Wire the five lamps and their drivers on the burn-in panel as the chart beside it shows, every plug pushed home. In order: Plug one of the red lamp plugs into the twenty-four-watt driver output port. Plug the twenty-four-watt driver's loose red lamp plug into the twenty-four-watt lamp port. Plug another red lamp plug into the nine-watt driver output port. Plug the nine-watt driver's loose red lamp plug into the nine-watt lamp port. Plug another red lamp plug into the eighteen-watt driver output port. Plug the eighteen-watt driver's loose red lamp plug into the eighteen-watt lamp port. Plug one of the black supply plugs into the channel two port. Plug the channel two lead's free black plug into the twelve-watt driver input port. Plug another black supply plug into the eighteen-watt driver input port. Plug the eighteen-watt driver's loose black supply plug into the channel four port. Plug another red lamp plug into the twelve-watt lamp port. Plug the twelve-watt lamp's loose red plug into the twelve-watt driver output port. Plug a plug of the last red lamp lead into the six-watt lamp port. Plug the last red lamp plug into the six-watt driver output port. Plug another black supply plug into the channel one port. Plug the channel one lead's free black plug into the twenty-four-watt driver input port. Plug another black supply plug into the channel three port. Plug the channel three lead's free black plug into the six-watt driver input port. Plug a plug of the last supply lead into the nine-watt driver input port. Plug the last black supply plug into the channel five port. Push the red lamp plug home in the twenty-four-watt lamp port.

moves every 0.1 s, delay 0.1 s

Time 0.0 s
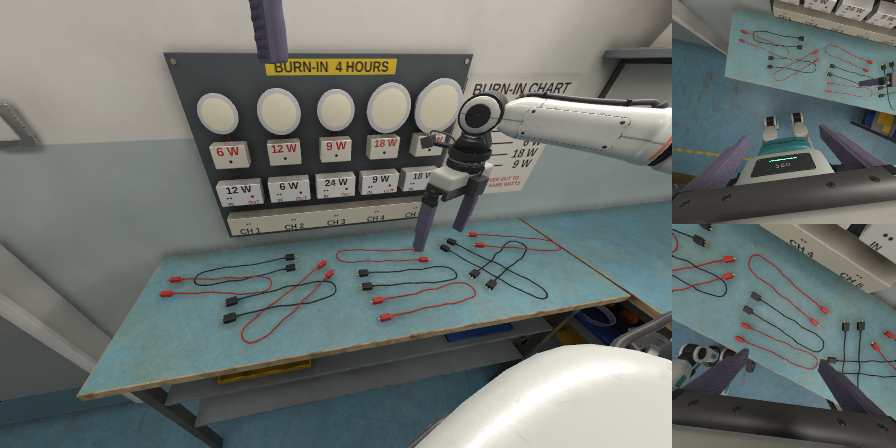C536 R561585350500600500586500551128e615521298 L476501281500600501586500551128e444469223 E469536

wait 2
L500501500500500499500
L501501501500499496500
L502502502500499494500
L502503503500499492500
L503503504500498489500
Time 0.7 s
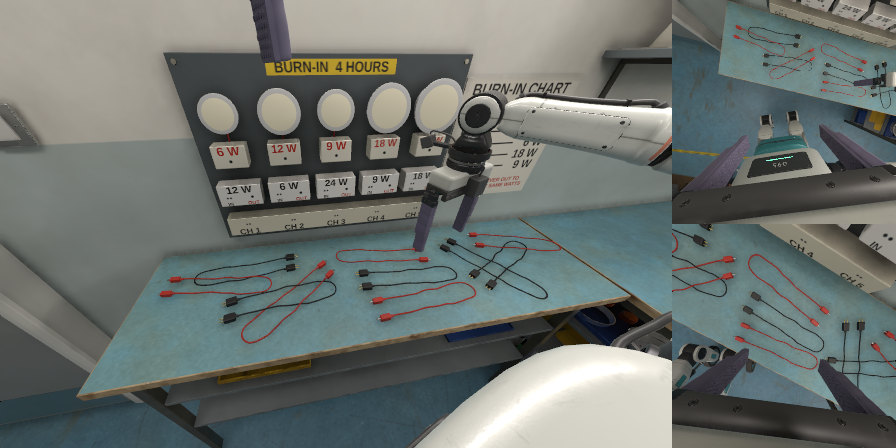C536 R561585351500600500586500551128e615521298 L476501281505600501585495552128e442470223 E469536

L503502504500497487500
L504501504499496485500
L505501504498495482500
L505499504498494480500
L505496504498492478500
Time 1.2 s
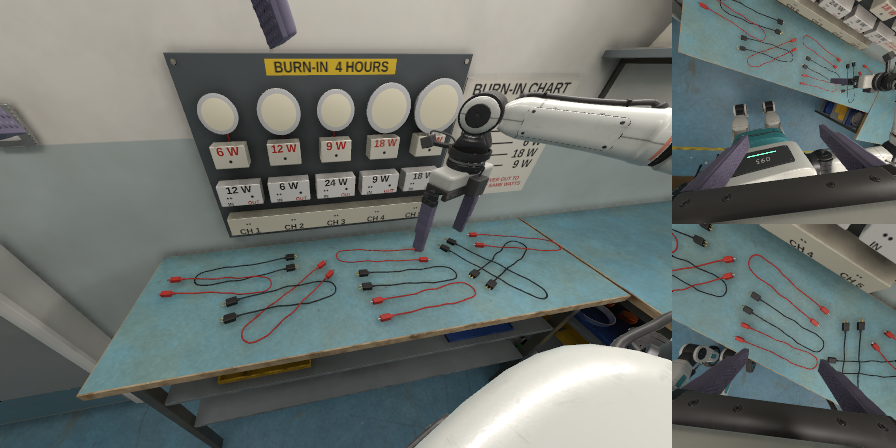C536 R561585350500600500586500551128e615521298 L479502284535594500576472558128e429472222 E469536

L505493503496491475500
L503490503495490473500
L500486503493489472500
L497482503491488471500
L492479504490486469500e458530488
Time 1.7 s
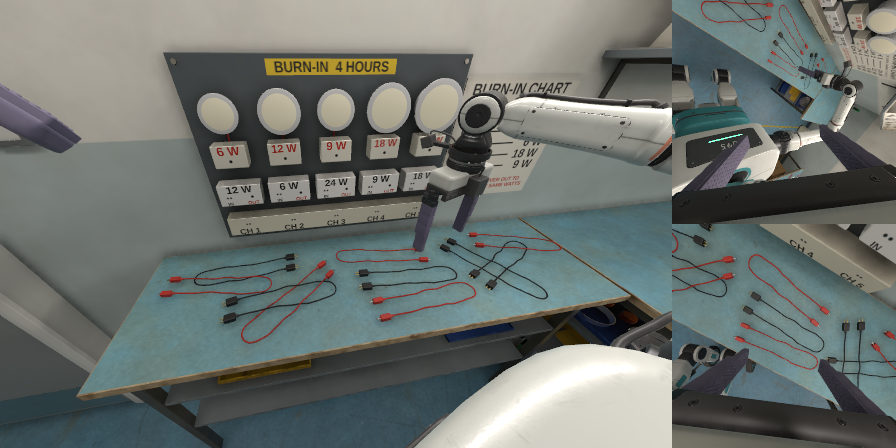C536 R561585350500600500586500551128e615521298 L480498285571570503547450572128e409481219 E469536

L486477505488485468500e458534484
L479475506486484467500e461536481
L472475508483484466500
L464477509481484465500
L456481509480483465500
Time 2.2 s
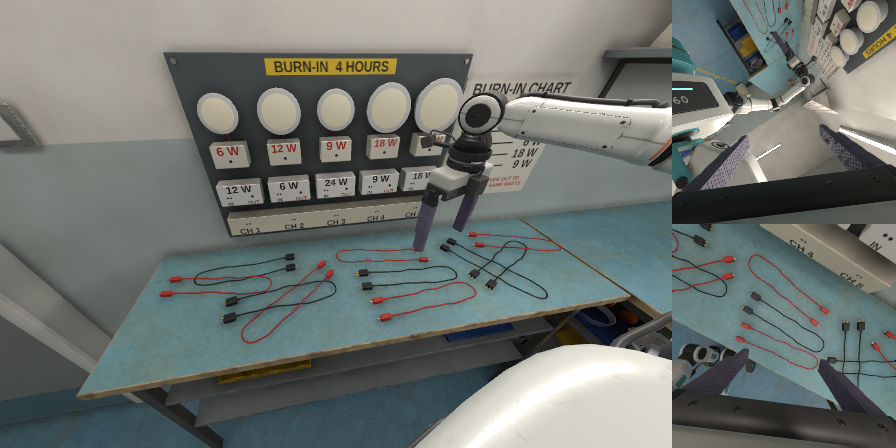C536 R561585351500600500586500551128e615521298 L469484289597513520486463592128e387499209 E469536

L449486510478483465500e476542466
L444493510477484464500e481543464
L439502510476484464500e487541459
L436512508475484464500e493538455
L435522505474485464500e499534452
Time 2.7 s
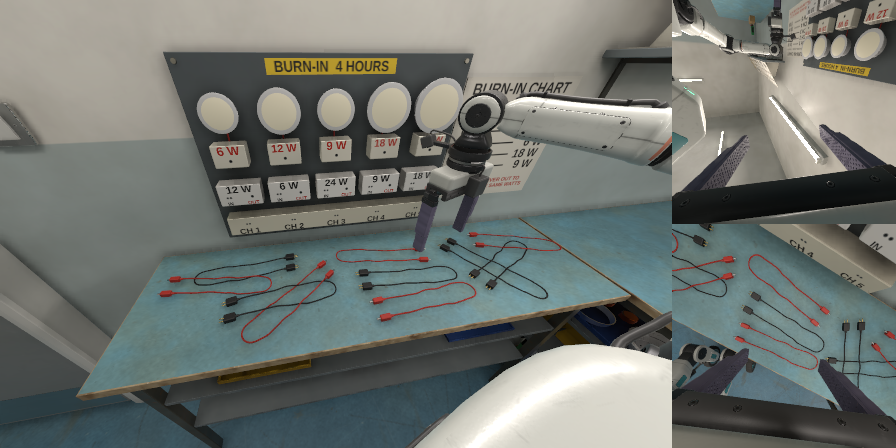C536 R561585350500600500586500551128e615521298 L439480294577467555452528584128e375521189 E469536

L436533502473485464500e505531452
L439543498473486465500e510528451
L443552493473486465500
L447559488473486463500
L451566484472486459500
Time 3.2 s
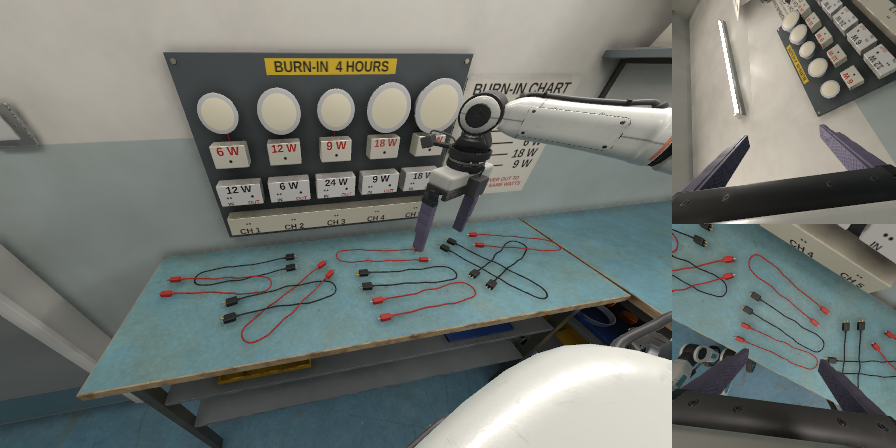C536 R561585350500600500586500551128e615521298 L405503293531467589477589540128e379538162 E469536

L456567482474488457500
L465561482479490458500
L473556482482491461500
L479554479483492462500e518497478
L483555474483491462500e520497478
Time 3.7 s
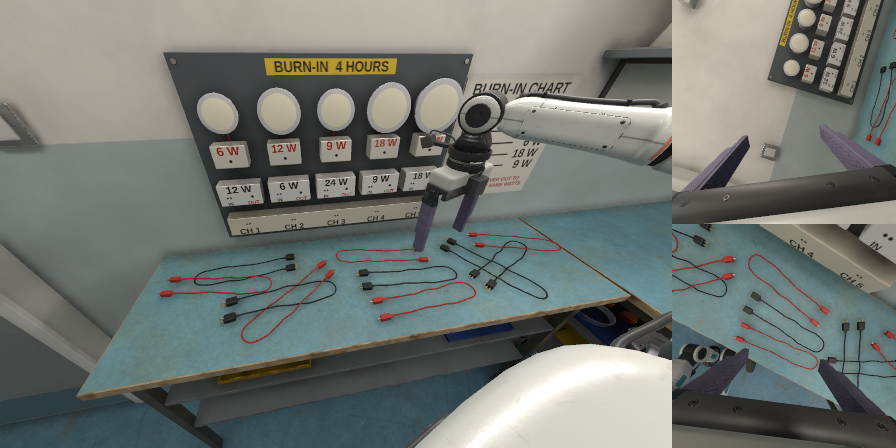C536 R561585351500600500586500551128e615521298 L384537283497499600548588503128e392542141 E469536

L485561465480488460500
L487558460479487465500
L490550459481488472500e524499481
L493542460483489478500e522502484
L496534461484490482500e520502486
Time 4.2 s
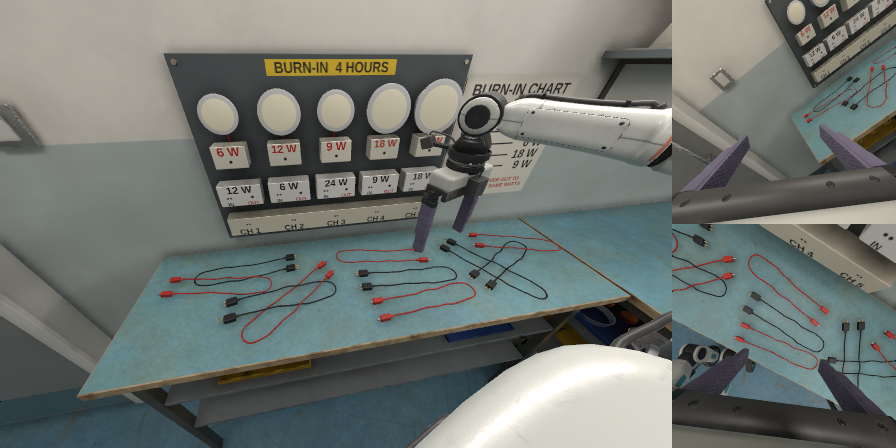C536 R561586350500600500586500551128e615522298 L378564265487535593590544496128e405540129 E469536

L499530463485490484500e518501488
L501526465487491485500e517501489
L502522468489492487500e515501492
L503518471490493489500e513501493
L505515475492494490500e512500494
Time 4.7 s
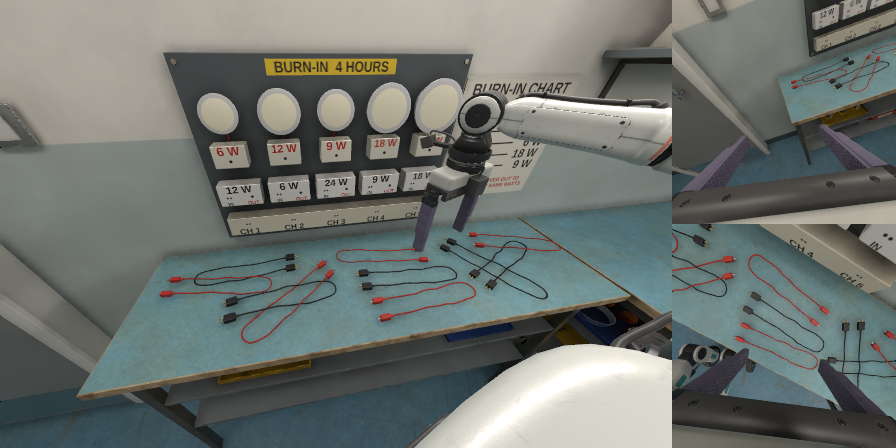C536 R561585351500600500586500551128e615521298 L378581243487563576599513507128e415541123 E469536

L505512480493495492500e508500497
L505509484494496493500e505500498
L504507487496497495500e506500498
L502505491497498497500e504500498
L501502496
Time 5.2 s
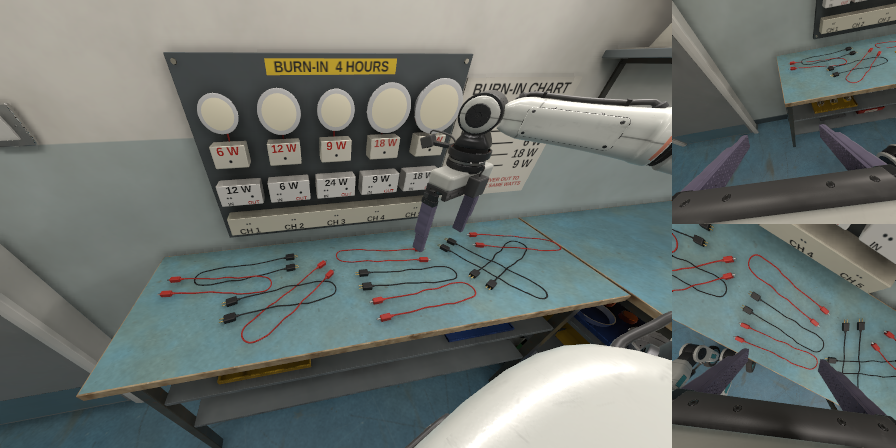C536 R561585351500600500586500551128e615521298 L380586233490572568599501514128e421542120 E469536

hold
hold
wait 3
R500500501501499500500e501500499
R501500502502499501500e502499497
R501499502502499501500e502497496
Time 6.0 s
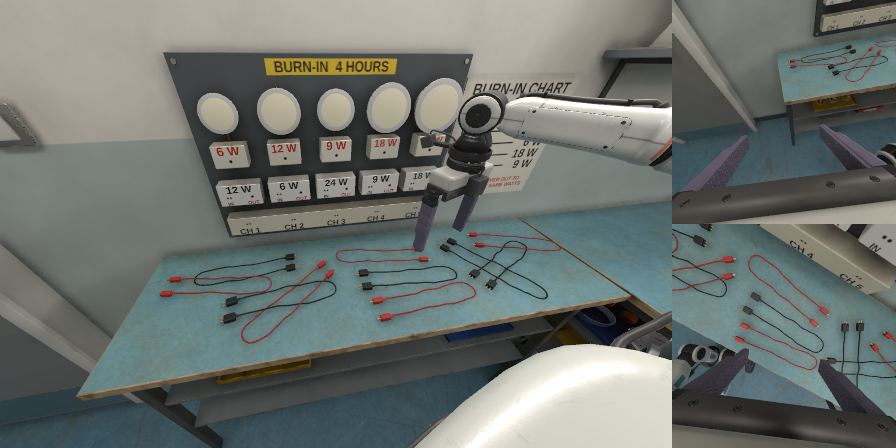C536 R561585351500600501586500551128e615521298 L380587233490573567599500514128e421541120 E469536

R501499502503498501500e502496495
R501499503504498501500e503497494
R501499504504498501500e504499494
R501500504504497502500e504498493
R502500504505497502500e506498490
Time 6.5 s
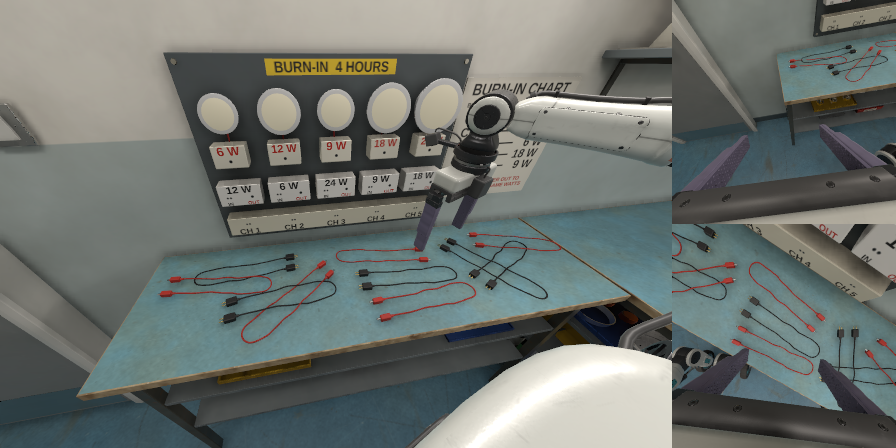C536 R561585353497600507584498554128e617520295 L380587233490573567599500514128e421541120 E469536

R502499504505497502500e506499490
R502499504505497502500e506499490
R502500503506497503500e507500488
R501501503506496504500
R500501503506496504500e508502486
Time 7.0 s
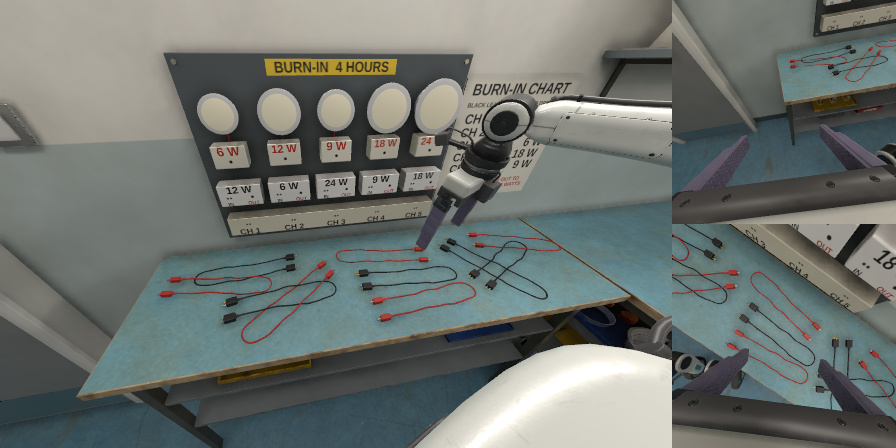C536 R562585355491598518581497559128e620520289 L380587233490573568599500514128e421541120 E469536

R500501503506496504500e508506487
R499502502506496504500e508507487
R498502501506497505500e508509487
R496502500506496505500e508510487
R494503501506496506500e507511488
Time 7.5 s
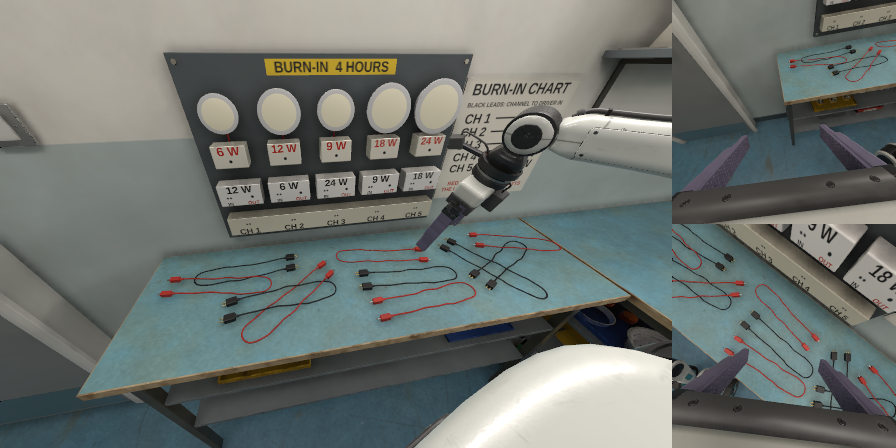C536 R562586356481594528576496564128e624523282 L380587233490573568599500514128e421541120 E469536

R492503500505496506500e506512490
R491503500505496506500e506512490
R489502499506496507500e506512488
R488502499506495507500e504513491
R487502498505495506500e505514491
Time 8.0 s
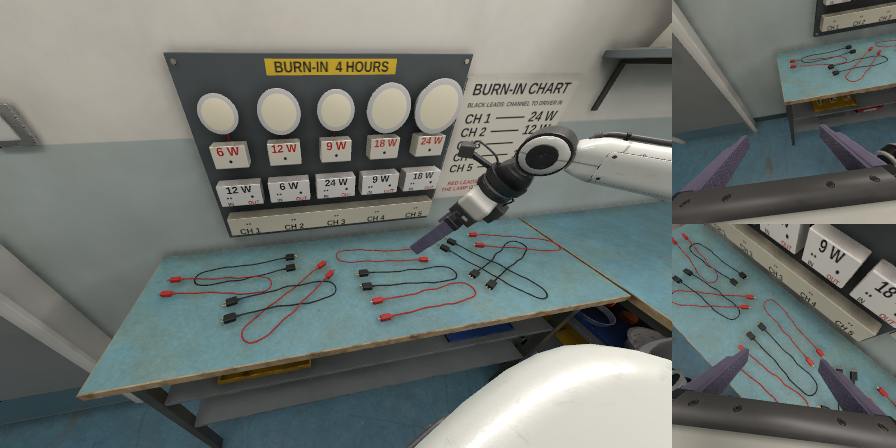C536 R557587356469588535572498570128e628529276 L380587233490573567599500514128e421541120 E469536

R486501498505496506500e503514494
R485500498504496507500e503513494
R485500498504496506500e502512496
R486500498504496505500e502514497
R487499498504497505500e501512497
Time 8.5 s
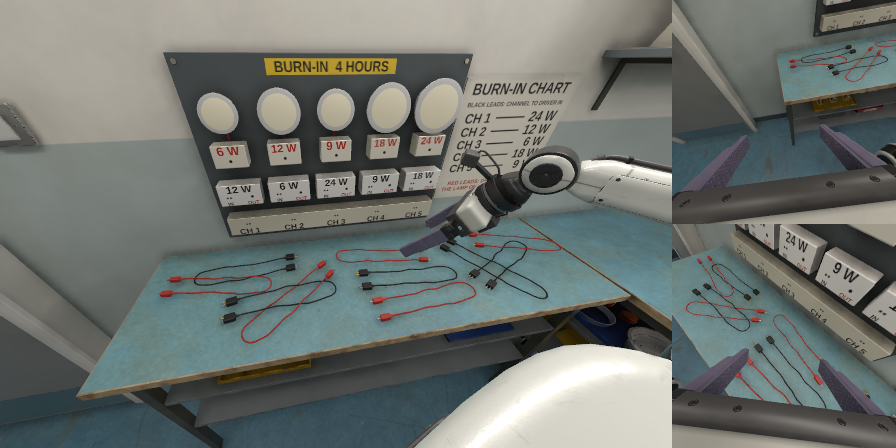C536 R549587354455580540565499576128e630536272 L380587233490573567599500514128e421541120 E469536

R488499498503497505500e501508498
R489499498502497504500e502507498
R492499499502498503500e500507499 Le501501500
R494499499502499502500e500505498
R496499499501499502500e499504500
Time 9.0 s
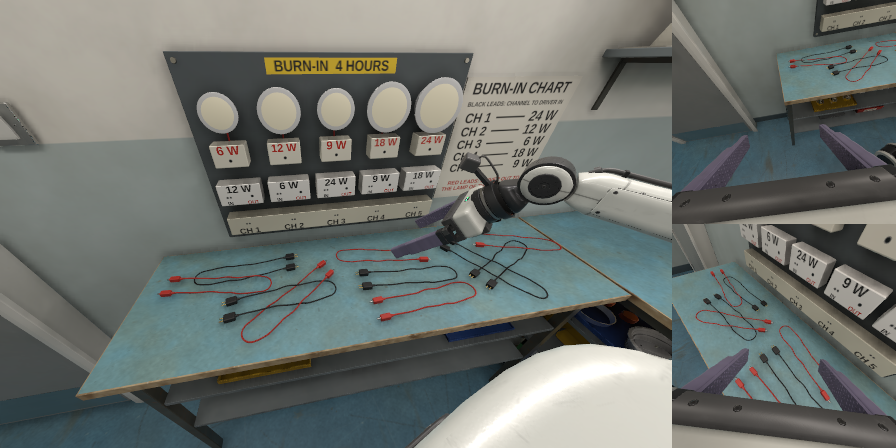C536 R543587354447574542562500579128e630541271 L380586233490573568599500514128e421541120 E469536

hold
hold
R500500500
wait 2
B500500498
B500500493
B500500485
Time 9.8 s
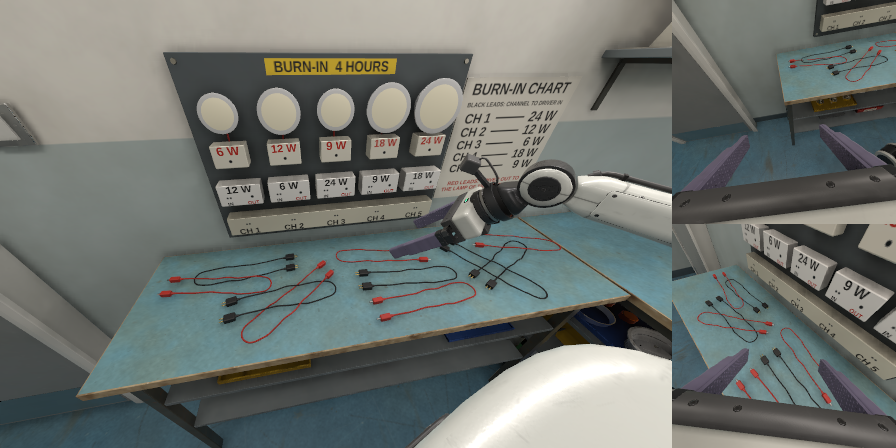C536 R542587354446573541561500579128e630542271 L380587233490573567599500514128e421541120 E469536

B500500476
B500500468
R501500500 L500500501 B500500461
B500500455
B500500448
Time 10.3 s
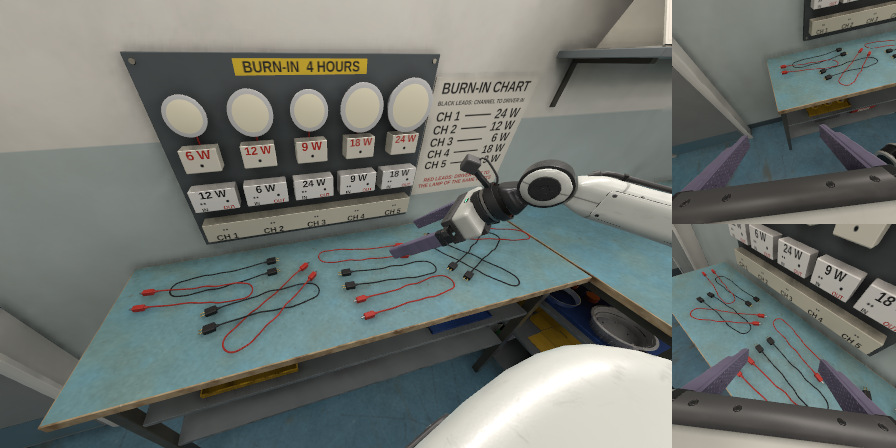C536 R542587354446573541561500579128e630542271 L380587233490573568599500514128e421541120 E469536

B500500442
R501500500 B500500436
L501500500 B500500431
L501500501 B500500427
B500500424
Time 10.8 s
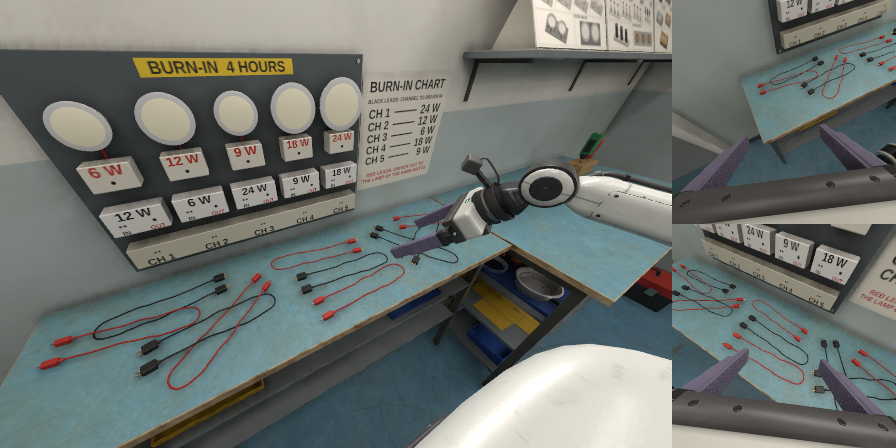C536 R543587353446573542561500579128e630542270 L380587233490573567599500514128e421541120 E469536

B500500422
B500500420
B500500419
B500500419
B500500420
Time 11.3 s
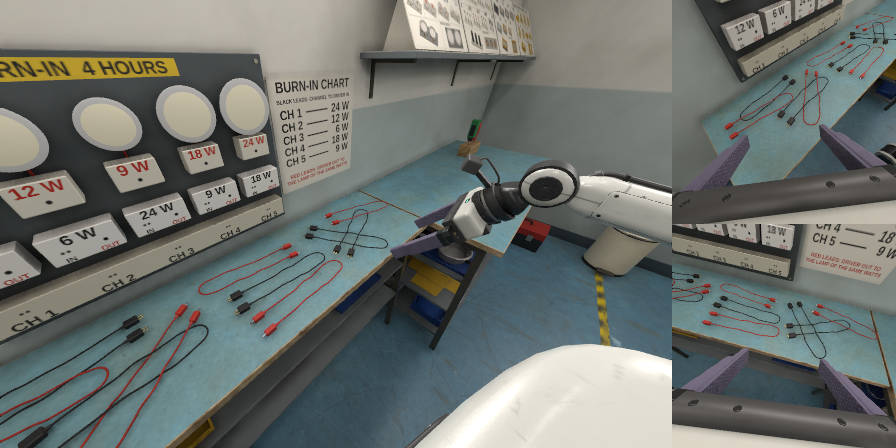C536 R543587353446573542561500579128e630542270 L381587233490573567599500514128e420541121 E469536

B500500421
B500500423
B500500426
B500500430
B500500434
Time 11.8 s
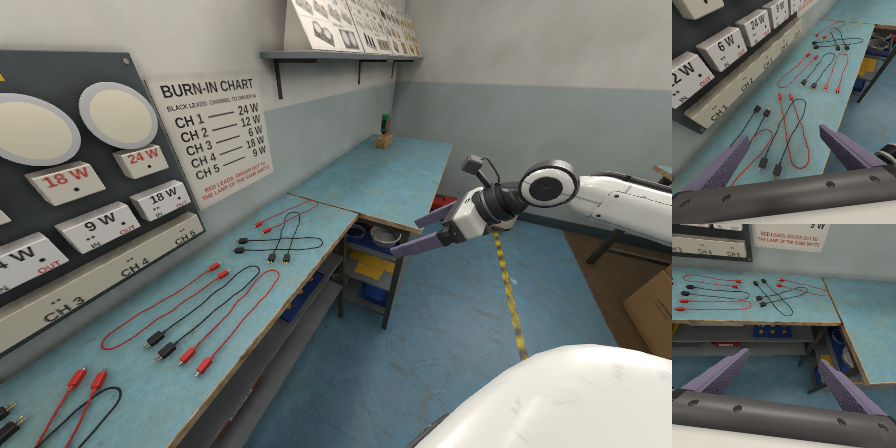C536 R543587353446573542561500579128e630542270 L381587233490573567599500514128e420541120 E469536

B500500440
B500500446
L500500499 B500500452
R499500500 B500500458
B500500466
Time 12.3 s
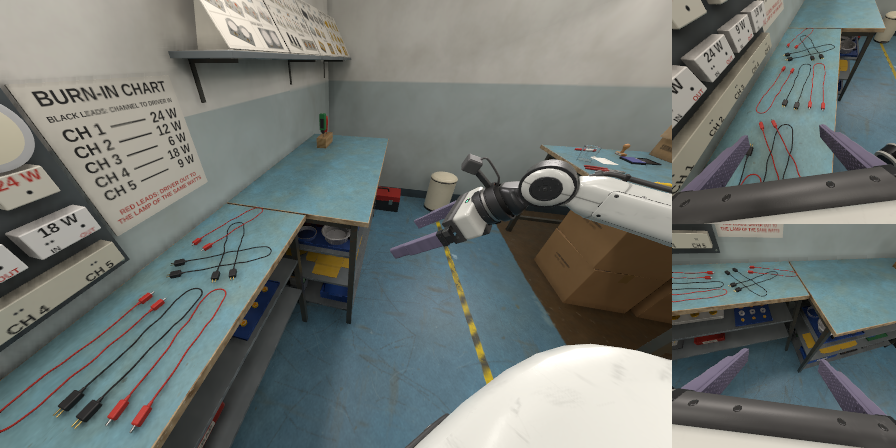C536 R543587353446573542561500579128e630542270 L381587233490573567599500514128e421541120 E469536

B500500474
L499500499 B500500482
R499500500 B500500489
B502500496
B511500500
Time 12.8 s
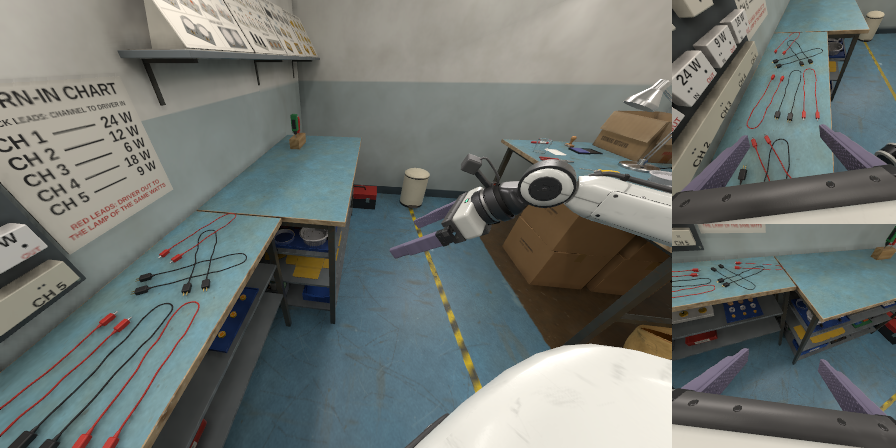C536 R542587354446573542561500579128e630542271 L380587233490573567599500514128e421541120 E469536

L500500500 B525500501
B539500500
B549500499
B556500499
B559500499
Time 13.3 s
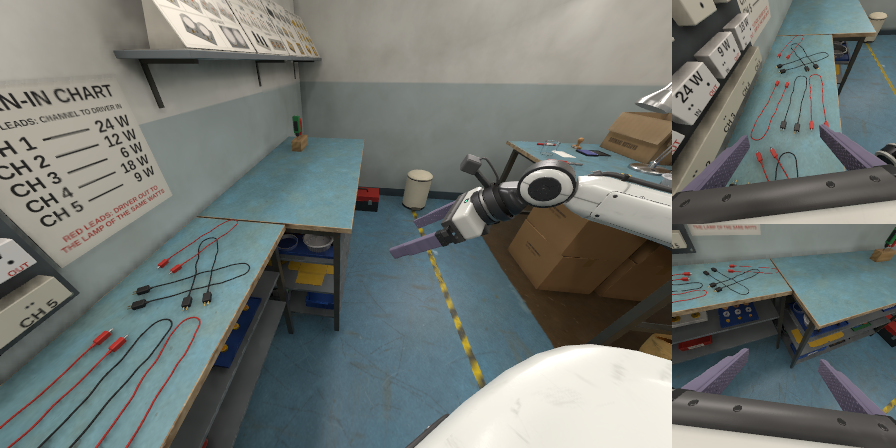C536 R542587354446573542561500579128e630542271 L380587233490573568599500514128e421541120 E469536

B557500499
B552500500
B543500500
B531500500
B517500500
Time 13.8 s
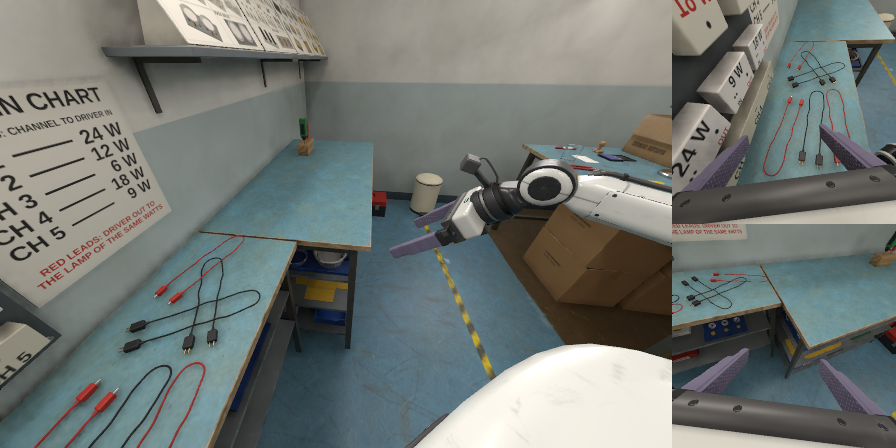C536 R542587353446573541561500579128e630542270 L381587233490573567599500514128e421541120 E469536

B505500502
B499500508
B498500518
B500500529
R498500501 L499500500 B501500539
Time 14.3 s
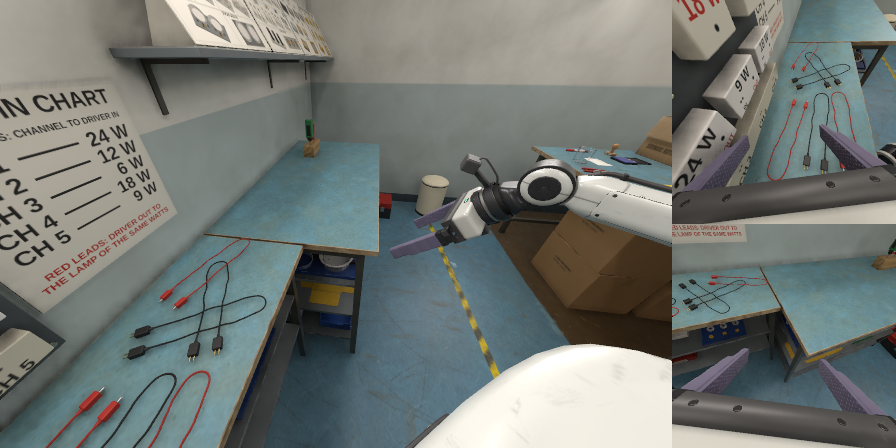C536 R542587354446573541561500579128e630542271 L380587233490573567599500514128e421541120 E469536

L499500499 B501500548
L500500499 B500500556
B500500563
R500500500 B500500569
R499500500 L500500500 B500500573
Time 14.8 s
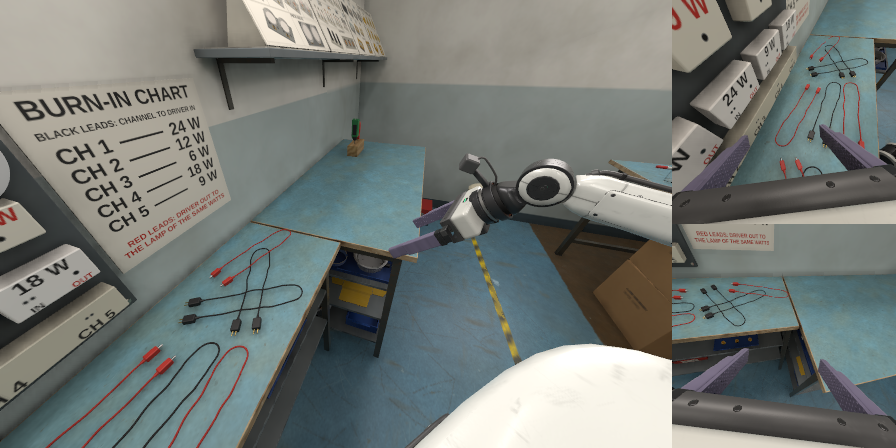C536 R542587354446573541561500579128e630542271 L380587232490573568599500514128e421541120 E469536

B500500576
L500500499 B500500578
B500500579
B500500578
B500500575
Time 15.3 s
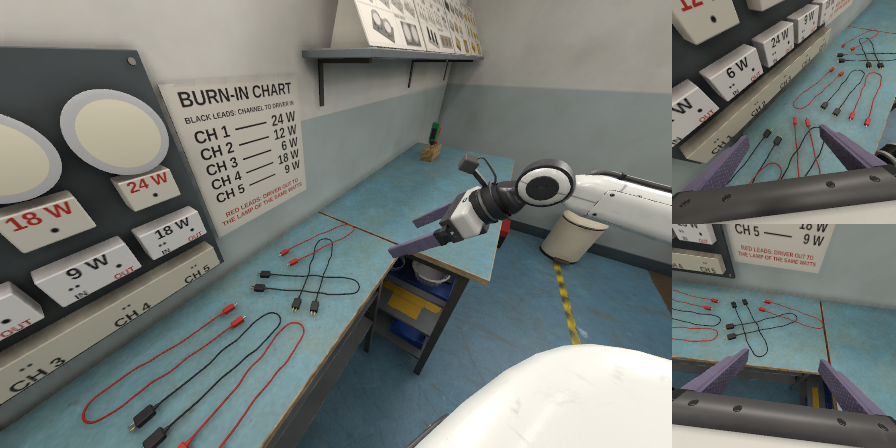C536 R542587354446573541561500579128e630542271 L380587232490573568599500514128e422541120 E469536

B500500570
B500500565
L500500501 B500500559
B500500552
R501500500 B500500543
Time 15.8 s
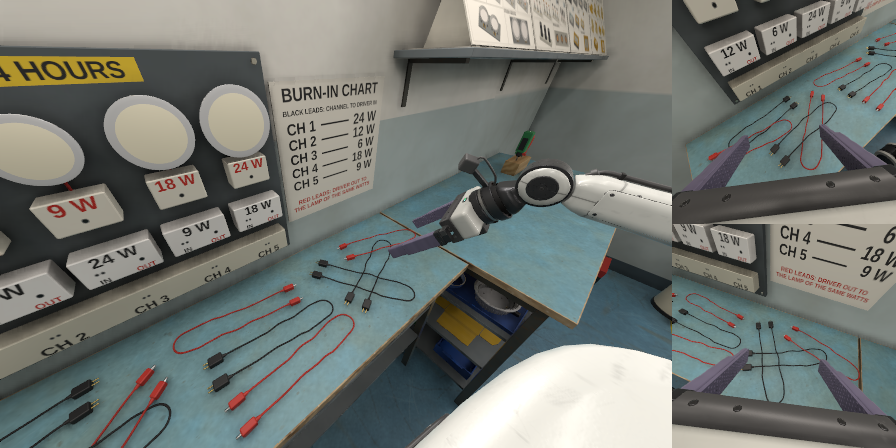C536 R542587354446573541561500579128e629542274 L380587232490573568599500514128e424541118 E469536

B500500534
B500500524
R501500500 L500500501 B500500514
hold
R501500500 L500500501
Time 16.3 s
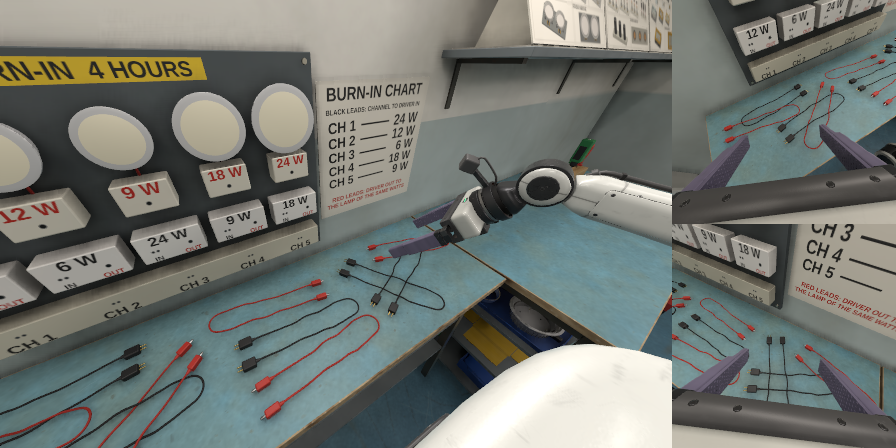C536 R542587354446573541561500579128e630542271 L380587233490573568599500514128e421541120 E469536

hold
hold
hold
E505501
E527505
E558510
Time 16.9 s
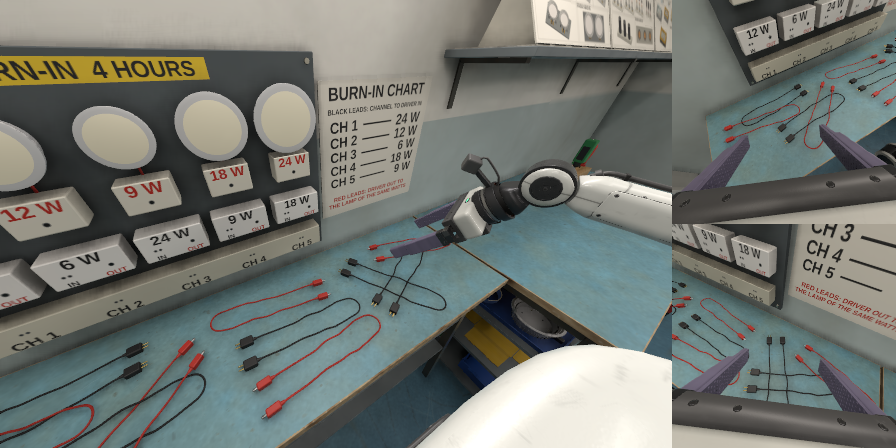C536 R544587353446573542562500578128e631542269 L380587234491573568599500513128e420541121 E470536

E589515
E605518
E602518
E579514
hold
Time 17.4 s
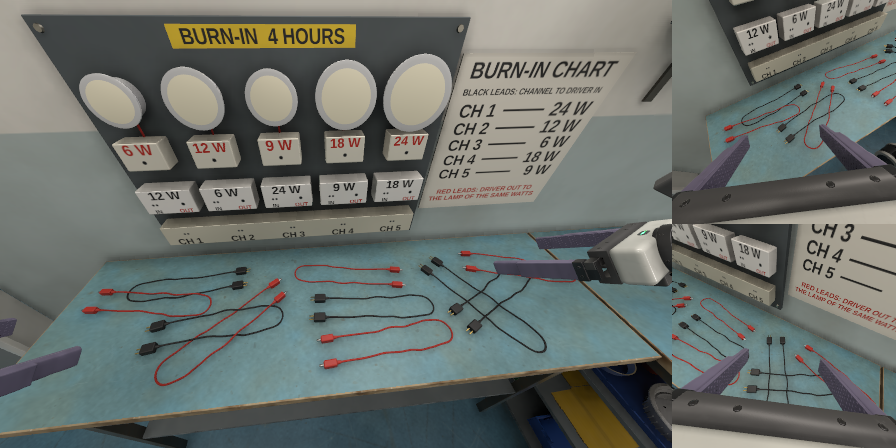C541 R597585320472573562591500541128e635540206 L397585289523573564594500466128e380539170 E497541

hold
hold
hold
hold
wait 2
R497502501498503501497 L498499505499500501500
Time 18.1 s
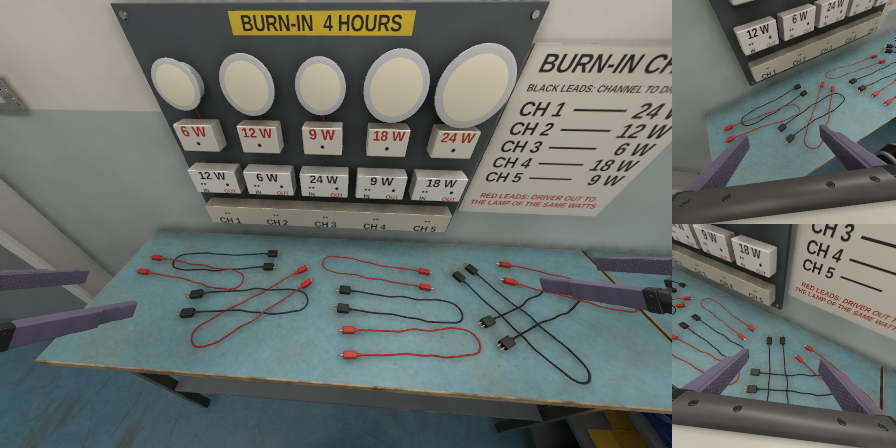C542 R606584309479573565595500531128e632540191 L404584300530573561590500456128e375539184 E504542

R494504503496507502490 L496498511498500501500
R489507505492511503500 L493497519496500501500
R484510507489516504479 L490495525494500502500
R479513509487522505500 L489495528494500503500
R476514510486526505490 L489495526495499503500
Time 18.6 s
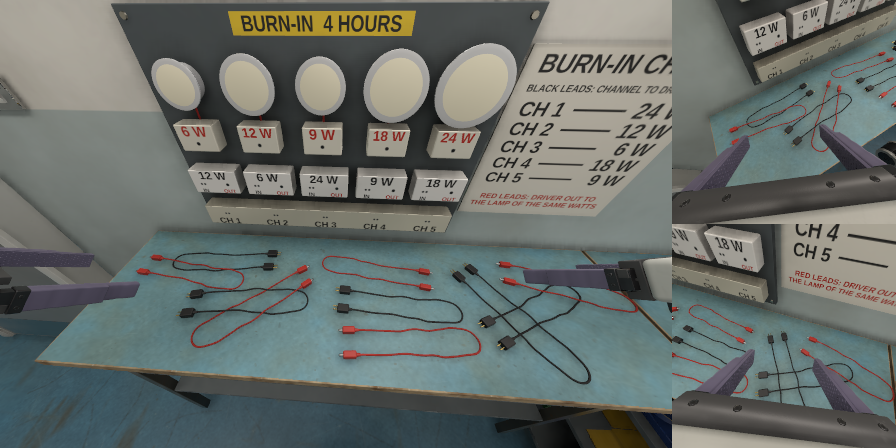C542 R600588311487581558599509510107e635538200 L401582309528578556590500456128e368536196 E504542

R476514510486528504500 L492496520496499502500
R476514510487529504490 L495498513497500502500
R476514510489529502500 L497499506499500501500
R476513510491530501489e485499568
R476513509492530499500e478497566 Le500503498
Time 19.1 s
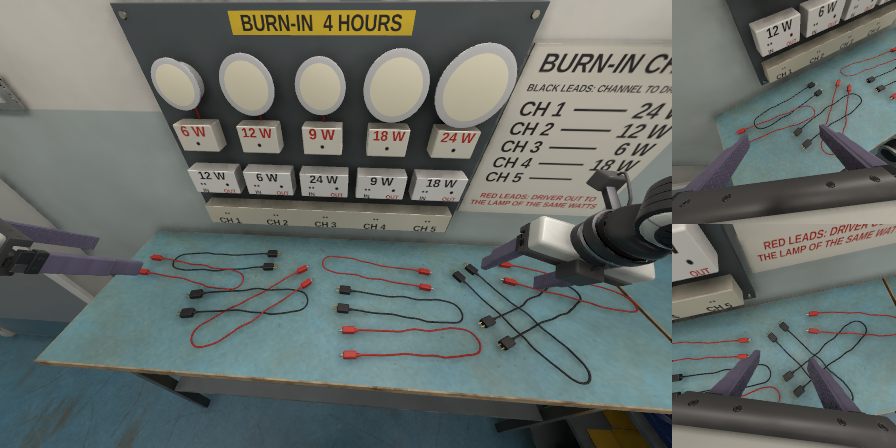C542 R588595316506592540591511461087e636538235 L398581317525582551590500456128e364535210 E504542

R476513509493530498490
R476513510494530497500
R476513509495530496489
R475512509497530494500
R475512510499530493490e455498545
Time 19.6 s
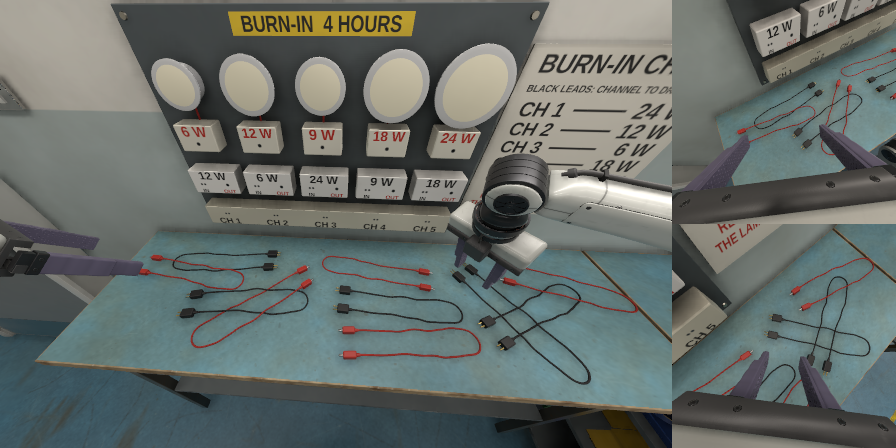C542 R574603322530594515550498413055e620539269 L397581317525582552590500457128e364536210 E504542

R475512510500530491500e451488540 Le500502500
R476511509501529490491e447483535
R476512509502527489500e445485529
R478513509503525489495e446495523
R482513508504520491500e457504515
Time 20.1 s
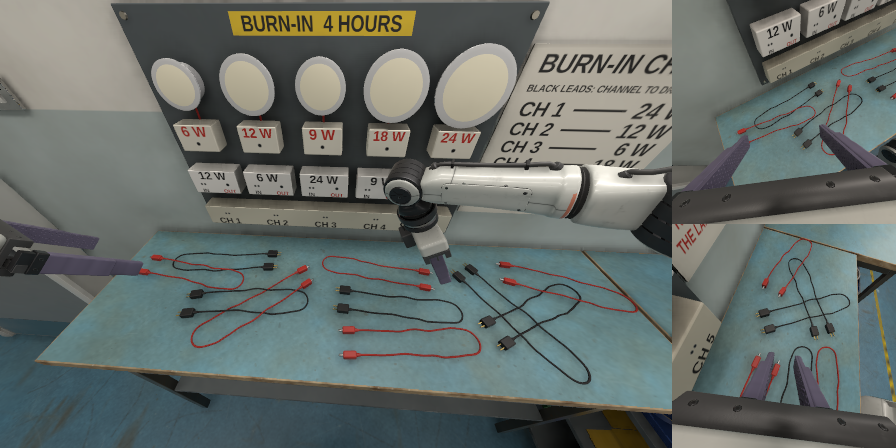C542 R561610327550586493496495400031e591534290 L397581317525582552590500457128e364537210 E504542

R487514505503513493500e469511509
R493513503502507496500e481511505
R497510502501503499500e491505502
R499505501501501500500e499502500
R500501500 Le500498499
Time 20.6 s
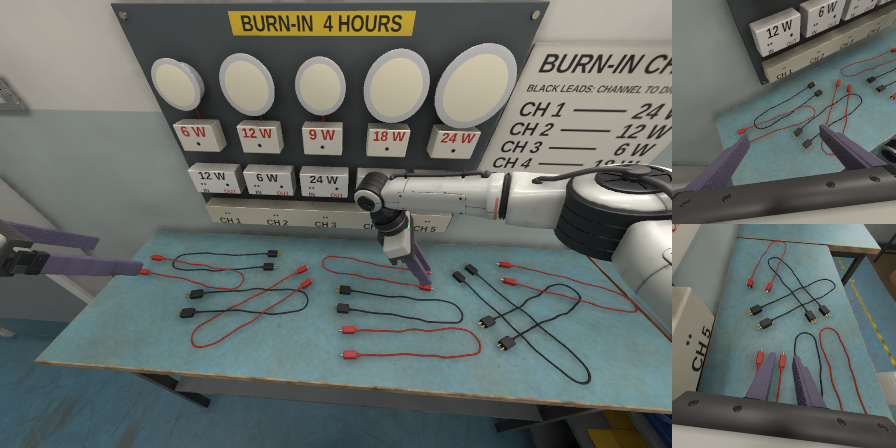C542 R556616329556582486477499403031e575538295 L398581317525582552590500457128e364537210 E504542

hold
hold
R500504500
R501508500500499500500
R502513500
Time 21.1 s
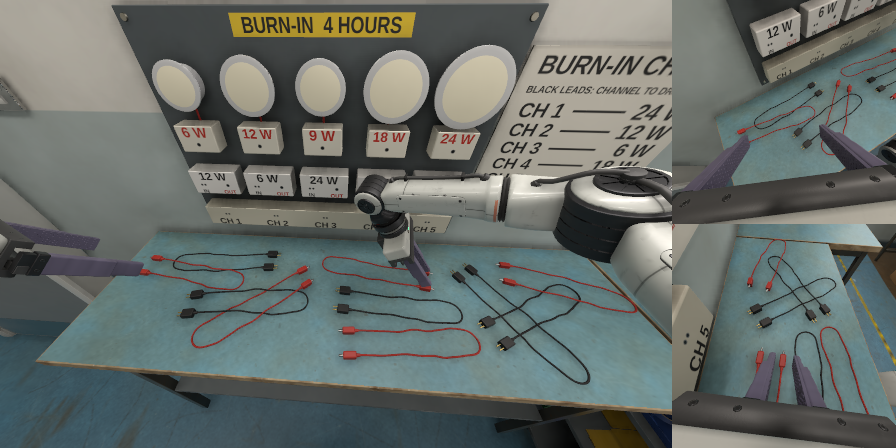C542 R556618329556582487477500403031e575539295 L397581317525582552590500457128e364537210 E504542

R502516500
R502517500
R502515500
R501511499
R500506500
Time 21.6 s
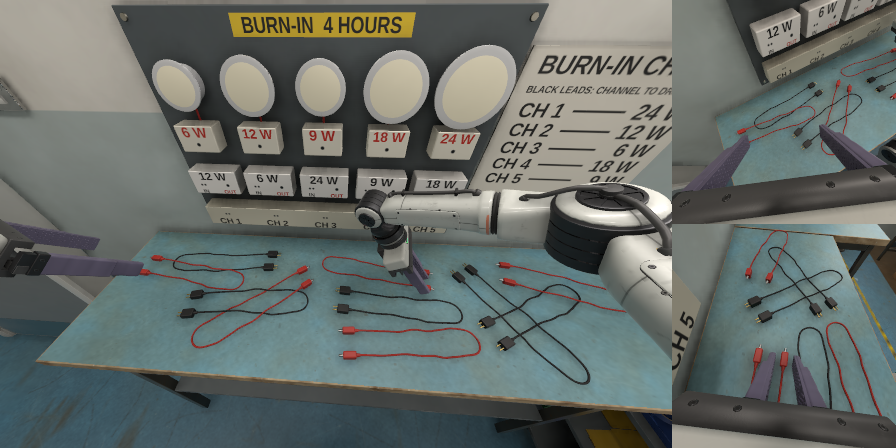C542 R557626329556582487477500403031e575543295 L397581317525582552590500457128e364537210 E504542

R500503500
hold
R500500500500499500469
R500500500
hold
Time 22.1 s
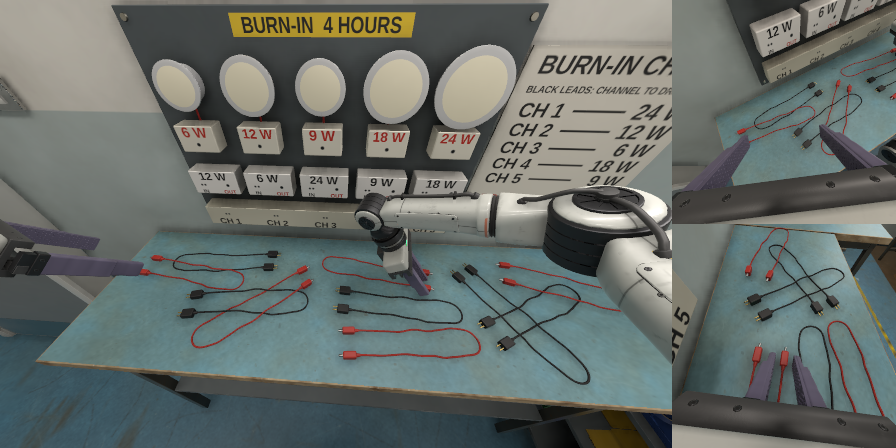C542 R557627329556582487478500402030e574544295 L397581317525582552590500457128e364537210 E504542

hold
hold
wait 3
R500494500
R500488500
R499479500500500501500
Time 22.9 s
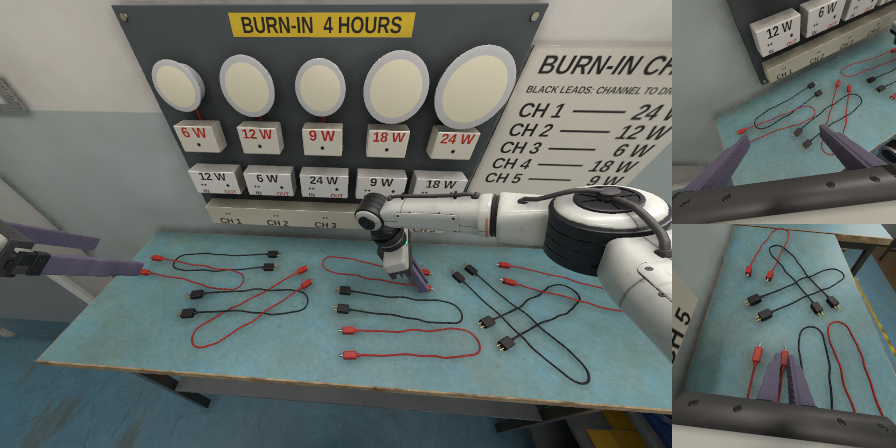C542 R557626329556582487478500402013e575544295 L397581317525582552590500457128e364537210 E504542

R497470501499498501500
R492466502499493503500e504478499 Le500499500
R485466504498488505500e502470498
R477469505497481507500e498469498
R470473507497475509500e500475497
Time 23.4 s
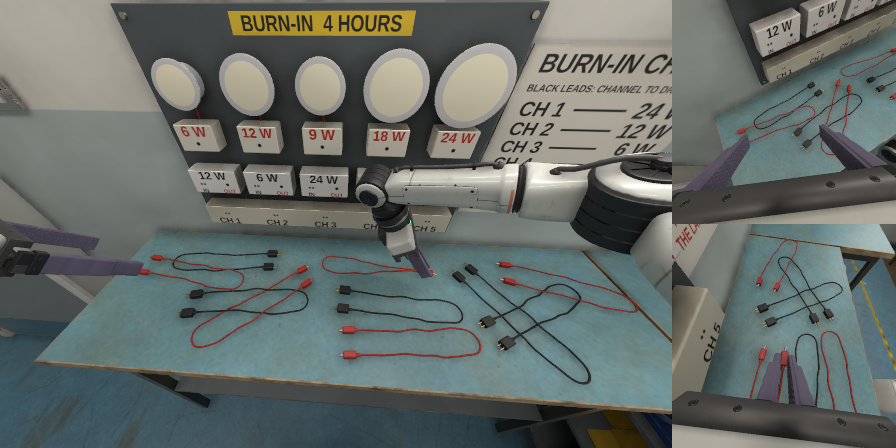C542 R553610330553584492489498401013e577533295 L398581317525582552590500457128e364536210 E504542

R466476508498472509500e501482497
R466476509499471508500e501485497
R465476509500469507500e499484497
R464476509501469505500
R464476509503469504500
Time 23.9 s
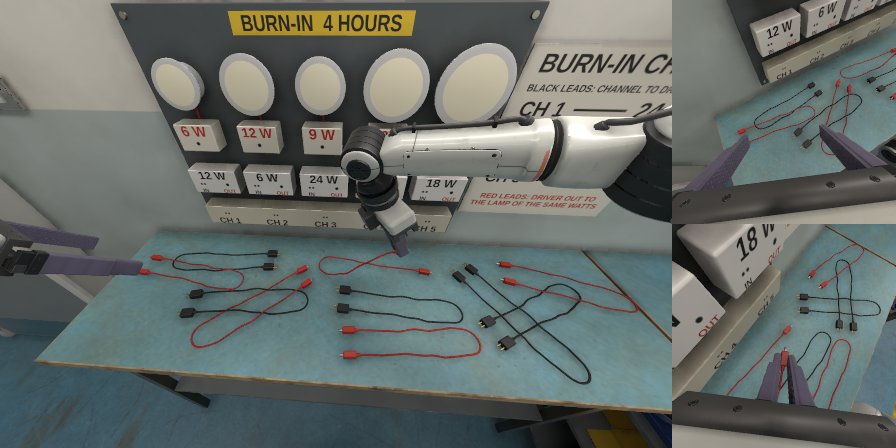C542 R535596335538591515542497409013e577522293 L397581317525582552590500457128e364536210 E504542

R465475509504469502500
R466475509505469500500
R465475509506469499500
R464474509507470498500
R465474509508471496500
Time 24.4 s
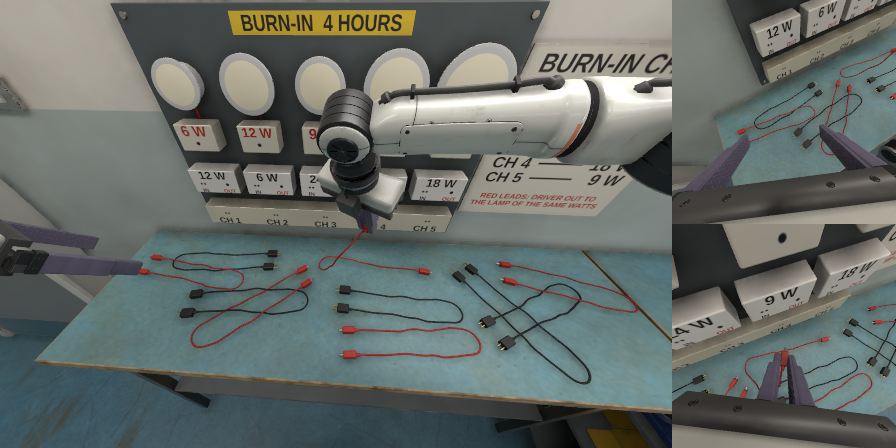C542 R516582340519590539586504449013e575515292 L397581317525582552590500457128e364536210 E504542

R470479511508475495500
R476484514507479496500
R484490517505486497500
R492496517503492498500
R497501514
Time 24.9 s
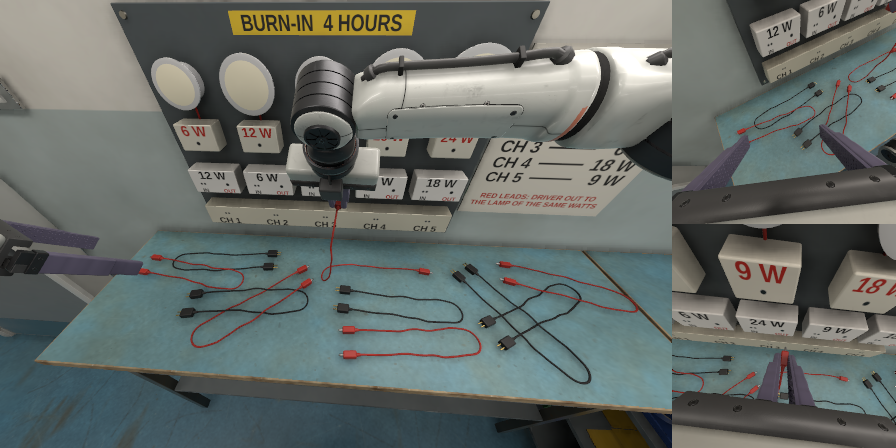C542 R501572347505583556599500490013e570512291 L397581317525582552590500457128e364536210 E504542

R500502510501499501500
R500501505
hold
R500500500
hold
hold
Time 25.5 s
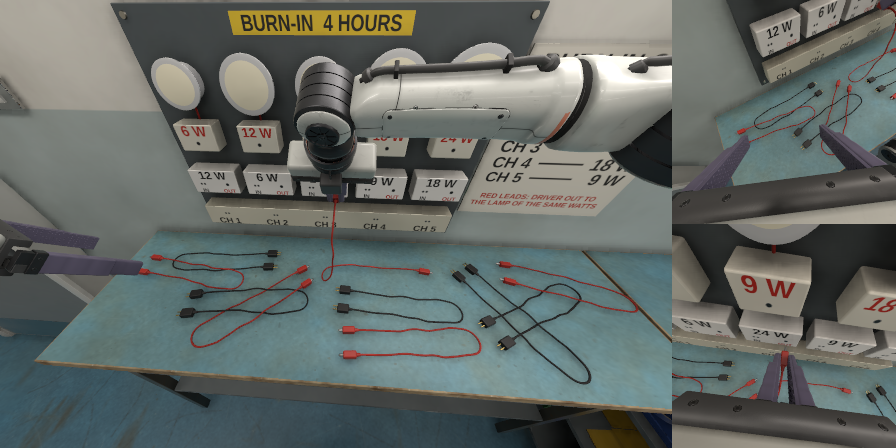C542 R500572351504582557600500493013e570513292 L398581317525582552590500457128e364536210 E504542

R500500503
R500500506
R500500508
R500500510
R500500511
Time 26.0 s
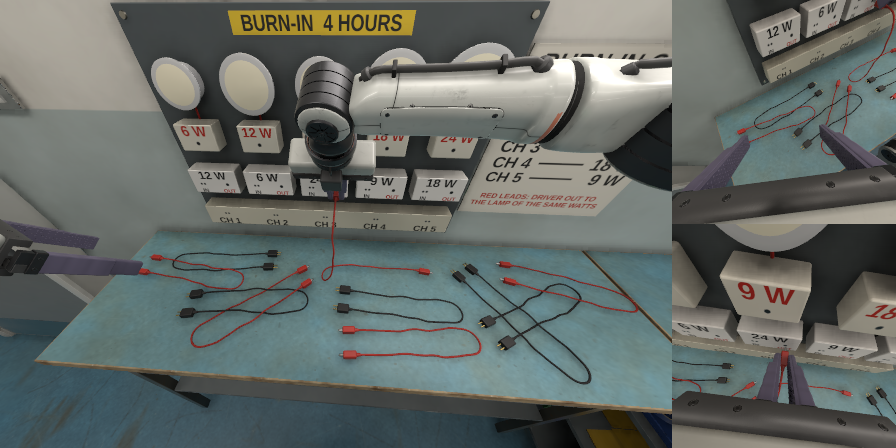C542 R500572353504582557600500493013e569514292 L397581317525582552590500457128e364536210 E504542

R501500512
R502501513
R502501514
hold
hold
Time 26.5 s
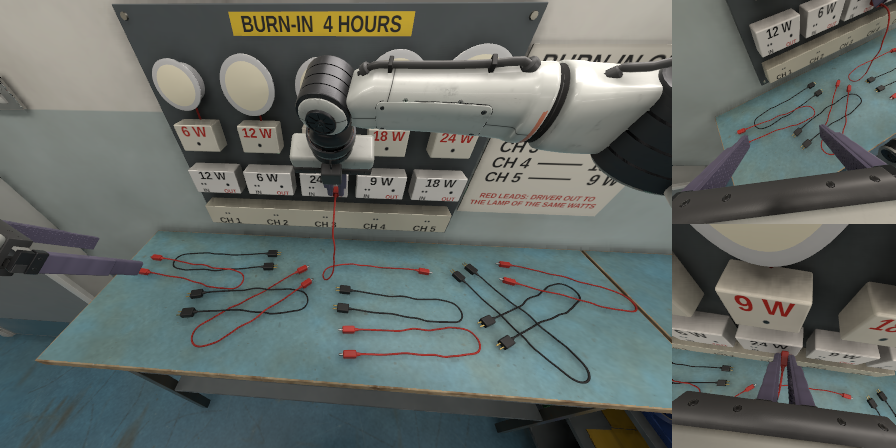C542 R500572357504583556600500493013e568515293 L397581317525582552590500457128e364536210 E504542

R501501507
R501501505
R501501502
R501500500501500500500 L500500501
hold
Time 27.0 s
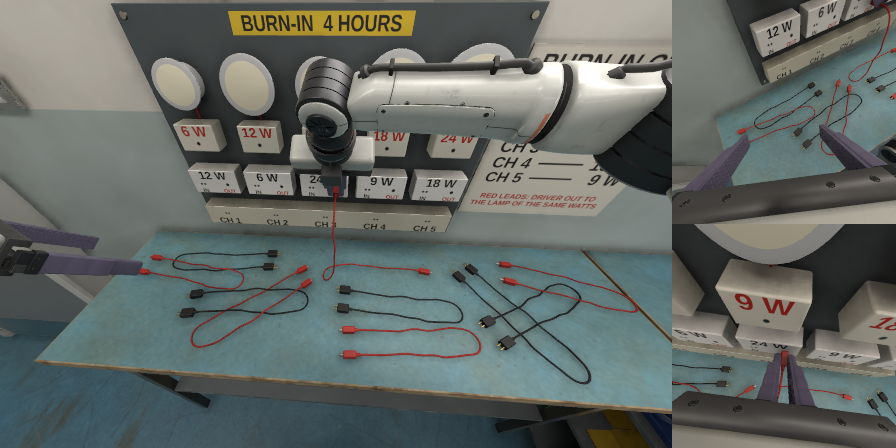C542 R500572357504582557600500493013e569515293 L397581317525582552590500457128e364536210 E504542

R500500500
hold
hold
R500500500500500500514
hold
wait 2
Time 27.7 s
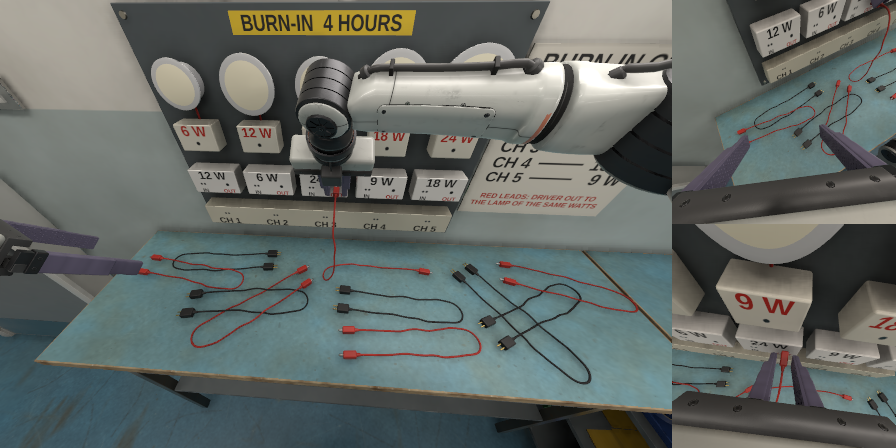C542 R500572356504582557600500493027e569515293 L398581317525582552590500457128e364536210 E504542

R500499497
R500496493e501493498
R500490487500501500500
R500483480499502500500
R504476474497504501500
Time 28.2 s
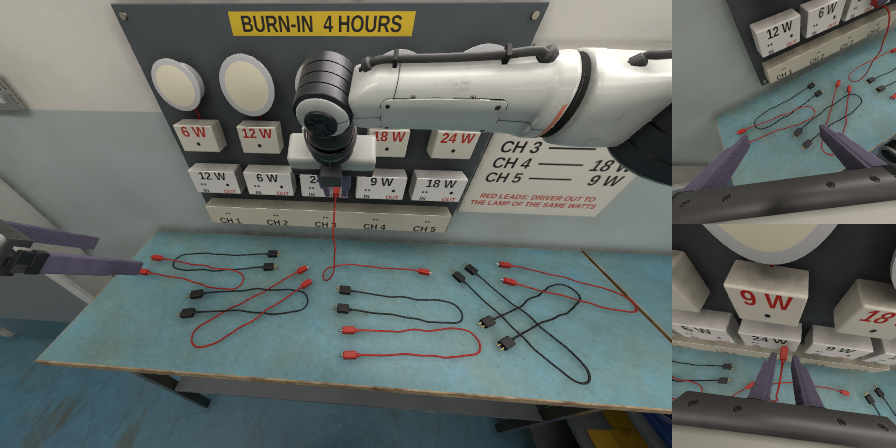C542 R500569352504582557600500492027e569513292 L398581317525582552590500457128e364536210 E504542

R510470470494509503500
R519469468491515504503
R529472468489521505500e512483489
R539479470489525505500e519486489
R548488472490528505500e526490488
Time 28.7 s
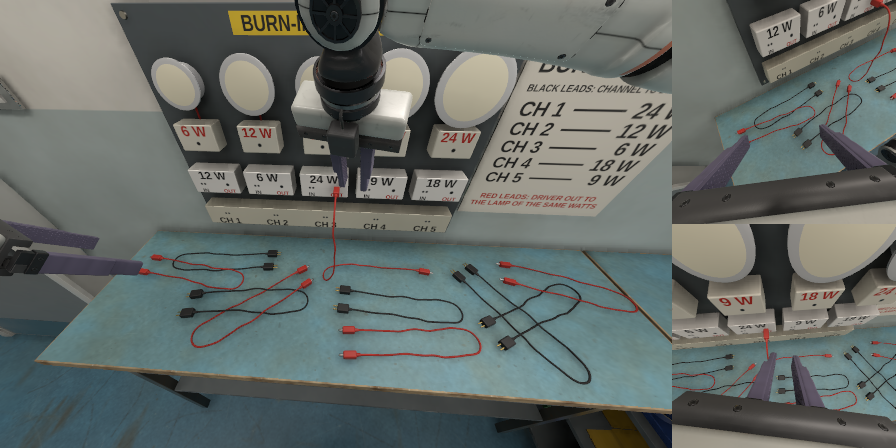C542 R511554336511590543594505466030e574504287 L398581317525582552590500457128e364536210 E504542

R553498477491530504500e529491486
R556505485493531502500e529489483
R554512493495531501503e526495486
R550520501498530500500e521505493
R543529508500528498500e515511499
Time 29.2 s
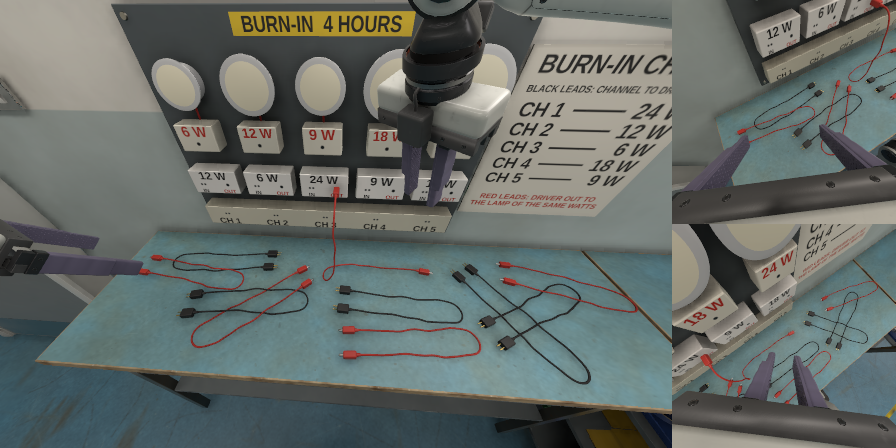C542 R539556327523595522561504421033e589499280 L398581317525582552590500456128e364536210 E504542

R535537511501526497500
R527544513503523497500
R520551514504520497500
R515554513504517498500
R511556512504515498500e494523512
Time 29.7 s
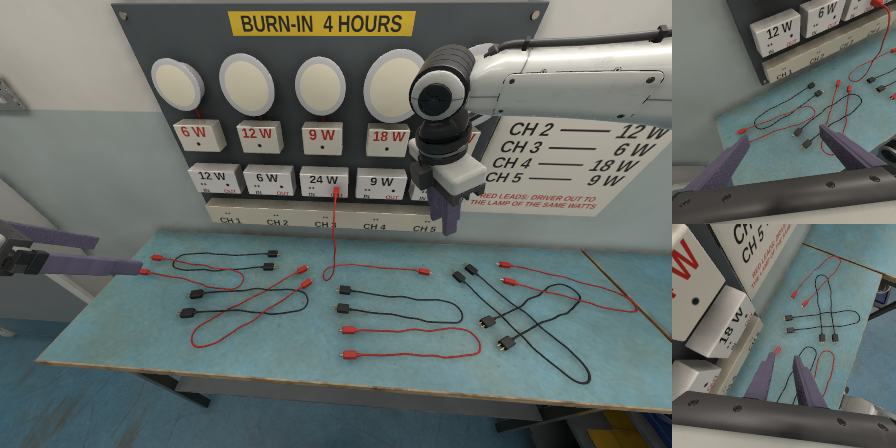C542 R555579333536593512520505402033e593509283 L398581317525582552590500457128e364536210 E504542

R509556511505514498500e490523513
R507555511505512498500e491526512
R506550509504510498500e491526511
R505542507503507498500e491523509
R502531505503504499500e495517505
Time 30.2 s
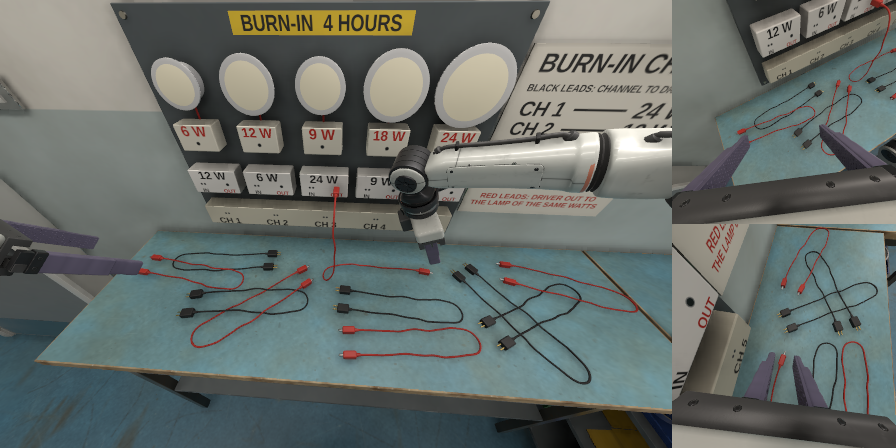C542 R560609339542590509497512401033e589523289 L398581317525582552590500457128e364536210 E504542

R501520502502502500500e499511502
R500509500e500506501
R500503500e500500500
hold
hold
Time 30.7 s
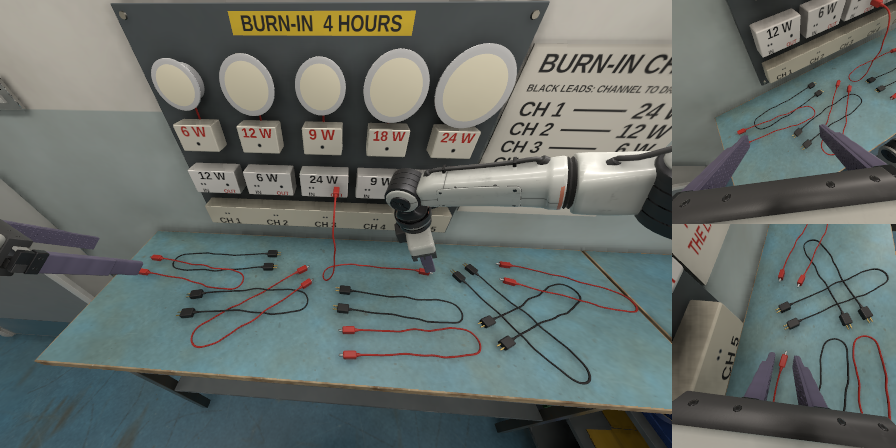C542 R560616340543590510494514401033e587528291 L398581317525582552590500457128e364536210 E504542

hold
R500503501
R500508501
R500513501
R500517502500499500500
R500517502
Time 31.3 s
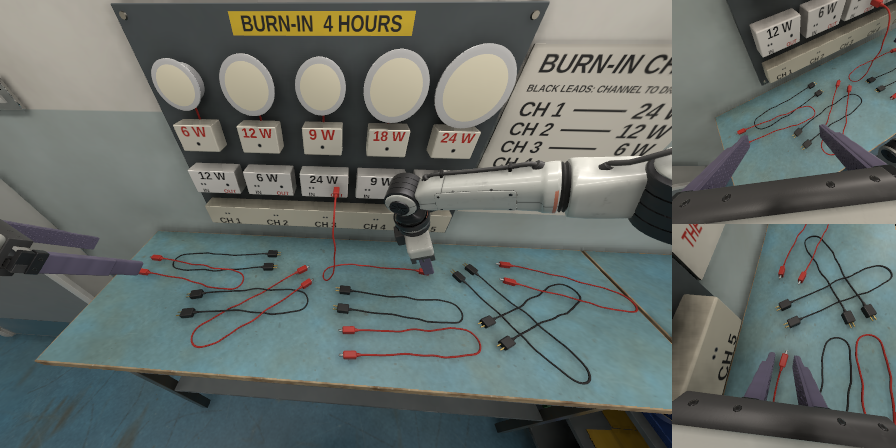C542 R560620340543590510494514401033e586530292 L398581317525582552590500457128e364536210 E504542

R499515502
R499511502
R500507501
hold
hold
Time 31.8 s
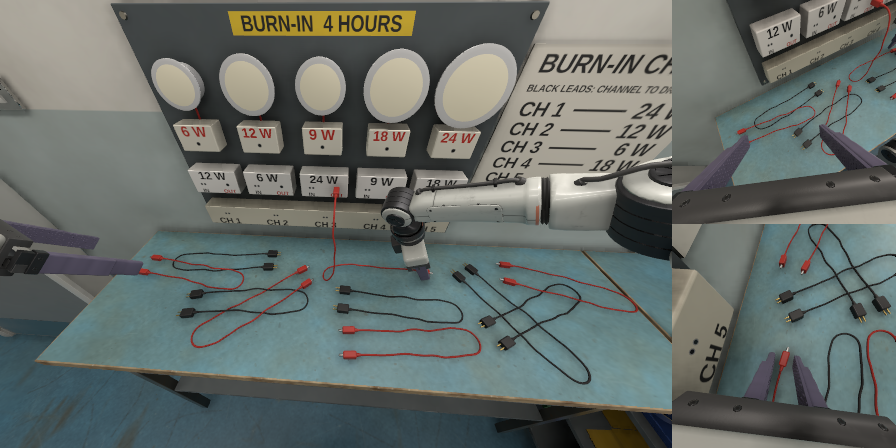C542 R560627341543590510495514401033e585534292 L398581317525582552590500457128e364536210 E504542

R500500500500500500467
hold
hold
hold
hold
hold
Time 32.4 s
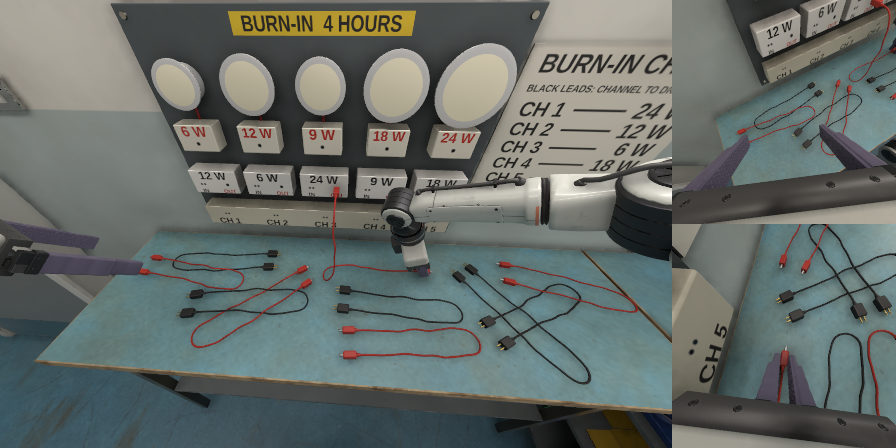C542 R560627341543590511495514401013e585535293 L398581317525582552590500457128e364536210 E504542

hold
hold
R500495499
R500489498
R500479496
R499471492499498500500e508481495
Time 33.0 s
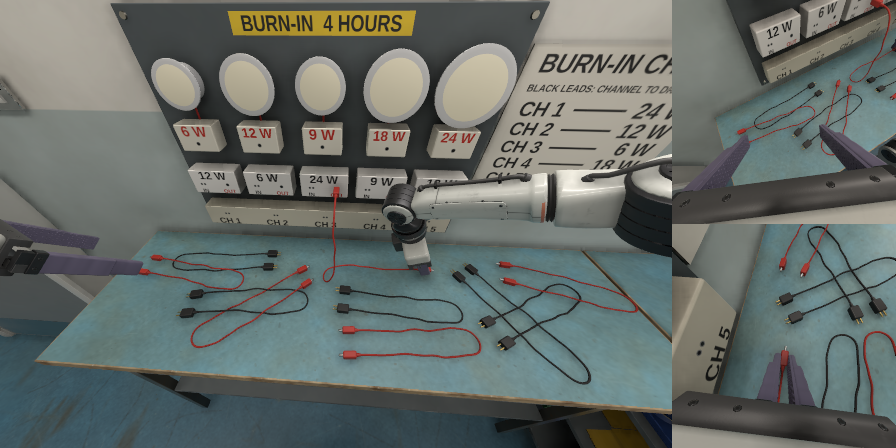C542 R560623341543590511495514401013e586533292 L398581317525582552590500457128e364536210 E504542

R497462488496494502500e511474492
R495455484493490503500
R492450483490483505500
R491449482487478507500
R490453479486475509500
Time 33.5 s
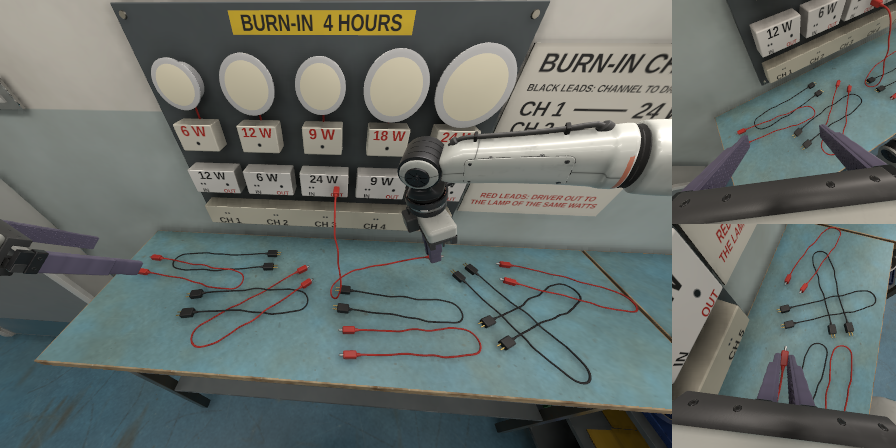C542 R557600333535593509516504401013e593520287 L398581317525582552590500457128e364536210 E504542

R490459476486472512500
R492465475489472515500e528491478
R494469476492472517500
R498467485498472514500
R502464497505472511500
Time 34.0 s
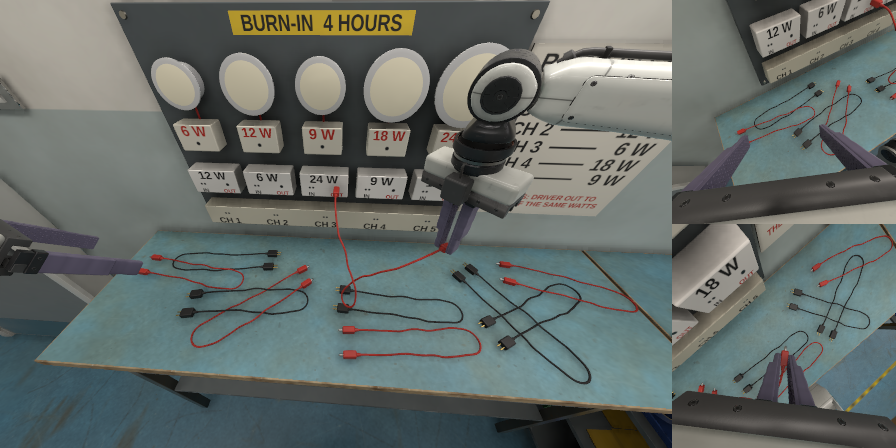C542 R553579321507600503564498423013e607514276 L398581317525582552590500456128e364536210 E504542

R506459511511473505500
R509455522516473498500
R509456530518474493500e501486491
R508460534519475490500
R506468533516478489500
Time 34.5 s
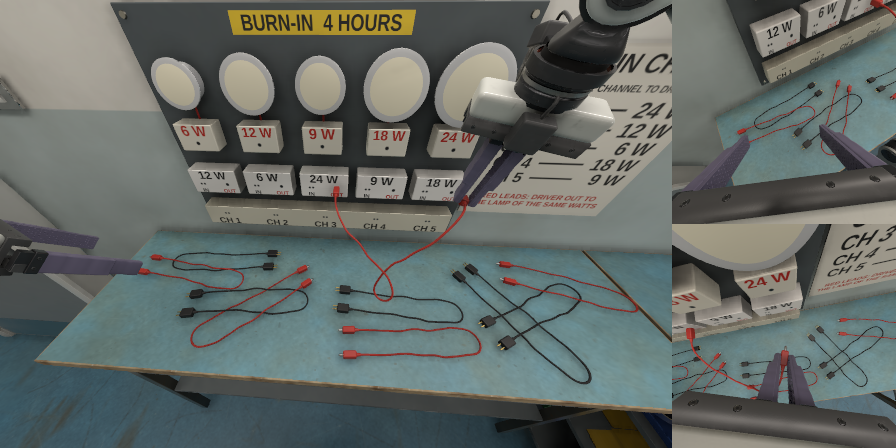C542 R557556331499596529594511467013e615511267 L398581317525582552590500457128e364536210 E504542

R504477531512482489500
R502488527508488492500
R502495523505493496500
R501500516503497498500
R501502510
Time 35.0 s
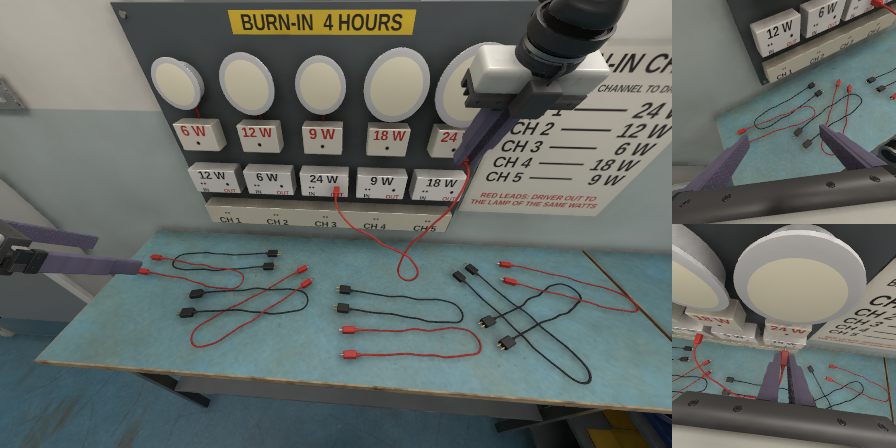C542 R558547344503590544600501492013e612508268 L398581317525582552590500457128e364536210 E504542

R500502505
hold
hold
hold
hold
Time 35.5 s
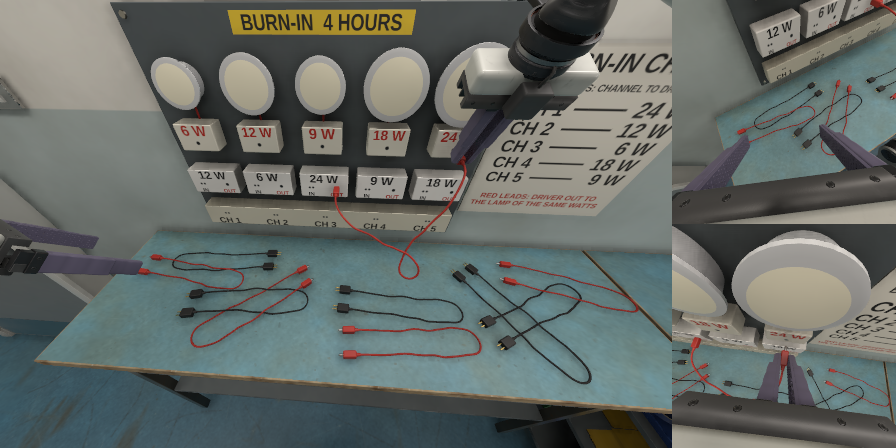C542 R558548347503589546600500493013e611509270 L398580317525582552590500457128e364536210 E504542

hold
hold
hold
R501499503
R501499506
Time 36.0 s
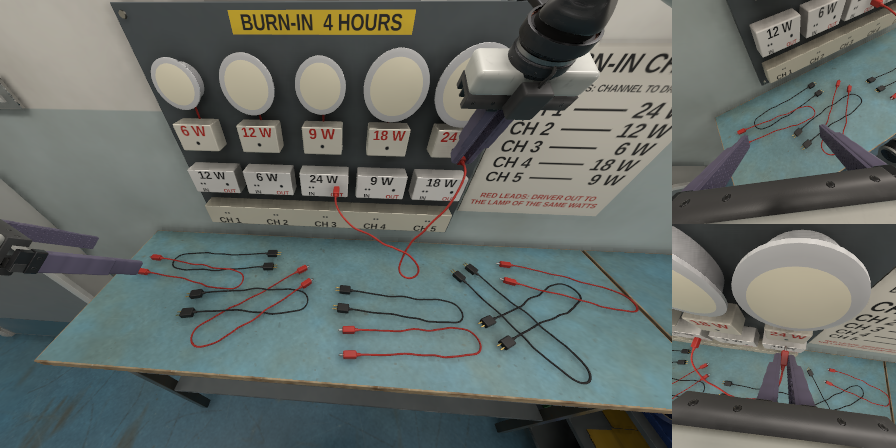C542 R558547347503589546600500493013e611509269 L398580317525582552590500457128e364536210 E504542

R500500509499499500500
R500500510
R501500511
R502500512501501500500e495497503
R502500513
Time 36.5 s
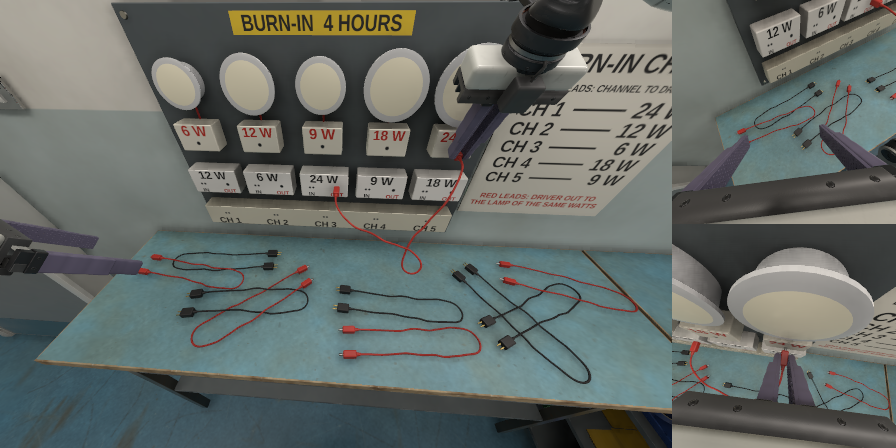C542 R559547352503590544600500494013e609509272 L398580317525582552590500457128e364536210 E504542

R502500514
hold
hold
R501500507
R501500505
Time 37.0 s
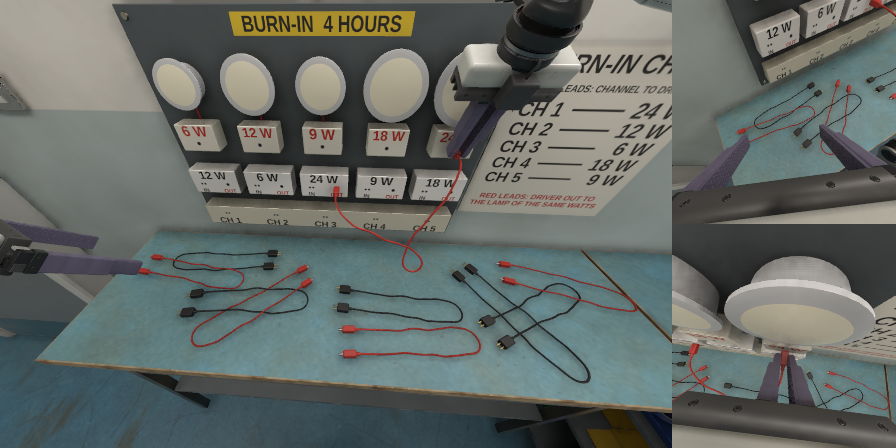C542 R559547353503590543600500493013e607508273 L398580317525582552590500457128e364536210 E504542

R501500502
R501500500
hold
hold
R501500500500500500514
hold
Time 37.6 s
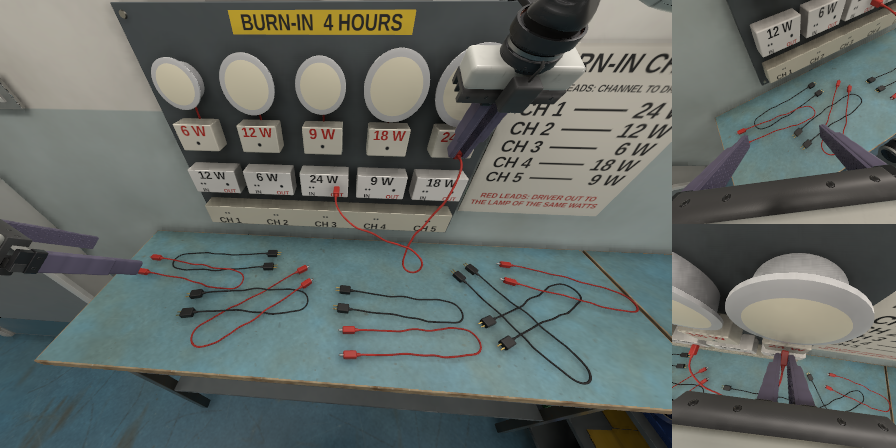C542 R559547352503589545600500493013e608508272 L398581317525582552590500457128e364536210 E504542

hold
hold
hold
R499496496
R499492491
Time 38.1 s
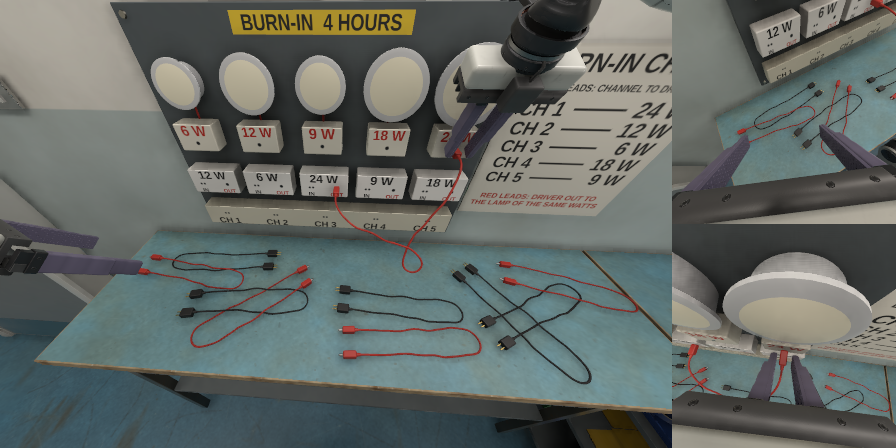C542 R559547352503589545600500493027e609508272 L398580317525582552590500457128e364536210 E504542

R498486482500499500500
R497480474499497499500
R496473467499492498500
R494470460498486498500e508488484
R491471457496480497500e507489484
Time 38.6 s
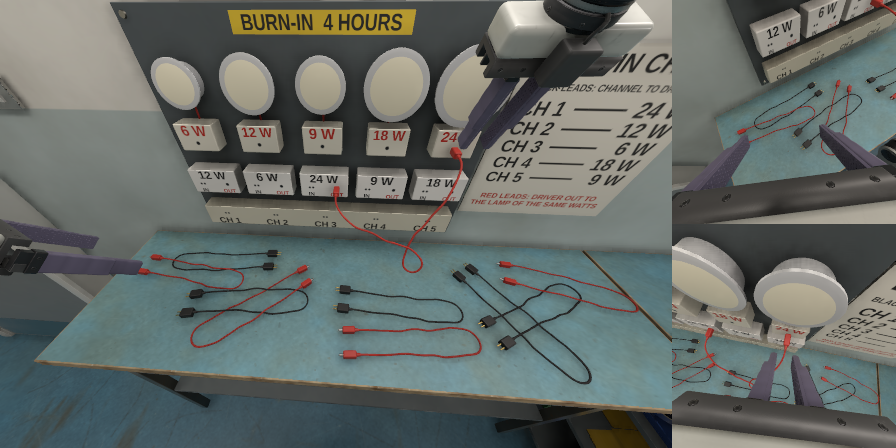C542 R557536339501590545600498502027e611505267 L398581317525582552590500457128e364536210 E504542

R486476457495476497503e505492488
R478487459495473500500
R470496462495472502504
R463505464494473504500
R457511465494474506504
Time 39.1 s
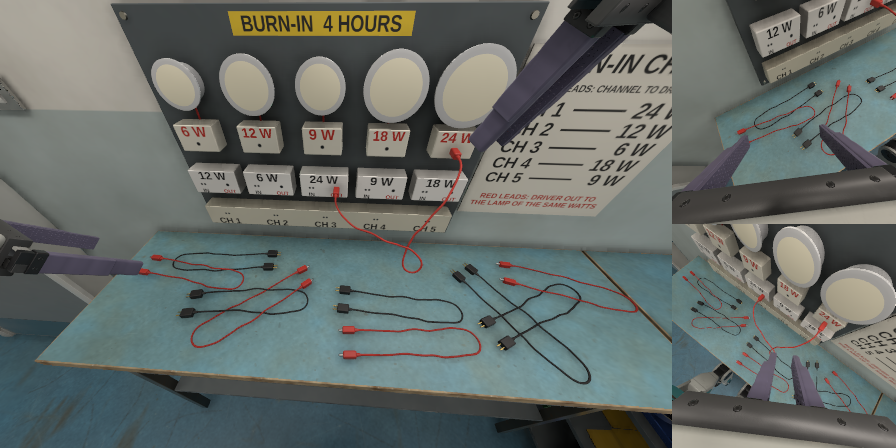C542 R546528317482592534588499548031e615503261 L397581317525582552590500457128e364536210 E504542

R455516465494475506500e497507509
R457519465496476505500
R462526469498477504500
R469536475500479503500
R477546483501483503500
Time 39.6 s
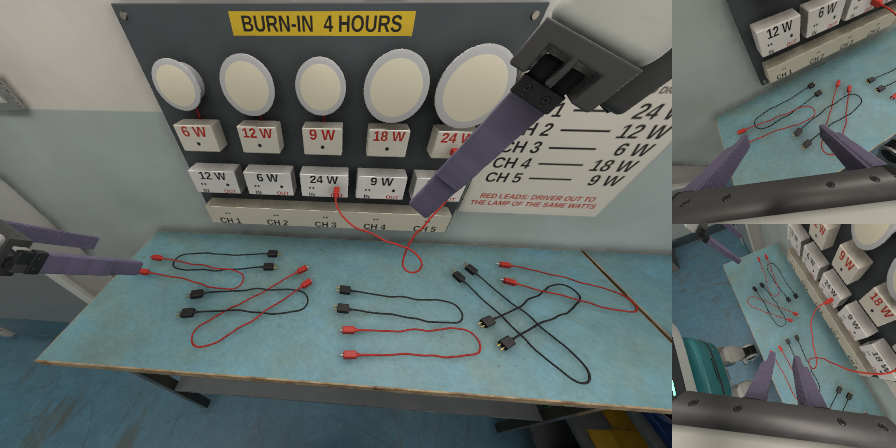C542 R524540299464592516558509581032e613508266 L398581317525582552590500457128e364536210 E504542

R484552488502486504500e509526503
R488556491503488505500e511528499
R489557493503490505500
R490557494503491504500
R491557495504492504500
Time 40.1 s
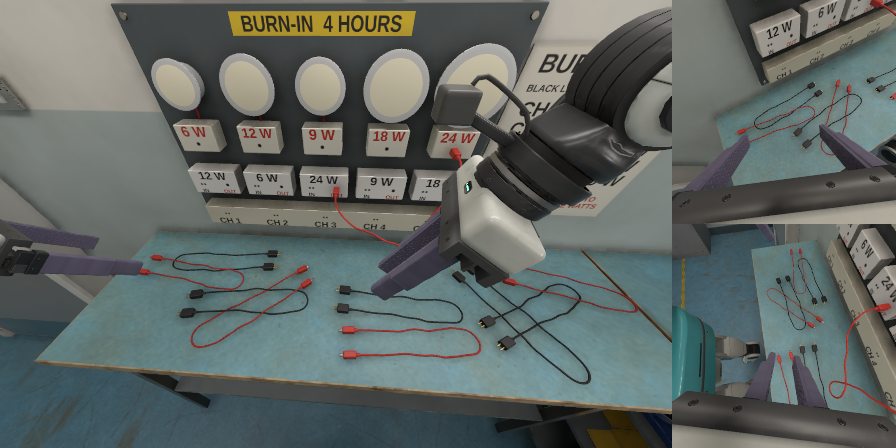C542 R516566293455589510537508592032e617522269 L398581317525582552590500457128e364536210 E504542

R492557495504492504500
R493557496504492504500e506530496 Le500499500
R493556497504493504500
R494554497504494504500
R496547498504495503500
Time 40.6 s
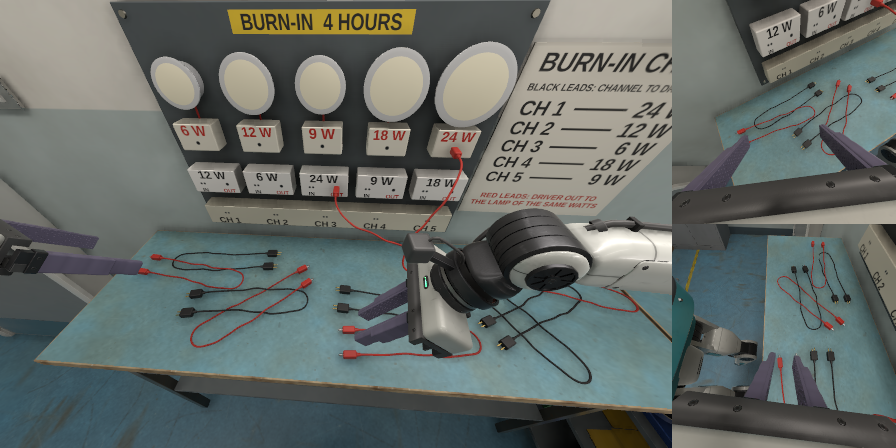C542 R511600290446584509521503598032e620540268 L398580317525582552590500457128e364535210 E504542

R498538499503497502500
R499526499
R500515500
R500506501500500500500
R500502500
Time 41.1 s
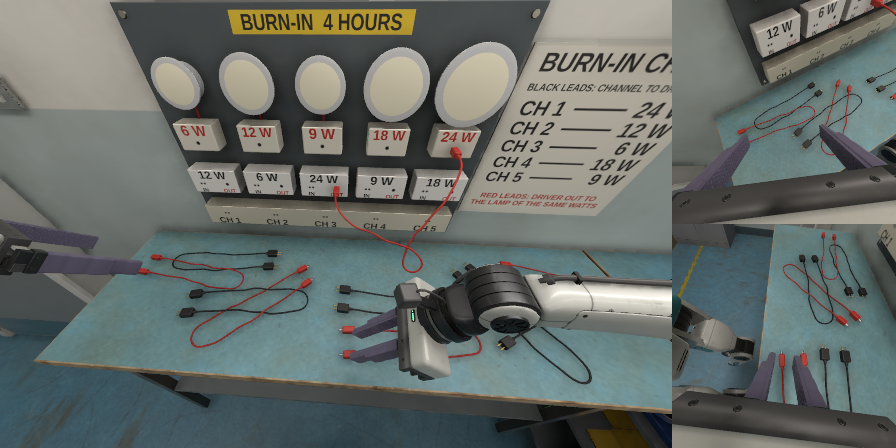C542 R510616290444582509517500599032e620550266 L398580317525582552590500457128e364535210 E504542

hold
hold
R499503500
R499508500
R498513500500501500500
R497516500e497507502
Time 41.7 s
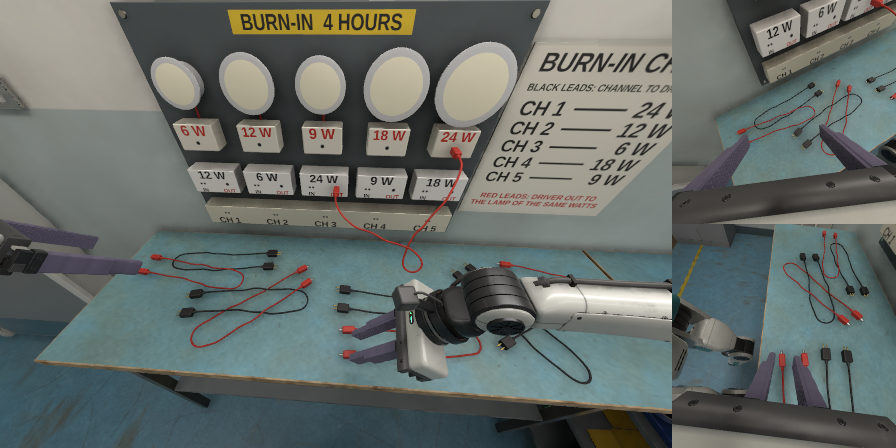C542 R509617290444582509517500599032e620551266 L398580317525582552590500457128e364535210 E504542

R497517500e496508502
R498515500e497507501
R499511499500501500500e498504501
R499506501e499502501
Re499503500
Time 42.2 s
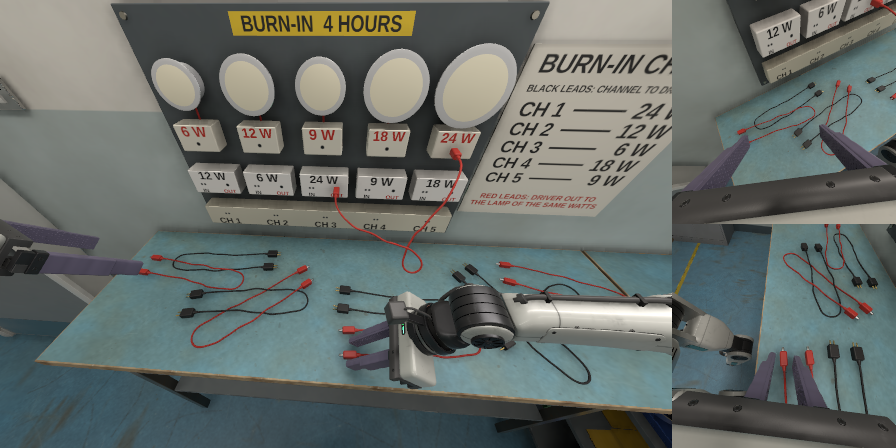C542 R508626289444582510518500598032e618556267 L398581317525582552590500457128e364535209 E504542

R500501500
hold
R500500500500500500468
hold
hold
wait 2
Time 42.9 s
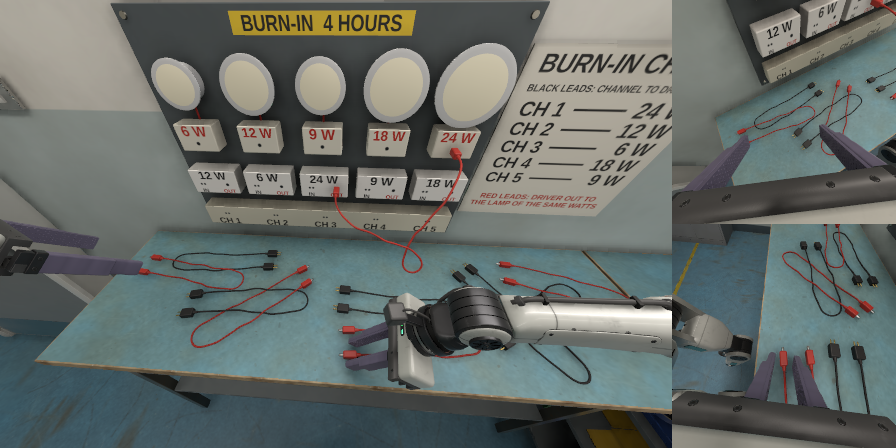C542 R508627290444582510518500598032e618556267 L398581317525582552590500457128e364535210 E504542

hold
hold
hold
R500495500
R500489500
R500479500
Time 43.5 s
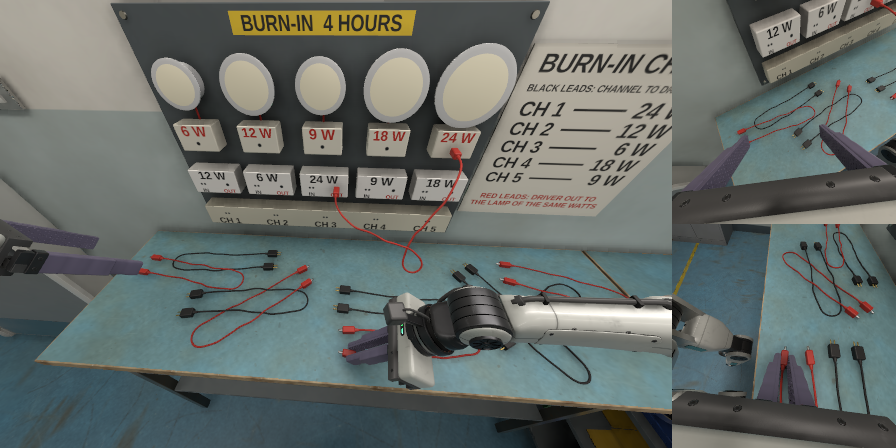C542 R508626290444582510518500598013e618556267 L398581317525582552590500457128e364535209 E504542

R500470500499501500500
R500461501497505498500
R500453503495509497500e497472510
R500448504492513496500e491467514
R500446505490518495500e488465515 Le500501500
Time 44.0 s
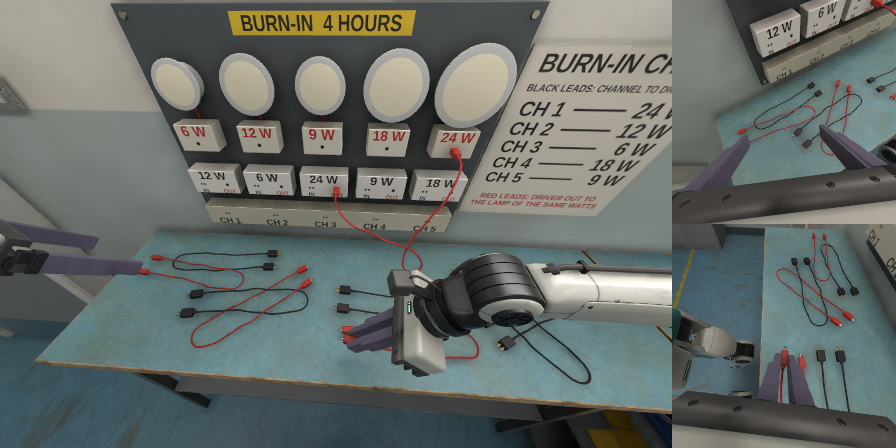C542 R508611290446583511524503597013e618546270 L398581317525582552590500457128e364535210 E504542

R501444506490521495500e486462514
R503443507490523494500
R507444509492524495500
R512446512495525496500
R517450517500525496500
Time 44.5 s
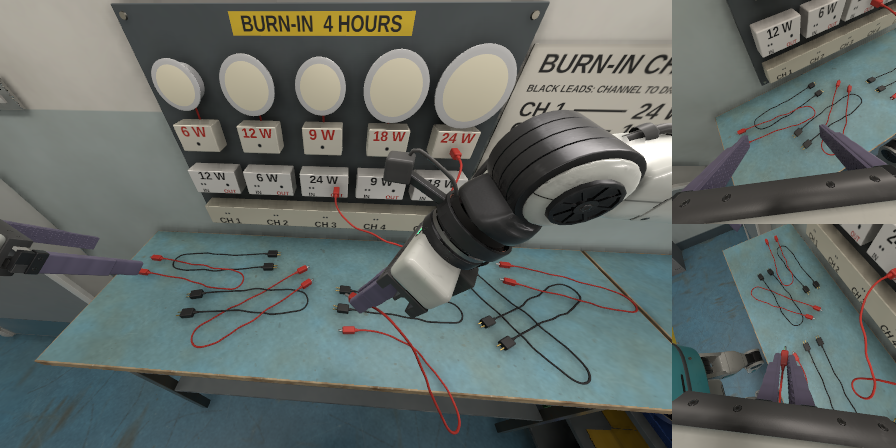C542 R510577294460590515562515577013e611526276 L398581317525582552590500457128e364536210 E504542

R521455520504526496500e495464490
R524465522506527496500
R525477524507527496500
R524492526508527496500
R522505528508527497500
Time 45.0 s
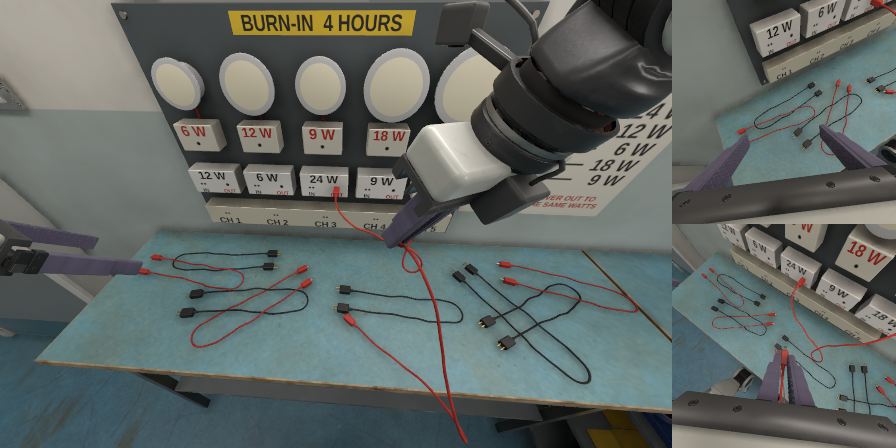C542 R522555305479591537593506537013e609509272 L398581317525582552590500457128e364536210 E504542

R518517532509524498500
R515525537509520499500
R510527543508514500500e492509512
R506524548506509500500e492511512
R504519548e492513512
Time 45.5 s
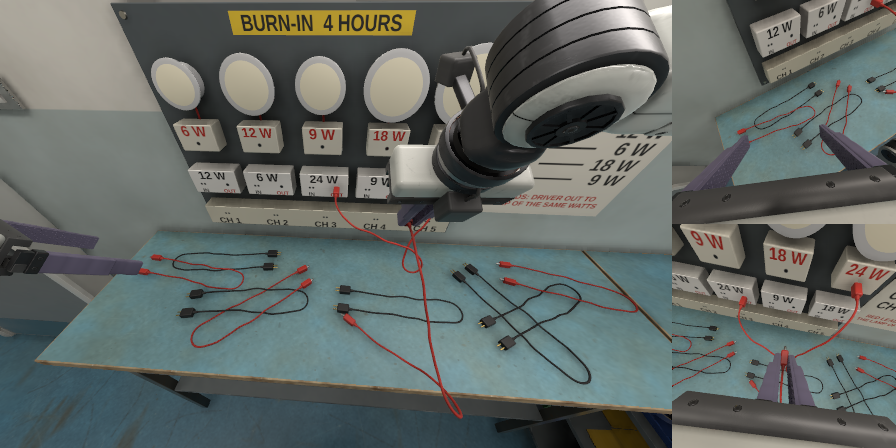C542 R531564324501584554600500497013e604509276 L398581317525582552590500457128e364536210 E504542

R503515545502501500500e494513510
R502511537
R502508528
R501505519
R500503511
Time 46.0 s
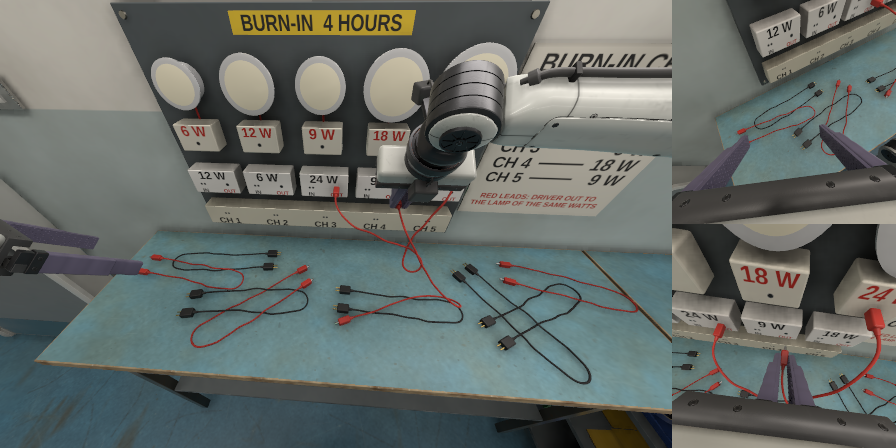C542 R533571344504582556600500492013e601515281 L398581317525582552590500457128e364536210 E504542

hold
hold
hold
hold
hold
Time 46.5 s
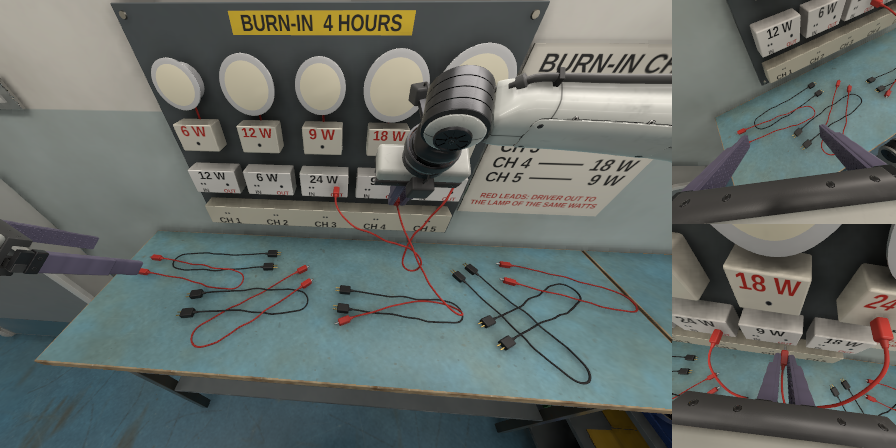C542 R533573349504582557600500493013e600516282 L398581317525582552590500457128e364536210 E504542

hold
R500499503
R500499507
R499500509
R500500510
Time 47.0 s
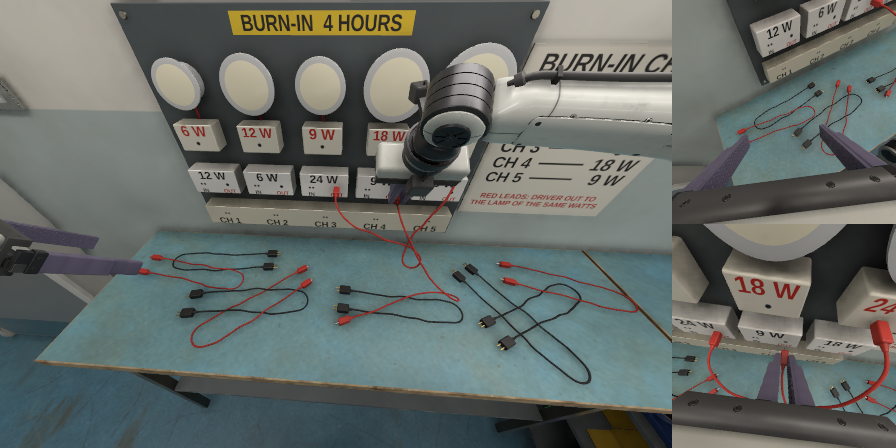C542 R533572350504582557600500493013e600516282 L398581317525582552590500457128e364536210 E504542

R501500511501500500500
R501500512
R501500513
R501500513
R501500511
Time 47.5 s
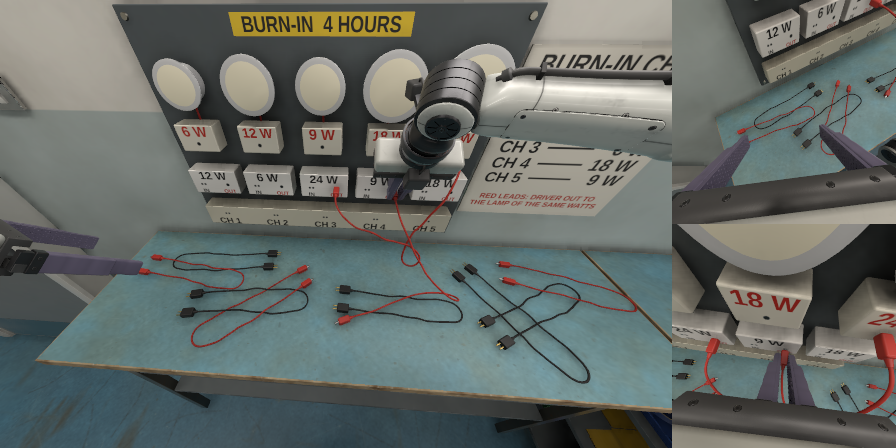C542 R533572354504583556600500493013e598517284 L398581317525582552590500457128e364536210 E504542

R501500509
R501500507
R500500504
R500500502
R500500500
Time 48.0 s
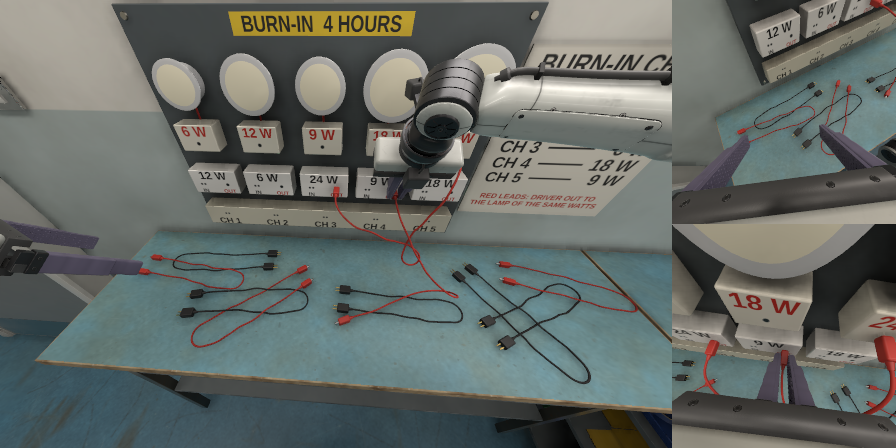C542 R533572354504583556600500493013e598517283 L398581317525582552590500457128e364536210 E504542

hold
R500500500
hold
hold
R500500500500500500514
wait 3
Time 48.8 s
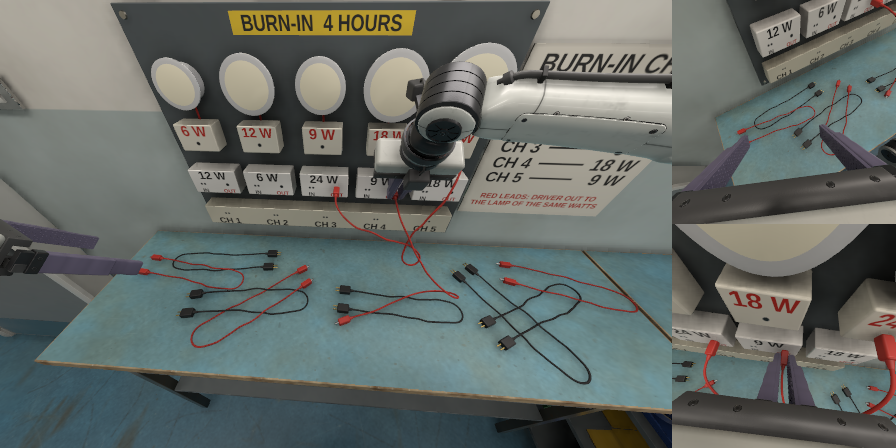C542 R533572354504582557600500493013e599517283 L398581317525582552590500457128e364536210 E504542

hold
hold
R500499497
R499498491e501494497
R499495483
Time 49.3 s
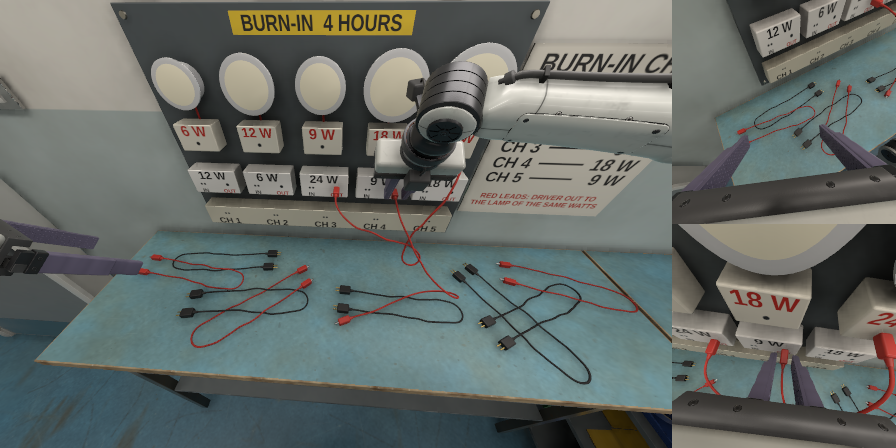C542 R533572353504582557600500493027e599517283 L398581317525582552590500457128e364536210 E504542

R498491474
R497488465
R497486459499499499500
R496483458496496498500
R495478461493493497500e503482490
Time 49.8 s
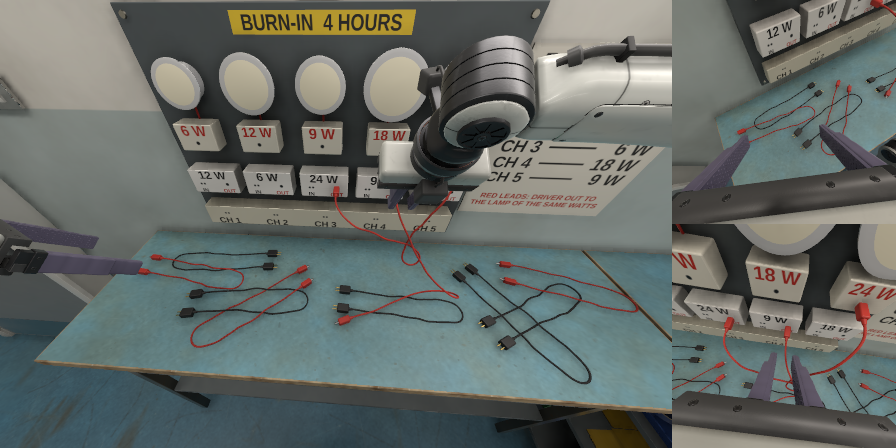C542 R532566335503582557600500495027e602512279 L398580317525582552590500457128e364536210 E504542

R494476465490487496497
R492476467487481495500
R490480468486476495500
R487488468487472496500
R482496468489470497500
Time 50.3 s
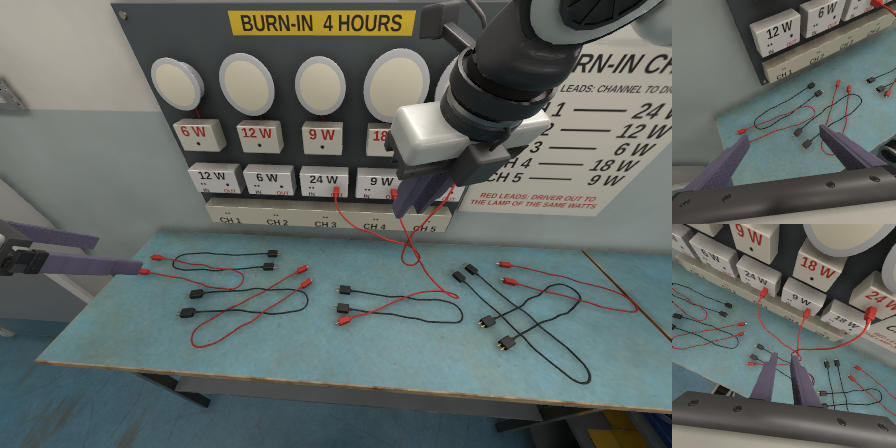C542 R527554316494592539596494529024e603506275 L398581317525582552590500457128e364536210 E504542

R477502470491469497500
R472505473494468498496
R468507476495468500500e487506512
R467510478496468501500e486508513
R468513479496469503500
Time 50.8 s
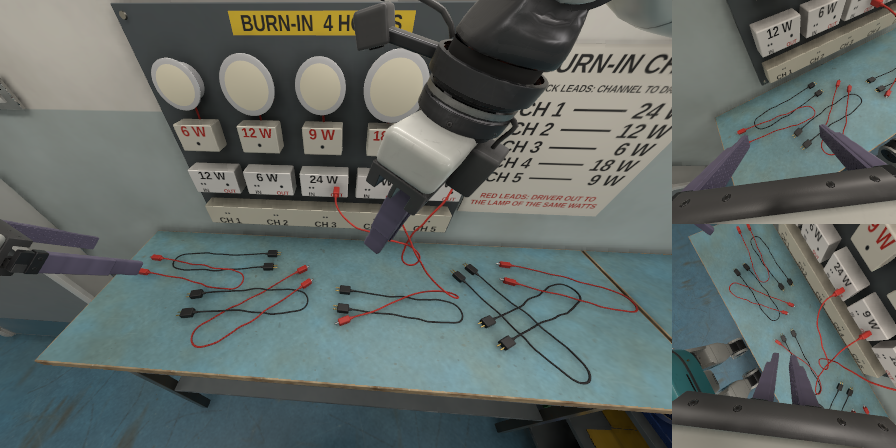C542 R513556301481596518562498579020e599509279 L398581317525582552590500457128e364536210 E504542

R471521483497470504500
R475530489499471506500
R481540495499474506497
R487549502500478506500
R492555508501481505496e504538504
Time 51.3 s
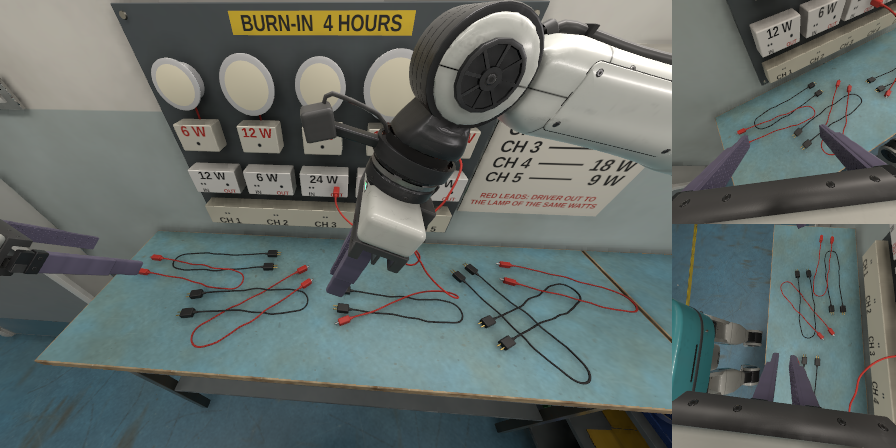C542 R500570295469595502516504599020e594522287 L398581317525582552590500457128e364536210 E504542

R496557513501484504500e506537501
R499556515502486504500e505536499 Le500499500
R501556515502488504500e504535497
R501552514502491503500e502529497
R501544511502493502500e500525497
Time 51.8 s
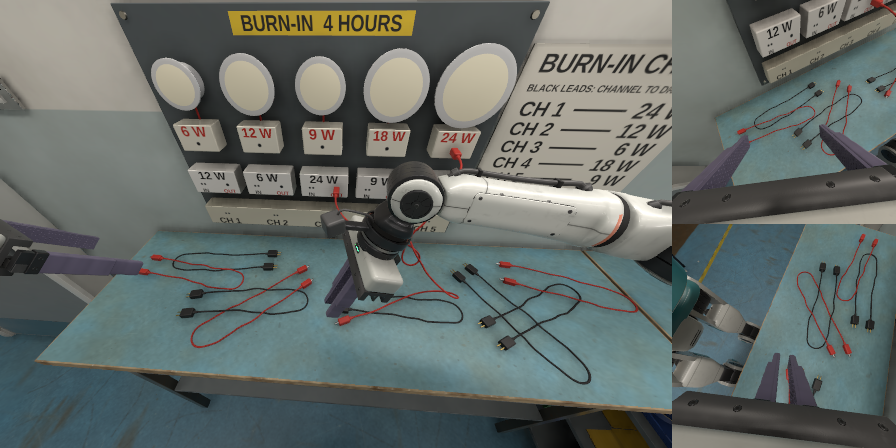C542 R498601301462592492485502599016e596543287 L398581317525582552590500457128e364535210 E504542

R501532507501495501500e499518498
R501520504
R501511502501500500500
hold
R500500500
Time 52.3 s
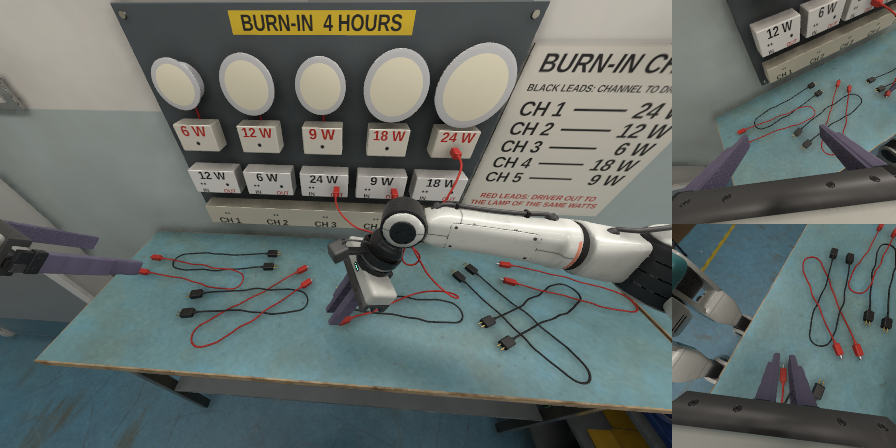C542 R498617304460591491478500597016e596552287 L398581317525582552590500457128e364535210 E504542

hold
hold
R500503500
R499508500500501500500
R499514500
R499517499500501500500
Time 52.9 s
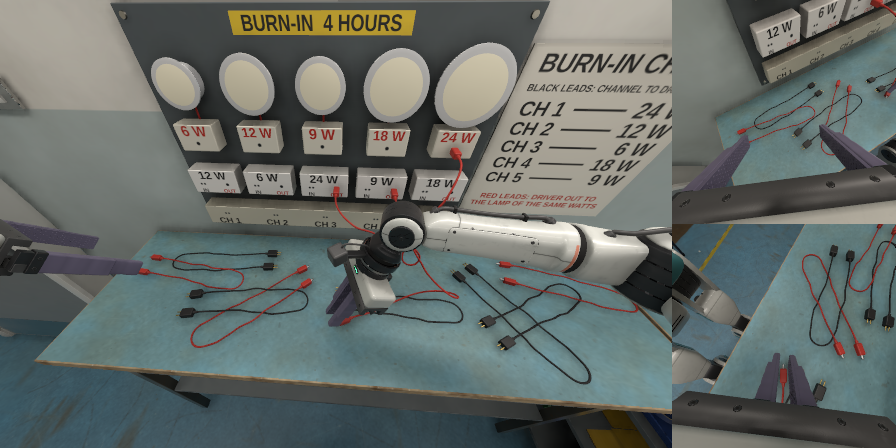C542 R498619305460591491479500598016e596552286 L398581317525582552590500457128e364535210 E504542

R500517499
R500515500
R500511500
R500507500
hold
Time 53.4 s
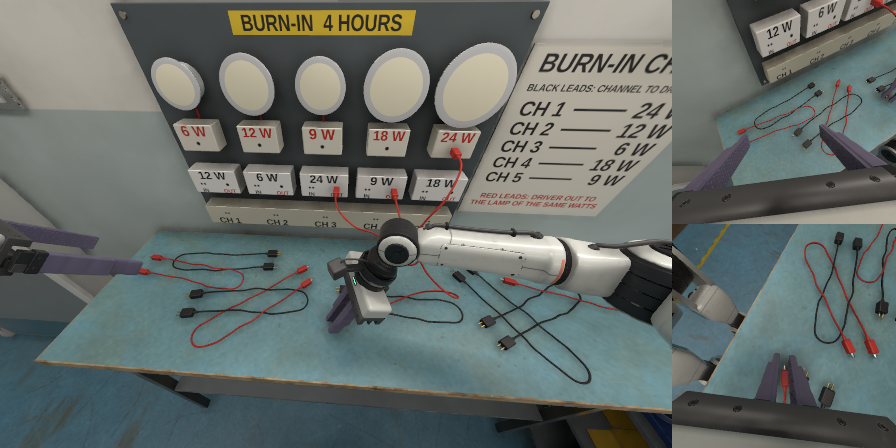C542 R498627304460591491479500598016e595557286 L398581317525582552590500457128e364535210 E504542

hold
R500501500500501500484
hold
hold
hold
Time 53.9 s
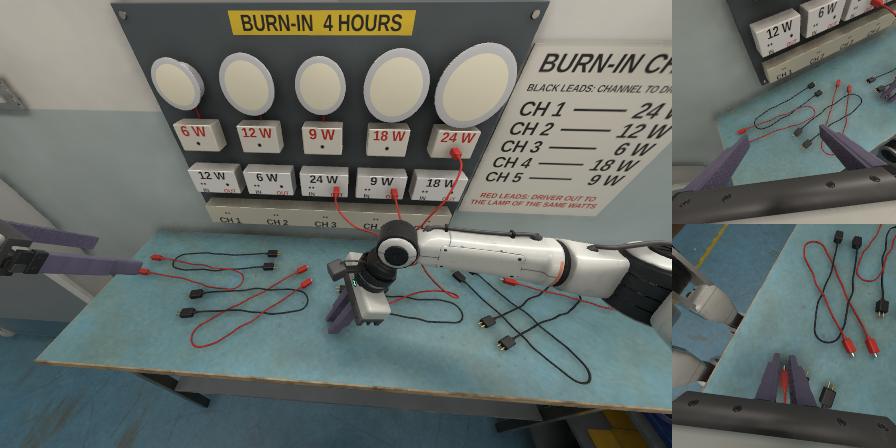C542 R498627304460591492480500598010e595557286 L398581317525582552590500457128e364535210 E504542

hold
hold
hold
hold
R500494500
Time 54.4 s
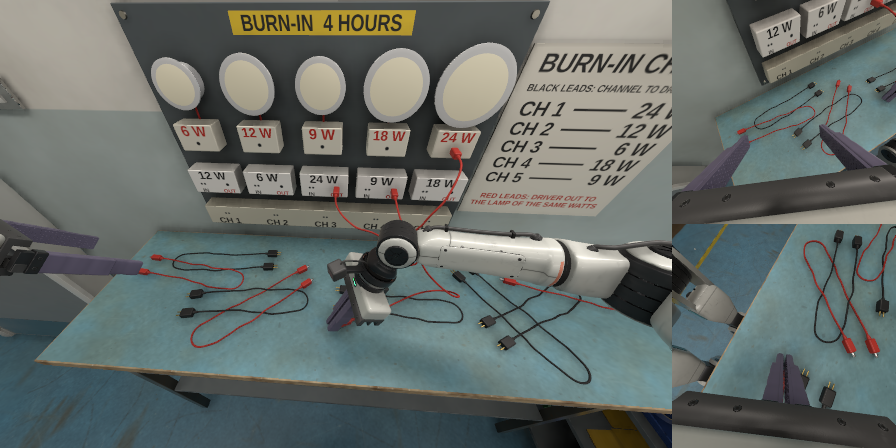C542 R498627304460591492480500598004e595557286 L398581317525582552590500457128e364535210 E504542

R500488499500499500500
R501480496500497500500
R502475492500493499500
R504478485500487499500
R505487479500483500500e501491501
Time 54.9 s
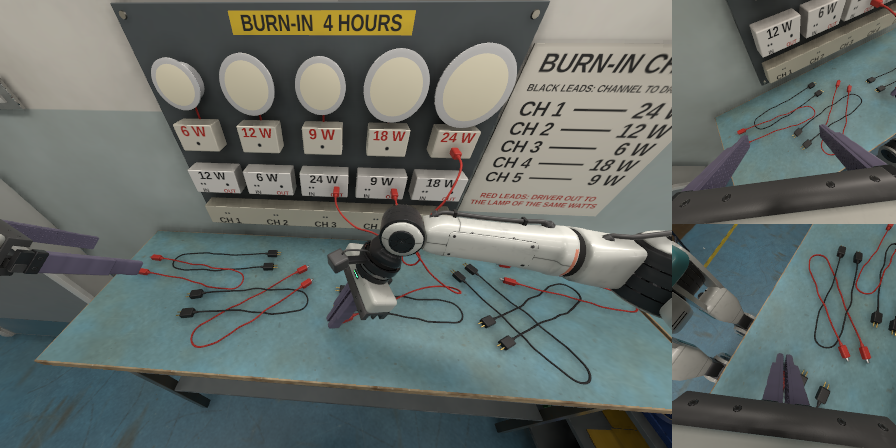C542 R498618302461592489472500596004e596554286 L398581317525582552590500457128e364535210 E504542

R505501479499482500500
R504514482499484500500
R502522488499490500500
R501523494500495501500
R500517497
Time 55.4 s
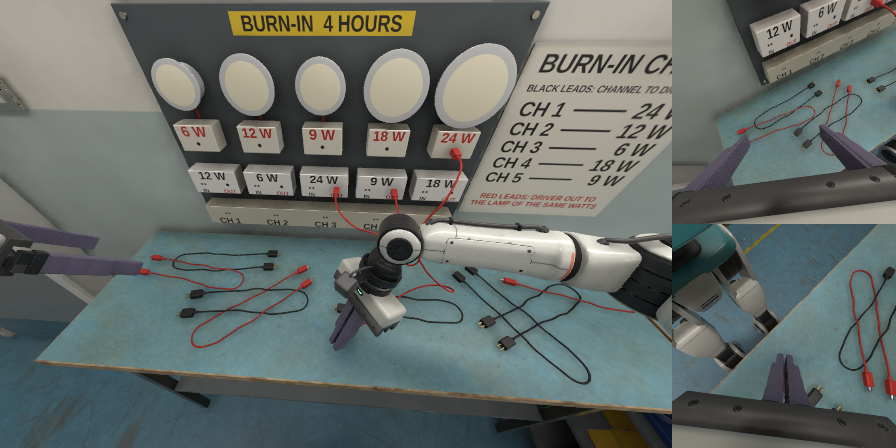C542 R500623293465591478448501585004e596555286 L398581317525582552590500457128e364535209 E504542

R501510499500500500511
R500505501
hold
R500500500
R500499500
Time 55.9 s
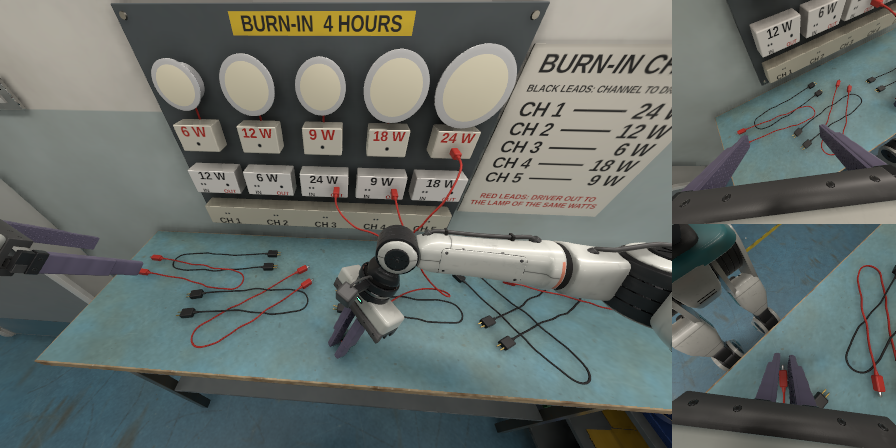C542 R500627292465591478447500585015e595558285 L398581317525582552590500457128e364535209 E504542

R500494500
R500489500
R500482500
R500477500
R500479500
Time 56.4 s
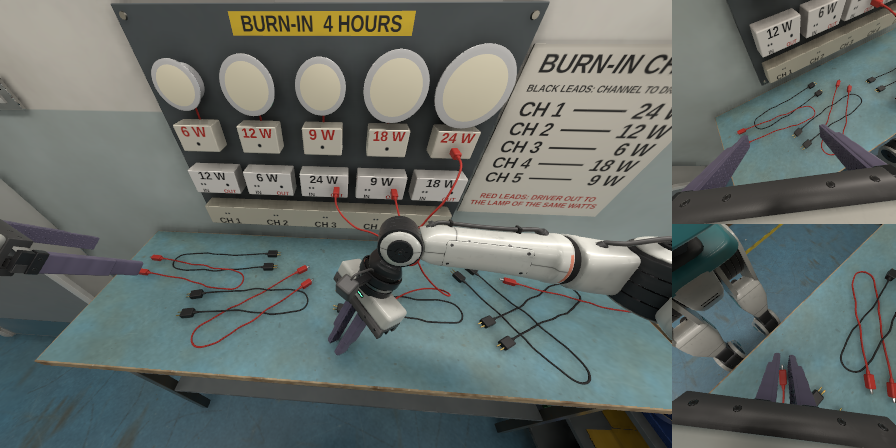C542 R500621292465591478447500585015e596556286 L398581317525582552590500457128e364535209 E504542

R500486500
R500493500500500500500
hold
hold
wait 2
R504501503499499501505e505498498
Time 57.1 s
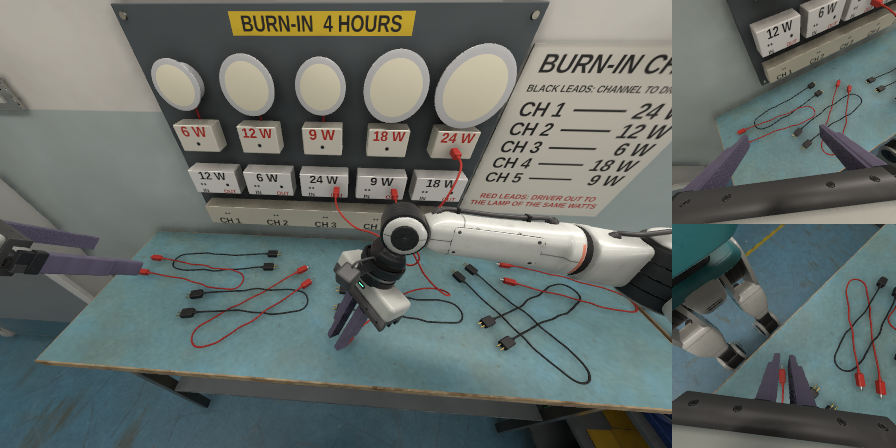C542 R500616292465591479447500585015e596553286 L398581317525582552590500457128e364535209 E504542

R508501506498499503514
R512501510498498504500
R515502511497497505508
R513502510497498504500
R509501508498499503500
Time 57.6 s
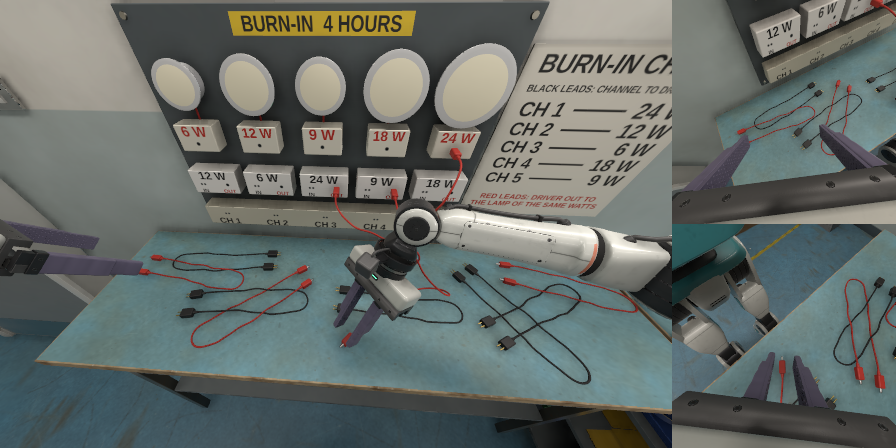C542 R505616296461588474445500583033e601554283 L398581317525582552590500457128e364535210 E504542

R505500504499499502500
hold
hold
hold
R499504500500501500500
R499508499500502500500
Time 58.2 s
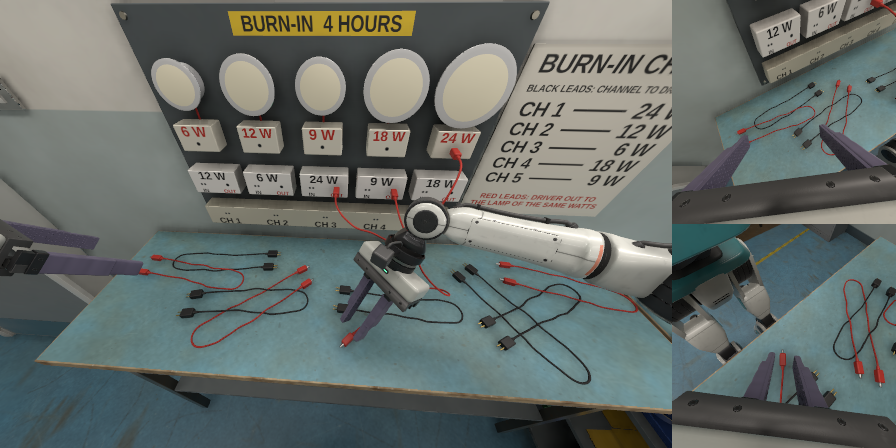C542 R508617298458586472444500583033e602555282 L398581317525582552590500457128e364535209 E504542

R499513499500502500500
R498517499500503500500
R498518499
R499515499500502500500
R500511499
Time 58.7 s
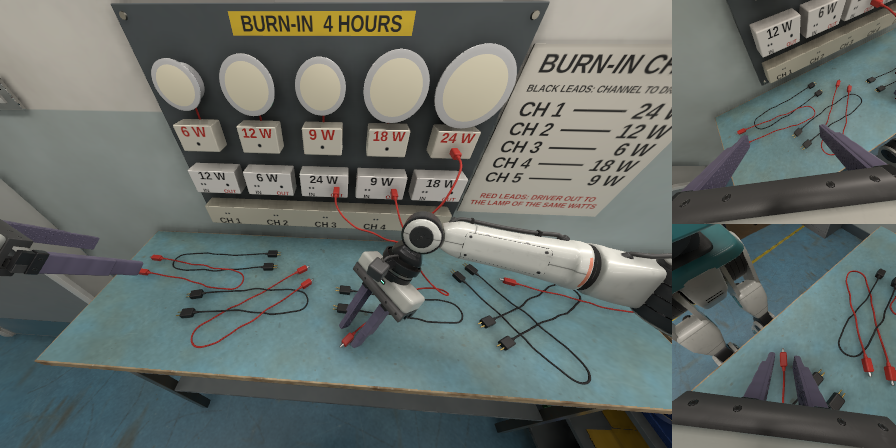C542 R507624298457586473447500585033e602559281 L398581317525582552590500457128e364535209 E504542

R500507500
hold
hold
R500500500500500500467
hold
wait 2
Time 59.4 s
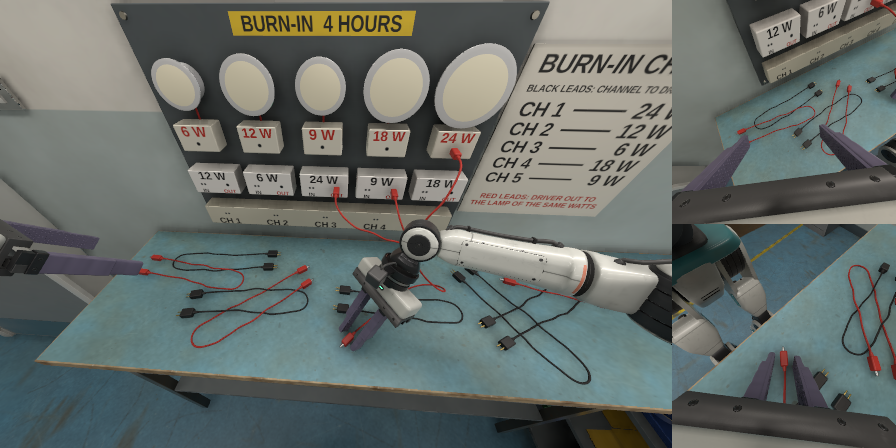C542 R507627297457586474448500585033e602560280 L398581317525582552590500457128e364535209 E504542

hold
hold
hold
hold
hold
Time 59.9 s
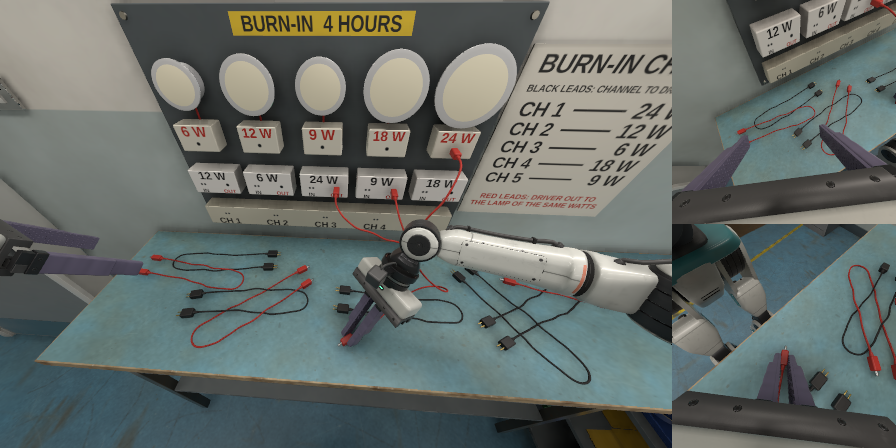C542 R507627297457586474448500585013e602560280 L398581317525582552590500457128e364535209 E504542

R500495500
R500488500
R500479499e502486503
R500472496500501499500
R500467487501503496500
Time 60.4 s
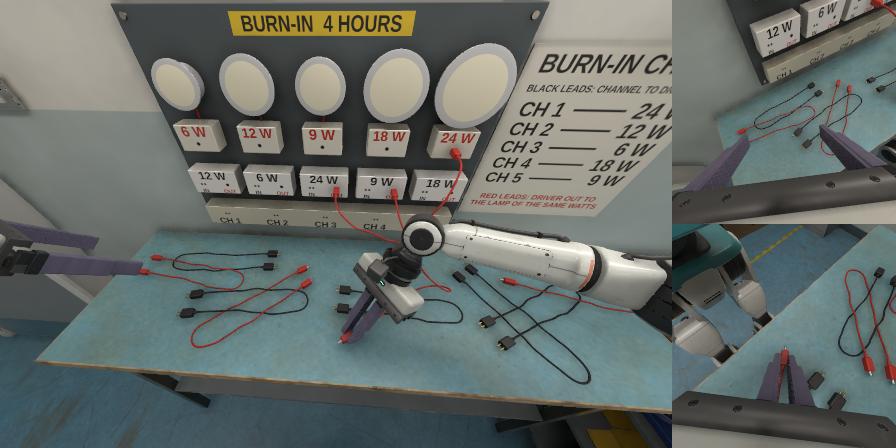C542 R507622297457586474448500585013e603557281 L398581317525582552590500457128e364535209 E504542

R500465478501506494500
R499466470501512492500
R499468465501517489500
R499469468501522487500
R498470475500527487500
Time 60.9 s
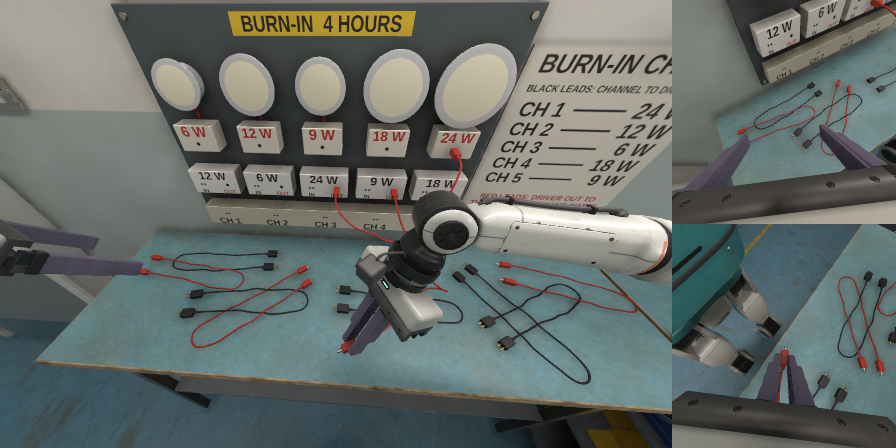C542 R507604284465592484465503594013e604545282 L398581317525582552590500457128e364535209 E504542

R496469485500530489500e477459512
R495467494500531490500e475457510
R495463503501532492500
R494460510502533494500
R491457517503533495500
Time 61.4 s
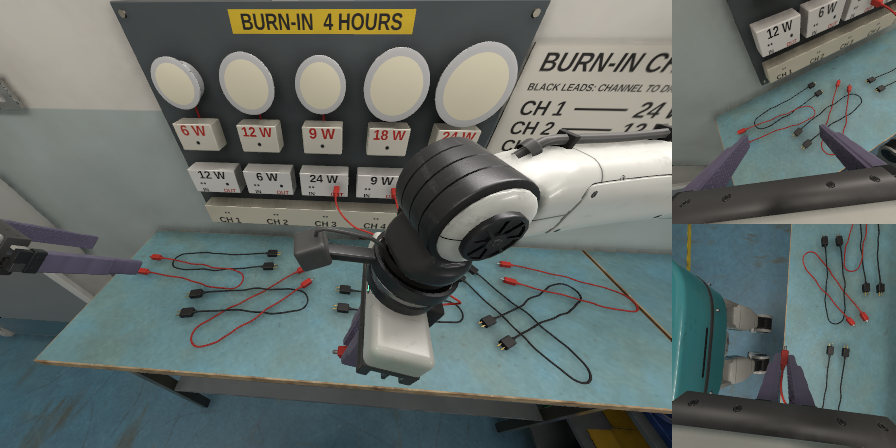C542 R505585278480598502521503598013e592522288 L398580317525582552590500457128e364535210 E504542

R489455523503533496500
R486456529504533498500
R485458535505532499500
R485464543507531500500
R486470550508530502500e475477493
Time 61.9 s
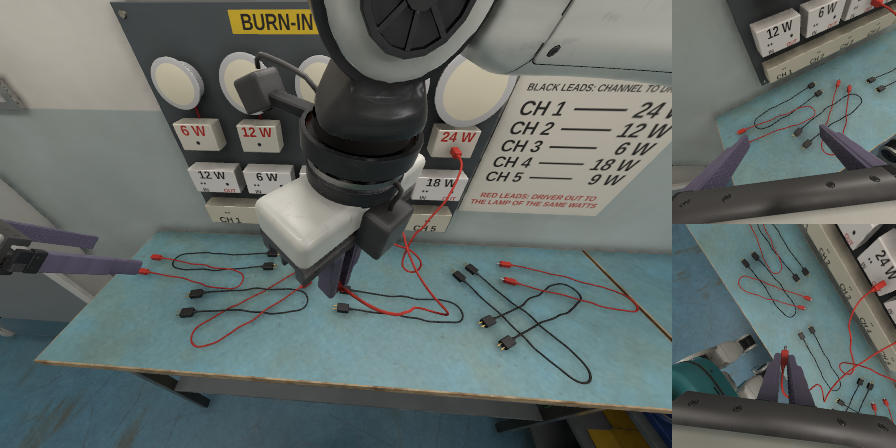C542 R499563290492598515570495571013e578502286 L398580317525582552590500457128e364535210 E504542

R489477556510528503500e479483494
R492483560512526504500e481490497
R495487562513523505500e484496499
R497489563514521506500e486499500
R498493560513518507500e487502502
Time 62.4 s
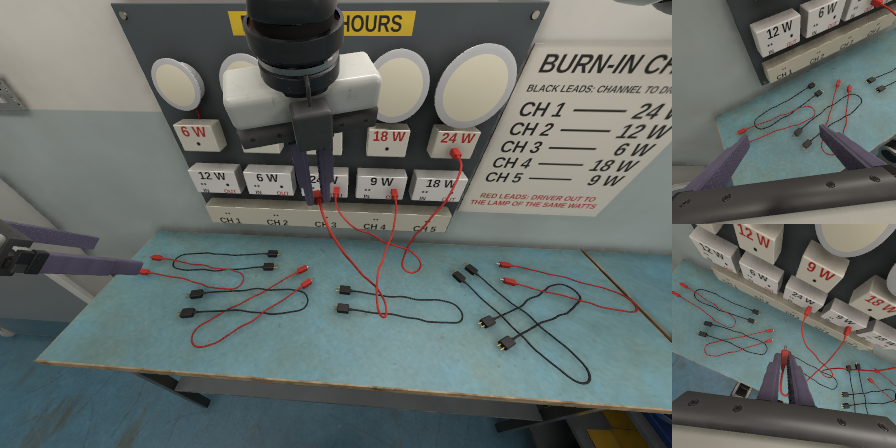C542 R493549322501594535598492519013e565495283 L398581317525582552590500457128e364535210 E504542

R499496554511514506500
R500500543508509504500
R500502532505505502500
R501503521503502501500
R501503512
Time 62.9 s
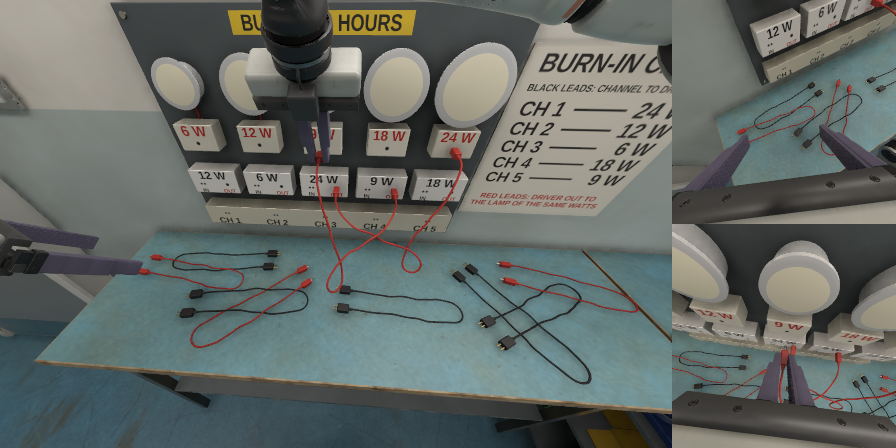C542 R493547347504587549600499494013e558498285 L398581317525582552590500457128e364535209 E504542

hold
R500501501
hold
hold
hold
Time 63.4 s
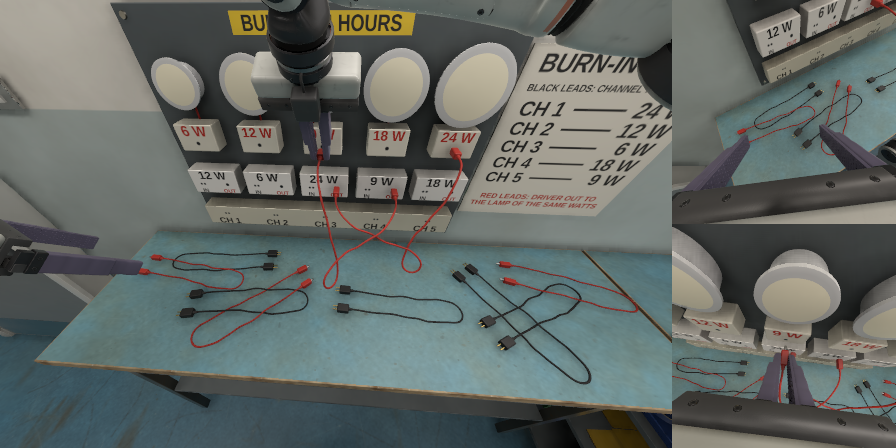C542 R493548351504586550600500493013e558499286 L398581317525582552590500457128e364535210 E504542

R500500503
R499500506
R500500509
R500500510
R500500511
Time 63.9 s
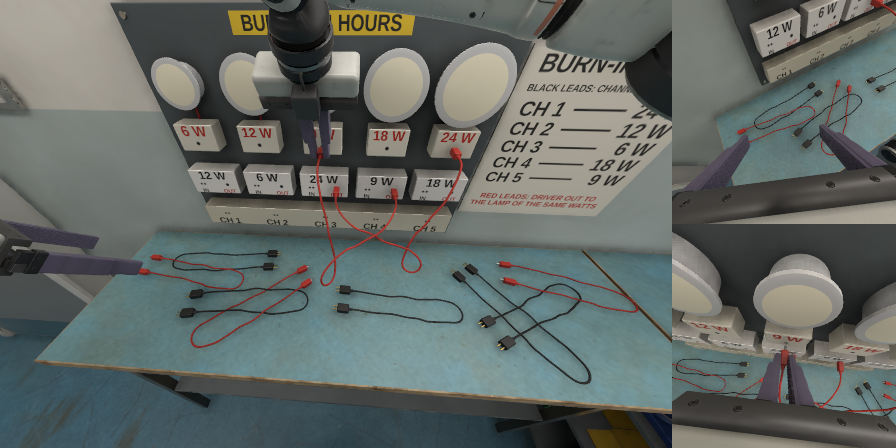C542 R493548354504586550600500493013e557500286 L398581317525582552590500457128e364535210 E504542

R501500512
R501501513
R501501514
hold
hold
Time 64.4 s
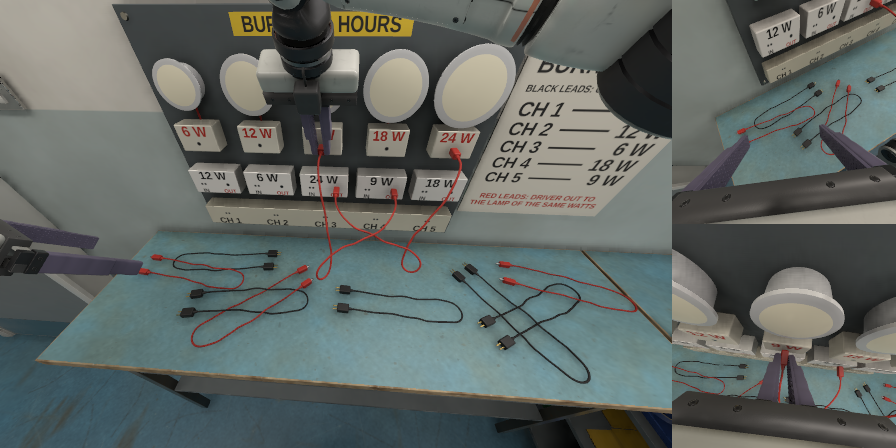C542 R493548357504587549600499493013e554501288 L398580317525582552590500457128e364536210 E504542

R501501507
R500501505
R500501502
R500501500e503496498
hold
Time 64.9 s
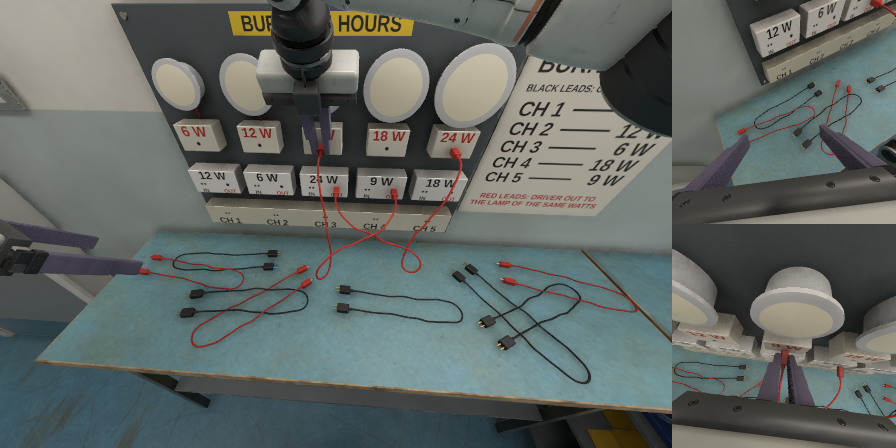C542 R493548357504587550600500493013e555501287 L398581317525582552590500457128e364535210 E504542

R500500500
hold
hold
R500500499500500500514
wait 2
R500500500
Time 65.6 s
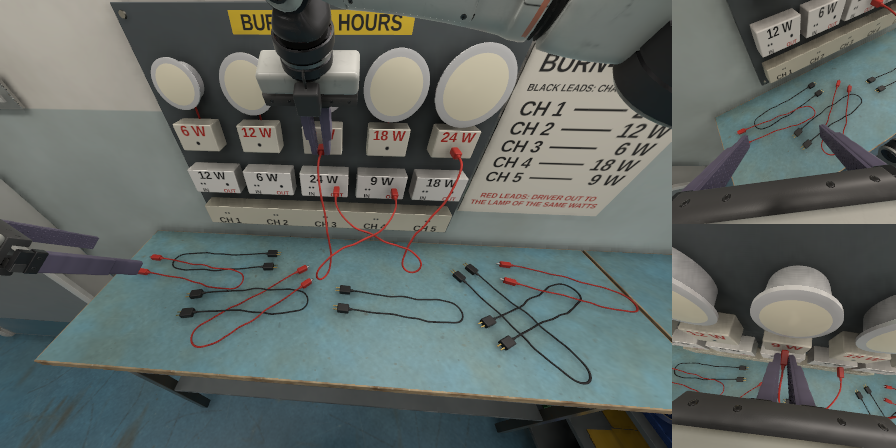C542 R493548356504586550600500493023e556500286 L398581317525582552590500457128e364535209 E504542

R500498498
R499495494
R500490486
R500485477499500500500
R502480468498499501500
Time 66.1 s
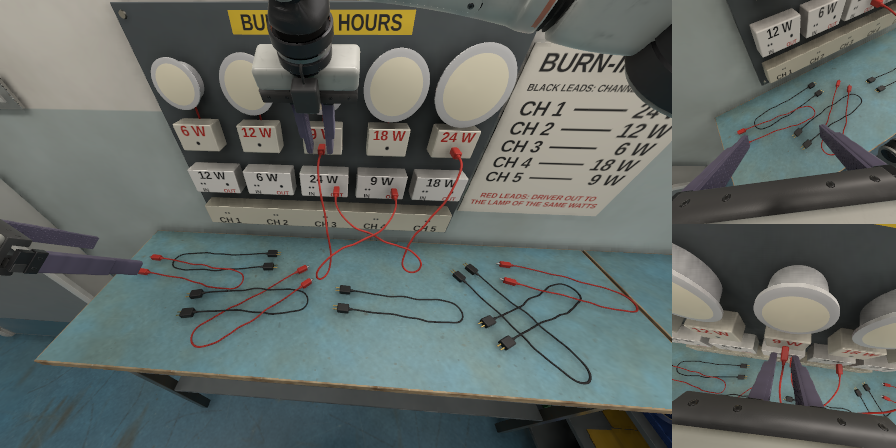C542 R493546354504586550600500493027e557498286 L398581317525582552590500457128e364535209 E504542

R505478460498498501500e518482488
R512480454497497500500e525482486
R519484450496495500500e532486487
R526490452495492500500e540493488
R533498456495490500500e546500489
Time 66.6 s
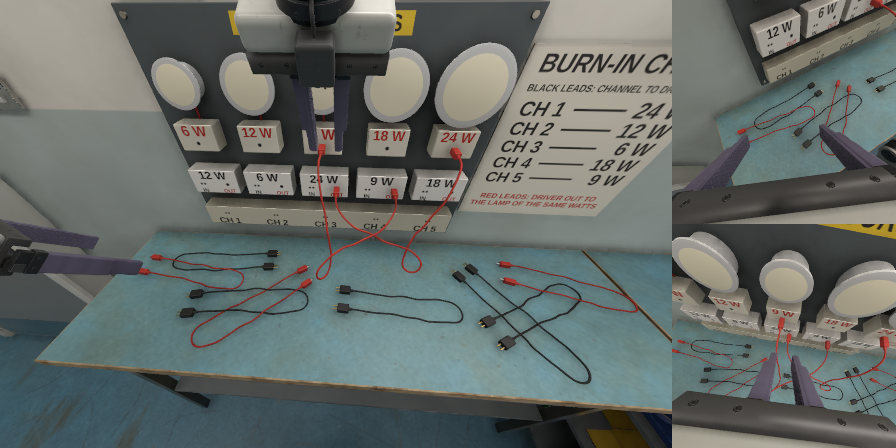C542 R498535331500588547600501499027e569490279 L398581317525582552590500456128e364535210 E504542

R540506463495488499503e551508489
R546513471495487498500
R549519479495486498500
R552523485495485498500
R553524488496485498500
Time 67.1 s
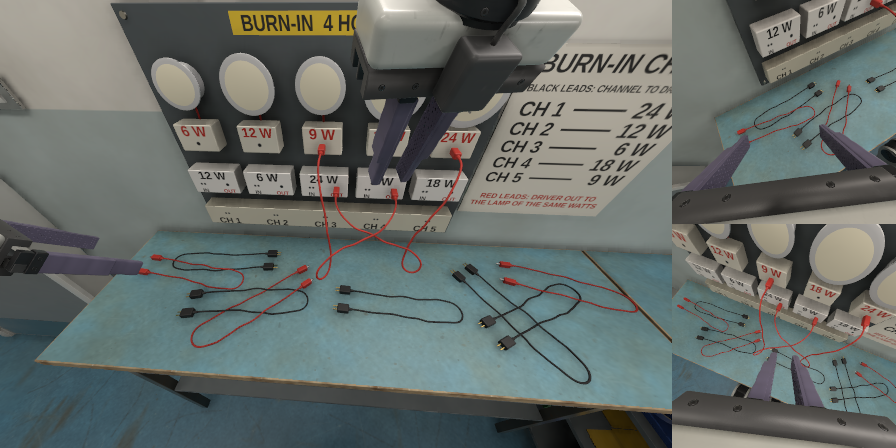C542 R520539313491591540598500521030e597496273 L398581317525582552590500456128e364535210 E504542

R554524489497485498500e550534472
R554523490497486499500e546533465
R554521490496487499500
R555519492497487500500
R555518493498486500500
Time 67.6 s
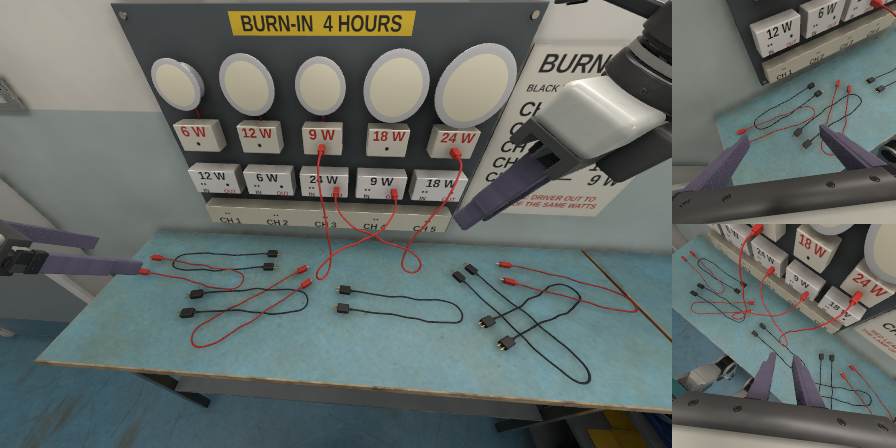C542 R549551307482593532588501547030e624516256 L398581317525582552590500456128e364535209 E504542

R555516495498486500500
R556515498499485500500
R554516503500484500503
R551519508500485500500
R547524515501486500500
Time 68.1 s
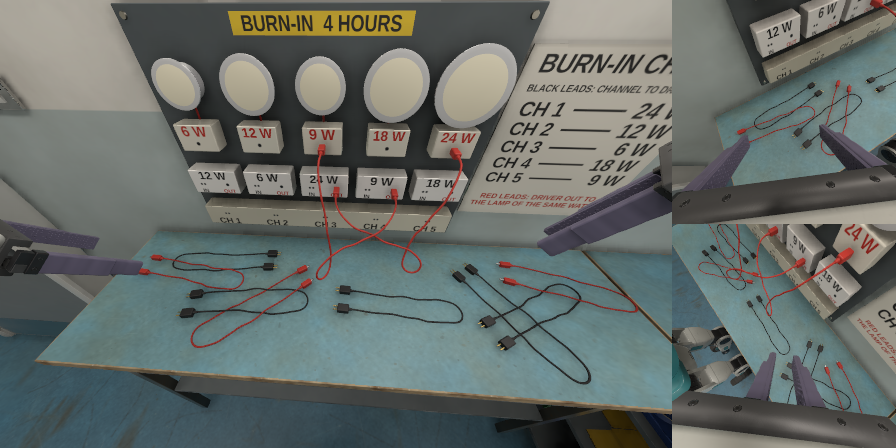C542 R577559305474593524573503568030e636531234 L398581317525582552590500456128e364535209 E504542

R542529522501487500500
R537534527501488500500
R531537532502490500500
R528539534503491500500e496502518
R525540535503492500500e494501524
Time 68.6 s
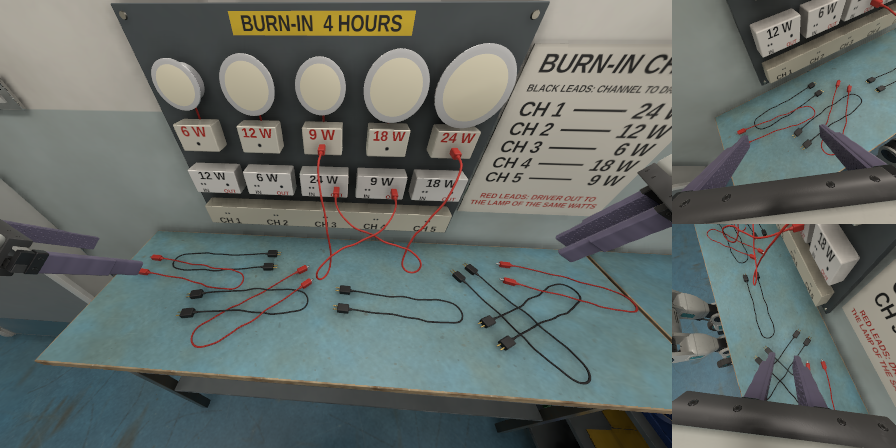C542 R600575315466592517554504584033e636535234 L398581317525582552590500457128e364535209 E504542

R523541536502493500500
R521542538502494500500
R519543537502494500500
R517542536503494500500
R514539531502495499500
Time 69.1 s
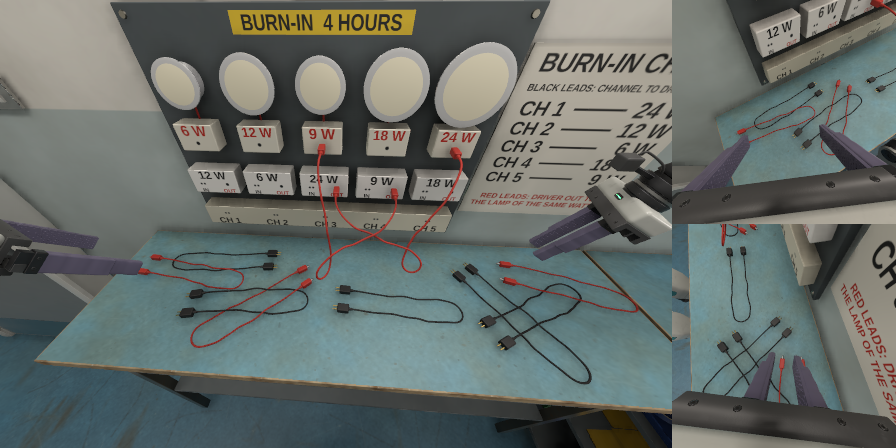C542 R615599336461591514540503592033e630538251 L398581317525582552590500457128e364535210 E504542

R510534525502497499500
R506526517502498499500
R502518510
R500510505
hold
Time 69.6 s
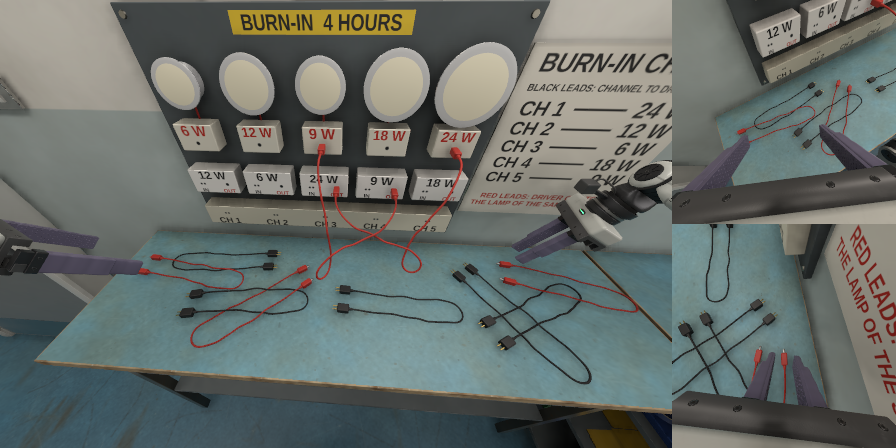C542 R620615346460590514534501594033e620546267 L398581317525582552590500457128e364535209 E504542

hold
hold
R500503501
R500508500
R499513500
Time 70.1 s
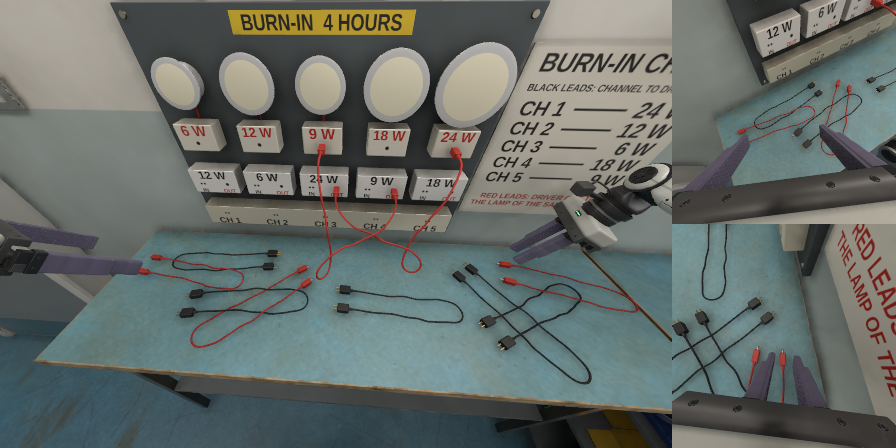C542 R620617347461591515534500594033e620546267 L398581317525582552590500457128e364535210 E504542

R499517500
R500518500
R500515500500501500500
R500511500
R500506501
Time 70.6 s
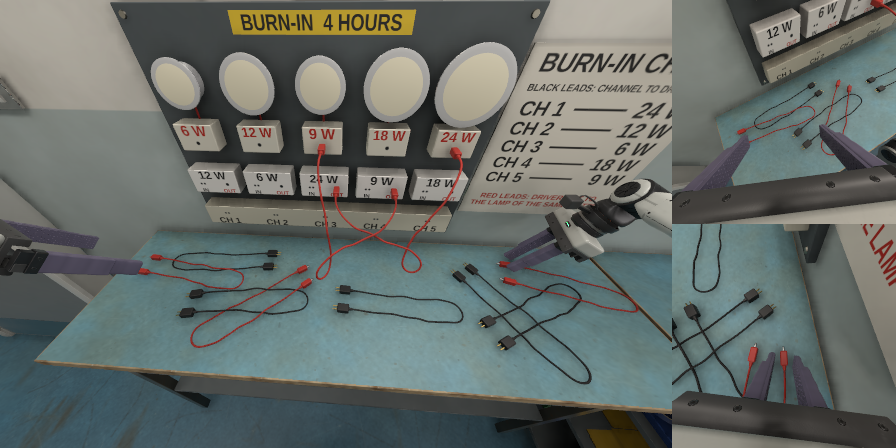C542 R620625347460591515535500594033e618550268 L398581317525582552590500457128e364535209 E504542

R500503500
R500501500
hold
R500500500500500500467
hold
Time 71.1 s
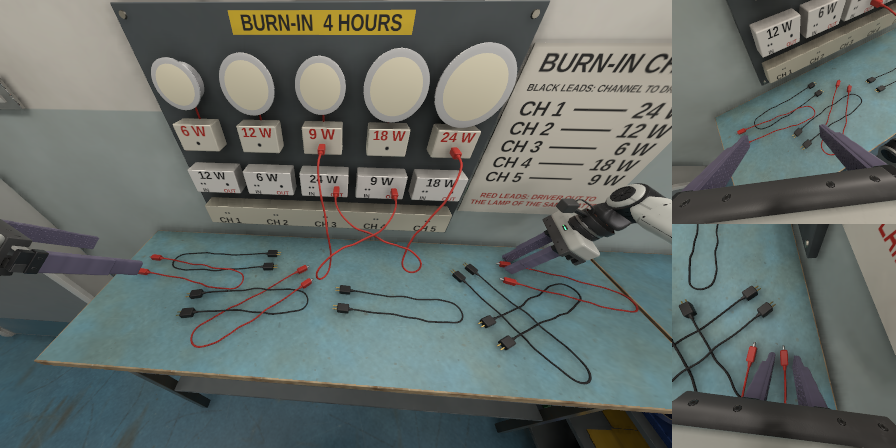C542 R620627347461591515535500594033e618551269 L398581317525582552590500457128e364535210 E504542

hold
hold
hold
hold
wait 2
R500495500
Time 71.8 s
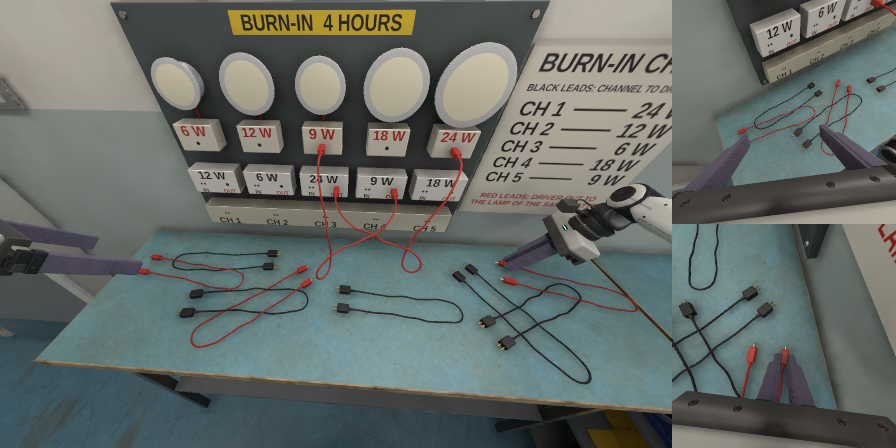C542 R620627347460591515535500594013e618551269 L398581317525582552590500457128e364535210 E504542

R500489499e504491498
R500480495
R499472490
R496467482499502500500
R493464474498505499500
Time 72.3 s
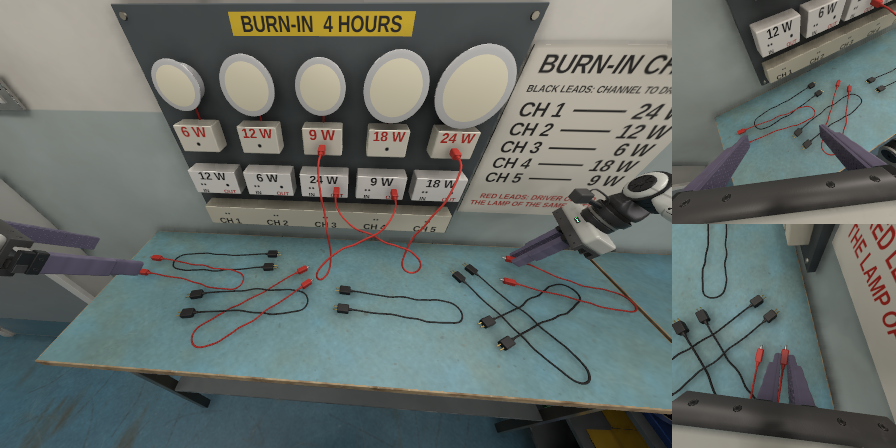C542 R620618344461591515536500593013e623547264 L398581317525582552590500457128e364535209 E504542

R488464467498508498500
R484466463498510498500
R478465464497514498500
R473463467496519498500
R468462473497523499500
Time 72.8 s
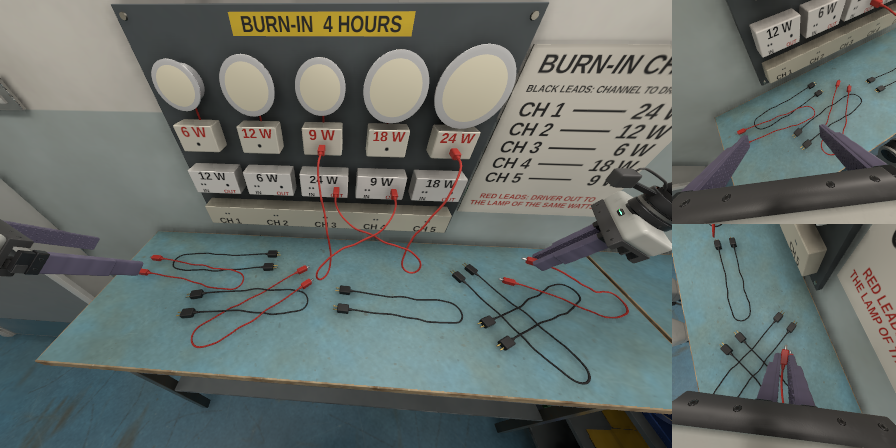C542 R611598326470593520555500584013e635539239 L397581317525582552590500457128e364535210 E504542

R464462479498525499500
R460462483498527500500
R457463488499528500500
R455466492501529500500e495487518
R453470496502529500500e493484528
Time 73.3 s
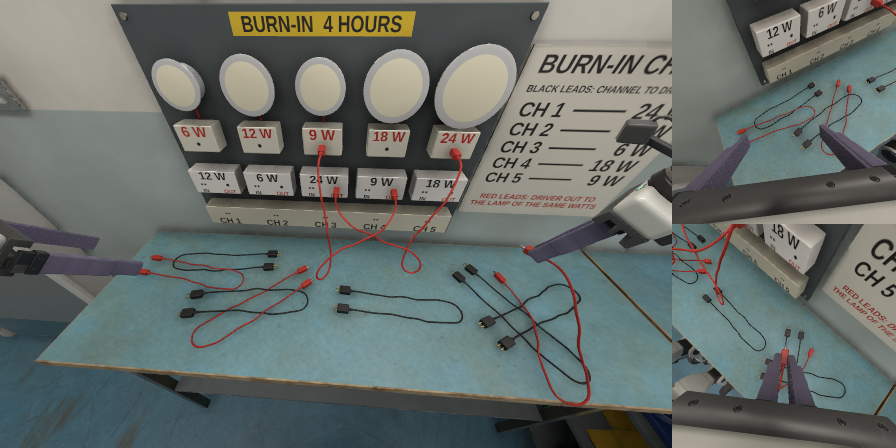C542 R592579316483594529586500551013e636535231 L398581317525582552590500457128e364535210 E504542

R454477505503529501500e488482539
R456484515504527502500e482481547
R465493528504522502500e478483547
R475500538504516502500
R486505543504510501500
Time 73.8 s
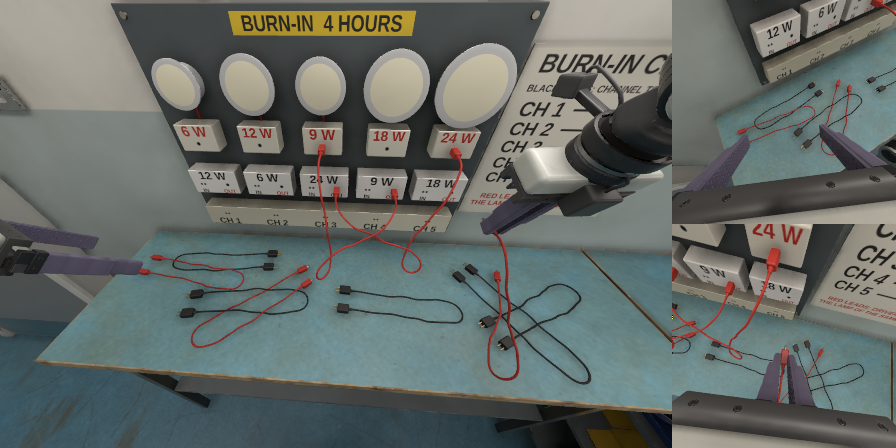C542 R569568322500592539600499503013e629525253 L398581317525582552590500457128e364535210 E504542

R495509545503505501500
R501509539
R503508531
R502505520
R502503512
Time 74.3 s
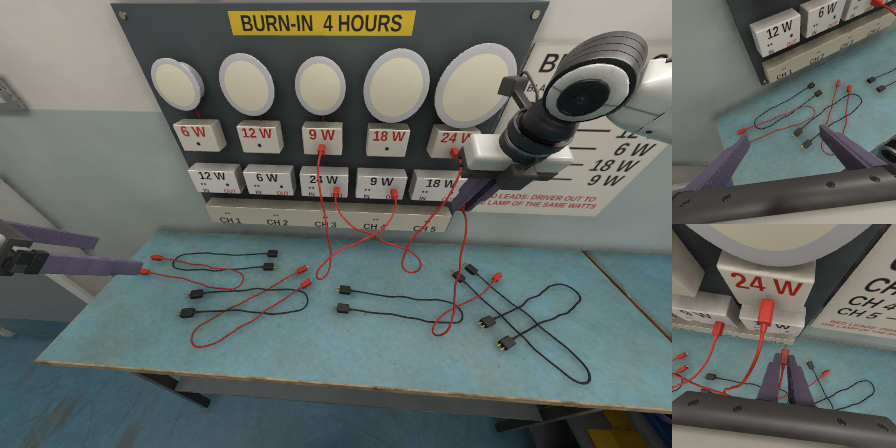C542 R566572343503591542600500493013e620526267 L398581317525582552590500457128e364535209 E504542

R501502505
hold
hold
hold
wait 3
R500499503
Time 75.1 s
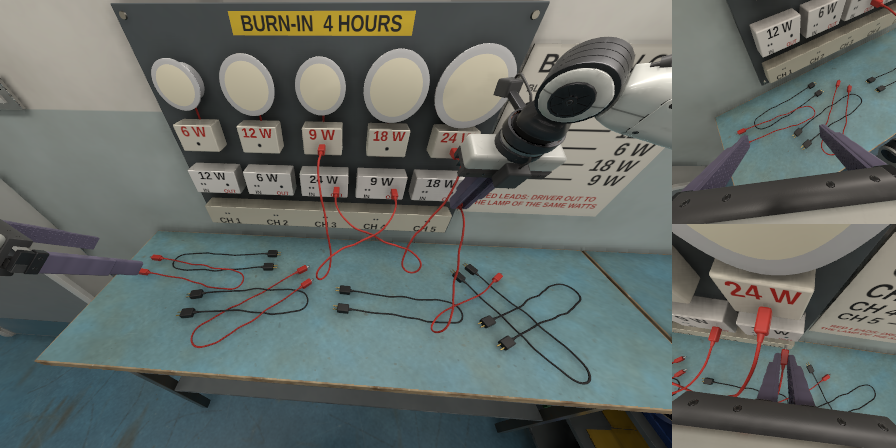C542 R566573346503591542600500493013e619526268 L398581317525582552590500457128e364535209 E504542

R500499507
R500500510
R501500511
R501499511
R502500511
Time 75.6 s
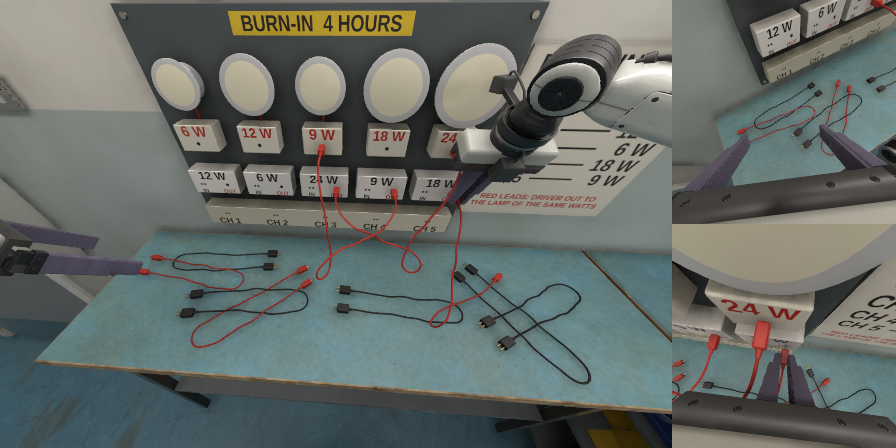C542 R566573349502591542600500493013e617526270 L398581317525582552590500457128e364535210 E504542

R502500512
R502500513
R502500512
Re499496500
R501500507
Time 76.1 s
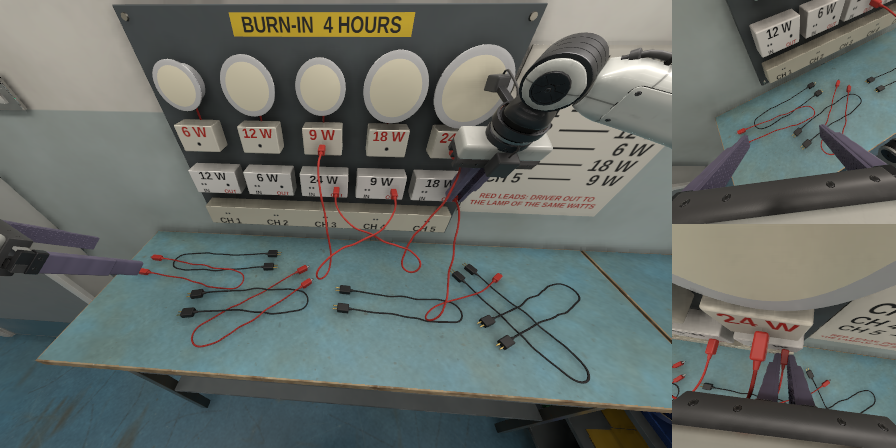C542 R566573352502591540600500494013e616526272 L398581317525582552590500457128e364536210 E504542

R501500504
R501500501
R501500499
hold
hold
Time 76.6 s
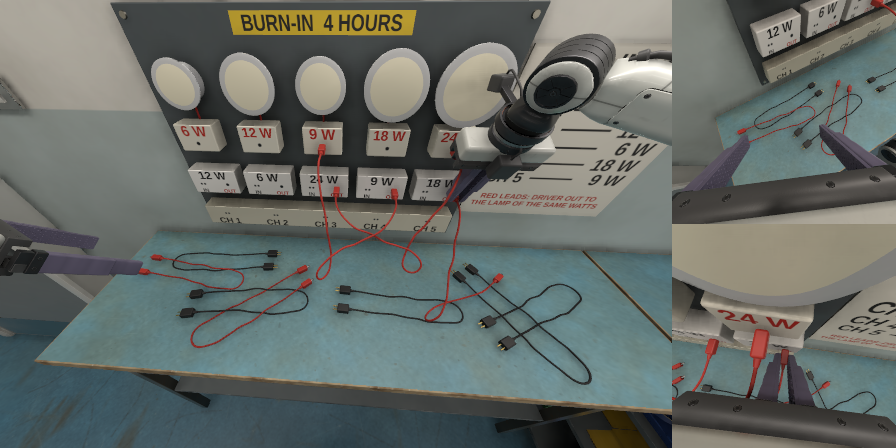C542 R566573351502591542600500493013e617525270 L398581317525582552590500457128e364535209 E504542

hold
hold
R501500499500501499514
hold
R501500499500500500500
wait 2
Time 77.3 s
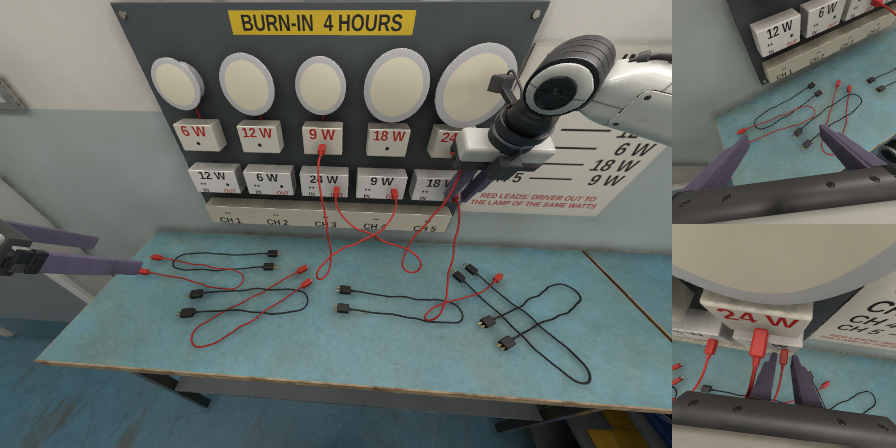C542 R567573351503590543600500493027e617525270 L398581317525582552590500457128e364535210 E504542

R499500500
R499499497
R499497493
R499494485
R498491476
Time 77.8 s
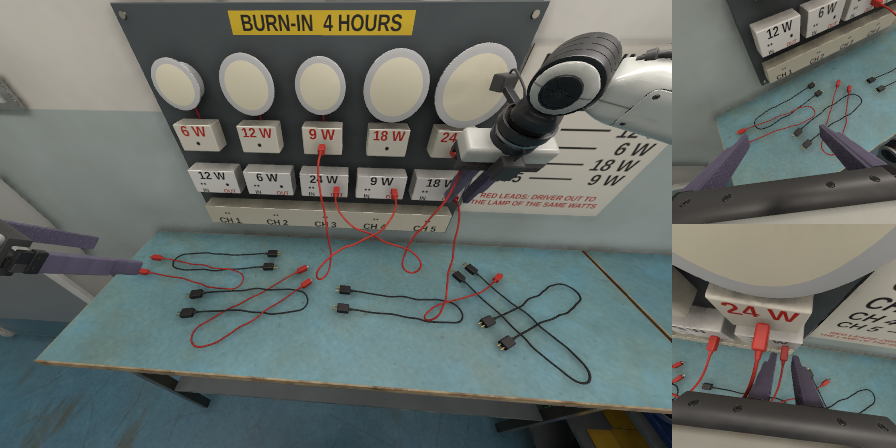C542 R566572349503590543600500493027e617525270 L398581317525582552590500457128e364535210 E504542

R498488467
R498487460499501500500
R499488455499503500500
R500490452498507501500e511492481
R507495451497511502500
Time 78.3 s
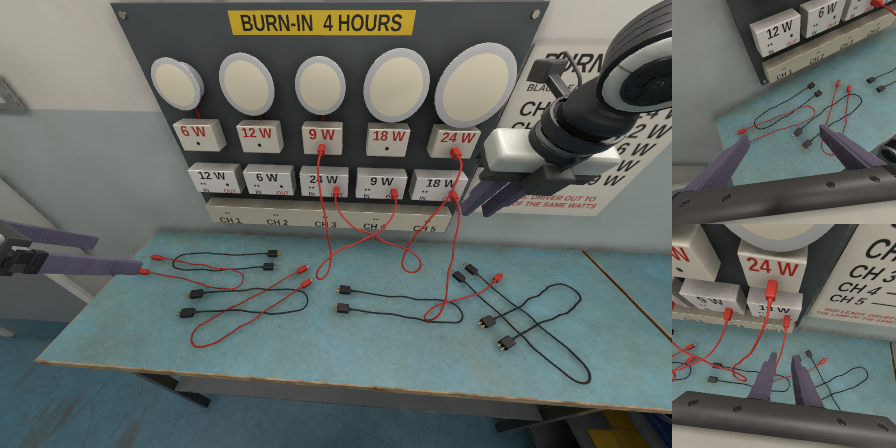C542 R565566328504590543599500490027e623524261 L398581317525582552590500457128e364535209 E504542

R516501454497516502500
R527506461497521501500
R539509470497524501500
R546512481497526501503
R550516492498526500500
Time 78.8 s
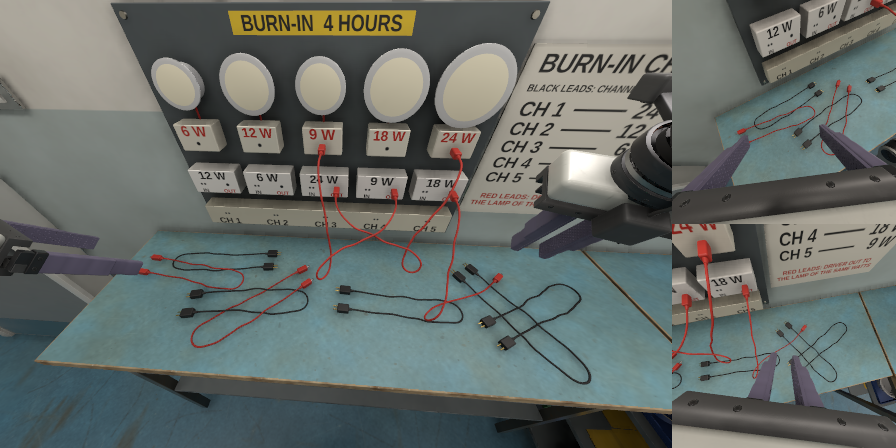C542 R579567308516592536589503455027e631525248 L398581317525582552590500456128e364535210 E504542

R547520503498524499500
R539525511499520499500
R531532520500514498500
R523539527501509498500e497506509
R516543532501506498500
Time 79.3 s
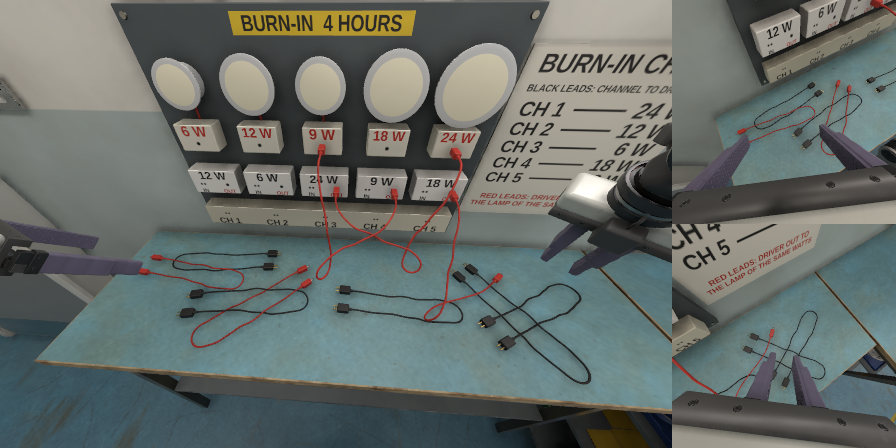C542 R601582313528592526567500426030e634531242 L398581317525582552590500457128e364535210 E504542

R512544535501504498500
R510545535501503498500
R508545533502502499500
R506542528502502499500
R504535522502501499500e492508517
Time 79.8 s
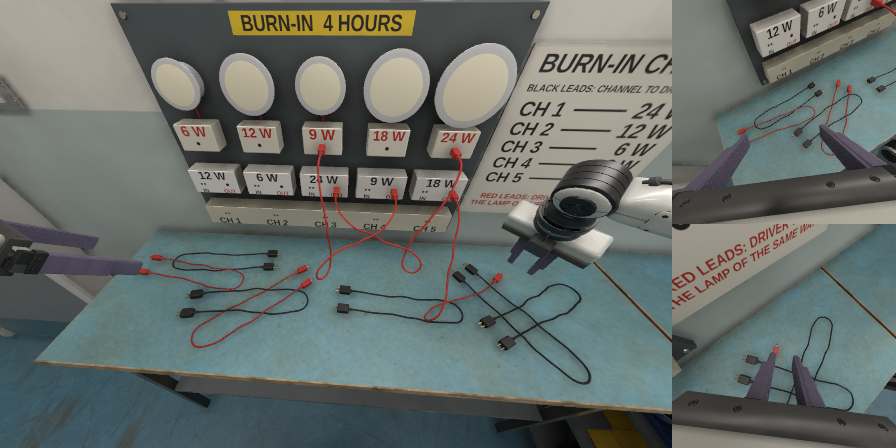C542 R607606330533591524561499420030e630536252 L398581317525582552590500457128e364535209 E504542

R502526515
R501517508
R500510503501500500500
hold
hold
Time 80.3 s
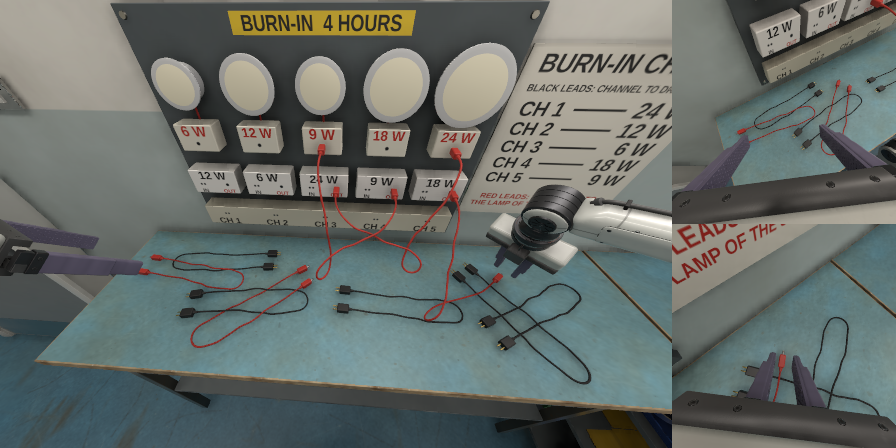C542 R609617336534591525560500420030e627540258 L398581317525582552590500457128e364535210 E504542

R499500500
hold
R500502500
R500505500
R500511499500501500500
R499516499500502500500
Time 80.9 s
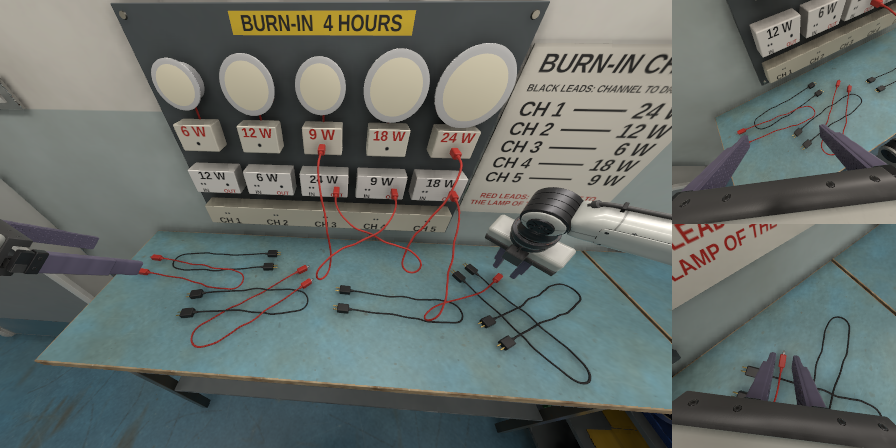C542 R609618336534591525560500420030e627540258 L398581317525582552590500457128e364535210 E504542

R499517500500502500500
R500516500
R500513500
R500509500
R500505500
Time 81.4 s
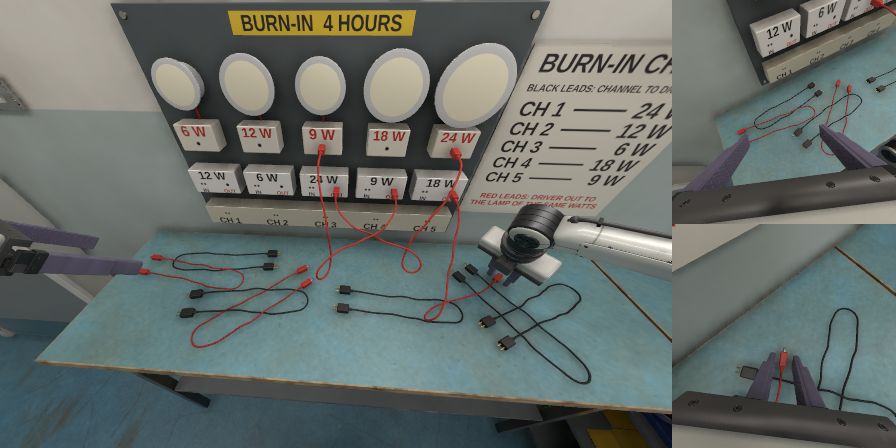C542 R608627335534591524558500418030e626544260 L398581317525582552590500457128e364535210 E504542

hold
hold
R500499500500500500470
hold
R500500500
hold
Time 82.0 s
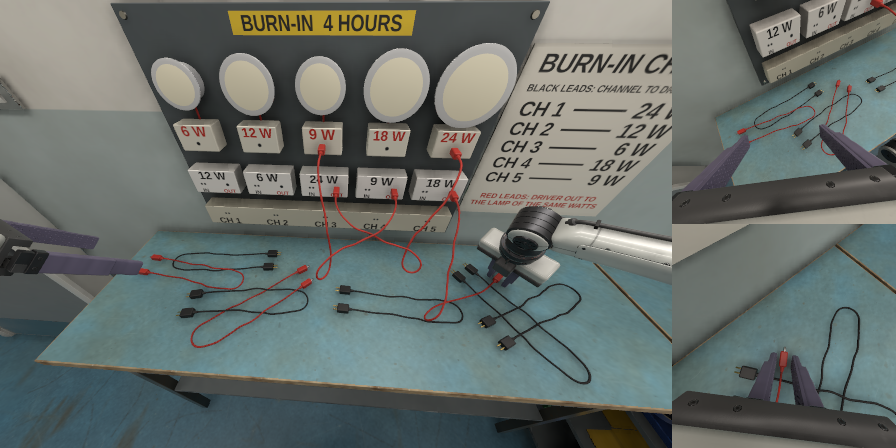C542 R608627335535591524558500418026e626544260 L398581317525582552590500457128e364535210 E504542

hold
hold
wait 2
R500495500
R500488499
R499478497
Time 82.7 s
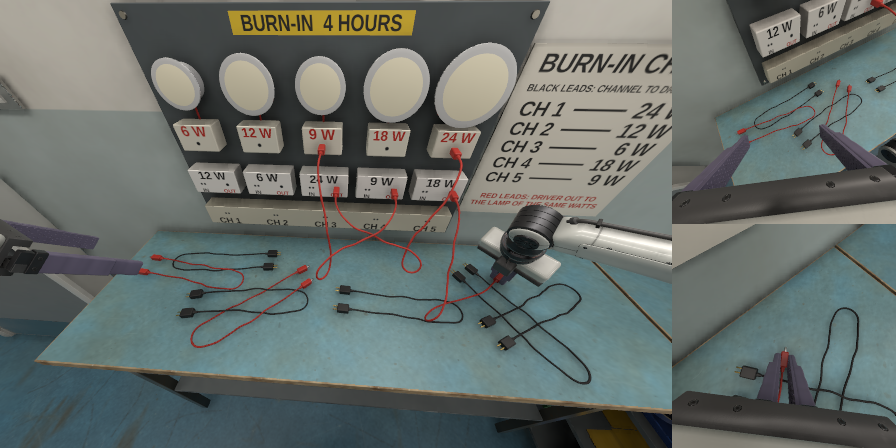C542 R608626335534591525558500418013e626544259 L398581317525582552590500457128e364535209 E504542

R498469494499500500500
R496460489498499501500e506484492
R494454483497499502500e507481487
R490452477496498503500e507484486
R486451472494497504500e505485488
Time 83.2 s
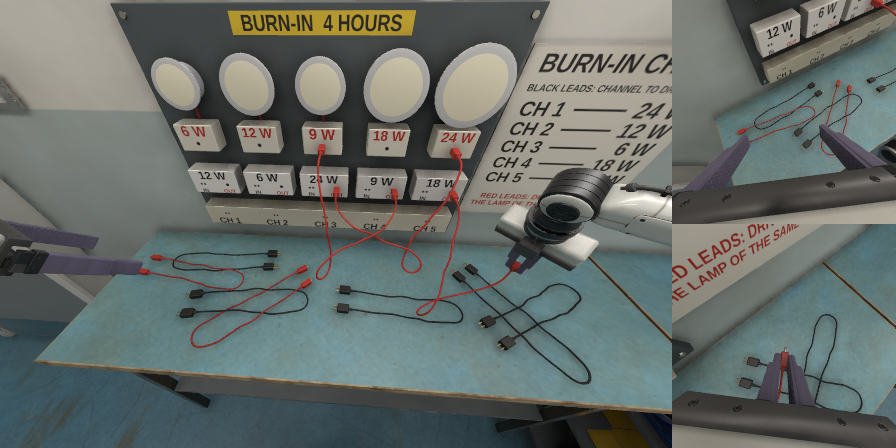C542 R606608331533592523559500419013e629537255 L398581317525582552590500457128e364535209 E504542

R483451469493496504500e504483489
R481450468493496505500e502484492
R478452467492495505500
R474454467491494506500
R468459468489493508500
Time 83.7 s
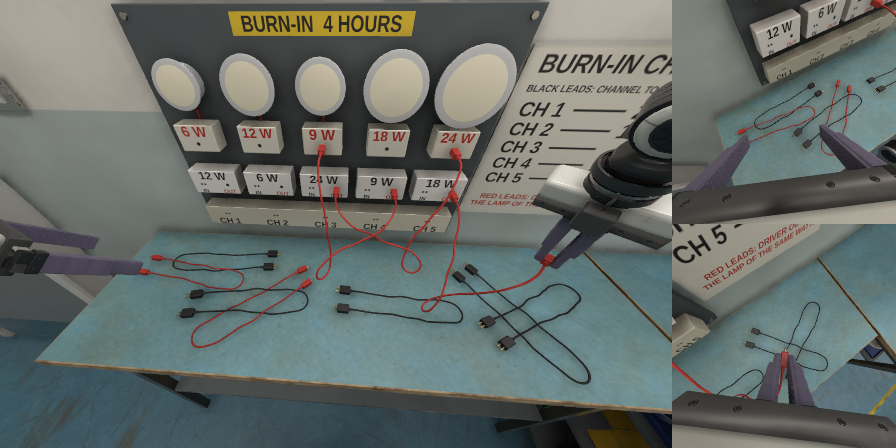C542 R595578312522596515566496425013e631529249 L398581317525582552590500457128e364535210 E504542

R461463470489491509500e492481510
R453469474490490509500e489476513
R447474478491488510500e485473515
R443478486493487509500e481473519
R440479494497486508500e477476524
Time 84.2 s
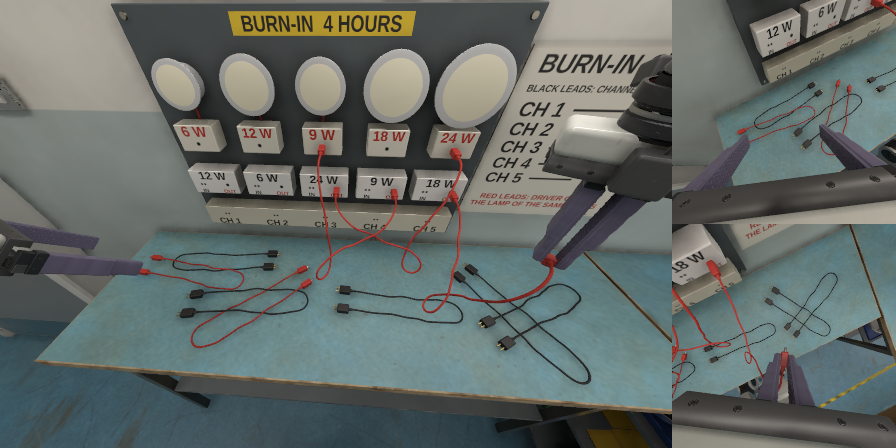C542 R574562299507600502579496438013e626518254 L398581317525582552590500457128e364535210 E504542

R440479502502486506500
R441480510506485504500
R444481519510484501500
R447483527512484499500
R455486537514484497500e463483520
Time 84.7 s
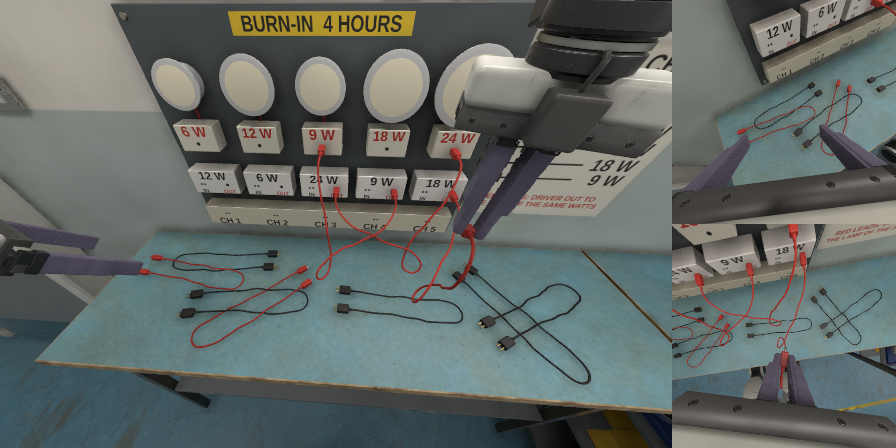C542 R540550303499600510594504466013e610506269 L398581317525582552590500457128e364535210 E504542

R464489546516485496500e466487516
R475493555516488496500e473494514
R486498560514491496500e479500513
R495501559512493496500
R500503554510495497500
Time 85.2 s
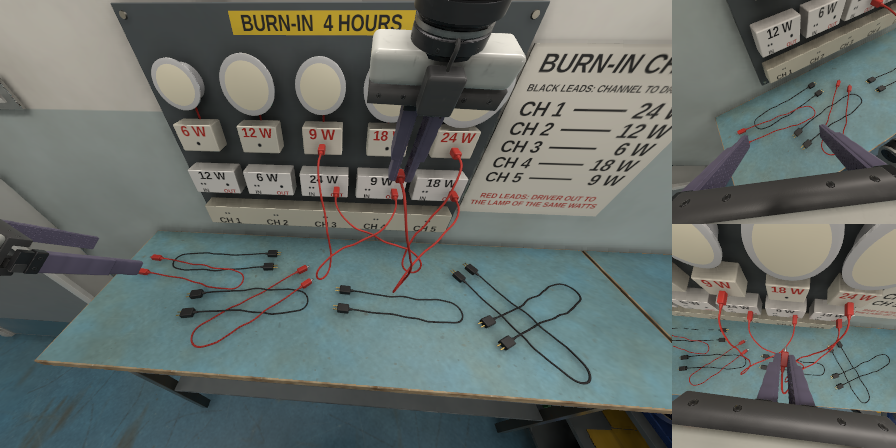C542 R525545327501595532599503488013e592500278 L398581317525582552590500457128e364535210 E504542

R502505544507498498500
R503506534504499499500
R503504522
R502503513502500500500
hold
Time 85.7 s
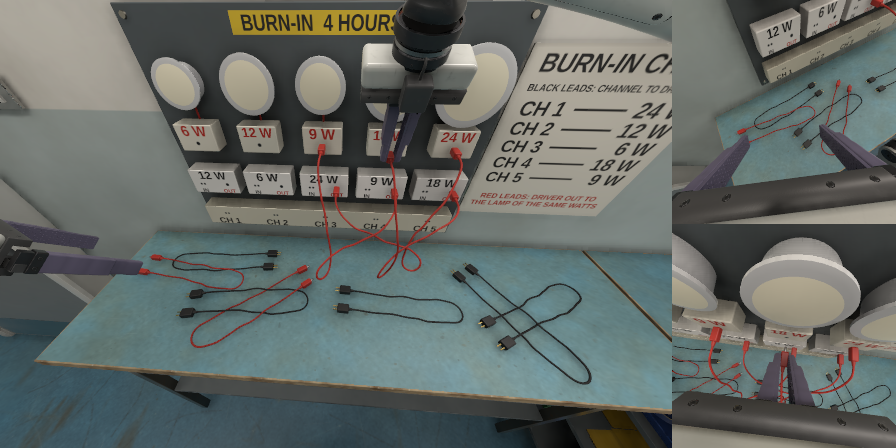C542 R525547348503591541600500493013e587504283 L398581317525582552590500457128e364535209 E504542

hold
R501500500
hold
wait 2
R500500501499500500500
R500500503498500500500
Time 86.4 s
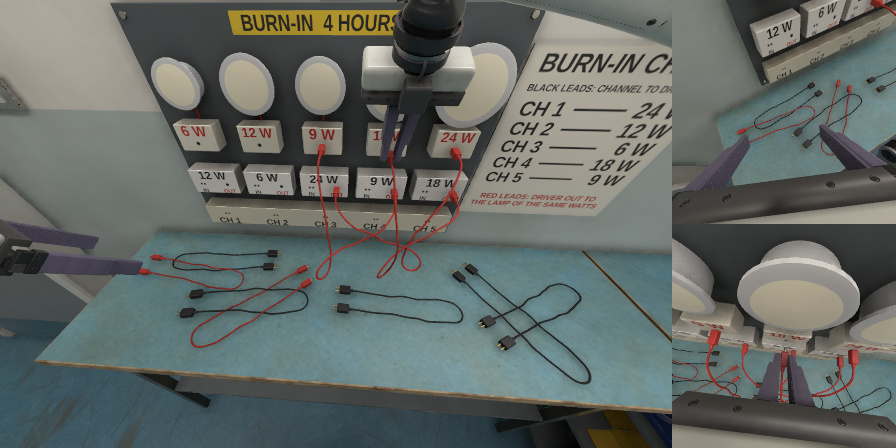C542 R526548350503590543600500493013e587504283 L398581317525582552590500457128e364535210 E504542

R499500505497500500500
R499500506497500500500
R500500507
R501499509
R501499511
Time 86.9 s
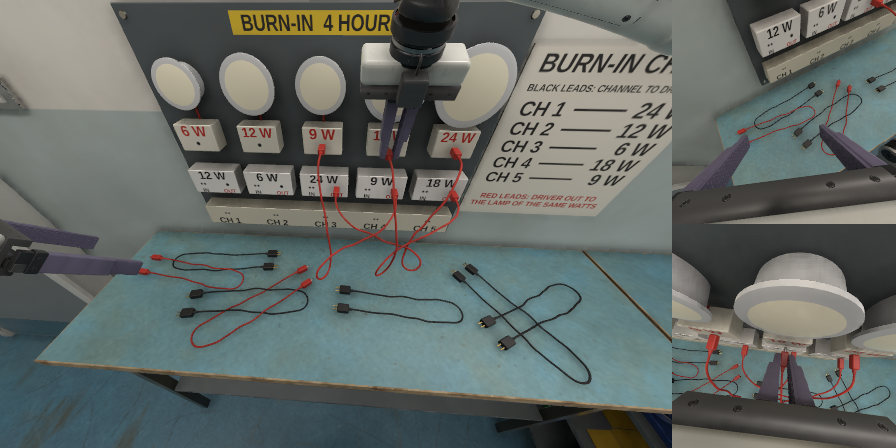C542 R526548352503592539600500493013e584505285 L398581317525582552590500457128e364535209 E504542

R501500512
R501500513e496498501
R502500513e498498500
R501500510
hold
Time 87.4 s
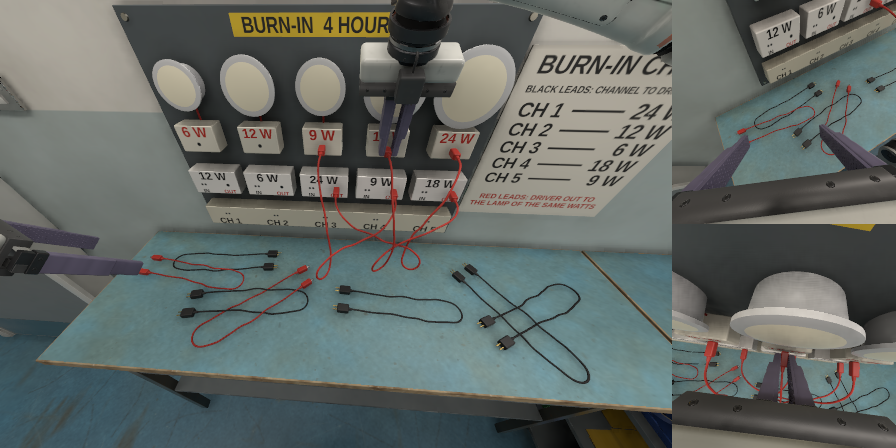C542 R526548356503593537600500493013e581505286 L398581317525582552590500457128e364536210 E504542

R501500507
R501500504
R501500502
R500500500
R500500499
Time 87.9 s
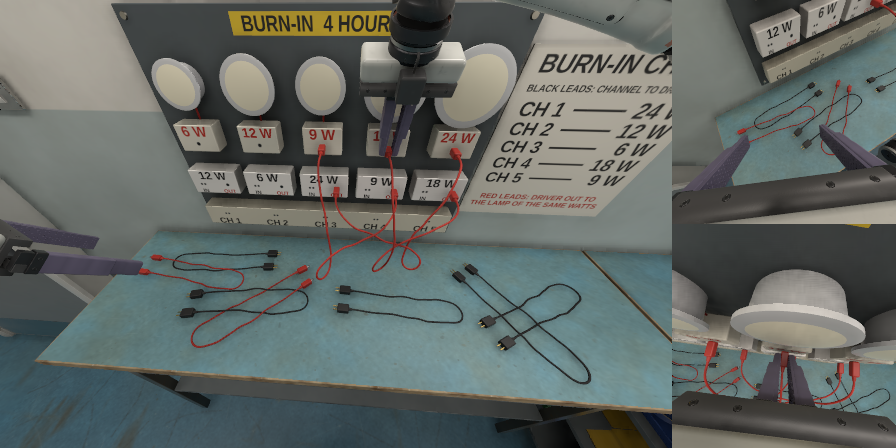C542 R526548355503592538600500493013e582505286 L398581317525582552590500457128e364535210 E504542

hold
hold
R500500499499500500514
hold
hold
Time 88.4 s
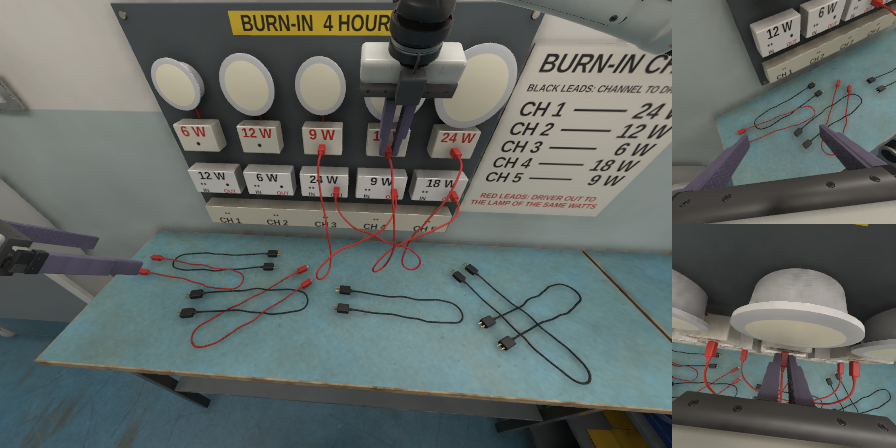C542 R526548355503592539600500493013e582505285 L398581317525582552590500457128e364535209 E504542

hold
hold
hold
R500498498 L503502502500501500495
R500494494 L508505504500503500500
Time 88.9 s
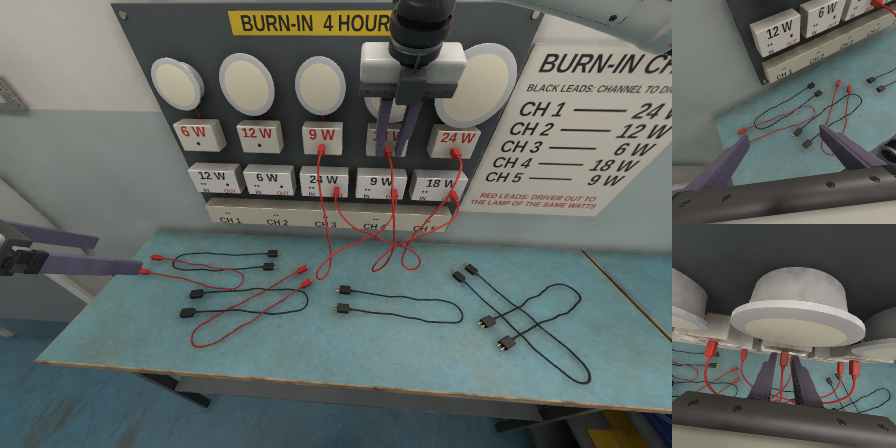C542 R526548355503592538600500493027e582505285 L398581317525582552590500456128e364535210 E504542

R500488487 L516510509501506501482
R500483479 L526516515501509501500
R502479469 L536521520502513501482
R505477460500500501500e519485483 L543524525503515501500
R510479453501499501500e526487479 L546526527504516501484
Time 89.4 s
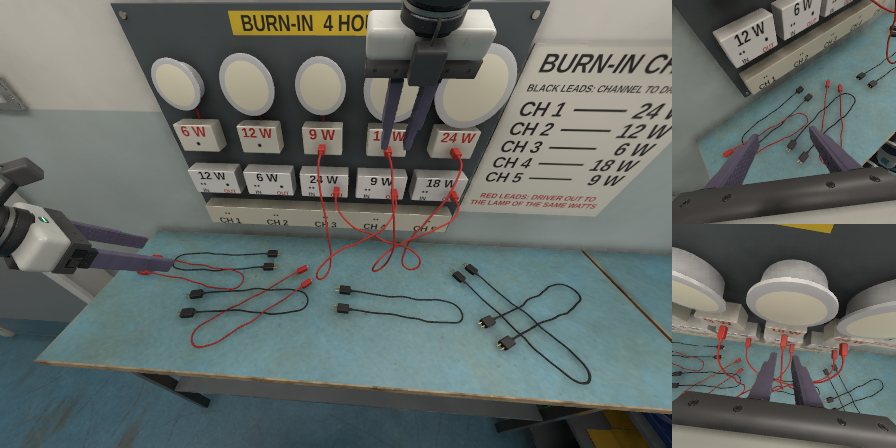C542 R526540345503592539600500493027e586501282 L409588324531581549583502444092e362536220 E504542

R516484450501499501500e531492477 L545525530504516500500
R523492452500498502500e536499476 L544524533504516500485
R530501456500498502500 L543524535505515500500
R537511464500497501500 L541524535506513500486
R542519473501496501500 L538524535506512500500
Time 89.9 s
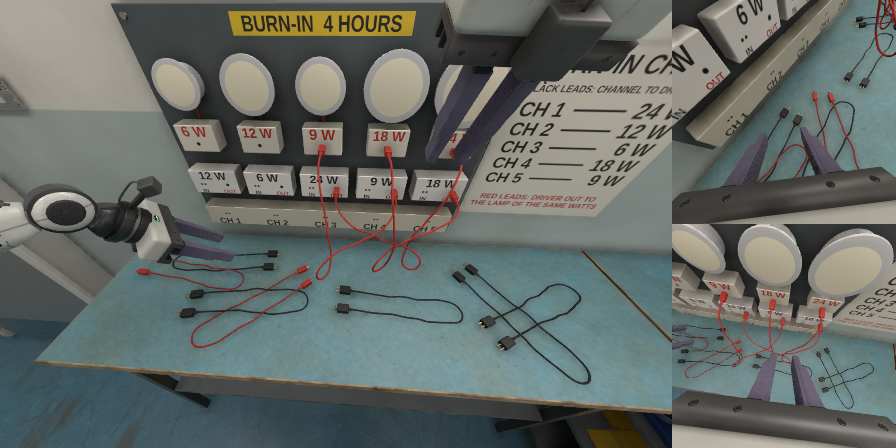C542 R538535318499591542600503496027e604498269 L436603343546578542560508420050e365541248 E504542

R546526480501496501500 L532523531505511500493e518512539
R548530486501496501500 L525522524504508500500
R549531488501495501500 L516517516503505500500
R549531489502495500500 L507513507
R549530489502495500500 L501507503501500500500
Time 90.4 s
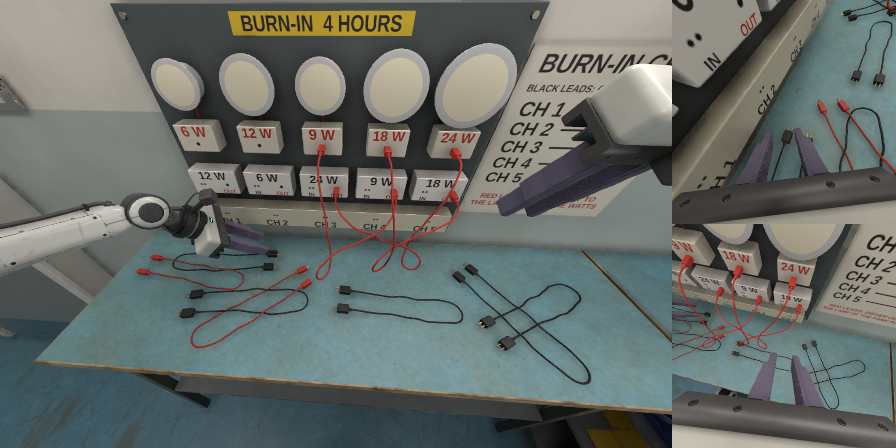C542 R564549309492589546600506505027e628517249 L450615355553575539546513412039e374548267 E504542

R549529489503494500500 L500503501
R550530490503494499500
R550530492503493499500
R549530494504492499500e496527442
R549531496505492498500e492524451
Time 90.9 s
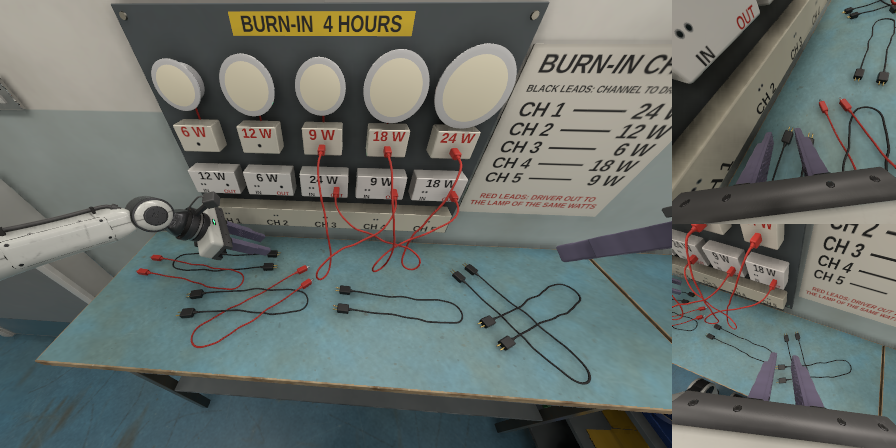C542 R589564304487586549598505517027e637537215 L451616356553575540546514412039e374549268 E504542

R545529497504493498500
R538526498504494498500
R529522499503495498500
R519514500502497498500
R510507500501499499500
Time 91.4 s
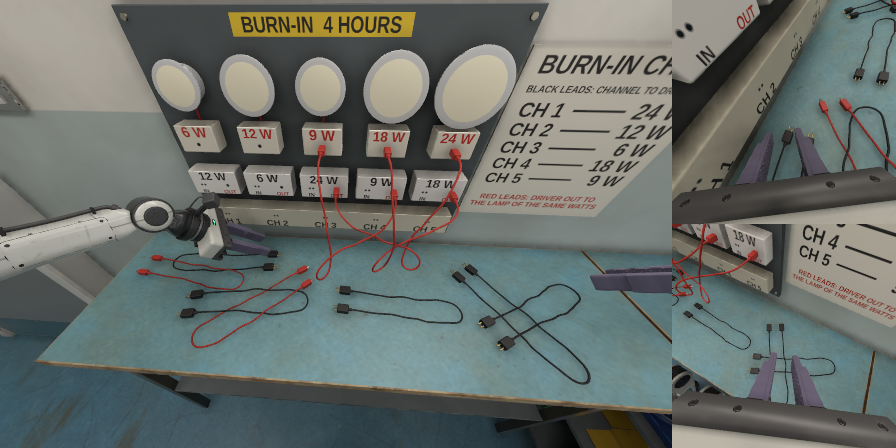C542 R612580302482582554595501530027e633546195 L451616356553575540546514412039e374549268 E504542

R504503500
hold
hold
hold
L500504501
L501508502500501500500
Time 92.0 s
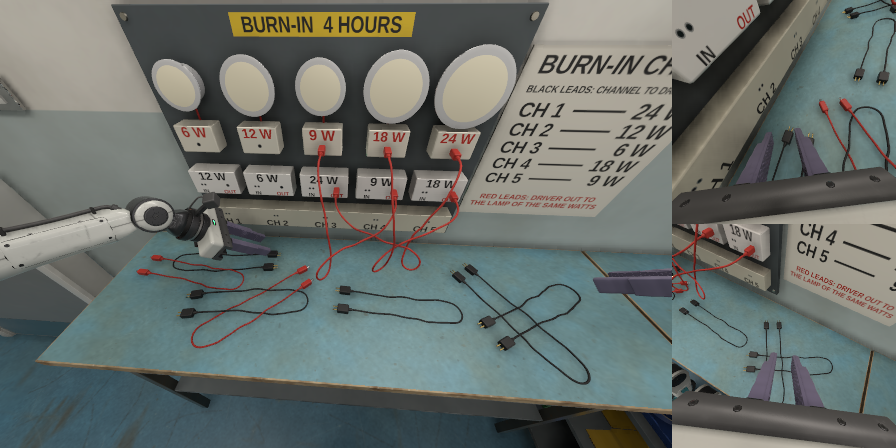C542 R614582303482582554595500531027e633546194 L451616356553575540546514412039e374549268 E504542

L502513503
L503516503
L503516503
L502515503
L502511503
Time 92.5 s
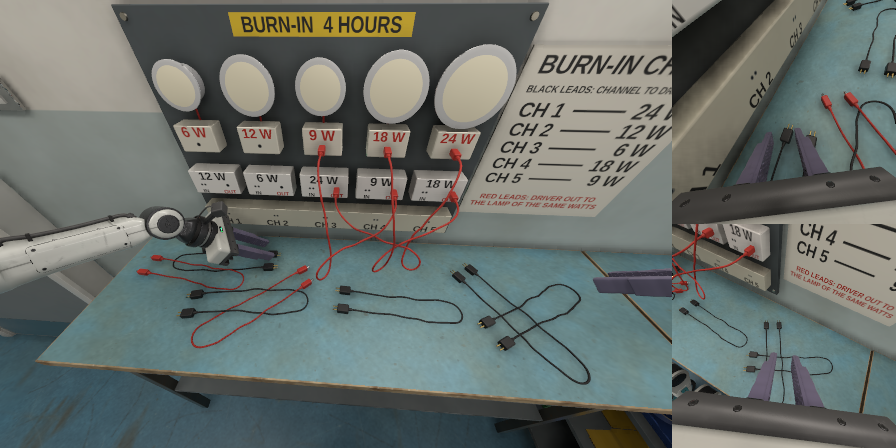C542 R614582303483582554595500531027e633546194 L452624357553575539546514412039e376552270 E504542

L502506502
hold
L499501500
hold
hold
L500500500500500500461
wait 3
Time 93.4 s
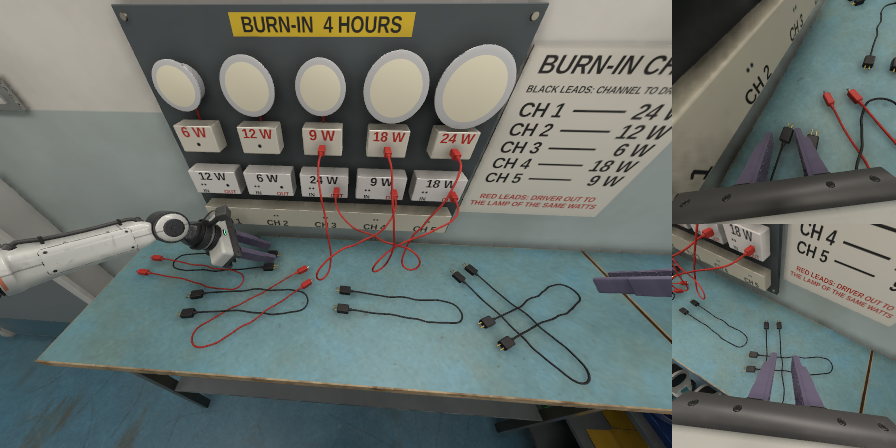C542 R614582303483582554595500531027e633546194 L452626358553575539546514412039e378554271 E504542

hold
hold
R500500500
hold
hold
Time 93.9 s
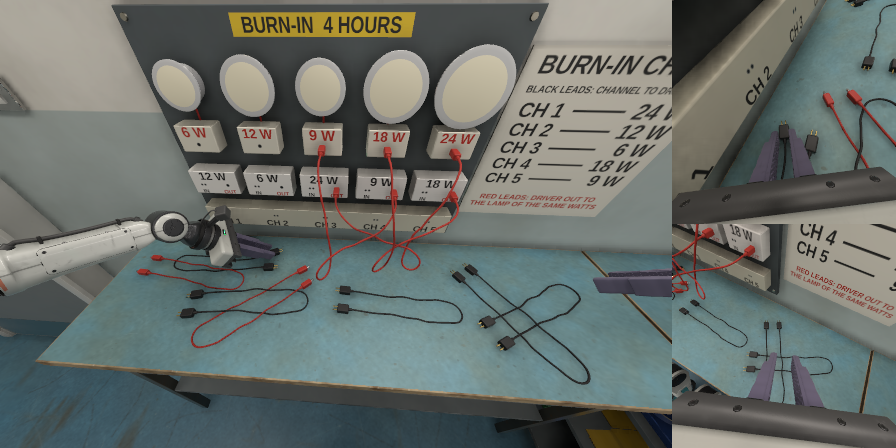C542 R614582303483582554595500530027e633546194 L452626358554575539545514412019e377554271 E504542

L500496500
L500490499
L500480495
L500471490500499500500
L501464483498495500500
L502461476496491501500
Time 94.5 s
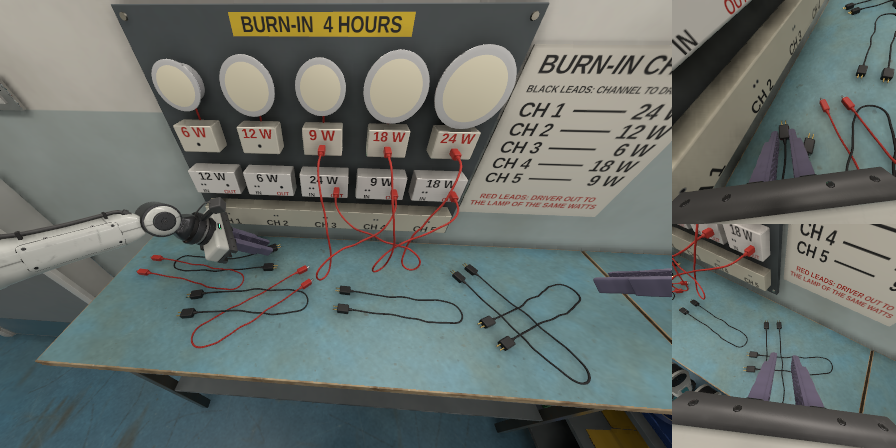C542 R614582302483582554595500531027e633546194 L452618356553575540546514413019e375550268 E504542

L503459469494485501500
L504459464493480500500
L505462463493476500500e493483490
L505466466494474500500
L505475473496472499500
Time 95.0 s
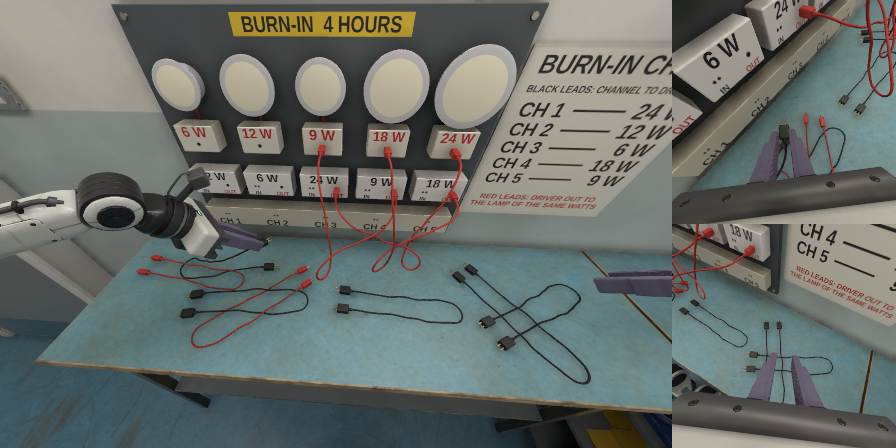C542 R614581302483582554595500531027e633546194 L454596339538579547572507431019e369540260 E504542

L506484481497472499500
L507493490498472498500
L507500499500473497500
L507505510501478497500
L506507520501484498500
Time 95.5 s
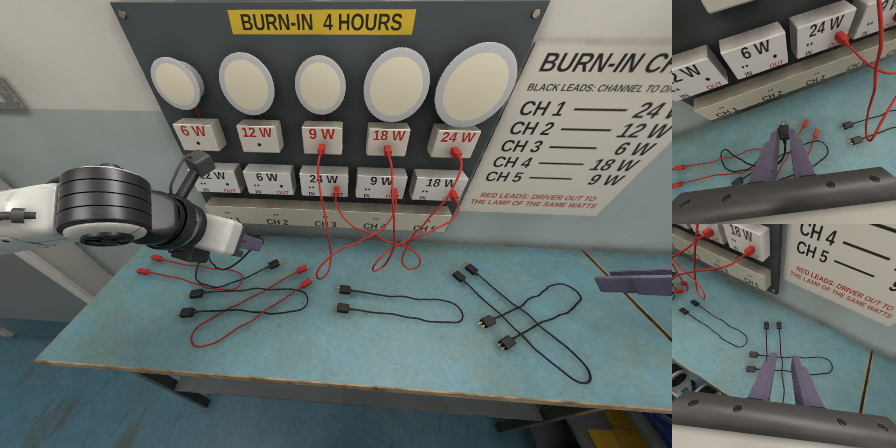C542 R614581302483582554595500530027e633546194 L456587330513580558597502476019e376538271 E504542

L505508531501490499500
L504510538501495499500e515502516
L502509535
L501506529
L501505519
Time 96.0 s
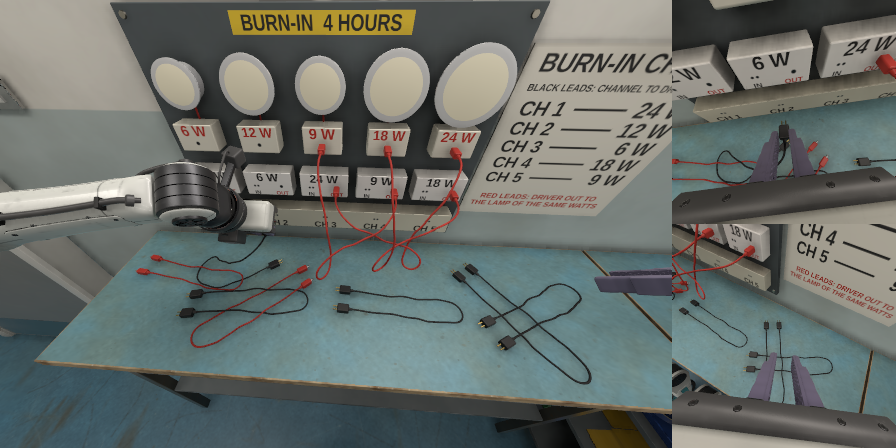C542 R614581302483582554595500530027e633546194 L459592346504580560600500494019e385540282 E504542

L501503511
L501501505
L501500501500500500500
L500500500
hold
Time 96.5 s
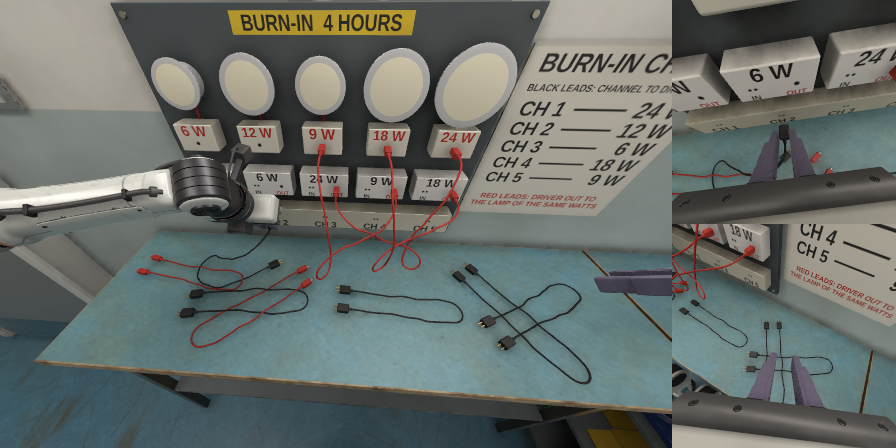C542 R614581302483582554595500531027e633546194 L459594352504579561600500493019e387541284 E504542

hold
L500500503
L500499506
L501499509
L501500511
L501500512
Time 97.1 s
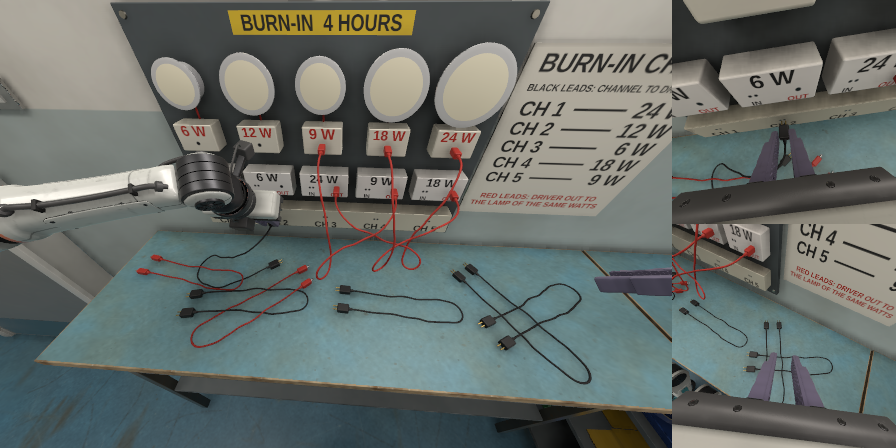C542 R614581302483582554595500530027e633546194 L460593355504580560600500493019e388541285 E504542

L500499515
L500500518
L499500520
hold
hold
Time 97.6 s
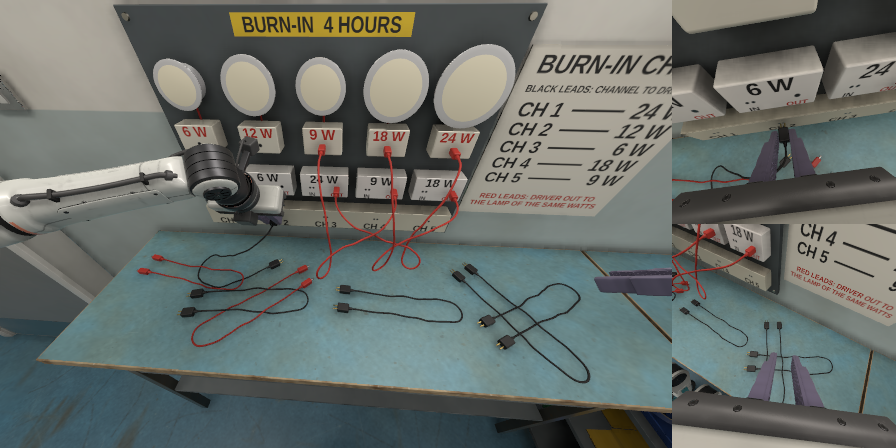C542 R614581303483582555595500531027e633546195 L460594358504582558600500493019e390541287 E504542

L498500513
L498500511
L498500508
L498499506
L498499506
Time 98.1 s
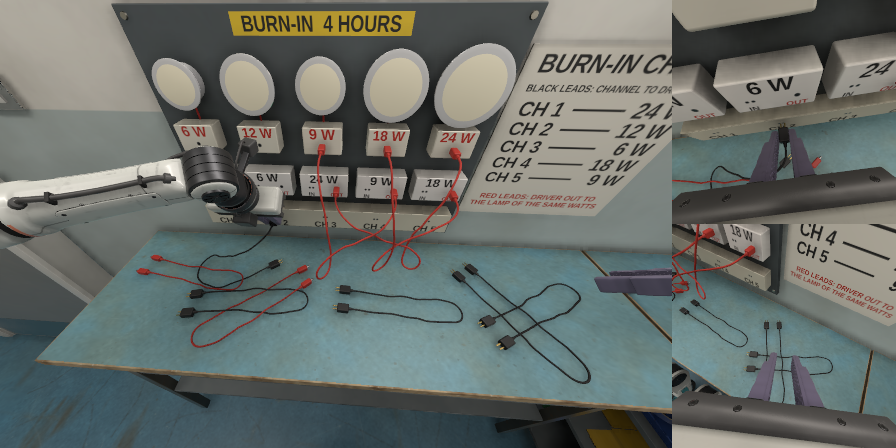C542 R614581303483582554595500531027e633546194 L460594357504581559600500493019e389541286 E504542

L498499506
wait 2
L498499503
L497499499
L497499494
L499500490
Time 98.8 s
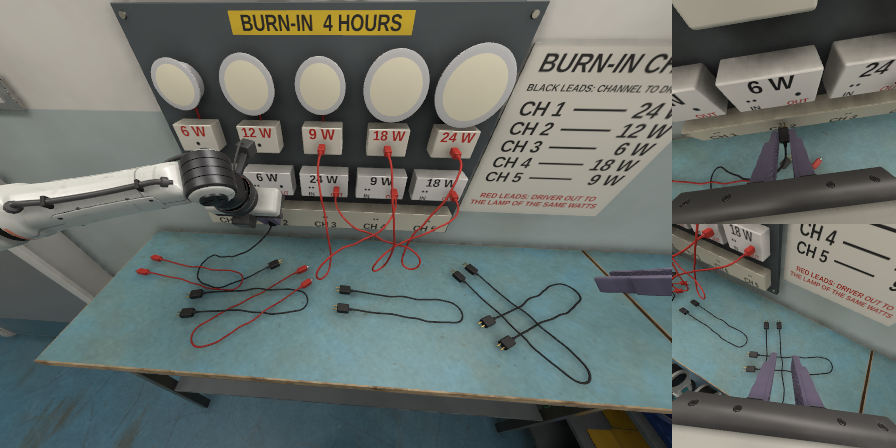C542 R614581302482582554595500531027e633546194 L460593357504580560600500493019e388541285 E504542

L500500493
hold
hold
hold
L500500501502500500500
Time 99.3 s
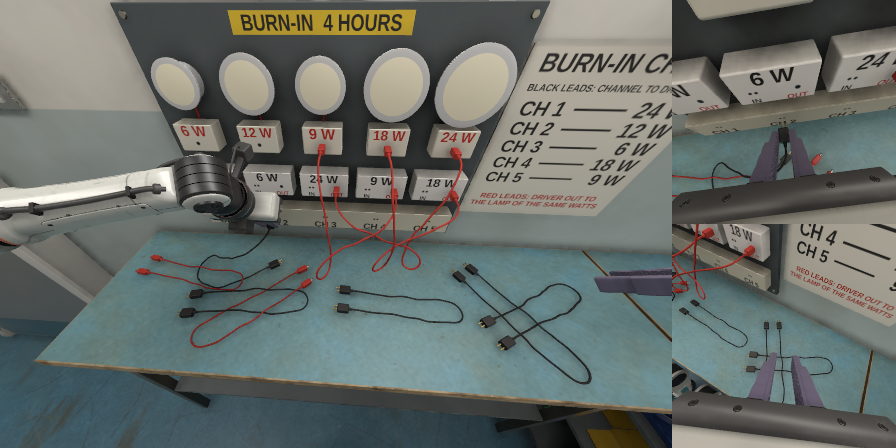C542 R614581302483582554595500531027e633546194 L459594354504579561600500493019e387541284 E504542

L501501502504500500500
L501501504505500500500e499501499
L500501507505500500500e499501499
L500501508503500499500
L500501509
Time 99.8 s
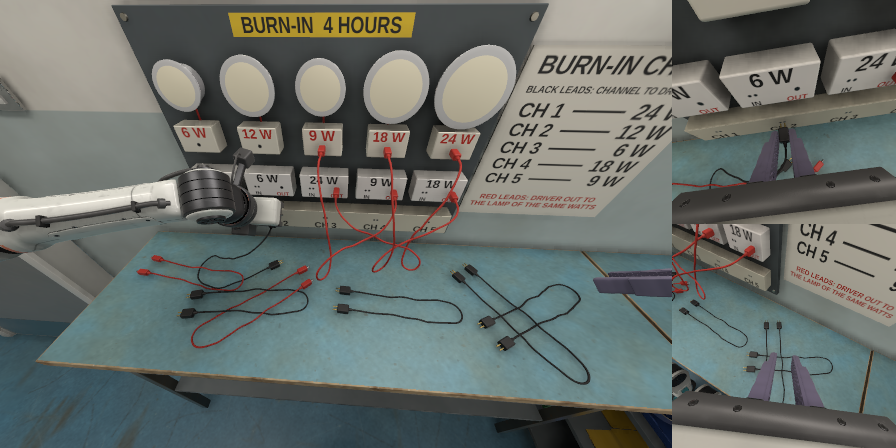C542 R614582302482582554595500531027e633546194 L460594356504575566600500493019e387543284 E504542

L500500511501500500500
L500500512
L500500513
L500499514
L500499514
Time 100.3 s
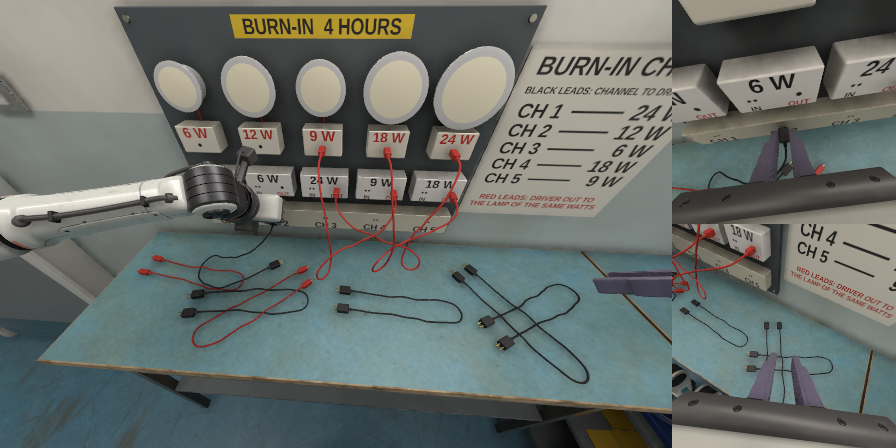C542 R614582303483582555595500531027e633546194 L460595360505576565600500493019e388543285 E504542

hold
L500499508
L500500505
L500499503
L500499501
L500499500
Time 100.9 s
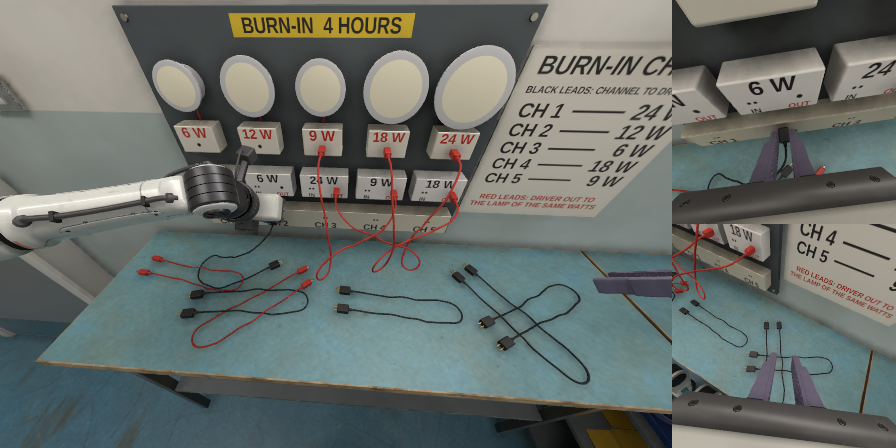C542 R614582303483582554595500530027e633546194 L460595359504575566600500493019e388543285 E504542

hold
hold
hold
L500499504500500500500
L500500507499500500500
L500500510498500500500
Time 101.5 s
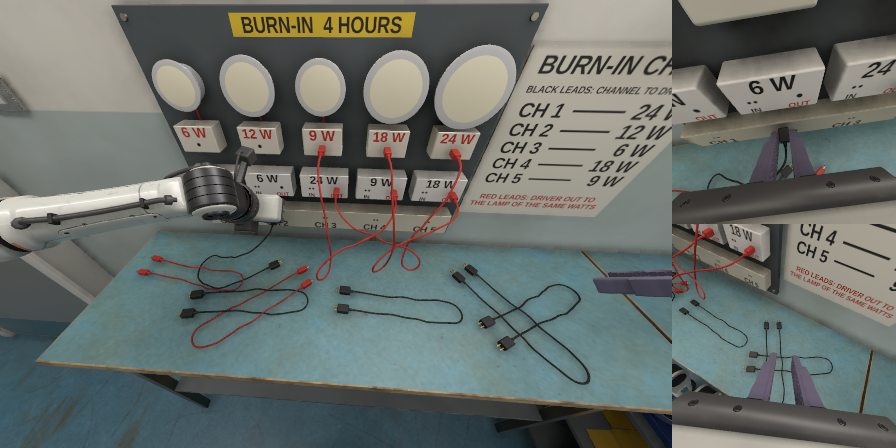C542 R614582303483582554595500531027e633546194 L460595359505575566600500493019e388543285 E504542

L500500512499499500500
L500501512499499500500
L500501512498500500500e504495504
L500500512498500500500
hold
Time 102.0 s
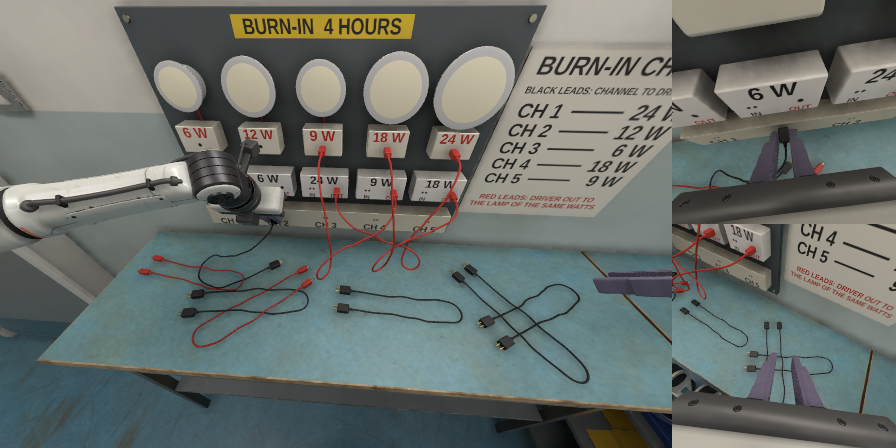C542 R614581303483582555595500531027e633547194 L460595360504580560600500493019e390541287 E504542

L500501512508500499500
L500502512514500499500
L500502512512500499500
hold
L500502512501500500500
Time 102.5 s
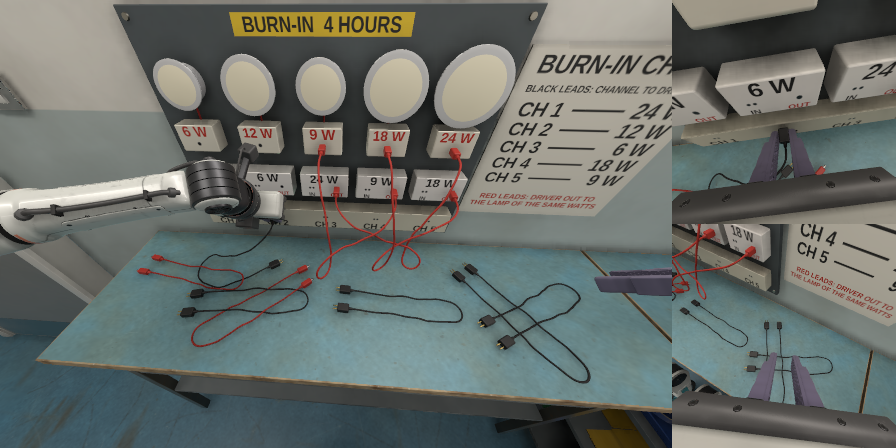C542 R614581303483582555595500531027e633546195 L460594360504575566600500493019e389542286 E504542

L500501512498500500500
L500501509
L500502506
L500501503
L500501501
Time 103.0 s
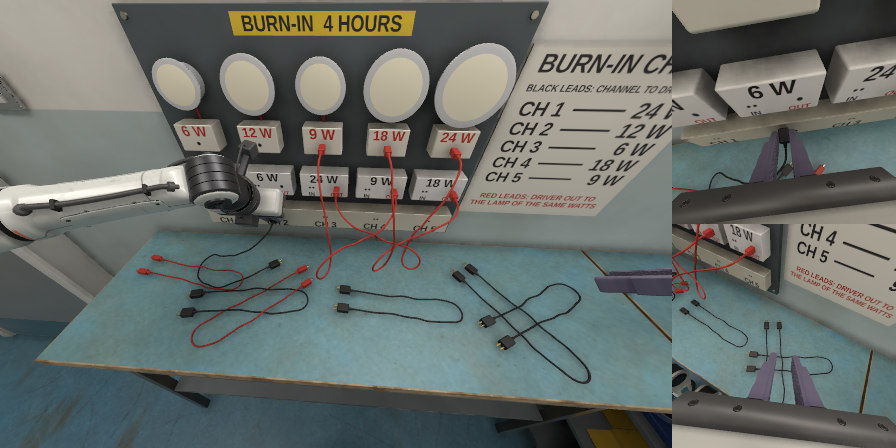C542 R614581303483582554595500531027e633546194 L460594360504577563600500493019e389541286 E504542

L500501501
L500501501500500500500
hold
hold
L500501501500500500514
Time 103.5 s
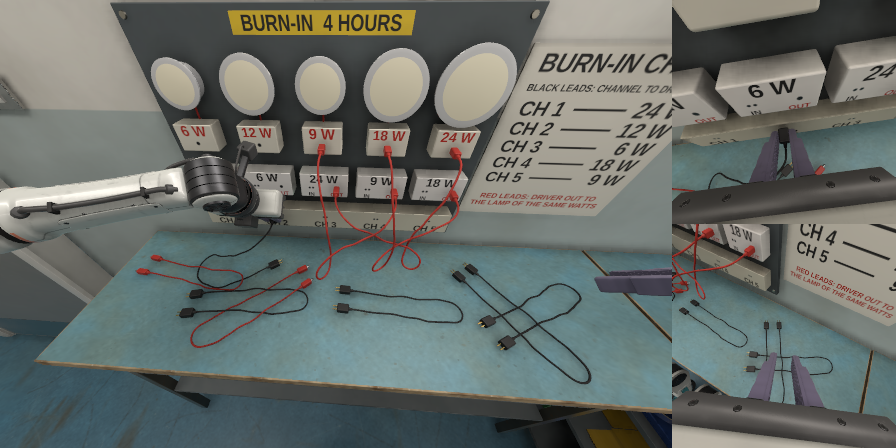C542 R614581303483582554595500531027e633546194 L460594360504577564600500493019e389542286 E504542

hold
hold
hold
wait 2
L500500498
L500499494
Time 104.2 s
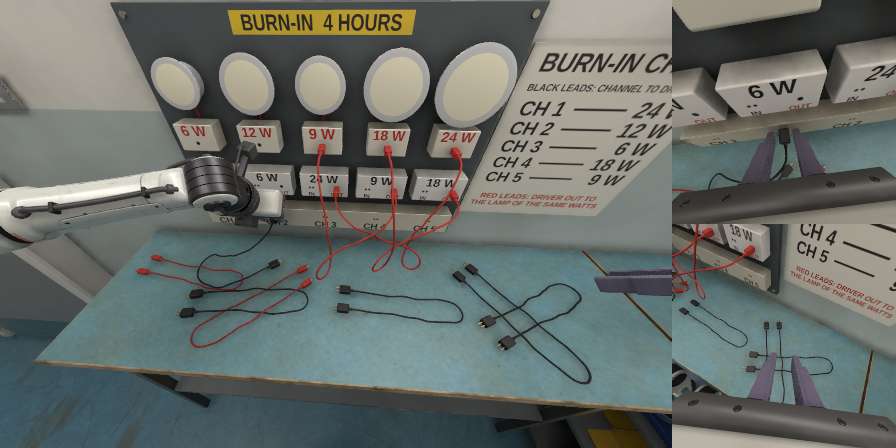C542 R614581302483582554595500531027e633546194 L460594360504577564600500493033e389542286 E504542

L499497488
L498494479
L498492470
L497490462e488492489
L497489457499501500500
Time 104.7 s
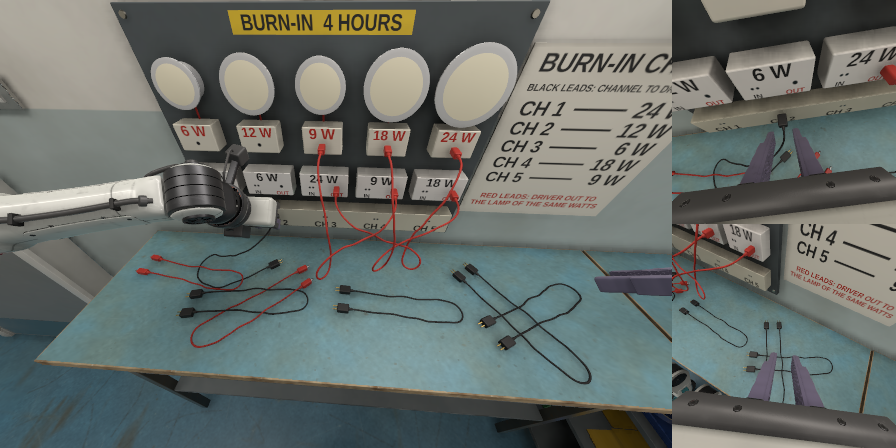C542 R614581302482582554595500531027e633546194 L459592351504577564600500493033e385541283 E504542

L497493457495504501500
L497498460492507503500
L496505468490513503500
L494511475488519503503
L492515484489524502500
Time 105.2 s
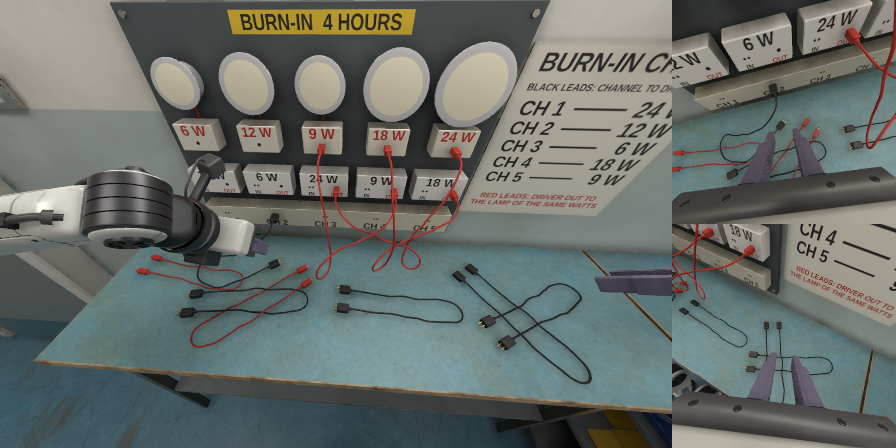C542 R614581302482582554595500531027e633546194 L457590328511584554597502477033e378538275 E504542

L492517492492527501500
L492519500496528499500
L494521506499529497500
L497525514502527496500
L499529522505523495500e499507497
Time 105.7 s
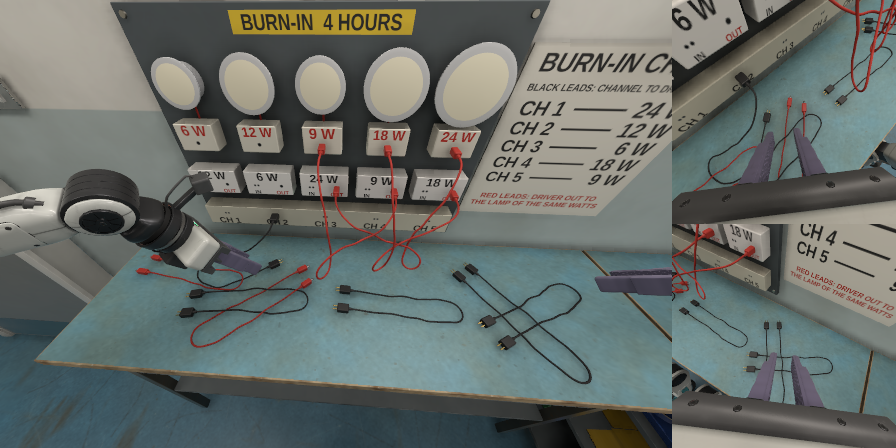C542 R614581302482582554595500531027e633546194 L454599326532588535577498436036e370540261 E504542

L500530528506518496500e504508507
L502528532506512497500e508509515
L503521531504507498500
L502513527503503499500
L501508519
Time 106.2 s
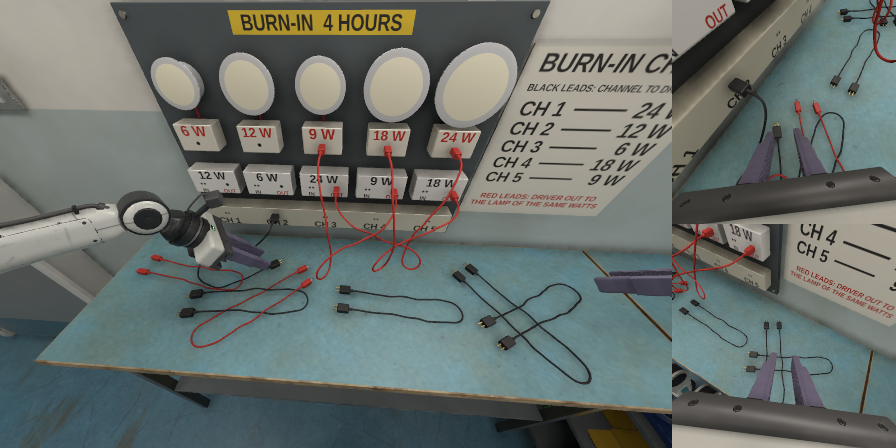C542 R614581302483582554595500531027e633546194 L454614342548582530554499416036e372545265 E504542

L501505512
L501502506
hold
hold
L500503500
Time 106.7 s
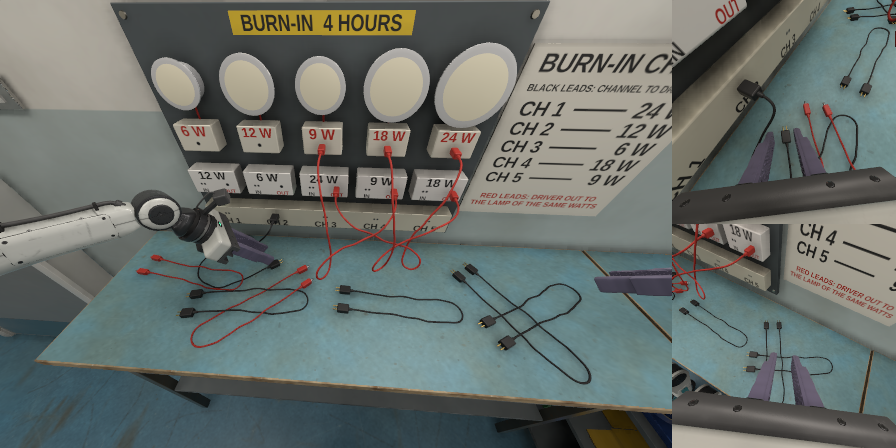C542 R614581302483582554595500530027e633546194 L454616347548582531554500416036e375547269 E504542

L501508501
L502513501
L502517501500499500500
L502517501
L502515501
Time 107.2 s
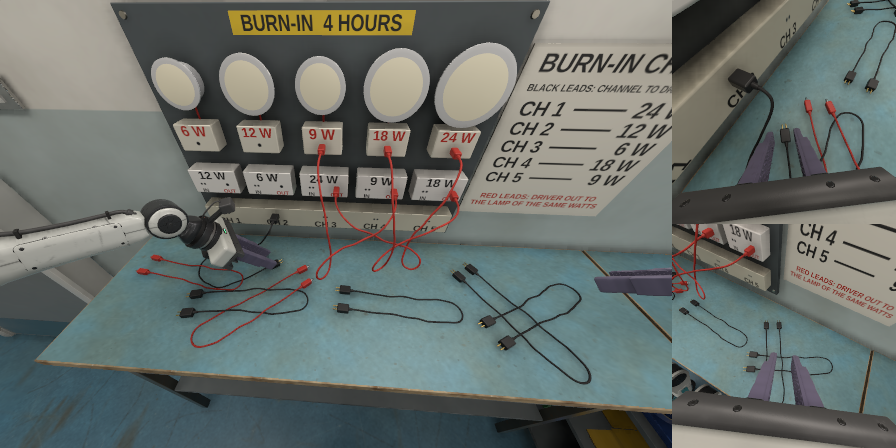C542 R614581302483582554595500531027e633546194 L455622347548582531554500416036e376549270 E504542

L502511501
L501506501
L500503500
hold
L500500500
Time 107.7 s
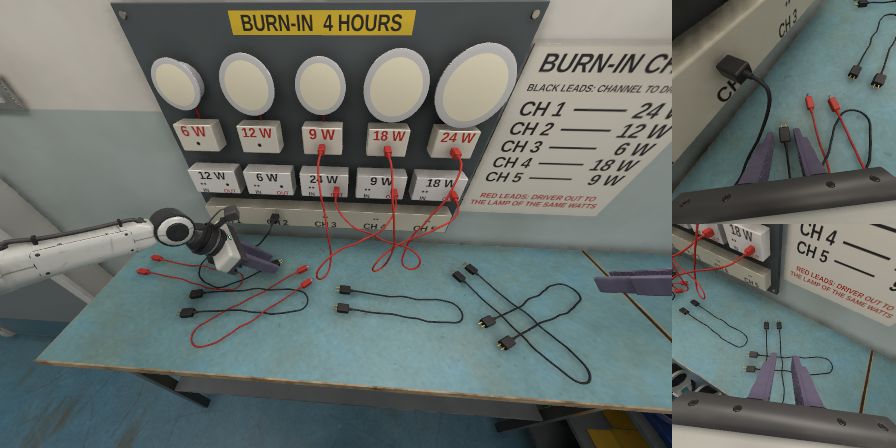C542 R614581302483582554595500531027e633546194 L456627347548582532555500416036e377551271 E504542

hold
L500500500500500500464
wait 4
L500500500
hold
hold
L500496499
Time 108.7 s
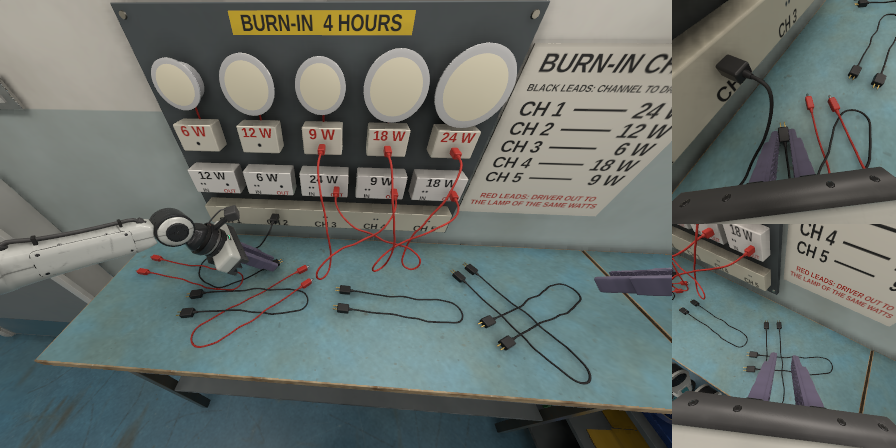C542 R614581302483582554595500531027e633546194 L456627347548582532555500416019e377551271 E504542

L500491497
L500486492
L499483484
L498481475499500500500
L498480468498499500500
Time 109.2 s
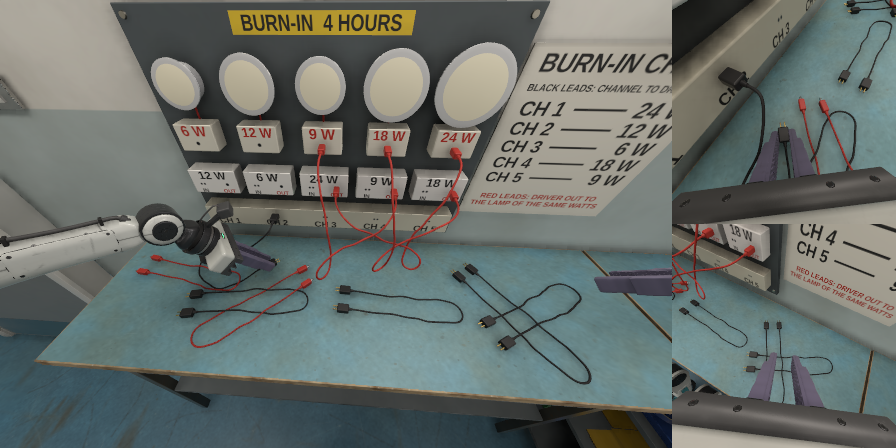C542 R614581302482582554595500531027e633546194 L455621343548582532555501416019e374549268 E504542

L498476468496497501500
L498469473494495502500
L496460480491493505500e498482499
L493452486488490507500
L487451490485486510500
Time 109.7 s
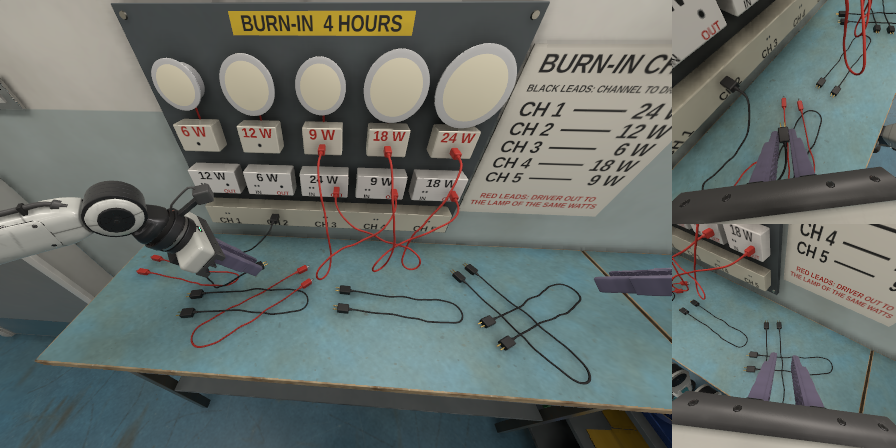C542 R614581303483582554595500531027e633546194 L454605329542586529562496421019e369542260 E504542

L480454492484483512500
L470459497487481514500
L462466504491479514500
L459472515500477511500
L459477526510478507500e496492492
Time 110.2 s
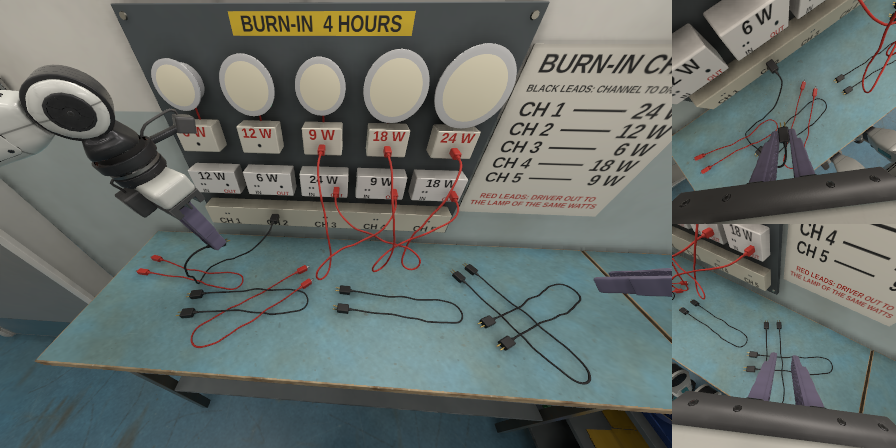C542 R614581302483582554595500530027e633546194 L440582326514597517585497447019e374532268 E504542

L463481535517479501500e490496482
L469484540521481496500
L477488540521484493500
L483493536517487493500
L489498530511491494500
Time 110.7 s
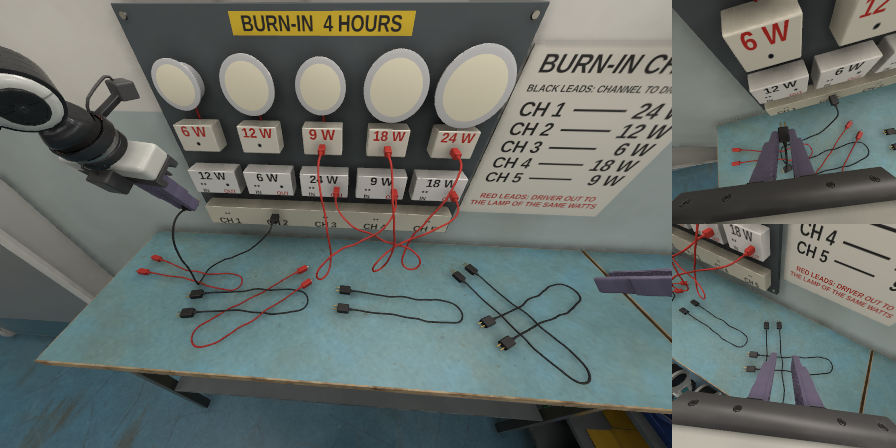C542 R614581302482582554595500530027e633546194 L421572346503587550599504486019e370532260 E504542

L495501524506495496500
L499502517503497498500
L500502510
L501501504
L500500501
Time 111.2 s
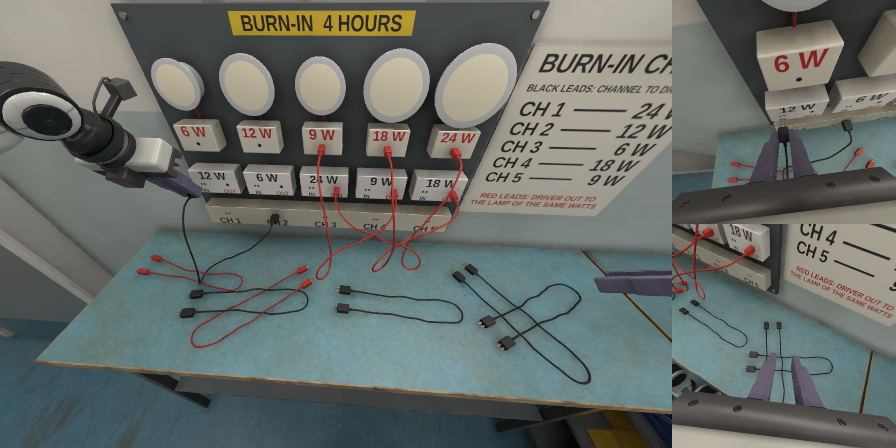C542 R614581302483582554595500530027e633546194 L419572356504582557600500494019e370533261 E504542

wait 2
L500500503
L501500506501500500500
L502500509
L501500511
L501500512
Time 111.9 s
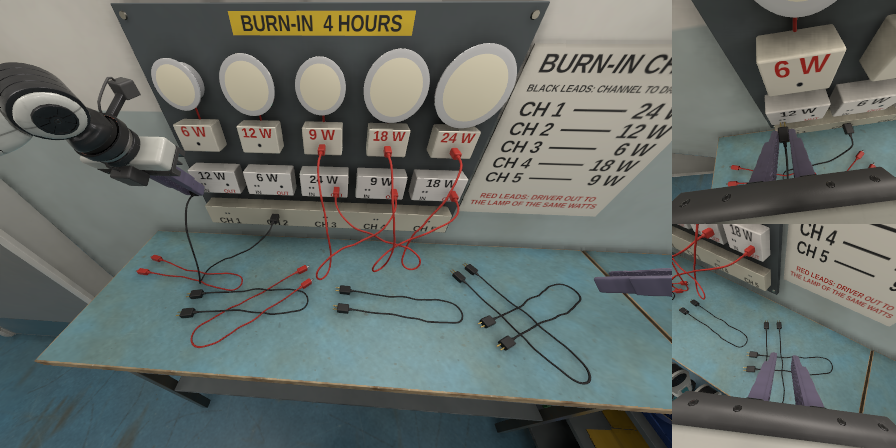C542 R614581302483582554595500531027e633546194 L419572359504582558600500494019e371533263 E504542

L501500512
L500500512
L500500513
hold
hold
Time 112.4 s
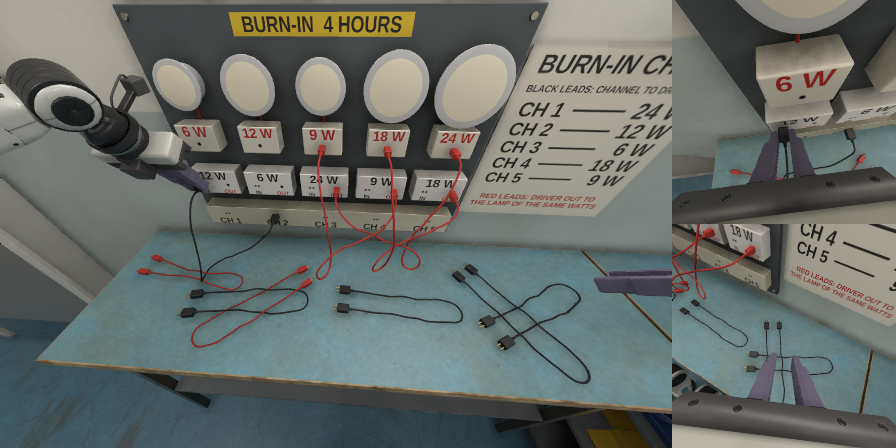C542 R614581303483582554595500531027e633546194 L420572363504583556600500493019e373533267 E504542

L500500507
L500500504
L500500502
L500500500
L500500499
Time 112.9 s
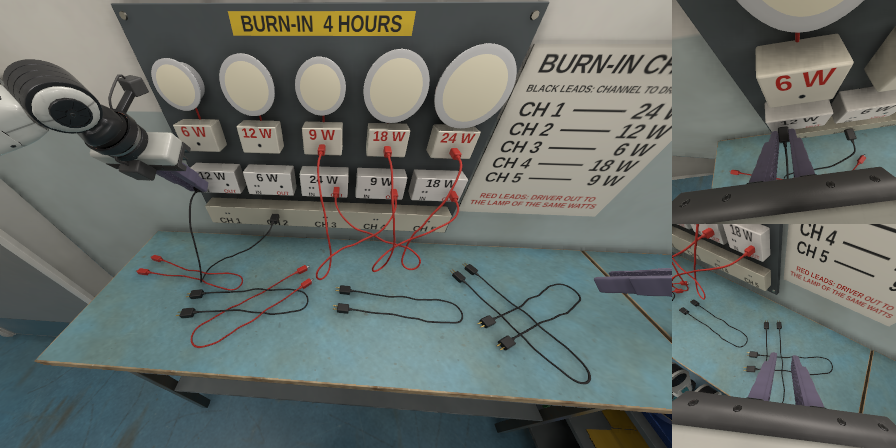C542 R614581302483582554595500531027e633546194 L419572362504582557600500494019e372533266 E504542

hold
hold
hold
L500500499500500500514
hold
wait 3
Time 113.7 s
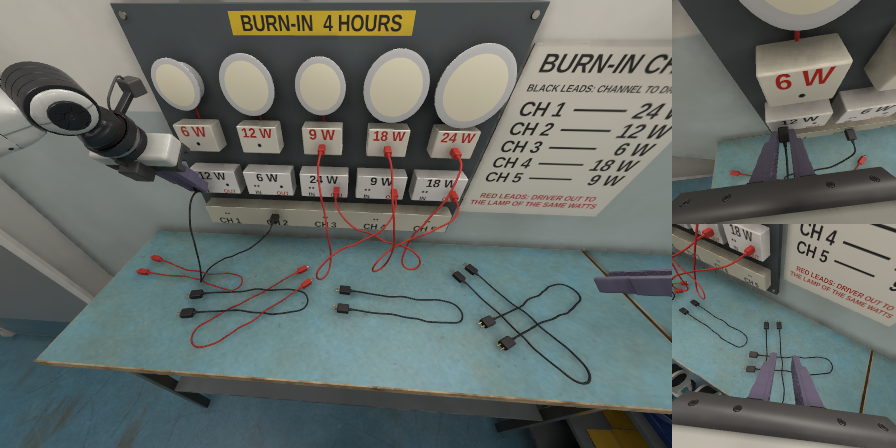C542 R614581302483582554595500531027e633546194 L419572362504581558600500494019e372533265 E504542

hold
R500500501500499500500 L500499500
R498502503500497499500 L500497496
R495505507498493498500 L499494491
R492508511496488496500 L498489482
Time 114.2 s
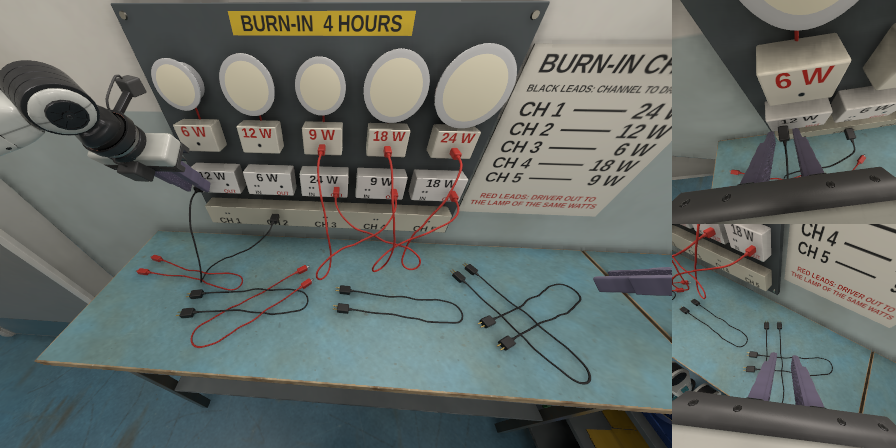C542 R613582303482582554595500533027e633546194 L419572361504582558600500494033e372533264 E504542

R489511515495483495503 L496486473499501500500
R486515515494477494500 L492488465499504500500
R485517514494473495504 L487494459499506500500
R484518511495472496500 L481504457499509500500
R484519508495472497500 L476514458499513500500
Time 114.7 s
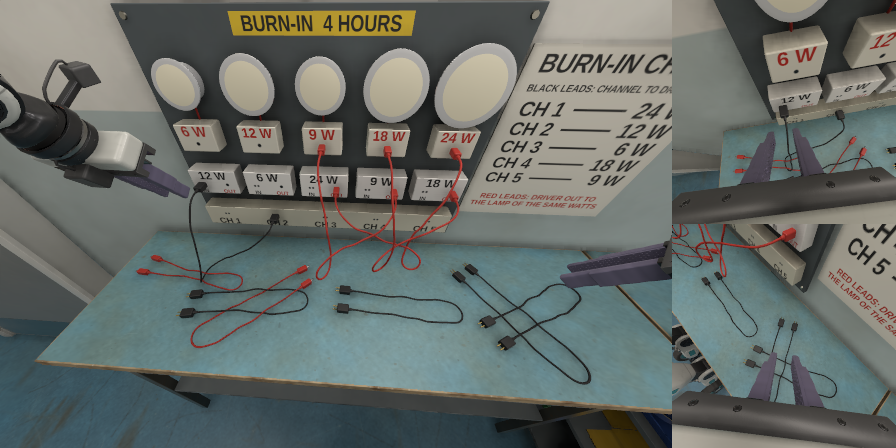C542 R607588310472589537576497565031e637539212 L416566345506582557599500489033e366534251 E504542

R484518506496471499500 L472523460499515500500
R484517505497471500500e500497519 L471527462499515500500e497512440
R485517505498471502500e495495534 L474524466500513500500e503512448
R486515505498471503504 L480518472500511500500
R486516503499471505500 L487512480500508500500
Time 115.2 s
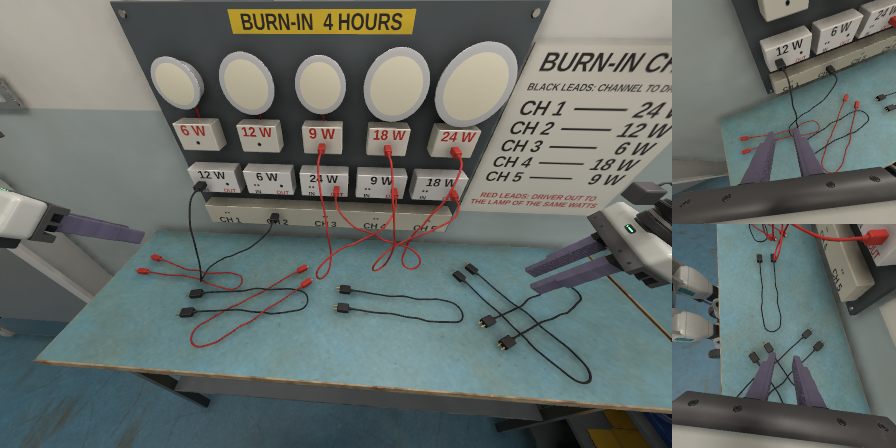C542 R598598314460591511530502595031e636536232 L401577324520582554593500464033e362540219 E504542

R486518498499472507505 L492507486500504500500
R487520492500474508500 L497503493499502500500
R489522487501476508500 L499501498
R492522487502481507500
R495521488502486505500
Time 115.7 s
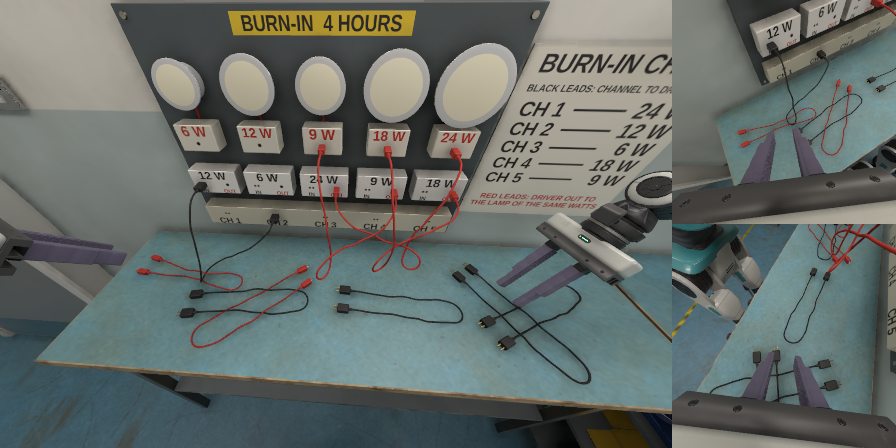C542 R591609311448585486479503598036e632538247 L397581317525582552590500456033e364541211 E504542

R497516492501492503500
R499511496
R500505499e500498501
R500502499500500500500
hold
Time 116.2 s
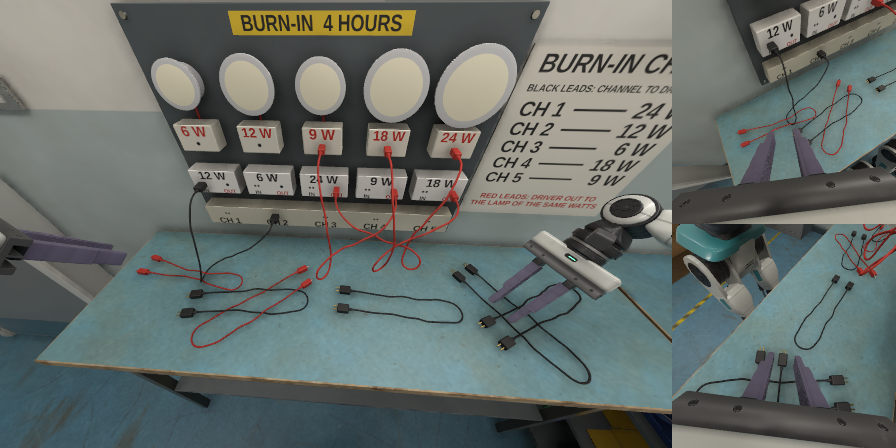C542 R589616308446582480466500594036e631541249 L397581317525582551590500456033e364541211 E504542

hold
R500503500
R500507499500499500500
R499513499
R498517499500499500500
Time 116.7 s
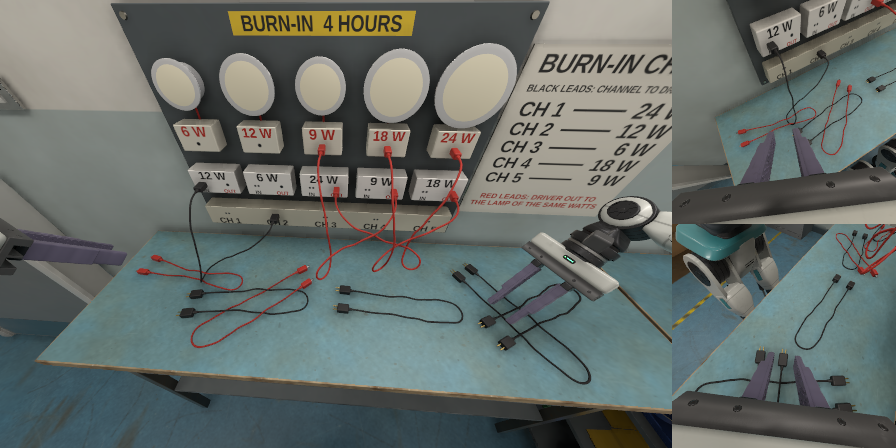C542 R589618307446582480465500594036e631541249 L397581317525582551590500456033e364541211 E504542

R497517498500499500500
R498515499
R499511499
R499506500
R499503500
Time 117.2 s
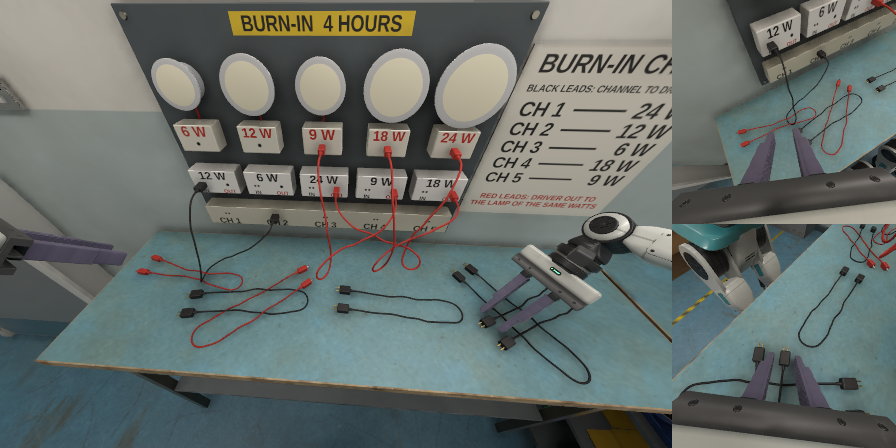C542 R588626307446582479464500593036e630544251 L397581317525582551590500456033e364541211 E504542

hold
hold
R500500500500500500464
hold
hold
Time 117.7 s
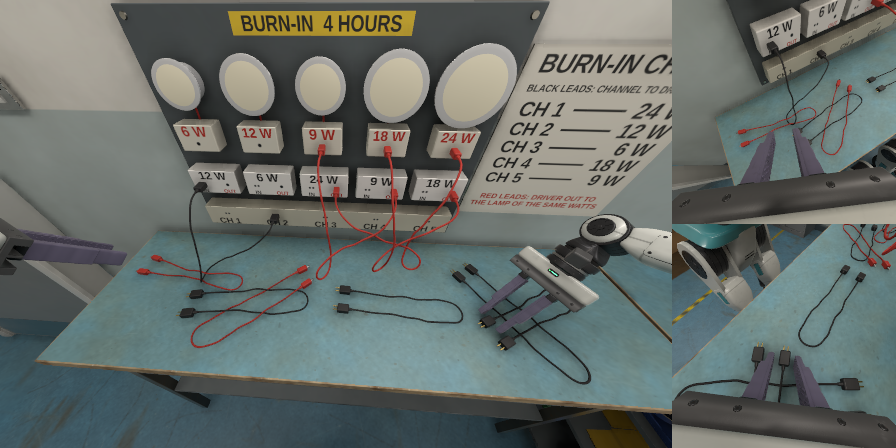C542 R588627307446582479464500593036e630544251 L397581317525582551590500457033e364541211 E504542

hold
hold
hold
R500495500
R500488500
R501479500
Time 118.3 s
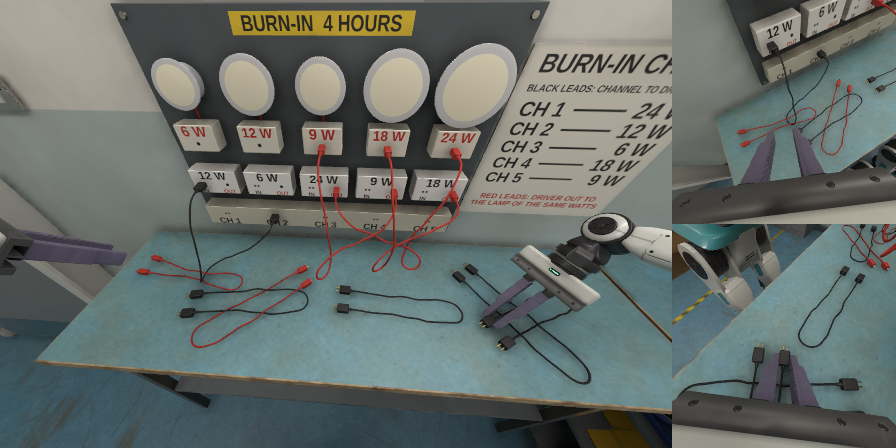C542 R588625307446582479464500593019e630544251 L397581317525582551590500457033e364541211 E504542

R501470499500500499500
R500460498500501498500e505485491
R501453497499503498500e505484488
R501448495499504497500e504485487
R501445493499506495500e505487484
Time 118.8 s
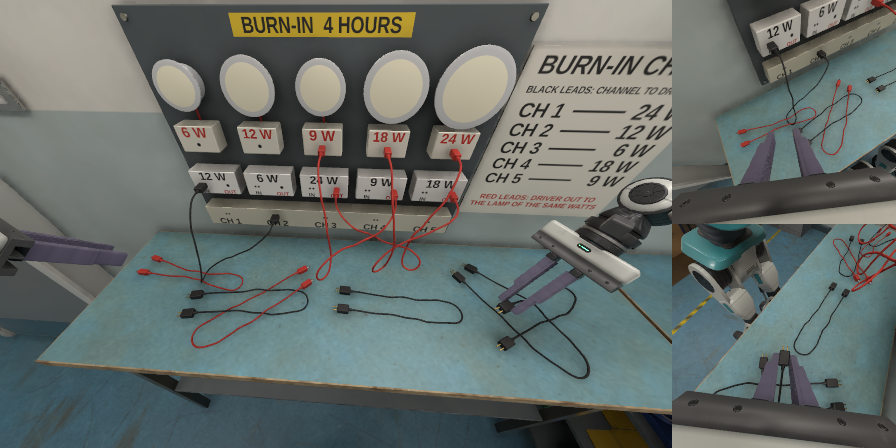C542 R588605306448584481467501594019e633538246 L397581317525582551590500456033e364541211 E504542

R501443492499507494500e504488485
R500442493499508493500e502486489 L500500500
R498443493499510493500
R496444493499512493500
R492447493499515492500
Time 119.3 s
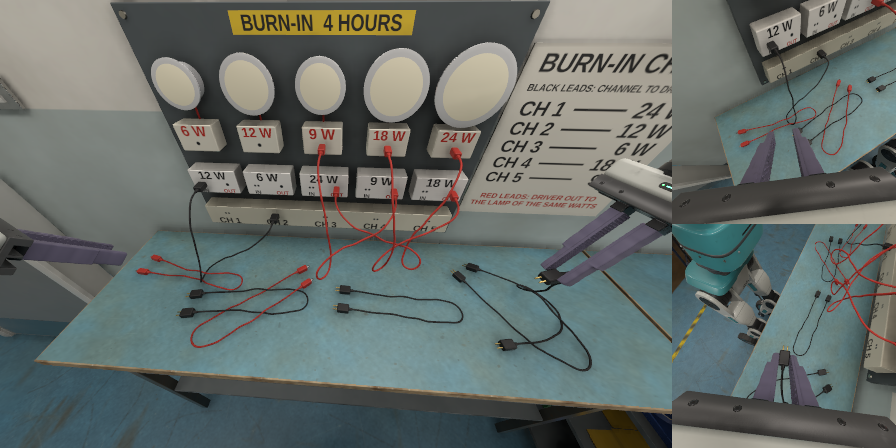C542 R588573302457590489484504599019e635530238 L397581317525582551590500457033e364541211 E504542

R487451493498518492500
R479462495499522492500
R473474498500525492500e495482505
R468486500500528493500e495483505
R464495501501530495500e494485508
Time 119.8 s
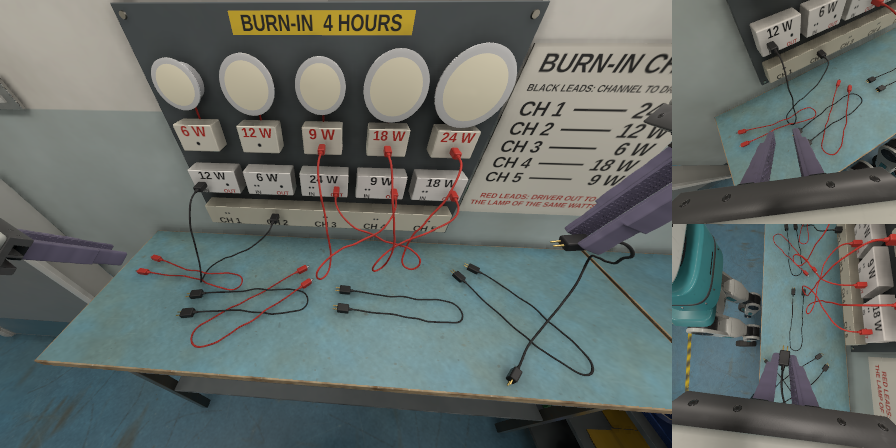C542 R578552299471596503525504597019e633522239 L397581317525582551590500457033e363541211 E504542

R463501503502531496500e494486509
R463503504503532498500e491484512
R464505506505532499500e489482513
R465506508506531500500
R467507510507531502500
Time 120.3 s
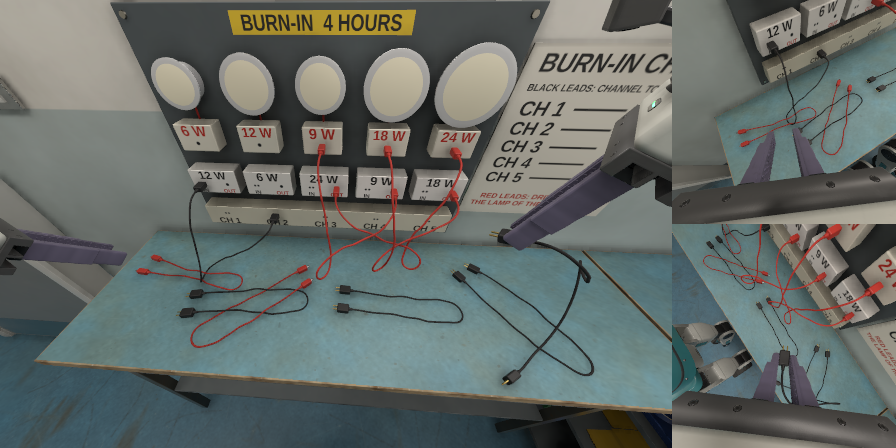C542 R558553301486596523575496566019e628513246 L397581317525582551590500457033e364541211 E504542

R470509514508531503500
R476514522510529504500
R481518529512528505500e481486520
R489522536513525506500e483493520
R495523543513521506500e485501521
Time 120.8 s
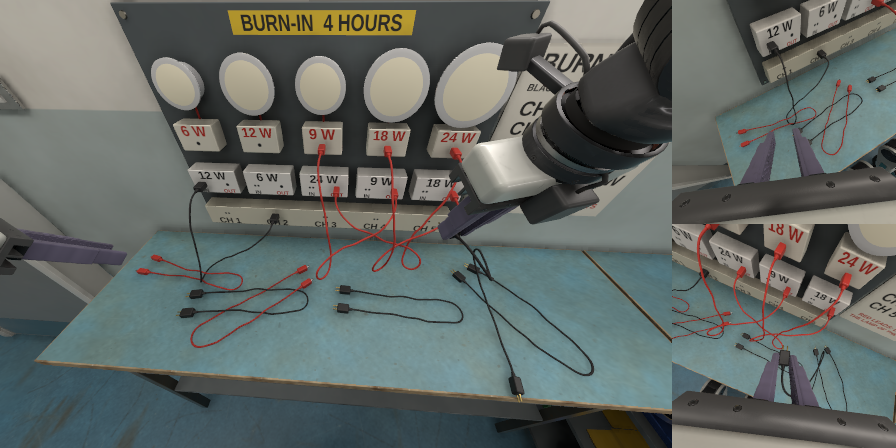C542 R544561313499589545599494515019e617502257 L397581317525582551590500457033e364541211 E504542

R500522549511515505500e488508521
R503518551508510504500e491511519
R507513548505505502500e494511515
R511509543e498511510
R514506533e501510505
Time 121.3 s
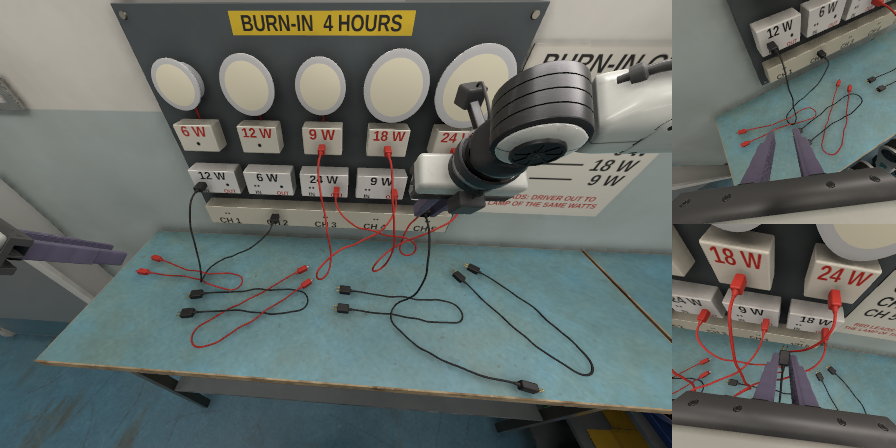C542 R544570336504582557600500494019e610505268 L397581317525582551590500457033e364541211 E504542

R516504522e504508500
R514502512e506505497
R510501505
hold
R502500500500501500500
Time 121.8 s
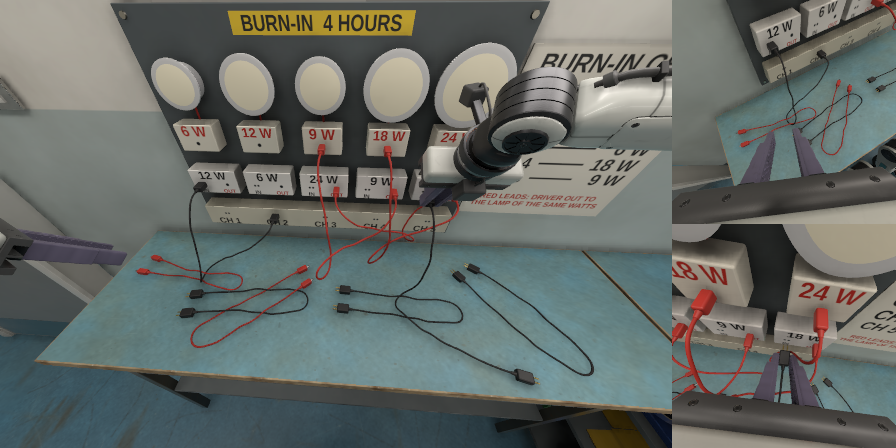C542 R551572347504582558600500494019e612509269 L397581317525582551590500457033e363541211 E504542

hold
hold
hold
hold
hold
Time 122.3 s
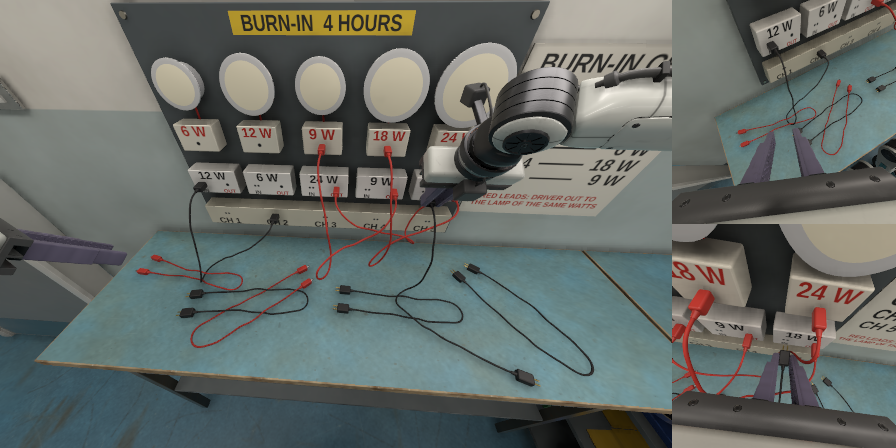C542 R551572347504582558600500493019e612509269 L397581317525582551590500457033e364541211 E504542

hold
R500500503
R500500506
R500500509
R500500511
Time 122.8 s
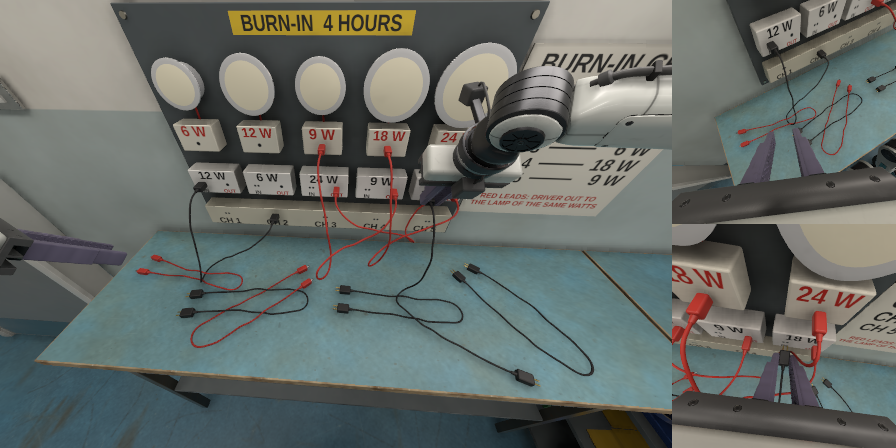C542 R551572348504582557600500493019e611509269 L397581317525582551590500457033e364541211 E504542

R500500512
R501500512
R501500512
R502500513
hold
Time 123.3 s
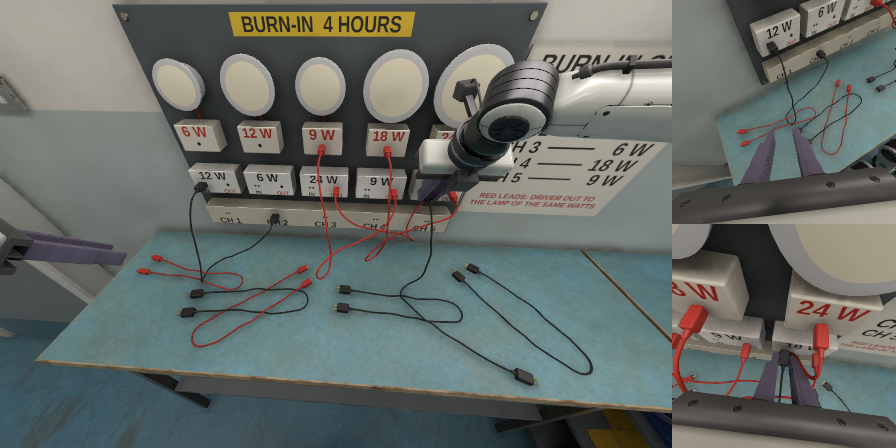C542 R551572353504583556600500493019e609510272 L397581317525582552590500457033e364541212 E504542

hold
R501500506
R501500504
R501500501
R500500499
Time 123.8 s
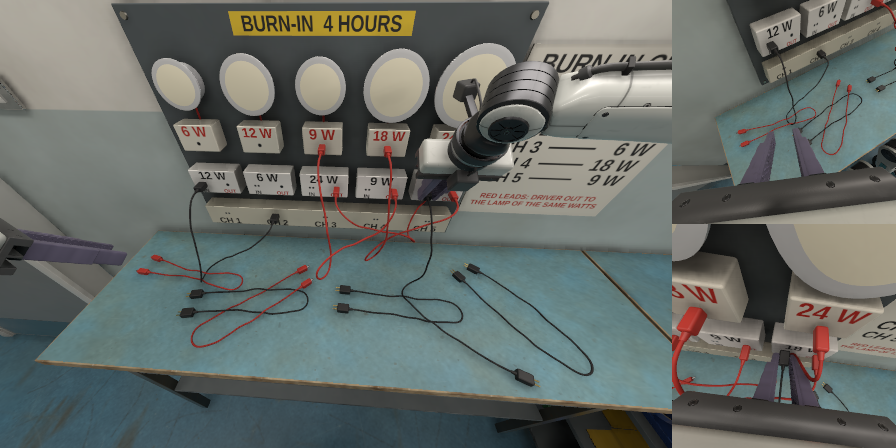C542 R551572353504582557600500493019e609510272 L397581317525582551590500456033e364541211 E504542

hold
R500500499
hold
hold
R500500499500500500514
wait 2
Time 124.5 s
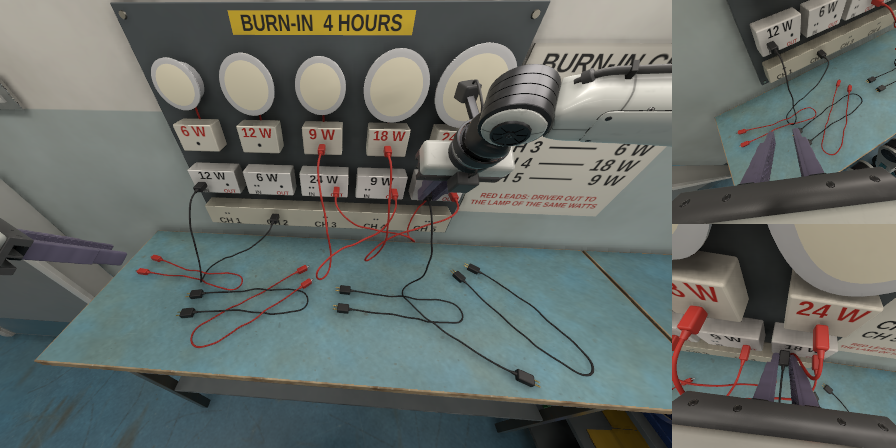C542 R551572353504582558600500493019e610510271 L397581317525582551590500457033e364541211 E504542

hold
R500499497
R500498492
R499495485e505494492
R499492476e506492489
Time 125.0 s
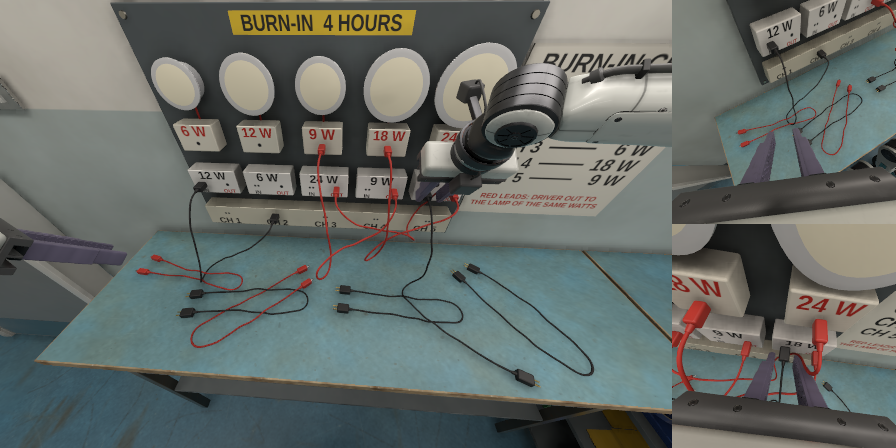C542 R551572351504582558600500493033e611510270 L397581317525582551590500456033e364541211 E504542

R498490467e509492486
R497488459e510492483
R497487454498502501500e509491483
R498488451495506503500e507491484
R500491450492510505500e504490486
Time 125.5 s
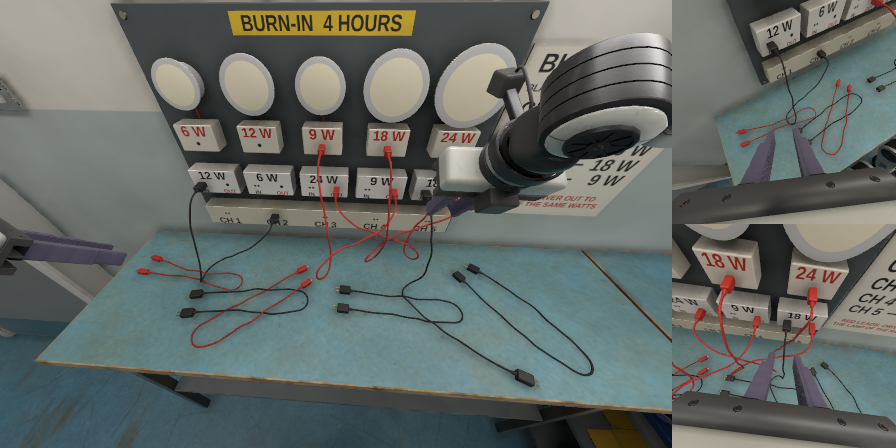C542 R550566329504582557600501491033e615506262 L397581317525582551590500456033e364541211 E504542

R504495450489515506500e503491488
R511501454487521507503e504495489
R519508462487525507500e506501490
R527514472488528505500e509505491
R534520480490530504500e511510491
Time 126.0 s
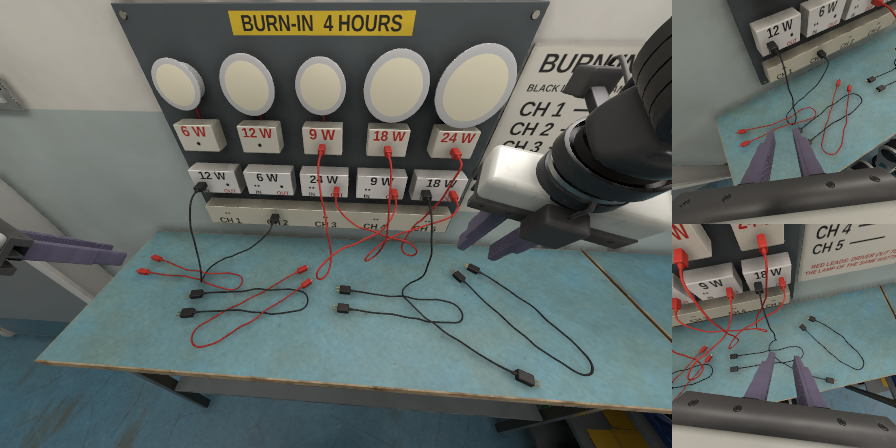C542 R556566305511592537589508455033e619503255 L397581317525582551590500456033e364541211 E504542

R536523485491530503500e511513492
R535524486492530501500
R533523486492530499500
R530521487493530498500
R527522487494530498503
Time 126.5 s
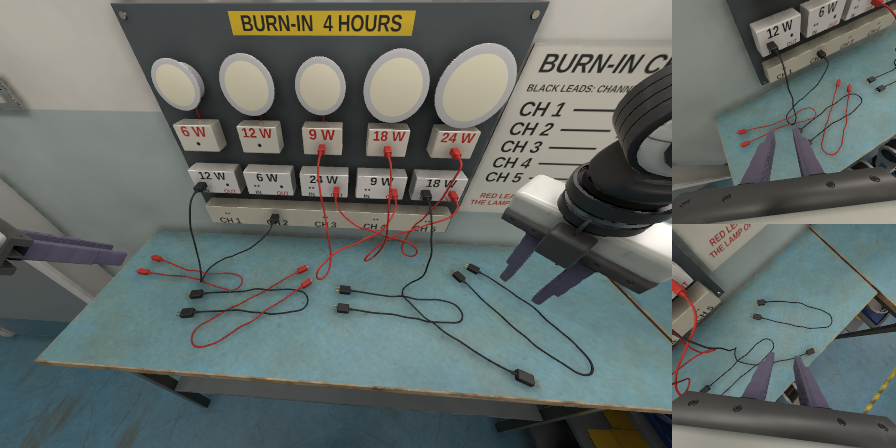C542 R573577298521597515554501416036e624509251 L397581317525582551590500456033e364541211 E504542

R525524487494530497500
R522529487494529495504e499506506
R519534486495527493500e497506510
R515539483496525492500e498511512
R513545480497522491500e496512515
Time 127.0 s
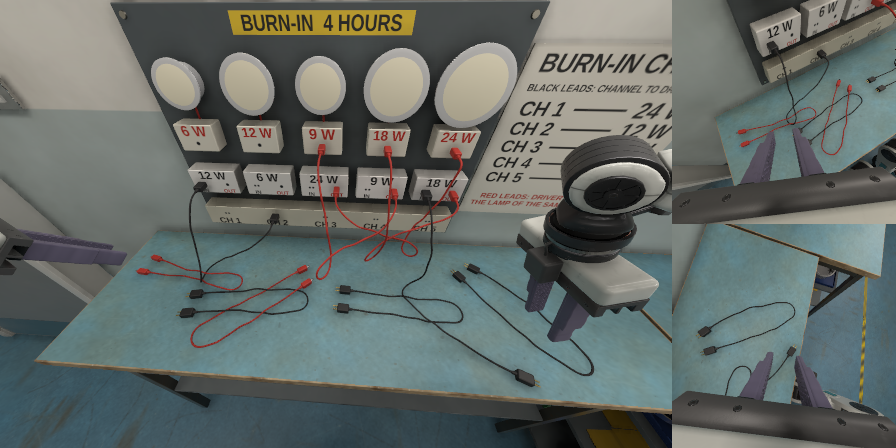C542 R586592290529595489501488401040e625514253 L397581317525582551590500457033e364541211 E504542

R510544482498517492500e497517514
R506538486499511494500e500523511
R503528490499507497500
R501518495
R500510498500501499500
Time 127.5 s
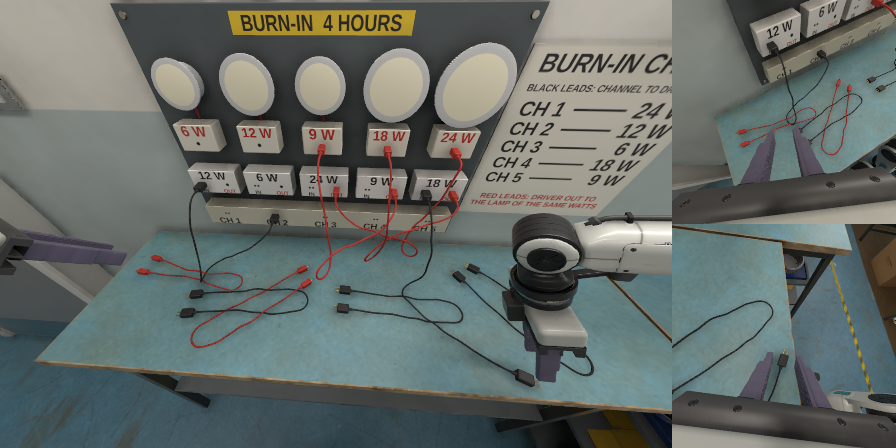C542 R591615281536590475470486406040e624524260 L397581317525582551590500457033e363541211 E504542

hold
hold
hold
R500503500
R500508499e502509500
R499513498500499500500e502516501
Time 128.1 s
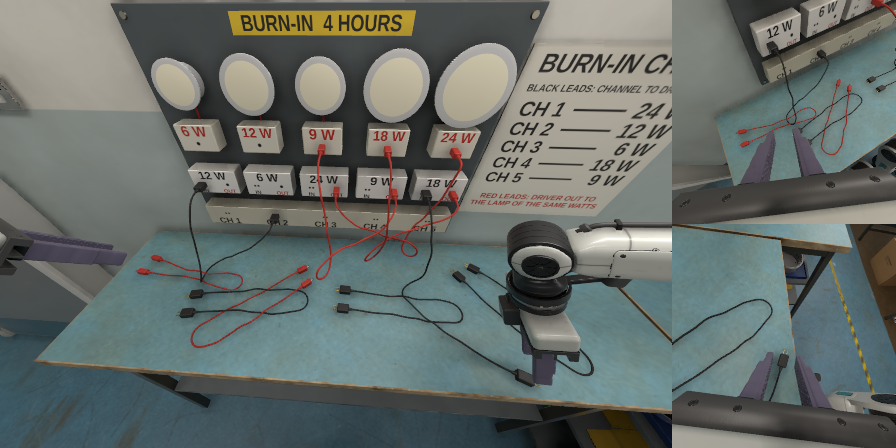C542 R591616281537590475469486406040e624525261 L397581317525582551590500456033e364541211 E504542

R499517498
R499517498e499513503
R499515498e502513500
R499511498e502512499
R500506499e500506500
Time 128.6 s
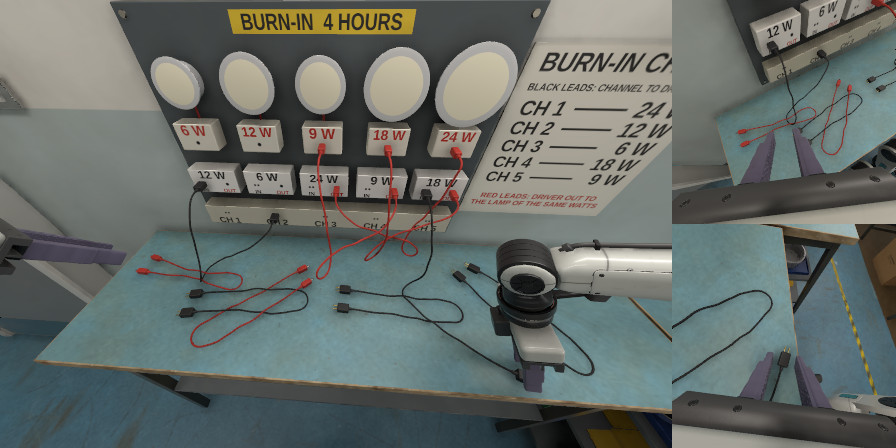C542 R591625280537590475470486406040e624533262 L397581317525582551590500457033e364541211 E504542

R500503500e499501501
hold
hold
R500500500500499500460
hold
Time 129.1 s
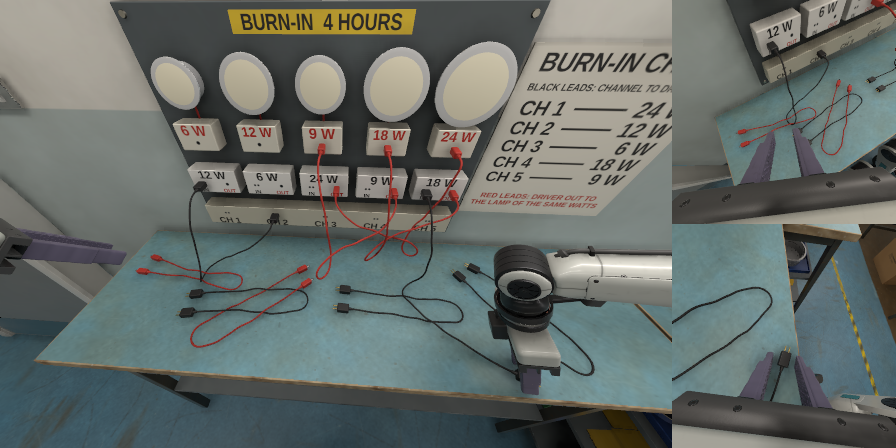C542 R590626280537590475470486406040e624534262 L397580317525582551590500456033e363541211 E504542

hold
hold
hold
hold
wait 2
R500495499
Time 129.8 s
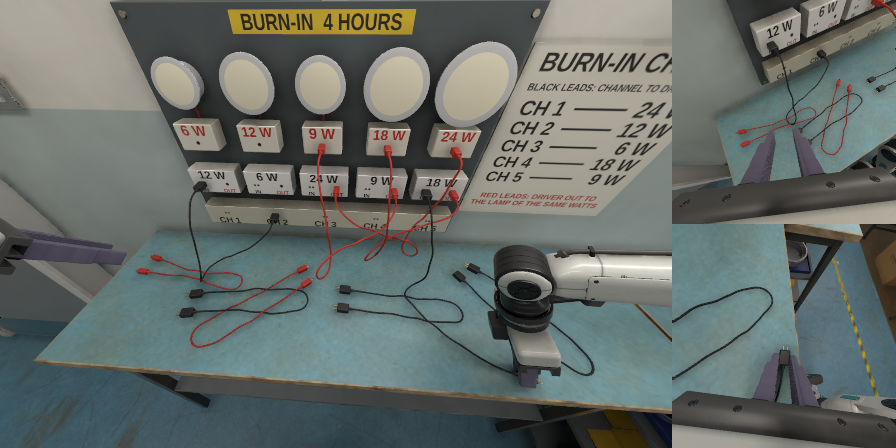C542 R590626280537590476471486405019e624534262 L397581317525582551590500457033e364541211 E504542

R500489499
R499479501500500501500
R499470502
R498461502501499502500
R496453504502498503500
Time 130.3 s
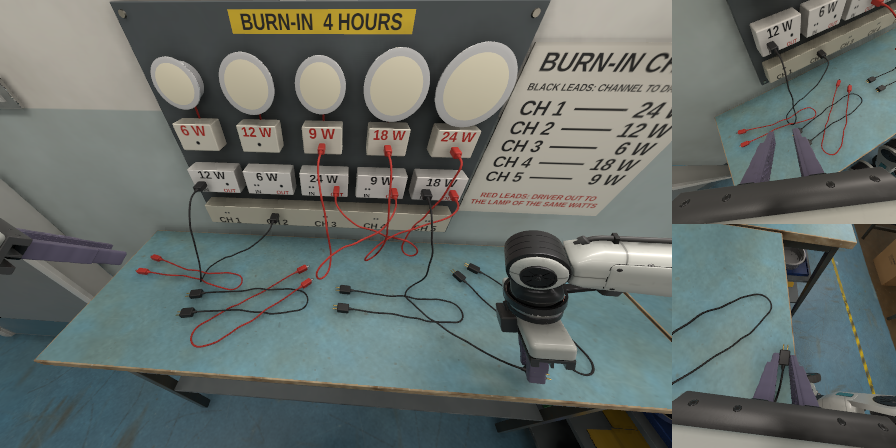C542 R590617280536590476471486405019e626530259 L397581317525582551590500456033e364541211 E504542

R493448506502497505500
R491446508503495507500e504480485
R489445510504493508500
R485445510504491508500
R481448510503487508500e495477496
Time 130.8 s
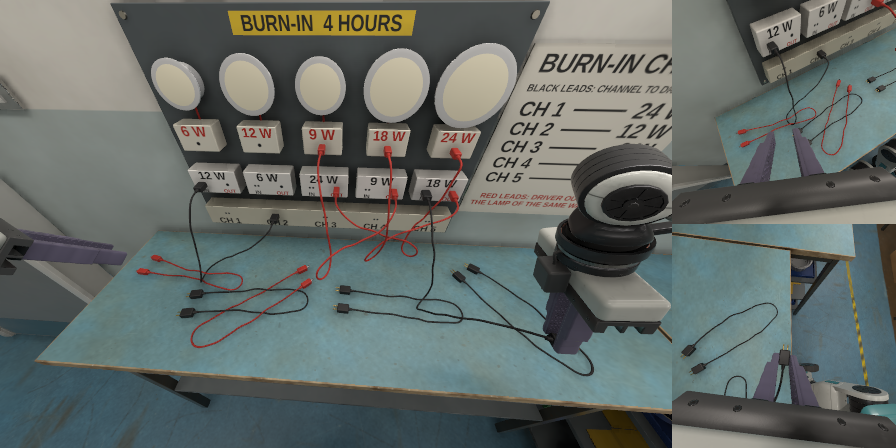C542 R586590284527595485481490402019e629522250 L397581317525582551590500456033e364541211 E504542

R476452511502483507500e490471501
R468460510502479505500
R461471508502475504500
R454484506502472503500
R449494504502470503500
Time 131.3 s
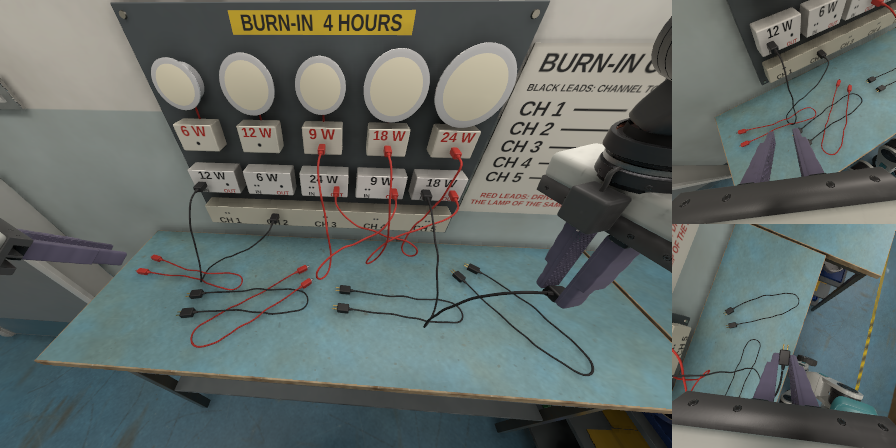C542 R571566289519598498517495402019e623508253 L397581317525582551590500457033e364541211 E504542

R444501502503470503500e472483526
R442505501504471503500e469485526
R443507503504471503500e467490527
R446508508504470502500e468495526
R455512518506471501500e472503525
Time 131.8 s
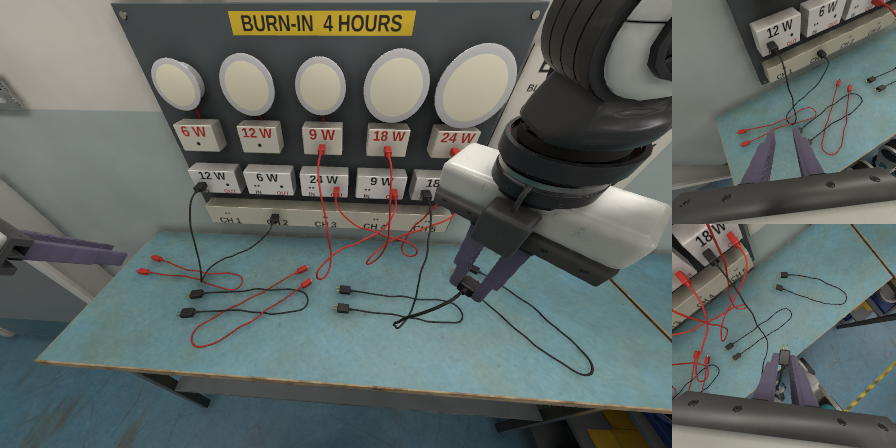C542 R541566290513598513567501426019e606500268 L397581317525582551590500457033e364541211 E504542

R465518527508472500500e480514524
R477524538509474498500
R487530546510476496500
R495533550511479496500
R500533551511482496500
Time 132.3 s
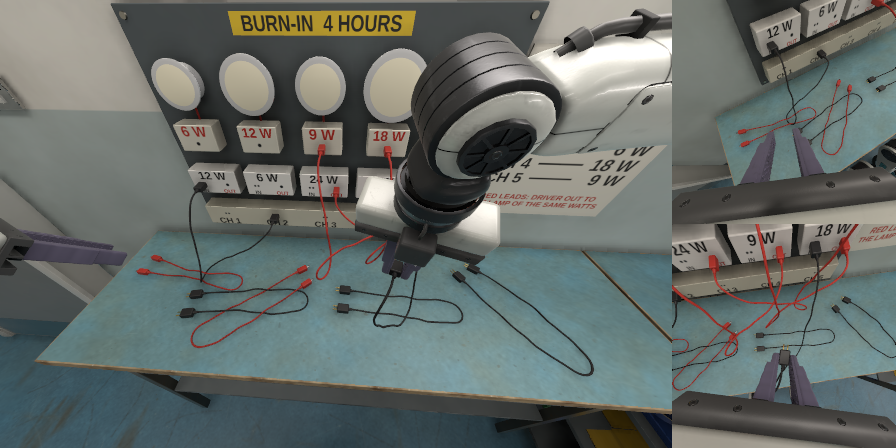C542 R524575304506596529594505465019e595506281 L397581317525582551590500457033e364541211 E504542

R503529552509487496500e500519508
R504525552506491496500e497514507
R504520550504495497500
R505515546503498499500
R505510538
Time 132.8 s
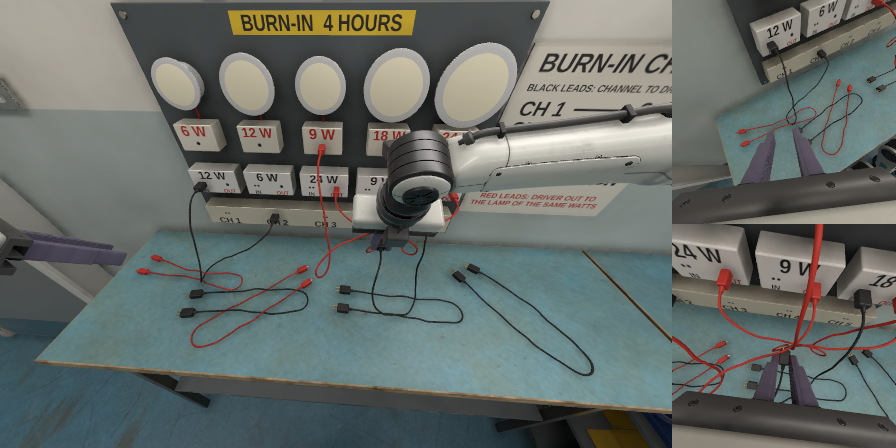C542 R524590331504590543600500492019e593516286 L397581317525582551590500457033e364541211 E504542

R504508530
R503506520501500500500
R503503511
R502501505
hold
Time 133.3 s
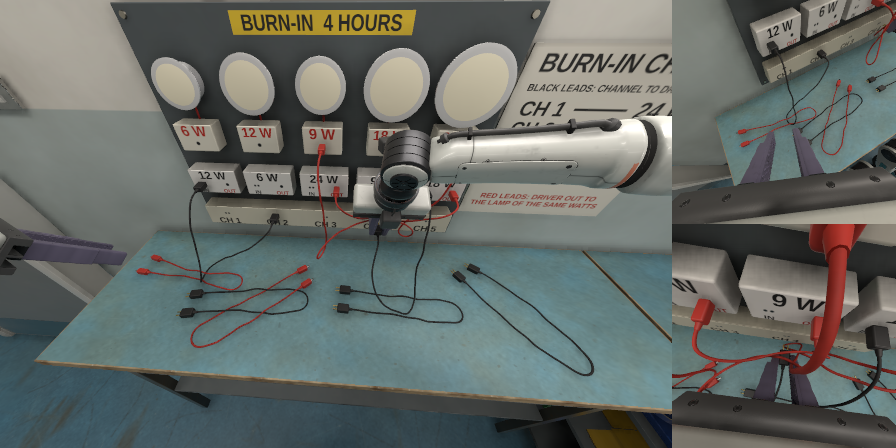C542 R526595348503589545600500493019e591521288 L397581317525582551590500457033e364541211 E504542

hold
hold
hold
hold
hold
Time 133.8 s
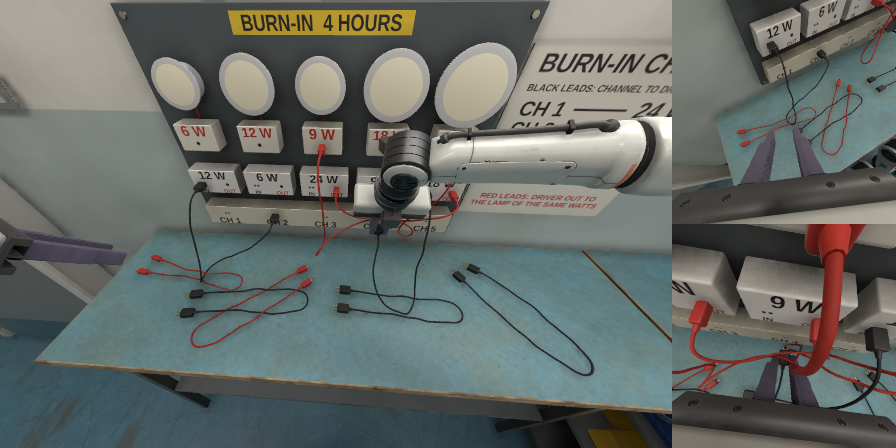C542 R526595348503589545600500493019e591521288 L397581317525582551590500456033e364541211 E504542

hold
R500500502499500500500
R499500503498500500500
R499500505497500500500
R499500506497500501500
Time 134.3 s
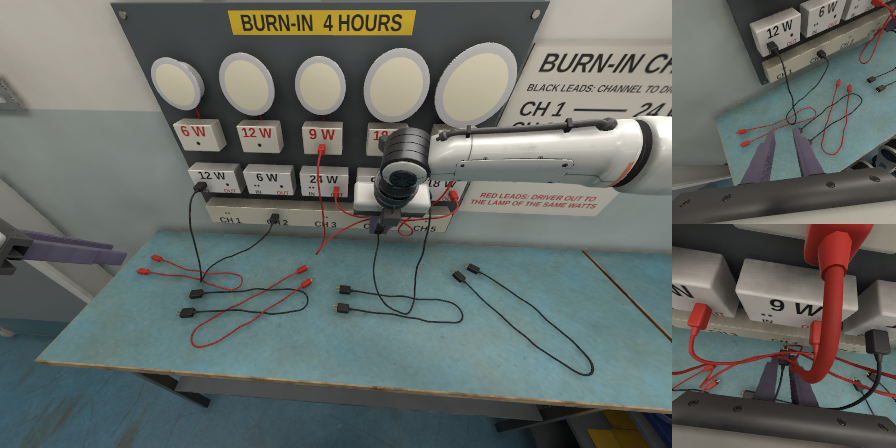C542 R526595349503590544600500493019e591521288 L397581317525582551590500457033e364541211 E504542

R500500508498500501500
R501500510499500500500
R501499512e494498502
R501499512
R502499513
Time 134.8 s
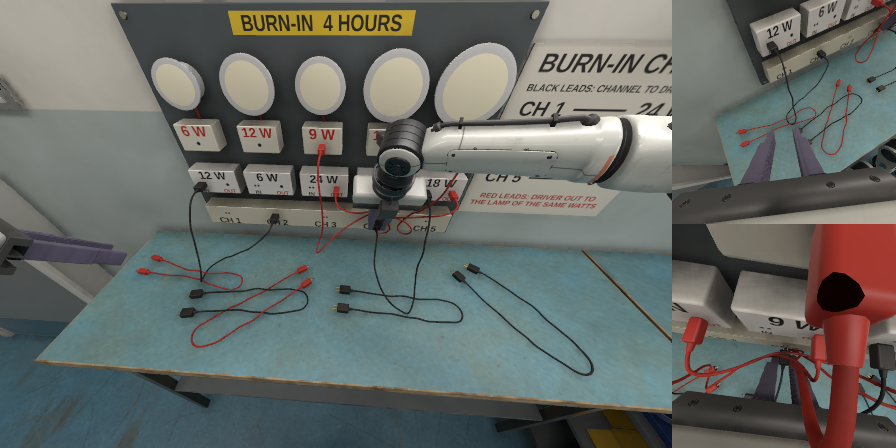C542 R526595353503591540600500493019e588522290 L397581317525582552590500457033e364541211 E504542

R502499513
R502499513
hold
R501499506
R501499503
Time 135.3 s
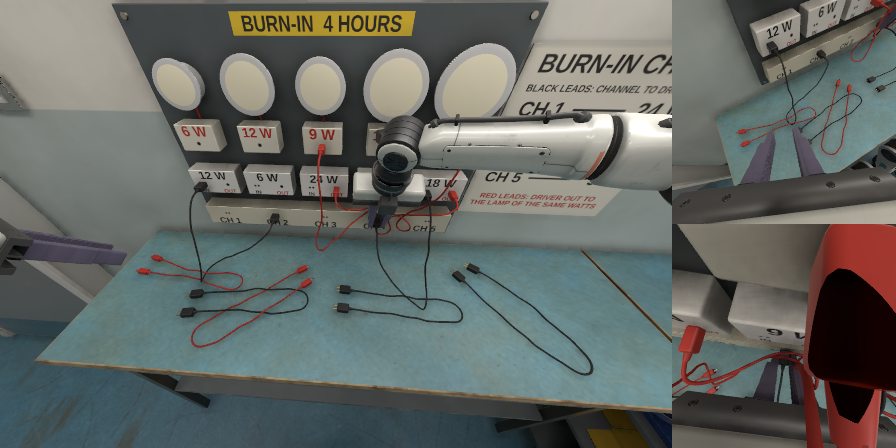C542 R526595355503592540600500493019e587522290 L397581317525582552590500457033e364541212 E504542

R501499501
R500499499
R500499498
hold
hold
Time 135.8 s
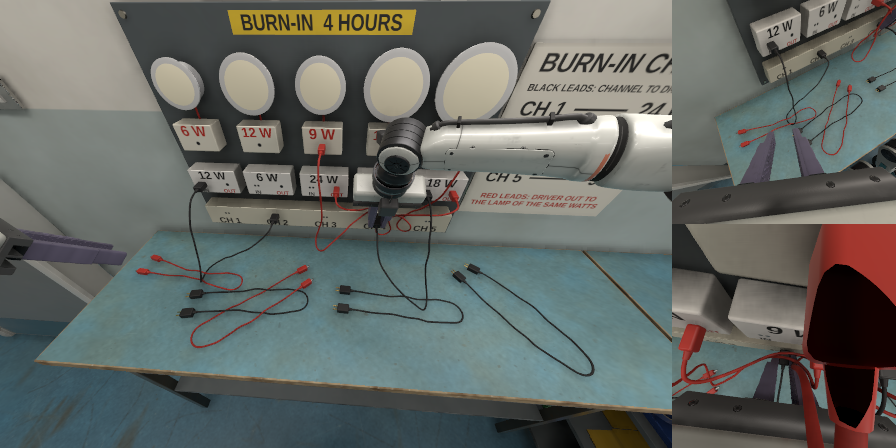C542 R526595354503591541600500493019e588522289 L397581317525582551590500457033e364541211 E504542

hold
R500499498499500500514
hold
hold
hold
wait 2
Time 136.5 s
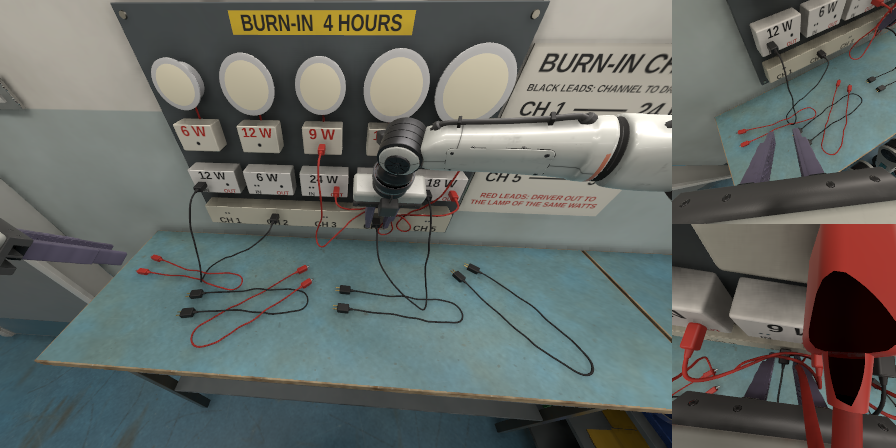C542 R526595354503591541600500493033e588522289 L397581317525582551590500456033e364541211 E504542

hold
R500498496 L503495500
R500496490 L507489500499500501500
R499492480 L515479500498501501500
R498490471 L524470500497502501500
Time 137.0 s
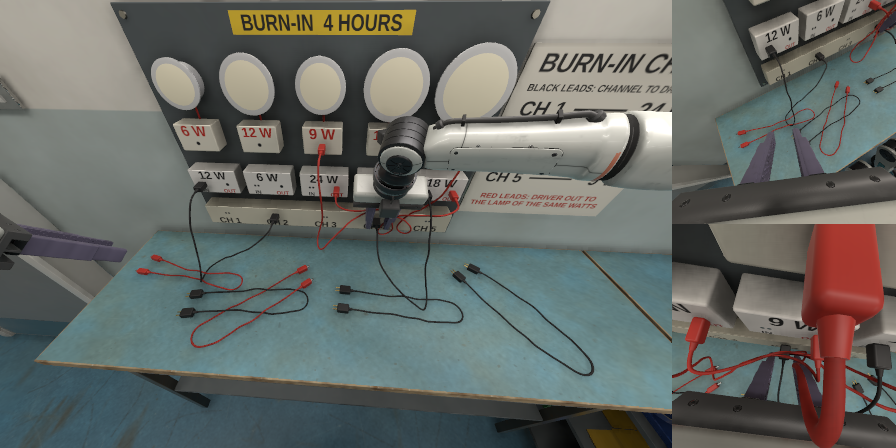C542 R526594352503591541600500493033e589521289 L399579317524583551590500457033e363541212 E504542

R498487462e509486492 L533465500496502501500
R497484456499500500500e510483490 L541463500495501500500
R497482451498499500500e509484490 L549469499496500498500
R498481448496498500500e509484489 L554478498498500497500
R501480447495497500500 L558486497499502496500
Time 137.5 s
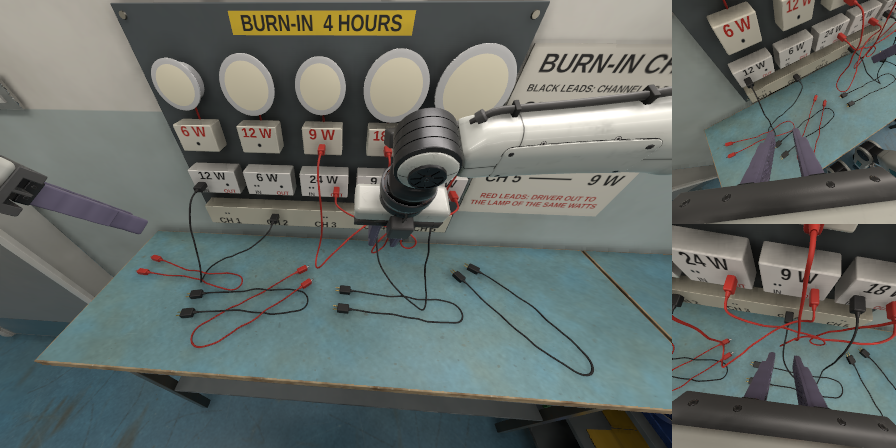C542 R524585328502592540600500494033e595514284 L421560317526586544589497455033e362537232 E504542

R504479446494496499500 L560491497500504497500
R513478451494495499500 L561493497501508499500
R524478458495494499500 L561495497502512501500e516483544
R536481470496493500500 L556503500501515503500e520484543
R546485483498492500500 L548514505501515504500e521490539
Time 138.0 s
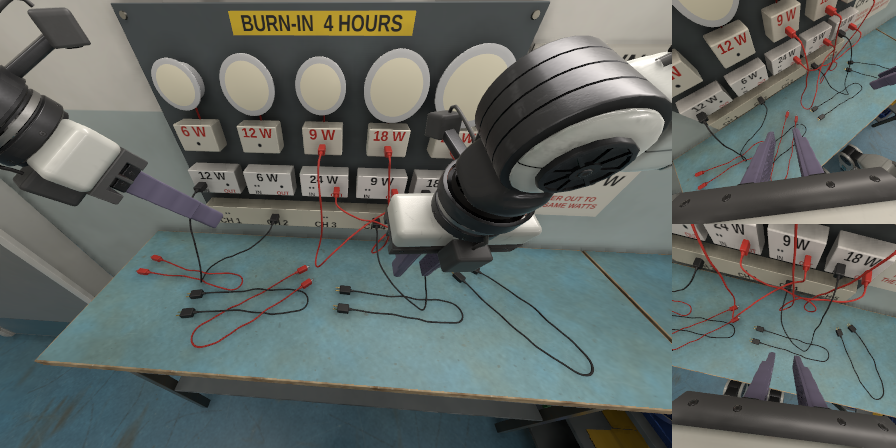C542 R530574304500594533600499502033e605507274 L451556315532585542583496445033e368529256 E504542

R553489498500492499500 L537529513501512503500
R557492508501492499500 L527541518501509501500
R558497513501493499500 L517549523501506499500
R558500517501494499500e527525455 L511552526502504498500
R558502517501494499500 L507554528503503498500
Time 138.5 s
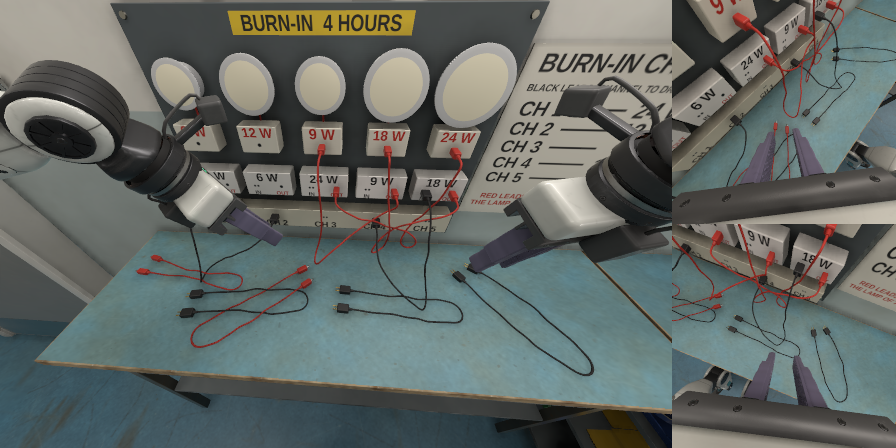C542 R561569304495594534598499518033e629520249 L471576324536586536570500429033e377531273 E504542

R558503515502495499500 L505555528503501498500
R559505509502497500500 L505555527502501497500
R559506503502498501500 L504554526502501497500e506520506
R557510496505499502500 L501548522503500498500
R553514491507499503500 L500540517
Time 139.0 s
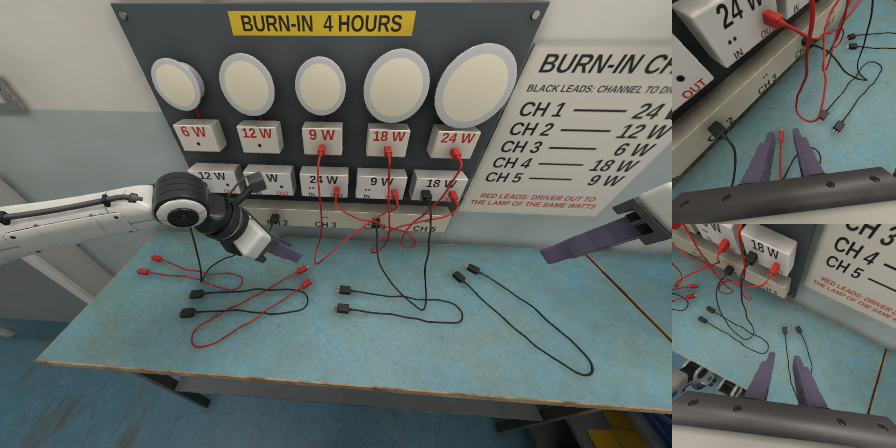C542 R593571308490592537597500526033e637533226 L475605338541583537568499426033e381543277 E504542

R545516488510498503500 L499529510
R535518489512497503500e491527446 L498518505501500499500
R523516491511497502500e489523459 L499509502
R513512495508498501500
R506507498505499500500
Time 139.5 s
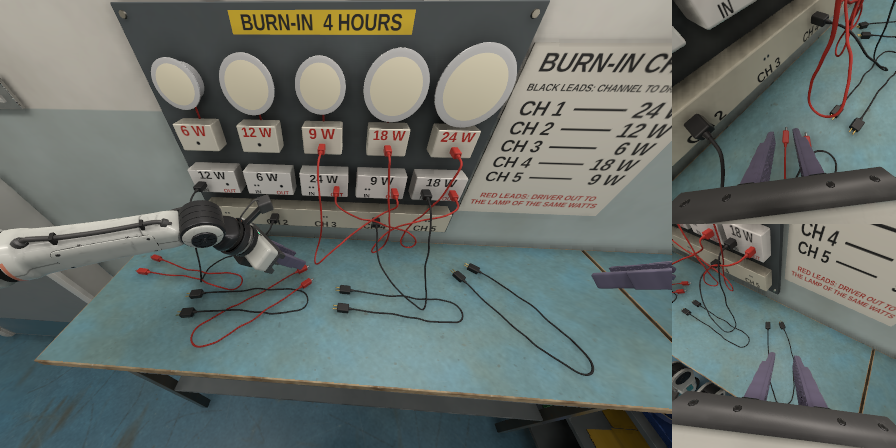C542 R613580303483583553595501530033e634547198 L475616342543582539567500426033e382549278 E504542

hold
hold
hold
L500503501
L500508501
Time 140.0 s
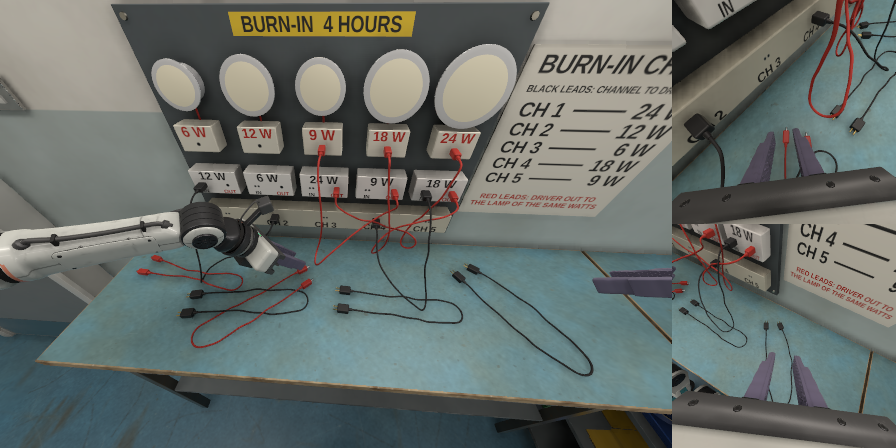C542 R614581303482582555595500531033e633549194 L475617342542582539568500426033e382549278 E504542

L501513501
L503517501
L503517501
L501515502
L501511501
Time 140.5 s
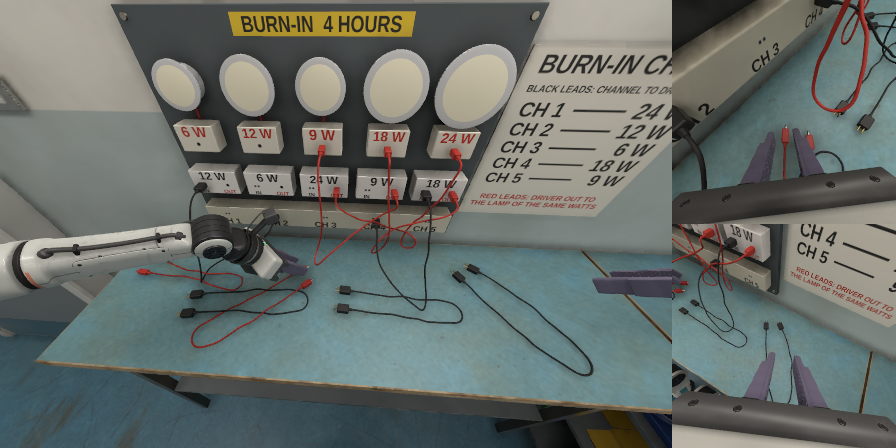C542 R614581303483582555595500531033e633549194 L476625343542582539568500426033e384553279 E504542

L501506500
L500503500
hold
hold
L501500500500500500467
hold
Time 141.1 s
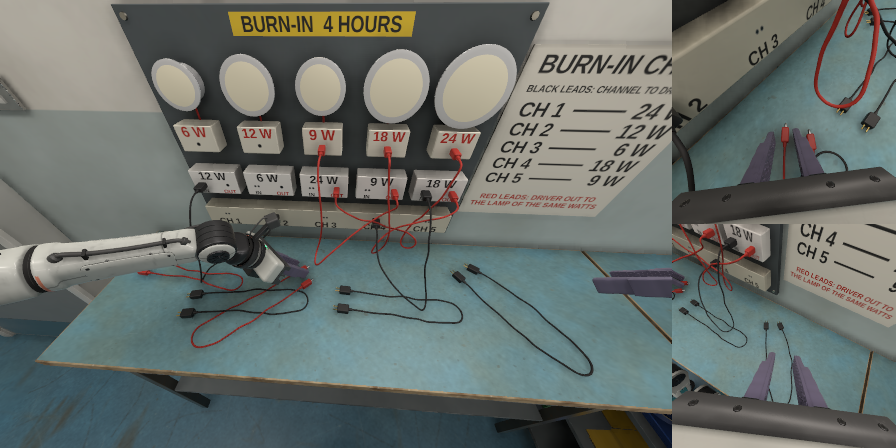C542 R614581303483582555595500531033e633549194 L476627343542582539568500426033e385554280 E504542

L500500500
hold
hold
hold
L499495500
L499488500
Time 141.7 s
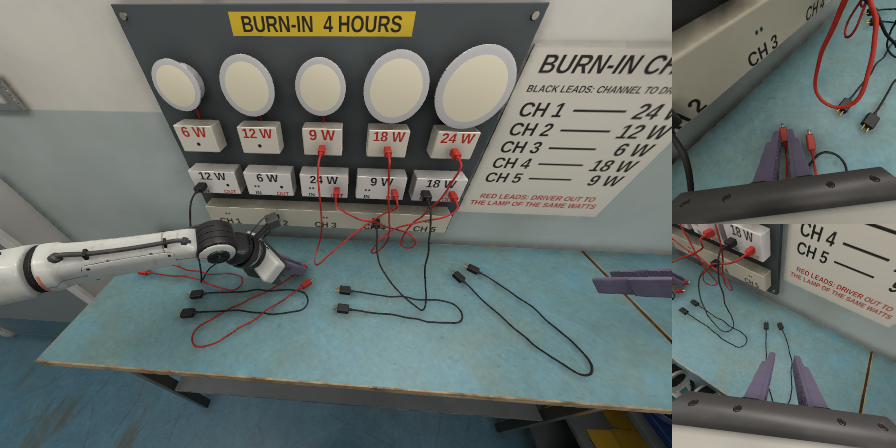C542 R614581303482582555595500531033e633549194 L476627343542582539568500426013e385554280 E504542

L500477499
L500468497
L498460491499499501500
L496454485499498502500e493479496
L494451478499496502500e491476493
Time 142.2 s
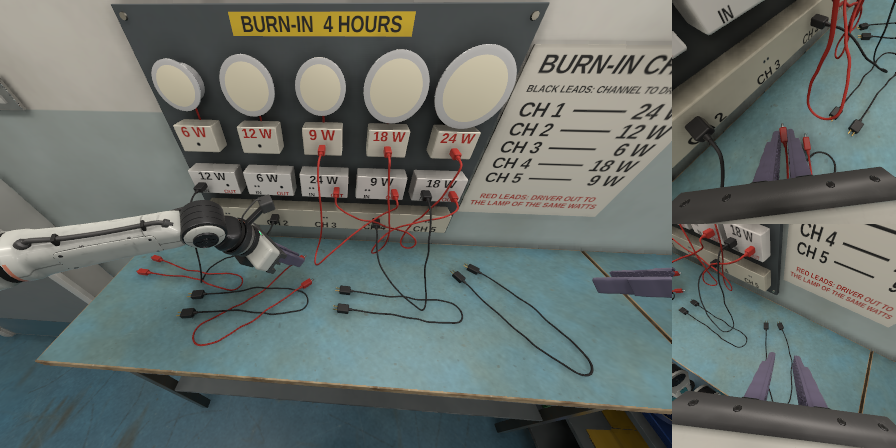C542 R614581303482582555595500531033e633549194 L475613341542582539568500427013e382549278 E504542

L492449473498495502500e492476492
Re500501500 L490447473498492503500e494475494
L489447476498488503500
L485445482497482503500
L481444488497478502500
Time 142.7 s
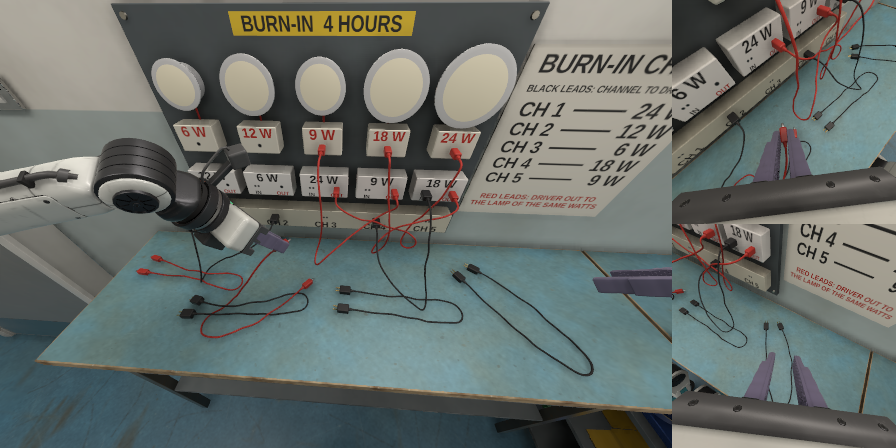C542 R614581303482582555595500531033e633549194 L471584328532584543578502437013e378535275 E504542

L479445497499476501500
L478448508501475500500e511471505
L482454522502477499500e514474508
L489462534503480498500e517480512
L495473543503485498500
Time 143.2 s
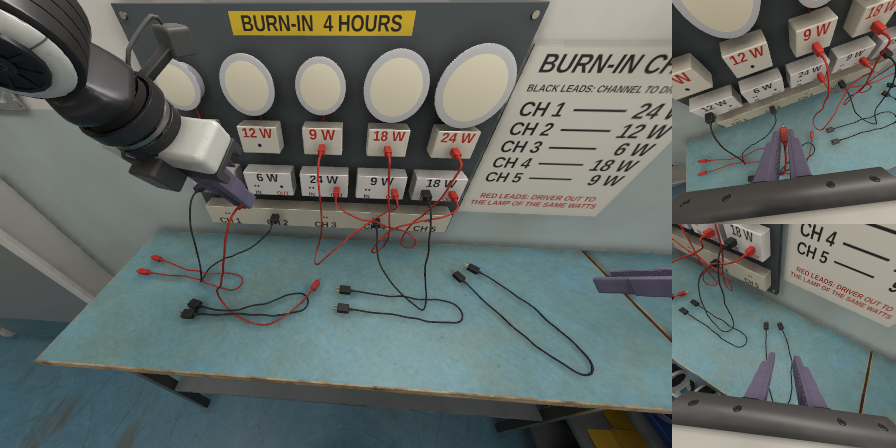C542 R614581303483582555595500531033e633549194 L460556330511585552597502476013e383521277 E504542

L499482546504490499500
L502491540504494499500
L502497532
L501501521502499500500
L501502512
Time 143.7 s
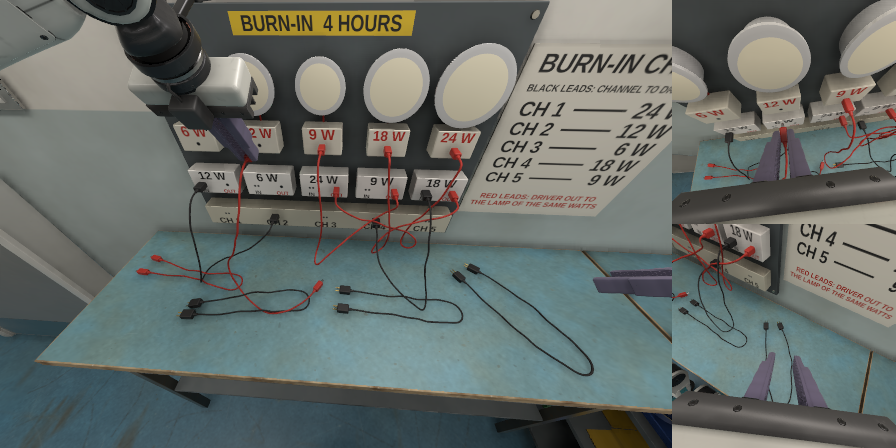C542 R614581303483582555595500531033e633549194 L459547351504583556600500493013e392517285 E504542

L501501505
hold
L500500500
hold
hold
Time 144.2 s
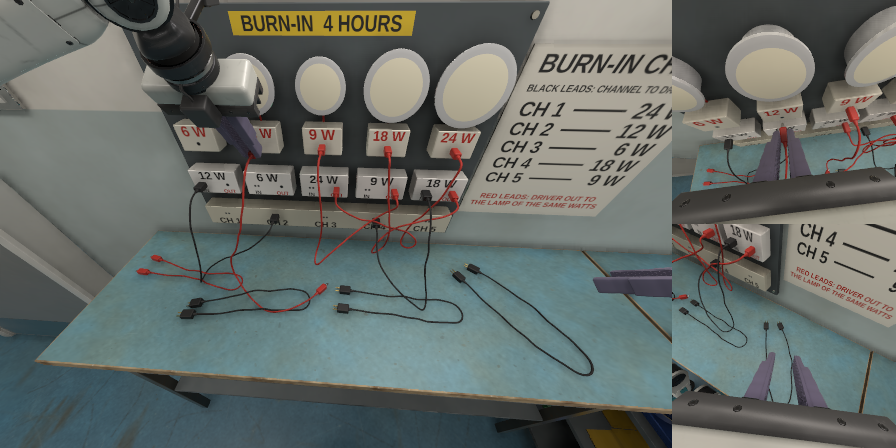C542 R614581303483582555595500531033e633549194 L459548354503582557600500493013e393518286 E504542

L500500501499500500500
L501500503498500500500
L501500505498500500500
L501500506498500500500
L501500507
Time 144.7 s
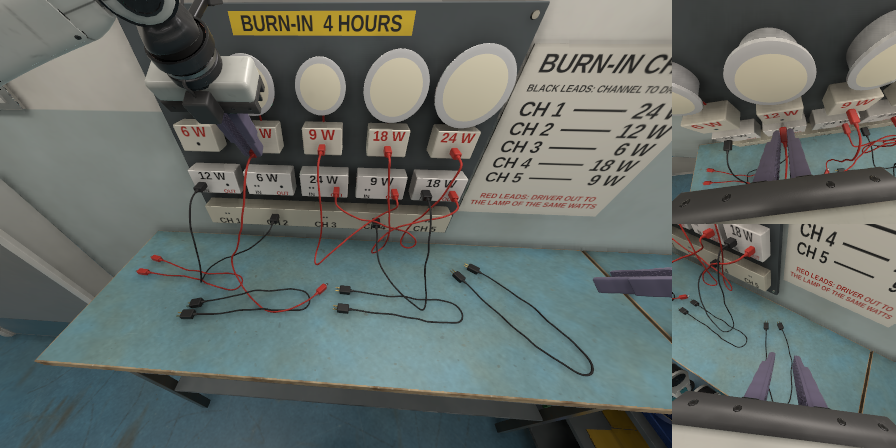C542 R614581303483582555595500531033e633549194 L460548355503583555600500493013e394518287 E504542

L501500509
L500500510
L500500512
L500500513
L501501514
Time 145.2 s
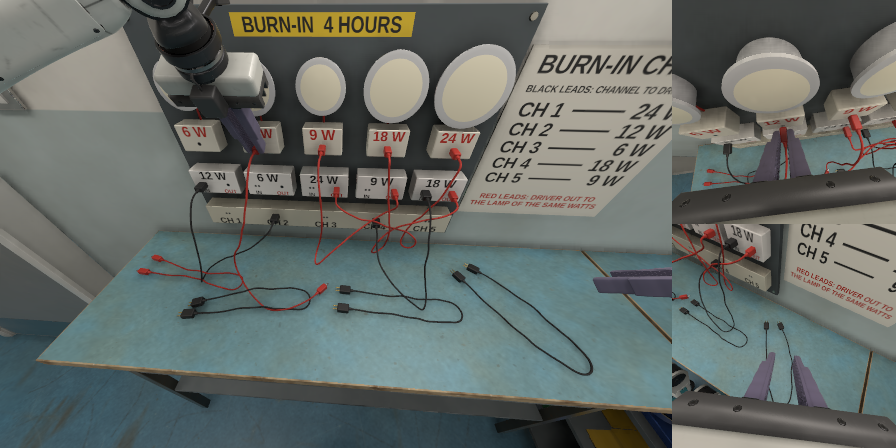C542 R614581303483582555595500531033e633549195 L460547359503585553600500493013e397517289 E504542

hold
hold
L500500507e498498498
L500500505e497498497
L500500502
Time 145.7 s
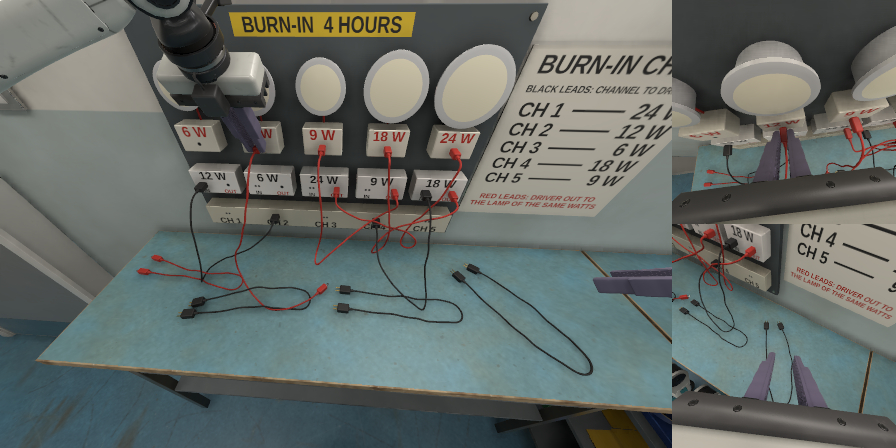C542 R614581303483582555595500531033e633549195 L460547360503585553600500493013e398517289 E504542

L500500500
hold
hold
hold
L500500500500500500514
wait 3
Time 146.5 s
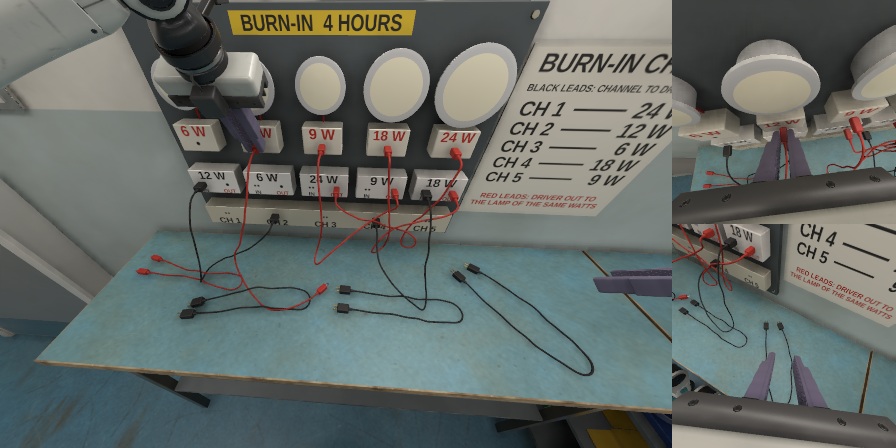C542 R614581303483582555595500531033e633549194 L460547359503584554600500494013e396517288 E504542

hold
hold
L500499499
L499496494
L499492487
L499488478500501500500
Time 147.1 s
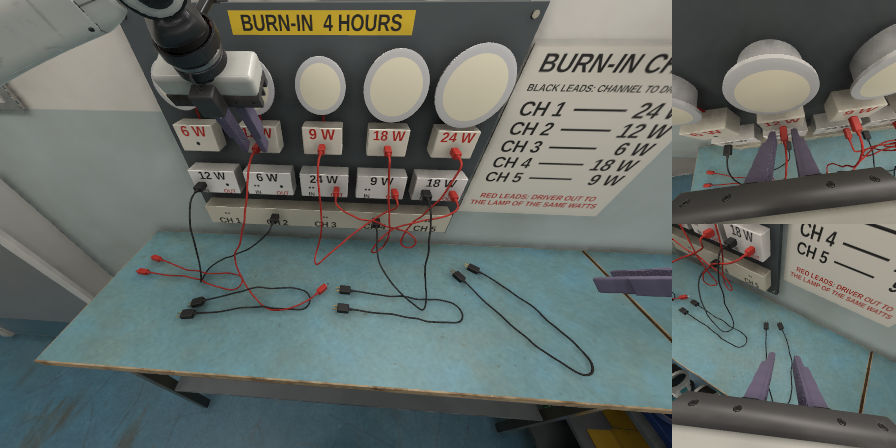C542 R614581303482582555595500531033e633549194 L460546358503584554600500494027e396516287 E504542

L498487468498503501500
L497489457497506503500
L498496449496508504500e487493486
L499506444494511505500e486496486
L502515444493513505500e487501488
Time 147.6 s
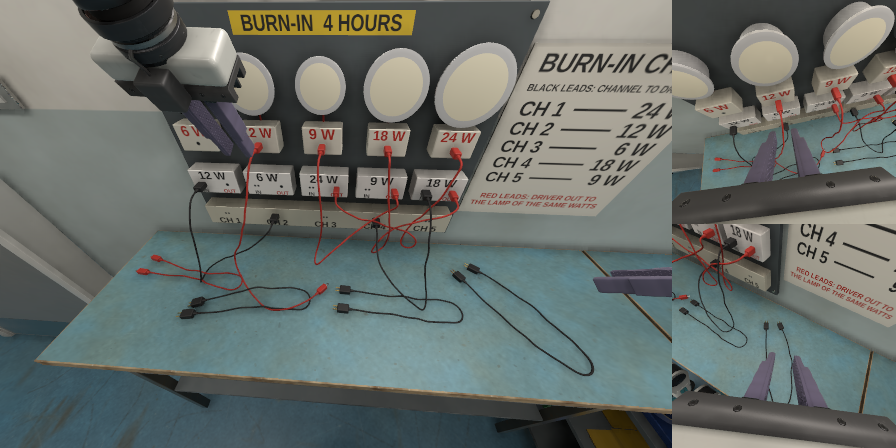C542 R614581303482582555595500531033e633549194 L459541339505585552599503486027e390514282 E504542

L507524448493513504500
L513532456493512502500
L519540469495510500500
L524546483496509498503
L527549497497509497500
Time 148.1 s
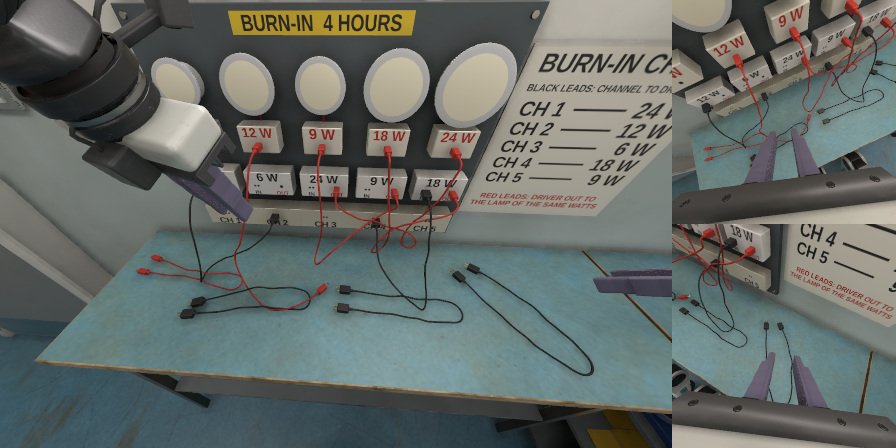C542 R614581303482582555595500531033e633549194 L463553315509590542593507465027e386517279 E504542

L529549508499510496500
L528549515500511495500e505527510
L527550519501511495500e503527508
L525551519503511495500e503528506
L522552517505511495500
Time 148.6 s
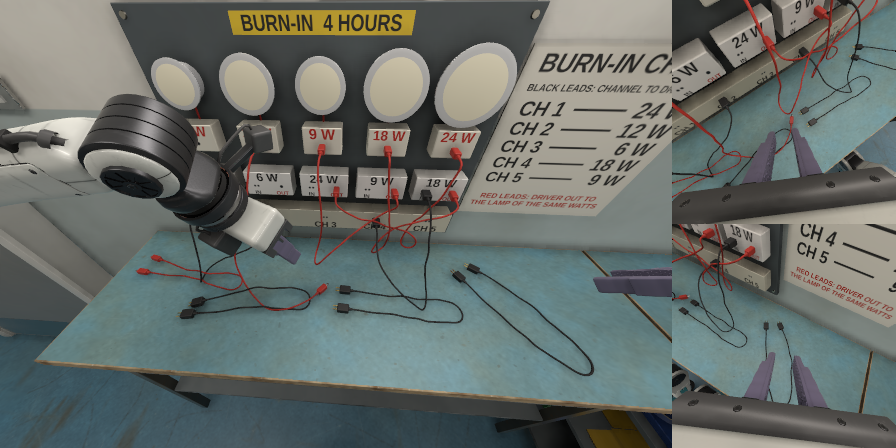C542 R614581303483582555595500531033e633549194 L479583318524590537585500447030e389531285 E504542

L518552514506511495500
L514549511507510495500
L509543509507507496500
L506533507505505497500
L503521507
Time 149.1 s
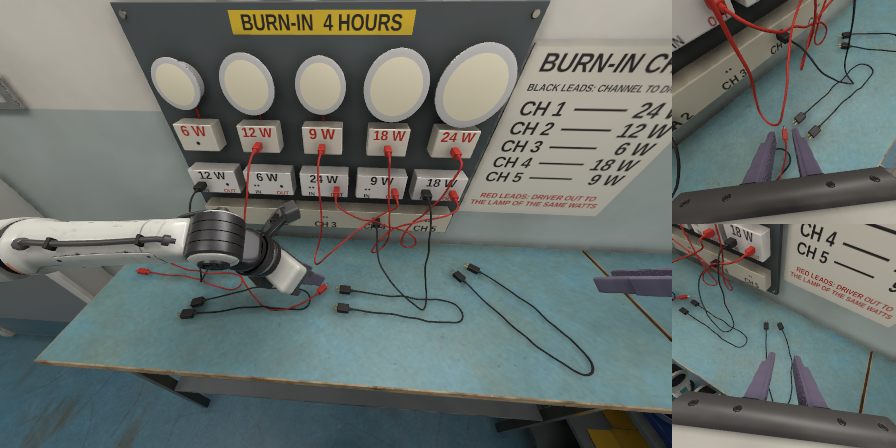C542 R614581303483582555595500531033e633549194 L488608324537584539574499433030e389548285 E504542

L500512506502501499500
L499505502501500500500
hold
hold
hold
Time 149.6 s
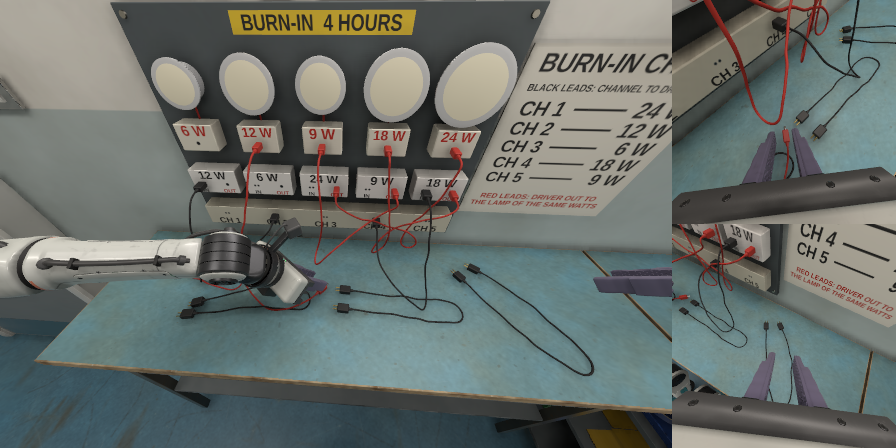C542 R614581303483582555595500531033e633549194 L489616326540582541572500430030e389551284 E504542

L501503501
L502508501
L502513501500501500500e502503501
L502517501
L502517502500501500500
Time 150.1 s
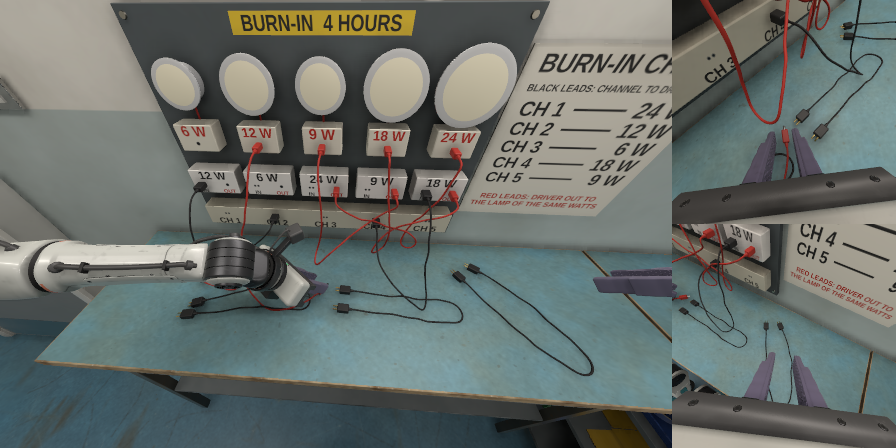C542 R614581303483582555595500531033e633549194 L490620327540582541571500430030e390553285 E504542

L502515502
L501511501
L501507500
hold
hold
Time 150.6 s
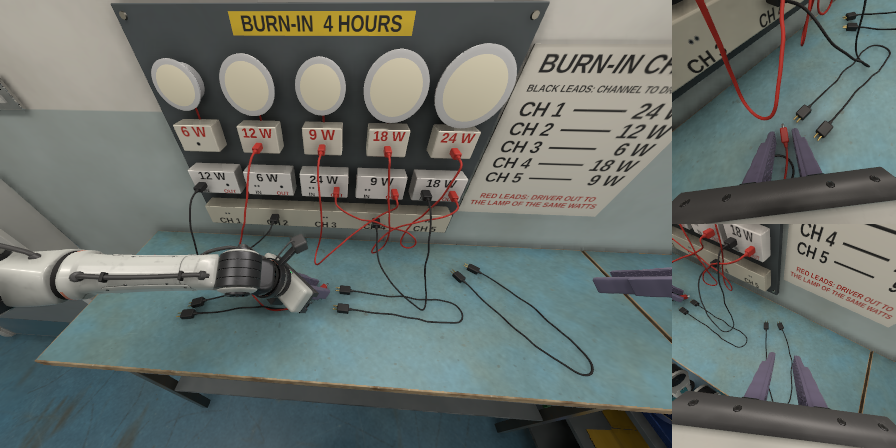C542 R614581303483582555595500531033e633549194 L491627328540582540571500429030e391556285 E504542

hold
L500500500500500500470
hold
hold
hold
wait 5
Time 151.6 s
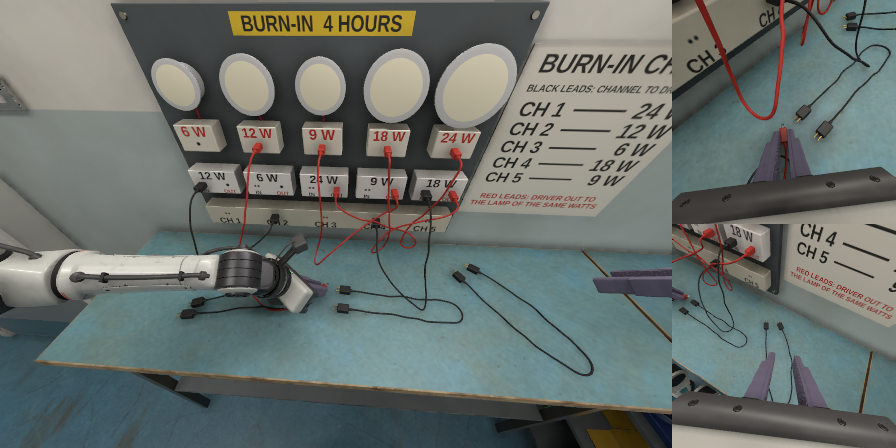C542 R614581303483582555595500531033e633549194 L491627328540582540571500429013e391557285 E504542

hold
L500495500
L500490498
L499483491
L499477484
L498470479499500501500
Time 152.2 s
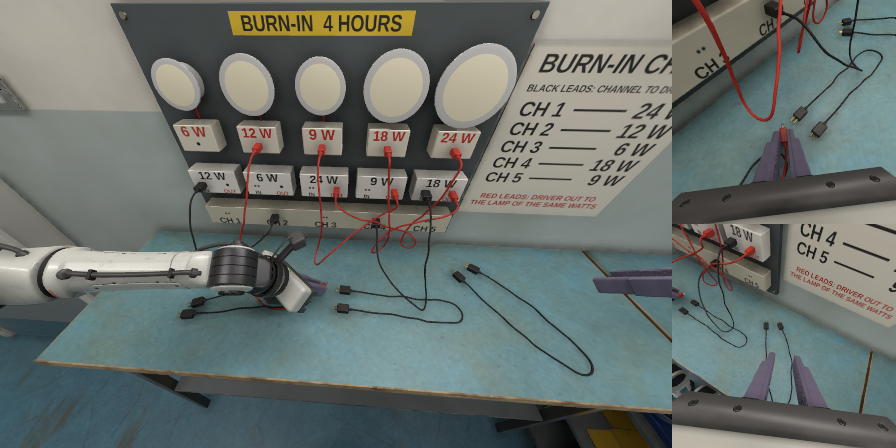C542 R614581303482582555595500531033e633549194 L490621325540582540571500429013e390555285 E504542

L498463475497499502500e496480502
L498455475496499503500e501471506
L498449477495498503500e503467507
L498445479494498504500
L497443480493498505500
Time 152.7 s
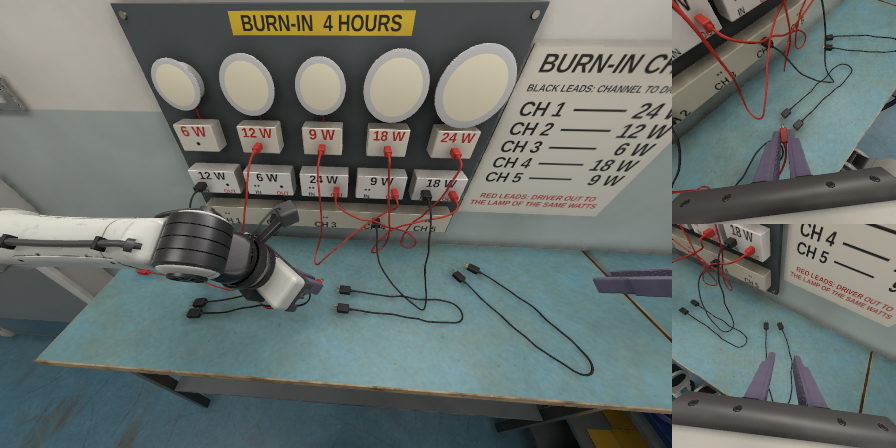C542 R614581303482582555595500531033e633549194 L489597312536586537573499431013e389543286 E504542

L495442481492497505500
L493443483492497505500
L487445486491496506500
L480449489489494507500e505466495
L469458493488492508500
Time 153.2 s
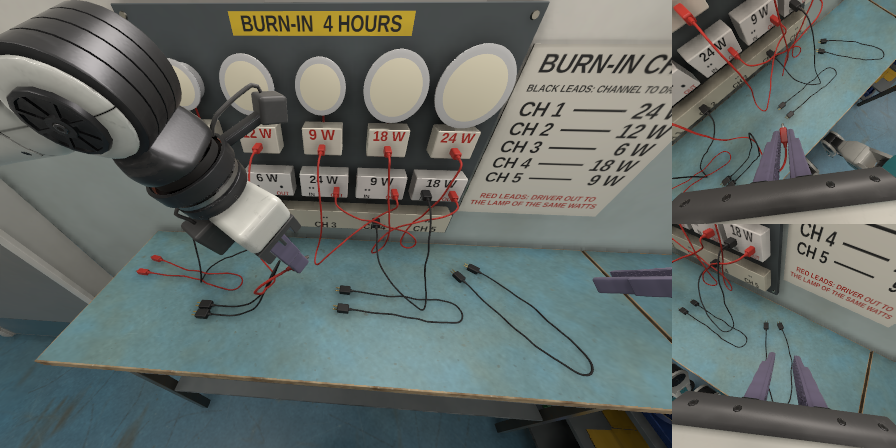C542 R614581303483582555595500531033e633549194 L485570304527593527576497436013e394524288 E504542

L458468498488489509500
L447479502489486509500
L440488505493483509500e478494477
L438494510499480506500e470497468
L440497514506479503500e467505464
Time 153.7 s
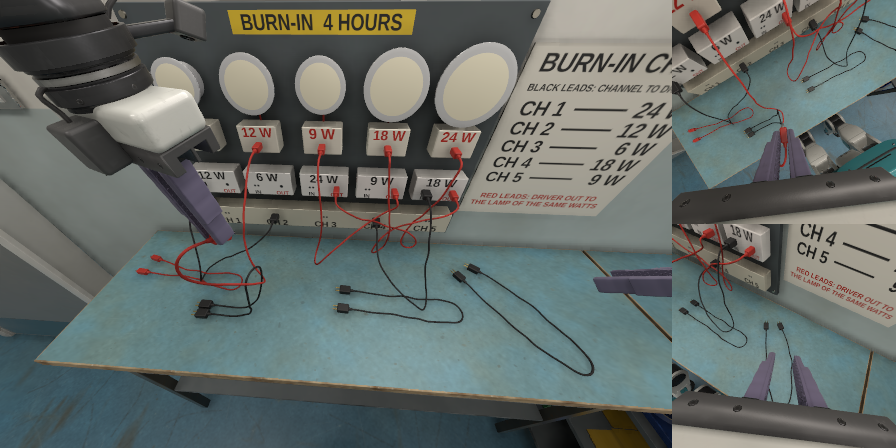C542 R614581303482582555595500531033e633549194 L457554303506599513591500459013e387515279 E504542

L447504523513481500500e468515464
L455510534518483497500
L468518543520487496500
L481524549520491496500
L493525552517495497500
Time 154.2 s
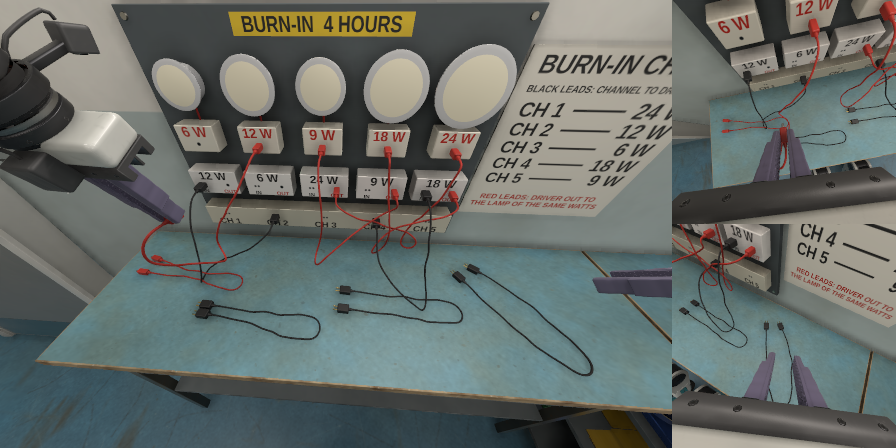C542 R614581303482582555595500531033e633549194 L434558318503593538599502488013e371525261 E504542

L500524553514497498500
L504520552509499498500
L505515549505500499500
L504511541
L503508532
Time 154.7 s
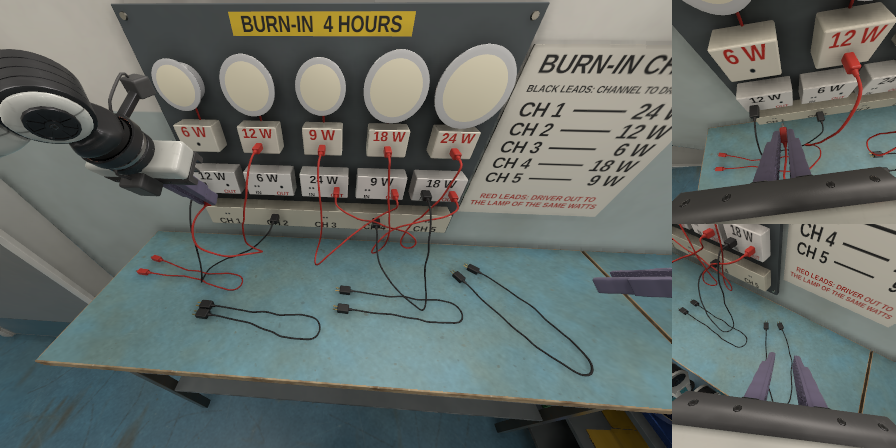C542 R614581303483582555595500531033e633549194 L433571348503583556600500494013e372531264 E504542

L503505521
L502503512
L501502505
hold
L501500500
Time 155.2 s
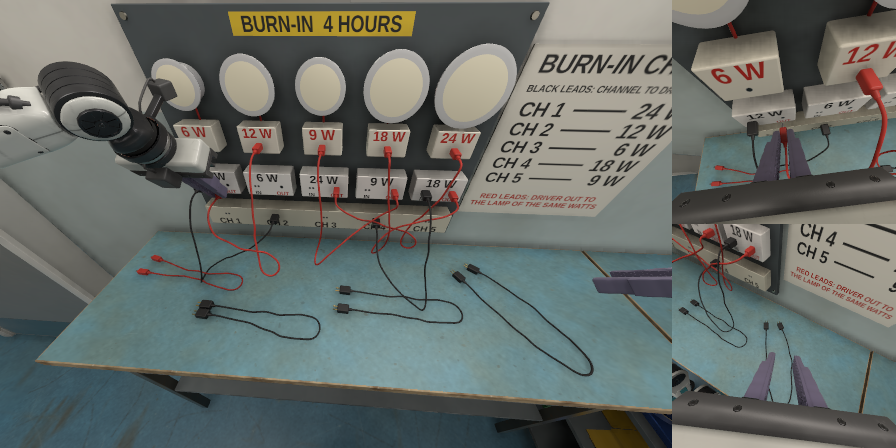C542 R614581303483582555595500531033e633549194 L434573356503582557600500493013e375532270 E504542

hold
hold
hold
hold
hold
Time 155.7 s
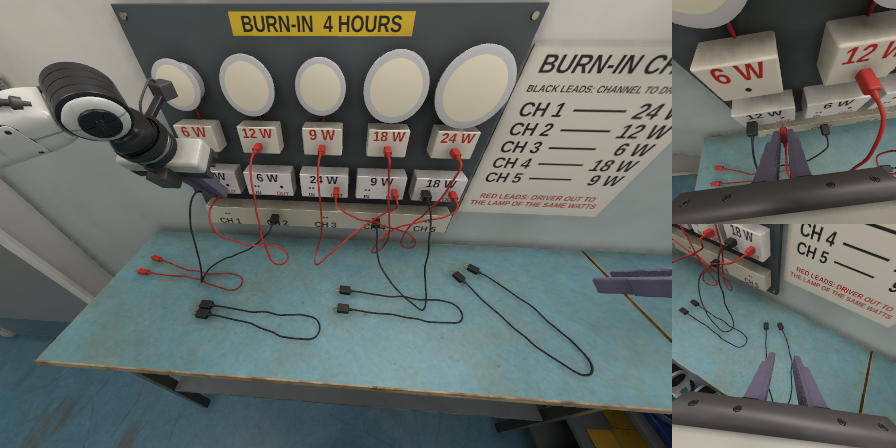C542 R614581303483582555595500531033e633549194 L434573356504582557600500493013e375532270 E504542

hold
hold
L500500503
L501499506
L501500509
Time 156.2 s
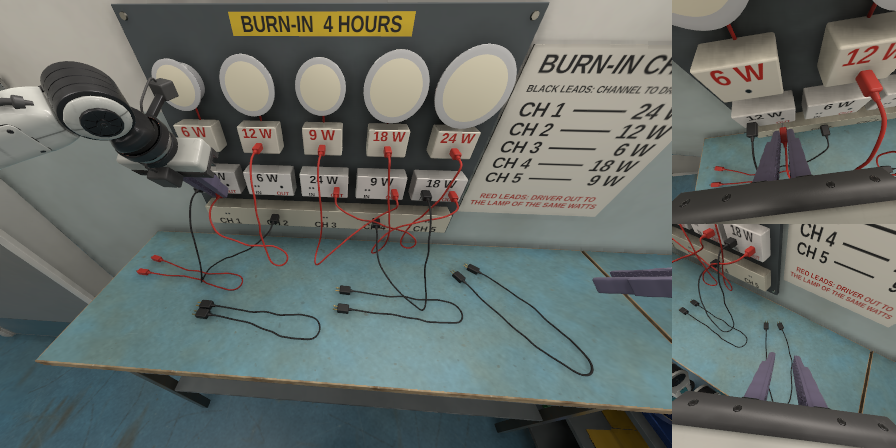C542 R614581303483582555595500531033e633549194 L434573357504582557600500493013e376532271 E504542

L501500510
L501500511
L501500512
L500500513
L500500514e503497503
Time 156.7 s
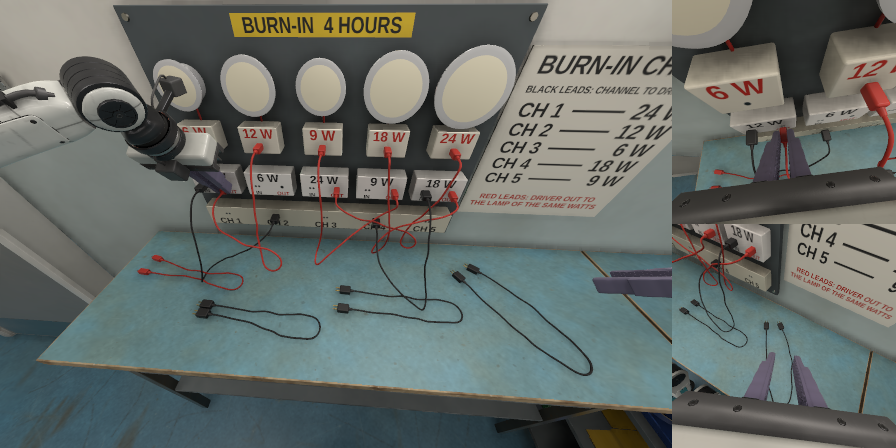C542 R614581303483582555595500531033e633549195 L435573361504583555600500493013e378532274 E504542

hold
hold
L500500507
L500500505
L500500503
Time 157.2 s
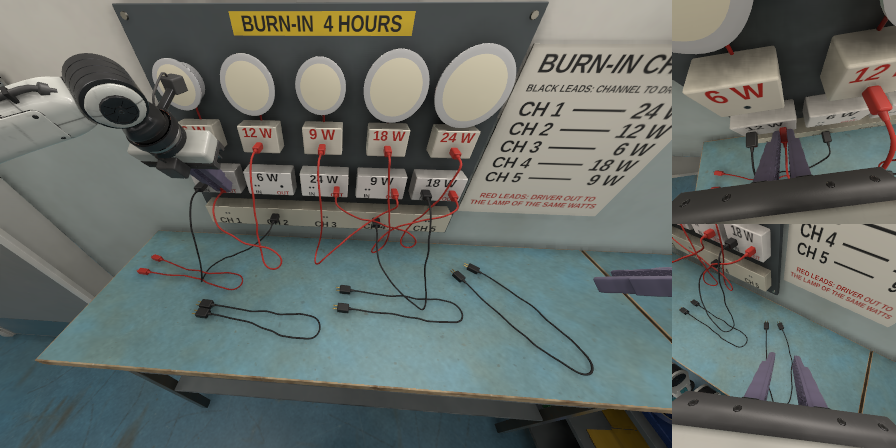C542 R614581303483582555595500531033e633549195 L435572362503583555600500493013e379530275 E504542

L500500501
L500500500
hold
hold
L500500500500500500514
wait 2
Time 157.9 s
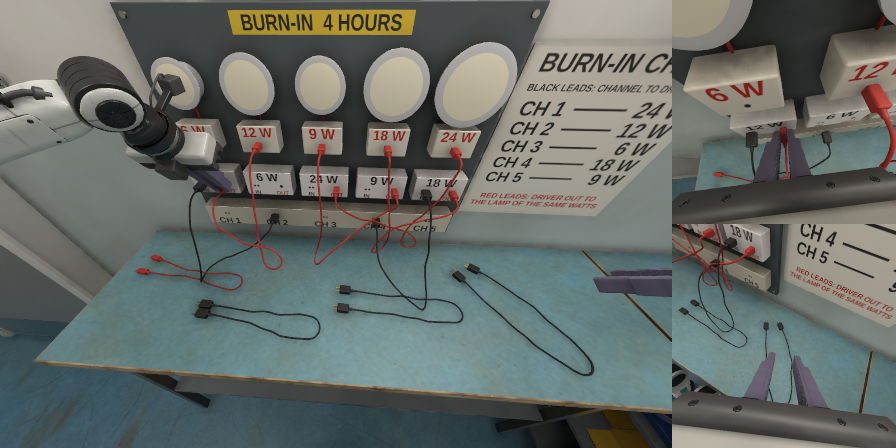C542 R614581303483582555595500531033e633549194 L434572361504583556600500493013e378530273 E504542

hold
hold
L500499496
L499497490
L498493481
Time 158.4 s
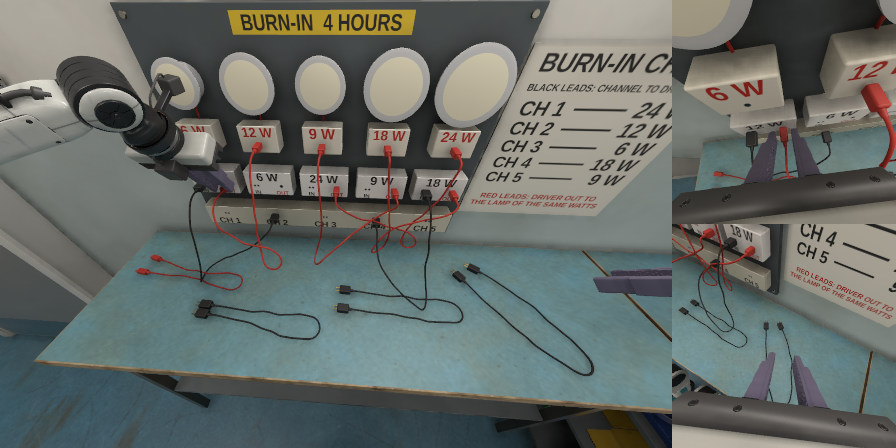C542 R614581303482582555595500531033e633549194 L434572361504583556600500493027e377530273 E504542

L498491471
L498489462
L497489456499500500500
L495494453496499500500
L493501451493497500500
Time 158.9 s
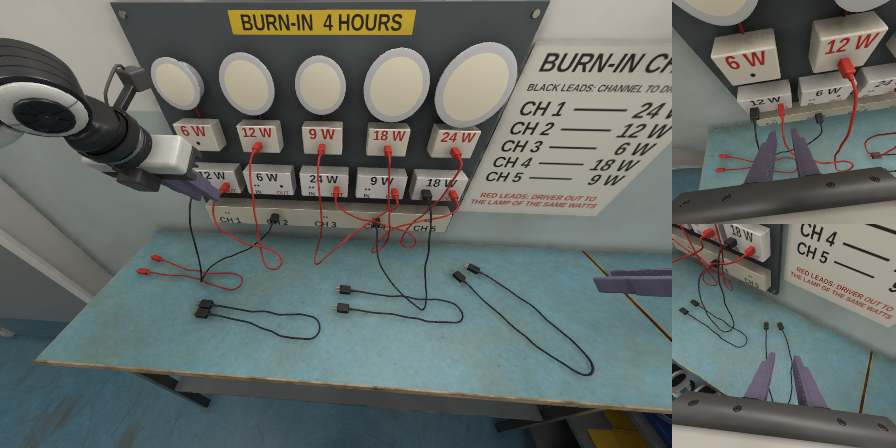C542 R614581303482582555595500531033e633549194 L433567343503582557600500493027e371530263 E504542

L487511453490493500500e491500480
L479520457487488499503e492501480
L468526467487482498500
L458530479488477497500
L452532492491474496500
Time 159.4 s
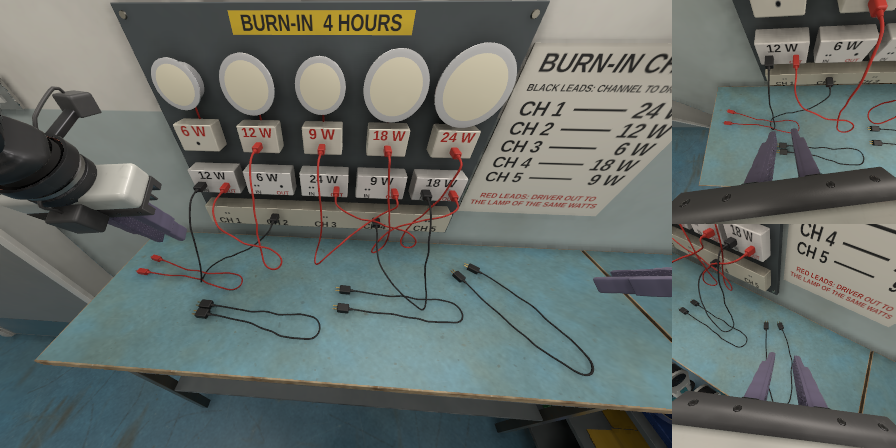C542 R614581303482582555595500531033e633549194 L425572321497590544600499508027e366532251 E504542

L450532502494472496500
L449531509496471498500
L449530513497472500503
L452528519499474502500
L455526525500476503500
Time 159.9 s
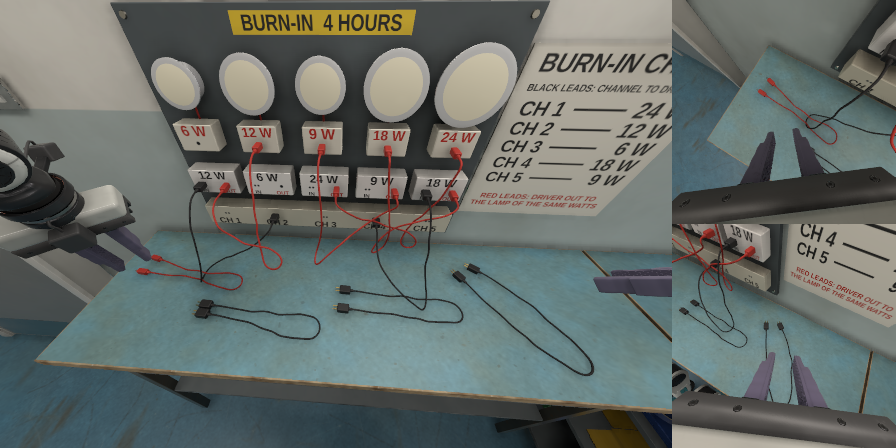C542 R614581303482582555595500531033e633549194 L396591321484595525580497560033e364537243 E504542

L461524533501479505500
L467523541503482506500e511501534
L474524545504486506500e513502538
L479525546504490506500e517503539
L485524539503493505500
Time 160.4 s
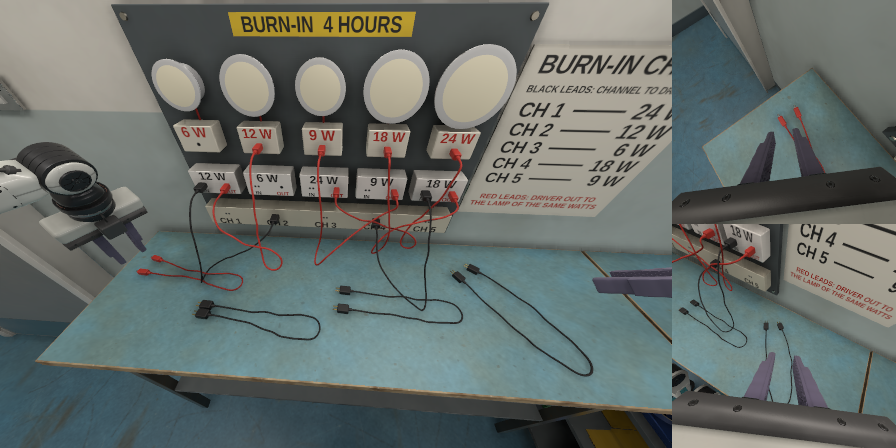C542 R614581303483582555595500531033e633549194 L376606340469593518551501586033e368538258 E504542

L490521530503495504500
L495517519
L499512510502500501500
L500506504
hold
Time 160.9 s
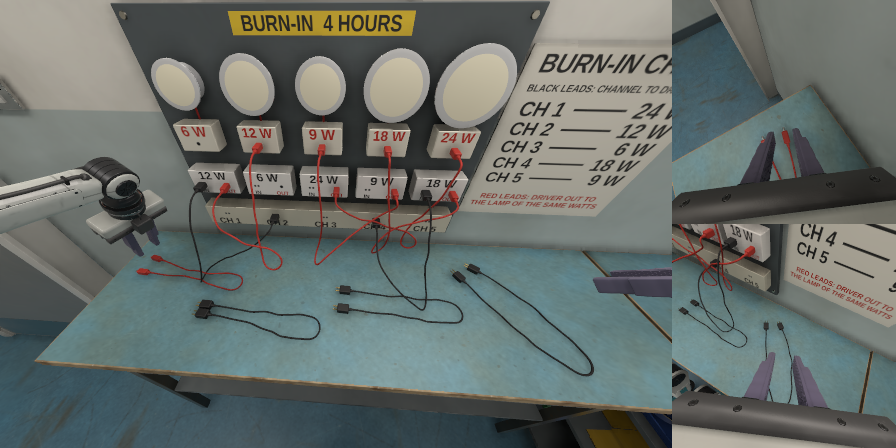C542 R614581303483582555595500531033e633549194 L370616353462591518543501590033e375541270 E504542

hold
L501499501
hold
L501499501
L501499502
hold
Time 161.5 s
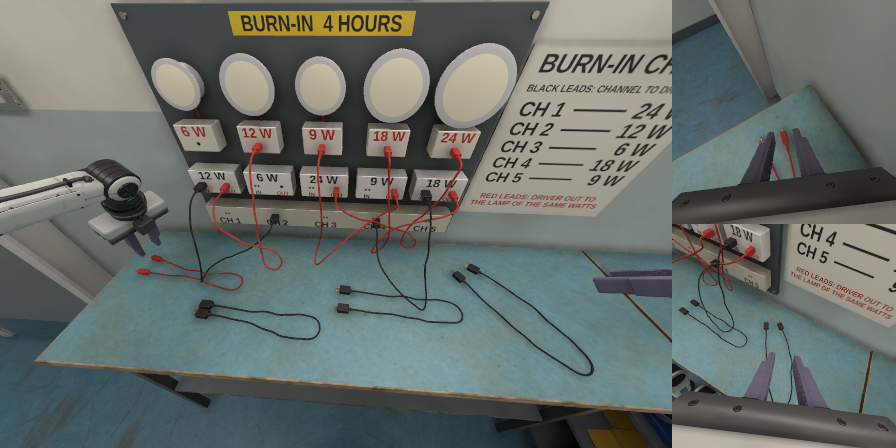C542 R614581303483582555595500531033e633549194 L370616354462591519544500590033e375541270 E504542

L501500500
hold
L500500500
L500502500
L500505500500501500500
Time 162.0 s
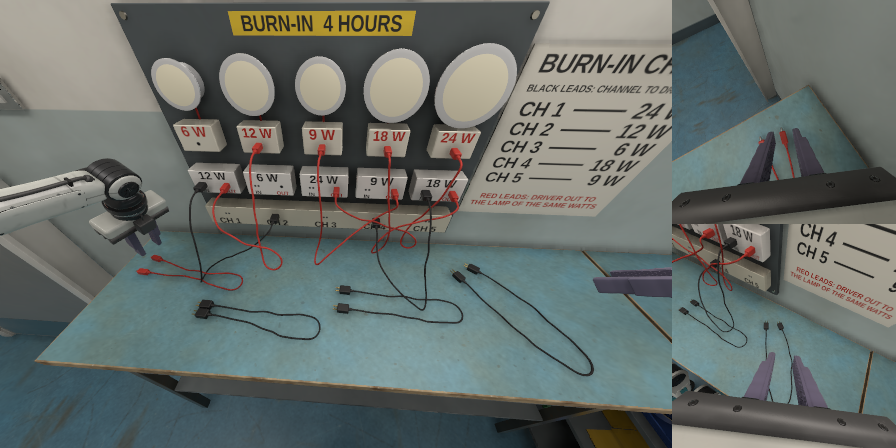C542 R614581303483582555595500531033e633549194 L370616354462591519544500590033e375541270 E504542

L501509500500502500500
L501514499500502500500
L501517499500502500500
L500517499500502500500
L500514499
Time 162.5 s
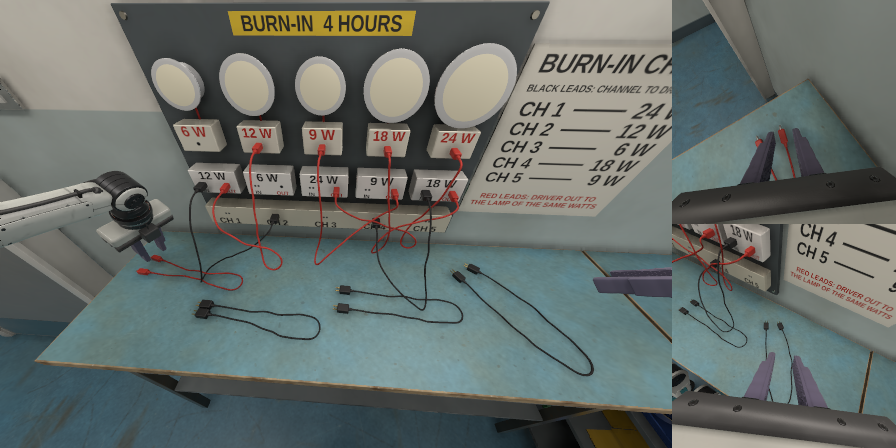C542 R614581303482582555595500531033e633549194 L371623354463591520547500588033e375543270 E504542

L500510500
L500506500
hold
hold
L500499500500500500467
hold
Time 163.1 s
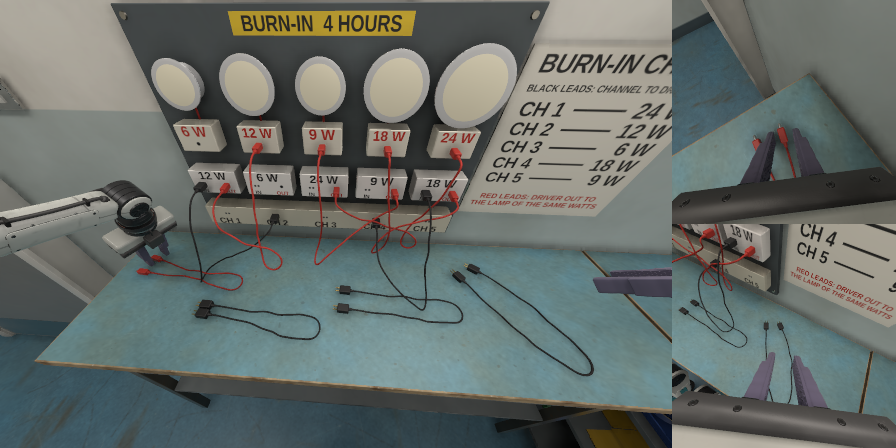C542 R614581303483582555595500531033e633549194 L371627353463591520547500588033e376545271 E504542

L500500500
hold
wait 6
L500501499
L499502499
hold
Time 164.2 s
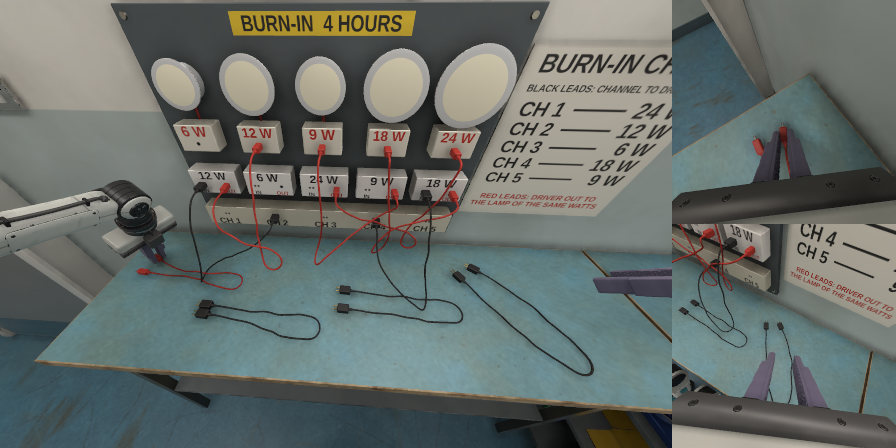C542 R614581303482582555595500531033e633549194 L371627353463591520547500588013e376545271 E504542

hold
L499496499
L499490498
L501479496500501500500
L503471491499502500500
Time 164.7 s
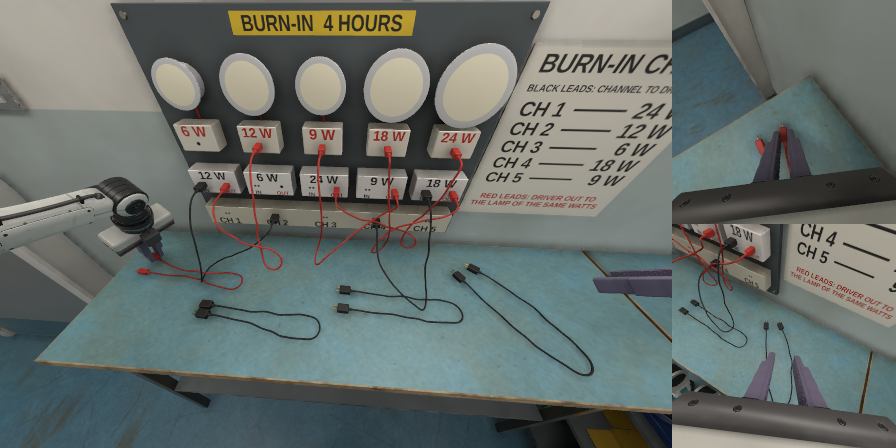C542 R614581303483582555595500531033e633549194 L371624353463591520548500588013e375544270 E504542

L506463484499504499500
L512460478498508498500e487485479
L520458475497513498500
L528458474496517498500
L533457477496520498500
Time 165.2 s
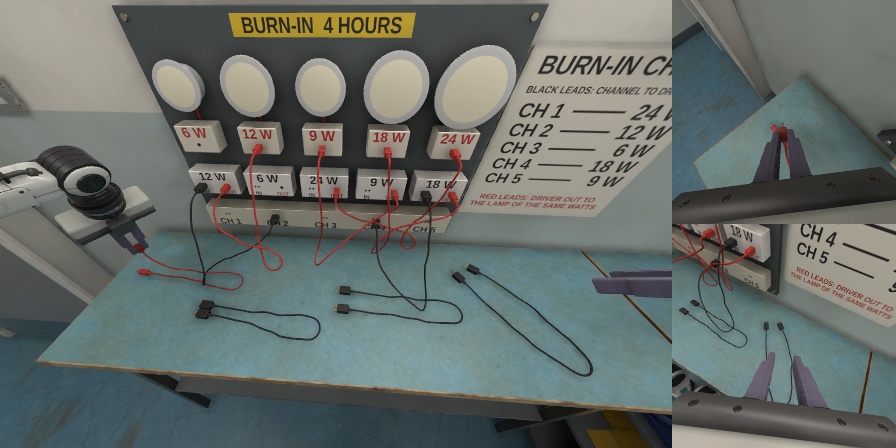C542 R614582303482582555595500531033e633549194 L378603342468592524561501579013e369538259 E504542

L537455482497522498500
L540454487498523498500
L542454491498524498500
L544454494499524499500
L544454495500522499500e507484513
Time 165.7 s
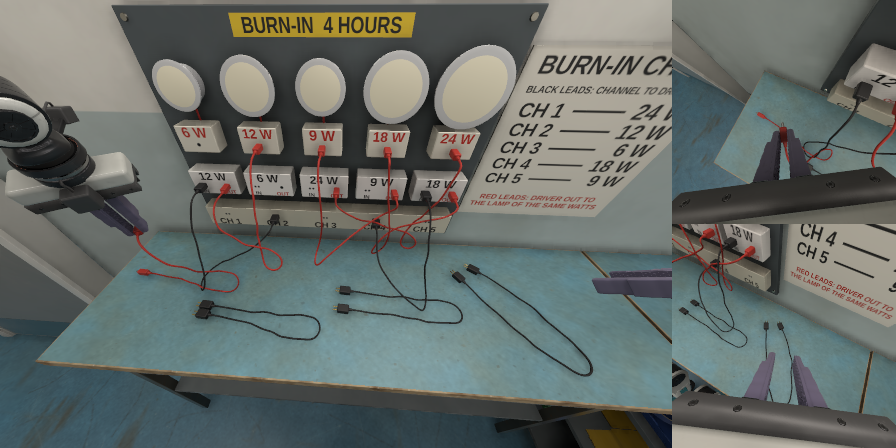C542 R614582303483582555595500531033e633549194 L399578334483594531589501546013e367534254 E504542

L543453497501521499500
L540453502502520500500
L535457512503519500500
L530463523503518500500
L523473534503515500500
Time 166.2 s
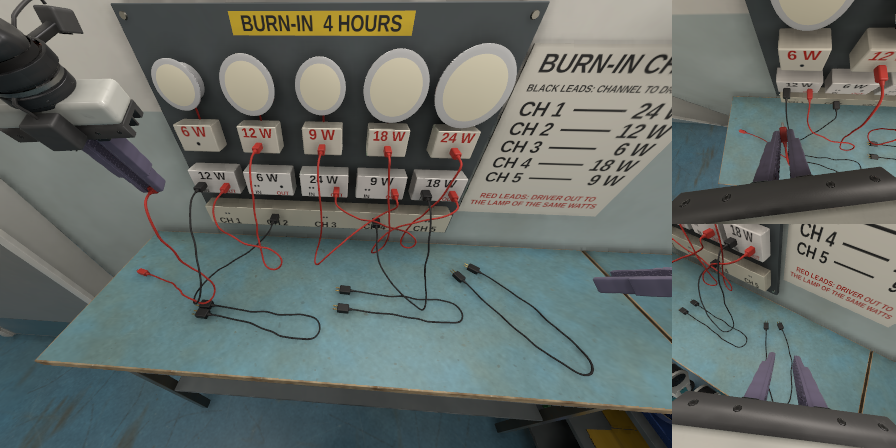C542 R614581303483582555595500531033e633549194 L420553336496592538600500509013e372525263 E504542

L516483539504511500500
L508493537504507500500
L503500530503504500500e510497512
L501503521e506496506
L500502512e504498504
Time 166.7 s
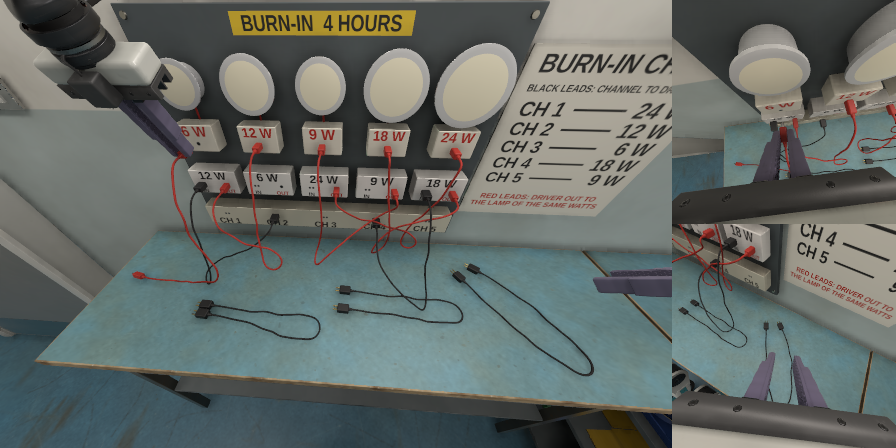C542 R614581303483582555595500531033e633549194 L426547354503591542600500493013e381521275 E504542

L500501505
hold
L500500500
hold
hold
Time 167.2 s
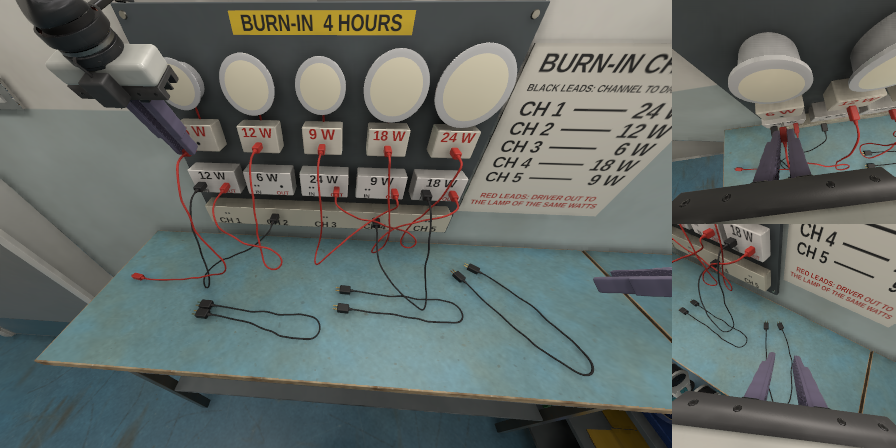C542 R614581303483582555595500531033e633549194 L427547356503590543600500494013e382520276 E504542

hold
hold
hold
L500500503
L500499506
L501500509
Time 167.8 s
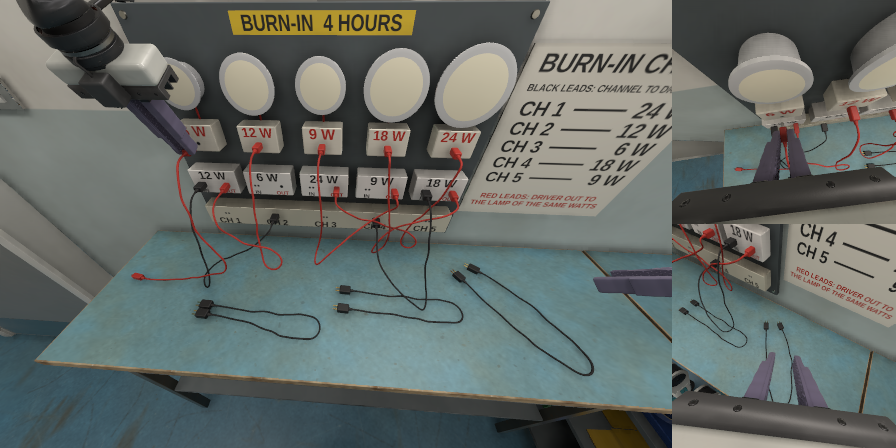C542 R614581303483582555595500531033e633549194 L426547357503590543600500494013e382520276 E504542

L501500510
L501500511
L500500512
L500500513
L500501514
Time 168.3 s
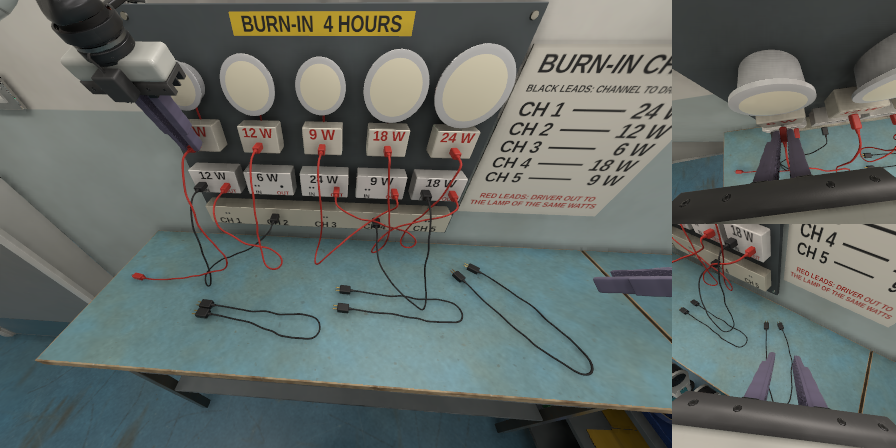C542 R614581303483582555595500531033e633549195 L427547361503591541600500493013e385519280 E504542

hold
hold
L500500507
L500501505
L500500502
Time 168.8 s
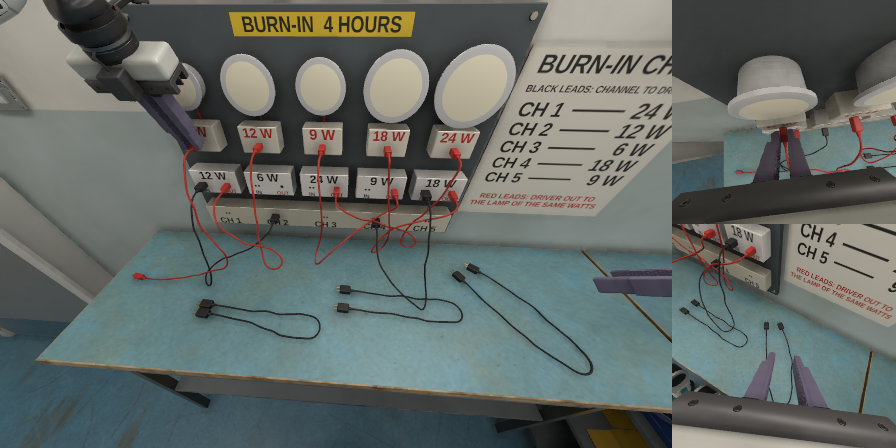C542 R614581303483582555595500531033e633549195 L427547362503591540600500493013e386519281 E504542

L500500500
hold
hold
L500500500500500500514
hold
hold
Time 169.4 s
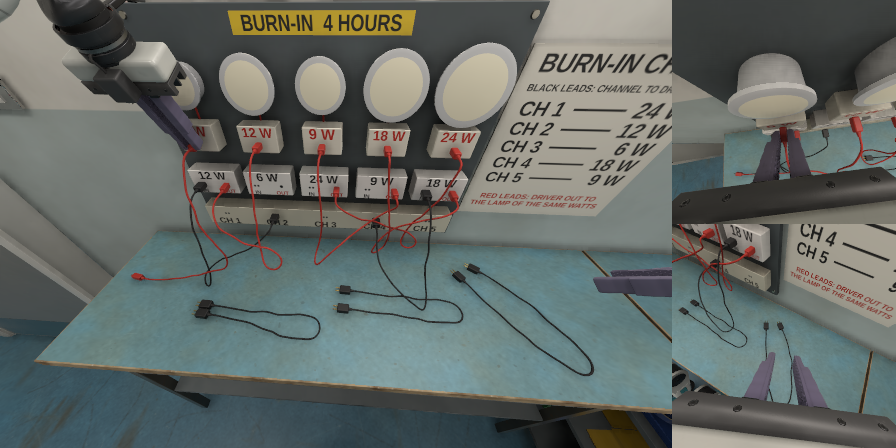C542 R614581303483582555595500531033e633549194 L427547362502591542600500494013e385520279 E504542

hold
hold
hold
hold
L500497496
L499493491
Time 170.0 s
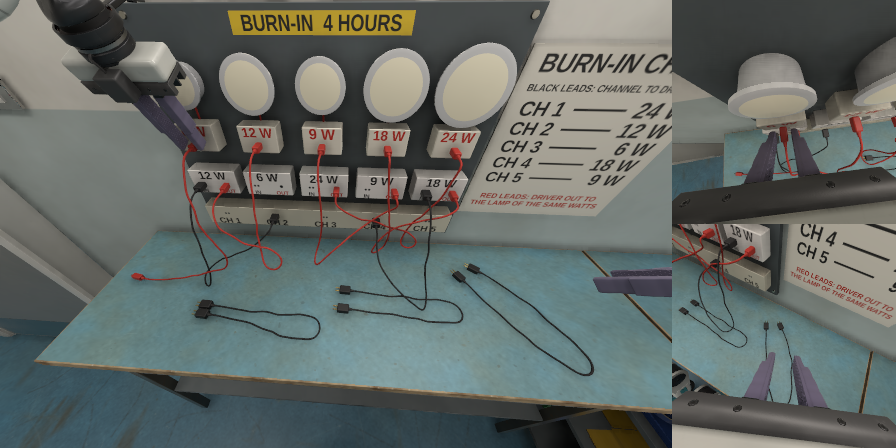C542 R614581303483582555595500531033e633549194 L427547361502591542600500494027e385520279 E504542

L497486483500499500500
L494481476499497500500
L487482470498492499500
L480488467497487499500
L473501470496482500500e487499483
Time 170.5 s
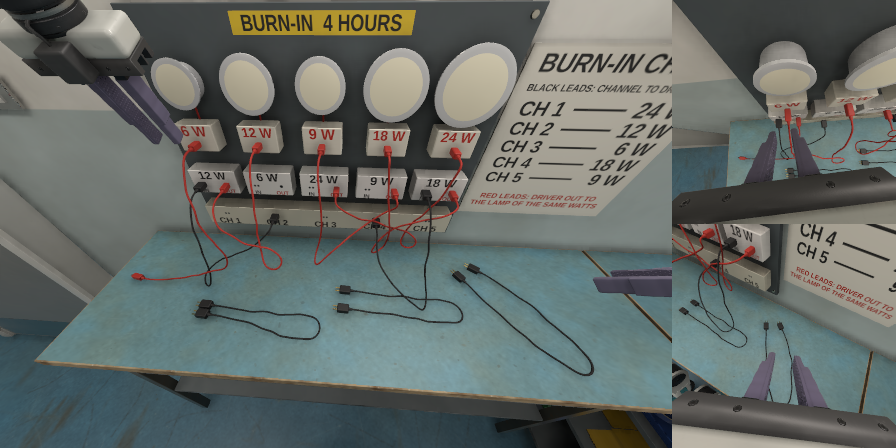C542 R614581303482582555595500531033e633549194 L424540351500591542600500500027e381518274 E504542

L467516476495479500500
L465531483496477500500
L465542489497476500500
L465547492497476501500
L465548494498476502500
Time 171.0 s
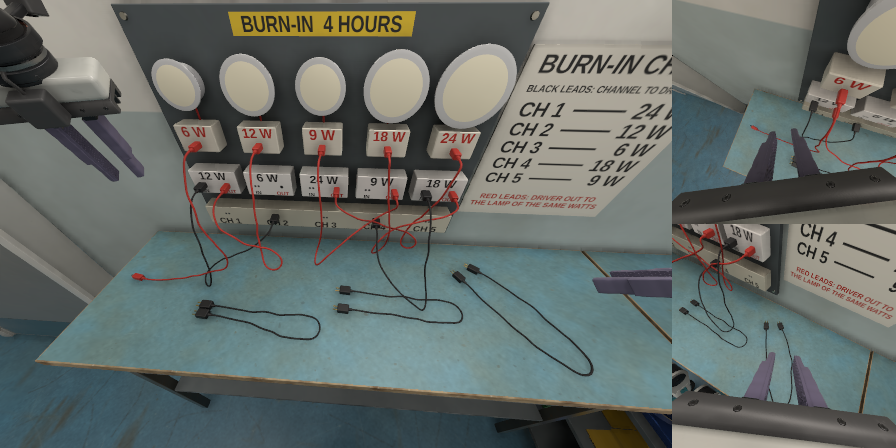C542 R614581303482582555595500531033e633549194 L404554339484593532590501543027e374523265 E504542

L465548495500475503500
L464547495501474503503
L465547497502474503500
L465547500503475504500e498509497
L467548502503477505500
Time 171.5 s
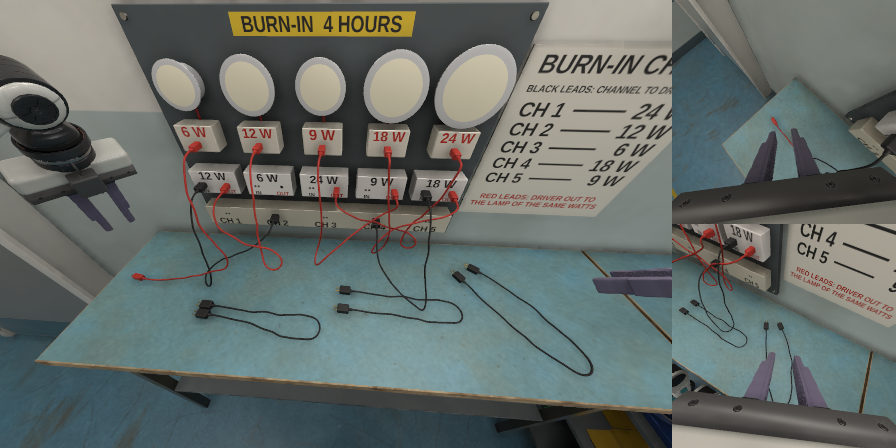C542 R614581303482582555595500531033e633549194 L385580337466592521559504581027e369532260 E504542

L470548503504479505500
L475550503504482504500
L479549502504485503500
L485543500503489503500
L490535500503493502500
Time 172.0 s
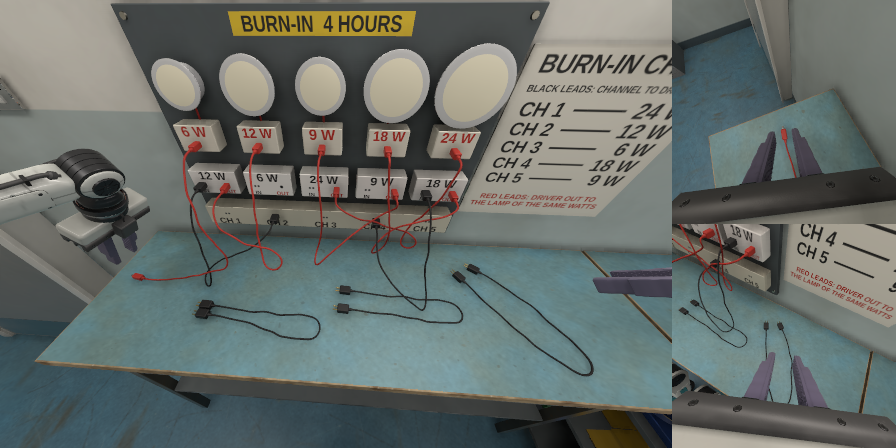C542 R614581303483582555595500531033e633549194 L370607337453588511527502596030e370538262 E504542

L495524501502496501500
L498514500
L500506500e500497501
Le500497500
hold
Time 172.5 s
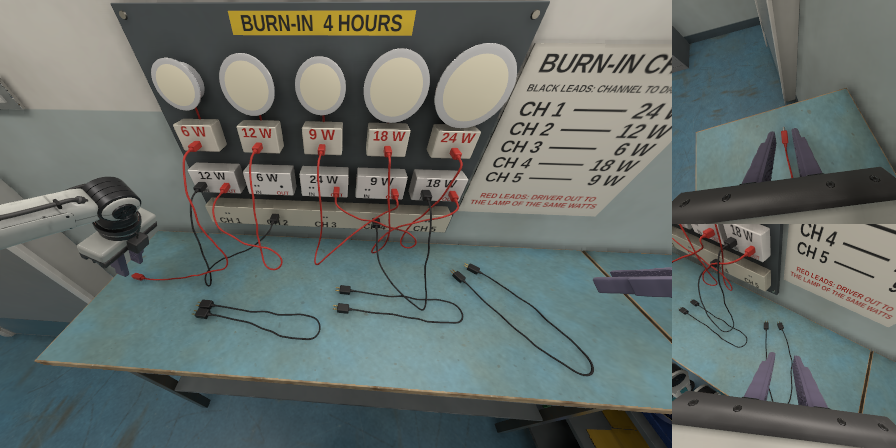C542 R614581303483582555595500531033e633549194 L368617338451587511522500598030e371541264 E504542

hold
L499503500500501500500
L499508500
L499513499500502500500
L499517499
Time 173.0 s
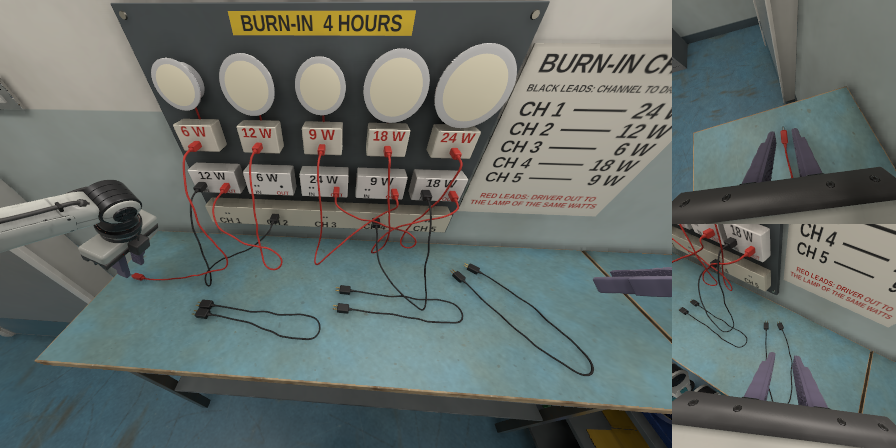C542 R614581303482582555595500531033e633549194 L368618338451587511523500597030e371541264 E504542

L499517499500501500500
L499515500500501500500
L500511501
L500507501
hold
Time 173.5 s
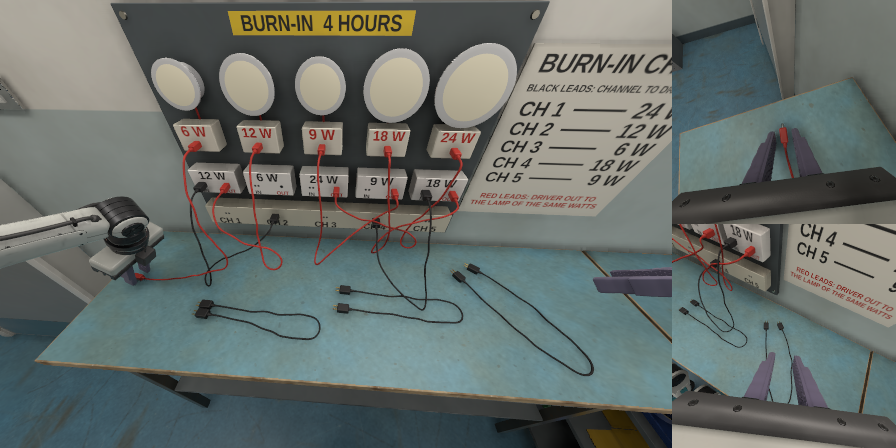C542 R614581303483582555595500531033e633549194 L368626337452587512525500597030e372544264 E504542

hold
L500500500500500500470
hold
hold
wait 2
L500500500
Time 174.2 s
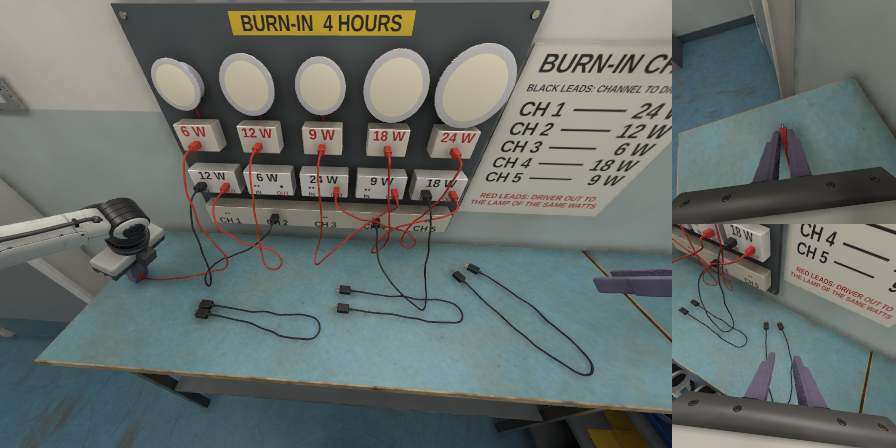C542 R614581303483582555595500531033e633549194 L367627338452587512525500597013e372544264 E504542

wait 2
L500495500
L500489500
L500480499
L501473497
L503467489498501498500
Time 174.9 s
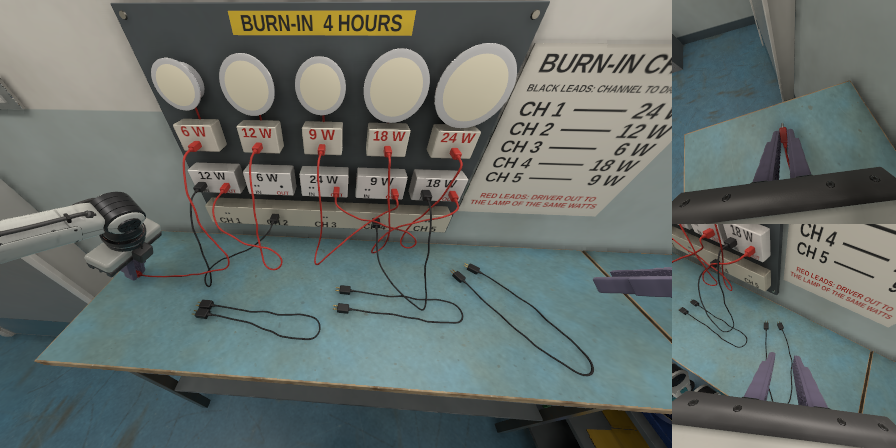C542 R614581303483582555595500531033e633549194 L368622337452587513525500597013e371543263 E504542

L505464481497503496500
L508465470496504493500
L512467461494505491500
L515469456493507490500
L518470453493508490500
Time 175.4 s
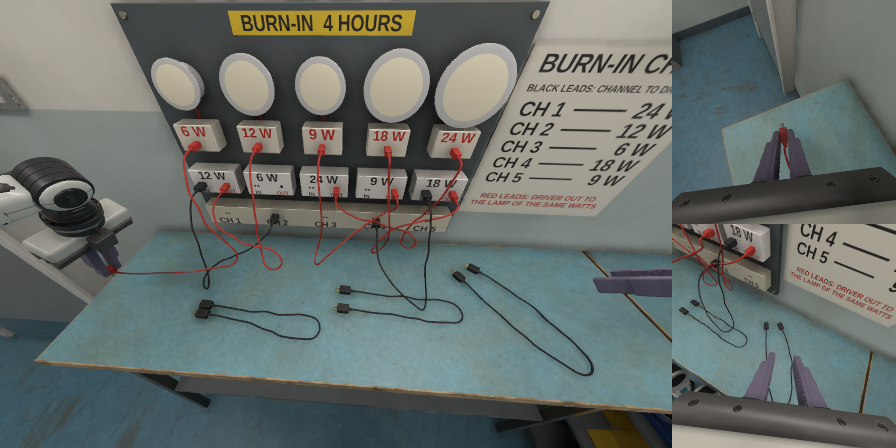C542 R614581303482582555595500531033e633549194 L371605327459591511530502595013e365538250 E504542

L523470454492510489500
L528471457491512489500
L536474463491515489500
L543476471492519489500
L549477480493522490500
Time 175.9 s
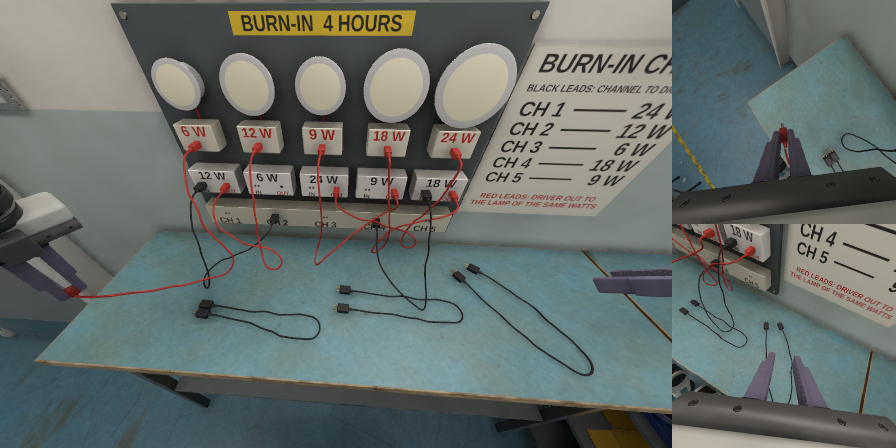C542 R614581303482582555595500531033e633549194 L383589303479598505549506587013e362537234 E504542

L554478489495524491500
L556478496497524493500
L556477501498524494500e509484535
L557477504501522494500e512480537
L557479506504520495500
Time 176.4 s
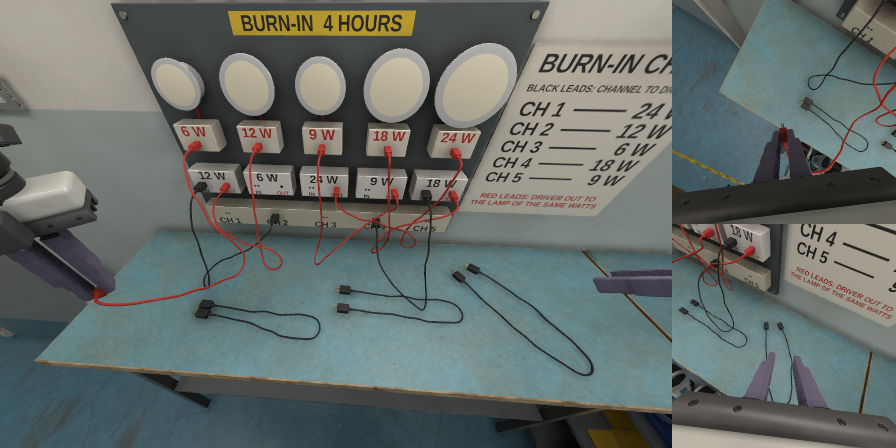C542 R614581303483582555595500531033e633549194 L411576295495600502581503558013e365533246 E504542

L558485506506517497500
L559488508508515498500
L557492512511514499500
L554496518513513500500
L548499528515512501500
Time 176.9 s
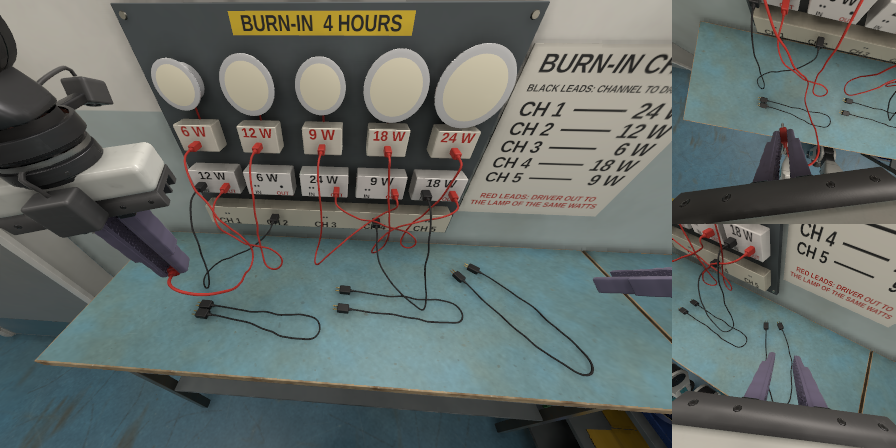C542 R614581303483582555595500531033e633549194 L445567300502599516597495525013e375523268 E504542

L540500539516512502500e527489528
L529502549516513503500
L520504555515512504500
L512506558513509503500
L507507558510506503500
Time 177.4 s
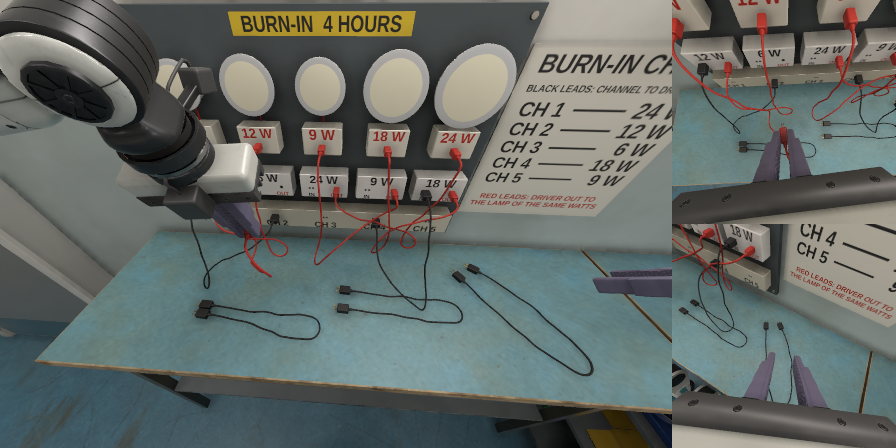C542 R614581303483582555595500531033e633549194 L464567322503591541600497500013e389520283 E504542

L503509554506504502500e508507509
L502510548e510505509
L501509538502500500500
L501507529
L500505520
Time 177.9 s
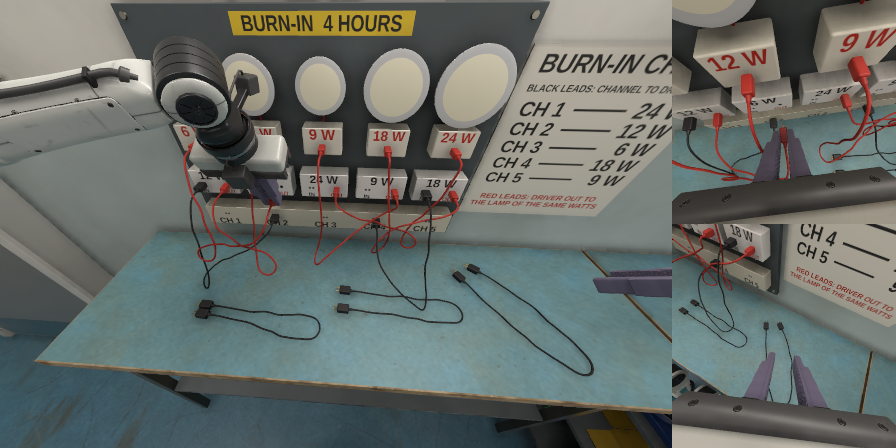C542 R614581303483582555595500531033e633549194 L467572348503587549600500493013e395523289 E504542

L500503511
L500502505
hold
hold
hold
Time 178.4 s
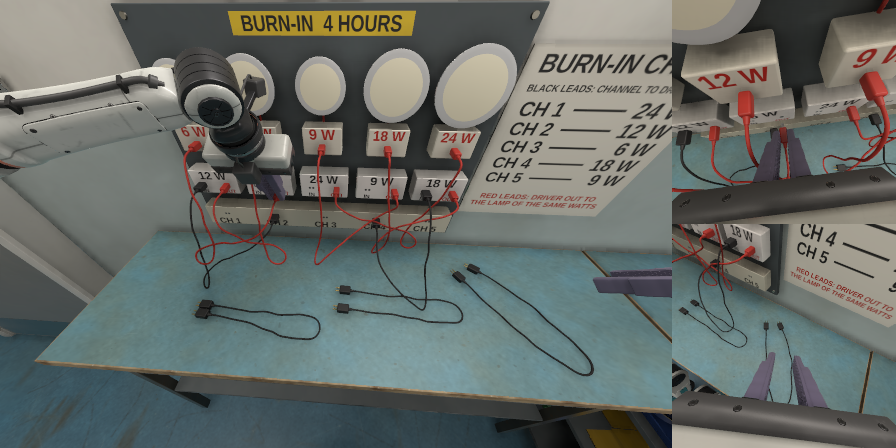C542 R614581303483582555595500531033e633549194 L467573354503587549600500494013e397524290 E504542

hold
hold
hold
L500499503
L500499506
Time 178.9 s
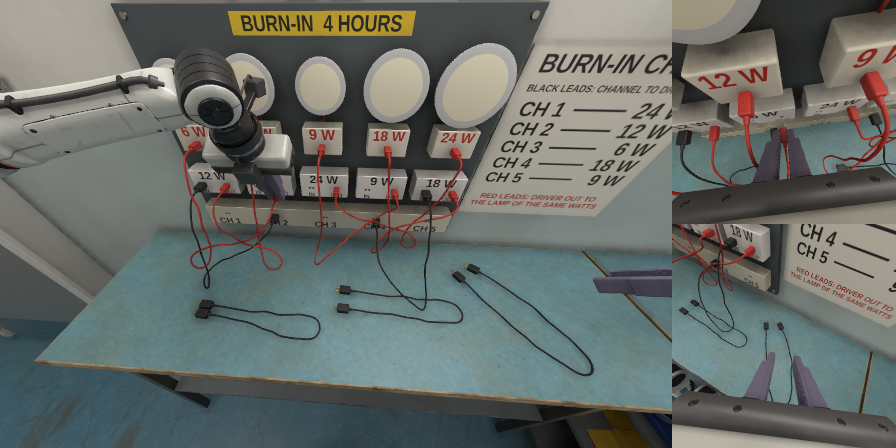C542 R614581303483582555595500531033e633549194 L467573354503587550600500494013e397524290 E504542

L501499509
L501500510
L501500511
L500500512
L500500513
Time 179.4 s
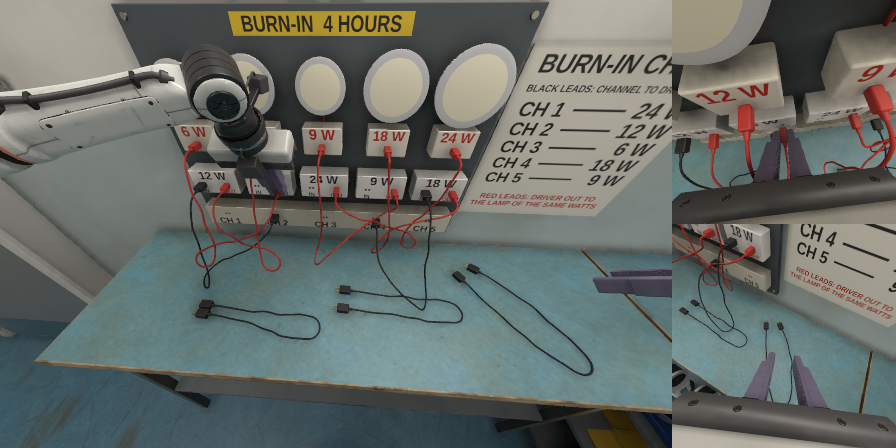C542 R614581303483582555595500531033e633549195 L467573358503587549600500493013e399525292 E504542

L500500514
hold
hold
L500500507
L499500505
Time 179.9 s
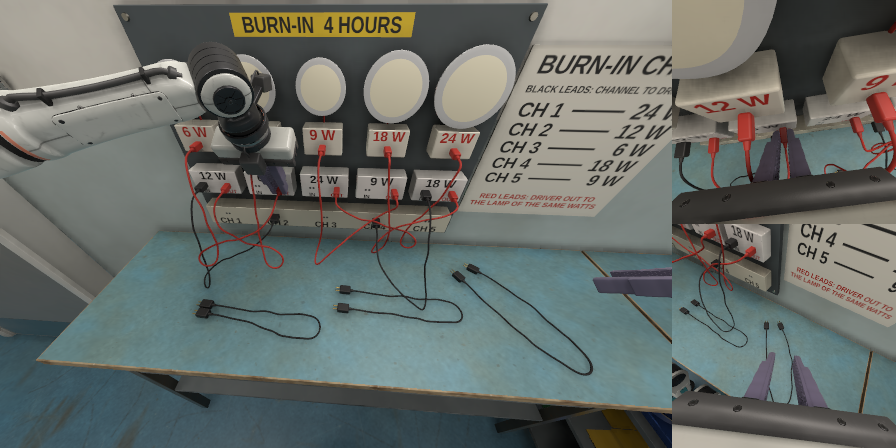C542 R614581303483582555595500531033e633549195 L468573360503588548600500493013e400525293 E504542

L499500502
L499500500
hold
hold
L500500500500500500514
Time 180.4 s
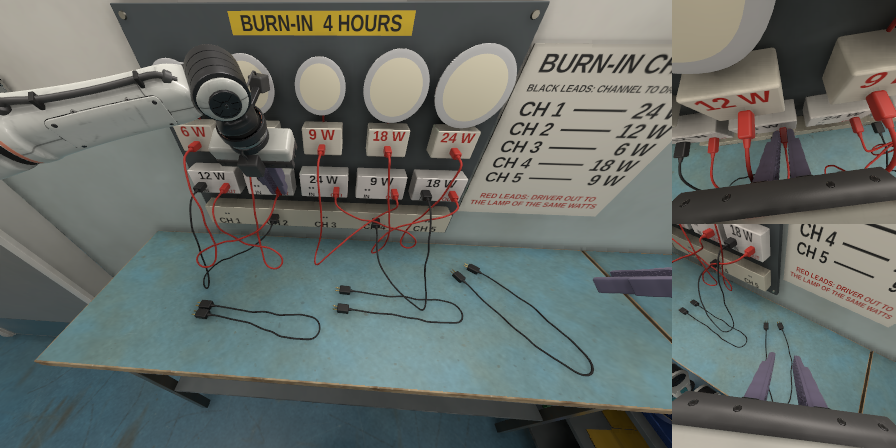C542 R614581303482582555595500531033e633549194 L467573359503587549600500493013e399525292 E504542

hold
hold
hold
L500500499
L499498495
L499496488e494495495
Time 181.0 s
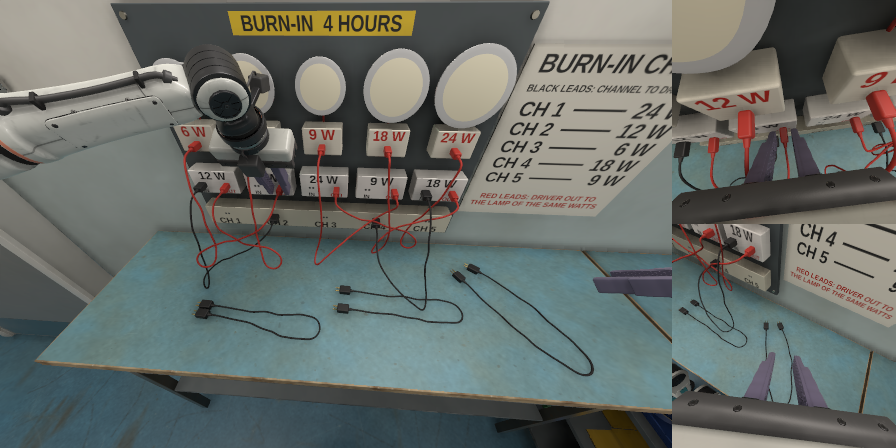C542 R614581303482582555595500531033e633549194 L467573359503587549600500493027e399525292 E504542

L498493478e492493493
L498490469e489493491
L498486461e487492489
L497484456499499499500e489492489
L497481452497496498500e491488489
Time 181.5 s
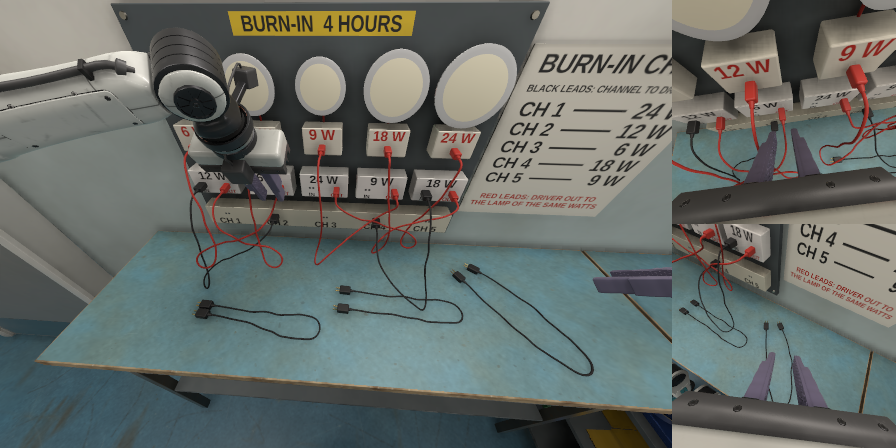C542 R614581303482582555595500531033e633549194 L467569348503587550600500493027e394522288 E504542

L496479451495492497500
L493477451494487495500
L490477452492482493497
L483484460490478491500
L476493469488474491500
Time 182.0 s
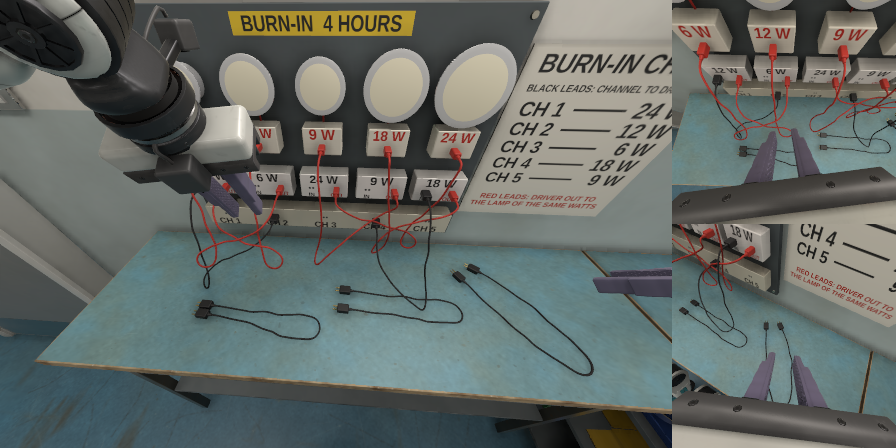C542 R614581303482582555595500531033e633549194 L464558322502589545599493509027e389515281 E504542

L468505478488471492500e480504481
L462514484488470493496e475511477
L458520488488469494500e475518477
L457523490489469495500e477518475
L460528493490471497500
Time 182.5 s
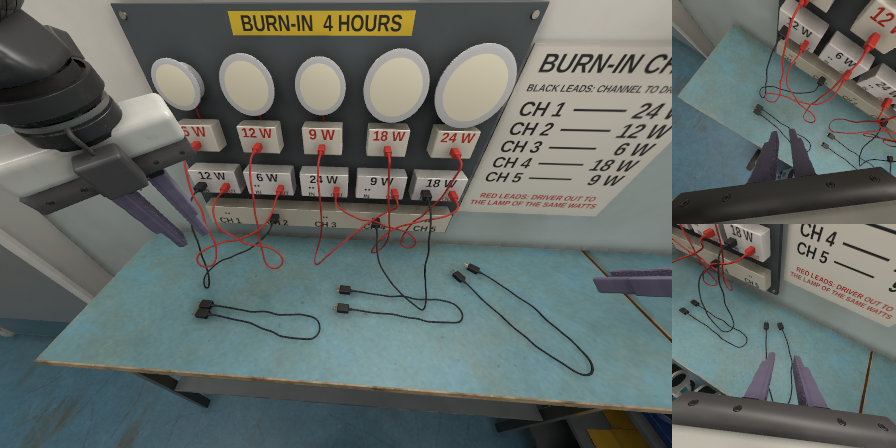C542 R614581303482582555595500531033e633549194 L445560307498597524575486564020e378519271 E504542

L465532497491473498500
L472541502493477499500
L479548506495481500497
L485553508496484501500
L489556509498487501500
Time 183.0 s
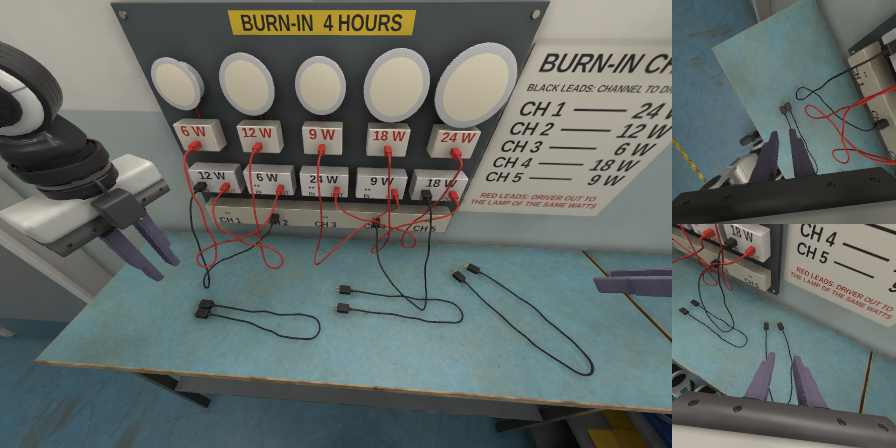C542 R614581303482582555595500531033e633549194 L427580307495600506536496593020e370529261 E504542

L491557509499489500500
L492555508499490500500e500512501
L494548506499493500500e501509503
R500500500 L496539505500495500500e502508504
L498526503501497500500
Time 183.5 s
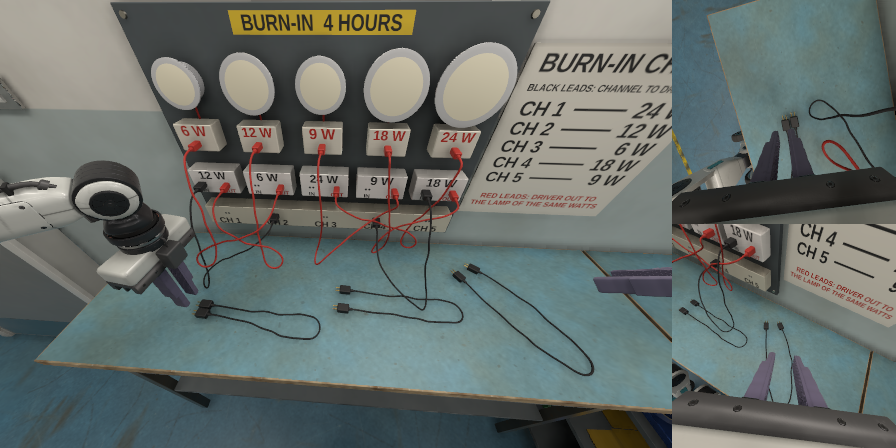C542 R614581303483582555595500531033e633549194 L422610311493600500516501599017e370537261 E504542

L500515502501499500500
L500507501
L500502500
hold
hold
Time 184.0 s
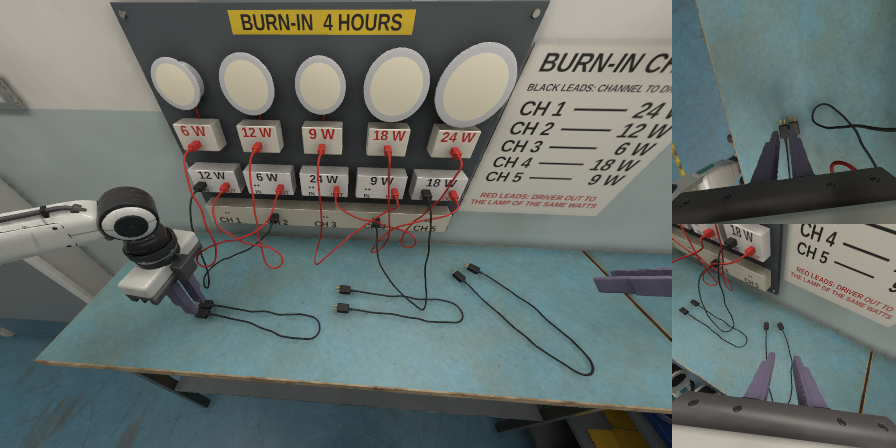C542 R614581303483582555595500531033e633549194 L421618312493600501513500599017e370539262 E504542

hold
hold
hold
L500499500
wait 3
L505502500
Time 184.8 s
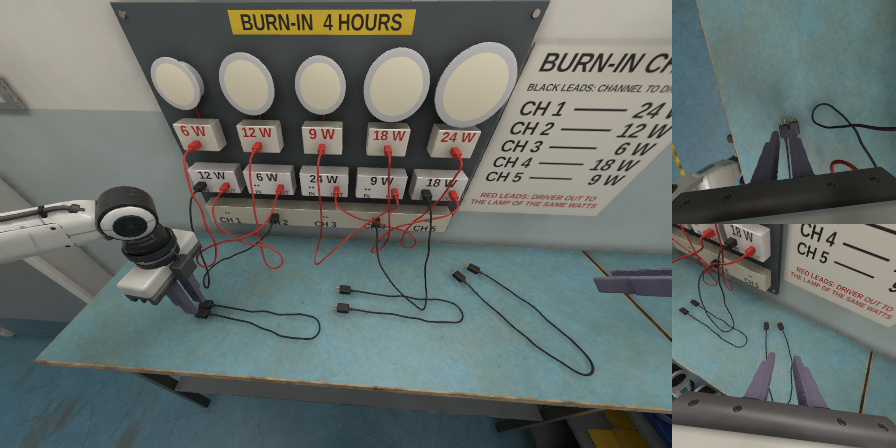C542 R614581303483582555595500531033e633549194 L422618312493600501514500599017e370539262 E504542

L510505499
L514510497
L515514497
L511516498
L504516499
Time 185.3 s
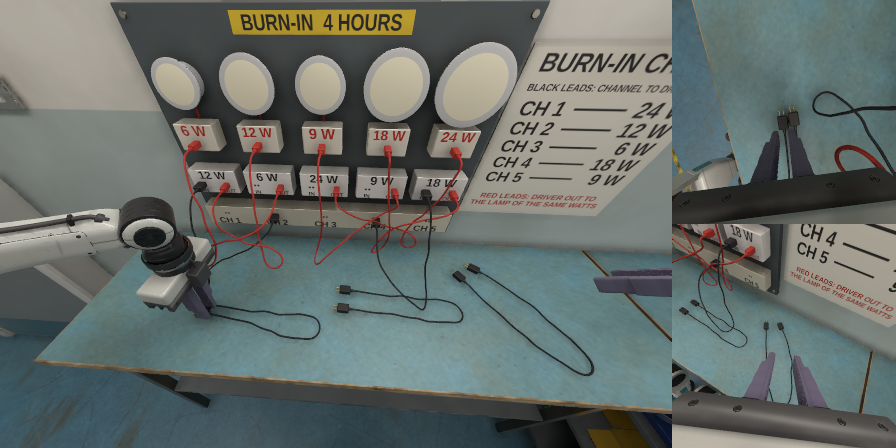C542 R614581303483582555595500531033e633549194 L428623311493600501514500599017e373540266 E504542

L501513500
L500508500
hold
L500501500
L500501500500500500483
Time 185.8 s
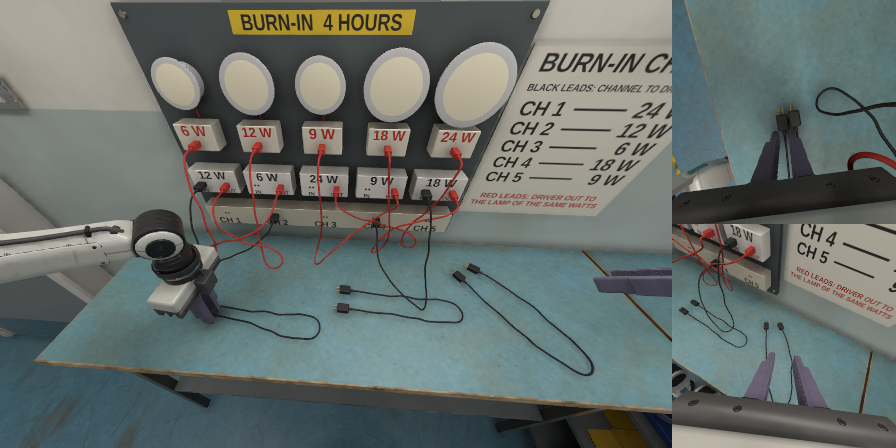C542 R614581303483582555595500531033e633549194 L428628311493600501514500599017e374542268 E504542

hold
hold
hold
hold
hold
L500494499500499500500
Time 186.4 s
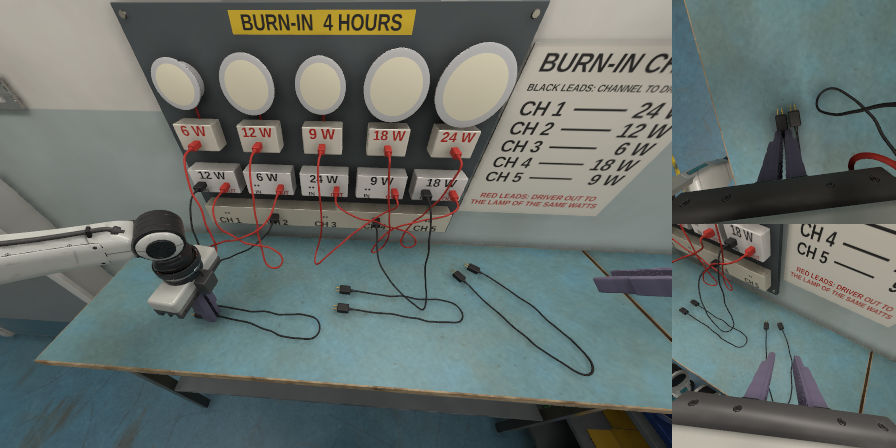C542 R614581303483582555595500531033e633549194 L428628311493600501514500599005e374542268 E504542

L500489495500498500500
L500487487500495500500
L500488480500493500500
L500498477500492500500
L500509479499493500500
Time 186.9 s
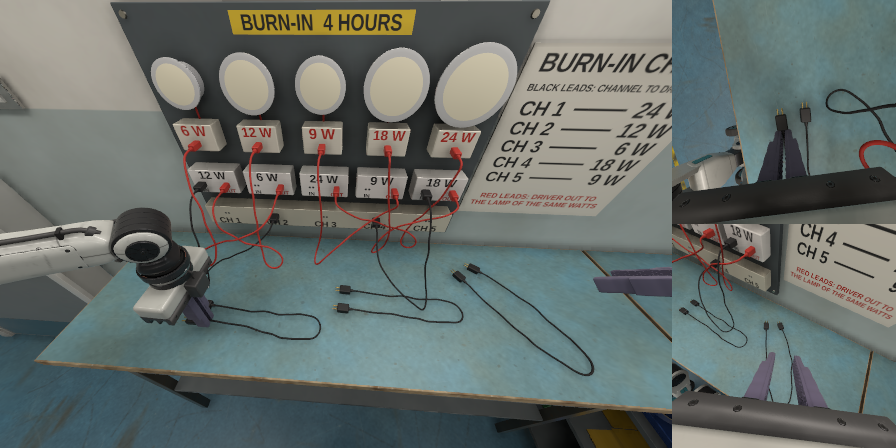C542 R614581303482582555595500531033e633549194 L428623304493600501505499600005e371541264 E504542

L500512487499496500500
L500510495500498500515
L500506498
hold
hold
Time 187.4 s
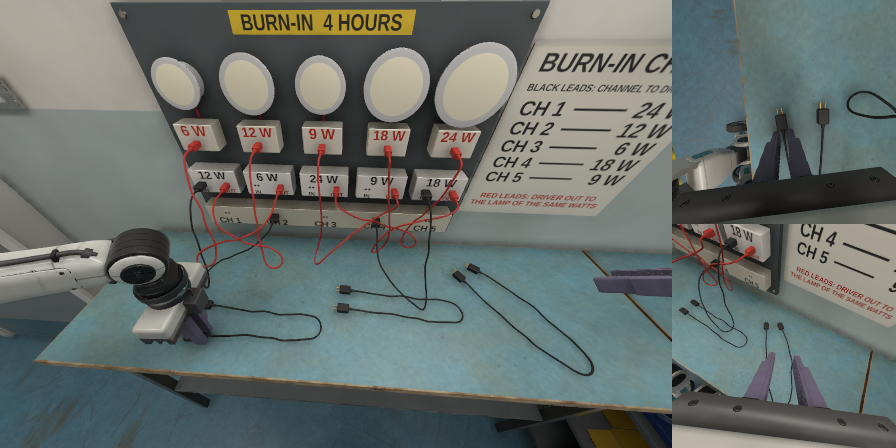C542 R614581303482582555595500531033e633549194 L428628299493600500499500600013e370542262 E504542

L500499500
L499495500
L497489500
L496481500
L495477500
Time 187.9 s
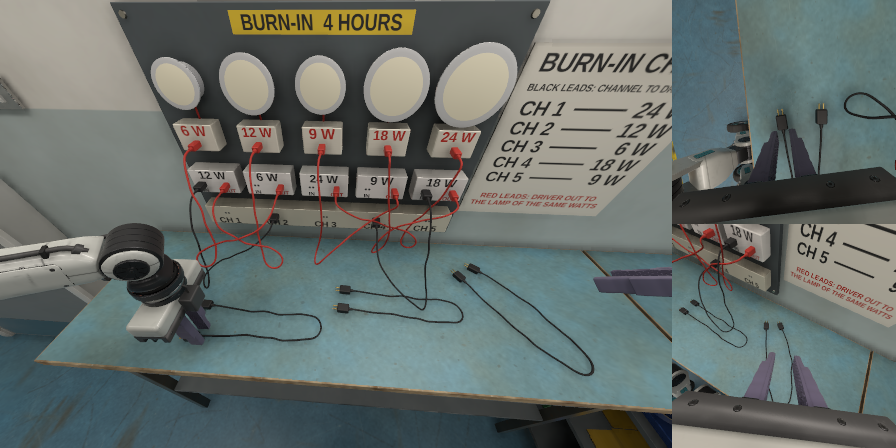C542 R614581303482582555595500531033e633549194 L427624299493600500499500600020e370542261 E504542

L496480500e498492496
L497486500e499494497
L498493500e499497499
hold
hold
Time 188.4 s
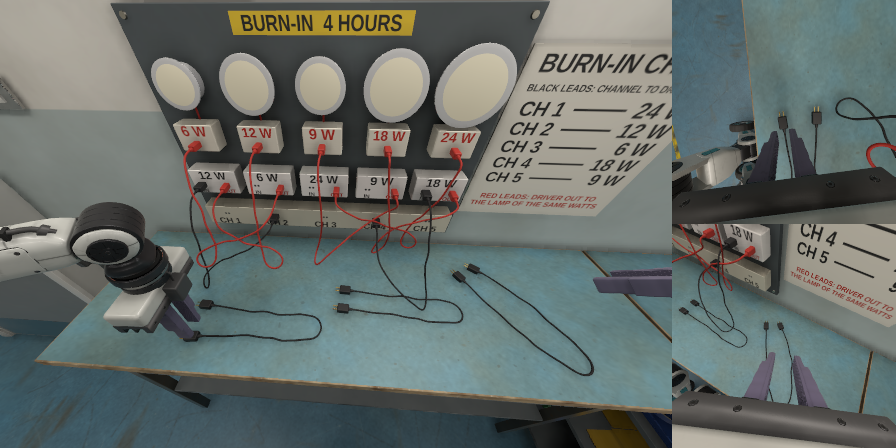C542 R614581302483582555595500531033e633549194 L426616299493600500499500600020e368539258 E504542

hold
L500501504501501503500
L499501508501503506506
L498501513502506510500
L497500518503508515513
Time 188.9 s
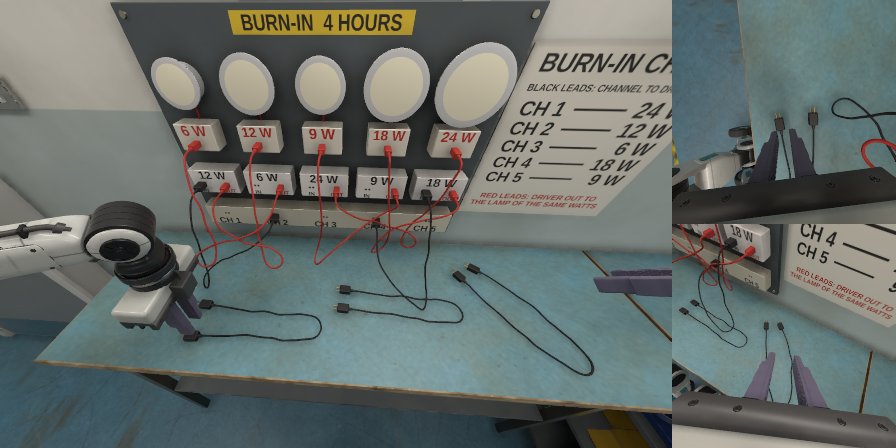C542 R614581303483582555595500531033e633549194 L425616301487599501503499600020e370539261 E504542

L497500523503510520500
L497500527504511523504
L498500525503510521500
L498499520502508518500e529499530
L498499514501506513500e524499521
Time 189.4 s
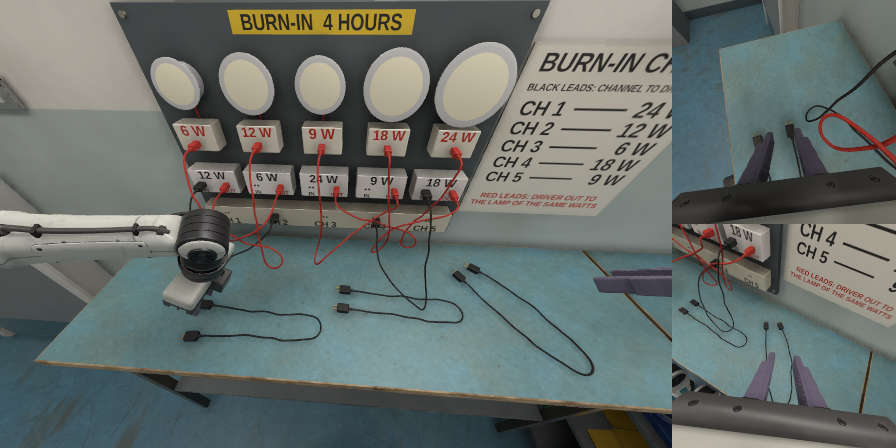C542 R614581303483582555595500531033e633549194 L424617314453587512522498598037e385539282 E504542

L500499510501504508500e514500512
Le506500505
L500500501500501501503
L500499500
hold
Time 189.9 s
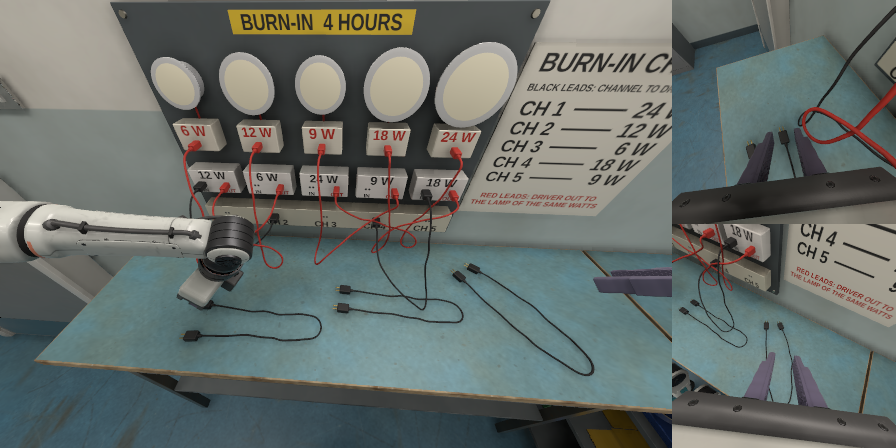C542 R614581303483582555595500531033e633549194 L424616318444582515527500596037e392539288 E504542

hold
hold
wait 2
L499504500
L499508500
L498513500
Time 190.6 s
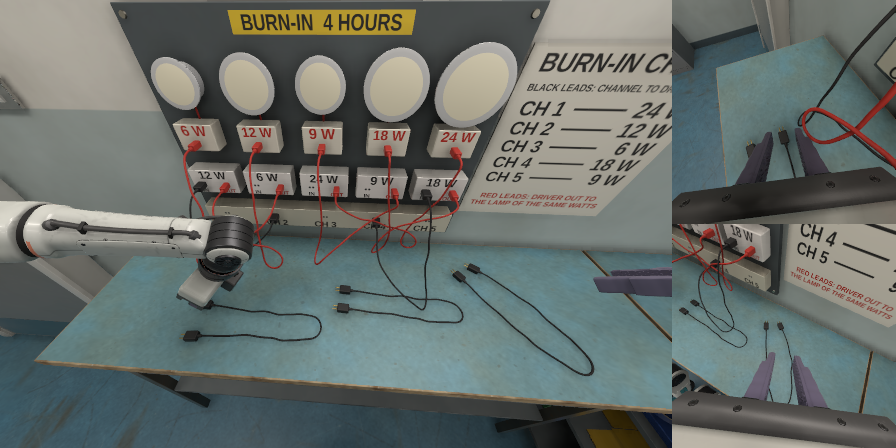C542 R614581303482582555595500531033e633549194 L423617318445582516527500596040e392539288 E504542

L497517500500501500500
L497518501
L498516500
L499510500
L499506500
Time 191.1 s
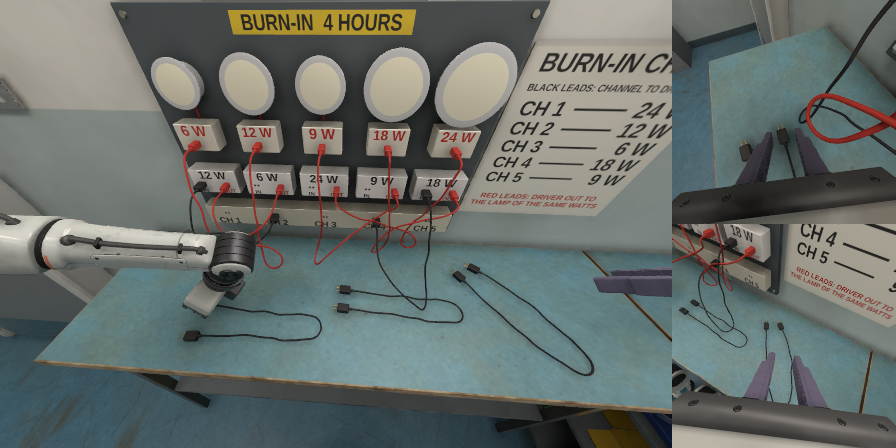C542 R614581303483582555595500531033e633549194 L422625318445582516528500596040e392543288 E504542

hold
hold
L500500500500501500460
hold
hold
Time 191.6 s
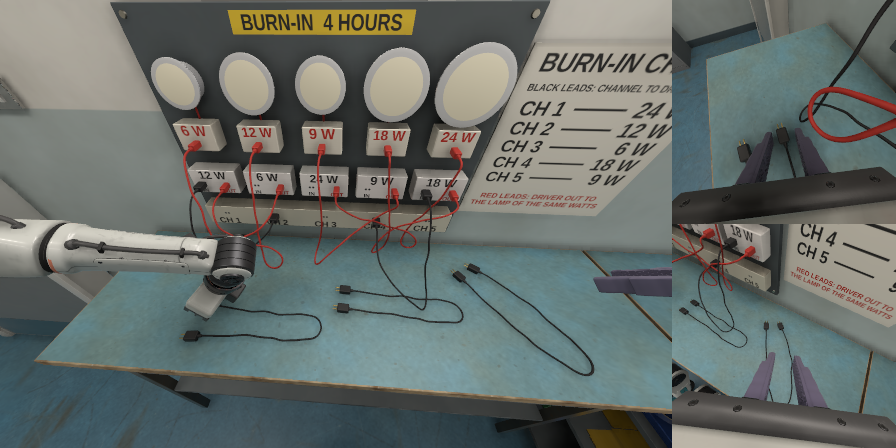C542 R614581303482582555595500531033e633549194 L422627318445582516528500596040e392544288 E504542

hold
hold
hold
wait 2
L500495500
L500489500
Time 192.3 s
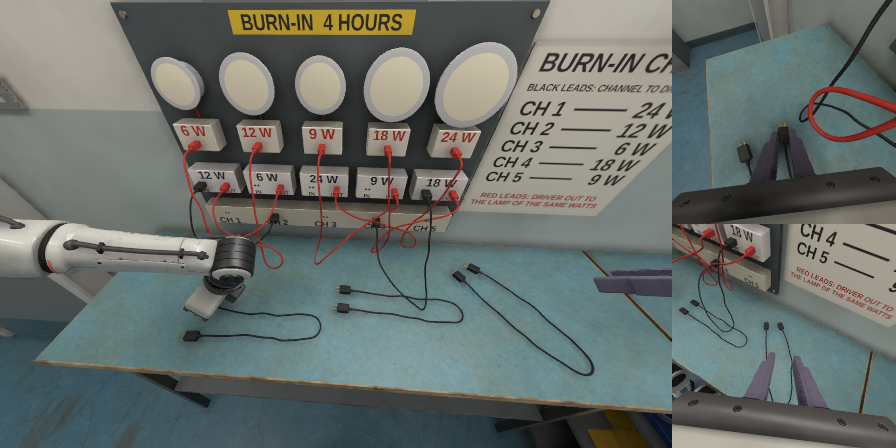C542 R614581303483582555595500531033e633549194 L422626318445582516529500596019e392544288 E504542

L500479500
L500471498499500499500e494484496
Re500498500 L500463493497502497500e489478491
L500457487496506496500
L501453481494509494500
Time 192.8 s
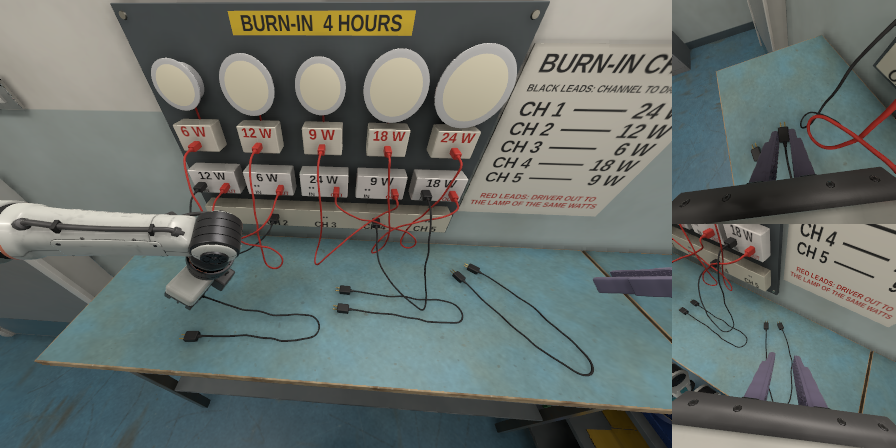C542 R614581302482582555595500531033e633548194 L422611316448584516532501595019e388537285 E504542

L502452476492513493500e477474473
L503454475491517492500e477474469
L505458478491521491500e479481467
L506466486492524492500
L508475496494527494500
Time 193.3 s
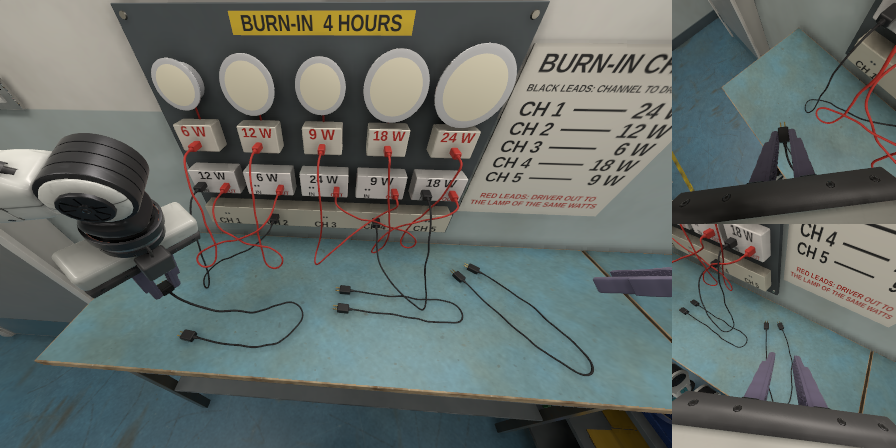C542 R614581303482582555595500531033e633548194 L423588305465592517557506582019e376525269 E504542

L510486508496529495500
L512494518500530495500
L513501526504530495500
L513506532507529496500
L510512536511527498500
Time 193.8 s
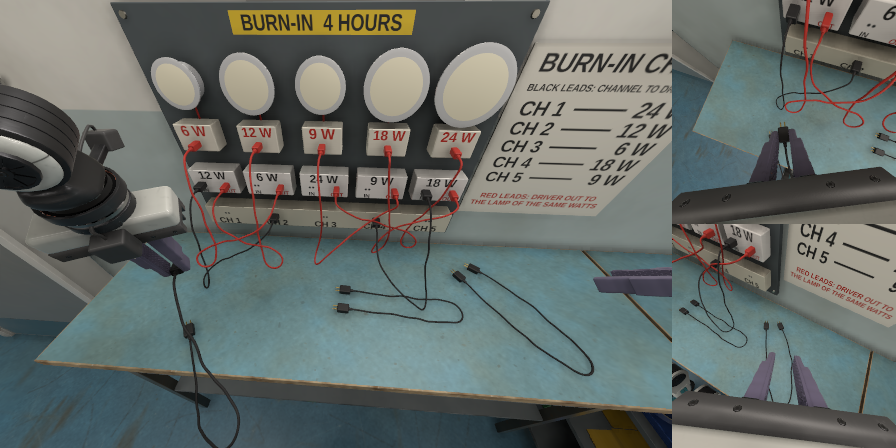C542 R614581303482582555595500531033e633548194 L430582312489595529594500535019e371527261 E504542

L508516540515525500500
L506517543517520502500
L505517546516515503500
L504516549512510502500
L501513549507505501500
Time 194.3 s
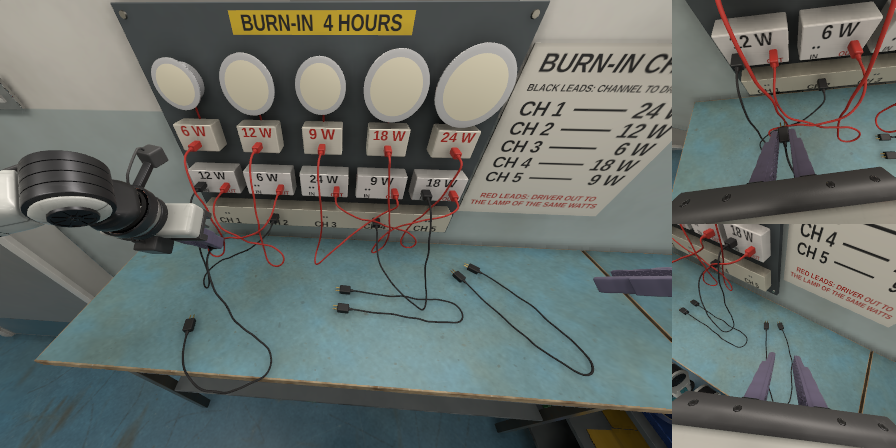C542 R614581303483582555595500531033e633548194 L434590335503584554600499497019e368533258 E504542

L496509543504502501500e509500518
L492506536e507498513
L487505525e503498505
L484503516e499500498
L486500508e497501495
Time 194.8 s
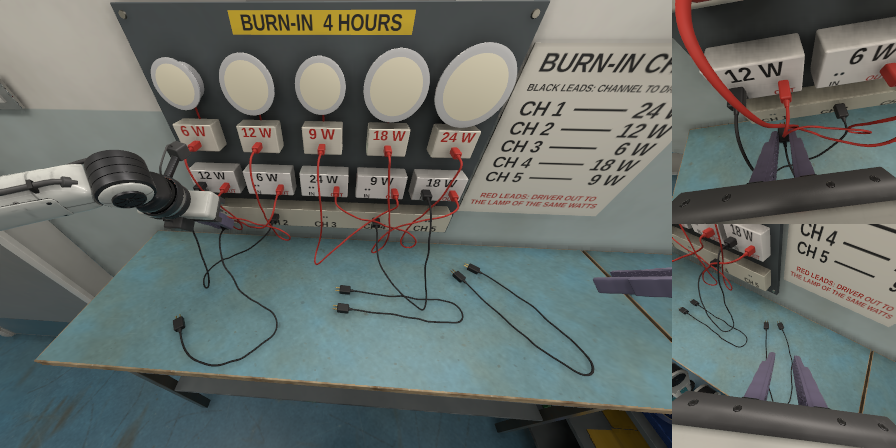C542 R614581302483582555595500531033e633548194 L430595354503582558600500493019e372534265 E504542

L491500503
L495501501
hold
L500500500
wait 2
L501500502
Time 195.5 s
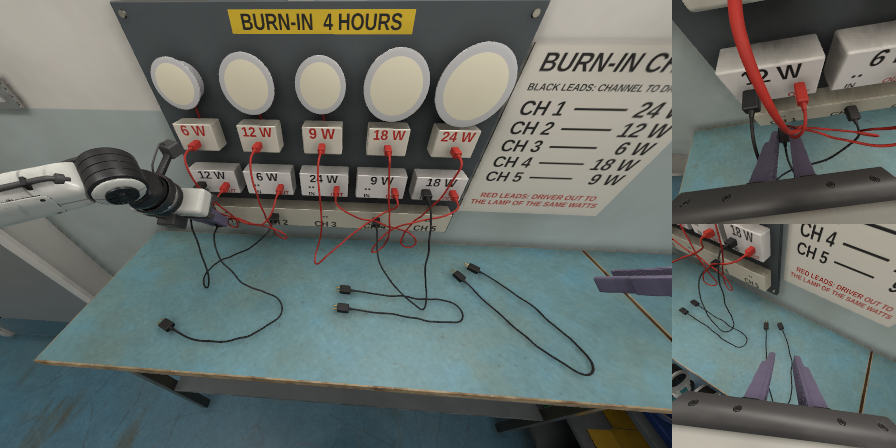C542 R614581303482582555595500531033e633548194 L426595356503582558600500494019e371534264 E504542

L501500503
L501499505
L501499507
L501500509
L501500510
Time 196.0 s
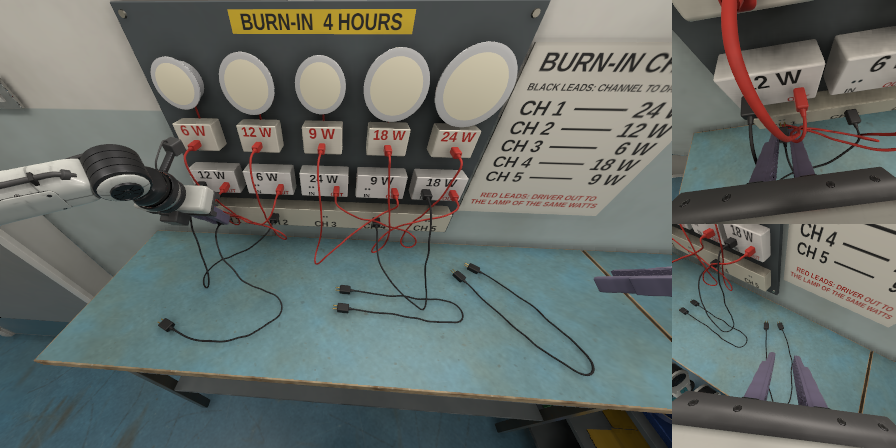C542 R614581303483582555595500531033e633548194 L427594358503582558600500494019e372534266 E504542

L500500510
L500500512
L500500512
L500500513
hold
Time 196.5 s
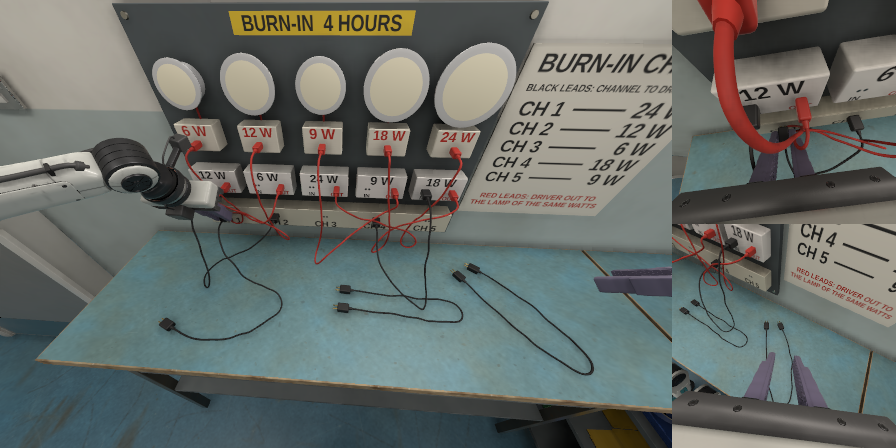C542 R614581303483582555595500531033e633549195 L427594362503583556600500494019e374534269 E504542

hold
L501500509
L500500505
L500500502
L500500500
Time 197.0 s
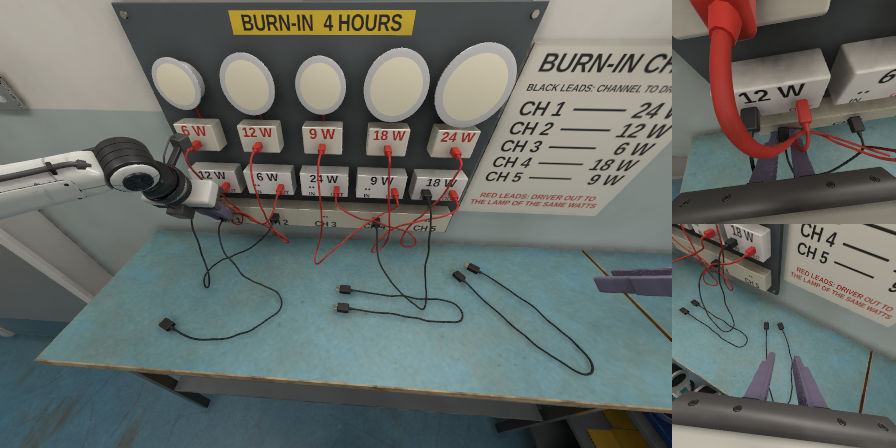C542 R614581303483582555595500531033e633548195 L427594362503582557600501493019e374534269 E504542

hold
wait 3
L500500500500500500514
hold
hold
hold
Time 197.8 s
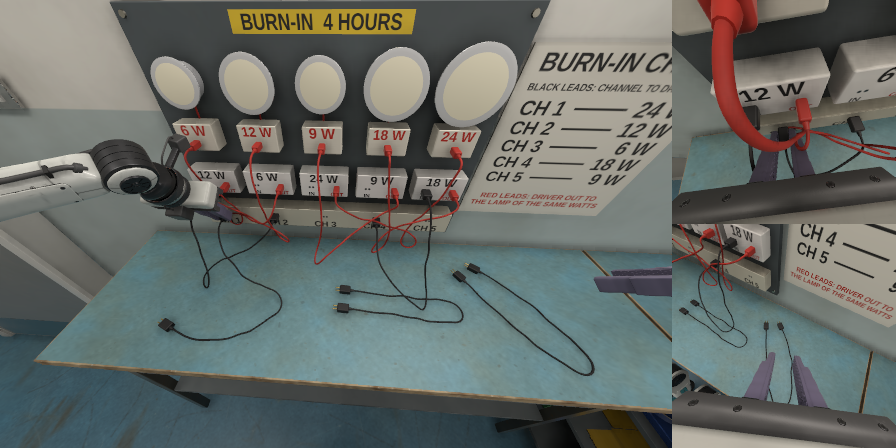C542 R614581303483582555595500531033e633548194 L427594361504582557600500493019e374534268 E504542

hold
L500500500
hold
L500499496
L499497490
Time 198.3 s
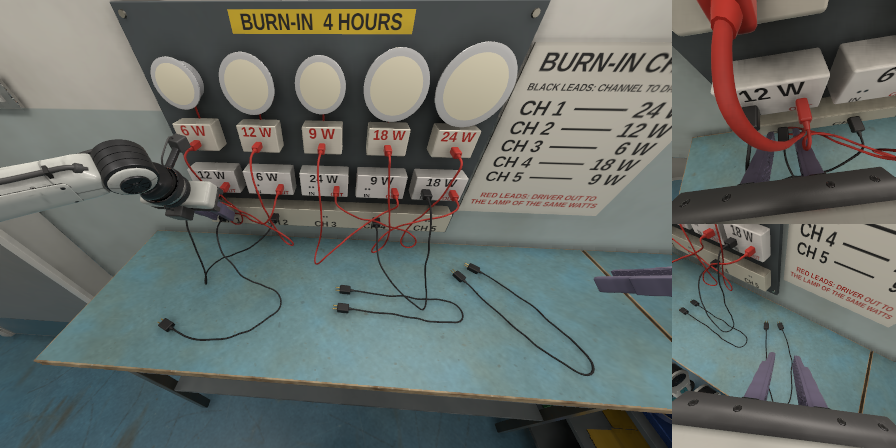C542 R614581303482582555595500531033e633548194 L427594361503582558600500494032e374534268 E504542

L498494481
L498491471
L498488463
L497488457499499499500
L497490453495496499500
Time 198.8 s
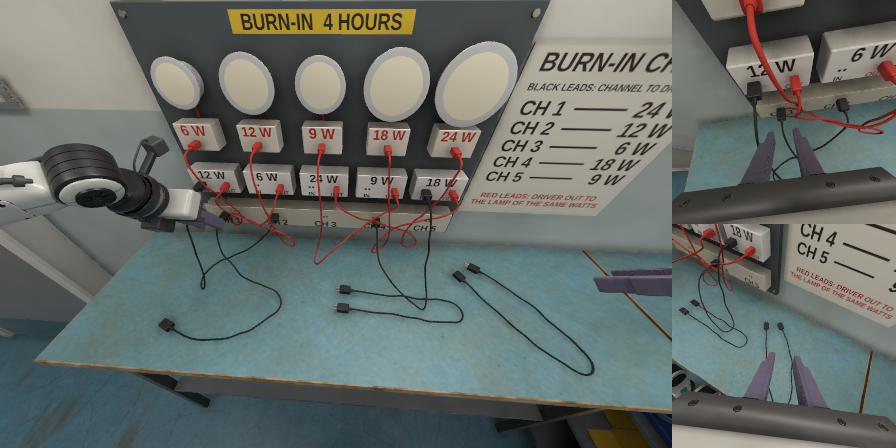C542 R614581303482582555595500531033e633548194 L426590346503581558600500494033e369534259 E504542

L496493451492492498500
L494499452488487497500
L492506454485481497500e499495496
L489511462485476497500
L488516469487473498503
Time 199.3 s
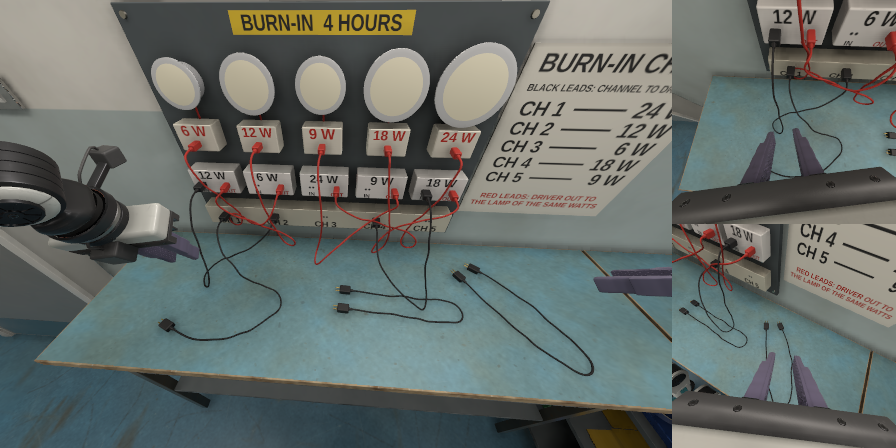C542 R614581303482582555595500531033e633549194 L423589321496591542598496518033e365535249 E504542

L487519476491470499500
L487519483496469501500
L486522486500470504500
L484525487502471506500
L483527487505473509500
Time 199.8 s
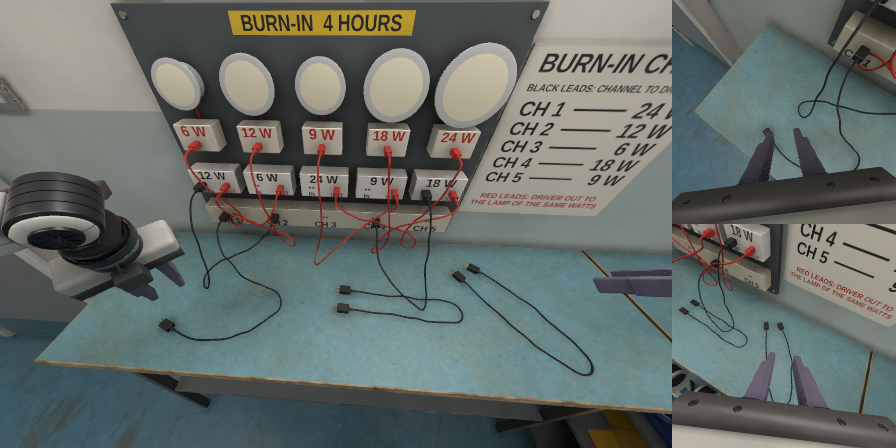C542 R614581303483582555595500531033e633548194 L415600310475593526573501568036e367535254 E504542

L482528487508477512500e509506521
L485526490508483511500e510506521
L489522493507488509500
L493517496505493506500
L496512498503497503500
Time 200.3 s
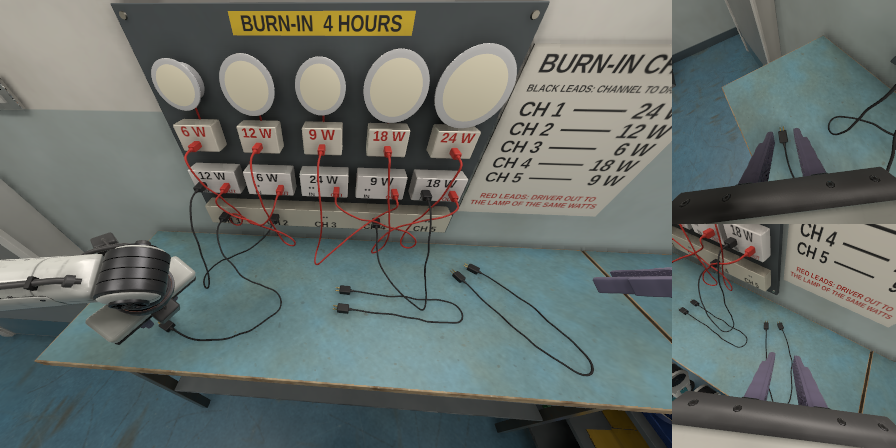C542 R614581303483582555595500531033e633548194 L407614305450583525545501589036e371539264 E504542

L499507499
hold
hold
L499503500499499500500
L499508500
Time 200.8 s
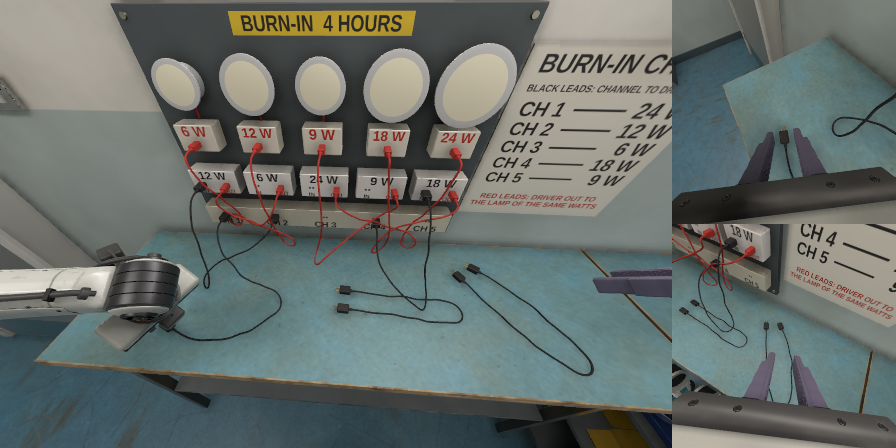C542 R614581303482582555595500531033e633548194 L407617304448582525544500590036e372541266 E504542

L498513500500499500500
L497516501
L497517501500499500500
L498515501
L499511501
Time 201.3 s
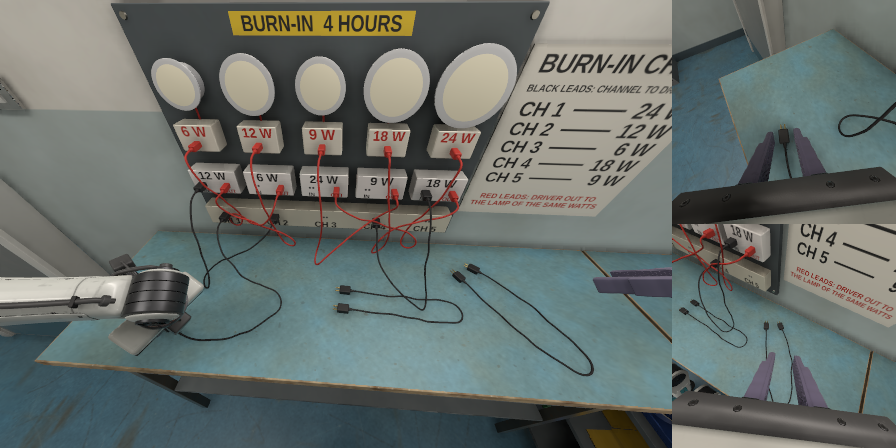C542 R614581303483582555595500531033e633548194 L405624305448582524542500591036e373543267 E504542

L499506501
L500503500
hold
L500500500
L500500500500500500464
hold
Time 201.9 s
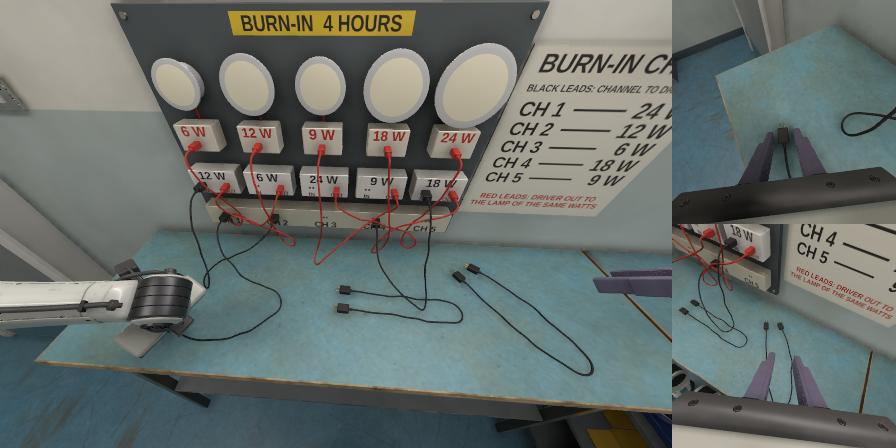C542 R614581303483582555595500531033e633548194 L405627305448582524542500591036e374545267 E504542

hold
hold
hold
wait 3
L500494500
L500488500
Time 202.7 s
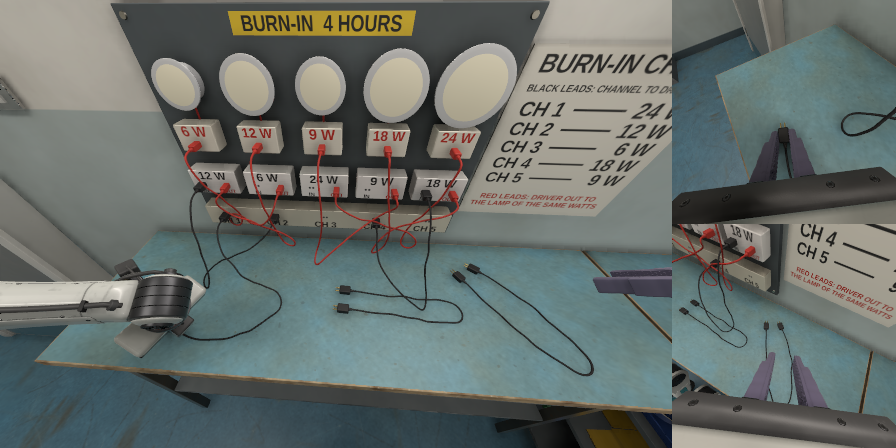C542 R614581303483582555595500531033e633548194 L405627305448582524542500591019e374545267 E504542

L500478501
L500468502e495485495
L502458504499501500500
L504451506498503499500
L505447510498505499500
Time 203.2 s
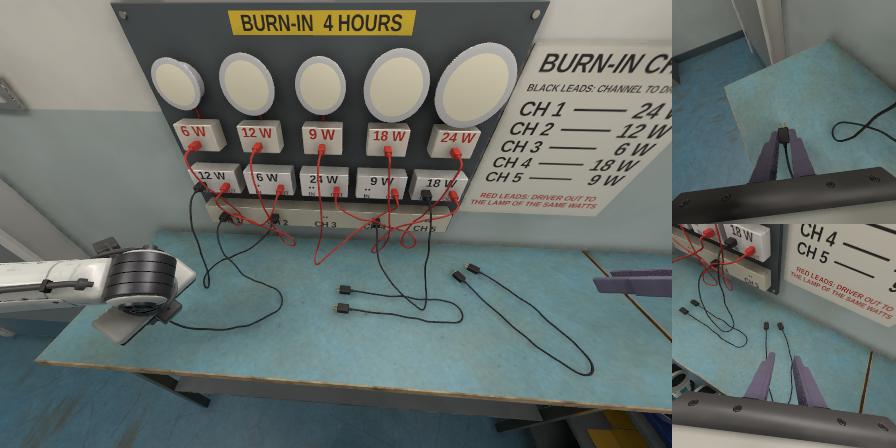C542 R614581303483582555595500531033e633548194 L406612306448582524543500590019e372539265 E504542

L508444513497506499500
L511443514497508499500
L514443513497510498500e506476505
L519445509496511498500e509465506
L526448505496513497500e513457504
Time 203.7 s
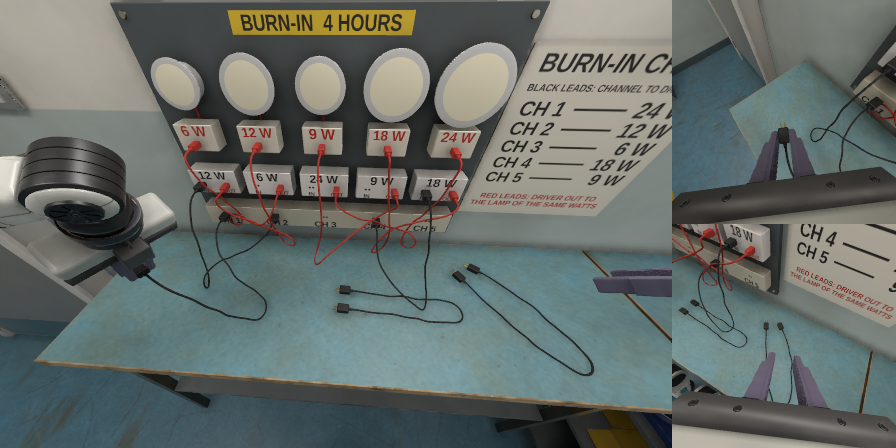C542 R614581303483582555595500531033e633548194 L411582312455585526555503583019e372528264 E504542

L535457499496516497500e514456501
L543466494496519497500e517458501
L552478492497521496500e520464504
L559488493498523496500e522473511
L562497497499524497500e526481519
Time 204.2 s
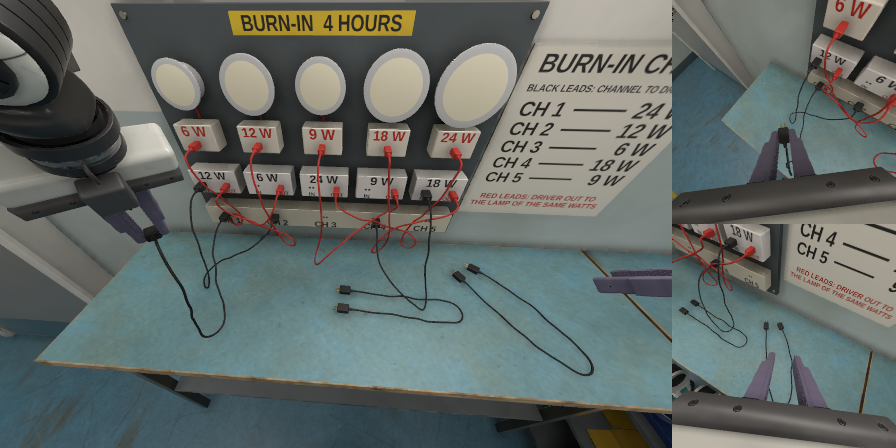C542 R614581303483582555595500531033e633548194 L432560311469589533579505561019e381506266 E504542

L564502502500524497500e529486523
L563505510502524497500e530491524
L561507517504523498500e530498526
L555511527507522498500e527507527
L548514536509521498500
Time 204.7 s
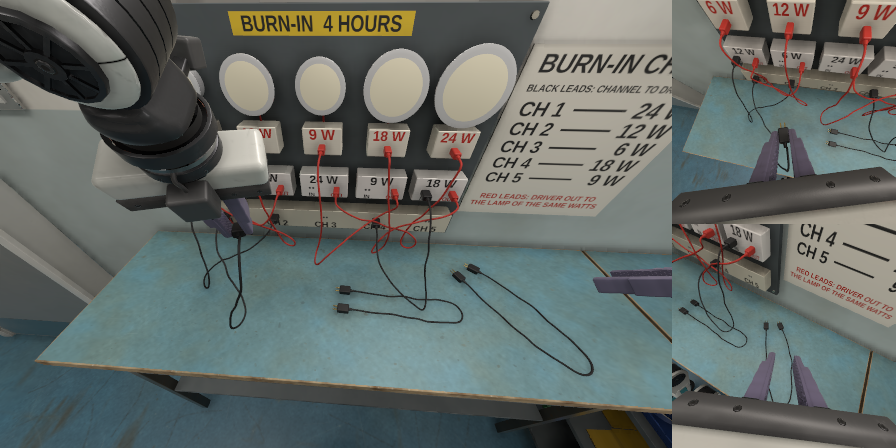C542 R614581303483582555595500531033e633548194 L465561314489589544598502521019e398498279 E504542

L537515545509516499500
L526516550508511499500
L516516551506507499500
L508514549504504499500e506514510
L504511541
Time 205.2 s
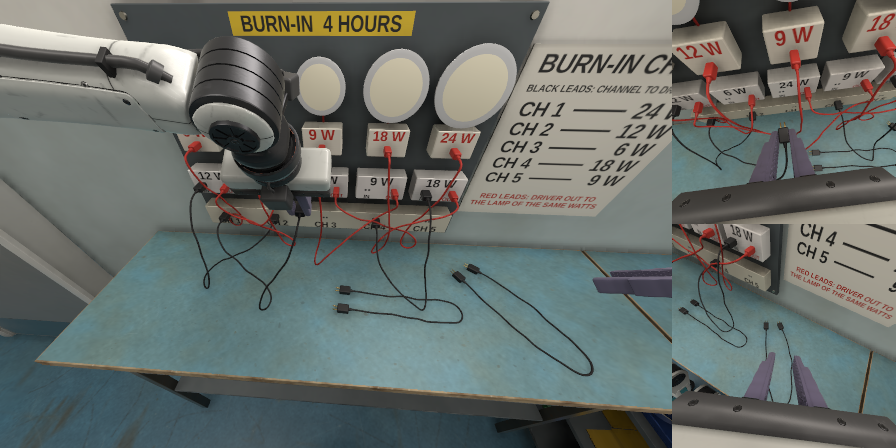C542 R614581303483582555595500531033e633548194 L483568334502583555600501496019e408506290 E504542

L502508532
L500506521
L500504513
hold
hold
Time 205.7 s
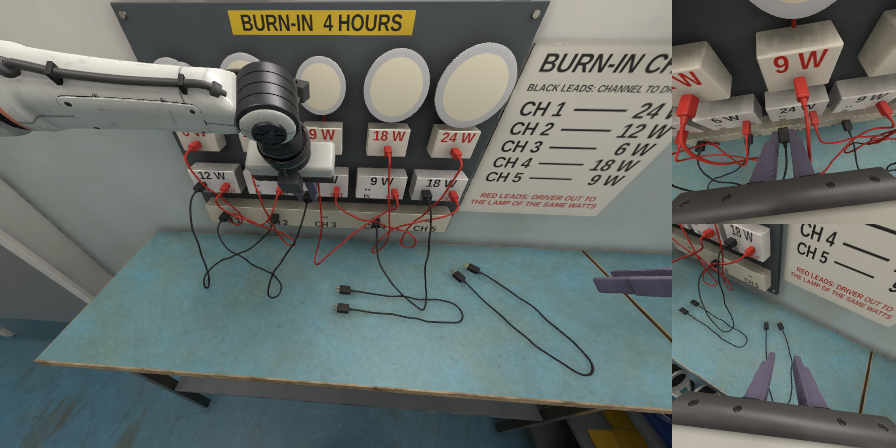C542 R614581303483582555595500531033e633548194 L485572352504582557600500493019e411509293 E504542

hold
hold
hold
hold
hold
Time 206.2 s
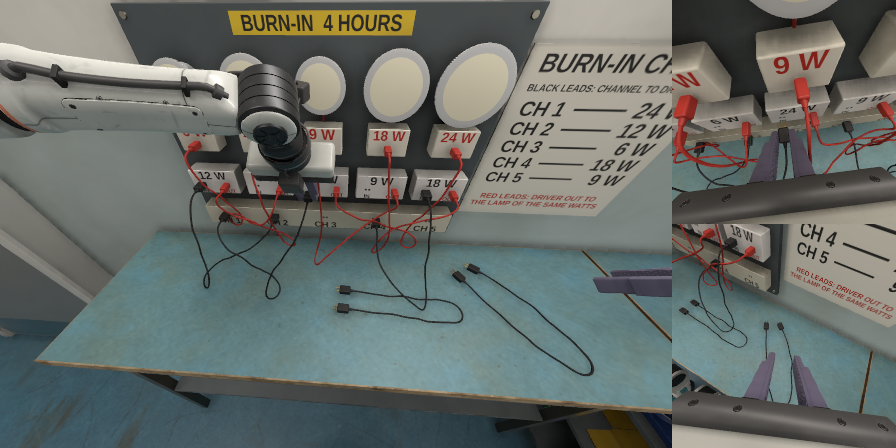C542 R614581303482582555595500531033e633548194 L485572353504582557600500494019e411510293 E504542

L500500501
L500500502499500500500
L501500502497500500500
L501499504496500500500
L501499506496500500500
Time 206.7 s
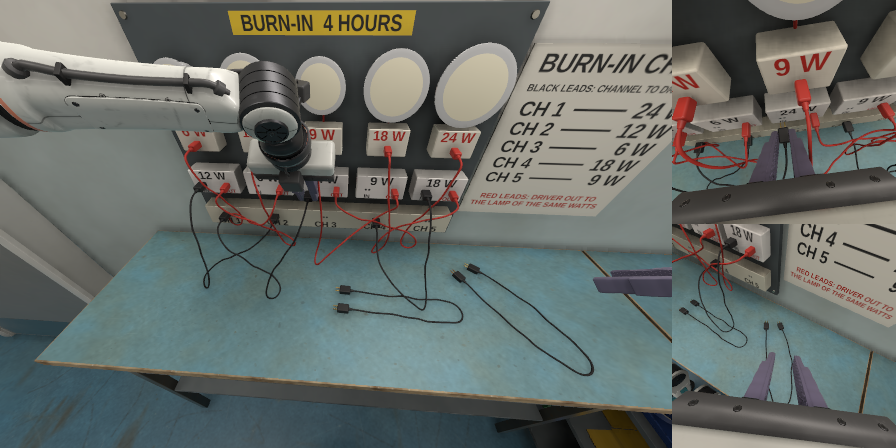C542 R614581303483582555595500531033e633548194 L485573353504583556600500494019e411510293 E504542

L501500508497500500500
L501500510
L501500511
L500500513
L500500513
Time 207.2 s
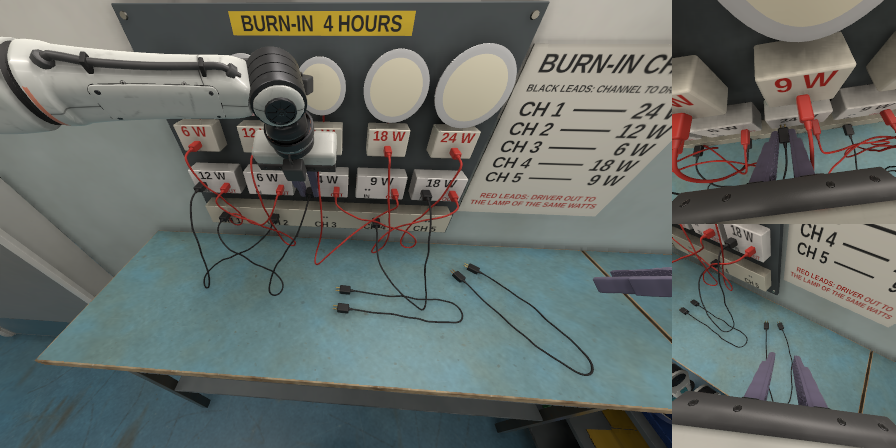C542 R614581303483582555595500531033e633548194 L485572357503586551600500494019e414511295 E504542

L500500514
L500500511
hold
L500500508
L500500506
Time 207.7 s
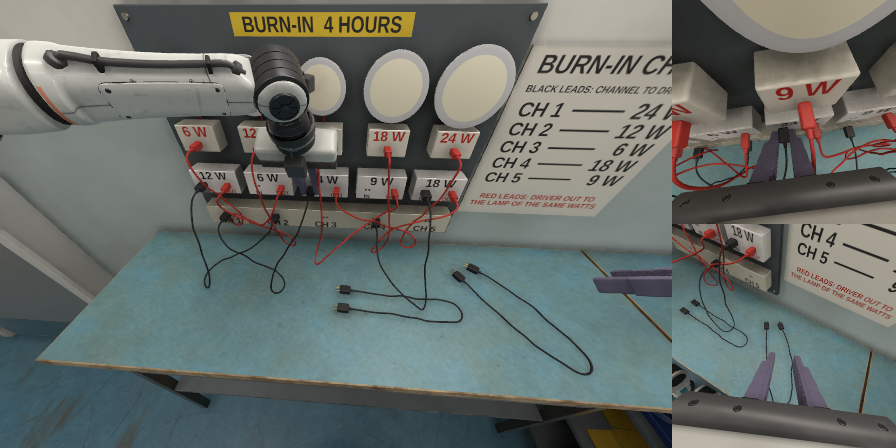C542 R614581303483582555595500531033e633549195 L486572359503587550600500493019e415512296 E504542

L500500503
L500500501e499496498
hold
hold
hold
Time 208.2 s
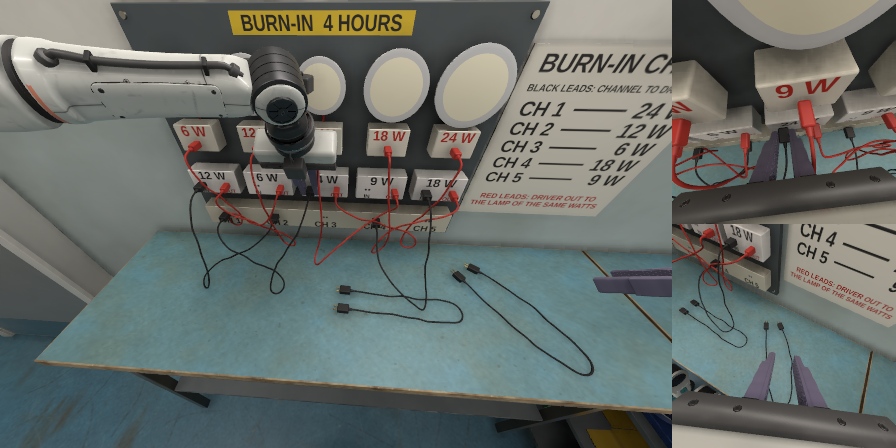C542 R614581303483582555595500531033e633548194 L485572358503586551600500494019e414510295 E504542

L500500501501500500514
hold
hold
L500500501500500500500
L500500500
hold
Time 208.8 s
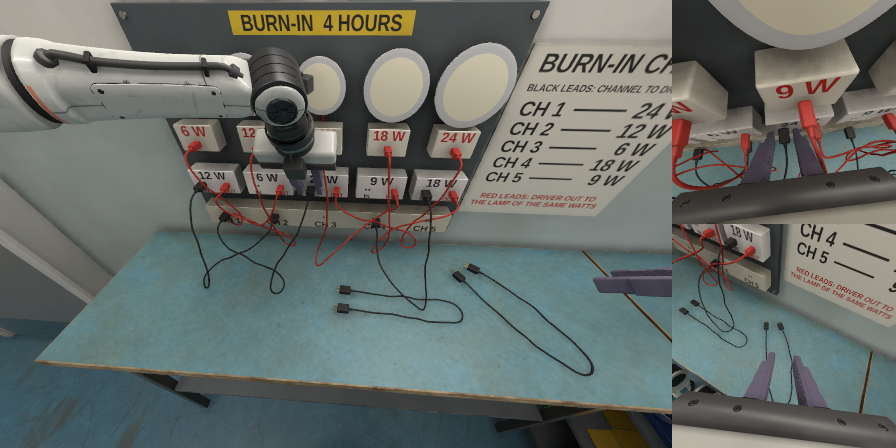C542 R614581303483582555595500531033e633548194 L485572358503585552600500494033e414510295 E504542

R499498500 L500499498
R495492500499500500500 L499498492
R489484501498500500500 L499495484
R481474501497500500500 L499491474
R474464501496499500500 L498488465
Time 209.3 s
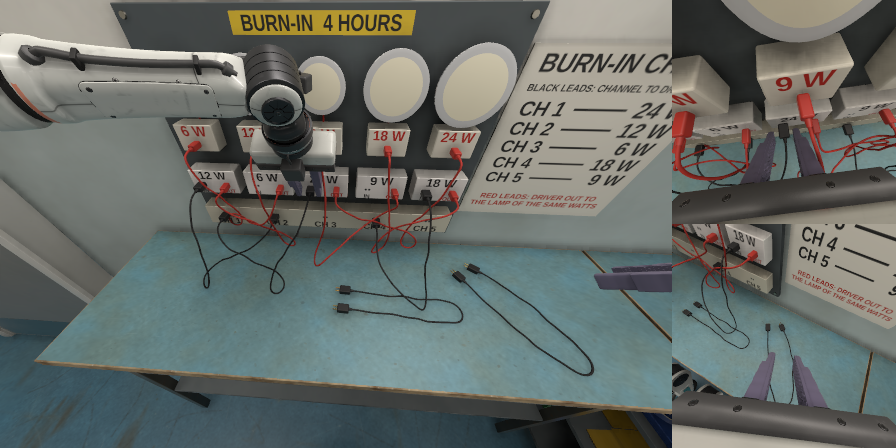C542 R611577303483583554595500531033e634547196 L485571355503585552600500494033e412509294 E504542

R468457501495498500500 L497486457e489486488
R462455501494496500500 L496483453499500500500e489483486
R458458501494494498500 L494479450497501500500e488484485
R453464502494490497503 L489477451495503500500e484487483
R448474502494486496500 L480476456495504500500e476491478
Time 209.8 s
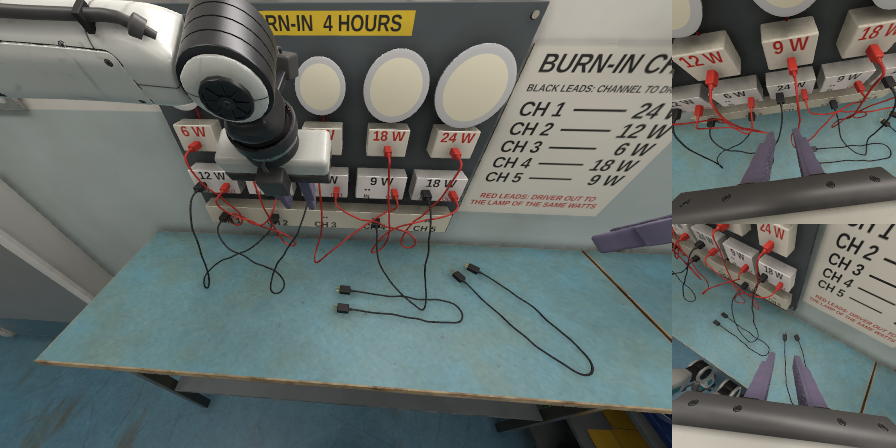C542 R593555303481587545593502536033e637536218 L483562331504586551600499493033e406502287 E504542

R444483502496483495500 L470478464495504500500
R441492502497481496500e486471542 L459484474497505500500
R438500503498480497500e483474540 L449490485499506500500
R437504503500481498500e481479538 L442496494501506500500
R437505503500483500500e479482537 L439499500502507499500
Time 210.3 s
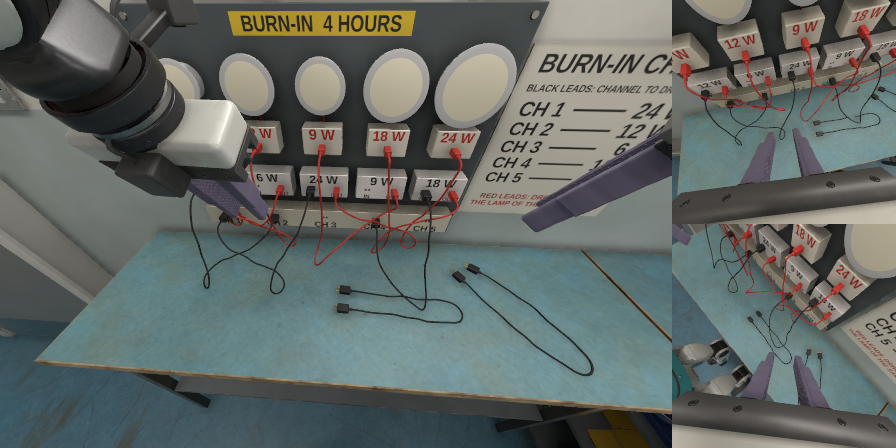C542 R562547304477592531577498564036e631519243 L465552314509588547599499484033e385505271 E504542

R438504503501484502500 L438502502503507500500
R438503504502484503503 L439504503503507500500
R440503505502484504500 L440505503503508501500
R444508507502485505500e474496530 L441509503503508501500
R452519509503487505500e481504524 L444517503503507501500
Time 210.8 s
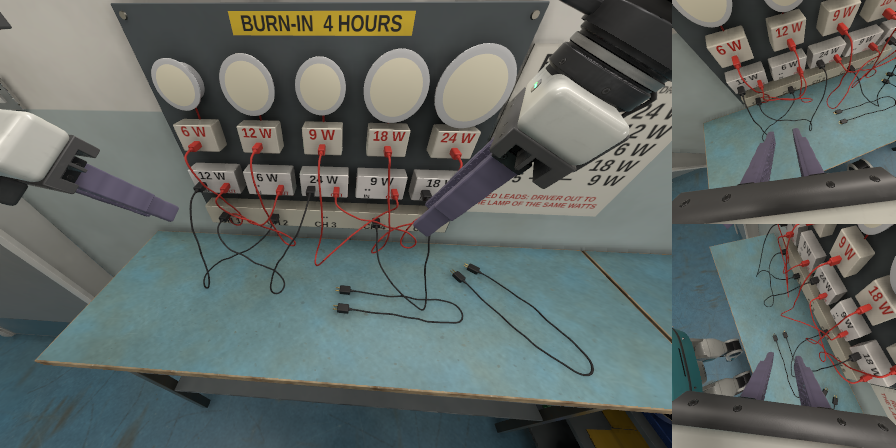C542 R531549306468592524556498583038e617511264 L435553315517585549596498471033e364529243 E504542

R463531511503489505500e486514521 L449526503503506500500
R475544514502492505500e493523517 L455536504502505500500
R485553516501494504500e498528513 L462542504502504501500
R492558515500495503500e500530510 L470541503502503501500
R496560515501496502500 L477534502
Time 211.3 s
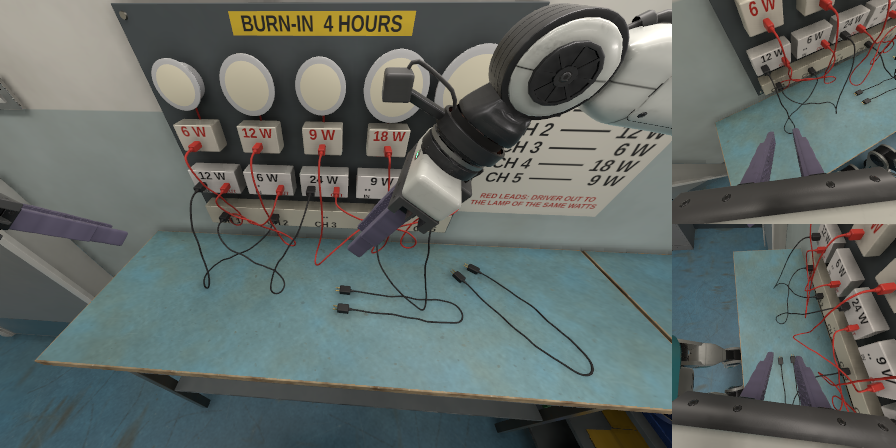C542 R509569312456588518537499593039e609518276 L405570317524583551591499458033e363546220 E504542

R499561515501497501500 L485523501501501500500e503508488
R501560515500498501500 L492514501e502506495
R502558516500499501500
R502553517501499501500 L499501500
R503544517501499501500
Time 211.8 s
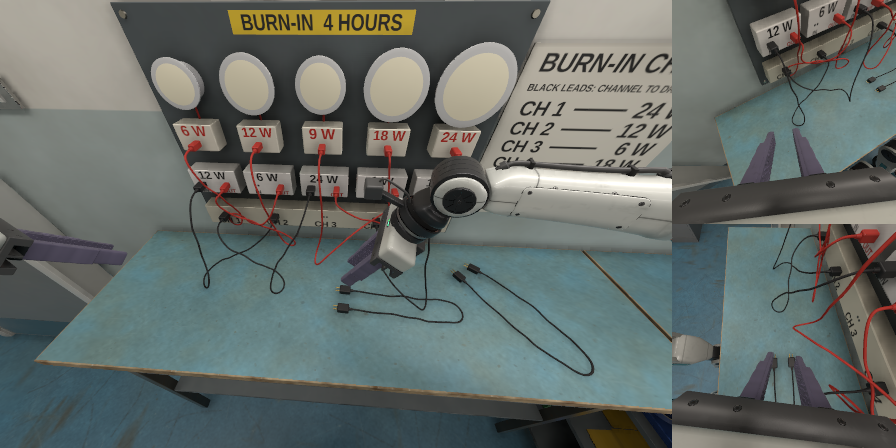C542 R507601320453587515531500595039e607535280 L397581317525582552590500456033e364550213 E504542

R503532515e495515503
R502520512e495508503
R501510508e497503502
hold
R501500501
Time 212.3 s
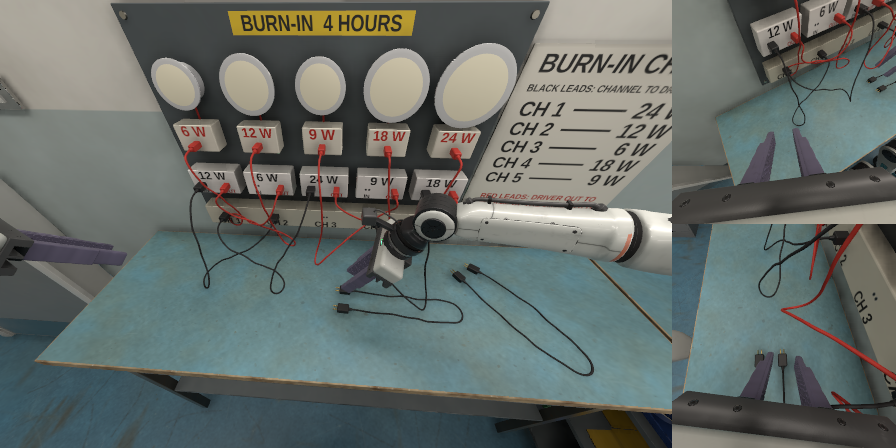C542 R507616327452587515530500595039e605543282 L397581317525582552590500457033e364550213 E504542

R501500501500500500500
hold
R500500500
R500502499
R500507500
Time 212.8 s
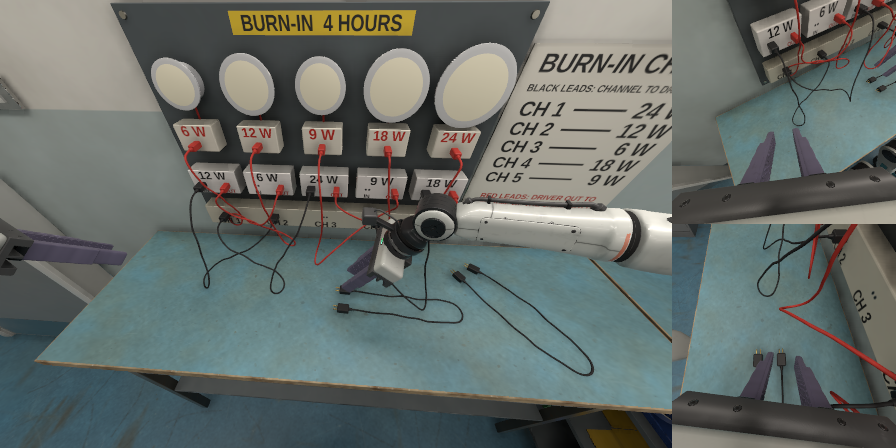C542 R508617327452587515530500595039e605543282 L397581317525582552590500457033e364550213 E504542

R499513500500501500500
R498519500
R499520499500501500500
R499515499
R499509501
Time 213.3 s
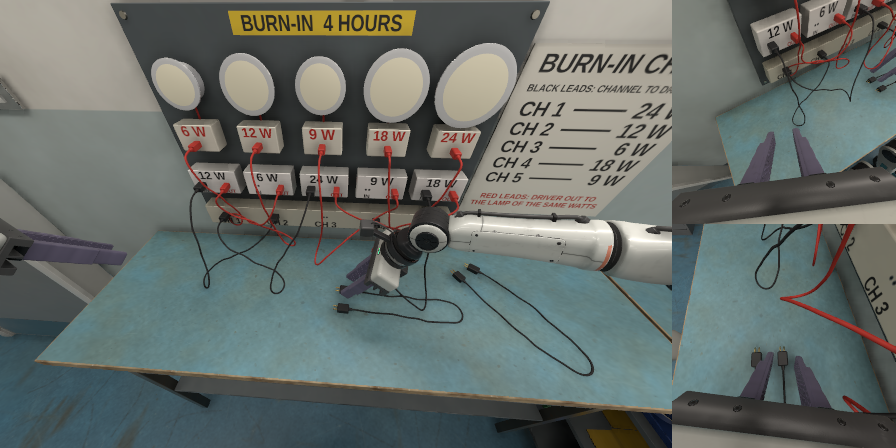C542 R507623327453587515531500595039e604547283 L397581317525582552590500457033e364550213 E504542

hold
hold
R500499500500500500461
hold
hold
hold
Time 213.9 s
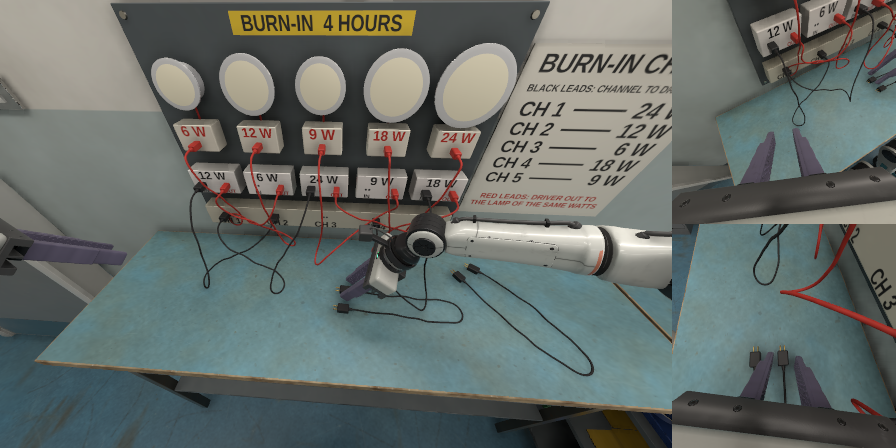C542 R507626327453587515531500595039e603548283 L397581317525582552590500457033e364550213 E504542

hold
hold
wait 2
R500495499
R500489499
R500479500
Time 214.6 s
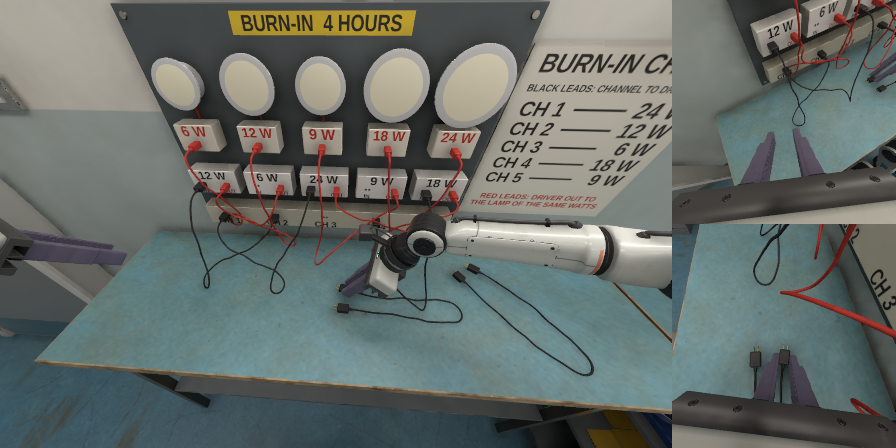C542 R507626327453587515531500595019e603548283 L397581317525582552590500457033e364550213 E504542

R500470499500501500500
R500460495499503500500e504476499
R500452491498504499500
R500448487498506499500
R500447483497509499500
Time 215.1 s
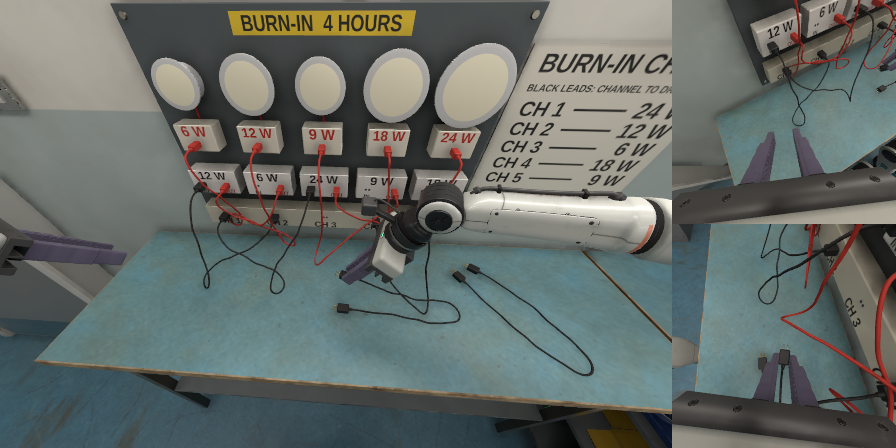C542 R507610326453587517534501594019e606538282 L397581317525582552590500457033e364550213 E504542

R499447479496511498500
R498449477496514497500e496464497
R496459474496518497500e491463498 L500500500
R494471474495521497500e484466501
R491486477496525496500
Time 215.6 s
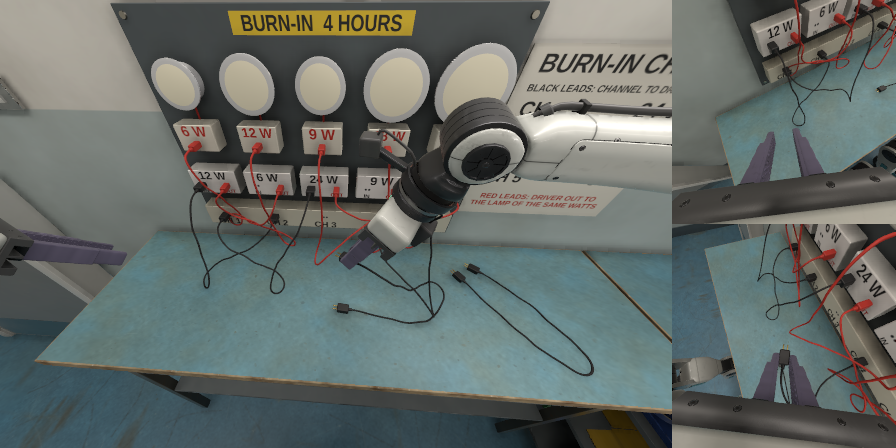C542 R506580313462590522557504582019e605520280 L397581317525582552590500457033e364550213 E504542

R488498483498528496500
R486506493500530498500
R485511503501530499500
R487518515503530500500
R490522525505530500500e458497512
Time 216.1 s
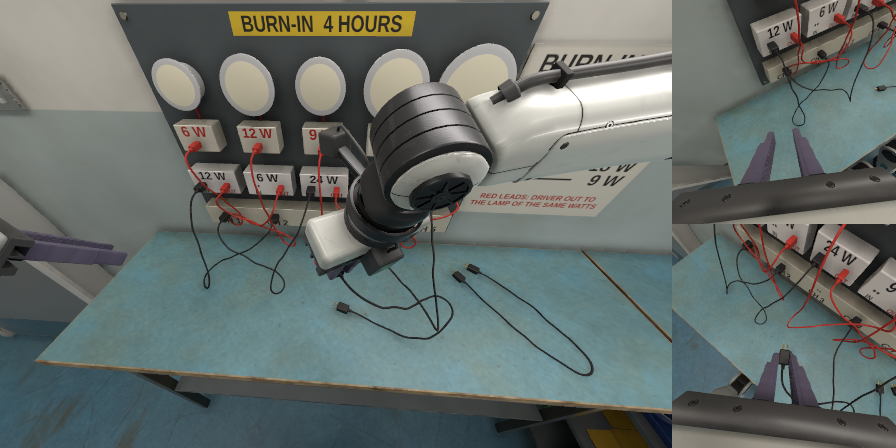C542 R500579307482592535591502542019e586507285 L397581317525582552590500457033e364550213 E504542

R495523536506526500500e464503510
R499521545506522500500e472509509
R502518551505516501500e482513508
R503514554505510501500
R501510552
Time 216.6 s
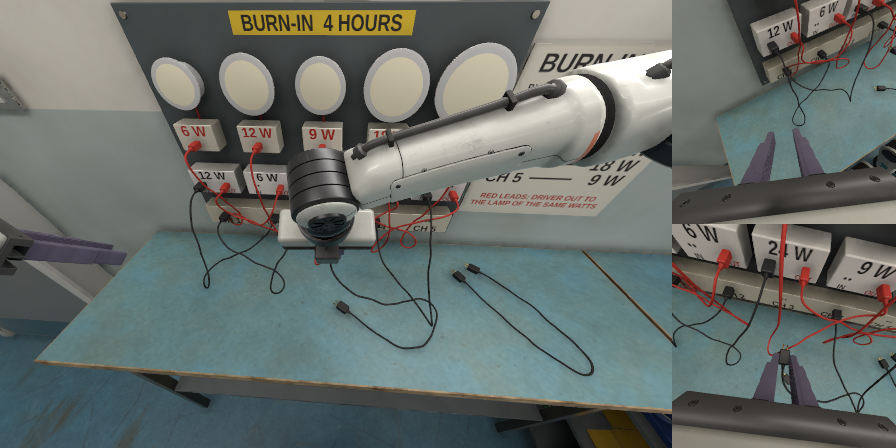C542 R497589325501589547600499499019e568510291 L397581317525582552590500457033e364550213 E504542

R497508546502501500500
R492506535
R490504524
R490502513
R492501505
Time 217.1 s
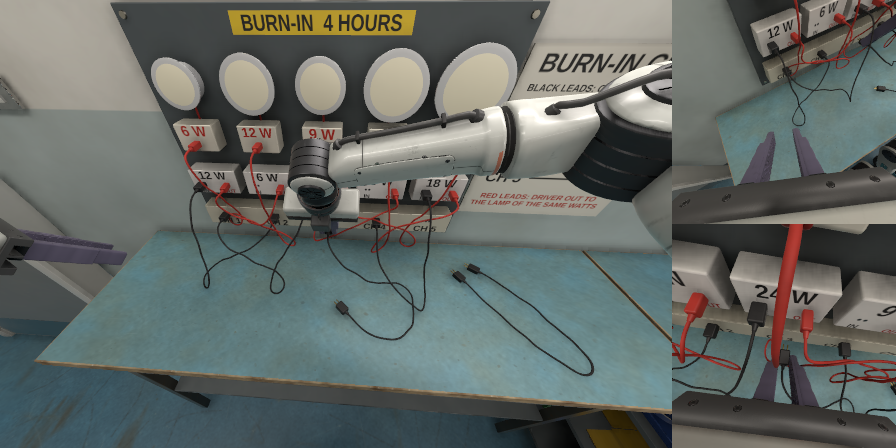C542 R496594348504587550600499493019e562518294 L397581317525582552590500457033e364550213 E504542

R496500502e495499500
Re498496499
hold
hold
R500500501499500500500
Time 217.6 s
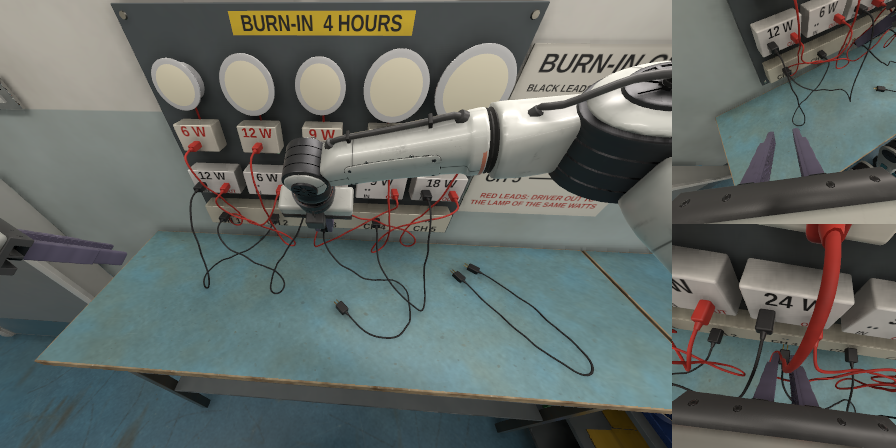C542 R493595351503586550600500493019e560517294 L397581317525582552590500457033e364550213 E504542

R499500503
R499500505
R500500507
R500499509
R500500509
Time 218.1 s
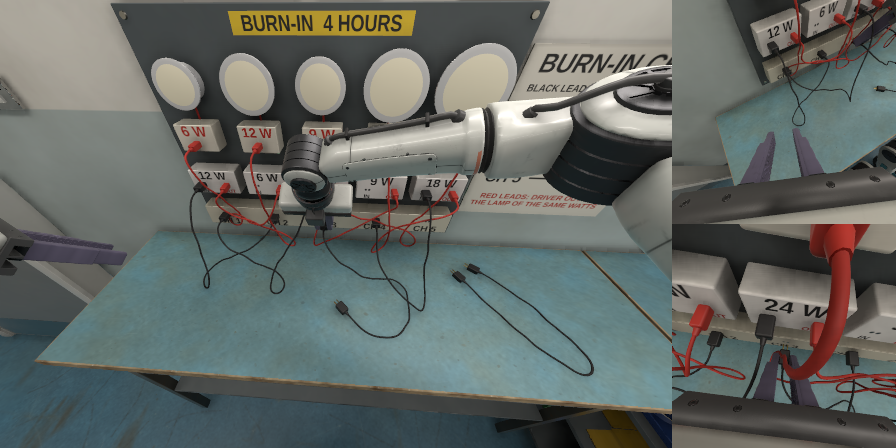C542 R493595353504587549600500493019e559518294 L397581317525582552590500457033e364550213 E504542

R501500510
R501500512
R501500513
R501500513
R501501512
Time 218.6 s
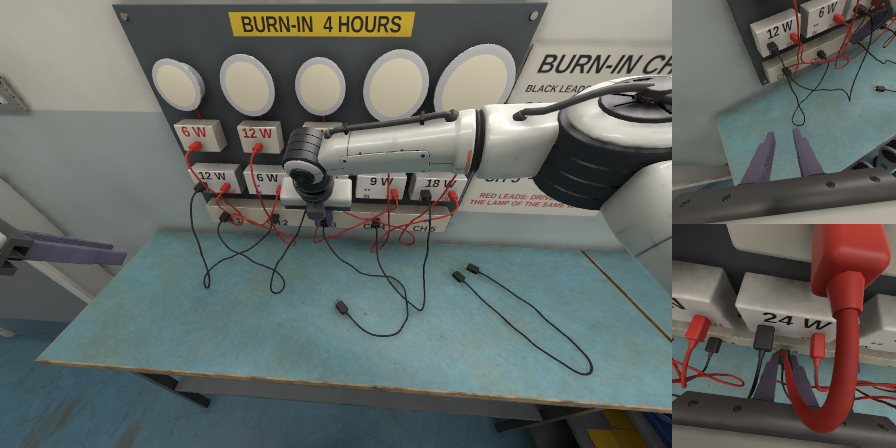C542 R493595356504588548600499493019e557520295 L397581318525582552590500457033e364550214 E504542

hold
R501500507
R501500504
R501500501
R500500499
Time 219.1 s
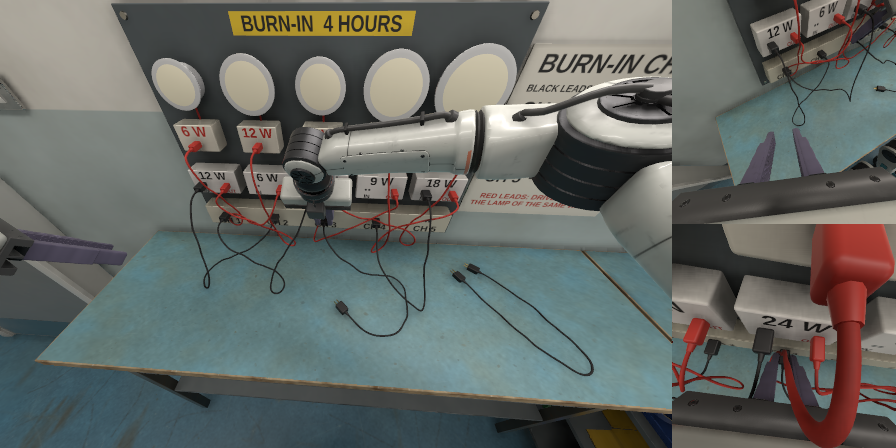C542 R493595357504587549600500493019e558520295 L397581317525582552590500457033e364550213 E504542

hold
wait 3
R500500499500500500514
hold
hold
hold
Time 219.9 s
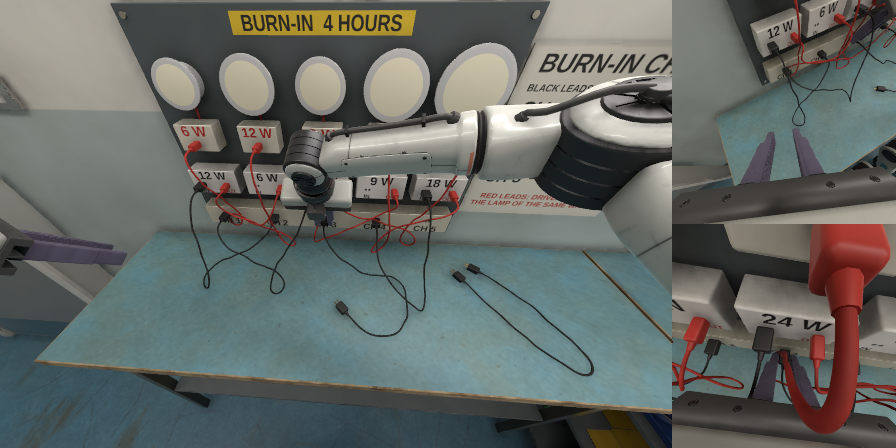C542 R493595356504587549600500493031e558520294 L397581317525582552590500457033e364550213 E504542

R500499497
R500497492
R499494484 L502498498499499500500
R498491476e504486496 L505494494497498500500
R498488467 L512489487493495501500
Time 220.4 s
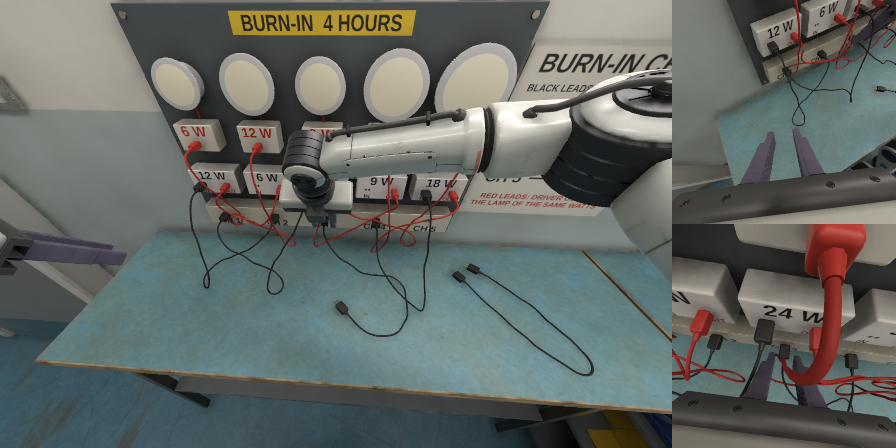C542 R493593352503587549600500493033e559518294 L398581317525582551590500457033e364550213 E504542

R498486460499500500500 L519483480489492501500
R498481458498500500500 L527480475485489501500
R497474460497500500500 L535480473483485502500
R498467464496500500500e504477490 L541487475483482502500
R500460467495500501500e506475488 L546497481485481502500
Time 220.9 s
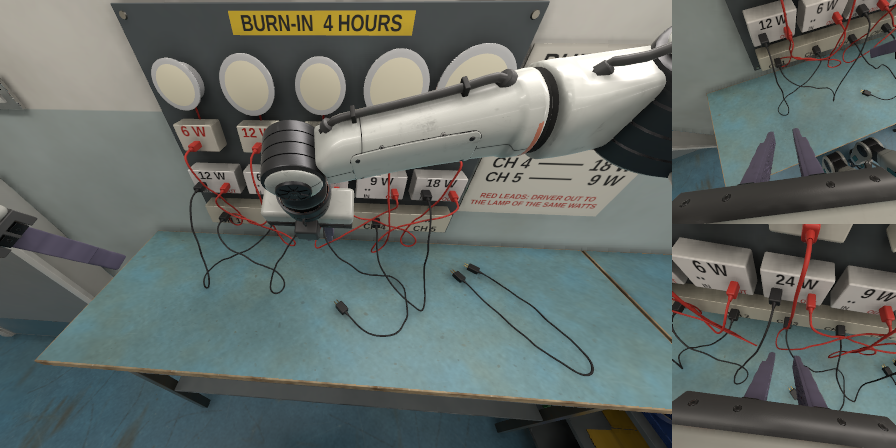C542 R491583332503588548600500494033e562509291 L410572306515592536597495475033e362542226 E504542

R503454470494500501500 L549507489488481501500
R507451472493500501500 L551517495492482500500
R514454473494500501500 L552523496494483500500e520471552
R524459475496499501500 L553524494495484500500e527472554
R534468480497499502500 L554521493497485499500
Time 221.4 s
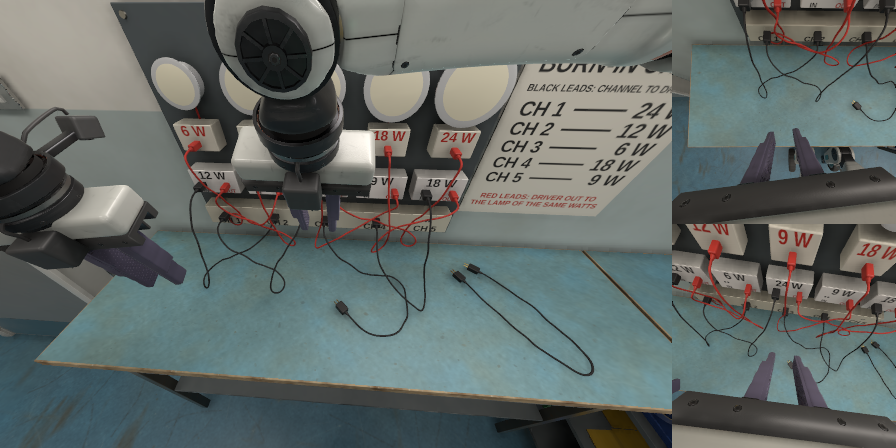C542 R494559315501592540600502494033e569497284 L436577300502598520599496511033e368526255 E504542

R543479485499499502500 L555520491497487499500
R551490490501499501500 L556516490497488499500
R556500495502499501500e556511479 L557511490498489499500e556481547
R557506498503498501500e558517474 L558507492498491500503e562481540
R558509499504498501500 L558505494499491501500
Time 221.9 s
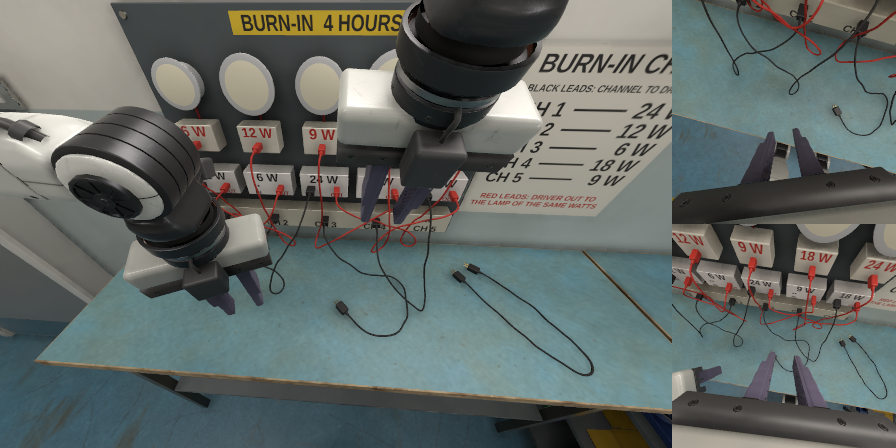C542 R519550308496591541600505496033e596497275 L466586295497599515593498535033e394514285 E504542

R558511499504498501500 L555507500501491501500
R557512499504497500500 L551511508503491502500
R556510500505496499500 L544519517505491504500
R557508500505495499500 L535528526508491505500
R557506500504493499500 L525535532510491506500
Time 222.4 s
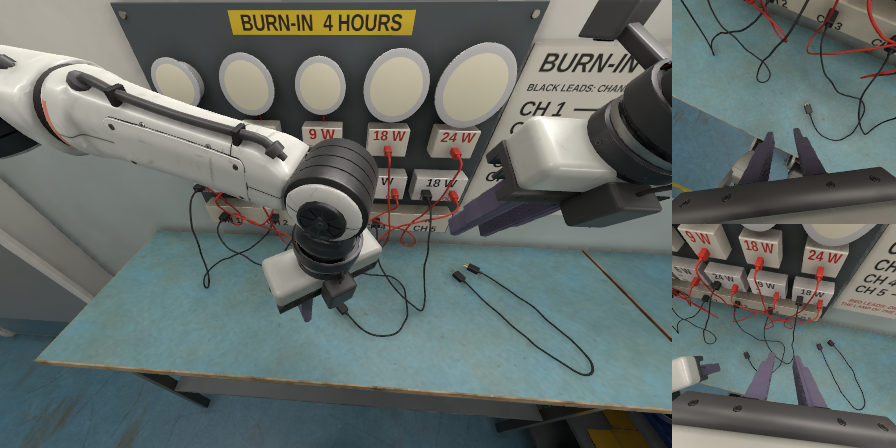C542 R550555307492587549600507503033e625515253 L495592297488598516586502551036e431510299 E504542

R557502500504492498500 L517538535511492506500e543515504
R557501499503491496500 L510537533510493505500e535517502
R556502498503490496500 L505533526508495503500e524519502
R553509498503491496500 L502526518506497502500e515514501
R551518496502492497500 L501518510
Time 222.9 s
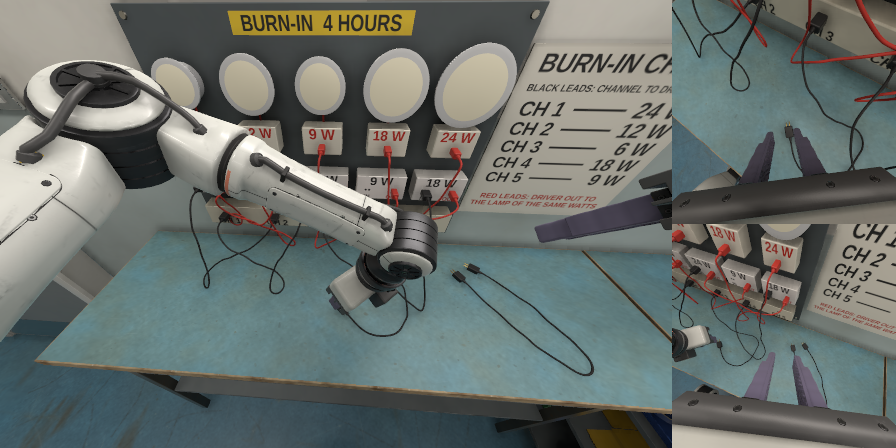C542 R578557307487584553598504518033e637533222 L503610312474592529578502563036e453519301 E504542

R547527495501494498500 L500510504502500500500
R543534494502496499500e493521460
R537536494
R531533495501499499500 L500499501
R523527496
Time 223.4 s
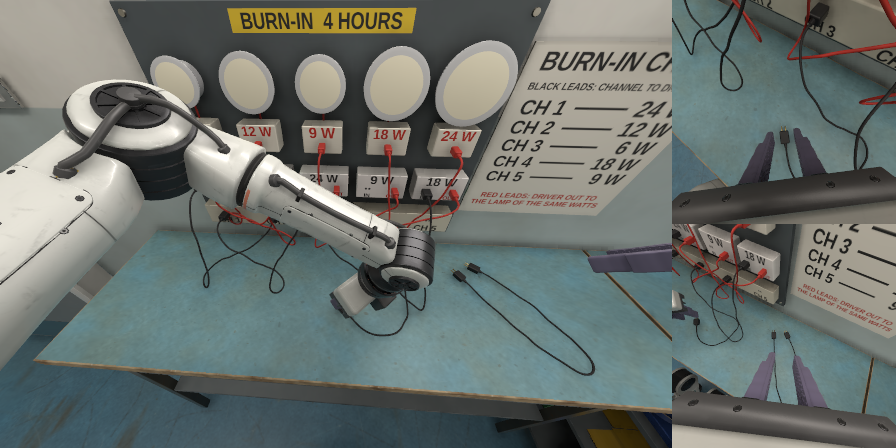C542 R606572304483582554595500530033e635544200 L504616315473591532576500565036e455522301 E504542

R514518497500500500500
R507510498
R503504499
hold
hold
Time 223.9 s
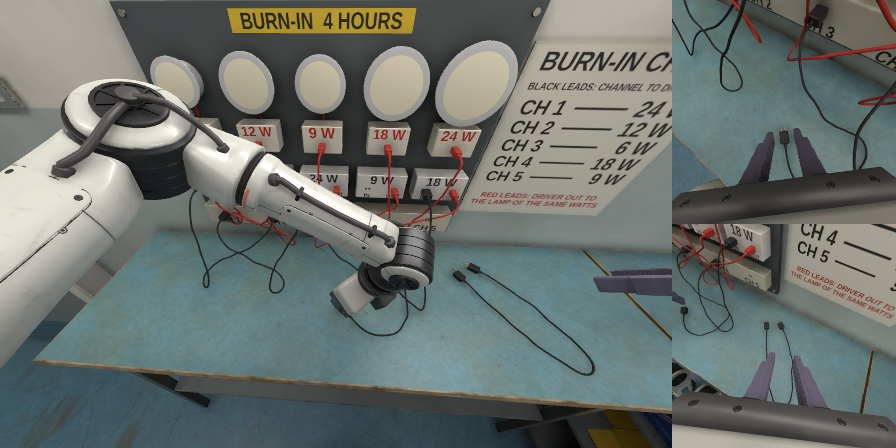C542 R614581303482582554595500531033e633545194 L504616316473591532576500565036e455522301 E504542

hold
L500504500
L500508500
L500513499
L500517499500501500500
L500518499
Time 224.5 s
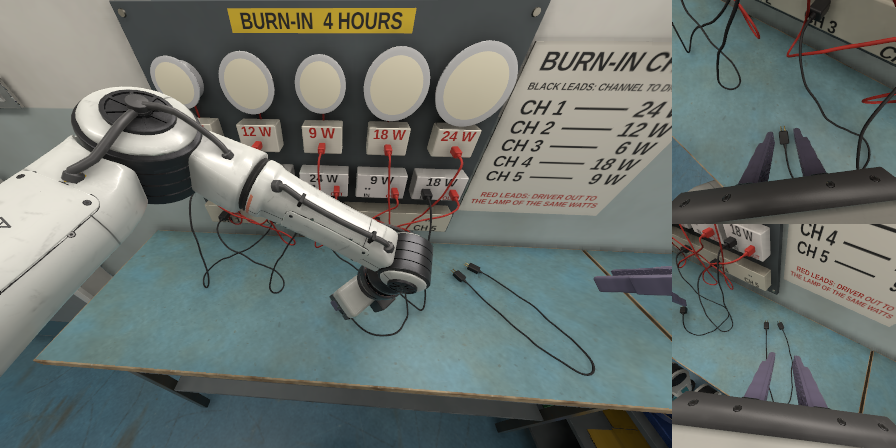C542 R614580303483582554595500531033e633545194 L504619315473591532576500565036e456524301 E504542

L500515500
L500511500
L501507500
hold
hold
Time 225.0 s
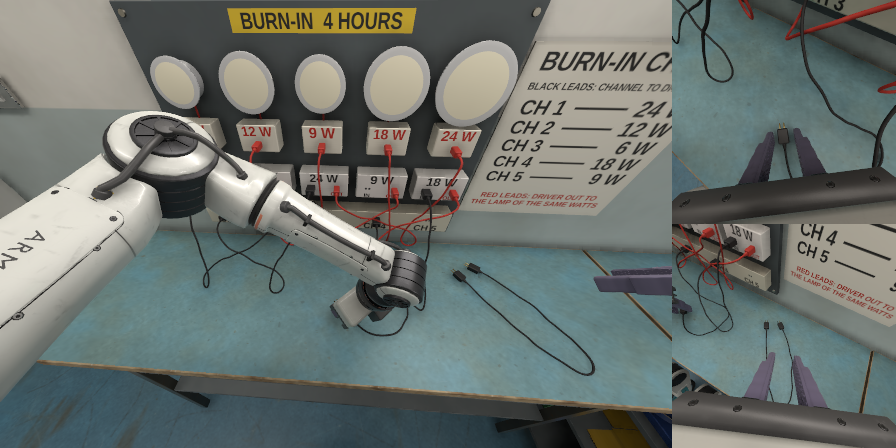C542 R614580303483582554595500531033e633545194 L504626315473591533577500564036e457528302 E504542

L499500500500500500464
hold
hold
hold
hold
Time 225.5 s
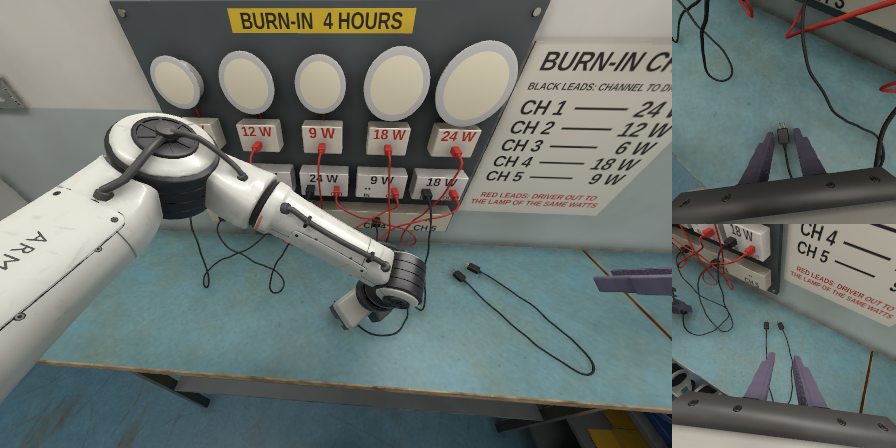C542 R614580303482582554595500531033e633545194 L504627315473591533577500564036e457529302 E504542

hold
hold
hold
L500494500
L500488500e499489499
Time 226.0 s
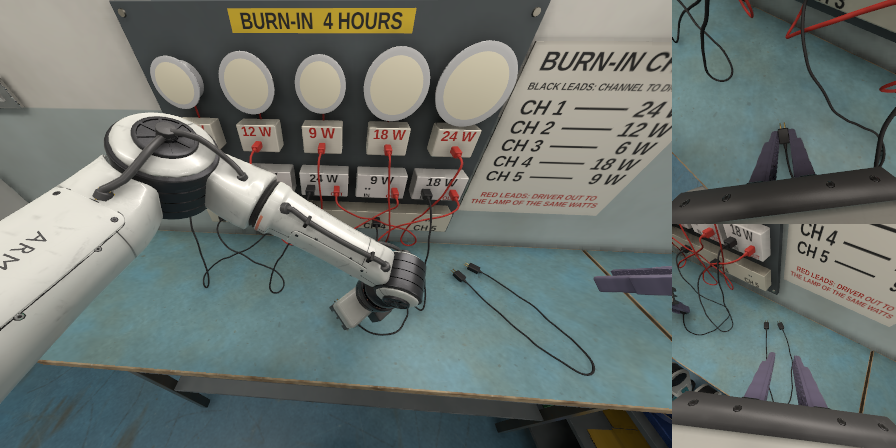C542 R614580303482582554595500531033e633545194 L504626315473591533577500564019e457528302 E504542

Re500503500 L500478499
L501469497499501500500
L500461489497503499500
L498456482495506499500
L493456474493509498500e476472496
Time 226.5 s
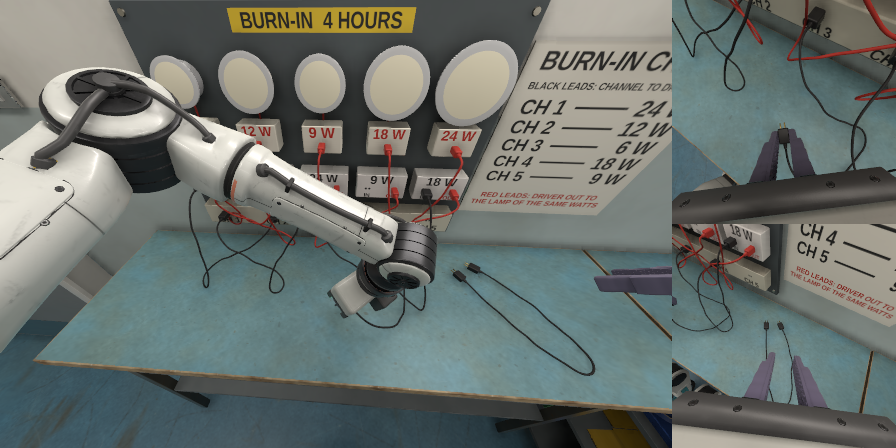C542 R614580303482582554595500531033e633546194 L504610312476592531579500561019e453520301 E504542

L488457470492511497500
L477460473492512497500
L467464479493512497500
L458467487495511497500
L451469493497512499500
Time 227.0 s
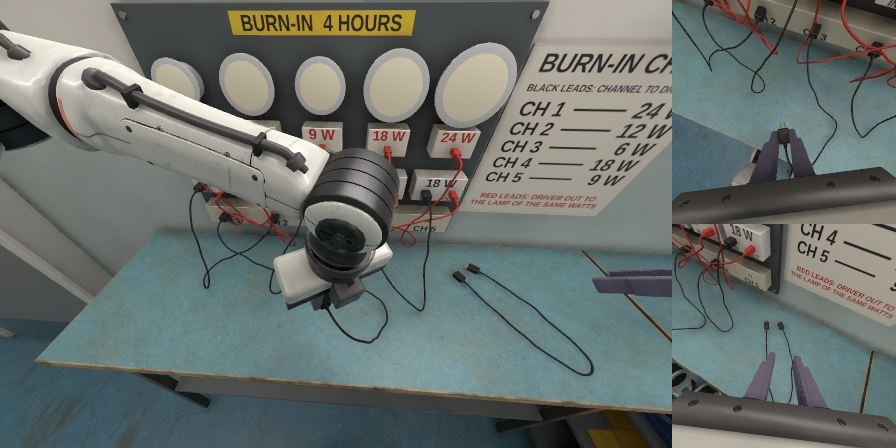C542 R614581303482582554595500531033e633546194 L494590299487596524590501544019e432508298 E504542

L447470497498514500500
L446472500498516501500e433502468
L447477505499519502500e437509464
L449482511501521503500e443517462
L455487524503519503500e455520466
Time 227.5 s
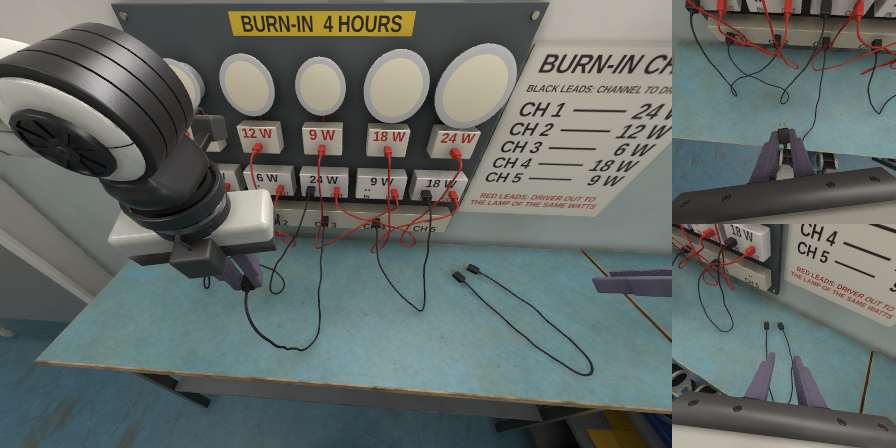C542 R614581303482582554595500531033e633546194 L464574299496597525599501512019e394508283 E504542

L465490537505515502500
L477493550508509500500
L489494559510504499500
L497497562509501499500
L501500562508499499500e510502514
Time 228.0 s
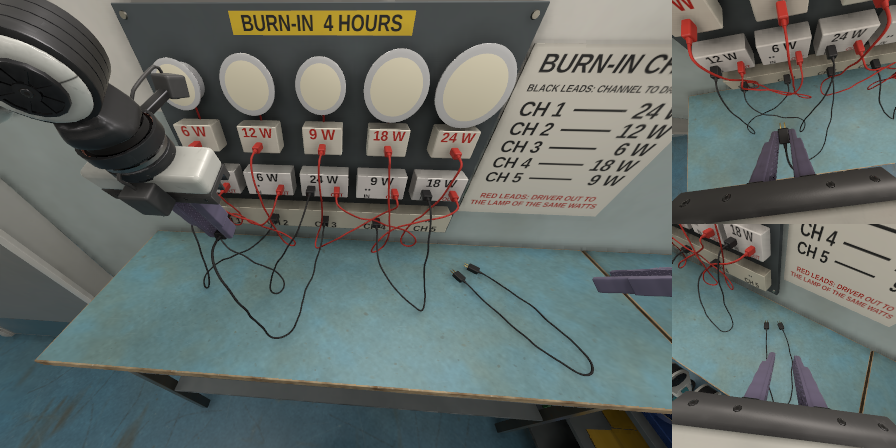C542 R614581303483582554595500531033e633546194 L450568323502593536600501492019e380517272 E504542

L503505558506498499500e513500516
L503508552504499499500
L502509542
L502509532
L502506522
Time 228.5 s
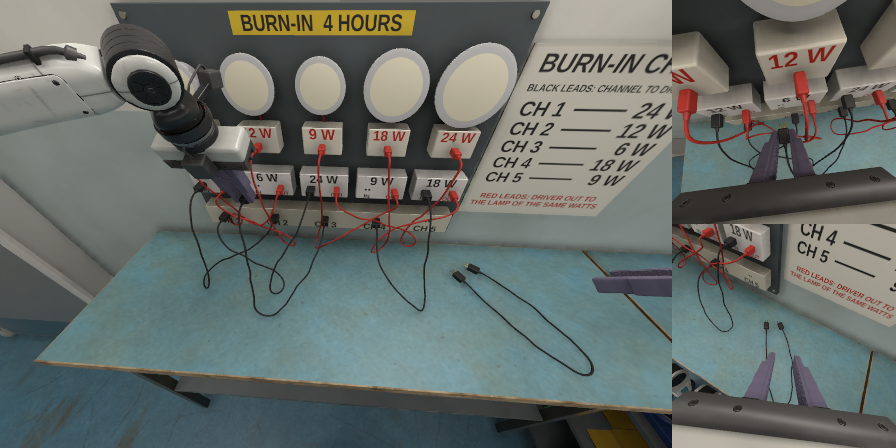C542 R614581303483582554595500531033e633546194 L451571350503591542600500493019e387519280 E504542

L501504513
hold
hold
hold
L501499504
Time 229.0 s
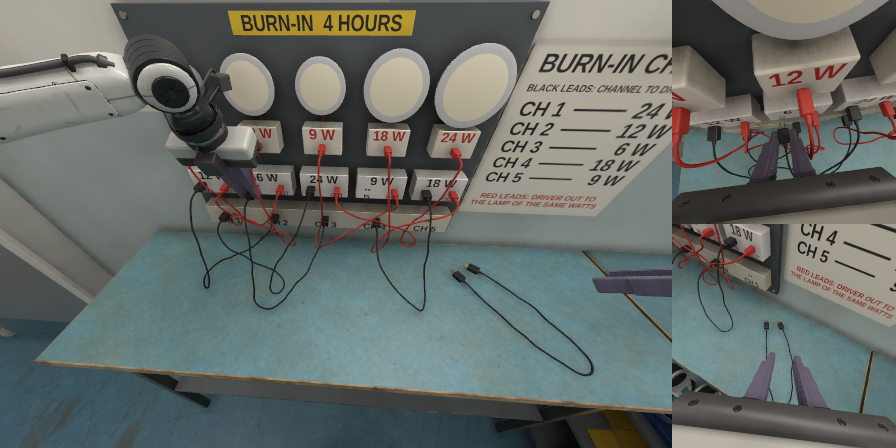C542 R614581303483582554595500531033e633546194 L452573355503590543600500493019e389520283 E504542

L501499507
L501500509
L501500510
L501500512
L501500513
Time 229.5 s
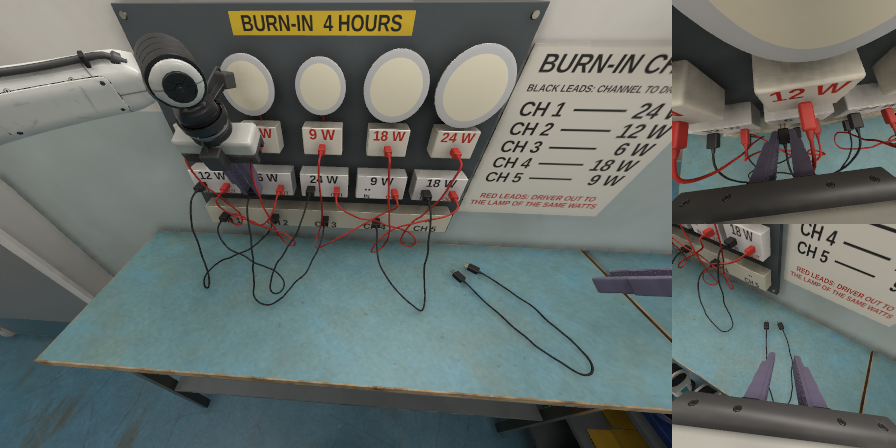C542 R614581303483582554595500531033e633546194 L452573359503591542600500493019e391520285 E504542

L500500513
L500500514
L500500511
L500500510
L500500508
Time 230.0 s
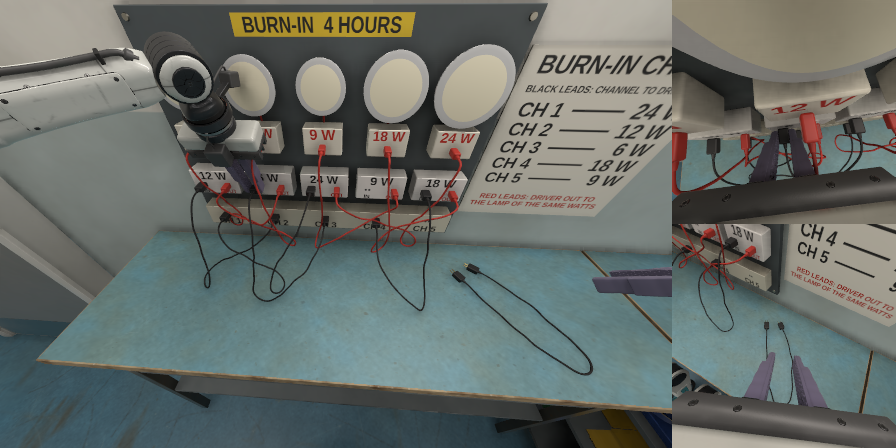C542 R614581303483582555595500531033e633546195 L453573361502591540600500493019e393520287 E504542

L500500505
L500500503
L500500501e497498497
L500499500e499496498
hold
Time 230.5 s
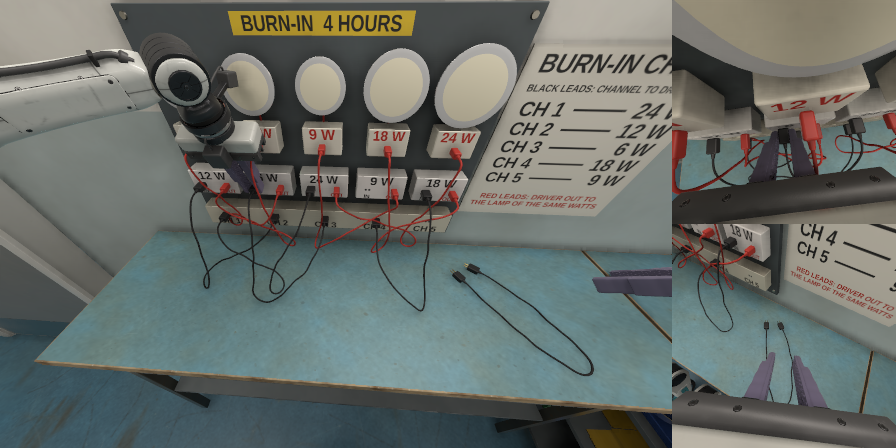C542 R614581303483582554595500531033e633546194 L452573361503591542600500493019e392520286 E504542

hold
L500499500500500500514
hold
hold
hold
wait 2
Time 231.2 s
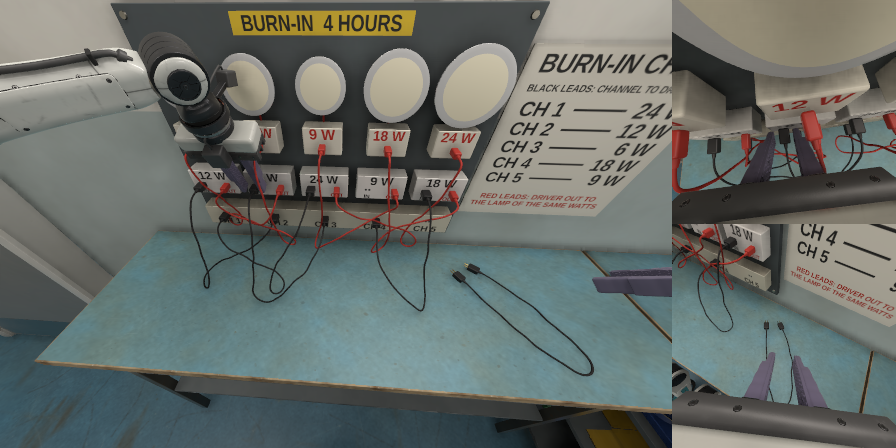C542 R614581303483582554595500531033e633546194 L452572361503591542600500494032e392519286 E504542

R499501500
R495504503500499500500 L500499495
R489508507499498499500 L500496488
R480514512498496499500 L499492479
R470520516498496499503 L498489471
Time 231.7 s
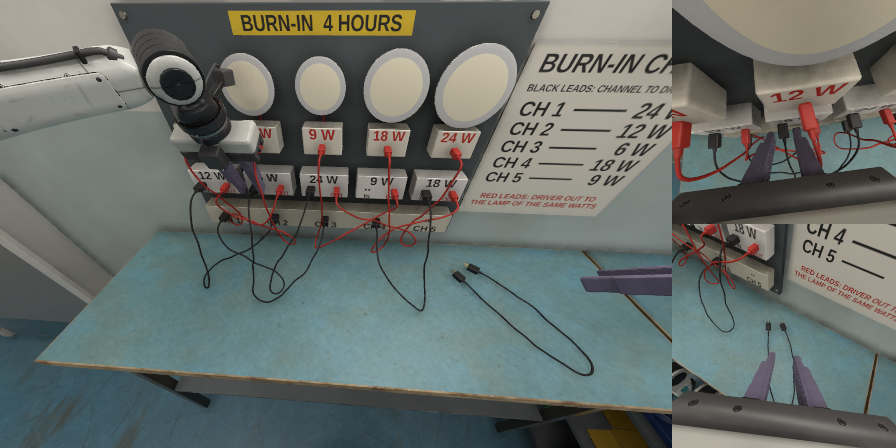C542 R611583304482583553595500532033e634545196 L452572358503591542600500493033e391519285 E504542

R462527518498496500500 L497487462
R459532520498496500500 L497485456499501500500
R462535523499496500500 L497484453499503501500e483493479
R468536527500495501500 L495484451498505502500e484493478
R478533533502495501500 L491486449497508502500e482497475
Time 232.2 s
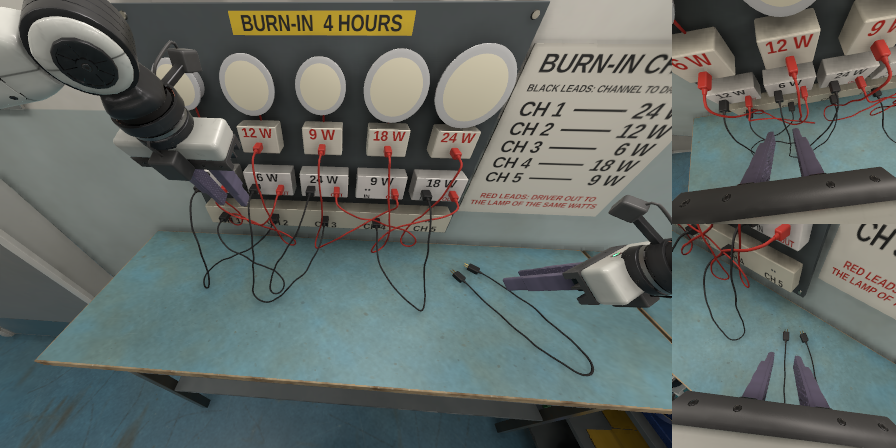C542 R590600316478585548591501541036e637539214 L451563334503590543600501490033e383517275 E504542

R486529538503496501500 L485490450497510502500
R493524536503497501500e496497537 L475498457498510502500
R498519530503498500500e496499528 L466505466498510501500
R501514519503499500500e497500517 L457512477498510500500
R501510509 L451518486499509500500
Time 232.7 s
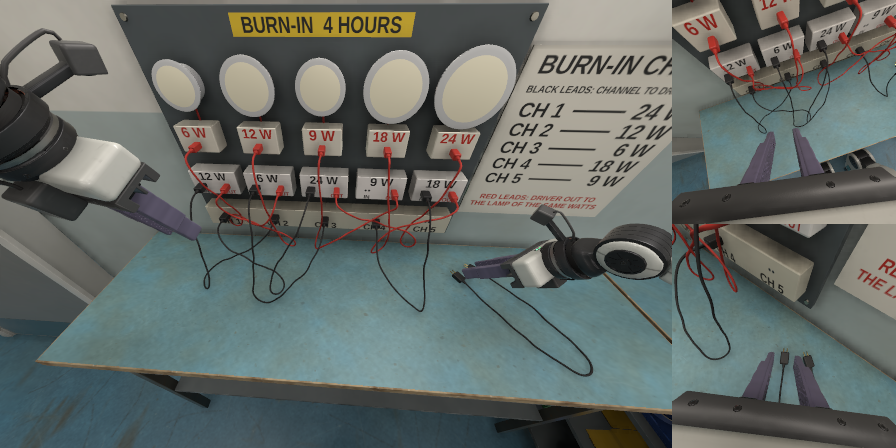C542 R584615334473583550588500547036e636538235 L438562312508591540596503472033e370522257 E504542

R501504504 L447520494501508499500
L447520500503508499500
L448520506506507498500e498533447
L452521511508505496500
L460521514508503495500
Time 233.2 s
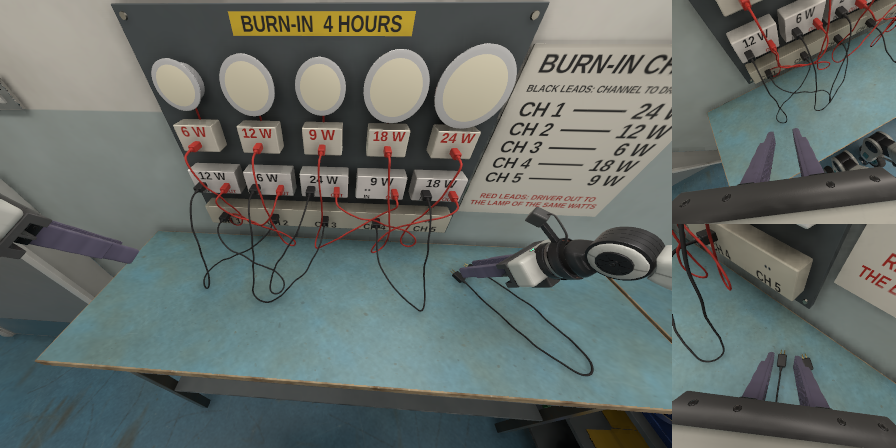C542 R584616335473582551588500547036e635538238 L409572311518588544591502459033e362542225 E504542

L469519515507501496500
L481515512505500498500
L490511508503500499500
L496505504502500499500
hold
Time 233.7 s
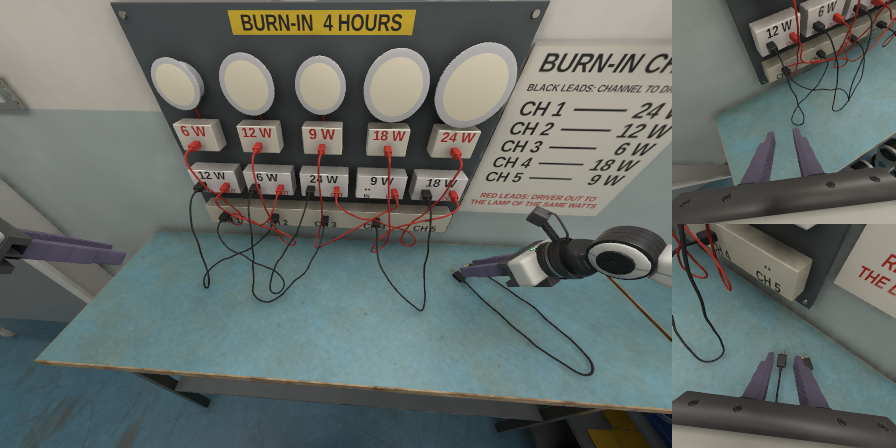C542 R584616335473582551588500547036e635538237 L397581317525582551590500456033e364547213 E504542

L500500500
hold
R500501500
R500504500
R500508500500499500500
R499513501
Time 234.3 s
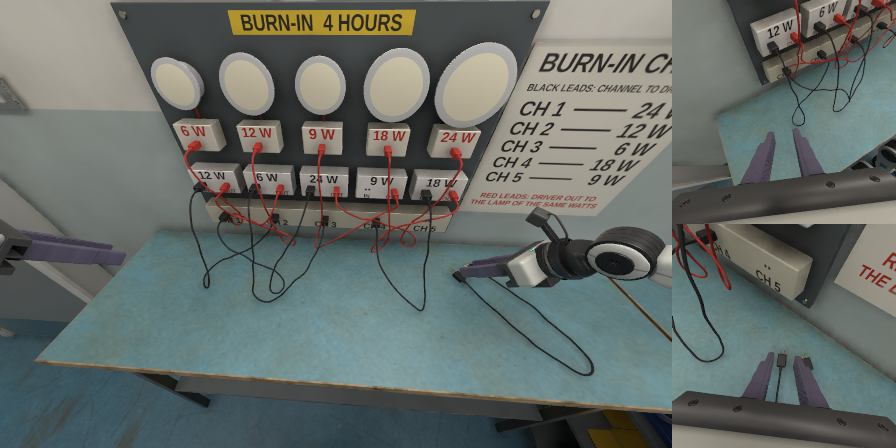C542 R584617335473582551588500547036e635539238 L397581317525582552590500457033e364548212 E504542

R498516501500499500500
R498517501500499500500e498500509
R500515502500499500500
R500510502
R500507500
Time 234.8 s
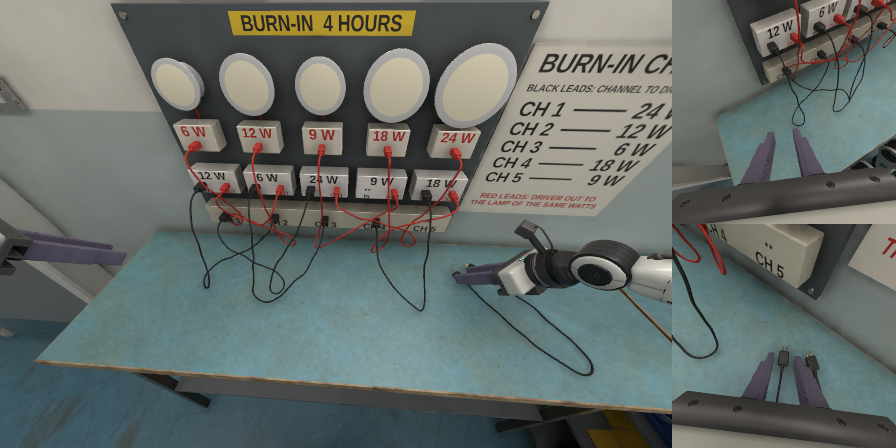C542 R584624336472582550588500548036e634540241 L397581317525582552590500457033e364548212 E504542

hold
hold
hold
R500500500500500500464
hold
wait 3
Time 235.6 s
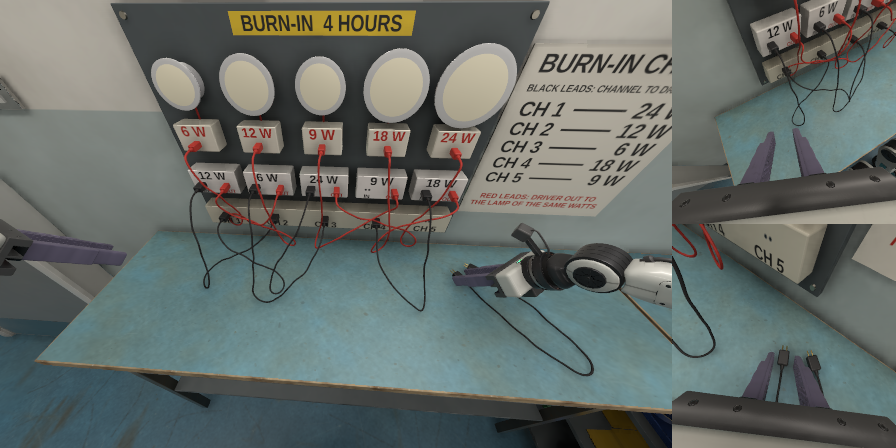C542 R584627336472582550587500549030e634540242 L397581317525582552590500457033e364548212 E504542

hold
hold
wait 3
R500495500
R499489499
R499479496
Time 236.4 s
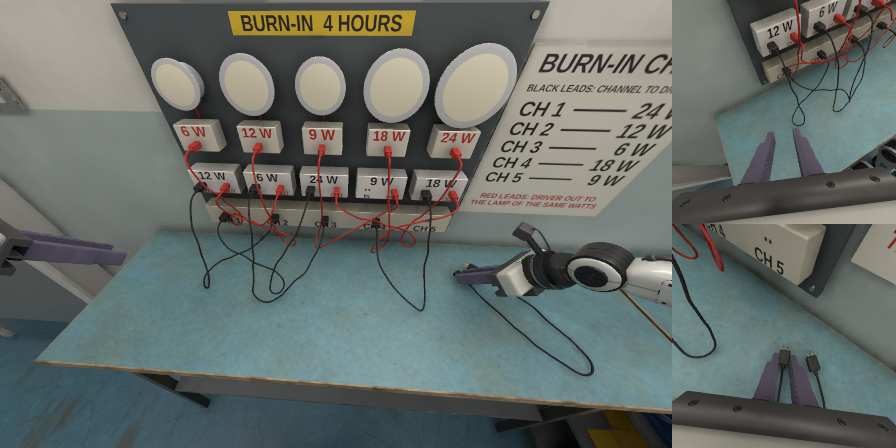C542 R584626336472582550587500549019e634540241 L397581317525582552590500457033e364548212 E504542

R500471491
R499464483498501500500
R498461475495503500500
R497460466492505500500
R495460459490506499500
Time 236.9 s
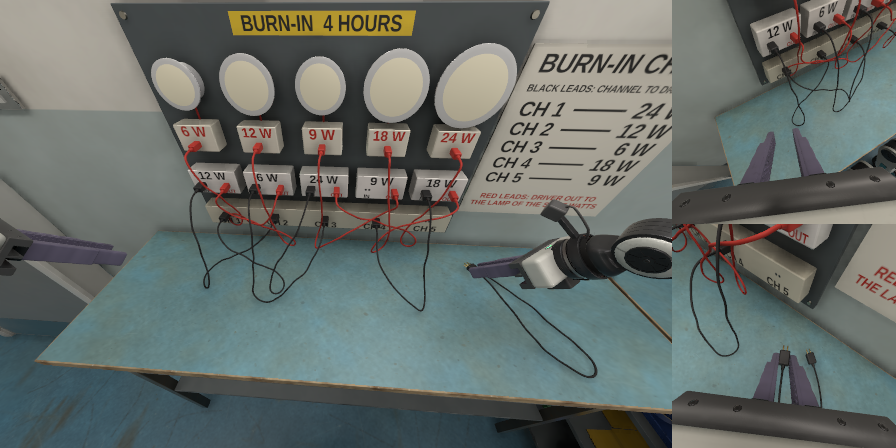C542 R583607327474584547589502545019e636537232 L397581317525582552590500457033e364548212 E504542

R493461455488507499500
R490463454487508498500
R483467454486508497500
R476471456485509497500
R466478463485508496500e492475538
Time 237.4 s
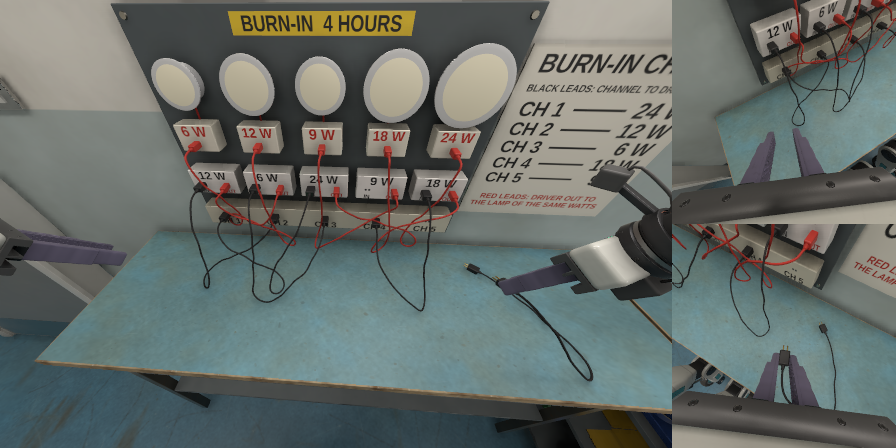C542 R577587302483594531595507531019e637535225 L397581317525582552590500457033e364548213 E504542

R457485470485507494500e486466554 Le500503500
R449490478487505494500e475461564
R444491485489504495500
R442489493493504496500
R441488500497505497500
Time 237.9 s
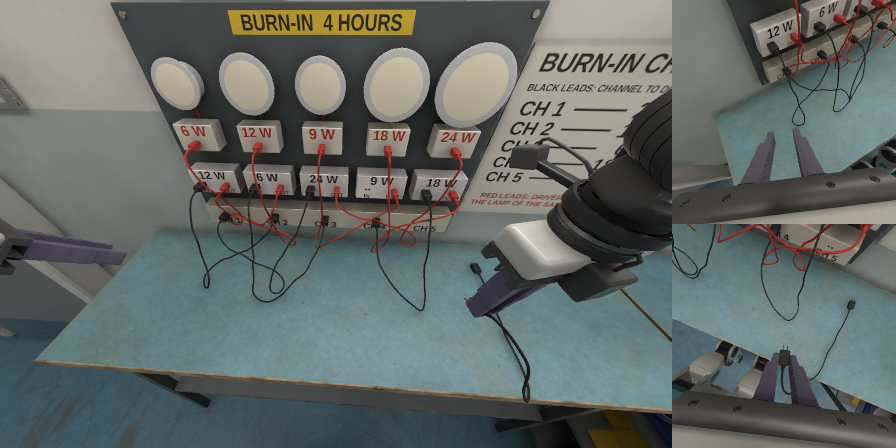C542 R551579290497599511598501519019e627518253 L397581317525582552590500457033e364548213 E504542

R441486509503507498500e446466544
R444485517508510500500e446468532
R451485529514512501500 L500500500
R459485540518512502500
R471487551521509503500
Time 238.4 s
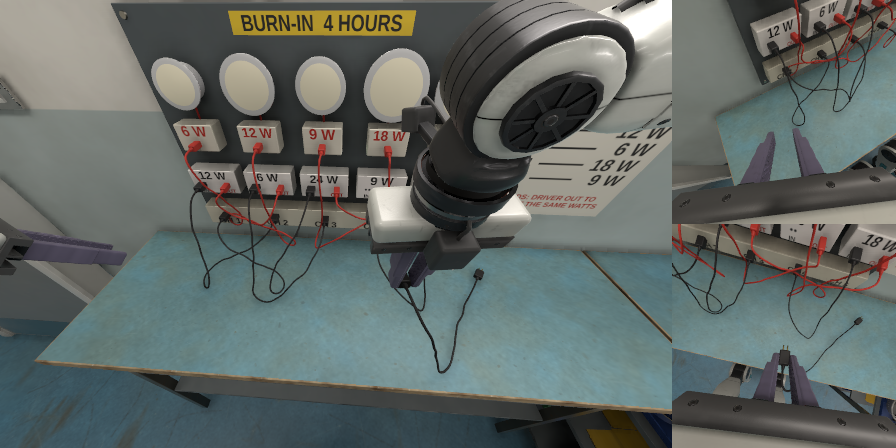C542 R523571299503597524600497501019e598500275 L397581317525582552590500457033e364548213 E504542

R483490560523505502500e480492505
R493496563520502501500e488499505
R498500562516501500500e493506508
R501505557510500500500e496511510
R502508551505500500500e496513510
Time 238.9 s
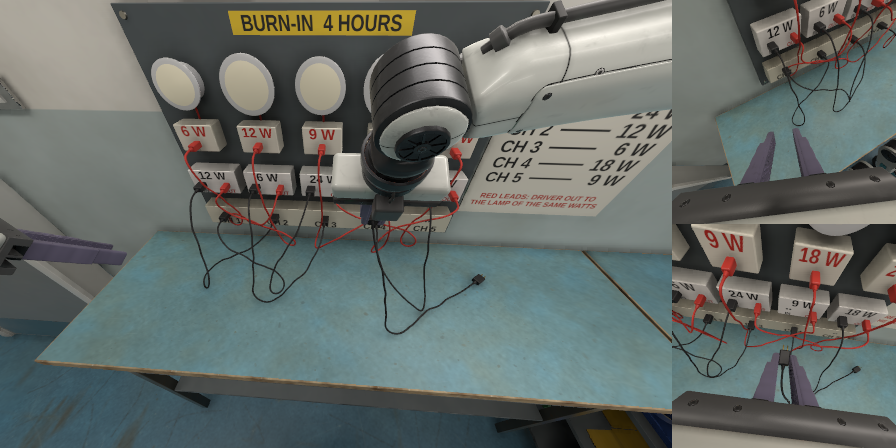C542 R517569331504584554600499493019e587498280 L397581317525582552590500457033e364548213 E504542

R502509542e496512509
R502508532
R501505520
R500503512
R500502506
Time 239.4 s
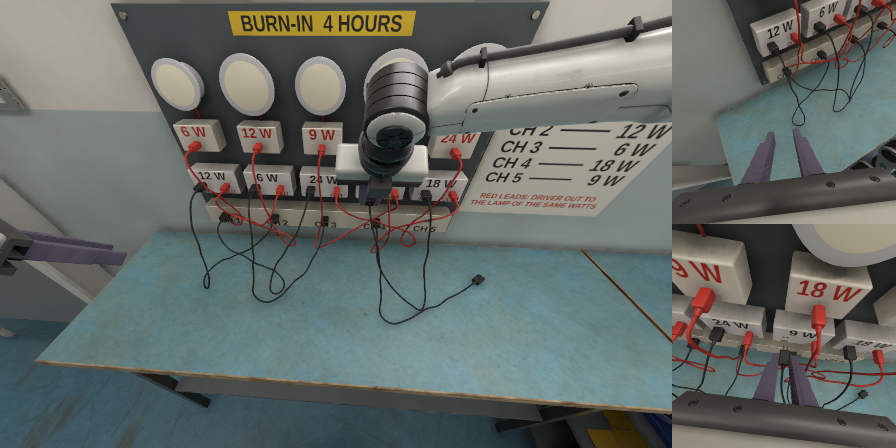C542 R518572348505583556600500493019e585504284 L397581317525582552590500457033e364548213 E504542

hold
hold
hold
R500499501
R500499503
R499500505
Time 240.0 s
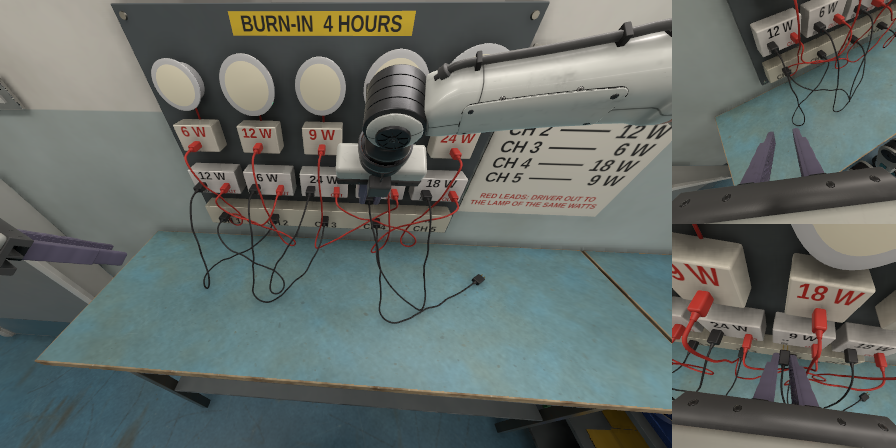C542 R518572350504582557600500493019e584504284 L397581317525582552590500457033e364548213 E504542

R499500507
R500500509
R500500509
R501499510
R501500512
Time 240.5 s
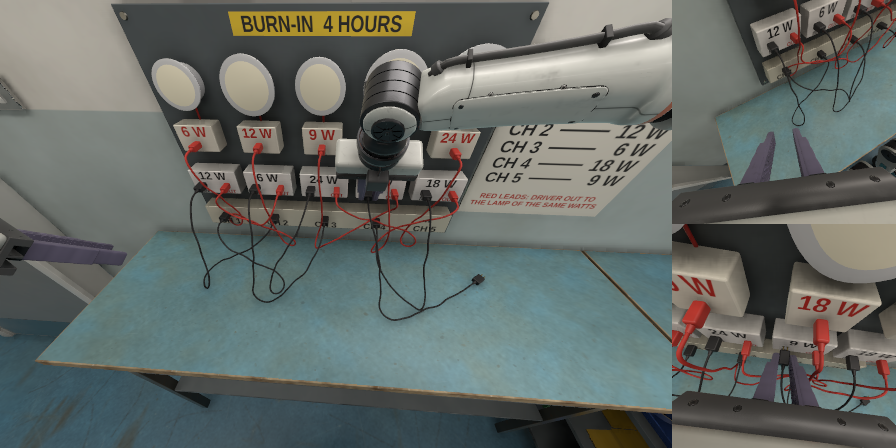C542 R518572353504583556600500493019e583505286 L397581317525582552590500457033e364548213 E504542

R501500512502500500500
R502500513
hold
hold
R501500507
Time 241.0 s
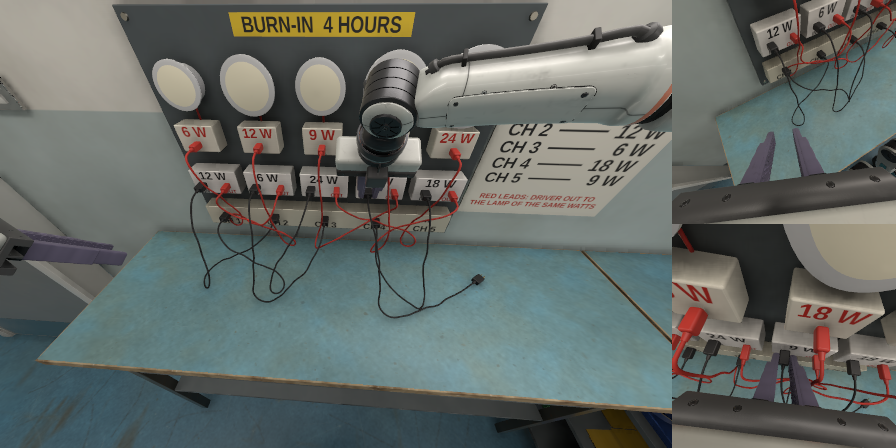C542 R518573356504583556600499493019e583506287 L397581317525582552590500457033e364548213 E504542

R501500504
R501500501
R501500499
hold
R500499499
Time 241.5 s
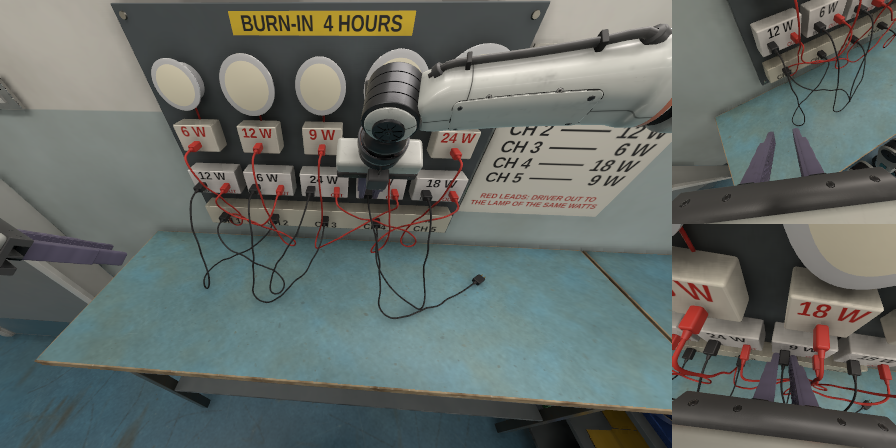C542 R518573355504582557600500493019e584506286 L397581317525582552590500457033e364548213 E504542

hold
hold
R500499499500500500514
hold
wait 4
R500500497
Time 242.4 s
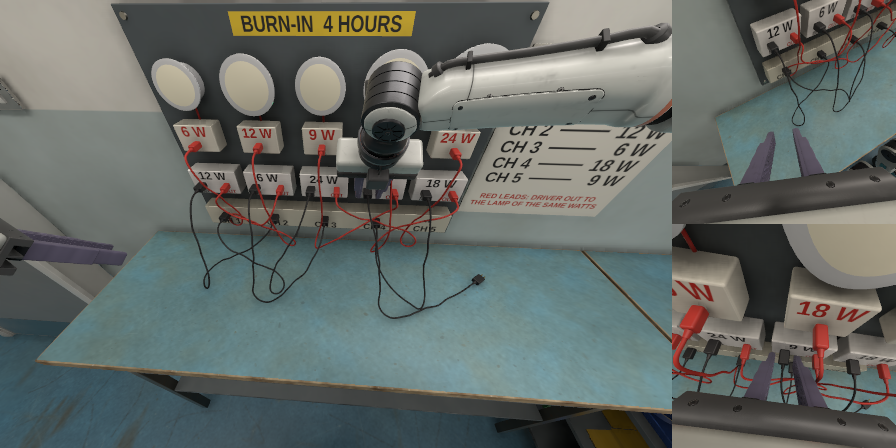C542 R518572355504582557600500493033e583506286 L397581317525582552590500457033e364548213 E504542

R500498492e501494496
R499494482e503490494
R498491472e505489492
R498488463e506487490
R498486456499501500500e506485488
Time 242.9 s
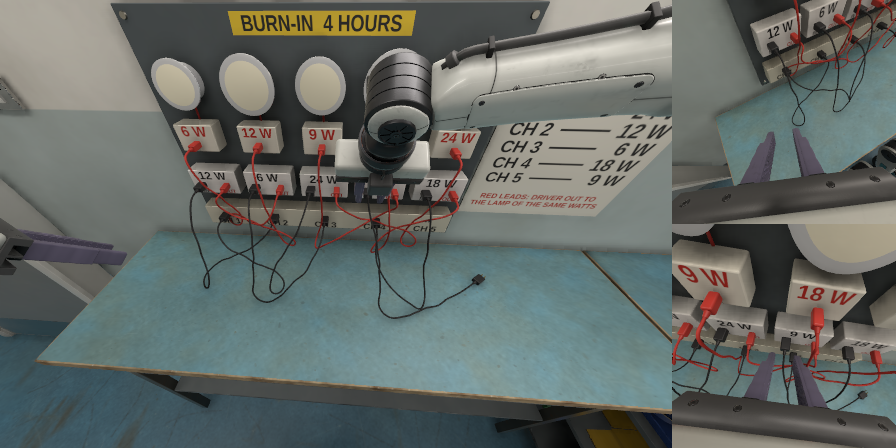C542 R518570347504582557600500493033e585502283 L397581317525582552590500457033e364548213 E504542

R499482452497503501500e505483487
R502479450494506502500e506482486
R509477451492509504500e509483483
R518476453491513504500
R530480459491514503503
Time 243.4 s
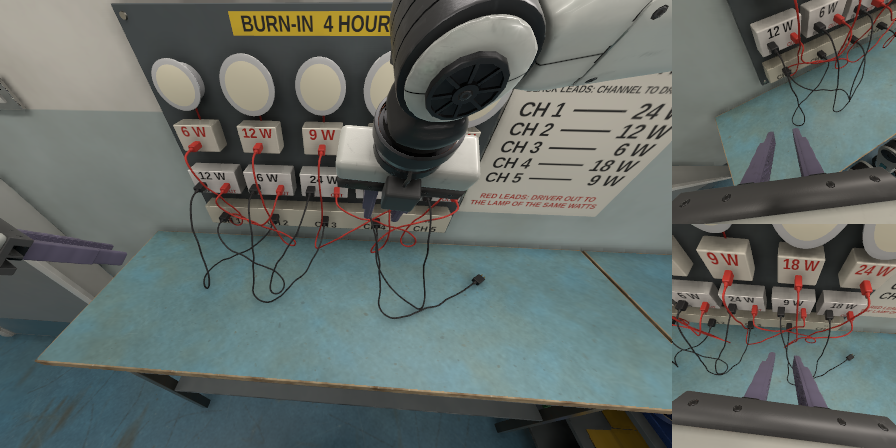C542 R520558319506586550598504483033e589493275 L397581317525582552590500456033e364548213 E504542

R542487466492514502500
R552497475495514500500
R558507484497513498500e538511475
R560514490498513498500e539516474
R561519493499513498500
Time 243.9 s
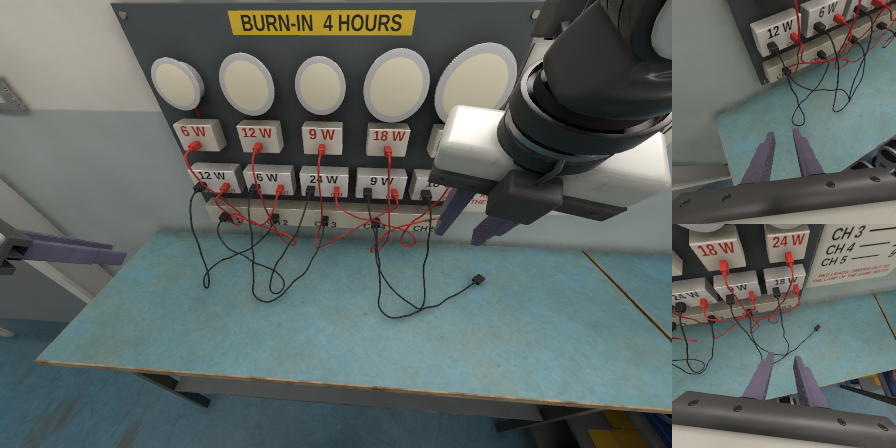C542 R546556304516590540591503458036e606494262 L397581317525582552590500456033e364548213 E504542

R560522495500513497500
R558525498499512498500
R554528504499512498503
R549532511499511498500e519527484
R540537519500509497500e511522494
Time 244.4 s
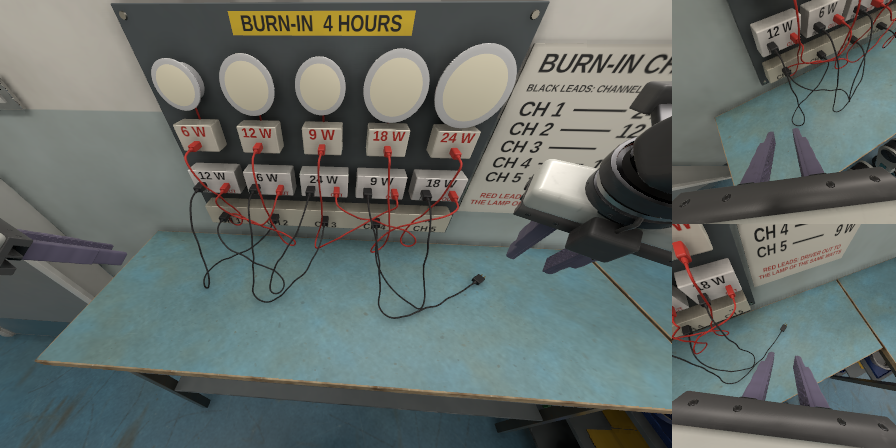C542 R574567303525590535580501440036e626510249 L397581317525582552590500456033e364548213 E504542

R531542526502507496500e504518505
R522547532504507496500e497513516
R516549536505506496500
R512549536505505496500
R509549536505504496500
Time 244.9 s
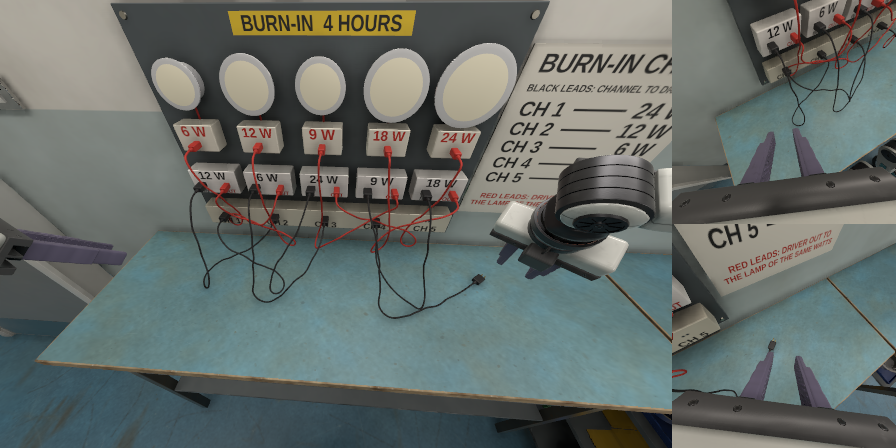C542 R591594320537587534570499429039e627519253 L397581317525582552590500457033e364548213 E504542

R506546532505503496500
R504540525504502497500e485513525
R502531517503501498500
R501520509
R500511504502500500500
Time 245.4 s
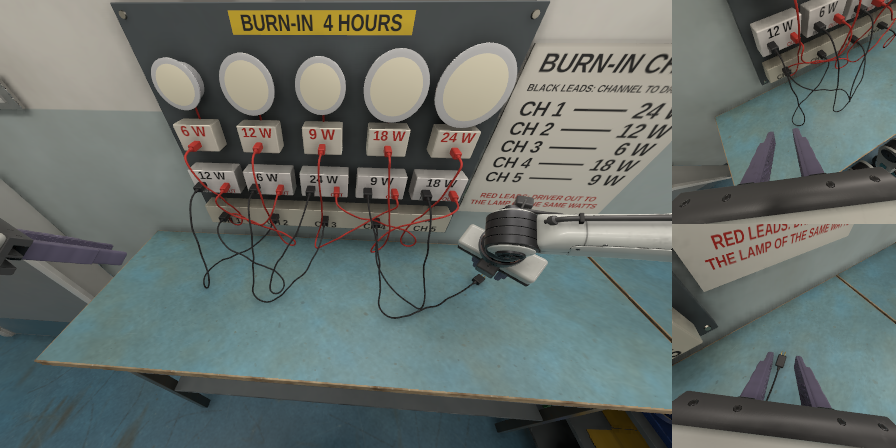C542 R593614333544582537566499425039e620527267 L397581317525582552590500457033e364548213 E504542

hold
R499501500
hold
hold
R501504501
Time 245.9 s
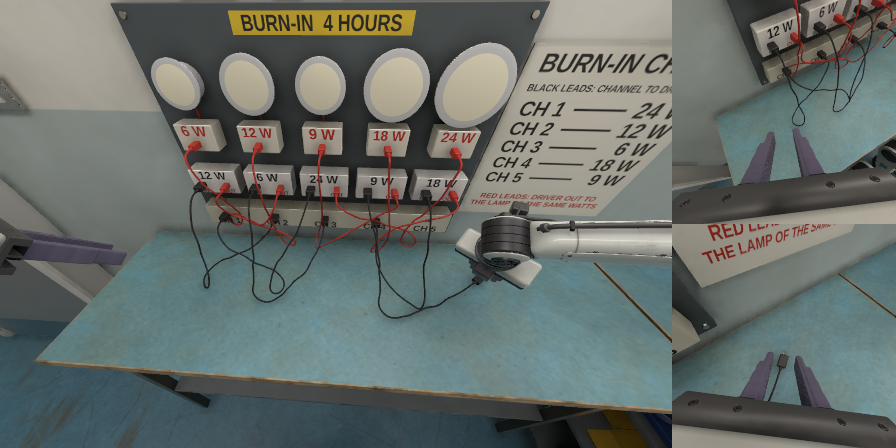C542 R593616333543582538566500425039e619528268 L397581317525582552590500457033e364548213 E504542

R501508501499499500500
R501513501
R501517501500499500500
R501517502e502516500
R501515501500499500500
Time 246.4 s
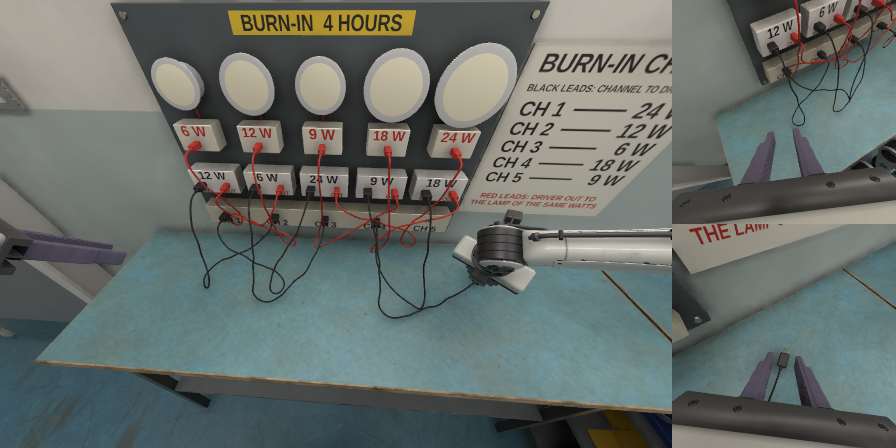C542 R594623334543582538567499426039e619531269 L397581317525582552590500457033e364548213 E504542

R502511501
R501506501
R500503500
hold
hold
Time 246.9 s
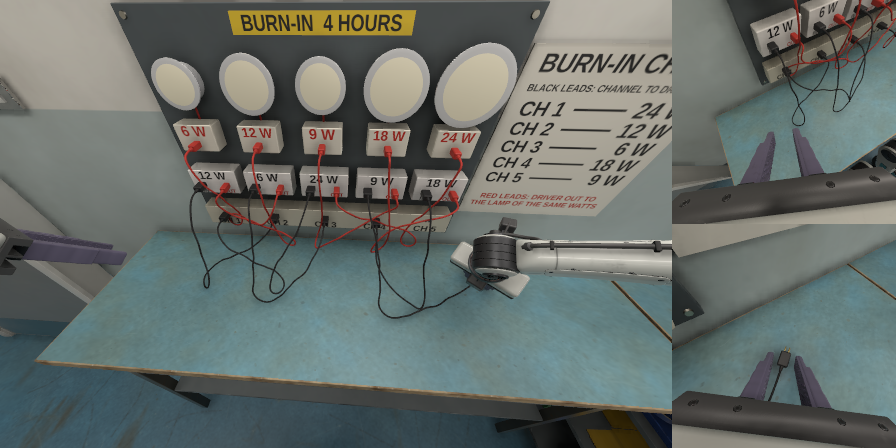C542 R594627334543582538567499426039e619536269 L397581317525582552590500457033e364548213 E504542

R500500500500500500461
hold
hold
hold
hold
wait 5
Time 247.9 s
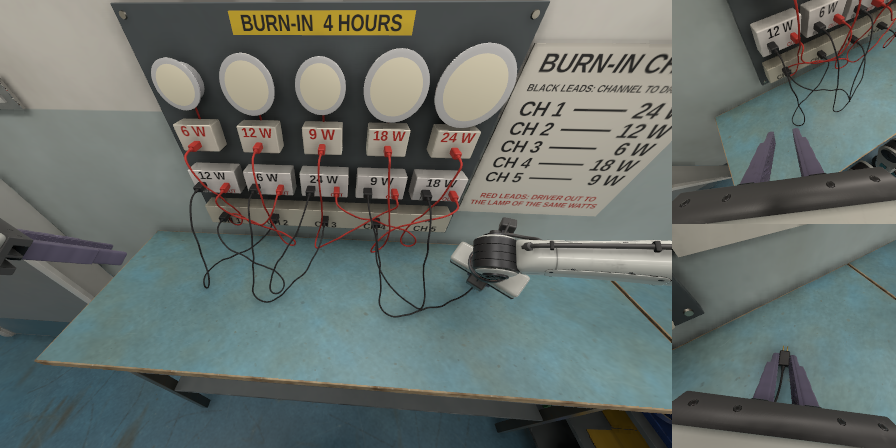C542 R594627334543582538567499426019e619536269 L397581317525582552590500457033e364548213 E504542

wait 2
R500495500
R500489500
R500480499
R500472498500500501500
R498465492498498501500
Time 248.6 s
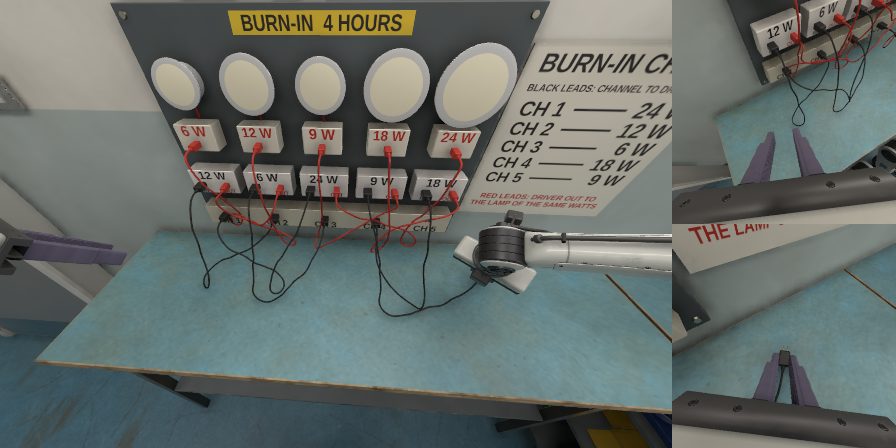C542 R594620334542582539568500426019e620534268 L397581317525582552590500457033e364548213 E504542

R497460485496497501500e509481484
R495459477494496502500e512480479
R493459469491494503500e512483476
R490461464488492505500e511485475
R486463464486490507500
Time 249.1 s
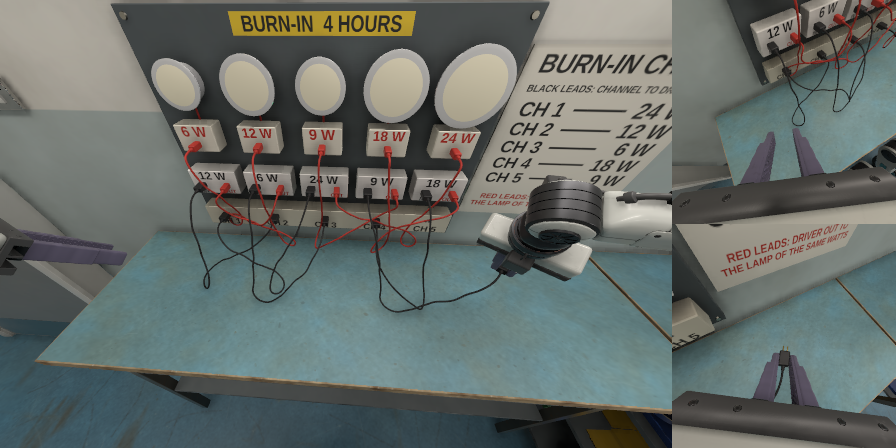C542 R591598322535588533574496433019e626525257 L397581317525582552590500456033e364548213 E504542

R479468469485487510500
R474475476486484512500
R469484487492481511500
R465492498499479509500
R465501509508479504500
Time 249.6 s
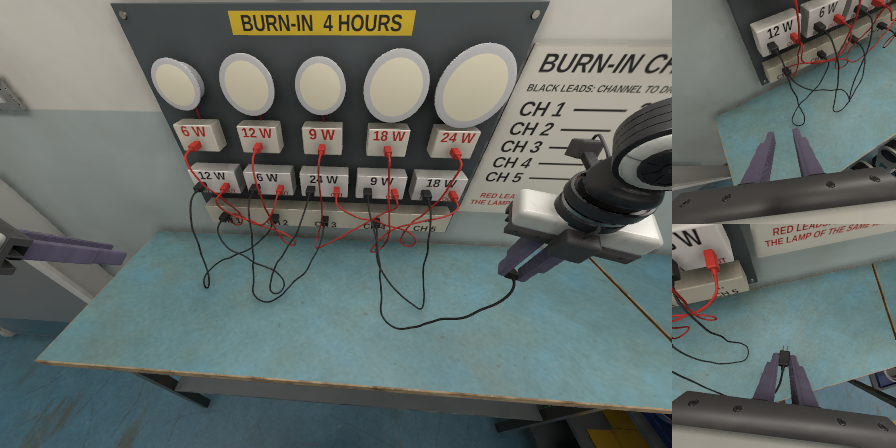C542 R578585310510597522591500459019e630521248 L397581317525582552590500457033e364548213 E504542

R469508518516481499500
R477512527520484496500e497504508
R484514535520487495500e496504511
R490514542516491495500e493504517
R495513547512494497500
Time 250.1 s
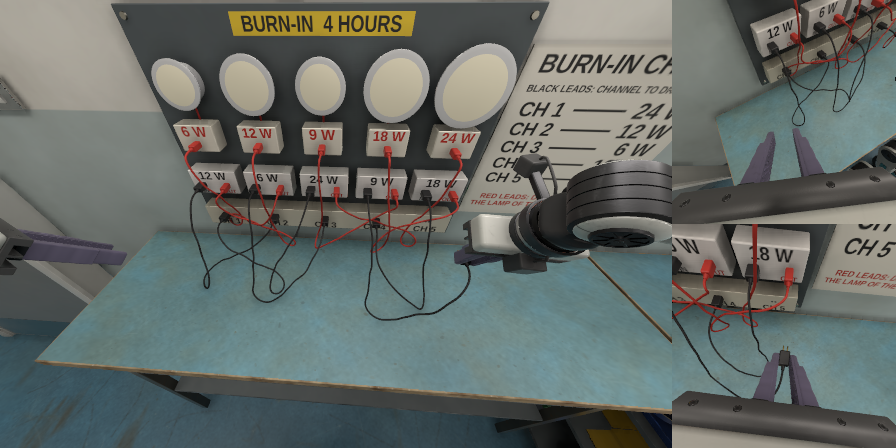C542 R565590323504586551599502489019e628523253 L397581317525582552590500457033e364548213 E504542

R497510546
R496508541503499499500
R493505532
R491503523
R491502513e490497512
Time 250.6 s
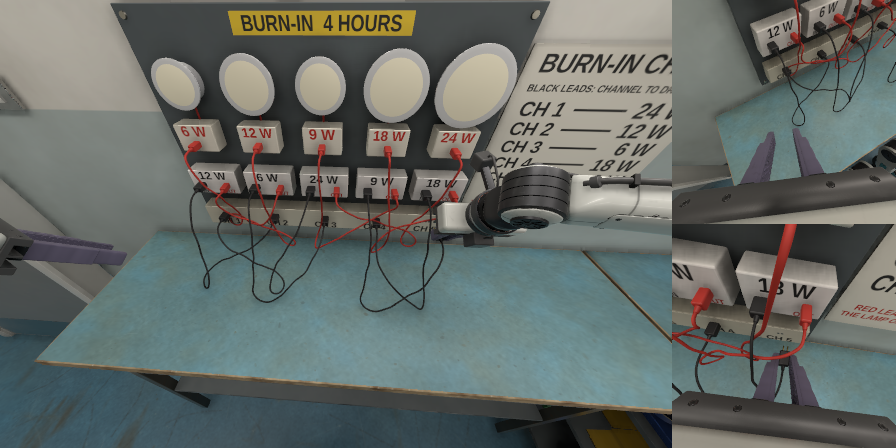C542 R561595344504582558600499494019e621525265 L397581317525582552590500457033e364548213 E504542

R493501505
R496500502
hold
hold
hold
R500500503
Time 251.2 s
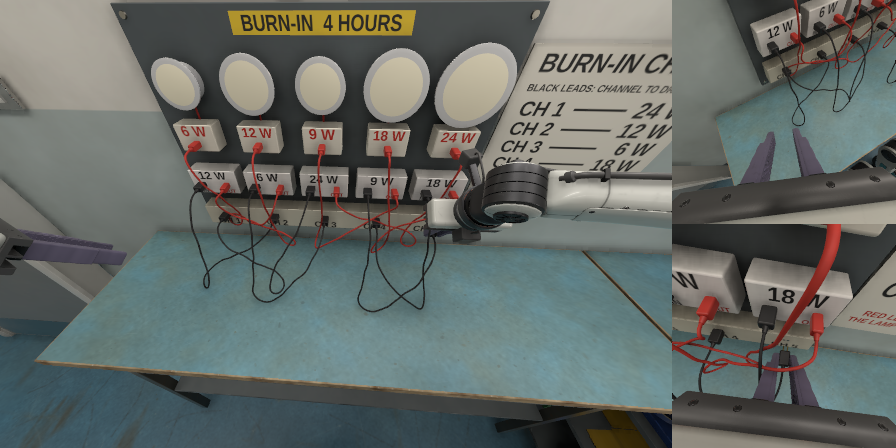C542 R559595347504581558600500494019e618524269 L397581317525582552590500457033e364548213 E504542

R500500506
R500500509
R500500511
R501500511
R501500511
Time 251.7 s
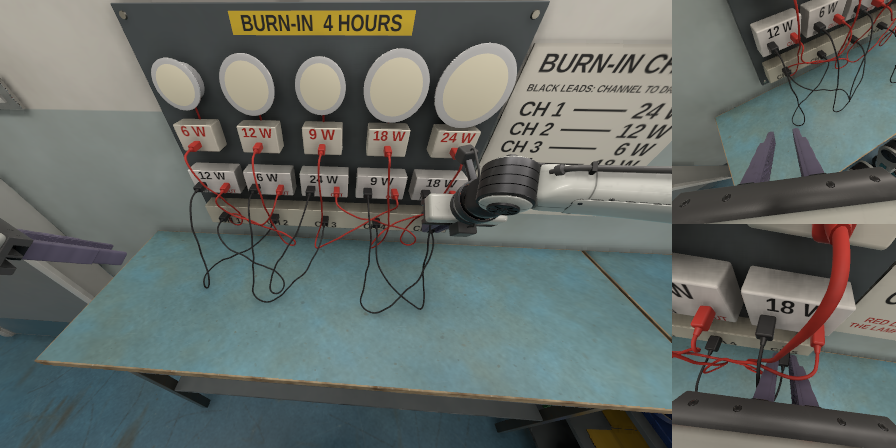C542 R559595350504581558600500493019e617524270 L397581317525582552590500457033e364548213 E504542

R502500513
R502500513
R502500512
hold
R501500507
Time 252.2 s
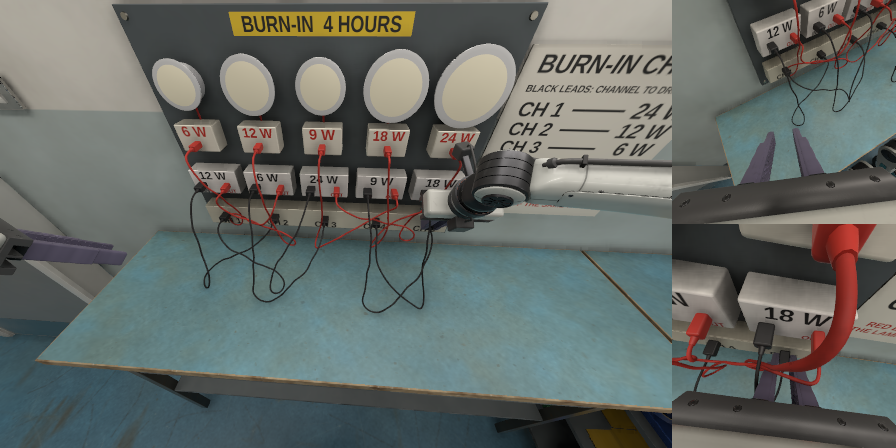C542 R559595353504582557600500494019e615524272 L397581317525582552590500457033e364548213 E504542

R501500504
R501500501
R501500499
hold
hold
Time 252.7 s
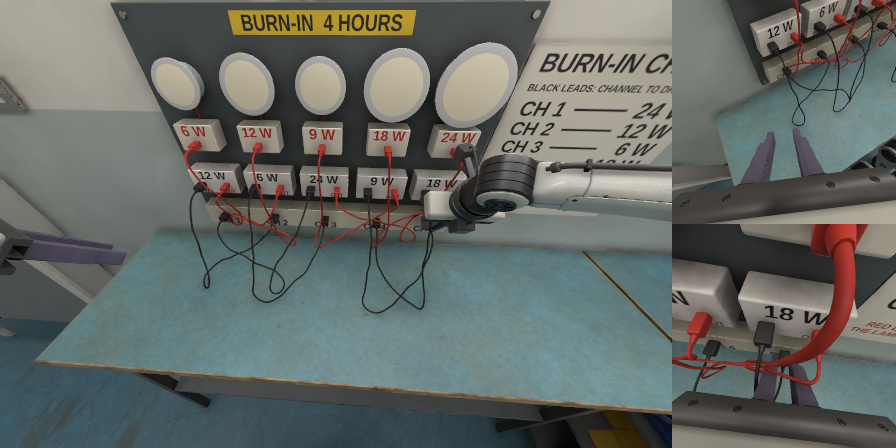C542 R559595352504581558600500494019e616524271 L397581317525582552590500457033e364548213 E504542

hold
hold
R500499499500501500514
hold
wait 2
R500499497
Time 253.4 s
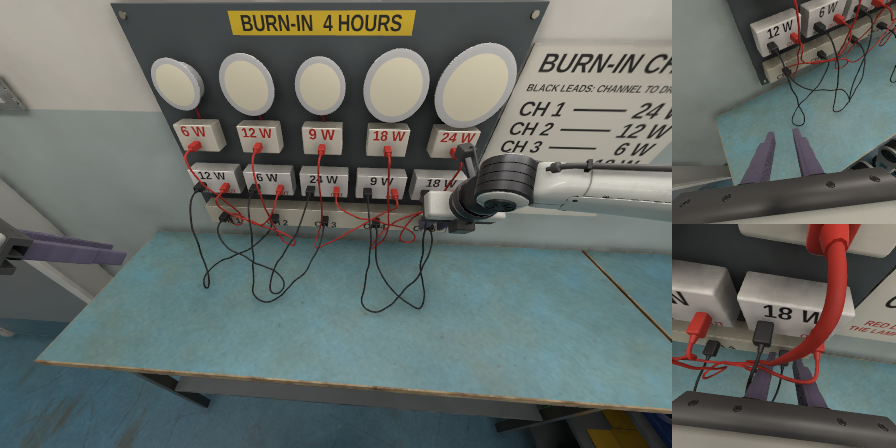C542 R559595352504581558600500493033e616524271 L397581317525582552590500457033e364548213 E504542

R499498492
R498495483e505494493
R498492474
R498490465499500500497
R497488457
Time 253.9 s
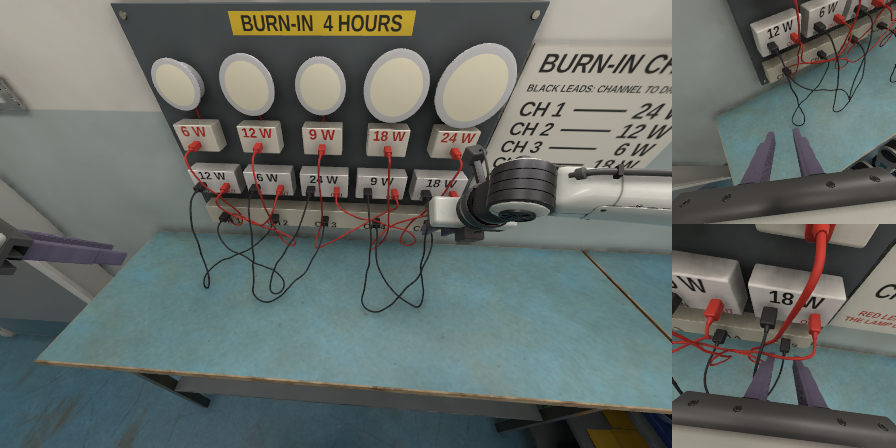C542 R558592343504581558600500493033e619523268 L397581317525582552590500457033e364548213 E504542

R497485453497499500500e510492482
R497483450493498499500e509487482
R497479450490498499500e506486484
R497472452488498499500e503483485
R497464461488498499500e500480488
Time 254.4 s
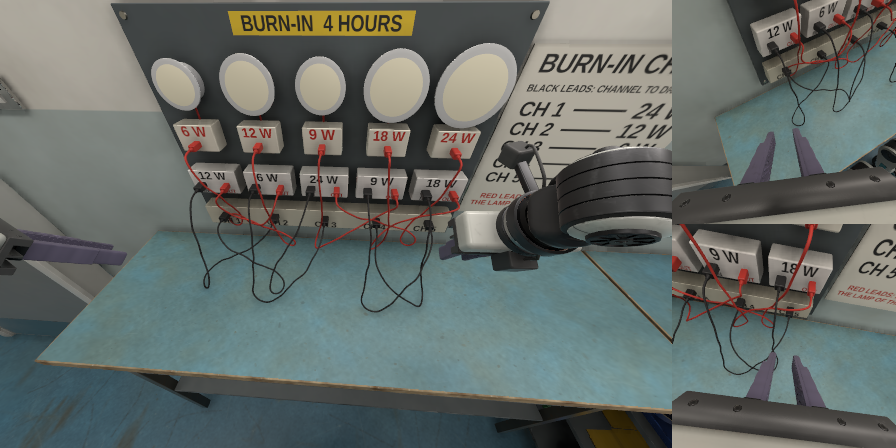C542 R556582317503587550600499496030e624518258 L397581317525582552590500457033e364548213 E504542

R498456473491498499500e498480490
R499451489e495480493
R500448505497499500500e492480498
R501450521500499500500
R502456534503500500500
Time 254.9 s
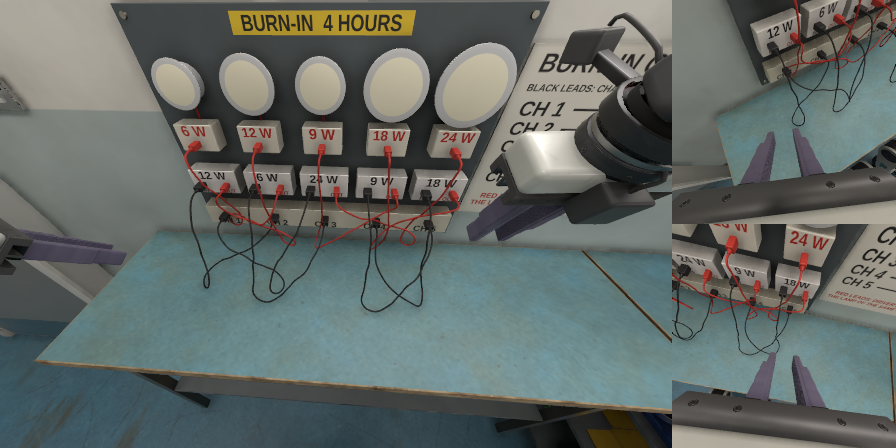C542 R556556310502591541600498499030e623508253 L397581317525582552590500457033e364548213 E504542

R503465544506502500500
R503474552509503500500
R503484554511503501500e489496512
R504493552510503501500e491499511
R504501545508502500500e493503512
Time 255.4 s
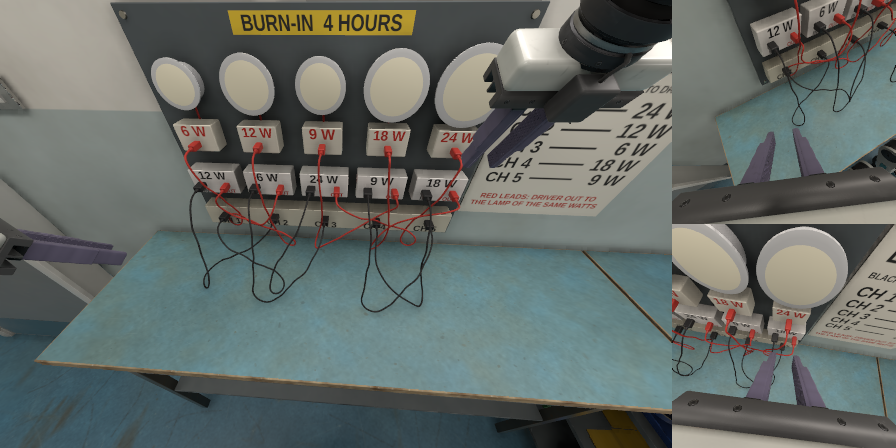C542 R558541335504585552600499495030e616503259 L397581317525582552590500457033e364548213 E504542

R503508537505501500500e494506513
R502511528e496506510
R501512520502500500500
R501510512
R500506506
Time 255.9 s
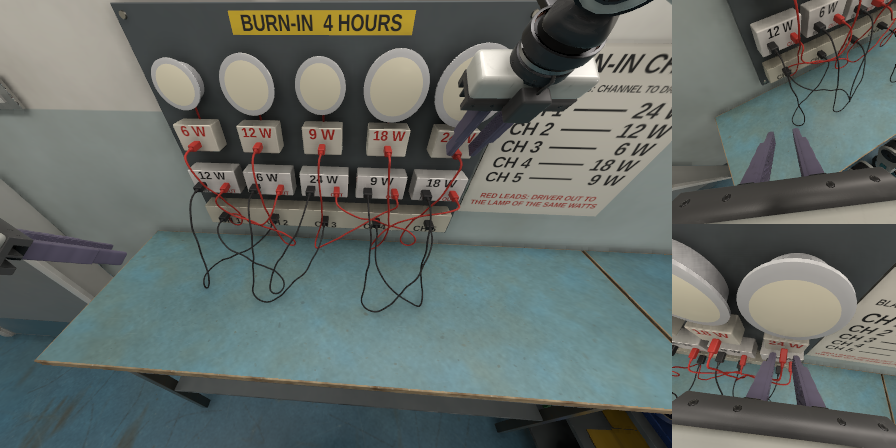C542 R559545351504582557600499493030e613505265 L397581317525582552590500457033e364548213 E504542

R500503503500500500470
hold
hold
hold
hold
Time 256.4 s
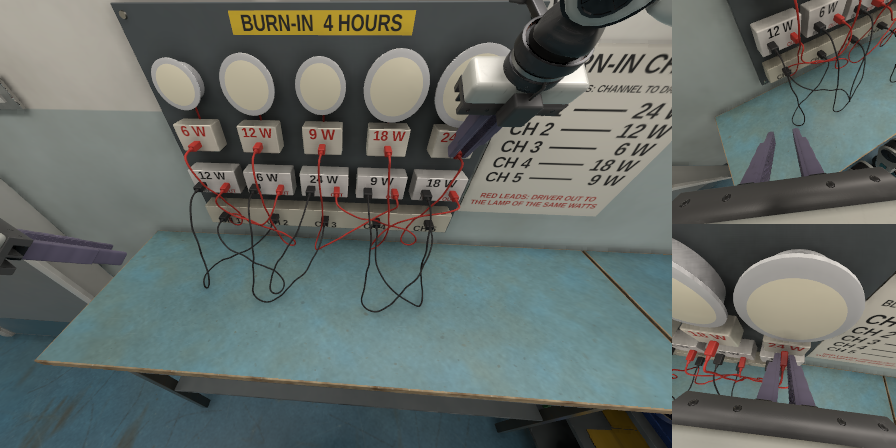C542 R559547353504582557600499493013e612506266 L397581317525582552590500457033e364548213 E504542

hold
R500500499503500500500
R500501499507500500500
R500501501506500500500
R501500503503500500500
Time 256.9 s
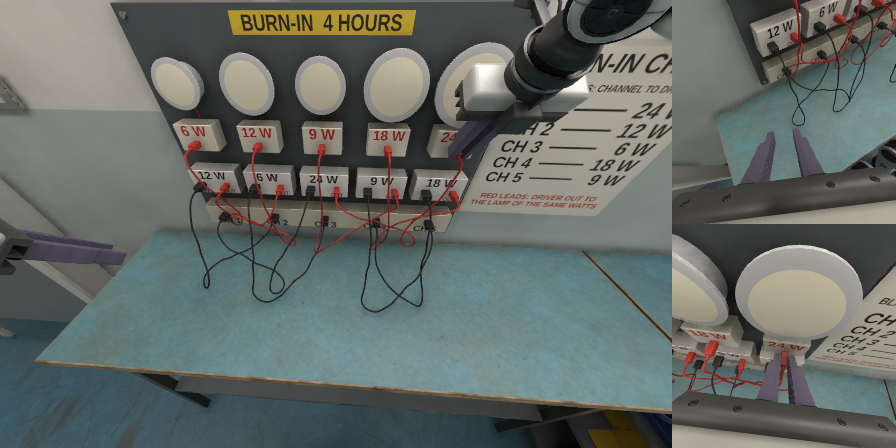C542 R559547352505579561600500493013e614506265 L397581317525582552590500457033e364548213 E504542

R501500505
R501500507
R501500509
R502500511
R502500512
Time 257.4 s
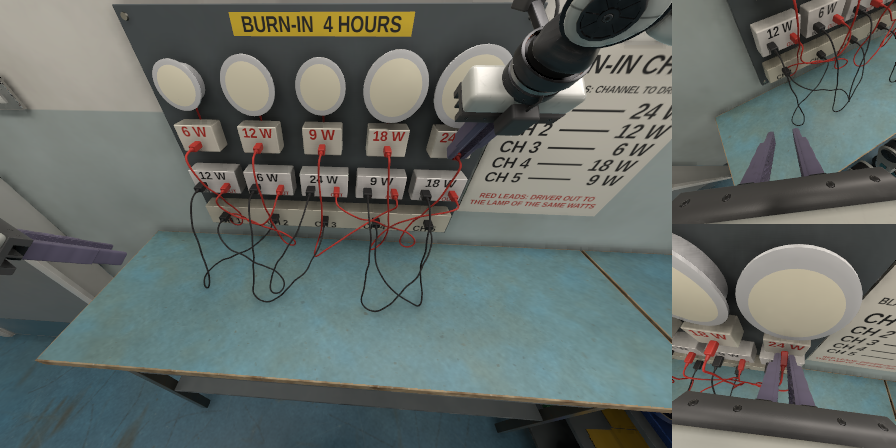C542 R559547353504579562600500493013e614507266 L397581317525582552590500457033e364548213 E504542

L500501502
R502500511
R502500508
R501500505
R501500502
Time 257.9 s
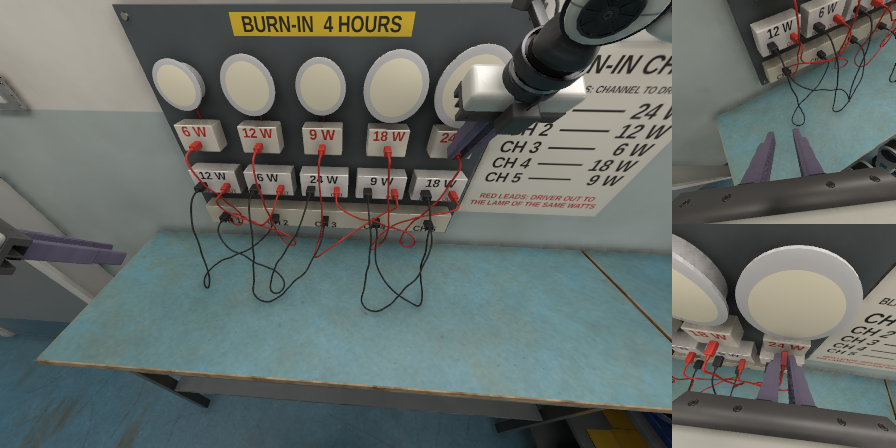C542 R559547353504579562600500493013e614507266 L397581317525582552590500457033e364548213 E504542

R501500501
R501500501
hold
hold
hold
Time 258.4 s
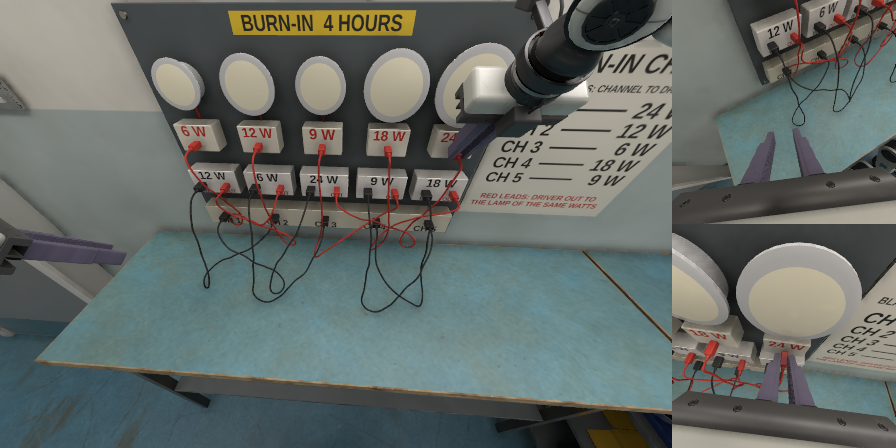C542 R559547353504578563600500493013e615507265 L397581317525582552590500457033e364548213 E504542

hold
hold
R501500500500500500514
hold
hold
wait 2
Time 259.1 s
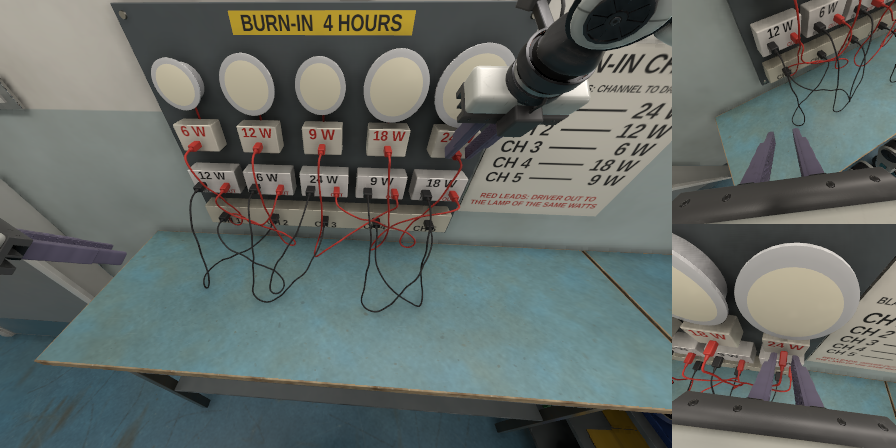C542 R559547353504578563600500493027e615507264 L397581317525582552590500457033e364548213 E504542

R499497496 L505501503500498500500
R499494491 L511502506500496500500
R499490482 L521504511499493500500
R499487473e507493486 L529505516499489500503
R501485463499498499500e510492480 L538507521500486501500
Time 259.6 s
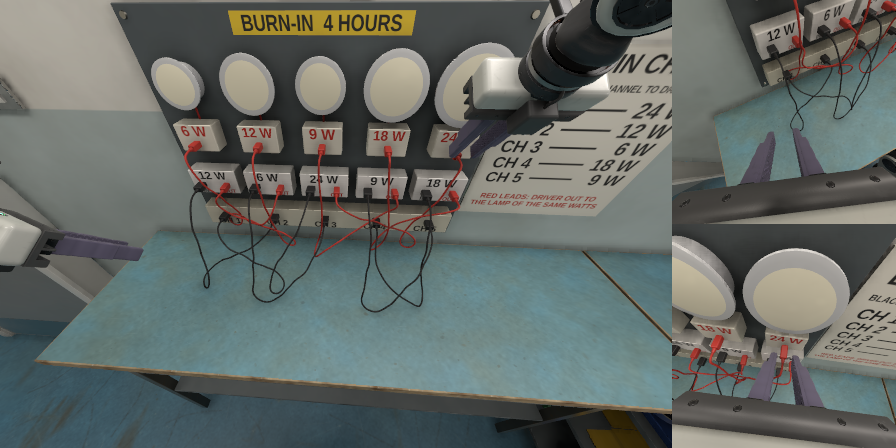C542 R559544347504577563600500493027e616506262 L404582321521582553593499464033e363546216 E504542

R503485454497497499500e513495477 L543508525500485501500
R506489448496496499500e516500473 L542507527500485500500
R511496447496495498500 L536507528501487499503
R518504450496494499500 L527507529501491499500
R524512457495494500500 L518505531501494499500
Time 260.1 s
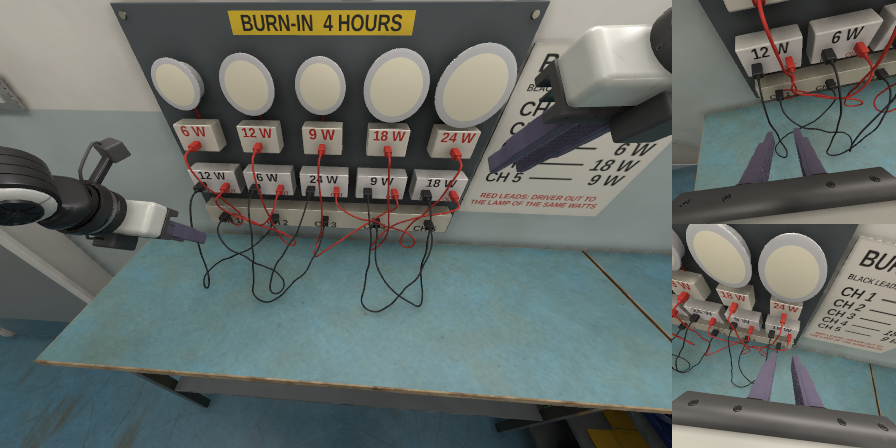C542 R562539320502580561600497501027e624506249 L425586335506582556599500489036e364535245 E504542

R532521468495495500500 L510505533e512489530
R538528478496495501500 L503504533501499500500
R542534487496494502500 L499504531
R544536493497495502500 L497506529
R545536496499495502500 L496508524
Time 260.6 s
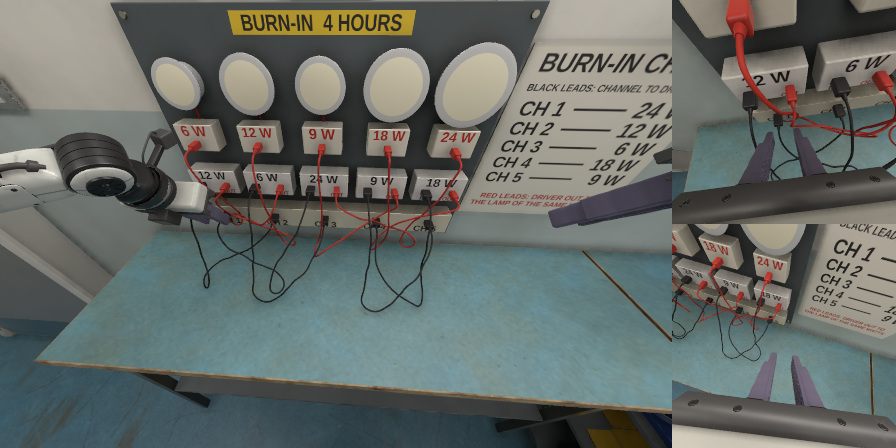C542 R582553307493583555599500512027e636527227 L428589353503582557600500493036e371530262 E504542

R544536496500494501500 L495509519
R544537495500494500500 L496509513
R542536495501493500500e492530465 L497508509
R536533494502492499500 L498506506
R529529494502493498500 L499504503
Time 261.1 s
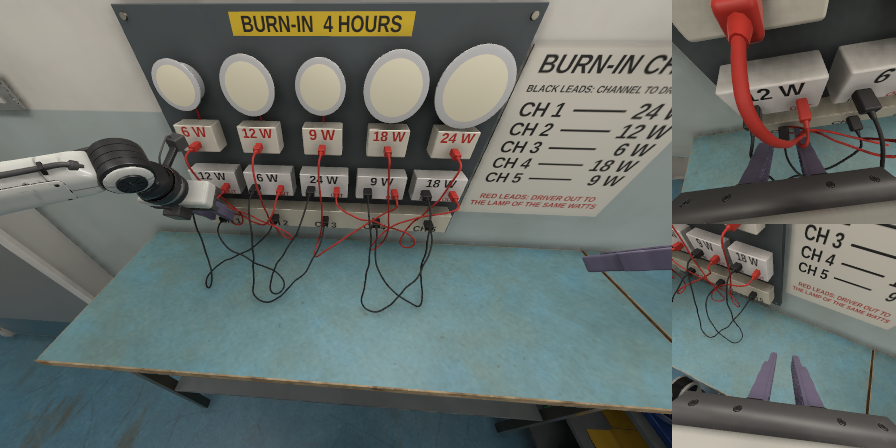C542 R604571305485583554597503522027e635547204 L427594361504582557600500493036e374531267 E504542

R520522495501495498500
R512513497501497498500
R505506499 L500501501
R502502500
R500500500500500500500
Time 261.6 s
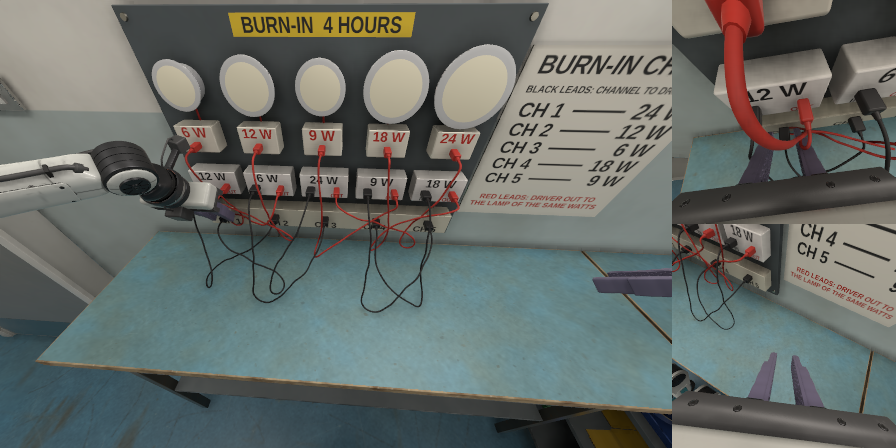C542 R614582303483582555595500531027e632553196 L427595362503582557600500493036e374531268 E504542

hold
hold
hold
hold
hold
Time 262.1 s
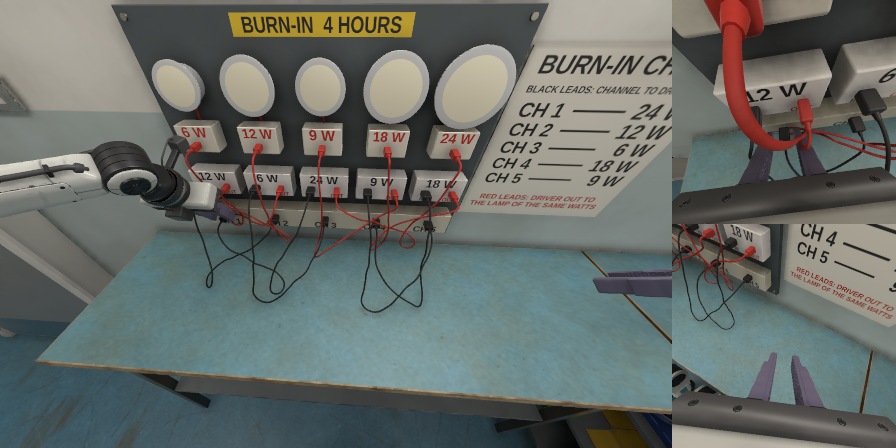C542 R614582303482582555595500531027e632553196 L427595362503582557600500493036e374531268 E504542

hold
hold
hold
L500500500500500499464
hold
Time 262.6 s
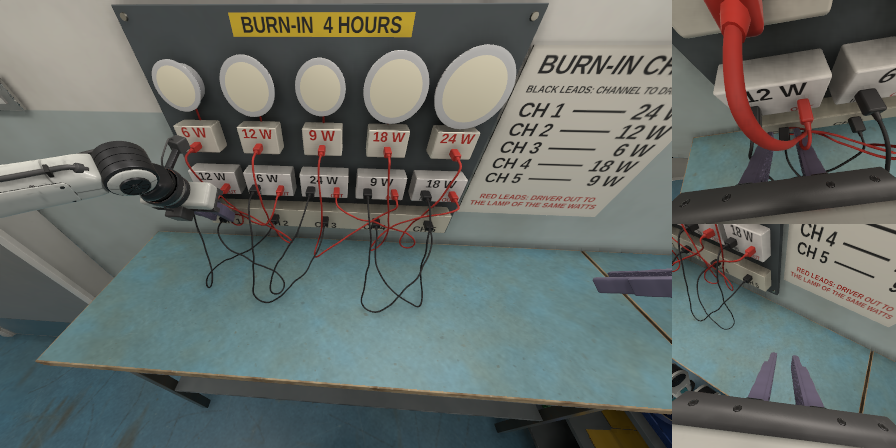C542 R614582303482582555595500531027e632553196 L427595362504582558600500493036e374531268 E504542

hold
hold
hold
hold
hold
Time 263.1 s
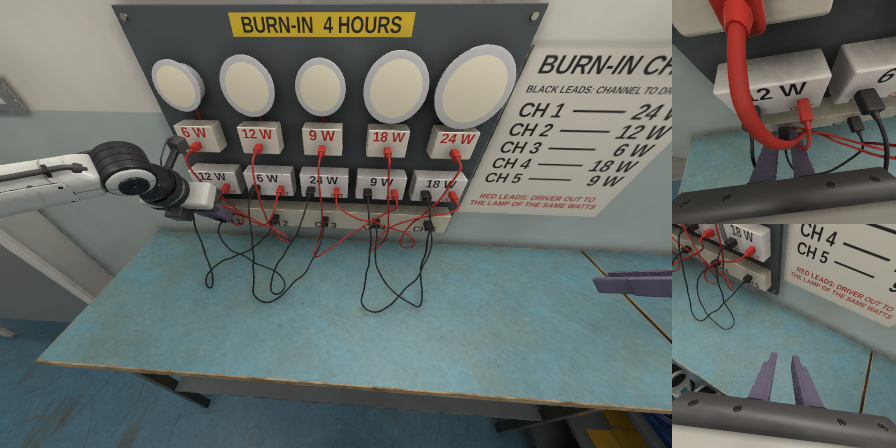C542 R614582303482582555595500531027e632553196 L427595361504582557600500493019e374531268 E504542

L499501500
L499501498
L499501495501499500500
L499501492
L499500489
L499500487
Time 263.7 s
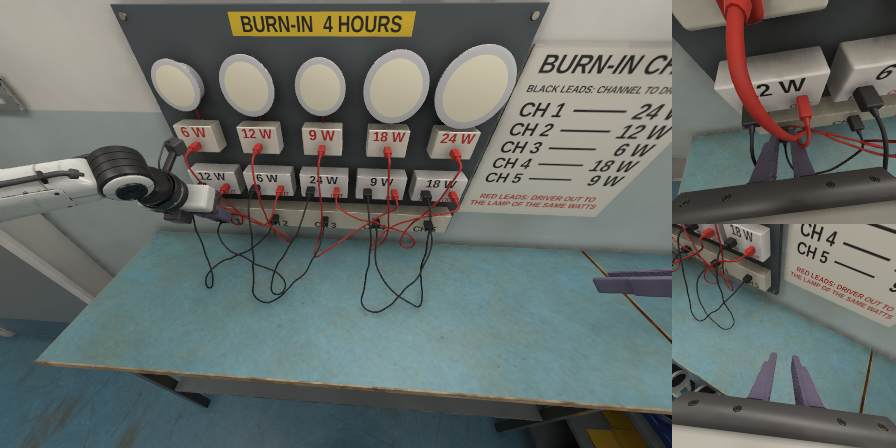C542 R614582302482582555595500531027e632553195 L427595360504581559600500494019e373532266 E504542

L499500491
L500500495
hold
hold
hold
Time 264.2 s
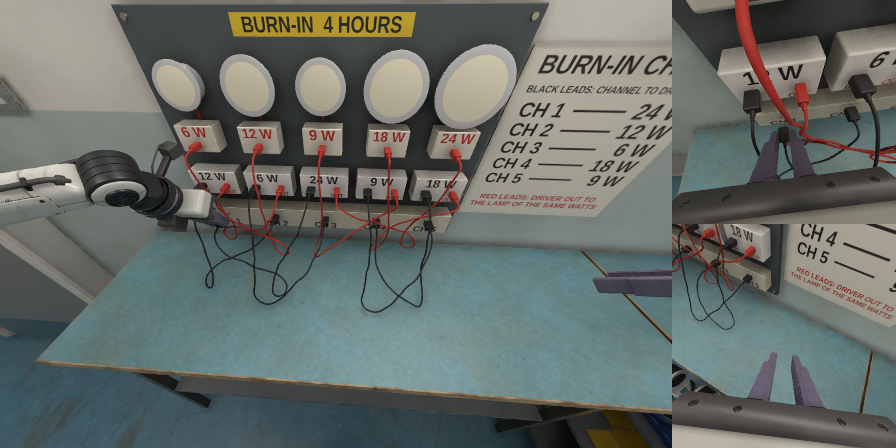C542 R614582303482582555595500531027e632553196 L426595356504581558600500494019e371532264 E504542

hold
hold
hold
hold
L500500501
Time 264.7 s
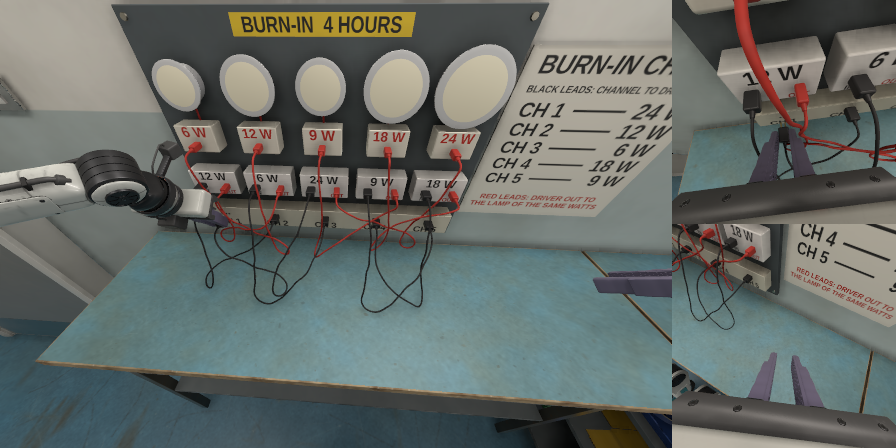C542 R614582303482582555595500531027e632553196 L426595356504581558600500494019e371532264 E504542

L501500503
L502500505501500500500
L501500507
L500500509
L501500510
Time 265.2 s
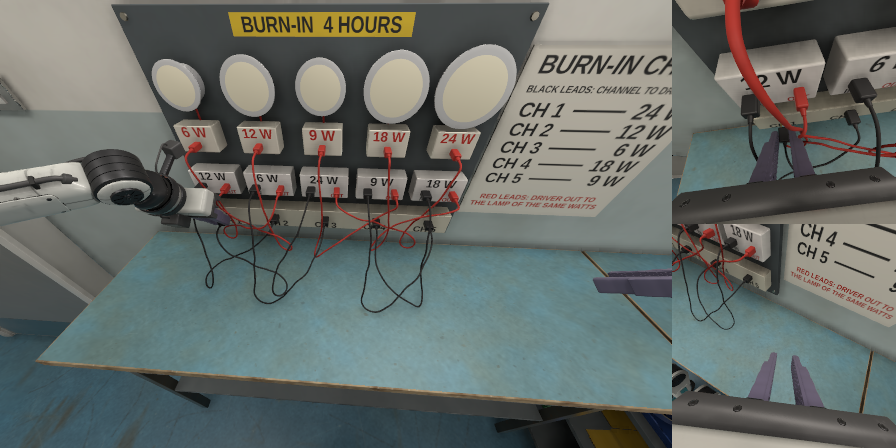C542 R614582303482582555595500531027e632553196 L427595358504581559600500494019e372532265 E504542

L501501510
L501501513
L501501513
L501501513
L501501510
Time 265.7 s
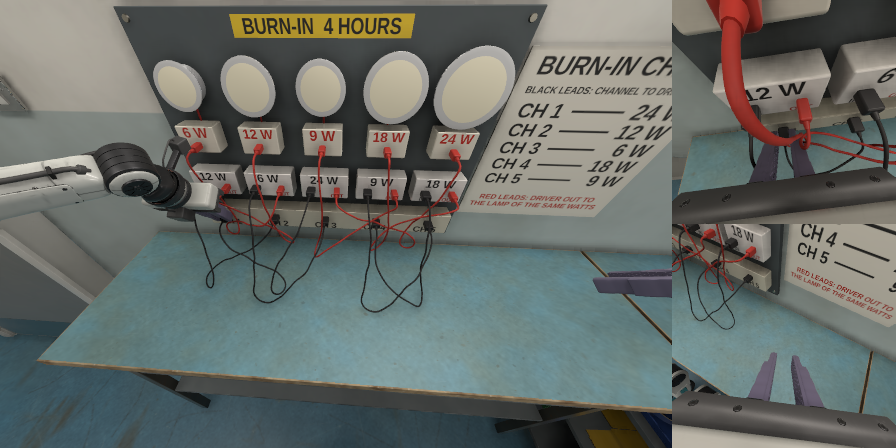C542 R614581303483582555595500531027e632553196 L427595362504582558600500494019e374532269 E504542

R500501502 L500501510502501500500
L501501508
L500501505
L500501503
L500501501
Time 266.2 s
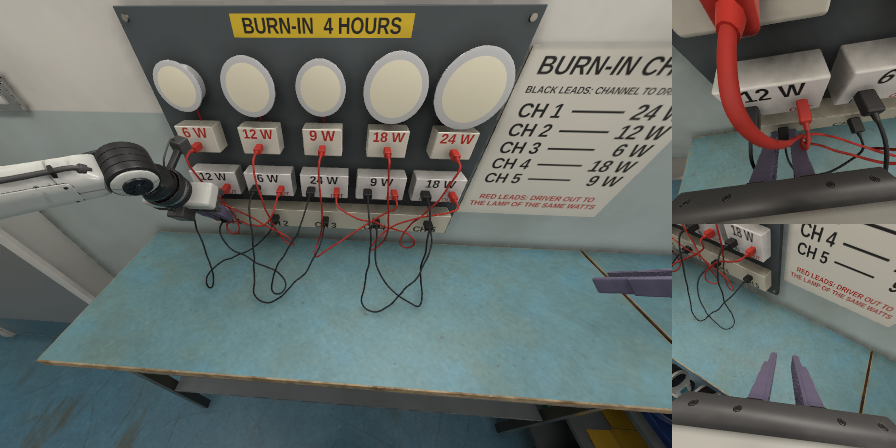C542 R614582303482582555595500531027e632553196 L427595362504582558600500494019e374532268 E504542

hold
L501501501
hold
hold
hold
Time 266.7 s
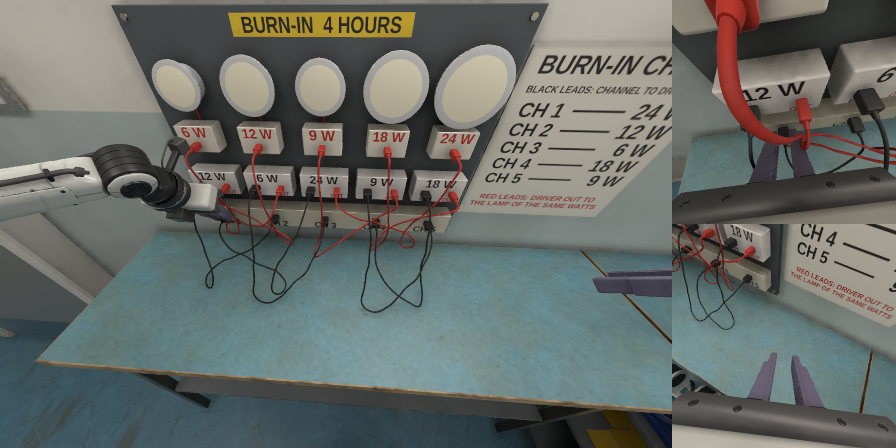C542 R614582303482582555595500531027e632553196 L427595362504581559600500494019e374532268 E504542

L500501500500500500514
hold
hold
hold
L500500500
L500499496
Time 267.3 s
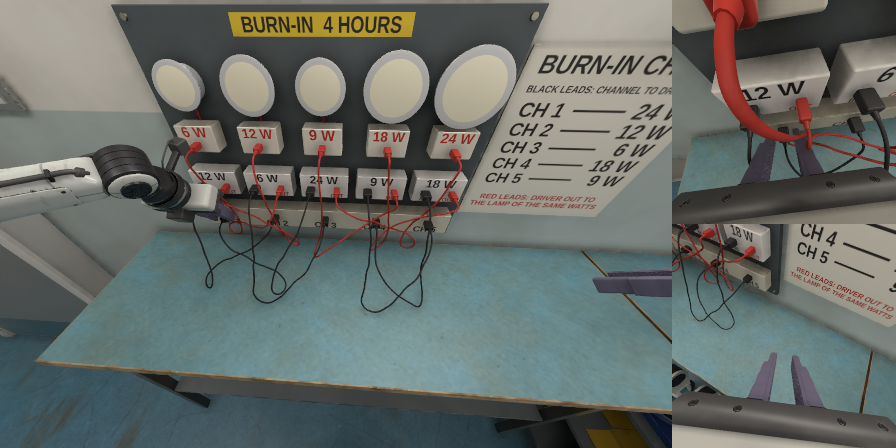C542 R614582303482582555595500531027e632553196 L427595362504581559600500494033e374532267 E504542

L500497491
L499494483
L498492475
L497489466
L497488459
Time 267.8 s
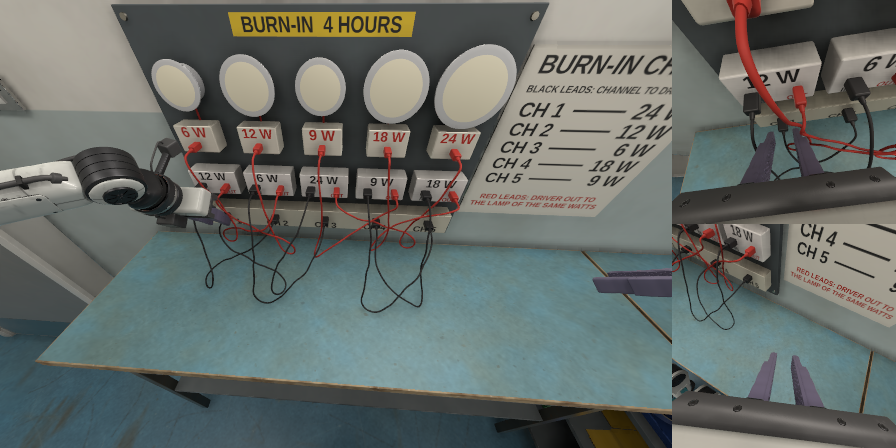C542 R614582303482582555595500531027e632553196 L427594356504581559600500494033e371533262 E504542

L495489456498502500500
L492490455497504500500
L484491457496508501500
L475491461495511501500
L466491467497514500500e496522443
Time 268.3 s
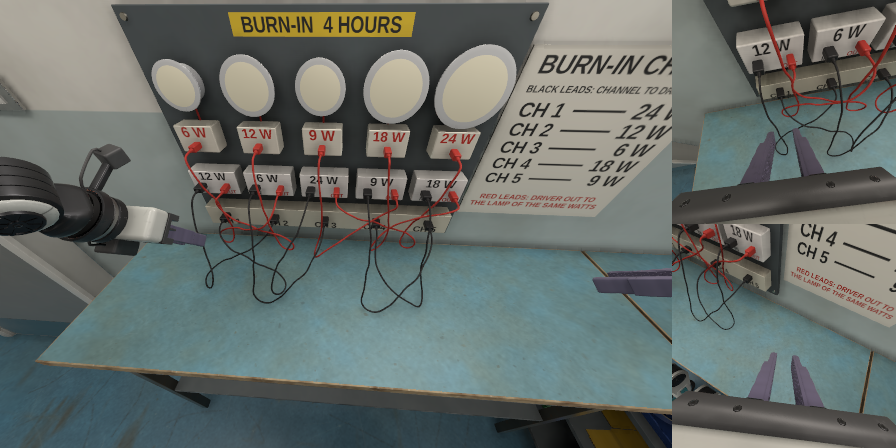C542 R614582303482582555595500531027e632553196 L422587331507582556599501487033e363536241 E504542

L459492474499516500500e501526446
L459492481500516499500e504523457
L464493488501513499500
L474496493502509499500
L483497497502505500500
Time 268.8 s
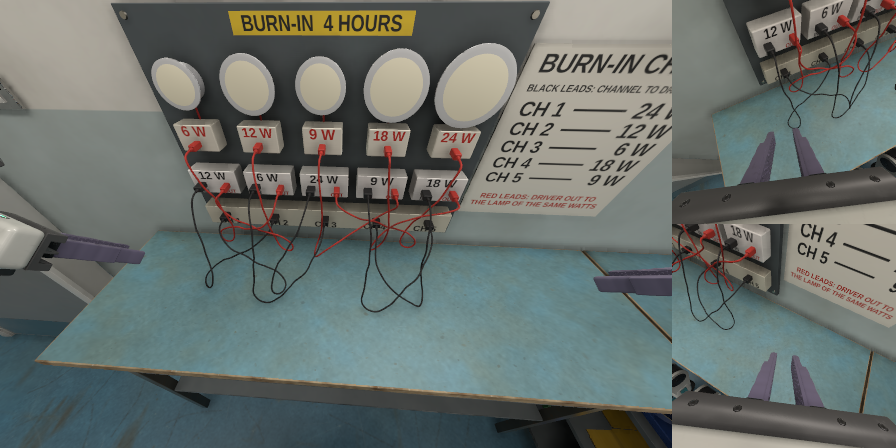C542 R614581303482582555595500531027e633553196 L402582318522583551592500461033e363547215 E504542

L491498499501502500500
hold
hold
hold
hold
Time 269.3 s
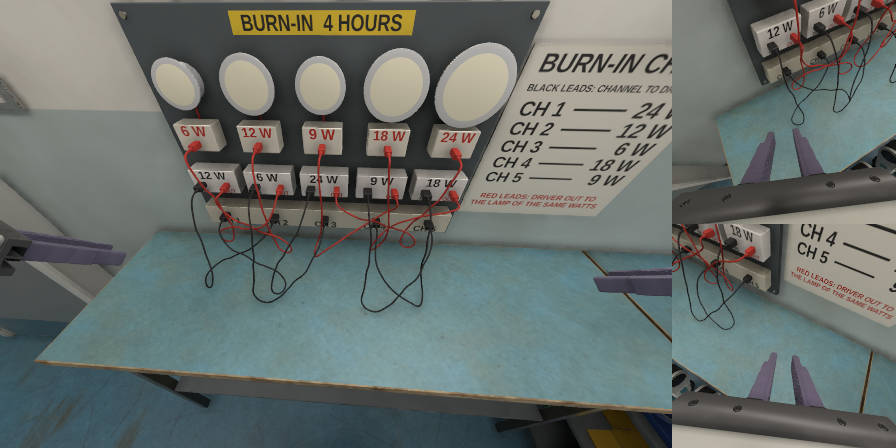C542 R614581303482582555595500531027e632553196 L397581317525582552590500457033e364549212 E504542

hold
hold
hold
hold
hold
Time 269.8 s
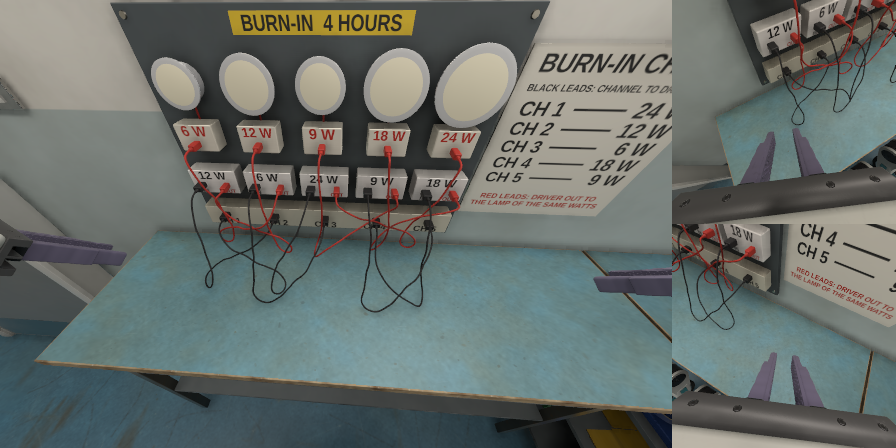C542 R614581303482582555595500531027e632553196 L397581317525582552590500457033e364548212 E504542

hold
hold
hold
hold
hold
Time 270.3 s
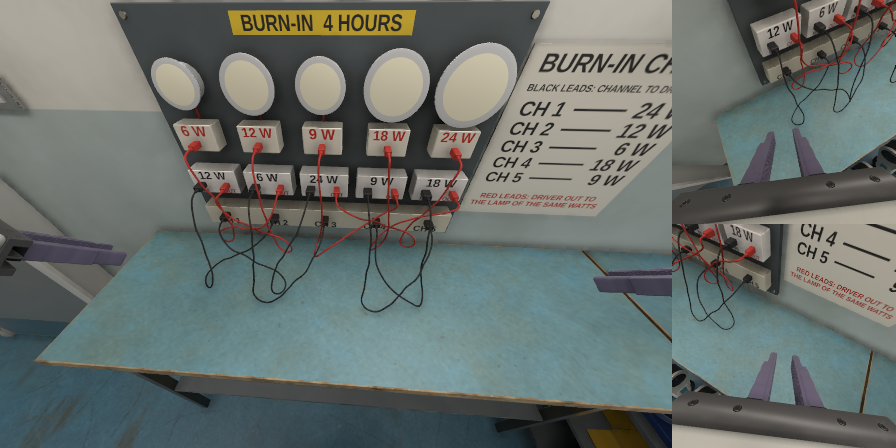C542 R614581303482582555595500531027e632553196 L397581317525582552590500457033e364548212 E504542

done
